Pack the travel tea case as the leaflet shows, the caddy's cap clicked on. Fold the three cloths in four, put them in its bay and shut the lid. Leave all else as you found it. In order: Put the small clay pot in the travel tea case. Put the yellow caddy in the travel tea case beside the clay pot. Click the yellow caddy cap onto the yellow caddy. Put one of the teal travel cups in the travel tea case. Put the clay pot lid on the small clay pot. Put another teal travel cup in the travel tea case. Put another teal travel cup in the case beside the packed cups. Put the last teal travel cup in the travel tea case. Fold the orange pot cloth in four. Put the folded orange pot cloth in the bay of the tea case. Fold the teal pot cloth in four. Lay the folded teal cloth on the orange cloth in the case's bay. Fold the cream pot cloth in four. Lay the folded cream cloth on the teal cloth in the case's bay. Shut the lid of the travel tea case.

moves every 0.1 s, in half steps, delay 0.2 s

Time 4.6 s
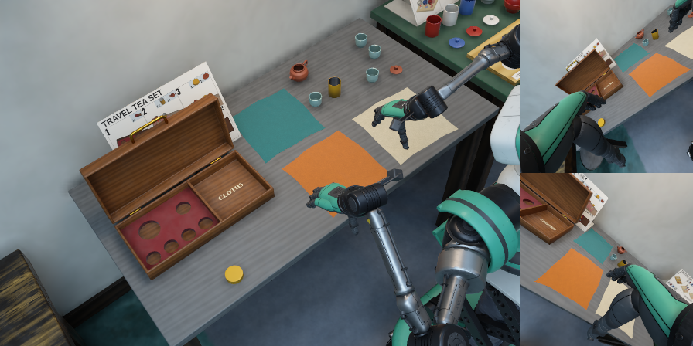C552 R556802513500600500440500580096t515488623i521606624m504606625r487607622l472604602e642756543 L513784438500600500560500420096t515512623i521394624m504394625r487393622l472396602e556780351

hold
R500506500 L500504500
R499520502e496524507 L499518502e511504499
R499538502498500499500e492544512 L499536504498500499500e519512500
R499554504e489560515 L499552504e522528503
R497556503e487560515 L497556503e520540504
R499550502e487556515 L497550501e515544505
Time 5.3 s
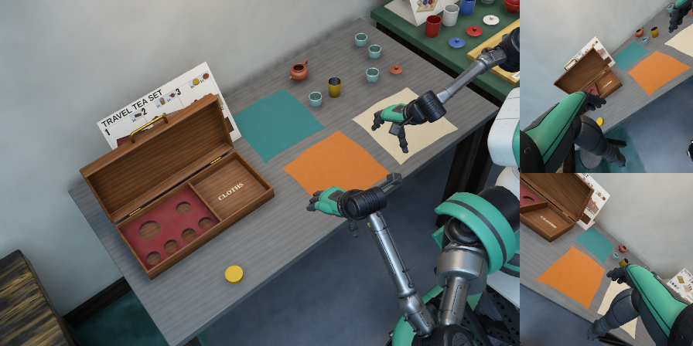C552 R556808513501600499440501580096t515488623i521606624m504606625r487607622l472604602e641761544 L513789438500600499560499420096t515512623i521394624m504394625r487393622l472396602e558780351

R501542498e487548513 L500542500e513542506
R501540498e487550513 L503540499e510544508
R500538500e487550513 L503540499e510546509
R500538500e487550513 L500538500e508548509
R501538498e487548513 L501538498e508550509
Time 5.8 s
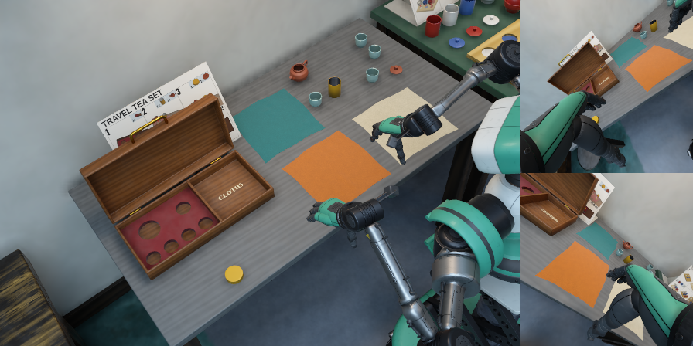C552 R556820513500600499440501580096t515488623i521606624m504606625r487607622l472604602e638775548 L512801438500600499560499420096t515512623i521394624m504394625r487393622l472396602e562791353

R503530497e488544511 L501532496e507550511
R503516497502500501500e489534507 L504518495502500501500e503544511
R503502497e492520504 L503504497
Re498502499
hold
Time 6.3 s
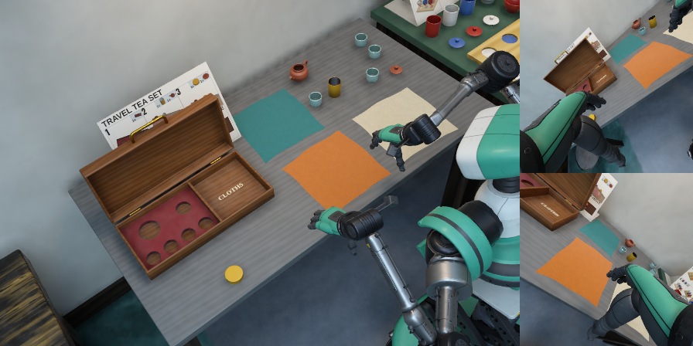C552 R556827513500600500440500580096t515488623i521606624m504606625r487607622l472604602e635786551 L513809438499600500560500420096t515512623i521394624m504394625r487393622l472396602e563803355

hold
hold
hold
R498502499498500499500
R500504494491500501500
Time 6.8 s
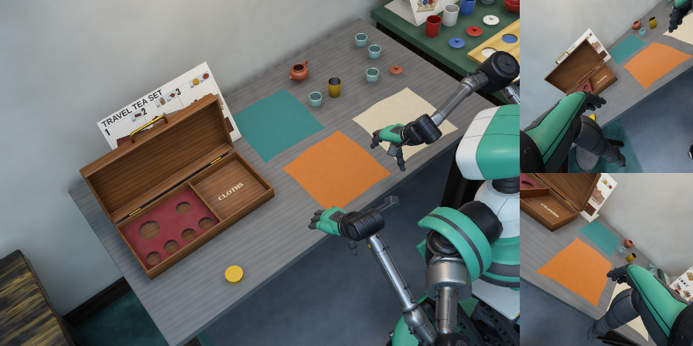C552 R556827513500600500440500580096t515488623i521606624m504606625r487607622l472604602e635786551 L513808437499600500560500420096t515512623i521394624m504394625r487393622l472396602e563804355

R499508485482502503500e506510508
R499514479473504506500e508512509
R497514470462506507500e512518514
R497514459451508509500e517528520
R497508451438512509500e520532521
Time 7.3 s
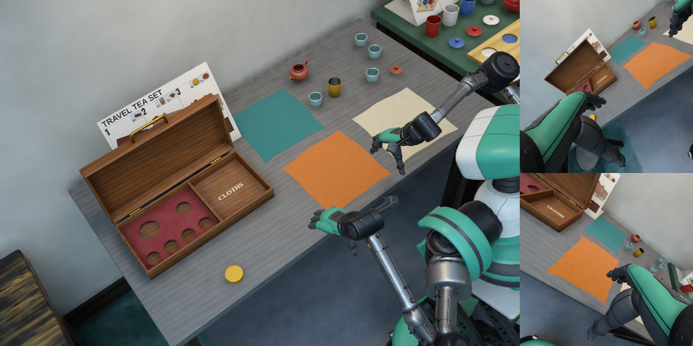C552 R556829509498599486441510580096t515488623i521606624m504606625r487607622l472604602e635788552 L513809438500600500560500420096t515512623i521394624m504394625r487393622l472396602e563804355

R497502444428518508500e525538525
R498488441420522507500e530538524
R499474439410528506500e532548525
R495454446398534502500e540550526
R493434458389538499500e544556525
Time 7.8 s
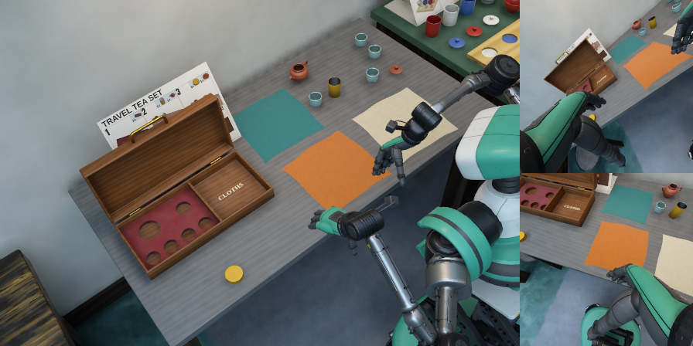C552 R555828493486574434450552569096t515488623i521606624m504606625r487607622l472604602e641796558 L513809438500600500560500420096t515512623i521394624m504394625r487393622l472396602e563804355

R491416476382544495500e549558522
R489400503373548488500e555562520
R486390537365550481500e560562515
R483392577358552477500e563564512
R483402616353554473500e569564508
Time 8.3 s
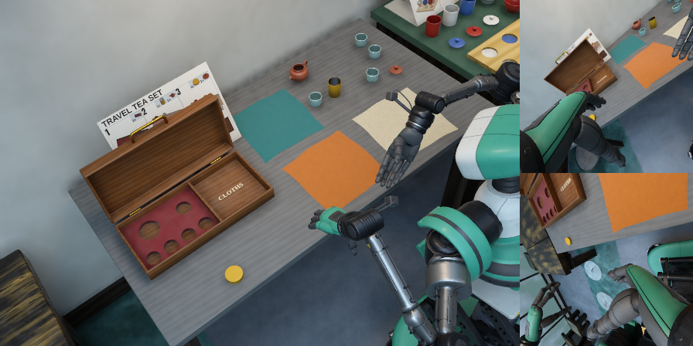C552 R551805486455490411471596504096t515488623i521606624m504606625r487607622l472604602e652809563 L513809438500600500560500420096t515512623i521394624m504394625r487393622l472396602e563804355

R486422653348552469500e571562500
R494450685344552468500
R505488710342552469500
R520530723341552471500
R532568744350560476500
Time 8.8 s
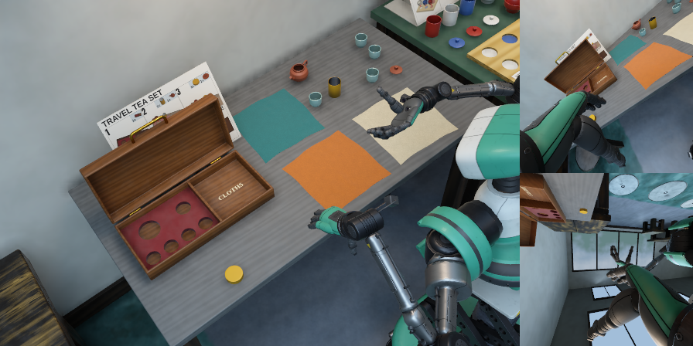C552 R546783524418443498472542414096t515488623i521606624m504606625r487607622l472604602e669823565 L513809438500600500560500420096t515512623i521394624m504394625r487393622l472396602e563804355

R549596787380582480500
R582606815409596476500e556482491
R612594789423588479500
R629580736424572488500
R638564690427562499500
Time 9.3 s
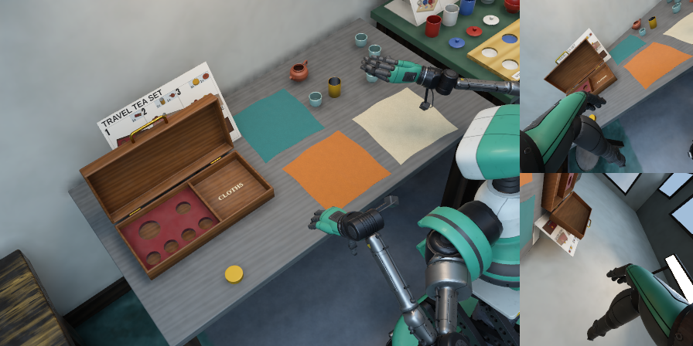C552 R559805596444505583422465449096t515488623i521606624m504606625r487607622l472604602e687828562 L513809437500600500560500420096t515512623i521394624m504394625r487393622l472396602e563804355

R646560659429556504500
R651556631432552507500
R650550608436548510500
R643546583439544514500e532478487
R634540561443540515500e530478487
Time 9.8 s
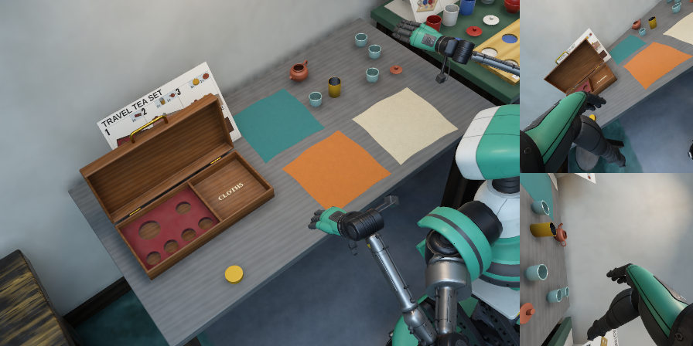C552 R595824639486559579413455518096t515488623i521606624m504606625r487607622l472604602e697822559 L513809438500600500560500420096t515512623i521394624m504394625r487393622l472396602e563804355

R620532544448536517500e528482486
R606526528452532518500e523490487
R593520518458528520500e520488490
R580514512462522519500
R570510506469518517500
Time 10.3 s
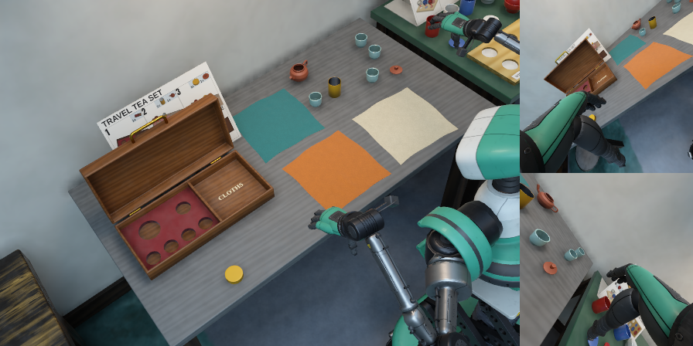C552 R626834651495589546431464563096t515488623i521606624m504606625r487607622l472604602e704818556 L513809438500600500560500420096t515512623i521394624m504394625r487393622l472396602e563804355

R556506502474514515500
R544504500479512512500
R532502500484510510500
R521500499489506507500
R509500499
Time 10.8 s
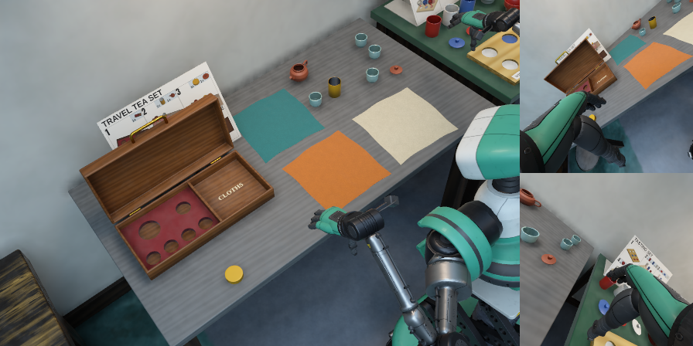C552 R641836651488596525446473579096t515488623i521606624m504606625r487607622l472604602e708816554 L513809438500600500560500420096t515512623i521394624m504394625r487393622l472396602e563804355

R504500499
hold
R500498500
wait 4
Ri501500500r500495501
Rm501500500r500472499l501485506
Ri502500500m502500500r501440477l505454502
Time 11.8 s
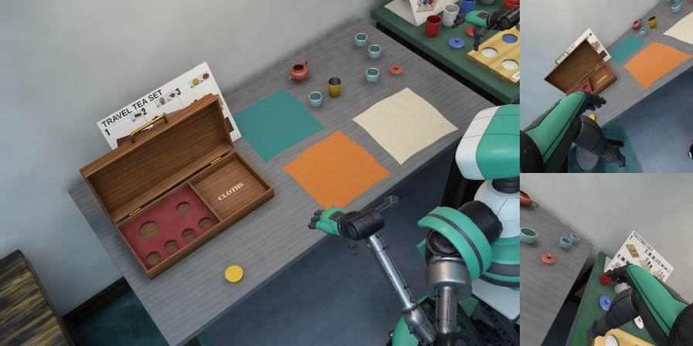C552 R643836651486597522448474581096t515488623i521606624m504606625r487607622l472604602e709816553 L513809438500600500560500420096t515512623i521394624m504394625r487393622l472396602e563804355

Rr502442452l507437477
Rr505467448l506454454
Rr503493469l504482458
Rr500499492
Rr500500498l501500496
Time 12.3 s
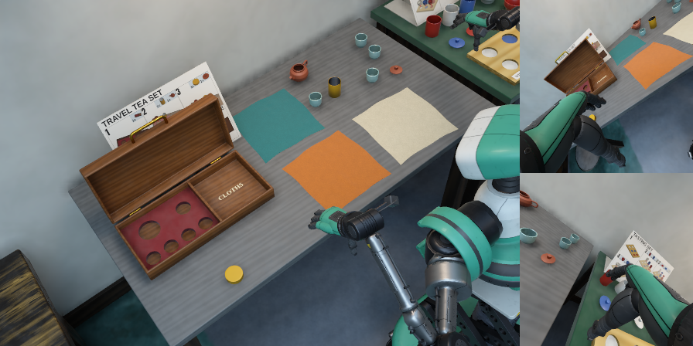C552 R643836651486597522448474581096t515488623i523606624m506606625r490540578l478539582e709816553 L513809438500600500560500420096t515512623i521394624m504394625r487393622l472396602e563804355

Rr499500498l501501498 B501501500
Rl500501498 B505505502
Rl500500499 B510513505
Rl500500499 B517522509
B523530512
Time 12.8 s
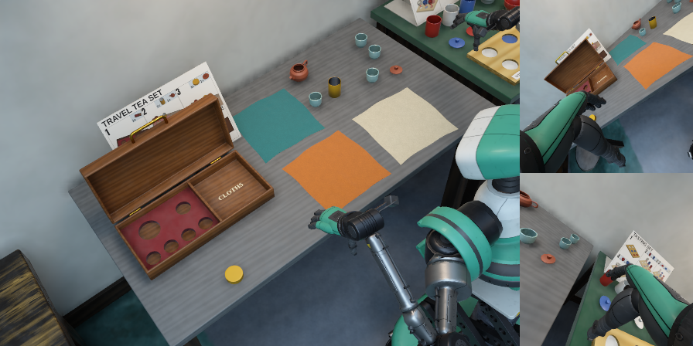C552 R642836651486597522448474581096t515488623i523606624m506606625r490540567l479539560e708816553 L513808437499600500560500420096t515512623i521394624m504394625r487393622l472396602e563804355

B530536515
B534542518
B538547520
B540551521
B543554522
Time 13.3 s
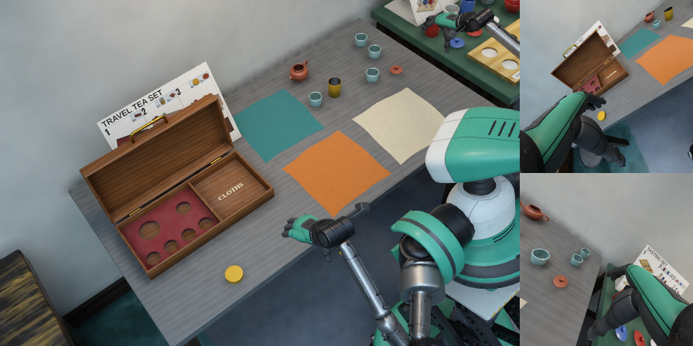C552 R613836652485597521444474579096t515488623i523606624m506606625r490540567l479539560e683816557 L493808432499600500564500423096t515512623i521394624m504394625r487393622l472396602e547804353

B544556523
B544557524
B544556523
B542553522
B540549520
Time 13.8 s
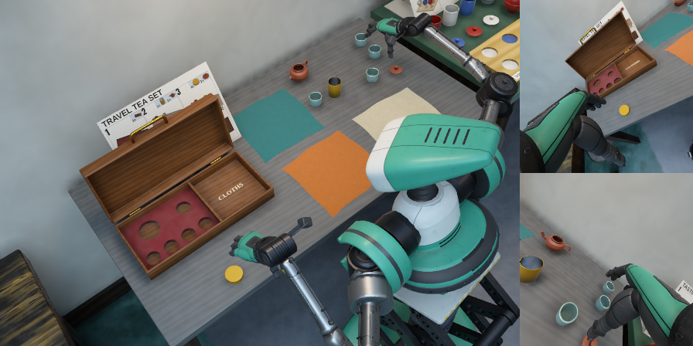C552 R561837650484597520438474574096t515488623i523606624m506606625r490540567l479539560e639816561 L459809422500600500569500428096t515512623i521394624m504394625r487393622l472396602e520804346

B536545519
B532540517
B526533514
B520526511
B515518507
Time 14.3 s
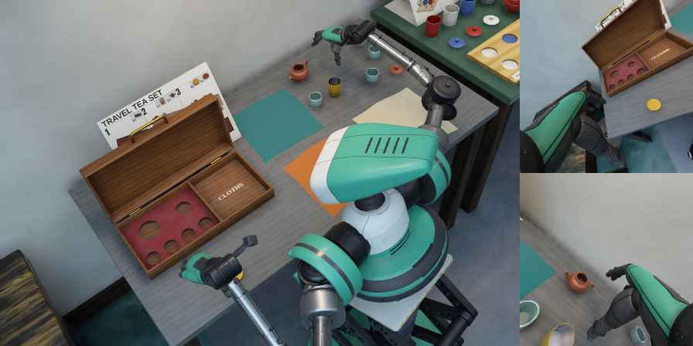C552 R515836644482597519433474569096t515488623i523606624m506606625r490540567l479539560e600816561 L430809410500600500574500433096t515512623i521394624m504394625r487393622l472396602e496804339

B508510504
hold
L506496502
hold
hold
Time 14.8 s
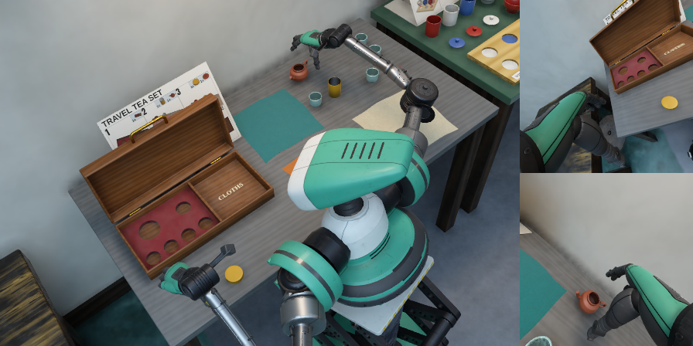C552 R500837642482597518431474568096t515488623i523606624m506606625r490540567l479539560e586816560 L420809405500600500576500435096t515512623i521394624m504394625r487393622l472396602e488804336

hold
R496504505 L497506516500506500500
R497508510499500497500 L497510535500510500500
R496514513497500497500 L493516553500516500500
R491516514497500497500 L490518562500518500500
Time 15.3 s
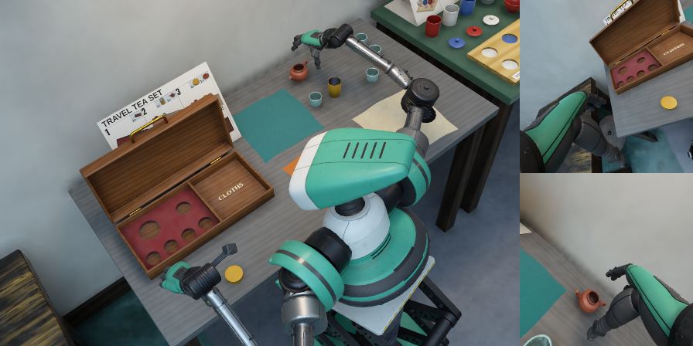C552 R501837642482597518431474568096t515488623i523606624m506606625r490540567l479539560e586816560 L420809406500600500575500434096t515512623i521394624m504394625r487393622l472396602e487804336

R491518514497500497500 L489522572500522500500
R491520516497500497500 L488524580500524500500
R492520518497502497500 L488526587500526500500
R491522522497502497500 L488526589502526501500
R489522522497500497500 L488526589502528501500
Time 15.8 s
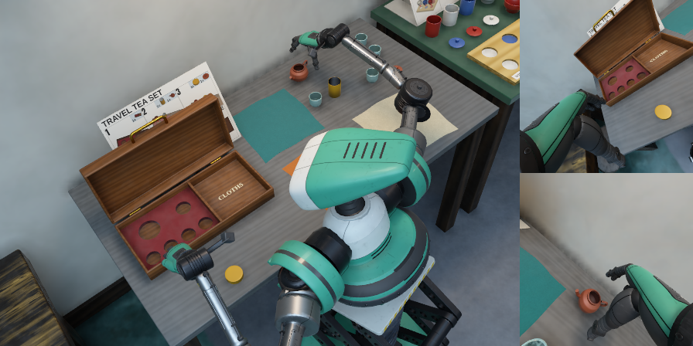C552 R499841645484598515431478568096t515488623i523606624m506606625r490540567l479539560e581817562 L418814422500600499563500422096t515512623i521394624m504394625r487393622l472396602e472801338

R489522520497500497500 L488526589502528501500
R492518518497500497500 L488526589500526500500
R493518516497500497500 L488526587500526500500
R493516515499500497500 L488524582500524500500
R494516513499500497500 L490522577502524501500
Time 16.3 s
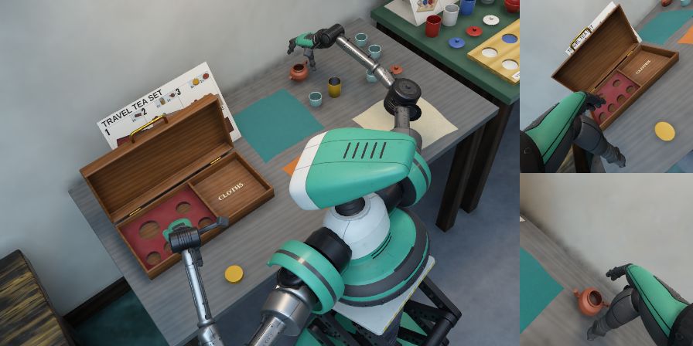C552 R497846650487598512430482570096t515488623i523606624m506606625r490540567l479539560e573818564 L415821445500600500543500410096t515512623i521394624m504394625r487393622l472396602e447804348

R494512511499502497500 L492520565502520501500
R495510509499502497500 L493516554502516501500
R497508510499500497500 L495512541499512502500
R498506508 L498508531499510502500e479514531
L499506516500506500500
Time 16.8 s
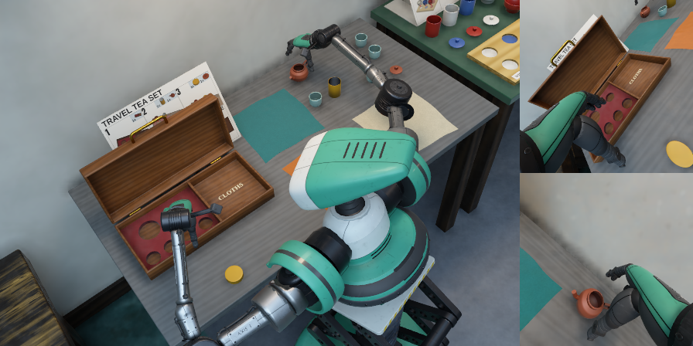C552 R495850653490599511430485570096t515488623i523606624m506606625r490540567l479539560e567819565 L412826463501600500525500403096t515512623i521394624m504394625r487393622l472396602e428817365

R500500500 L498500506
hold
hold
hold
hold
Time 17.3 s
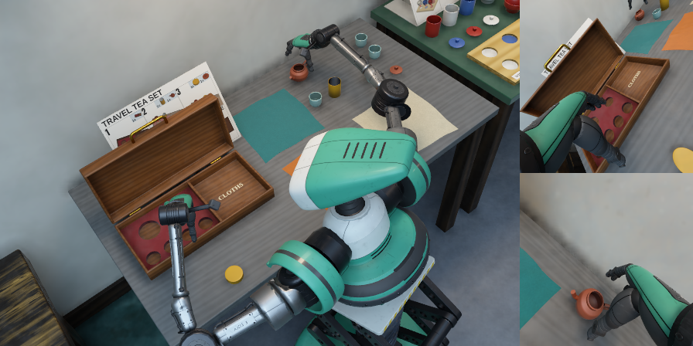C552 R494851654490599510430486570096t515488623i523606624m506606625r490540567l479539560e564819565 L411828467501600500521500402096t515512623i521394624m504394625r487393622l472396602e425819370

R499514502
R499528504t500503501i500495501m500497500
R498544506t500505501m500495500
R498548506m500495500
R498548506t500505501i500497500r500501499
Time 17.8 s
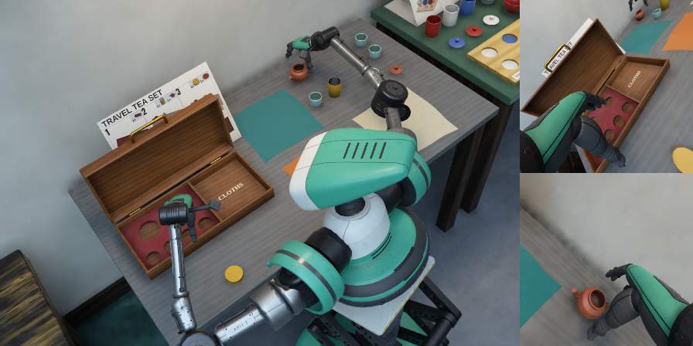C552 R494855655490599510430486570096t515489623i523602625m506605625r490540567l479539560e564820565 L411828467500600500521500402096t515512623i521394624m504394625r487393622l472396602e425819370

R500542506t500501500i501500500
R499534504
R499526502
R499514502
hold
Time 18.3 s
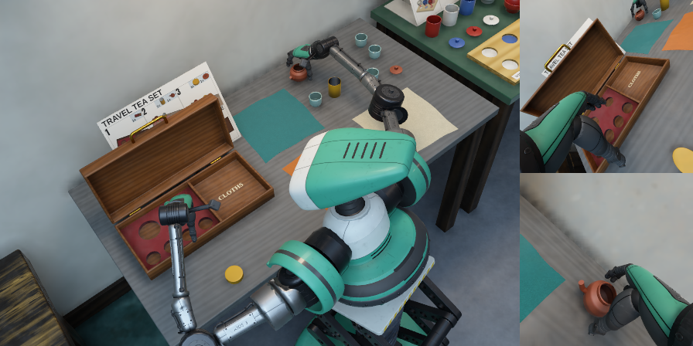C552 R494866656490599510430486570092t515494624i524601625m506601625r490541566l479539559e562824565 L411828467500600500521500402096t515512623i521394624m504394625r487393622l472396602e425819370

hold
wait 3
R503498499
hold
hold
R500500500498500499500
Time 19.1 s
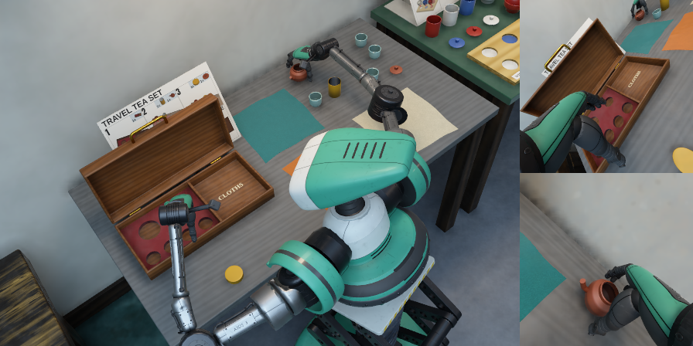C552 R494867656490599510430486570092t515493624i524601625m506601625r490541566l479539559e561825565 L411828467500600500521500402096t515512623i521394624m504394625r487393622l472396602e425819370

hold
hold
Rt500506500i500495500m500495500
hold
Rt500505500i500495500m500495500
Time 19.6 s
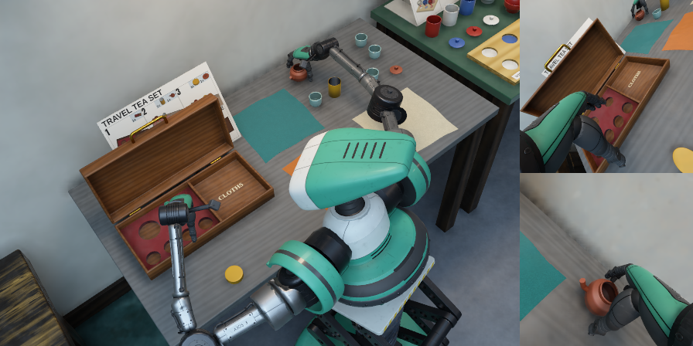C552 R494867657490599509430487570092t515494624i524600625m506601625r490541566l479539559e561824565 L411828467500600500521500402096t515512623i521394624m504394625r487393622l472396602e425819370

Rt500505500i500495500m501495500
Rt499506500i500495500m501495500
Rt500506500i500495500m500495500
Rt500505500i500495500m500495500
Rt500505500i500495500m500495500
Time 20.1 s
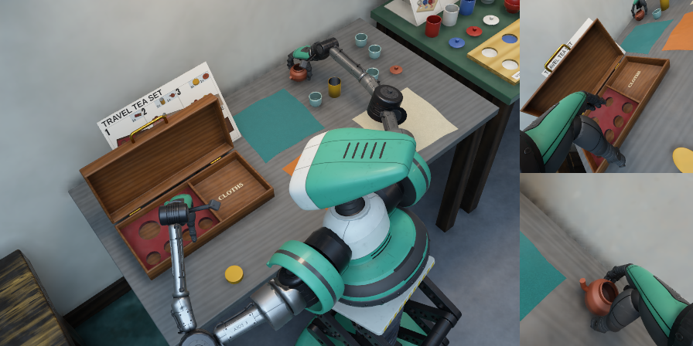C552 R494867656490599509430487570073t515504624i524591625m507592625r490541566l479539559e561824565 L411828467500600500521500402096t515512623i521394624m504394625r487393622l472396602e425819370

Rt500505500i499500500m500495500
Rt500499500i500501500m500495500
Rt500504500i500497500m500499500
Rt500513500i500492500m500495499r500500498l500500498
Rt501522499i499489500m500492499r500500497
Rt501524498i499489500m500490499r500500497l501500497
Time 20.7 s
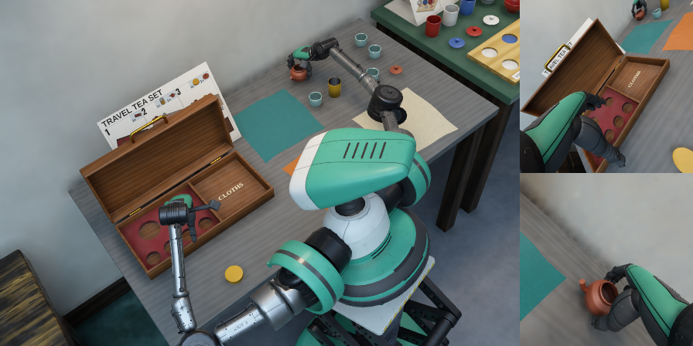C552 R494867656490599509430487570066t515506624i524588625m506587625r490541566l479539559e561824565 L411828467500600500521500402096t515512623i521394624m504394625r487393622l472396602e425819370

Ri499488500m500489499r500500497
Rm500489498r500500497l501501498
Rr500500497l501501498
Rr500500497l500500498
Rl500500498
R500496500r500501497l500500498
R501482496
R500462494l500501498
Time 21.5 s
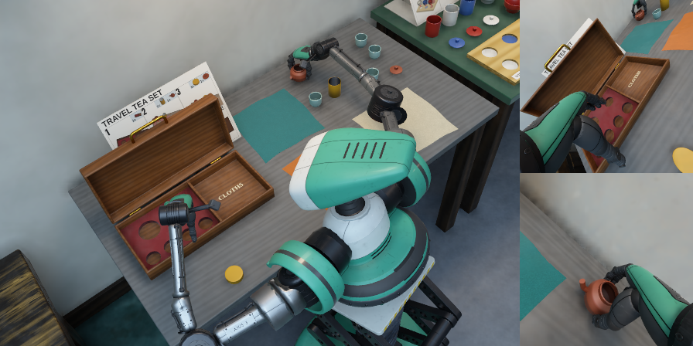C552 R494867656490599509430487570063t515508625i524587625m506586625r490540559l479540554e561824565 L411828467500600500521500402096t515512623i521394624m504394625r487393622l472396602e425819370

R502444488502498501500e523476501
R502436482502494501500r500501499
R502440463500488500500
R500448443498482499500
R498456423500476500500r499501499l500501500
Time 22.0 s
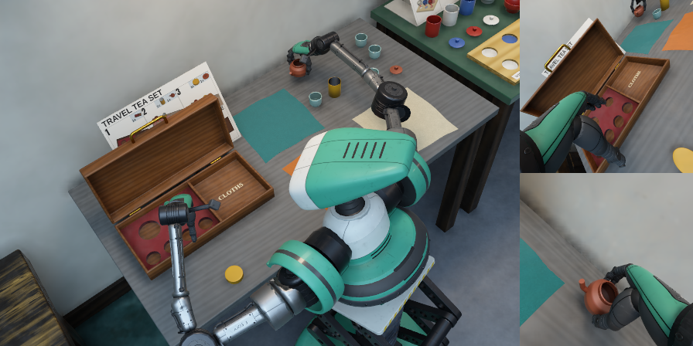C552 R494858654490599510429486569063t515508625i524587625m506586625r490541557l478541551e565821565 L411828467500600500521500402096t515512623i521394624m504394625r487393622l472396602e425819370

R498462411499472502500
R496466404497468501500
R494468403498468499500
R488476401498466499500
R482484401498466499500
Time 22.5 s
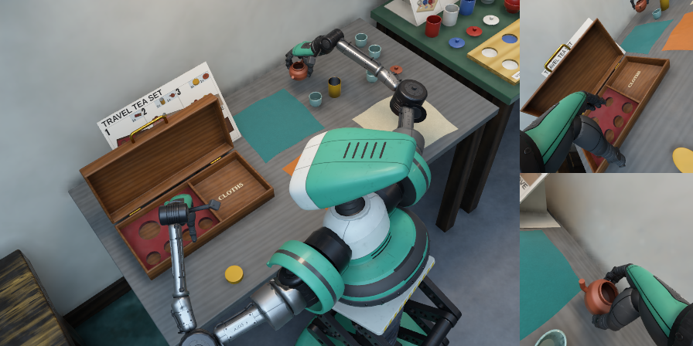C552 R494847636488599508416486553063t515508625i524587625m506586625r490543556l478542551e580819562 L411828467500600500521500402096t515512623i521394624m504394625r487393622l472396602e425819370

R475490401498466499500
R469494402498466499500
R467496401497466501500
R467498403497466501500
R468496403500466500500e503496499
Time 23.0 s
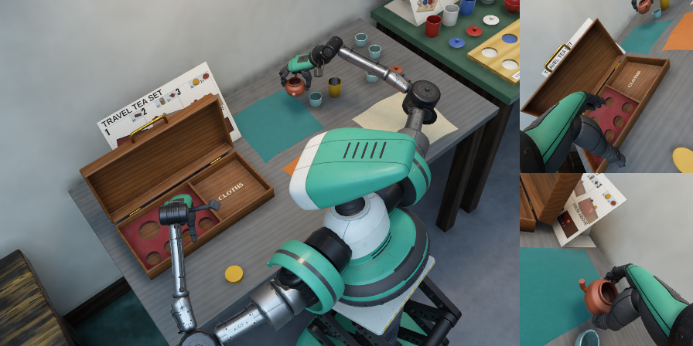C552 R489843611487599504405487527063t515508625i524587625m506586625r490543556l478542551e588818560 L411828467500600500521500402096t515512623i521394624m504394625r487393622l472396602e425819370

R467496403500466500500e497494501
R467496403499466502500
R467500401497466501500
R468498403498466499500
R468496403498466499500
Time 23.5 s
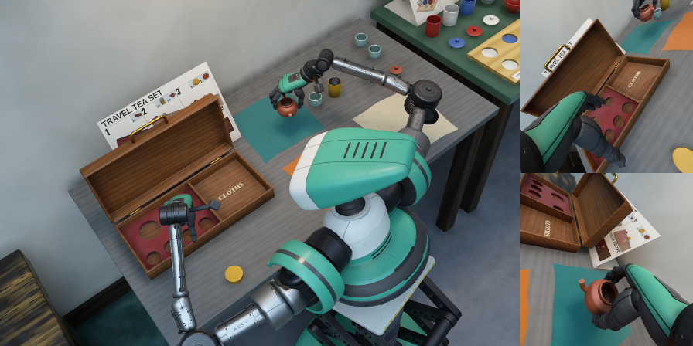C552 R481843586486599501401486498063t515508625i524587625m506586625r490543556l478542551e588818559 L411828467500600500521500402096t515512623i521394624m504394625r487393622l472396602e425819370

R463496406500466500500
R456498408500468500500
R443502416500470500500e442508517
R434504424498470499500
R426504430498472499500
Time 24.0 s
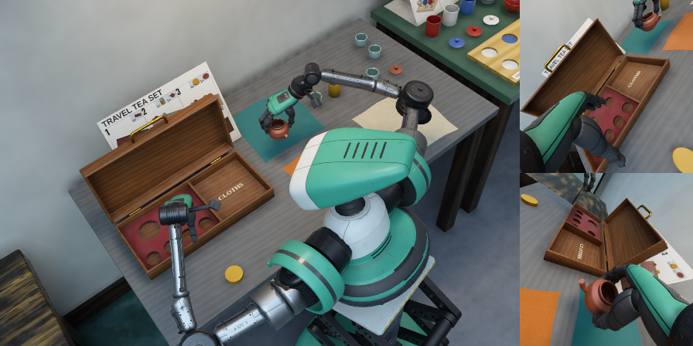C552 R473843562487599497406487470063t515508625i524587625m506586625r490543556l478542551e581820562 L412828467500600500521500402096t515512623i521394624m504394625r487393622l472396602e425819370

R424504431499472502500
R423504433499472502500
R425506433500472500500t502523497e406506499
R426506431500472500500e406502492
R426506431500472500500e406502486
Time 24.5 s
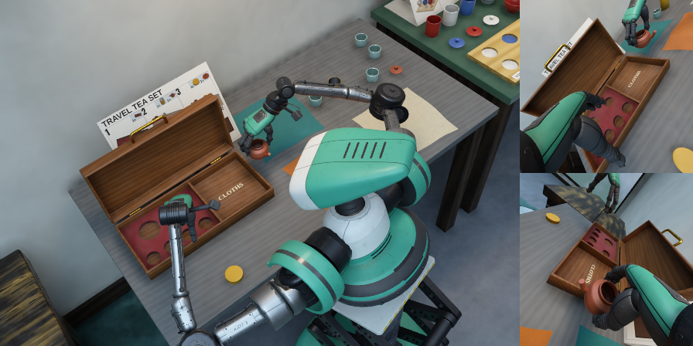C552 R455844543488599493416486447063t515508625i524587625m506586625r490543556l478542551e560823565 L411828467500600500521500402096t515512623i521394624m504394625r487393622l472396602e425819370

R427506434499474502500
R430510437499476502500
R445528450501480503500
R464548467502486501500
R483560486
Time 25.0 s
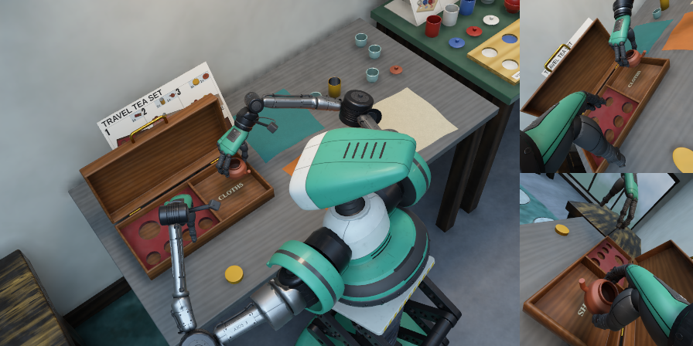C552 R437846526491599490431486429063t515509624i524587625m506586625r490543556l478542551e536824560 L411828467500600500521500402096t515512623i521394624m504394625r487393622l472396602e425819370

R496558494
R502552501499500502500e508520501
R502544501e508514501
R502532501
R501522498
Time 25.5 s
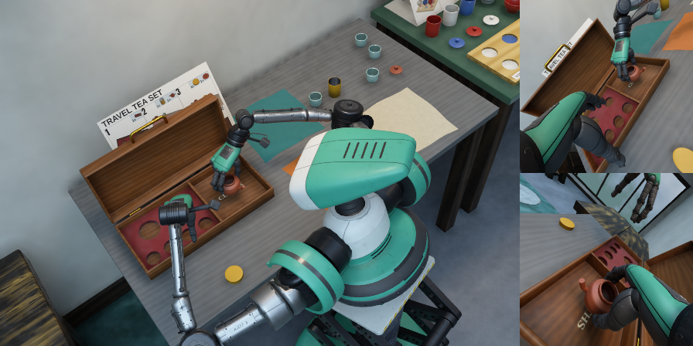C552 R432860522491599490436487424063t515509624i524587625m506586625r490543556l478542551e531830558 L411828467500600500521500402096t515512623i521394624m504394625r487393622l472396602e425819370

R500512500
hold
hold
R500502500
R500504500t501517499i499490500m500492500
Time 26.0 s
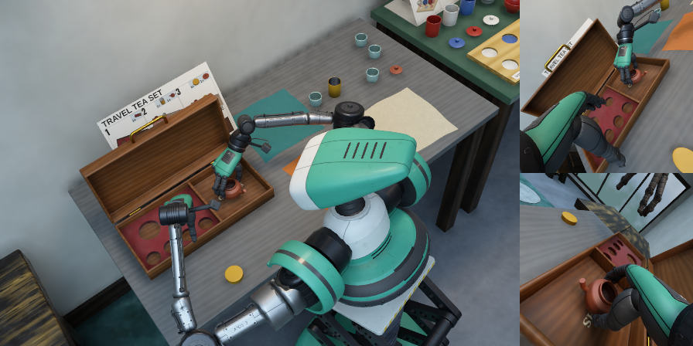C552 R432865522491599490436486424063t516509624i524587625m506586625r490543556l478542551e532832557 L411828467500600500521500402096t515512623i521394624m504394625r487393622l472396602e425819370

Rt500506500i500497500m500497500
Rt500499500i500501500m500501500
Rt500499500i500501500m500501500
Rt500499500i500502500m500502500
Rt500498500i500502500m500502500
Rt500493500i500505500m500505500r500499501l500499501
Rt500489500i500510500m500510500r501497503l500500503
Rt500490500i499508500m500509500r500498506l501498505
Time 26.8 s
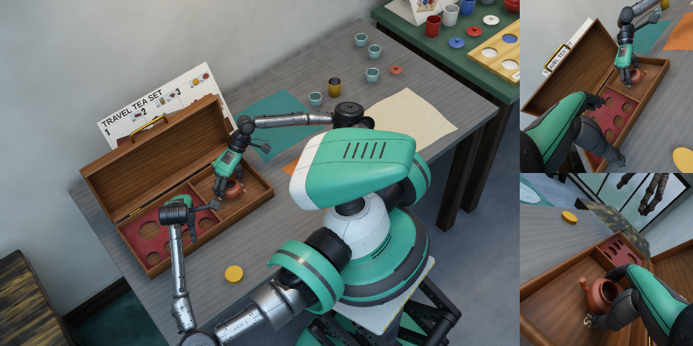C552 R432866522491599490436486425070t515505624i524591625m506589625r490543556l478542551e532832557 L411828467500600500521500402096t515512623i521394624m504394625r487393622l472396602e425819370

Ri499504500r500499504l501499503
Rr500500503l501498505
Rr500500502
Rr500500502
Rr500500502
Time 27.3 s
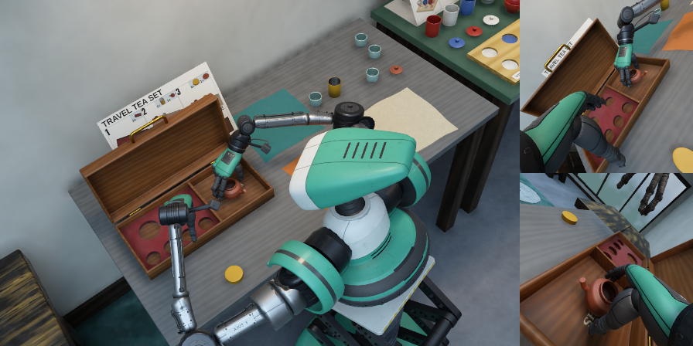C552 R432866522491599490436486425090t515494624i524600625m507599625r490540562l479539557e532832557 L411828467500600500521500402096t515512623i521394624m504394625r487393622l472396602e425819370

Rr500500502l500500501
Rr500500502
Rr500500502
Li501500500r500508501l500501501
Li502500500m501500500r500538496l502520507
Li502500500m502500500r502563471l505552498
Lr502553450l507562471
Lr502526452l505541452
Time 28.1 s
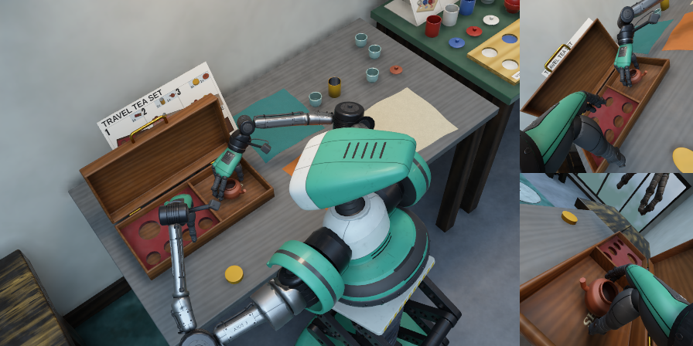C552 R432865522491599490436486424090t515494624i524600626m507599625r490540566l478539560e532832557 L411828467500600500521500402096t515512623i522395624m504394625r487407623l472401605e425819370

Lr501504473
Ll500499483
hold
R502492501 L501500503t500499500i500503501m500501500r500500499l501499498
R504480501 L501500504500502500500t500493502i500506502m500503501r500500498l501500498
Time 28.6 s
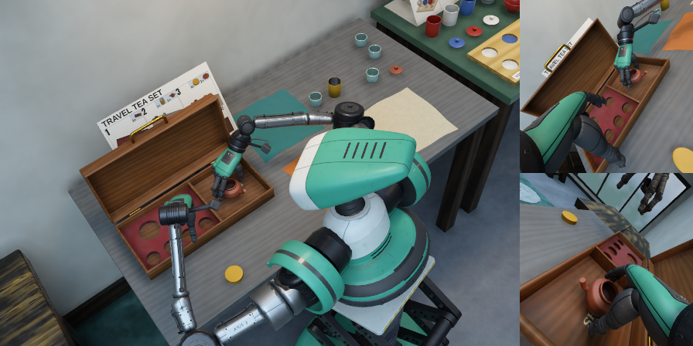C552 R432865522491599490436486425090t515494624i524600626m507599625r490540566l478539560e532832557 L411828467500600500521500402096t515512623i523394624m506394625r490460567l478461562e425819370

R503466503 L502500507500504500500t500498501i500502501m500502500r500500499l500500499
R503456503501502498500 L503500509m500502500
R505446504 L503502511500504500500
R505440504501502498500 L503502511502504501500
R513438511501506498500 L504502514502506501500
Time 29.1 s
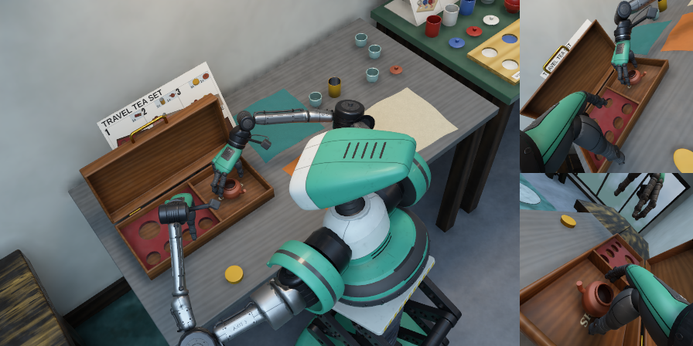C552 R432860522491599490435487425090t515494624i524600626m507599625r490540566l478539560e532830558 L412828469501600500519500402096t515509624i523398625m506396626r490460566l479461560e425819371

R525444521501510498500e525470514 L504500514500506500500
R540456532501516498500 L503502516500506500500
R551472542501522498500 L505502516499506502500
R557480544501526498500 L505502518499506502500
R558486546501526498500 L505500518500506500500
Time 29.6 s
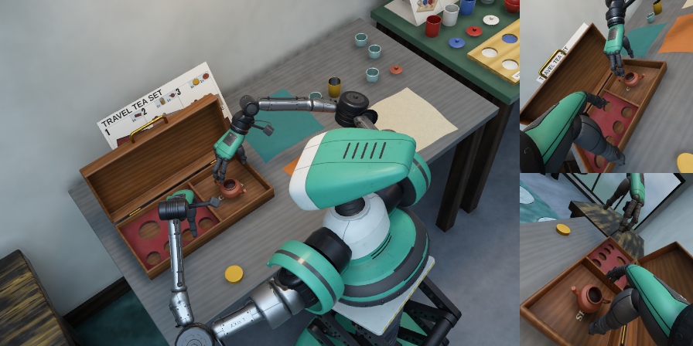C552 R437846526492599492430488429090t515494624i524600626m507599625r490540566l478539560e536823561 L412828472500600500514500401096t515510624i523397625m506397625r490460566l478461560e423821375

R557488546501526498500 L504502520500508500500
R557488546503526499500 L506504521500508500500
R557486546503526497500e570482506 L505504523500508500500
R558486546501526496500 L507504523500508500500
R558486546501526498500 L507504523502508501500
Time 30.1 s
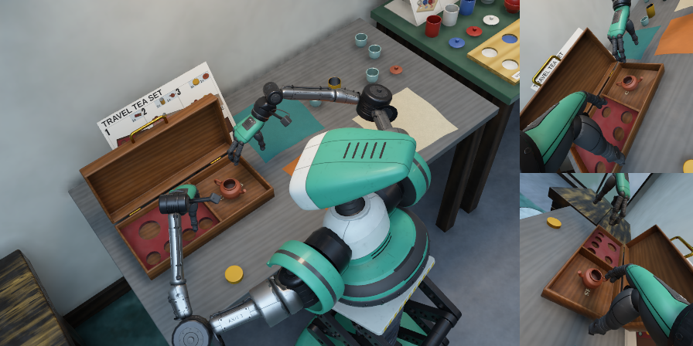C552 R451843538491599495416490447090t515494624i524600626m507599625r490540566l478539560e554822565 L413829477500600500508500400096t515510624i523397625m506397625r490460566l478461560e420823380

R557488544501526498500 L509504524502508501500
R557486546501526498500t500505500i500496500m500495500 L508504526500508500500
R557486546499526496500 L510506527500508500500
R555492550499524496500i500496500m500495500 L512508527500510500500
R553496551501524498500t499504500i500496500m500497500 L512508527500510500500
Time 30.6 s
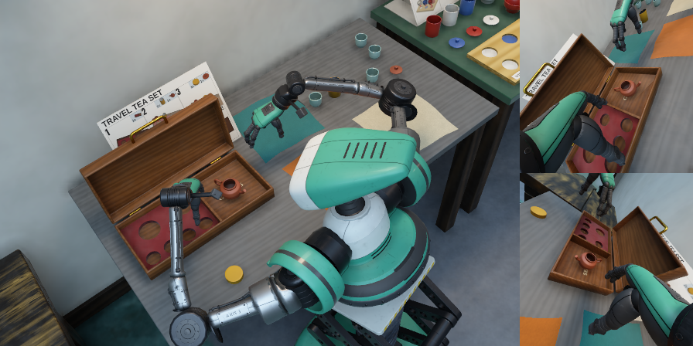C552 R465839550492600497406492468088t515495625i523599626m507598625r490540566l478539560e571819564 L415830483500600500501500400096t515510624i523397625m506397625r490460566l478461560e418825387

R550500554501522498500i500499500 L512506529500510500500
R546502557501522498500t500510501i500496501m500495500r500501498l501500498 L513508530500508500500
R546504559501520498500t500501500i501500500m500499500r500501500l501500500 L515508530500510500500
R546506559501520498500t500507500i500496500m500496500r500500499l500500499 L515508532502510501500
R544506559501520498500t500496499i500500499m500502500r500500501l500500501 L515508532502510501500
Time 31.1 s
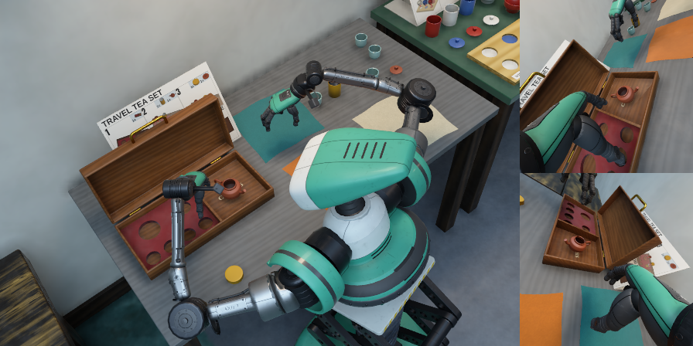C552 R478838564494600499401493488074t515503625i523593626m506592625r490540566l479539559e585817561 L418833491500600500493500400096t515510624i523397625m506397625r490460566l478461560e417827394

R544506559501522498500 L515508532500510500500
R544506559501522498500r500500501 L515508532500510500500
R546506559501520498500 L515508532500510500500
R546508559501520498500 L515508530500510500500
R544508559499520497500 L515508530500510500500
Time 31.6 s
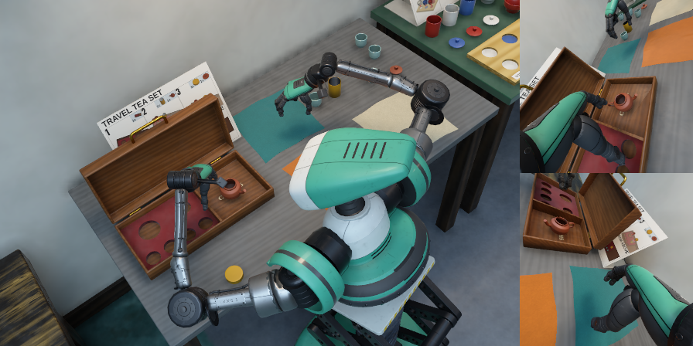C552 R489840579495600500400495506074t515502624i524592625m506592625r490540566l479539559e594815557 L422835499500600500484500401096t515510624i523397625m506397625r490460566l478461560e416828403

R544506559499520497500 L515508532502510501500
R544506559501520498500 L515510532502510501500
R546506559501520498500 L515508532500510500500
R544506559501520498500 L515508532500510500500
R544506559501522498500 L513508530500510500500
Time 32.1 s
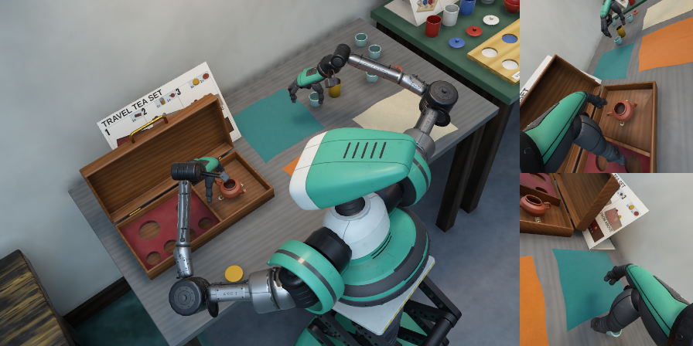C552 R500842594496600500403496524075t515502624i524592625m506592625r490540566l479539560e599814554 L425837507500600500475500403096t515510624i523397625m506397625r490460566l478461560e416830411

R544506559501522498500 L513508530500510500500
R546506559501520498500 L512508527502508501500e503496524
R546506559501520498500 L512508527502508501500
R545506557499520497500 L513510523500508500500
R541506555499520497500 L512512523500508500500
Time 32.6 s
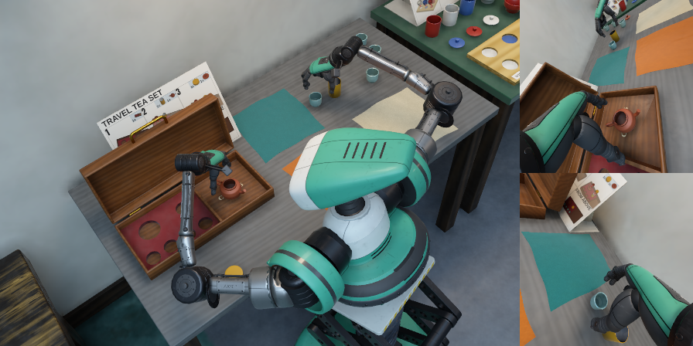C552 R511844610498600500409498541075t515502624i524592625m506592625r490540566l479539560e602814552 L429839515500600500467500406096t515510624i523397625m506397625r490460566l478461560e417830419

R538506552501518498500 L508516520500506500500
R536504545501516498500 L506520515500504500500
R531502540501514498500 L505520510
R525502533501512498500 L504522506502502501500
R520504528500510500500 L501522503
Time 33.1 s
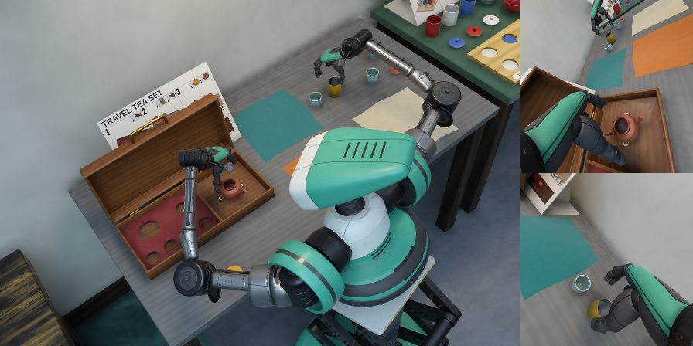C552 R522846623499600500417500555075t515502624i524592625m506592625r490540566l479539560e601814553 L431843520500600500462500408096t515510624i523397625m506397625r490460566l478461560e418831423

R517502520500508500500 L500522500
R512500514 L500514500
hold
hold
hold
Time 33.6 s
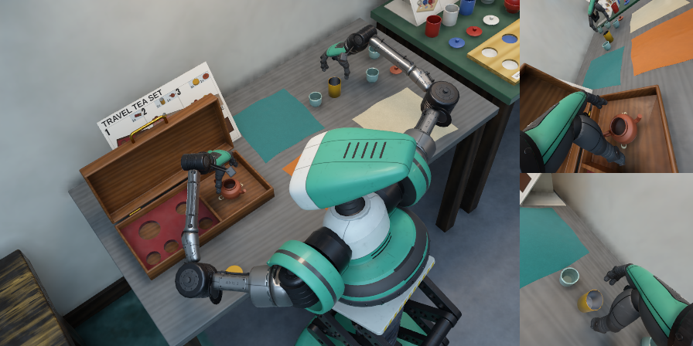C552 R526846630500600499421500562075t515502624i524592625m506592625r490540566l479539560e600814554 L432848521500600500461500408096t515510624i523397625m506397625r490460566l478461560e418834423

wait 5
R499510502 L502504501500508500500
R499522504500502500500 L502512501500516500500
R497532503 L502520501498524499500
R497536503t500504500i500496500m500497500 L499522502498526499500t500496501i500501500m500502500
R499538504i500498500m500499500 L499526502500530500500t500495501i501500500m500501500
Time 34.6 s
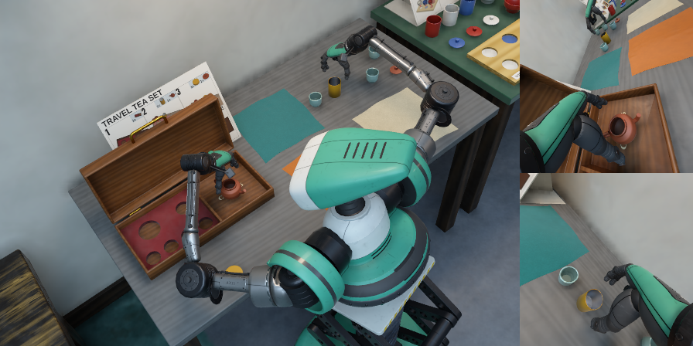C552 R526848631500600500421500562075t515502624i524592625m506592625r490540566l479539560e600815554 L432850521500600500456500410096t515510624i523397625m506397625r490460566l478461560e419834423

R501538503t500511501i500494501m500495500r500500498l500500499 L500530500500532500500t500484503i500505501m500507500r500500499l501500498
R500534500t500501500i500499500m500499500r499500500l501500500 L500542500500526500500t500499500i500500499m500503500r500500501l501500500
R501530498t500507500i500495500m500496500r500500499l500500499 L500548500500518500500t500493501i500501500m500504500r500500499l500500499
R501524498t500497500i500500499m500499500r500500501l500500501 L500548500500512500500t500506498i501493498m500499500r500500501l500500501
R500516500i500501500 L500536500t500501500m500501500
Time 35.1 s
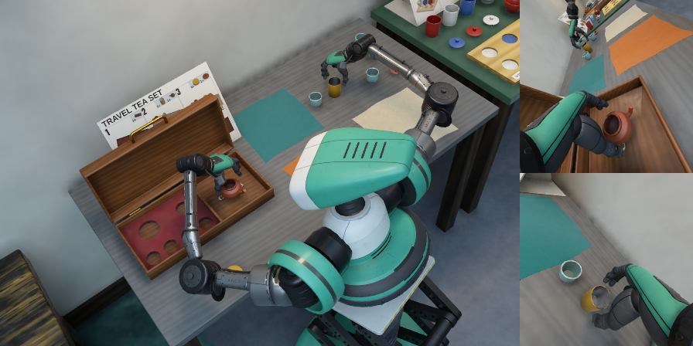C552 R526858631500600500422500562063t515509625i524587626m506588625r490540565l479539559e600815553 L432857522500600500435500424081t515499626i523405627m506402625r490460565l479461559e420837427

R500508500t500496500i500502500 L500522500500502500500t500493501i500498500m500505500r500499499l500500499
Lt500503499i500496498m500499499r500500501l501500500
R500500500 Lt500505499m501497500
Li500499499r500500501l500500501
hold
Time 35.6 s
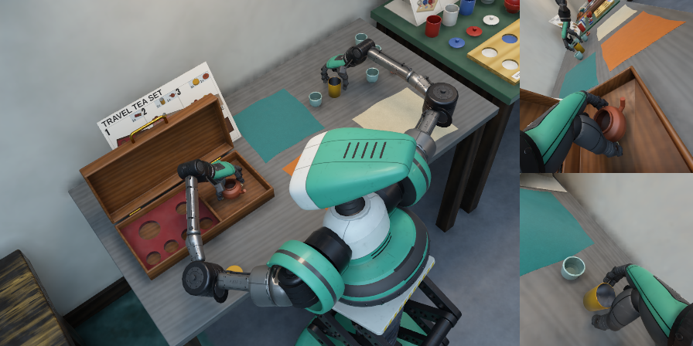C552 R526862631500600500422500562066t515507625i524587625m506587625r490540566l479539560e600816553 L432865522500600500431500427080t515498626i523402627m506405625r490460565l479461559e421840427

Rt500504500i500495500m500495500 Lt500496500i500506500m500505500
Lt500496500m500505500
Rt500504500i500495500m500495500 Lt500496500i500504500m500505500
Rt500504500i500495500m500495500 Lt500497500i500505500m500505500
Rt500504500i500495500m500495500 Lt500497500i500505500m500505500
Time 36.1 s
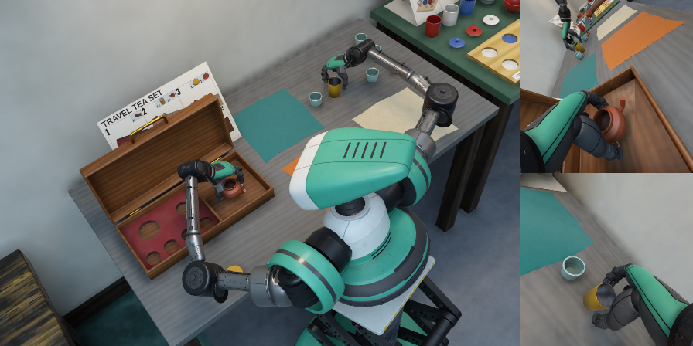C552 R526862631500600500422500562058t515509625i524583625m506583625r490540566l479539560e600816553 L432865522500600500431500427081t515502625i523405625m507405625r490460566l478461560e421840427

Rt500504500i500495500m500495500 Lt500497500i500505500m500505500
Rt500504500i500495500m500495500 Lt500497500i500505500m500505500
Rt500504500i500495500m500495500 Lt500497500i500505500m500505500
Rt500504500i500495500m500495500 Lt500497500i500505500m500505500
Rt500499500i500501500m500495500 Lt500501500i500501500m500501500
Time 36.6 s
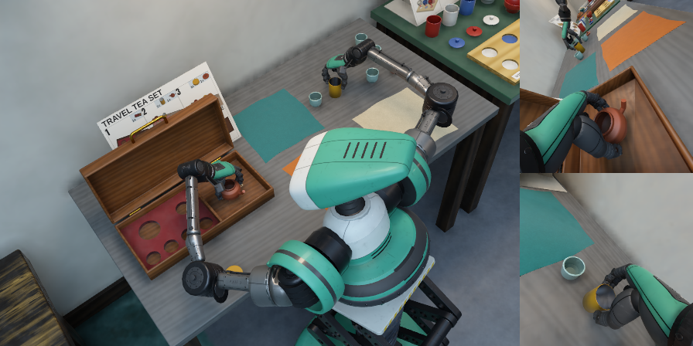C552 R526862631500600500422500562045t515515625i524576625m506575625r490540566l479539560e600816553 L432865522500600500431500427070t515497625i523412625m507412625r490460566l478461560e421840427

Rt500504499i500499499m500498499 Lt500492500i500503500m500503499r500500498l500500499
Rt501513498i499495499m500496498r500500498l500500498 Lt500482500i500507500m500507499r500500497l501500497
Rt501522496i499490498m500492497r500500497l501500497 Lt501477499i499510500m500510498r500500497
Rt501522496i499489499m500490497 Lr500500497l501499497
Rt501522496i499488498m500489497r500500497l501501497 Lt501478498i499513499m500512498r500500497l501500497
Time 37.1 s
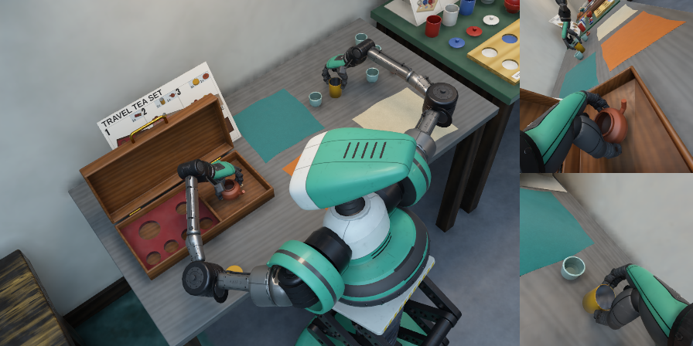C552 R526862631500600500422500562042t515517624i524574625m506573625r490540565l478539559e600816553 L432865522500600500431500427067t515495625i524414625m507414625r490460564l479461558e421840427

Rr500500497 Lr500500497l500500498
Rl501500498 Lr500500497l500500498
Rt502522495r500500497l500500498 Lr500500497l500500498
hold
R501496498r500501497l500500498 L501496498t502477499r500499498l500499498
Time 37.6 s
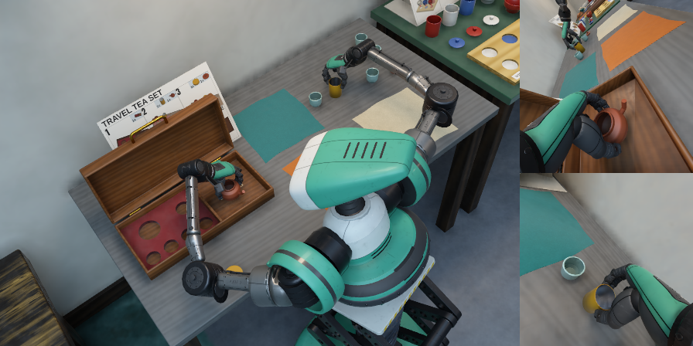C552 R526862631500600500422500562040t515517624i524574625m507572625r490540561l479540555e600816553 L432865522500600500431500427065t515495624i524415625m507415625r490460560l479460554e421840427

R501480498 L501482498
R501458498r500501498l500501498 L499466497500498500500
R501436496 L498448499502496501500r499499499l500499499
R497426491502498501500 L497440497502496501500
R483428474502494501500r499501499l500501499 L487436489500490500500
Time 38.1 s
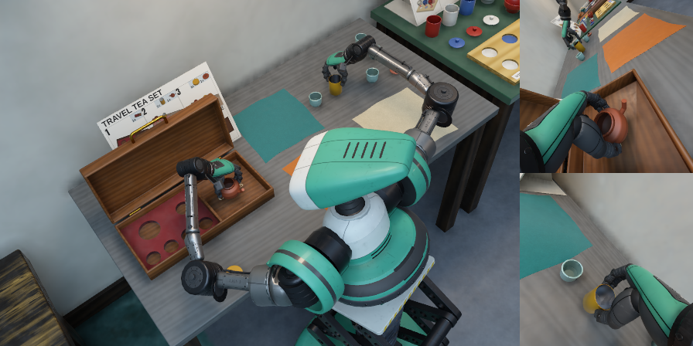C552 R526857631500600500422500562040t515518624i524574625m507572625r490541557l479540552e600815553 L432861521500600499432500427065t515495625i524415625m507415625r490459557l478459552e421839427

R467442453501492498500 L472440482500484500500r500499499e487470483
R452462434501490498500 L454458472500476500500
R443478423500488500500 L442476466500472500500
R441490417500486500500 L435490462500470500500
R441492417498486499500 L433492461500468500500
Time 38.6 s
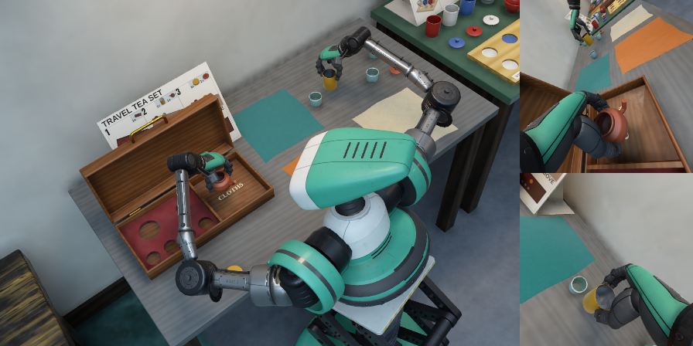C552 R519843621500600501418500557040t515518624i524574625m507572625r490542556l478542551e600814553 L425848517500600500443500418065t515495625i524415625m507415625r490458556l478459551e419833424

R441492417497486501500 L435492462500468500500
R441490417497486501500 L435492462500468500500
R439490417500486500500 L435492462500470500500
R439490417500486500500 L435492462500470500500
R438492419499488502500 L434492464500470500500
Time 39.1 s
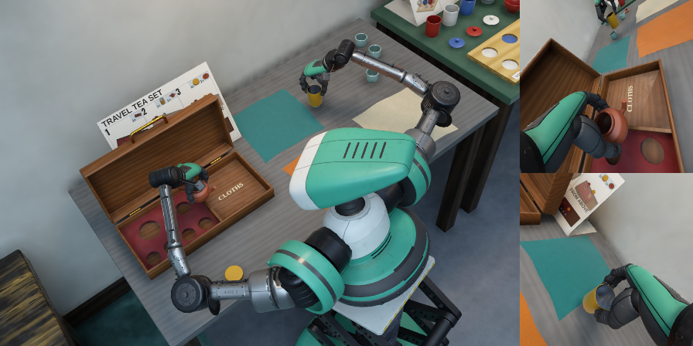C552 R504841600500600501412500547040t515518624i524574625m507572625r490542556l478542551e600814553 L408846508500600500467500406065t515495625i524415625m507415625r490458556l478459551e417832413

R440494419497488501500e469506517 L438496465500470500500e497488463
R438498421498488499500e462506521 L439500467499468502500
R434500424500488500500t503522496r500501500 L443502469499468502500
R432502425500490500500 L442504471500470500500
R432504425500490500500 L444506471500470500500
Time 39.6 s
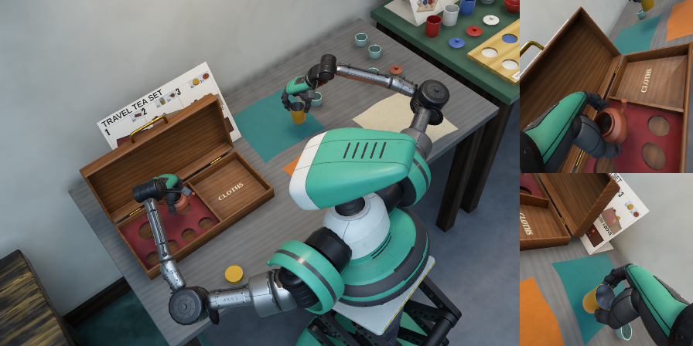C552 R489839579500600501407500537040t515518624i524574625m507572625r490542556l478542551e593816557 L392846499500600500494500400065t515495625i524415625m507415625r490458556l478459551e416830403

R433504423500490500500 L444506471500470500500
R431504423499490502500 L444506471500468500500
R432504425499490502500 L444506471500470500500
R432504425500490500500 L447508474499472502500
R435504428500490500500e424504509 L455516477499474502500
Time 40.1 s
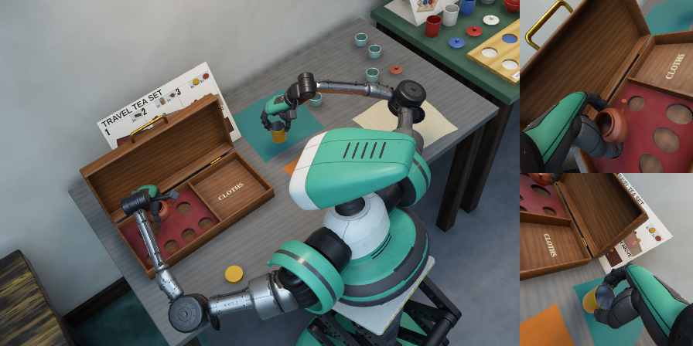C552 R472840560500600501404500529040t516517625i524574625m507572625r490543556l478542551e577820563 L378848491501600500521500402065t515495625i524415625m507415625r490458556l478459551e417829398

R440502432500490500500 L462526481499478502500
R448502441499492502500 L475534487500486500500
R455502450499494502500 L489538494
R466502462500494500500 L498532499
R476500471500496500500 L502522501
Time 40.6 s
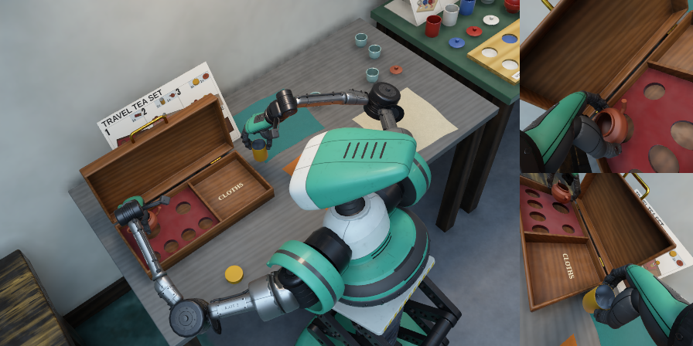C552 R457841543500600501402500522040t516517625i524574625m507572625r490543556l478542551e558821565 L368854487500600500538500407065t515495625i524415625m507415625r490458556l478459551e417830395

R489500484 L502510501
hold
hold
hold
hold
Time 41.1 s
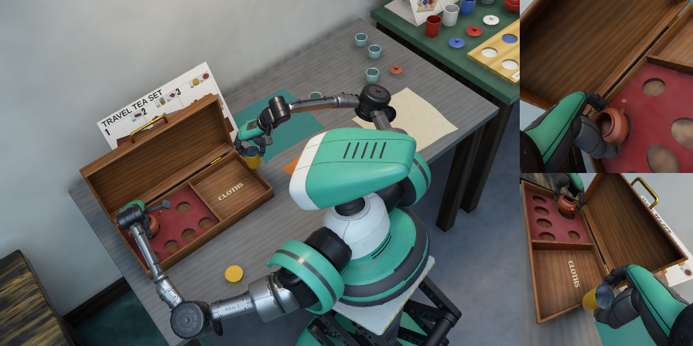C552 R453842538500600501402500519040t516517625i524574625m507572625r490543556l478542551e551822564 L368858487500600500538500407065t515495625i524415625m507415625r490458556l478459551e418832395

R500498500 L499502504
L498504508
L496508511500502500500
L494512511
L496516505
Rt501522495m499491497 L499518502
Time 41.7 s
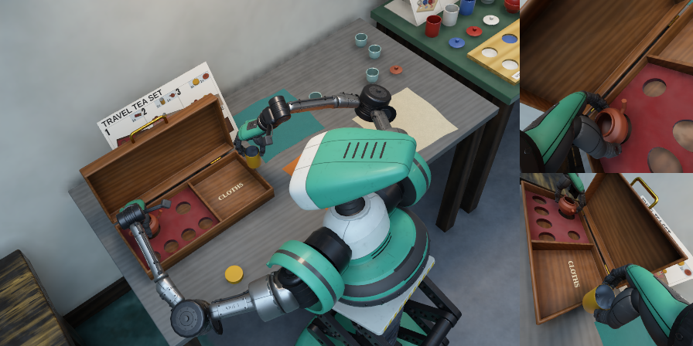C552 R453842538500600500402500519040t516517625i524574625m507572625r490543556l478542551e551822564 L367859488500600500537500407065t515495625i524415625m507415625r490458556l478459551e418832396

L500516500
L500514500
L500510500
L502508501
hold
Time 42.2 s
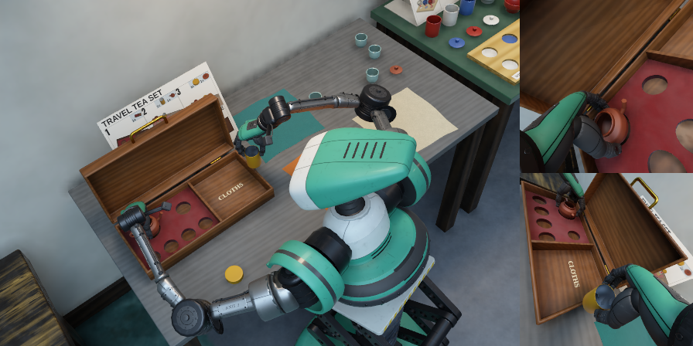C552 R453842538500600500402500519040t515518624i524574625m506572625r490543556l478542551e551822564 L367864489500600500537500407065t515495625i524415625m507415625r490458556l478459551e418834397

hold
L501498498
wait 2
L500500500t501489500i499506500m500505500
Lt501500500i500501500m500501500
Lt500501500i500499500m500499500
Lt500501500i500498500m500498500
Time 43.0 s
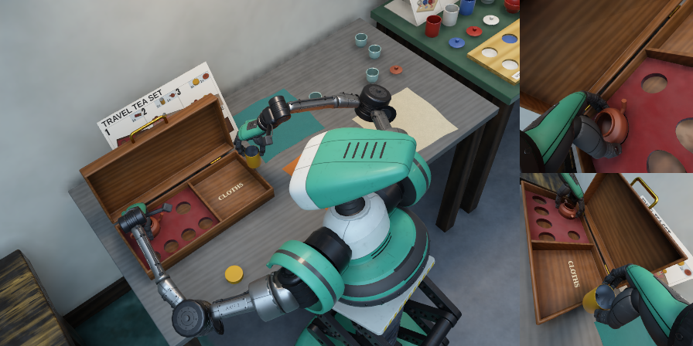C552 R453842538500600500402500519040t515518624i524574625m506572625r490543556l478542551e551822564 L367865489500600500537500407066t516496625i524415625m507415625r490458556l478459551e418834396

Lt500501500i500498500m500498500
Lt500502500i500497500m500497500
Lt499504500i500493500m500492500r500500503l500500502
Li500494500m500491500r500501504l500501503
Lt499500500m500490500r500503504l501502506
Lt500499500m499490499r500501505
Lr500500504l500500503
Lm499490499r500499503l500500502
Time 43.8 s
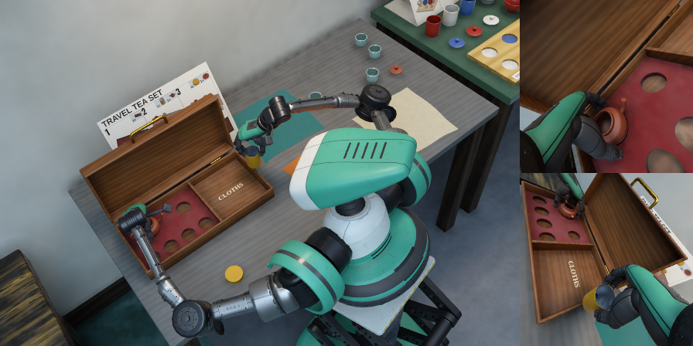C552 R453842538500600501402500519040t515518624i524574625m506572625r490543556l478542551e551822564 L367865489500600500537500407079t515502624i524406625m507410626r490459560l478460554e418834396

Lm499490499r500500502l500500502
Rt500522495i498487497m501491498 Lr500500502
L499496504m499491499
Lr500500501
Lm499492499
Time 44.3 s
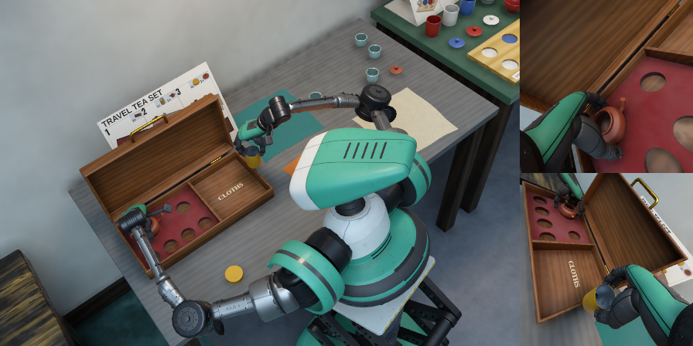C552 R453842538500600501402500519040t515518624i524574625m506572625r490543556l478542551e551822564 L367866489500600500537500407079t515501624i524406625m506407626r490459565l478460559e418834396

hold
Rt503521495 Lm499494499
Lm500496499
hold
Lm500498499
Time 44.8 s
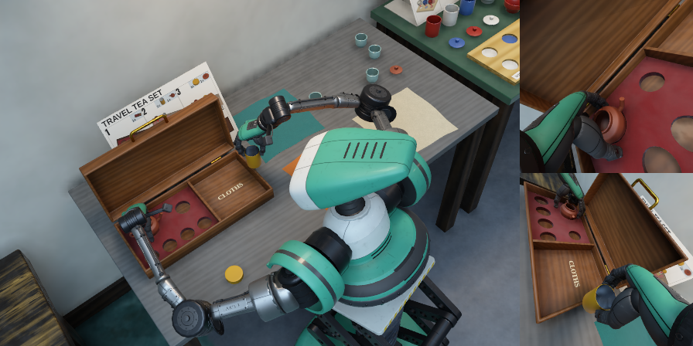C552 R453842538500600501402500519040t514518624i524573625m507572626r490543556l478542551e551822564 L367866489501600500537500407081t515500624i524406625m506403625r490460566l478460559e418834396

hold
Lm500499500
Lm500499500
R498500499 L501496498m500500501
R497500497 L503492497m500501500
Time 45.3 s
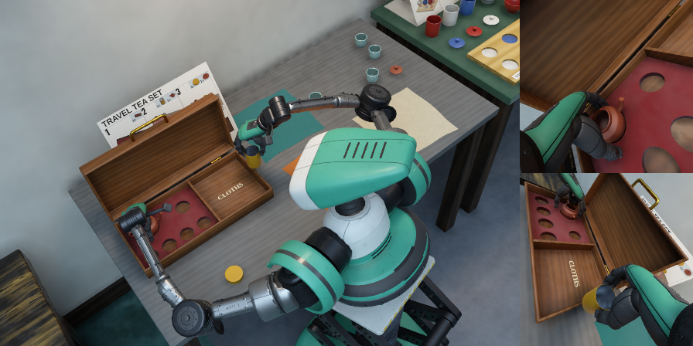C552 R453842538500600500402500519040t514517624i524573625m507572626r490543556l478542551e551822564 L367865489500600500537500407081t515500624i524406625m506403625r490460566l478460559e418834397

R493500496 L504484493m500502500
R491498495 L504478493m500503500
R489498494 L502470494
R487498494 L501462496
R486498491500498500500t503522495 L501454498
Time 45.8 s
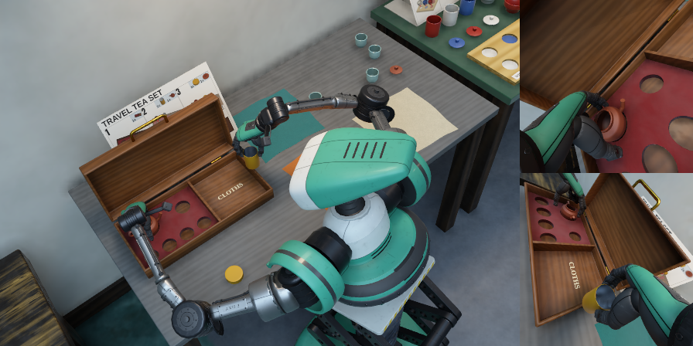C552 R451842537500600500402500519040t514517624i524573625m507572626r490543556l478542551e550822564 L367862488500600500537500407080t515500624i524406625m506405625r490460566l478460559e418834396

R484498491 L503448499
R482498490 L506444496500504500500e496478501
R478498489 L512444489500508500500e496476494
R477500488 L524458478500514500500
R475500486500498500500 L536478468500520500500
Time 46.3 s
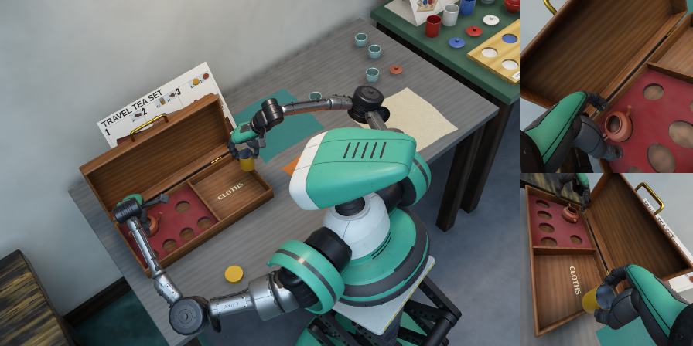C552 R447842535500600500402500518040t515517624i524573625m507572626r490543556l478542551e545822563 L368850487500600500535500406080t515500624i524406625m506406625r490460566l478460559e417830397

R473498485 L544492462500524500500
R471498484e473492493 L547496461500526500500
R469498486 L546496462500528500500
R468498483 L544496462500528500500
R466498482499498502500 L544496462499526497500
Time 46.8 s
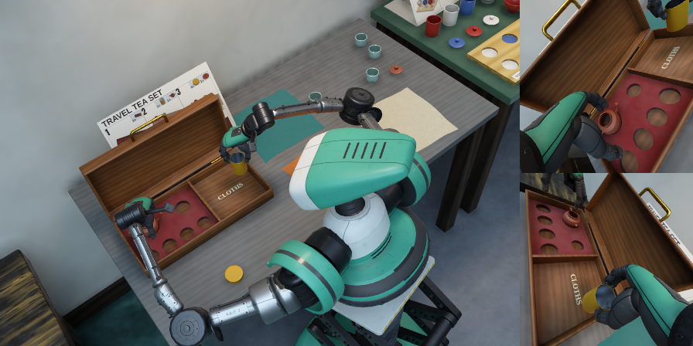C552 R440842531501600500402500518040t515517624i524573625m507572626r490543556l478542551e538822562 L378845479499600500517500402080t515500624i524406625m506406625r490460566l478460559e418828388

R464500482 L544496462499526497500
R461498479500498500500 L544496462499526497500
R459498478500498500500 L545496460500526500500
R457498477 L545496460500526500500
R457500477 L546496462501526498500
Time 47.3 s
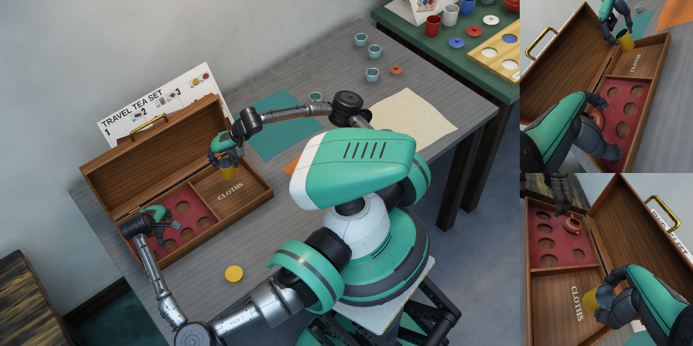C552 R431841527501600500401501516040t515517624i524573625m507572626r490543556l478542551e529821558 L389844470500600500494500400080t515500624i524406625m506406625r490460566l478460559e422827378

R453498476500498500500 L547500467499526497500
R451498476 L550504470499526497500t500499500i500502500m500501500
R450500473 L553506473500526500500t500498500
R450502473501498503500e459488470 L554508476500526500500t500492501i499505501m500505500r500500499l501500499
R452502474 L556508476500526500500t500498500i500501500m500502500r500500501l501501500
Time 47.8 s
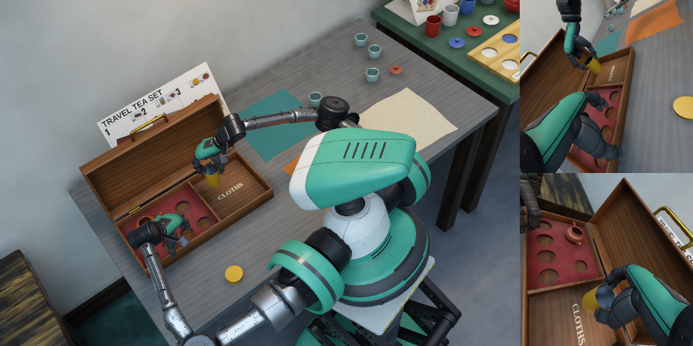C552 R419841521501600500401501515040t515517624i524573625m507572626r490543556l478542551e518820552 L401845461500600500472500404079t515500624i524407625m506406625r490460566l478460559e426823369

R453502476 L556510476499526497500t500494500i500504500m500504500r500500499
R455504477 L556510476499526497500t500502499i500499499m500499500r500500501
R457504477 L556510478501526498500i500499500m500499500
R459504478 L556510478500526500500
R460502481 L556510476500526500500
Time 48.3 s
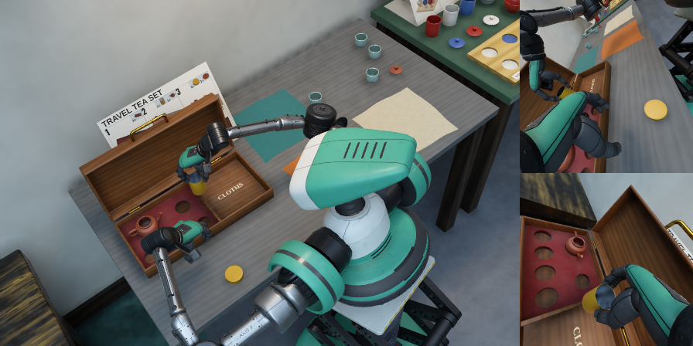C552 R407842514500600500401500514040t515517624i524573625m507572626r490543556l478542551e508817544 L415847455500600500451500413070t515495624i524410625m506409625r490460566l479461559e431818362

R462502481 L556510476501526498500
R466504482 L554510478501526498500
R470510484e480488472 L554510478499526497500
R473514487e484482478 L551508479498524499500
R480518489e490484486 L544514481500520500500
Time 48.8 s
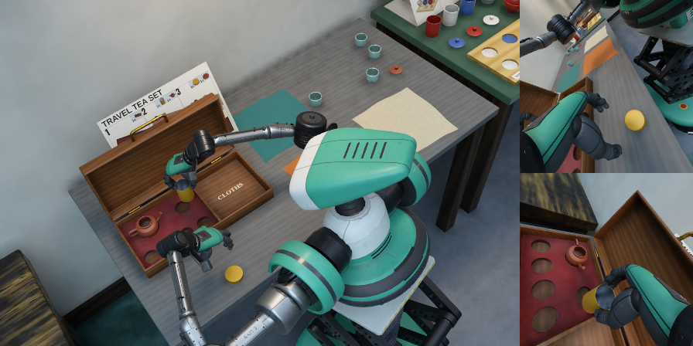C552 R397844509500600500401500514040t515517624i524573625m507572626r490543556l478542551e500816534 L429850450500600501432500427074t515497624i524409625m506408625r490460566l479461559e436811356

R488522492e494494492 L534522486500516500500
R492526498e499500497 L521528492501510498500
R496526499 L509532497
R500524500e503500505 L503532499
R501520498e503496503 L500526500
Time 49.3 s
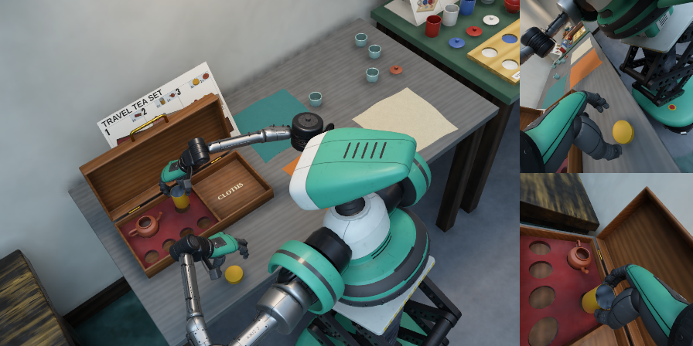C552 R393850507500600500401500514040t515517624i524573625m507572626r490543556l478542551e498813531 L437855446500600500422500437074t515497624i524409625m506408625r490460566l479461559e439807354

R500514500e501496503 L500514500
hold
hold
hold
L500500500
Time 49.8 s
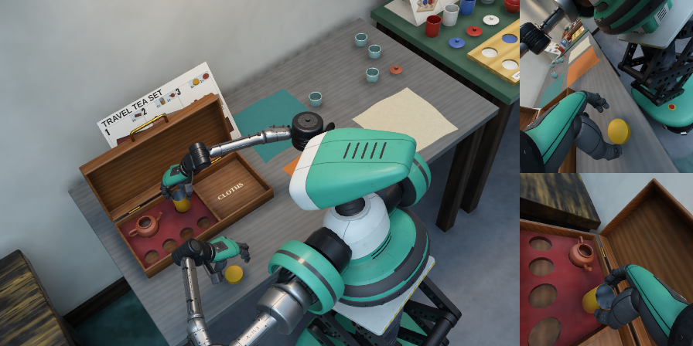C552 R393854507500600500401500514040t515517624i524573625m507572626r490543556l478542551e498813531 L437860446500600500422500437074t515497624i524409625m506408625r490460566l479461559e439807354

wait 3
L500500500
hold
hold
R499500502 L498514499
R497504503e499494497 L494528500
R497506503e499490497 L494536500
R497504503e499488497 L494534500499500502500
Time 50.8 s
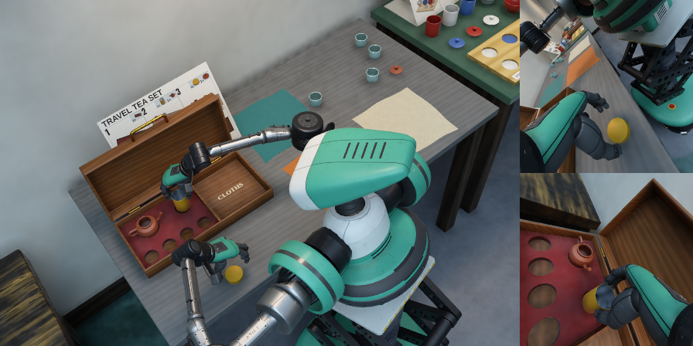C552 R393854507500600500401500514040t515517624i524573625m507572626r490543556l478542551e498813531 L437862446500600500422500437074t515497624i524409625m506408625r490460566l479461559e439808354

R497504503 L498530499
R497502503 L498524499
R497504501 L500518500
R497502501 L500514500
hold
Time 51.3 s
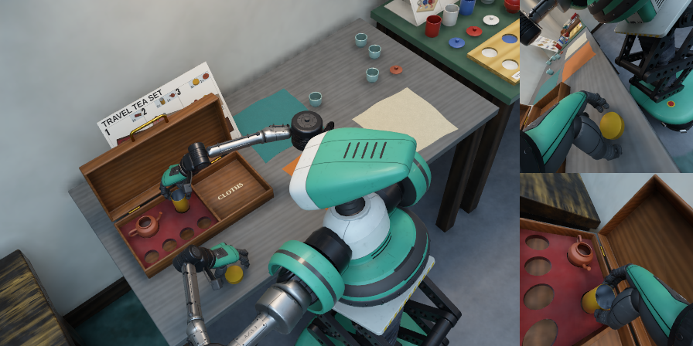C552 R392855508500600500401500514040t515517624i524573625m507572626r490543556l478542551e498812531 L436869446500600500422500437074t515497624i524409625m506408625r490460566l479461559e438809354

R500500500t502521496i499487497m499490497 L500502500
hold
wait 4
L503498499
hold
hold
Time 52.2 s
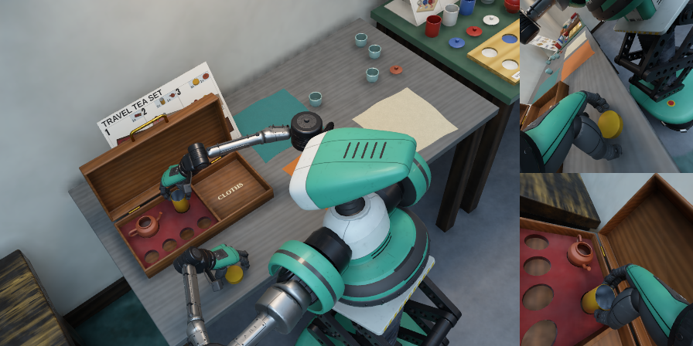C552 R392856508500600500401500514040t515517624i524573625m506571625r490543556l478542551e498812530 L436871446500600500422500437074t515497624i524409625m506408625r490460566l479461559e438810355

hold
R500502500t503525495i498486497m500490497 Lt500493500i500505500m500505500
R500506500t503526494m500489496
R502510501 Lt500494500m500505500
R502512501498500499500t502526494 Lt500495500i500505500m500505500
R502512501 Lt500495500m500505500
R500510500 Li500505500m500505500
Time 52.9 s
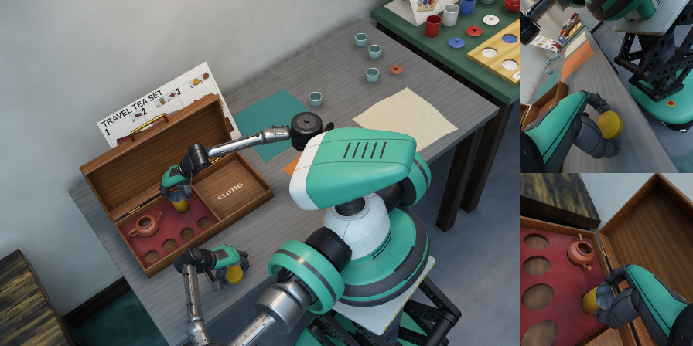C552 R392857508500600500401500514040t516517624i524573625m506571625r490543556l478542551e498813530 L436871446500600500422500437063t515491624i524413625m506413625r490460566l479461559e438809354

R501508498 Lt500496500i500505500m500505500
R500506500 Lt500496500i500505500m500505500
R500504500 Lt500501500i500505500m501500500
Lt500499500i500501500m501500500
Lt500489499i500504499m500505499r500500499l500499499
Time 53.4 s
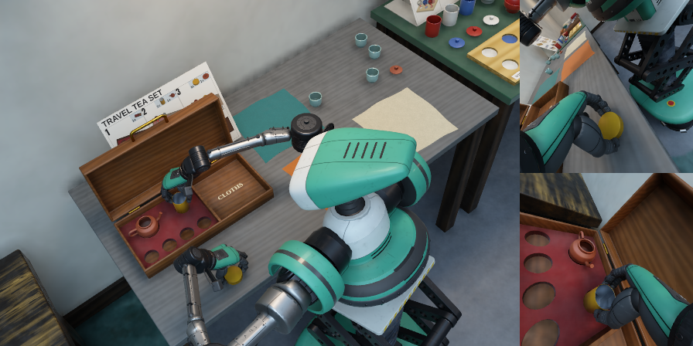C552 R392860508500600499401500514040t516517624i524573625m506571625r490543556l478542551e498814530 L436871446500600500422500437051t515486624i524421626m506420625r490460566l479461559e438809354

Lt501478497i499508499m499510498r500500497l500500498
Lt502473495i499512498m499513497l501500497
Lr500500497l501500497
Lt502474495i499514498m500514497r500500497
Rt500513498i499493499m500495499 Lr500500497l500500498
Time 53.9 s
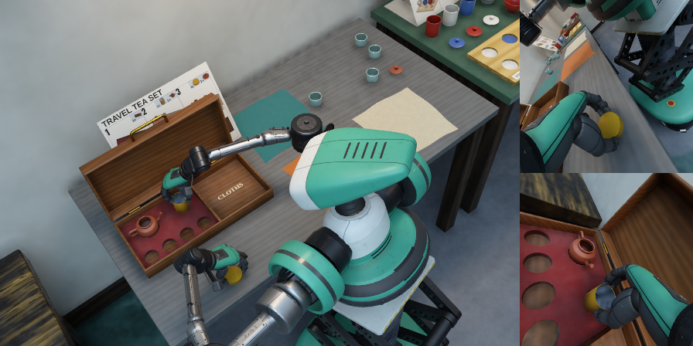C552 R392860508500600499401500514040t516517624i524573625m506571625r490543556l478542551e498814530 L436871446500600500422500437048t515484624i524422625m506421625r490460564l479461557e438809354

Rt500499500i500499500m500499500 Lt502474494i498514498r500500497l500500498
Ri500501500m500501500
Rt500499500i500502500m500502500 Lr500499497l500499498
Rt500499500i500502500m500502500
Rt500498500i500503500m500503500
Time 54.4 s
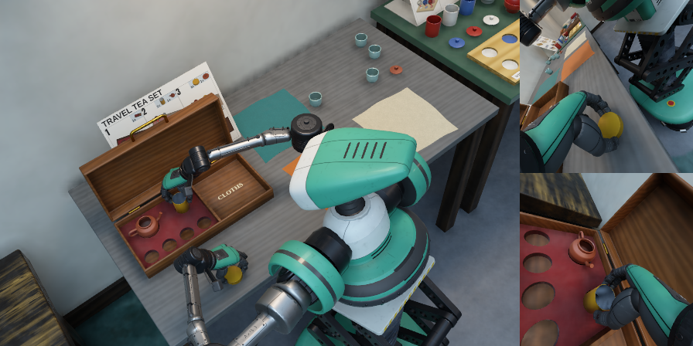C552 R392860508500600499401500514044t516515624i524574625m506572625r490543556l478542551e498814530 L436871446500600500422500437047t515484624i524422625m506421625r491460559l479461554e438809354

Rt500495500i500506500m500508500r500499502l500499503 Lr499499498l500499499
Rt500497500i500505500r500498506
Rt500499500r500499505l501498506
Lr500498499l500499499
Rt499501500r500500502l500500503
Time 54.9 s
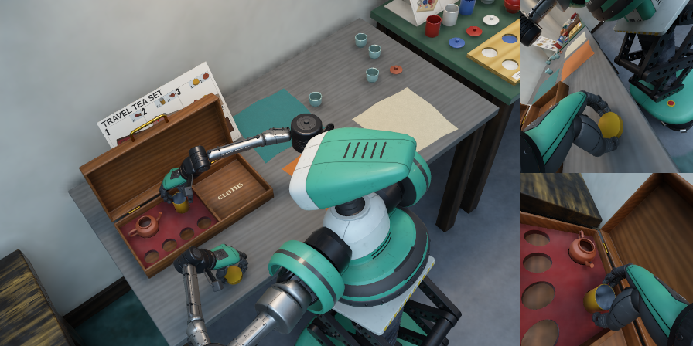C552 R392860508500600499401500514055t516511625i524581625m506580626r490541560l478540554e498814530 L436871446500600500422500437047t515484624i524422625m506421625r490458556l478459552e438809354

Rr500500502l500500502
Rr500500502
Rr500500502
Rr500500502l501500501
L500498500
R502492501r500499501 L500496500
R500484500r500499501 L500494500
R500474500 L500492500
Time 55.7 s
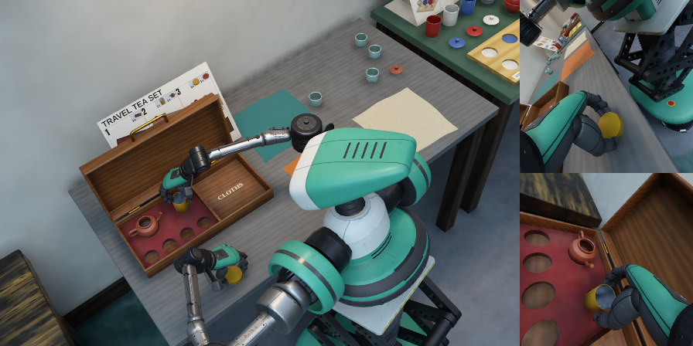C552 R392860508500600499401500514054t515512624i524581625m506581626r490541565l479539559e498814530 L436871446500600500422500437047t515484624i524422625m506421625r490457556l478458551e438809354

R501470498 L500490500
R501462498502502501500 L500488500
R503458499 L502486501
R504452501 L502484501
R510450503 L499482502
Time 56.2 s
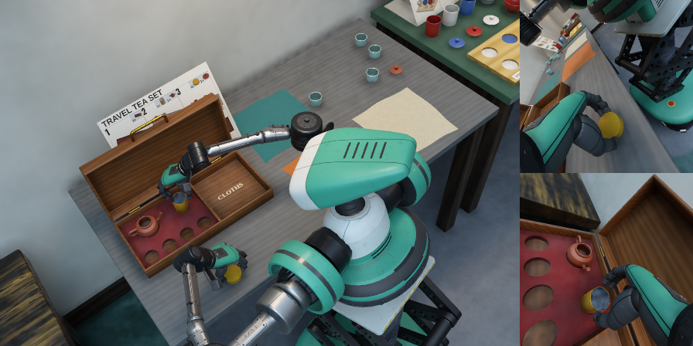C552 R392854508500600500401500514054t515512624i524581625m506581626r490540566l479539559e498812530 L436869446500600500422500437047t515484624i524422625m506421625r490457556l478458551e438809354

R527458513500502500500e517474525 L499480502
R544470521500504500500 L499480502
R558484527500506500500 L499478502
R561488526500506500500 L499476502500498500500
R560490528500506500500 L497474503t501474494
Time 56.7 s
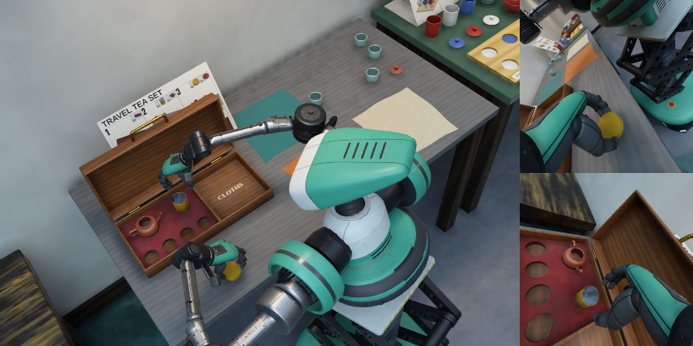C552 R396843510500600501401500516054t515512624i524581625m506581626r490540566l479539559e501806535 L436864446500600500422500437047t515484624i524422625m506421625r490457556l478458551e438809354

R560490528498506499500 L494474504498496499500
R560492528499506497500e551494544 L491474510500496500500
R560494528499506497500e548490539 L489476513500494500500
R560492528501506498500 L484478518500492500500
R560490528500506500500 L481480519500490500500
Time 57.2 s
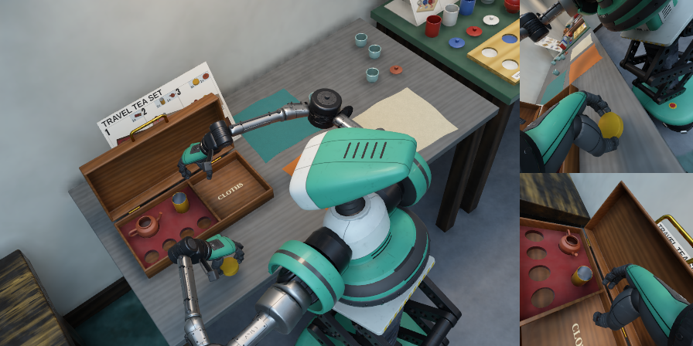C552 R412841518499600500402499522054t515512624i524581625m506581626r490540566l479539559e513806548 L434858447500600500424500435047t515484624i524422625m506421625r490457556l478458551e438810355

R560490528500506500500 L480480523500490500500
R559492526499506497500t500498500i500503500m500503500 L477482524500490500500
R558492527501506498500t500492500i500509500m500509500 L475480525500490500500
R560492528501508498500t500492500 L475482525500488500500
R560492530500508500500e558496521 L474480527500488500500e479518525
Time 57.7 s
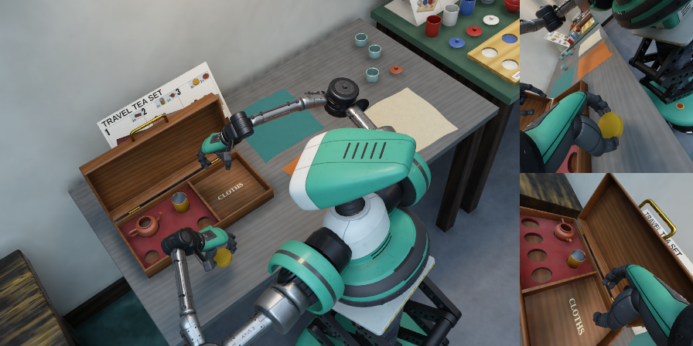C552 R427839525499600500404499527055t515512625i524582625m506582625r490540566l479539559e527805556 L430853453500600500429500429047t515484624i524422625m506421625r490457556l478458551e433816359

R560492530498506499500e559496519 L474478527500486500500e481516527
R556496535498506499500e558500517 L472476529499486502500
R555498539501506498500 L471478531499486502500
R552500540501508498500 L468478534499486502500
R552500540501508498500 L469482536502486501500
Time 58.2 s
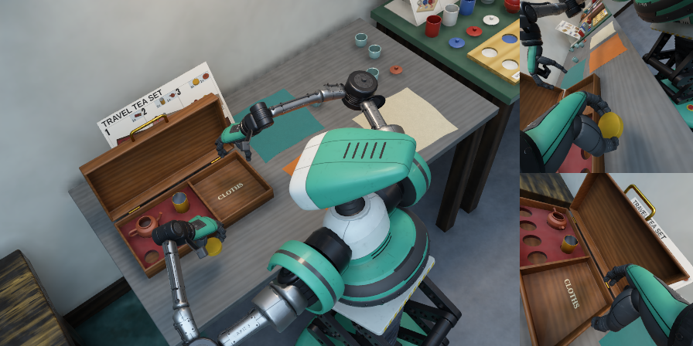C552 R441837533499600500406499533071t515504625i524590625m506590625r490540566l479539559e541805562 L423848459501600500438500422047t515484624i524422625m506421625r490457556l478458551e428822366

R551500542500508500500 L470486541502486501500
R553498543500506500500 L472490546500486500500
R553498543500506500500 L473494550500486500500
R551498542501508498500 L473498550499486502500
R552500540499508497500e558500498 L473498550501486503500
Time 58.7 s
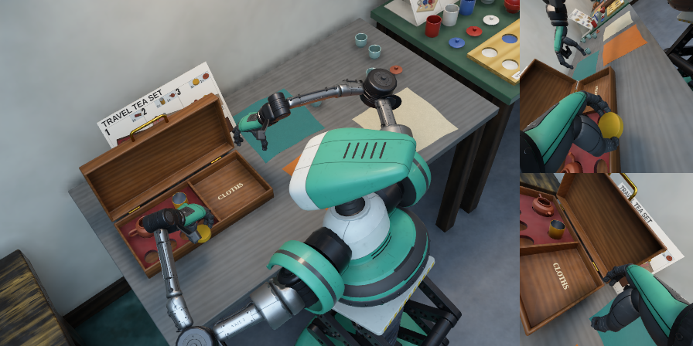C552 R454837544499600500408499539071t515504625i524590625m506590625r490540566l479539559e556807565 L415844469501600500448500415047t515484624i524422625m506421625r490457556l478458551e423827377

R552500540498508499500 L474498548502486501500
R551498542500508500500 L474498548502486501500
R551498542500506500500 L476496547499486502500
R552500540501506498500 L477498545499486502500
R552500540500508500500 L477498543500488500500
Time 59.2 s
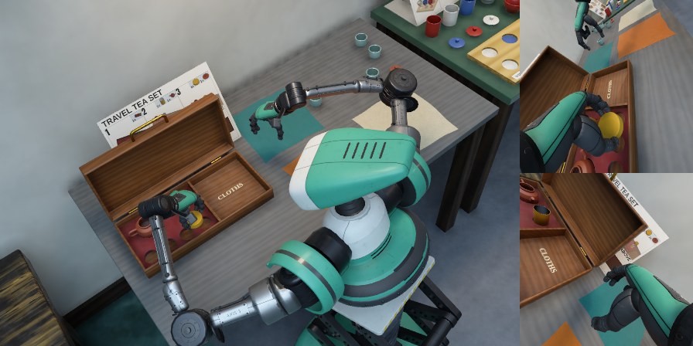C552 R467837554500600500411500545071t515504625i524590625m506590625r490540566l479539559e571808564 L408843482501600500459500409047t515484624i524422625m506421625r490457556l478458551e419830389

R552500540500508500500 L478498541502488501500
R551498542500508500500 L479498539502488501500
R553500543501506498500 L479498537501490503500
R553500543501506498500 L479498537500490500500e496490532
R551500542500508500500 L480498536500490500500
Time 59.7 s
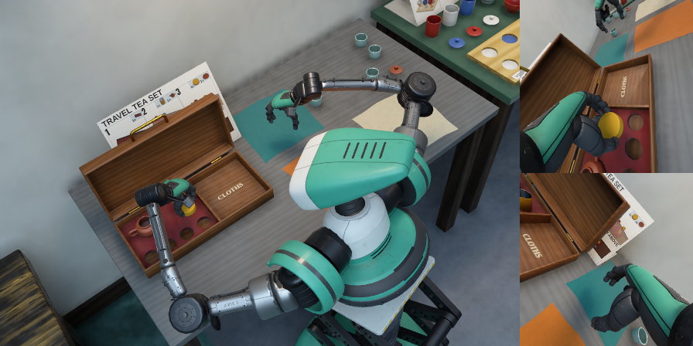C552 R480837565499600500414499551071t515504625i524590625m506590625r490540566l479539559e584810561 L402843493500600500469500405047t515484624i524422625m506421625r490457556l478458551e417830399

R552498540500508500500 L482498534502490501500
R552498540500508500500 L483500532501490503500
R552498540500508500500 L484498530499490502500
R548500539500508500500 L484498530500492500500
R545500536500506500500 L485502527500494500500
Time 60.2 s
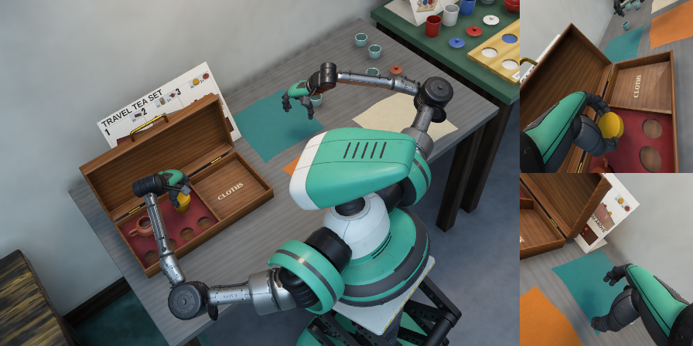C552 R493837576500600500417500556071t515504625i524590625m506590625r490540566l479539559e596812556 L397843502500600500477500403047t515484624i524422625m506421625r490457556l478458551e416828407

R540500532500504500500 L487506525502494501500
R535498528500504500500 L489510522502494501500
R530498523500504500500 L491516516500494500500
R525498519501504498500 L495520509
R520500515501504498500 L498522506
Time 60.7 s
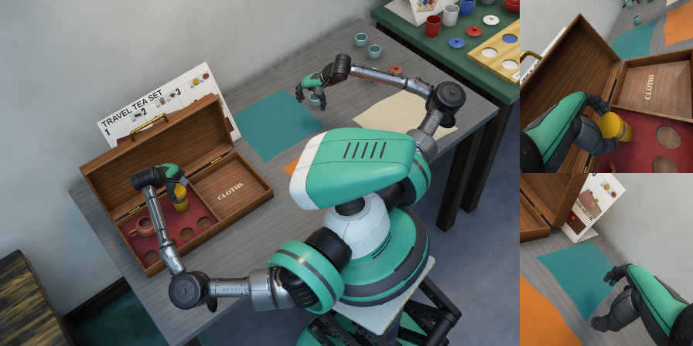C552 R504837585499600500420499560071t515504625i524590625m506590625r490540566l479539559e604813551 L394844509500600500483500401047t515484624i524422625m506421625r490457556l478458551e416828414

R515500513 L499518504
R510500508 L499512502
hold
L501500498
hold
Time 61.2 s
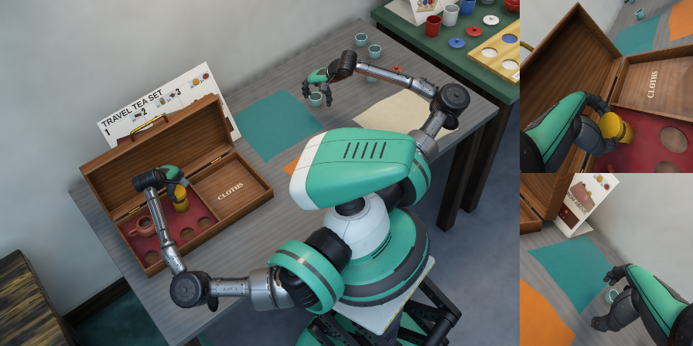C552 R509837589500600500421500562071t515504625i524590625m506590625r490540566l479539559e606813549 L393849510501600500485500401047t515484624i524422625m506421625r490457556l478458551e416830415

hold
L501504498
L499508496t501474494i498514498m501513497
L499510496501498503500
L499510496
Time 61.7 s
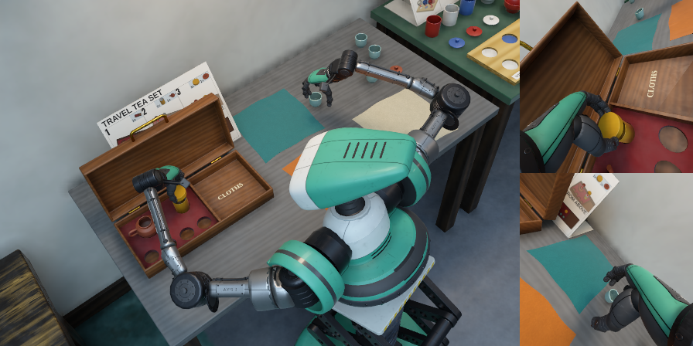C552 R509837589500600500421500562071t515504625i524590625m506590625r490540566l479539559e606813549 L393849510501600500485500401047t515484624i524422625m506421625r490457556l478458551e416830414

L501508496
R500498500 L499508496
hold
hold
hold
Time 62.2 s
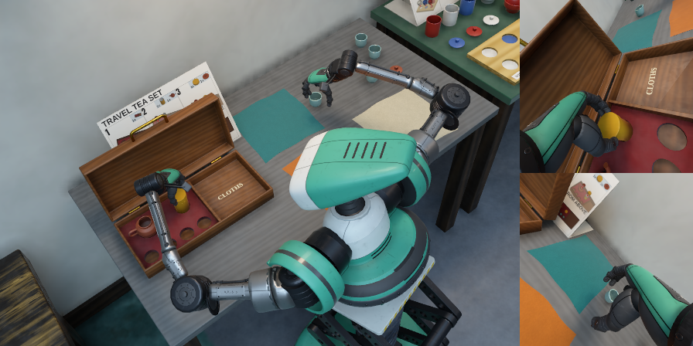C552 R509837589500600500421500562071t515504625i524590625m506590625r490540566l479539559e606813549 L392852509499600500486500401047t514484624i523423626m507421625r490457556l478458551e416831412

L502500501t503469492i498516497m500516496
L502504501t503465490i498518496m500518495
L502508501t504464490
L502508501t504464489i498519496
L500508500m499518495
L500508500
L500510500
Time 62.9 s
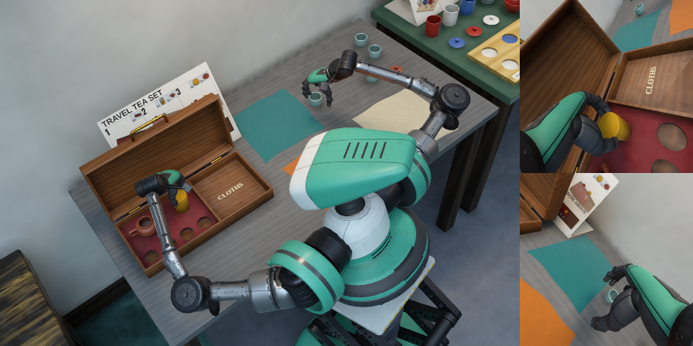C552 R509837589500600500421500562071t515504625i524590625m506590625r490540566l479539559e606813549 L393853509499600500486500401047t514484624i523423625m508421625r490457556l478458551e417832412

L500508500
L500508500
L501508498
hold
L500504500
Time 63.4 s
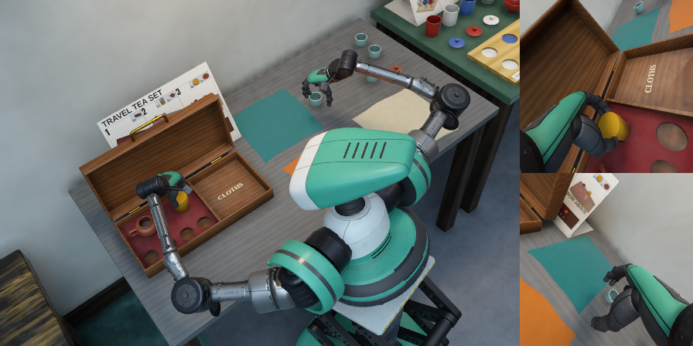C552 R509837589500600500421500562071t515504625i524590625m506590625r490540566l479539559e606813549 L393855509499600500486500401047t515484624i523423625m508421625r490457556l478458551e417833412

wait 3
L500506500
L500508500
L500510500
L500512500
L500514500
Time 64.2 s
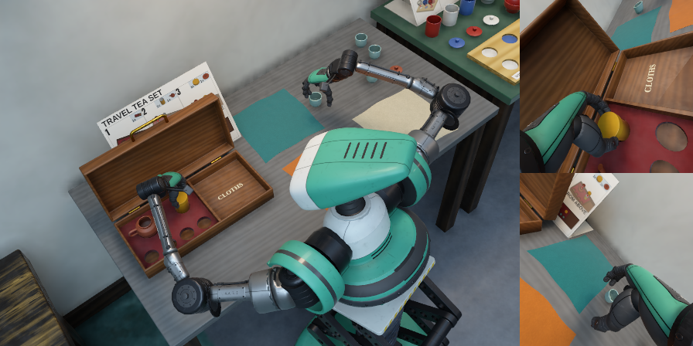C552 R509837589500600500421500562071t515504625i524590625m506590625r490540566l479539559e606813549 L393856509499600500486500401047t515484624i523423625m508421625r490457556l478458551e417833412

L499514497
L498516499
L498518499
Lt505464489i498518496m499518495
hold
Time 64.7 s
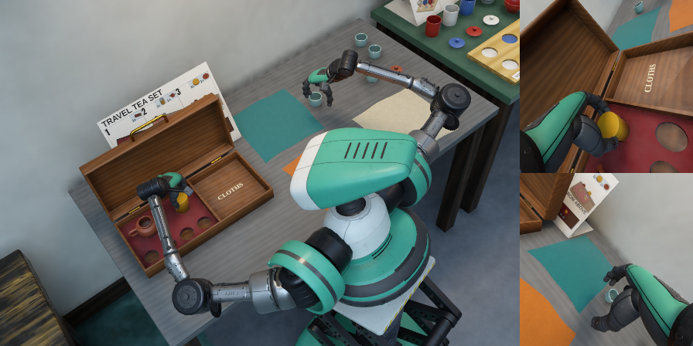C552 R509837589500600500421500562071t515504625i524590625m506590625r490540566l479539559e606813549 L393856509499600501486501401046t515484624i523423625m508422625r490457556l478458551e417834411

L498516499
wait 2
L498518499
L498522499
L498524499
L498526499
Lt503464490i499517497m498517496
hold
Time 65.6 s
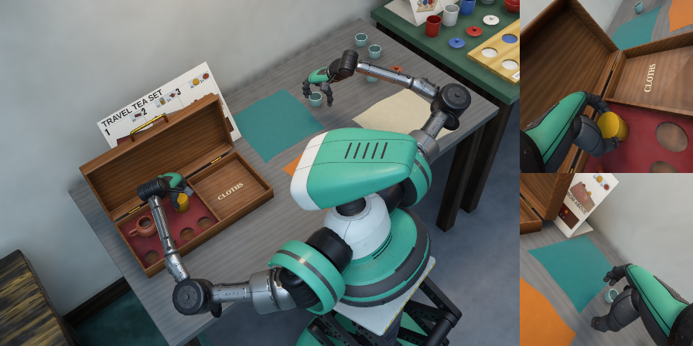C552 R509837588500600501421500562071t515504625i524590625m506590625r490540566l479539559e606813549 L393857509499600501486501401046t516484624i523423625m507422625r490457556l478458551e417834411

hold
L498516499
L498508499
L498498499
L498488499
L498482499
L501476498
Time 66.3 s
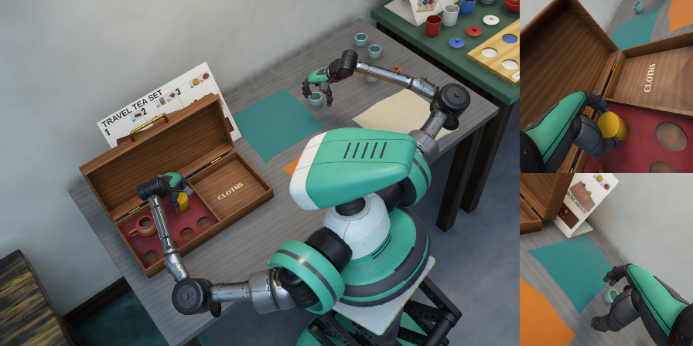C552 R509837589500600500421500562071t515504625i524590625m506590625r490540566l479539559e606813549 L393857509499600500486500401046t515484624i524423625m506422625r490457556l478458551e417834411

L503480499
L500484500
L500492500
L500496500
hold
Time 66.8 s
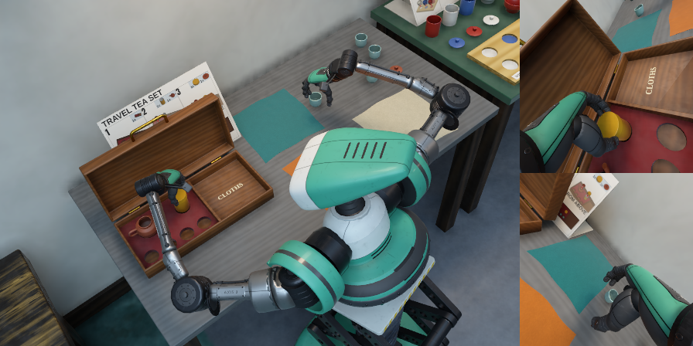C552 R509837589500600500421500562071t515504625i524590625m506590625r490540566l479539559e606813549 L393852509499600500486500401046t516483624i524423625m506421625r490457556l478458551e417832412

hold
L500504500e499494497
L500508500
L501510498
L500514500
L500514500
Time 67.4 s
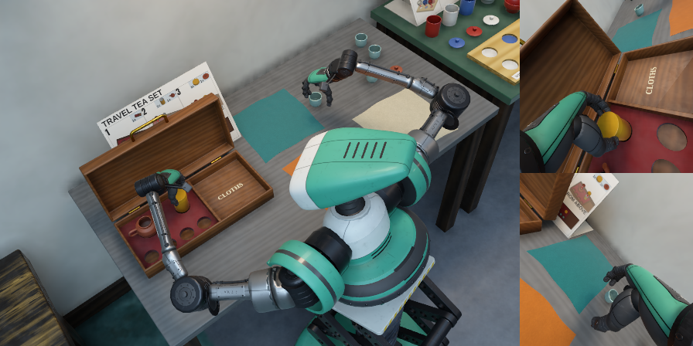C552 R509837589500600500421500562071t515504625i524590625m506590625r490540566l479539559e606813549 L393853509499600500486500401046t516483624i524423625m506421625r490457556l478458551e416831412

L500512500
L500510500t502465490i498518496m500518494
L500508500
hold
Lt501473494i499513498m500514497
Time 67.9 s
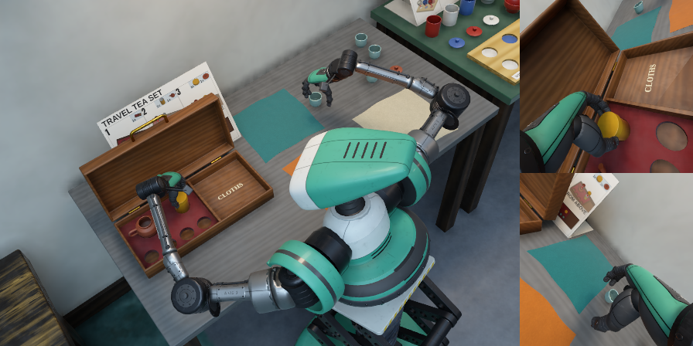C552 R509837589500600500421500562071t515504625i524590625m506590625r490540566l479539559e606813549 L393856509499600500486500401046t515484624i524423625m506422625r490457556l478458551e417832411

Lt500491499i500504500m500505500
Lt500501500i500499500m500499500
Li500499500m500499500
L501502498t500501500i500498500m500498500
Lt500501500i500498500m500498500
Lt500506500i500494500m500494500r500501501l500501501
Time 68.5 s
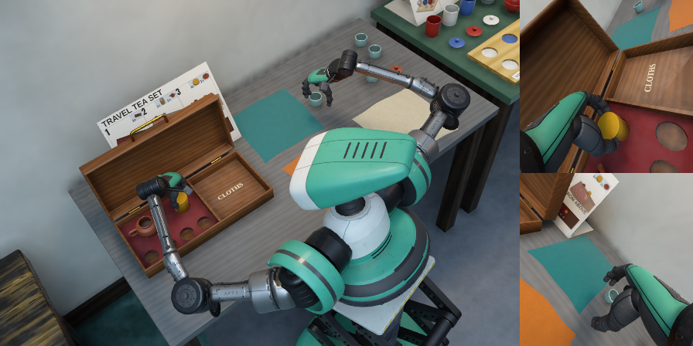C552 R509837589500600500421500562071t515504625i524590625m506590625r490540566l479539559e606813549 L393856509499600500486500401050t515486624i524422625m506420625r490457556l478458551e417833411

Lt500507500i500493500m500493500r500501502
Lt500505500i500496500m500496500r500502506l501502505
Lt500501500m501500500r500501504l501501503
Lm500502500r500503504l501501506
Lm500501500r500501505
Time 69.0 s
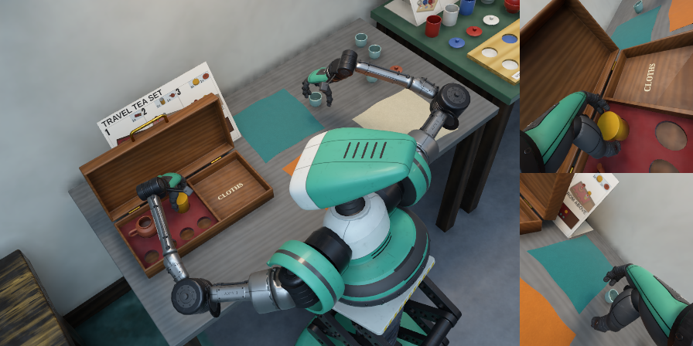C552 R509837589500600500421500562071t515504625i524590625m506590625r490540566l479539559e606813549 L393857509499600500486500401064t515493624i524415625m506413625r490458558l478460553e417833411

Ll500501504
Ll500500502
hold
Lr500500501
L500492500
L500482500
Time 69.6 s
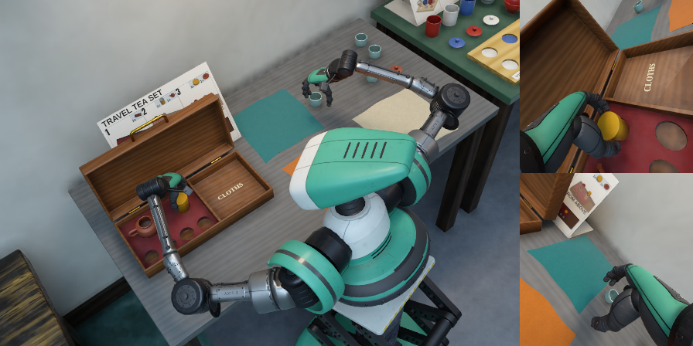C552 R509837589500600500421500562071t515504625i524590625m506590625r490540566l479539559e606813549 L393857509499600500486500401062t515492624i524415625m506415625r490460565l479461560e417833411

L500468500
L500456500501500498500
L508448501501498498500
L523446499498494499500
L545456498500488500500
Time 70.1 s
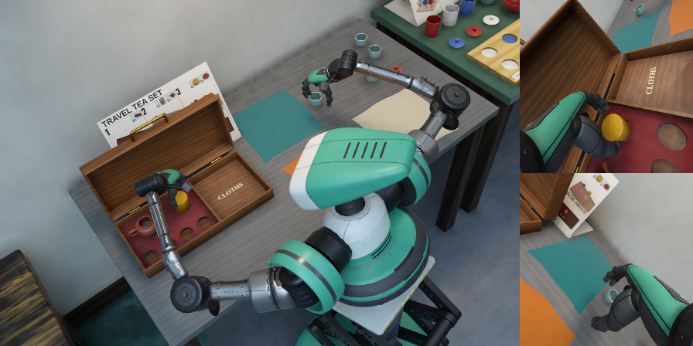C552 R509837589500600500421500562071t515504625i524590625m506590625r490540566l479539559e606813549 L393851509500600500486500401062t515492624i524415625m506415625r490460566l479461560e416831412

L571470496500480500500
L583484496500476500500t500494500i500505500m500506500
L583490498498476499500t500489500i500511500m500511500
L572492498499478497500t500488500i500512500m500512500
L562492497499482497500t500494500i500507500m500503500e498492493
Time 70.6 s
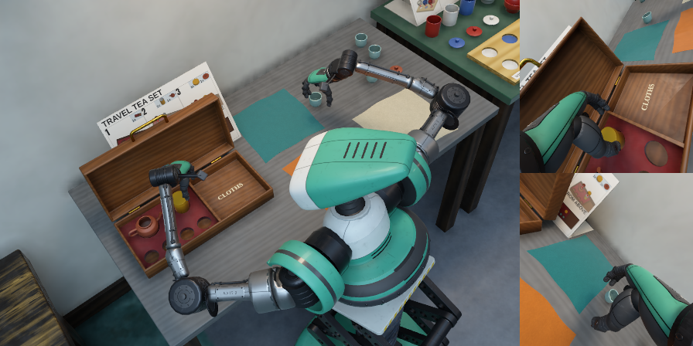C552 R509837589500600500421500562071t515504625i524590625m506590625r490540566l479539559e606813549 L405842509500600500498500400060t515491624i524416625m506416625r490460566l479461560e416829409

L549494497500486500500t500492499i499504499m500504499r500500499l500500499
L539494498500490500500t500501500i500502500m500503500r500499500l501500500
L527496500500492500500t500497500i500502500m500504500r500499500
Lt500491498i500505499m500504499r500500499l500500499
Lt500499500i500501500m500501500r500501500l500501500
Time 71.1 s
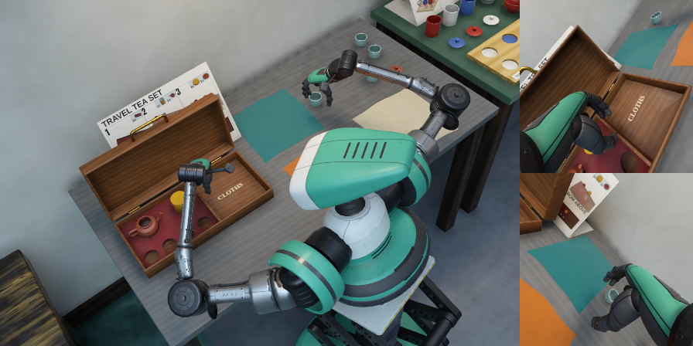C552 R509837589500600500421500562071t515504625i524590625m506590625r490540566l479539559e606813549 L420840508500600500513500401035t515478624i523428625m506427625r490460566l479461559e416828408

Lt500495500i500503500m500503500l500501500
Lt501488497i499506499m500507498r500499498l500500498
L501500498t500502500i500499500m500499500r500499500l500499500 B500499500
Lm500497501r500500501l500500501 B500495497
Lt499509502 B500488493
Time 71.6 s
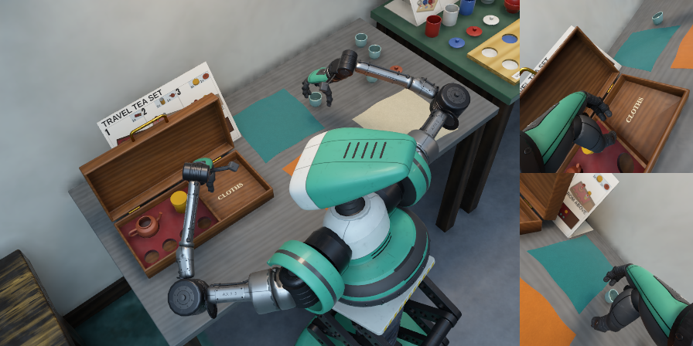C552 R509837589500600500421500562071t515504625i524590625m506590625r490540566l479539559e606813549 L421840509500600500515500401023t516471623i523433625m506433624r490460565l479461559e416828408

B500478487
B501468482
B501459477
B501452473
B501446469
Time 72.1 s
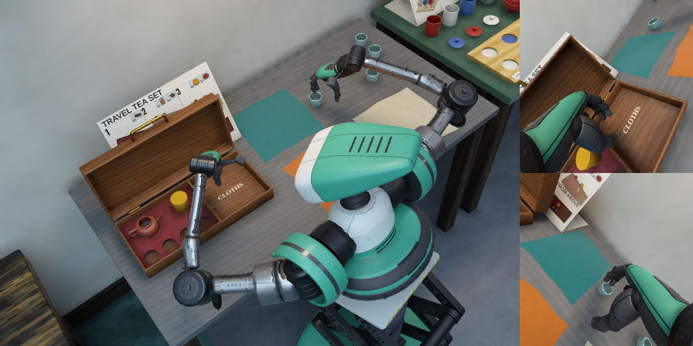C552 R518837595501600501423500564071t515504625i524590625m506590625r490540566l479539559e615813553 L429840518500600501512501401032t515477624i523430625m506430625r490460566l479461560e420828418

B501441466
B500436463
B500433462
B500432461
B500432461
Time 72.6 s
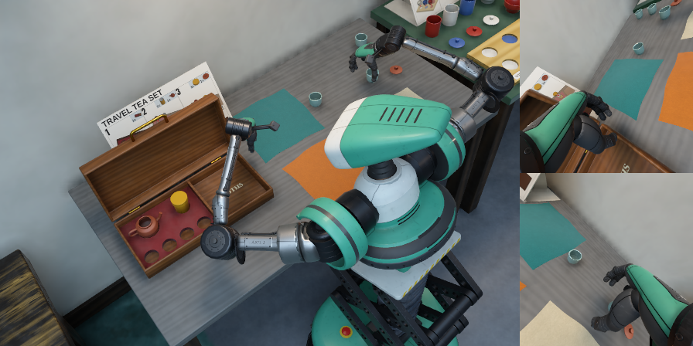C552 R554837618501600500431500572071t515504625i524590625m506590625r490540566l479539559e645813565 L457840551500600500501500400032t515477624i524430625m506430625r490460566l479461560e437828452

B500433461
B501436463
B501440465
B501445469
B501452472
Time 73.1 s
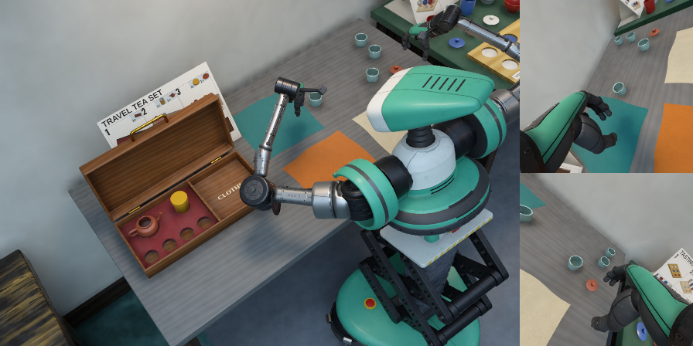C552 R602837639500600500441500581071t515504625i524590625m506590625r490540566l479539559e685813574 L496840586500600500487500401032t515477624i524430625m506430625r490460566l479461560e463828491

B501460477
B500468481
B500477487
B500486492
hold
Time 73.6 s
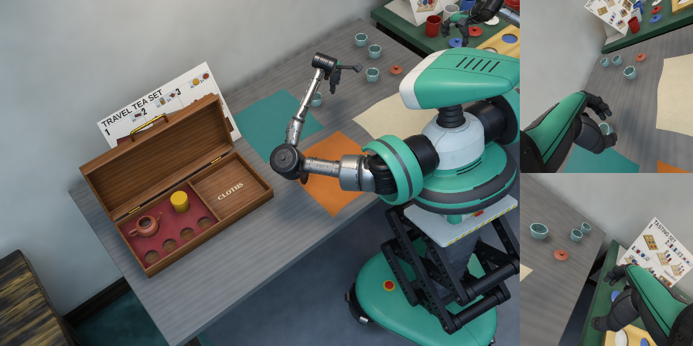C552 R636838650500600500449500586071t515504625i524590625m506590625r490540566l479539559e712813578 L526840607500600500478500402032t515477624i524430625m506430625r490460566l479461560e484828515

hold
hold
hold
hold
R483502507500496500500
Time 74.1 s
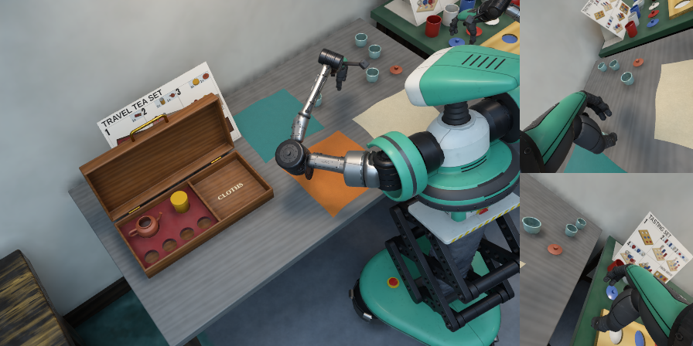C552 R641837651500600500450500587071t515504625i524590625m506590625r490540566l479539559e716813578 L530840610500600500477500403032t515477624i524430625m506430625r490460566l479461560e487828519

R462504515500492500500
R442506523500486500500
R432508526500484500500
R420510531500482500500
R414510533500480500500t500502500i500499500m500498500
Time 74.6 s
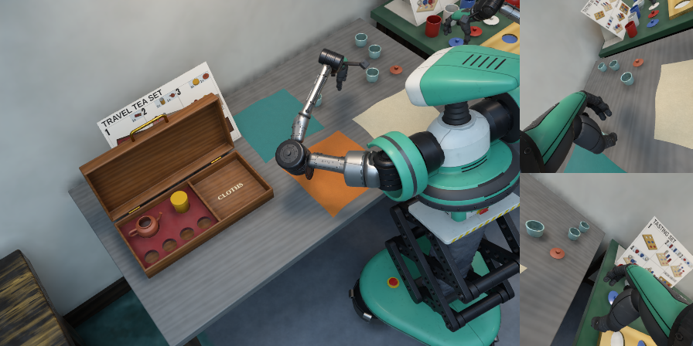C552 R634838654500600500446500584071t515504625i524590625m506590625r490540566l479539559e713813584 L530840610500600500477500403032t515477624i524430625m506430625r490460566l479461560e487828519

R407510535500478500500t500504500i500497500
R406510537502478501500t500501500i500499500
R406510537501480503500
R408510537501480503500t500499500e424496553
R407510535502478501500
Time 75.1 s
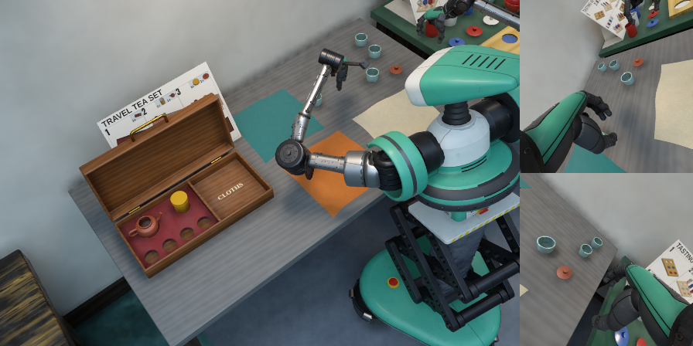C552 R612841662501600500432501573067t515506625i524588625m506588626r490540566l479539559e698813600 L530840610500600500477500403032t515477624i524430625m506430625r490460566l479461560e487828519

R406510537502478501500
R408516537502480501500
R410518538502482501500
R415522535502482501500
R420524531502484501500
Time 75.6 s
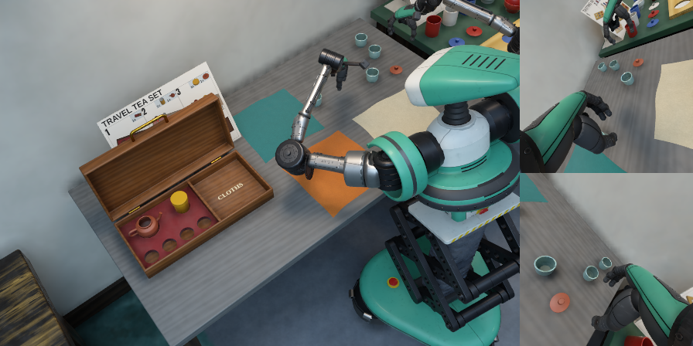C552 R589844671500600499420501559068t515505625i524588625m506588626r490540566l479539559e677813611 L530840610500600500477500403032t515477624i524430625m506430625r490460566l479461560e487828519

R434530527502488501500
R451532522502490501500
R472532514
R487530506
R497518503
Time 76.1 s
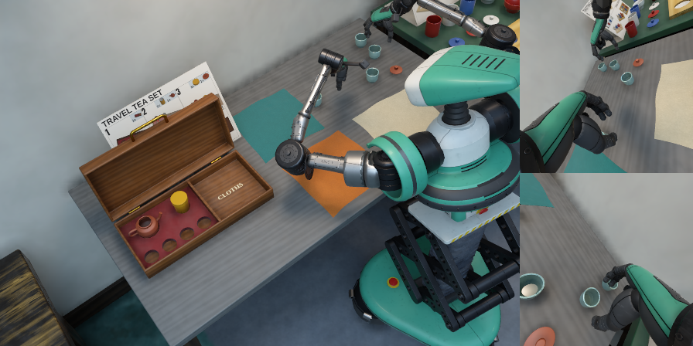C552 R570851678501600500413501548068t515505625i524588625m506588626r490540566l479539559e656816616 L530840610500600500477500403032t515477624i524430625m506430625r490460566l479461560e487828519

Re500496500
R500498500499498502500
hold
R500500500500500500500
hold
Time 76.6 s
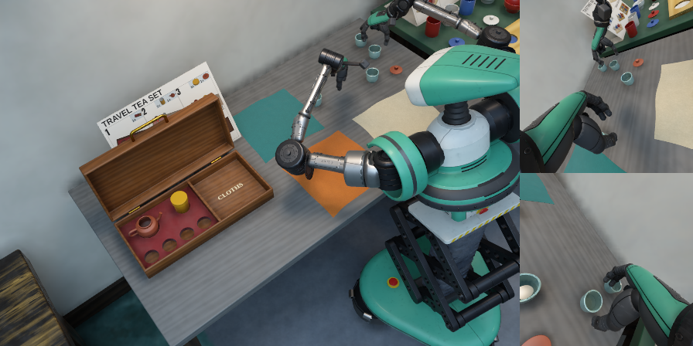C552 R568855679500600500412500547068t515505625i524588625m506588626r490540566l479539559e654817615 L530840610500600500477500403032t515477624i524430625m506430625r490460566l479461560e487828519

hold
R501514498
R501530498t500502500i500497500m500497500
R501542498i500498500m500499500
R500540500t501511500i499494500m500495499r500500498l500500499
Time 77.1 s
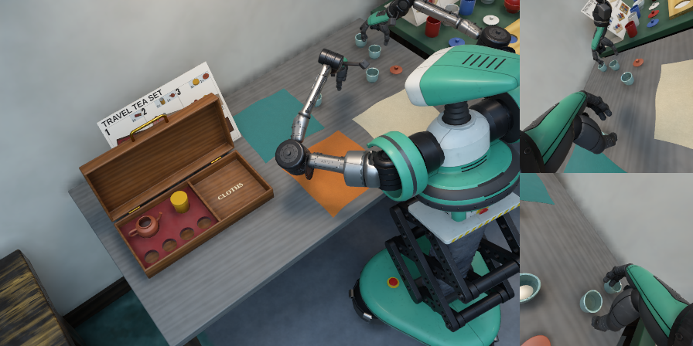C552 R568856679500600500412500547068t515505625i524588625m506588626r490540566l479539559e654817616 L530840610500600500477500403032t515477624i524430625m506430625r490460566l479461560e487828519

R500534500t500503500i500498500m500498500r500500501l500500501
R501526498t500508500i500495500m500495500r500500499l500500499
R501514498t500497500i500501500m501500500r500500501l500500501
Ri500501500
Rm500502500
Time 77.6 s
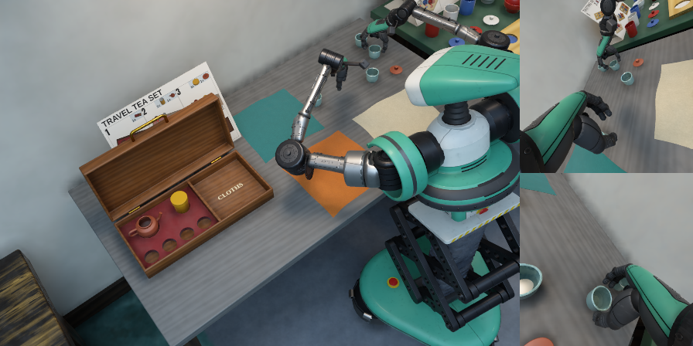C552 R568865679500600500412500547056t515512625i524583625m506584625r490540566l479539559e655821615 L530840610500600500477500403032t515477624i524430625m506430625r490460566l479461560e487828519

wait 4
R498500499
hold
hold
hold
Rt500505500i500495500m500495500
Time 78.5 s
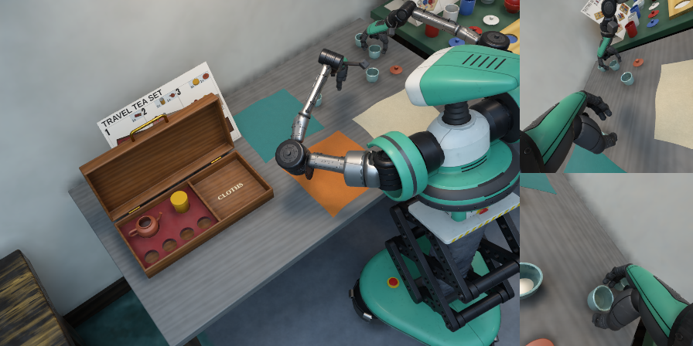C552 R568866679500600500412500547060t515509625i524584625m506584625r490540566l478539560e654822615 L530840610500600500477500403032t515477624i524430625m506430625r490460566l479461560e487828519

hold
Rt500505500i500495500m500495500
Rt500504500i500495500m500495500
Rt500504500i500495500m500495500
Rt500504500i500495500m500495500
Rt500504500i500495500m500495500
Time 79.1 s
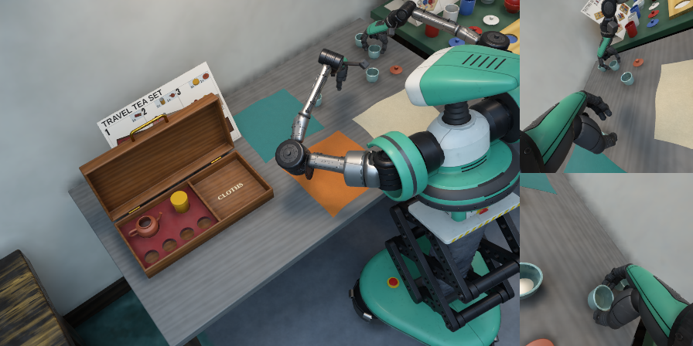C552 R568866679500600500412500547047t515515625i524577625m506577625r490540566l478539560e654822615 L530840610500600500477500403032t515477624i524430625m506430625r490460566l479461560e487828519

Rt500499500i500501500m500495500
Ri500501500m500495500
Rt500502500i500498500m501500500
Rt500510498i500495499m500499499r500500499l500500499
Rt501516498i499493499m500496499r500500497l501500497
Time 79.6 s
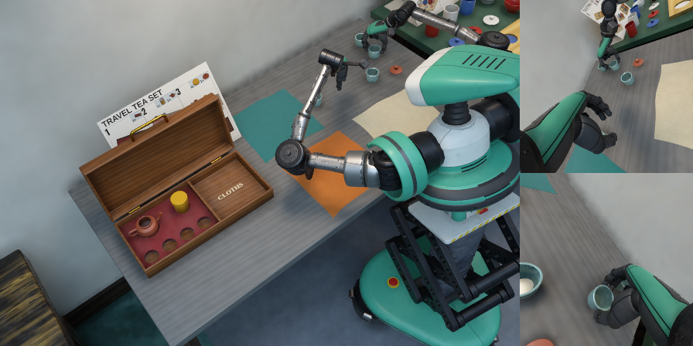C552 R568866679500600500412500547043t515515625i524576626m506571626r490540566l478539560e654822615 L530840610500600500477500403032t515477624i524430625m506430625r490460566l479461560e487828519

Rt501516497i499492499m500493498
Rm500493498r500500497l501501497
Ri499490498m500492497r500500497l501500498
Rl500500498
Rm500493498r500500497l500500498
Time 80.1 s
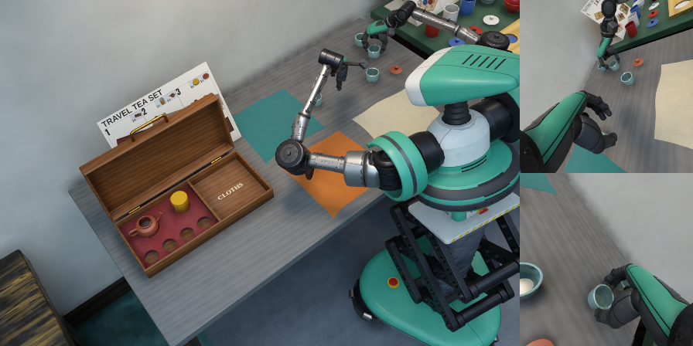C552 R568866679500600500412500547039t515518624i524574626m506571625r490540563l479540556e654822615 L530840610500600500477500403032t515477624i524430625m506430625r490460566l479461560e487828519

hold
Rt501516498i499492499r500501497l500501498
hold
R501492498 L502500501
R501486498r500501498l500501498 L505500504
R502480501 L510500508
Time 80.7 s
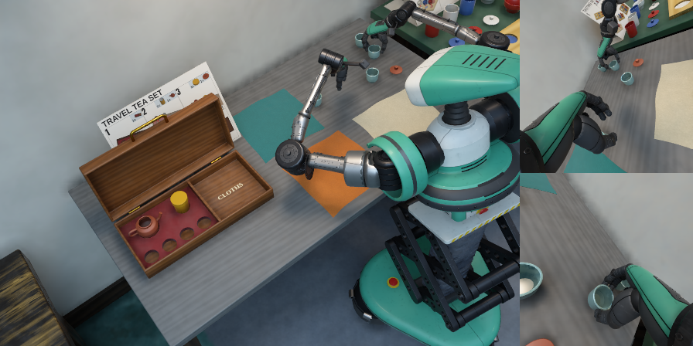C552 R568866679500600500412500547039t515518625i524574625m507571625r490541558l479541553e655822615 L530840610500600500477500403032t515477624i524430625m506430625r490460566l479461560e487828519

R502476501 L512500508
R503472499t502515497r499501499 L515500511
R503468499 L517500514
R503462499 L520502515
R504458499e504478501 L524502518
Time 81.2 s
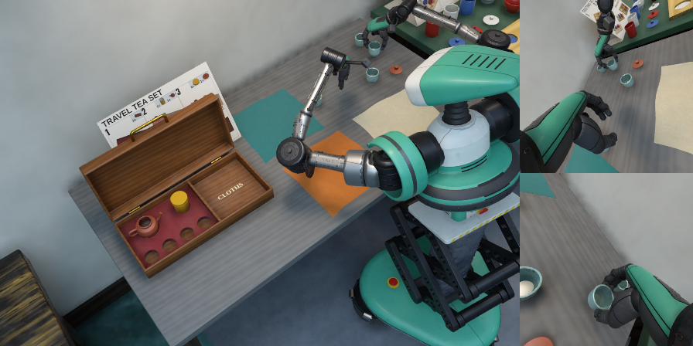C552 R568861679500600500412500547039t515518625i524574626m507571625r490542556l478542551e655820615 L532840612500600500477500403032t515477624i524430625m506430625r490460566l479461560e488828521

R509456499e508476501 L527502519
R517458499500502500500 L529502522
R530462499500504500500 L532502525
R544472500500506500500 L536504526
R552482500500506500500 L539504530
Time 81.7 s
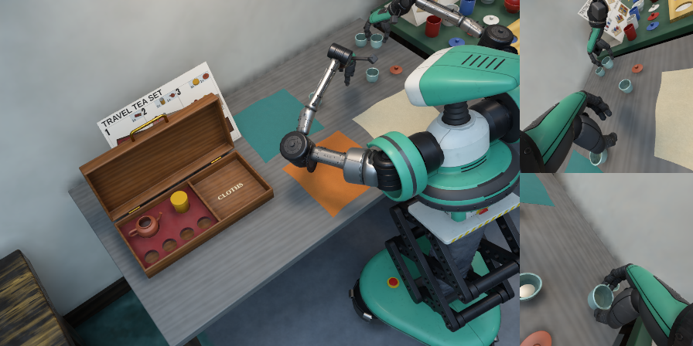C552 R570851679500600500412500548039t516518624i524574626m507571625r490542556l478542551e656815616 L538841616500600500477500403032t515477624i524430625m506430625r490460566l479461560e491828528

R555488499500506500500 L540504532
R555490499498506499500 L543504535
R557492500498506499500 L545506536
R555492499500506500500 L548504539
R557492500500508500500 L552504540e538488540
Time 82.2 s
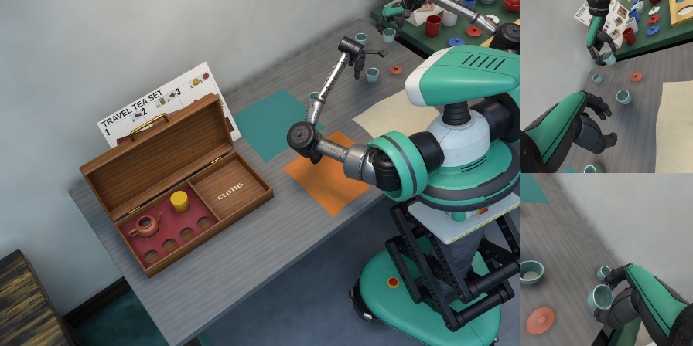C552 R582847679500600500415500552039t516518624i524574626m507571625r490542556l478542551e667814614 L548842624500600500477500403032t515477624i524430625m506430625r490460566l479461560e497828537

R555490499500508500500 L555506543
R556490502500506500500 L557506546
R555492499498506499500 L558508546
R554490501498506499500 L558506546
R555490499500506500500 L557506544
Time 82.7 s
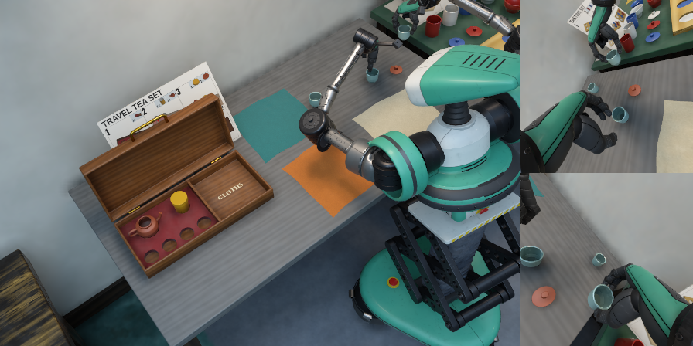C552 R596845679500600501418500557039t516518624i524574626m507571625r490542556l478542551e678814611 L561844635500600500477500403032t515477624i524430625m506430625r490460566l479461560e508826548

R557490500500506500500 L553504543
R555490499500508500500e535492482 L550504540
R554492501500508500500 L549506537
R552492500500506500500 L543510535e546486521
R551492500500506500500 L538514531e539480517
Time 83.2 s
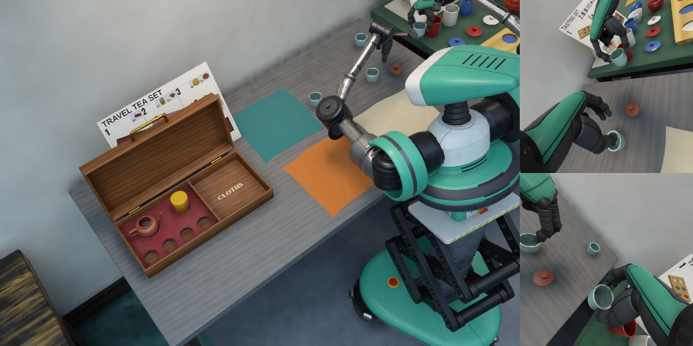C552 R610843680500600500422500562039t516518624i524574626m507571625r490542556l478542551e687814607 L575845646500600499477500403032t515477624i524430625m506430625r490460566l479461560e522823557

R546492500 L531522527e530480512
R540492499498504499500 L525528521e522484509
R536494499498504499500 L518532516e515488505
R534494500500506500500 L513534511e508494502
R529494501 L508530507e504494501
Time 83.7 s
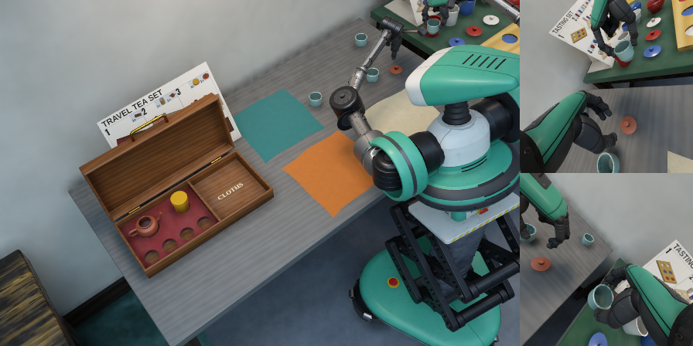C552 R623841680500600500425500566039t516518624i524574626m507571625r490542556l478542551e694813602 L584850654500600500477500403032t515477624i524430625m506430625r490460566l479461560e531819561

R525496500500504500500 L505530504e502498501
R519496500 L503526503
R515496499 L502524501e498502499
R509498499 L500514500
Rt500515497m499494498r500501500
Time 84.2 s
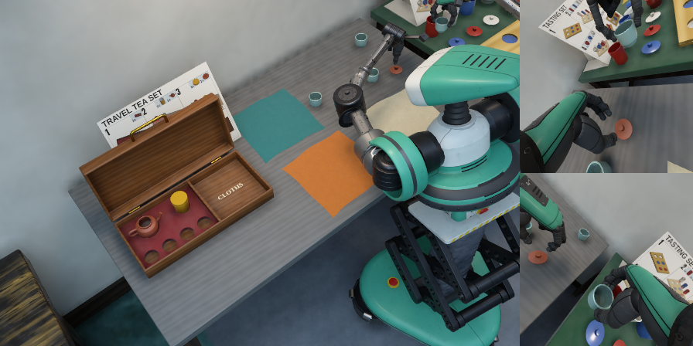C552 R630840680500600500427500568039t516518624i524574626m507571625r490542556l478542551e698813600 L587858656500600500477500403032t515477624i524430625m506430625r490460566l479461560e533818562

L500498500500498500500
hold
L501498498
hold
L501504498
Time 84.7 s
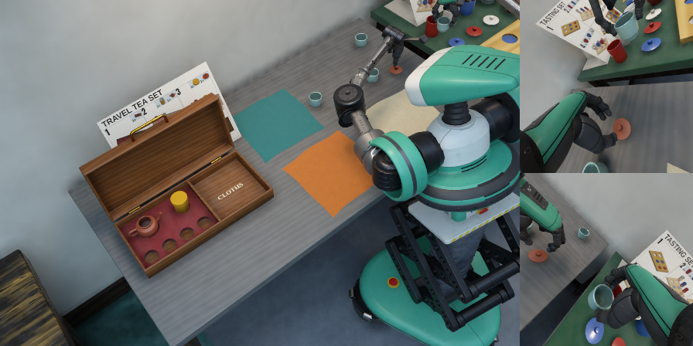C552 R631840680500600500427500568039t515518624i524574626m506571625r490543556l478542551e698813600 L587860656500600500477500403032t515477624i524430625m506430625r490460566l479461560e533818562

L503512499e498498499
L503522497t500499500i500499500m500501500e498500499
L504526499500502500500t501492499i500503500m500504499r500500499l500499499
L503528499t500498500i500501500m500502500r499500500l500499500
L503528499t500496499i500501500m500502499
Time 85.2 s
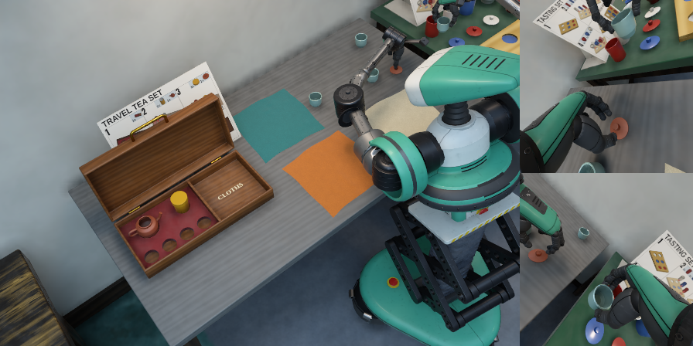C552 R631840680500600500427500568039t515518624i524574626m506571625r490543556l478542551e698813600 L587863656500600500477500403031t515476624i524430625m506430625r490460566l479461560e533818562

L501522498t501488497i499506499m500506498r500499498l501500498
L501518498t500499500i500500501m500501500r501500500l501500500
L500510500t500495499i500503500m500503500r500500499l500500499
L500504500t499508502i501499501m500497502r500500501l500500501
hold
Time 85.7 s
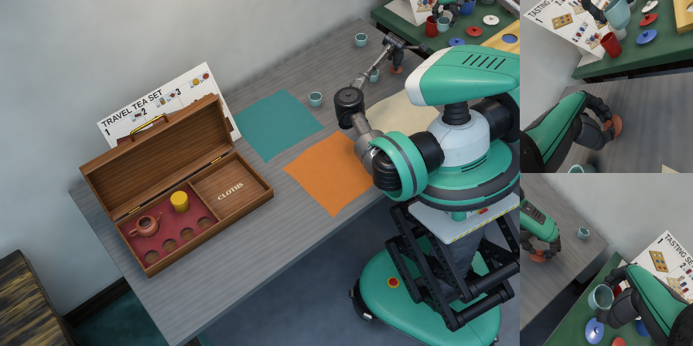C552 R631840680500600500427500568039t515518624i524574626m506571625r490543556l478542551e698813600 L588869656500600500476500403018t516467623i523433625m506435624r490460565l479461559e533821562

Li500499500r500500501
Lm500498500
Lm500498500
Lm500498500
L498500499m500498500
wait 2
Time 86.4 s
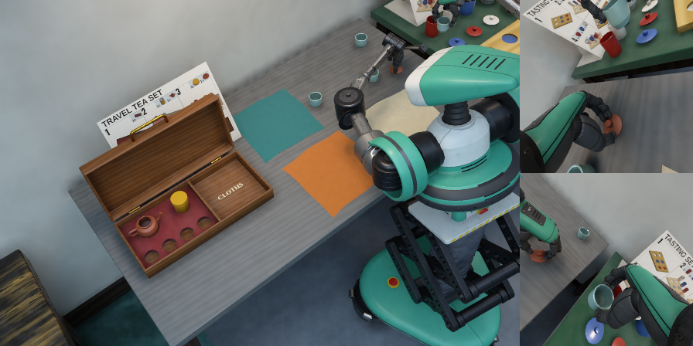C552 R631840680500600500427500568039t515518624i524574626m506571625r490543556l478542551e698813600 L588869656500600500477500403026t515474624i524433625m506433625r490460566l479461559e533821562

Lm500501500
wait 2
Lt500495500i500505500m500504500
Lm500504500
Lt500495500i500505500m500505500
Lt500495500i500506500m500505500
Lt500495500i500506500m500505500
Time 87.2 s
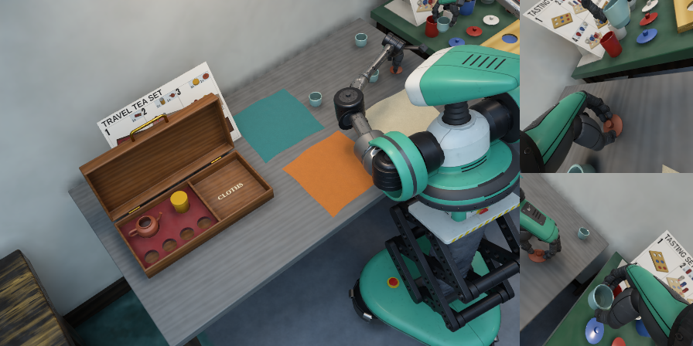C552 R631840680500600500427500568039t515518624i524574626m506571625r490543556l478542551e698813600 L587869656500600500476500403020t515471624i524436626m506435625r490460566l479461559e533821562

Lt500495500i500506500m500505500
Lt500500499i500507499m500505500
Li500508499m500505500
Li499508499m500505500
L499504497i499501499m500505500
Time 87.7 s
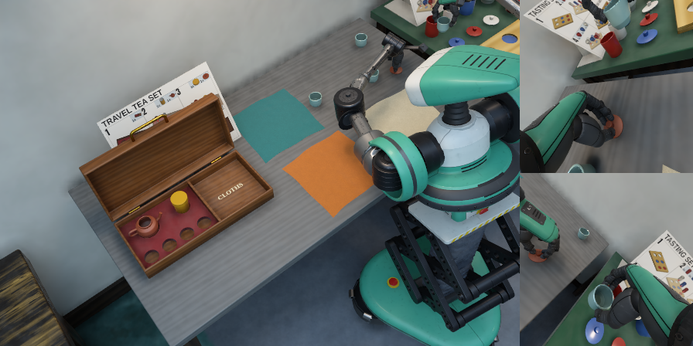C552 R631840680500600500427500568039t515518624i524574626m506571625r490543556l478542551e698813600 L587869656500600500477500403010t515467625i524442626m506443625r490460566l479461559e533821562

Lt501495499i499503499m500501499
Lt501489497i499504498m500501498r500500498l500500498
Lt502484496i498507498m500503498r500500497
L500504500t502484496i498508497m500504498l501500497
Lm499505498r500500497
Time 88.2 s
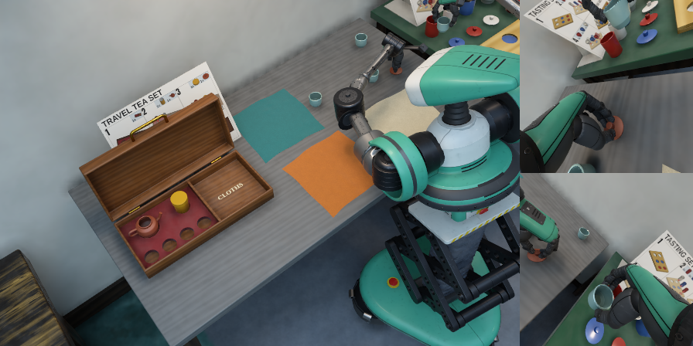C552 R631840680500600500427500568039t515518624i524574626m506571625r490543556l478542551e698813600 L587869656500600500476500403008t515469624i524445626m506447625r490460566l479461559e533821562

Lt502486496i498509497r500500497l501499498
Lr500500497l500500498
Lm500504498r500500497l500500498
hold
Lr500499497l500499498
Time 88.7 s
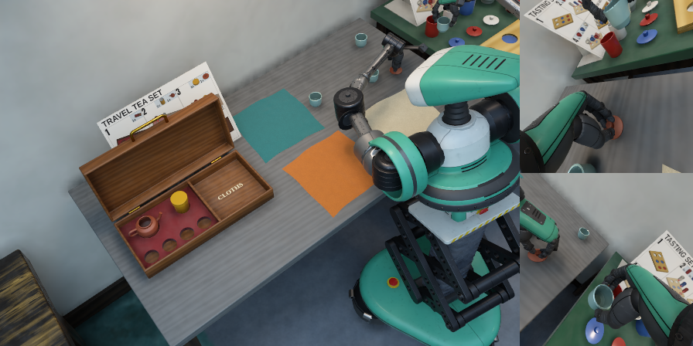C552 R631840680500600500427500568039t515518624i524574626m506571625r490543556l478542551e698813600 L587869656500600500476500403005t514467624i524446626m505447624r490460561l479460555e533821562

Rt501515498i499490498 L500498500
L500492500
L500482500r499499499l500499498
L500474500
L501470498
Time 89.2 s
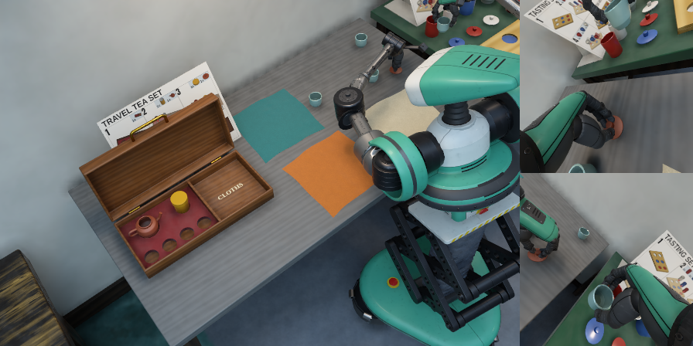C552 R631840680500600500427500568039t515518625i524574625m506570625r490543556l478542551e698813600 L587868656500600500477500403005t514467624i524445626m506447624r490459557l479459552e533821562

L501470498i498509496r500499499
L501472498e497478501
L498476499e498476499
Le500484500
L500492500
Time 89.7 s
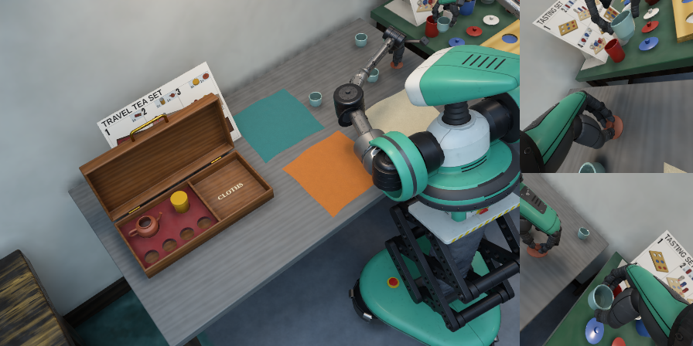C552 R631840680500600500427500568039t515518625i524574625m506570625r490543556l478542551e698813600 L587861656500600500476500403005t514467624i525446626m506447624r490458556l478458551e533818562

hold
hold
L500500500
L499490497
L497470495
L494448492e489470496
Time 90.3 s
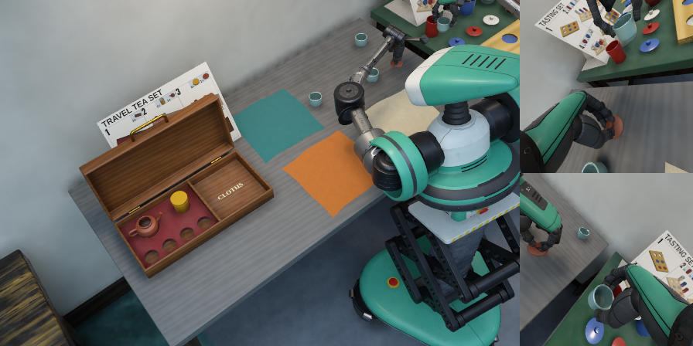C552 R631840680500600500427500568039t515518625i524574625m506570625r490543556l478542551e698813600 L587860656500600500477500403005t514467624i525446626m506447624r490458556l478458551e533816562

L489436488501498498500e485460495
L474438477
L454448460
L435464443
L426472438
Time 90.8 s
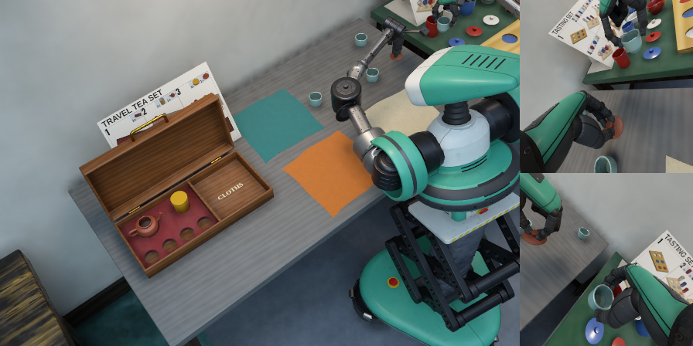C552 R631840680500600500427500568039t515518625i524574625m506570625r490543556l478542551e698813600 L585848653500600501477501403005t514467624i525446626m506447624r490458556l478458551e529809560

L424478437498498499500e417492450
L424482437497498501500e423492445
L424482437e429494441
L424482435
L425486433498498499500m500503499r500499500
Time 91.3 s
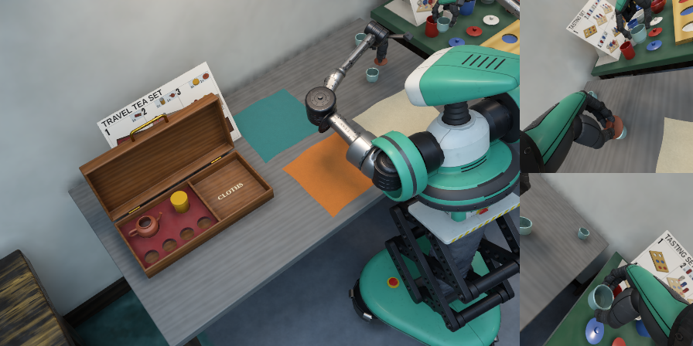C552 R631840680500600500427500568039t515518625i524574625m506570625r490543556l478542551e698813600 L567841639500600501479501402005t514467624i525446626m506447624r490458556l478458551e508807549

L423494433
L422498435498498499500
L422498435e450506422
L424498435498498499500e455502418
Rm501495499 L424498435
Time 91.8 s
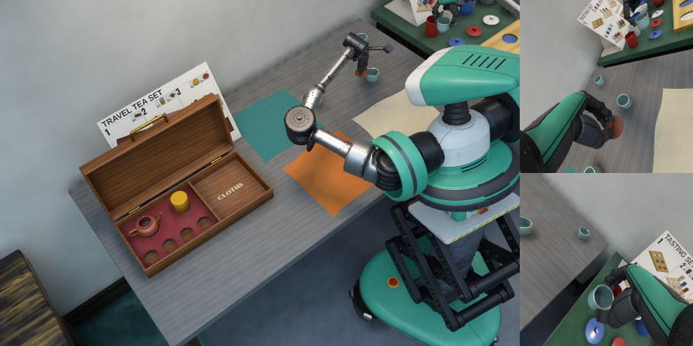C552 R631840680500600500427500568039t515518625i524574625m506570625r490543556l478542551e698813600 L548838622500600501480501402005t514466624i525445626m506447625r490457556l478458551e492809531

L426498436500498500500
L429498439499498502500t504486495
L438498446497498501500
L445498455498498499500
L457498463
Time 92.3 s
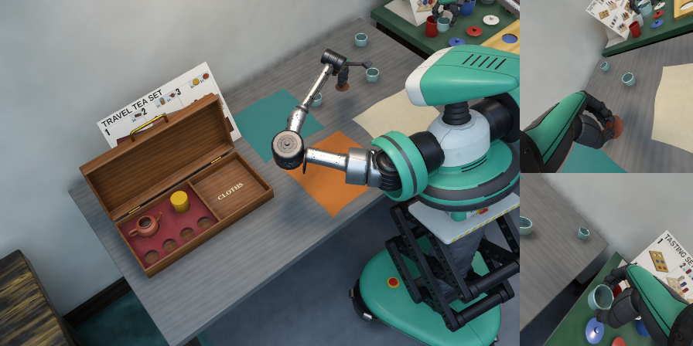C552 R631840680500600500427500568039t515518625i524574625m507571625r490543556l478542551e698813600 L529838606500600501482501402005t514466624i525445626m506447625r490457556l478458551e483810510

L467498472t503487496i497511496
L479498481
hold
hold
hold
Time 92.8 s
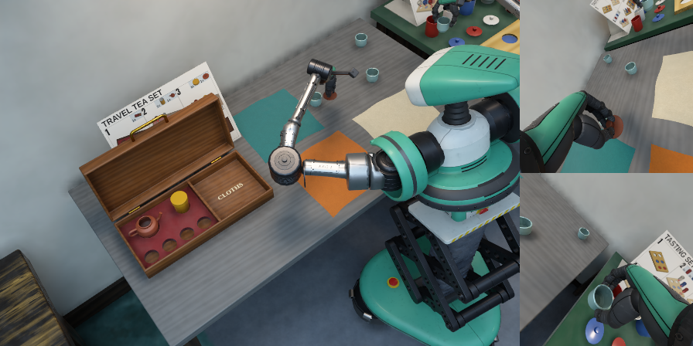C552 R631840680500600500427500568039t515518625i524574625m507571625r490543556l478542551e698813600 L519838598501600501483501402005t514466624i525445626m506447625r490457556l478458551e481812498

Rt502515497 L500500500 B500502501
B500508504
B499517508
B499526512
B499535516
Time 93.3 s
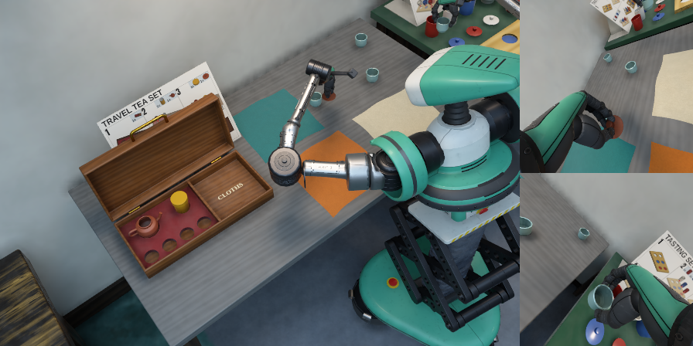C552 R630840680500600500427500568039t515518624i524574625m507571625r490543556l478542551e697813599 L518838597500600500483500401005t514466624i525445626m506447625r490457556l478458551e480812497

B498543520
B497550524
B497556527
B497561529
B497566531
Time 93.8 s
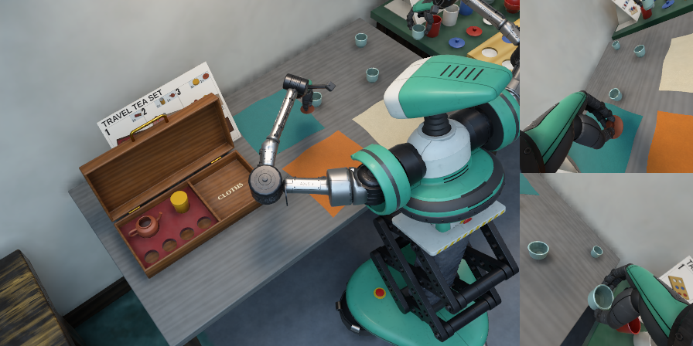C552 R603840672500600500423500564039t515518624i524574625m507571625r490543556l478542551e675813595 L496838582500600500489500401005t514466624i525445626m506447625r490457556l478458551e465812480

B496569533
B496571534
B496572535
B496572534
B496570534
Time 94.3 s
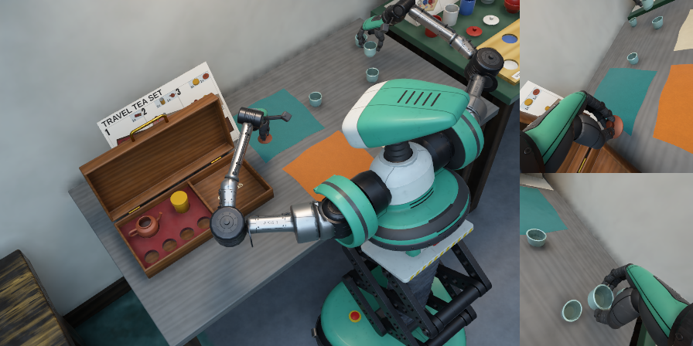C552 R555840652500600500416500555039t515518624i524574625m507571625r490543556l478542551e635813584 L459838551501600500500500400005t514466624i525445626m506447625r490457556l478458551e439812446

B496567532
B497563531
Rt503515498 B497558527
B497552525
B498545522
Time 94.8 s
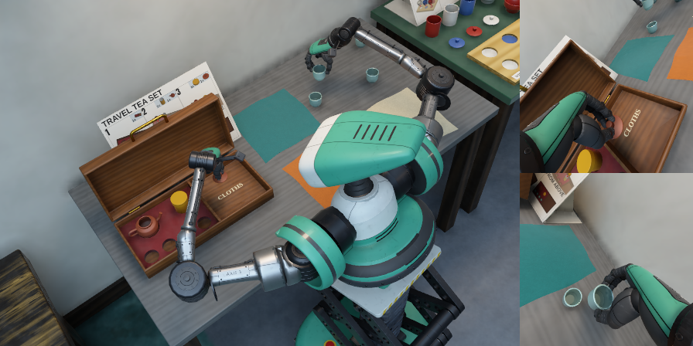C552 R508840625500600500410500545039t515518624i524574625m507571625r490543556l478542551e596813567 L424838514501600500511500401005t514466624i525445626m506447625r490457556l478458551e417812408

B498537518
B499529514
B499521510
Rt500516497 B500512506
hold
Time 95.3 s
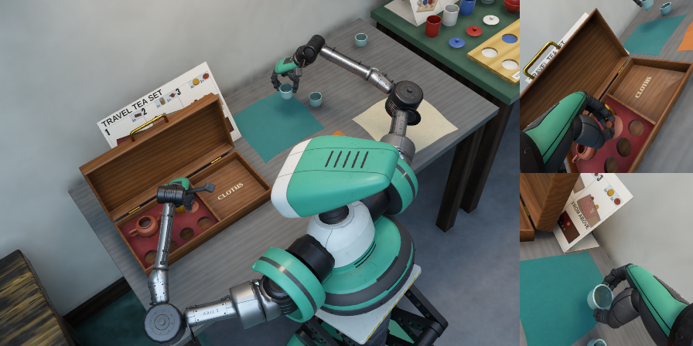C552 R480840606500600500408500538039t517518625i524574625m507570625r490543556l478542551e572813555 L405838489501600501519500402005t514466624i525445626m506447625r490457556l478458551e405812383

hold
Lt504487496i496512495
hold
hold
L483500501
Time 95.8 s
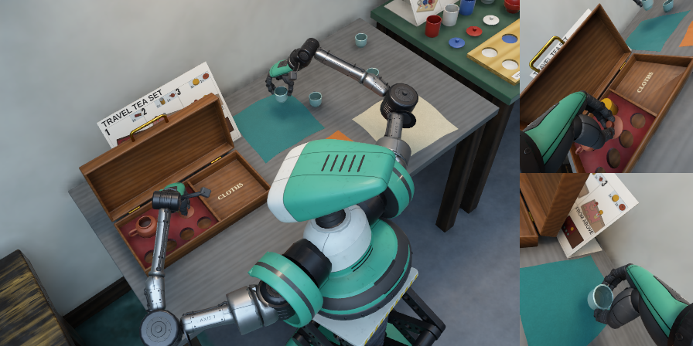C552 R477840604500600500407500537039t516518625i524574625m507571625r490543556l478542551e569813553 L403838486500600500520500402005t514466624i525445626m506447625r490457556l478458551e404812379

L467502504
L454504506
L447504508
L436504509
L430506509
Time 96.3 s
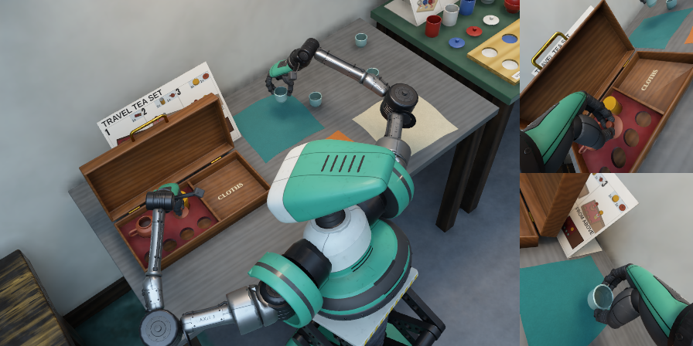C552 R477840604500600500407500537039t516518625i524574625m507571625r490543556l478542551e569813553 L397838486501600500520500402005t515466624i524445626m506447625r490457556l478458551e404812380

L424506509
L423506511
L425506509501498503500
L432508509
L443514507e498498520
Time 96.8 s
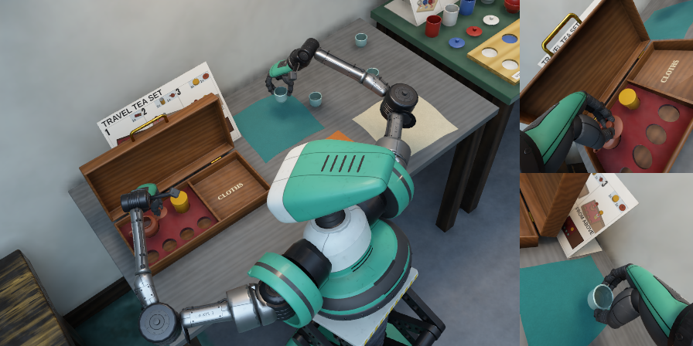C552 R477840604500600500407500537039t516518625i524574625m507571625r490543556l478542551e569813553 L380840489501600500519500402005t515466624i524445626m506447625r490457556l478458551e402814385

L456522505
L474528502
L487532500
L494526500
L498520499
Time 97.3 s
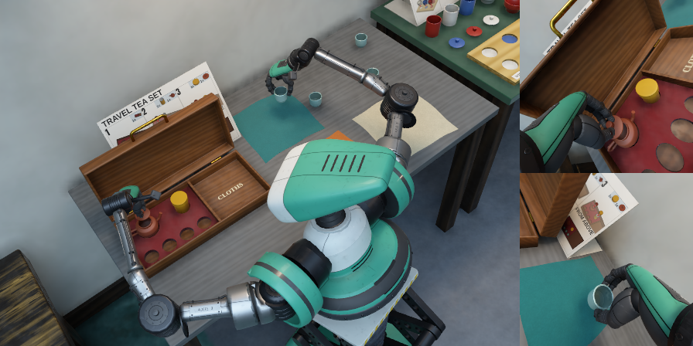C552 R477840604500600500407500537039t516518625i524574625m507571625r490543556l478542551e569813553 L367845490500600500520500402005t515466624i524445626m506447625r490457556l478458551e402814390

L500512500
Lt502487496m500502499
hold
hold
hold
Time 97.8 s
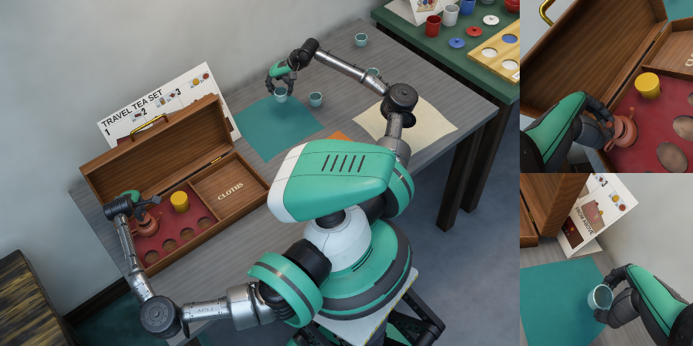C552 R477840604500600500407500537039t516518625i524574625m507571625r490543556l478542551e569813553 L366849490500600500520500402005t515466624i524445626m506447625r490457556l478458551e402816390

hold
L502496501
hold
hold
hold
L501504498
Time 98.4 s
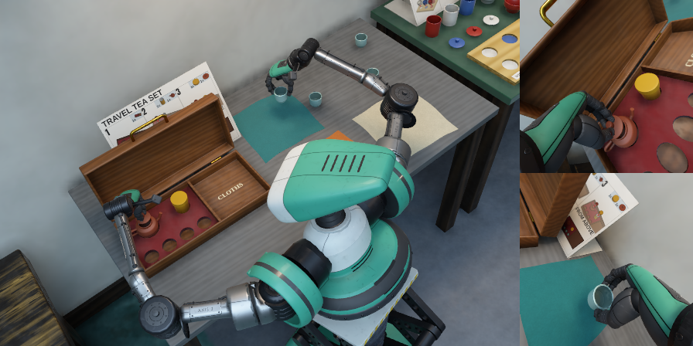C552 R477840604500600500407500537039t516518625i524574625m507571625r490543556l478542551e569813553 L366849490500600500520500402005t514466624i524445626m506447625r490457556l478458551e402816390

L501510498
L499514497
L498514499
L500514500
Rt500515497m499494498 L500514500
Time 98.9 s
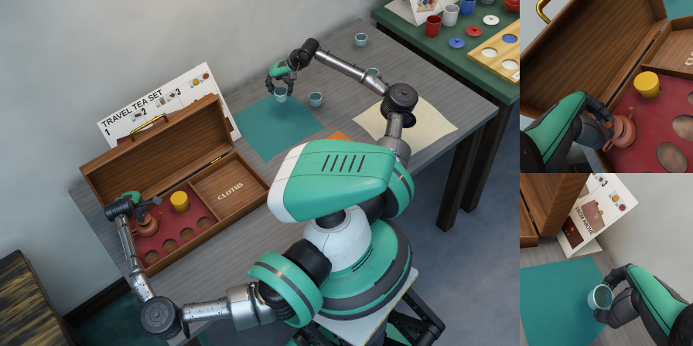C552 R477840604500600500407500537039t516518625i524574625m507571625r490543556l478542551e569813553 L366851490500600500520500402005t514466624i524445626m506447625r490457556l478458551e402817390

L501512498
L501508498
L500506500
L500506500
L500504500498500499500
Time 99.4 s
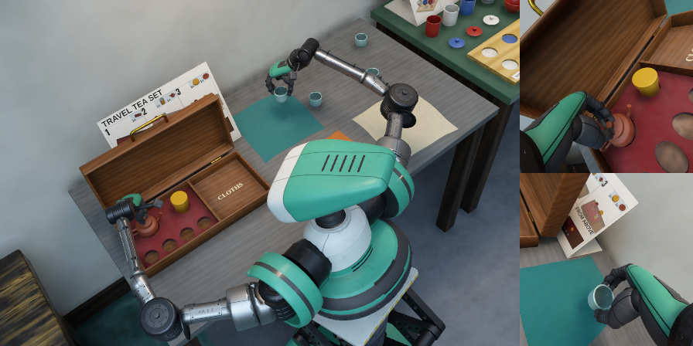C552 R477840604500600500407500537039t515518624i524574625m506570625r490543556l478542551e569813553 L366854490500600500520500402005t514466624i524445626m506447625r490457556l478458551e402818389

hold
hold
L501502498
L501504498
L501506498
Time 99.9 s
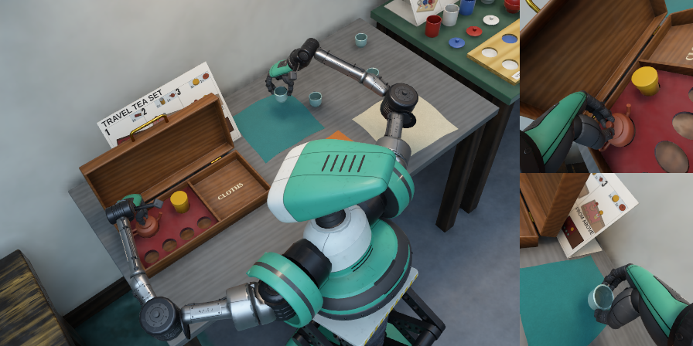C552 R477840604500600500407500537039t515518624i524574625m506570625r490543556l478542551e569813553 L366855490500600499520499402005t514466624i524445626m506447625r490457556l478458551e402818390

L500508500
hold
hold
hold
L501502498
L501498498t503489497i498508497m500501499
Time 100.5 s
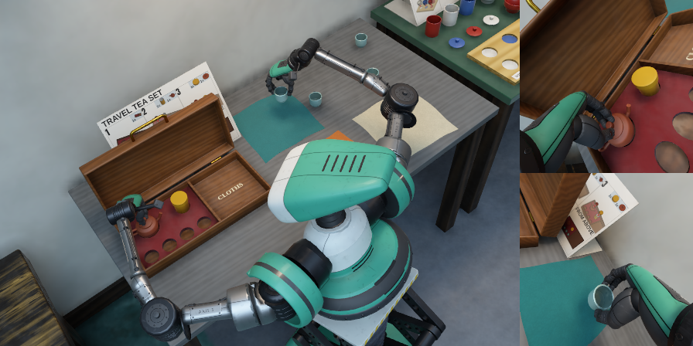C552 R477840603500600500407500537039t515518624i524574625m506570625r490543556l478542551e569813553 L366855490500600500520500402005t514467624i524446626m506447625r490457556l478458551e402818390

Lt501496499i499503499m500501500
L500498500t500501500i500499500m500499500
Lt500502500i500499500m500499500
Lt500502500i500498500m500498500
Lt500502500i500498500m500497500
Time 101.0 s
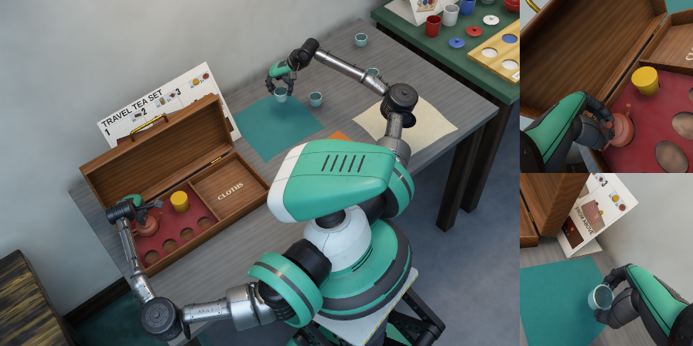C552 R477840604500600500407500537039t515518624i524574625m506570625r490543556l478542551e569813553 L366855490500600500520500402008t514468624i524444626m506446625r490457556l478458551e402818390

Lt500505500i500493500m500492500r500501501l500501501
Lt501508500i500489499m500487500r500502504
Lt501505500r500501503l501502505
Lt501501500r500501507l501501504
Lr500501505l501502504
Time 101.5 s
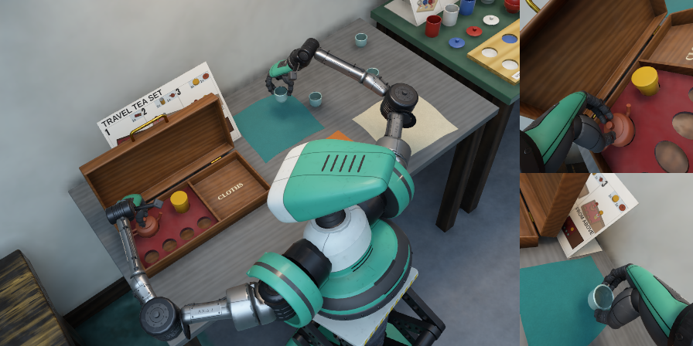C552 R477840604500600500407500537039t515518624i524574625m506570625r490543556l478542551e569813553 L366855490500600499520499402025t514475624i524435625m506435625r490459559l478459552e402818390

Lr500501505l500500504
Lr500500502l500500504
Lr500500502l500500502
hold
hold
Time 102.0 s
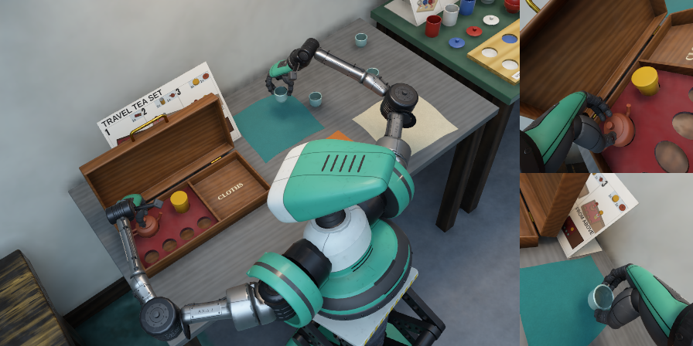C552 R477840604500600500407500537039t515518624i524574625m506570625r490543556l478542551e569813553 L366855490500600500520499402028t515475624i524432625m506432625r490460565l478461559e402818390

R497498482 L501494498
R493498462 L501490498l500500501
R491498444 L501484498
R487498437 L502482501
R486500428 L502480501
R484500419 L501478498
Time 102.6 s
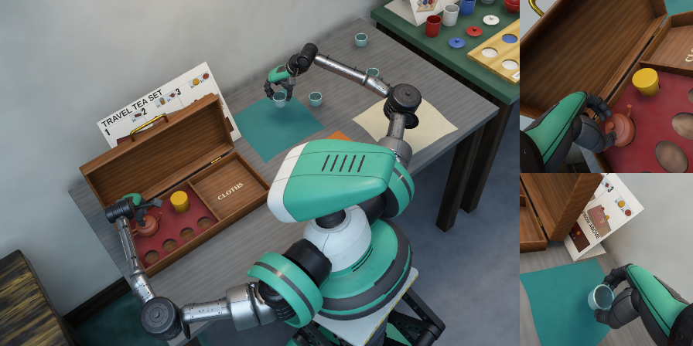C552 R475840596500600500407500537039t515518624i524574625m506570625r490543556l478542551e571813552 L366853490500600500520500402028t515475624i524432625m506432625r490460566l478461560e402818390

R483498410 L501474498
R481496403 L501472498502500501500
R480498399 L501470498
R479500398498498499500 L500468494
R478500400 L499470485500498500500e502484488
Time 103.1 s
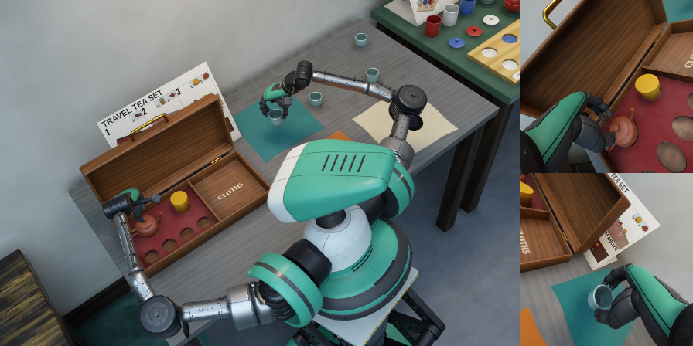C552 R471840574500600500407500537039t515518624i524574625m506570625r490543556l478542551e575813551 L366847490500600500520500402028t515475624i524432625m506432625r490460566l478461560e402816390

R473500401 L496476473500496500500
R459500407 L493484464500494500500
R444502414500498500500e439490520 L492488460
R433504421 L489490456500496500500
R430504425 L489490456500494500500
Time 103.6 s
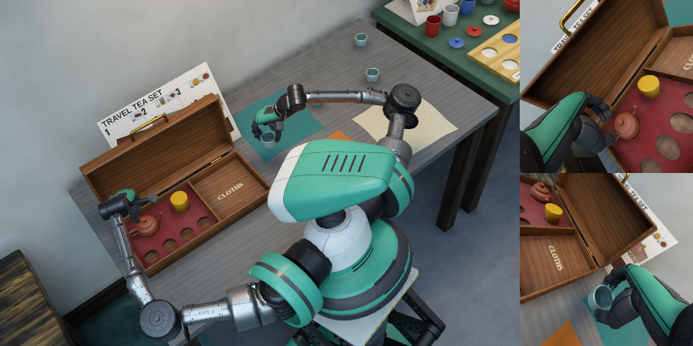C552 R464840549500600500407500536039t515518624i524573625m506570625r490543556l478542551e571813552 L365841484500600500523500403028t515475624i524432625m506432625r490460566l478461560e402814386

R430504425 L491488457500494500500
R430506425 L493490458500494500500t500503500i500497500m500497500
R430506425 L491490457t500509500i500491500m500491500
R431506423e404492496 L491490457498496499500t500514500i500486500m500486500
R431504423500498500500e403486487 L491490457498494499500t500517500i499484500m500483500
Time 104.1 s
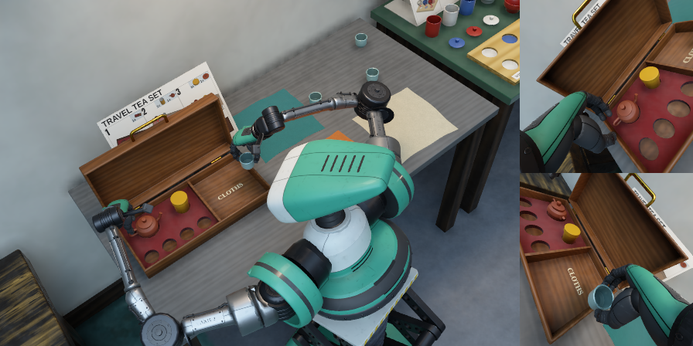C552 R447842530500600500407500536039t515518624i524573625m506570625r490543556l478542551e549811556 L362839474499600501528501404031t515476624i524430625m506430625r490460566l478461560e404814378

R431504423 L491488457500494500500
R430502425 L492486455500494500500i500494500
R432506425 L492490455500496500500
R429504426 L491490457500496500500
R426504430e412488454 L491490457500494500500
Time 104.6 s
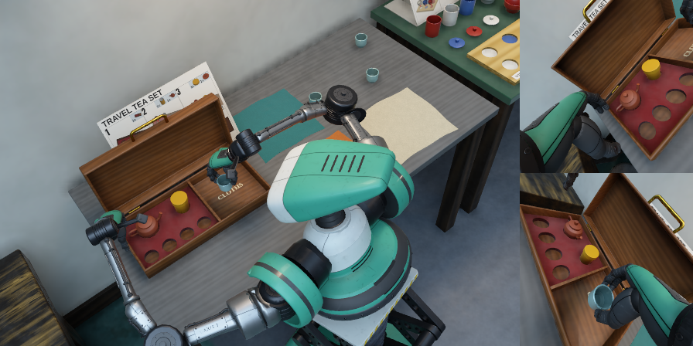C552 R429843510501600500406501535039t515518624i524573625m506570625r490543556l478542551e524809552 L360836462500600500532500405067t514494624i524412625m506412625r490460566l478461560e407813370

R423504433 L491490457500494500500
R419504438 L490488459500494500500
R419504440 L492490460
R417504439 L493490462500496500500
R419504440e433496428 L493492464500496500500
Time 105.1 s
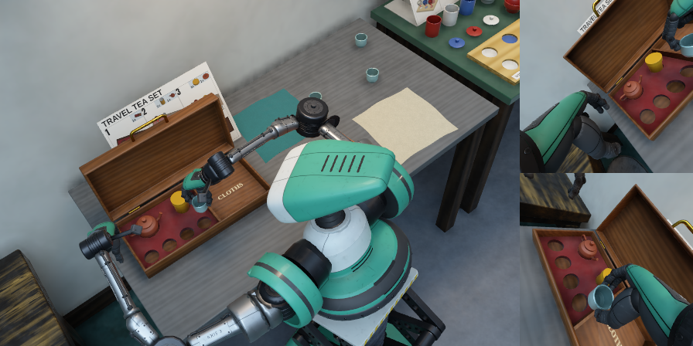C552 R410844493501600500406501535039t515518624i524573625m506570625r490543556l478542551e502808540 L358833452499600501536501407068t514495624i524412625m506411625r490460566l478461560e410813364

R420504442e441482424 L494490467500496500500
R426504449e451474425 L495492471500496500500
R433504453e458484428 L494492473500496500500
R449514464 L495492475
R462528475 L495492477498498499500
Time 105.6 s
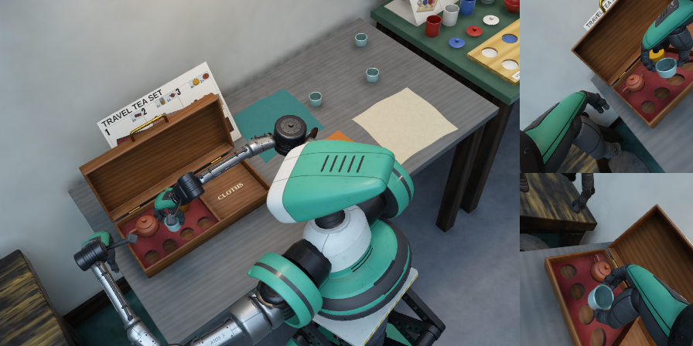C552 R391846478501600500406501535039t515518624i524573625m506570625r490543556l478542551e485805521 L356832443499600501540501408068t514495624i524412625m506411625r490460566l478461560e413813359

R481538487 L495494482498498499500
R493538496 L497496484500498500500
R500532500 L498496487500498500500
R501524503501500503500 L499496489500498500500
R500512500
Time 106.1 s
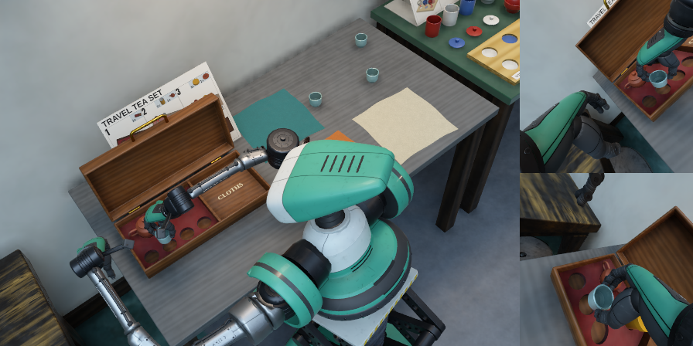C552 R384854473501600500406501535039t515518624i524573625m506570625r490543556l478542551e480808511 L355830438500600500541500409068t514495624i524412625m506411625r490460566l478461560e415812357

R500504500 L501498496
hold
hold
hold
hold
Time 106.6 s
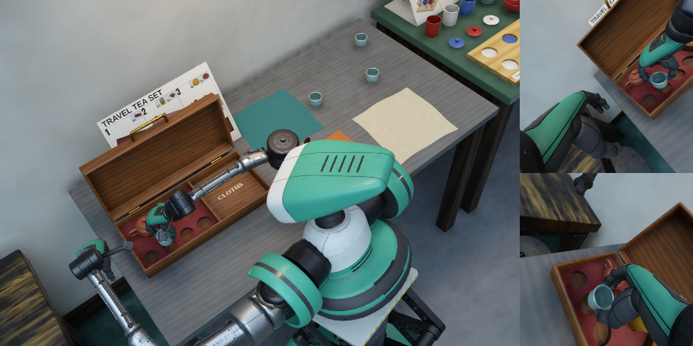C552 R384856473500600500406500535039t515518624i524573625m506570625r490543556l478542551e480809512 L355830437500600500542500409068t514495624i524412625m506411625r490460566l478461560e416812356

hold
R502500501
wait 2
R501498503
Rt502515498i498490498m501495498
hold
R503502499
R503506497
R505512497
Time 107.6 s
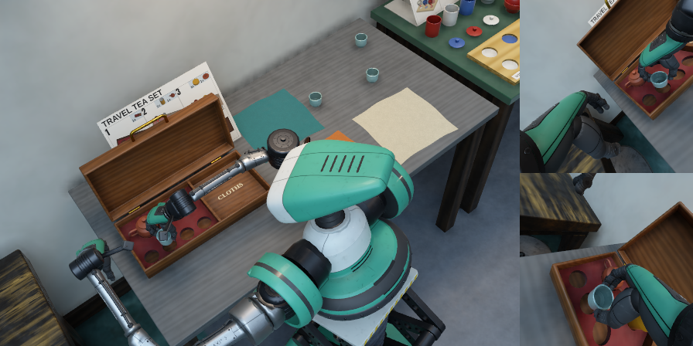C552 R384856474500600500406500535039t516517625i523573625m507570625r490543556l478542551e480810512 L355830437500600500542500409068t514495624i524412625m506411625r490460566l478461560e416812356

R505516497500498500500
R504518499
R503518499
R500516500
R500516500
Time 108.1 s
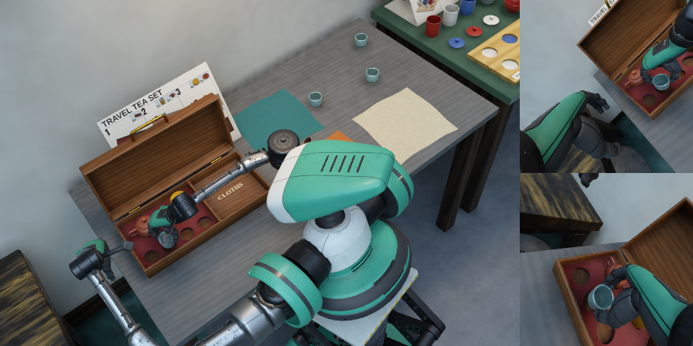C552 R385860473500600500406500534039t516517625i523573625m507570625r490543556l478542551e480811513 L355830437500600500542500409068t514495624i524412625m506411625r490460566l478461560e416812356

R500514500
R500512500
R500506500
hold
R503500499
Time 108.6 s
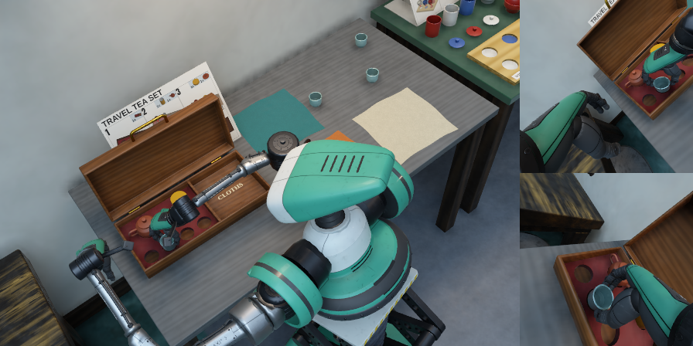C552 R385864473500600500406500534039t516517625i523573625m507570625r490543556l478542551e480813513 L355830437500600500542500409068t514495624i524412625m506411625r490460566l478461560e416812356

hold
hold
R500500500t500512498i499493498m500496499
Rt500504500i500498500m500499500
Rt500499500i500501500m500501500
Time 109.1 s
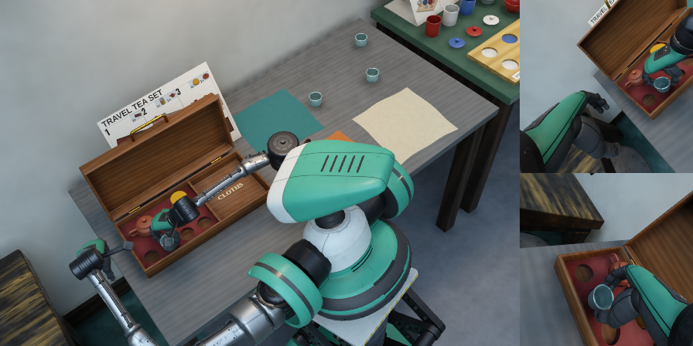C552 R385864473500600500406500534039t516517625i523573625m507570625r490543556l478542551e480813513 L355830437500600500542500409068t514495624i524412625m506411625r490460566l478461560e416812356

Rt500499500i500501500m500501500
Rt500498500i500502500m500502500
Rt500498500i500502500m500502500
Rt500495500i500505500m500507500r500499501l500499501
Ri500506500m500508500r500498504
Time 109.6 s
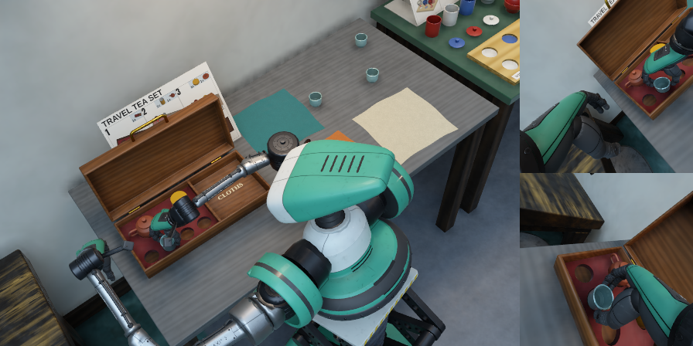C552 R385864473500600500406500534044t515515625i524576625m507573625r490543556l478542551e480813513 L355830437500600500542500409068t514495624i524412625m506411625r490460566l478461560e416812356

Rt500498500m500507500r500499503l501498505
Ri500502500r500499507l501499503
Rl501498504
Rr500499505l501499503
Rr500500502
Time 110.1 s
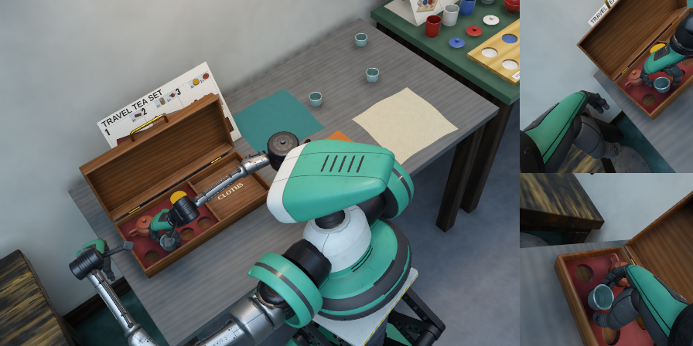C552 R385864473500600500406500534055t515511625i524582625m507581625r490541562l478540555e480813513 L355830437500600500542500409068t514495624i524412625m506411625r490460566l478461560e416812356

Rr500500502l500500502
Rr500500501
hold
R500494500l500501501e501490498 L501500503
R500484500 L503500503
R500470500 L506500506
R502458501 L508500507
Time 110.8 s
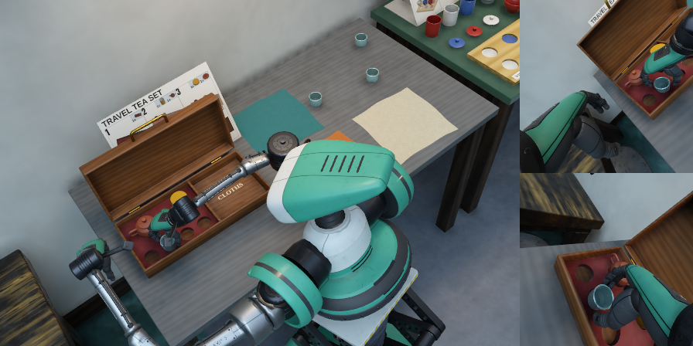C552 R385864473500600500406500534055t515511625i524582625m507582625r490540566l478539559e480813513 L355830437500600500542500409068t514495624i524412625m506411625r490460566l478461560e416812356

R502446501 L509500511500502500500
R502434501 L513500513
R515436511498502499500 L514500515500502500500
R539448530498504499500e524470542 L516498516500502500500
R558468546500504500500 L518500521
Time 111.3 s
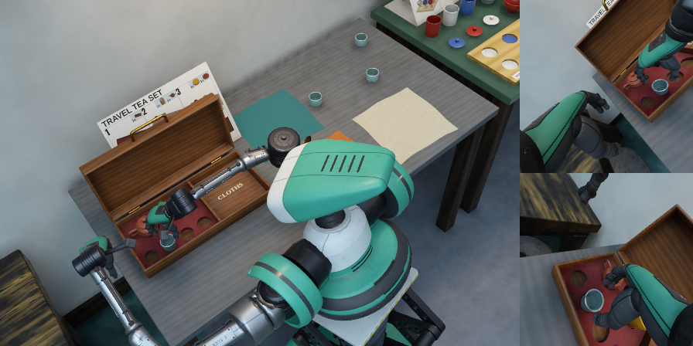C552 R385853473500600500406500534055t515511625i524582625m507582625r490540566l478539559e481808513 L357830439500600500541500409068t514495624i524412625m506411625r490460566l478461560e415812356

R571482555501506498500 L522500524500504500500
R576490556 L522500524
R577494559501506498500 L524500525501504498500
R577496559500506500500e564494567 L525500527500504500500
R576494558500506500500e568492562 L528502530500504500500
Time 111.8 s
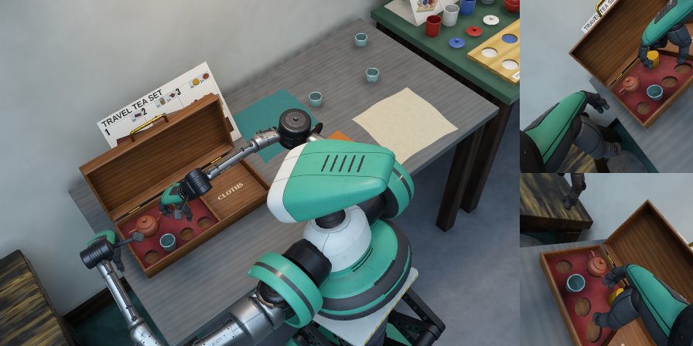C552 R399845484500600500407500538055t515511625i524582625m507582625r490540566l478539559e490804528 L361831444500600500539500408068t515495624i524412625m506411625r490460566l478461560e415812357

R576494558499504497500t500494500i500506500m500506500e570496557 L530500531500504500500
R576494556499504497500m500507500e570500550 L531502533500504500500
R576494556501506498500i500505500 L532500536500506500500
R576494558501506498500 L536502539e492496512
R576492558501506498500 L537500542500506500500e491494514
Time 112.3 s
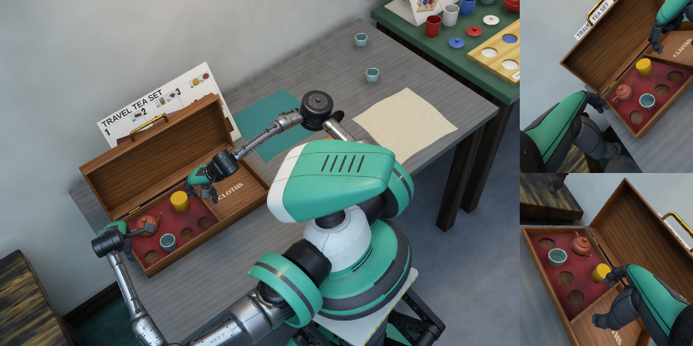C552 R418843499500600500409500542064t515507625i524586625m507586625r490540566l478539559e507803543 L368831452500600500536500407068t514495624i524412625m506411625r490460566l478461560e413812360

R577492559 L539502542500506500500
R575494560501506498500 L541504543500506500500
R570496563499508497500 L541502547500506500500
R567498566498508499500 L545502550501506498500
R561500570500508500500e587506512 L546502551501506498500
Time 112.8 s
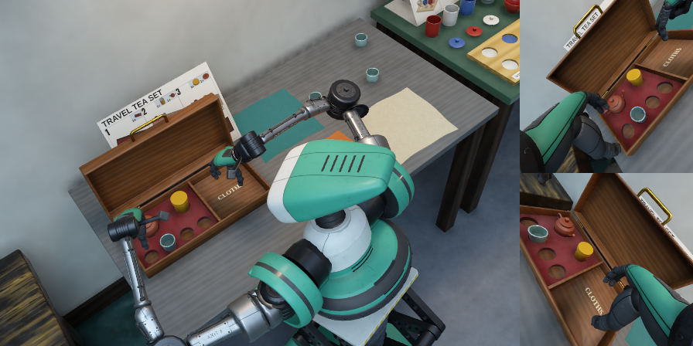C552 R436842514500600500411500546068t515506625i524588625m507588625r490540566l478539559e528804553 L377832463500600500531500405068t515495624i524412625m506411625r490460566l478461560e410812364

R557500576501510498500 L550502552500508500500
R557500577501512498500 L550504554500508500500e484496535
R557500577500512500500 L550506559500508500500e484492541
R557502576500512500500 L552508559500506500500
R555500575500510500500 L553506562500506500500
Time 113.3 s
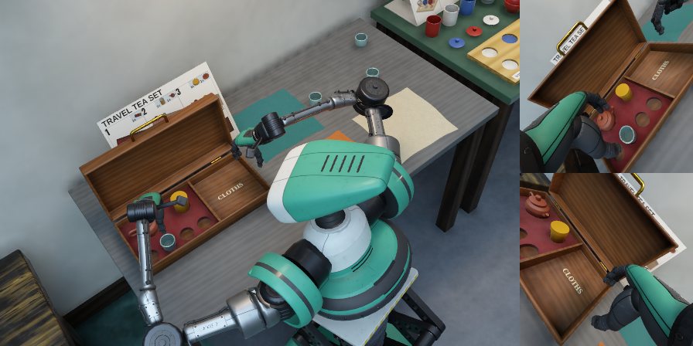C552 R452841532500600500416500554068t515506625i524588625m507588625r490540566l478539559e550807556 L389832476500600500525500403068t515495624i524412625m506411625r490460566l478461560e406812373

R555504575501510498500 L554508560500506500500
R555502577501510498500 L552508559502508501500
R557500577501512498500 L551508557502508501500
R557500576500512500500 L548508553500506500500
R557500576500512500500 L546506553500506500500e495492553
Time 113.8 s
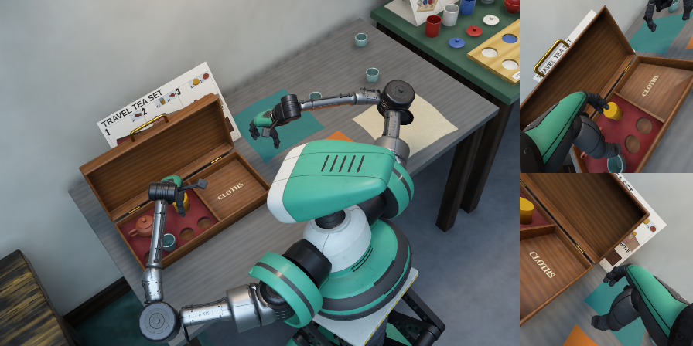C552 R465842552500600500421500561068t515506625i524588625m507588625r490540566l478539559e568810553 L402835491500600500519500402068t515495624i524412625m506411625r490460566l478461560e402811386

R557502576500512500500 L543506550
R557502577500512500500 L543504548502506501500
R548502579500510500500 L540506545500506500500
R536502583502512501500 L538506544500506500500
R523502590502512501500 L537506542
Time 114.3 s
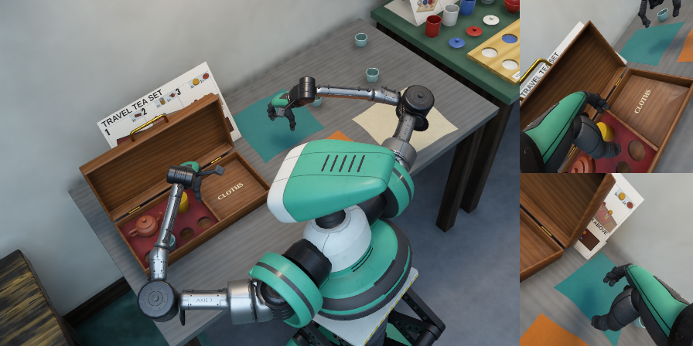C552 R479842572500600499428501569068t515506625i524588625m507588625r490540566l478539559e581812548 L414836504500600500514500401068t515495624i524412625m506411625r490460566l478461560e401810399

R514504593501512498500 L534506538500504500500
R509504594501512498500 L532504536500504500500
R507504593502514501500e475494513 L531504535502504501500e506492533
R509504594502514501500 L529504533502504501500
R509502594502514501500 L528502530
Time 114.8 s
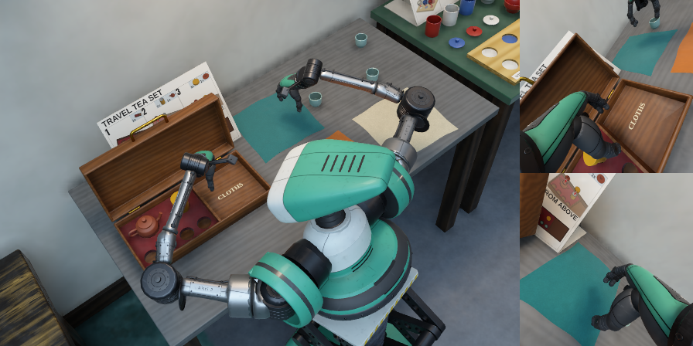C552 R485843594501600499435501576068t515506625i524588625m507588625r490540566l478539559e580813549 L423838515500600499510499401068t515495624i524412625m506411625r490460566l478461560e402810411

R509504589502512501500 L526504530501504498500
R506504584502510501500 L523504526
R507504574502510501500 L520504523500504500500
R505502563502510501500 L520502521
R505500550502508501500 L519502519
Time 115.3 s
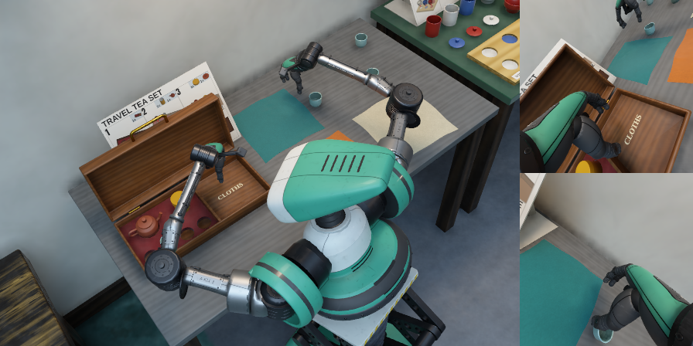C552 R487845617500600499444501583068t515506625i524588625m507588625r490540566l478539559e572812552 L429839523501600500507500400068t515495624i524412625m506411625r490460566l478461560e404809419

R504500539501506498500 L515500518500502500500
R502500526 L511500512
L506500506
hold
R501498498502500501500
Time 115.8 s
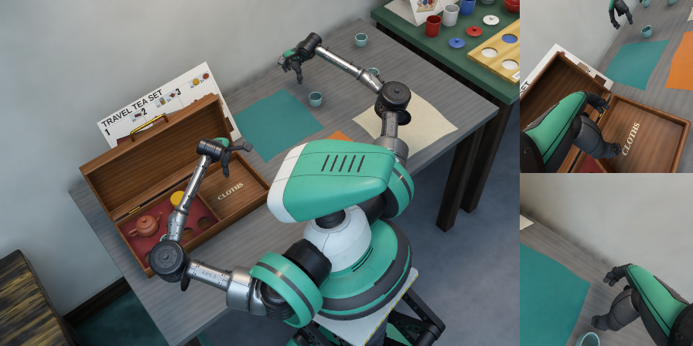C552 R488845630501600499449501586068t515506625i524588625m507588625r490540566l478539559e564811554 L434840528500600500505500400068t515495624i524412625m506411625r490460566l478461560e405809425

hold
hold
B500499500
B500495499
B499487498
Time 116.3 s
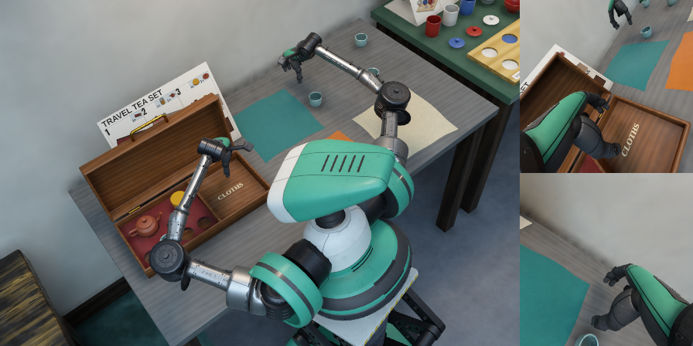C552 R488845630501600500449500586068t515506625i524588625m507588625r490540566l478539559e564812554 L434840528500600500505500400068t515495624i524412625m506411625r490460566l478461560e405809425

B499477497
B498468496
B498460495
B497453493
B497446493
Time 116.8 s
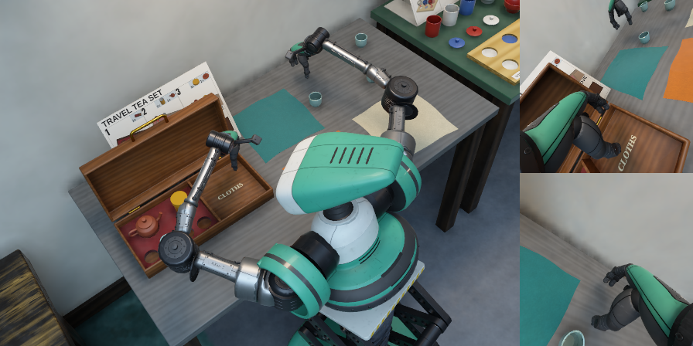C552 R497845637501600500450500586068t515506625i524588625m507588625r490540566l478539559e571812560 L442840536500600500504500400068t515495624i524412625m506411625r490460566l478461560e411809432

B497442492
B496439492
B496438491
B496437491
B497439492
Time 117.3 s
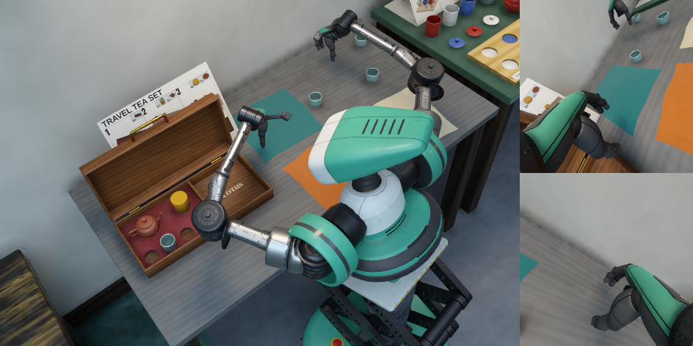C552 R523845658501600500452500588068t515506625i524588625m507588625r490540566l478539559e593812578 L465840558500600500501500400068t515495624i524412625m506411625r490460566l478461560e430809454

B497442492
B497447493
B497454493
B498461495
B498469496
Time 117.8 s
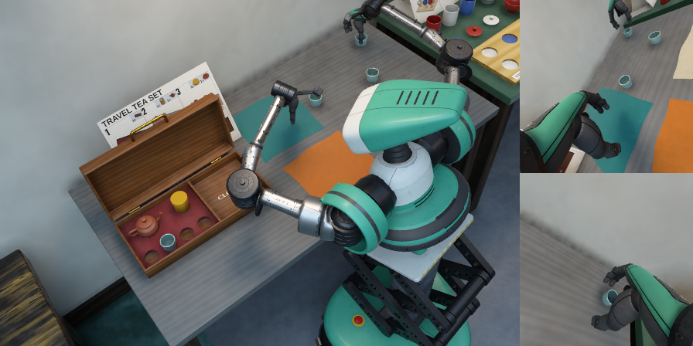C552 R550845679500600500454500589068t515506625i524588625m507588625r490540566l478539559e619812597 L490840581500600500499500400068t515495624i524412625m506411625r490460566l478461560e453809478

B499478497
B499488498
hold
hold
hold
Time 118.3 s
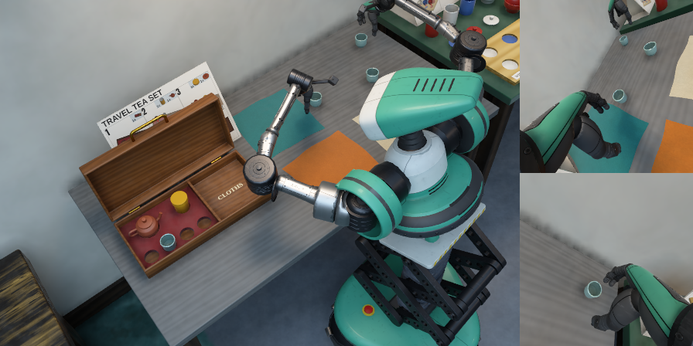C552 R562846688500600500456500590068t515506625i524588625m507588625r490540566l478539559e631812606 L500840590500600500497500400068t515495624i524412625m506411625r490460566l478461560e463809489

hold
hold
R499504510 L506506519
R494508517 L511512537
R492514525 L515518556500502500500
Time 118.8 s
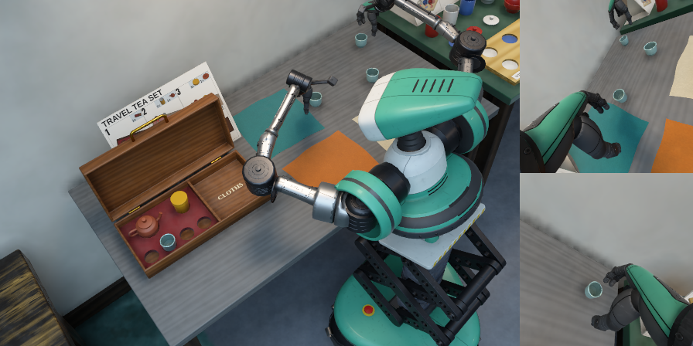C552 R561845687501600500456500590068t515506625i524588625m507588625r490540566l478539559e631812606 L500840590500600500497500400068t515495624i524412625m506411625r490460566l478461560e463809489

R490518530 L521520566
R491520535 L525524578502502501500
R491522535 L527528585502502501500
R493526527 L525528586502502501500
R493528521502498501500 L524530580502502501500e560504562
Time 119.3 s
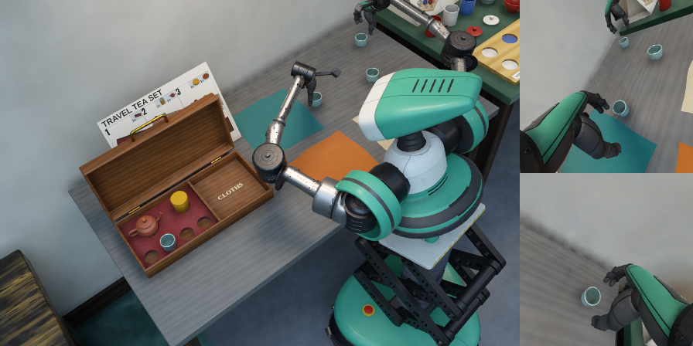C552 R559849694500600499455501590068t515506625i524588625m507588625r490540566l478539559e624812608 L504845606500600499496499400068t515495624i524412625m506411625r490460566l478461560e470811501

R496528511 L519536559502502501500
R499524504 L511542537
R501522498 L503544516
R500516500 L501534504
R500510500 L498520499
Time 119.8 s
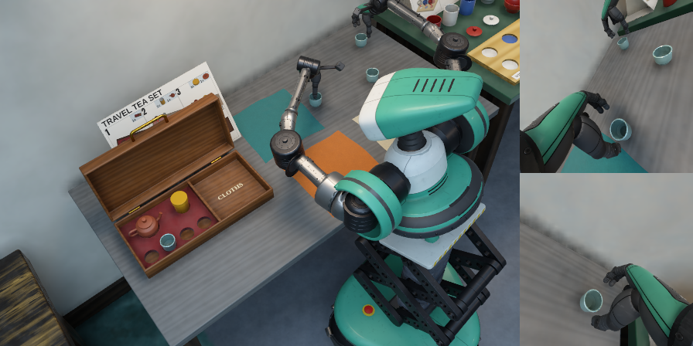C552 R558856698500600500455500589068t515506625i524588625m507588625r490540566l478539559e619814608 L509854621500600499494499400068t515495624i524412625m506411625r490460566l478461560e483814515

hold
hold
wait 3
R499498497
L499498497
R499498497
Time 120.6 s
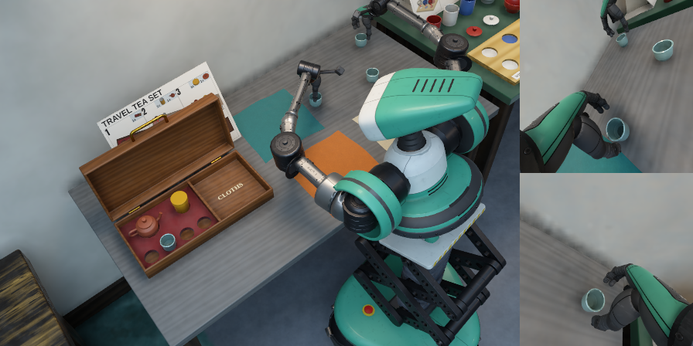C552 R558858698500600500455500589068t515506625i524588625m507588625r490540566l478539559e619815608 L509858621500600500494500400068t515495624i524412625m506411625r490460566l478461560e483816515

hold
hold
hold
R502516501 L503518499
R502534501t500501500i500497500m500497500 L503536499t500496500i500504500m500503500
R500542500i500499500m500499500 L501544498t501496500i500502500m500501500
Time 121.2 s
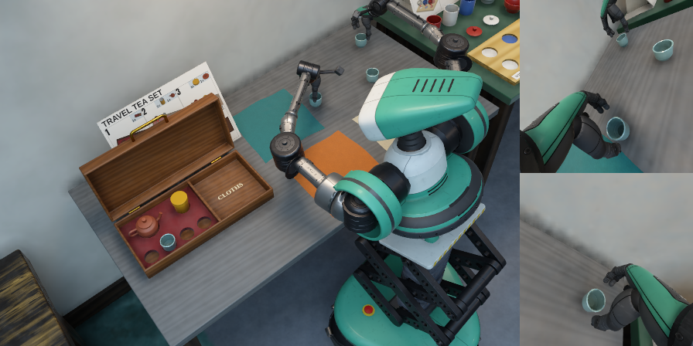C552 R557858698500600500455500589068t515506625i524588625m507588625r490540566l478539559e619815608 L508858621500600500494500400068t515495624i524412625m506411625r490460566l478461560e483816515

R500532500499502502500t500506500i500497500m500497500r500500499l501500499 L501532498t501491500i499504500m500504500r500500498l501500498
R500518500t500503500r501500500l501500500 L501518498t500499500i500501500m500501500r499500500l501500500
Rt500503500i500497500m500497500r500500499 L501506498t500495500i500504500m500504500r500500499l501500499
Rt500500499i500499500m500499500r500500501 Lt500503500i501500500m500501500r500500501l500500501
Rt500504500i500498500m500498500r499500500 Lt500502500i500499500
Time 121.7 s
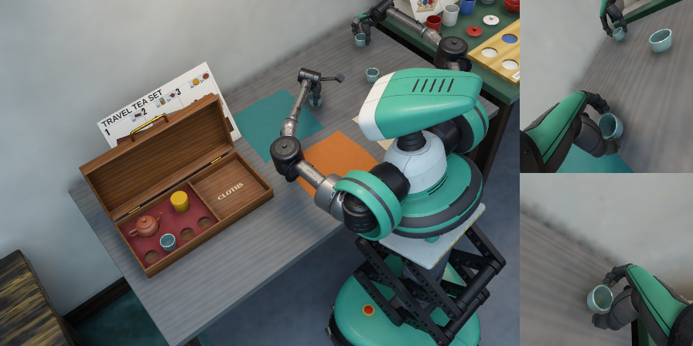C552 R558866698499600500455500590061t515509625i524585625m507586625r490540566l479539559e620818608 L509866620500600500494500400058t515488624i523416625m506414625r490460565l479461559e483820514

Rt500499500i500501500m499500500 Li500499500
Rt500504500i500495500m500495500 Lt500495500i500505500m500505500
Rt500504500m500495500 Lt500495500
Ri500495500m500495500 Lt500495500i500505500
Rt500504500i500495500m500495500 Lt500496500i500505500m500505500
Rt500504500i500495500m500495500 Lt500496500i500505500
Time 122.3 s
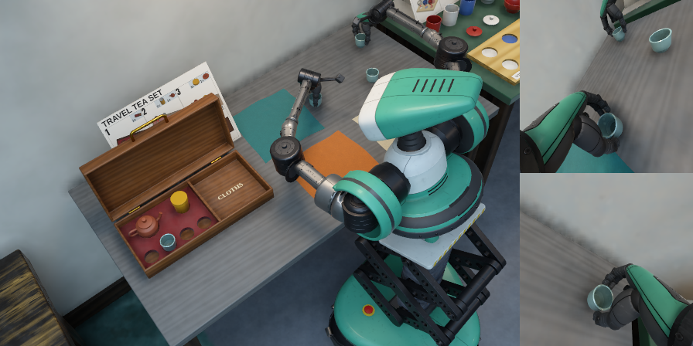C552 R558866698499600500456500590051t515514624i524579625m506580625r490540566l479539559e620818608 L509866620500600500494500400051t515486624i524420625m506420625r490460566l479461560e483820514

Ri500495500m500495500 Lt500496500i500505500m500505500
Rt500504500i500495500m500495500 Lt500496500i500505500m500504500
Rt500499500i500499500m500495500 Lt500501500i499500500m501504500
Rm500495500 Lt500498500i499501500m501500500
Ri500501500m500495500 Lt500491498i499503499m500502499r500500498l500499498
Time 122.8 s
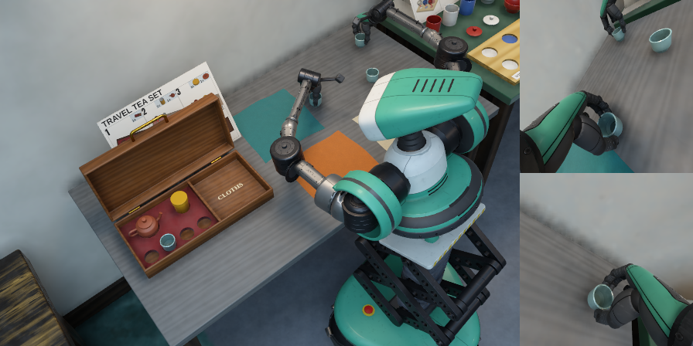C552 R557866698499600500456500590041t515517625i524574626m506572625r490540566l479539559e620818608 L509866620500600500494500400042t515483625i524426625m506426625r490460566l479461560e483820514

Rt500507499i500496499m500499499 Lt501485498i500506499m500504499r500500497l501500497
Rt500514498i499494499m500498499r500500497l500500498 Lt501485497i500507499m499506498l501500497
Li499508499m500507498r500500497l501499497
Rt501511498m500496498r500500497l501500497 Lt501486498i499509499m500508498r500500497l501499497
Ri500493499m500495498r500500497 Lr500500497
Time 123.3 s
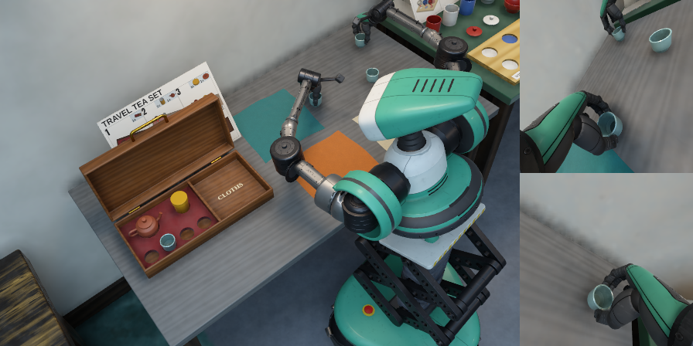C552 R558866698499600500456500590039t515518624i524573625m506571625r490540564l479539558e620818608 L509866620500600500494500400040t515480624i524426625m506426625r490460563l479461557e483820514

Rt501511499l501501498 Lr500500497l500500498
Rr500500497l500500498
Ri499493499l500500498 Lr500499497l500500498
Rt501512498m500495499r500501497l500500498
R501496498t502513498r500501497l500501498 L500496500
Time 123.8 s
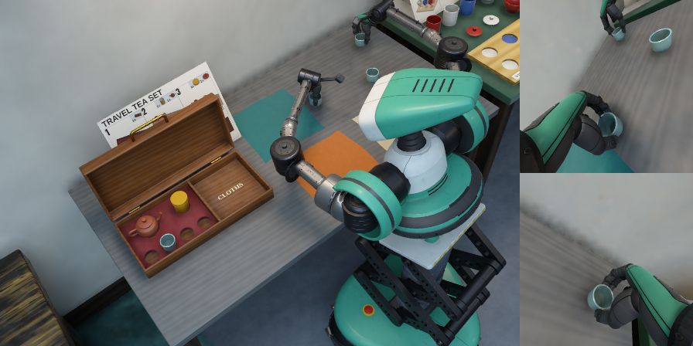C552 R558866698499600500456500590039t515518624i524573625m507570625r490540560l479540555e620818608 L509866620500600500494500400039t515481625i524427626m506427625r490460559l479460553e483820514

R501488498m499494499l500501498 L501486498t502485497r499499499l500499499
R501476498i499492499r500501498l500501498 L501472498
R499464497 L501454496e496474499
R499452497501500498500t501514497r500501499l500501499 L499442491r500499499l500499499e492468498
R499442496501498498500i499492498r500502499 L489436475e478468482
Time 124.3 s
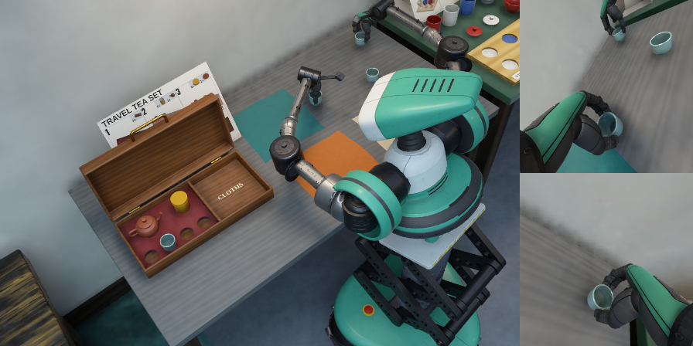C552 R558863698499600500456500590039t515518625i524573626m506570625r490541557l478541552e620818608 L509863620500600500494500400039t516481624i524427626m506427625r490458557l478459552e482820514

R497436489m500494498 L478440459
R491440470500494500500t501515498 L461454439
R483450448500490500500e533480494 L454472422
R477470429498488499500 L448480414
R474484420498486499500 L446484413498498499500
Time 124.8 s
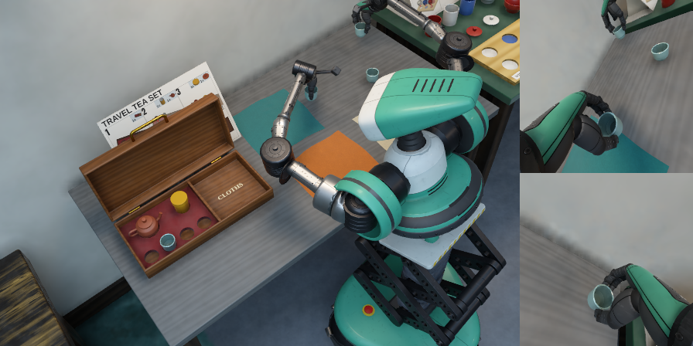C552 R556850694500600500453500588038t515518624i524573625m506570625r490543556l478542551e621813608 L503850611500600501495500400039t516481624i524427626m506427625r490458556l478458551e476813508

R472494417498486499500 L446484413e453494419
R472494417500484500500 L448484414e458494415
R473494415500484500500 L448484414e465496415
R473494415498484499500 L448484414498498499500e470500412
R470496417497486501500 L448484414
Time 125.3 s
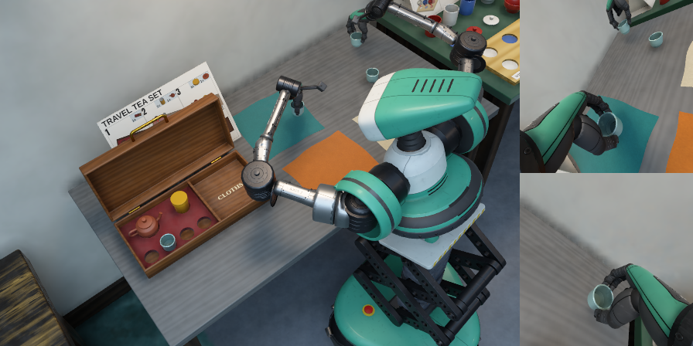C552 R550846674501600501442500582038t515518625i524573625m506570625r490543556l478542551e632812606 L490845589500600501496501400039t516481624i524427626m506427625r490458556l478458551e462813487

R470494417497486501500 L446482415
R472494417498484499500 L443486418498498499500
R472494417498484499500 L438488421
R472494417500484500500 L431494427
R472494417500486500500 L426496431500498500500e502500423
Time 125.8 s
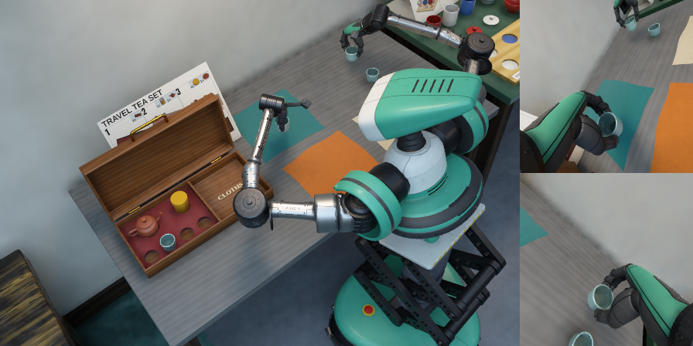C552 R543845653501600500432500573038t515518625i524573625m506570625r490543556l478542551e637812604 L477842568500600500497500400039t516481624i524427626m506427625r490458556l478458551e457813465

R472494417498486499500 L422500435e506498430
R470494417497484501500 L422498435e508500435
R471494415497484501500 L422500437e510502444
R472494417500484500500 L422500437500498500500
R472492417500484500500 L422498437
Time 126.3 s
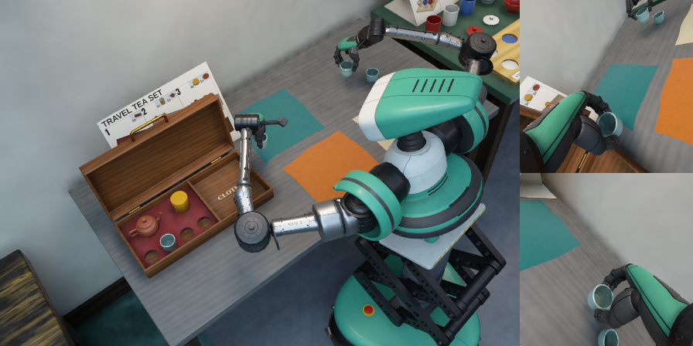C552 R536844632500600500423500564038t515518625i524573625m506570625r490543556l478542551e638812603 L458841551500600500499500400039t516481624i524427626m506427625r490458556l478458551e458814446

R472492417500484500500 L422498435500498500500
R472494417498486499500e480492508 L422498435
R474496420498486499500e474490508 L424500437498498499500
R474496424498486499500e476490509 L427498440
R476494431500488500500 L432498444499498502500
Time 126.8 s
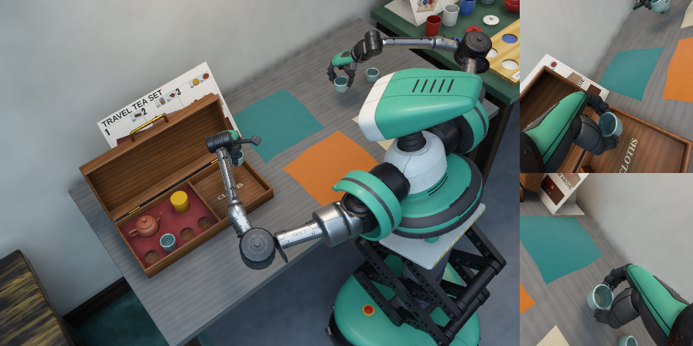C552 R530842611501600500416501554038t515518625i524573625m506570625r490543556l478542551e635811604 L438841534500600500500500400039t516481624i524427626m506427625r490458556l478458551e461815434

R481496441500490500500 L439500448
R485494451499490502500 L449498458500498500500
R487496462 L460498468
R490498472498494499500 L472498476
R495498484 L485498487
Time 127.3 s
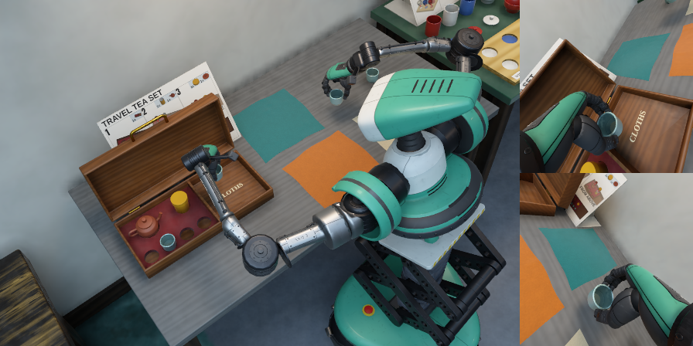C552 R525841595500600500411500545038t515518625i524573625m506570625r490543556l478542551e629810606 L422841522500600500501500400039t516481624i524427626m506427625r490458556l478458551e463815429

hold
hold
Rt500515497
hold
L500500500 B500503500
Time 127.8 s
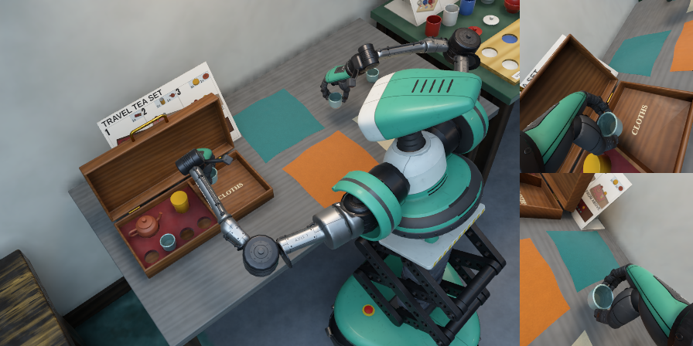C552 R524841592501600500410501543038t515518625i524573625m506570625r490543556l478542551e627809607 L420841519500600500501500400039t516481624i524427626m506427625r490458556l478458551e463815429

B500510501
B500522502
B499533503
B499544504
B499551505
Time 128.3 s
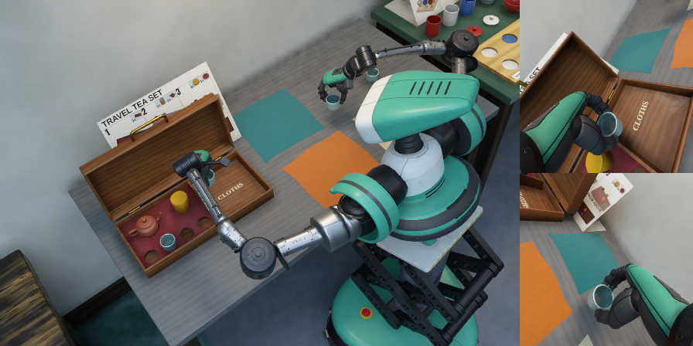C552 R520841589500600499410501543038t514518624i524573625m506570625r490543556l478542551e624809604 L416841516500600499502499400039t516481624i524427626m506427625r490458556l478458551e461815426

R499498497502500501500 B499557506
Lt500485497m500506499r500499500 B498561506
B498563506
B499562506
B499558506
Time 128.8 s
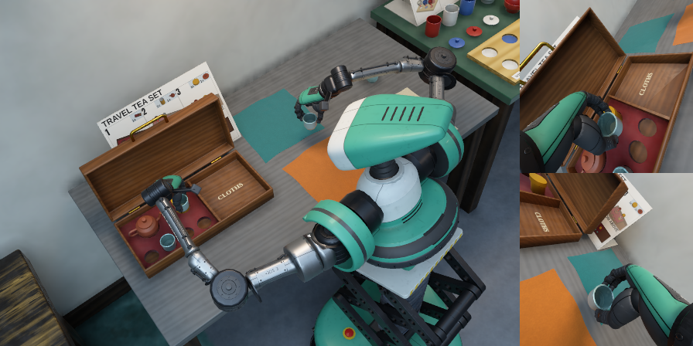C552 R499841568500600500409500541038t514518624i524573625m506570625r490543556l478542551e603809586 L396841492500600500504500400039t515481624i524427626m506426625r490457556l478458551e443815405

B499553505
B499545504
B499536503
B499525502
B500513501
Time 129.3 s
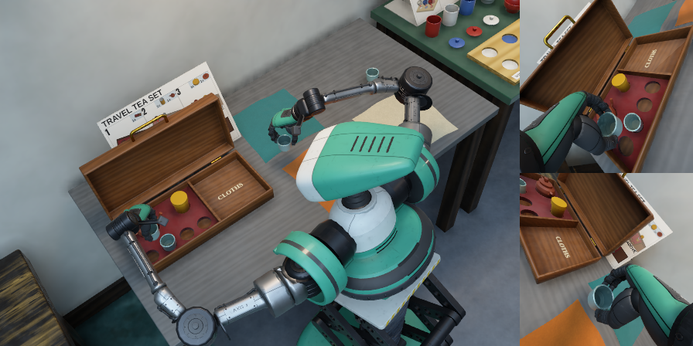C552 R478841546501600500408501540038t514518624i524573625m506570625r490543556l478542551e582809567 L376841469500600500506500400039t515481624i524427626m506426625r490457556l478458551e425815382

Rt502515498
hold
hold
hold
Lt502486497i499508498
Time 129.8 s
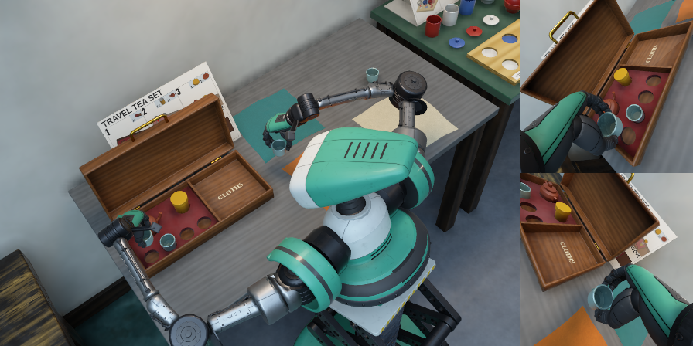C552 R475841543500600500408500539038t515518625i524573625m506570625r490543556l478542551e577809562 L374841466500600500506500400039t515481624i524427626m506426625r490457556l478458551e421815377

hold
R502500501
hold
hold
hold
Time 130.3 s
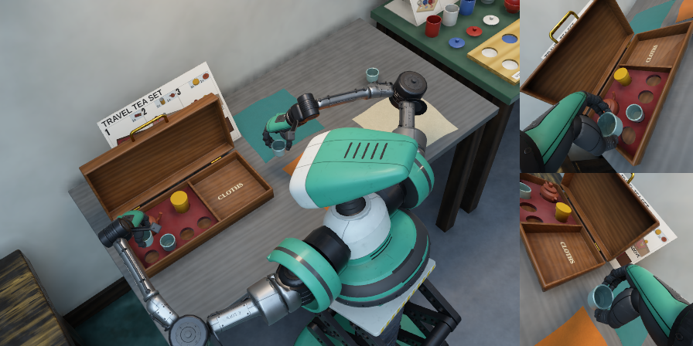C552 R475841543500600500408500539038t515518625i524573625m506570625r490543556l478542551e577809562 L374841465500600500506500400039t516481624i524427625m506426625r490457556l478458551e421815377

L497516497
L494536494
L492550491500502500500
L492552491
L496550494
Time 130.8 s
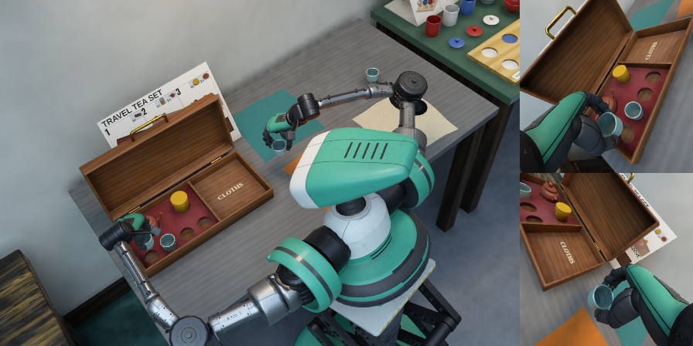C552 R475841543500600500408500539038t515518625i524573625m506570625r490543556l478542551e577809562 L373846465500600500506500400039t516481624i524427625m506426625r490457556l478458551e421816376

L499544497
L500534500
L500524500
L500512500
hold
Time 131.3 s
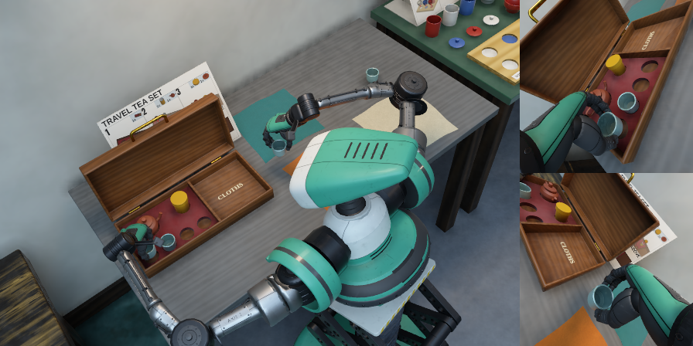C552 R475841543500600500408500539038t515518625i524573625m506570625r490543556l478542551e577809562 L372857464500600500505500400039t516481624i524427625m506426625r490457556l478458551e422818374

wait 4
L502498501
hold
hold
hold
L499504502
L497510503
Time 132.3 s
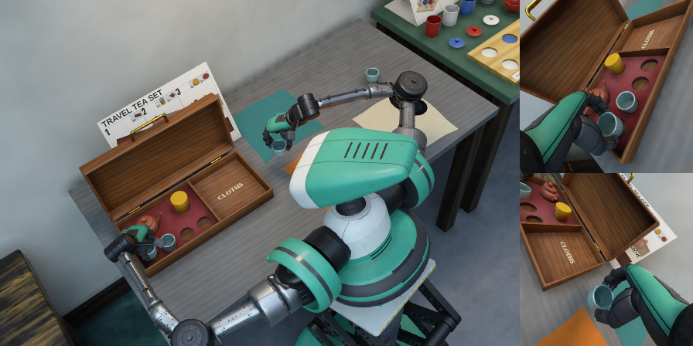C552 R475841543500600500408500539038t515518625i524573625m506570625r490543556l478542551e577809562 L372858464500600500505500400039t516481624i524427625m506426625r490457556l478458551e422818374

L497518503
L497520501
L500518500
L500516500
L501514498
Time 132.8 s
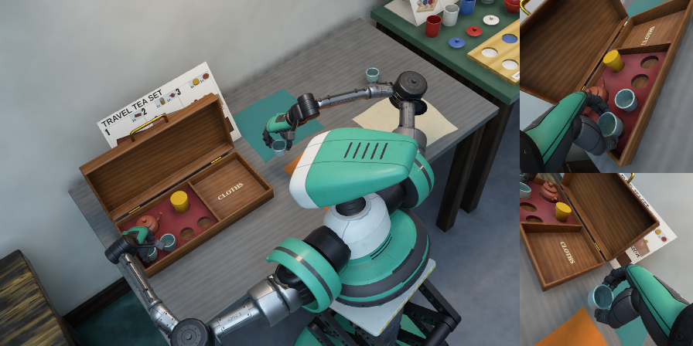C552 R475841543500600500408500539038t515518625i524573625m506570625r490543556l478542551e577809562 L371862465500600500505500400039t516481624i524427625m506426625r490457556l478458551e422819375

L500512500
hold
hold
hold
Lt501493499i499504499m500503499
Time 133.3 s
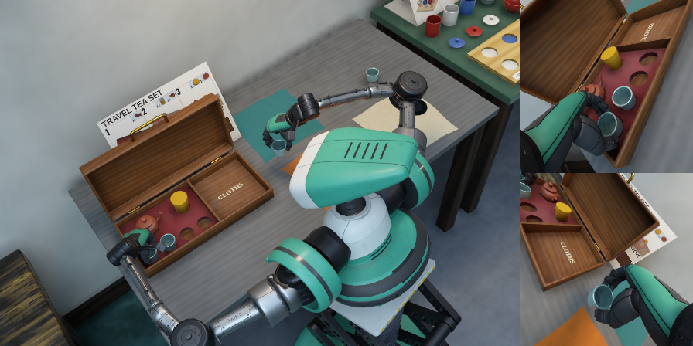C552 R475841543500600500408500539038t515518625i524573625m506570625r490543556l478542551e577809562 L371865465500600500505500400039t516481624i524427625m506427625r490457556l478458551e422819375

Lt500501500i500501500m500501500
Li500499500m500499500
Lt500501500i500498500m500498500
Lt500501500i500497500m500497500
Lt500502500i500497500m500497500
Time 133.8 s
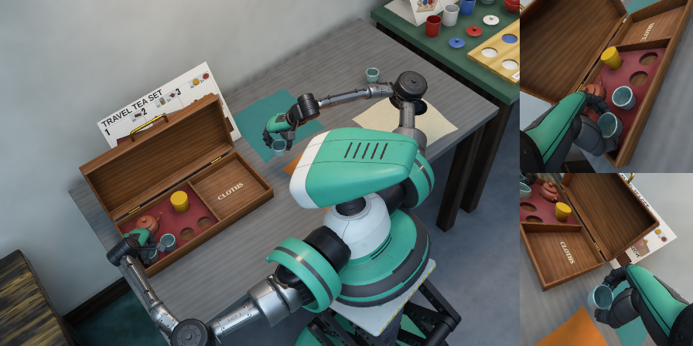C552 R475841543500600500408500539038t515518625i524573625m506570625r490543556l478542551e577809562 L371865465500600500505500400043t516483624i524425625m506425625r490457556l478458551e422819375

Lt500505500i500494500m500494500r500502503l500501503
Lr500503504
Lt499503500r500502506l501502506
Ll500501503
Ll500500503
Lr500500502l500500502
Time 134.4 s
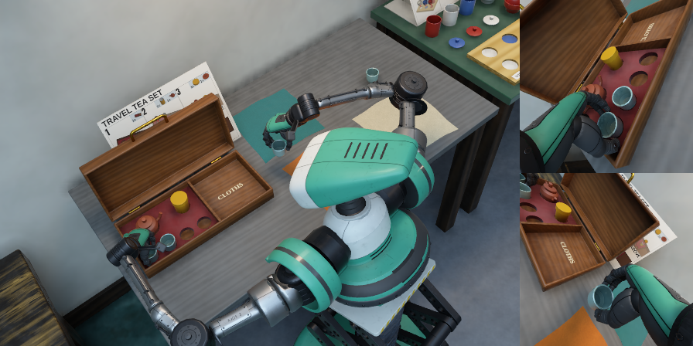C552 R475841543500600500408500539038t515518625i524573625m506570625r490543556l478542551e577809562 L371864465500600500505500400054t516488624i524419625m506419625r490460560l478460554e422819375

Lr500500502
Lr500500502
Lr500500502l501500501
Rt503515497i499491498
R494500494 L501496498
R487500489 L501490498l500501501
R478500482 L500486500
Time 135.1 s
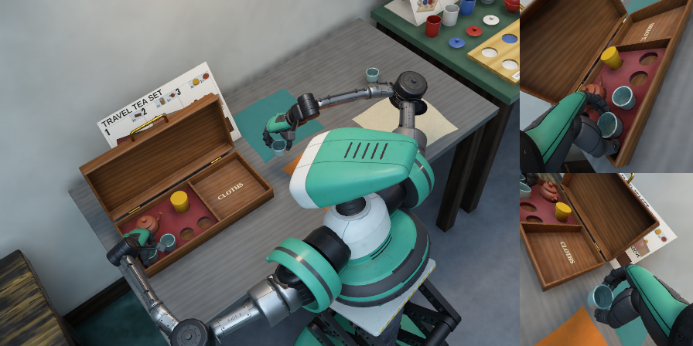C552 R475841543500600500408500539038t515518625i524573625m506570625r490543556l478542551e577809562 L371865465500600500505500400055t515489624i524419625m506419625r490460565l479460559e422819375

R471500478 L500484500
R463500471 L500480500
R458502467500498500500t500515497m501494498 L500478500
R450502460 L500476500
R443502454 L500474500
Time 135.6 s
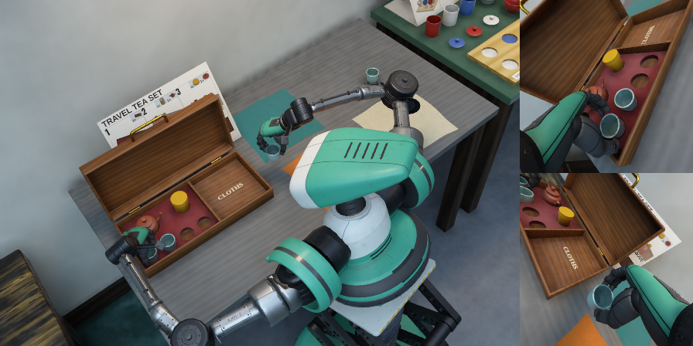C552 R469842538501600500408501539038t516518624i524573625m506570625r490543556l478542551e569809563 L371861464500600500505500400055t515489624i524419625m506419625r490460566l479461560e422819375

R435502449e418486494 L500470500
R429502445 L501466498
R424502442501498503500 L501464498
R423502439 L501464498
R423502439499498502500e409490468 L500462494500496500500
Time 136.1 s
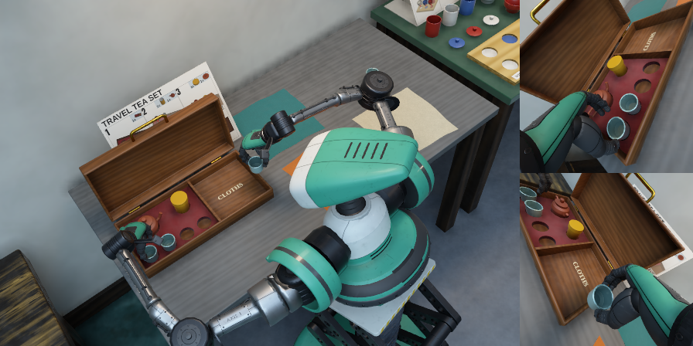C552 R454842527501600500408501539038t515518624i524573625m507570625r490543556l478542551e549807562 L371854465500600500505500400055t515489624i524419625m506419625r490460566l479461560e422818375

R423502439 L498460487500492500500
R423502439 L495464477500488500500
R421502438500498500500 L495468471500486500500
R421502438 L493470470500484500500
R421502438501498503500e426494442 L493470470500484500500
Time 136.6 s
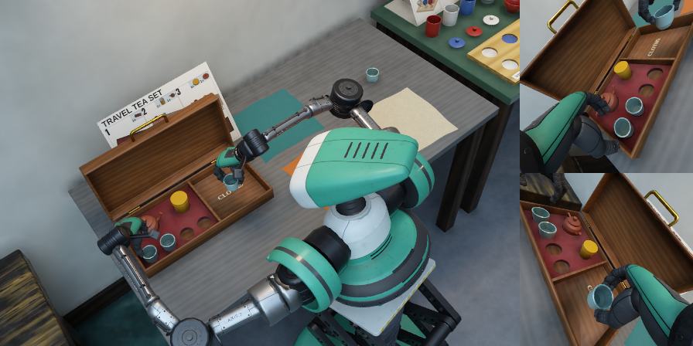C552 R435843511501600500407501537038t515518624i524573625m507570625r490543556l478542551e526805553 L371845462500600500510500400055t515489624i524419625m506419625r490460566l479461560e422816374

R423504439e432492438 L494472473500486500500
R423502441499498502500e434496432 L494474473500486500500
R424502442499498502500e438500427 L495474475500488500500
R428502443e443502424 L495478477500488500500
R433506449e454506428 L494478479500490500500
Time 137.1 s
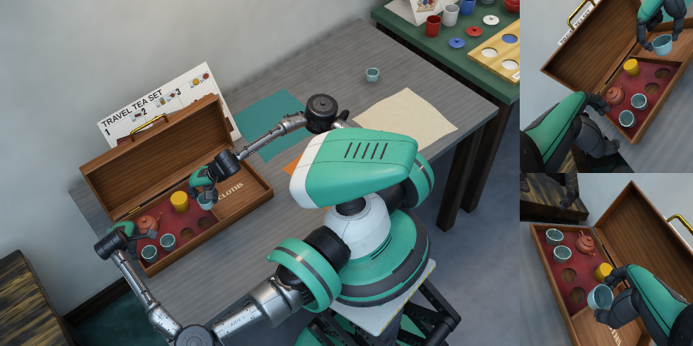C552 R415844495501600500407501536038t515518624i524573625m507570625r490543556l478542551e507804537 L369838455500600500523500403055t515489624i524419625m506419625r490460566l479461560e425814370

R443514456499498502500e460510434 L496482480500490500500
R463530473e476516458 L497482482500492500500
R481544487e487522481 L499484485500492500500
R492548498e497522497 L498486487500492500500
R496542499 L499488489500494500500
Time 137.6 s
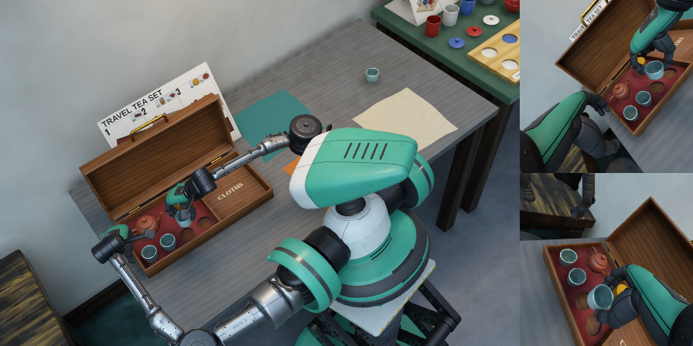C552 R400848483501600500406501534038t515518624i524573625m507570625r490543556l478542551e496806520 L368833449500600500532500405055t515489624i524419625m506419625r490460566l479461560e426813367

R498530499 L499490491500496500500
R499522497 L498492493500496500500
R500512500 L497494495
hold
hold
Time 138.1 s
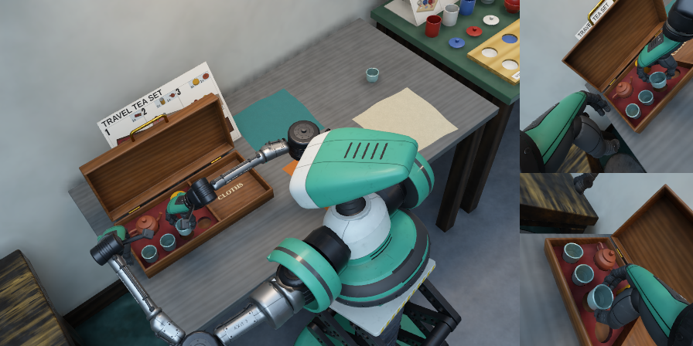C552 R398857482500600500406500535038t515518624i524573625m507570625r490543556l478542551e495810519 L367830447500600501536501407055t515489624i524419625m506419625r490460566l479461560e427813366

hold
hold
hold
R502498501
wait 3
R499504502
R499510504
R499516504
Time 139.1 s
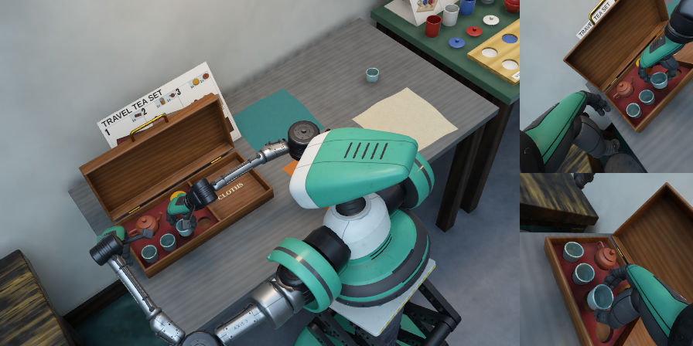C552 R399858482500600500406500535038t515518624i524573625m507570625r490543556l478542551e495811520 L367830446500600500537500407055t515489624i524419625m506419625r490460566l479461560e427813366

R501520503
R502520501
R500516500t502516498i499492499m499494498
R500512500
R501510498
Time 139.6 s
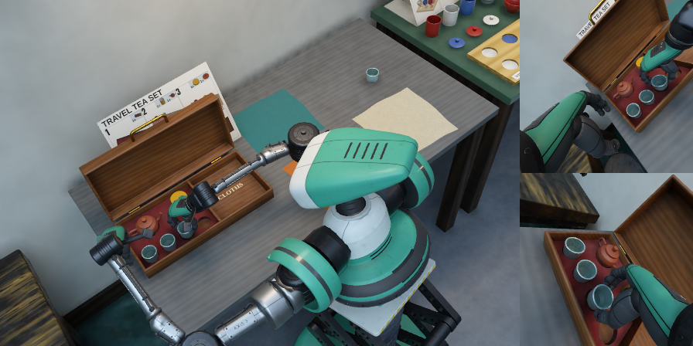C552 R398863483500600500406500535038t515518624i524573625m507570625r490543556l478542551e495813520 L367830446500600500537500407055t515489624i524419625m506419625r490460566l479461560e427813366

hold
R500502500
hold
hold
hold
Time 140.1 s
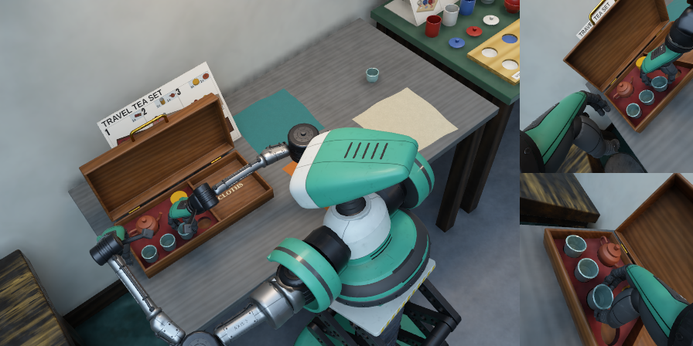C552 R398864483500600500406500535038t516518625i524573626m506570625r490543556l478542551e495814520 L367830446500600500537500407055t515489624i524419625m506419625r490460566l479461560e427813366

Rt501508499i499496499m500497499
Rt501500500i500499500m500499500
Rt500499500i500501500m500501500
Rt500499500i500502500m500502500
Rt500498500i500502500m500503500
Rt500498500i500503500m500503500
Rt500493500i500507500m500510500r500498504l501498502
Rt499496500i500506500r500499504l500499503
Rr500498507l501498506
Rt499501500l500500504
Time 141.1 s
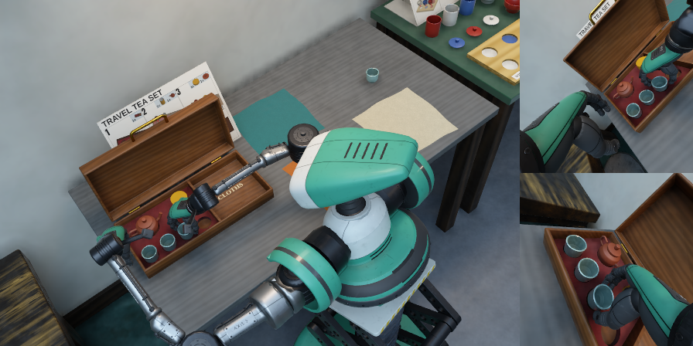C552 R398864483500600500406500535052t516512625i524580626m506578625r490542558l478541552e495814520 L367830446500600500537500407055t515489624i524419625m506419625r490460566l479461560e427813366

Rr500500503l500500502
Rr500500502l500500502
Rr500500502
hold
Rr500500502l500500501
R502498501
R502488501l501500501
R500476500
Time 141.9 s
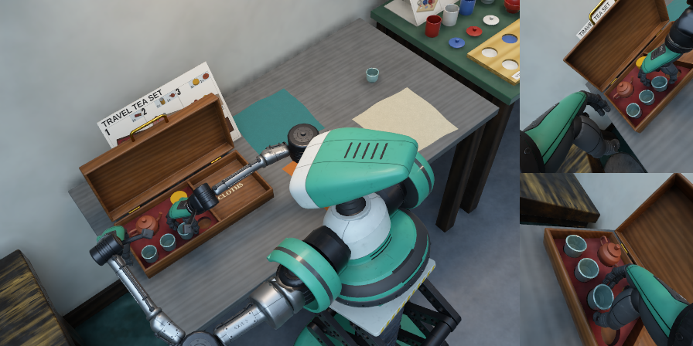C552 R398864483500600500406500535055t515512625i524582626m506582625r490541566l478540559e495814520 L367830446500600500537500407055t515489624i524419625m506419625r490460566l479461560e427813366

R501460498l501499501
R501448498
R502432501502502501500e501462496
R508426507
R535440528500504500500
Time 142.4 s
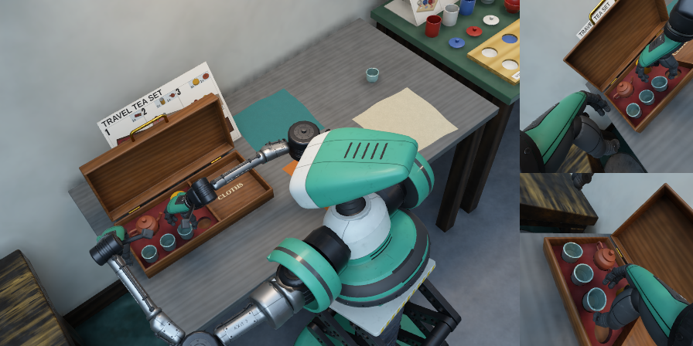C552 R398856483500600500406500535055t515512625i524582626m506582625r490541566l479539560e495811520 L367830446500600500537500407055t515489624i524419625m506419625r490460566l479461560e427813366

R564466550501508498500
R581484568501510498500e554488585
R585492570500510500500e561488583
R586494570498512499500
R587496568499512497500
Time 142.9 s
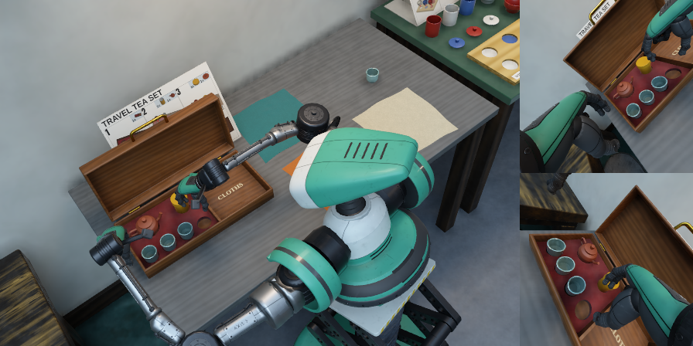C552 R411845494500600501408499540055t515512625i524582626m506582625r490541566l479539560e502805531 L367830447500600501537500407055t515489624i524419625m506419625r490460566l479461560e427813366

R586496570499512497500
R586496570501510498500t500497500i500503500m500503500e581498562
R586494570501510498500t500493500i500506500m500506500e581496554
R586494570501512498500i500506500e587498549
R586494570501512498500e591504544
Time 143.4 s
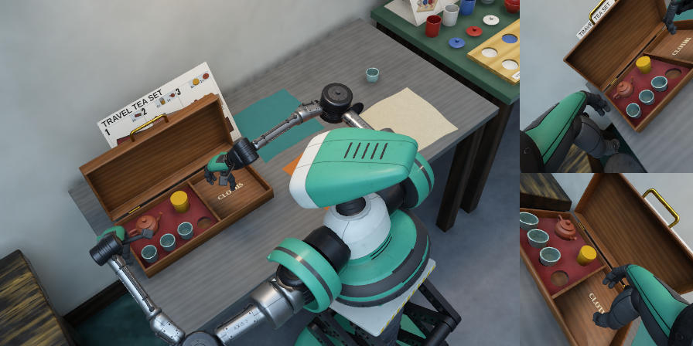C552 R432844511499600501413499549058t515510625i524583626m506584625r490541566l479539560e520804549 L367830446500600501537500407055t515489624i524419625m506419625r490460566l479461560e427813366

R588496571501510498500e593502537
R586496570499510497500
R586496570499512497500
R586494570500512500500
R586494570500510500500
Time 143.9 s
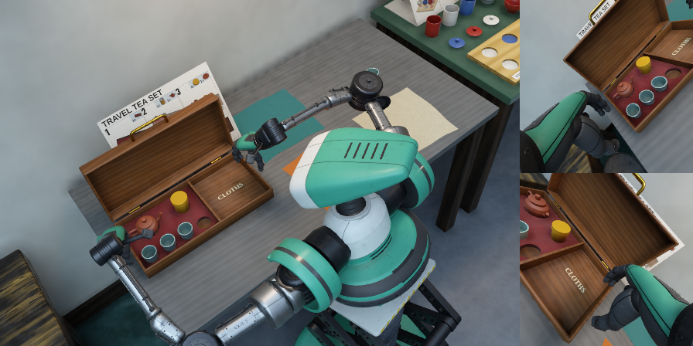C552 R453842529500600500418500557068t515505625i524588626m506588625r490541566l479539560e544804560 L367830446500600501537500407055t515489624i524419625m506419625r490460566l479461560e427813366

R586494570501510498500e604506503
R585494570499512497500e601506495
R582496571501512498500e599508488
R581498573501512498500e599510482
R578500576500512500500
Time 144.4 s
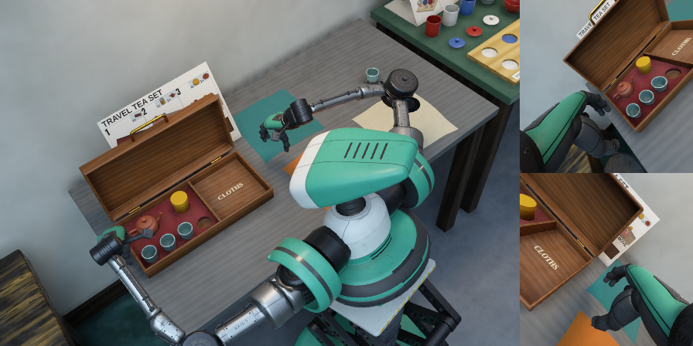C552 R474841547500600500424500565068t515505625i524588626m506588625r490541566l479539560e570807563 L367830446500600501537500407055t515489624i524419625m506419625r490460566l479461560e427813366

R575502579500514500500
R574504581501514498500
R574506581501514498500
R575506579500514500500
R575504579500514500500
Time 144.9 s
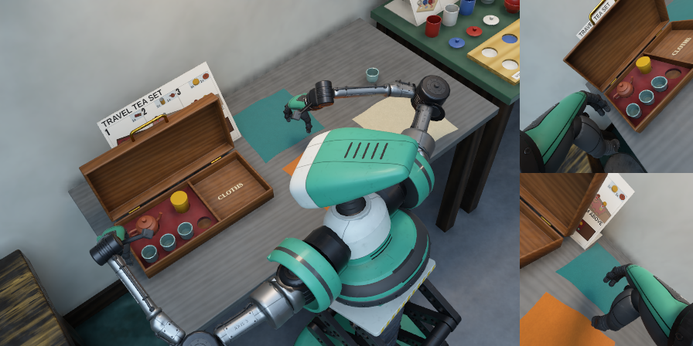C552 R493842567500600501431500573068t515505625i524588626m506588625r490541566l479539560e593811557 L367830446500600501537500407055t515489624i524419625m506419625r490460566l479461560e427813366

R575504579500514500500
R574504581500514500500
R574504581500514500500
R574504581501514498500
R575504579503516499500
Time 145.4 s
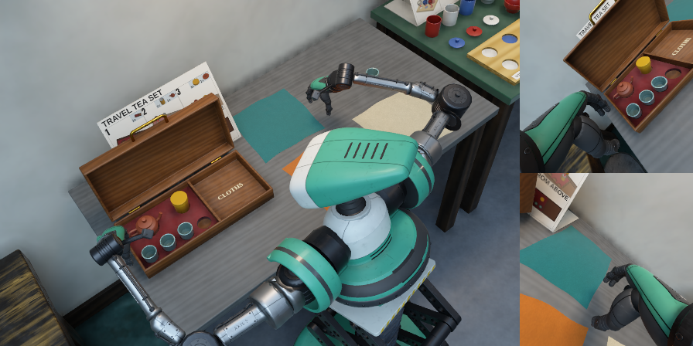C552 R512843588500600500441500581068t515505625i524588626m506588625r490541566l479539560e607813548 L367830446500600501537500407055t515489624i524419625m506419625r490460566l479461560e427813366

R575504579502516501500
R575504579500514500500
R574504581500514500500
R574506581500514500500e508506496
R575504579503514499500e503506499
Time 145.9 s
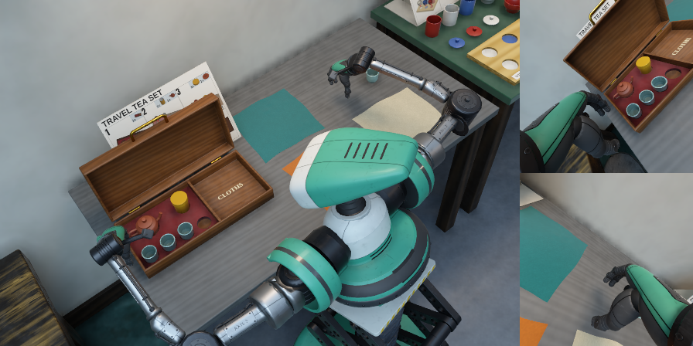C552 R530844608500600500451500587068t515505625i524588626m506588625r490541566l479539560e613813543 L367830446500600501537501407055t515489624i524419625m506419625r490460566l479461560e427813366

R573504579503514499500e499504504
R573504579502514501500e494500506
R575504579500514500500
R573506579500514500500
R567506572503514499500
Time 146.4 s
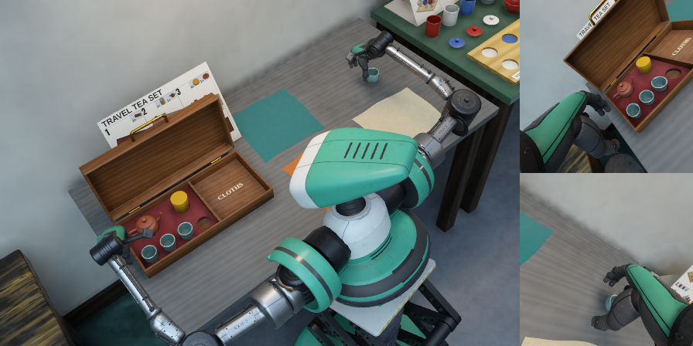C552 R549845629500600500462500593068t515505625i524588626m506588625r490541566l479539560e613814543 L367830446500600501537501407055t515489624i524419625m506419625r490460566l479461560e427813366

R559510564503512499500
R541526543
R522542524500504500500
R506546508
R501536503
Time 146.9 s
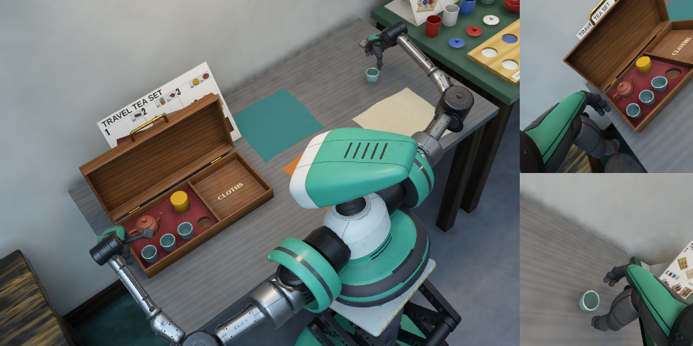C552 R563849645500600500471500596068t515505625i524588626m506588625r490541566l479539560e609814547 L367830446500600501537500407055t515489624i524419625m506419625r490460566l479461560e427813366

R498518499
R501506498
hold
hold
hold
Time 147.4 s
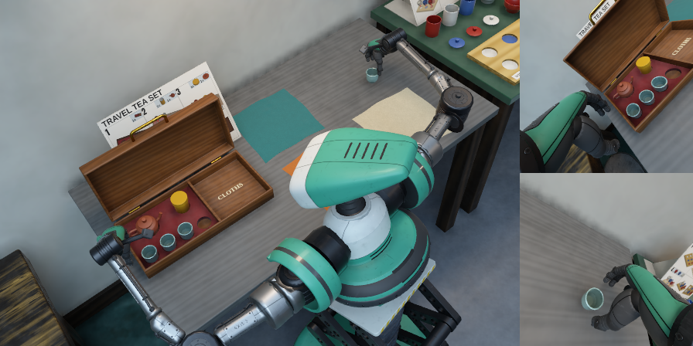C552 R563856645500600500472500596068t515505625i524588626m506588625r490541566l479539560e609814547 L367830446500600500537500407055t515489624i524419625m506419625r490460566l479461560e427813366

R499514504
R498528508i500498500m500497500
R498538508t500503500i500496500
R496538505m500497500
R499534502
R500526500t500499500i500500499
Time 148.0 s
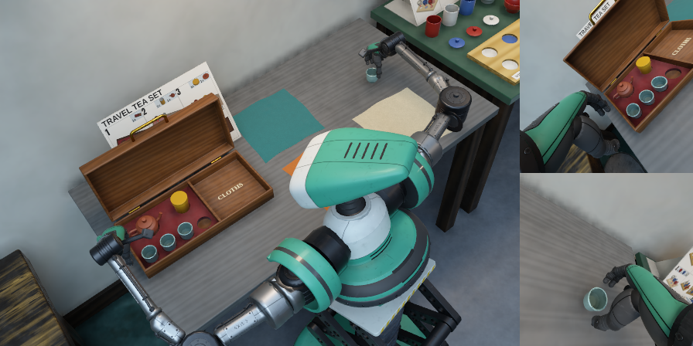C552 R563861646500600500472500596064t515506625i524586626m506585625r490541566l479539560e608815547 L367830446500600500537500407055t515489624i524419625m506419625r490460566l479461560e427813366

R502514501t500503500i500498500m500497500r500500499l500500499
Rt500500499i501500500m500499500l500501500
R500500500i500499501m500499500
Rt500501500i500501500m500501500
hold
Rt500506500i500496500m500495500l500499500
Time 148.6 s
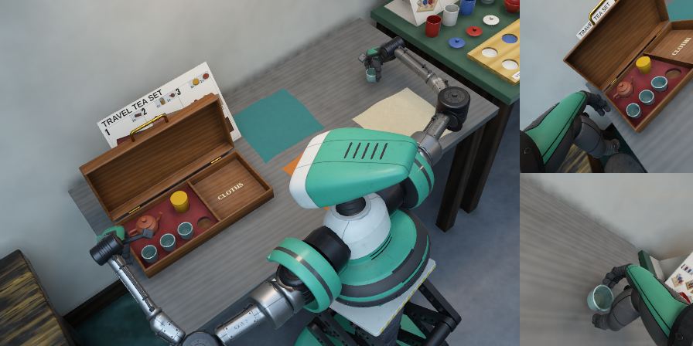C552 R563866647500600500472500596061t515508624i524584626m506583625r490541566l479540560e608815547 L367830446500600500537500407055t515489624i524419625m506419625r490460566l479461560e427813366

Ri500495500m500495500
Rt500505500i500495500m500495500
Rt500504500i500495500m500495500r500500501
Rt500504500i500495500m500495500
Rt500504500i500495500m500495500
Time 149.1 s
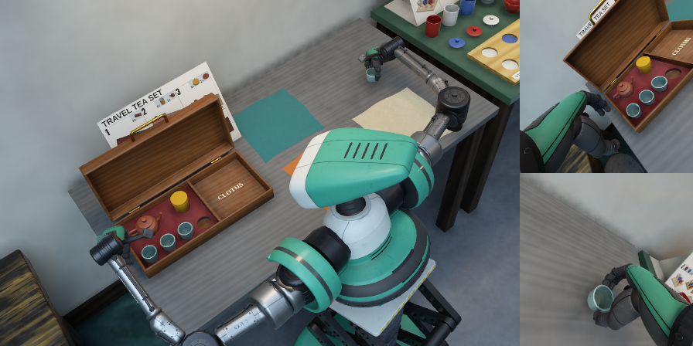C552 R563866647500600500472500596049t515514624i524579626m506578625r490541566l479539560e608815547 L367830446500600500537500407055t515489624i524419625m506419625r490460566l479461560e427813366

Rt500504500i500494500m500495500
Rt500499500i500499500m500495500
Rm500495500
Rt500501500i500498500m500499500
Rt500509499i499495499m500499499r500500499l500500499
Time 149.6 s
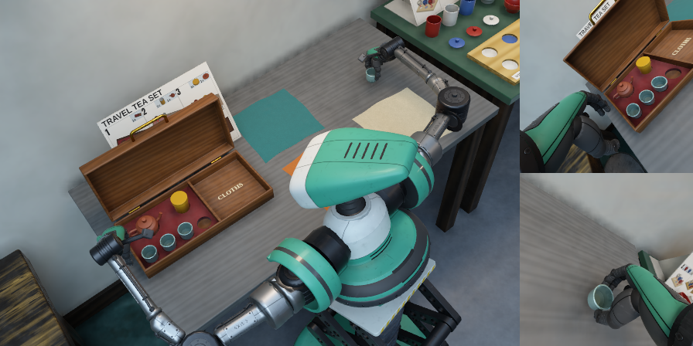C552 R563866647500600500472500596042t515516624i524574626m506571626r490540566l479539560e608815547 L367830446500600500537500407055t515489624i524419625m506419625r490460566l479461560e427813366

Rt501515498i499493499m500497498r500500497l501500497
Rt501517497i499492498m500494497
Rm500494498r500500497l501501497
Ri499491498m500493498r500500497l501500497
hold
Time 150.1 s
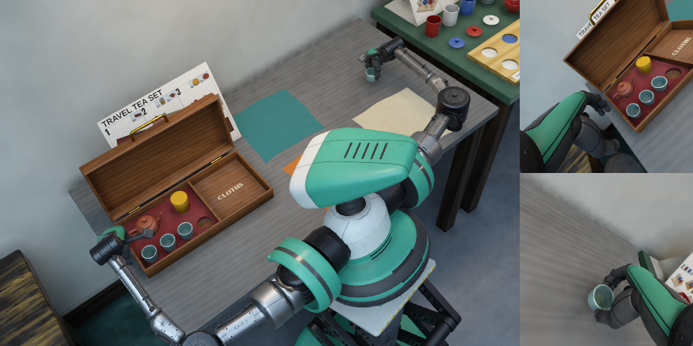C552 R563866647500600500472500596039t515518624i524573625m506570625r490540564l479539557e608815547 L367830446500600500537500407055t515489624i524419625m506419625r490460566l479461560e427813366

Rr500500497l500500498
hold
Rr499500497l500500498
R501496498
R501486498r500501498l500501498
R501474498
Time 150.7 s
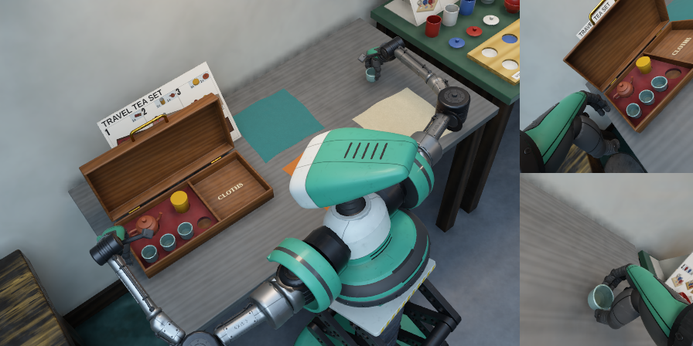C552 R563866647500600500472500596038t515518624i524573625m506570625r490540559l479539553e608815547 L367830446500600500537500407055t515489624i524419625m506419625r490460566l479461560e427813366

R499460497500498500500
R499448496t502515498r499501499l500501499
R496434492
R490432484500498500500
R468448464500494500500r500501499l500501500
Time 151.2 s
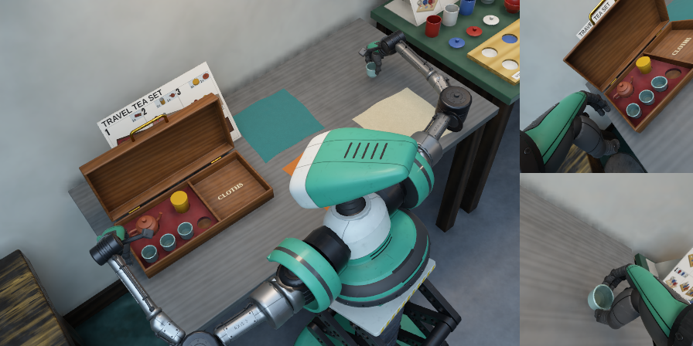C552 R563857646500600500471500596039t515518624i524573625m506570625r490541557l479541551e608814547 L367830446500600500537500407055t515489624i524419625m506419625r490460566l479461560e427813366

R448470441500490500500
R432484425500486500500
R428490418500486500500
R424494416498486499500e514504488
R424494416498486499500e509508492 Le503496499
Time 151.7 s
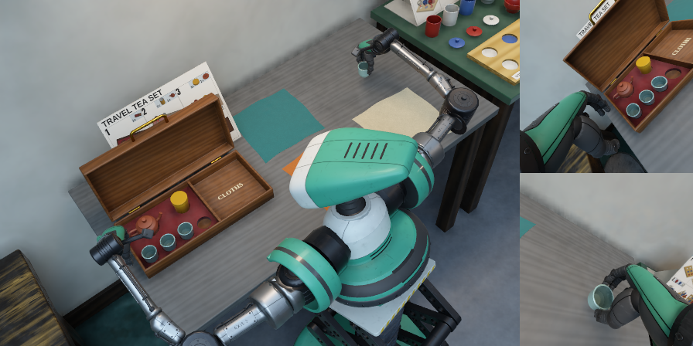C552 R552848633500600501464499593039t515518624i524573625m506570625r490542556l478542551e612813544 L367830446500600500537500407055t515489624i524419625m506419625r490460566l479461560e427813366

R424494418497486501500
R424490418499484502500
R424496416498484499500
R424494416500486500500
R424494416497486501500
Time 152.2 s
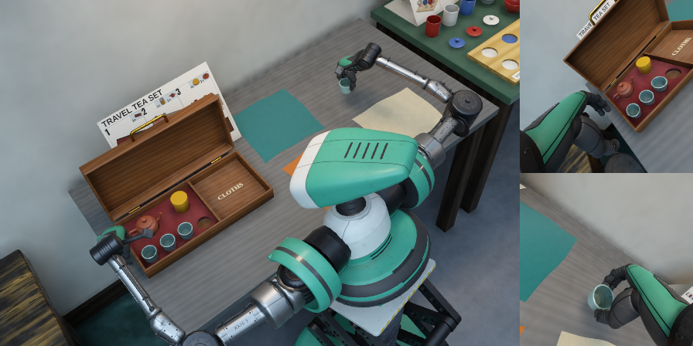C552 R533846612500600501452499588039t515518624i524573625m506570625r490542556l478542551e614814542 L367830446500600500537500407055t515489624i524419625m506419625r490460566l479461560e427812366

R426492417497486501500
R424492418498486499500
R424492418500486500500
R424494418500484500500
R426494417499484502500
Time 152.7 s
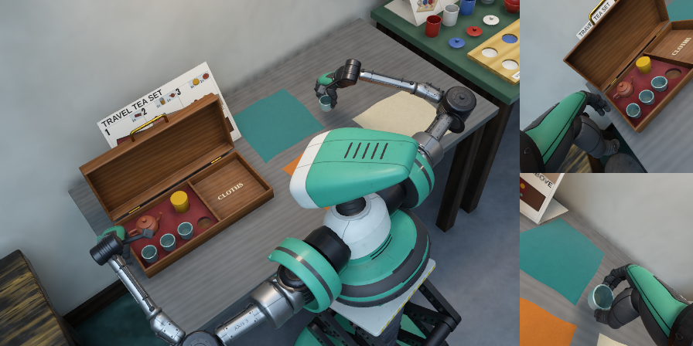C552 R514844591501600501442500582039t515518624i524573625m506570625r490542556l478542551e610813546 L367830446500600500537500407055t515489624i524419625m506419625r490460566l479461560e427812366

R426492417499486502500
R426492417500486500500e439488537
R424492418498486499500e433484537
R424492418498486499500t501516497m500494499r500501499e427484535
R424494416500486500500e422488533
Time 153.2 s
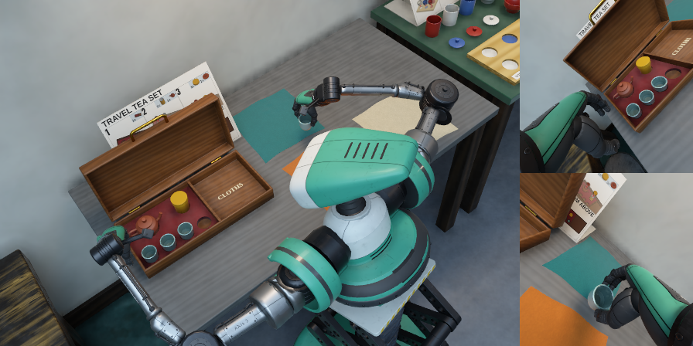C552 R496843570500600501432499574039t515518624i524573625m506570625r490542556l478542551e599812554 L367830446500600500537500407055t515489624i524419625m506419625r490460566l479461560e427812366

R424494416500484500500e417488530
R423496420499484502500e410486523
R419498425499486502500e401488518
R417502426499488502500e399488513
R415502426500488500500e395486506
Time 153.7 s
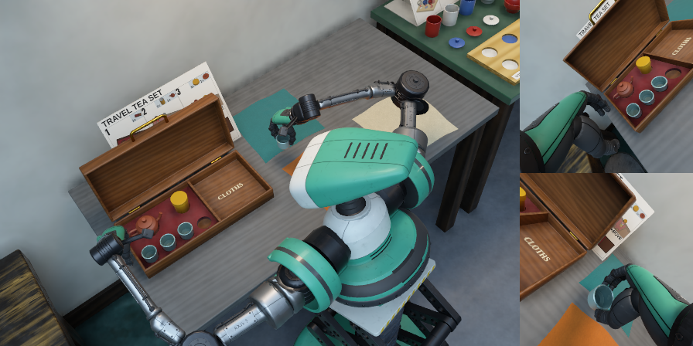C552 R477842549500600501423500564038t515518624i524573625m506570625r490543556l478542551e578808561 L367830446500600500537500407055t515489624i524419625m506419625r490460566l479461560e427812366

R417502426500486500500
R417502426499486502500
R417506426499486502500 L503502499
R414502428499488502500e399490475
R416502428500488500500e401488468
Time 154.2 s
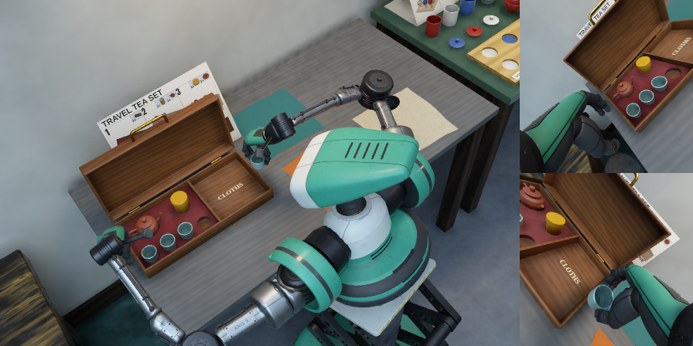C552 R456843530500600500417500555038t515518624i524573625m506570625r490543556l478542551e552806562 L367830446500600500537500407055t515489624i524419625m506419625r490460566l479461560e428812366

R417502426500486500500e407492463
R417502426499486502500e409496456
R416502428499486502500e415498451
R416500428499488502500e419498446
R418504429499488502500e423500441
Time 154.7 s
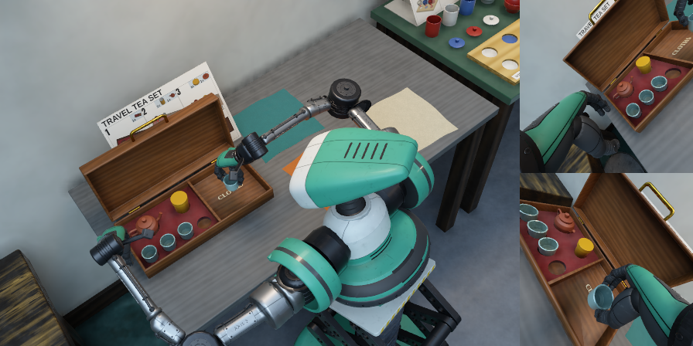C552 R434844511501600500411501545038t515518624i524573625m506570625r490543556l478542551e527804553 L367830446500600500537500407055t515489624i524419625m506419625r490460566l479461560e428812366

R421504432501488503500
R429506439501488503500
R450524454499490502500
R469542473
R486552491
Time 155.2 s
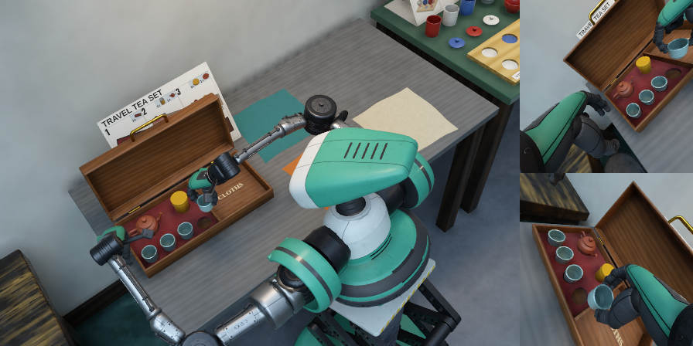C552 R415845494501600501406500535038t515518624i524573625m507570625r490543556l478542551e508804538 L367830446500600500537500407055t515489624i524419625m506419625r490460566l479461560e428812366

R496550499
R501538503e503512505
R502526501
R502512501
hold
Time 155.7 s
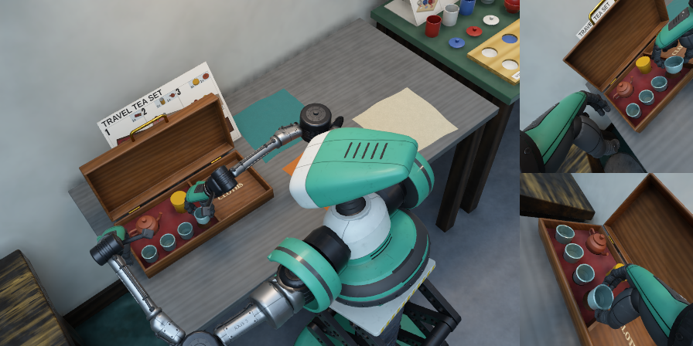C552 R412857492500600500406500534038t515518624i524573625m507570625r490543556l478542551e505810535 L367830446500600500537500407055t515489624i524419625m506419625r490460566l479461560e428812366

R499500502
hold
hold
R499502502
R496506505
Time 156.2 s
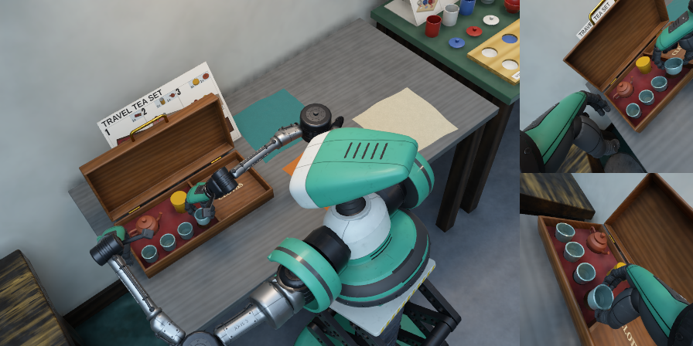C552 R412858492500600500406500534038t515518624i524573625m507570625r490543556l478542551e505810535 L367830446500600500537500407055t515489624i524419625m506419625r490460566l479461560e428812366

R496510505
R497514503
R499516502
R500516500
R500516500t503516497m499493498
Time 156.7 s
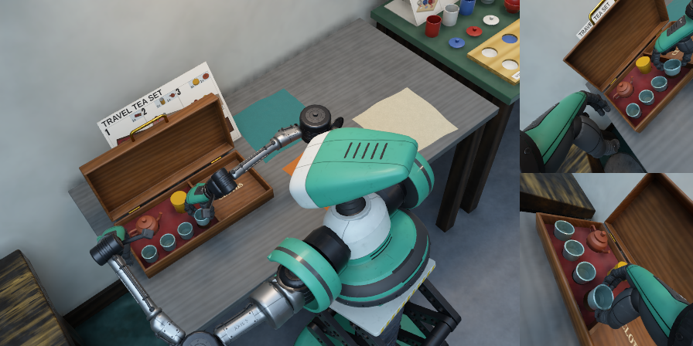C552 R411860492500600500406500534038t515518624i524573625m507570625r490543556l478542551e505811535 L367830446500600500537500407055t515489624i524419625m506419625r490460566l479461560e428812366

R500514500
R502510501
R502508501
hold
hold
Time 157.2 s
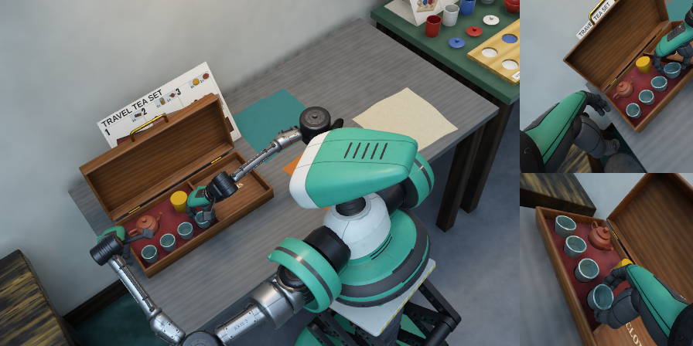C552 R411864493500600500406500534038t516518624i524573625m506569625r490543556l478542551e505813535 L367830446500600500537500407055t515489624i524419625m506419625r490460566l479461560e428812366

Rt500516497i500492499m500494498
hold
hold
Rt500508499i499496499m500497499
Rt501500500i499500500m500499500
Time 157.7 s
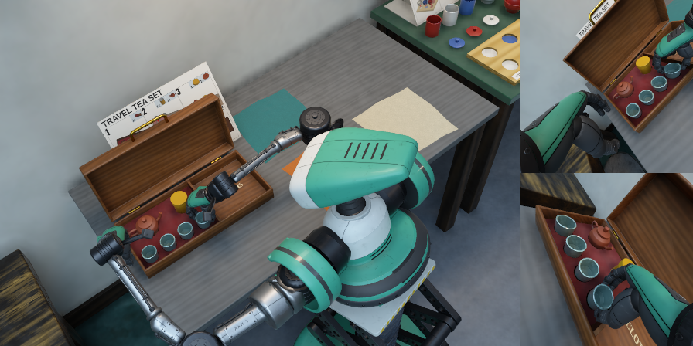C552 R412864493500600500406500534038t516518624i524573626m506570625r490543556l478542551e505813535 L367830446500600500537500407055t515489624i524419625m506419625r490460566l479461560e428812366

Rt501499500i500501500m500501500
Rt500498500i500502500m500502500
Rt500498500i500502500m500502500
Rt500497500i500503500m500503500
Rt500496500i500505500m500509500r500498504l501498502
Rt500498500l501498503
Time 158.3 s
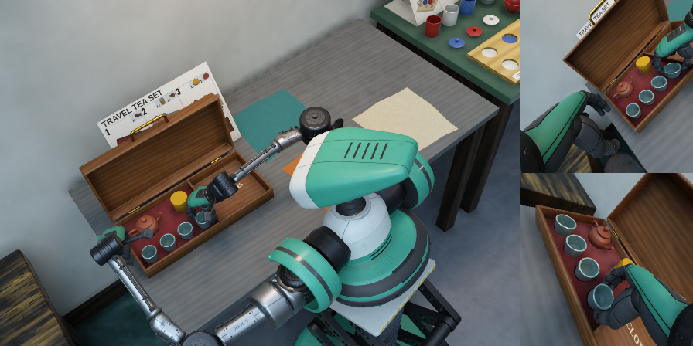C552 R412865493500600500406500534043t516515624i524576626m506572625r490543556l478542551e505813535 L367830446500600500537500407055t515489624i524419625m506419625r490460566l479461560e428812366

Rr500498507l501498506
Rt499500500
Rl500499503
Rr500500502l500500502
Rr500500502l500500502
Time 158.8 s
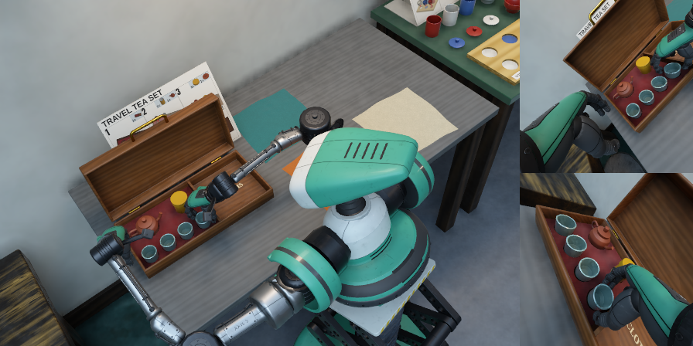C552 R412864493500600500406500534053t516512624i524580626m506581626r490541562l479539557e505813535 L367830446500600500537500407055t515489624i524419625m506419625r490460566l479461560e428812366

Rr500500502
Rr500500502
R500498500
R500490500
R501480498
R503466499
R506456500500502500500
R522454511e516472516
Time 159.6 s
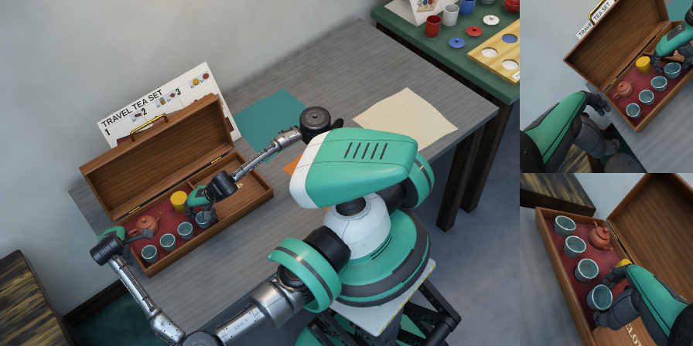C552 R412863493500600500406500534053t515512624i524580626m506581625r490541566l479539559e505813535 L367830446500600500537500407055t515489624i524419625m506419625r490460566l479461560e428812366

R537456521500504500500
R553456532500506500500
R560456534500508500500
R562458535501506498500
R557462531501506498500
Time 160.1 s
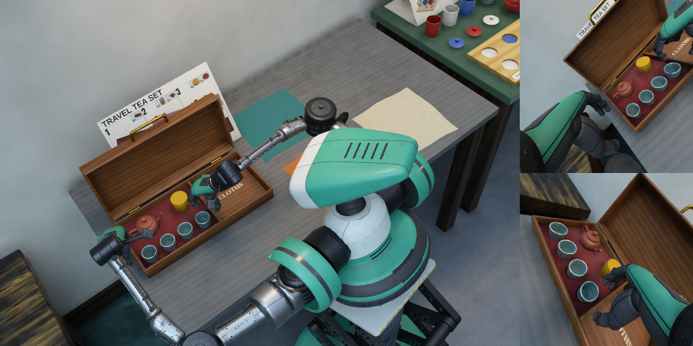C552 R418852496500600500407500537053t515512624i524580626m506581625r490541566l479539559e510807540 L367830446500600501537500407055t515489624i524419625m506419625r490460566l479461560e428812366

R549468529501506498500
R541472524e533482521
R532478519500504500500
R525484513
R515490507
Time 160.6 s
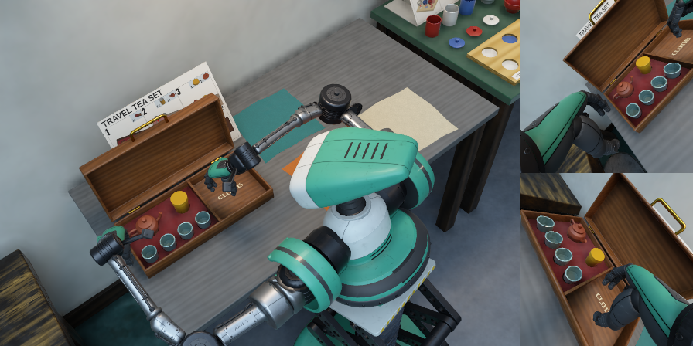C552 R431843504500600501409499542053t515512624i524580626m506581625r490541566l479539559e520803549 L367830446500600500537500407055t515489624i524419625m506419625r490460566l479461560e428812366

hold
R500500500
hold
hold
hold
hold
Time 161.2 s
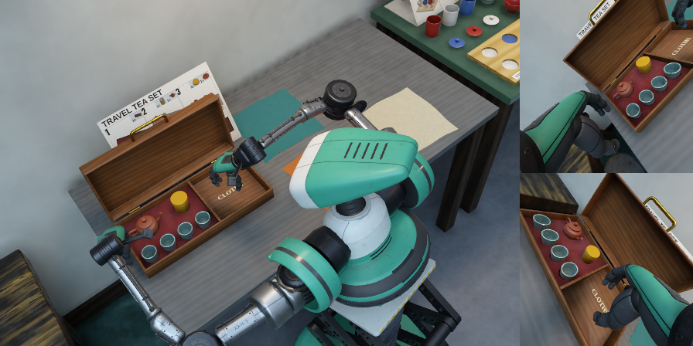C552 R435841506500600501410499543053t515512624i524580626m506581625r490541566l479539559e523802551 L367830446500600500537500407055t515489624i524419625m506419625r490460566l479461560e428812366

B495497498
B487491495
B476484491
L511490499499500502500 B467478488
B458473485
B451468482
B446465480
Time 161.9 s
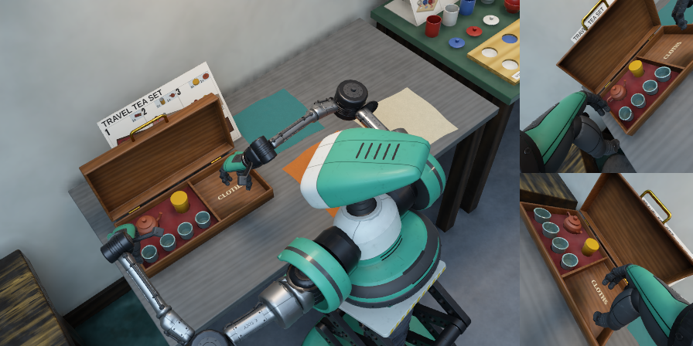C552 R445841507500600501411500545053t515512624i524580626m506581625r490541566l479539559e535802549 L376831449500600500535500406055t515489624i524419625m506419625r490460566l479461560e436812367

L503498499 B443463479
B441463478
B442463478
B444464479
B449466481
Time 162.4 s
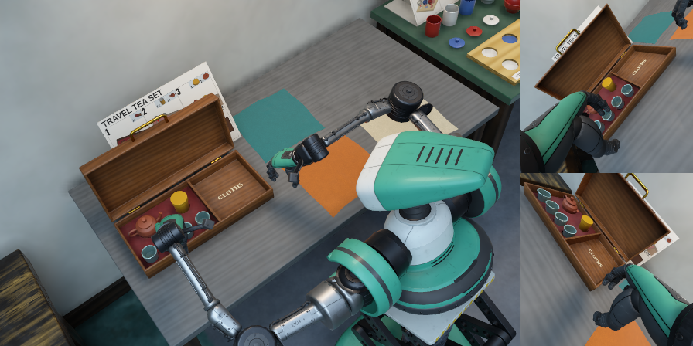C552 R483841507500600501414500551053t515512624i524580626m506581625r490541566l479539559e575802543 L410830453500600500528500404055t515489624i524419625m506419625r490460566l479461560e463812368

B454470483
B462475486
B470481489
B480487493
hold
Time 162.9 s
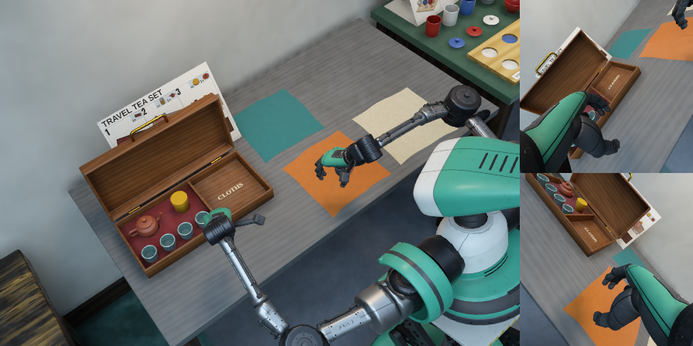C552 R517841504499600501417499556053t515512624i524580626m506581625r490541566l479539559e611802535 L441830456499600500522500402055t515489624i524419625m506419625r490460566l479461560e488812367

hold
hold
hold
hold
hold
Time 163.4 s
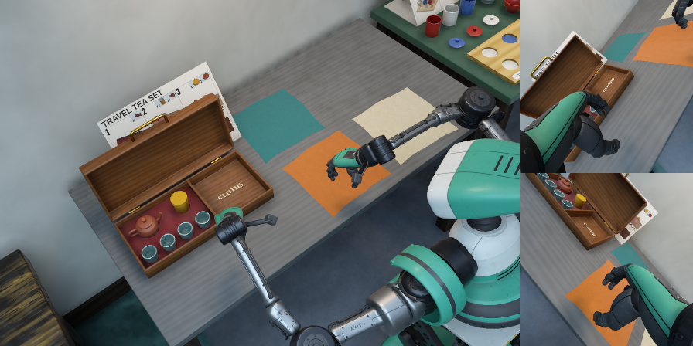C552 R523841504500600501418500557053t515512624i524580626m506581625r490541566l479539559e618802533 L446830456500600500521500402055t515489624i524419625m506419625r490460566l479461560e493812367

hold
hold
hold
Lt500501500i499497501m500499500r500500501
Lt500508501i499490502m499494501r500502510l501501503
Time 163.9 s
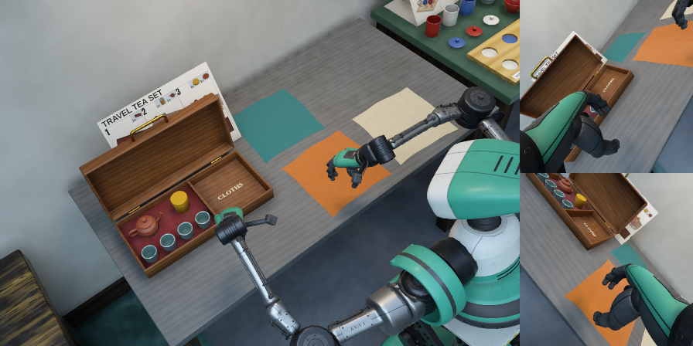C552 R523841504500600501418499557053t515512624i524580626m506581625r490541566l479539559e618802533 L447830456500600500521500402055t515489624i524419625m506419625r490460566l479461560e493812367

Lt500516501i498484501m499485501r499493535l501501520
Lt500520499i498484499m498480500r495462553l498482543
Lt500515498i498486497m498482499r498437543l493446542
Lr499443519l491437521
Lr501473502l495458501
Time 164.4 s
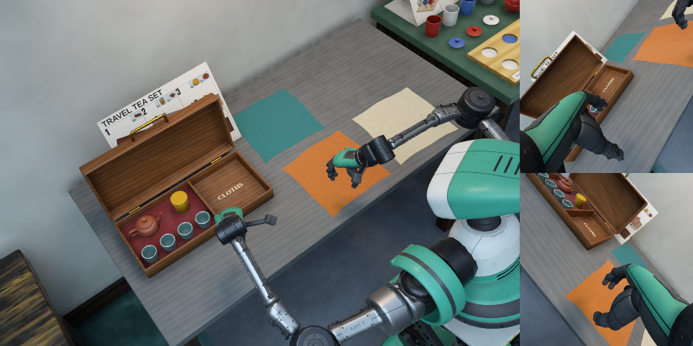C552 R523841504500600501418500557053t515512624i524580626m506581625r490541566l479539559e618802533 L447830456500600500521500402091t515507625i522400626m505401626r488440614l478455595e493812367

Lr500488498l499481493
Ll501493496
Rt500499500i499503500m500501500
Rt500492501i499510501m500506500r500498509l500500502
Rt500483501i498515501m499515501r498507535l501498520
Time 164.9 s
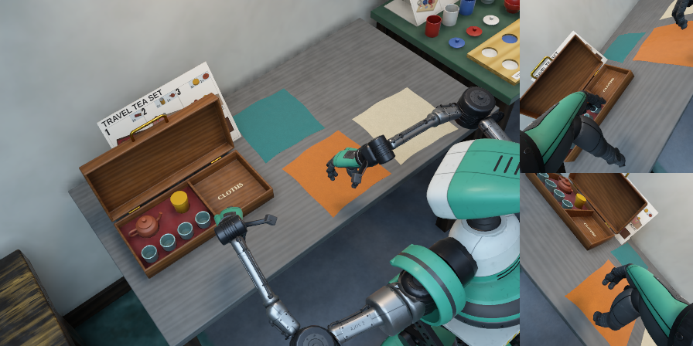C552 R523841504500600501418500557053t515512624i524581626m506581625r490541566l479539559e618802533 L447830456500600500521500402096t515512623i521394624m504394626r487394622l472399604e493812367

Rt500479499i498520499m498521500r496537553l498517544
Rt500484497i498513498m498519499r496563543l492552544
Ri499508498m499511499r497557519l492564521
Rr502527502l495542501
Rr502512498l500518494
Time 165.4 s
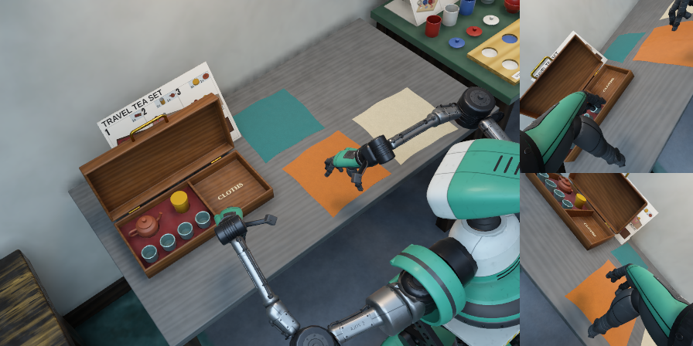C552 R523841504500600501418500557096t515490623i521602625m504604626r486586623l474571610e618802533 L447830456500600500521500402096t515512623i521394624m504394626r487393622l473399604e493812367

Rl501508496
hold
hold
hold
hold
hold
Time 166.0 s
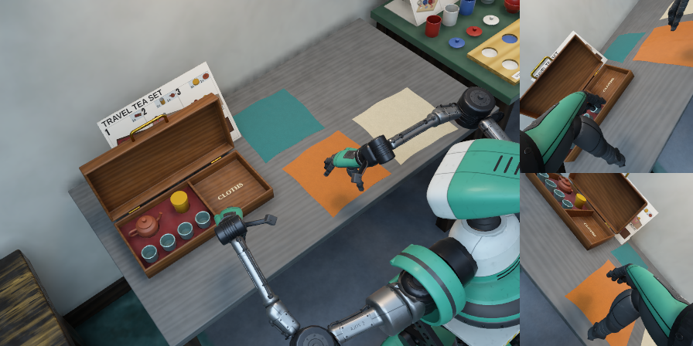C552 R523841504500600501418500557096t515488623i521605624m504606625r488607622l472604602e618802533 L447830456500600500521500402096t515512623i521394624m504394626r487393622l473399604e493812367

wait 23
R503500516t500508502i500498501m500498500r500498500l500498501 L509502518500498500500t500494502i500502501m500502500r500502500l499503502
R507500532500502500500t500514502i500492501m500492500r500492500l500494503 L517506537500496500500t500488501i500508501m500508500r500508500l500507504
R508502547500504500500t500517501i500489501m500488500r500488500l500490505 L528512557500494500500t500485501i500511501m500511500r500511500l500511505
R509504556500506500500t500513500i500488500m500488500r500488500l500489504 L530514569500494500500t500489500i500513500m500511500r500511500l500511503
R510504564500506500500t500511500i500489500m500488500r500488500l500488503 L537516579500492500500t500490500i500512500m500512500r500511500l500512501
R512504573500506500500t500512500i500489500m500488500r500488500l500490501 L539518586500492500500t500489500i500512500m500512500r500511500l500512500
R514506578500506500500t500514500i500489500m500488500r500488500l500489500 L542518591500490500500t500488500i500512500m500512500r500511500l500511500
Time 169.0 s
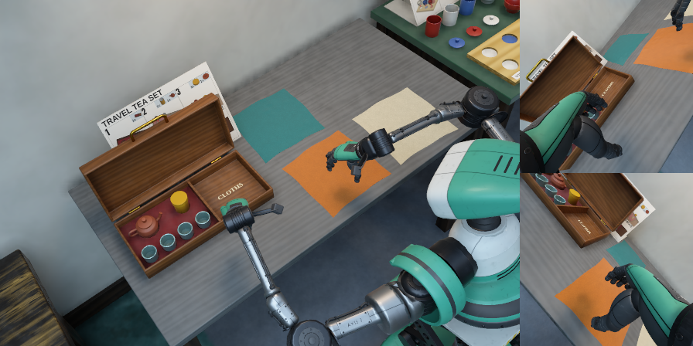C552 R524842512500600501419500559074t515505624i521593626m504595625r488595622l473592608e622804535 L451832466500600500524500403076t515497625i521406625m504405625r487404622l473411609e490813371

R515506583500506500500t500511500i500489500m500488500r500488500l500490500e535504509 L541518593500490500500t500490500i500512500m500512500r500511500l500505500
R515504583500506500500t500502500i500489500m500488500r500489500l500495500 L542518591500490500500t500491500i500511500m500512500r500512500l500504500
R513504582500506500500t500502500i500495500m500495500r500495500l500496500 L542518591500492500500t500499500i500502500m500501500r500508500l500499500
R514508580500506500500t500498500i500499500r500496500 L542520591500492500500t501493498i500504499m500502499r500506500l500501500e492502575
R513506582500508500500t501505499i500498499m500500499 L539520593502490501500t500498500i500502500m500503500l500501500e496498577
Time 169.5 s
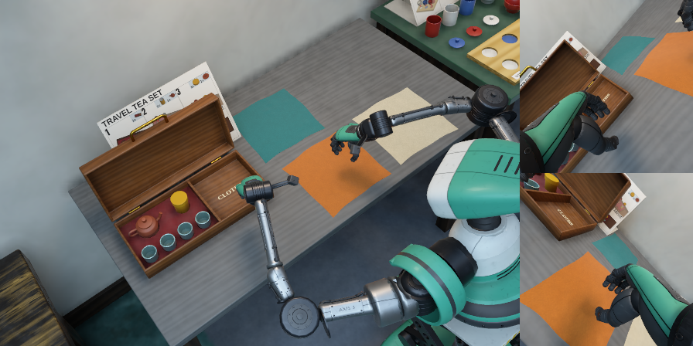C552 R527843532500600500423500563040t515521624i521576626m504576626r488576622l473576609e630805537 L461837489500600500532500405042t515482625i521425625m504424626r487422622l473425609e486814387

R513506582500508500500t500501500i500497500m500497500 L537518592501490503500t500497500m500503500
R511506582500506500500t500503500i500498500m500499500 L537520592502492501500t500494499i500504500m500503500
R503512581500506500500t500507499i500496500m500497500 L537520594502492501500t500499500i500501500m500501500
R493516580t500500501i500499500m500499500 L535522593500492500500t500501500i500499500m500502500
R486522575502504501500t500498500 L535522593499492502500m500501500
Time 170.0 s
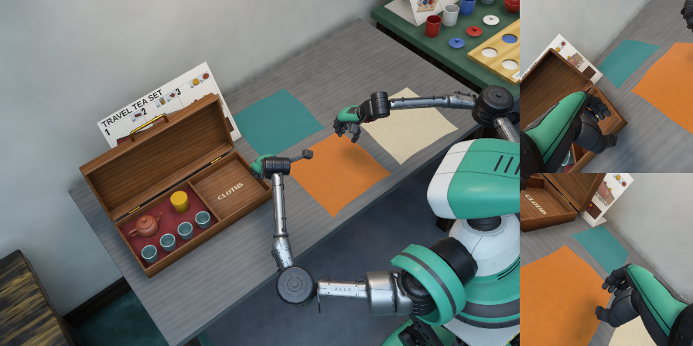C552 R530845552500600500426501568035t515522624i521572625m504572625r488572622l473574609e633808538 L471842512500600500539500408033t515476624i521429625m504427625r487428622l472426609e485815407

R483524572502504501500i500502500e474506496 L535522593502492501500i500499500e528496587
R483524566502504501500i500501500 L534522589502492501500t500501500
R485524558 L528524581502494501500
R489528541501502503500 L522536560501496503500
R492534525 L513546536501496503500
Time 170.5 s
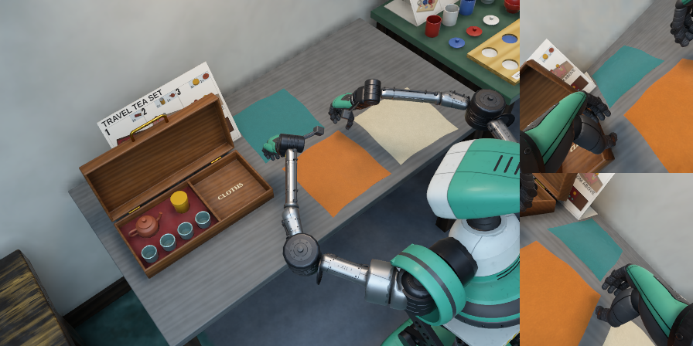C552 R527850571501600500429501570034t515522624i521571625m504571625r488572622l473574609e628810537 L479848536501600500546499411033t515477624i521429625m504429625r487428622l472426609e491815430

R496532513 L507544517
R498524506 L501534504
R497514501 L500520500
R500504500
hold
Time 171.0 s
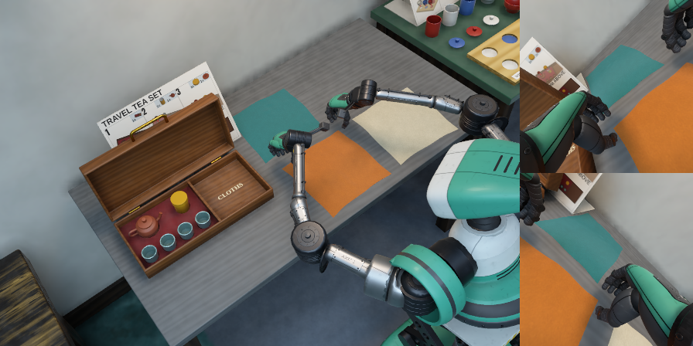C552 R524858578500600500429500571034t515522624i521571625m504571625r488572622l473574609e624814536 L483857545500600500548500412034t515477624i521429625m504429625r487428622l472426609e496819438

hold
R502514494 L505514497
R503528490502502501500 L506528496
R505538491 L506538494
R504536493 L506534496502500501500
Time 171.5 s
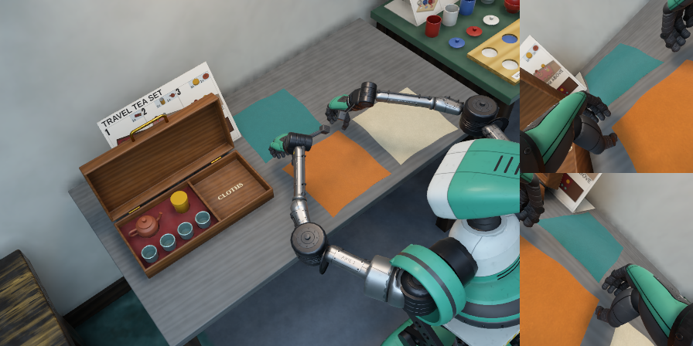C552 R525860577500600500430500571034t515522624i521571625m504571625r488572622l473574609e624815536 L483860545499600500548500412034t515477624i521429625m504429625r487428622l472426609e496820438

R504532495 L505532497
R503528497 L503528499e497506495
R501524498e502504501 L501524498
R501522498 L501520498
R500514500 L500516500
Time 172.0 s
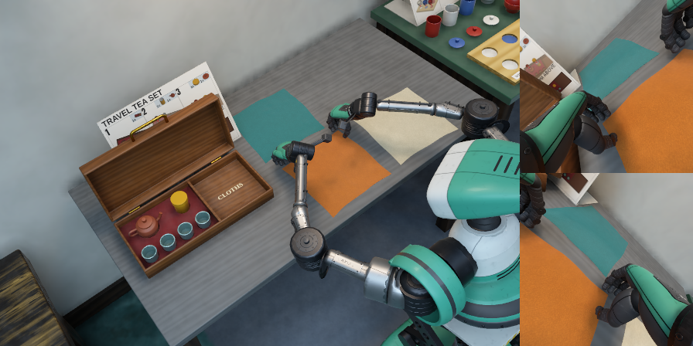C552 R525869576499600501430499572034t515522624i521571625m504571625r488572622l473574609e626819537 L484869544499600501548501412034t515477624i521429625m504429625r487428622l472426609e495823436

R501510498 L500512500
R500504500
hold
hold
hold
hold
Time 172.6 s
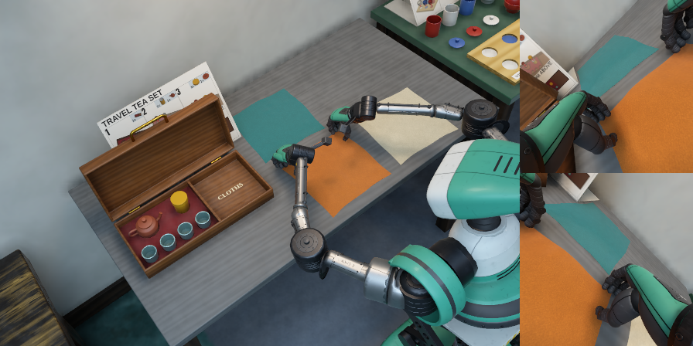C552 R525872576499600501430499572034t515522624i521571625m504571625r488572622l473574609e626820537 L484872544499600501548501412034t515477624i521429625m504429625r487428622l472426609e495824436

R500504500 L500504500
Rt500500501 Lt500501501
hold
R500506500
L500506500
hold
Rt501499500
hold
R499504502 L500504500t501502500
Rt501505500i500495500m500495500r500495500l500495500 Lt501495500i500505500m500505500r500506500l500505500
hold
R500504500t500506500i500495500m500495500r500495500l500495500 Li500505500m500505500r500506500l500505500
Rt500506500i500495500m500495500r500495500l500495500 Lt500494500i500505500m500505500r500506500l500505500
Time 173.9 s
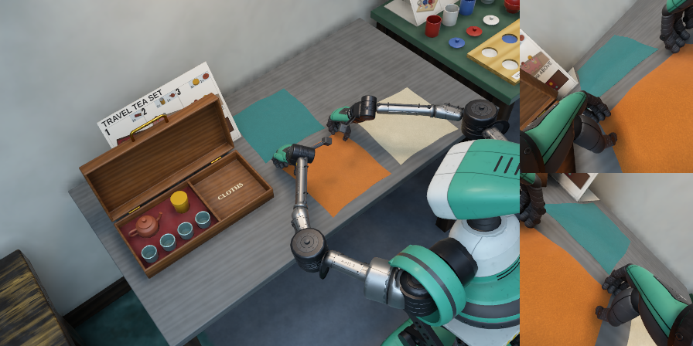C552 R525872576499600501430499571032t515523625i521570625m504570625r488571622l473573609e626820537 L484872544499600501548501412032t514476625i521430625m504430625r487429622l472427609e495825436

Rt500505500i500495500m500495500r500495500l500495500 Lt500495500i500505500m500505500r500506500l500505500
Rt500505500i500495500m500495500r500495500l500495500 Lt500495500i500505500m500505500r500506499l500505500
Rt500506500i500495500m500495500r500495500l500495500 Lt500494500i500505500m500505500r500506499l500505500
Rt500506500i500495500m500495500r500495500l500495500 Lt500494500i500505500m500505500r500506500l500505500
Rt500506500i500495500m500495500r500495500l500495500 Lt500494500i500505500m500505500l500505500
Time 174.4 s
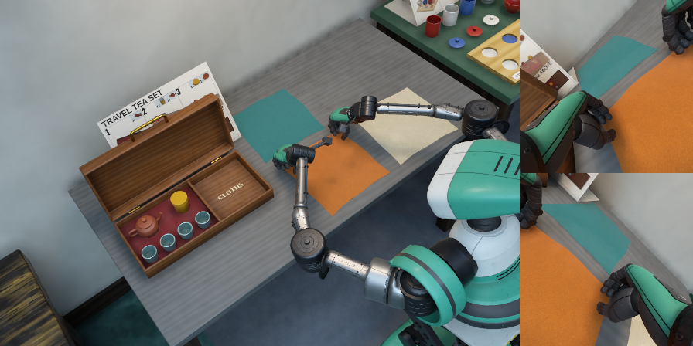C552 R525872576499600501430499571016t515530625i521562625m504562625r488562622l473564609e626820537 L484872544499600501548501412016t515470625i521438625m504438625r487440622l472436609e495825436

Rt500506500i500494500m500495500r500495500l500495500 Lt500493499i500505500m500505500r500505500l500505500
Rt500507500i500494500m500495500r500495500l500495500 Lt500493499i500505500m500505500r500506500l501505500
Rt500507500i500494500m500494500r500494500l500495500 Lt501494500i500506500m500505500r500506500l501505500
Rt501508499i500494499m500494500r500494500l500495500 Lt501495500i500506500m500506500r500505500l500505500
Rt501507499i500494499m500494500r500494500l500494500 L498504499t500494500i500506499m500506500l500505500
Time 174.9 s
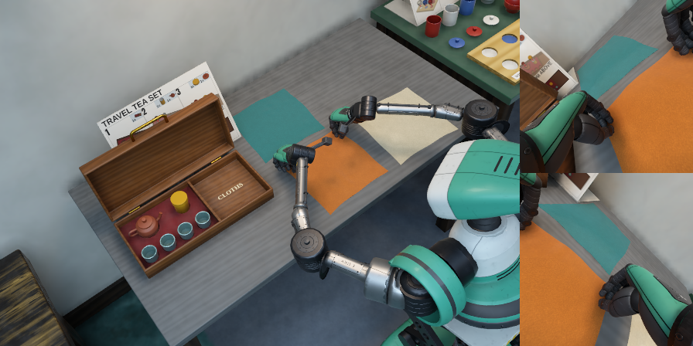C552 R525872576499600501430499571000t514538625i521554626m504554626r488555622l472556609e626820537 L484872544499600501548501412000t514461625i521446626m504446626r487448622l472443609e495825436

Rt502515495i499491497m500496498 Lt500493499l500505500
Rt503528488i498485494m501494496 Lt501485495i499509497m500504498
Rt505540480i497478489m501489494 Lt503471488i498517493m501508496
Rm501489494 Lt505460480i497522489m501511494
hold
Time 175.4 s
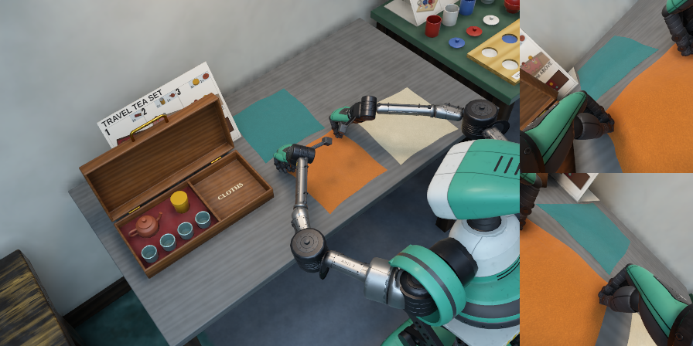C552 R525872576499600501430499571000t514544625i522550626m504549625r488547622l472549609e626820537 L484872544499600501548501412000t514458626i521450626m504452626r487453622l472451609e495825436

hold
hold
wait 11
R500498500 L500498500
R500492500498500499500 L500492500499500497500
R499488502497500497500 L499486502497500497500
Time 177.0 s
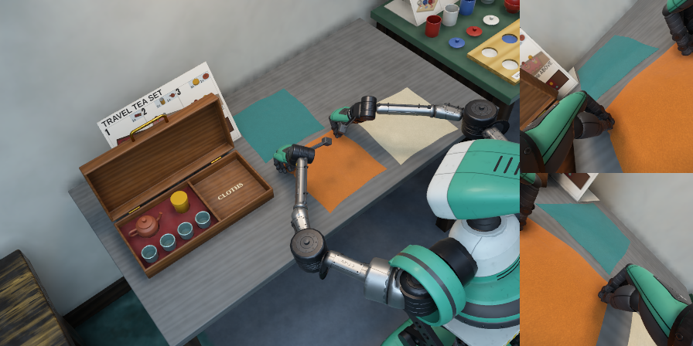C552 R525872576499600501430499571000t514548624i522551626m505548625r488547622l472549609e626820537 L484872544499600501548501412000t515454625i522449626m506453625r487453622l472452609e495825436

R499484502t506533482m500490494l500501500 L499484502t504466481i496522489m499510494l500499500
Rt504519491i498490496m500499498r499507501l499507501 L502490501498500499500t503479490i498509496m498501497r499493501l498494501
Rt502491500i500509500m499518503r498521502l498519502 L501496498t500508500i499493500m499483502r499480502l498482502
Rt503476501i500519500m501521500r499524500l500525500 Lt500527501i499482500m500475501r498471501l499476501
Rt501470501i501521500m499523500r500521499 Lt501525501i500479500m499476500r501480500l502477499
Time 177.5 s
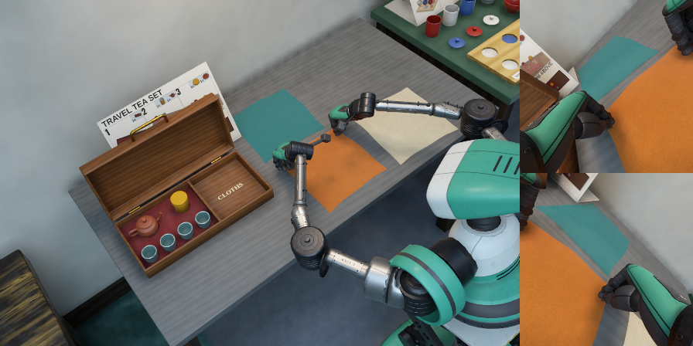C552 R525869576501600500430501572000t513549624i522552626m503550625r487551623l471553610e625819537 L484869544501600499548499412000t515452624i522447626m504451625r487449622l471448610e495823437

Rt500476500i499517499m501514498r501511498l502509499 Lt500523500i499484499m500486499r502493498
Ri499509500r501506499l501506499 Li499491499m500493499r502496498
Rt500495500
Ri500501500
hold
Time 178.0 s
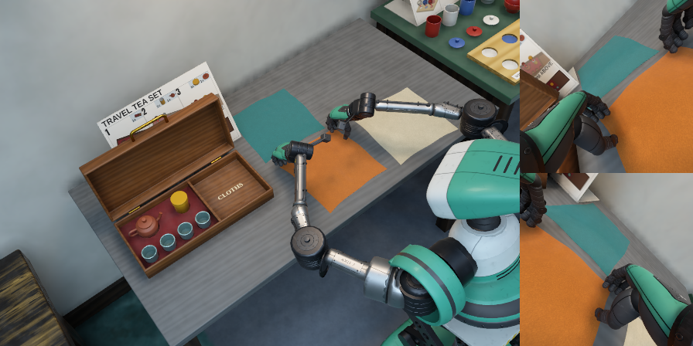C552 R525869576501600500430501571042t515518624i521576626m504576625r487576622l472577610e625819537 L484869544501600499548499412042t515481624i521425625m504424625r488425622l472422610e495823437

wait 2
R503502499 L506502502
R503506499 L510504503
R500510500 L511506504
R500510500 L508508502502500501500
R500508500 L506510502
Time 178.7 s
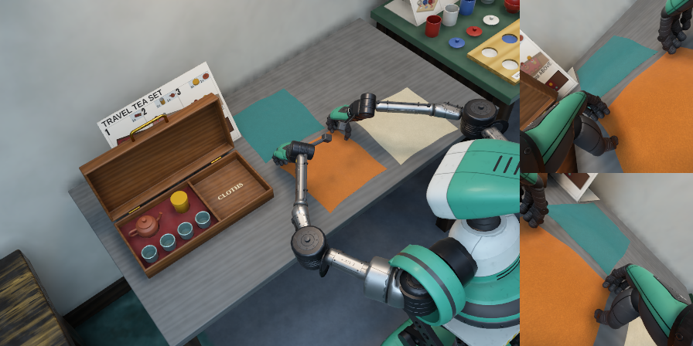C552 R525870576501600499430501571044t515517624i521576626m504576625r488577622l472578609e625819537 L485870545501600499548499412044t515483624i521424625m504423625r488423621l472421610e496824437

R501508498502500501500 L502512501
hold
Ri500501500
hold
hold
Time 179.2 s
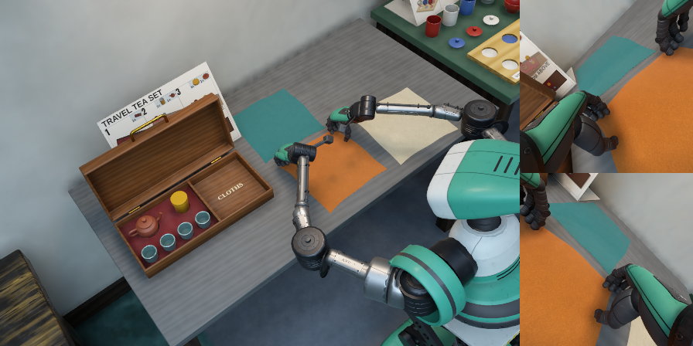C552 R525872576500600500430500571044t515517624i521576625m504576625r488577622l472578609e625820537 L486872545500600500548500412044t515483624i521424625m504424625r488423621l472421610e496825438

Rt501506500i500494500m500495500r500494500l500494500 Lt500493500i500505500m500505500r500505500l500504500
Rt500512500i500489500m500489500r500489500l500489500 Lt500488500i500511500m500511500r500511500l500510500
Rt500506500i500494500m500495501r500495500l500495500 Lt500492500i500509500m500508500r500508500l500507500
Rt501514497i500493498m500497499r500495500l500496500 Lt501487497i500507499m500502499r500505500l500505500
Rt503527491i499487496m500494498r500495500l500495500 Lt503475491i500513496m500505498r500505500l500505500
Rt504534487i499482495m500491497 Lt504467486i500517494m500508497
Rt503524490 Lt503476490
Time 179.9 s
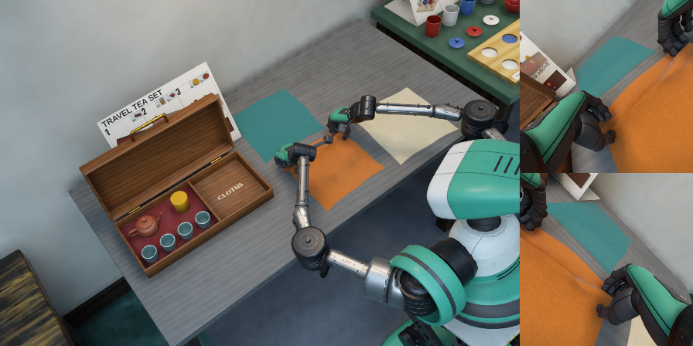C552 R525872576500600500430500571022t515530623i521566624m504568625r488568622l472570609e625820537 L486872545500600500548500412020t515468623i521434625m504432624r488432621l472430610e496825438

Rt502512495i500490497m500494499r500496500l501496500 Lt502487495i499509497m500505499r500503500l500503500
Rt501507498i500492498m500497500r500496500l501496500 Lt501493497i499508498m500502500r500503500l500503500
Rt500501500i500494499m500499501r500495500l500496500 Lt500498500i499507499m500501501r500503500l500504500
Rt500498502i500495499r500496500l500496500 Lt500502501i500505499m500500501r500503500
Rt500495503i500497500m500500501r500497500 Lt500505503i500503500r500503500l501503500
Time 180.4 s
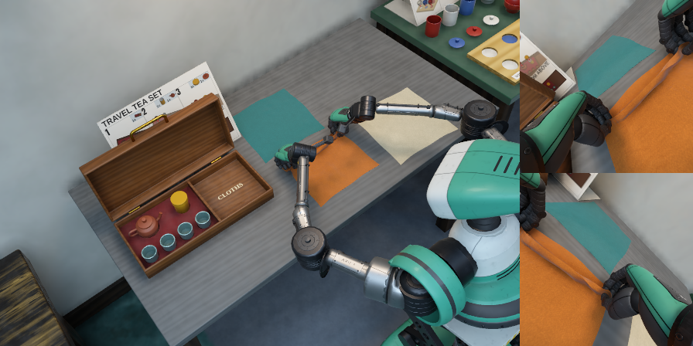C552 R525872576500600500430500571000t516547619i521560624m504559623r488560622l473562609e625820537 L486872545501600500548500412000t516452618i521439624m504440623r488439621l472436610e496825438

Rt500494503i500498500m500501501r500498500l500498500 Lt500506503i500502500m500500501
Rt500495502r500498500l500498500 L500502500t500507503i500500501m500499501
Rt499496502i500500501m500500501 Lr500501500l500501499
Rt499496502i500501501 Lt499511502i500494501m500497501r500494500l500494500
Rt500497501r500499500l500499500 L500504500t499510502i500493501m500496501r500493500l500493500
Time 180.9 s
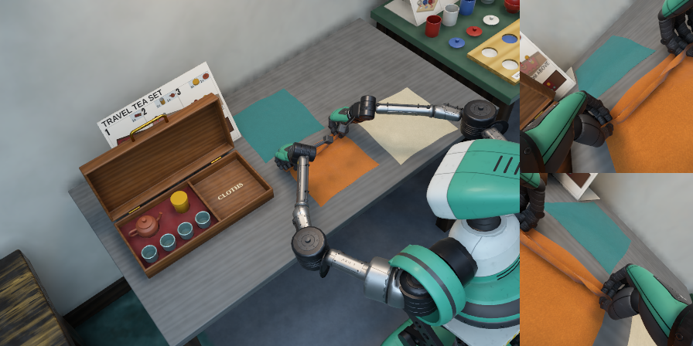C552 R525872576500600500430500571003t516540622i521557624m504560624r488556622l472558609e625820537 L486872545500600500548500412004t516460622i521442624m504439624r488442621l473440610e496825438

Rm500499500r500498500l500498500 Li500492501l500494500
Rt500499500 Li500493501m500497501
Lt500503500
R500500500 L500500500i501496501m500498501
hold
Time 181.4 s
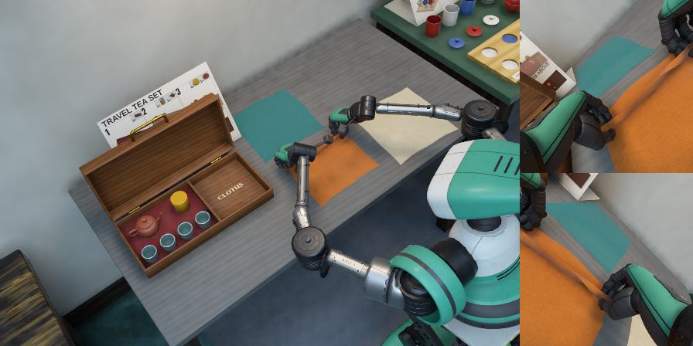C552 R525872576500600500430500571006t515537624i521557625m504559625r488554622l472556609e625820537 L486872545500600500548500412019t515469624i521435625m504436625r488435621l473433609e496825438

Li501498501
Lt500499501i500500501
Lt500499500
Rt500499500
R499502502 L500506500i500501500m500501500
Rt500504499i500498500m500499500 Lt500496500i500507499m500505499r500503500l500504500
R500502500t501515495i500492498m500496499 Li500508499m500506499r500505500l500505500
Rt503526489i499487495m501493497 L500506500t500496500i500508499m500505500l500505500
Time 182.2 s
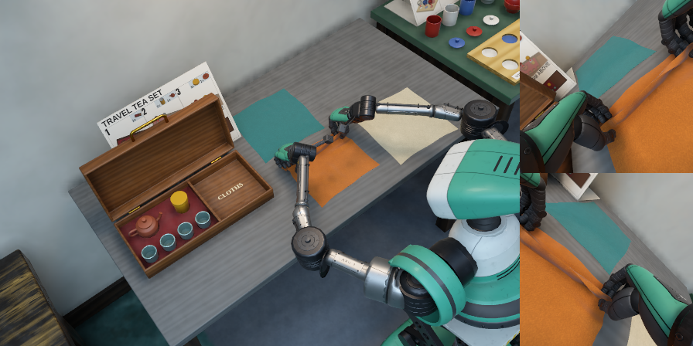C552 R525872576500600500430500571006t515536624i521557625m504559625r488554622l472556609e625820537 L486872545500600501548500412021t515470624i521434626m504435626r488435621l473433609e496825438

R500502500t504528486i499485493m501492496r500499500l500499500 Lt500496500i500506500m500504500r500505500l500505500
Ri499484493m501493497 Lt500496500i500505500m500504500r500505500l500505500
Rr500498500l500499500 Lt500496500i500505500m500505500r500505500l500505500
Rt505525486i500483492l500499500 Lt500496500i500506500m500505500r500505500l500505500
Ri500482492m500493497 Lt500496500i500506500m500505500r500505500l500505500
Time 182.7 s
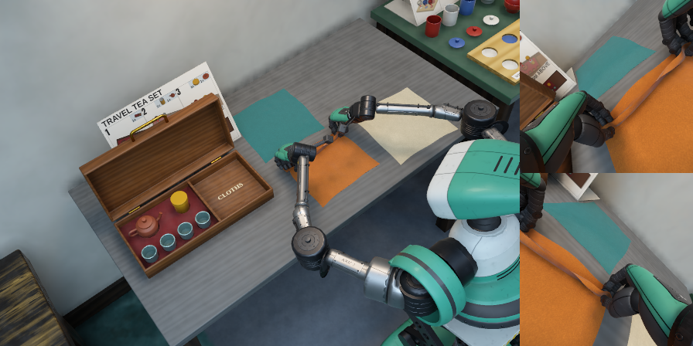C552 R525872576500600500430500571000t515545622i520556625m505555624r488553622l472555609e625820537 L486872545500600501548500412005t515464624i521445626m504443625r488443622l472442609e496825438

Lt500495500i500507498m500505500r500505500l500505500
Ri496483493 Lt500494500m500505500r500505500l500505500
Ri494484493l501499500 Lt500498499i499502499m500506499r500505500
Rr500499500 Lt501487495i498507497m500504498
Rt504524487i497483492 Lt503473489i498515494m501506496
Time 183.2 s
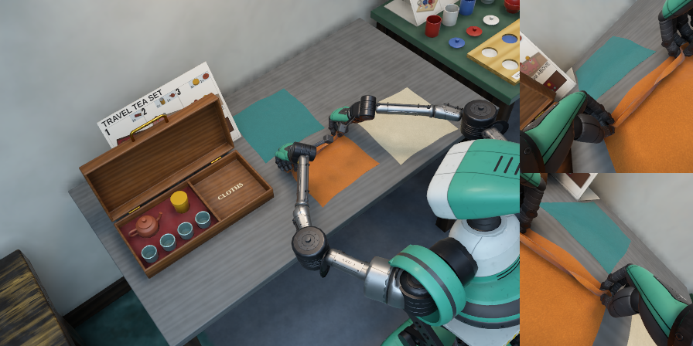C552 R525872576500600500430500571000t515547621i523555625m504554624r488552622l472554609e625820537 L486871545500600500548500412000t515463626i522449626m504449626r488451622l472449609e496825438

Lt505462481i498521490m501509494
Lt505462480i496521490
Ri501481492 Lt505463481i494519491
Rm501492497 Lt506463481i497521490
Lm503510495
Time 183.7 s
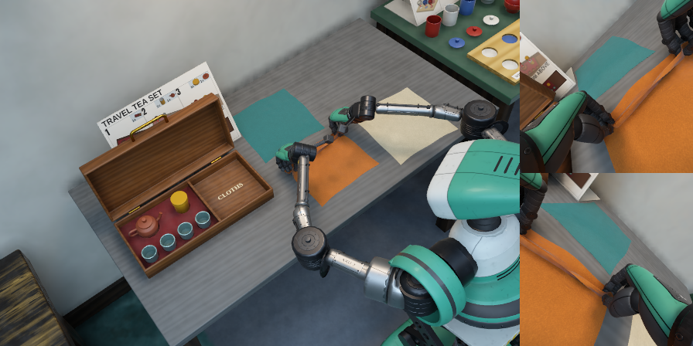C552 R525872576500600500430500571000t513547621i518556625m504555624r488551622l473553609e625820537 L486872545501600500548500412000t513461625i522450626m502450625r488453622l472451609e496825438

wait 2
Rl500499500
hold
Rt505513493i502489495m501499498r499506501l498505501 L496506501t505475488i499512494m500503497r499493501l499494501
R501504504t503489502i502507500m500512501r499515501l498513502 L495506503t502502498i500491500m499486500r499484501l498481502
R498504506t502470504i502517500m500518501r500525500l499523501 L495506503t501524500i500475500m499474500r498467502l499472500
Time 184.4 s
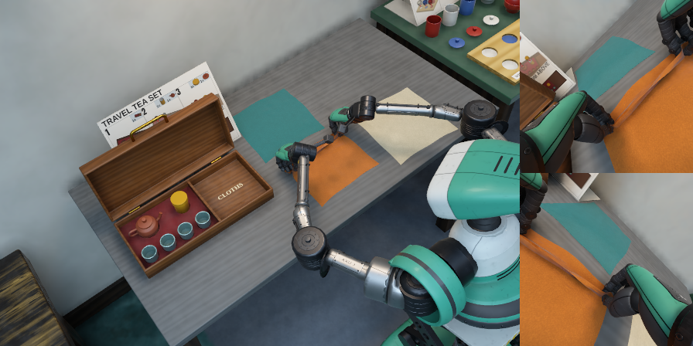C552 R525872576500600500430500571000t513547621i518556625m504555624r488551622l473552609e625820537 L486872545501600500548500412000t513460625i521449626m505449625r488453622l472451609e496825438

R496502505t502466504i501520501m500516501l501519500 L494506504t501528501i499475500m500478500r500476500l501477499
Ri501522500m500517500r501511499 L494504504t501525501i499476500m500481500r501488498l502489499
R497502503t500487500i501517499r500507499l502508498 L494506504500500500500t501515499i499481498m501486499r501495498l502494499
Rt500493499i501513499m500505500l501506499 L495504503t500509498i499485498m501489499l501496499
R497502503i500503500r500503500 L495504503t500504499
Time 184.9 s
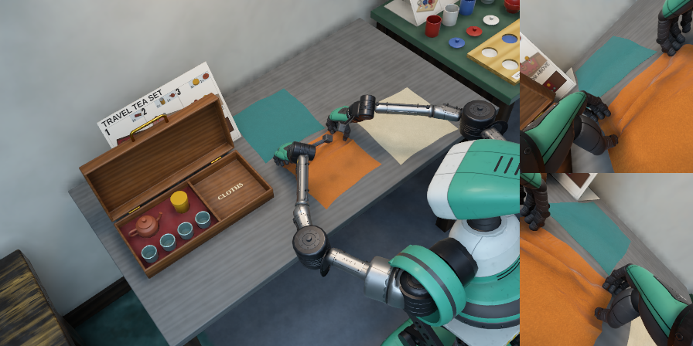C552 R525872577500600500430500572043t515517625i521575625m504575625r487576622l472576611e625820536 L485872546500600500548500412044t515484625i521426625m504424625r487424622l471422610e497825439

Ri500495501 L497504503t500499500i500500501m500494500r501500500l500500499
R497502501t500506500i500496501r500497500l500498500 L497502503502500501500t500485500i501510502m499501501l500501500
R497502503t500514499i500495500m500499500 L497502503t501472497i500517501m499507501r500501500
Rt501521498i500492500m500497500 L495504503t503463491i500521498m500512500
R497502501500500500500t501518498i500492500m500496500l500498500 L497504503t502474492i500517497m500510499r500503500l500503500
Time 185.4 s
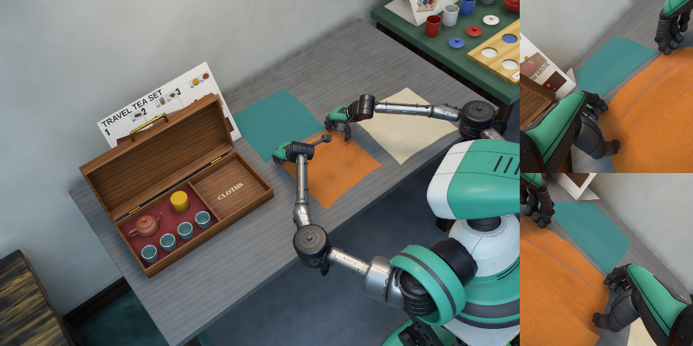C552 R524872577500600500430500572055t515511624i521583625m504580625r487579622l473581610e624820536 L485872547500600501548501412058t515487624i520415625m504414624r488421622l472419609e497825439

R499502502t500509499m500496500r500497500l500497500 Lt500491498i500509499m500508500r500508500l500508500
R499502502t499485502i500502500m500503500r500503500l500503500 L499502502t499506504i500502501r500509500l500509500
R499502502500500500500 Lt498511505i500498501r500508500l500508500
Ri500504500 L497502501t499509504i500498501m500502501r500506500l500506500
Rt500493500i500503500 Lt499507503
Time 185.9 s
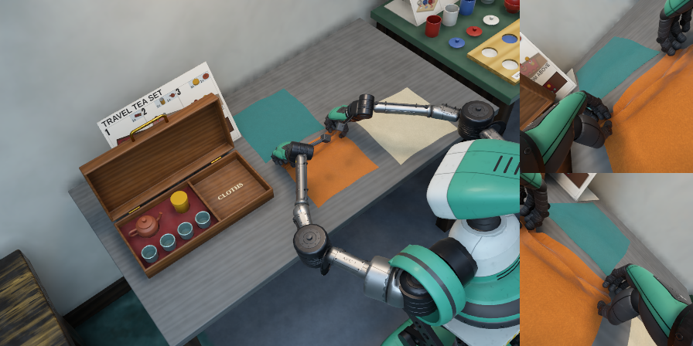C552 R524872578500600501430499571032t516529623i521576625m504576625r487576621l473579610e623820536 L484872548500600501548501412009t517456619i521436624m504428624r488428622l472426609e497825440

Rt500495500i500501500 Lt500505502i500498501m500500501
Lm500500501r500502500l500502500
Rt500497501i500499501 Lt500503501
hold
L500504500r500501500
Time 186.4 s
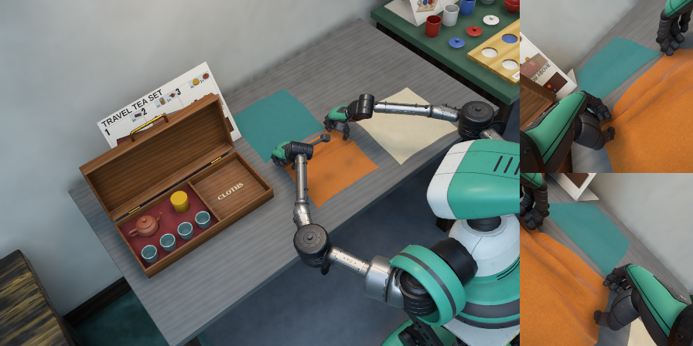C552 R524872578500600501430499571051t515514624i521580625m504580625r487580621l473582610e623820536 L484872548500600502548501412020t516467623i521434625m504430625r488435622l472433609e497825440

hold
Ri500500499 Lt500502500
R500492500 L500494500i500499500
R501478498 L500482500
R504470493t500501500 L504472495
R509470484499500502500 L508470488499500502500t500508501i500496501m500499500r500492500l501492500
R514480475 L513478479t500514501i500490501m500493500r500490500l500487500
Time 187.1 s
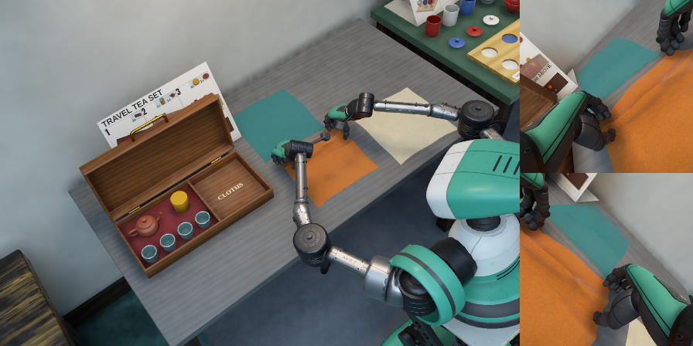C552 R524870578500600501430500571052t515512625i521579625m504580625r487580621l473582610e623820536 L484870548500600501548501412024t515470624i521433625m504430625r488436622l472434609e497825440

R518490470 L514488475t500514500i500489500m500491500r500489500l500486500
R519498468 L515498473r500491500l500492500
R518500470 L518500472t500504500r500494500
R518500470 L520500471
R519502468e526494504 L518500472
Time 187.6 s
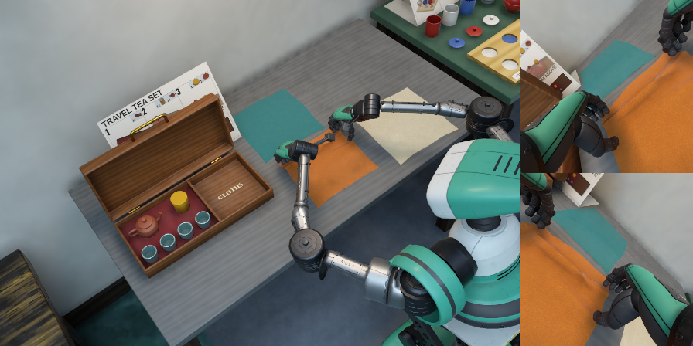C552 R528866571499600501430499571051t515513625i521579625m504580625r487580621l473582610e630818538 L487866543499600501548501412048t515485624i521421625m504421625r488422622l472419609e494823435

R518504470 L517506474
R516510471 L516512476e490498480
R513518479 L510520482
R507524485 L507522492
R504518495 L501516496
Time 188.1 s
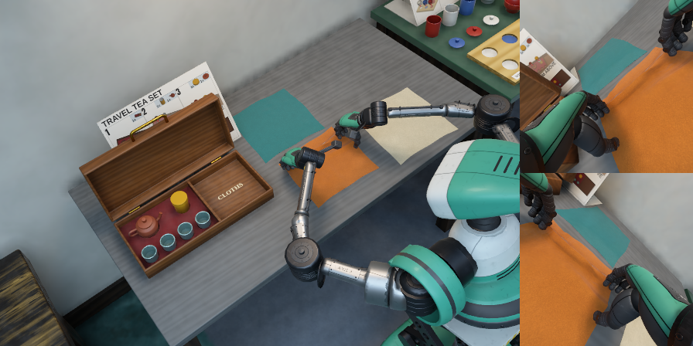C552 R532868564499600501430499571051t515513625i521579625m504580625r487580621l473582610e636818539 L491868536499600501548501412050t515486625i521421625m504421625r488421622l472418609e491824429

hold
hold
L502500501
hold
R500500500 L500502500
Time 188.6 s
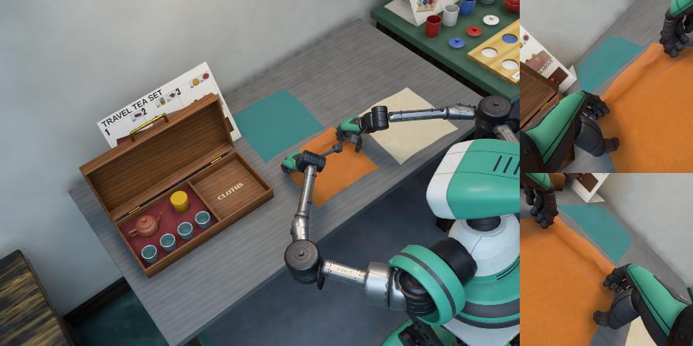C552 R533871563499600500430499571051t515513625i521579625m504580625r487580621l473582610e637819539 L492870536499600501548501412050t515486625i521421625m504421625r488421622l472418609e491825428

R500502500 L500504500
R500506500 L500506500
R500506500 L500506500
R501506498 L498506499
R501506498 L498506499
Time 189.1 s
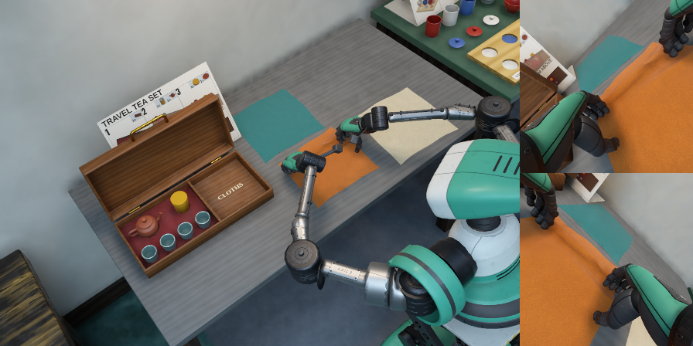C552 R533871563499600500430499571051t515513625i521579625m504580625r487580621l473582610e637820539 L492872536499600501548501412050t515486625i521421625m504421625r488421622l472418609e491825428

R500506500t500505499i500496500m500496500r500496500l500497500 L499508502t500494500i500504500m500505500r500505500l500504500
R500506500i500495500r500495500 Li500505500
Rt500505500m500496501r500495500l500497500 Lm500505500r500505500l500504500
Rt500504500i500496500m500496500r500495500l500497500 L498508499t500494500i500504500m500505500r500505500l500505500
Ri500496500m500495500r500495500l500497500 Li500504500m500505500r500505500l500505500
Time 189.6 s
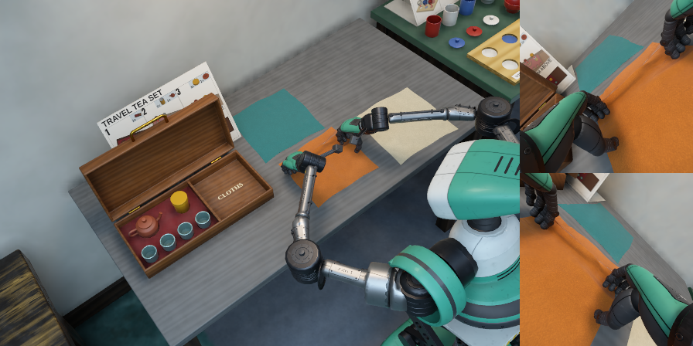C552 R533872563499600500430499571044t515517624i521575625m504576625r487576621l472580610e636820539 L492872536499600501548501412044t515484625i521425625m504425625r488425622l472422609e491825429

R499506502t500504500i500496500m500495500r500495500l500497500 Lt500495500i500504500m500505500r500505500l500505500
Rt500504500i500496500m500495500r500495500l500496500 Lt500494500i500504500m500505500r500505500l500505500
Rt500505500i500496500m500495500r500495500 Lt500494500i500504500m500505500r500505500l500505500
Ri500496500m500495500r500495500l500496500 Lt500493500i500504500m500505500r500505500l500505500
Rt501505500i500496500m500495500r500495500l500496500 Lt501493499i500504500m500505500r500505500l500505500
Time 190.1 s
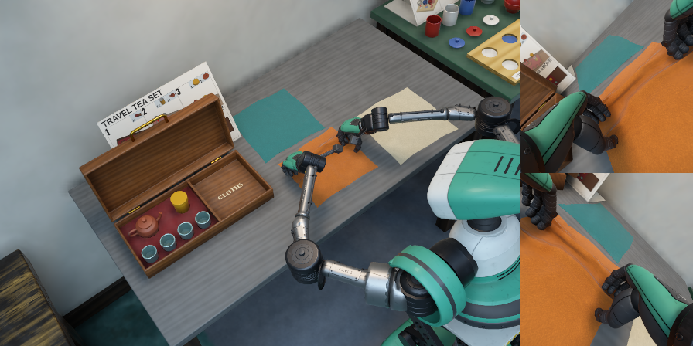C552 R533872563499600500430499571035t514519624i521570625m504569625r487568621l472574610e636820539 L492872536500600501548501412034t514481625i521431625m504432625r488432622l472429609e491825429

Rt501505500i500496500m500495500r500495500l500496500 Lt501492499i500504500m500505500r500505500l501506500
Rt501506500i500496500m500495500r500495500l500495500 Lt501493500i500504501m500505500r500505500l501506500
Rt500506500i500496500m500495500r500495500l500495500 Li500504500m500505500r500505500l500506500
Rt500506500i500496500m500495500r500495500l500494500 Lt500495500i500505500m500505500r500506500l500505500
Rt500506500i500496500m500495500r500495500l500494500 Lt500493500i500507500m500506500r500506500l500505500
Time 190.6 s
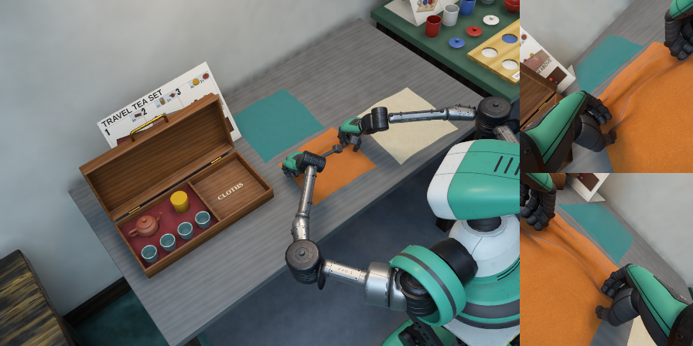C552 R533872563499600500430500571023t515524625i521563625m504562625r487561622l472568610e636820539 L492872536499600501548501412020t515473625i521436626m504440626r488440622l473438609e491825429

Rt500506500i500496500m500495500r500495500l500494500 Lt500493500m500505500r500506500l500506500
Rt500507500i500496500m500495500r500495500l500494500 Lt500493500i500506500m500506500r500506500l500506500
Rt500507500i500495500m500495500r500495500l501494500 Lt500492499i500507499m500506499r500506500l500506500
Rt500507500i500495500m500495500r500495500l501494500 Lt500492499i500507499m500506499l500505500
Rt501507499i500495500m500495500r500495500l500494499 Lt500492499i500506499m500504500
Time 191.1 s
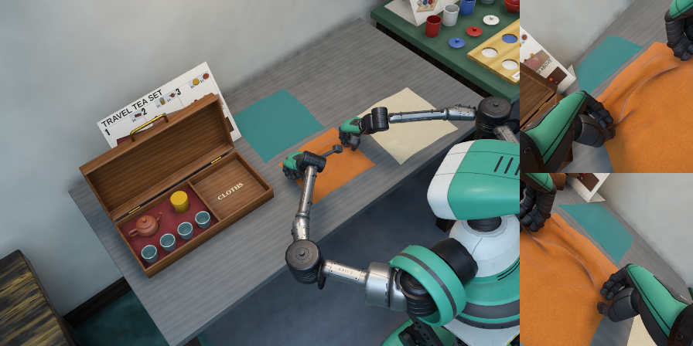C552 R533872563499600500430499571009t515531625i521557625m504554625r487553622l472559610e636820539 L492871536499600501548501412005t515467625i521445626m504449626r487449622l472447610e491825429

Rt501508499i500495500m500495500l500494499 Lt501497500i500505499
Rt500508499i500495499l500495500 Lt502486495i500507497m500504498
Rt500503499i500494498 Lt503472489i499514494m501508496
Rt501514496i499493498m501495498 Lt505461480i498520490m501511493
Rt503527489i498487495m501491496 Lm501510494
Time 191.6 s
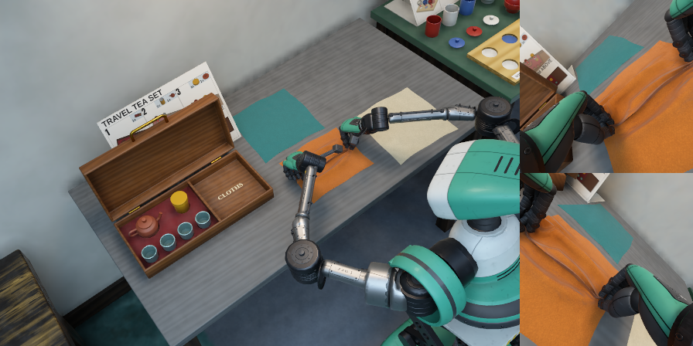C552 R533871563499600500430499571000t515536626i521551626m504549626r487547622l472550609e636820539 L492872536499600501548501412000t515463625i521450625m504453626r488453622l472451610e491825428

Rt505539481i497481491m501488494 Li496519491
Rt505539480m501488493 Li497520490
L498508499
hold
hold
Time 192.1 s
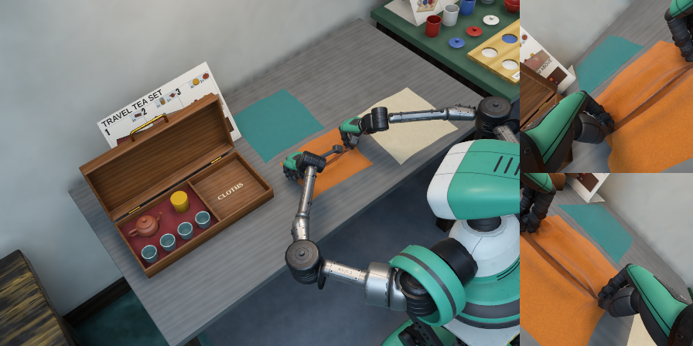C552 R533871563499600501430499571000t515537625i522549625m506549626r487547622l472549609e636820539 L492872536499600501548502412000t515460624i522450626m506452625r488453622l472451610e491825428

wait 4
R499502502 L497502501t504465482
R499494504 L497494503
R498488506 L495488503
R498482506 L497482503m499511494
R499480504 L497480501
R499482504 L497482501
R499484504 L495482503
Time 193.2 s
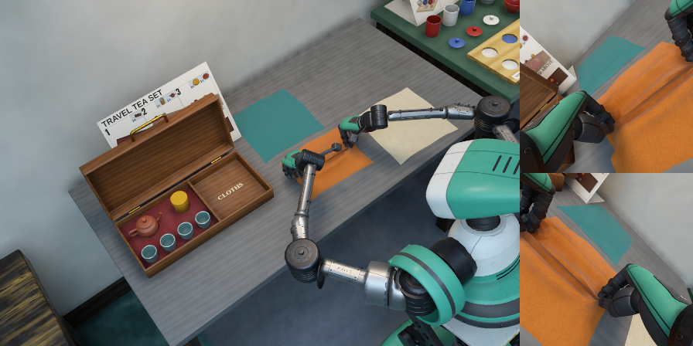C552 R532870564499600500430500571000t514538625i522550625m505549626r487547622l472549609e636819539 L491870537499600501548501412000t515459624i522449626m505452626r488453622l472451610e491825429

R499484504 L497484503
L497488501
hold
R500500500
Ri496481491
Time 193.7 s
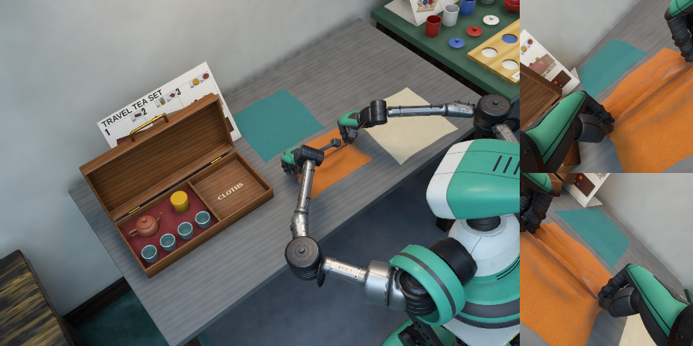C552 R532866565499600500430499571000t514538625i522550625m505549626r487547622l472549609e635818539 L491866537499600501548501412000t515458624i522449626m503452626r488453622l472451610e491823430

hold
R502498501 L500498500
R499488504502500501500 L497488503502500501500
R495474509503500503500i496481490e498484499 L494474506504500501500
R492464512505500504500 L491464508503500503500
R491460514505500504500 L493462508505500504500
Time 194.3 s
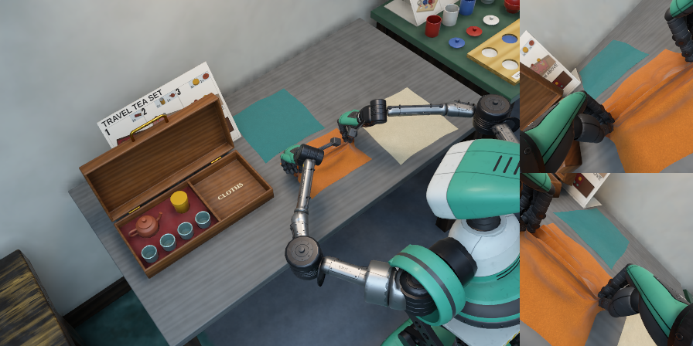C552 R531864565499600501430499572000t514538625i522549625m505549626r487547622l472549609e635818539 L490864538499600502548502412000t515458624i522449626m503452626r488453622l472451610e491823430

R491464514505500504500t505538481 L492462510
R491462514 L490462511506500502500
R491462514503498503500 L491462510506500502500
R491462514505500504500 L492464510505500504500
R491462514505500504500 L492462510
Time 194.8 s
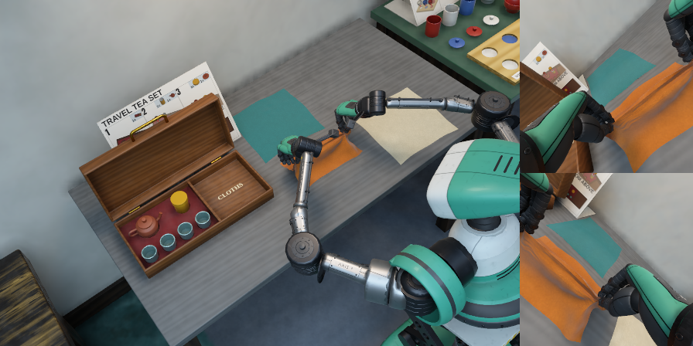C552 R529855569496600504430494571000t515539625i523550626m505550627r487547622l472549609e634814539 L488855541497600506548506412000t515458624i522449626m503452626r488453622l472451610e492820431

R491462514503500503500i496479490 L490462511504500501500e502480507
R491464516503500503500 L490462511504500501500
R491466516503500503500 L490462511505500504500
R491464516503500503500e489482496 L490462511
R491462516503500503500e487480496 L490464511504500501500
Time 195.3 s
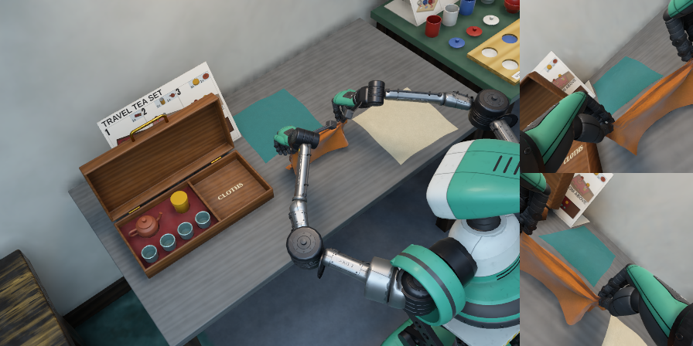C552 R526846572493599507430490571000t514539625i522551626m505550627r487547622l472549609e631811538 L486846544495599509548510413000t515458624i522449626m503452625r488453622l472451610e493816433

R491464516503500503500 L490466511504500501500
R492472512503500503500 L491474510503500503500
R495482509 L494482506
R499492504
hold
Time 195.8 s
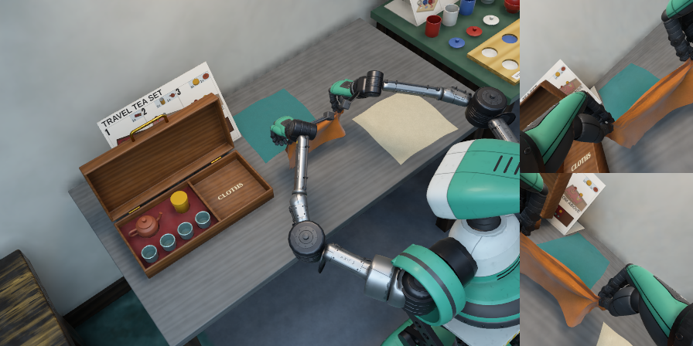C552 R523837576490599510431486571000t514539625i522551626m505550627r487547622l472549609e628808537 L484838547493599512548513413000t515458624i522449626m503452625r488453622l472451610e494813436

hold
hold
hold
hold
hold
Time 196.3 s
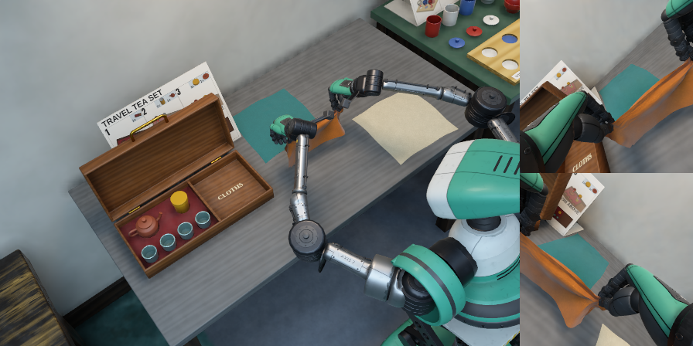C552 R523837576490599510431486571000t514539625i522551626m505549627r487547622l472549609e628807537 L483837547493599512548514413000t515458624i522449626m503452625r488453622l472451610e494812436

hold
hold
hold
hold
hold
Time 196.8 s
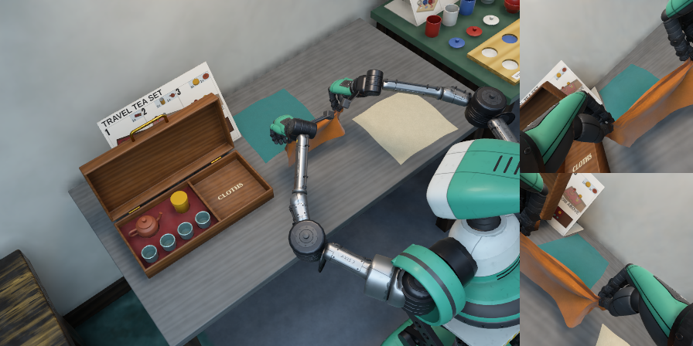C552 R523837576490599510431486571000t514539625i522551626m505549627r487547622l472549609e628807537 L483837547493599512548514413000t515458624i522449626m503452625r488453622l472451610e494812436

hold
hold
hold
hold
hold
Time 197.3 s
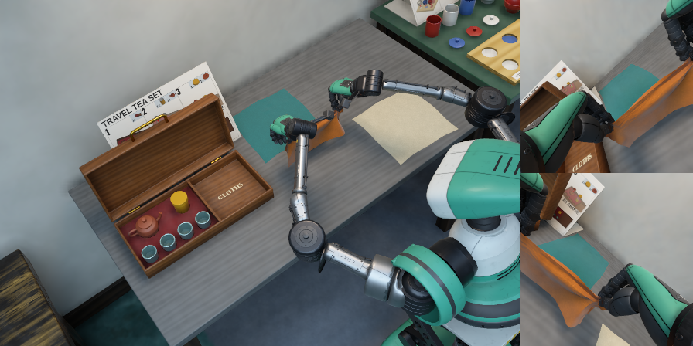C552 R523837576490599510431486571000t514539625i522551626m505549627r487547622l472549609e628807537 L483837547493599512548514413000t515458624i522449626m503452625r488453622l472451610e494812436

hold
hold
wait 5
R505514497 L500514494
R510528495 L504528489
R514536490 L505536485502500501500
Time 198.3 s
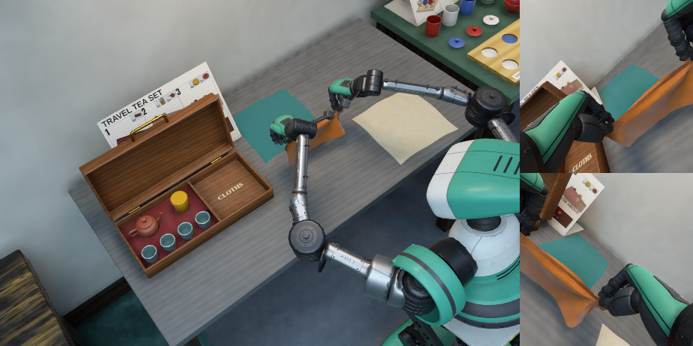C552 R523837576490599510431486571000t514539625i522551626m505549627r487547622l472549609e628807537 L483837547493599512547514413000t515458624i522449626m503452625r488453622l472451610e494812436

R514534488502500501500 L506534481
R518532485 L507532477
R520530483502500501500 L510530476502500501500
R523528482 L513528475
R521528480502500501500 L513526473
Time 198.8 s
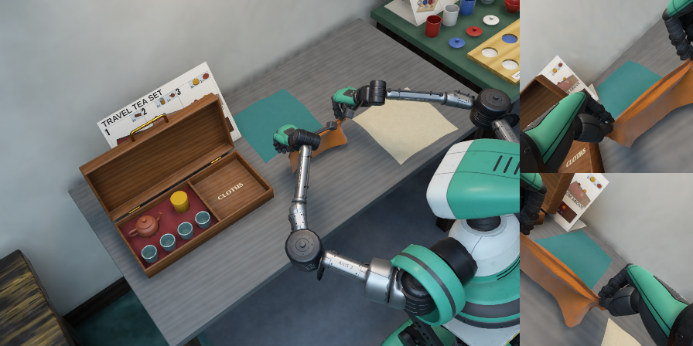C552 R526845573489599511431485570000t515539625i522551626m505550627r487547622l472549609e632811538 L486845543493599513547515413000t515458624i523448626m503452625r488453622l472451610e492816432

R521526480501500503500e530506504 L514524471502500501500
R522524478501500503500 L514524471
R522524478502500501500 L514524471501500503500
R524524478502500501500 L516524471501498503500e490506472
R524526478502500501500 L516526471e490504472
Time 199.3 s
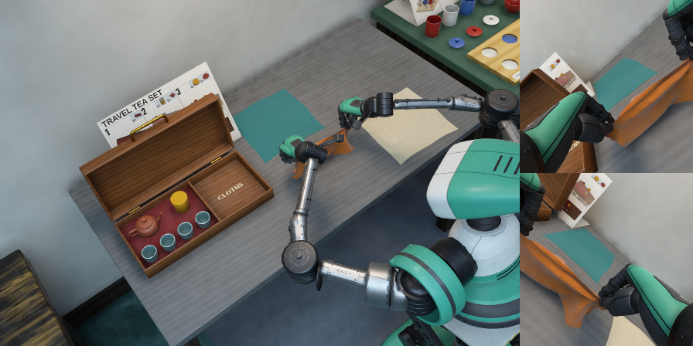C552 R530851567487598512431482570000t515539625i522551626m505550627r487547622l472549609e639813539 L490851537492598515547517413000t515458624i523448626m503452625r488453622l472451610e489820425

R524524478502502501500 L515524473502500501500
R523524476502502501500 L514524471502500501500
R523524476502500501500 L514522471502500501500
R523524476504500501500 L516522470501500503500
R524522478 L516522471501500503500
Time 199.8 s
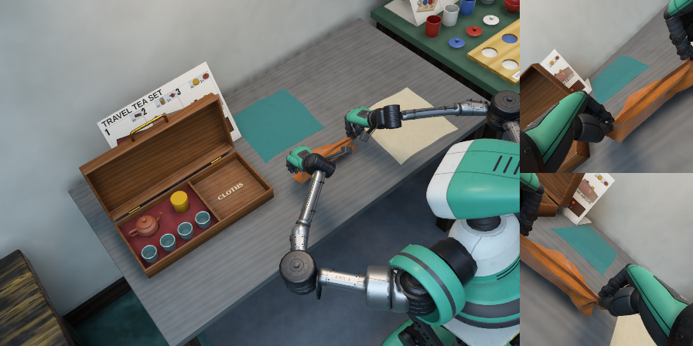C552 R535857561486598514431480570000t515539625i522551626m505549627r487547622l472549609e645816540 L494857531491598518547520414000t515457624i523448626m503452625r488453622l472451610e487822419

R523522476502500501500 L516522471503500503500
R523522476502500501500e523504499 L516522470
R523522474504500501500e521504499 L516522470502500501500
R525520475e524506497 L516520470502500501500
R525522475502500501500e522510497 L516520470
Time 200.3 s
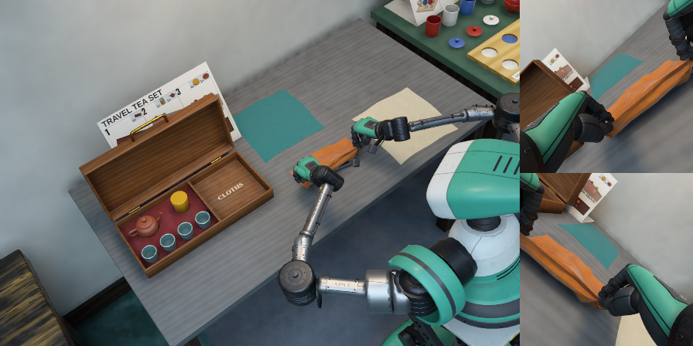C552 R540862555484597516432477569000t515539625i522551626m505549627r487547622l472549609e650818540 L499862525489597520546523414000t515457624i523447626m503452625r488453622l472451610e486825413

R525520475501500503500e522508497 L519518468501498503500
R525520475 L519520468501498503500
R523516474502502501500 L518518470502500501500
R523514474 L517514468502500501500
R524514472 L517514468
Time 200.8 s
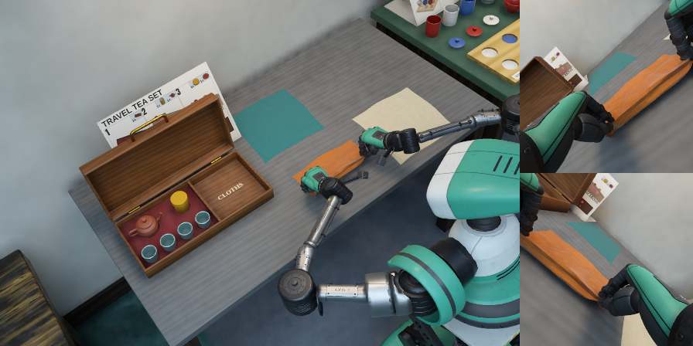C552 R545867548482597517432475569000t515539625i522551626m505549627r487547622l472549609e655820539 L504867518488597522546525415000t515457624i523447626m503452625r488453622l472451610e486827408

R523514474 L516512470
R522512478 L515510473
R515506486 L510506482i496523489
L503504490
hold
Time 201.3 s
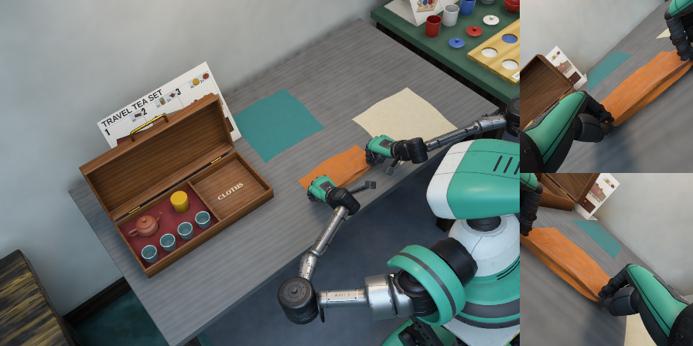C552 R550869542481597518432474569000t515539625i522551626m505549627r487547622l472549609e658822539 L509869512488596523546526415000t515457624i523447626m503452625r488453622l472451610e486828403

hold
R504502501
hold
hold
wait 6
R504500499t505535482i497480491m500488494r500501500l500501500 L499498496t504469484i497523490m502510495l500499500
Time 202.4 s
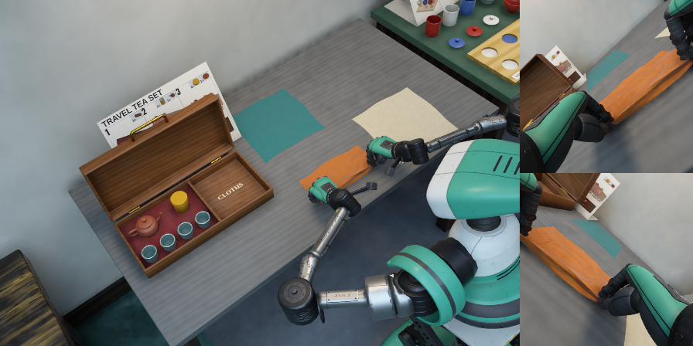C552 R550869542482597518432474569000t515539625i522551626m505549627r487547622l472549609e659822538 L509870511488597523546526415000t515457624i522447627m503452625r488453622l472451610e486829402

R508500496t503522490i498491496m499498497r500507501l498507501 L501498492t502483492i498512495m501500498r499493500l500495500
R508498494t501499498i499508500m500512499r500513501l499517501 L501498490t500506499i499493500m501487500r500487501l499483501
R508498494t501485500i500518500m500520501r500523501l500519500 L502498492t500518500i499489498m501481500r499483500l500481500
R506498496t500482500i500518498m501518500r500517500l501515499 L502498492t499521501i499485498m501486499r500483500
R504500493t500485501r500509499l501508499 L506498494i500488499m501488500r500489499
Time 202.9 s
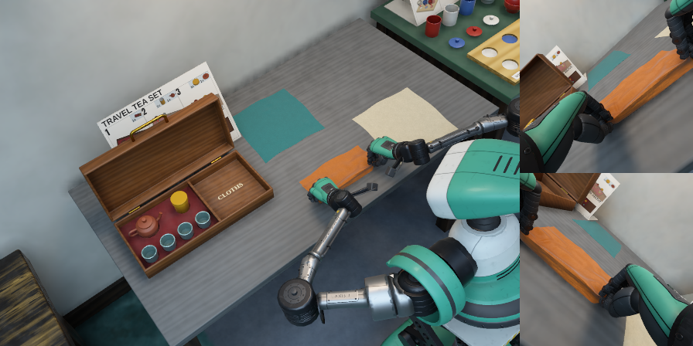C552 R551869541482597518433474569000t515540623i521555626m504555625r487557623l471560611e659822538 L509870510488597523546526415000t516458623i521443627m503445625r487443622l471441610e486828402

R504500493t500495500i500504500 L504498495t500506500i500494500m501494500l501496499
R504498495m500501500 L503498497t500501500
R501498496t500501500 L503498497m499500500
Lm500501500l500499500
hold
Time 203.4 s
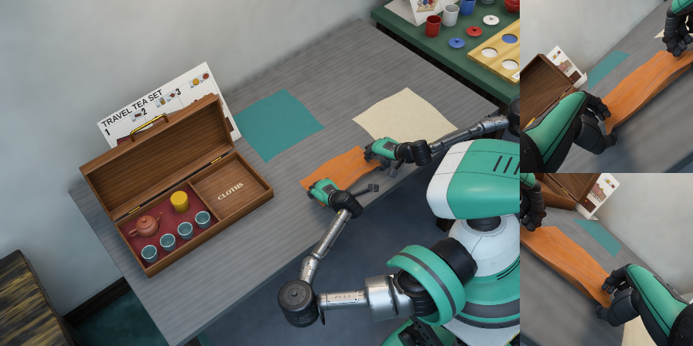C552 R552869540482597518432474569031t515523624i521570625m504570625r487570622l472571609e660822538 L510869509488597523546526415031t515477624i521430625m504430625r487430621l473429609e486828401

Lt500499500
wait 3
L500498500
hold
hold
R508486488495496496500 L505492491496500499500e498488499
R514470477490492491500 L509484484493500496500
R510452476489482488500 L511474478491500495500
R502446480489474488500e511464499 L510470476491500495500
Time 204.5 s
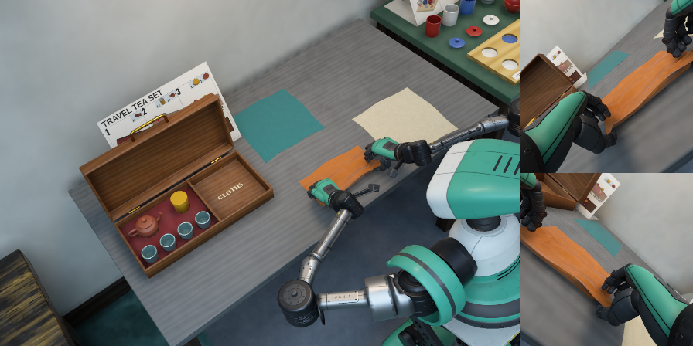C552 R552869539483597517432476569030t515524624i521569625m504570626r487570622l472571609e660822538 L511869508488597522546525415030t515476624i521430625m504431625r487430621l473428609e486828401

R491450489491470489500 L506464477492500498500
R484462497494466492500 L501460477494500498500
R477476501496464494500 L496458480
R475482505497464497500 L494458479
R473488504497464497500 L488460477
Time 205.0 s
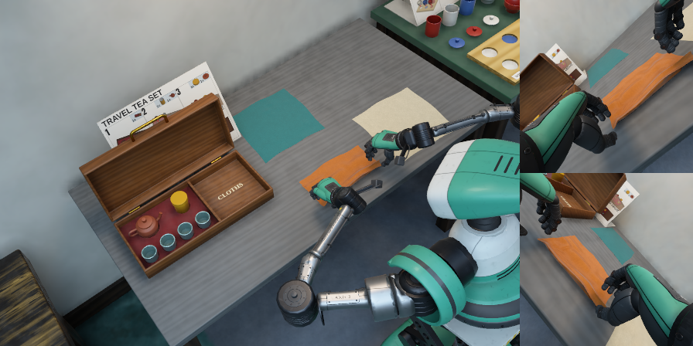C552 R552857534490599507416488553030t515524624i521569625m504570626r487570622l472571609e662815538 L512861502491598516547518414030t515476624i521430625m504431625r487430621l473428609e485823398

R473492506499464496500t500497500i500503500m500502500r500503500l500503500 L483464475
R471496505499464496500t500492500i500508500m500508500r500509500l500509500 L482466473
R471496505499466496500t500491500i500509500m500509500r500510500l500510500 L480470472
R472498503499464496500t500493500 L476472469
R472498503499464496500e467498504 L475474469
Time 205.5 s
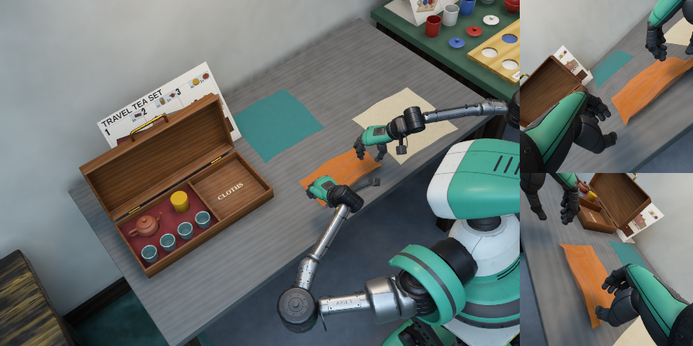C552 R546855535493600502403493525036t515521624i521573626m504573626r487573622l472575610e657814539 L509851496491598515547518414030t515476624i521430625m504431625r487430621l473428609e485819391

R471500505499464496500e465498503 L475476469
R469498505499464496500 L475476469
R469502505501464496500 L473476468
R470504503501464496500 L473476468
R469506505501464498500 L475476469
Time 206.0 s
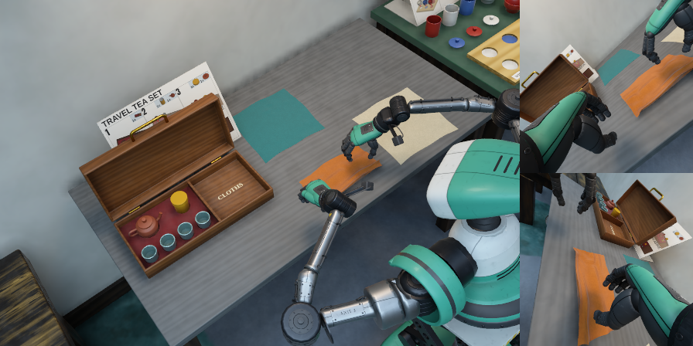C552 R538854536497600499400497494049t515515624i521579626m504579626r487580622l472582609e648814540 L503845489491598515547518414030t515476624i521430625m504431625r487430621l473428609e487816381

R469510505501464498500 L475476469501500498500
R467514506503464499500 L476478471
R467518504503466499500 L476478471
R468520502501466498500 L479480474
R470520503500470500500 L482484477
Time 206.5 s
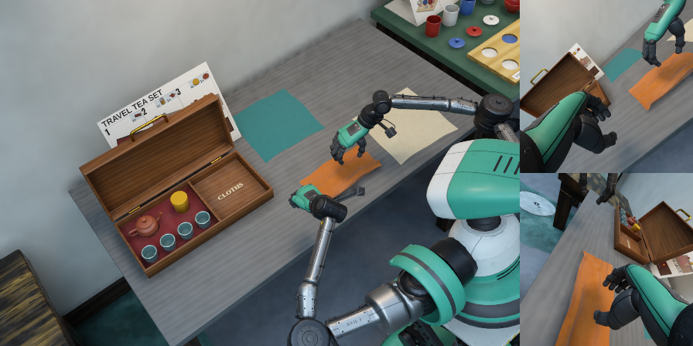C552 R530856537499600500407499463049t515514624i521579626m504579626r487580622l472582609e635818539 L496839481492598516547518414030t515476624i521430625m504431625r487430621l473428609e491814370

R474518502500474500500 L487486483
R480512502502482501500 L490490486
R489506501502490501500 L494494492
hold
R502500501 L500498500
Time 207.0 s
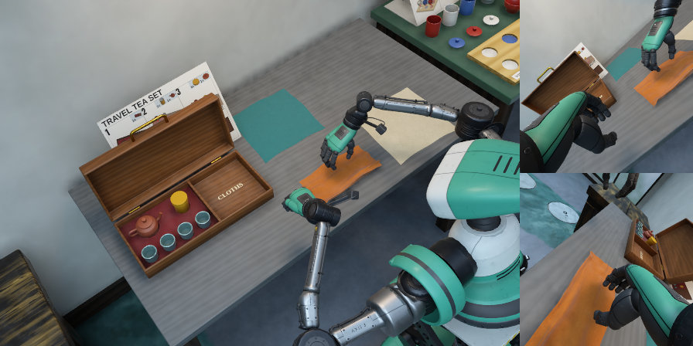C552 R523861538500600500419500442049t515514624i521579626m504579626r487580622l472582609e622821535 L492835475492598515547517414030t515476624i521430625m504431625r487430621l473428609e494813364

R502498501500500500500
hold
hold
R501512496
R502524492e506506502
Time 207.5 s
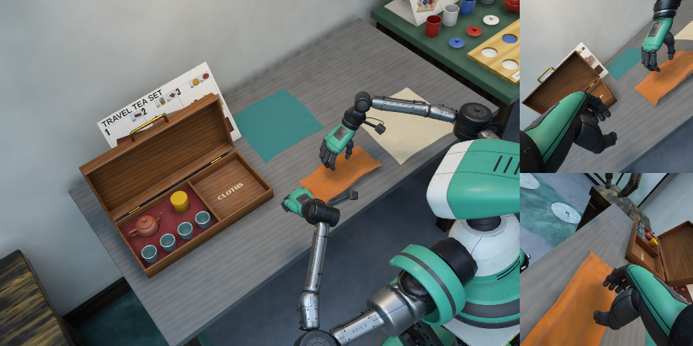C552 R523861538500600500420500440049t515514624i521579626m504579626r487580622l472582609e621821535 L492835475492598515547517414030t515476624i521430625m504431625r487430621l473428609e494813364

R502532492e508512501
R501530492499500502500e506510502
R500530494
R501528496
R501524498
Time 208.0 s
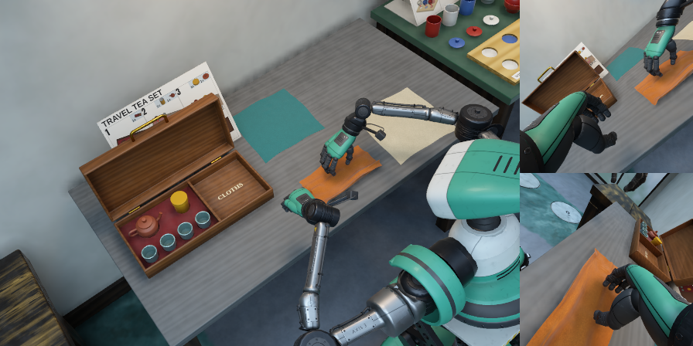C552 R523868536499600500420499440049t515514624i521579626m504579626r487580622l472582609e622823535 L492835475492598515547517414030t515476624i521430625m504431625r487430621l473428609e494813364

R501520498
R501510498
hold
Ri500501500
R500506500m500501500
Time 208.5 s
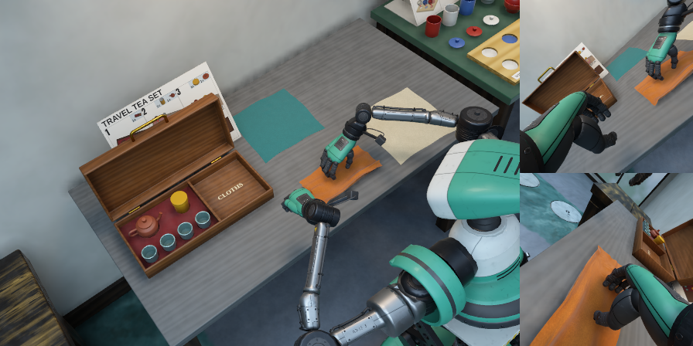C552 R523872536499600500420499440050t515514624i521579625m504579625r487580622l472582609e623825535 L492835475492598515547517414030t515476624i521430625m504431625r487430621l473428609e494813364

hold
Rt500505500i500495500m500495500r500495500l500496500
hold
Ri500495500r500495500l501496500
Rt500505500i500495500m500495500r500495500l501496500
Ri500495500m500495500r500494500l500496500
Rt500505500i500495500m500495500r500494500l500496500
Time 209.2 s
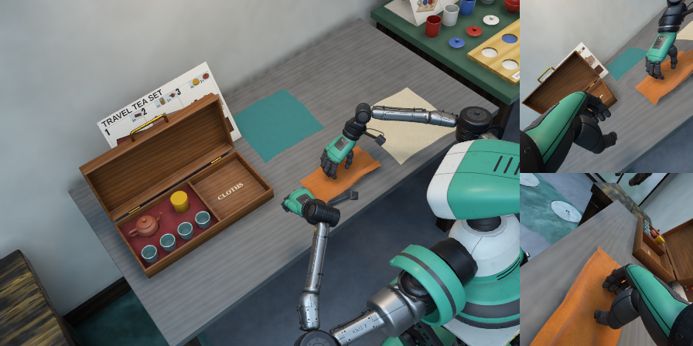C552 R523872536499600500420499440043t515516624i521574625m504574625r487575622l472578609e623825535 L492835475492598515547517414030t515476624i521430625m504431625r487430621l473428609e494813364

Rt500505500i500494500m500495500r500494500l500496500
Rt501505500i500494500m500495500r500494500l500495500
Rt501506500i500494500m500495500r500494500
Rt501506500i500494500m500495500r500494500l500495500
Rt500506500i500494500m500495500r500494500l500495500
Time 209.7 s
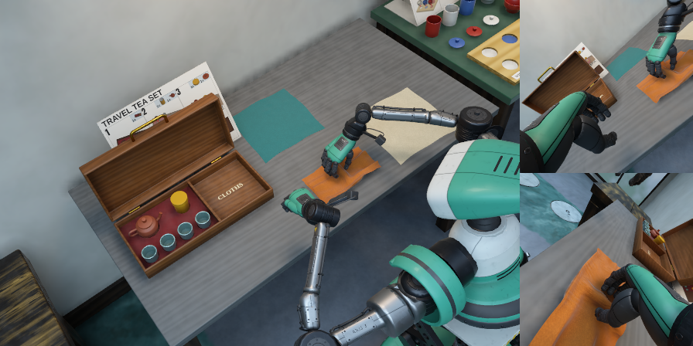C552 R523872536499600500420499440031t515520625i521567626m504566625r487565622l472570609e622825535 L492835475492598515547517414030t515476624i521430625m504431625r487430621l473428609e494813364

Rt500507500i500494500m500495500r500494500l500494500
Rt500507500i500493500m500495500r500494500l500494500
Rt500507499i500493499m500495500r500494500l500494500
Rt500507499i500493499m500495500r500494500l500494500
Rt501507500i500493500m500495500r501494500l500494500
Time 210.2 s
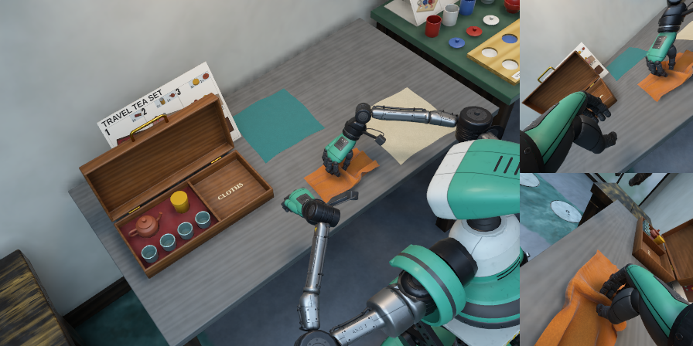C552 R523871536499600500420499440016t515527625i521558626m504558625r487556622l472562610e622825535 L492835475492598515547517414030t515476624i521430625m504431625r487430621l473428609e494813364

Rm500495500r501494499l500494500
Rt501507500i500494499m500495500l501494500
Rt500502499i500494498m500494499l501494500
R500508500498500499500t501504499i500495499m500495499
Rt502519494i498490496m501495497
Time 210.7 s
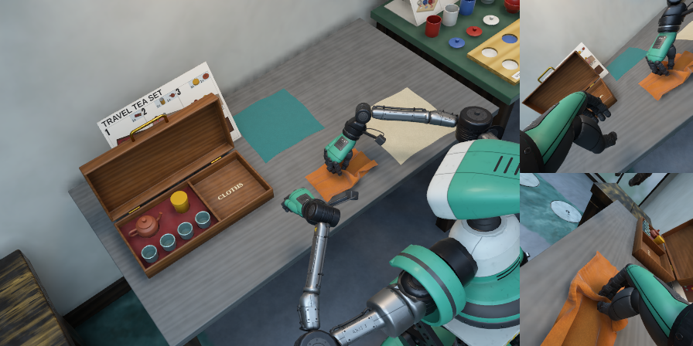C552 R523871536499600500420499440006t514531626i522553626m504553626r488547621l472553610e622825535 L492835475492598515547517414030t515476624i521430625m504431625r487430621l473428609e494813364

Rt504532488i497484493m501494496
Rt505540482i497480490m501493495
hold
Ri494485492m500491495
Ri496481490
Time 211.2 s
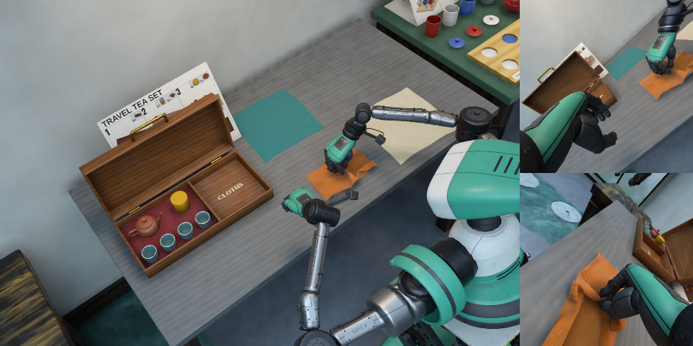C552 R523872536499600500420499440000t514536624i524547625m504550625r488547621l473550610e622825535 L492835475492598515547517414030t515476624i521430625m504431625r487430621l473428609e494813364

hold
hold
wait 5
R502494501
R502480501
R500468500t507534483
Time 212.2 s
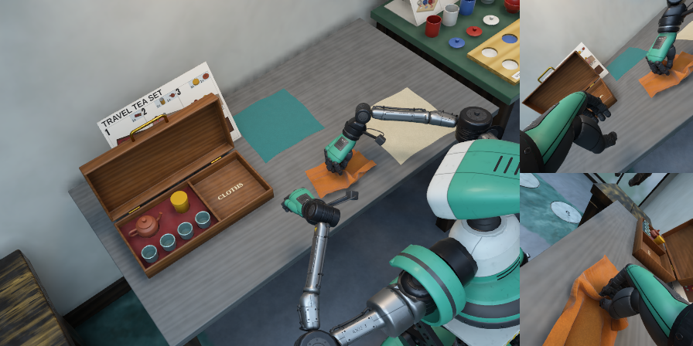C552 R523872536499600500420499440000t513538624i521549625m502550625r488547621l473550610e622825535 L492835475492598515547517414030t515476624i521430625m504431625r487430621l473428609e494813364

R498464499
R501466498
R500468500
R500466500
R500466500
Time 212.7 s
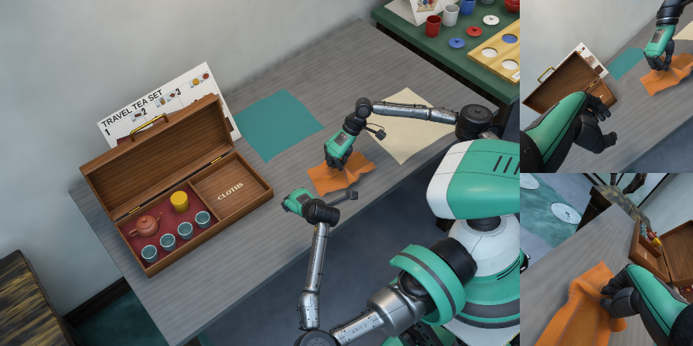C552 R523865536499600499420499440000t513539624i521550625m502550625r488547621l473550610e622823535 L492835475492598515547517414030t515476624i521430625m504431625r487430621l473428609e494813364

R501468498
R500472500
R500482500e500486500
hold
hold
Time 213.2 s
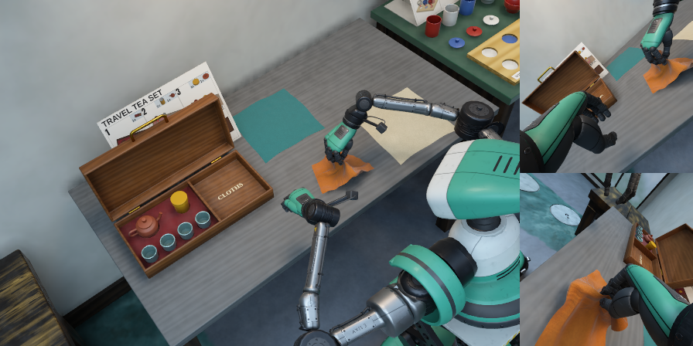C552 R523857536499600499420499440000t513539624i521550625m502550625r488547621l473550610e622819536 L492835475492598515547517414030t515476624i521430625m504431625r487430621l473428609e494813364

hold
hold
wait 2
R500482500
R500464500500502500500
R499450497500504500500
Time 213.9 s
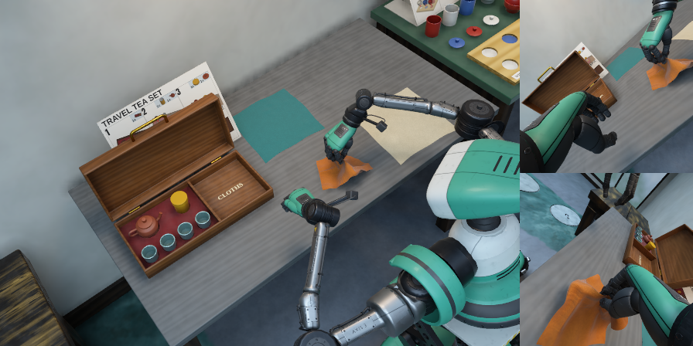C552 R523856536499600499420499440000t513539624i521550625m502550625r488547621l473550610e622818536 L492835475492598515547517414030t515476624i521430625m504431625r487430621l473428609e494813364

R499450497
R497450495501504498500
R497450495
R495452490500506500500
R490454484500506500500e493472496
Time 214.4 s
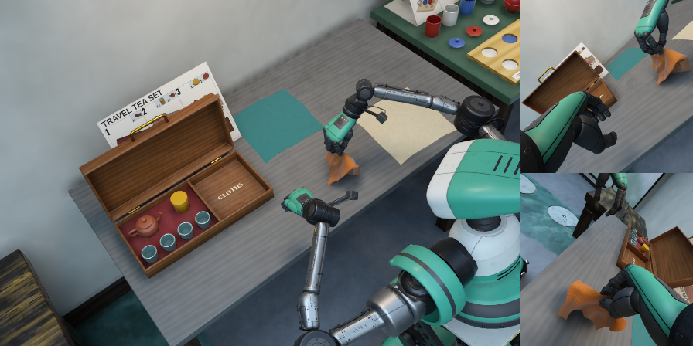C552 R522845535500600500418500443000t513539624i521550625m502550625r488547621l473550610e621814535 L492835475492598515547517414030t515476624i521430625m504431625r487430621l473428609e494813364

R487458477500508500500e493470496
R486458472500508500500
R485462470500508500500
R484462472500508500500
R484462472500508500500
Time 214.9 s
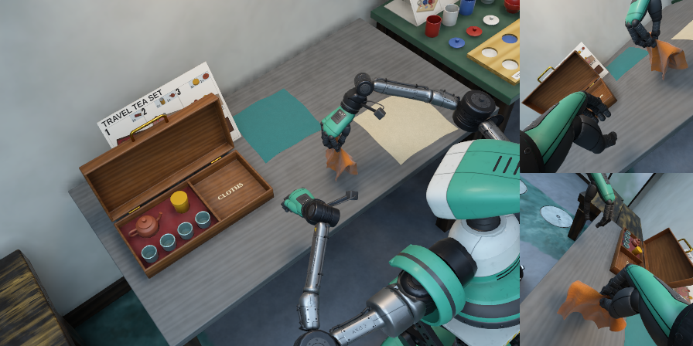C552 R520834530500600500415500448000t513539624i521550625m502550625r488547621l473550610e619807534 L492835475492598515547517414030t515476624i521430625m504431625r487430621l473428609e494813364

R486462472502508501500
R487468475502508501500
R490476480499506502500
R494486487
hold
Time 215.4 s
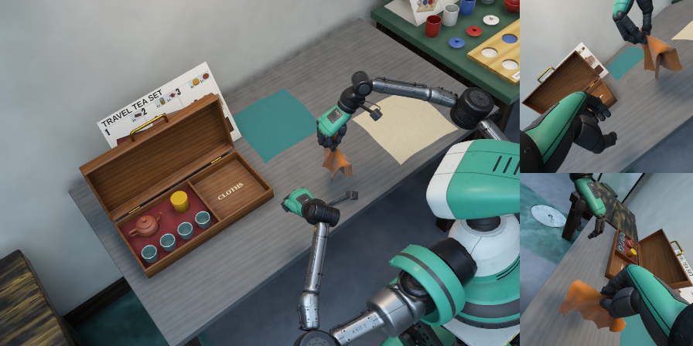C552 R516825523500600500411500454000t513539624i521550625m502550625r488547621l473550610e616802532 L492835475492598515547517414030t515476624i521430625m504431625r487430621l473428609e494813364

hold
hold
hold
hold
hold
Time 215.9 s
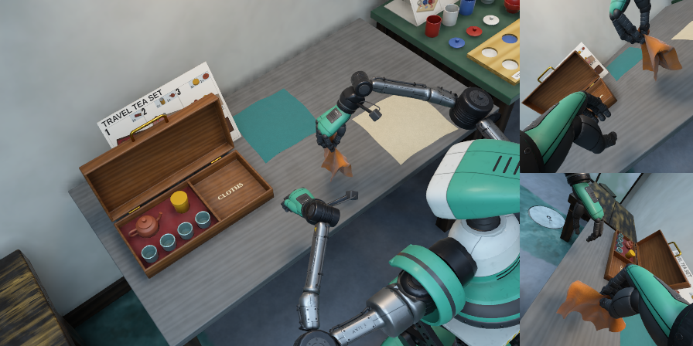C552 R516824522499600500411499454000t513539624i521550625m502550625r488547621l473550610e616801532 L492835475492598515547517414030t515476624i521430625m504431625r487430621l473428609e494813364

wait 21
B502501501
B507504503
B512507505
R496502501501500498500 B518509506
R496502501 B522512508
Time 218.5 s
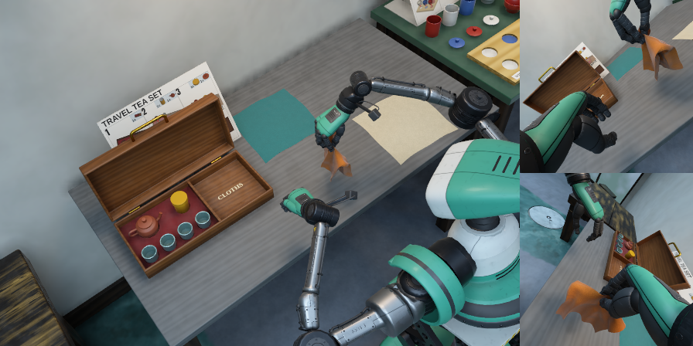C552 R514823522499600500411499454000t513539624i521550625m502550625r488547621l473549610e614802532 L491835475492598515548518414030t515476624i521430625m504431625r487430621l473428609e493813364

B527514510
B530516512
B534518513
B536520514
B538521515
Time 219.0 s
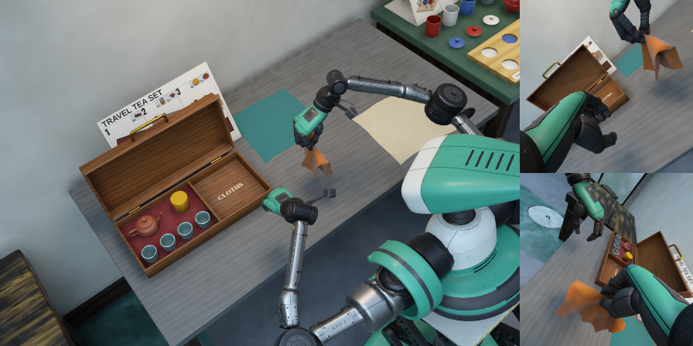C552 R497824525500600500413500451000t513539624i521550625m502550625r488547621l473549610e599801538 L475835477491598515551517416030t515476624i521430625m504431625r487430621l473428609e483813366

B540522516
B541522516
B541522515
B540522515
B539522515
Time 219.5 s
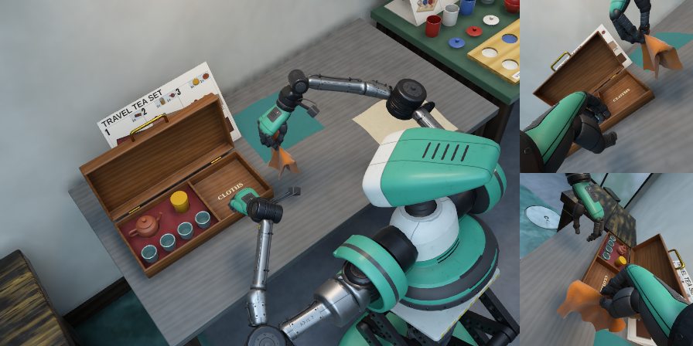C552 R471824528500600500416500446000t513539624i521550625m502550625r488547621l473549610e572801545 L451835478491598515555517418030t515476624i521430625m504431625r487430621l473428609e466813368

B537520515
B535519514
B531517512
B528515510
B523512509
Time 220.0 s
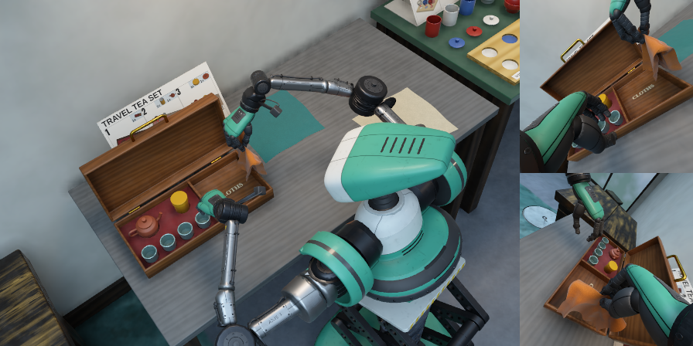C552 R445824529500600500419500442000t513539624i521550625m502550625r488547621l473549610e545801552 L428835479490598514559517421030t515476624i521430625m504431625r487430621l473428609e448813369

B519510508
B514508506
B510505503
hold
hold
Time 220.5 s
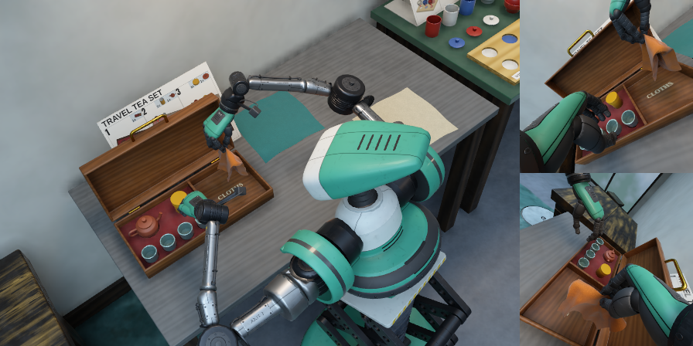C552 R432824529500600500420500440000t513539624i521550625m502550625r488547621l473549610e529801555 L416835478490599514561517423030t515476624i521430625m504431625r487430621l473428609e438813369

hold
hold
hold
hold
hold
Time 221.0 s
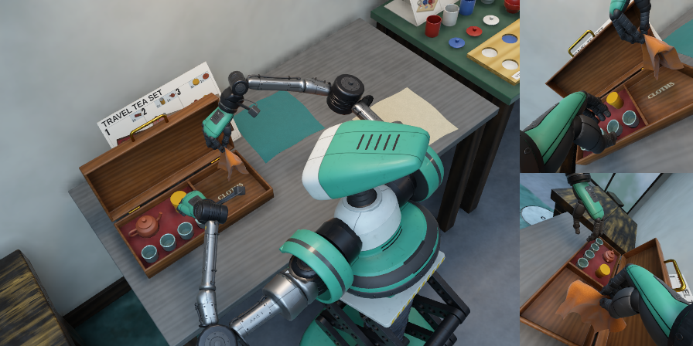C552 R432824529500600500420500440000t513539624i521550625m502550625r488547621l473549610e528801555 L416835478489598514561517423030t515476624i521430625m504431625r487430621l473428609e437813369

R502498501
hold
hold
hold
hold
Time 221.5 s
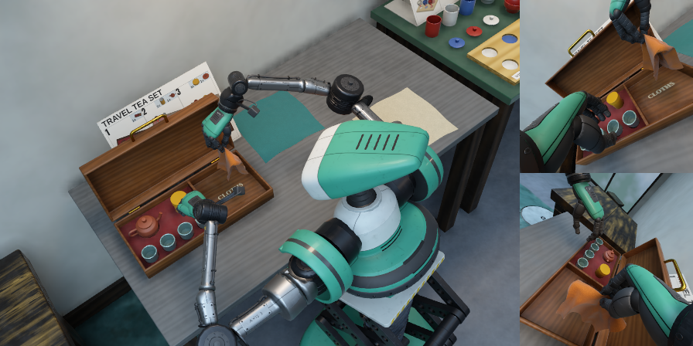C552 R431824529500600500420500440000t513539624i521550625m502550625r488547621l473549610e528801555 L416835478489598514561517423030t515476624i521430625m504431625r487430621l473428609e437813369

hold
hold
hold
hold
hold
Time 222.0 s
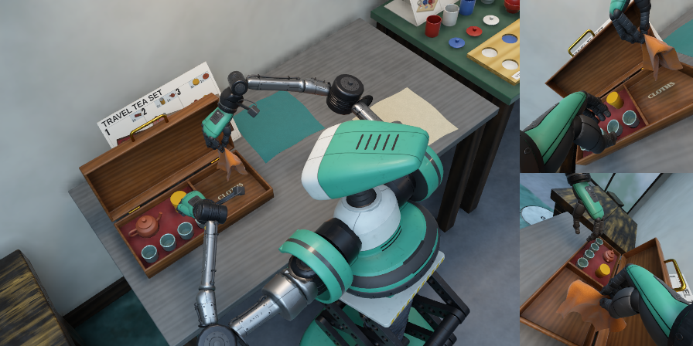C552 R431824529500600500420500440000t513539624i521550625m502550625r488547621l473549610e528801555 L416835478489598514561517423030t515476624i521430625m504431625r487430621l473428609e437813369

hold
hold
hold
hold
hold
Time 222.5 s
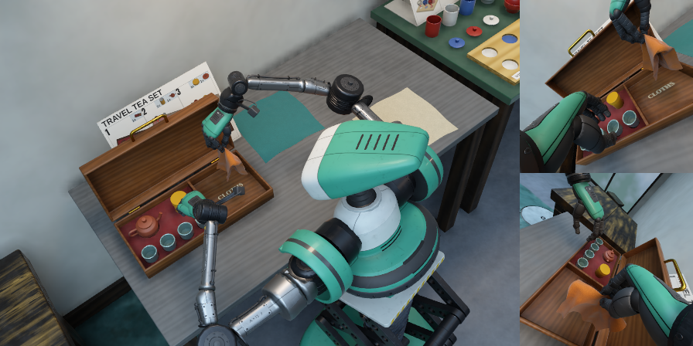C552 R431824529500600500420500440000t513539624i521550625m502550625r488547621l473549610e528801555 L416835478489598514561517423030t515476624i521430625m504431625r487430621l473428609e437813369

R504500501
R516500507
R530500516
R539500521
R541502522
R542502520
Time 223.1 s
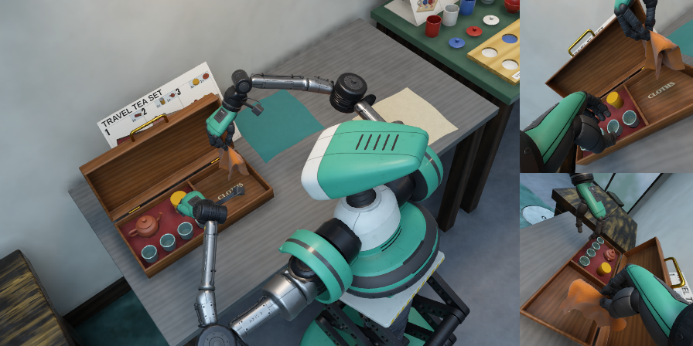C552 R435824531500600500420500440000t513539624i521550625m502550625r488547621l473549610e531802557 L416835478490598514561517423030t515476624i521430625m504431625r487430621l473428609e437813369

R542502520
R543502523
R543504523e542502518
R541506522
R540510519
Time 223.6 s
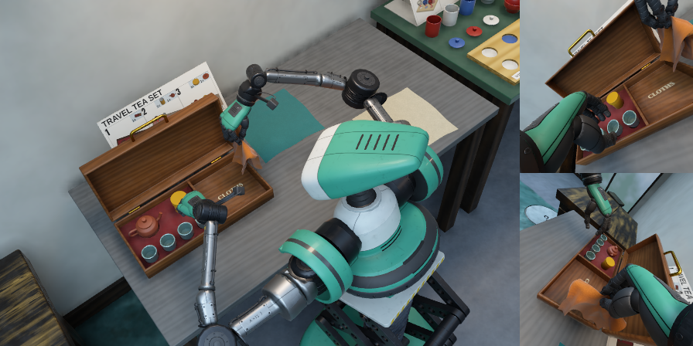C552 R446825537500600500420500440000t513539624i521550625m502550625r488547621l473549610e541804563 L416835478490598514561517423030t515476624i521430625m504431625r487430621l473428609e437813369

R536518518
R532526517
R523534512
R515540505501502498500
R498538493
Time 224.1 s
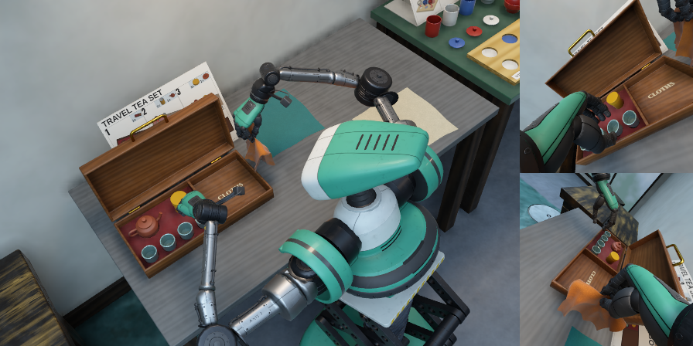C552 R455829542500600500420500440000t513539624i521550625m502550625r488547621l473549610e551807567 L416835478489598514561517423030t515476624i521430625m504431625r487430621l473428609e437813369

R484532484501500498500
R472526476
R466520474501500498500
R463514473501500498500e464494488
R463512473503500499500
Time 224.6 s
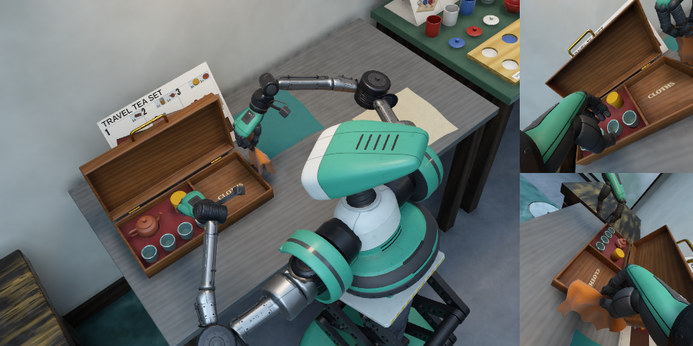C552 R452838539501600501420501440000t513539624i521550625m502550625r488547621l473549610e551811567 L416835478489598514561517423030t515476624i521430625m504431625r487430621l473428609e437813369

R464510474
R464512474503500499500
R464514476
R464516474
R466520474501500498500
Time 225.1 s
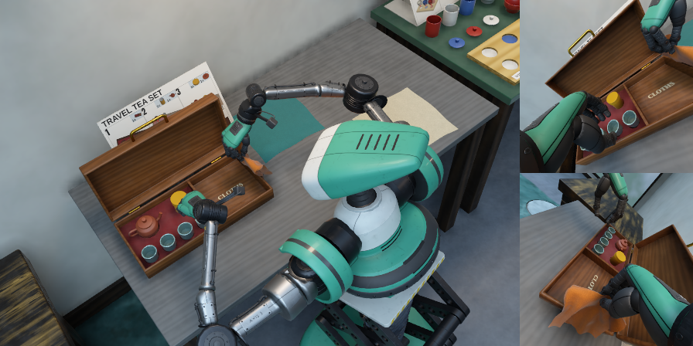C552 R443841532503600502420504440000t513539624i521550625m502550625r488547621l473549610e541810564 L416835478489598514561517423030t515476624i521430625m504431625r487430621l473428609e437813369

R468522475
R468524475503500499500
R468524477e470500482
R468524477
R470526477501502498500
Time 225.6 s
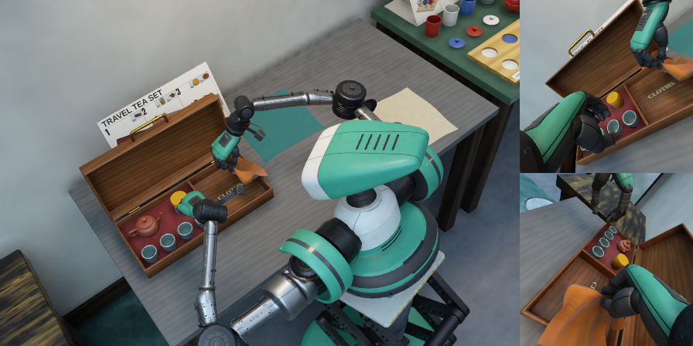C552 R435847526504600503420505440000t513539624i521550625m502550625r488547621l473549610e532811559 L416835478489598514561517423030t515476624i521430625m504431625r487430621l473428609e437813369

R471530478
R471528480503500499500
R473530481
R475534479
R476536482501500498500
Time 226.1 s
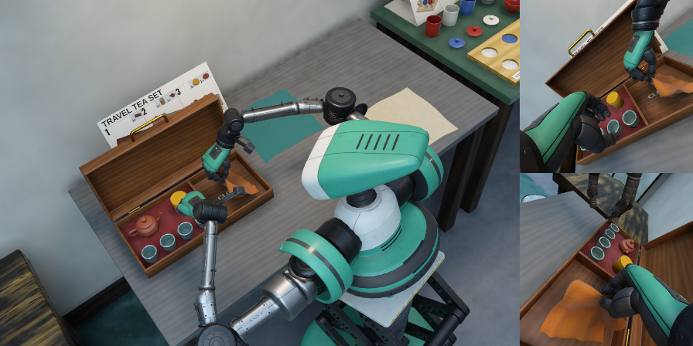C552 R427854520506600504420507440000t513539624i521550625m502550625r488547621l473549610e524813554 L416835478489598514561517423030t515476624i521430625m504431625r487430621l473428609e437813369

R476534484
R478530484
R483526486502500501500
R492514493
hold
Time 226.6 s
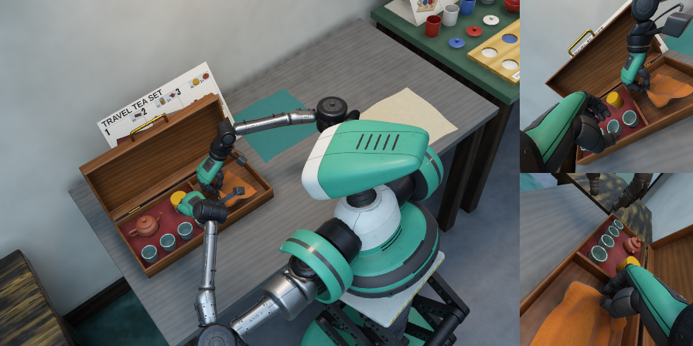C552 R421862516507600505420508440000t513539624i521550625m502550625r488547621l473549610e518817548 L416835478489598514561517423030t515476624i521430625m504431625r487430621l473428609e437813369

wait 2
Rt506530485i498482491m503492496r499502501l499501500
Rt504514494i499495497m502500498r499508501l500504500
Rt503496499i500510500m501511500r499516501l498514501
R502500501t502488501i500515500m501512500r500513500l500515500
Rt502486502i500515500m501513501r501508499l500510500
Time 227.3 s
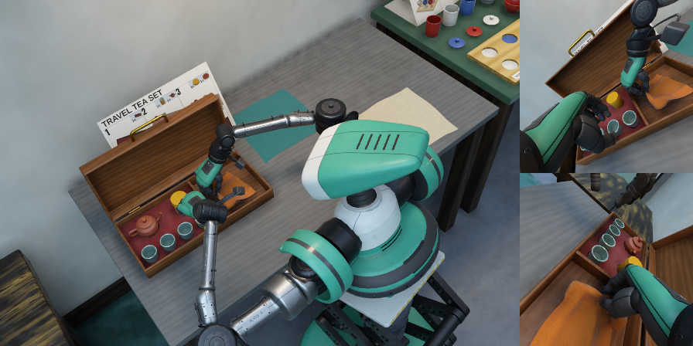C552 R420864515507600505420509440000t513540624i521551626m503551625r487550622l472551610e517817547 L416835478489598514561517423030t515476624i521430625m504431625r487430621l473428609e437813369

Ri500509500m501507501r501506500l501506499
Rt500497500i500502500r500504500l501504499
hold
Rt500501500
hold
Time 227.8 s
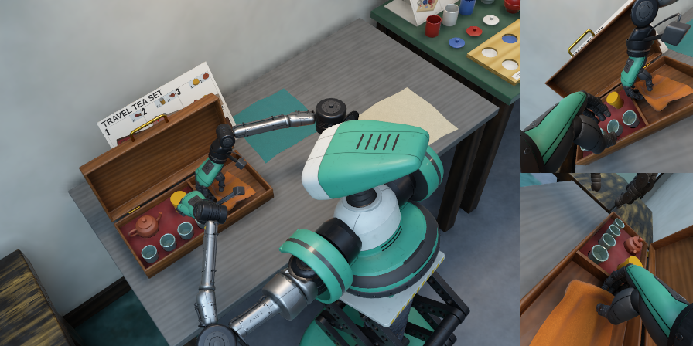C552 R420864516507600505420509440024t515527624i521567625m504566626r488565622l472567609e517817547 L416835478489598514561517423030t515476624i521430625m504431625r487430621l473428609e437813369

R502498501
Rm500499500
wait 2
R497484497497500503500
R494468494493500508500e504488506
R494456492492500510500
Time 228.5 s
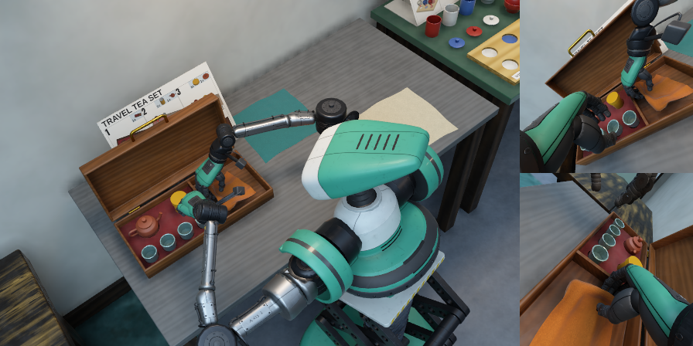C552 R421864516507600505420509440022t515528624i521566625m504565626r487566622l473568609e517817547 L416835478489598514561517423030t515476624i521430625m504431625r487430621l473428609e437813369

R496454492496502507500
R504454493496506505500
R510454495497508503500
R520458498499512502500
R525462500500514500500t500498500i500502500m500503500r500503500l500502500
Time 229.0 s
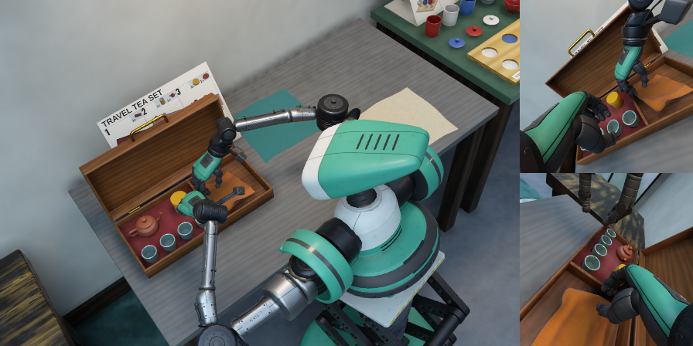C552 R420854514501600501419501441022t515528624i521566625m504565626r487566622l473568609e519814549 L416835478489598514561517423030t515476624i521430625m504431625r487430621l473428609e437813369

R529464501500516500500t500492500i500508500m500508500r500508500l500508500
R530464499500518500500t500487500i500513500m500513500r500511500l500513500e529470520
R530464497500518500500t500488500m500511500r500511500l500511500
R530464499500518500500t500493500
R527468500500514500500
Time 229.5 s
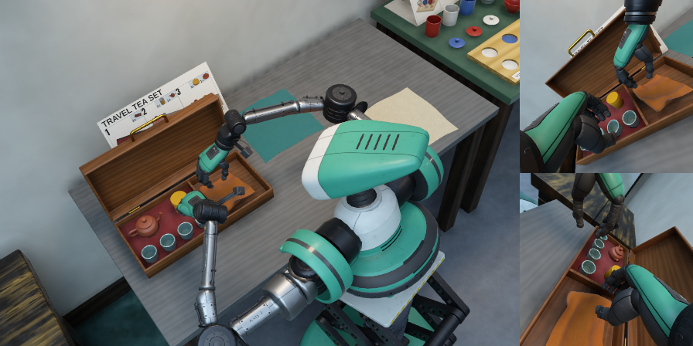C552 R426844514500600500412500452037t515521625i521573625m504573626r487573622l473576609e525808554 L416835478490598514561517423030t515476624i521430625m504431625r487430621l473428609e437813369

R523474501498512499500
R513484500
hold
hold
hold
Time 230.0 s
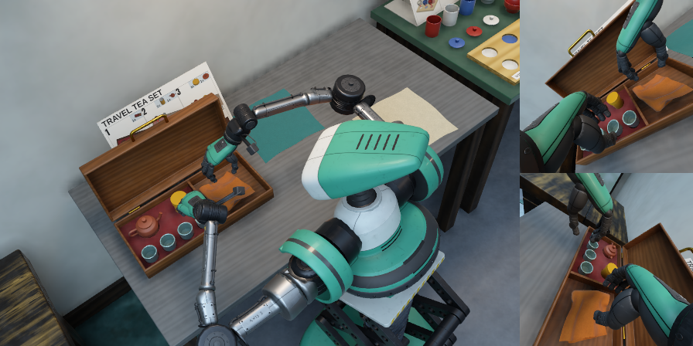C552 R432837514500600500407500463050t515514625i521579625m504579626r487580622l473582609e530803557 L416835478489598514561517423030t515476624i521430625m504431625r487430621l473428609e437813369

hold
B500500499
B503497489
B508493472
B514488455
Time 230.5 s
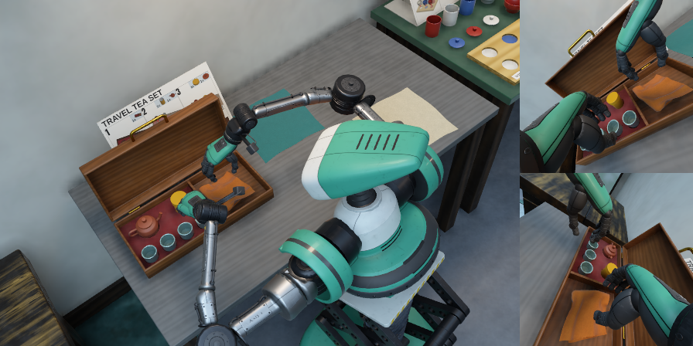C552 R432837514500600500407500463050t515514625i521579625m504579626r487580622l473582609e530803557 L416835479490598514561517423030t515476624i521430625m504431625r487430621l473428609e437813369

B516486449
B514487454
B508492471
R501496490502500501500
R500496487
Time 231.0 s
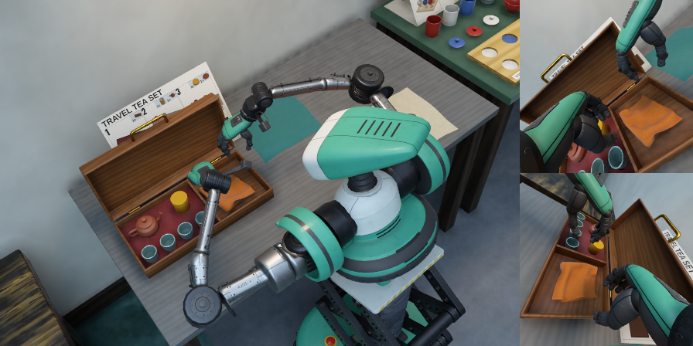C552 R443838540500600499403500477050t515514625i521579625m504579626r487580622l473582609e546804566 L423836507492599515549517415030t515476624i521430625m504431625r487430621l473428609e428813393

hold
R499500502
hold
hold
hold
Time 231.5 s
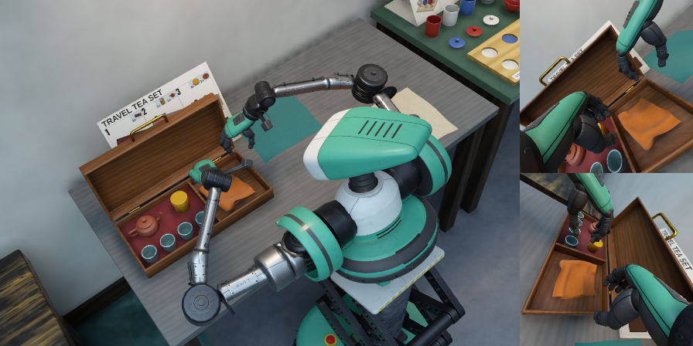C552 R444838539500600500403500478050t515514625i521579625m504579626r487580622l473582609e548803567 L423835507492598515549517414030t515476624i521430625m504431625r487430621l473428609e427813396

hold
hold
hold
R515500511500506500500 L515500513500502500500
R532500523500512500500 L530500524
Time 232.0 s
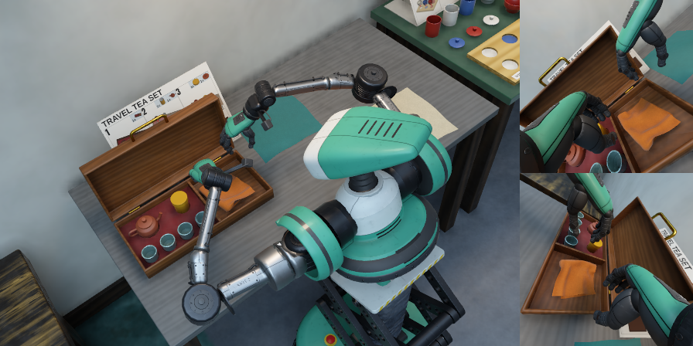C552 R444837540500600500403500478050t515514625i521579625m504579626r487580622l473582609e548803567 L423835507492598515549517414030t515476624i521430625m504431625r487430621l473428609e427813396

R548502535500516500500 L543500537498504499500
R555502539500518500500 L550502541496504499500
R556502541500518500500 L553502545498506499500
R557502540500520500500t500501500m500499500r500498500l500498500e561498514 L553502545498506499500t500504500i500497500m500496500r500497500l500496500
R557502540500520500500t500506499i500497499m500498499e562494510 L551502544498506499500t500508500i500492500m500492500r500492500l500492500
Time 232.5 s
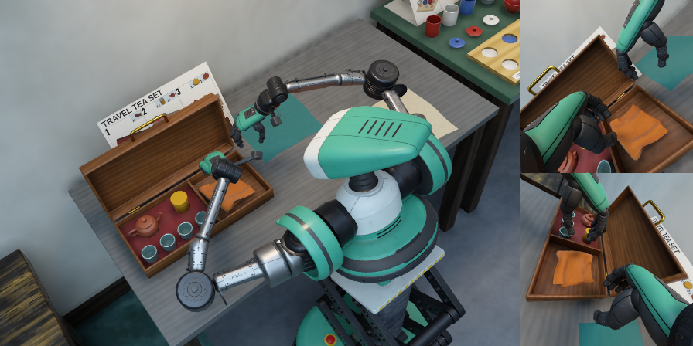C552 R453838547500600500401500489050t515514625i521579625m504579626r487580622l473582609e557804570 L432836515493599514546516413030t515476624i521430625m504431625r487430621l473428609e422814405

R557502540500520500500t500502500i500498500 L550502546498504499500
R558504542499520497500m500499500 L552504548498504499500
R558506542499520497500 L552506548498504499500
R556504541500520500500 L547508549498504499500e496498577
R556502541500520500500e559500498 L545508550498504499500
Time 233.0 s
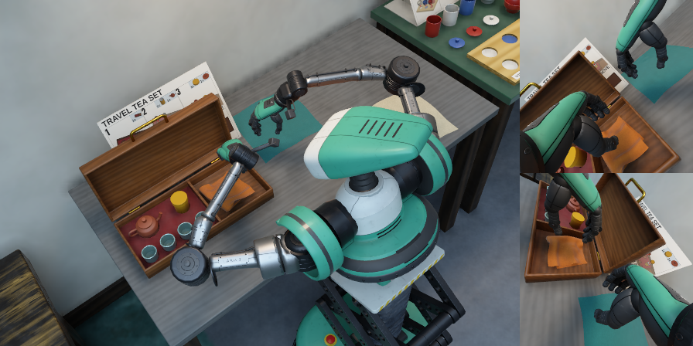C552 R467839557500600500400500507045t515517624i521577625m504577625r487578622l473580609e573804573 L445837527494599513543514411045t515483624i521423625m504423625r487422621l472421609e418815424

R557502540500520500500 L542510552496504499500
R556502541501520498500 L541510554
R555506543501520498500 L541514554498502499500
R553508545500522500500 L541516554498502499500
R550512546500522500500 L541516555496502499500
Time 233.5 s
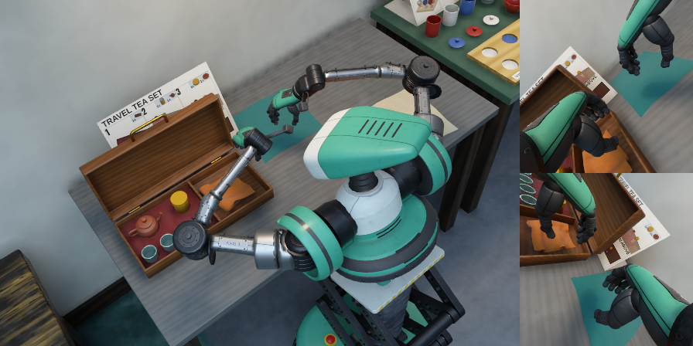C552 R481840568500600500403500524046t515516625i521577625m504577625r487578622l473580609e588805573 L456839540495599510540511409046t515483624i521422625m504423625r487422621l472421609e418815443

R548514547500524500500 L539516555
R547518549501524498500 L536516556498502499500e524498562
R545522550501524498500 L530518556499502497500e526498557
R540524551498524499500 L522522560497502497500e525502552
R535526554500524500500 L512528561496500499500
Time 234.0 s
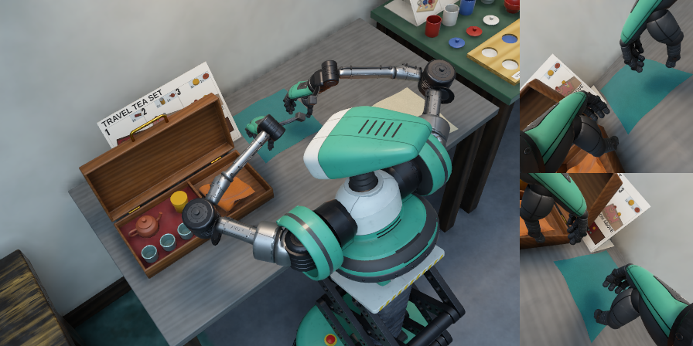C552 R494843580500600500410500544046t515516625i521577625m504577625r487578622l473580609e600808570 L466843554496600507539508408046t515483624i521422625m504423625r487422621l472421609e422816461

R528528555500524500500e515504494 L501532561496500499500
R519530557500522500500 L491532558496500499500
R507532557500518500500 L482534555497500497500
R496536558502514501500 L476534553
R484538556502510501500 L472536554498500499500
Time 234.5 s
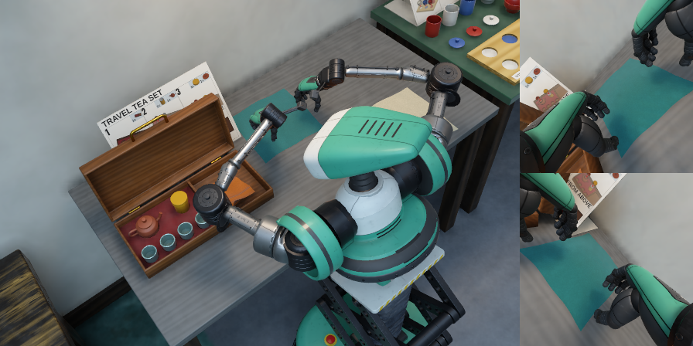C552 R500851594500600499421500561046t515516625i521577625m504577625r487578622l473580609e605810569 L467851569498600503538503408046t515483624i521422625m504423625r487422621l472421609e429818473

R477538551 L471536551
R474536546 L471534545
R476532541502502501500 L473532537e514506515
R479526531 L477526530501500498500
R484520522 L484518524
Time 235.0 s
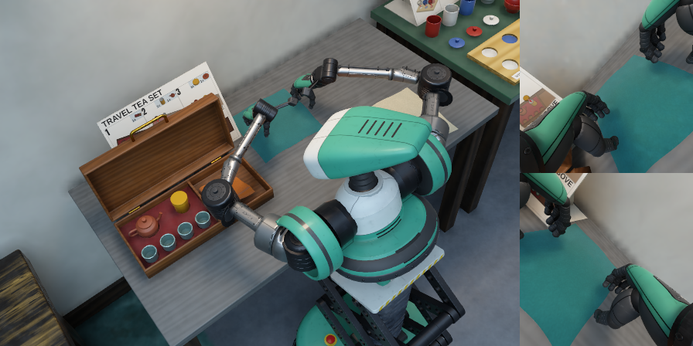C552 R496860608499600499424500565046t515516625i521577625m504577625r487578622l473580609e599812571 L460860582499600501539501408046t515483624i521422625m504423625r487422621l472421609e434822479

R492512512 L492510512
hold
L500498500
hold
hold
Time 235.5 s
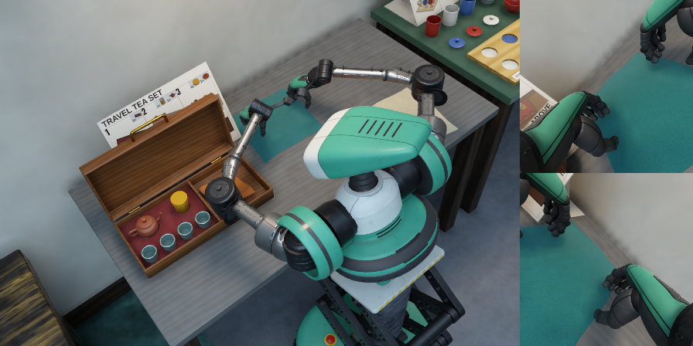C552 R493864612499600500425499566046t515516625i521577625m504577625r487578622l473580609e594814572 L457864586500600501538501408046t515483624i521422625m504423625r487422621l472421609e436823482

R497508503 L496508505
R496516507 L490516511
R494522506 L489520515
R494522506 L489520513
R495524503 L492522510
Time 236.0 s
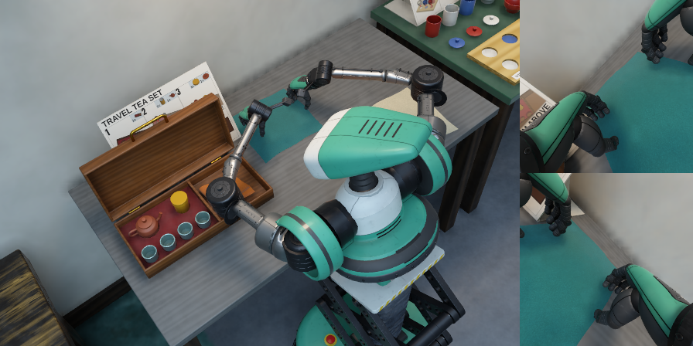C552 R492866613499600500425499566046t515516625i521577625m504577625r487578622l473580609e594814572 L456866587500600501538501408046t515483624i521422625m504423625r487422621l472421609e437823482

R497522501 L493524508
R499518502 L496520505
R499514502 L499516502
R500510500e500496500 L500510500
L501504498
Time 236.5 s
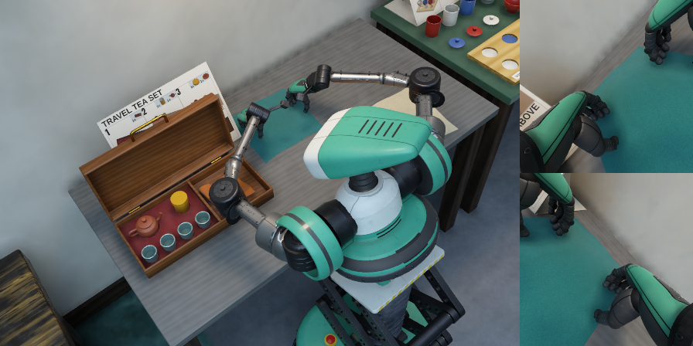C552 R491871614499600500425499566046t515516625i521577625m504577625r487578622l473580609e592816573 L454871589500600501538501408046t515483624i521422625m504423625r487422621l472421609e438826484

hold
Lt500501501
Lm499499501
Rt501505500i500495500m500495500r500495500l500494500 Lt500496500i500504500m500504500r501505500l500506500
Lt500495500m500505500
Ri500495500m500495500r500495500l500495500 Li500504500m500505500r500505500l500506500
Rt501505500i500495500m500495500r500495500l500495500 Lt500495500i500504500m500505500r500505500l500505500
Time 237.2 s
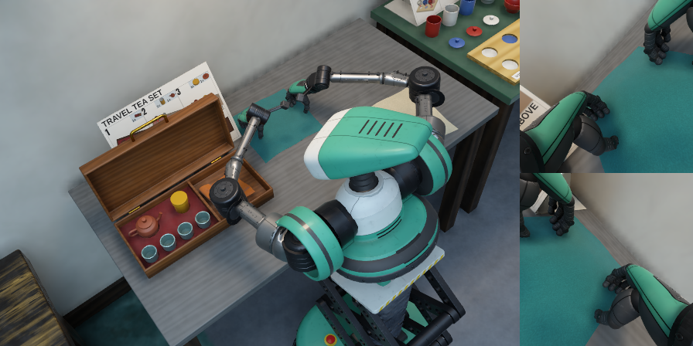C552 R491872613499600500425499566044t514517624i521576625m504576625r487577622l473578609e592816573 L454872589500600501538501408044t515482624i521423625m504423625r487423622l472422609e438826484

Ri500495500m500495500r500495500l500495500 Li500504500m500505500r500505500l500506500
Rt500505500i500495500m500495500r500495500l500495500 Lt500495500i500504500m500505500r500505500l500505500
Rt500505500i500495500m500494500r500495500l500495500 Lt500495500i500504500m500505500r500505500l500505500
Rt500506500i500495500m500494500r500495500l500495500 Lt500494500i500504500m500505500r500505500l500505500
Rt501506500i500495500m500494500r500495500l500495500 Lt500494500m500505500r500505500l500505500
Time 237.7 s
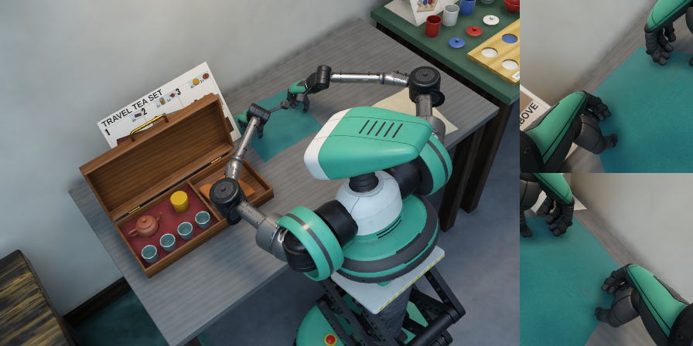C552 R491872613499600500425499566032t515521625i521567625m504568626r487569622l472569609e592816573 L454872589500600501538501408033t515479625i521430625m504432625r488431622l472432609e438826484

Rt501506500i500495500m500494500r500495500l500495500 Lt500494500i500504501m500505500r500505500l500505500
Rt501507500i500495500m500494500r500495500l500495500 Lt500493500m500505500r500505500l500505500
Rt500507500i500494500m500494500r500494500l500495500 Lt501493499i500505500m500505500r500505500l500505500
Rt500507500i500494500m500494500r500494500l500495500 Lt501492499i500507499m500505500r500505500l500505500
Rt500507499i500494499m500494499r500494500l500495500 Lt500493500i500507500m500505500r500505500l501505500
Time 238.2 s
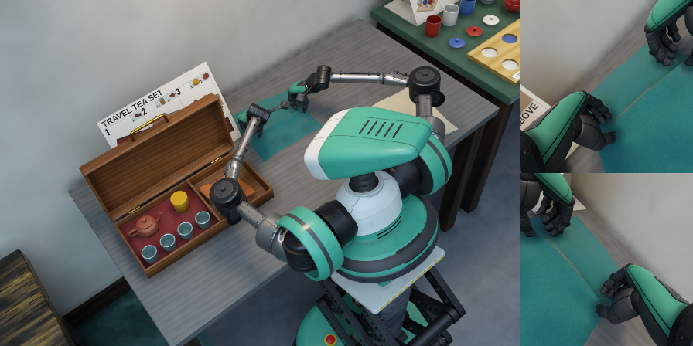C552 R491872613499600500425499566017t515527625i521560626m504559626r487561622l472561609e592816573 L454871589500600501538501408020t514473625i521435626m504440625r488439622l472439609e438826484

Rt500508499i500494499m500493499r500494500l500495500 Lt500495500i500506500m500505500r500505500l501505500
Rt500507499i500495499m500494499r500494500l501495500 Lt500495500i500506500m500505500r500505500l500505500
Ri500496500m500495500r500494500l501495500 Lt500494500i500507500m500505500r500505500l500505500
Rt500502500i500495500l500495500 Lt500494500i500507500m500505500r500505500
Rt500501500i500495499l500497500 Lt500494500i500508498m500505500r500505500
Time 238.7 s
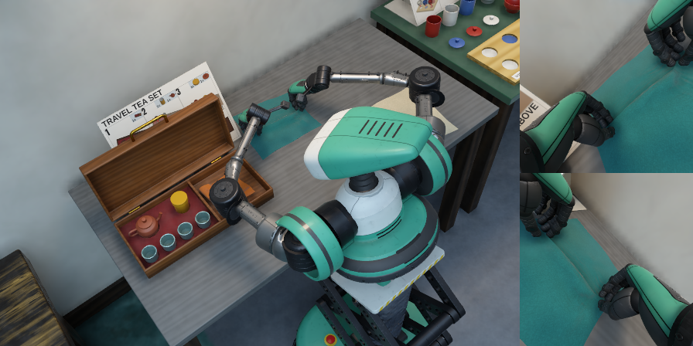C552 R491872613499600500425499566001t515535625i521552625m504551626r487551622l472554609e592816573 L454872589500600501538501408004t515464625i521444626m504447626r488447622l472447609e438826484

Rt501516495i499492497m500495497 Lt500493499i500505498m500502499
Rt503529488i498486494m501492495 Lt501483494i499511496m500505497
Rt505539481i497481491m501489494 Lt503470486i498518493m501508495
Rt505532483 Lt505461479i497523489m501512493
Rt505528485
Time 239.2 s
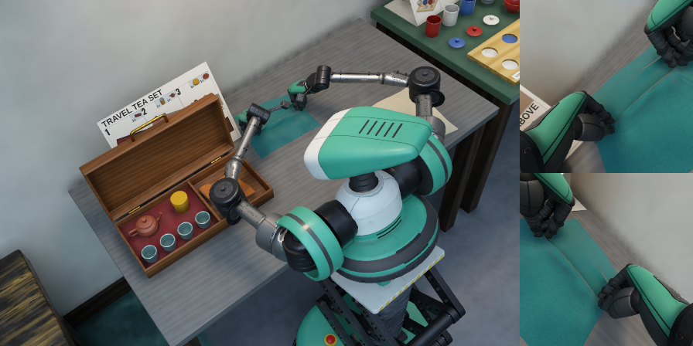C552 R491872613499600500425499566000t514542623i522548625m504547625r487547622l472549609e592816573 L454871589500600501538501408000t515462626i522447626m504450626r488453622l472451609e438826484

Ri496481491 Lm500511494
hold
Lt504463480
hold
hold
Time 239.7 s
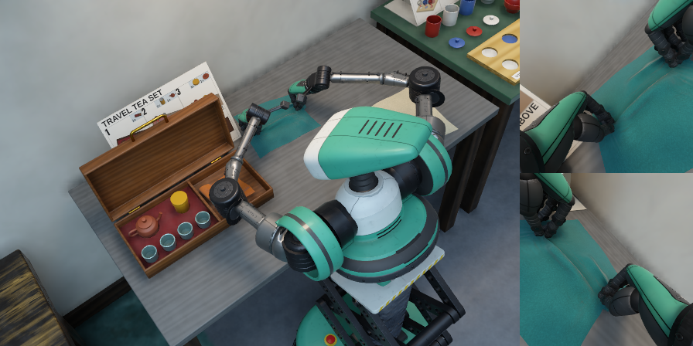C552 R491872613499600500425499566000t515546622i522549625m506546625r487547622l472549609e592816573 L454872589500600501538501408000t516460625i522447626m508450626r488453622l472451609e438826484

R502496501 L500498500
R502488501 L501490498
R500482500 L501484498
R500480500 L501480498
R501480498 L501480498
R500482500 L503482499
R500488500 L503488499
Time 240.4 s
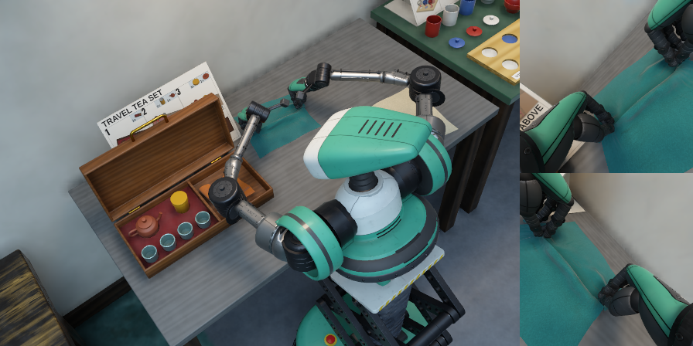C552 R491869614499600500425499566000t515546622i522549625m506546625r487547622l472549609e592815573 L454869589500600501538501408000t516460625i522447626m508450626r488453622l472451609e438825484

Rt503520490i497487494m498497497r500504500l500504500
hold
Rt505527485i498481491m499495496
Rt505520490i502484493m501497498r500501500
Rt504511494i502489495m501499499
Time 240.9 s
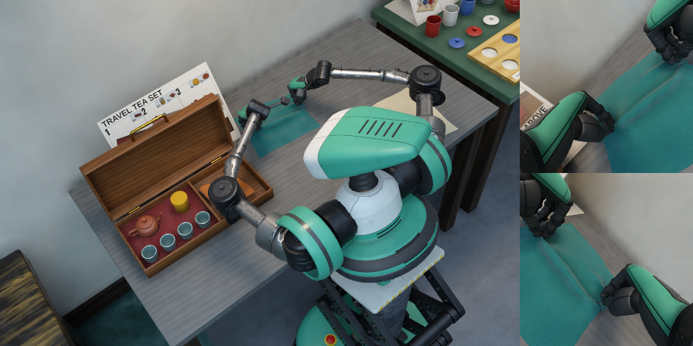C552 R491867614499600500425499566000t513546622i517552626m503547624r487551622l472552609e592814573 L455867589500600501538501408000t516460625i522447626m508450626r488453622l472451609e438824484

Rt502501498i500495498m500501500
Rt501498499i499498499m499503501r500501500l500501500
R499502497t500491501i500505501m499510502r500507500l499507501
Rt500481502i500515501m499513501r500511500l499510500
R501502496t500479502m500517501r501513500l501514500
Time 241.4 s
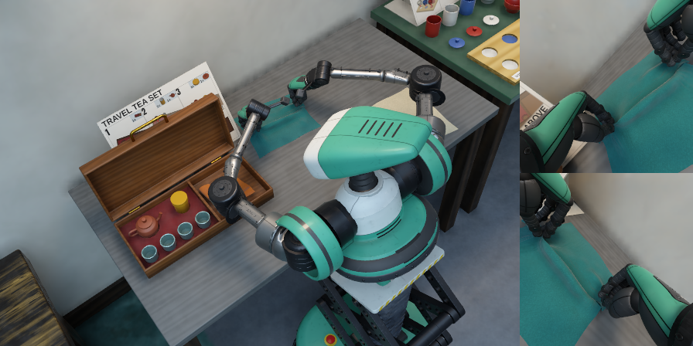C552 R491867614499600500425499566000t514545621i523551626m503549624r487552622l472554609e592814573 L455867589500600501538501408000t516460625i522447626m508450626r488453622l472451609e438824484

R501502496i500515501m500513501l501511499
Rt500494501i499507500r500507500l501508500
R501502498m501503500
Ri499500499
Rr500501500
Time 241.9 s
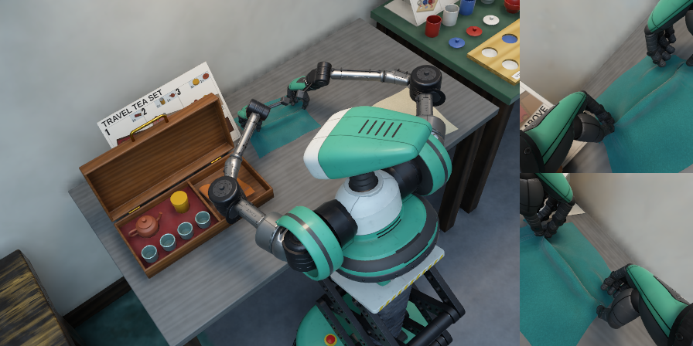C552 R491867613499600500425499566030t514524623i522569627m503569626r488567622l473570609e592815573 L455867589500600501538501408000t516460625i522447626m508450626r488453622l472451609e438824484

hold
Rt501501500i500499499m500499499
R500500500
R500504500t501501501
R500510500
R500516500
R500516500
R500514500
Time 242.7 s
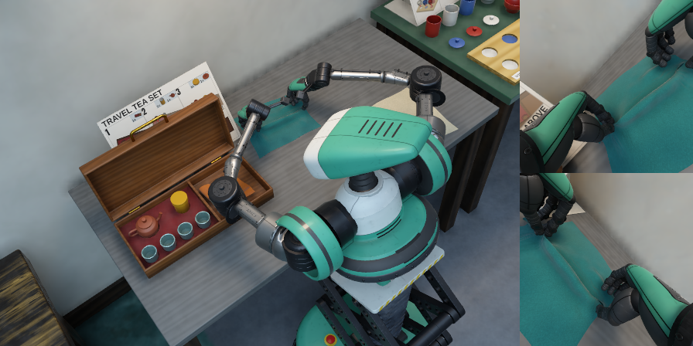C552 R491868613499600500425499566028t515525624i521568625m504568625r488569622l473571610e592815573 L455867589500600501538501408000t516460625i522447626m508450626r488453622l472451609e438824484

R501512498
R501508498
R501504498
hold
hold
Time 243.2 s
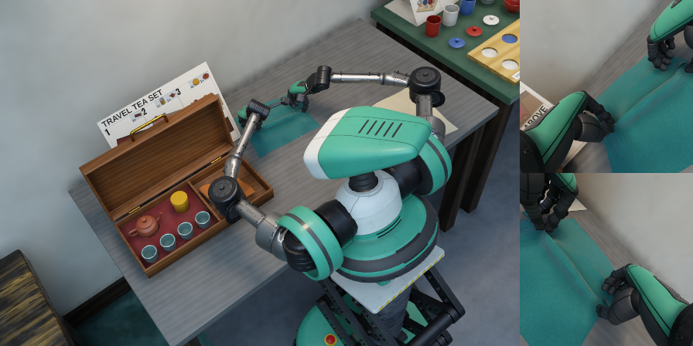C552 R491872613499600500425499566027t515526625i521568625m504568625r488569622l473571610e592816573 L455867589500600501538501408000t516460625i522447626m508450626r488453622l472451609e438824484

Rt500505500i500496501m500496501r500494500l500495500
hold
Rt500506500i500495500m500495500r500494500l500495500
Rt500506500i500493500m500494500r500494500l500494500
Rt500506500i500493500m500494500r500494500l500494500
Rt501506500i500494500m500494500r500494500l500494500
Rt501506499i499493499m500494499r500494500l500494500
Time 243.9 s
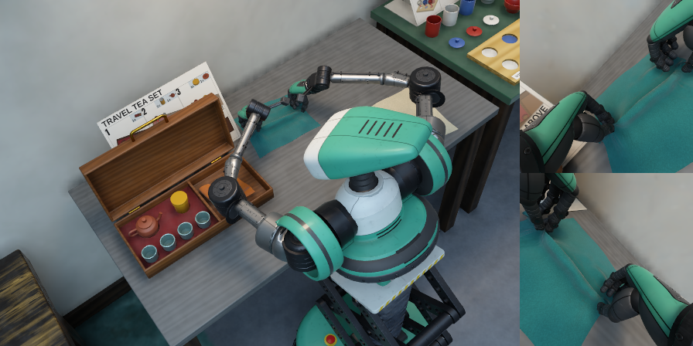C552 R491872613499600500425499566016t514531625i521562626m504562626r488561622l472565610e592816573 L455867589500600501538501408000t516460625i522447626m508450626r488453622l472451609e438824484

Rt501506499i500493499m500494499r500494500l500494500
Rt500506500i500494500m500494500r500494499l500494499
Rt500501500i500494499m500495500r500494499l500494499
Ri499492498m500494500l500494500
Rt501509498m501497499r500497500
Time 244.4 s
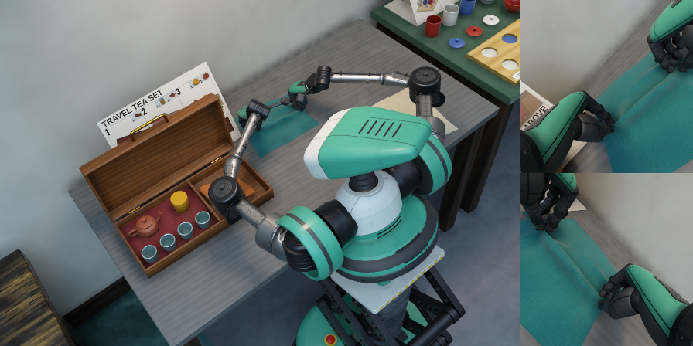C552 R491871613499600500425499566003t515536625i522554626m504554626r488551622l472555609e592816573 L455867589500600501538501408000t516460625i522447626m508450626r488453622l472451609e438824484

Rt502523492i499491496m501495497
Rt504535485i498485493m501493495
Rt505538481i498481491m501491495
hold
hold
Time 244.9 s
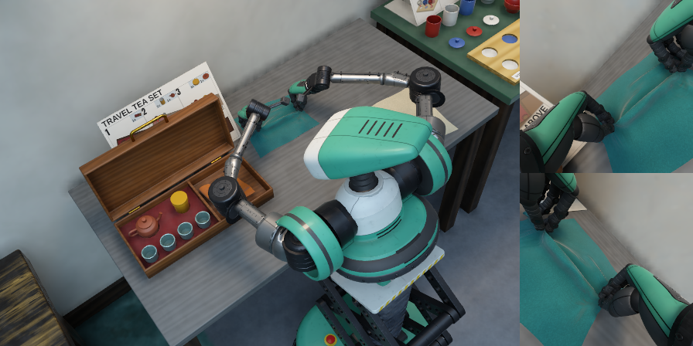C552 R491872613499600500425499566000t515539625i522549625m504550625r487547621l472549609e592816573 L455867589500600501538501408000t516460625i522447626m508450626r488453622l472451609e438824484

Rt504534482i497480490
hold
hold
Rm499490495
hold
hold
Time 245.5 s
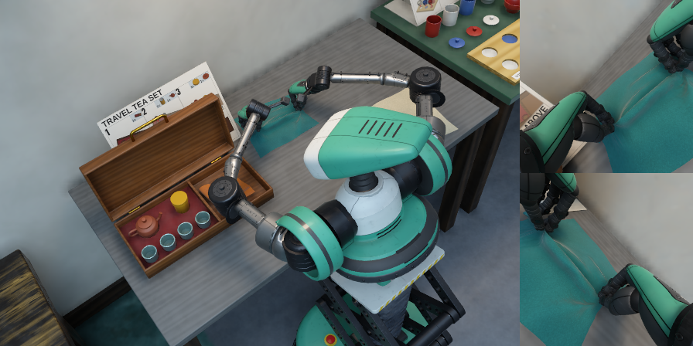C552 R491872613499600500425499566000t516543624i522550626m506550625r488547621l472549609e592816573 L455867589500600501538501408000t516460625i522447626m508450626r488453622l472451609e438824484

hold
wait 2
R500498500
R502490501
R502484501
R502482501
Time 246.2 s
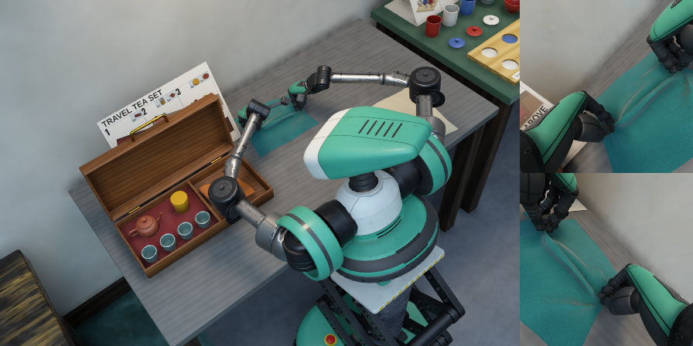C552 R491871613499600500425499566000t514544623i522548625m502550625r488547621l472549609e592816573 L455867589500600501538501408000t516460625i522447626m508450626r488453622l472451609e438824484

R500480500
R498480499
hold
hold
hold
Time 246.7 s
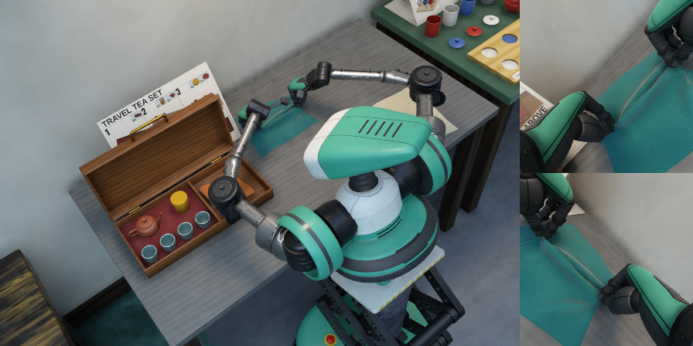C552 R491867613499600500425499566000t513545623i522548625m502551625r488547621l472549609e593815573 L455867589500600501538501408000t516460625i522447626m508450626r488453622l472451609e438824484

R503488497 L501490496
R506478496 L504478493
R506470494 L508470490e493482496
R504472493 L508472490
R504474493e503484499 L506474489
R504474495 L507474492
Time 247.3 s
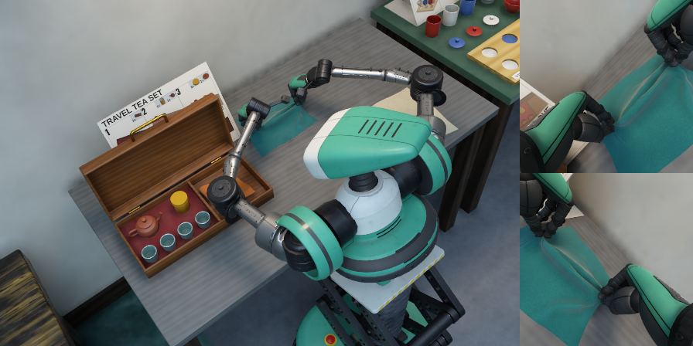C552 R492863612499600500425499566000t513545623i522548625m502551625r488547621l472549609e593814572 L455863588500600501538501408000t516460625i522447626m508450626r488453622l472451609e437823483

R506474494 L507472492
R506476494 L507476492
R503484497 L504484495
hold
hold
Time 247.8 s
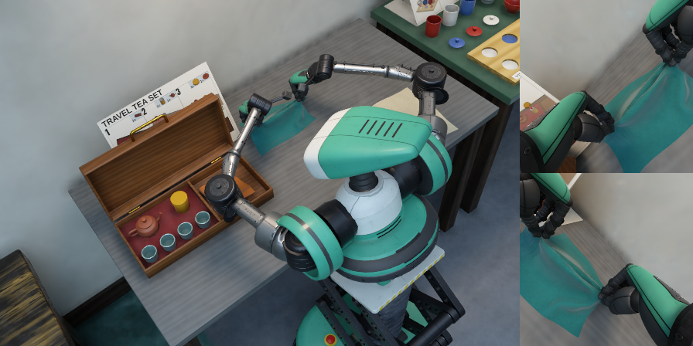C552 R493857611499600500425499566000t513545623i522548625m502551625r488547621l472549609e595811572 L457857586500600501539501408000t516460625i522447626m508450626r488453622l472451609e436820482

hold
hold
R499484502 L500484500
R498470506502500501500 L497470501502500501500
R496462507 L496462505
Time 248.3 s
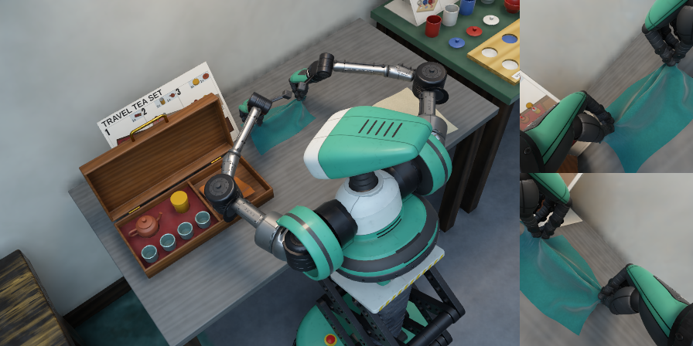C552 R493856611499600500425499566000t513545623i522548625m502551625r488547621l472549609e595811572 L457856586500600501538501408000t516460625i522447626m508450626r488453622l472451609e436819482

R496464505501500503500 L496464505504500501500
R496464505501500503500 L496462505
R498464508503500503500 L497462503501500503500
R496462507 L497462503501500503500
R496462507 L499464504504500501500
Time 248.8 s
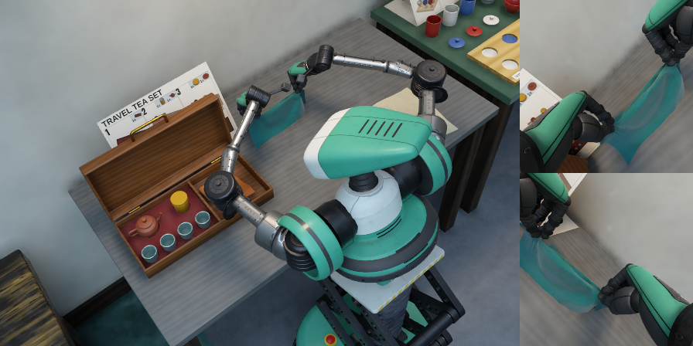C552 R492847612498600502425497566000t513545623i522548625m502551625r488547621l472549609e594809572 L456847587499600503539503408000t516460625i522447626m508450626r488453622l472451609e436816483

R496466505501500503500 L499466504
R496470505 L497472503502500501500
R499480504 L497480501
hold
hold
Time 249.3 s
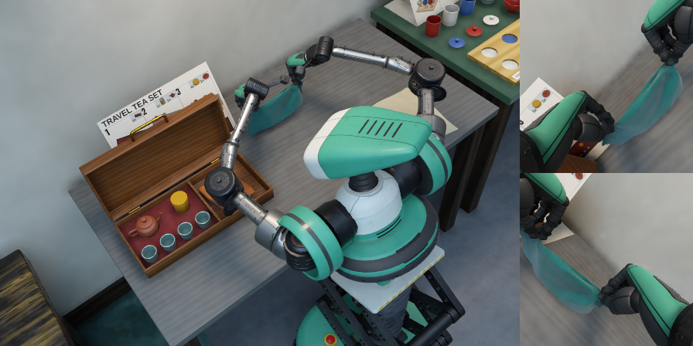C552 R491839614496600503425495566000t513545623i522548625m502551625r488547621l472549609e592807572 L455839588498600505539505408000t516460625i522447626m508450626r488453622l472451609e437813484

L500500500
hold
hold
hold
hold
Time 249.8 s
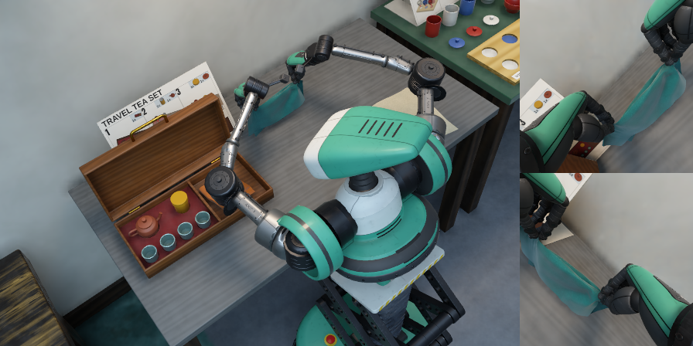C552 R491839614496600503425495566000t513545623i522548625m502551625r488547621l472549609e592807572 L455839588498600505539505408000t516460625i522447626m508450626r488453622l472451609e438812484

hold
hold
hold
hold
hold
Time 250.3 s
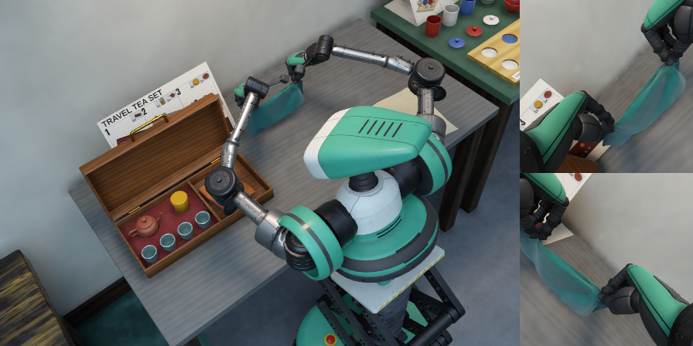C552 R491839614496600503425495566000t513545623i522548625m502551625r488547621l472549609e592807572 L455839588498600505539505408000t516460625i522447626m508450626r488453622l472451609e438812484

hold
R503514497502500501500 L504512495e494500494
R506526494e516504497 L506526489502500501500
R509536490502500501500e520508496 L507534485
R508530488501500503500e523506495 L509532484504500501500
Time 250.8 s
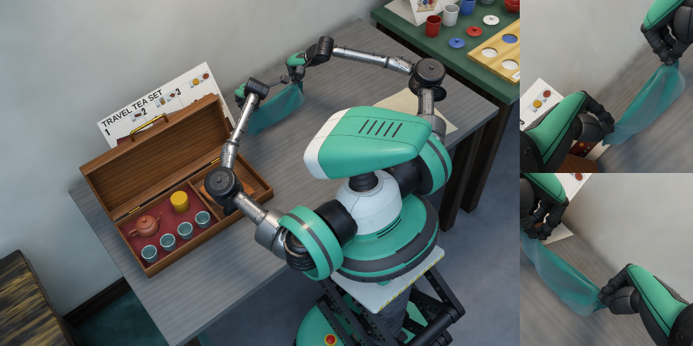C552 R491841614496600504425494566000t513545623i522548625m502551625r488547621l472549609e593807572 L456840587498600505539505408000t516460625i522447626m508450626r488453622l472451609e437812484

R511534485501500503500 L512532483
R512530483 L514530482
R515528480501500503500 L515528480502500501500
R516526478503500503500 L516526476504500501500
R518526476 L517526474
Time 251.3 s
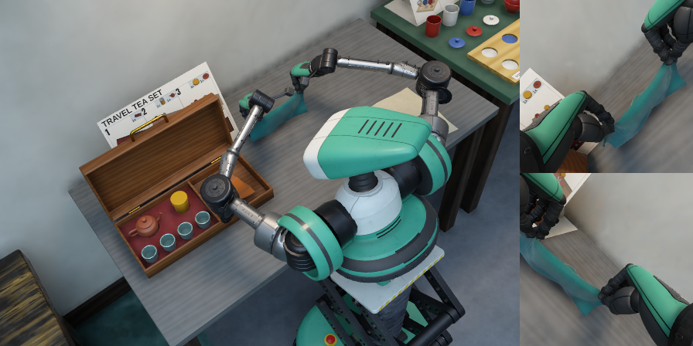C552 R494849611494600505425492566000t513545623i522548625m502551625r488547621l472549609e598809571 L458848584497600507539508408000t516460625i522447626m508450626r488453622l472451609e434816480

R518524476501500503500 L516524476502500501500
R518524476501500503500 L516524476502500501500
R518524476501500503500 L516524476503500503500
R516522476501500503500 L516522476
R516522476 L516522476502500501500
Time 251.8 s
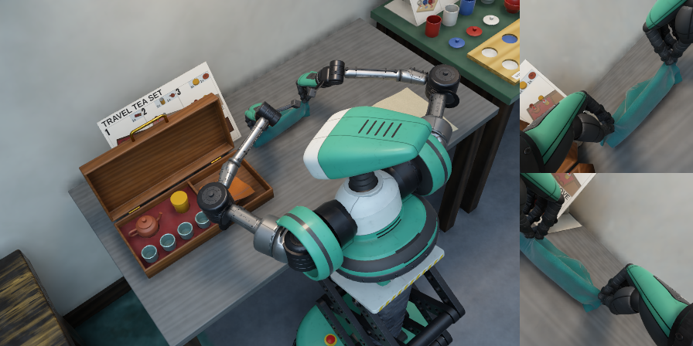C552 R498855605492599507425489566000t513545623i522548625m502551625r488547621l472549609e605812569 L462855578496599510539511408000t516460625i522448626m508450626r488453622l472451609e431820476

R519522475502500501500 L516524476502500501500e492508485
R519522475504500501500 L519524475e492506485
R518522476503500503500 L519522475504500501500
R517524474 L519524475
R518522476501500503500 L516524476502500501500
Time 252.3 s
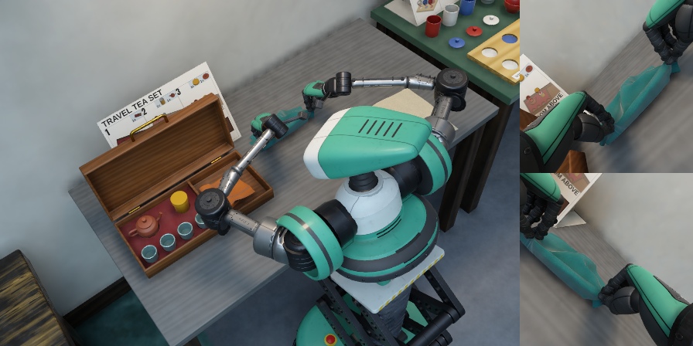C552 R503861599490599509426486565000t513545623i522548625m502551625r488547621l472549609e611814566 L467861572495599512538513409000t516460625i522448626m508451626r488453622l472451609e429823473

R518522476 L516522476502500501500
R519522475502500501500 L519522475502500501500
R517520474502500501500 L519520475
R516518476501500503500 L516520478501500503500
R515516480501500503500 L515518480
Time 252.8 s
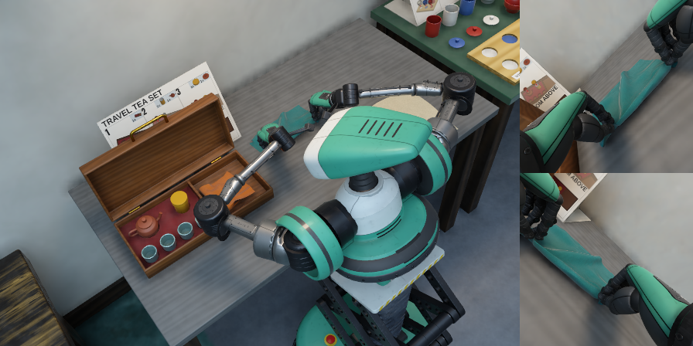C552 R507867593488599511426484565000t513545623i522548625m502551625r488547621l472549609e616816563 L471867566494599515538516409000t516460625i522448626m508451626r488453622l472451609e428827470

R511510487 L511510487502500501500
hold
hold
hold
L500500500
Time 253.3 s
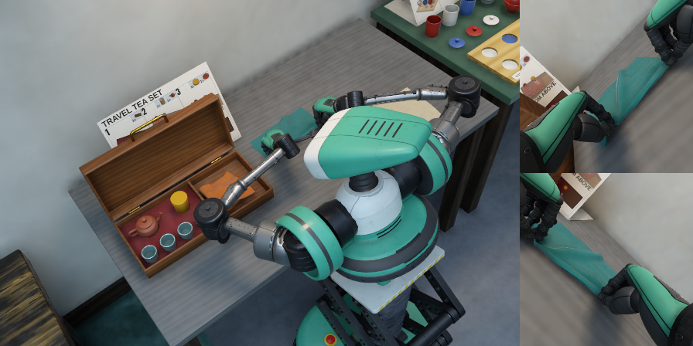C552 R510870590487598511426483565000t513545623i522548625m502551625r488547621l472549609e620817561 L473869562493599516538517409000t516460625i522448626m508450626r488453622l472451609e427829468

Rt506530483m503490495 Lt504463481i497521491r500499500
R503498497t504519490i498491496m502496497r499506501l499505501 L501498496t502475488i498513495m496504497r499494501l499495501
R506496494t502496499i500509501m501509499r499514501l499515501 L502498492t500497497i499496500m497493500r500487500l498489501
R507496492t501479502i499518501m500517501r500517501l500521500 L503496490t500514499i499485499m498484500r499480500l499482501
R507496492t501476502i499518500m501516500r500516500 L505496491t500516500i499482500m499486500r500484499l501482500
R506496494i499514499m501511500r501511499l501508499 L505496491t500516501i500484499m499486500r500489500l502489499e496492499
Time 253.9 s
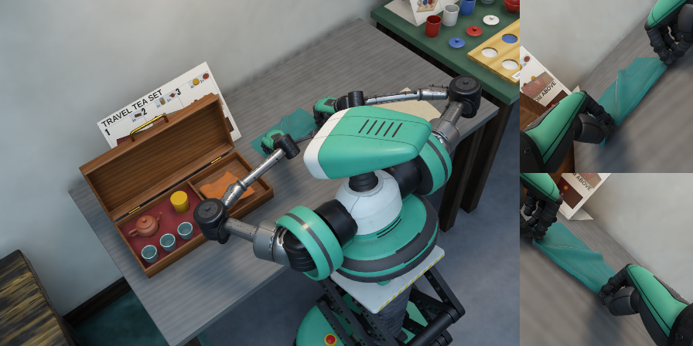C552 R511869589487599511426483565000t514545622i522553626m503556625r487556622l471558611e620817560 L474869562493599516538517409000t515461624i521447626m505446625r487445622l471443610e427829468

R506498496t500494500m500503500l501504499 L504498493t500507500i500493499m499493500l501495499
Ri499502500 Lt500501500
L501500498
hold
hold
R508486490496498494500 L505492491498500499500
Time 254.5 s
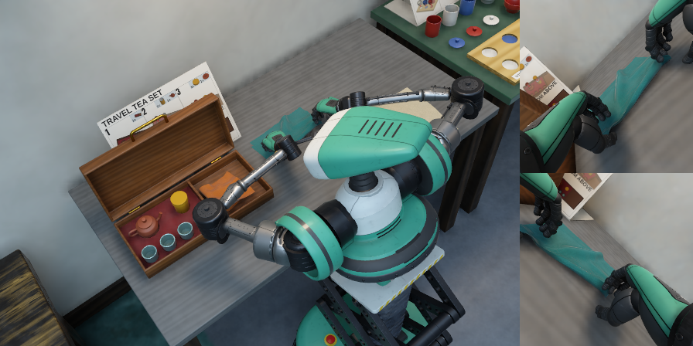C552 R512869588487598511426483565030t515524624i521569625m504570626r488570621l472572609e622817559 L475869560493599516538517409030t515476624i521430625m504431625r487430622l472428609e427828467

R514470482492494491500 L508482482496500499500
R513452479491484489500 L511470474494500498500
R506444483491478489500 L509464473
R497446491492472491500 L506460477496498499500
R487456496496468494500 L501458477
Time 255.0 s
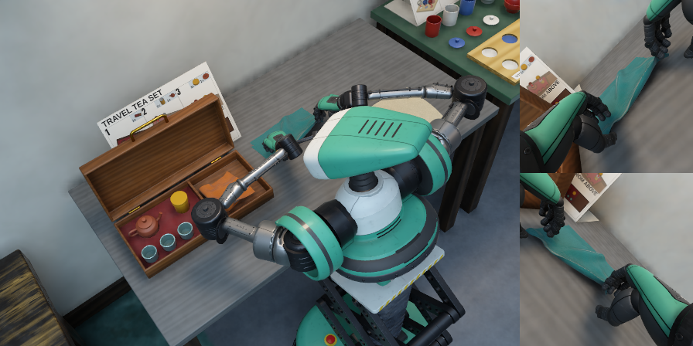C552 R514862585492600506421490560030t515524624i521569625m504569626r488570621l472572609e623816559 L476865556494599513538514409030t515476624i521430625m504430625r487430622l472428609e426827467

R480468498497466497500 L498454480500496500500
R475478498499464497500 L496452480
R475486500499464497500e476488515 L490456478500498500500e492474487
R474492502501466498500t500498500i500503500m500502500r500502500l500502500 L485458474500498500500
R472494501501466498500t500494500i500506500m500506500r500506500l500506500 L478464470502496501500
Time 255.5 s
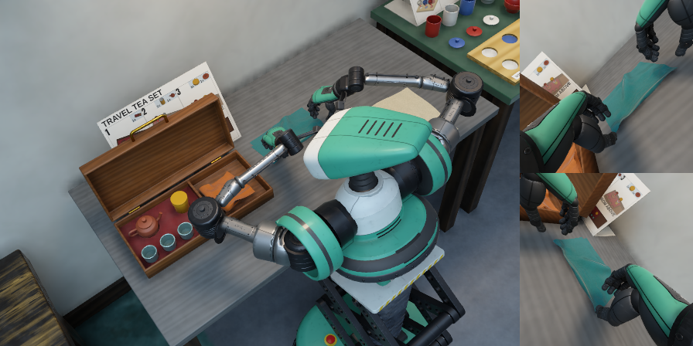C552 R510854583496600501407496535030t515524624i521569625m504569626r488570621l472572609e619814561 L476854551494599513540514410030t515476624i521430625m504430625r487430622l472428609e425823465

R473496500499466497500 L475472467
R473496500499466497500 L471476465
R473496500500466500500 L471478465500498500500
R473496500500466500500 L469478465502496501500
R473498500501466498500 L469480465
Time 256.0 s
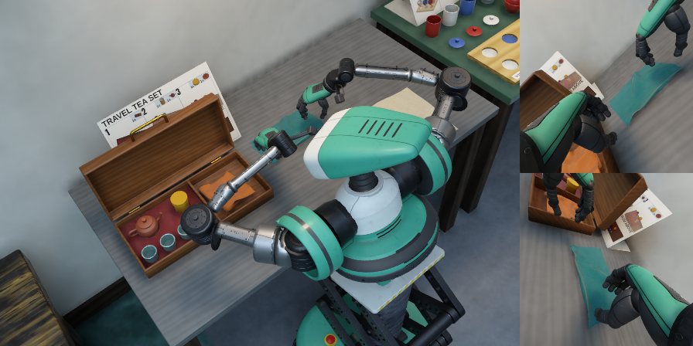C552 R503852583498600500400498506042t515518624i521575625m504575626r488576621l472578609e612812566 L470846543494599514542515411030t515476624i521430625m504430625r487430622l472428609e421819458

R471500499501466498500 L469480465499496502500
R468500500501466498500 L469480465
R468502500501466498500 L469478465500498500500
R467506498501466498500 L469480465502498501500e492488447
R465508497500466500500e447500514 L471482465502498501500e494486448
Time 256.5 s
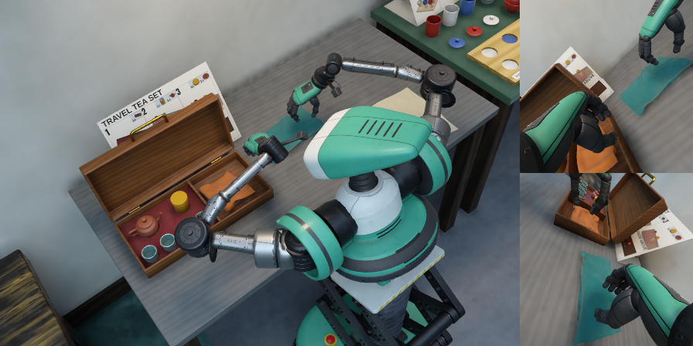C552 R496852583499600500403499476042t515518624i521575625m504575626r488576621l472578609e601812570 L462841534493599514545516412030t515476624i521430625m504430625r487430622l472428609e418817446

R463510496500466500500 L471482467
R465512499500468500500 L474482470500498500500
R467514498500470500500 L477484474500496500500
R473510498502476501500 L483488480
R480508498502482501500 L488490486
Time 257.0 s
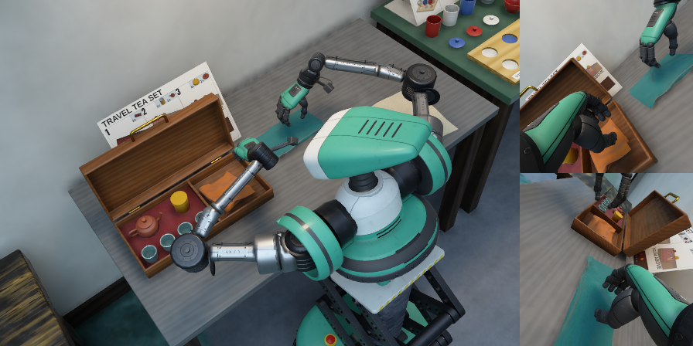C552 R487855582500600499414500449042t515518624i521575625m504575626r488576621l472578609e588813574 L455837526492599515546517413030t515476624i521430625m504430625r487430622l472428609e417815433

R490504499 L494494492
L497498495
R500498500500500500500
hold
hold
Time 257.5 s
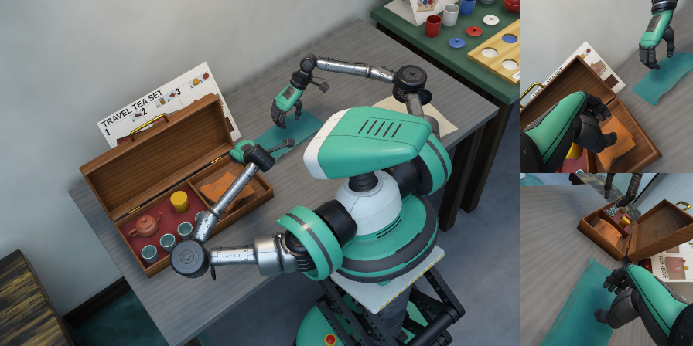C552 R484856582500600500420500440042t515518624i521575625m504575626r488576621l472578609e581815574 L453835523492599515547517413030t515476624i521430625m504430625r487430622l472428609e417814429

R497514501t500499500i500502500m500502500r500502500l500502500
R494528504500498500500
R492536506r500501500l500501500
R490534505500496500500t500499500
R491534503499496502500 L500498500502500501500
R491536501e490510499
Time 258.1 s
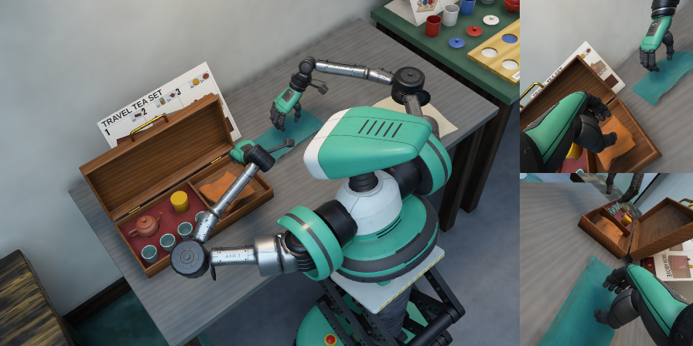C552 R482861583500600500420500439044t515518624i521577625m504577626r488577621l472579609e579817574 L453835523492599515547517413030t515476624i521430625m504430625r487430622l472428609e417814428

R495534503
R497532501500498500500
R498530499
R498522499
hold
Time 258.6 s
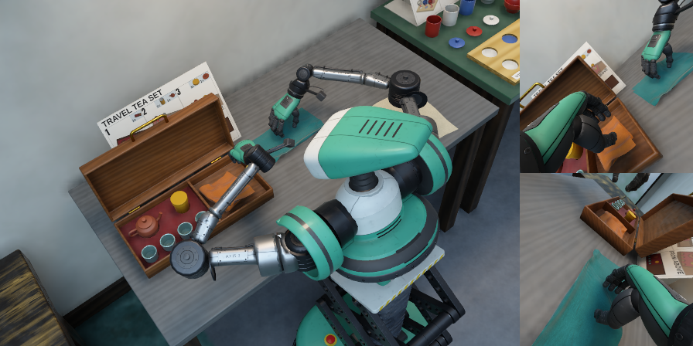C552 R481869584499600499422499438045t515517624i521577625m504577626r488577621l472579609e577820574 L453835523492598516547518414030t515476624i521430625m504430625r487430622l472428609e417814428

R502506501
hold
hold
Rt500503500i500497500m500497500r500497500l500497500
Rt500505500i500495500m500495500r500495500l500495500
Ri500495500m500495500l500494500
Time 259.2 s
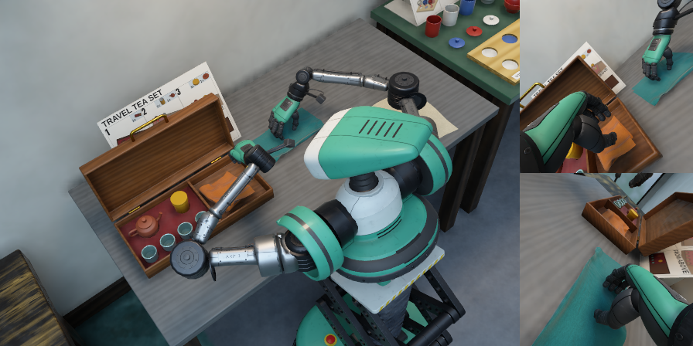C552 R480872583499600500422499437045t515517624i521577625m504577625r488577621l472579609e576821574 L453835523492598516547518414030t515476624i521430625m504430625r487430622l472428609e417814428

Rt500505500i500495500m500495500r500495500l500495500
Rt500505500i500495500m500495500r500495500l500495500
Ri500495500m500495500r500495500l500495500
Rt500505500i500495500m500495500r500495500l500495500
Rt500506500i500494500m500495500r500495500l500495500
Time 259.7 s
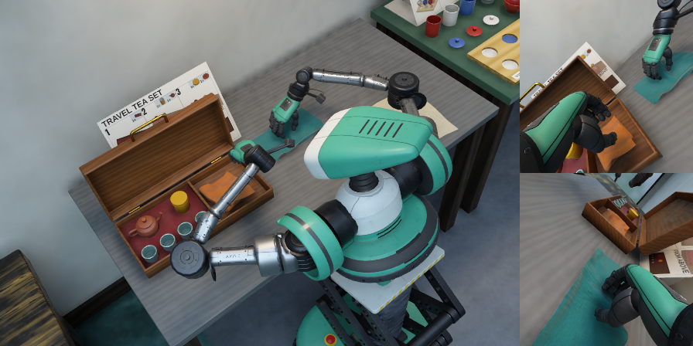C552 R480872584499600500422499437034t515520625i521569625m504569625r488569621l472571609e576821574 L453835523492598516547518414030t515476624i521430625m504430625r487430622l472428609e417814428

Rt500506500i500494500m500495500r500495500l500495500
Rt500506500i500494500m500495500r500495500l500495500
Rt500507500i500494500m500495500r500495500l501495500
Rt500507500i500494500m500495500r500495500l501495500
Rt500508500i500494500m500495500r500495500l500495500
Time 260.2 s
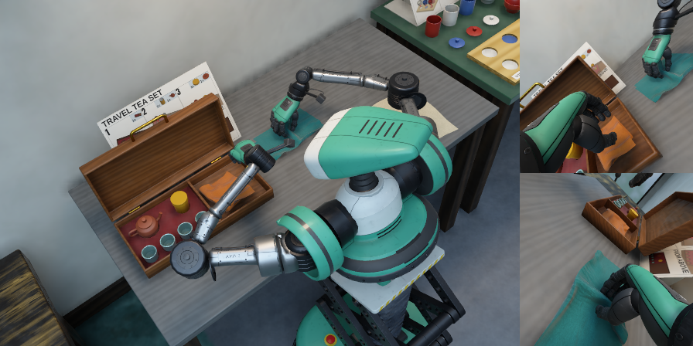C552 R480872584499600500422499437022t515525625i521561626m504561625r488562621l472563609e576821574 L453835523492598516547518414030t515476624i521430625m504430625r487430622l472428609e417814428

Rt500508500i500493500m500495500r500495500l500495500
Rt500509499i500493499m500494500r500495500l500495500
Rt500509499i500492498m500494500r500495500l500495500
Rt500509499m500494499r500495500l500495500
Rt501503499m500494499r500495500l500495500
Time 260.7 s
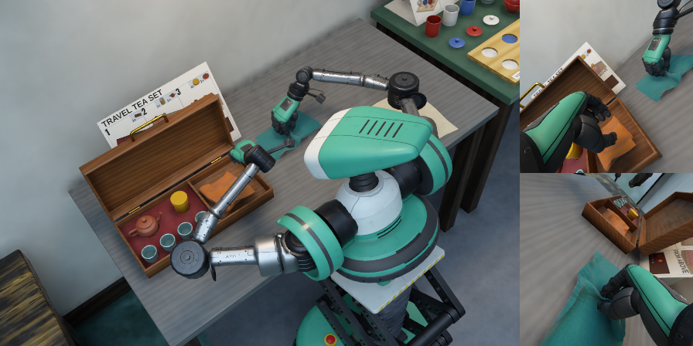C552 R480871584499600500422499437004t514533625i521551626m504553626r488554622l472555609e576821574 L453835523492598516547518414030t515476624i521430625m504430625r487430622l472428609e417814428

Rt502516495i499492497m500496498r500495500
Rt504529488i499485494m501493496r500497500
Rt505538481i498480490m501491494
Rm501491495
Rt506535482i494483491m502490495
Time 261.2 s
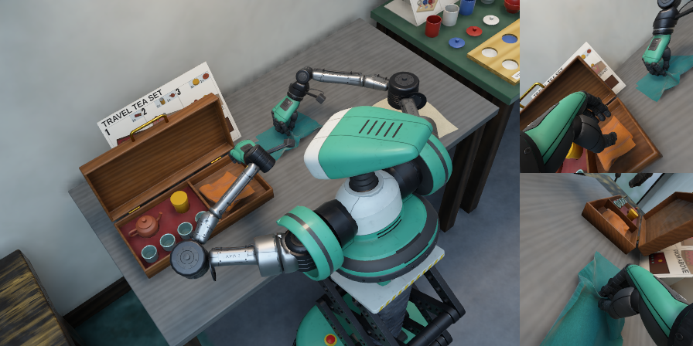C552 R480872584499600500422499437000t514537625i525548625m504549625r488547622l472549609e576821574 L453835523492598516547518414030t515476624i521430625m504430625r487430622l472428609e417814428

Ri496481490
Ri497480490
hold
hold
R503492499
R503480497
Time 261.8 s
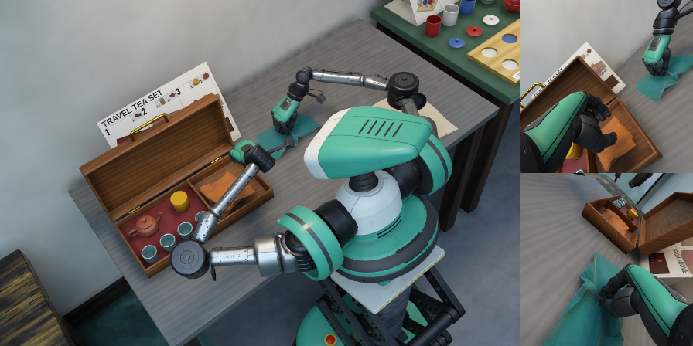C552 R480872584499600500422499437000t513540624i522550625m505550625r488547622l472549609e576821574 L453835523492598516547518414030t515476624i521430625m504430625r487430622l472428609e417814428

R503468497 L500500500
R503464497
R501464496
R501466496
R501470496
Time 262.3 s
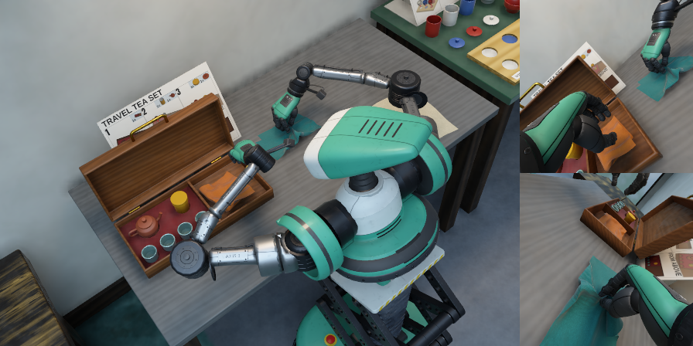C552 R481866583499600499422499437000t513540624i522550625m505551626r488547622l472549609e577819574 L453835523492598516547518414030t515476624i521430625m504430625r487430622l472428609e417814428

R503472497e504482501
R503482499
hold
R500498500
hold
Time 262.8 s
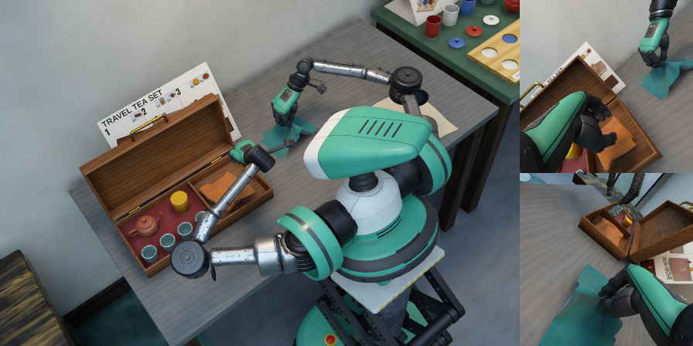C552 R481860583499600499422499437000t513540624i522550625m505551626r488547622l472549609e577816574 L453835523492598516547518414030t515476624i521430625m504430625r487430622l472428609e417814428

hold
R501482498 L488498492498500499500
R502464494500502500500 L474496483496498499500
R502452492 L460494474495498496500
R502452492 L456494469495498496500
R502452492 L452494467495498496500
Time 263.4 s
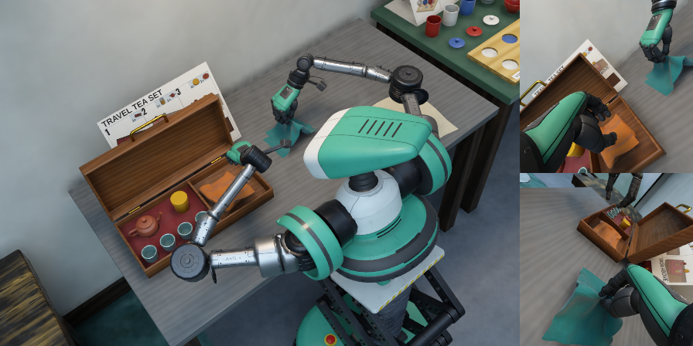C552 R481855582499600499422499438000t513540624i522550625m505551626r488547622l472549609e578815574 L449835521492599514548516414030t515476624i521430625m504430625r487430622l472428609e417814426

R501452492 L452494467494498498500
R501454490501502498500 L450494467492498498500
R499456485e496476499 L450494465495496496500
R495458477e499476497 L453494464497496497500
R491464470 L454496460498496499500
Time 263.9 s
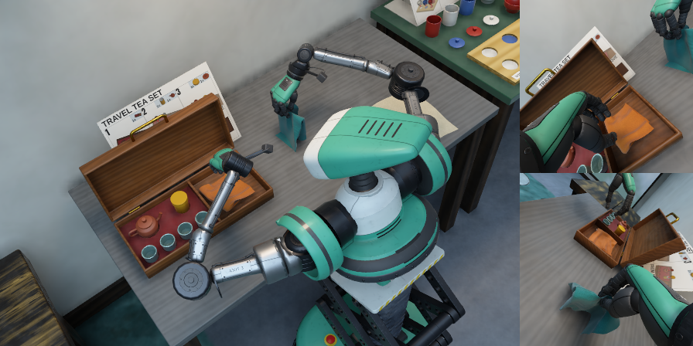C552 R482843580500600500421500439000t513540624i522550625m505551626r488547622l472549609e578811574 L437833513495600509550510414030t515476624i521430625m504430625r487430622l472428609e420814412

R489472463500502500500 L457496459
R486480460 L457498457500496500500
R484484459 L459498457502494501500
R482486458 L460498455
R482488458 L460498455501496503500
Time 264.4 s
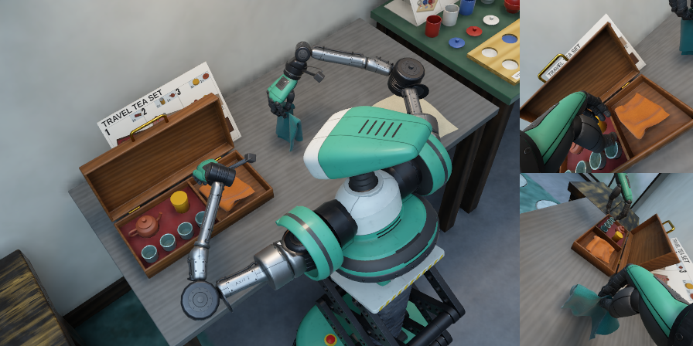C552 R479836572500600500420500440000t513540624i522550625m505551626r488547622l472549609e577806574 L426833502496600508553509415030t515476624i521430625m504430625r487430622l472428609e426813398

R480490458 L461498453501496503500
R478494457 L462500454504494501500
R476494458500502500500e484488497 L462500454504494501500e540500454
R475496460e484488497 L462500456
R473498462e478490497 L462498456501496503500
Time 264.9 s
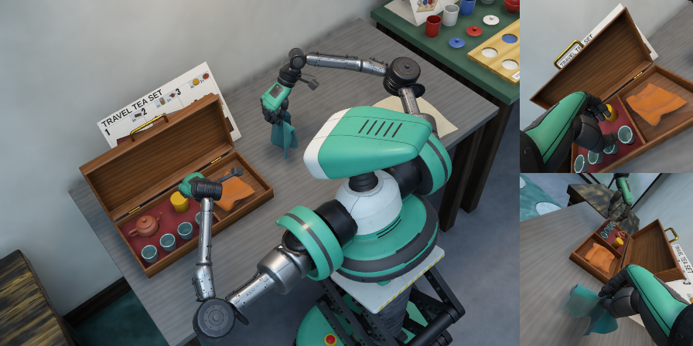C552 R474834561500600500420500440000t513540624i522550625m505551626r488547622l472549609e573805573 L416833491494599510556511418030t515476624i521430625m504430625r487430622l472428609e435811385

R470502463e476494496 L465500459501496503500
R469500465 L468498464504496501500
R473498468499500502500 L474498470
R479502474 L482500477502498501500
R486500485 L491500489499498502500
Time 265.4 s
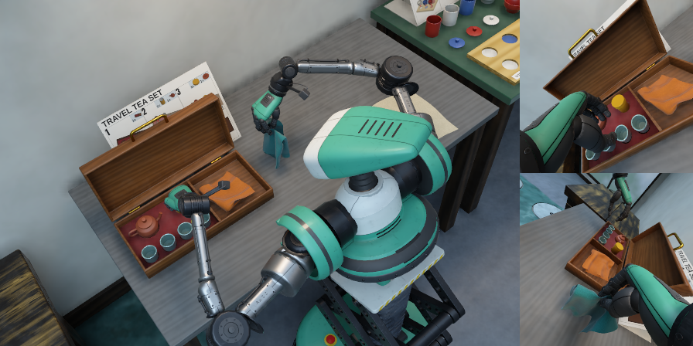C552 R467833551500600500420500440000t513540624i522550625m505551626r488547622l472549609e567802572 L407832481492599511558514420030t515476624i521430625m504430625r487430622l472428609e444811376

hold
hold
hold
hold
hold
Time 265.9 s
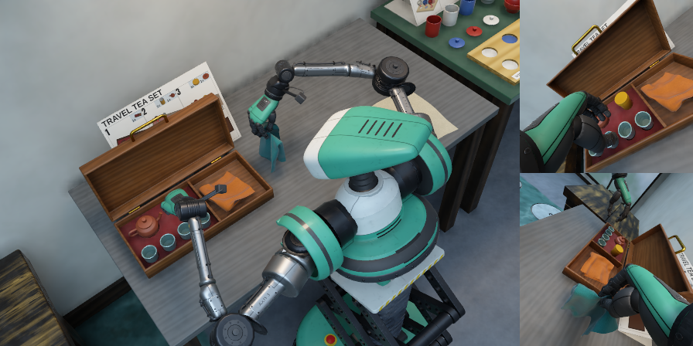C552 R465834549500600500420500440000t513540624i522550625m505551626r488547622l472549609e564802572 L405832478491599511559514421030t515476624i521430625m504430625r487430622l472428609e447811374

hold
hold
hold
hold
hold
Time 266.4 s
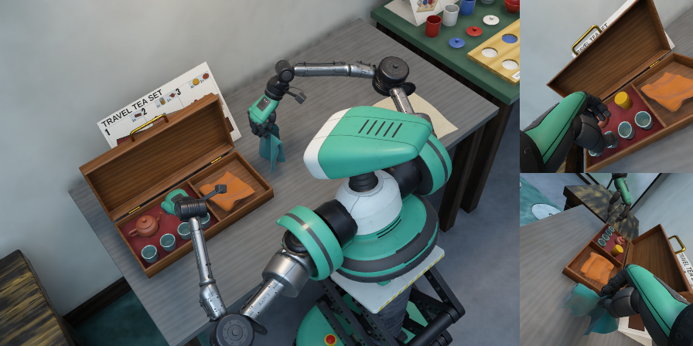C552 R465834549500600500420500440000t513540624i522550625m505551626r488547622l472549609e564802572 L405832478491599511559514421030t515476624i521430625m504430625r487430622l472428609e446811374

hold
hold
hold
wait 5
R490508491
R480518483
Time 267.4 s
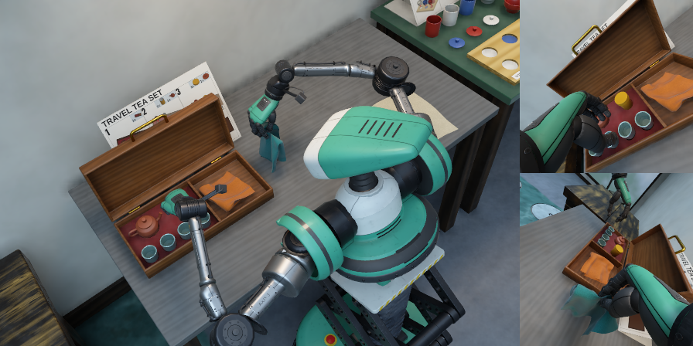C552 R465834549500600500420500440000t513540624i522550625m505551626r488547622l472549609e565802572 L405832478491599511559514421030t515476624i521430625m504430625r487430622l472428609e446811374

R473524479
R471522480
R471520480
R471520478502500501500
R471518478e473494491
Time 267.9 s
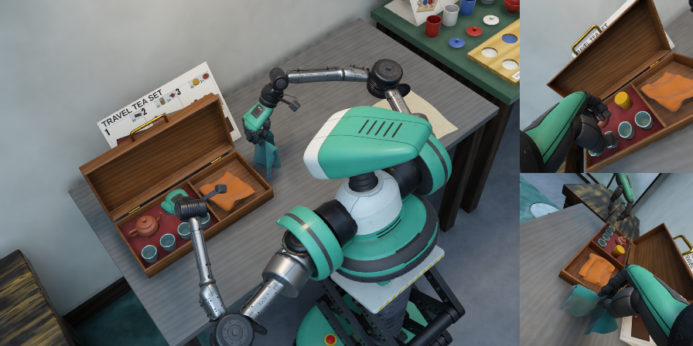C552 R459838545500600499420500440000t513540624i522550625m505551626r488547622l472549609e560804571 L405832478491599511559514421030t515476624i521430625m504430625r487430622l472428609e446811374

R471516478
R470512477501500498500
R470514477
R468512477
R470512477502500501500
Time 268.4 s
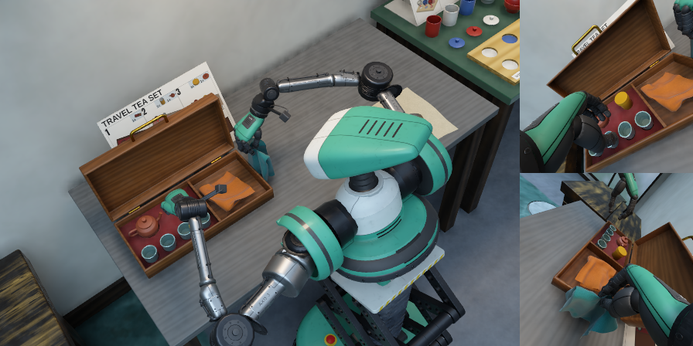C552 R452843539501600500420501440000t513540624i522550625m505551626r488547622l472549609e553804569 L405832478491599511559514421030t515476624i521430625m504430625r487430622l472428609e446811374

R470512477503500499500
R470512477
R468512475501500498500
R468512477m500488494
R468510477503500499500e467494479
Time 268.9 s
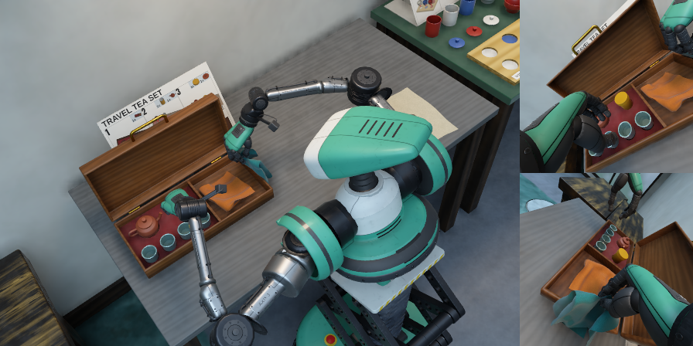C552 R444846533502600501420503440000t513540624i522550625m505551626r488547622l472549609e544804565 L405832478491599511559514421030t515476624i521430625m504430625r487430622l472428609e446811374

R470510477
R468510477503500499500
R468512477
R468512477
R470512477503500499500
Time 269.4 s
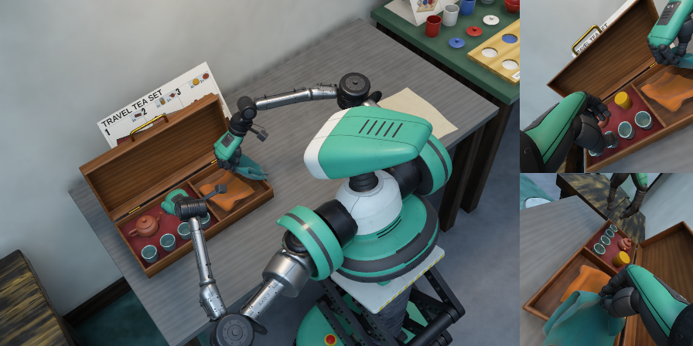C552 R436849527504600503420505440000t512540624i521550626m502550626r488547622l472549609e535804560 L405832478491599511559514421030t515476624i521430625m504430625r487430622l472428609e446811374

R470514477
R470516477
R471518478
R473520479501500498500
R475524481
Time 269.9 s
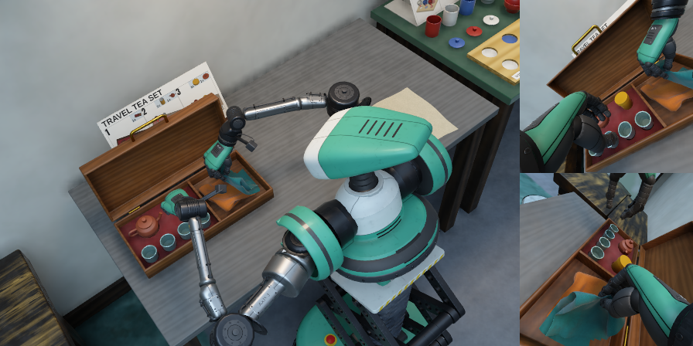C552 R428853521505600504420506440000t512540624i521550626m502550626r488547622l472549609e527806553 L405832478491599511559514421030t515476624i521430625m504430625r487430622l472428609e446811374

R476528484503500499500
R480528485e478508478
R485524489503500499500e483504480
R492514493
R497504497
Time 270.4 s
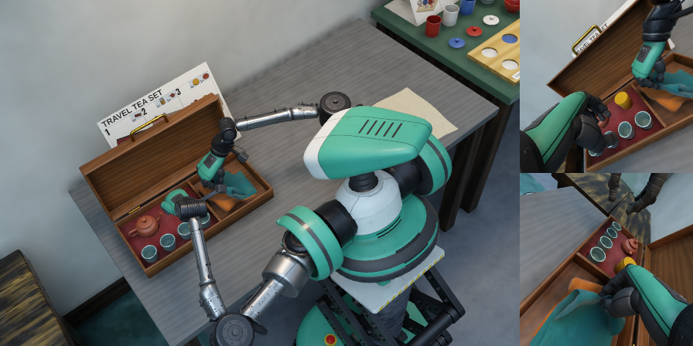C552 R422859517506600505420508440000t512540624i521550626m502550626r488547622l472549609e520809546 L405833478491599511559514421030t515476624i521430625m504430625r487430622l472428609e446811374

hold
hold
R498500499501500498500
R497502497504502495500
R497504495504500493500
R497502495504500493500t507533483m503489494
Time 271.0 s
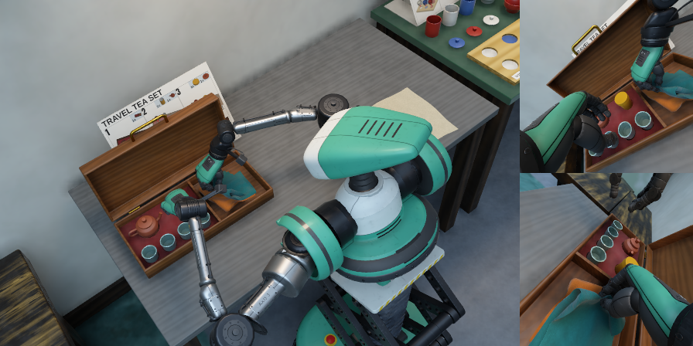C552 R421861517507600506420509440000t512540624i521550626m502550626r488547622l472549609e518810544 L405832478491599511559514421030t515476624i521430625m504430625r487430622l472428609e446811374

R497502497504500493500t506524489i498488494m503495496r499505500l499504501
R497502497506500494500t504504497i500506500m502509500r499510501l499512501
R496504499506500496500t503489501i500514500m502514500r499517500l500519501
R496502499503500497500t504485502i501516501m501513500r500512500l500513500
Rt502484502i500513500m501510500r501508499l501505499
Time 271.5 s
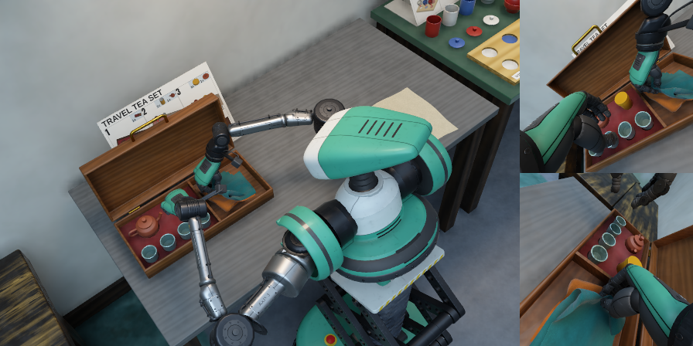C552 R421862516513599510421516441000t512541623i521552626m503553625r487551622l471554610e515809539 L405832478491599511559514421030t515476624i521430625m504430625r487430622l472428609e446811374

R500500500501500498500t500494500i500505499m501504500r501505500l501503499
Ri500500499m500501500
hold
hold
R501482503499500504500
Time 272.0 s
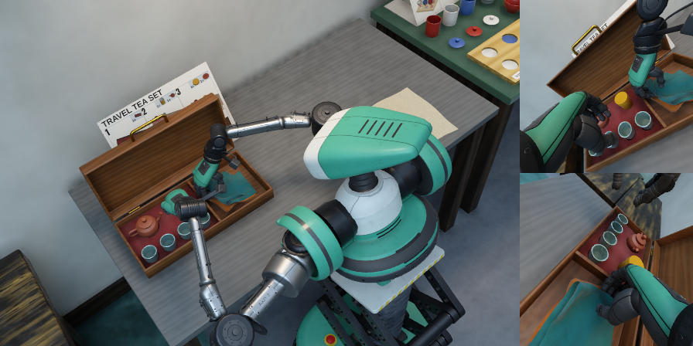C552 R420862516515598511421519441025t515527624i521567625m504567625r487566622l472568609e513810536 L405832478491599511559514421030t515476624i521430625m504430625r487430622l472428609e446811374

R503466505496500505500
R508460515496500507500
R514466521496500505500
R517478531
R520486534
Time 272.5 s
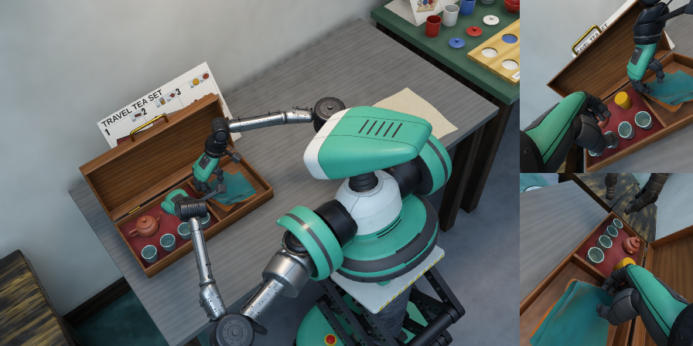C552 R421856518512599509421515441025t515527624i521567625m504567625r487567622l472569609e515808539 L405832478491599511559514421030t515476624i521430625m504430625r487430622l472428609e446811374

R522494537e524494529
R524496537e524492529
R522502537501500498500
R520508534501500496500
R517518531501500496500
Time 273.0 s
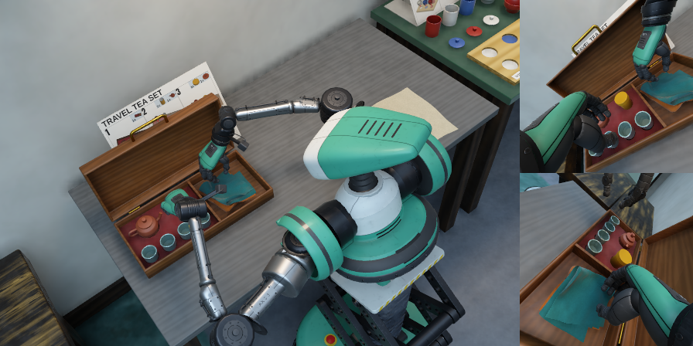C552 R426854526511599509420514441025t515527624i521567625m504567625r487567622l472569609e521806547 L405833478491599511559514421030t515476624i521430625m504430625r487430622l472428609e446811374

R513518525503500497500
R508512515
hold
hold
hold
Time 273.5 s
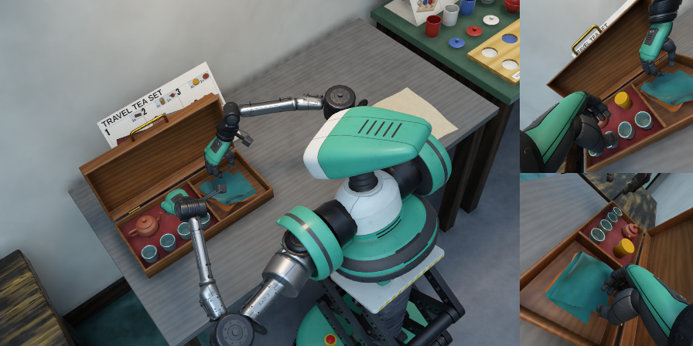C552 R429857533513599510421517441025t515527624i521567625m504567625r487567622l472569609e524807550 L405832478491599511559514421030t515476624i521430625m504430625r487430622l472428609e446811374

hold
R500508500
R500516500
R498522499
R499522497
R499522497
R500522500
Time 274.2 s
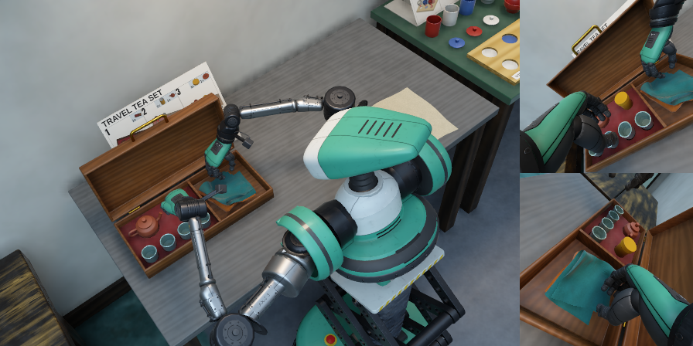C552 R429860533514599510421517441025t515527624i521567625m504567625r487567622l472569609e524809550 L405832478491599511559514421030t515476624i521430625m504430625r487430622l472428609e446811374

R504520501
R508516502
R515510505
R519504506e516494516
R523500507e517490518
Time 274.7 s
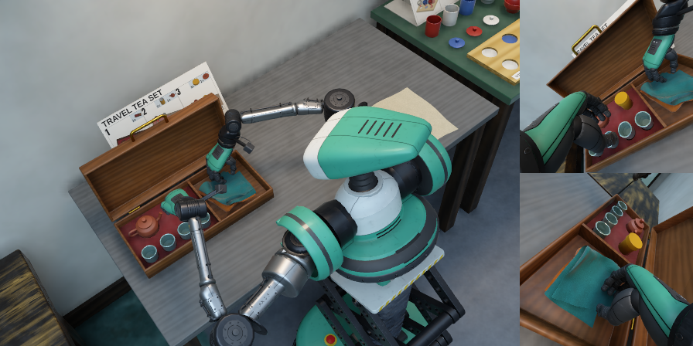C552 R430865532514599510421517441025t515527624i521567625m504567625r487567622l472569609e524811551 L405832478491599511559514421030t515476624i521430625m504430625r487430622l472428609e446811374

R521498507
hold
hold
R500500500
hold
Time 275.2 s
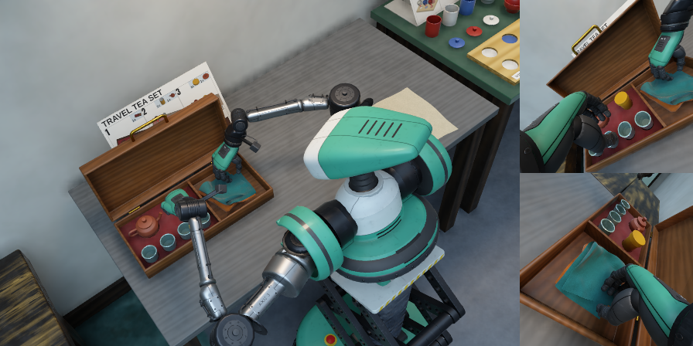C552 R434866534513599510421517441025t515527624i521567625m504567625r487567622l472569609e528810555 L405833478491599511559514421030t515476624i521430625m504430625r487430622l472428609e446811374

hold
R494498498501500496500t500504500i500496500m500495500r500496500l500496500
R487496496504500495500
R481496494504500495500t500504500i500496500
R482498496504500495500t500507498i500497499m500499499
R486504498t500500501i500499500m500499500e479512481
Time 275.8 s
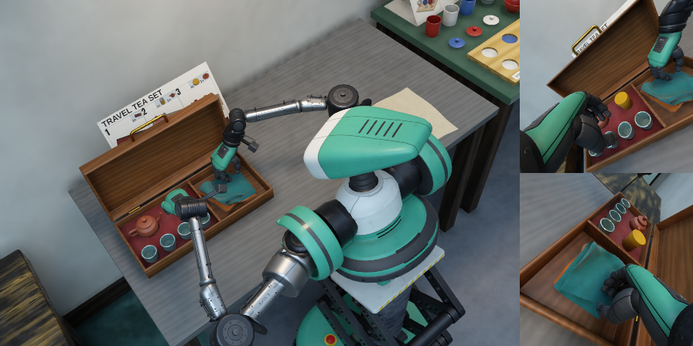C552 R433866534515598511421519442019t515529624i521564625m504563625r487564622l472566609e526810553 L405832478491599511559514421030t515476624i521430625m504430625r487430622l472428609e446811374

R492508498t500503500i500498500m500498500e489518490
R502508501t501510497i499494499m500496499
R512504502503500499500t500499500i500500501m500501500
R518502504i500502501
R517500506500500500500
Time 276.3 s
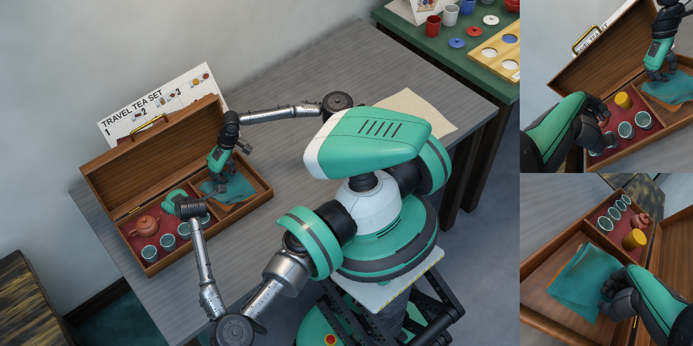C552 R430867533518598513422522442009t515536623i521559625m504560625r488563622l472565609e522812549 L405832478491599511559514421030t515476624i521430625m504430625r487430622l472428609e446811374

R517500506
R517500506
hold
hold
hold
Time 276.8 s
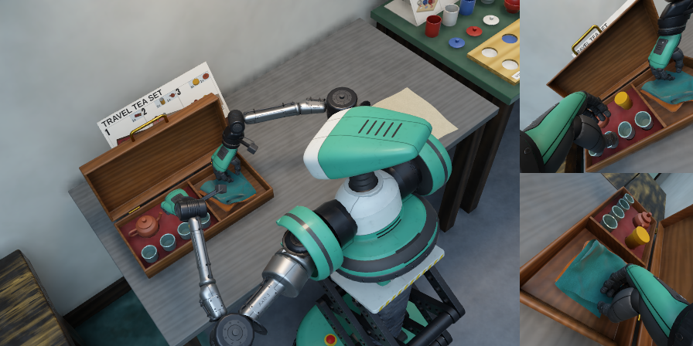C552 R434867534518598513422522442015t515532624i521561626m504562625r488563622l472565609e526812553 L405833478491599511559514421030t515476624i521430625m504430625r487430622l472428609e446811374

hold
hold
R502480501499500502500 L504502514498500499500
R502458501496500505500 L506504527497500497500
R501438503496500507500 L510506539497502497500
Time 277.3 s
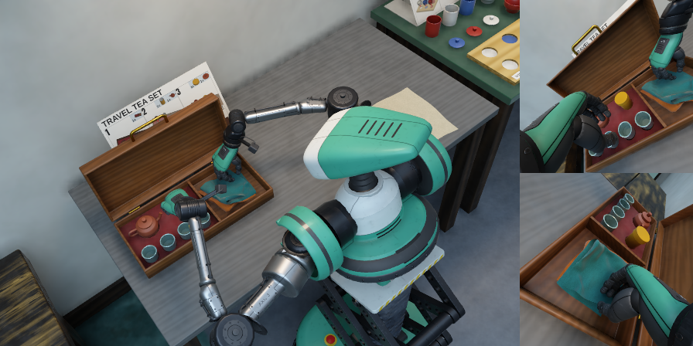C552 R435867535518598513422522442015t515532624i521561626m504562625r488563622l472565609e527812554 L405832478491599511559514421030t515476624i521430625m504430625r487430622l472428609e446811374

R505434504493504508500 L513506544497502497500
R516432509493512508500e532470523 L516506547496502499500
R527436515493520508500e546470532 L518504548496502499500
R537446521495528509500e559470538 L520504549496504499500
R543460523496534507500e563476538 L522506549497504497500
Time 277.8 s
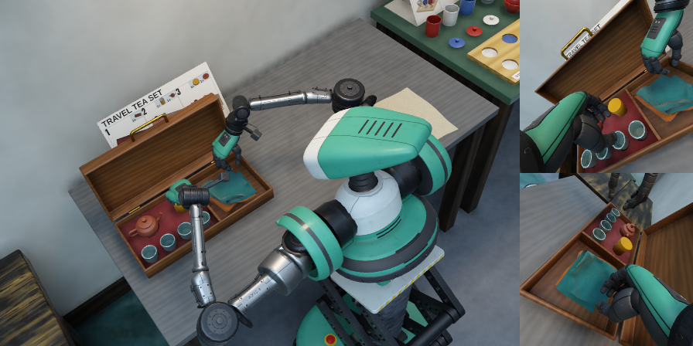C552 R436852536512599508418514445015t515532624i521561626m504562625r488563622l472565609e531808557 L408834489494599508558510419030t515476624i521430625m504430625r487430622l472428609e438811382

R544468525498536508500e569472533 L522504549497504497500
R544472525498536508500t500497500i500503499m500503500r500503500l500502500 L522504547498504499500t500503500i500498500m500498500r500497500l500497500
R545476523498536506500t500491500i500509499m500508500r500508500l500508500 L524504548498504499500t500505500i500495500m500495500r500495500l500495500
R544482525497536503500t500488500i500512500m500512500r500510500l501510500 L525506546498504499500i500496500
R542486526499536504500r500509500l500509500 L527504547498504499500
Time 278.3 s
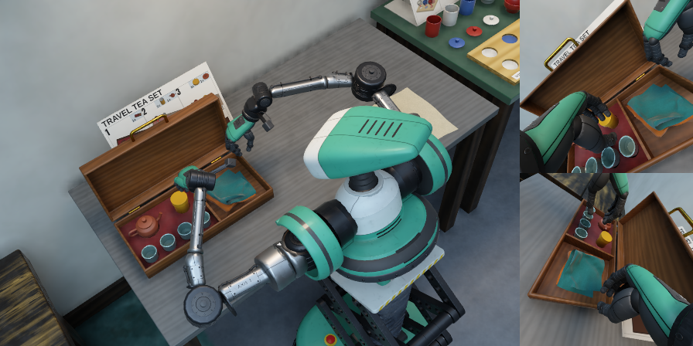C552 R447842542506600502404507471018t515530624i521563625m504564625r488564622l472566609e547800566 L413835501496600506556507417033t515477624i521429625m504429625r487429622l472427609e428812394

R542490526499536504500 L528504543498504499500
R542492526499536502500i500502500 L532502542
R540496526499536502500e545478504 L533502540498502499500
R540496526501536503500 L535502541498502499500
R540498526501536503500 L534504538498502499500
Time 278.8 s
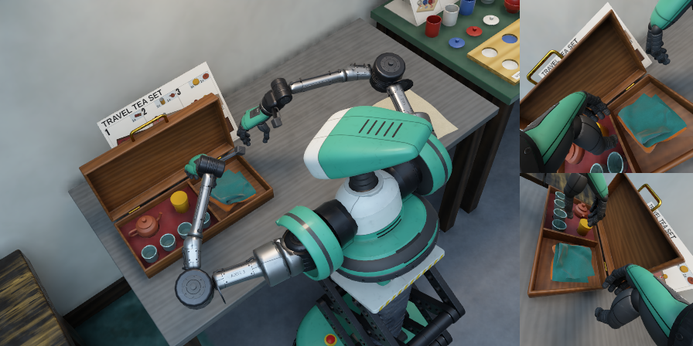C552 R457840548504600500400504503040t515519624i521574625m504575625r487575622l472576610e561796570 L421837512497600504553505416040t515480624i521426625m504426626r487425622l472424609e422814407

R539496528499536502500 L536502539
R539498528499536502500 L538502538500504500500
R542498526501536503500 L538502538
R542498526502536501500 L536504537498502499500e494496551
R540498526502536501500 L536504537498502499500
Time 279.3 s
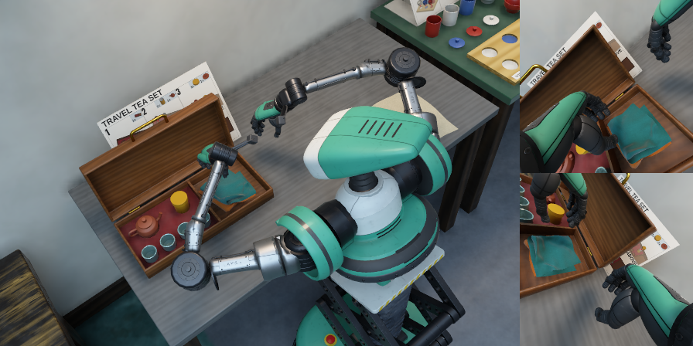C552 R467839555501600499406501534040t515519624i521574625m504575625r487575622l472576610e572793571 L430838522498600503551504414040t515480624i521426625m504426626r487425622l472424609e418816420

R538498525502536501500 L534502536
R538498525501534503500e523490495 L531502533501502498500
R535498522500532500500 L527502528
R528498518500526500500 L522502522498502499500
R521498513502518501500 L518500516
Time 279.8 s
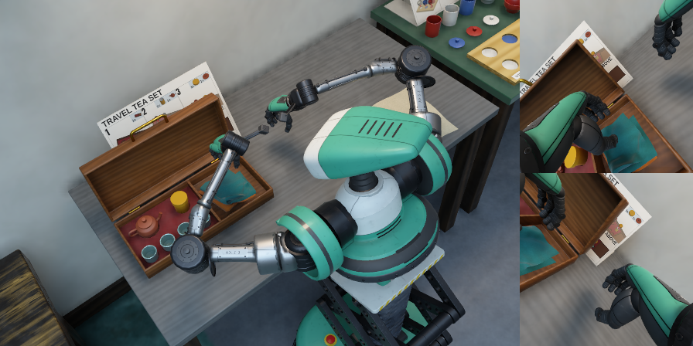C552 R477839562499600501421499561040t515519624i521574625m504575625r487575622l472576610e580791570 L438838532499600502550502414040t515480624i521426625m504426626r487425622l472424609e417816433

R512498508502510501500 L510500509
L503500503
hold
hold
hold
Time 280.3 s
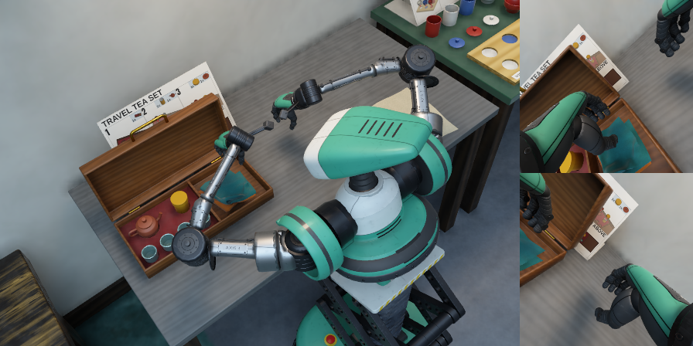C552 R480839565498600501429498570040t515519624i521574625m504575625r487575622l472576610e583790570 L441839535499600501550502413040t515480624i521426625m504426626r487425622l472424609e417816438

hold
B499497500
B496492499
B493486499
B490480498
B488474498
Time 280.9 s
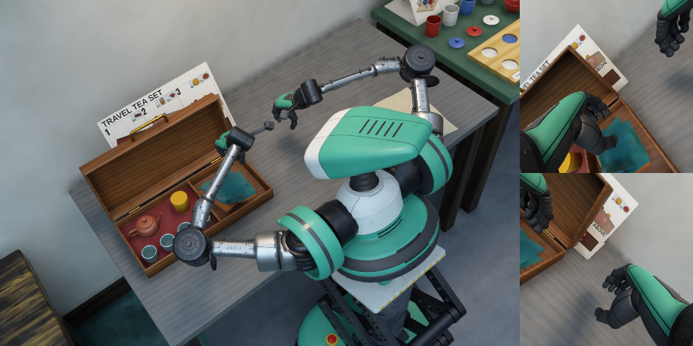C552 R482839565499600501429498570040t515519624i521574625m504575625r487575622l472576610e584790570 L442839535499600501549501413040t515480624i521426625m504426626r487425622l472424609e418816439

B485469498
B483465498
B480460497
B479456496
B477452496
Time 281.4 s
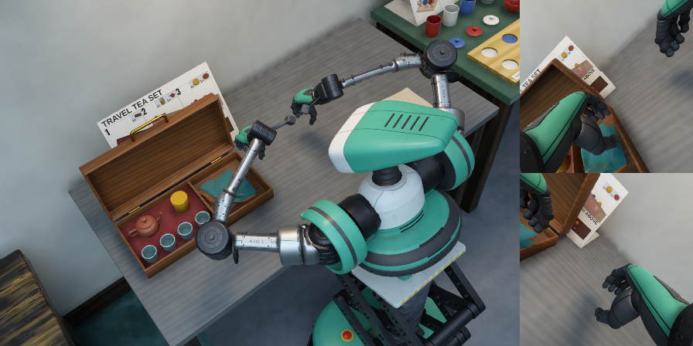C552 R499839569499600501429498571040t515519624i521574625m504575625r487575622l472576610e599790573 L459839539499600501549502413040t515480624i521426625m504426626r487425622l472424609e433816443

B475449496
B473446496
B473444495
B473443495
B472442495
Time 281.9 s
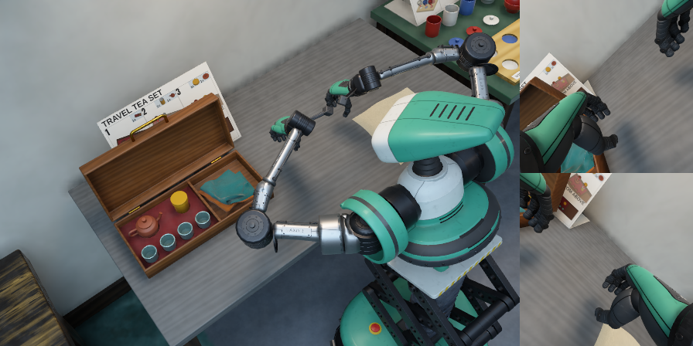C552 R528839575499600501430498572040t515519624i521574625m504575625r487575622l472576610e627790578 L488839546499600501548502412040t515480624i521426625m504426626r487425622l472424609e459816450

B472442495
B472443495
B473444496
B473446496
B475448496
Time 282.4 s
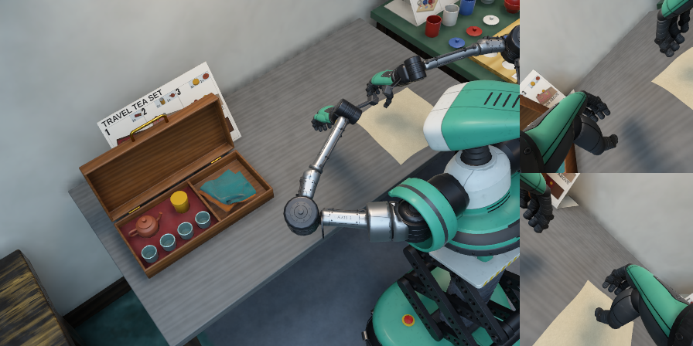C552 R562839583498600501431498573040t515519624i521574625m504575625r487575622l472576610e661790583 L522839554499600501546502411040t515480624i521426625m504426626r487425622l472424609e491816458

B476451496
B478454496
B480458496
B482463497
B484468498
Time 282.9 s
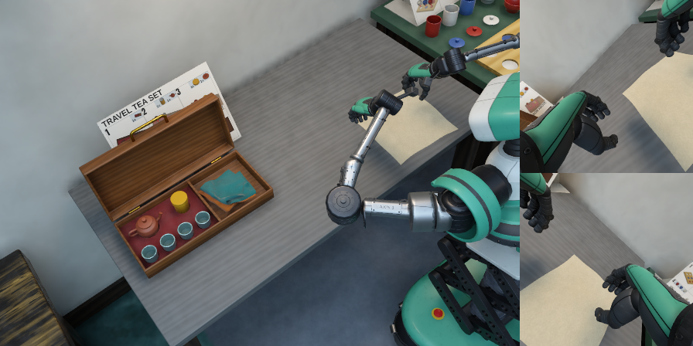C552 R592839588498600501432498574040t515519624i521574625m504575625r487575622l472576610e691790587 L551839560499600501545502411040t515480624i521426625m504426626r487425622l472424609e519816464

B487473498
B490479498
B493485499
B495490499
hold
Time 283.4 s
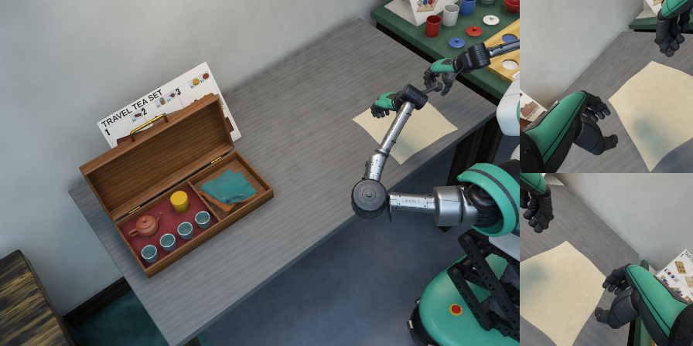C552 R608839591498600501433498574040t515519624i521574625m504575625r487575622l472576610e709790589 L567839563499600501544502410040t515480624i521426625m504426626r487425622l472424609e536816468

hold
hold
hold
hold
hold
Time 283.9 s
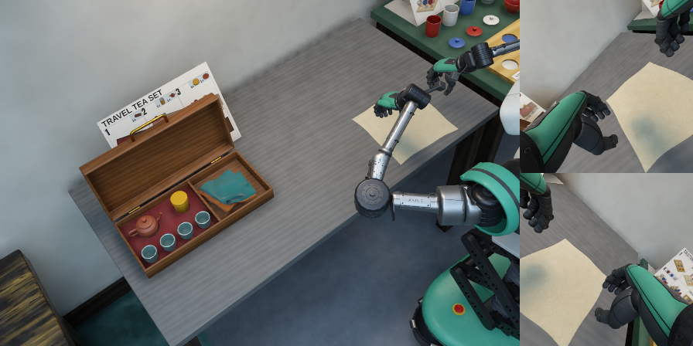C552 R610839591499600501433498574040t515519624i521574625m504575625r487575622l472576610e712790590 L569839564499600501544502410040t515480624i521426625m504426626r487425622l472424609e539816469

R498516508t500499500i500501500m500501500r500501500l500502500 L498516508t500502500i500498500m500499500r500498500l500498500
R495536515 L493536516
R493554523498502499500i500501500r500501500 L491552527
R491558527t500499500 L490556530500502500500
R491560527500502500500 L490558530
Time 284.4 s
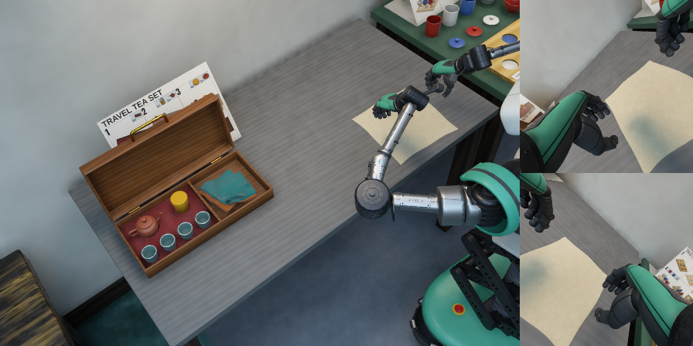C552 R609843593499600501433498574041t515519624i521575625m504575625r487576622l472578610e712792590 L568843566499600501544502410042t515482624i521424625m504425626r487424622l472422609e539817470

R492558525500502500500e487520506 L491560529500502500500
R492560525500502500500e485520506 L489560528
R493560523e485520506 L489560526
R496558518 L494558519
R499554508500500500500 L496556511500500500500
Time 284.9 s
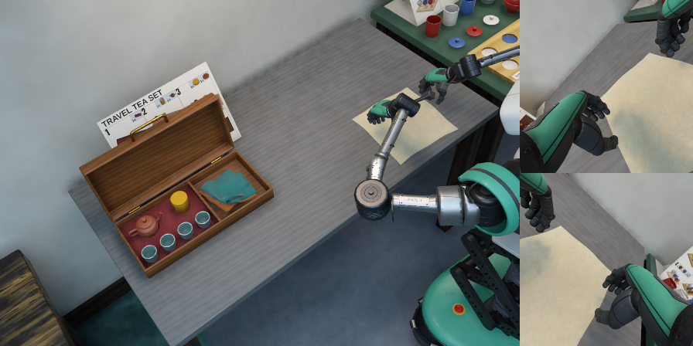C552 R607859600499600500435499576042t515518624i521575625m504575625r487576622l472578610e709798592 L565858573499600501543501410043t515482624i521424625m504425626r487423622l472422609e540823473

R499542504 L498542506e503510499
R500532500 L499530502
R500516500 L501516498
hold
hold
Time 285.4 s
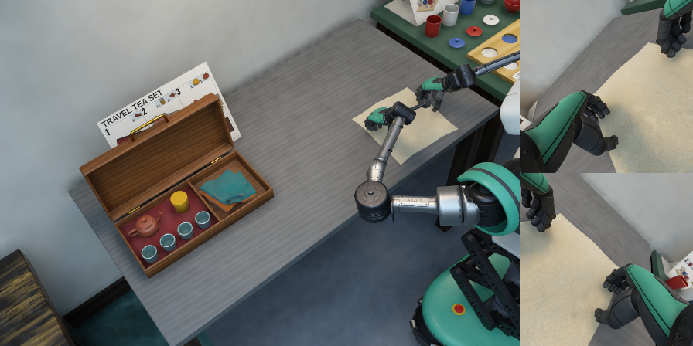C552 R606870602499600500435499576042t515518624i521575625m504575625r487576622l472578610e707802593 L564870576499600501543501410043t515482624i521424625m504425626r487423622l472422609e541827474

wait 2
R500502500 L499502502
R499504502 L499504504
R499506504 L499506504
R497506503 L497506503
R497506503 L497506503
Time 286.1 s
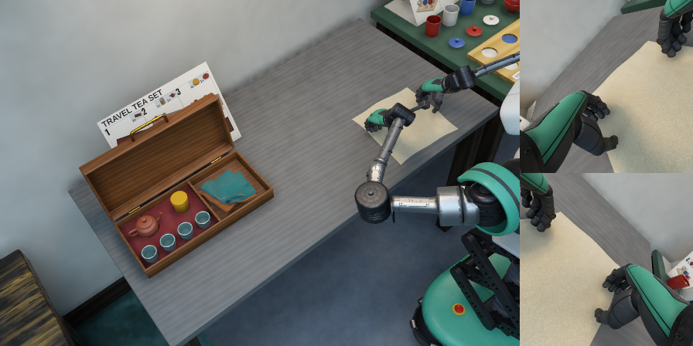C552 R606871602499600500435499576042t515518624i521575625m504575625r487576622l472578610e707803594 L564871576499600501543501410043t515482624i521424625m504425626r487423622l472422609e541828474

R497506501 L497506503
R499504502 Lm500499500
hold
Lm500498500
hold
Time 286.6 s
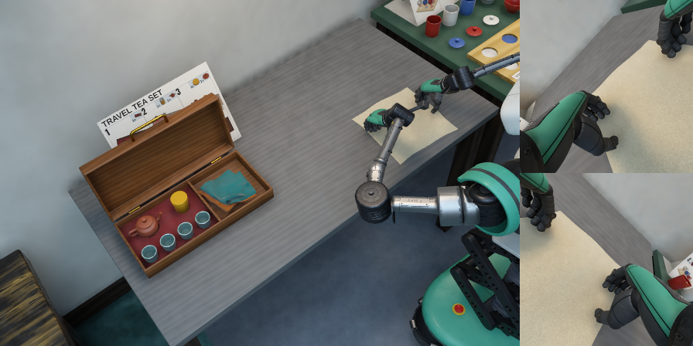C552 R606872603499600500435499576042t515518624i521575625m504575625r487576622l472578610e706804594 L564872577499600501543501410043t515483624i521424625m504425625r487423622l472422609e541829474

hold
Rt500504500i500495500m500495500r500495500l500496500 Lt500495500i500504500m500504500r501506500l500504500
hold
Rt500504500i500495500m500495500r500495500 Li500504500m500505500r500506500l500504500
Rt500504500i500495500m500495500r500495500l500496500 Lt500495500i500504500m500505500r500506500l500505500
Ri500495500m500495500r500495500l500496500 Lt500495500i500504500m500505500r500506500l500505500
Rt500504500i500495500m500495500r500495500l500495500 Lt500494500i500504500m500505500r500506500l501505500
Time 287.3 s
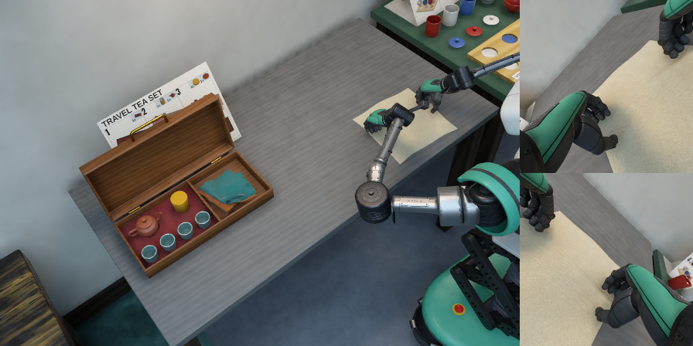C552 R606872602499600500435499576034t515521624i521570625m504570625r487571622l472574610e706804594 L564872577499600501543501410037t515480625i521428625m504429625r488430622l472426609e541829474

Rt500504500i500495500m500495500r500495500l500495500 Lt500494500i500505500m500505500r500506500l501506500
Rt500504500i500495500m500495500r500495500l500494500 Lt500493499m500505500r500506500l500505500
Rt500504500i500495500m500495500r500495500l501494500 Lt501493499i500505500m500505500r500506500l500505500
Rt500505500i500495500m500495500r500494500l501494500 Lt501493499i500505500m500505500r500506500l500505500
Rt501505500i500495500m500495500r500495500l500494500 Lt500495500i500505500m500505500r500506500l500506500
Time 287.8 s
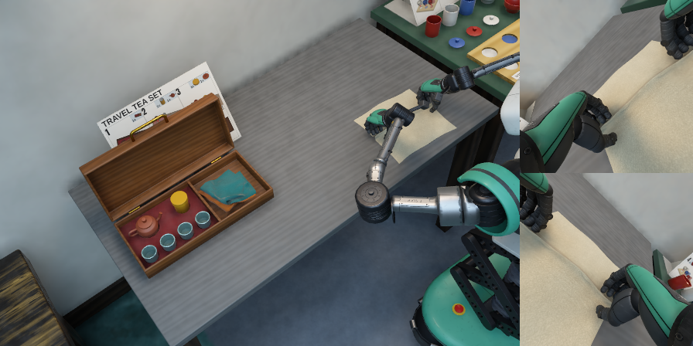C552 R606872602499600500435499576022t515525624i521562625m504562625r487562622l472566610e706804594 L564872577499600501543501410024t514475625i521435625m504437625r488440622l472435609e541829474

Rt501505500i500495500m500495500r500494500l500494500 Lt500496500i500505500m500505500r500506500l500506500
Rt500505500i500494500m500495500r500494500l500494500 Lt500496500i500505500m500505500r500506499l500506500
Rt500506500i500494500m500495500r500494500l500494500 Lt500495500i500505500m500505500r500506499l500506500
Rt500506500i500494500m500495500r500494500l500494499 Lt500495500i500505500m500505500r500505500l500506500
Rt500506500i500493499m500495500r500494500l500494499 Lt500495500i500505500m500505500l500506500
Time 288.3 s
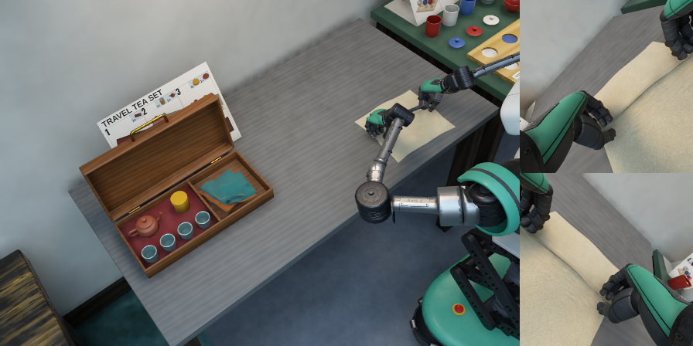C552 R606872603499600500435499576009t515531624i521555626m504554625r487553622l472557610e706804594 L564872577499600501543501410010t515468624i521442625m504445625r488449622l472444610e541829474

Rt500506500m500494500l500495500 Lt500494500i500505500m500505500
Rt500507500 Lt500494500i500506500m500505500
Rt501509498i499496499m500497499 Lt500493500i500506499
Rt502524491i498489495m501493496 Lt500490497m500503498
Rt504535483i497481491m501489494 Lt502476491i499512495m501508496
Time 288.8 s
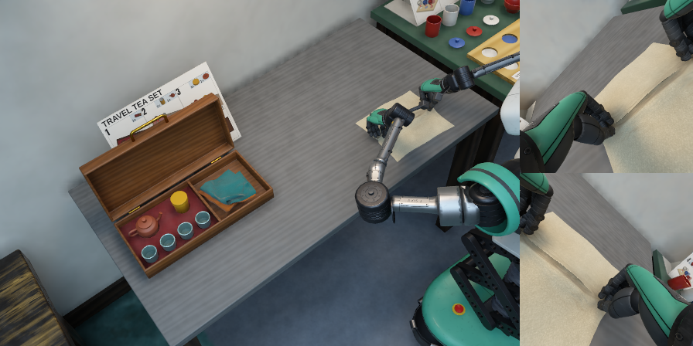C552 R606871603499600501435499576000t515534626i522549625m504549627r487547622l472549610e706804594 L564871577499600501543501410001t515465626i521448626m504450626r488453622l472451610e541829474

Rt505539481i498480490m501489494 Lt504464483i498518492m501512494
Lt504461480i497521490m502513493
Li497521490m502511494
hold
hold
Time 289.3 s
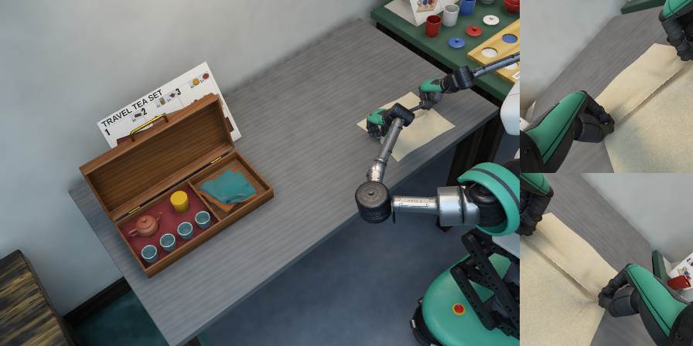C552 R605871603499600501435499576000t515539625i521548625m508547625r487547622l472549609e706804594 L564871577499600501543501409000t516459625i522450626m503454624r488453622l472451610e541829474

hold
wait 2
R501500503 L498498499
R501492503 L497492501
R501486503 L497486501
R499482502 L497482501
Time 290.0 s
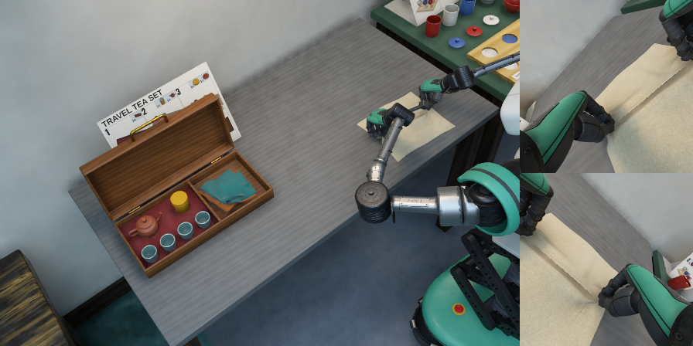C552 R605871603499600500435499576000t515539625i521548625m508547625r487547622l472549609e706804594 L564871577499600501543501410000t517459625i522450626m506453625r488453622l472451610e541829474

R500480500 L498480499
R500482500 L498482499
R500488500
L500496500
hold
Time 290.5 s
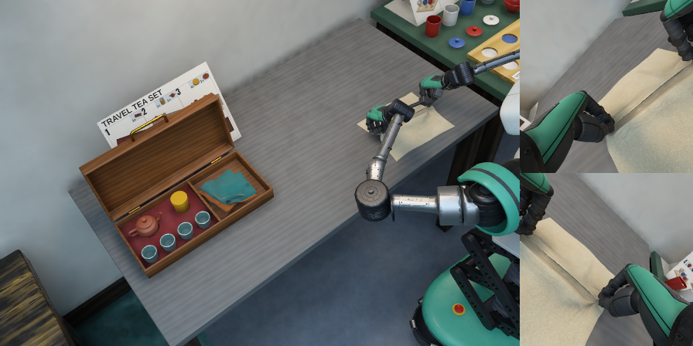C552 R605867603499600500435499576000t515539625i521548625m508547625r487547622l472549609e706802593 L563867577499600501543501410000t517459625i522450626m506453625r488453622l472451610e541827475

R502500501
hold
R499494502 L500494500
R499484504 L497484501
R499474504 L497476503
R499472504e497486497 L497472503
R497472503e499486497 L497472503
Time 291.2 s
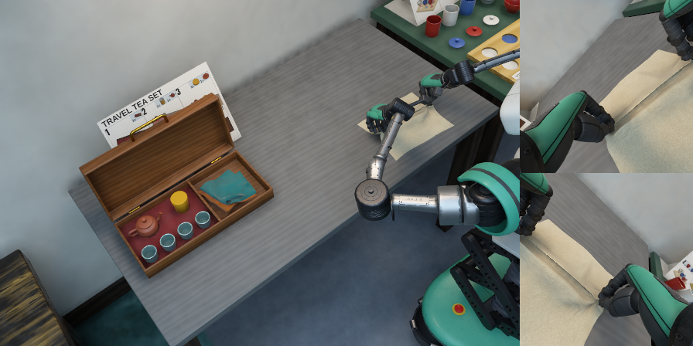C552 R605866603499600500435499576000t515539625i521548625m508547625r487547622l472549609e706802593 L563866577499600501543501410000t517459625i522450626m506453625r488453622l472451610e541827475

R496472505502500501500e499488497 L497472503502500501500
R498474506e499488497 L497474503
R499474504 L497472503e499486504
R499480502 L497480503e499488504
hold
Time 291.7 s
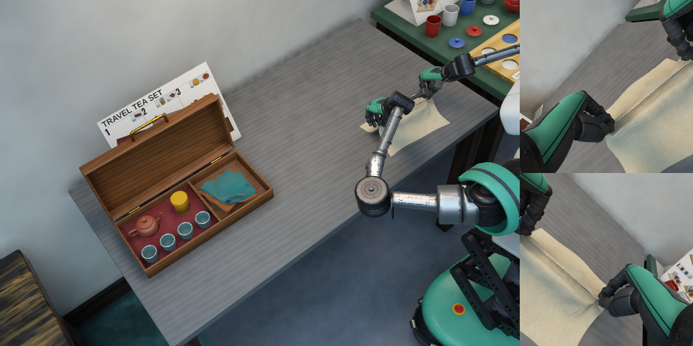C552 R604859604499600501435498576000t515539625i521548625m508547625r487547622l472549609e706799593 L563859578499600502543502410000t517459625i522450626m506453625r488453622l472451610e541824476

hold
hold
R500498500
R499496502 L500496500
R496486505 L497486503
R492474510501500503500 L492474510502500501500
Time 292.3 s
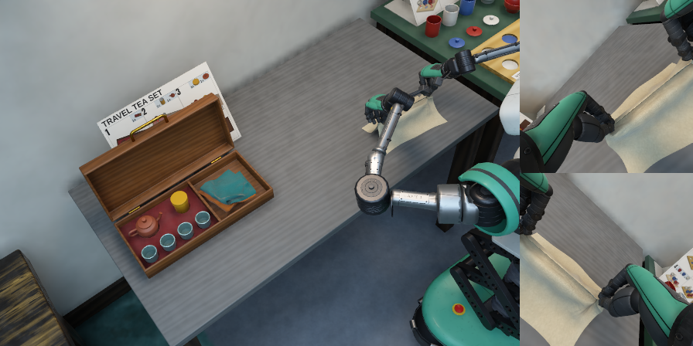C552 R604856605499600501435498576000t515539625i521548625m508547625r487547622l472549609e706797592 L562856579499600502543502410000t517459625i522450626m506453625r488453622l472451610e541823477

R491464514 L489468513
R491464516502500501500 L489466513502500501500
R491464516502500501500 L489466513502500501500
R489466515 L489468513
R489466515501498503500 L489468513504500501500
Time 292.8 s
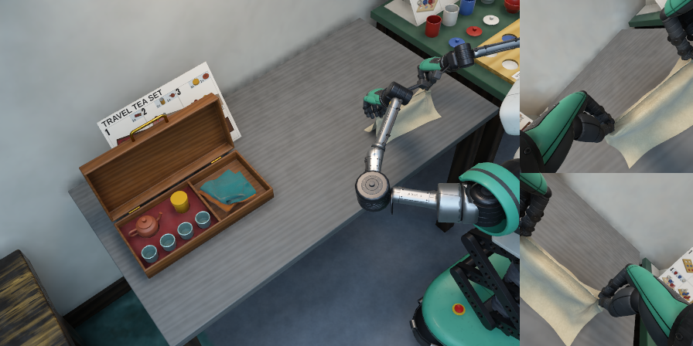C552 R602850607498600502435497576000t515539625i521548625m508547625r487547622l472549609e705796592 L560850581499600503543503410000t517459625i522450626m506453625r488453622l472451610e541821479

R487466519 L489468515
R487468521503500503500 L486470518
R484474524504500501500 L485474520501498503500
R482480528e482492496 L482480524
R480484529502498501500e482492498 L479482525503498503500
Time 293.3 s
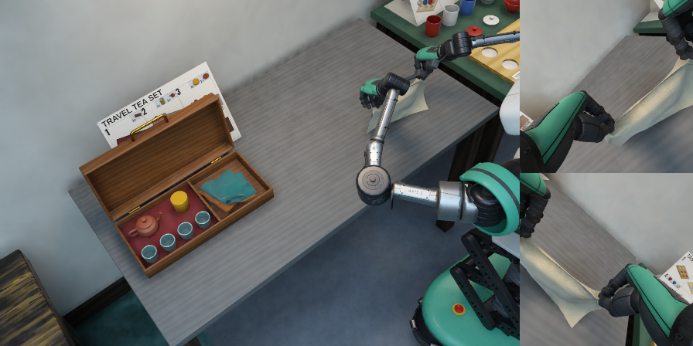C552 R599842612496600503434495575000t515539625i521548625m508547625r487547622l472549609e703794592 L557843585498600504543505410000t517459625i522450626m506453625r488453622l472451610e542819482

R480486529 L479486527
R480488529501498503500 L479488527504500501500
R481488532503500503500 L478490529
R481488532 L478488529502498501500
R482490528502498501500 L481488525502498501500
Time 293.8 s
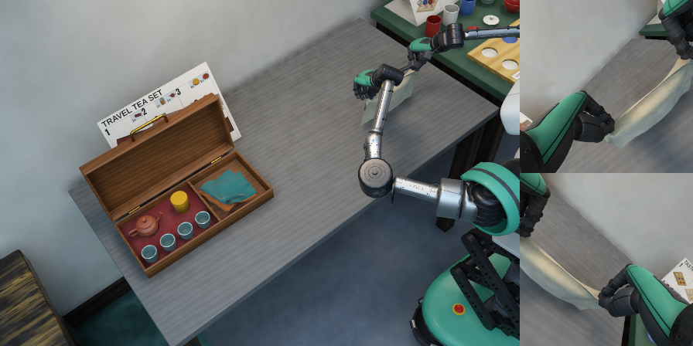C552 R593838619496600505434494574000t515539625i521548625m508547625r487547622l472549609e698793591 L553838592497600506544507410000t517459625i522450626m506453625r488453622l472451610e544816487

R486492525502498501500 L486490518
R491496514 L491494510
L495496503501500503500
L498498499
hold
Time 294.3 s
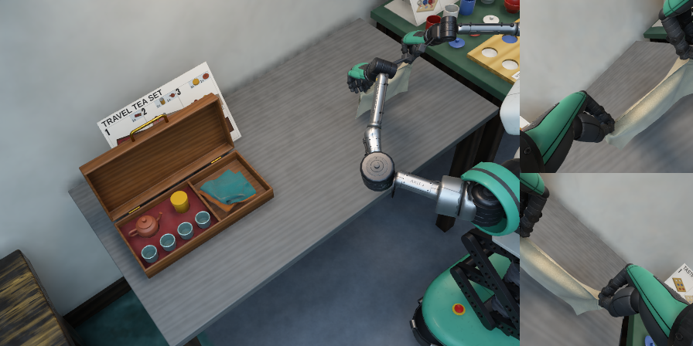C552 R589835625494600506433492574000t515539625i521548625m508547625r487547622l472549609e693794591 L549836598497600507544508411000t517459625i522450626m506453625r488453622l472451610e546815491

R502500501
hold
hold
hold
hold
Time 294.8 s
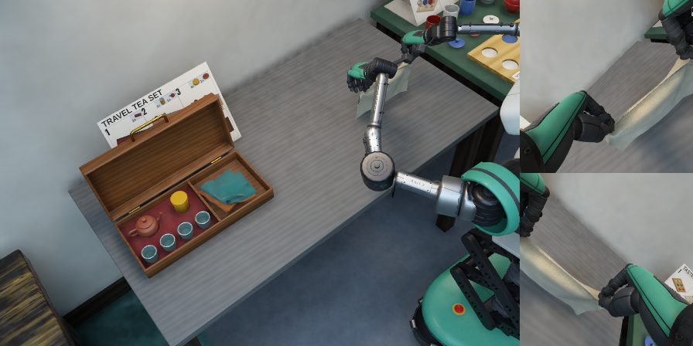C552 R589835625494600506433491574000t515539625i521548625m508547625r487547622l472549609e693794591 L548836598496600508544509411000t517459625i522450626m506453625r488453622l472451610e546815491

hold
hold
hold
hold
hold
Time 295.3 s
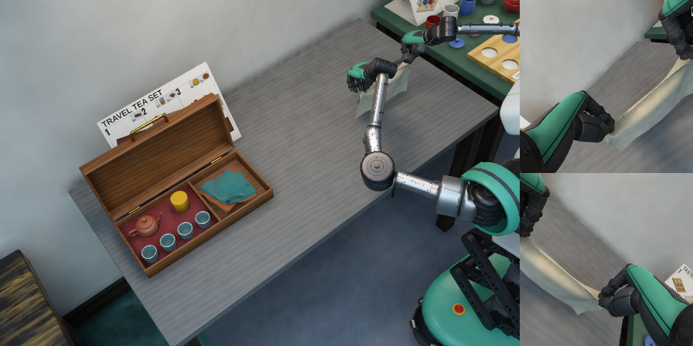C552 R589835625494600506433491574000t515539625i521548625m508547625r487547622l472549609e693794591 L548836598496600508544509411000t517459625i522450626m506453625r488453622l472451610e546815491

hold
R503514497 L501516496
R506528496 L502530492502500501500e492508487
R509538492501500503500e513508504 L505540491
R509538490 L506536489502500501500
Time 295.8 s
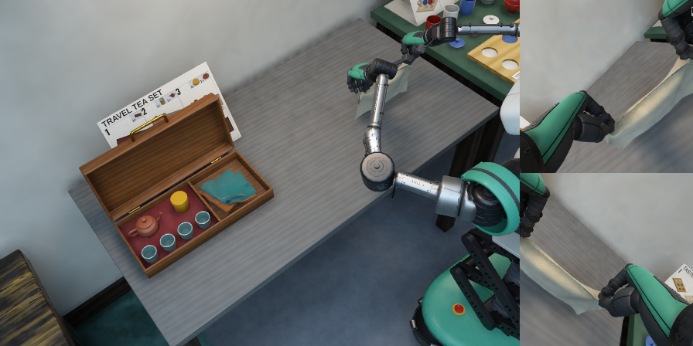C552 R589837625494600506433491574000t515539625i521548625m508547625r487547622l472549609e693794591 L549838597496600508544509411000t517459625i522450626m506453625r488453622l472451610e546816491

R510532489 L508534488502500501500
R511536485502500501500 L510536482502500501500
R513534485504500501500 L511534480504500501500
R514532483503500503500 L511532478
R515530480503500503500 L514530477501500503500
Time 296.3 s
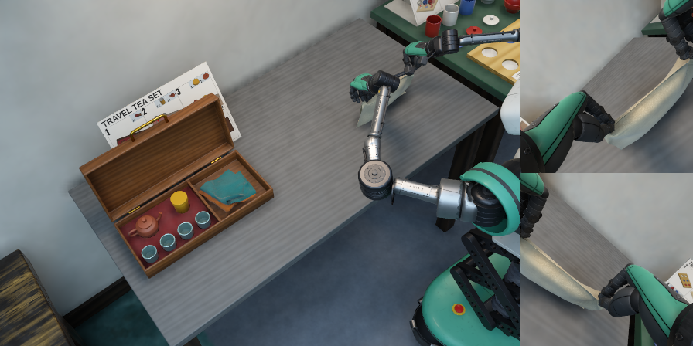C552 R591846622493599508433489574000t515539625i521548625m508547625r487547622l472549609e697797592 L550847595495599510544511411000t517459625i522450626m506453625r488453622l472451610e544819487

R518530478 L516528476501500503500
R518528478504500501500 L517528474504500501500
R518528478503500503500e518506502 L517528474504500501500
R518526478e521502501 L517528474504500501500
R518526478501500503500 L517526474
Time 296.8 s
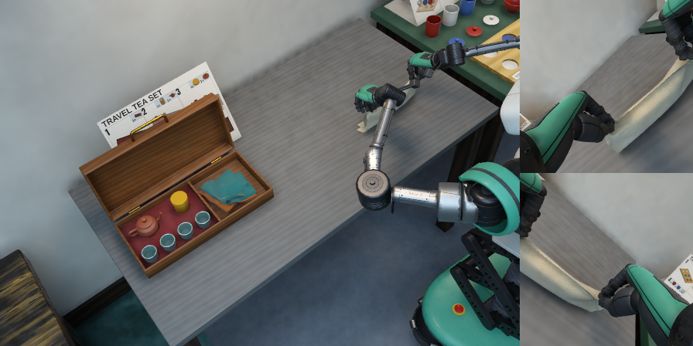C552 R595854618490599511434486574000t515539625i521548625m508547625r487547622l472549609e701800593 L554854589494599513544515411000t517459625i522450626m506453625r488453622l472451610e542823481

R518524476504500501500 L517524474501500503500
R519526475504500501500 L517526474503500503500
R520526477503500503500 L517526474
R518526476503500503500 L517526474504500501500
R518526476 L517524474
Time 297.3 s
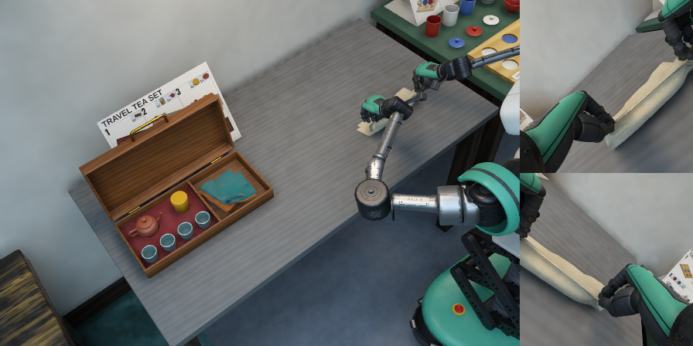C552 R599860612488598513434482573000t515539625i521548625m507547625r487547622l472549609e706801593 L559861584492598516544518412000t517459625i522450626m506453625r488453622l472451610e541826475

R518522476503500503500 L518524472504498501500
R519522475 L518522472
R521524475504500501500 L518522472501500503500
R518522476e513504500 L517520474501500503500
R515518480502500501500 L516518476
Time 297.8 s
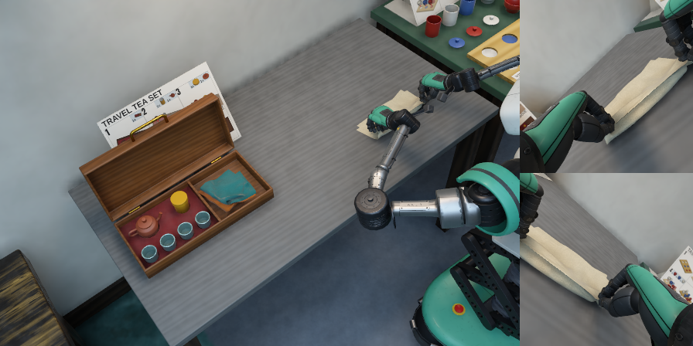C552 R603866606486598515435479573000t515539625i521548625m507547625r487547622l472549609e710805594 L563866577491598519544521413000t517459625i522450626m506453625r488453622l472451610e540829469

R511510487 L509510484502500501500
hold
hold
hold
R498500506500496500500 L501498498500498500500
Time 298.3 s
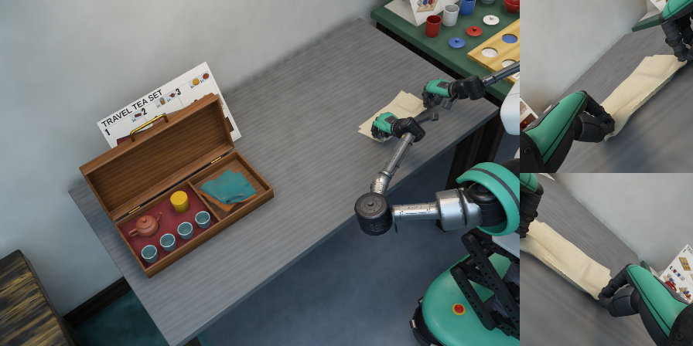C552 R606869603485597517435478572000t515539625i521548625m507547625r487547622l472549609e712806594 L566869574490597520544523413000t517459625i522450626m506453625r488453622l472451610e540831466

R495498509500492500500 L503498497500496500500
R494500511500492500500 L504498495500496500500
R495500509500492500500 L504500493500496500500
R495500509500490500500 L504500493500494500500
R495498509500490500500 L504498493
R495498509500490500500 L506498496499496502500e498494506
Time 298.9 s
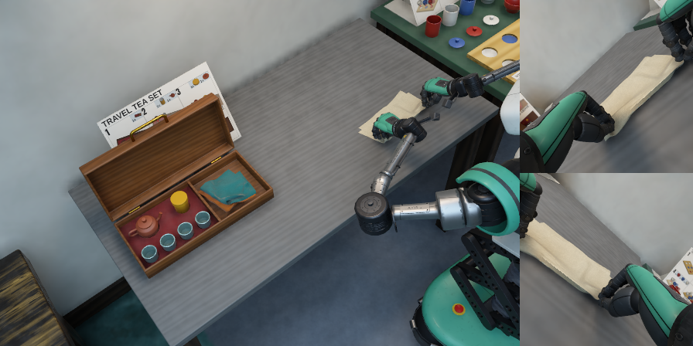C552 R605870604484597516431478569000t515539625i521548625m507547625r487547622l472549609e712806594 L567869573490597520546523414000t517459625i522450626m506453625r488453622l472451610e540831466

R495498509500492500500 L504498495499496502500
R498500508
R499498504502498501500 L501498496498498499500
hold
hold
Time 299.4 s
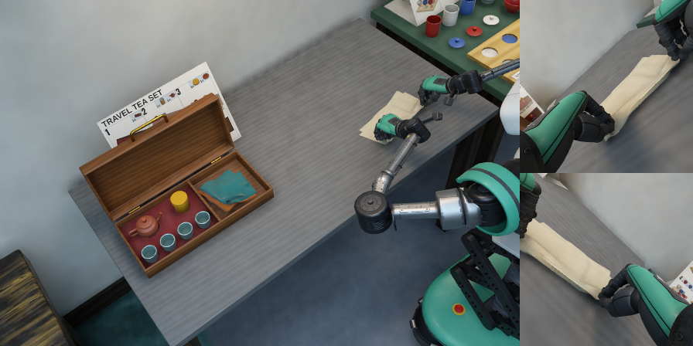C552 R603869606483598514427478564000t515539625i521548625m508547625r487547622l472549609e713806593 L568869572488597520549523416000t517459625i522450626m506453625r488453622l472451610e540831467

R501500503 L498500499
R502500501t504532484i498484492m497492495r500502500l500502500 L501498498t503469484i497518492m499508495r500498500l500499500
R505498497t502514493i499498498m497503498r500507500l498510501 L502496494t500487493i499504497m498497498r499489501l499493500
R508496494t501493499i500514501m499516500r500517500l499518501 L505494491t499509499i499488501m497484500r499478502l499482501
R508494494t501484500i500518501m500520500r499519501l500517500 L505494491t498518500i499483500m497479500r500485500l500481500
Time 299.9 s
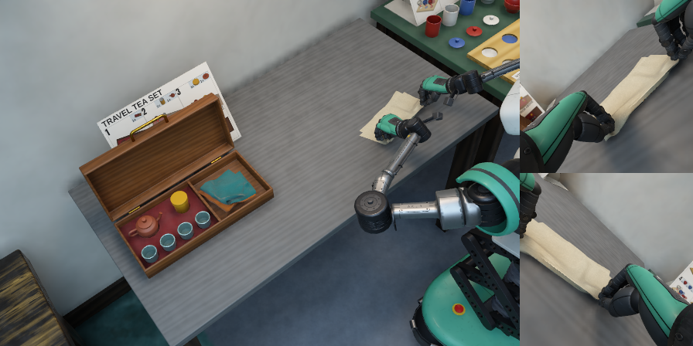C552 R603870606483597515427477564000t514540624i521549625m504547625r487548622l472550609e713807593 L568869571489598519550522416000t517459624i522450626m507452625r488452622l472450610e540831467

R506494494t500480501i500519499m501517500r500512500 L506496494t496523502i499482499m498481500
R504496493t500488501i500511499m500510500r500508499l501506499 L506496494t499513501i500490499m499491500r501495498l501493499
R504498495t500497501i500504500m500504501l501504499
Lt500500501
Rt500501500i500499500 Lt500499500m501501500
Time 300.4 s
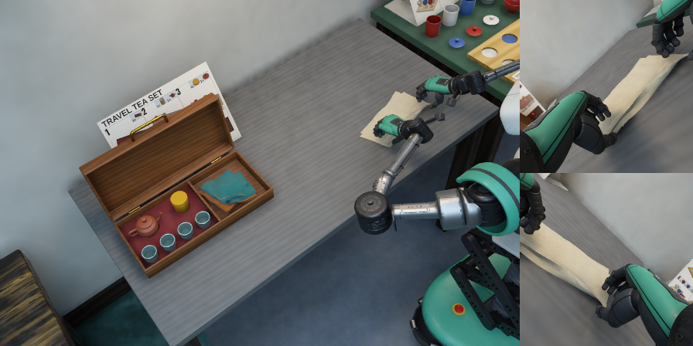C552 R605869604483597515426477564031t515523624i521570625m504569625r487568622l472569610e715807593 L569868569488598519550522416031t515477624i521430625m503430625r488433622l472429609e540830466

R500498500
hold
R501496498498500499500 L501498498
R508486490496498494500e505482497 L505492491498500499500
R514472482490494491500e508472494 L509484484497500497500
R514454477489484488500e518464491 L511476478495500496500
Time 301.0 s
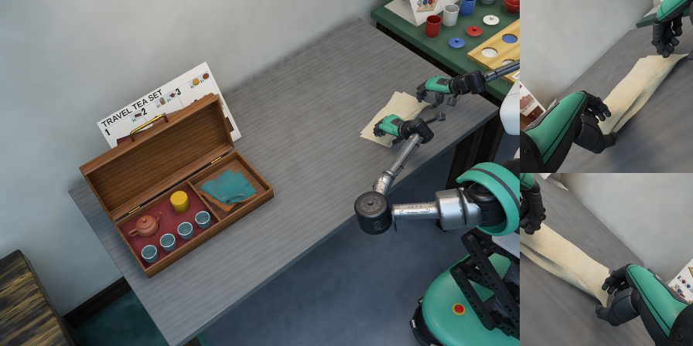C552 R606868604483598514426478564030t515524624i521569625m504570626r487570621l472571609e715806593 L569868569489598519550522416030t515476624i521430625m504431625r488430621l472428609e540830466

R509446478491476489500 L509470478493500496500
R500446487493470489500 L503462478
R492462491494468492500 L501462477494500498500
R482470496496466494500 L494460481496500499500
R478478495497466495500 L491460482
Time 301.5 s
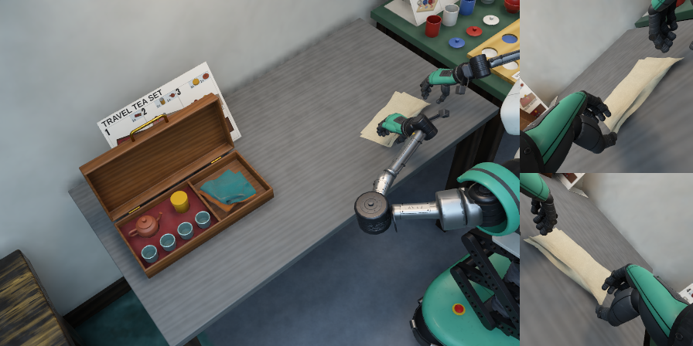C552 R608857599491599505414490551030t515524624i521569625m504570626r487570621l472571609e718799591 L571861564491598515550517415030t515476624i521430625m504431625r488430621l472428609e540827464

R476484496499466496500 L485460480
R476490496501464498500t500497500i500503500m500503499r500503500l500504500 L484462478
R476494496499464497500t500492500i500508500m500507499r500508500l500508500 L479466474
R473496498499466497500m500507500e473506506 L478472472500502500500
R473496498499466497500e467504506 L476474471e500480456
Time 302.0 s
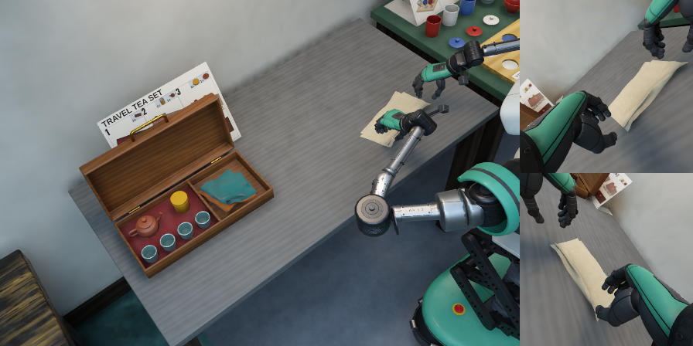C552 R603853598494600502403494523033t515523624i521571625m504571625r487571621l472574609e715798592 L568852558492599513550516415030t515476624i521430625m504431625r488430621l472428609e539823460

R473496498501466496500l500502500 L475478469
R474494496501464496500 L475476469
R474498496501464496500 L475482469500502500500
R472498497501466498500 L472480470
R472498497501466498500 L472480470
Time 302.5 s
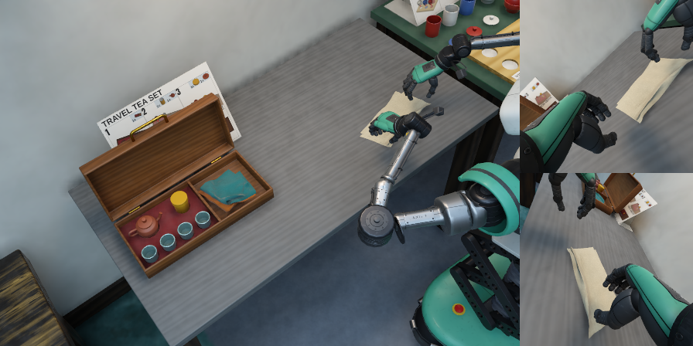C552 R596852597497600500400497493046t515516624i521577625m504577625r487577621l472580609e706800593 L562845551492599514550516415030t515476624i521430625m504431625r488430621l472428609e539819449

R472500495501466498500 L473480468502502501500
R472502495501464498500 L475480469
R470506494501464498500 L475480469
R468508494501466498500 L473480468
R468510496501466498500e439510488 L472480470
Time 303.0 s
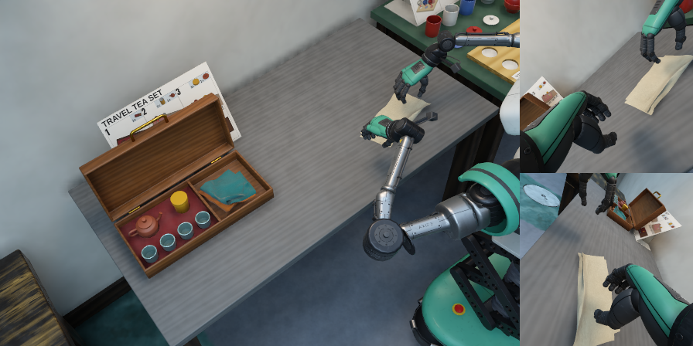C552 R589852596499600499407499463046t515516624i521577625m504577625r487577621l472580609e695806594 L555841543491599515548517414030t515476624i521430625m504431625r488430621l472428609e542816436

R468510496502466501500 L476480471500502500500
R468512494502468501500 L479482474
R471512493500472500500 L482486477
R477508494500476500500 L484488484
R484506497500482500500 L489492488
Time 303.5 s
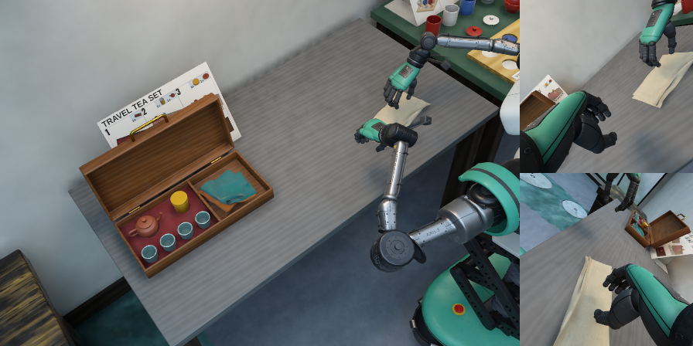C552 R581855594500600500422500438046t515516624i521577625m504577625r487577621l472580609e679809591 L549836536492599515547517414030t515476624i521430625m504431625r488430621l472428609e546813426

R492504499 L494496492
hold
hold
hold
R498512499500496500500
R497526497500494500500
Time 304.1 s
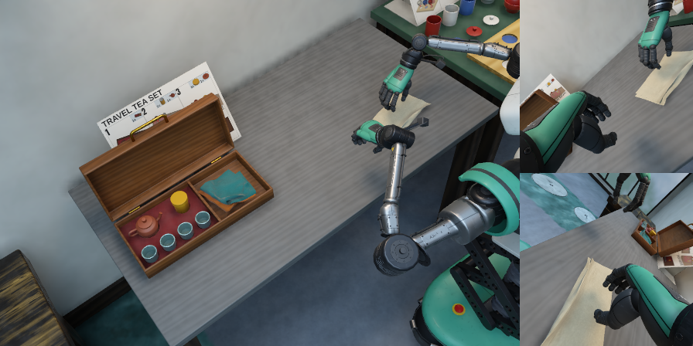C552 R578856594500600500429500430046t515516624i521577625m504577625r487577621l472580609e672811587 L547835533491599515547517414030t515476624i521430625m504431625r488430621l472428609e548812423

R497536497500492500500
R499534497500492500500
R499534497500494500500
R497536497500494500500
R497536497
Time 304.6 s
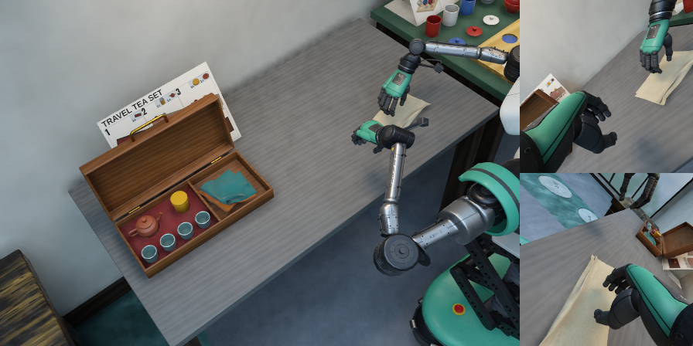C552 R577862594500600500432500427046t515516624i521577625m504577625r487577621l472580609e670815587 L547835534492599515547517414030t515476624i521430625m504431625r488430621l472428609e548812423

R498534499e495510496
R500526500502498501500
R502518501
R503510499
hold
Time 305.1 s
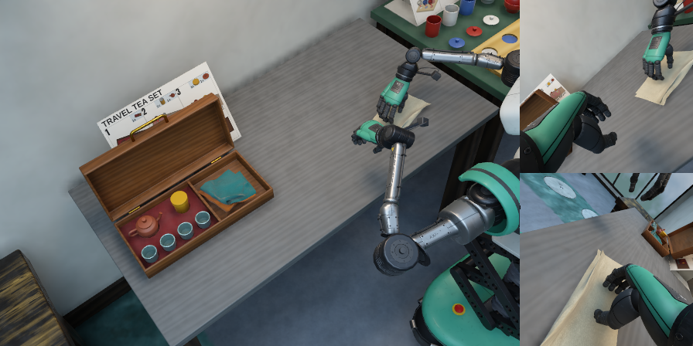C552 R576871593500600500434500425046t515516624i521577625m504577625r487577621l472580609e668818586 L547835534492599515547517414030t515476624i521430625m504431625r488430621l472428609e548812423

hold
Rt500503500i500498500m500497500r500498500l500496500
Rt500505500i500496500m500495500r500495500l500494500
Ri500496500
Rt500505500i500496500m500495500r500495500l500494500
R500504500t500505500i500496500m500495500r500495500l500494500
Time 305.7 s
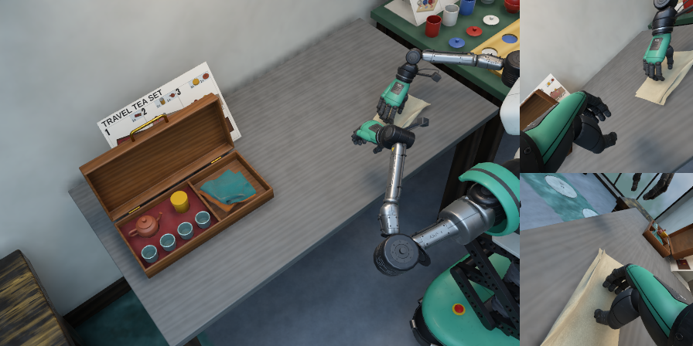C552 R576872593499600500435500424043t515517624i521576625m504575625r487575621l472576609e668819586 L547835533492599515547517414030t515476624i521430625m504431625r488430621l472428609e548812423

Ri500496500m500495500l500494500
Rt500505500i500496500m500495500r500496500l501495500
Rt500505500i500496500m500495500r500496500l501495500
Rt500506500i500496500m500495500r500496500l500495500
Rt500506500i500496500m500495500r500496500l500495500
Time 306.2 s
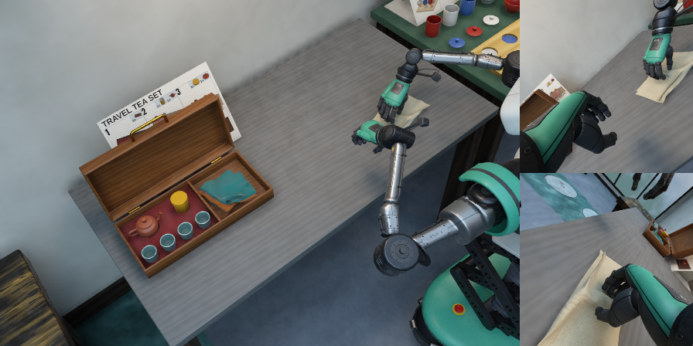C552 R577872593500600500435500424032t515522625i521569625m504568625r487568621l472568609e668819586 L547835533492599515547517414030t515476624i521430625m504431625r488430621l472428609e548812423

Rt500506500i500496500m500495500r500496500l500495500
Rt501507499i500496500m500495500r500496500l500495500
Rt501507499i500496500m500495500r500496500l500495500
Rt501506500i500496500m500495500r500495500l500495500
Rt500505500i500496500m500495500r500495500l500495500
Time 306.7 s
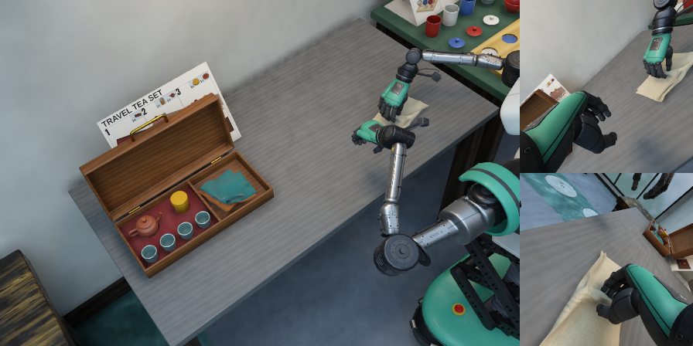C552 R577872593500600501435500424019t514528625i521563625m504560625r487562621l472560609e668819586 L547835533491599515547517414030t515476624i521430625m504431625r488430621l472428609e548812423

Rt500505500i500496500m500495500r500495500l500495500
Rt500506500i500495500m500495500r500495500l500495500
Rt500503500i500495500m500494500r500495500l500495500
Rt500501500i500495500m500494500r500495500
Rt500500499i500494499m500495499r500495500
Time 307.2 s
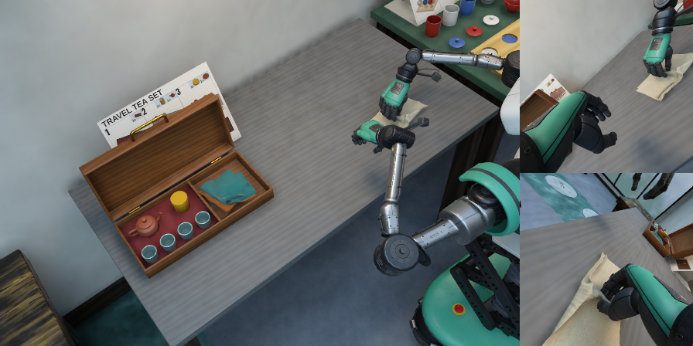C552 R576872593500600500435500424007t515533625i521557625m504553626r487554621l472552609e668819586 L547835533491599515547517414030t515476624i521430625m504431625r488430621l472428609e548812423

Ri500494499r501496500
Ri500495499
Ri500495499
Rt501508498i500497499m501498499r500499500
Rt502522493i499491496m501494497
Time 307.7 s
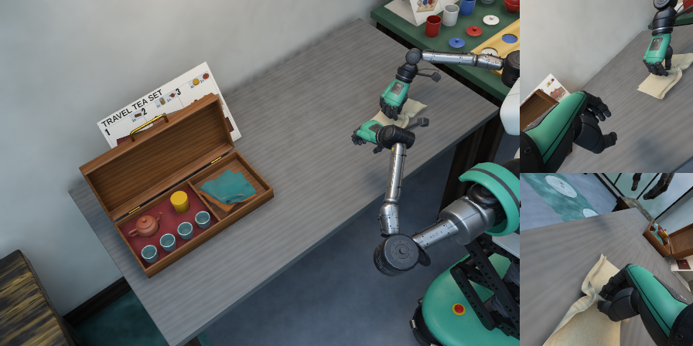C552 R576872593500600500435500424001t515533625i521551625m503547625r488548622l472548609e668819586 L547835533492599515547517414030t515476624i521430625m504431625r488430621l472428609e548812423

Rt504533486i498485492m501491495
Rt505535483i498482491m501490494
Rt505535483
Ri497481491
Rm499489494
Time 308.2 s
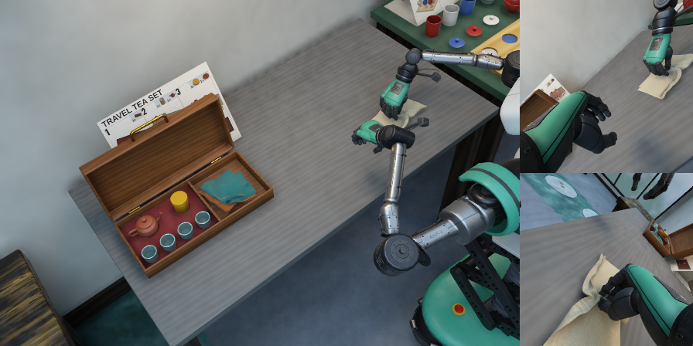C552 R576872593499600500435500424000t515535624i522551625m503548625r488547622l472548609e668819586 L547835533492599515547517414030t515476624i521430625m504431625r488430621l472428609e548812423

hold
hold
hold
R502492501
R503480499
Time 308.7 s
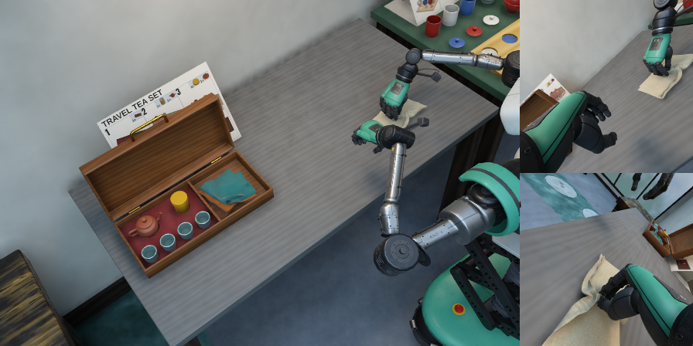C552 R576872593499600500435500424000t516536624i522551626m505548626r488547622l472548609e668819586 L547835533492599515547517414030t515476624i521430625m504431625r488430621l472428609e548812423

R501468498
R501466498500502500500
R503464499t503534483
R503466499
R501466498
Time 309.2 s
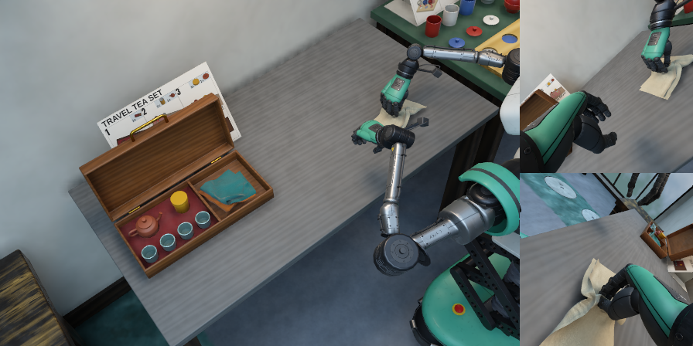C552 R577866593500600500434500425000t516536624i522551626m505548626r488547622l472548609e668817586 L547835533492599515547517414030t515476624i521430625m504431625r488430621l472428609e548812423

R501468496
R501468496
R503472499e502482501
R502482501
R500492500
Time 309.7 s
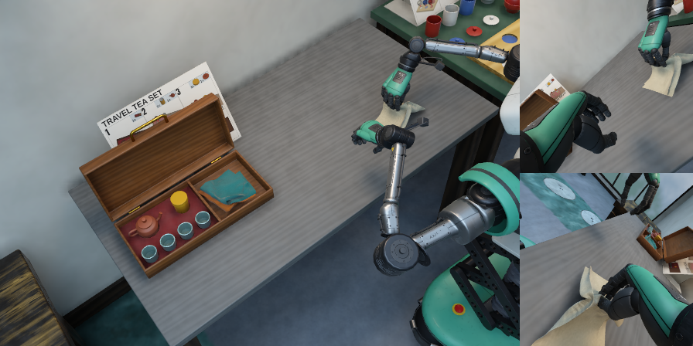C552 R577858592500600500434500425000t516536624i522551626m505548626r488547622l472548609e669813586 L547835533492599515547517414030t515476624i521430625m504431625r488430621l472428609e548812423

hold
hold
hold
R503482499500502500500
R504464499
R506448502500504500500
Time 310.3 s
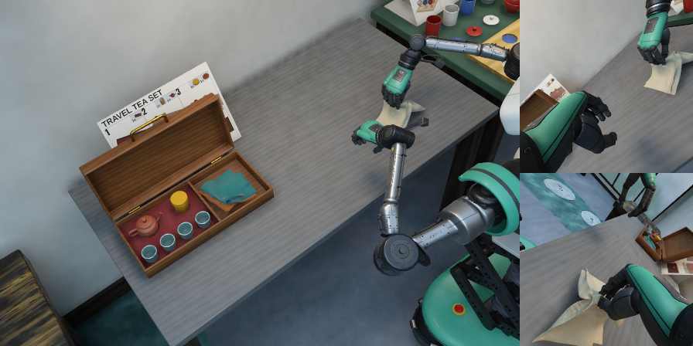C552 R577856592500600500434500425000t516536624i522551626m505548626r488547622l472548609e669811586 L547835534492599515547517414030t515476624i521430625m504431625r488430621l472428609e548812423

R508448502
R510450501500504500500
R515452501500506500500e520472504
R524456504500510500500
R534462505500512500500
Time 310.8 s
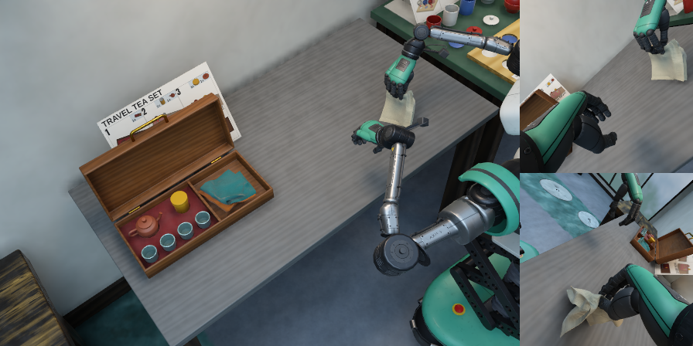C552 R579844593500600500432500427000t516536624i522551626m505548626r488547622l472548609e671807587 L547835534492599515547517414030t515476624i521430625m504431625r488430621l472428609e548812423

R542472505498512499500
R547478505498514499500
R549482505498514499500
R549484505500514500500
R549484505500514500500
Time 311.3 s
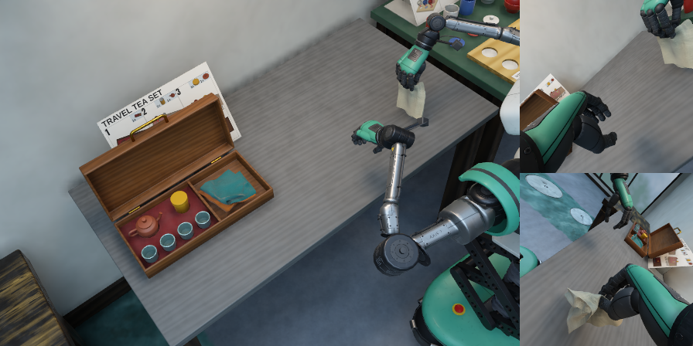C552 R588836594500600500424500435000t516536624i522551626m505548626r488547622l472548609e682802590 L547835534492599515547517414030t515476624i521430625m504431625r488430621l472428609e548812423

R549486505500514500500e559488507
R551486506500514500500
R551488506500514500500
R551486506498514499500
R551486506498516499500
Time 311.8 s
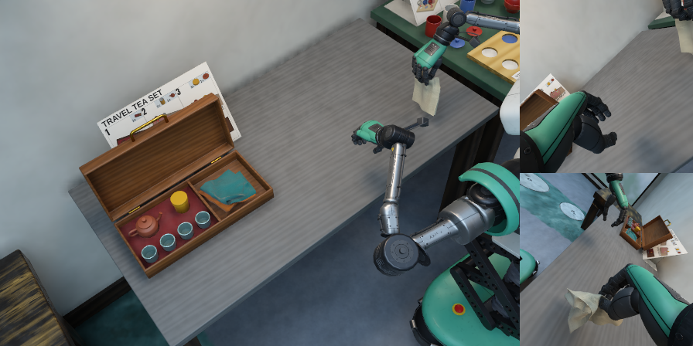C552 R601833596500600500417500445000t516536624i522551626m505548626r488547622l472548609e698800593 L547835534492599515547517414030t515476624i521430625m504431625r488430621l472428609e548812423

R549486505500516500500
R547486505500514500500
R541488503501512498500
R535490503501508498500e532492493
R520494502500504500500
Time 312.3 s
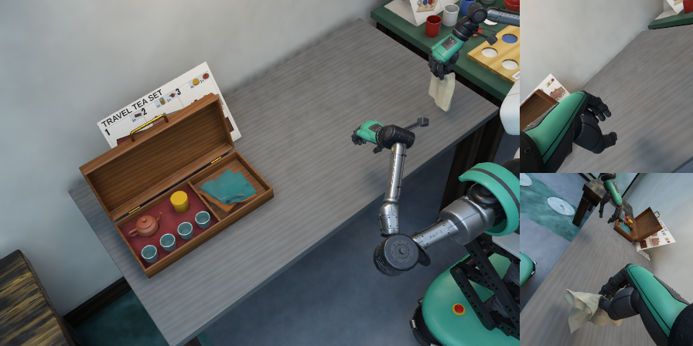C552 R613829597499600500410499456000t516536624i522551626m505548626r488547622l472548609e712800593 L547835534492599515547517414030t515476624i521430625m504431625r488430621l472428609e548812423

hold
hold
hold
hold
hold
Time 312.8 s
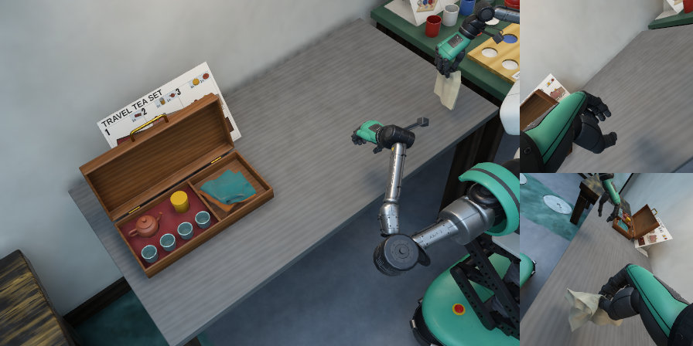C552 R616829598500600500409500458000t516536624i522551626m505548626r488547622l472548609e717800592 L547835534492599515547517414030t515476624i521430625m504431625r488430621l472428609e548812423

hold
hold
hold
hold
hold
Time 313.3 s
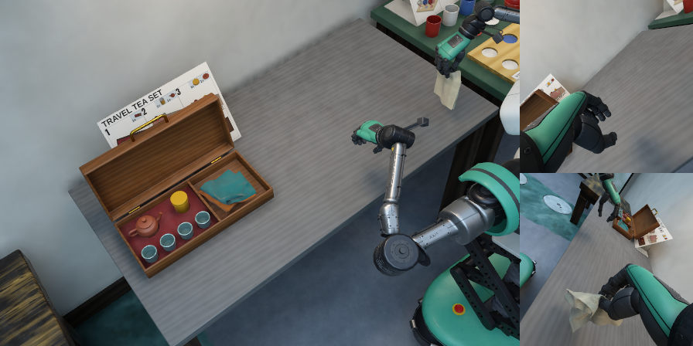C552 R616829598500600500409500458000t516536624i522551626m505548626r488547622l472548609e717800592 L547835534492599515547517414030t515476624i521430625m504431625r488430621l472428609e548812423

hold
hold
hold
hold
hold
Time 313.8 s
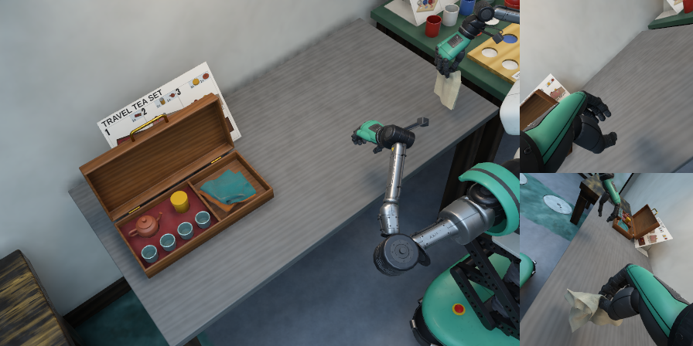C552 R616829598500600500409500458000t516536624i522551626m505548626r488547622l472548609e717800592 L547835534492599515547517414030t515476624i521430625m504431625r488430621l472428609e548812423

hold
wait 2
B501503501
B504509502
B508517504
B512525506
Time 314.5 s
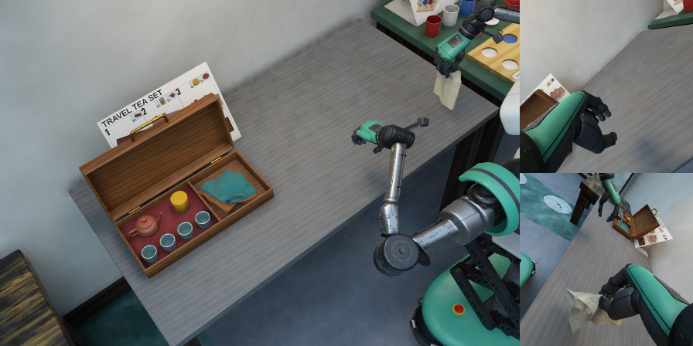C552 R616829598500600500409500458000t516536624i522551626m505548626r488547622l472548609e716800592 L547835533491599515547517414030t515476624i521430625m504431625r488430621l472428609e548812423

B515533509
B518541511
B521547512
B523552513
R496500499 B525557514
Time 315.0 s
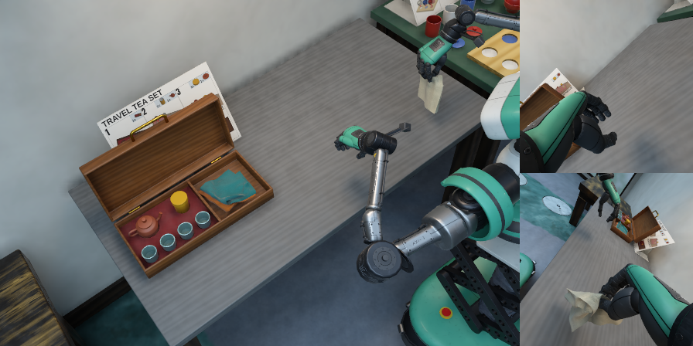C552 R599829594499600500410499456000t516536624i522551626m505548626r488547622l472548609e699800590 L531835528491599514549517415030t515476624i521430625m504431625r488430621l472428609e534812417

B527562516
B529566517
B530568518
B531570518
B531570518
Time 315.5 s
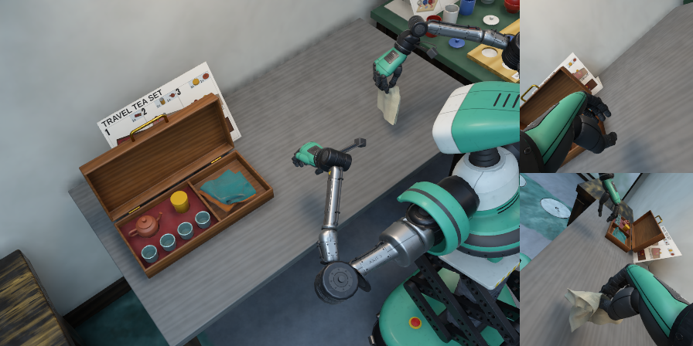C552 R561829584499600500413500452000t516536624i522551626m505548626r488547622l472548609e661800585 L497835514490599514554517417030t515476624i521430625m504431625r488430621l472428609e506812404

B531570517
B530568517
B529566517
B528562516
B526558515
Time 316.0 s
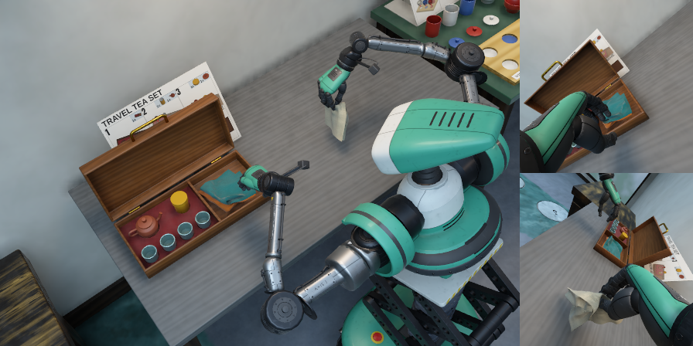C552 R516829569500600500416500446000t516536624i522551626m505548626r488547622l472548609e616800577 L456835496490599513559517421030t515476624i521430625m504431625r488430621l472428609e473812386

B524553514
B521548512
B519541510
B515534509
B512527507
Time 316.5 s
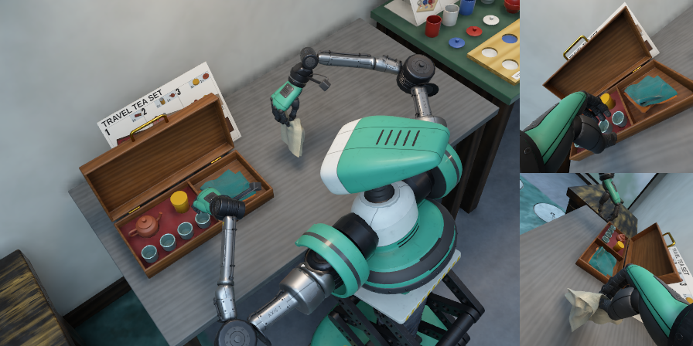C552 R480829555500600500419500442000t516536624i522551626m505548626r488547622l472548609e580800568 L424835479489599513563517424030t515476624i521430625m504431625r488430621l472428609e447812370

B508519505
B505511502
hold
hold
hold
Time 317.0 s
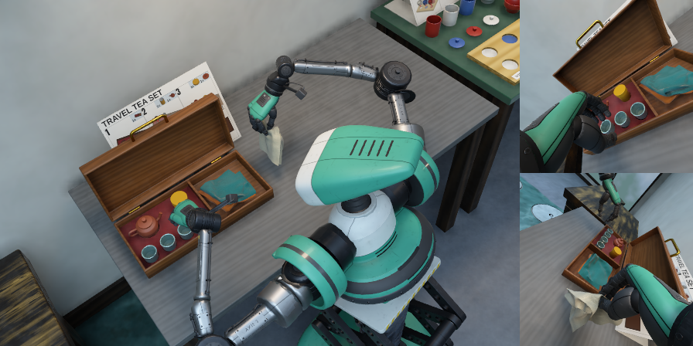C552 R465829548500600500420500440000t516536624i522551626m505548626r488547622l472548609e565800564 L411835471489599513565517426030t515476624i521430625m504431625r488430621l472428609e436812363

hold
hold
hold
hold
hold
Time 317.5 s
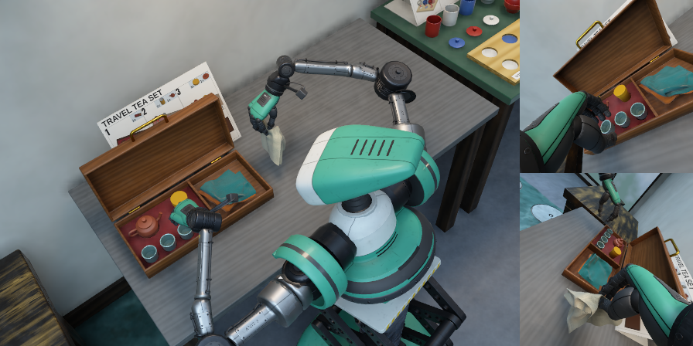C552 R465829549500600500420500440000t516536624i522551626m505548626r488547622l472548609e565800564 L411835471489599513564517425030t515476624i521430625m504431625r488430621l472428609e435812363

hold
hold
hold
hold
hold
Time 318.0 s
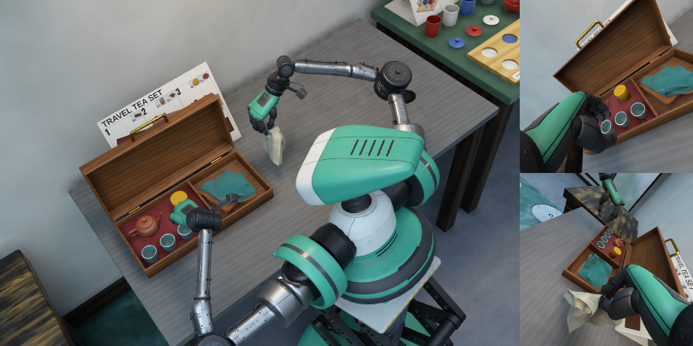C552 R465829549500600500420500440000t516536624i522551626m505548626r488547622l472548609e565800564 L411835471489599513564517425030t515476624i521430625m504431625r488430621l472428609e435812363

R494510492
R486522485
R483530480
R481530481
R483530480
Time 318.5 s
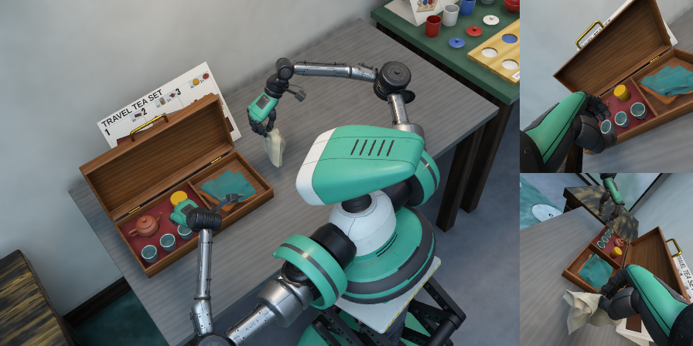C552 R464831547500600500420500440000t516536624i522551626m505548626r488547622l472548609e564800564 L411835471489599513564517425030t515476624i521430625m504431625r488430621l472428609e435812363

R482530479
R482528479
R479526481
R477524480501500498500
R475522479e476496496
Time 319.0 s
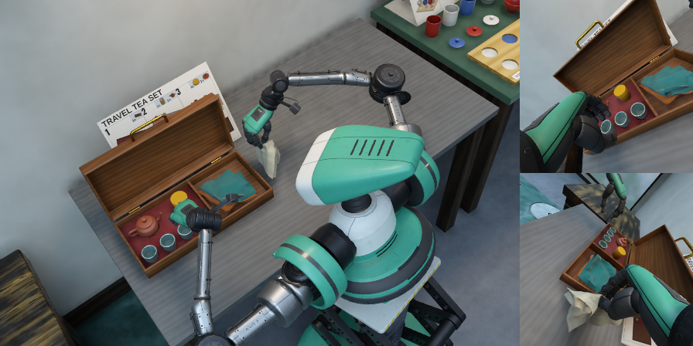C552 R460838542500600500420500440000t516536624i522551626m505548626r488547622l472548609e560802564 L411835471489599513564517425030t515476624i521430625m504431625r488430621l472428609e435812363

R471518480
R471516480
R469516479503500499500
R469514479
R467512479
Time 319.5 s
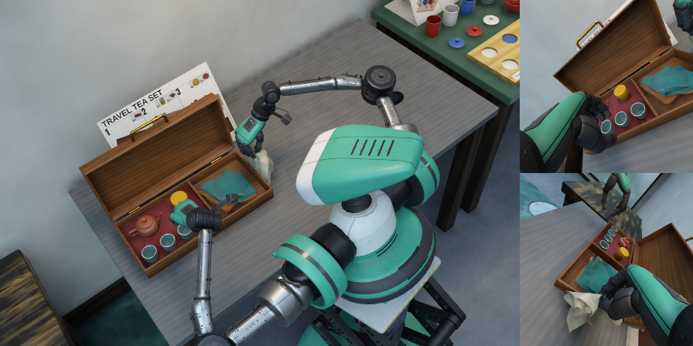C552 R453844537501600500420501440000t516536624i522551626m505548626r488547622l472548609e553803563 L411835471489599513564517425030t515476624i521430625m504431625r488430621l472428609e435812363

R469512479501500498500
R469512479
R468512481
R466512481502500501500e468492488
R468510481503500499500e465494486
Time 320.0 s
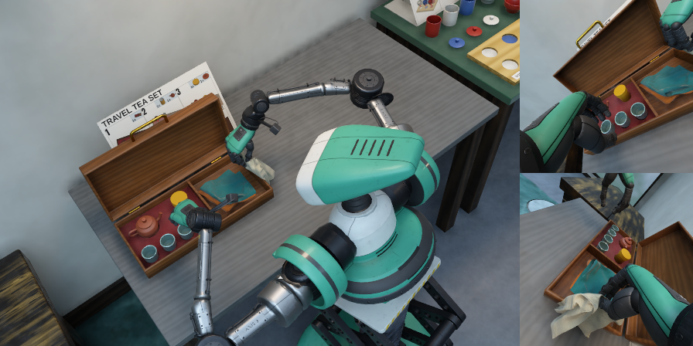C552 R445847532503600501420503440000t516536624i522551626m505548626r488547622l472548609e544803561 L411835471489599513564517425030t515476624i521430625m504431625r488430621l472428609e435812363

R471510480e466498487
R476510484
R484506491
hold
hold
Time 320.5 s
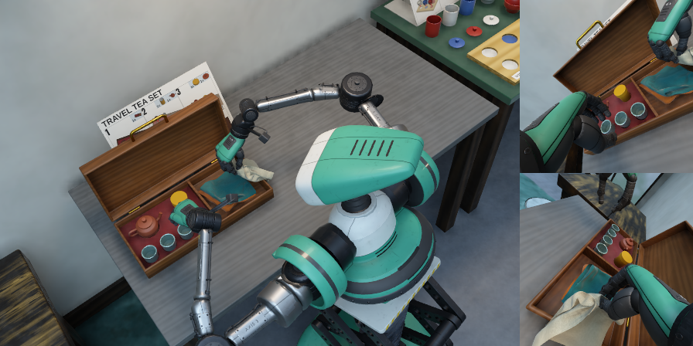C552 R437851527504600502420504440000t516536624i522551626m505548626r488547622l472548609e536803558 L411835471489599513564517425030t515476624i521430625m504431625r488430621l472428609e435813363

hold
hold
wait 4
R488502492501500498500
R478506484
R471508480503500499500
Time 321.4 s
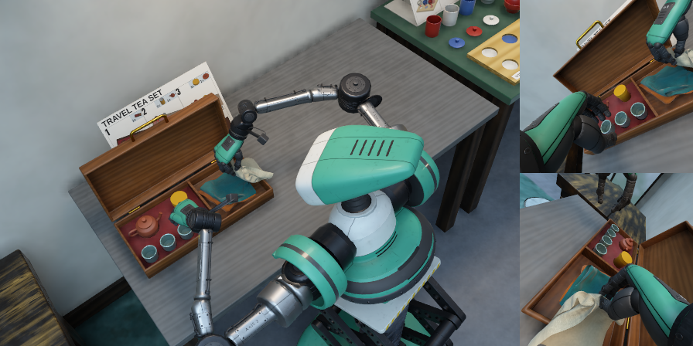C552 R437851527503600502420504440000t516536624i522551626m505548626r488547622l472548609e535803558 L411835471489599513564517425030t515476624i521430625m504431625r488430621l472428609e435813363

R471508480503500499500
R471508480
R471508480
R470510482501500498500
R472512482e470498477
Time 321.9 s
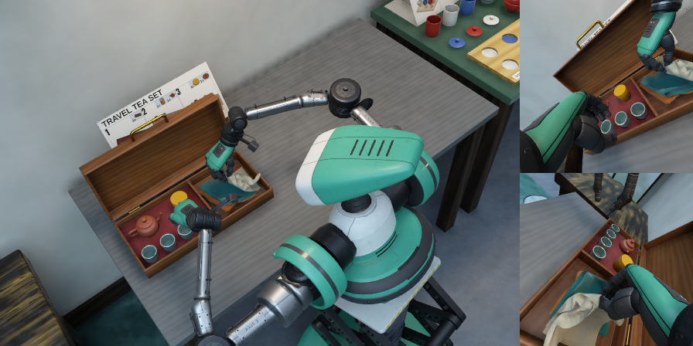C552 R429853522505600504420506440000t516536624i522551626m505548626r488547622l472548609e528804554 L411835471489599513564517425030t515476624i521430625m504431625r488430621l472428609e435813363

R474516483503500499500
R476518482
R478522482503500499500
R481518487
R488510492
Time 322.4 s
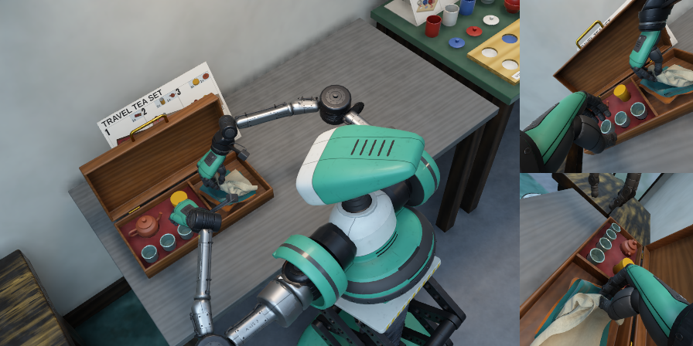C552 R423857517507600505420508440000t516536624i522551626m505548626r488547622l472548609e520804548 L411835471489599513564517425030t515476624i521430625m504431625r488430621l472428609e435812363

hold
hold
hold
hold
R498502499501500496500t503530486i497483492m500491495r500502500l500502500
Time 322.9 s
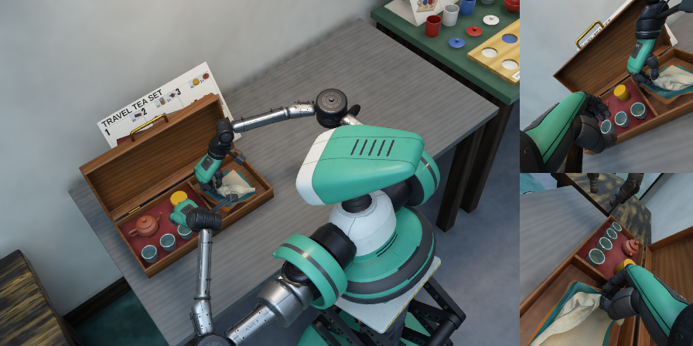C552 R421859516507600505420509440000t516536624i522551626m505548626r488547622l472548609e517806546 L411835471489599513564517425030t515476624i521430625m504431625r488430621l472428609e435812363

R498502499504500495500t501515494i498496497m499502498r499508500l499509501
R499502497504500493500t499497499i499510499m498514500r499518500l499516501
R499502497504500495500t498490501i498512500m499516500r500515500l500516500
R499504497504500495500t499485502i499515500m499515500r501508500
R498504499506500494500t499490501i500509500r501506500l501507499
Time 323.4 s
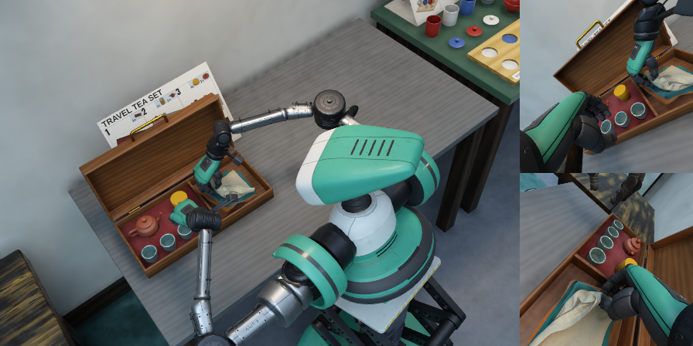C552 R420859516510599507421513440004t516538623i521556625m505557625r487559622l471560610e516806544 L411835471489599513564517425030t515476624i521430625m504431625r488430621l472428609e435812363

R497502497506500494500t500497500i500504500m499503500
R497502497504500495500
hold
hold
hold
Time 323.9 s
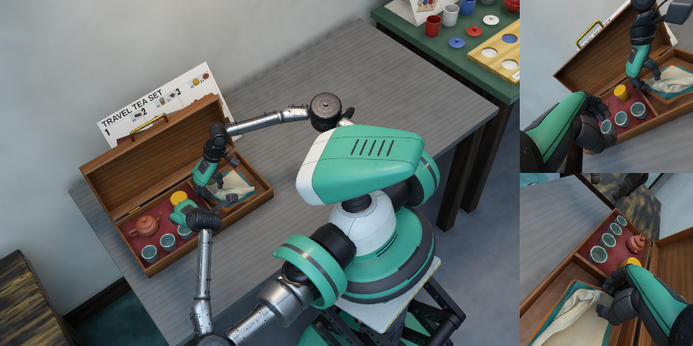C552 R420861515515598511422519441027t515526624i521568625m504568626r488567622l472570609e513805541 L411835471489599513564517425030t515476624i521430625m504431625r488430621l472428609e435812363

R505490504499500504500t500503500i500497500m500497500r500497500l500497500
R510480503496500507500t500505500i500495500m500494500r500495500l500495500
R514474502493500508500t500505500i500495500l501495500
R517476499493500508500t500502500i500498500m500499500r500496500l501496500
R519482494493500508500t500508498i500496499m500498499r500494500l500494500
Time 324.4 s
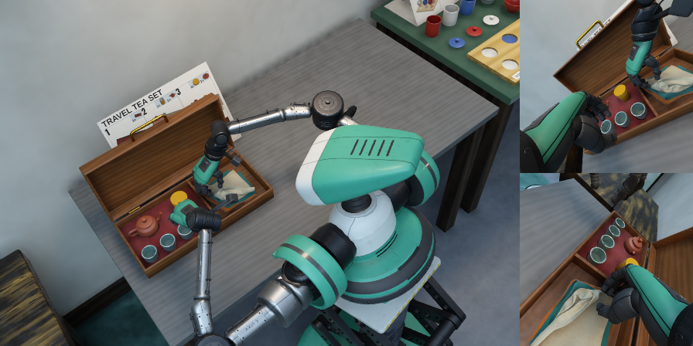C552 R421858516512599509421515441019t515529624i521564625m504564626r488564622l472566609e514805543 L411835471489599513564517425030t515476624i521430625m504431625r488430621l472428609e435812363

R519488487496500507500t500501500i500498500m500498500r500499500l500499500
R520496483496500505500t500505499i500497499m500497499r500496500l500496500e522488516
R519500481497500503500t501511497i500494498m500496499r500502500l500502500e519490513
R517504480497500503500t500499500i500501500m500501500
R517510480t499495501i500502501m500501500
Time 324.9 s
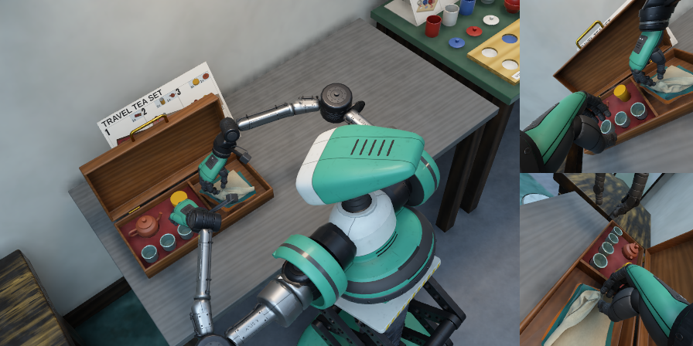C552 R425855513506600505420508440010t515535623i521560625m504560625r488559622l472561609e521803548 L411835471489599513564517425030t515476624i521430625m504431625r488430621l472428609e435812363

R514512482497500501500m500502501
R514514483497500501500t500497501
R512516483
R509520484499500502500
R509520486
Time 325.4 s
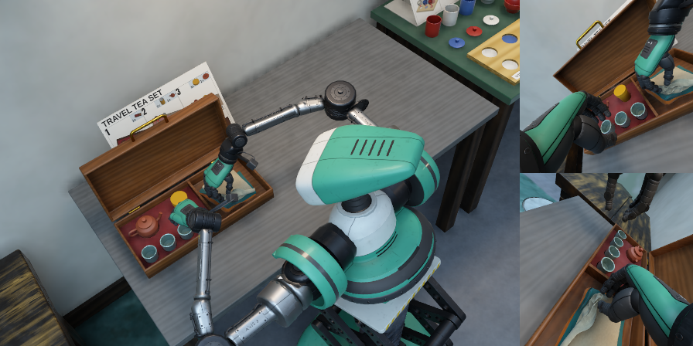C552 R429858509504600503420505440013t515533624i521561625m504561625r488561622l472563609e524803551 L411835471489599513564517425030t515476624i521430625m504431625r488430621l472428609e435812363

R508520488497500501500
R506512494497500501500
hold
hold
hold
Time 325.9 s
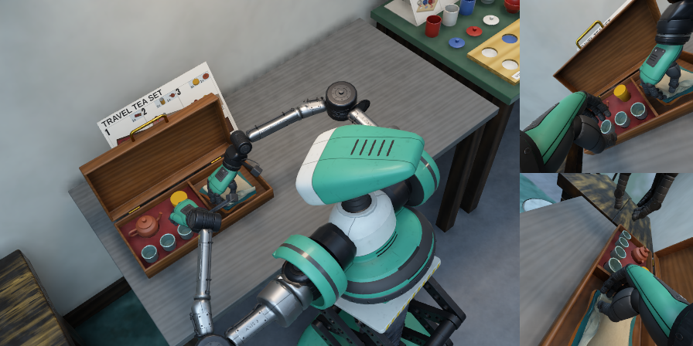C552 R431862506503600502420504440013t515533624i521561625m504561625r488561622l472563609e525805552 L411835471489599513564517425030t515476624i521430625m504431625r488430621l472428609e435812363

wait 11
R500498500
R500488500
R499476502
R501468504
R502468507e506480500
R504470512e508484502
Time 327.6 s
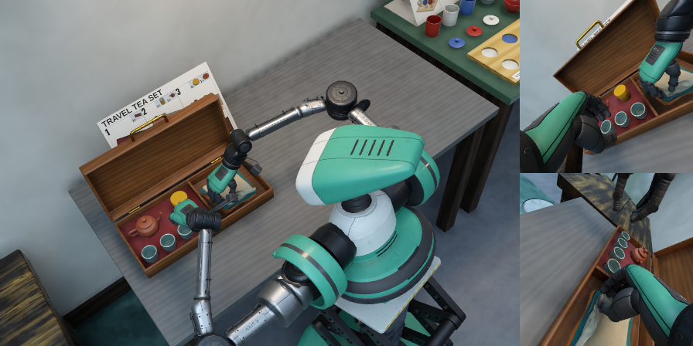C552 R431860506503600502420504440013t515533624i521561625m504561625r488561622l472563609e526804552 L411835471489599513564517425030t515476624i521430625m504431625r488430621l472428609e435812363

R506474519e511490506
R508476521e513494506
R507476523
R506478521
R505484516
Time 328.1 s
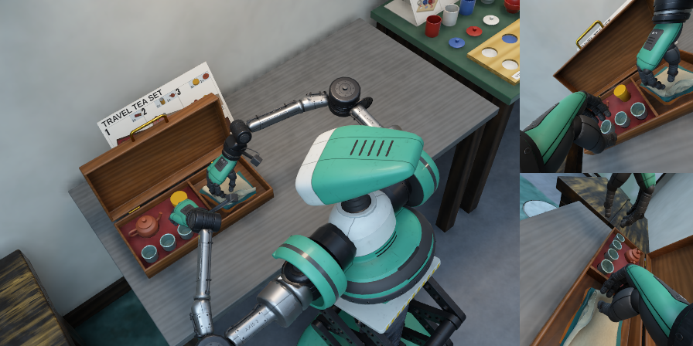C552 R432853509503600502420504440013t515533624i521561625m504561625r488561622l472563609e528801553 L411835471489599513564517425030t515476624i521430625m504431625r488430621l472428609e435813363

R503488511
hold
hold
hold
R501496498 L501494498
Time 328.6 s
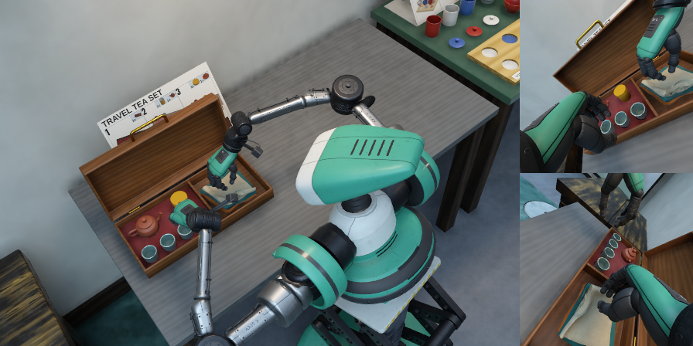C552 R433849513503600502420504440013t515533624i521561625m504561625r488561622l472563609e529800554 L411835471489599513564517425030t515476624i521430625m504431625r488430621l472428609e435812363

R503484499502500501500e502516501 L503482499e503488499
R503468499e501522498 L503468499e503470497
R503452499e501510490 L503454499501500503500e505454497
R503444499e499498483 L503446497e503452499
R503444499502500501500e499492483 L501442498e501458503
R500456500e499488483 L500454500e499464502
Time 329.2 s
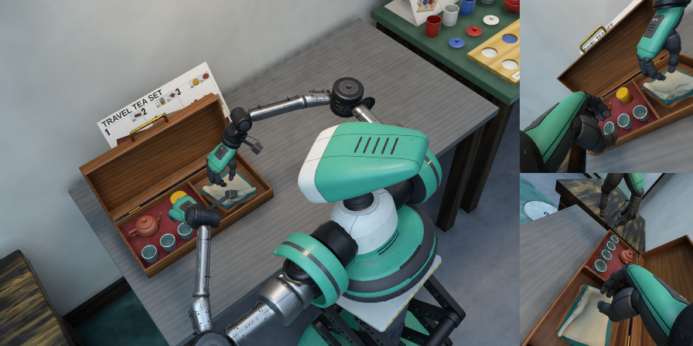C552 R433843513503600503420504440013t515533624i521561625m504561625r488561622l472563609e530803553 L411829471488598513564518425030t515476624i521430625m504431625r488430621l472428609e436807363

R498464499500500500500e501484484 L499462502e501466503
R500466500e501480484 L500466500e502466501
R503462499e502478482 L500460500e502466501
R501458498e501474479 L502458501e502464501
R500458500e501472479 L500456500e504460501
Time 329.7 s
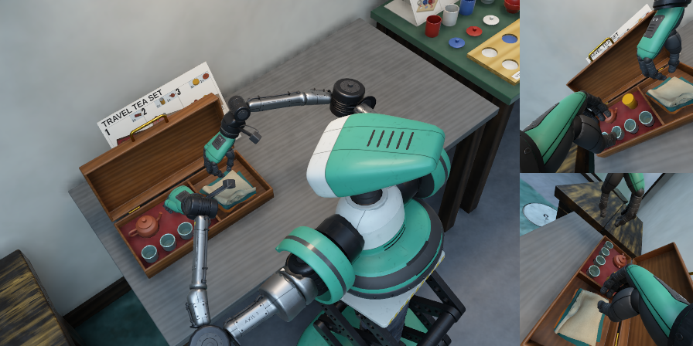C552 R433832513502600503420503440013t515533624i521561625m504561625r488561622l472563609e529799549 L411817471488598513564518426030t515476624i521430625m504431625r488430621l472428609e436798363

R499458502e499472479 L500456500e501462503
R500458500e499474479 L500456500e501464503
R500458500e499472479 L499458502e501464503
R500460500e497474478 L499458502e501464504
R500460500e495476475 L500460500e501468504
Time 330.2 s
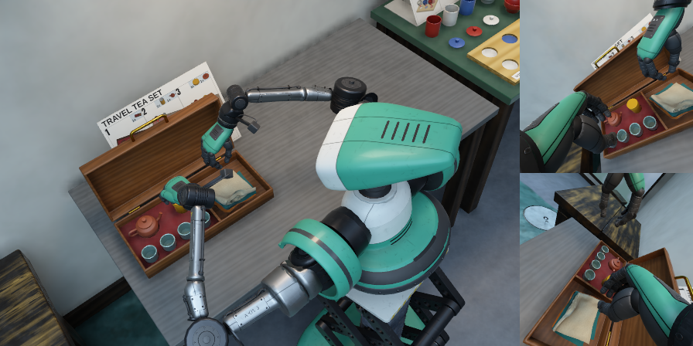C552 R433820513502600503420503440013t515533624i521561625m504561625r488561622l472563609e529792543 L411806471488598513564518426030t515476624i521430625m504431625r488430621l472428609e437788364

R500468500498500499500e495480475 L500466500498500499500e503468503
R500480500e497490478 L499480502e503476503
R499494502501500498500e495504484 Le501492503
R499502502
hold
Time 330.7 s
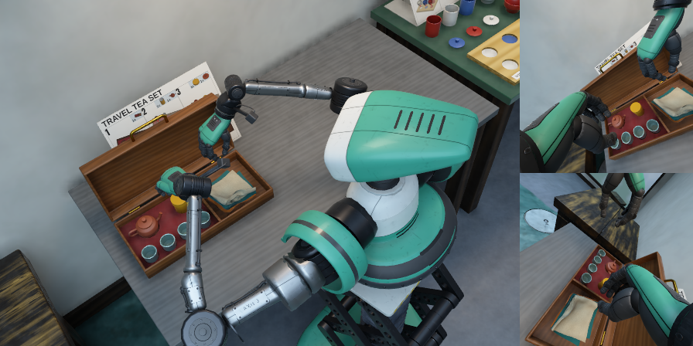C552 R433812513502600502420503440013t515533624i521561625m504561625r488561622l472563609e529787538 L411797471488598513565517426030t515476624i521430625m504431625r488430621l472428609e437780365

hold
hold
R504496499 L499496502
R519500506499502502500 L494494517500502500500
R537506514499506502500 L486492537502502501500
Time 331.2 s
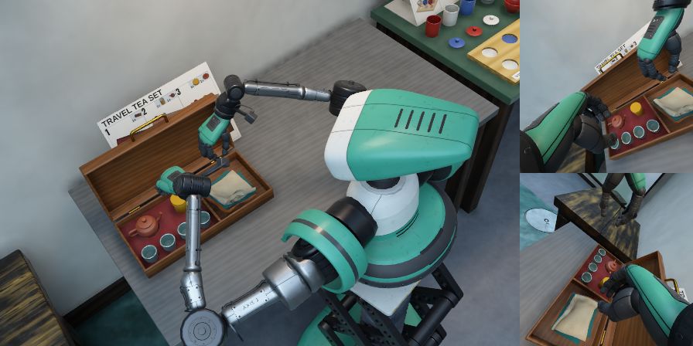C552 R433812513503600502420504440013t515533624i521561625m504561625r488561622l472563609e528788537 L411798471488599512565517426030t515476624i521430625m504431625r488430621l472428609e437781365

R556510522497510501500 L479490556
R567512526497510501500 L476486568503502503500t500498500i500502500m500502500r500502500l501502500
R577512529497512501500 L473484575503504503500t500496499i500501500m499500500
R579512530497512501500 L473484577503504503500t501488498i499505499m500502500
R579512530497512501500 L473486577503504503500t500499500i499500500m500500501
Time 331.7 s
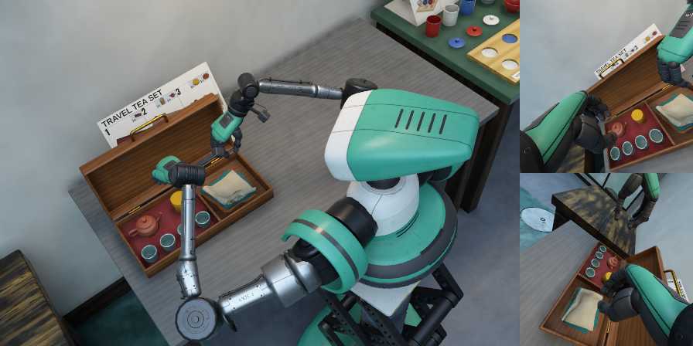C552 R443814517502600501417502445013t515533624i521561625m504561625r488561622l472563609e539793543 L407796481488598514564518425030t515476624i521431625m504431625r488431621l472429609e432786377

R579514530499512502500 L471486577t500493498i500504499m500503499
R579514530499512502500 L470486579503502503500t499505501i500499501m500500501
R579514530497512501500 L470484579505502504500m500500501
R579514530497512501500 L468486578505504504500m500499501
R579514530499514502500 L466488577
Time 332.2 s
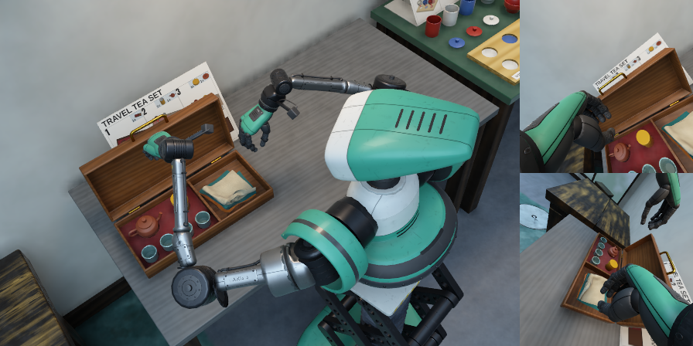C552 R462818525499600500411499454013t515533624i521561625m504561625r488561622l472563609e561798550 L400793501487598516561520423019t515468623i521434625m504434625r488432621l473430609e428790399

R579512528499512502500e600488503 L466494577504502501500
R579512528497512501500 L466496577505502504500
R579514530497512501500 L464496577505502504500
R577514529499512502500 L465496575505502504500
R569512527499510502500 L467496567e517472563
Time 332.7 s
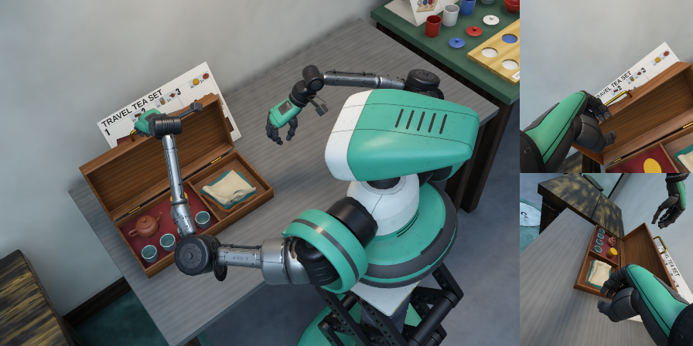C552 R482821533497600499407497464013t515533624i521561625m504561625r488561622l472563609e585797552 L392791521487597518558523422025t515473624i521433626m504433626r488432621l473430609e429787418

R560510524499510502500 L473498558503502503500e518472554
R547508517499508502500 L477498545
R536506512499506502500 L482500534504502501500
R519502506 L488498517
hold
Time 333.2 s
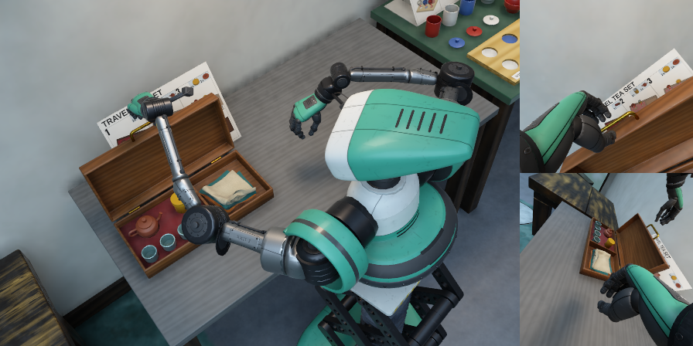C552 R498825539495600499404494473013t515533624i521561625m504561625r488561622l472563609e607789548 L385790537486597520556525421025t515473624i521433626m504433626r488432621l473430609e434781434

L498498499
hold
hold
L499510504
L498522506
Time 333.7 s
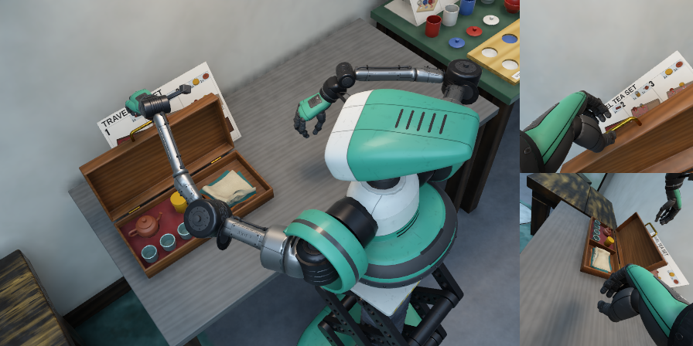C552 R500825540494600499404494474013t515533624i521561625m504561625r488561622l472563609e610787547 L383790540485597521556526421025t515473624i521433626m504433626r488432621l473430609e435780437

L498530508
R500500500 L498530508
L498530508
L498528508
L498526508
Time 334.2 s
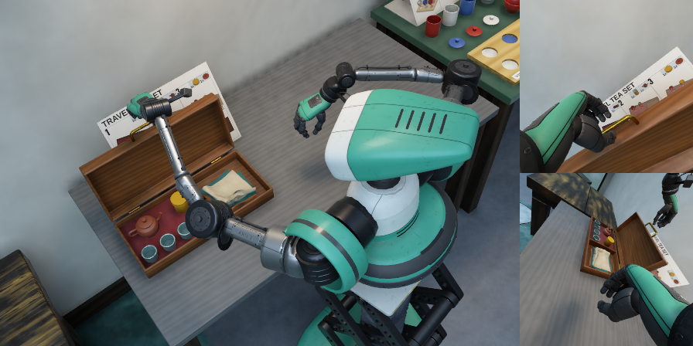C552 R500825540494600499404494474013t515533624i521561625m504561625r488561622l472563609e610787547 L383796541485597521556526421025t515473624i521433626m504433626r488432621l473430609e436782437

L498524508
L499516504
hold
hold
hold
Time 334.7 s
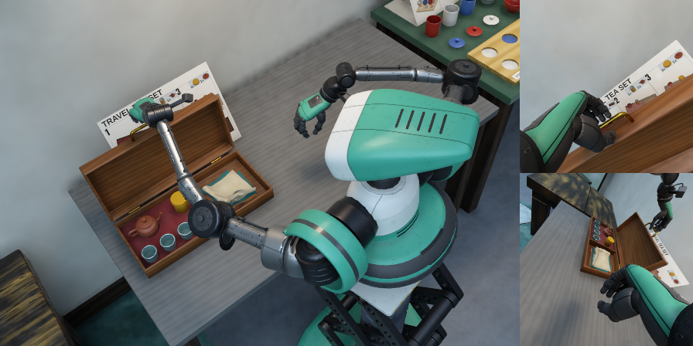C552 R500825540494600499404494474013t515533624i521561625m504561625r488561622l472563609e610787547 L382802543485597521556526421025t515473624i521433626m504433626r488432621l473430609e437784439

Lt500496501i500506500m500506500r500504500l500505500
hold
Lt500495500i500506499m500506499r500504500l500505500
Lt500494500i500506500m500506500r500504500l500505500
Lt500494500i500505500m500506500r500504500l500505500
Lt500495500i500499500m500500499r500504500l500505500
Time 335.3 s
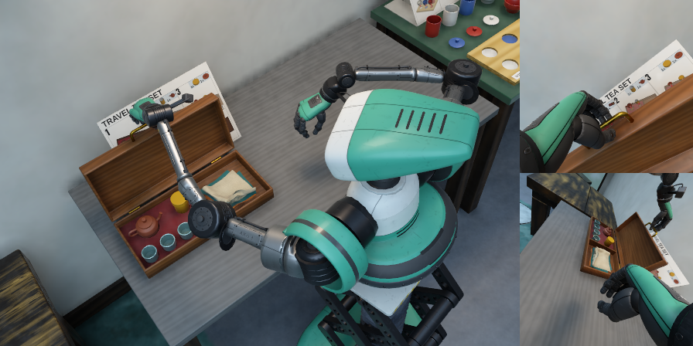C552 R500825540494600499404494474013t515533624i521561625m504561625r488561622l472563609e610787547 L382802543485597521556526421015t515469625i521438625m504438626r488437621l473436609e436784439

Lt500494500r500504500l500506500
Lt500494500r500504500l500506500
Lt500494500r500499500l500506500
Lt501493497i500505499m500502500r500502499l500499500
Lt502485493i500509497m500505498r500504499
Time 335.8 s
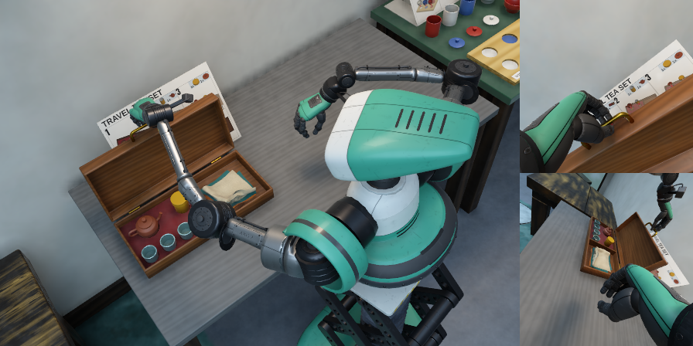C552 R500825540494600499404494474013t515533624i521561625m504561625r488561622l472563609e610787547 L382802543485597521556526421008t515461625i521438625m504439625r487440622l472445610e436784439

Lt503480490i500512496m500507497r500505498
hold
Lt502481492m501505498r501505498
Li499509497r501504499
hold
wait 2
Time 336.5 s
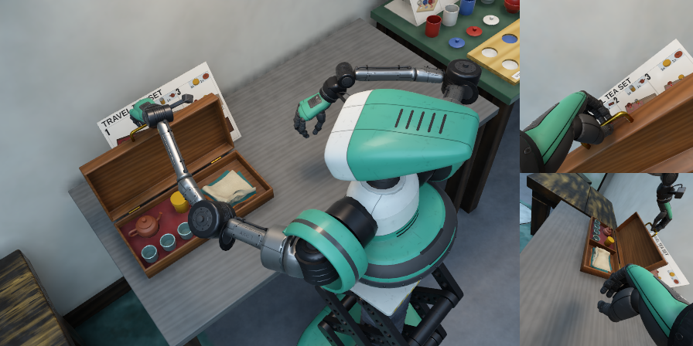C552 R500825540494600499404494474013t515533624i521561625m504561625r488561622l472563609e610787547 L382803543485597521556526421003t515459624i521441625m505441624r488440622l472443610e436784439

hold
L503492499
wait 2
L511488487503498503500
L522486471507498504500
L528484461507500504500
L530486459507500504500
L530488461507500504500
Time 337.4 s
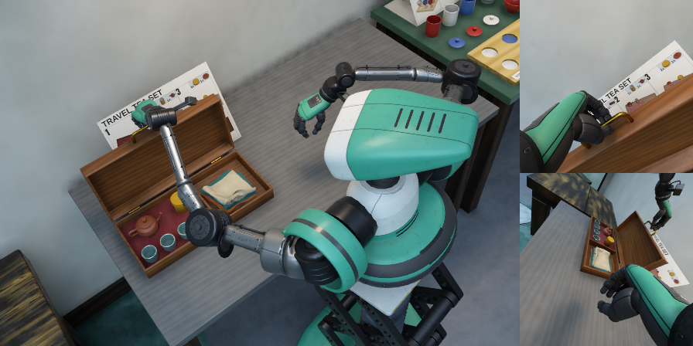C552 R500825540494600498404494474013t515533624i521561625m504561625r488561622l472563609e610787547 L384801540483596524556529422003t515459624i521441625m505441624r488440622l472443610e435787434

L530490461507500504500e485516444
L530492461507500504500
L531490462507500504500
L531492462507500504500
L531494462507500504500
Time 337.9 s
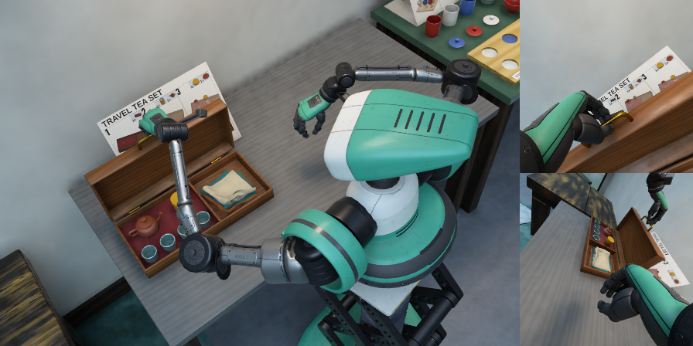C552 R500825540494600498404494474013t515533624i521561625m504561625r488561622l472563609e610787547 L391800530479593530554536424004t515460624i521442625m505441624r488440622l472443610e431792420

L531496462507500504500
L531498462507500504500
L531500462507502504500
L531500464507502504500
L528500467507500504500
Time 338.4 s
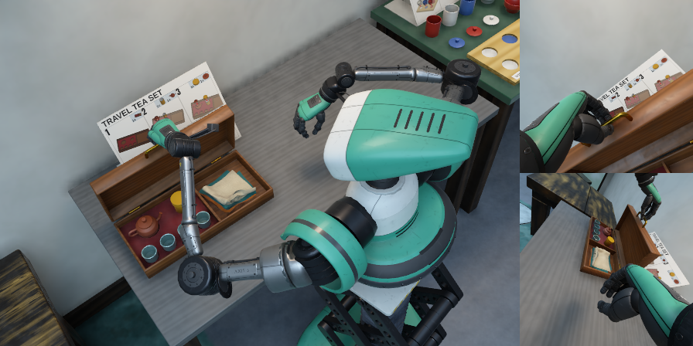C552 R500825540494600498404494474013t515533624i521561625m504561625r488561622l472563609e610787547 L397801521475590535553543427004t515460624i521442625m505441624r488441622l472443610e430797407

L524500470505500504500
L519498481
hold
hold
hold
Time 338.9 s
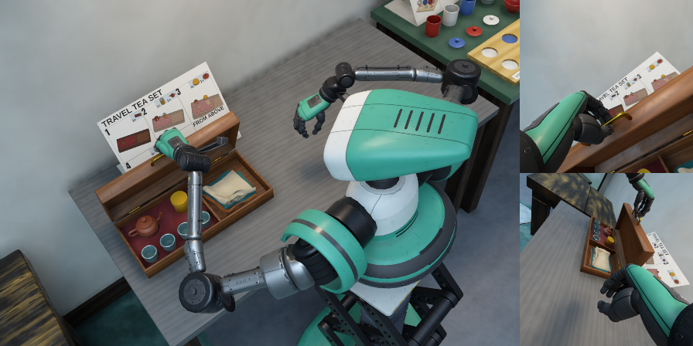C552 R500825540494600499404494474013t515533624i521561625m504561625r488561622l472563609e610787547 L402802515472588539551548429004t515460624i521442625m505441624r488441622l472443610e431800397

L515496486503500503500
L524504470507500504500
L531508462509500505500
L532512460507500504500
L531514462507500504500
L531516462507500504500
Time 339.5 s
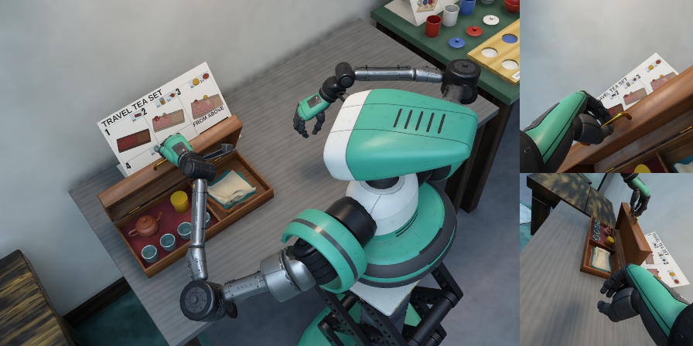C552 R500825540494600498404494474013t515533624i521561625m504561625r488561622l472563609e610787547 L405804511470586542550552430003t514460624i520442625m505441624r488441622l472443610e433801391

L531516464509500505500e515494448
L529518463508500507500e514492450
L529520463508500507500t504481492r500504498e516492451
L529524463507500504500
L526526464507500504500
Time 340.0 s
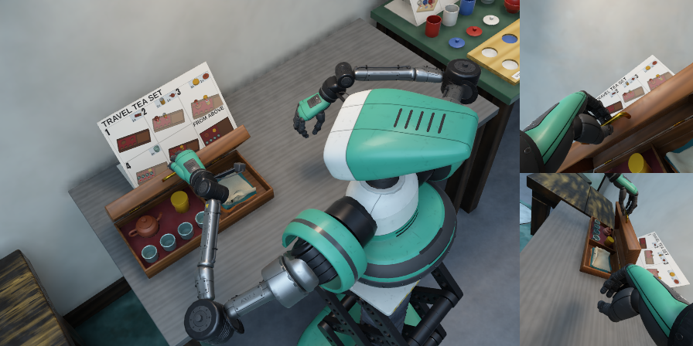C552 R500825540494600498404494474013t515533624i521561625m504561625r488561622l472563609e610787547 L411809502466581548547559434003t514460624i520442625m505441624r488441622l472443610e436801378

L526528466507500504500t505481492r500503499
L525530468506498506500i500507498
L525532468507498504500
L524532470509500505500r501503499
L524534472509500505500i500507497
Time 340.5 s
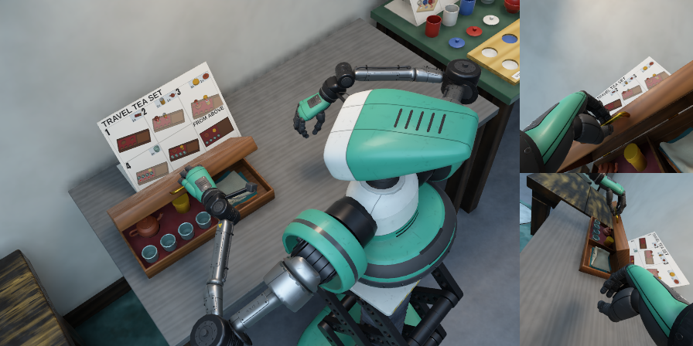C552 R500825540494600498404494474013t515533624i521561625m504561625r488561622l472563609e610787547 L416817494462576553544565438002t514460624i521443625m505442624r487441621l472443610e441800368

L524536472507500504500
L523538474507500504500
L523540476506500506500
L521540475508500507500t505483493
L520542477509500505500
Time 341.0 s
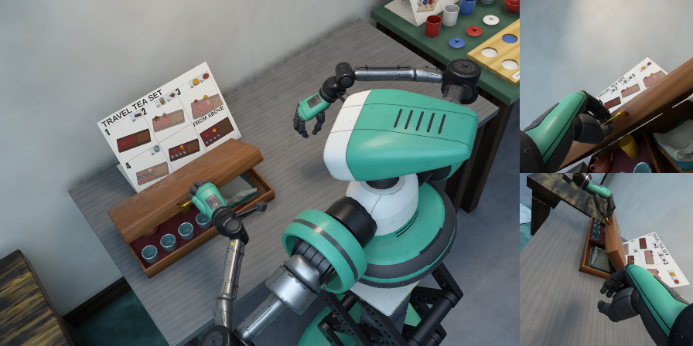C552 R500825540494600498404494474013t515533624i521561625m504561625r488561622l472563609e610787547 L421826488459570558541571443001t514459624i521443624m505442624r488441621l472443610e446800361

L519544479507500504500
L517544480507498504500l501502499e521522492
L516546482507498504500m499504499e521524494
L516548484507500504500t505484494e522526497
L514548483507500504500e524526497
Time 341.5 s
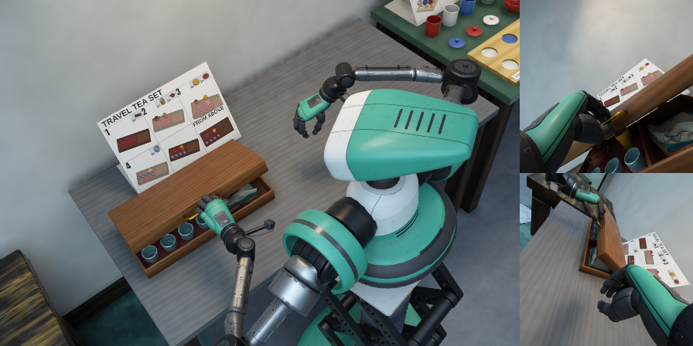C552 R500825540494600499404494474013t515533624i521561625m504561625r488561622l472563609e610787547 L424836483455564563537577448000t514458623i521443624m505442624r488441621l472443609e451804357

L513544487507500504500r500504499e521526501
L509538490505500504500i499507498l501501500e518524504
L508526494e511516504
Le504504501
Lt505484494
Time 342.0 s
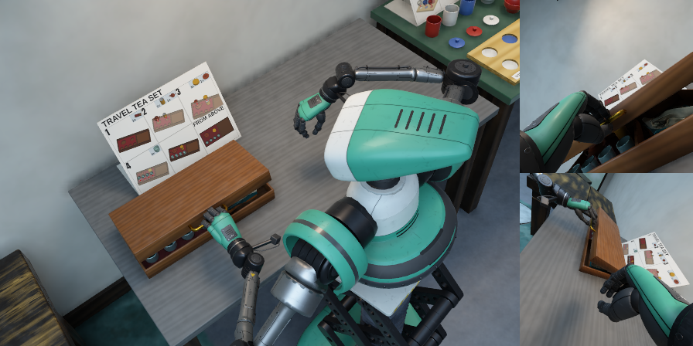C552 R500825540494600499404494474013t515533624i521561625m504561625r488561622l472563609e610787547 L426846481453557567533582453000t515457623i521444624m503444624r488442621l472443609e456810356

hold
L505502497501498498500r500504498
Lm501503499
hold
L503506497500500500500
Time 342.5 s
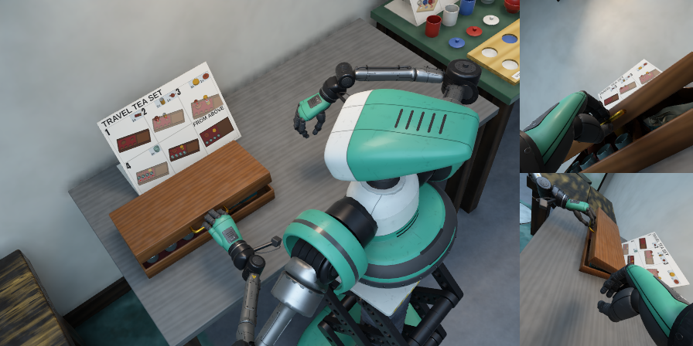C552 R500825540494600499404494474013t515533624i521561625m504561625r488561622l472563609e610787547 L427847480452557567533582453000t515457624i521444624m503444624r487442621l472443609e457811356

L506514496t504484493l501502499
L506522496502500501500i500507497
L506526496
L506524496502498501500t504484494i500507498r501503499l501501500
L506524496502498501500
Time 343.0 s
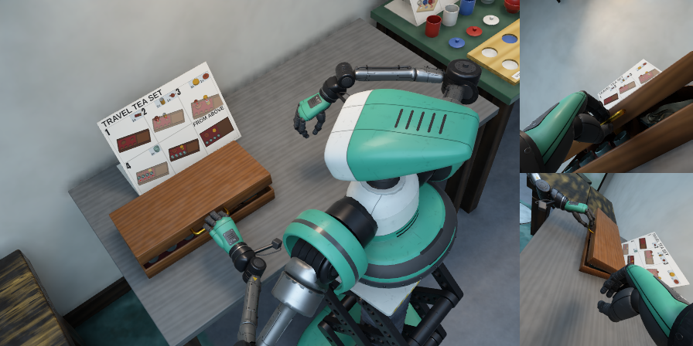C552 R500825540494600499404494474013t515533624i521561625m504561625r488561622l472563609e610787547 L427850480452556568532583454000t515457623i521445624m504445624r487443621l472444609e457812357

L506524496504498501500
L503526497
L503526497502500501500m500503498
L503524497502500501500
L503520499
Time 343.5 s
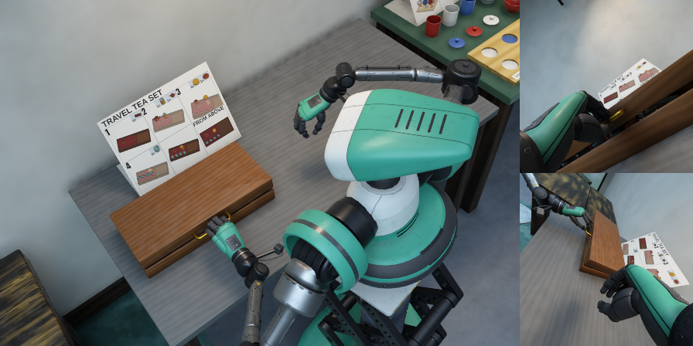C552 R500825540494600499404494474013t515533624i521561625m504561625r488561622l472563609e610787547 L428855479451554569531584456000t515457624i521445625m504445624r488442621l473443609e459815358

Lm500502499
hold
hold
L501506498
L501508498
L500508500l500502499
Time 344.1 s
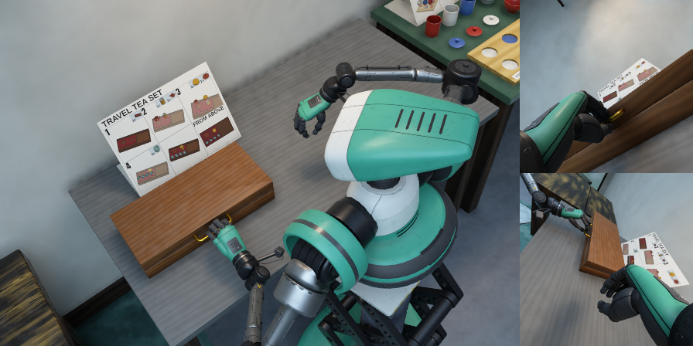C552 R500825540494600499404494474013t515533624i521561625m504561625r488561622l472563609e610787547 L428858479451553569530585457000t515457624i521445624m504445624r488443621l473443609e460817358

L500508500
Lt503485494
Li499507497
Lm500502499
hold
Ll501503499
L500508500t501493498i500504499m500501500r500502499l501501500
L501506498t501500500i501500500m501500500r500501500l500500501
L501504498t500501500i500499500m500499500r500499500l500499500
L501502498t500502500i500499500m500498500r500498500l500499500
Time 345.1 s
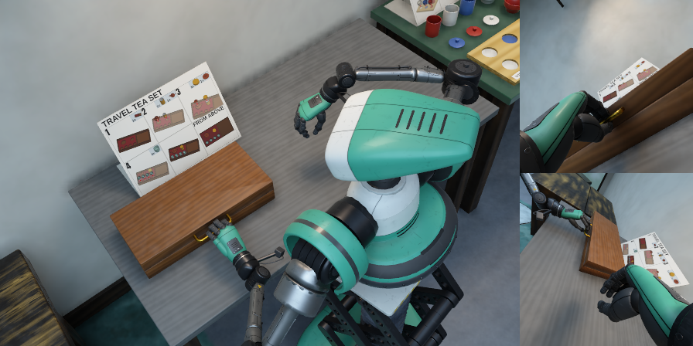C552 R501825540494600499404494474013t515533624i521561625m504561625r488561622l472563609e610787547 L428859479450553569530585457000t515456624i521445625m504446624r488443621l473441609e461817359

Lt500502500i499498500m500497500r500497500l500498500
Lt500503500i500497500m500497500r500497500l500498500
R504498499t500494500i500506500m500506500r500506500l500506500 L505496491t500511500i500491500m500492501r500493500l499494500
R508500501500502500500t500488500i500512500m500511500r500510500l500510500 L513488481t500511500l499494499
R512500502500504500500t500484500i500516500m500514500r500515500l500513500 L518478472m500495501r500497500l500496500
R516500503500504500500t500482500i500517500m500515500r500518500l500517500 L521474467t500504501i500499501m500498501
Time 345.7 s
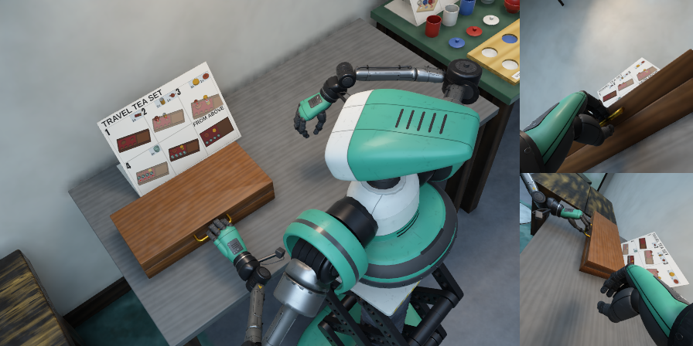C552 R501825540494600499403494475019t515530624i521564625m504564625r488564622l472566609e610787547 L428858478451553569531585457011t515464624i521437625m504438624r487436621l472435609e460817358

R518498504500504500500t500482500i500517500m500517500r500514501l500518499 L516472465t500502501i500502501r500501500
R516500503500504500500i500512500m500513500r500513500 L510470463498498499500i500502500m500501500
R516500501501504498500l501506499 L501470465495496496500
R516500501501504498500 L495470465495496496500
R516498503500504500500m500501500l500501500 L488470465495496496500t500505500i500495500m500495500r500495500l500496500
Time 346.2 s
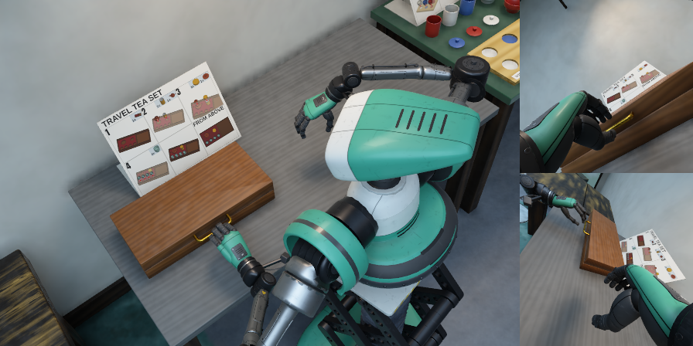C552 R505825541494600499403494478067t515506624i521588625m504587626r488587622l472590608e614783545 L432852469451554568532584456020t515471625i521436625m504435625r488435621l472433609e458806352

R516498503500506500500 L487470464493496496500t500511500i500489500m500489500r500489500l500490500
R516500503 L487470464493496496500t500515500i500485500m500485500r500488501l500487500
R514500502500504500500 L487470464493496496500t500517500i500483500m500484500r500486501l500483500
R514500502 L486470466495494496500t500516500i500485500m500485500r500485500l500485499
R512500502500504500500 L486470466495494496500
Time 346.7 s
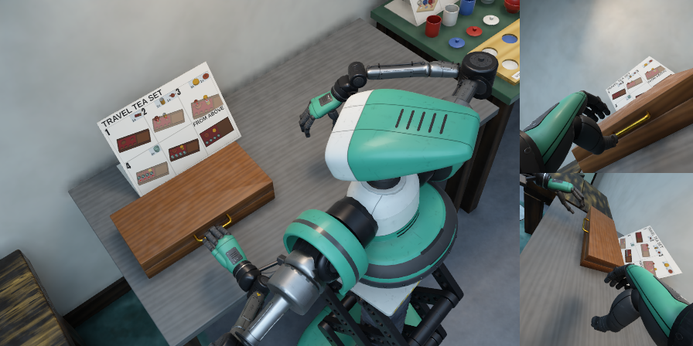C552 R509825541495600499402495482070t515504624i521589625m504589626r488590622l472592608e618778543 L429844460451559564536580453045t515483625i521423625m504423625r487424622l472421610e450787351

R512500502 L487474468495496496500
R510500501500502500500 L488478473495496496500
L492484480r500499500
L497492491498498499500
hold
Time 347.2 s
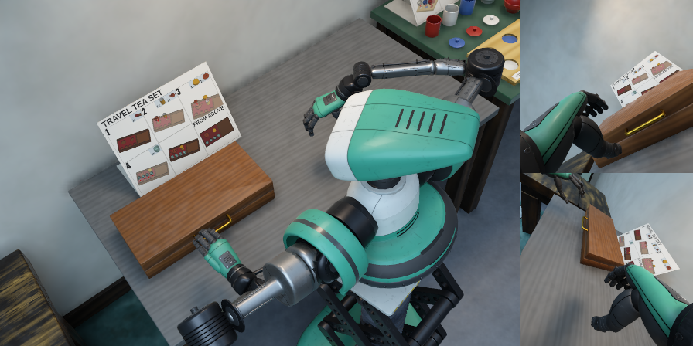C552 R511825542494600499401494484070t515504624i521589625m504589626r488590622l472592608e621774541 L426838452451564559541577451070t515496625i521411625m504411625r487411622l472409608e442764359

hold
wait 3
L500502500
hold
L500502500
hold
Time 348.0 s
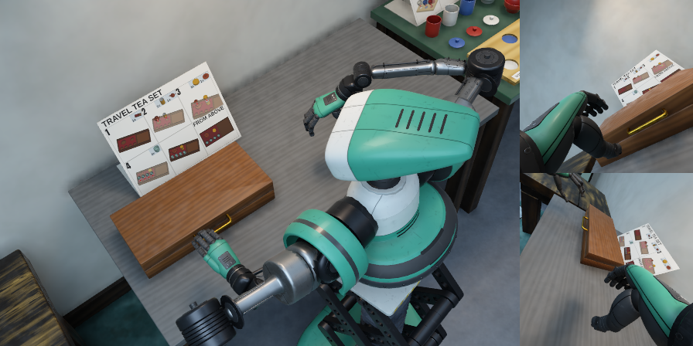C552 R512825542494600499401494484070t515504624i521589625m504589626r488590622l472592608e621773541 L426838452451564559542577451071t515496625i521411625m504411625r487410622l472409608e442761360

hold
hold
hold
hold
hold
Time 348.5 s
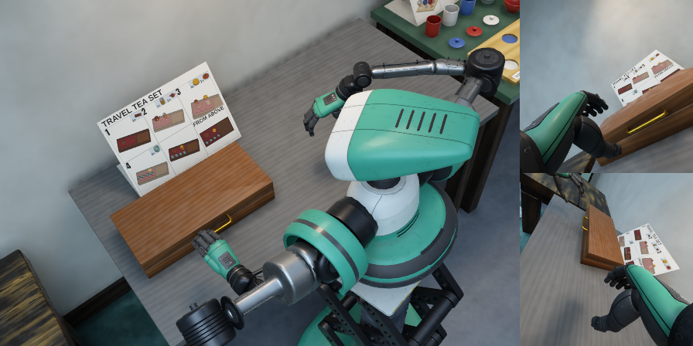C552 R511825542494600499401494484070t515504624i521589625m504589626r488590622l472592608e621773541 L426838452451564559541577451071t515496625i521411625m504411625r487410622l472409608e442762360

hold
hold
hold
hold
hold
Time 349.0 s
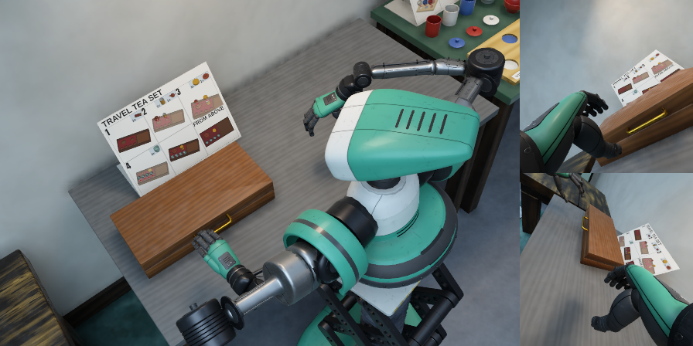C552 R511825542494600499401494484070t515504624i521589625m504589626r488590622l472592608e621773541 L426838452451564559542577451071t515496625i521411625m504411625r487410622l472409608e442762360

done
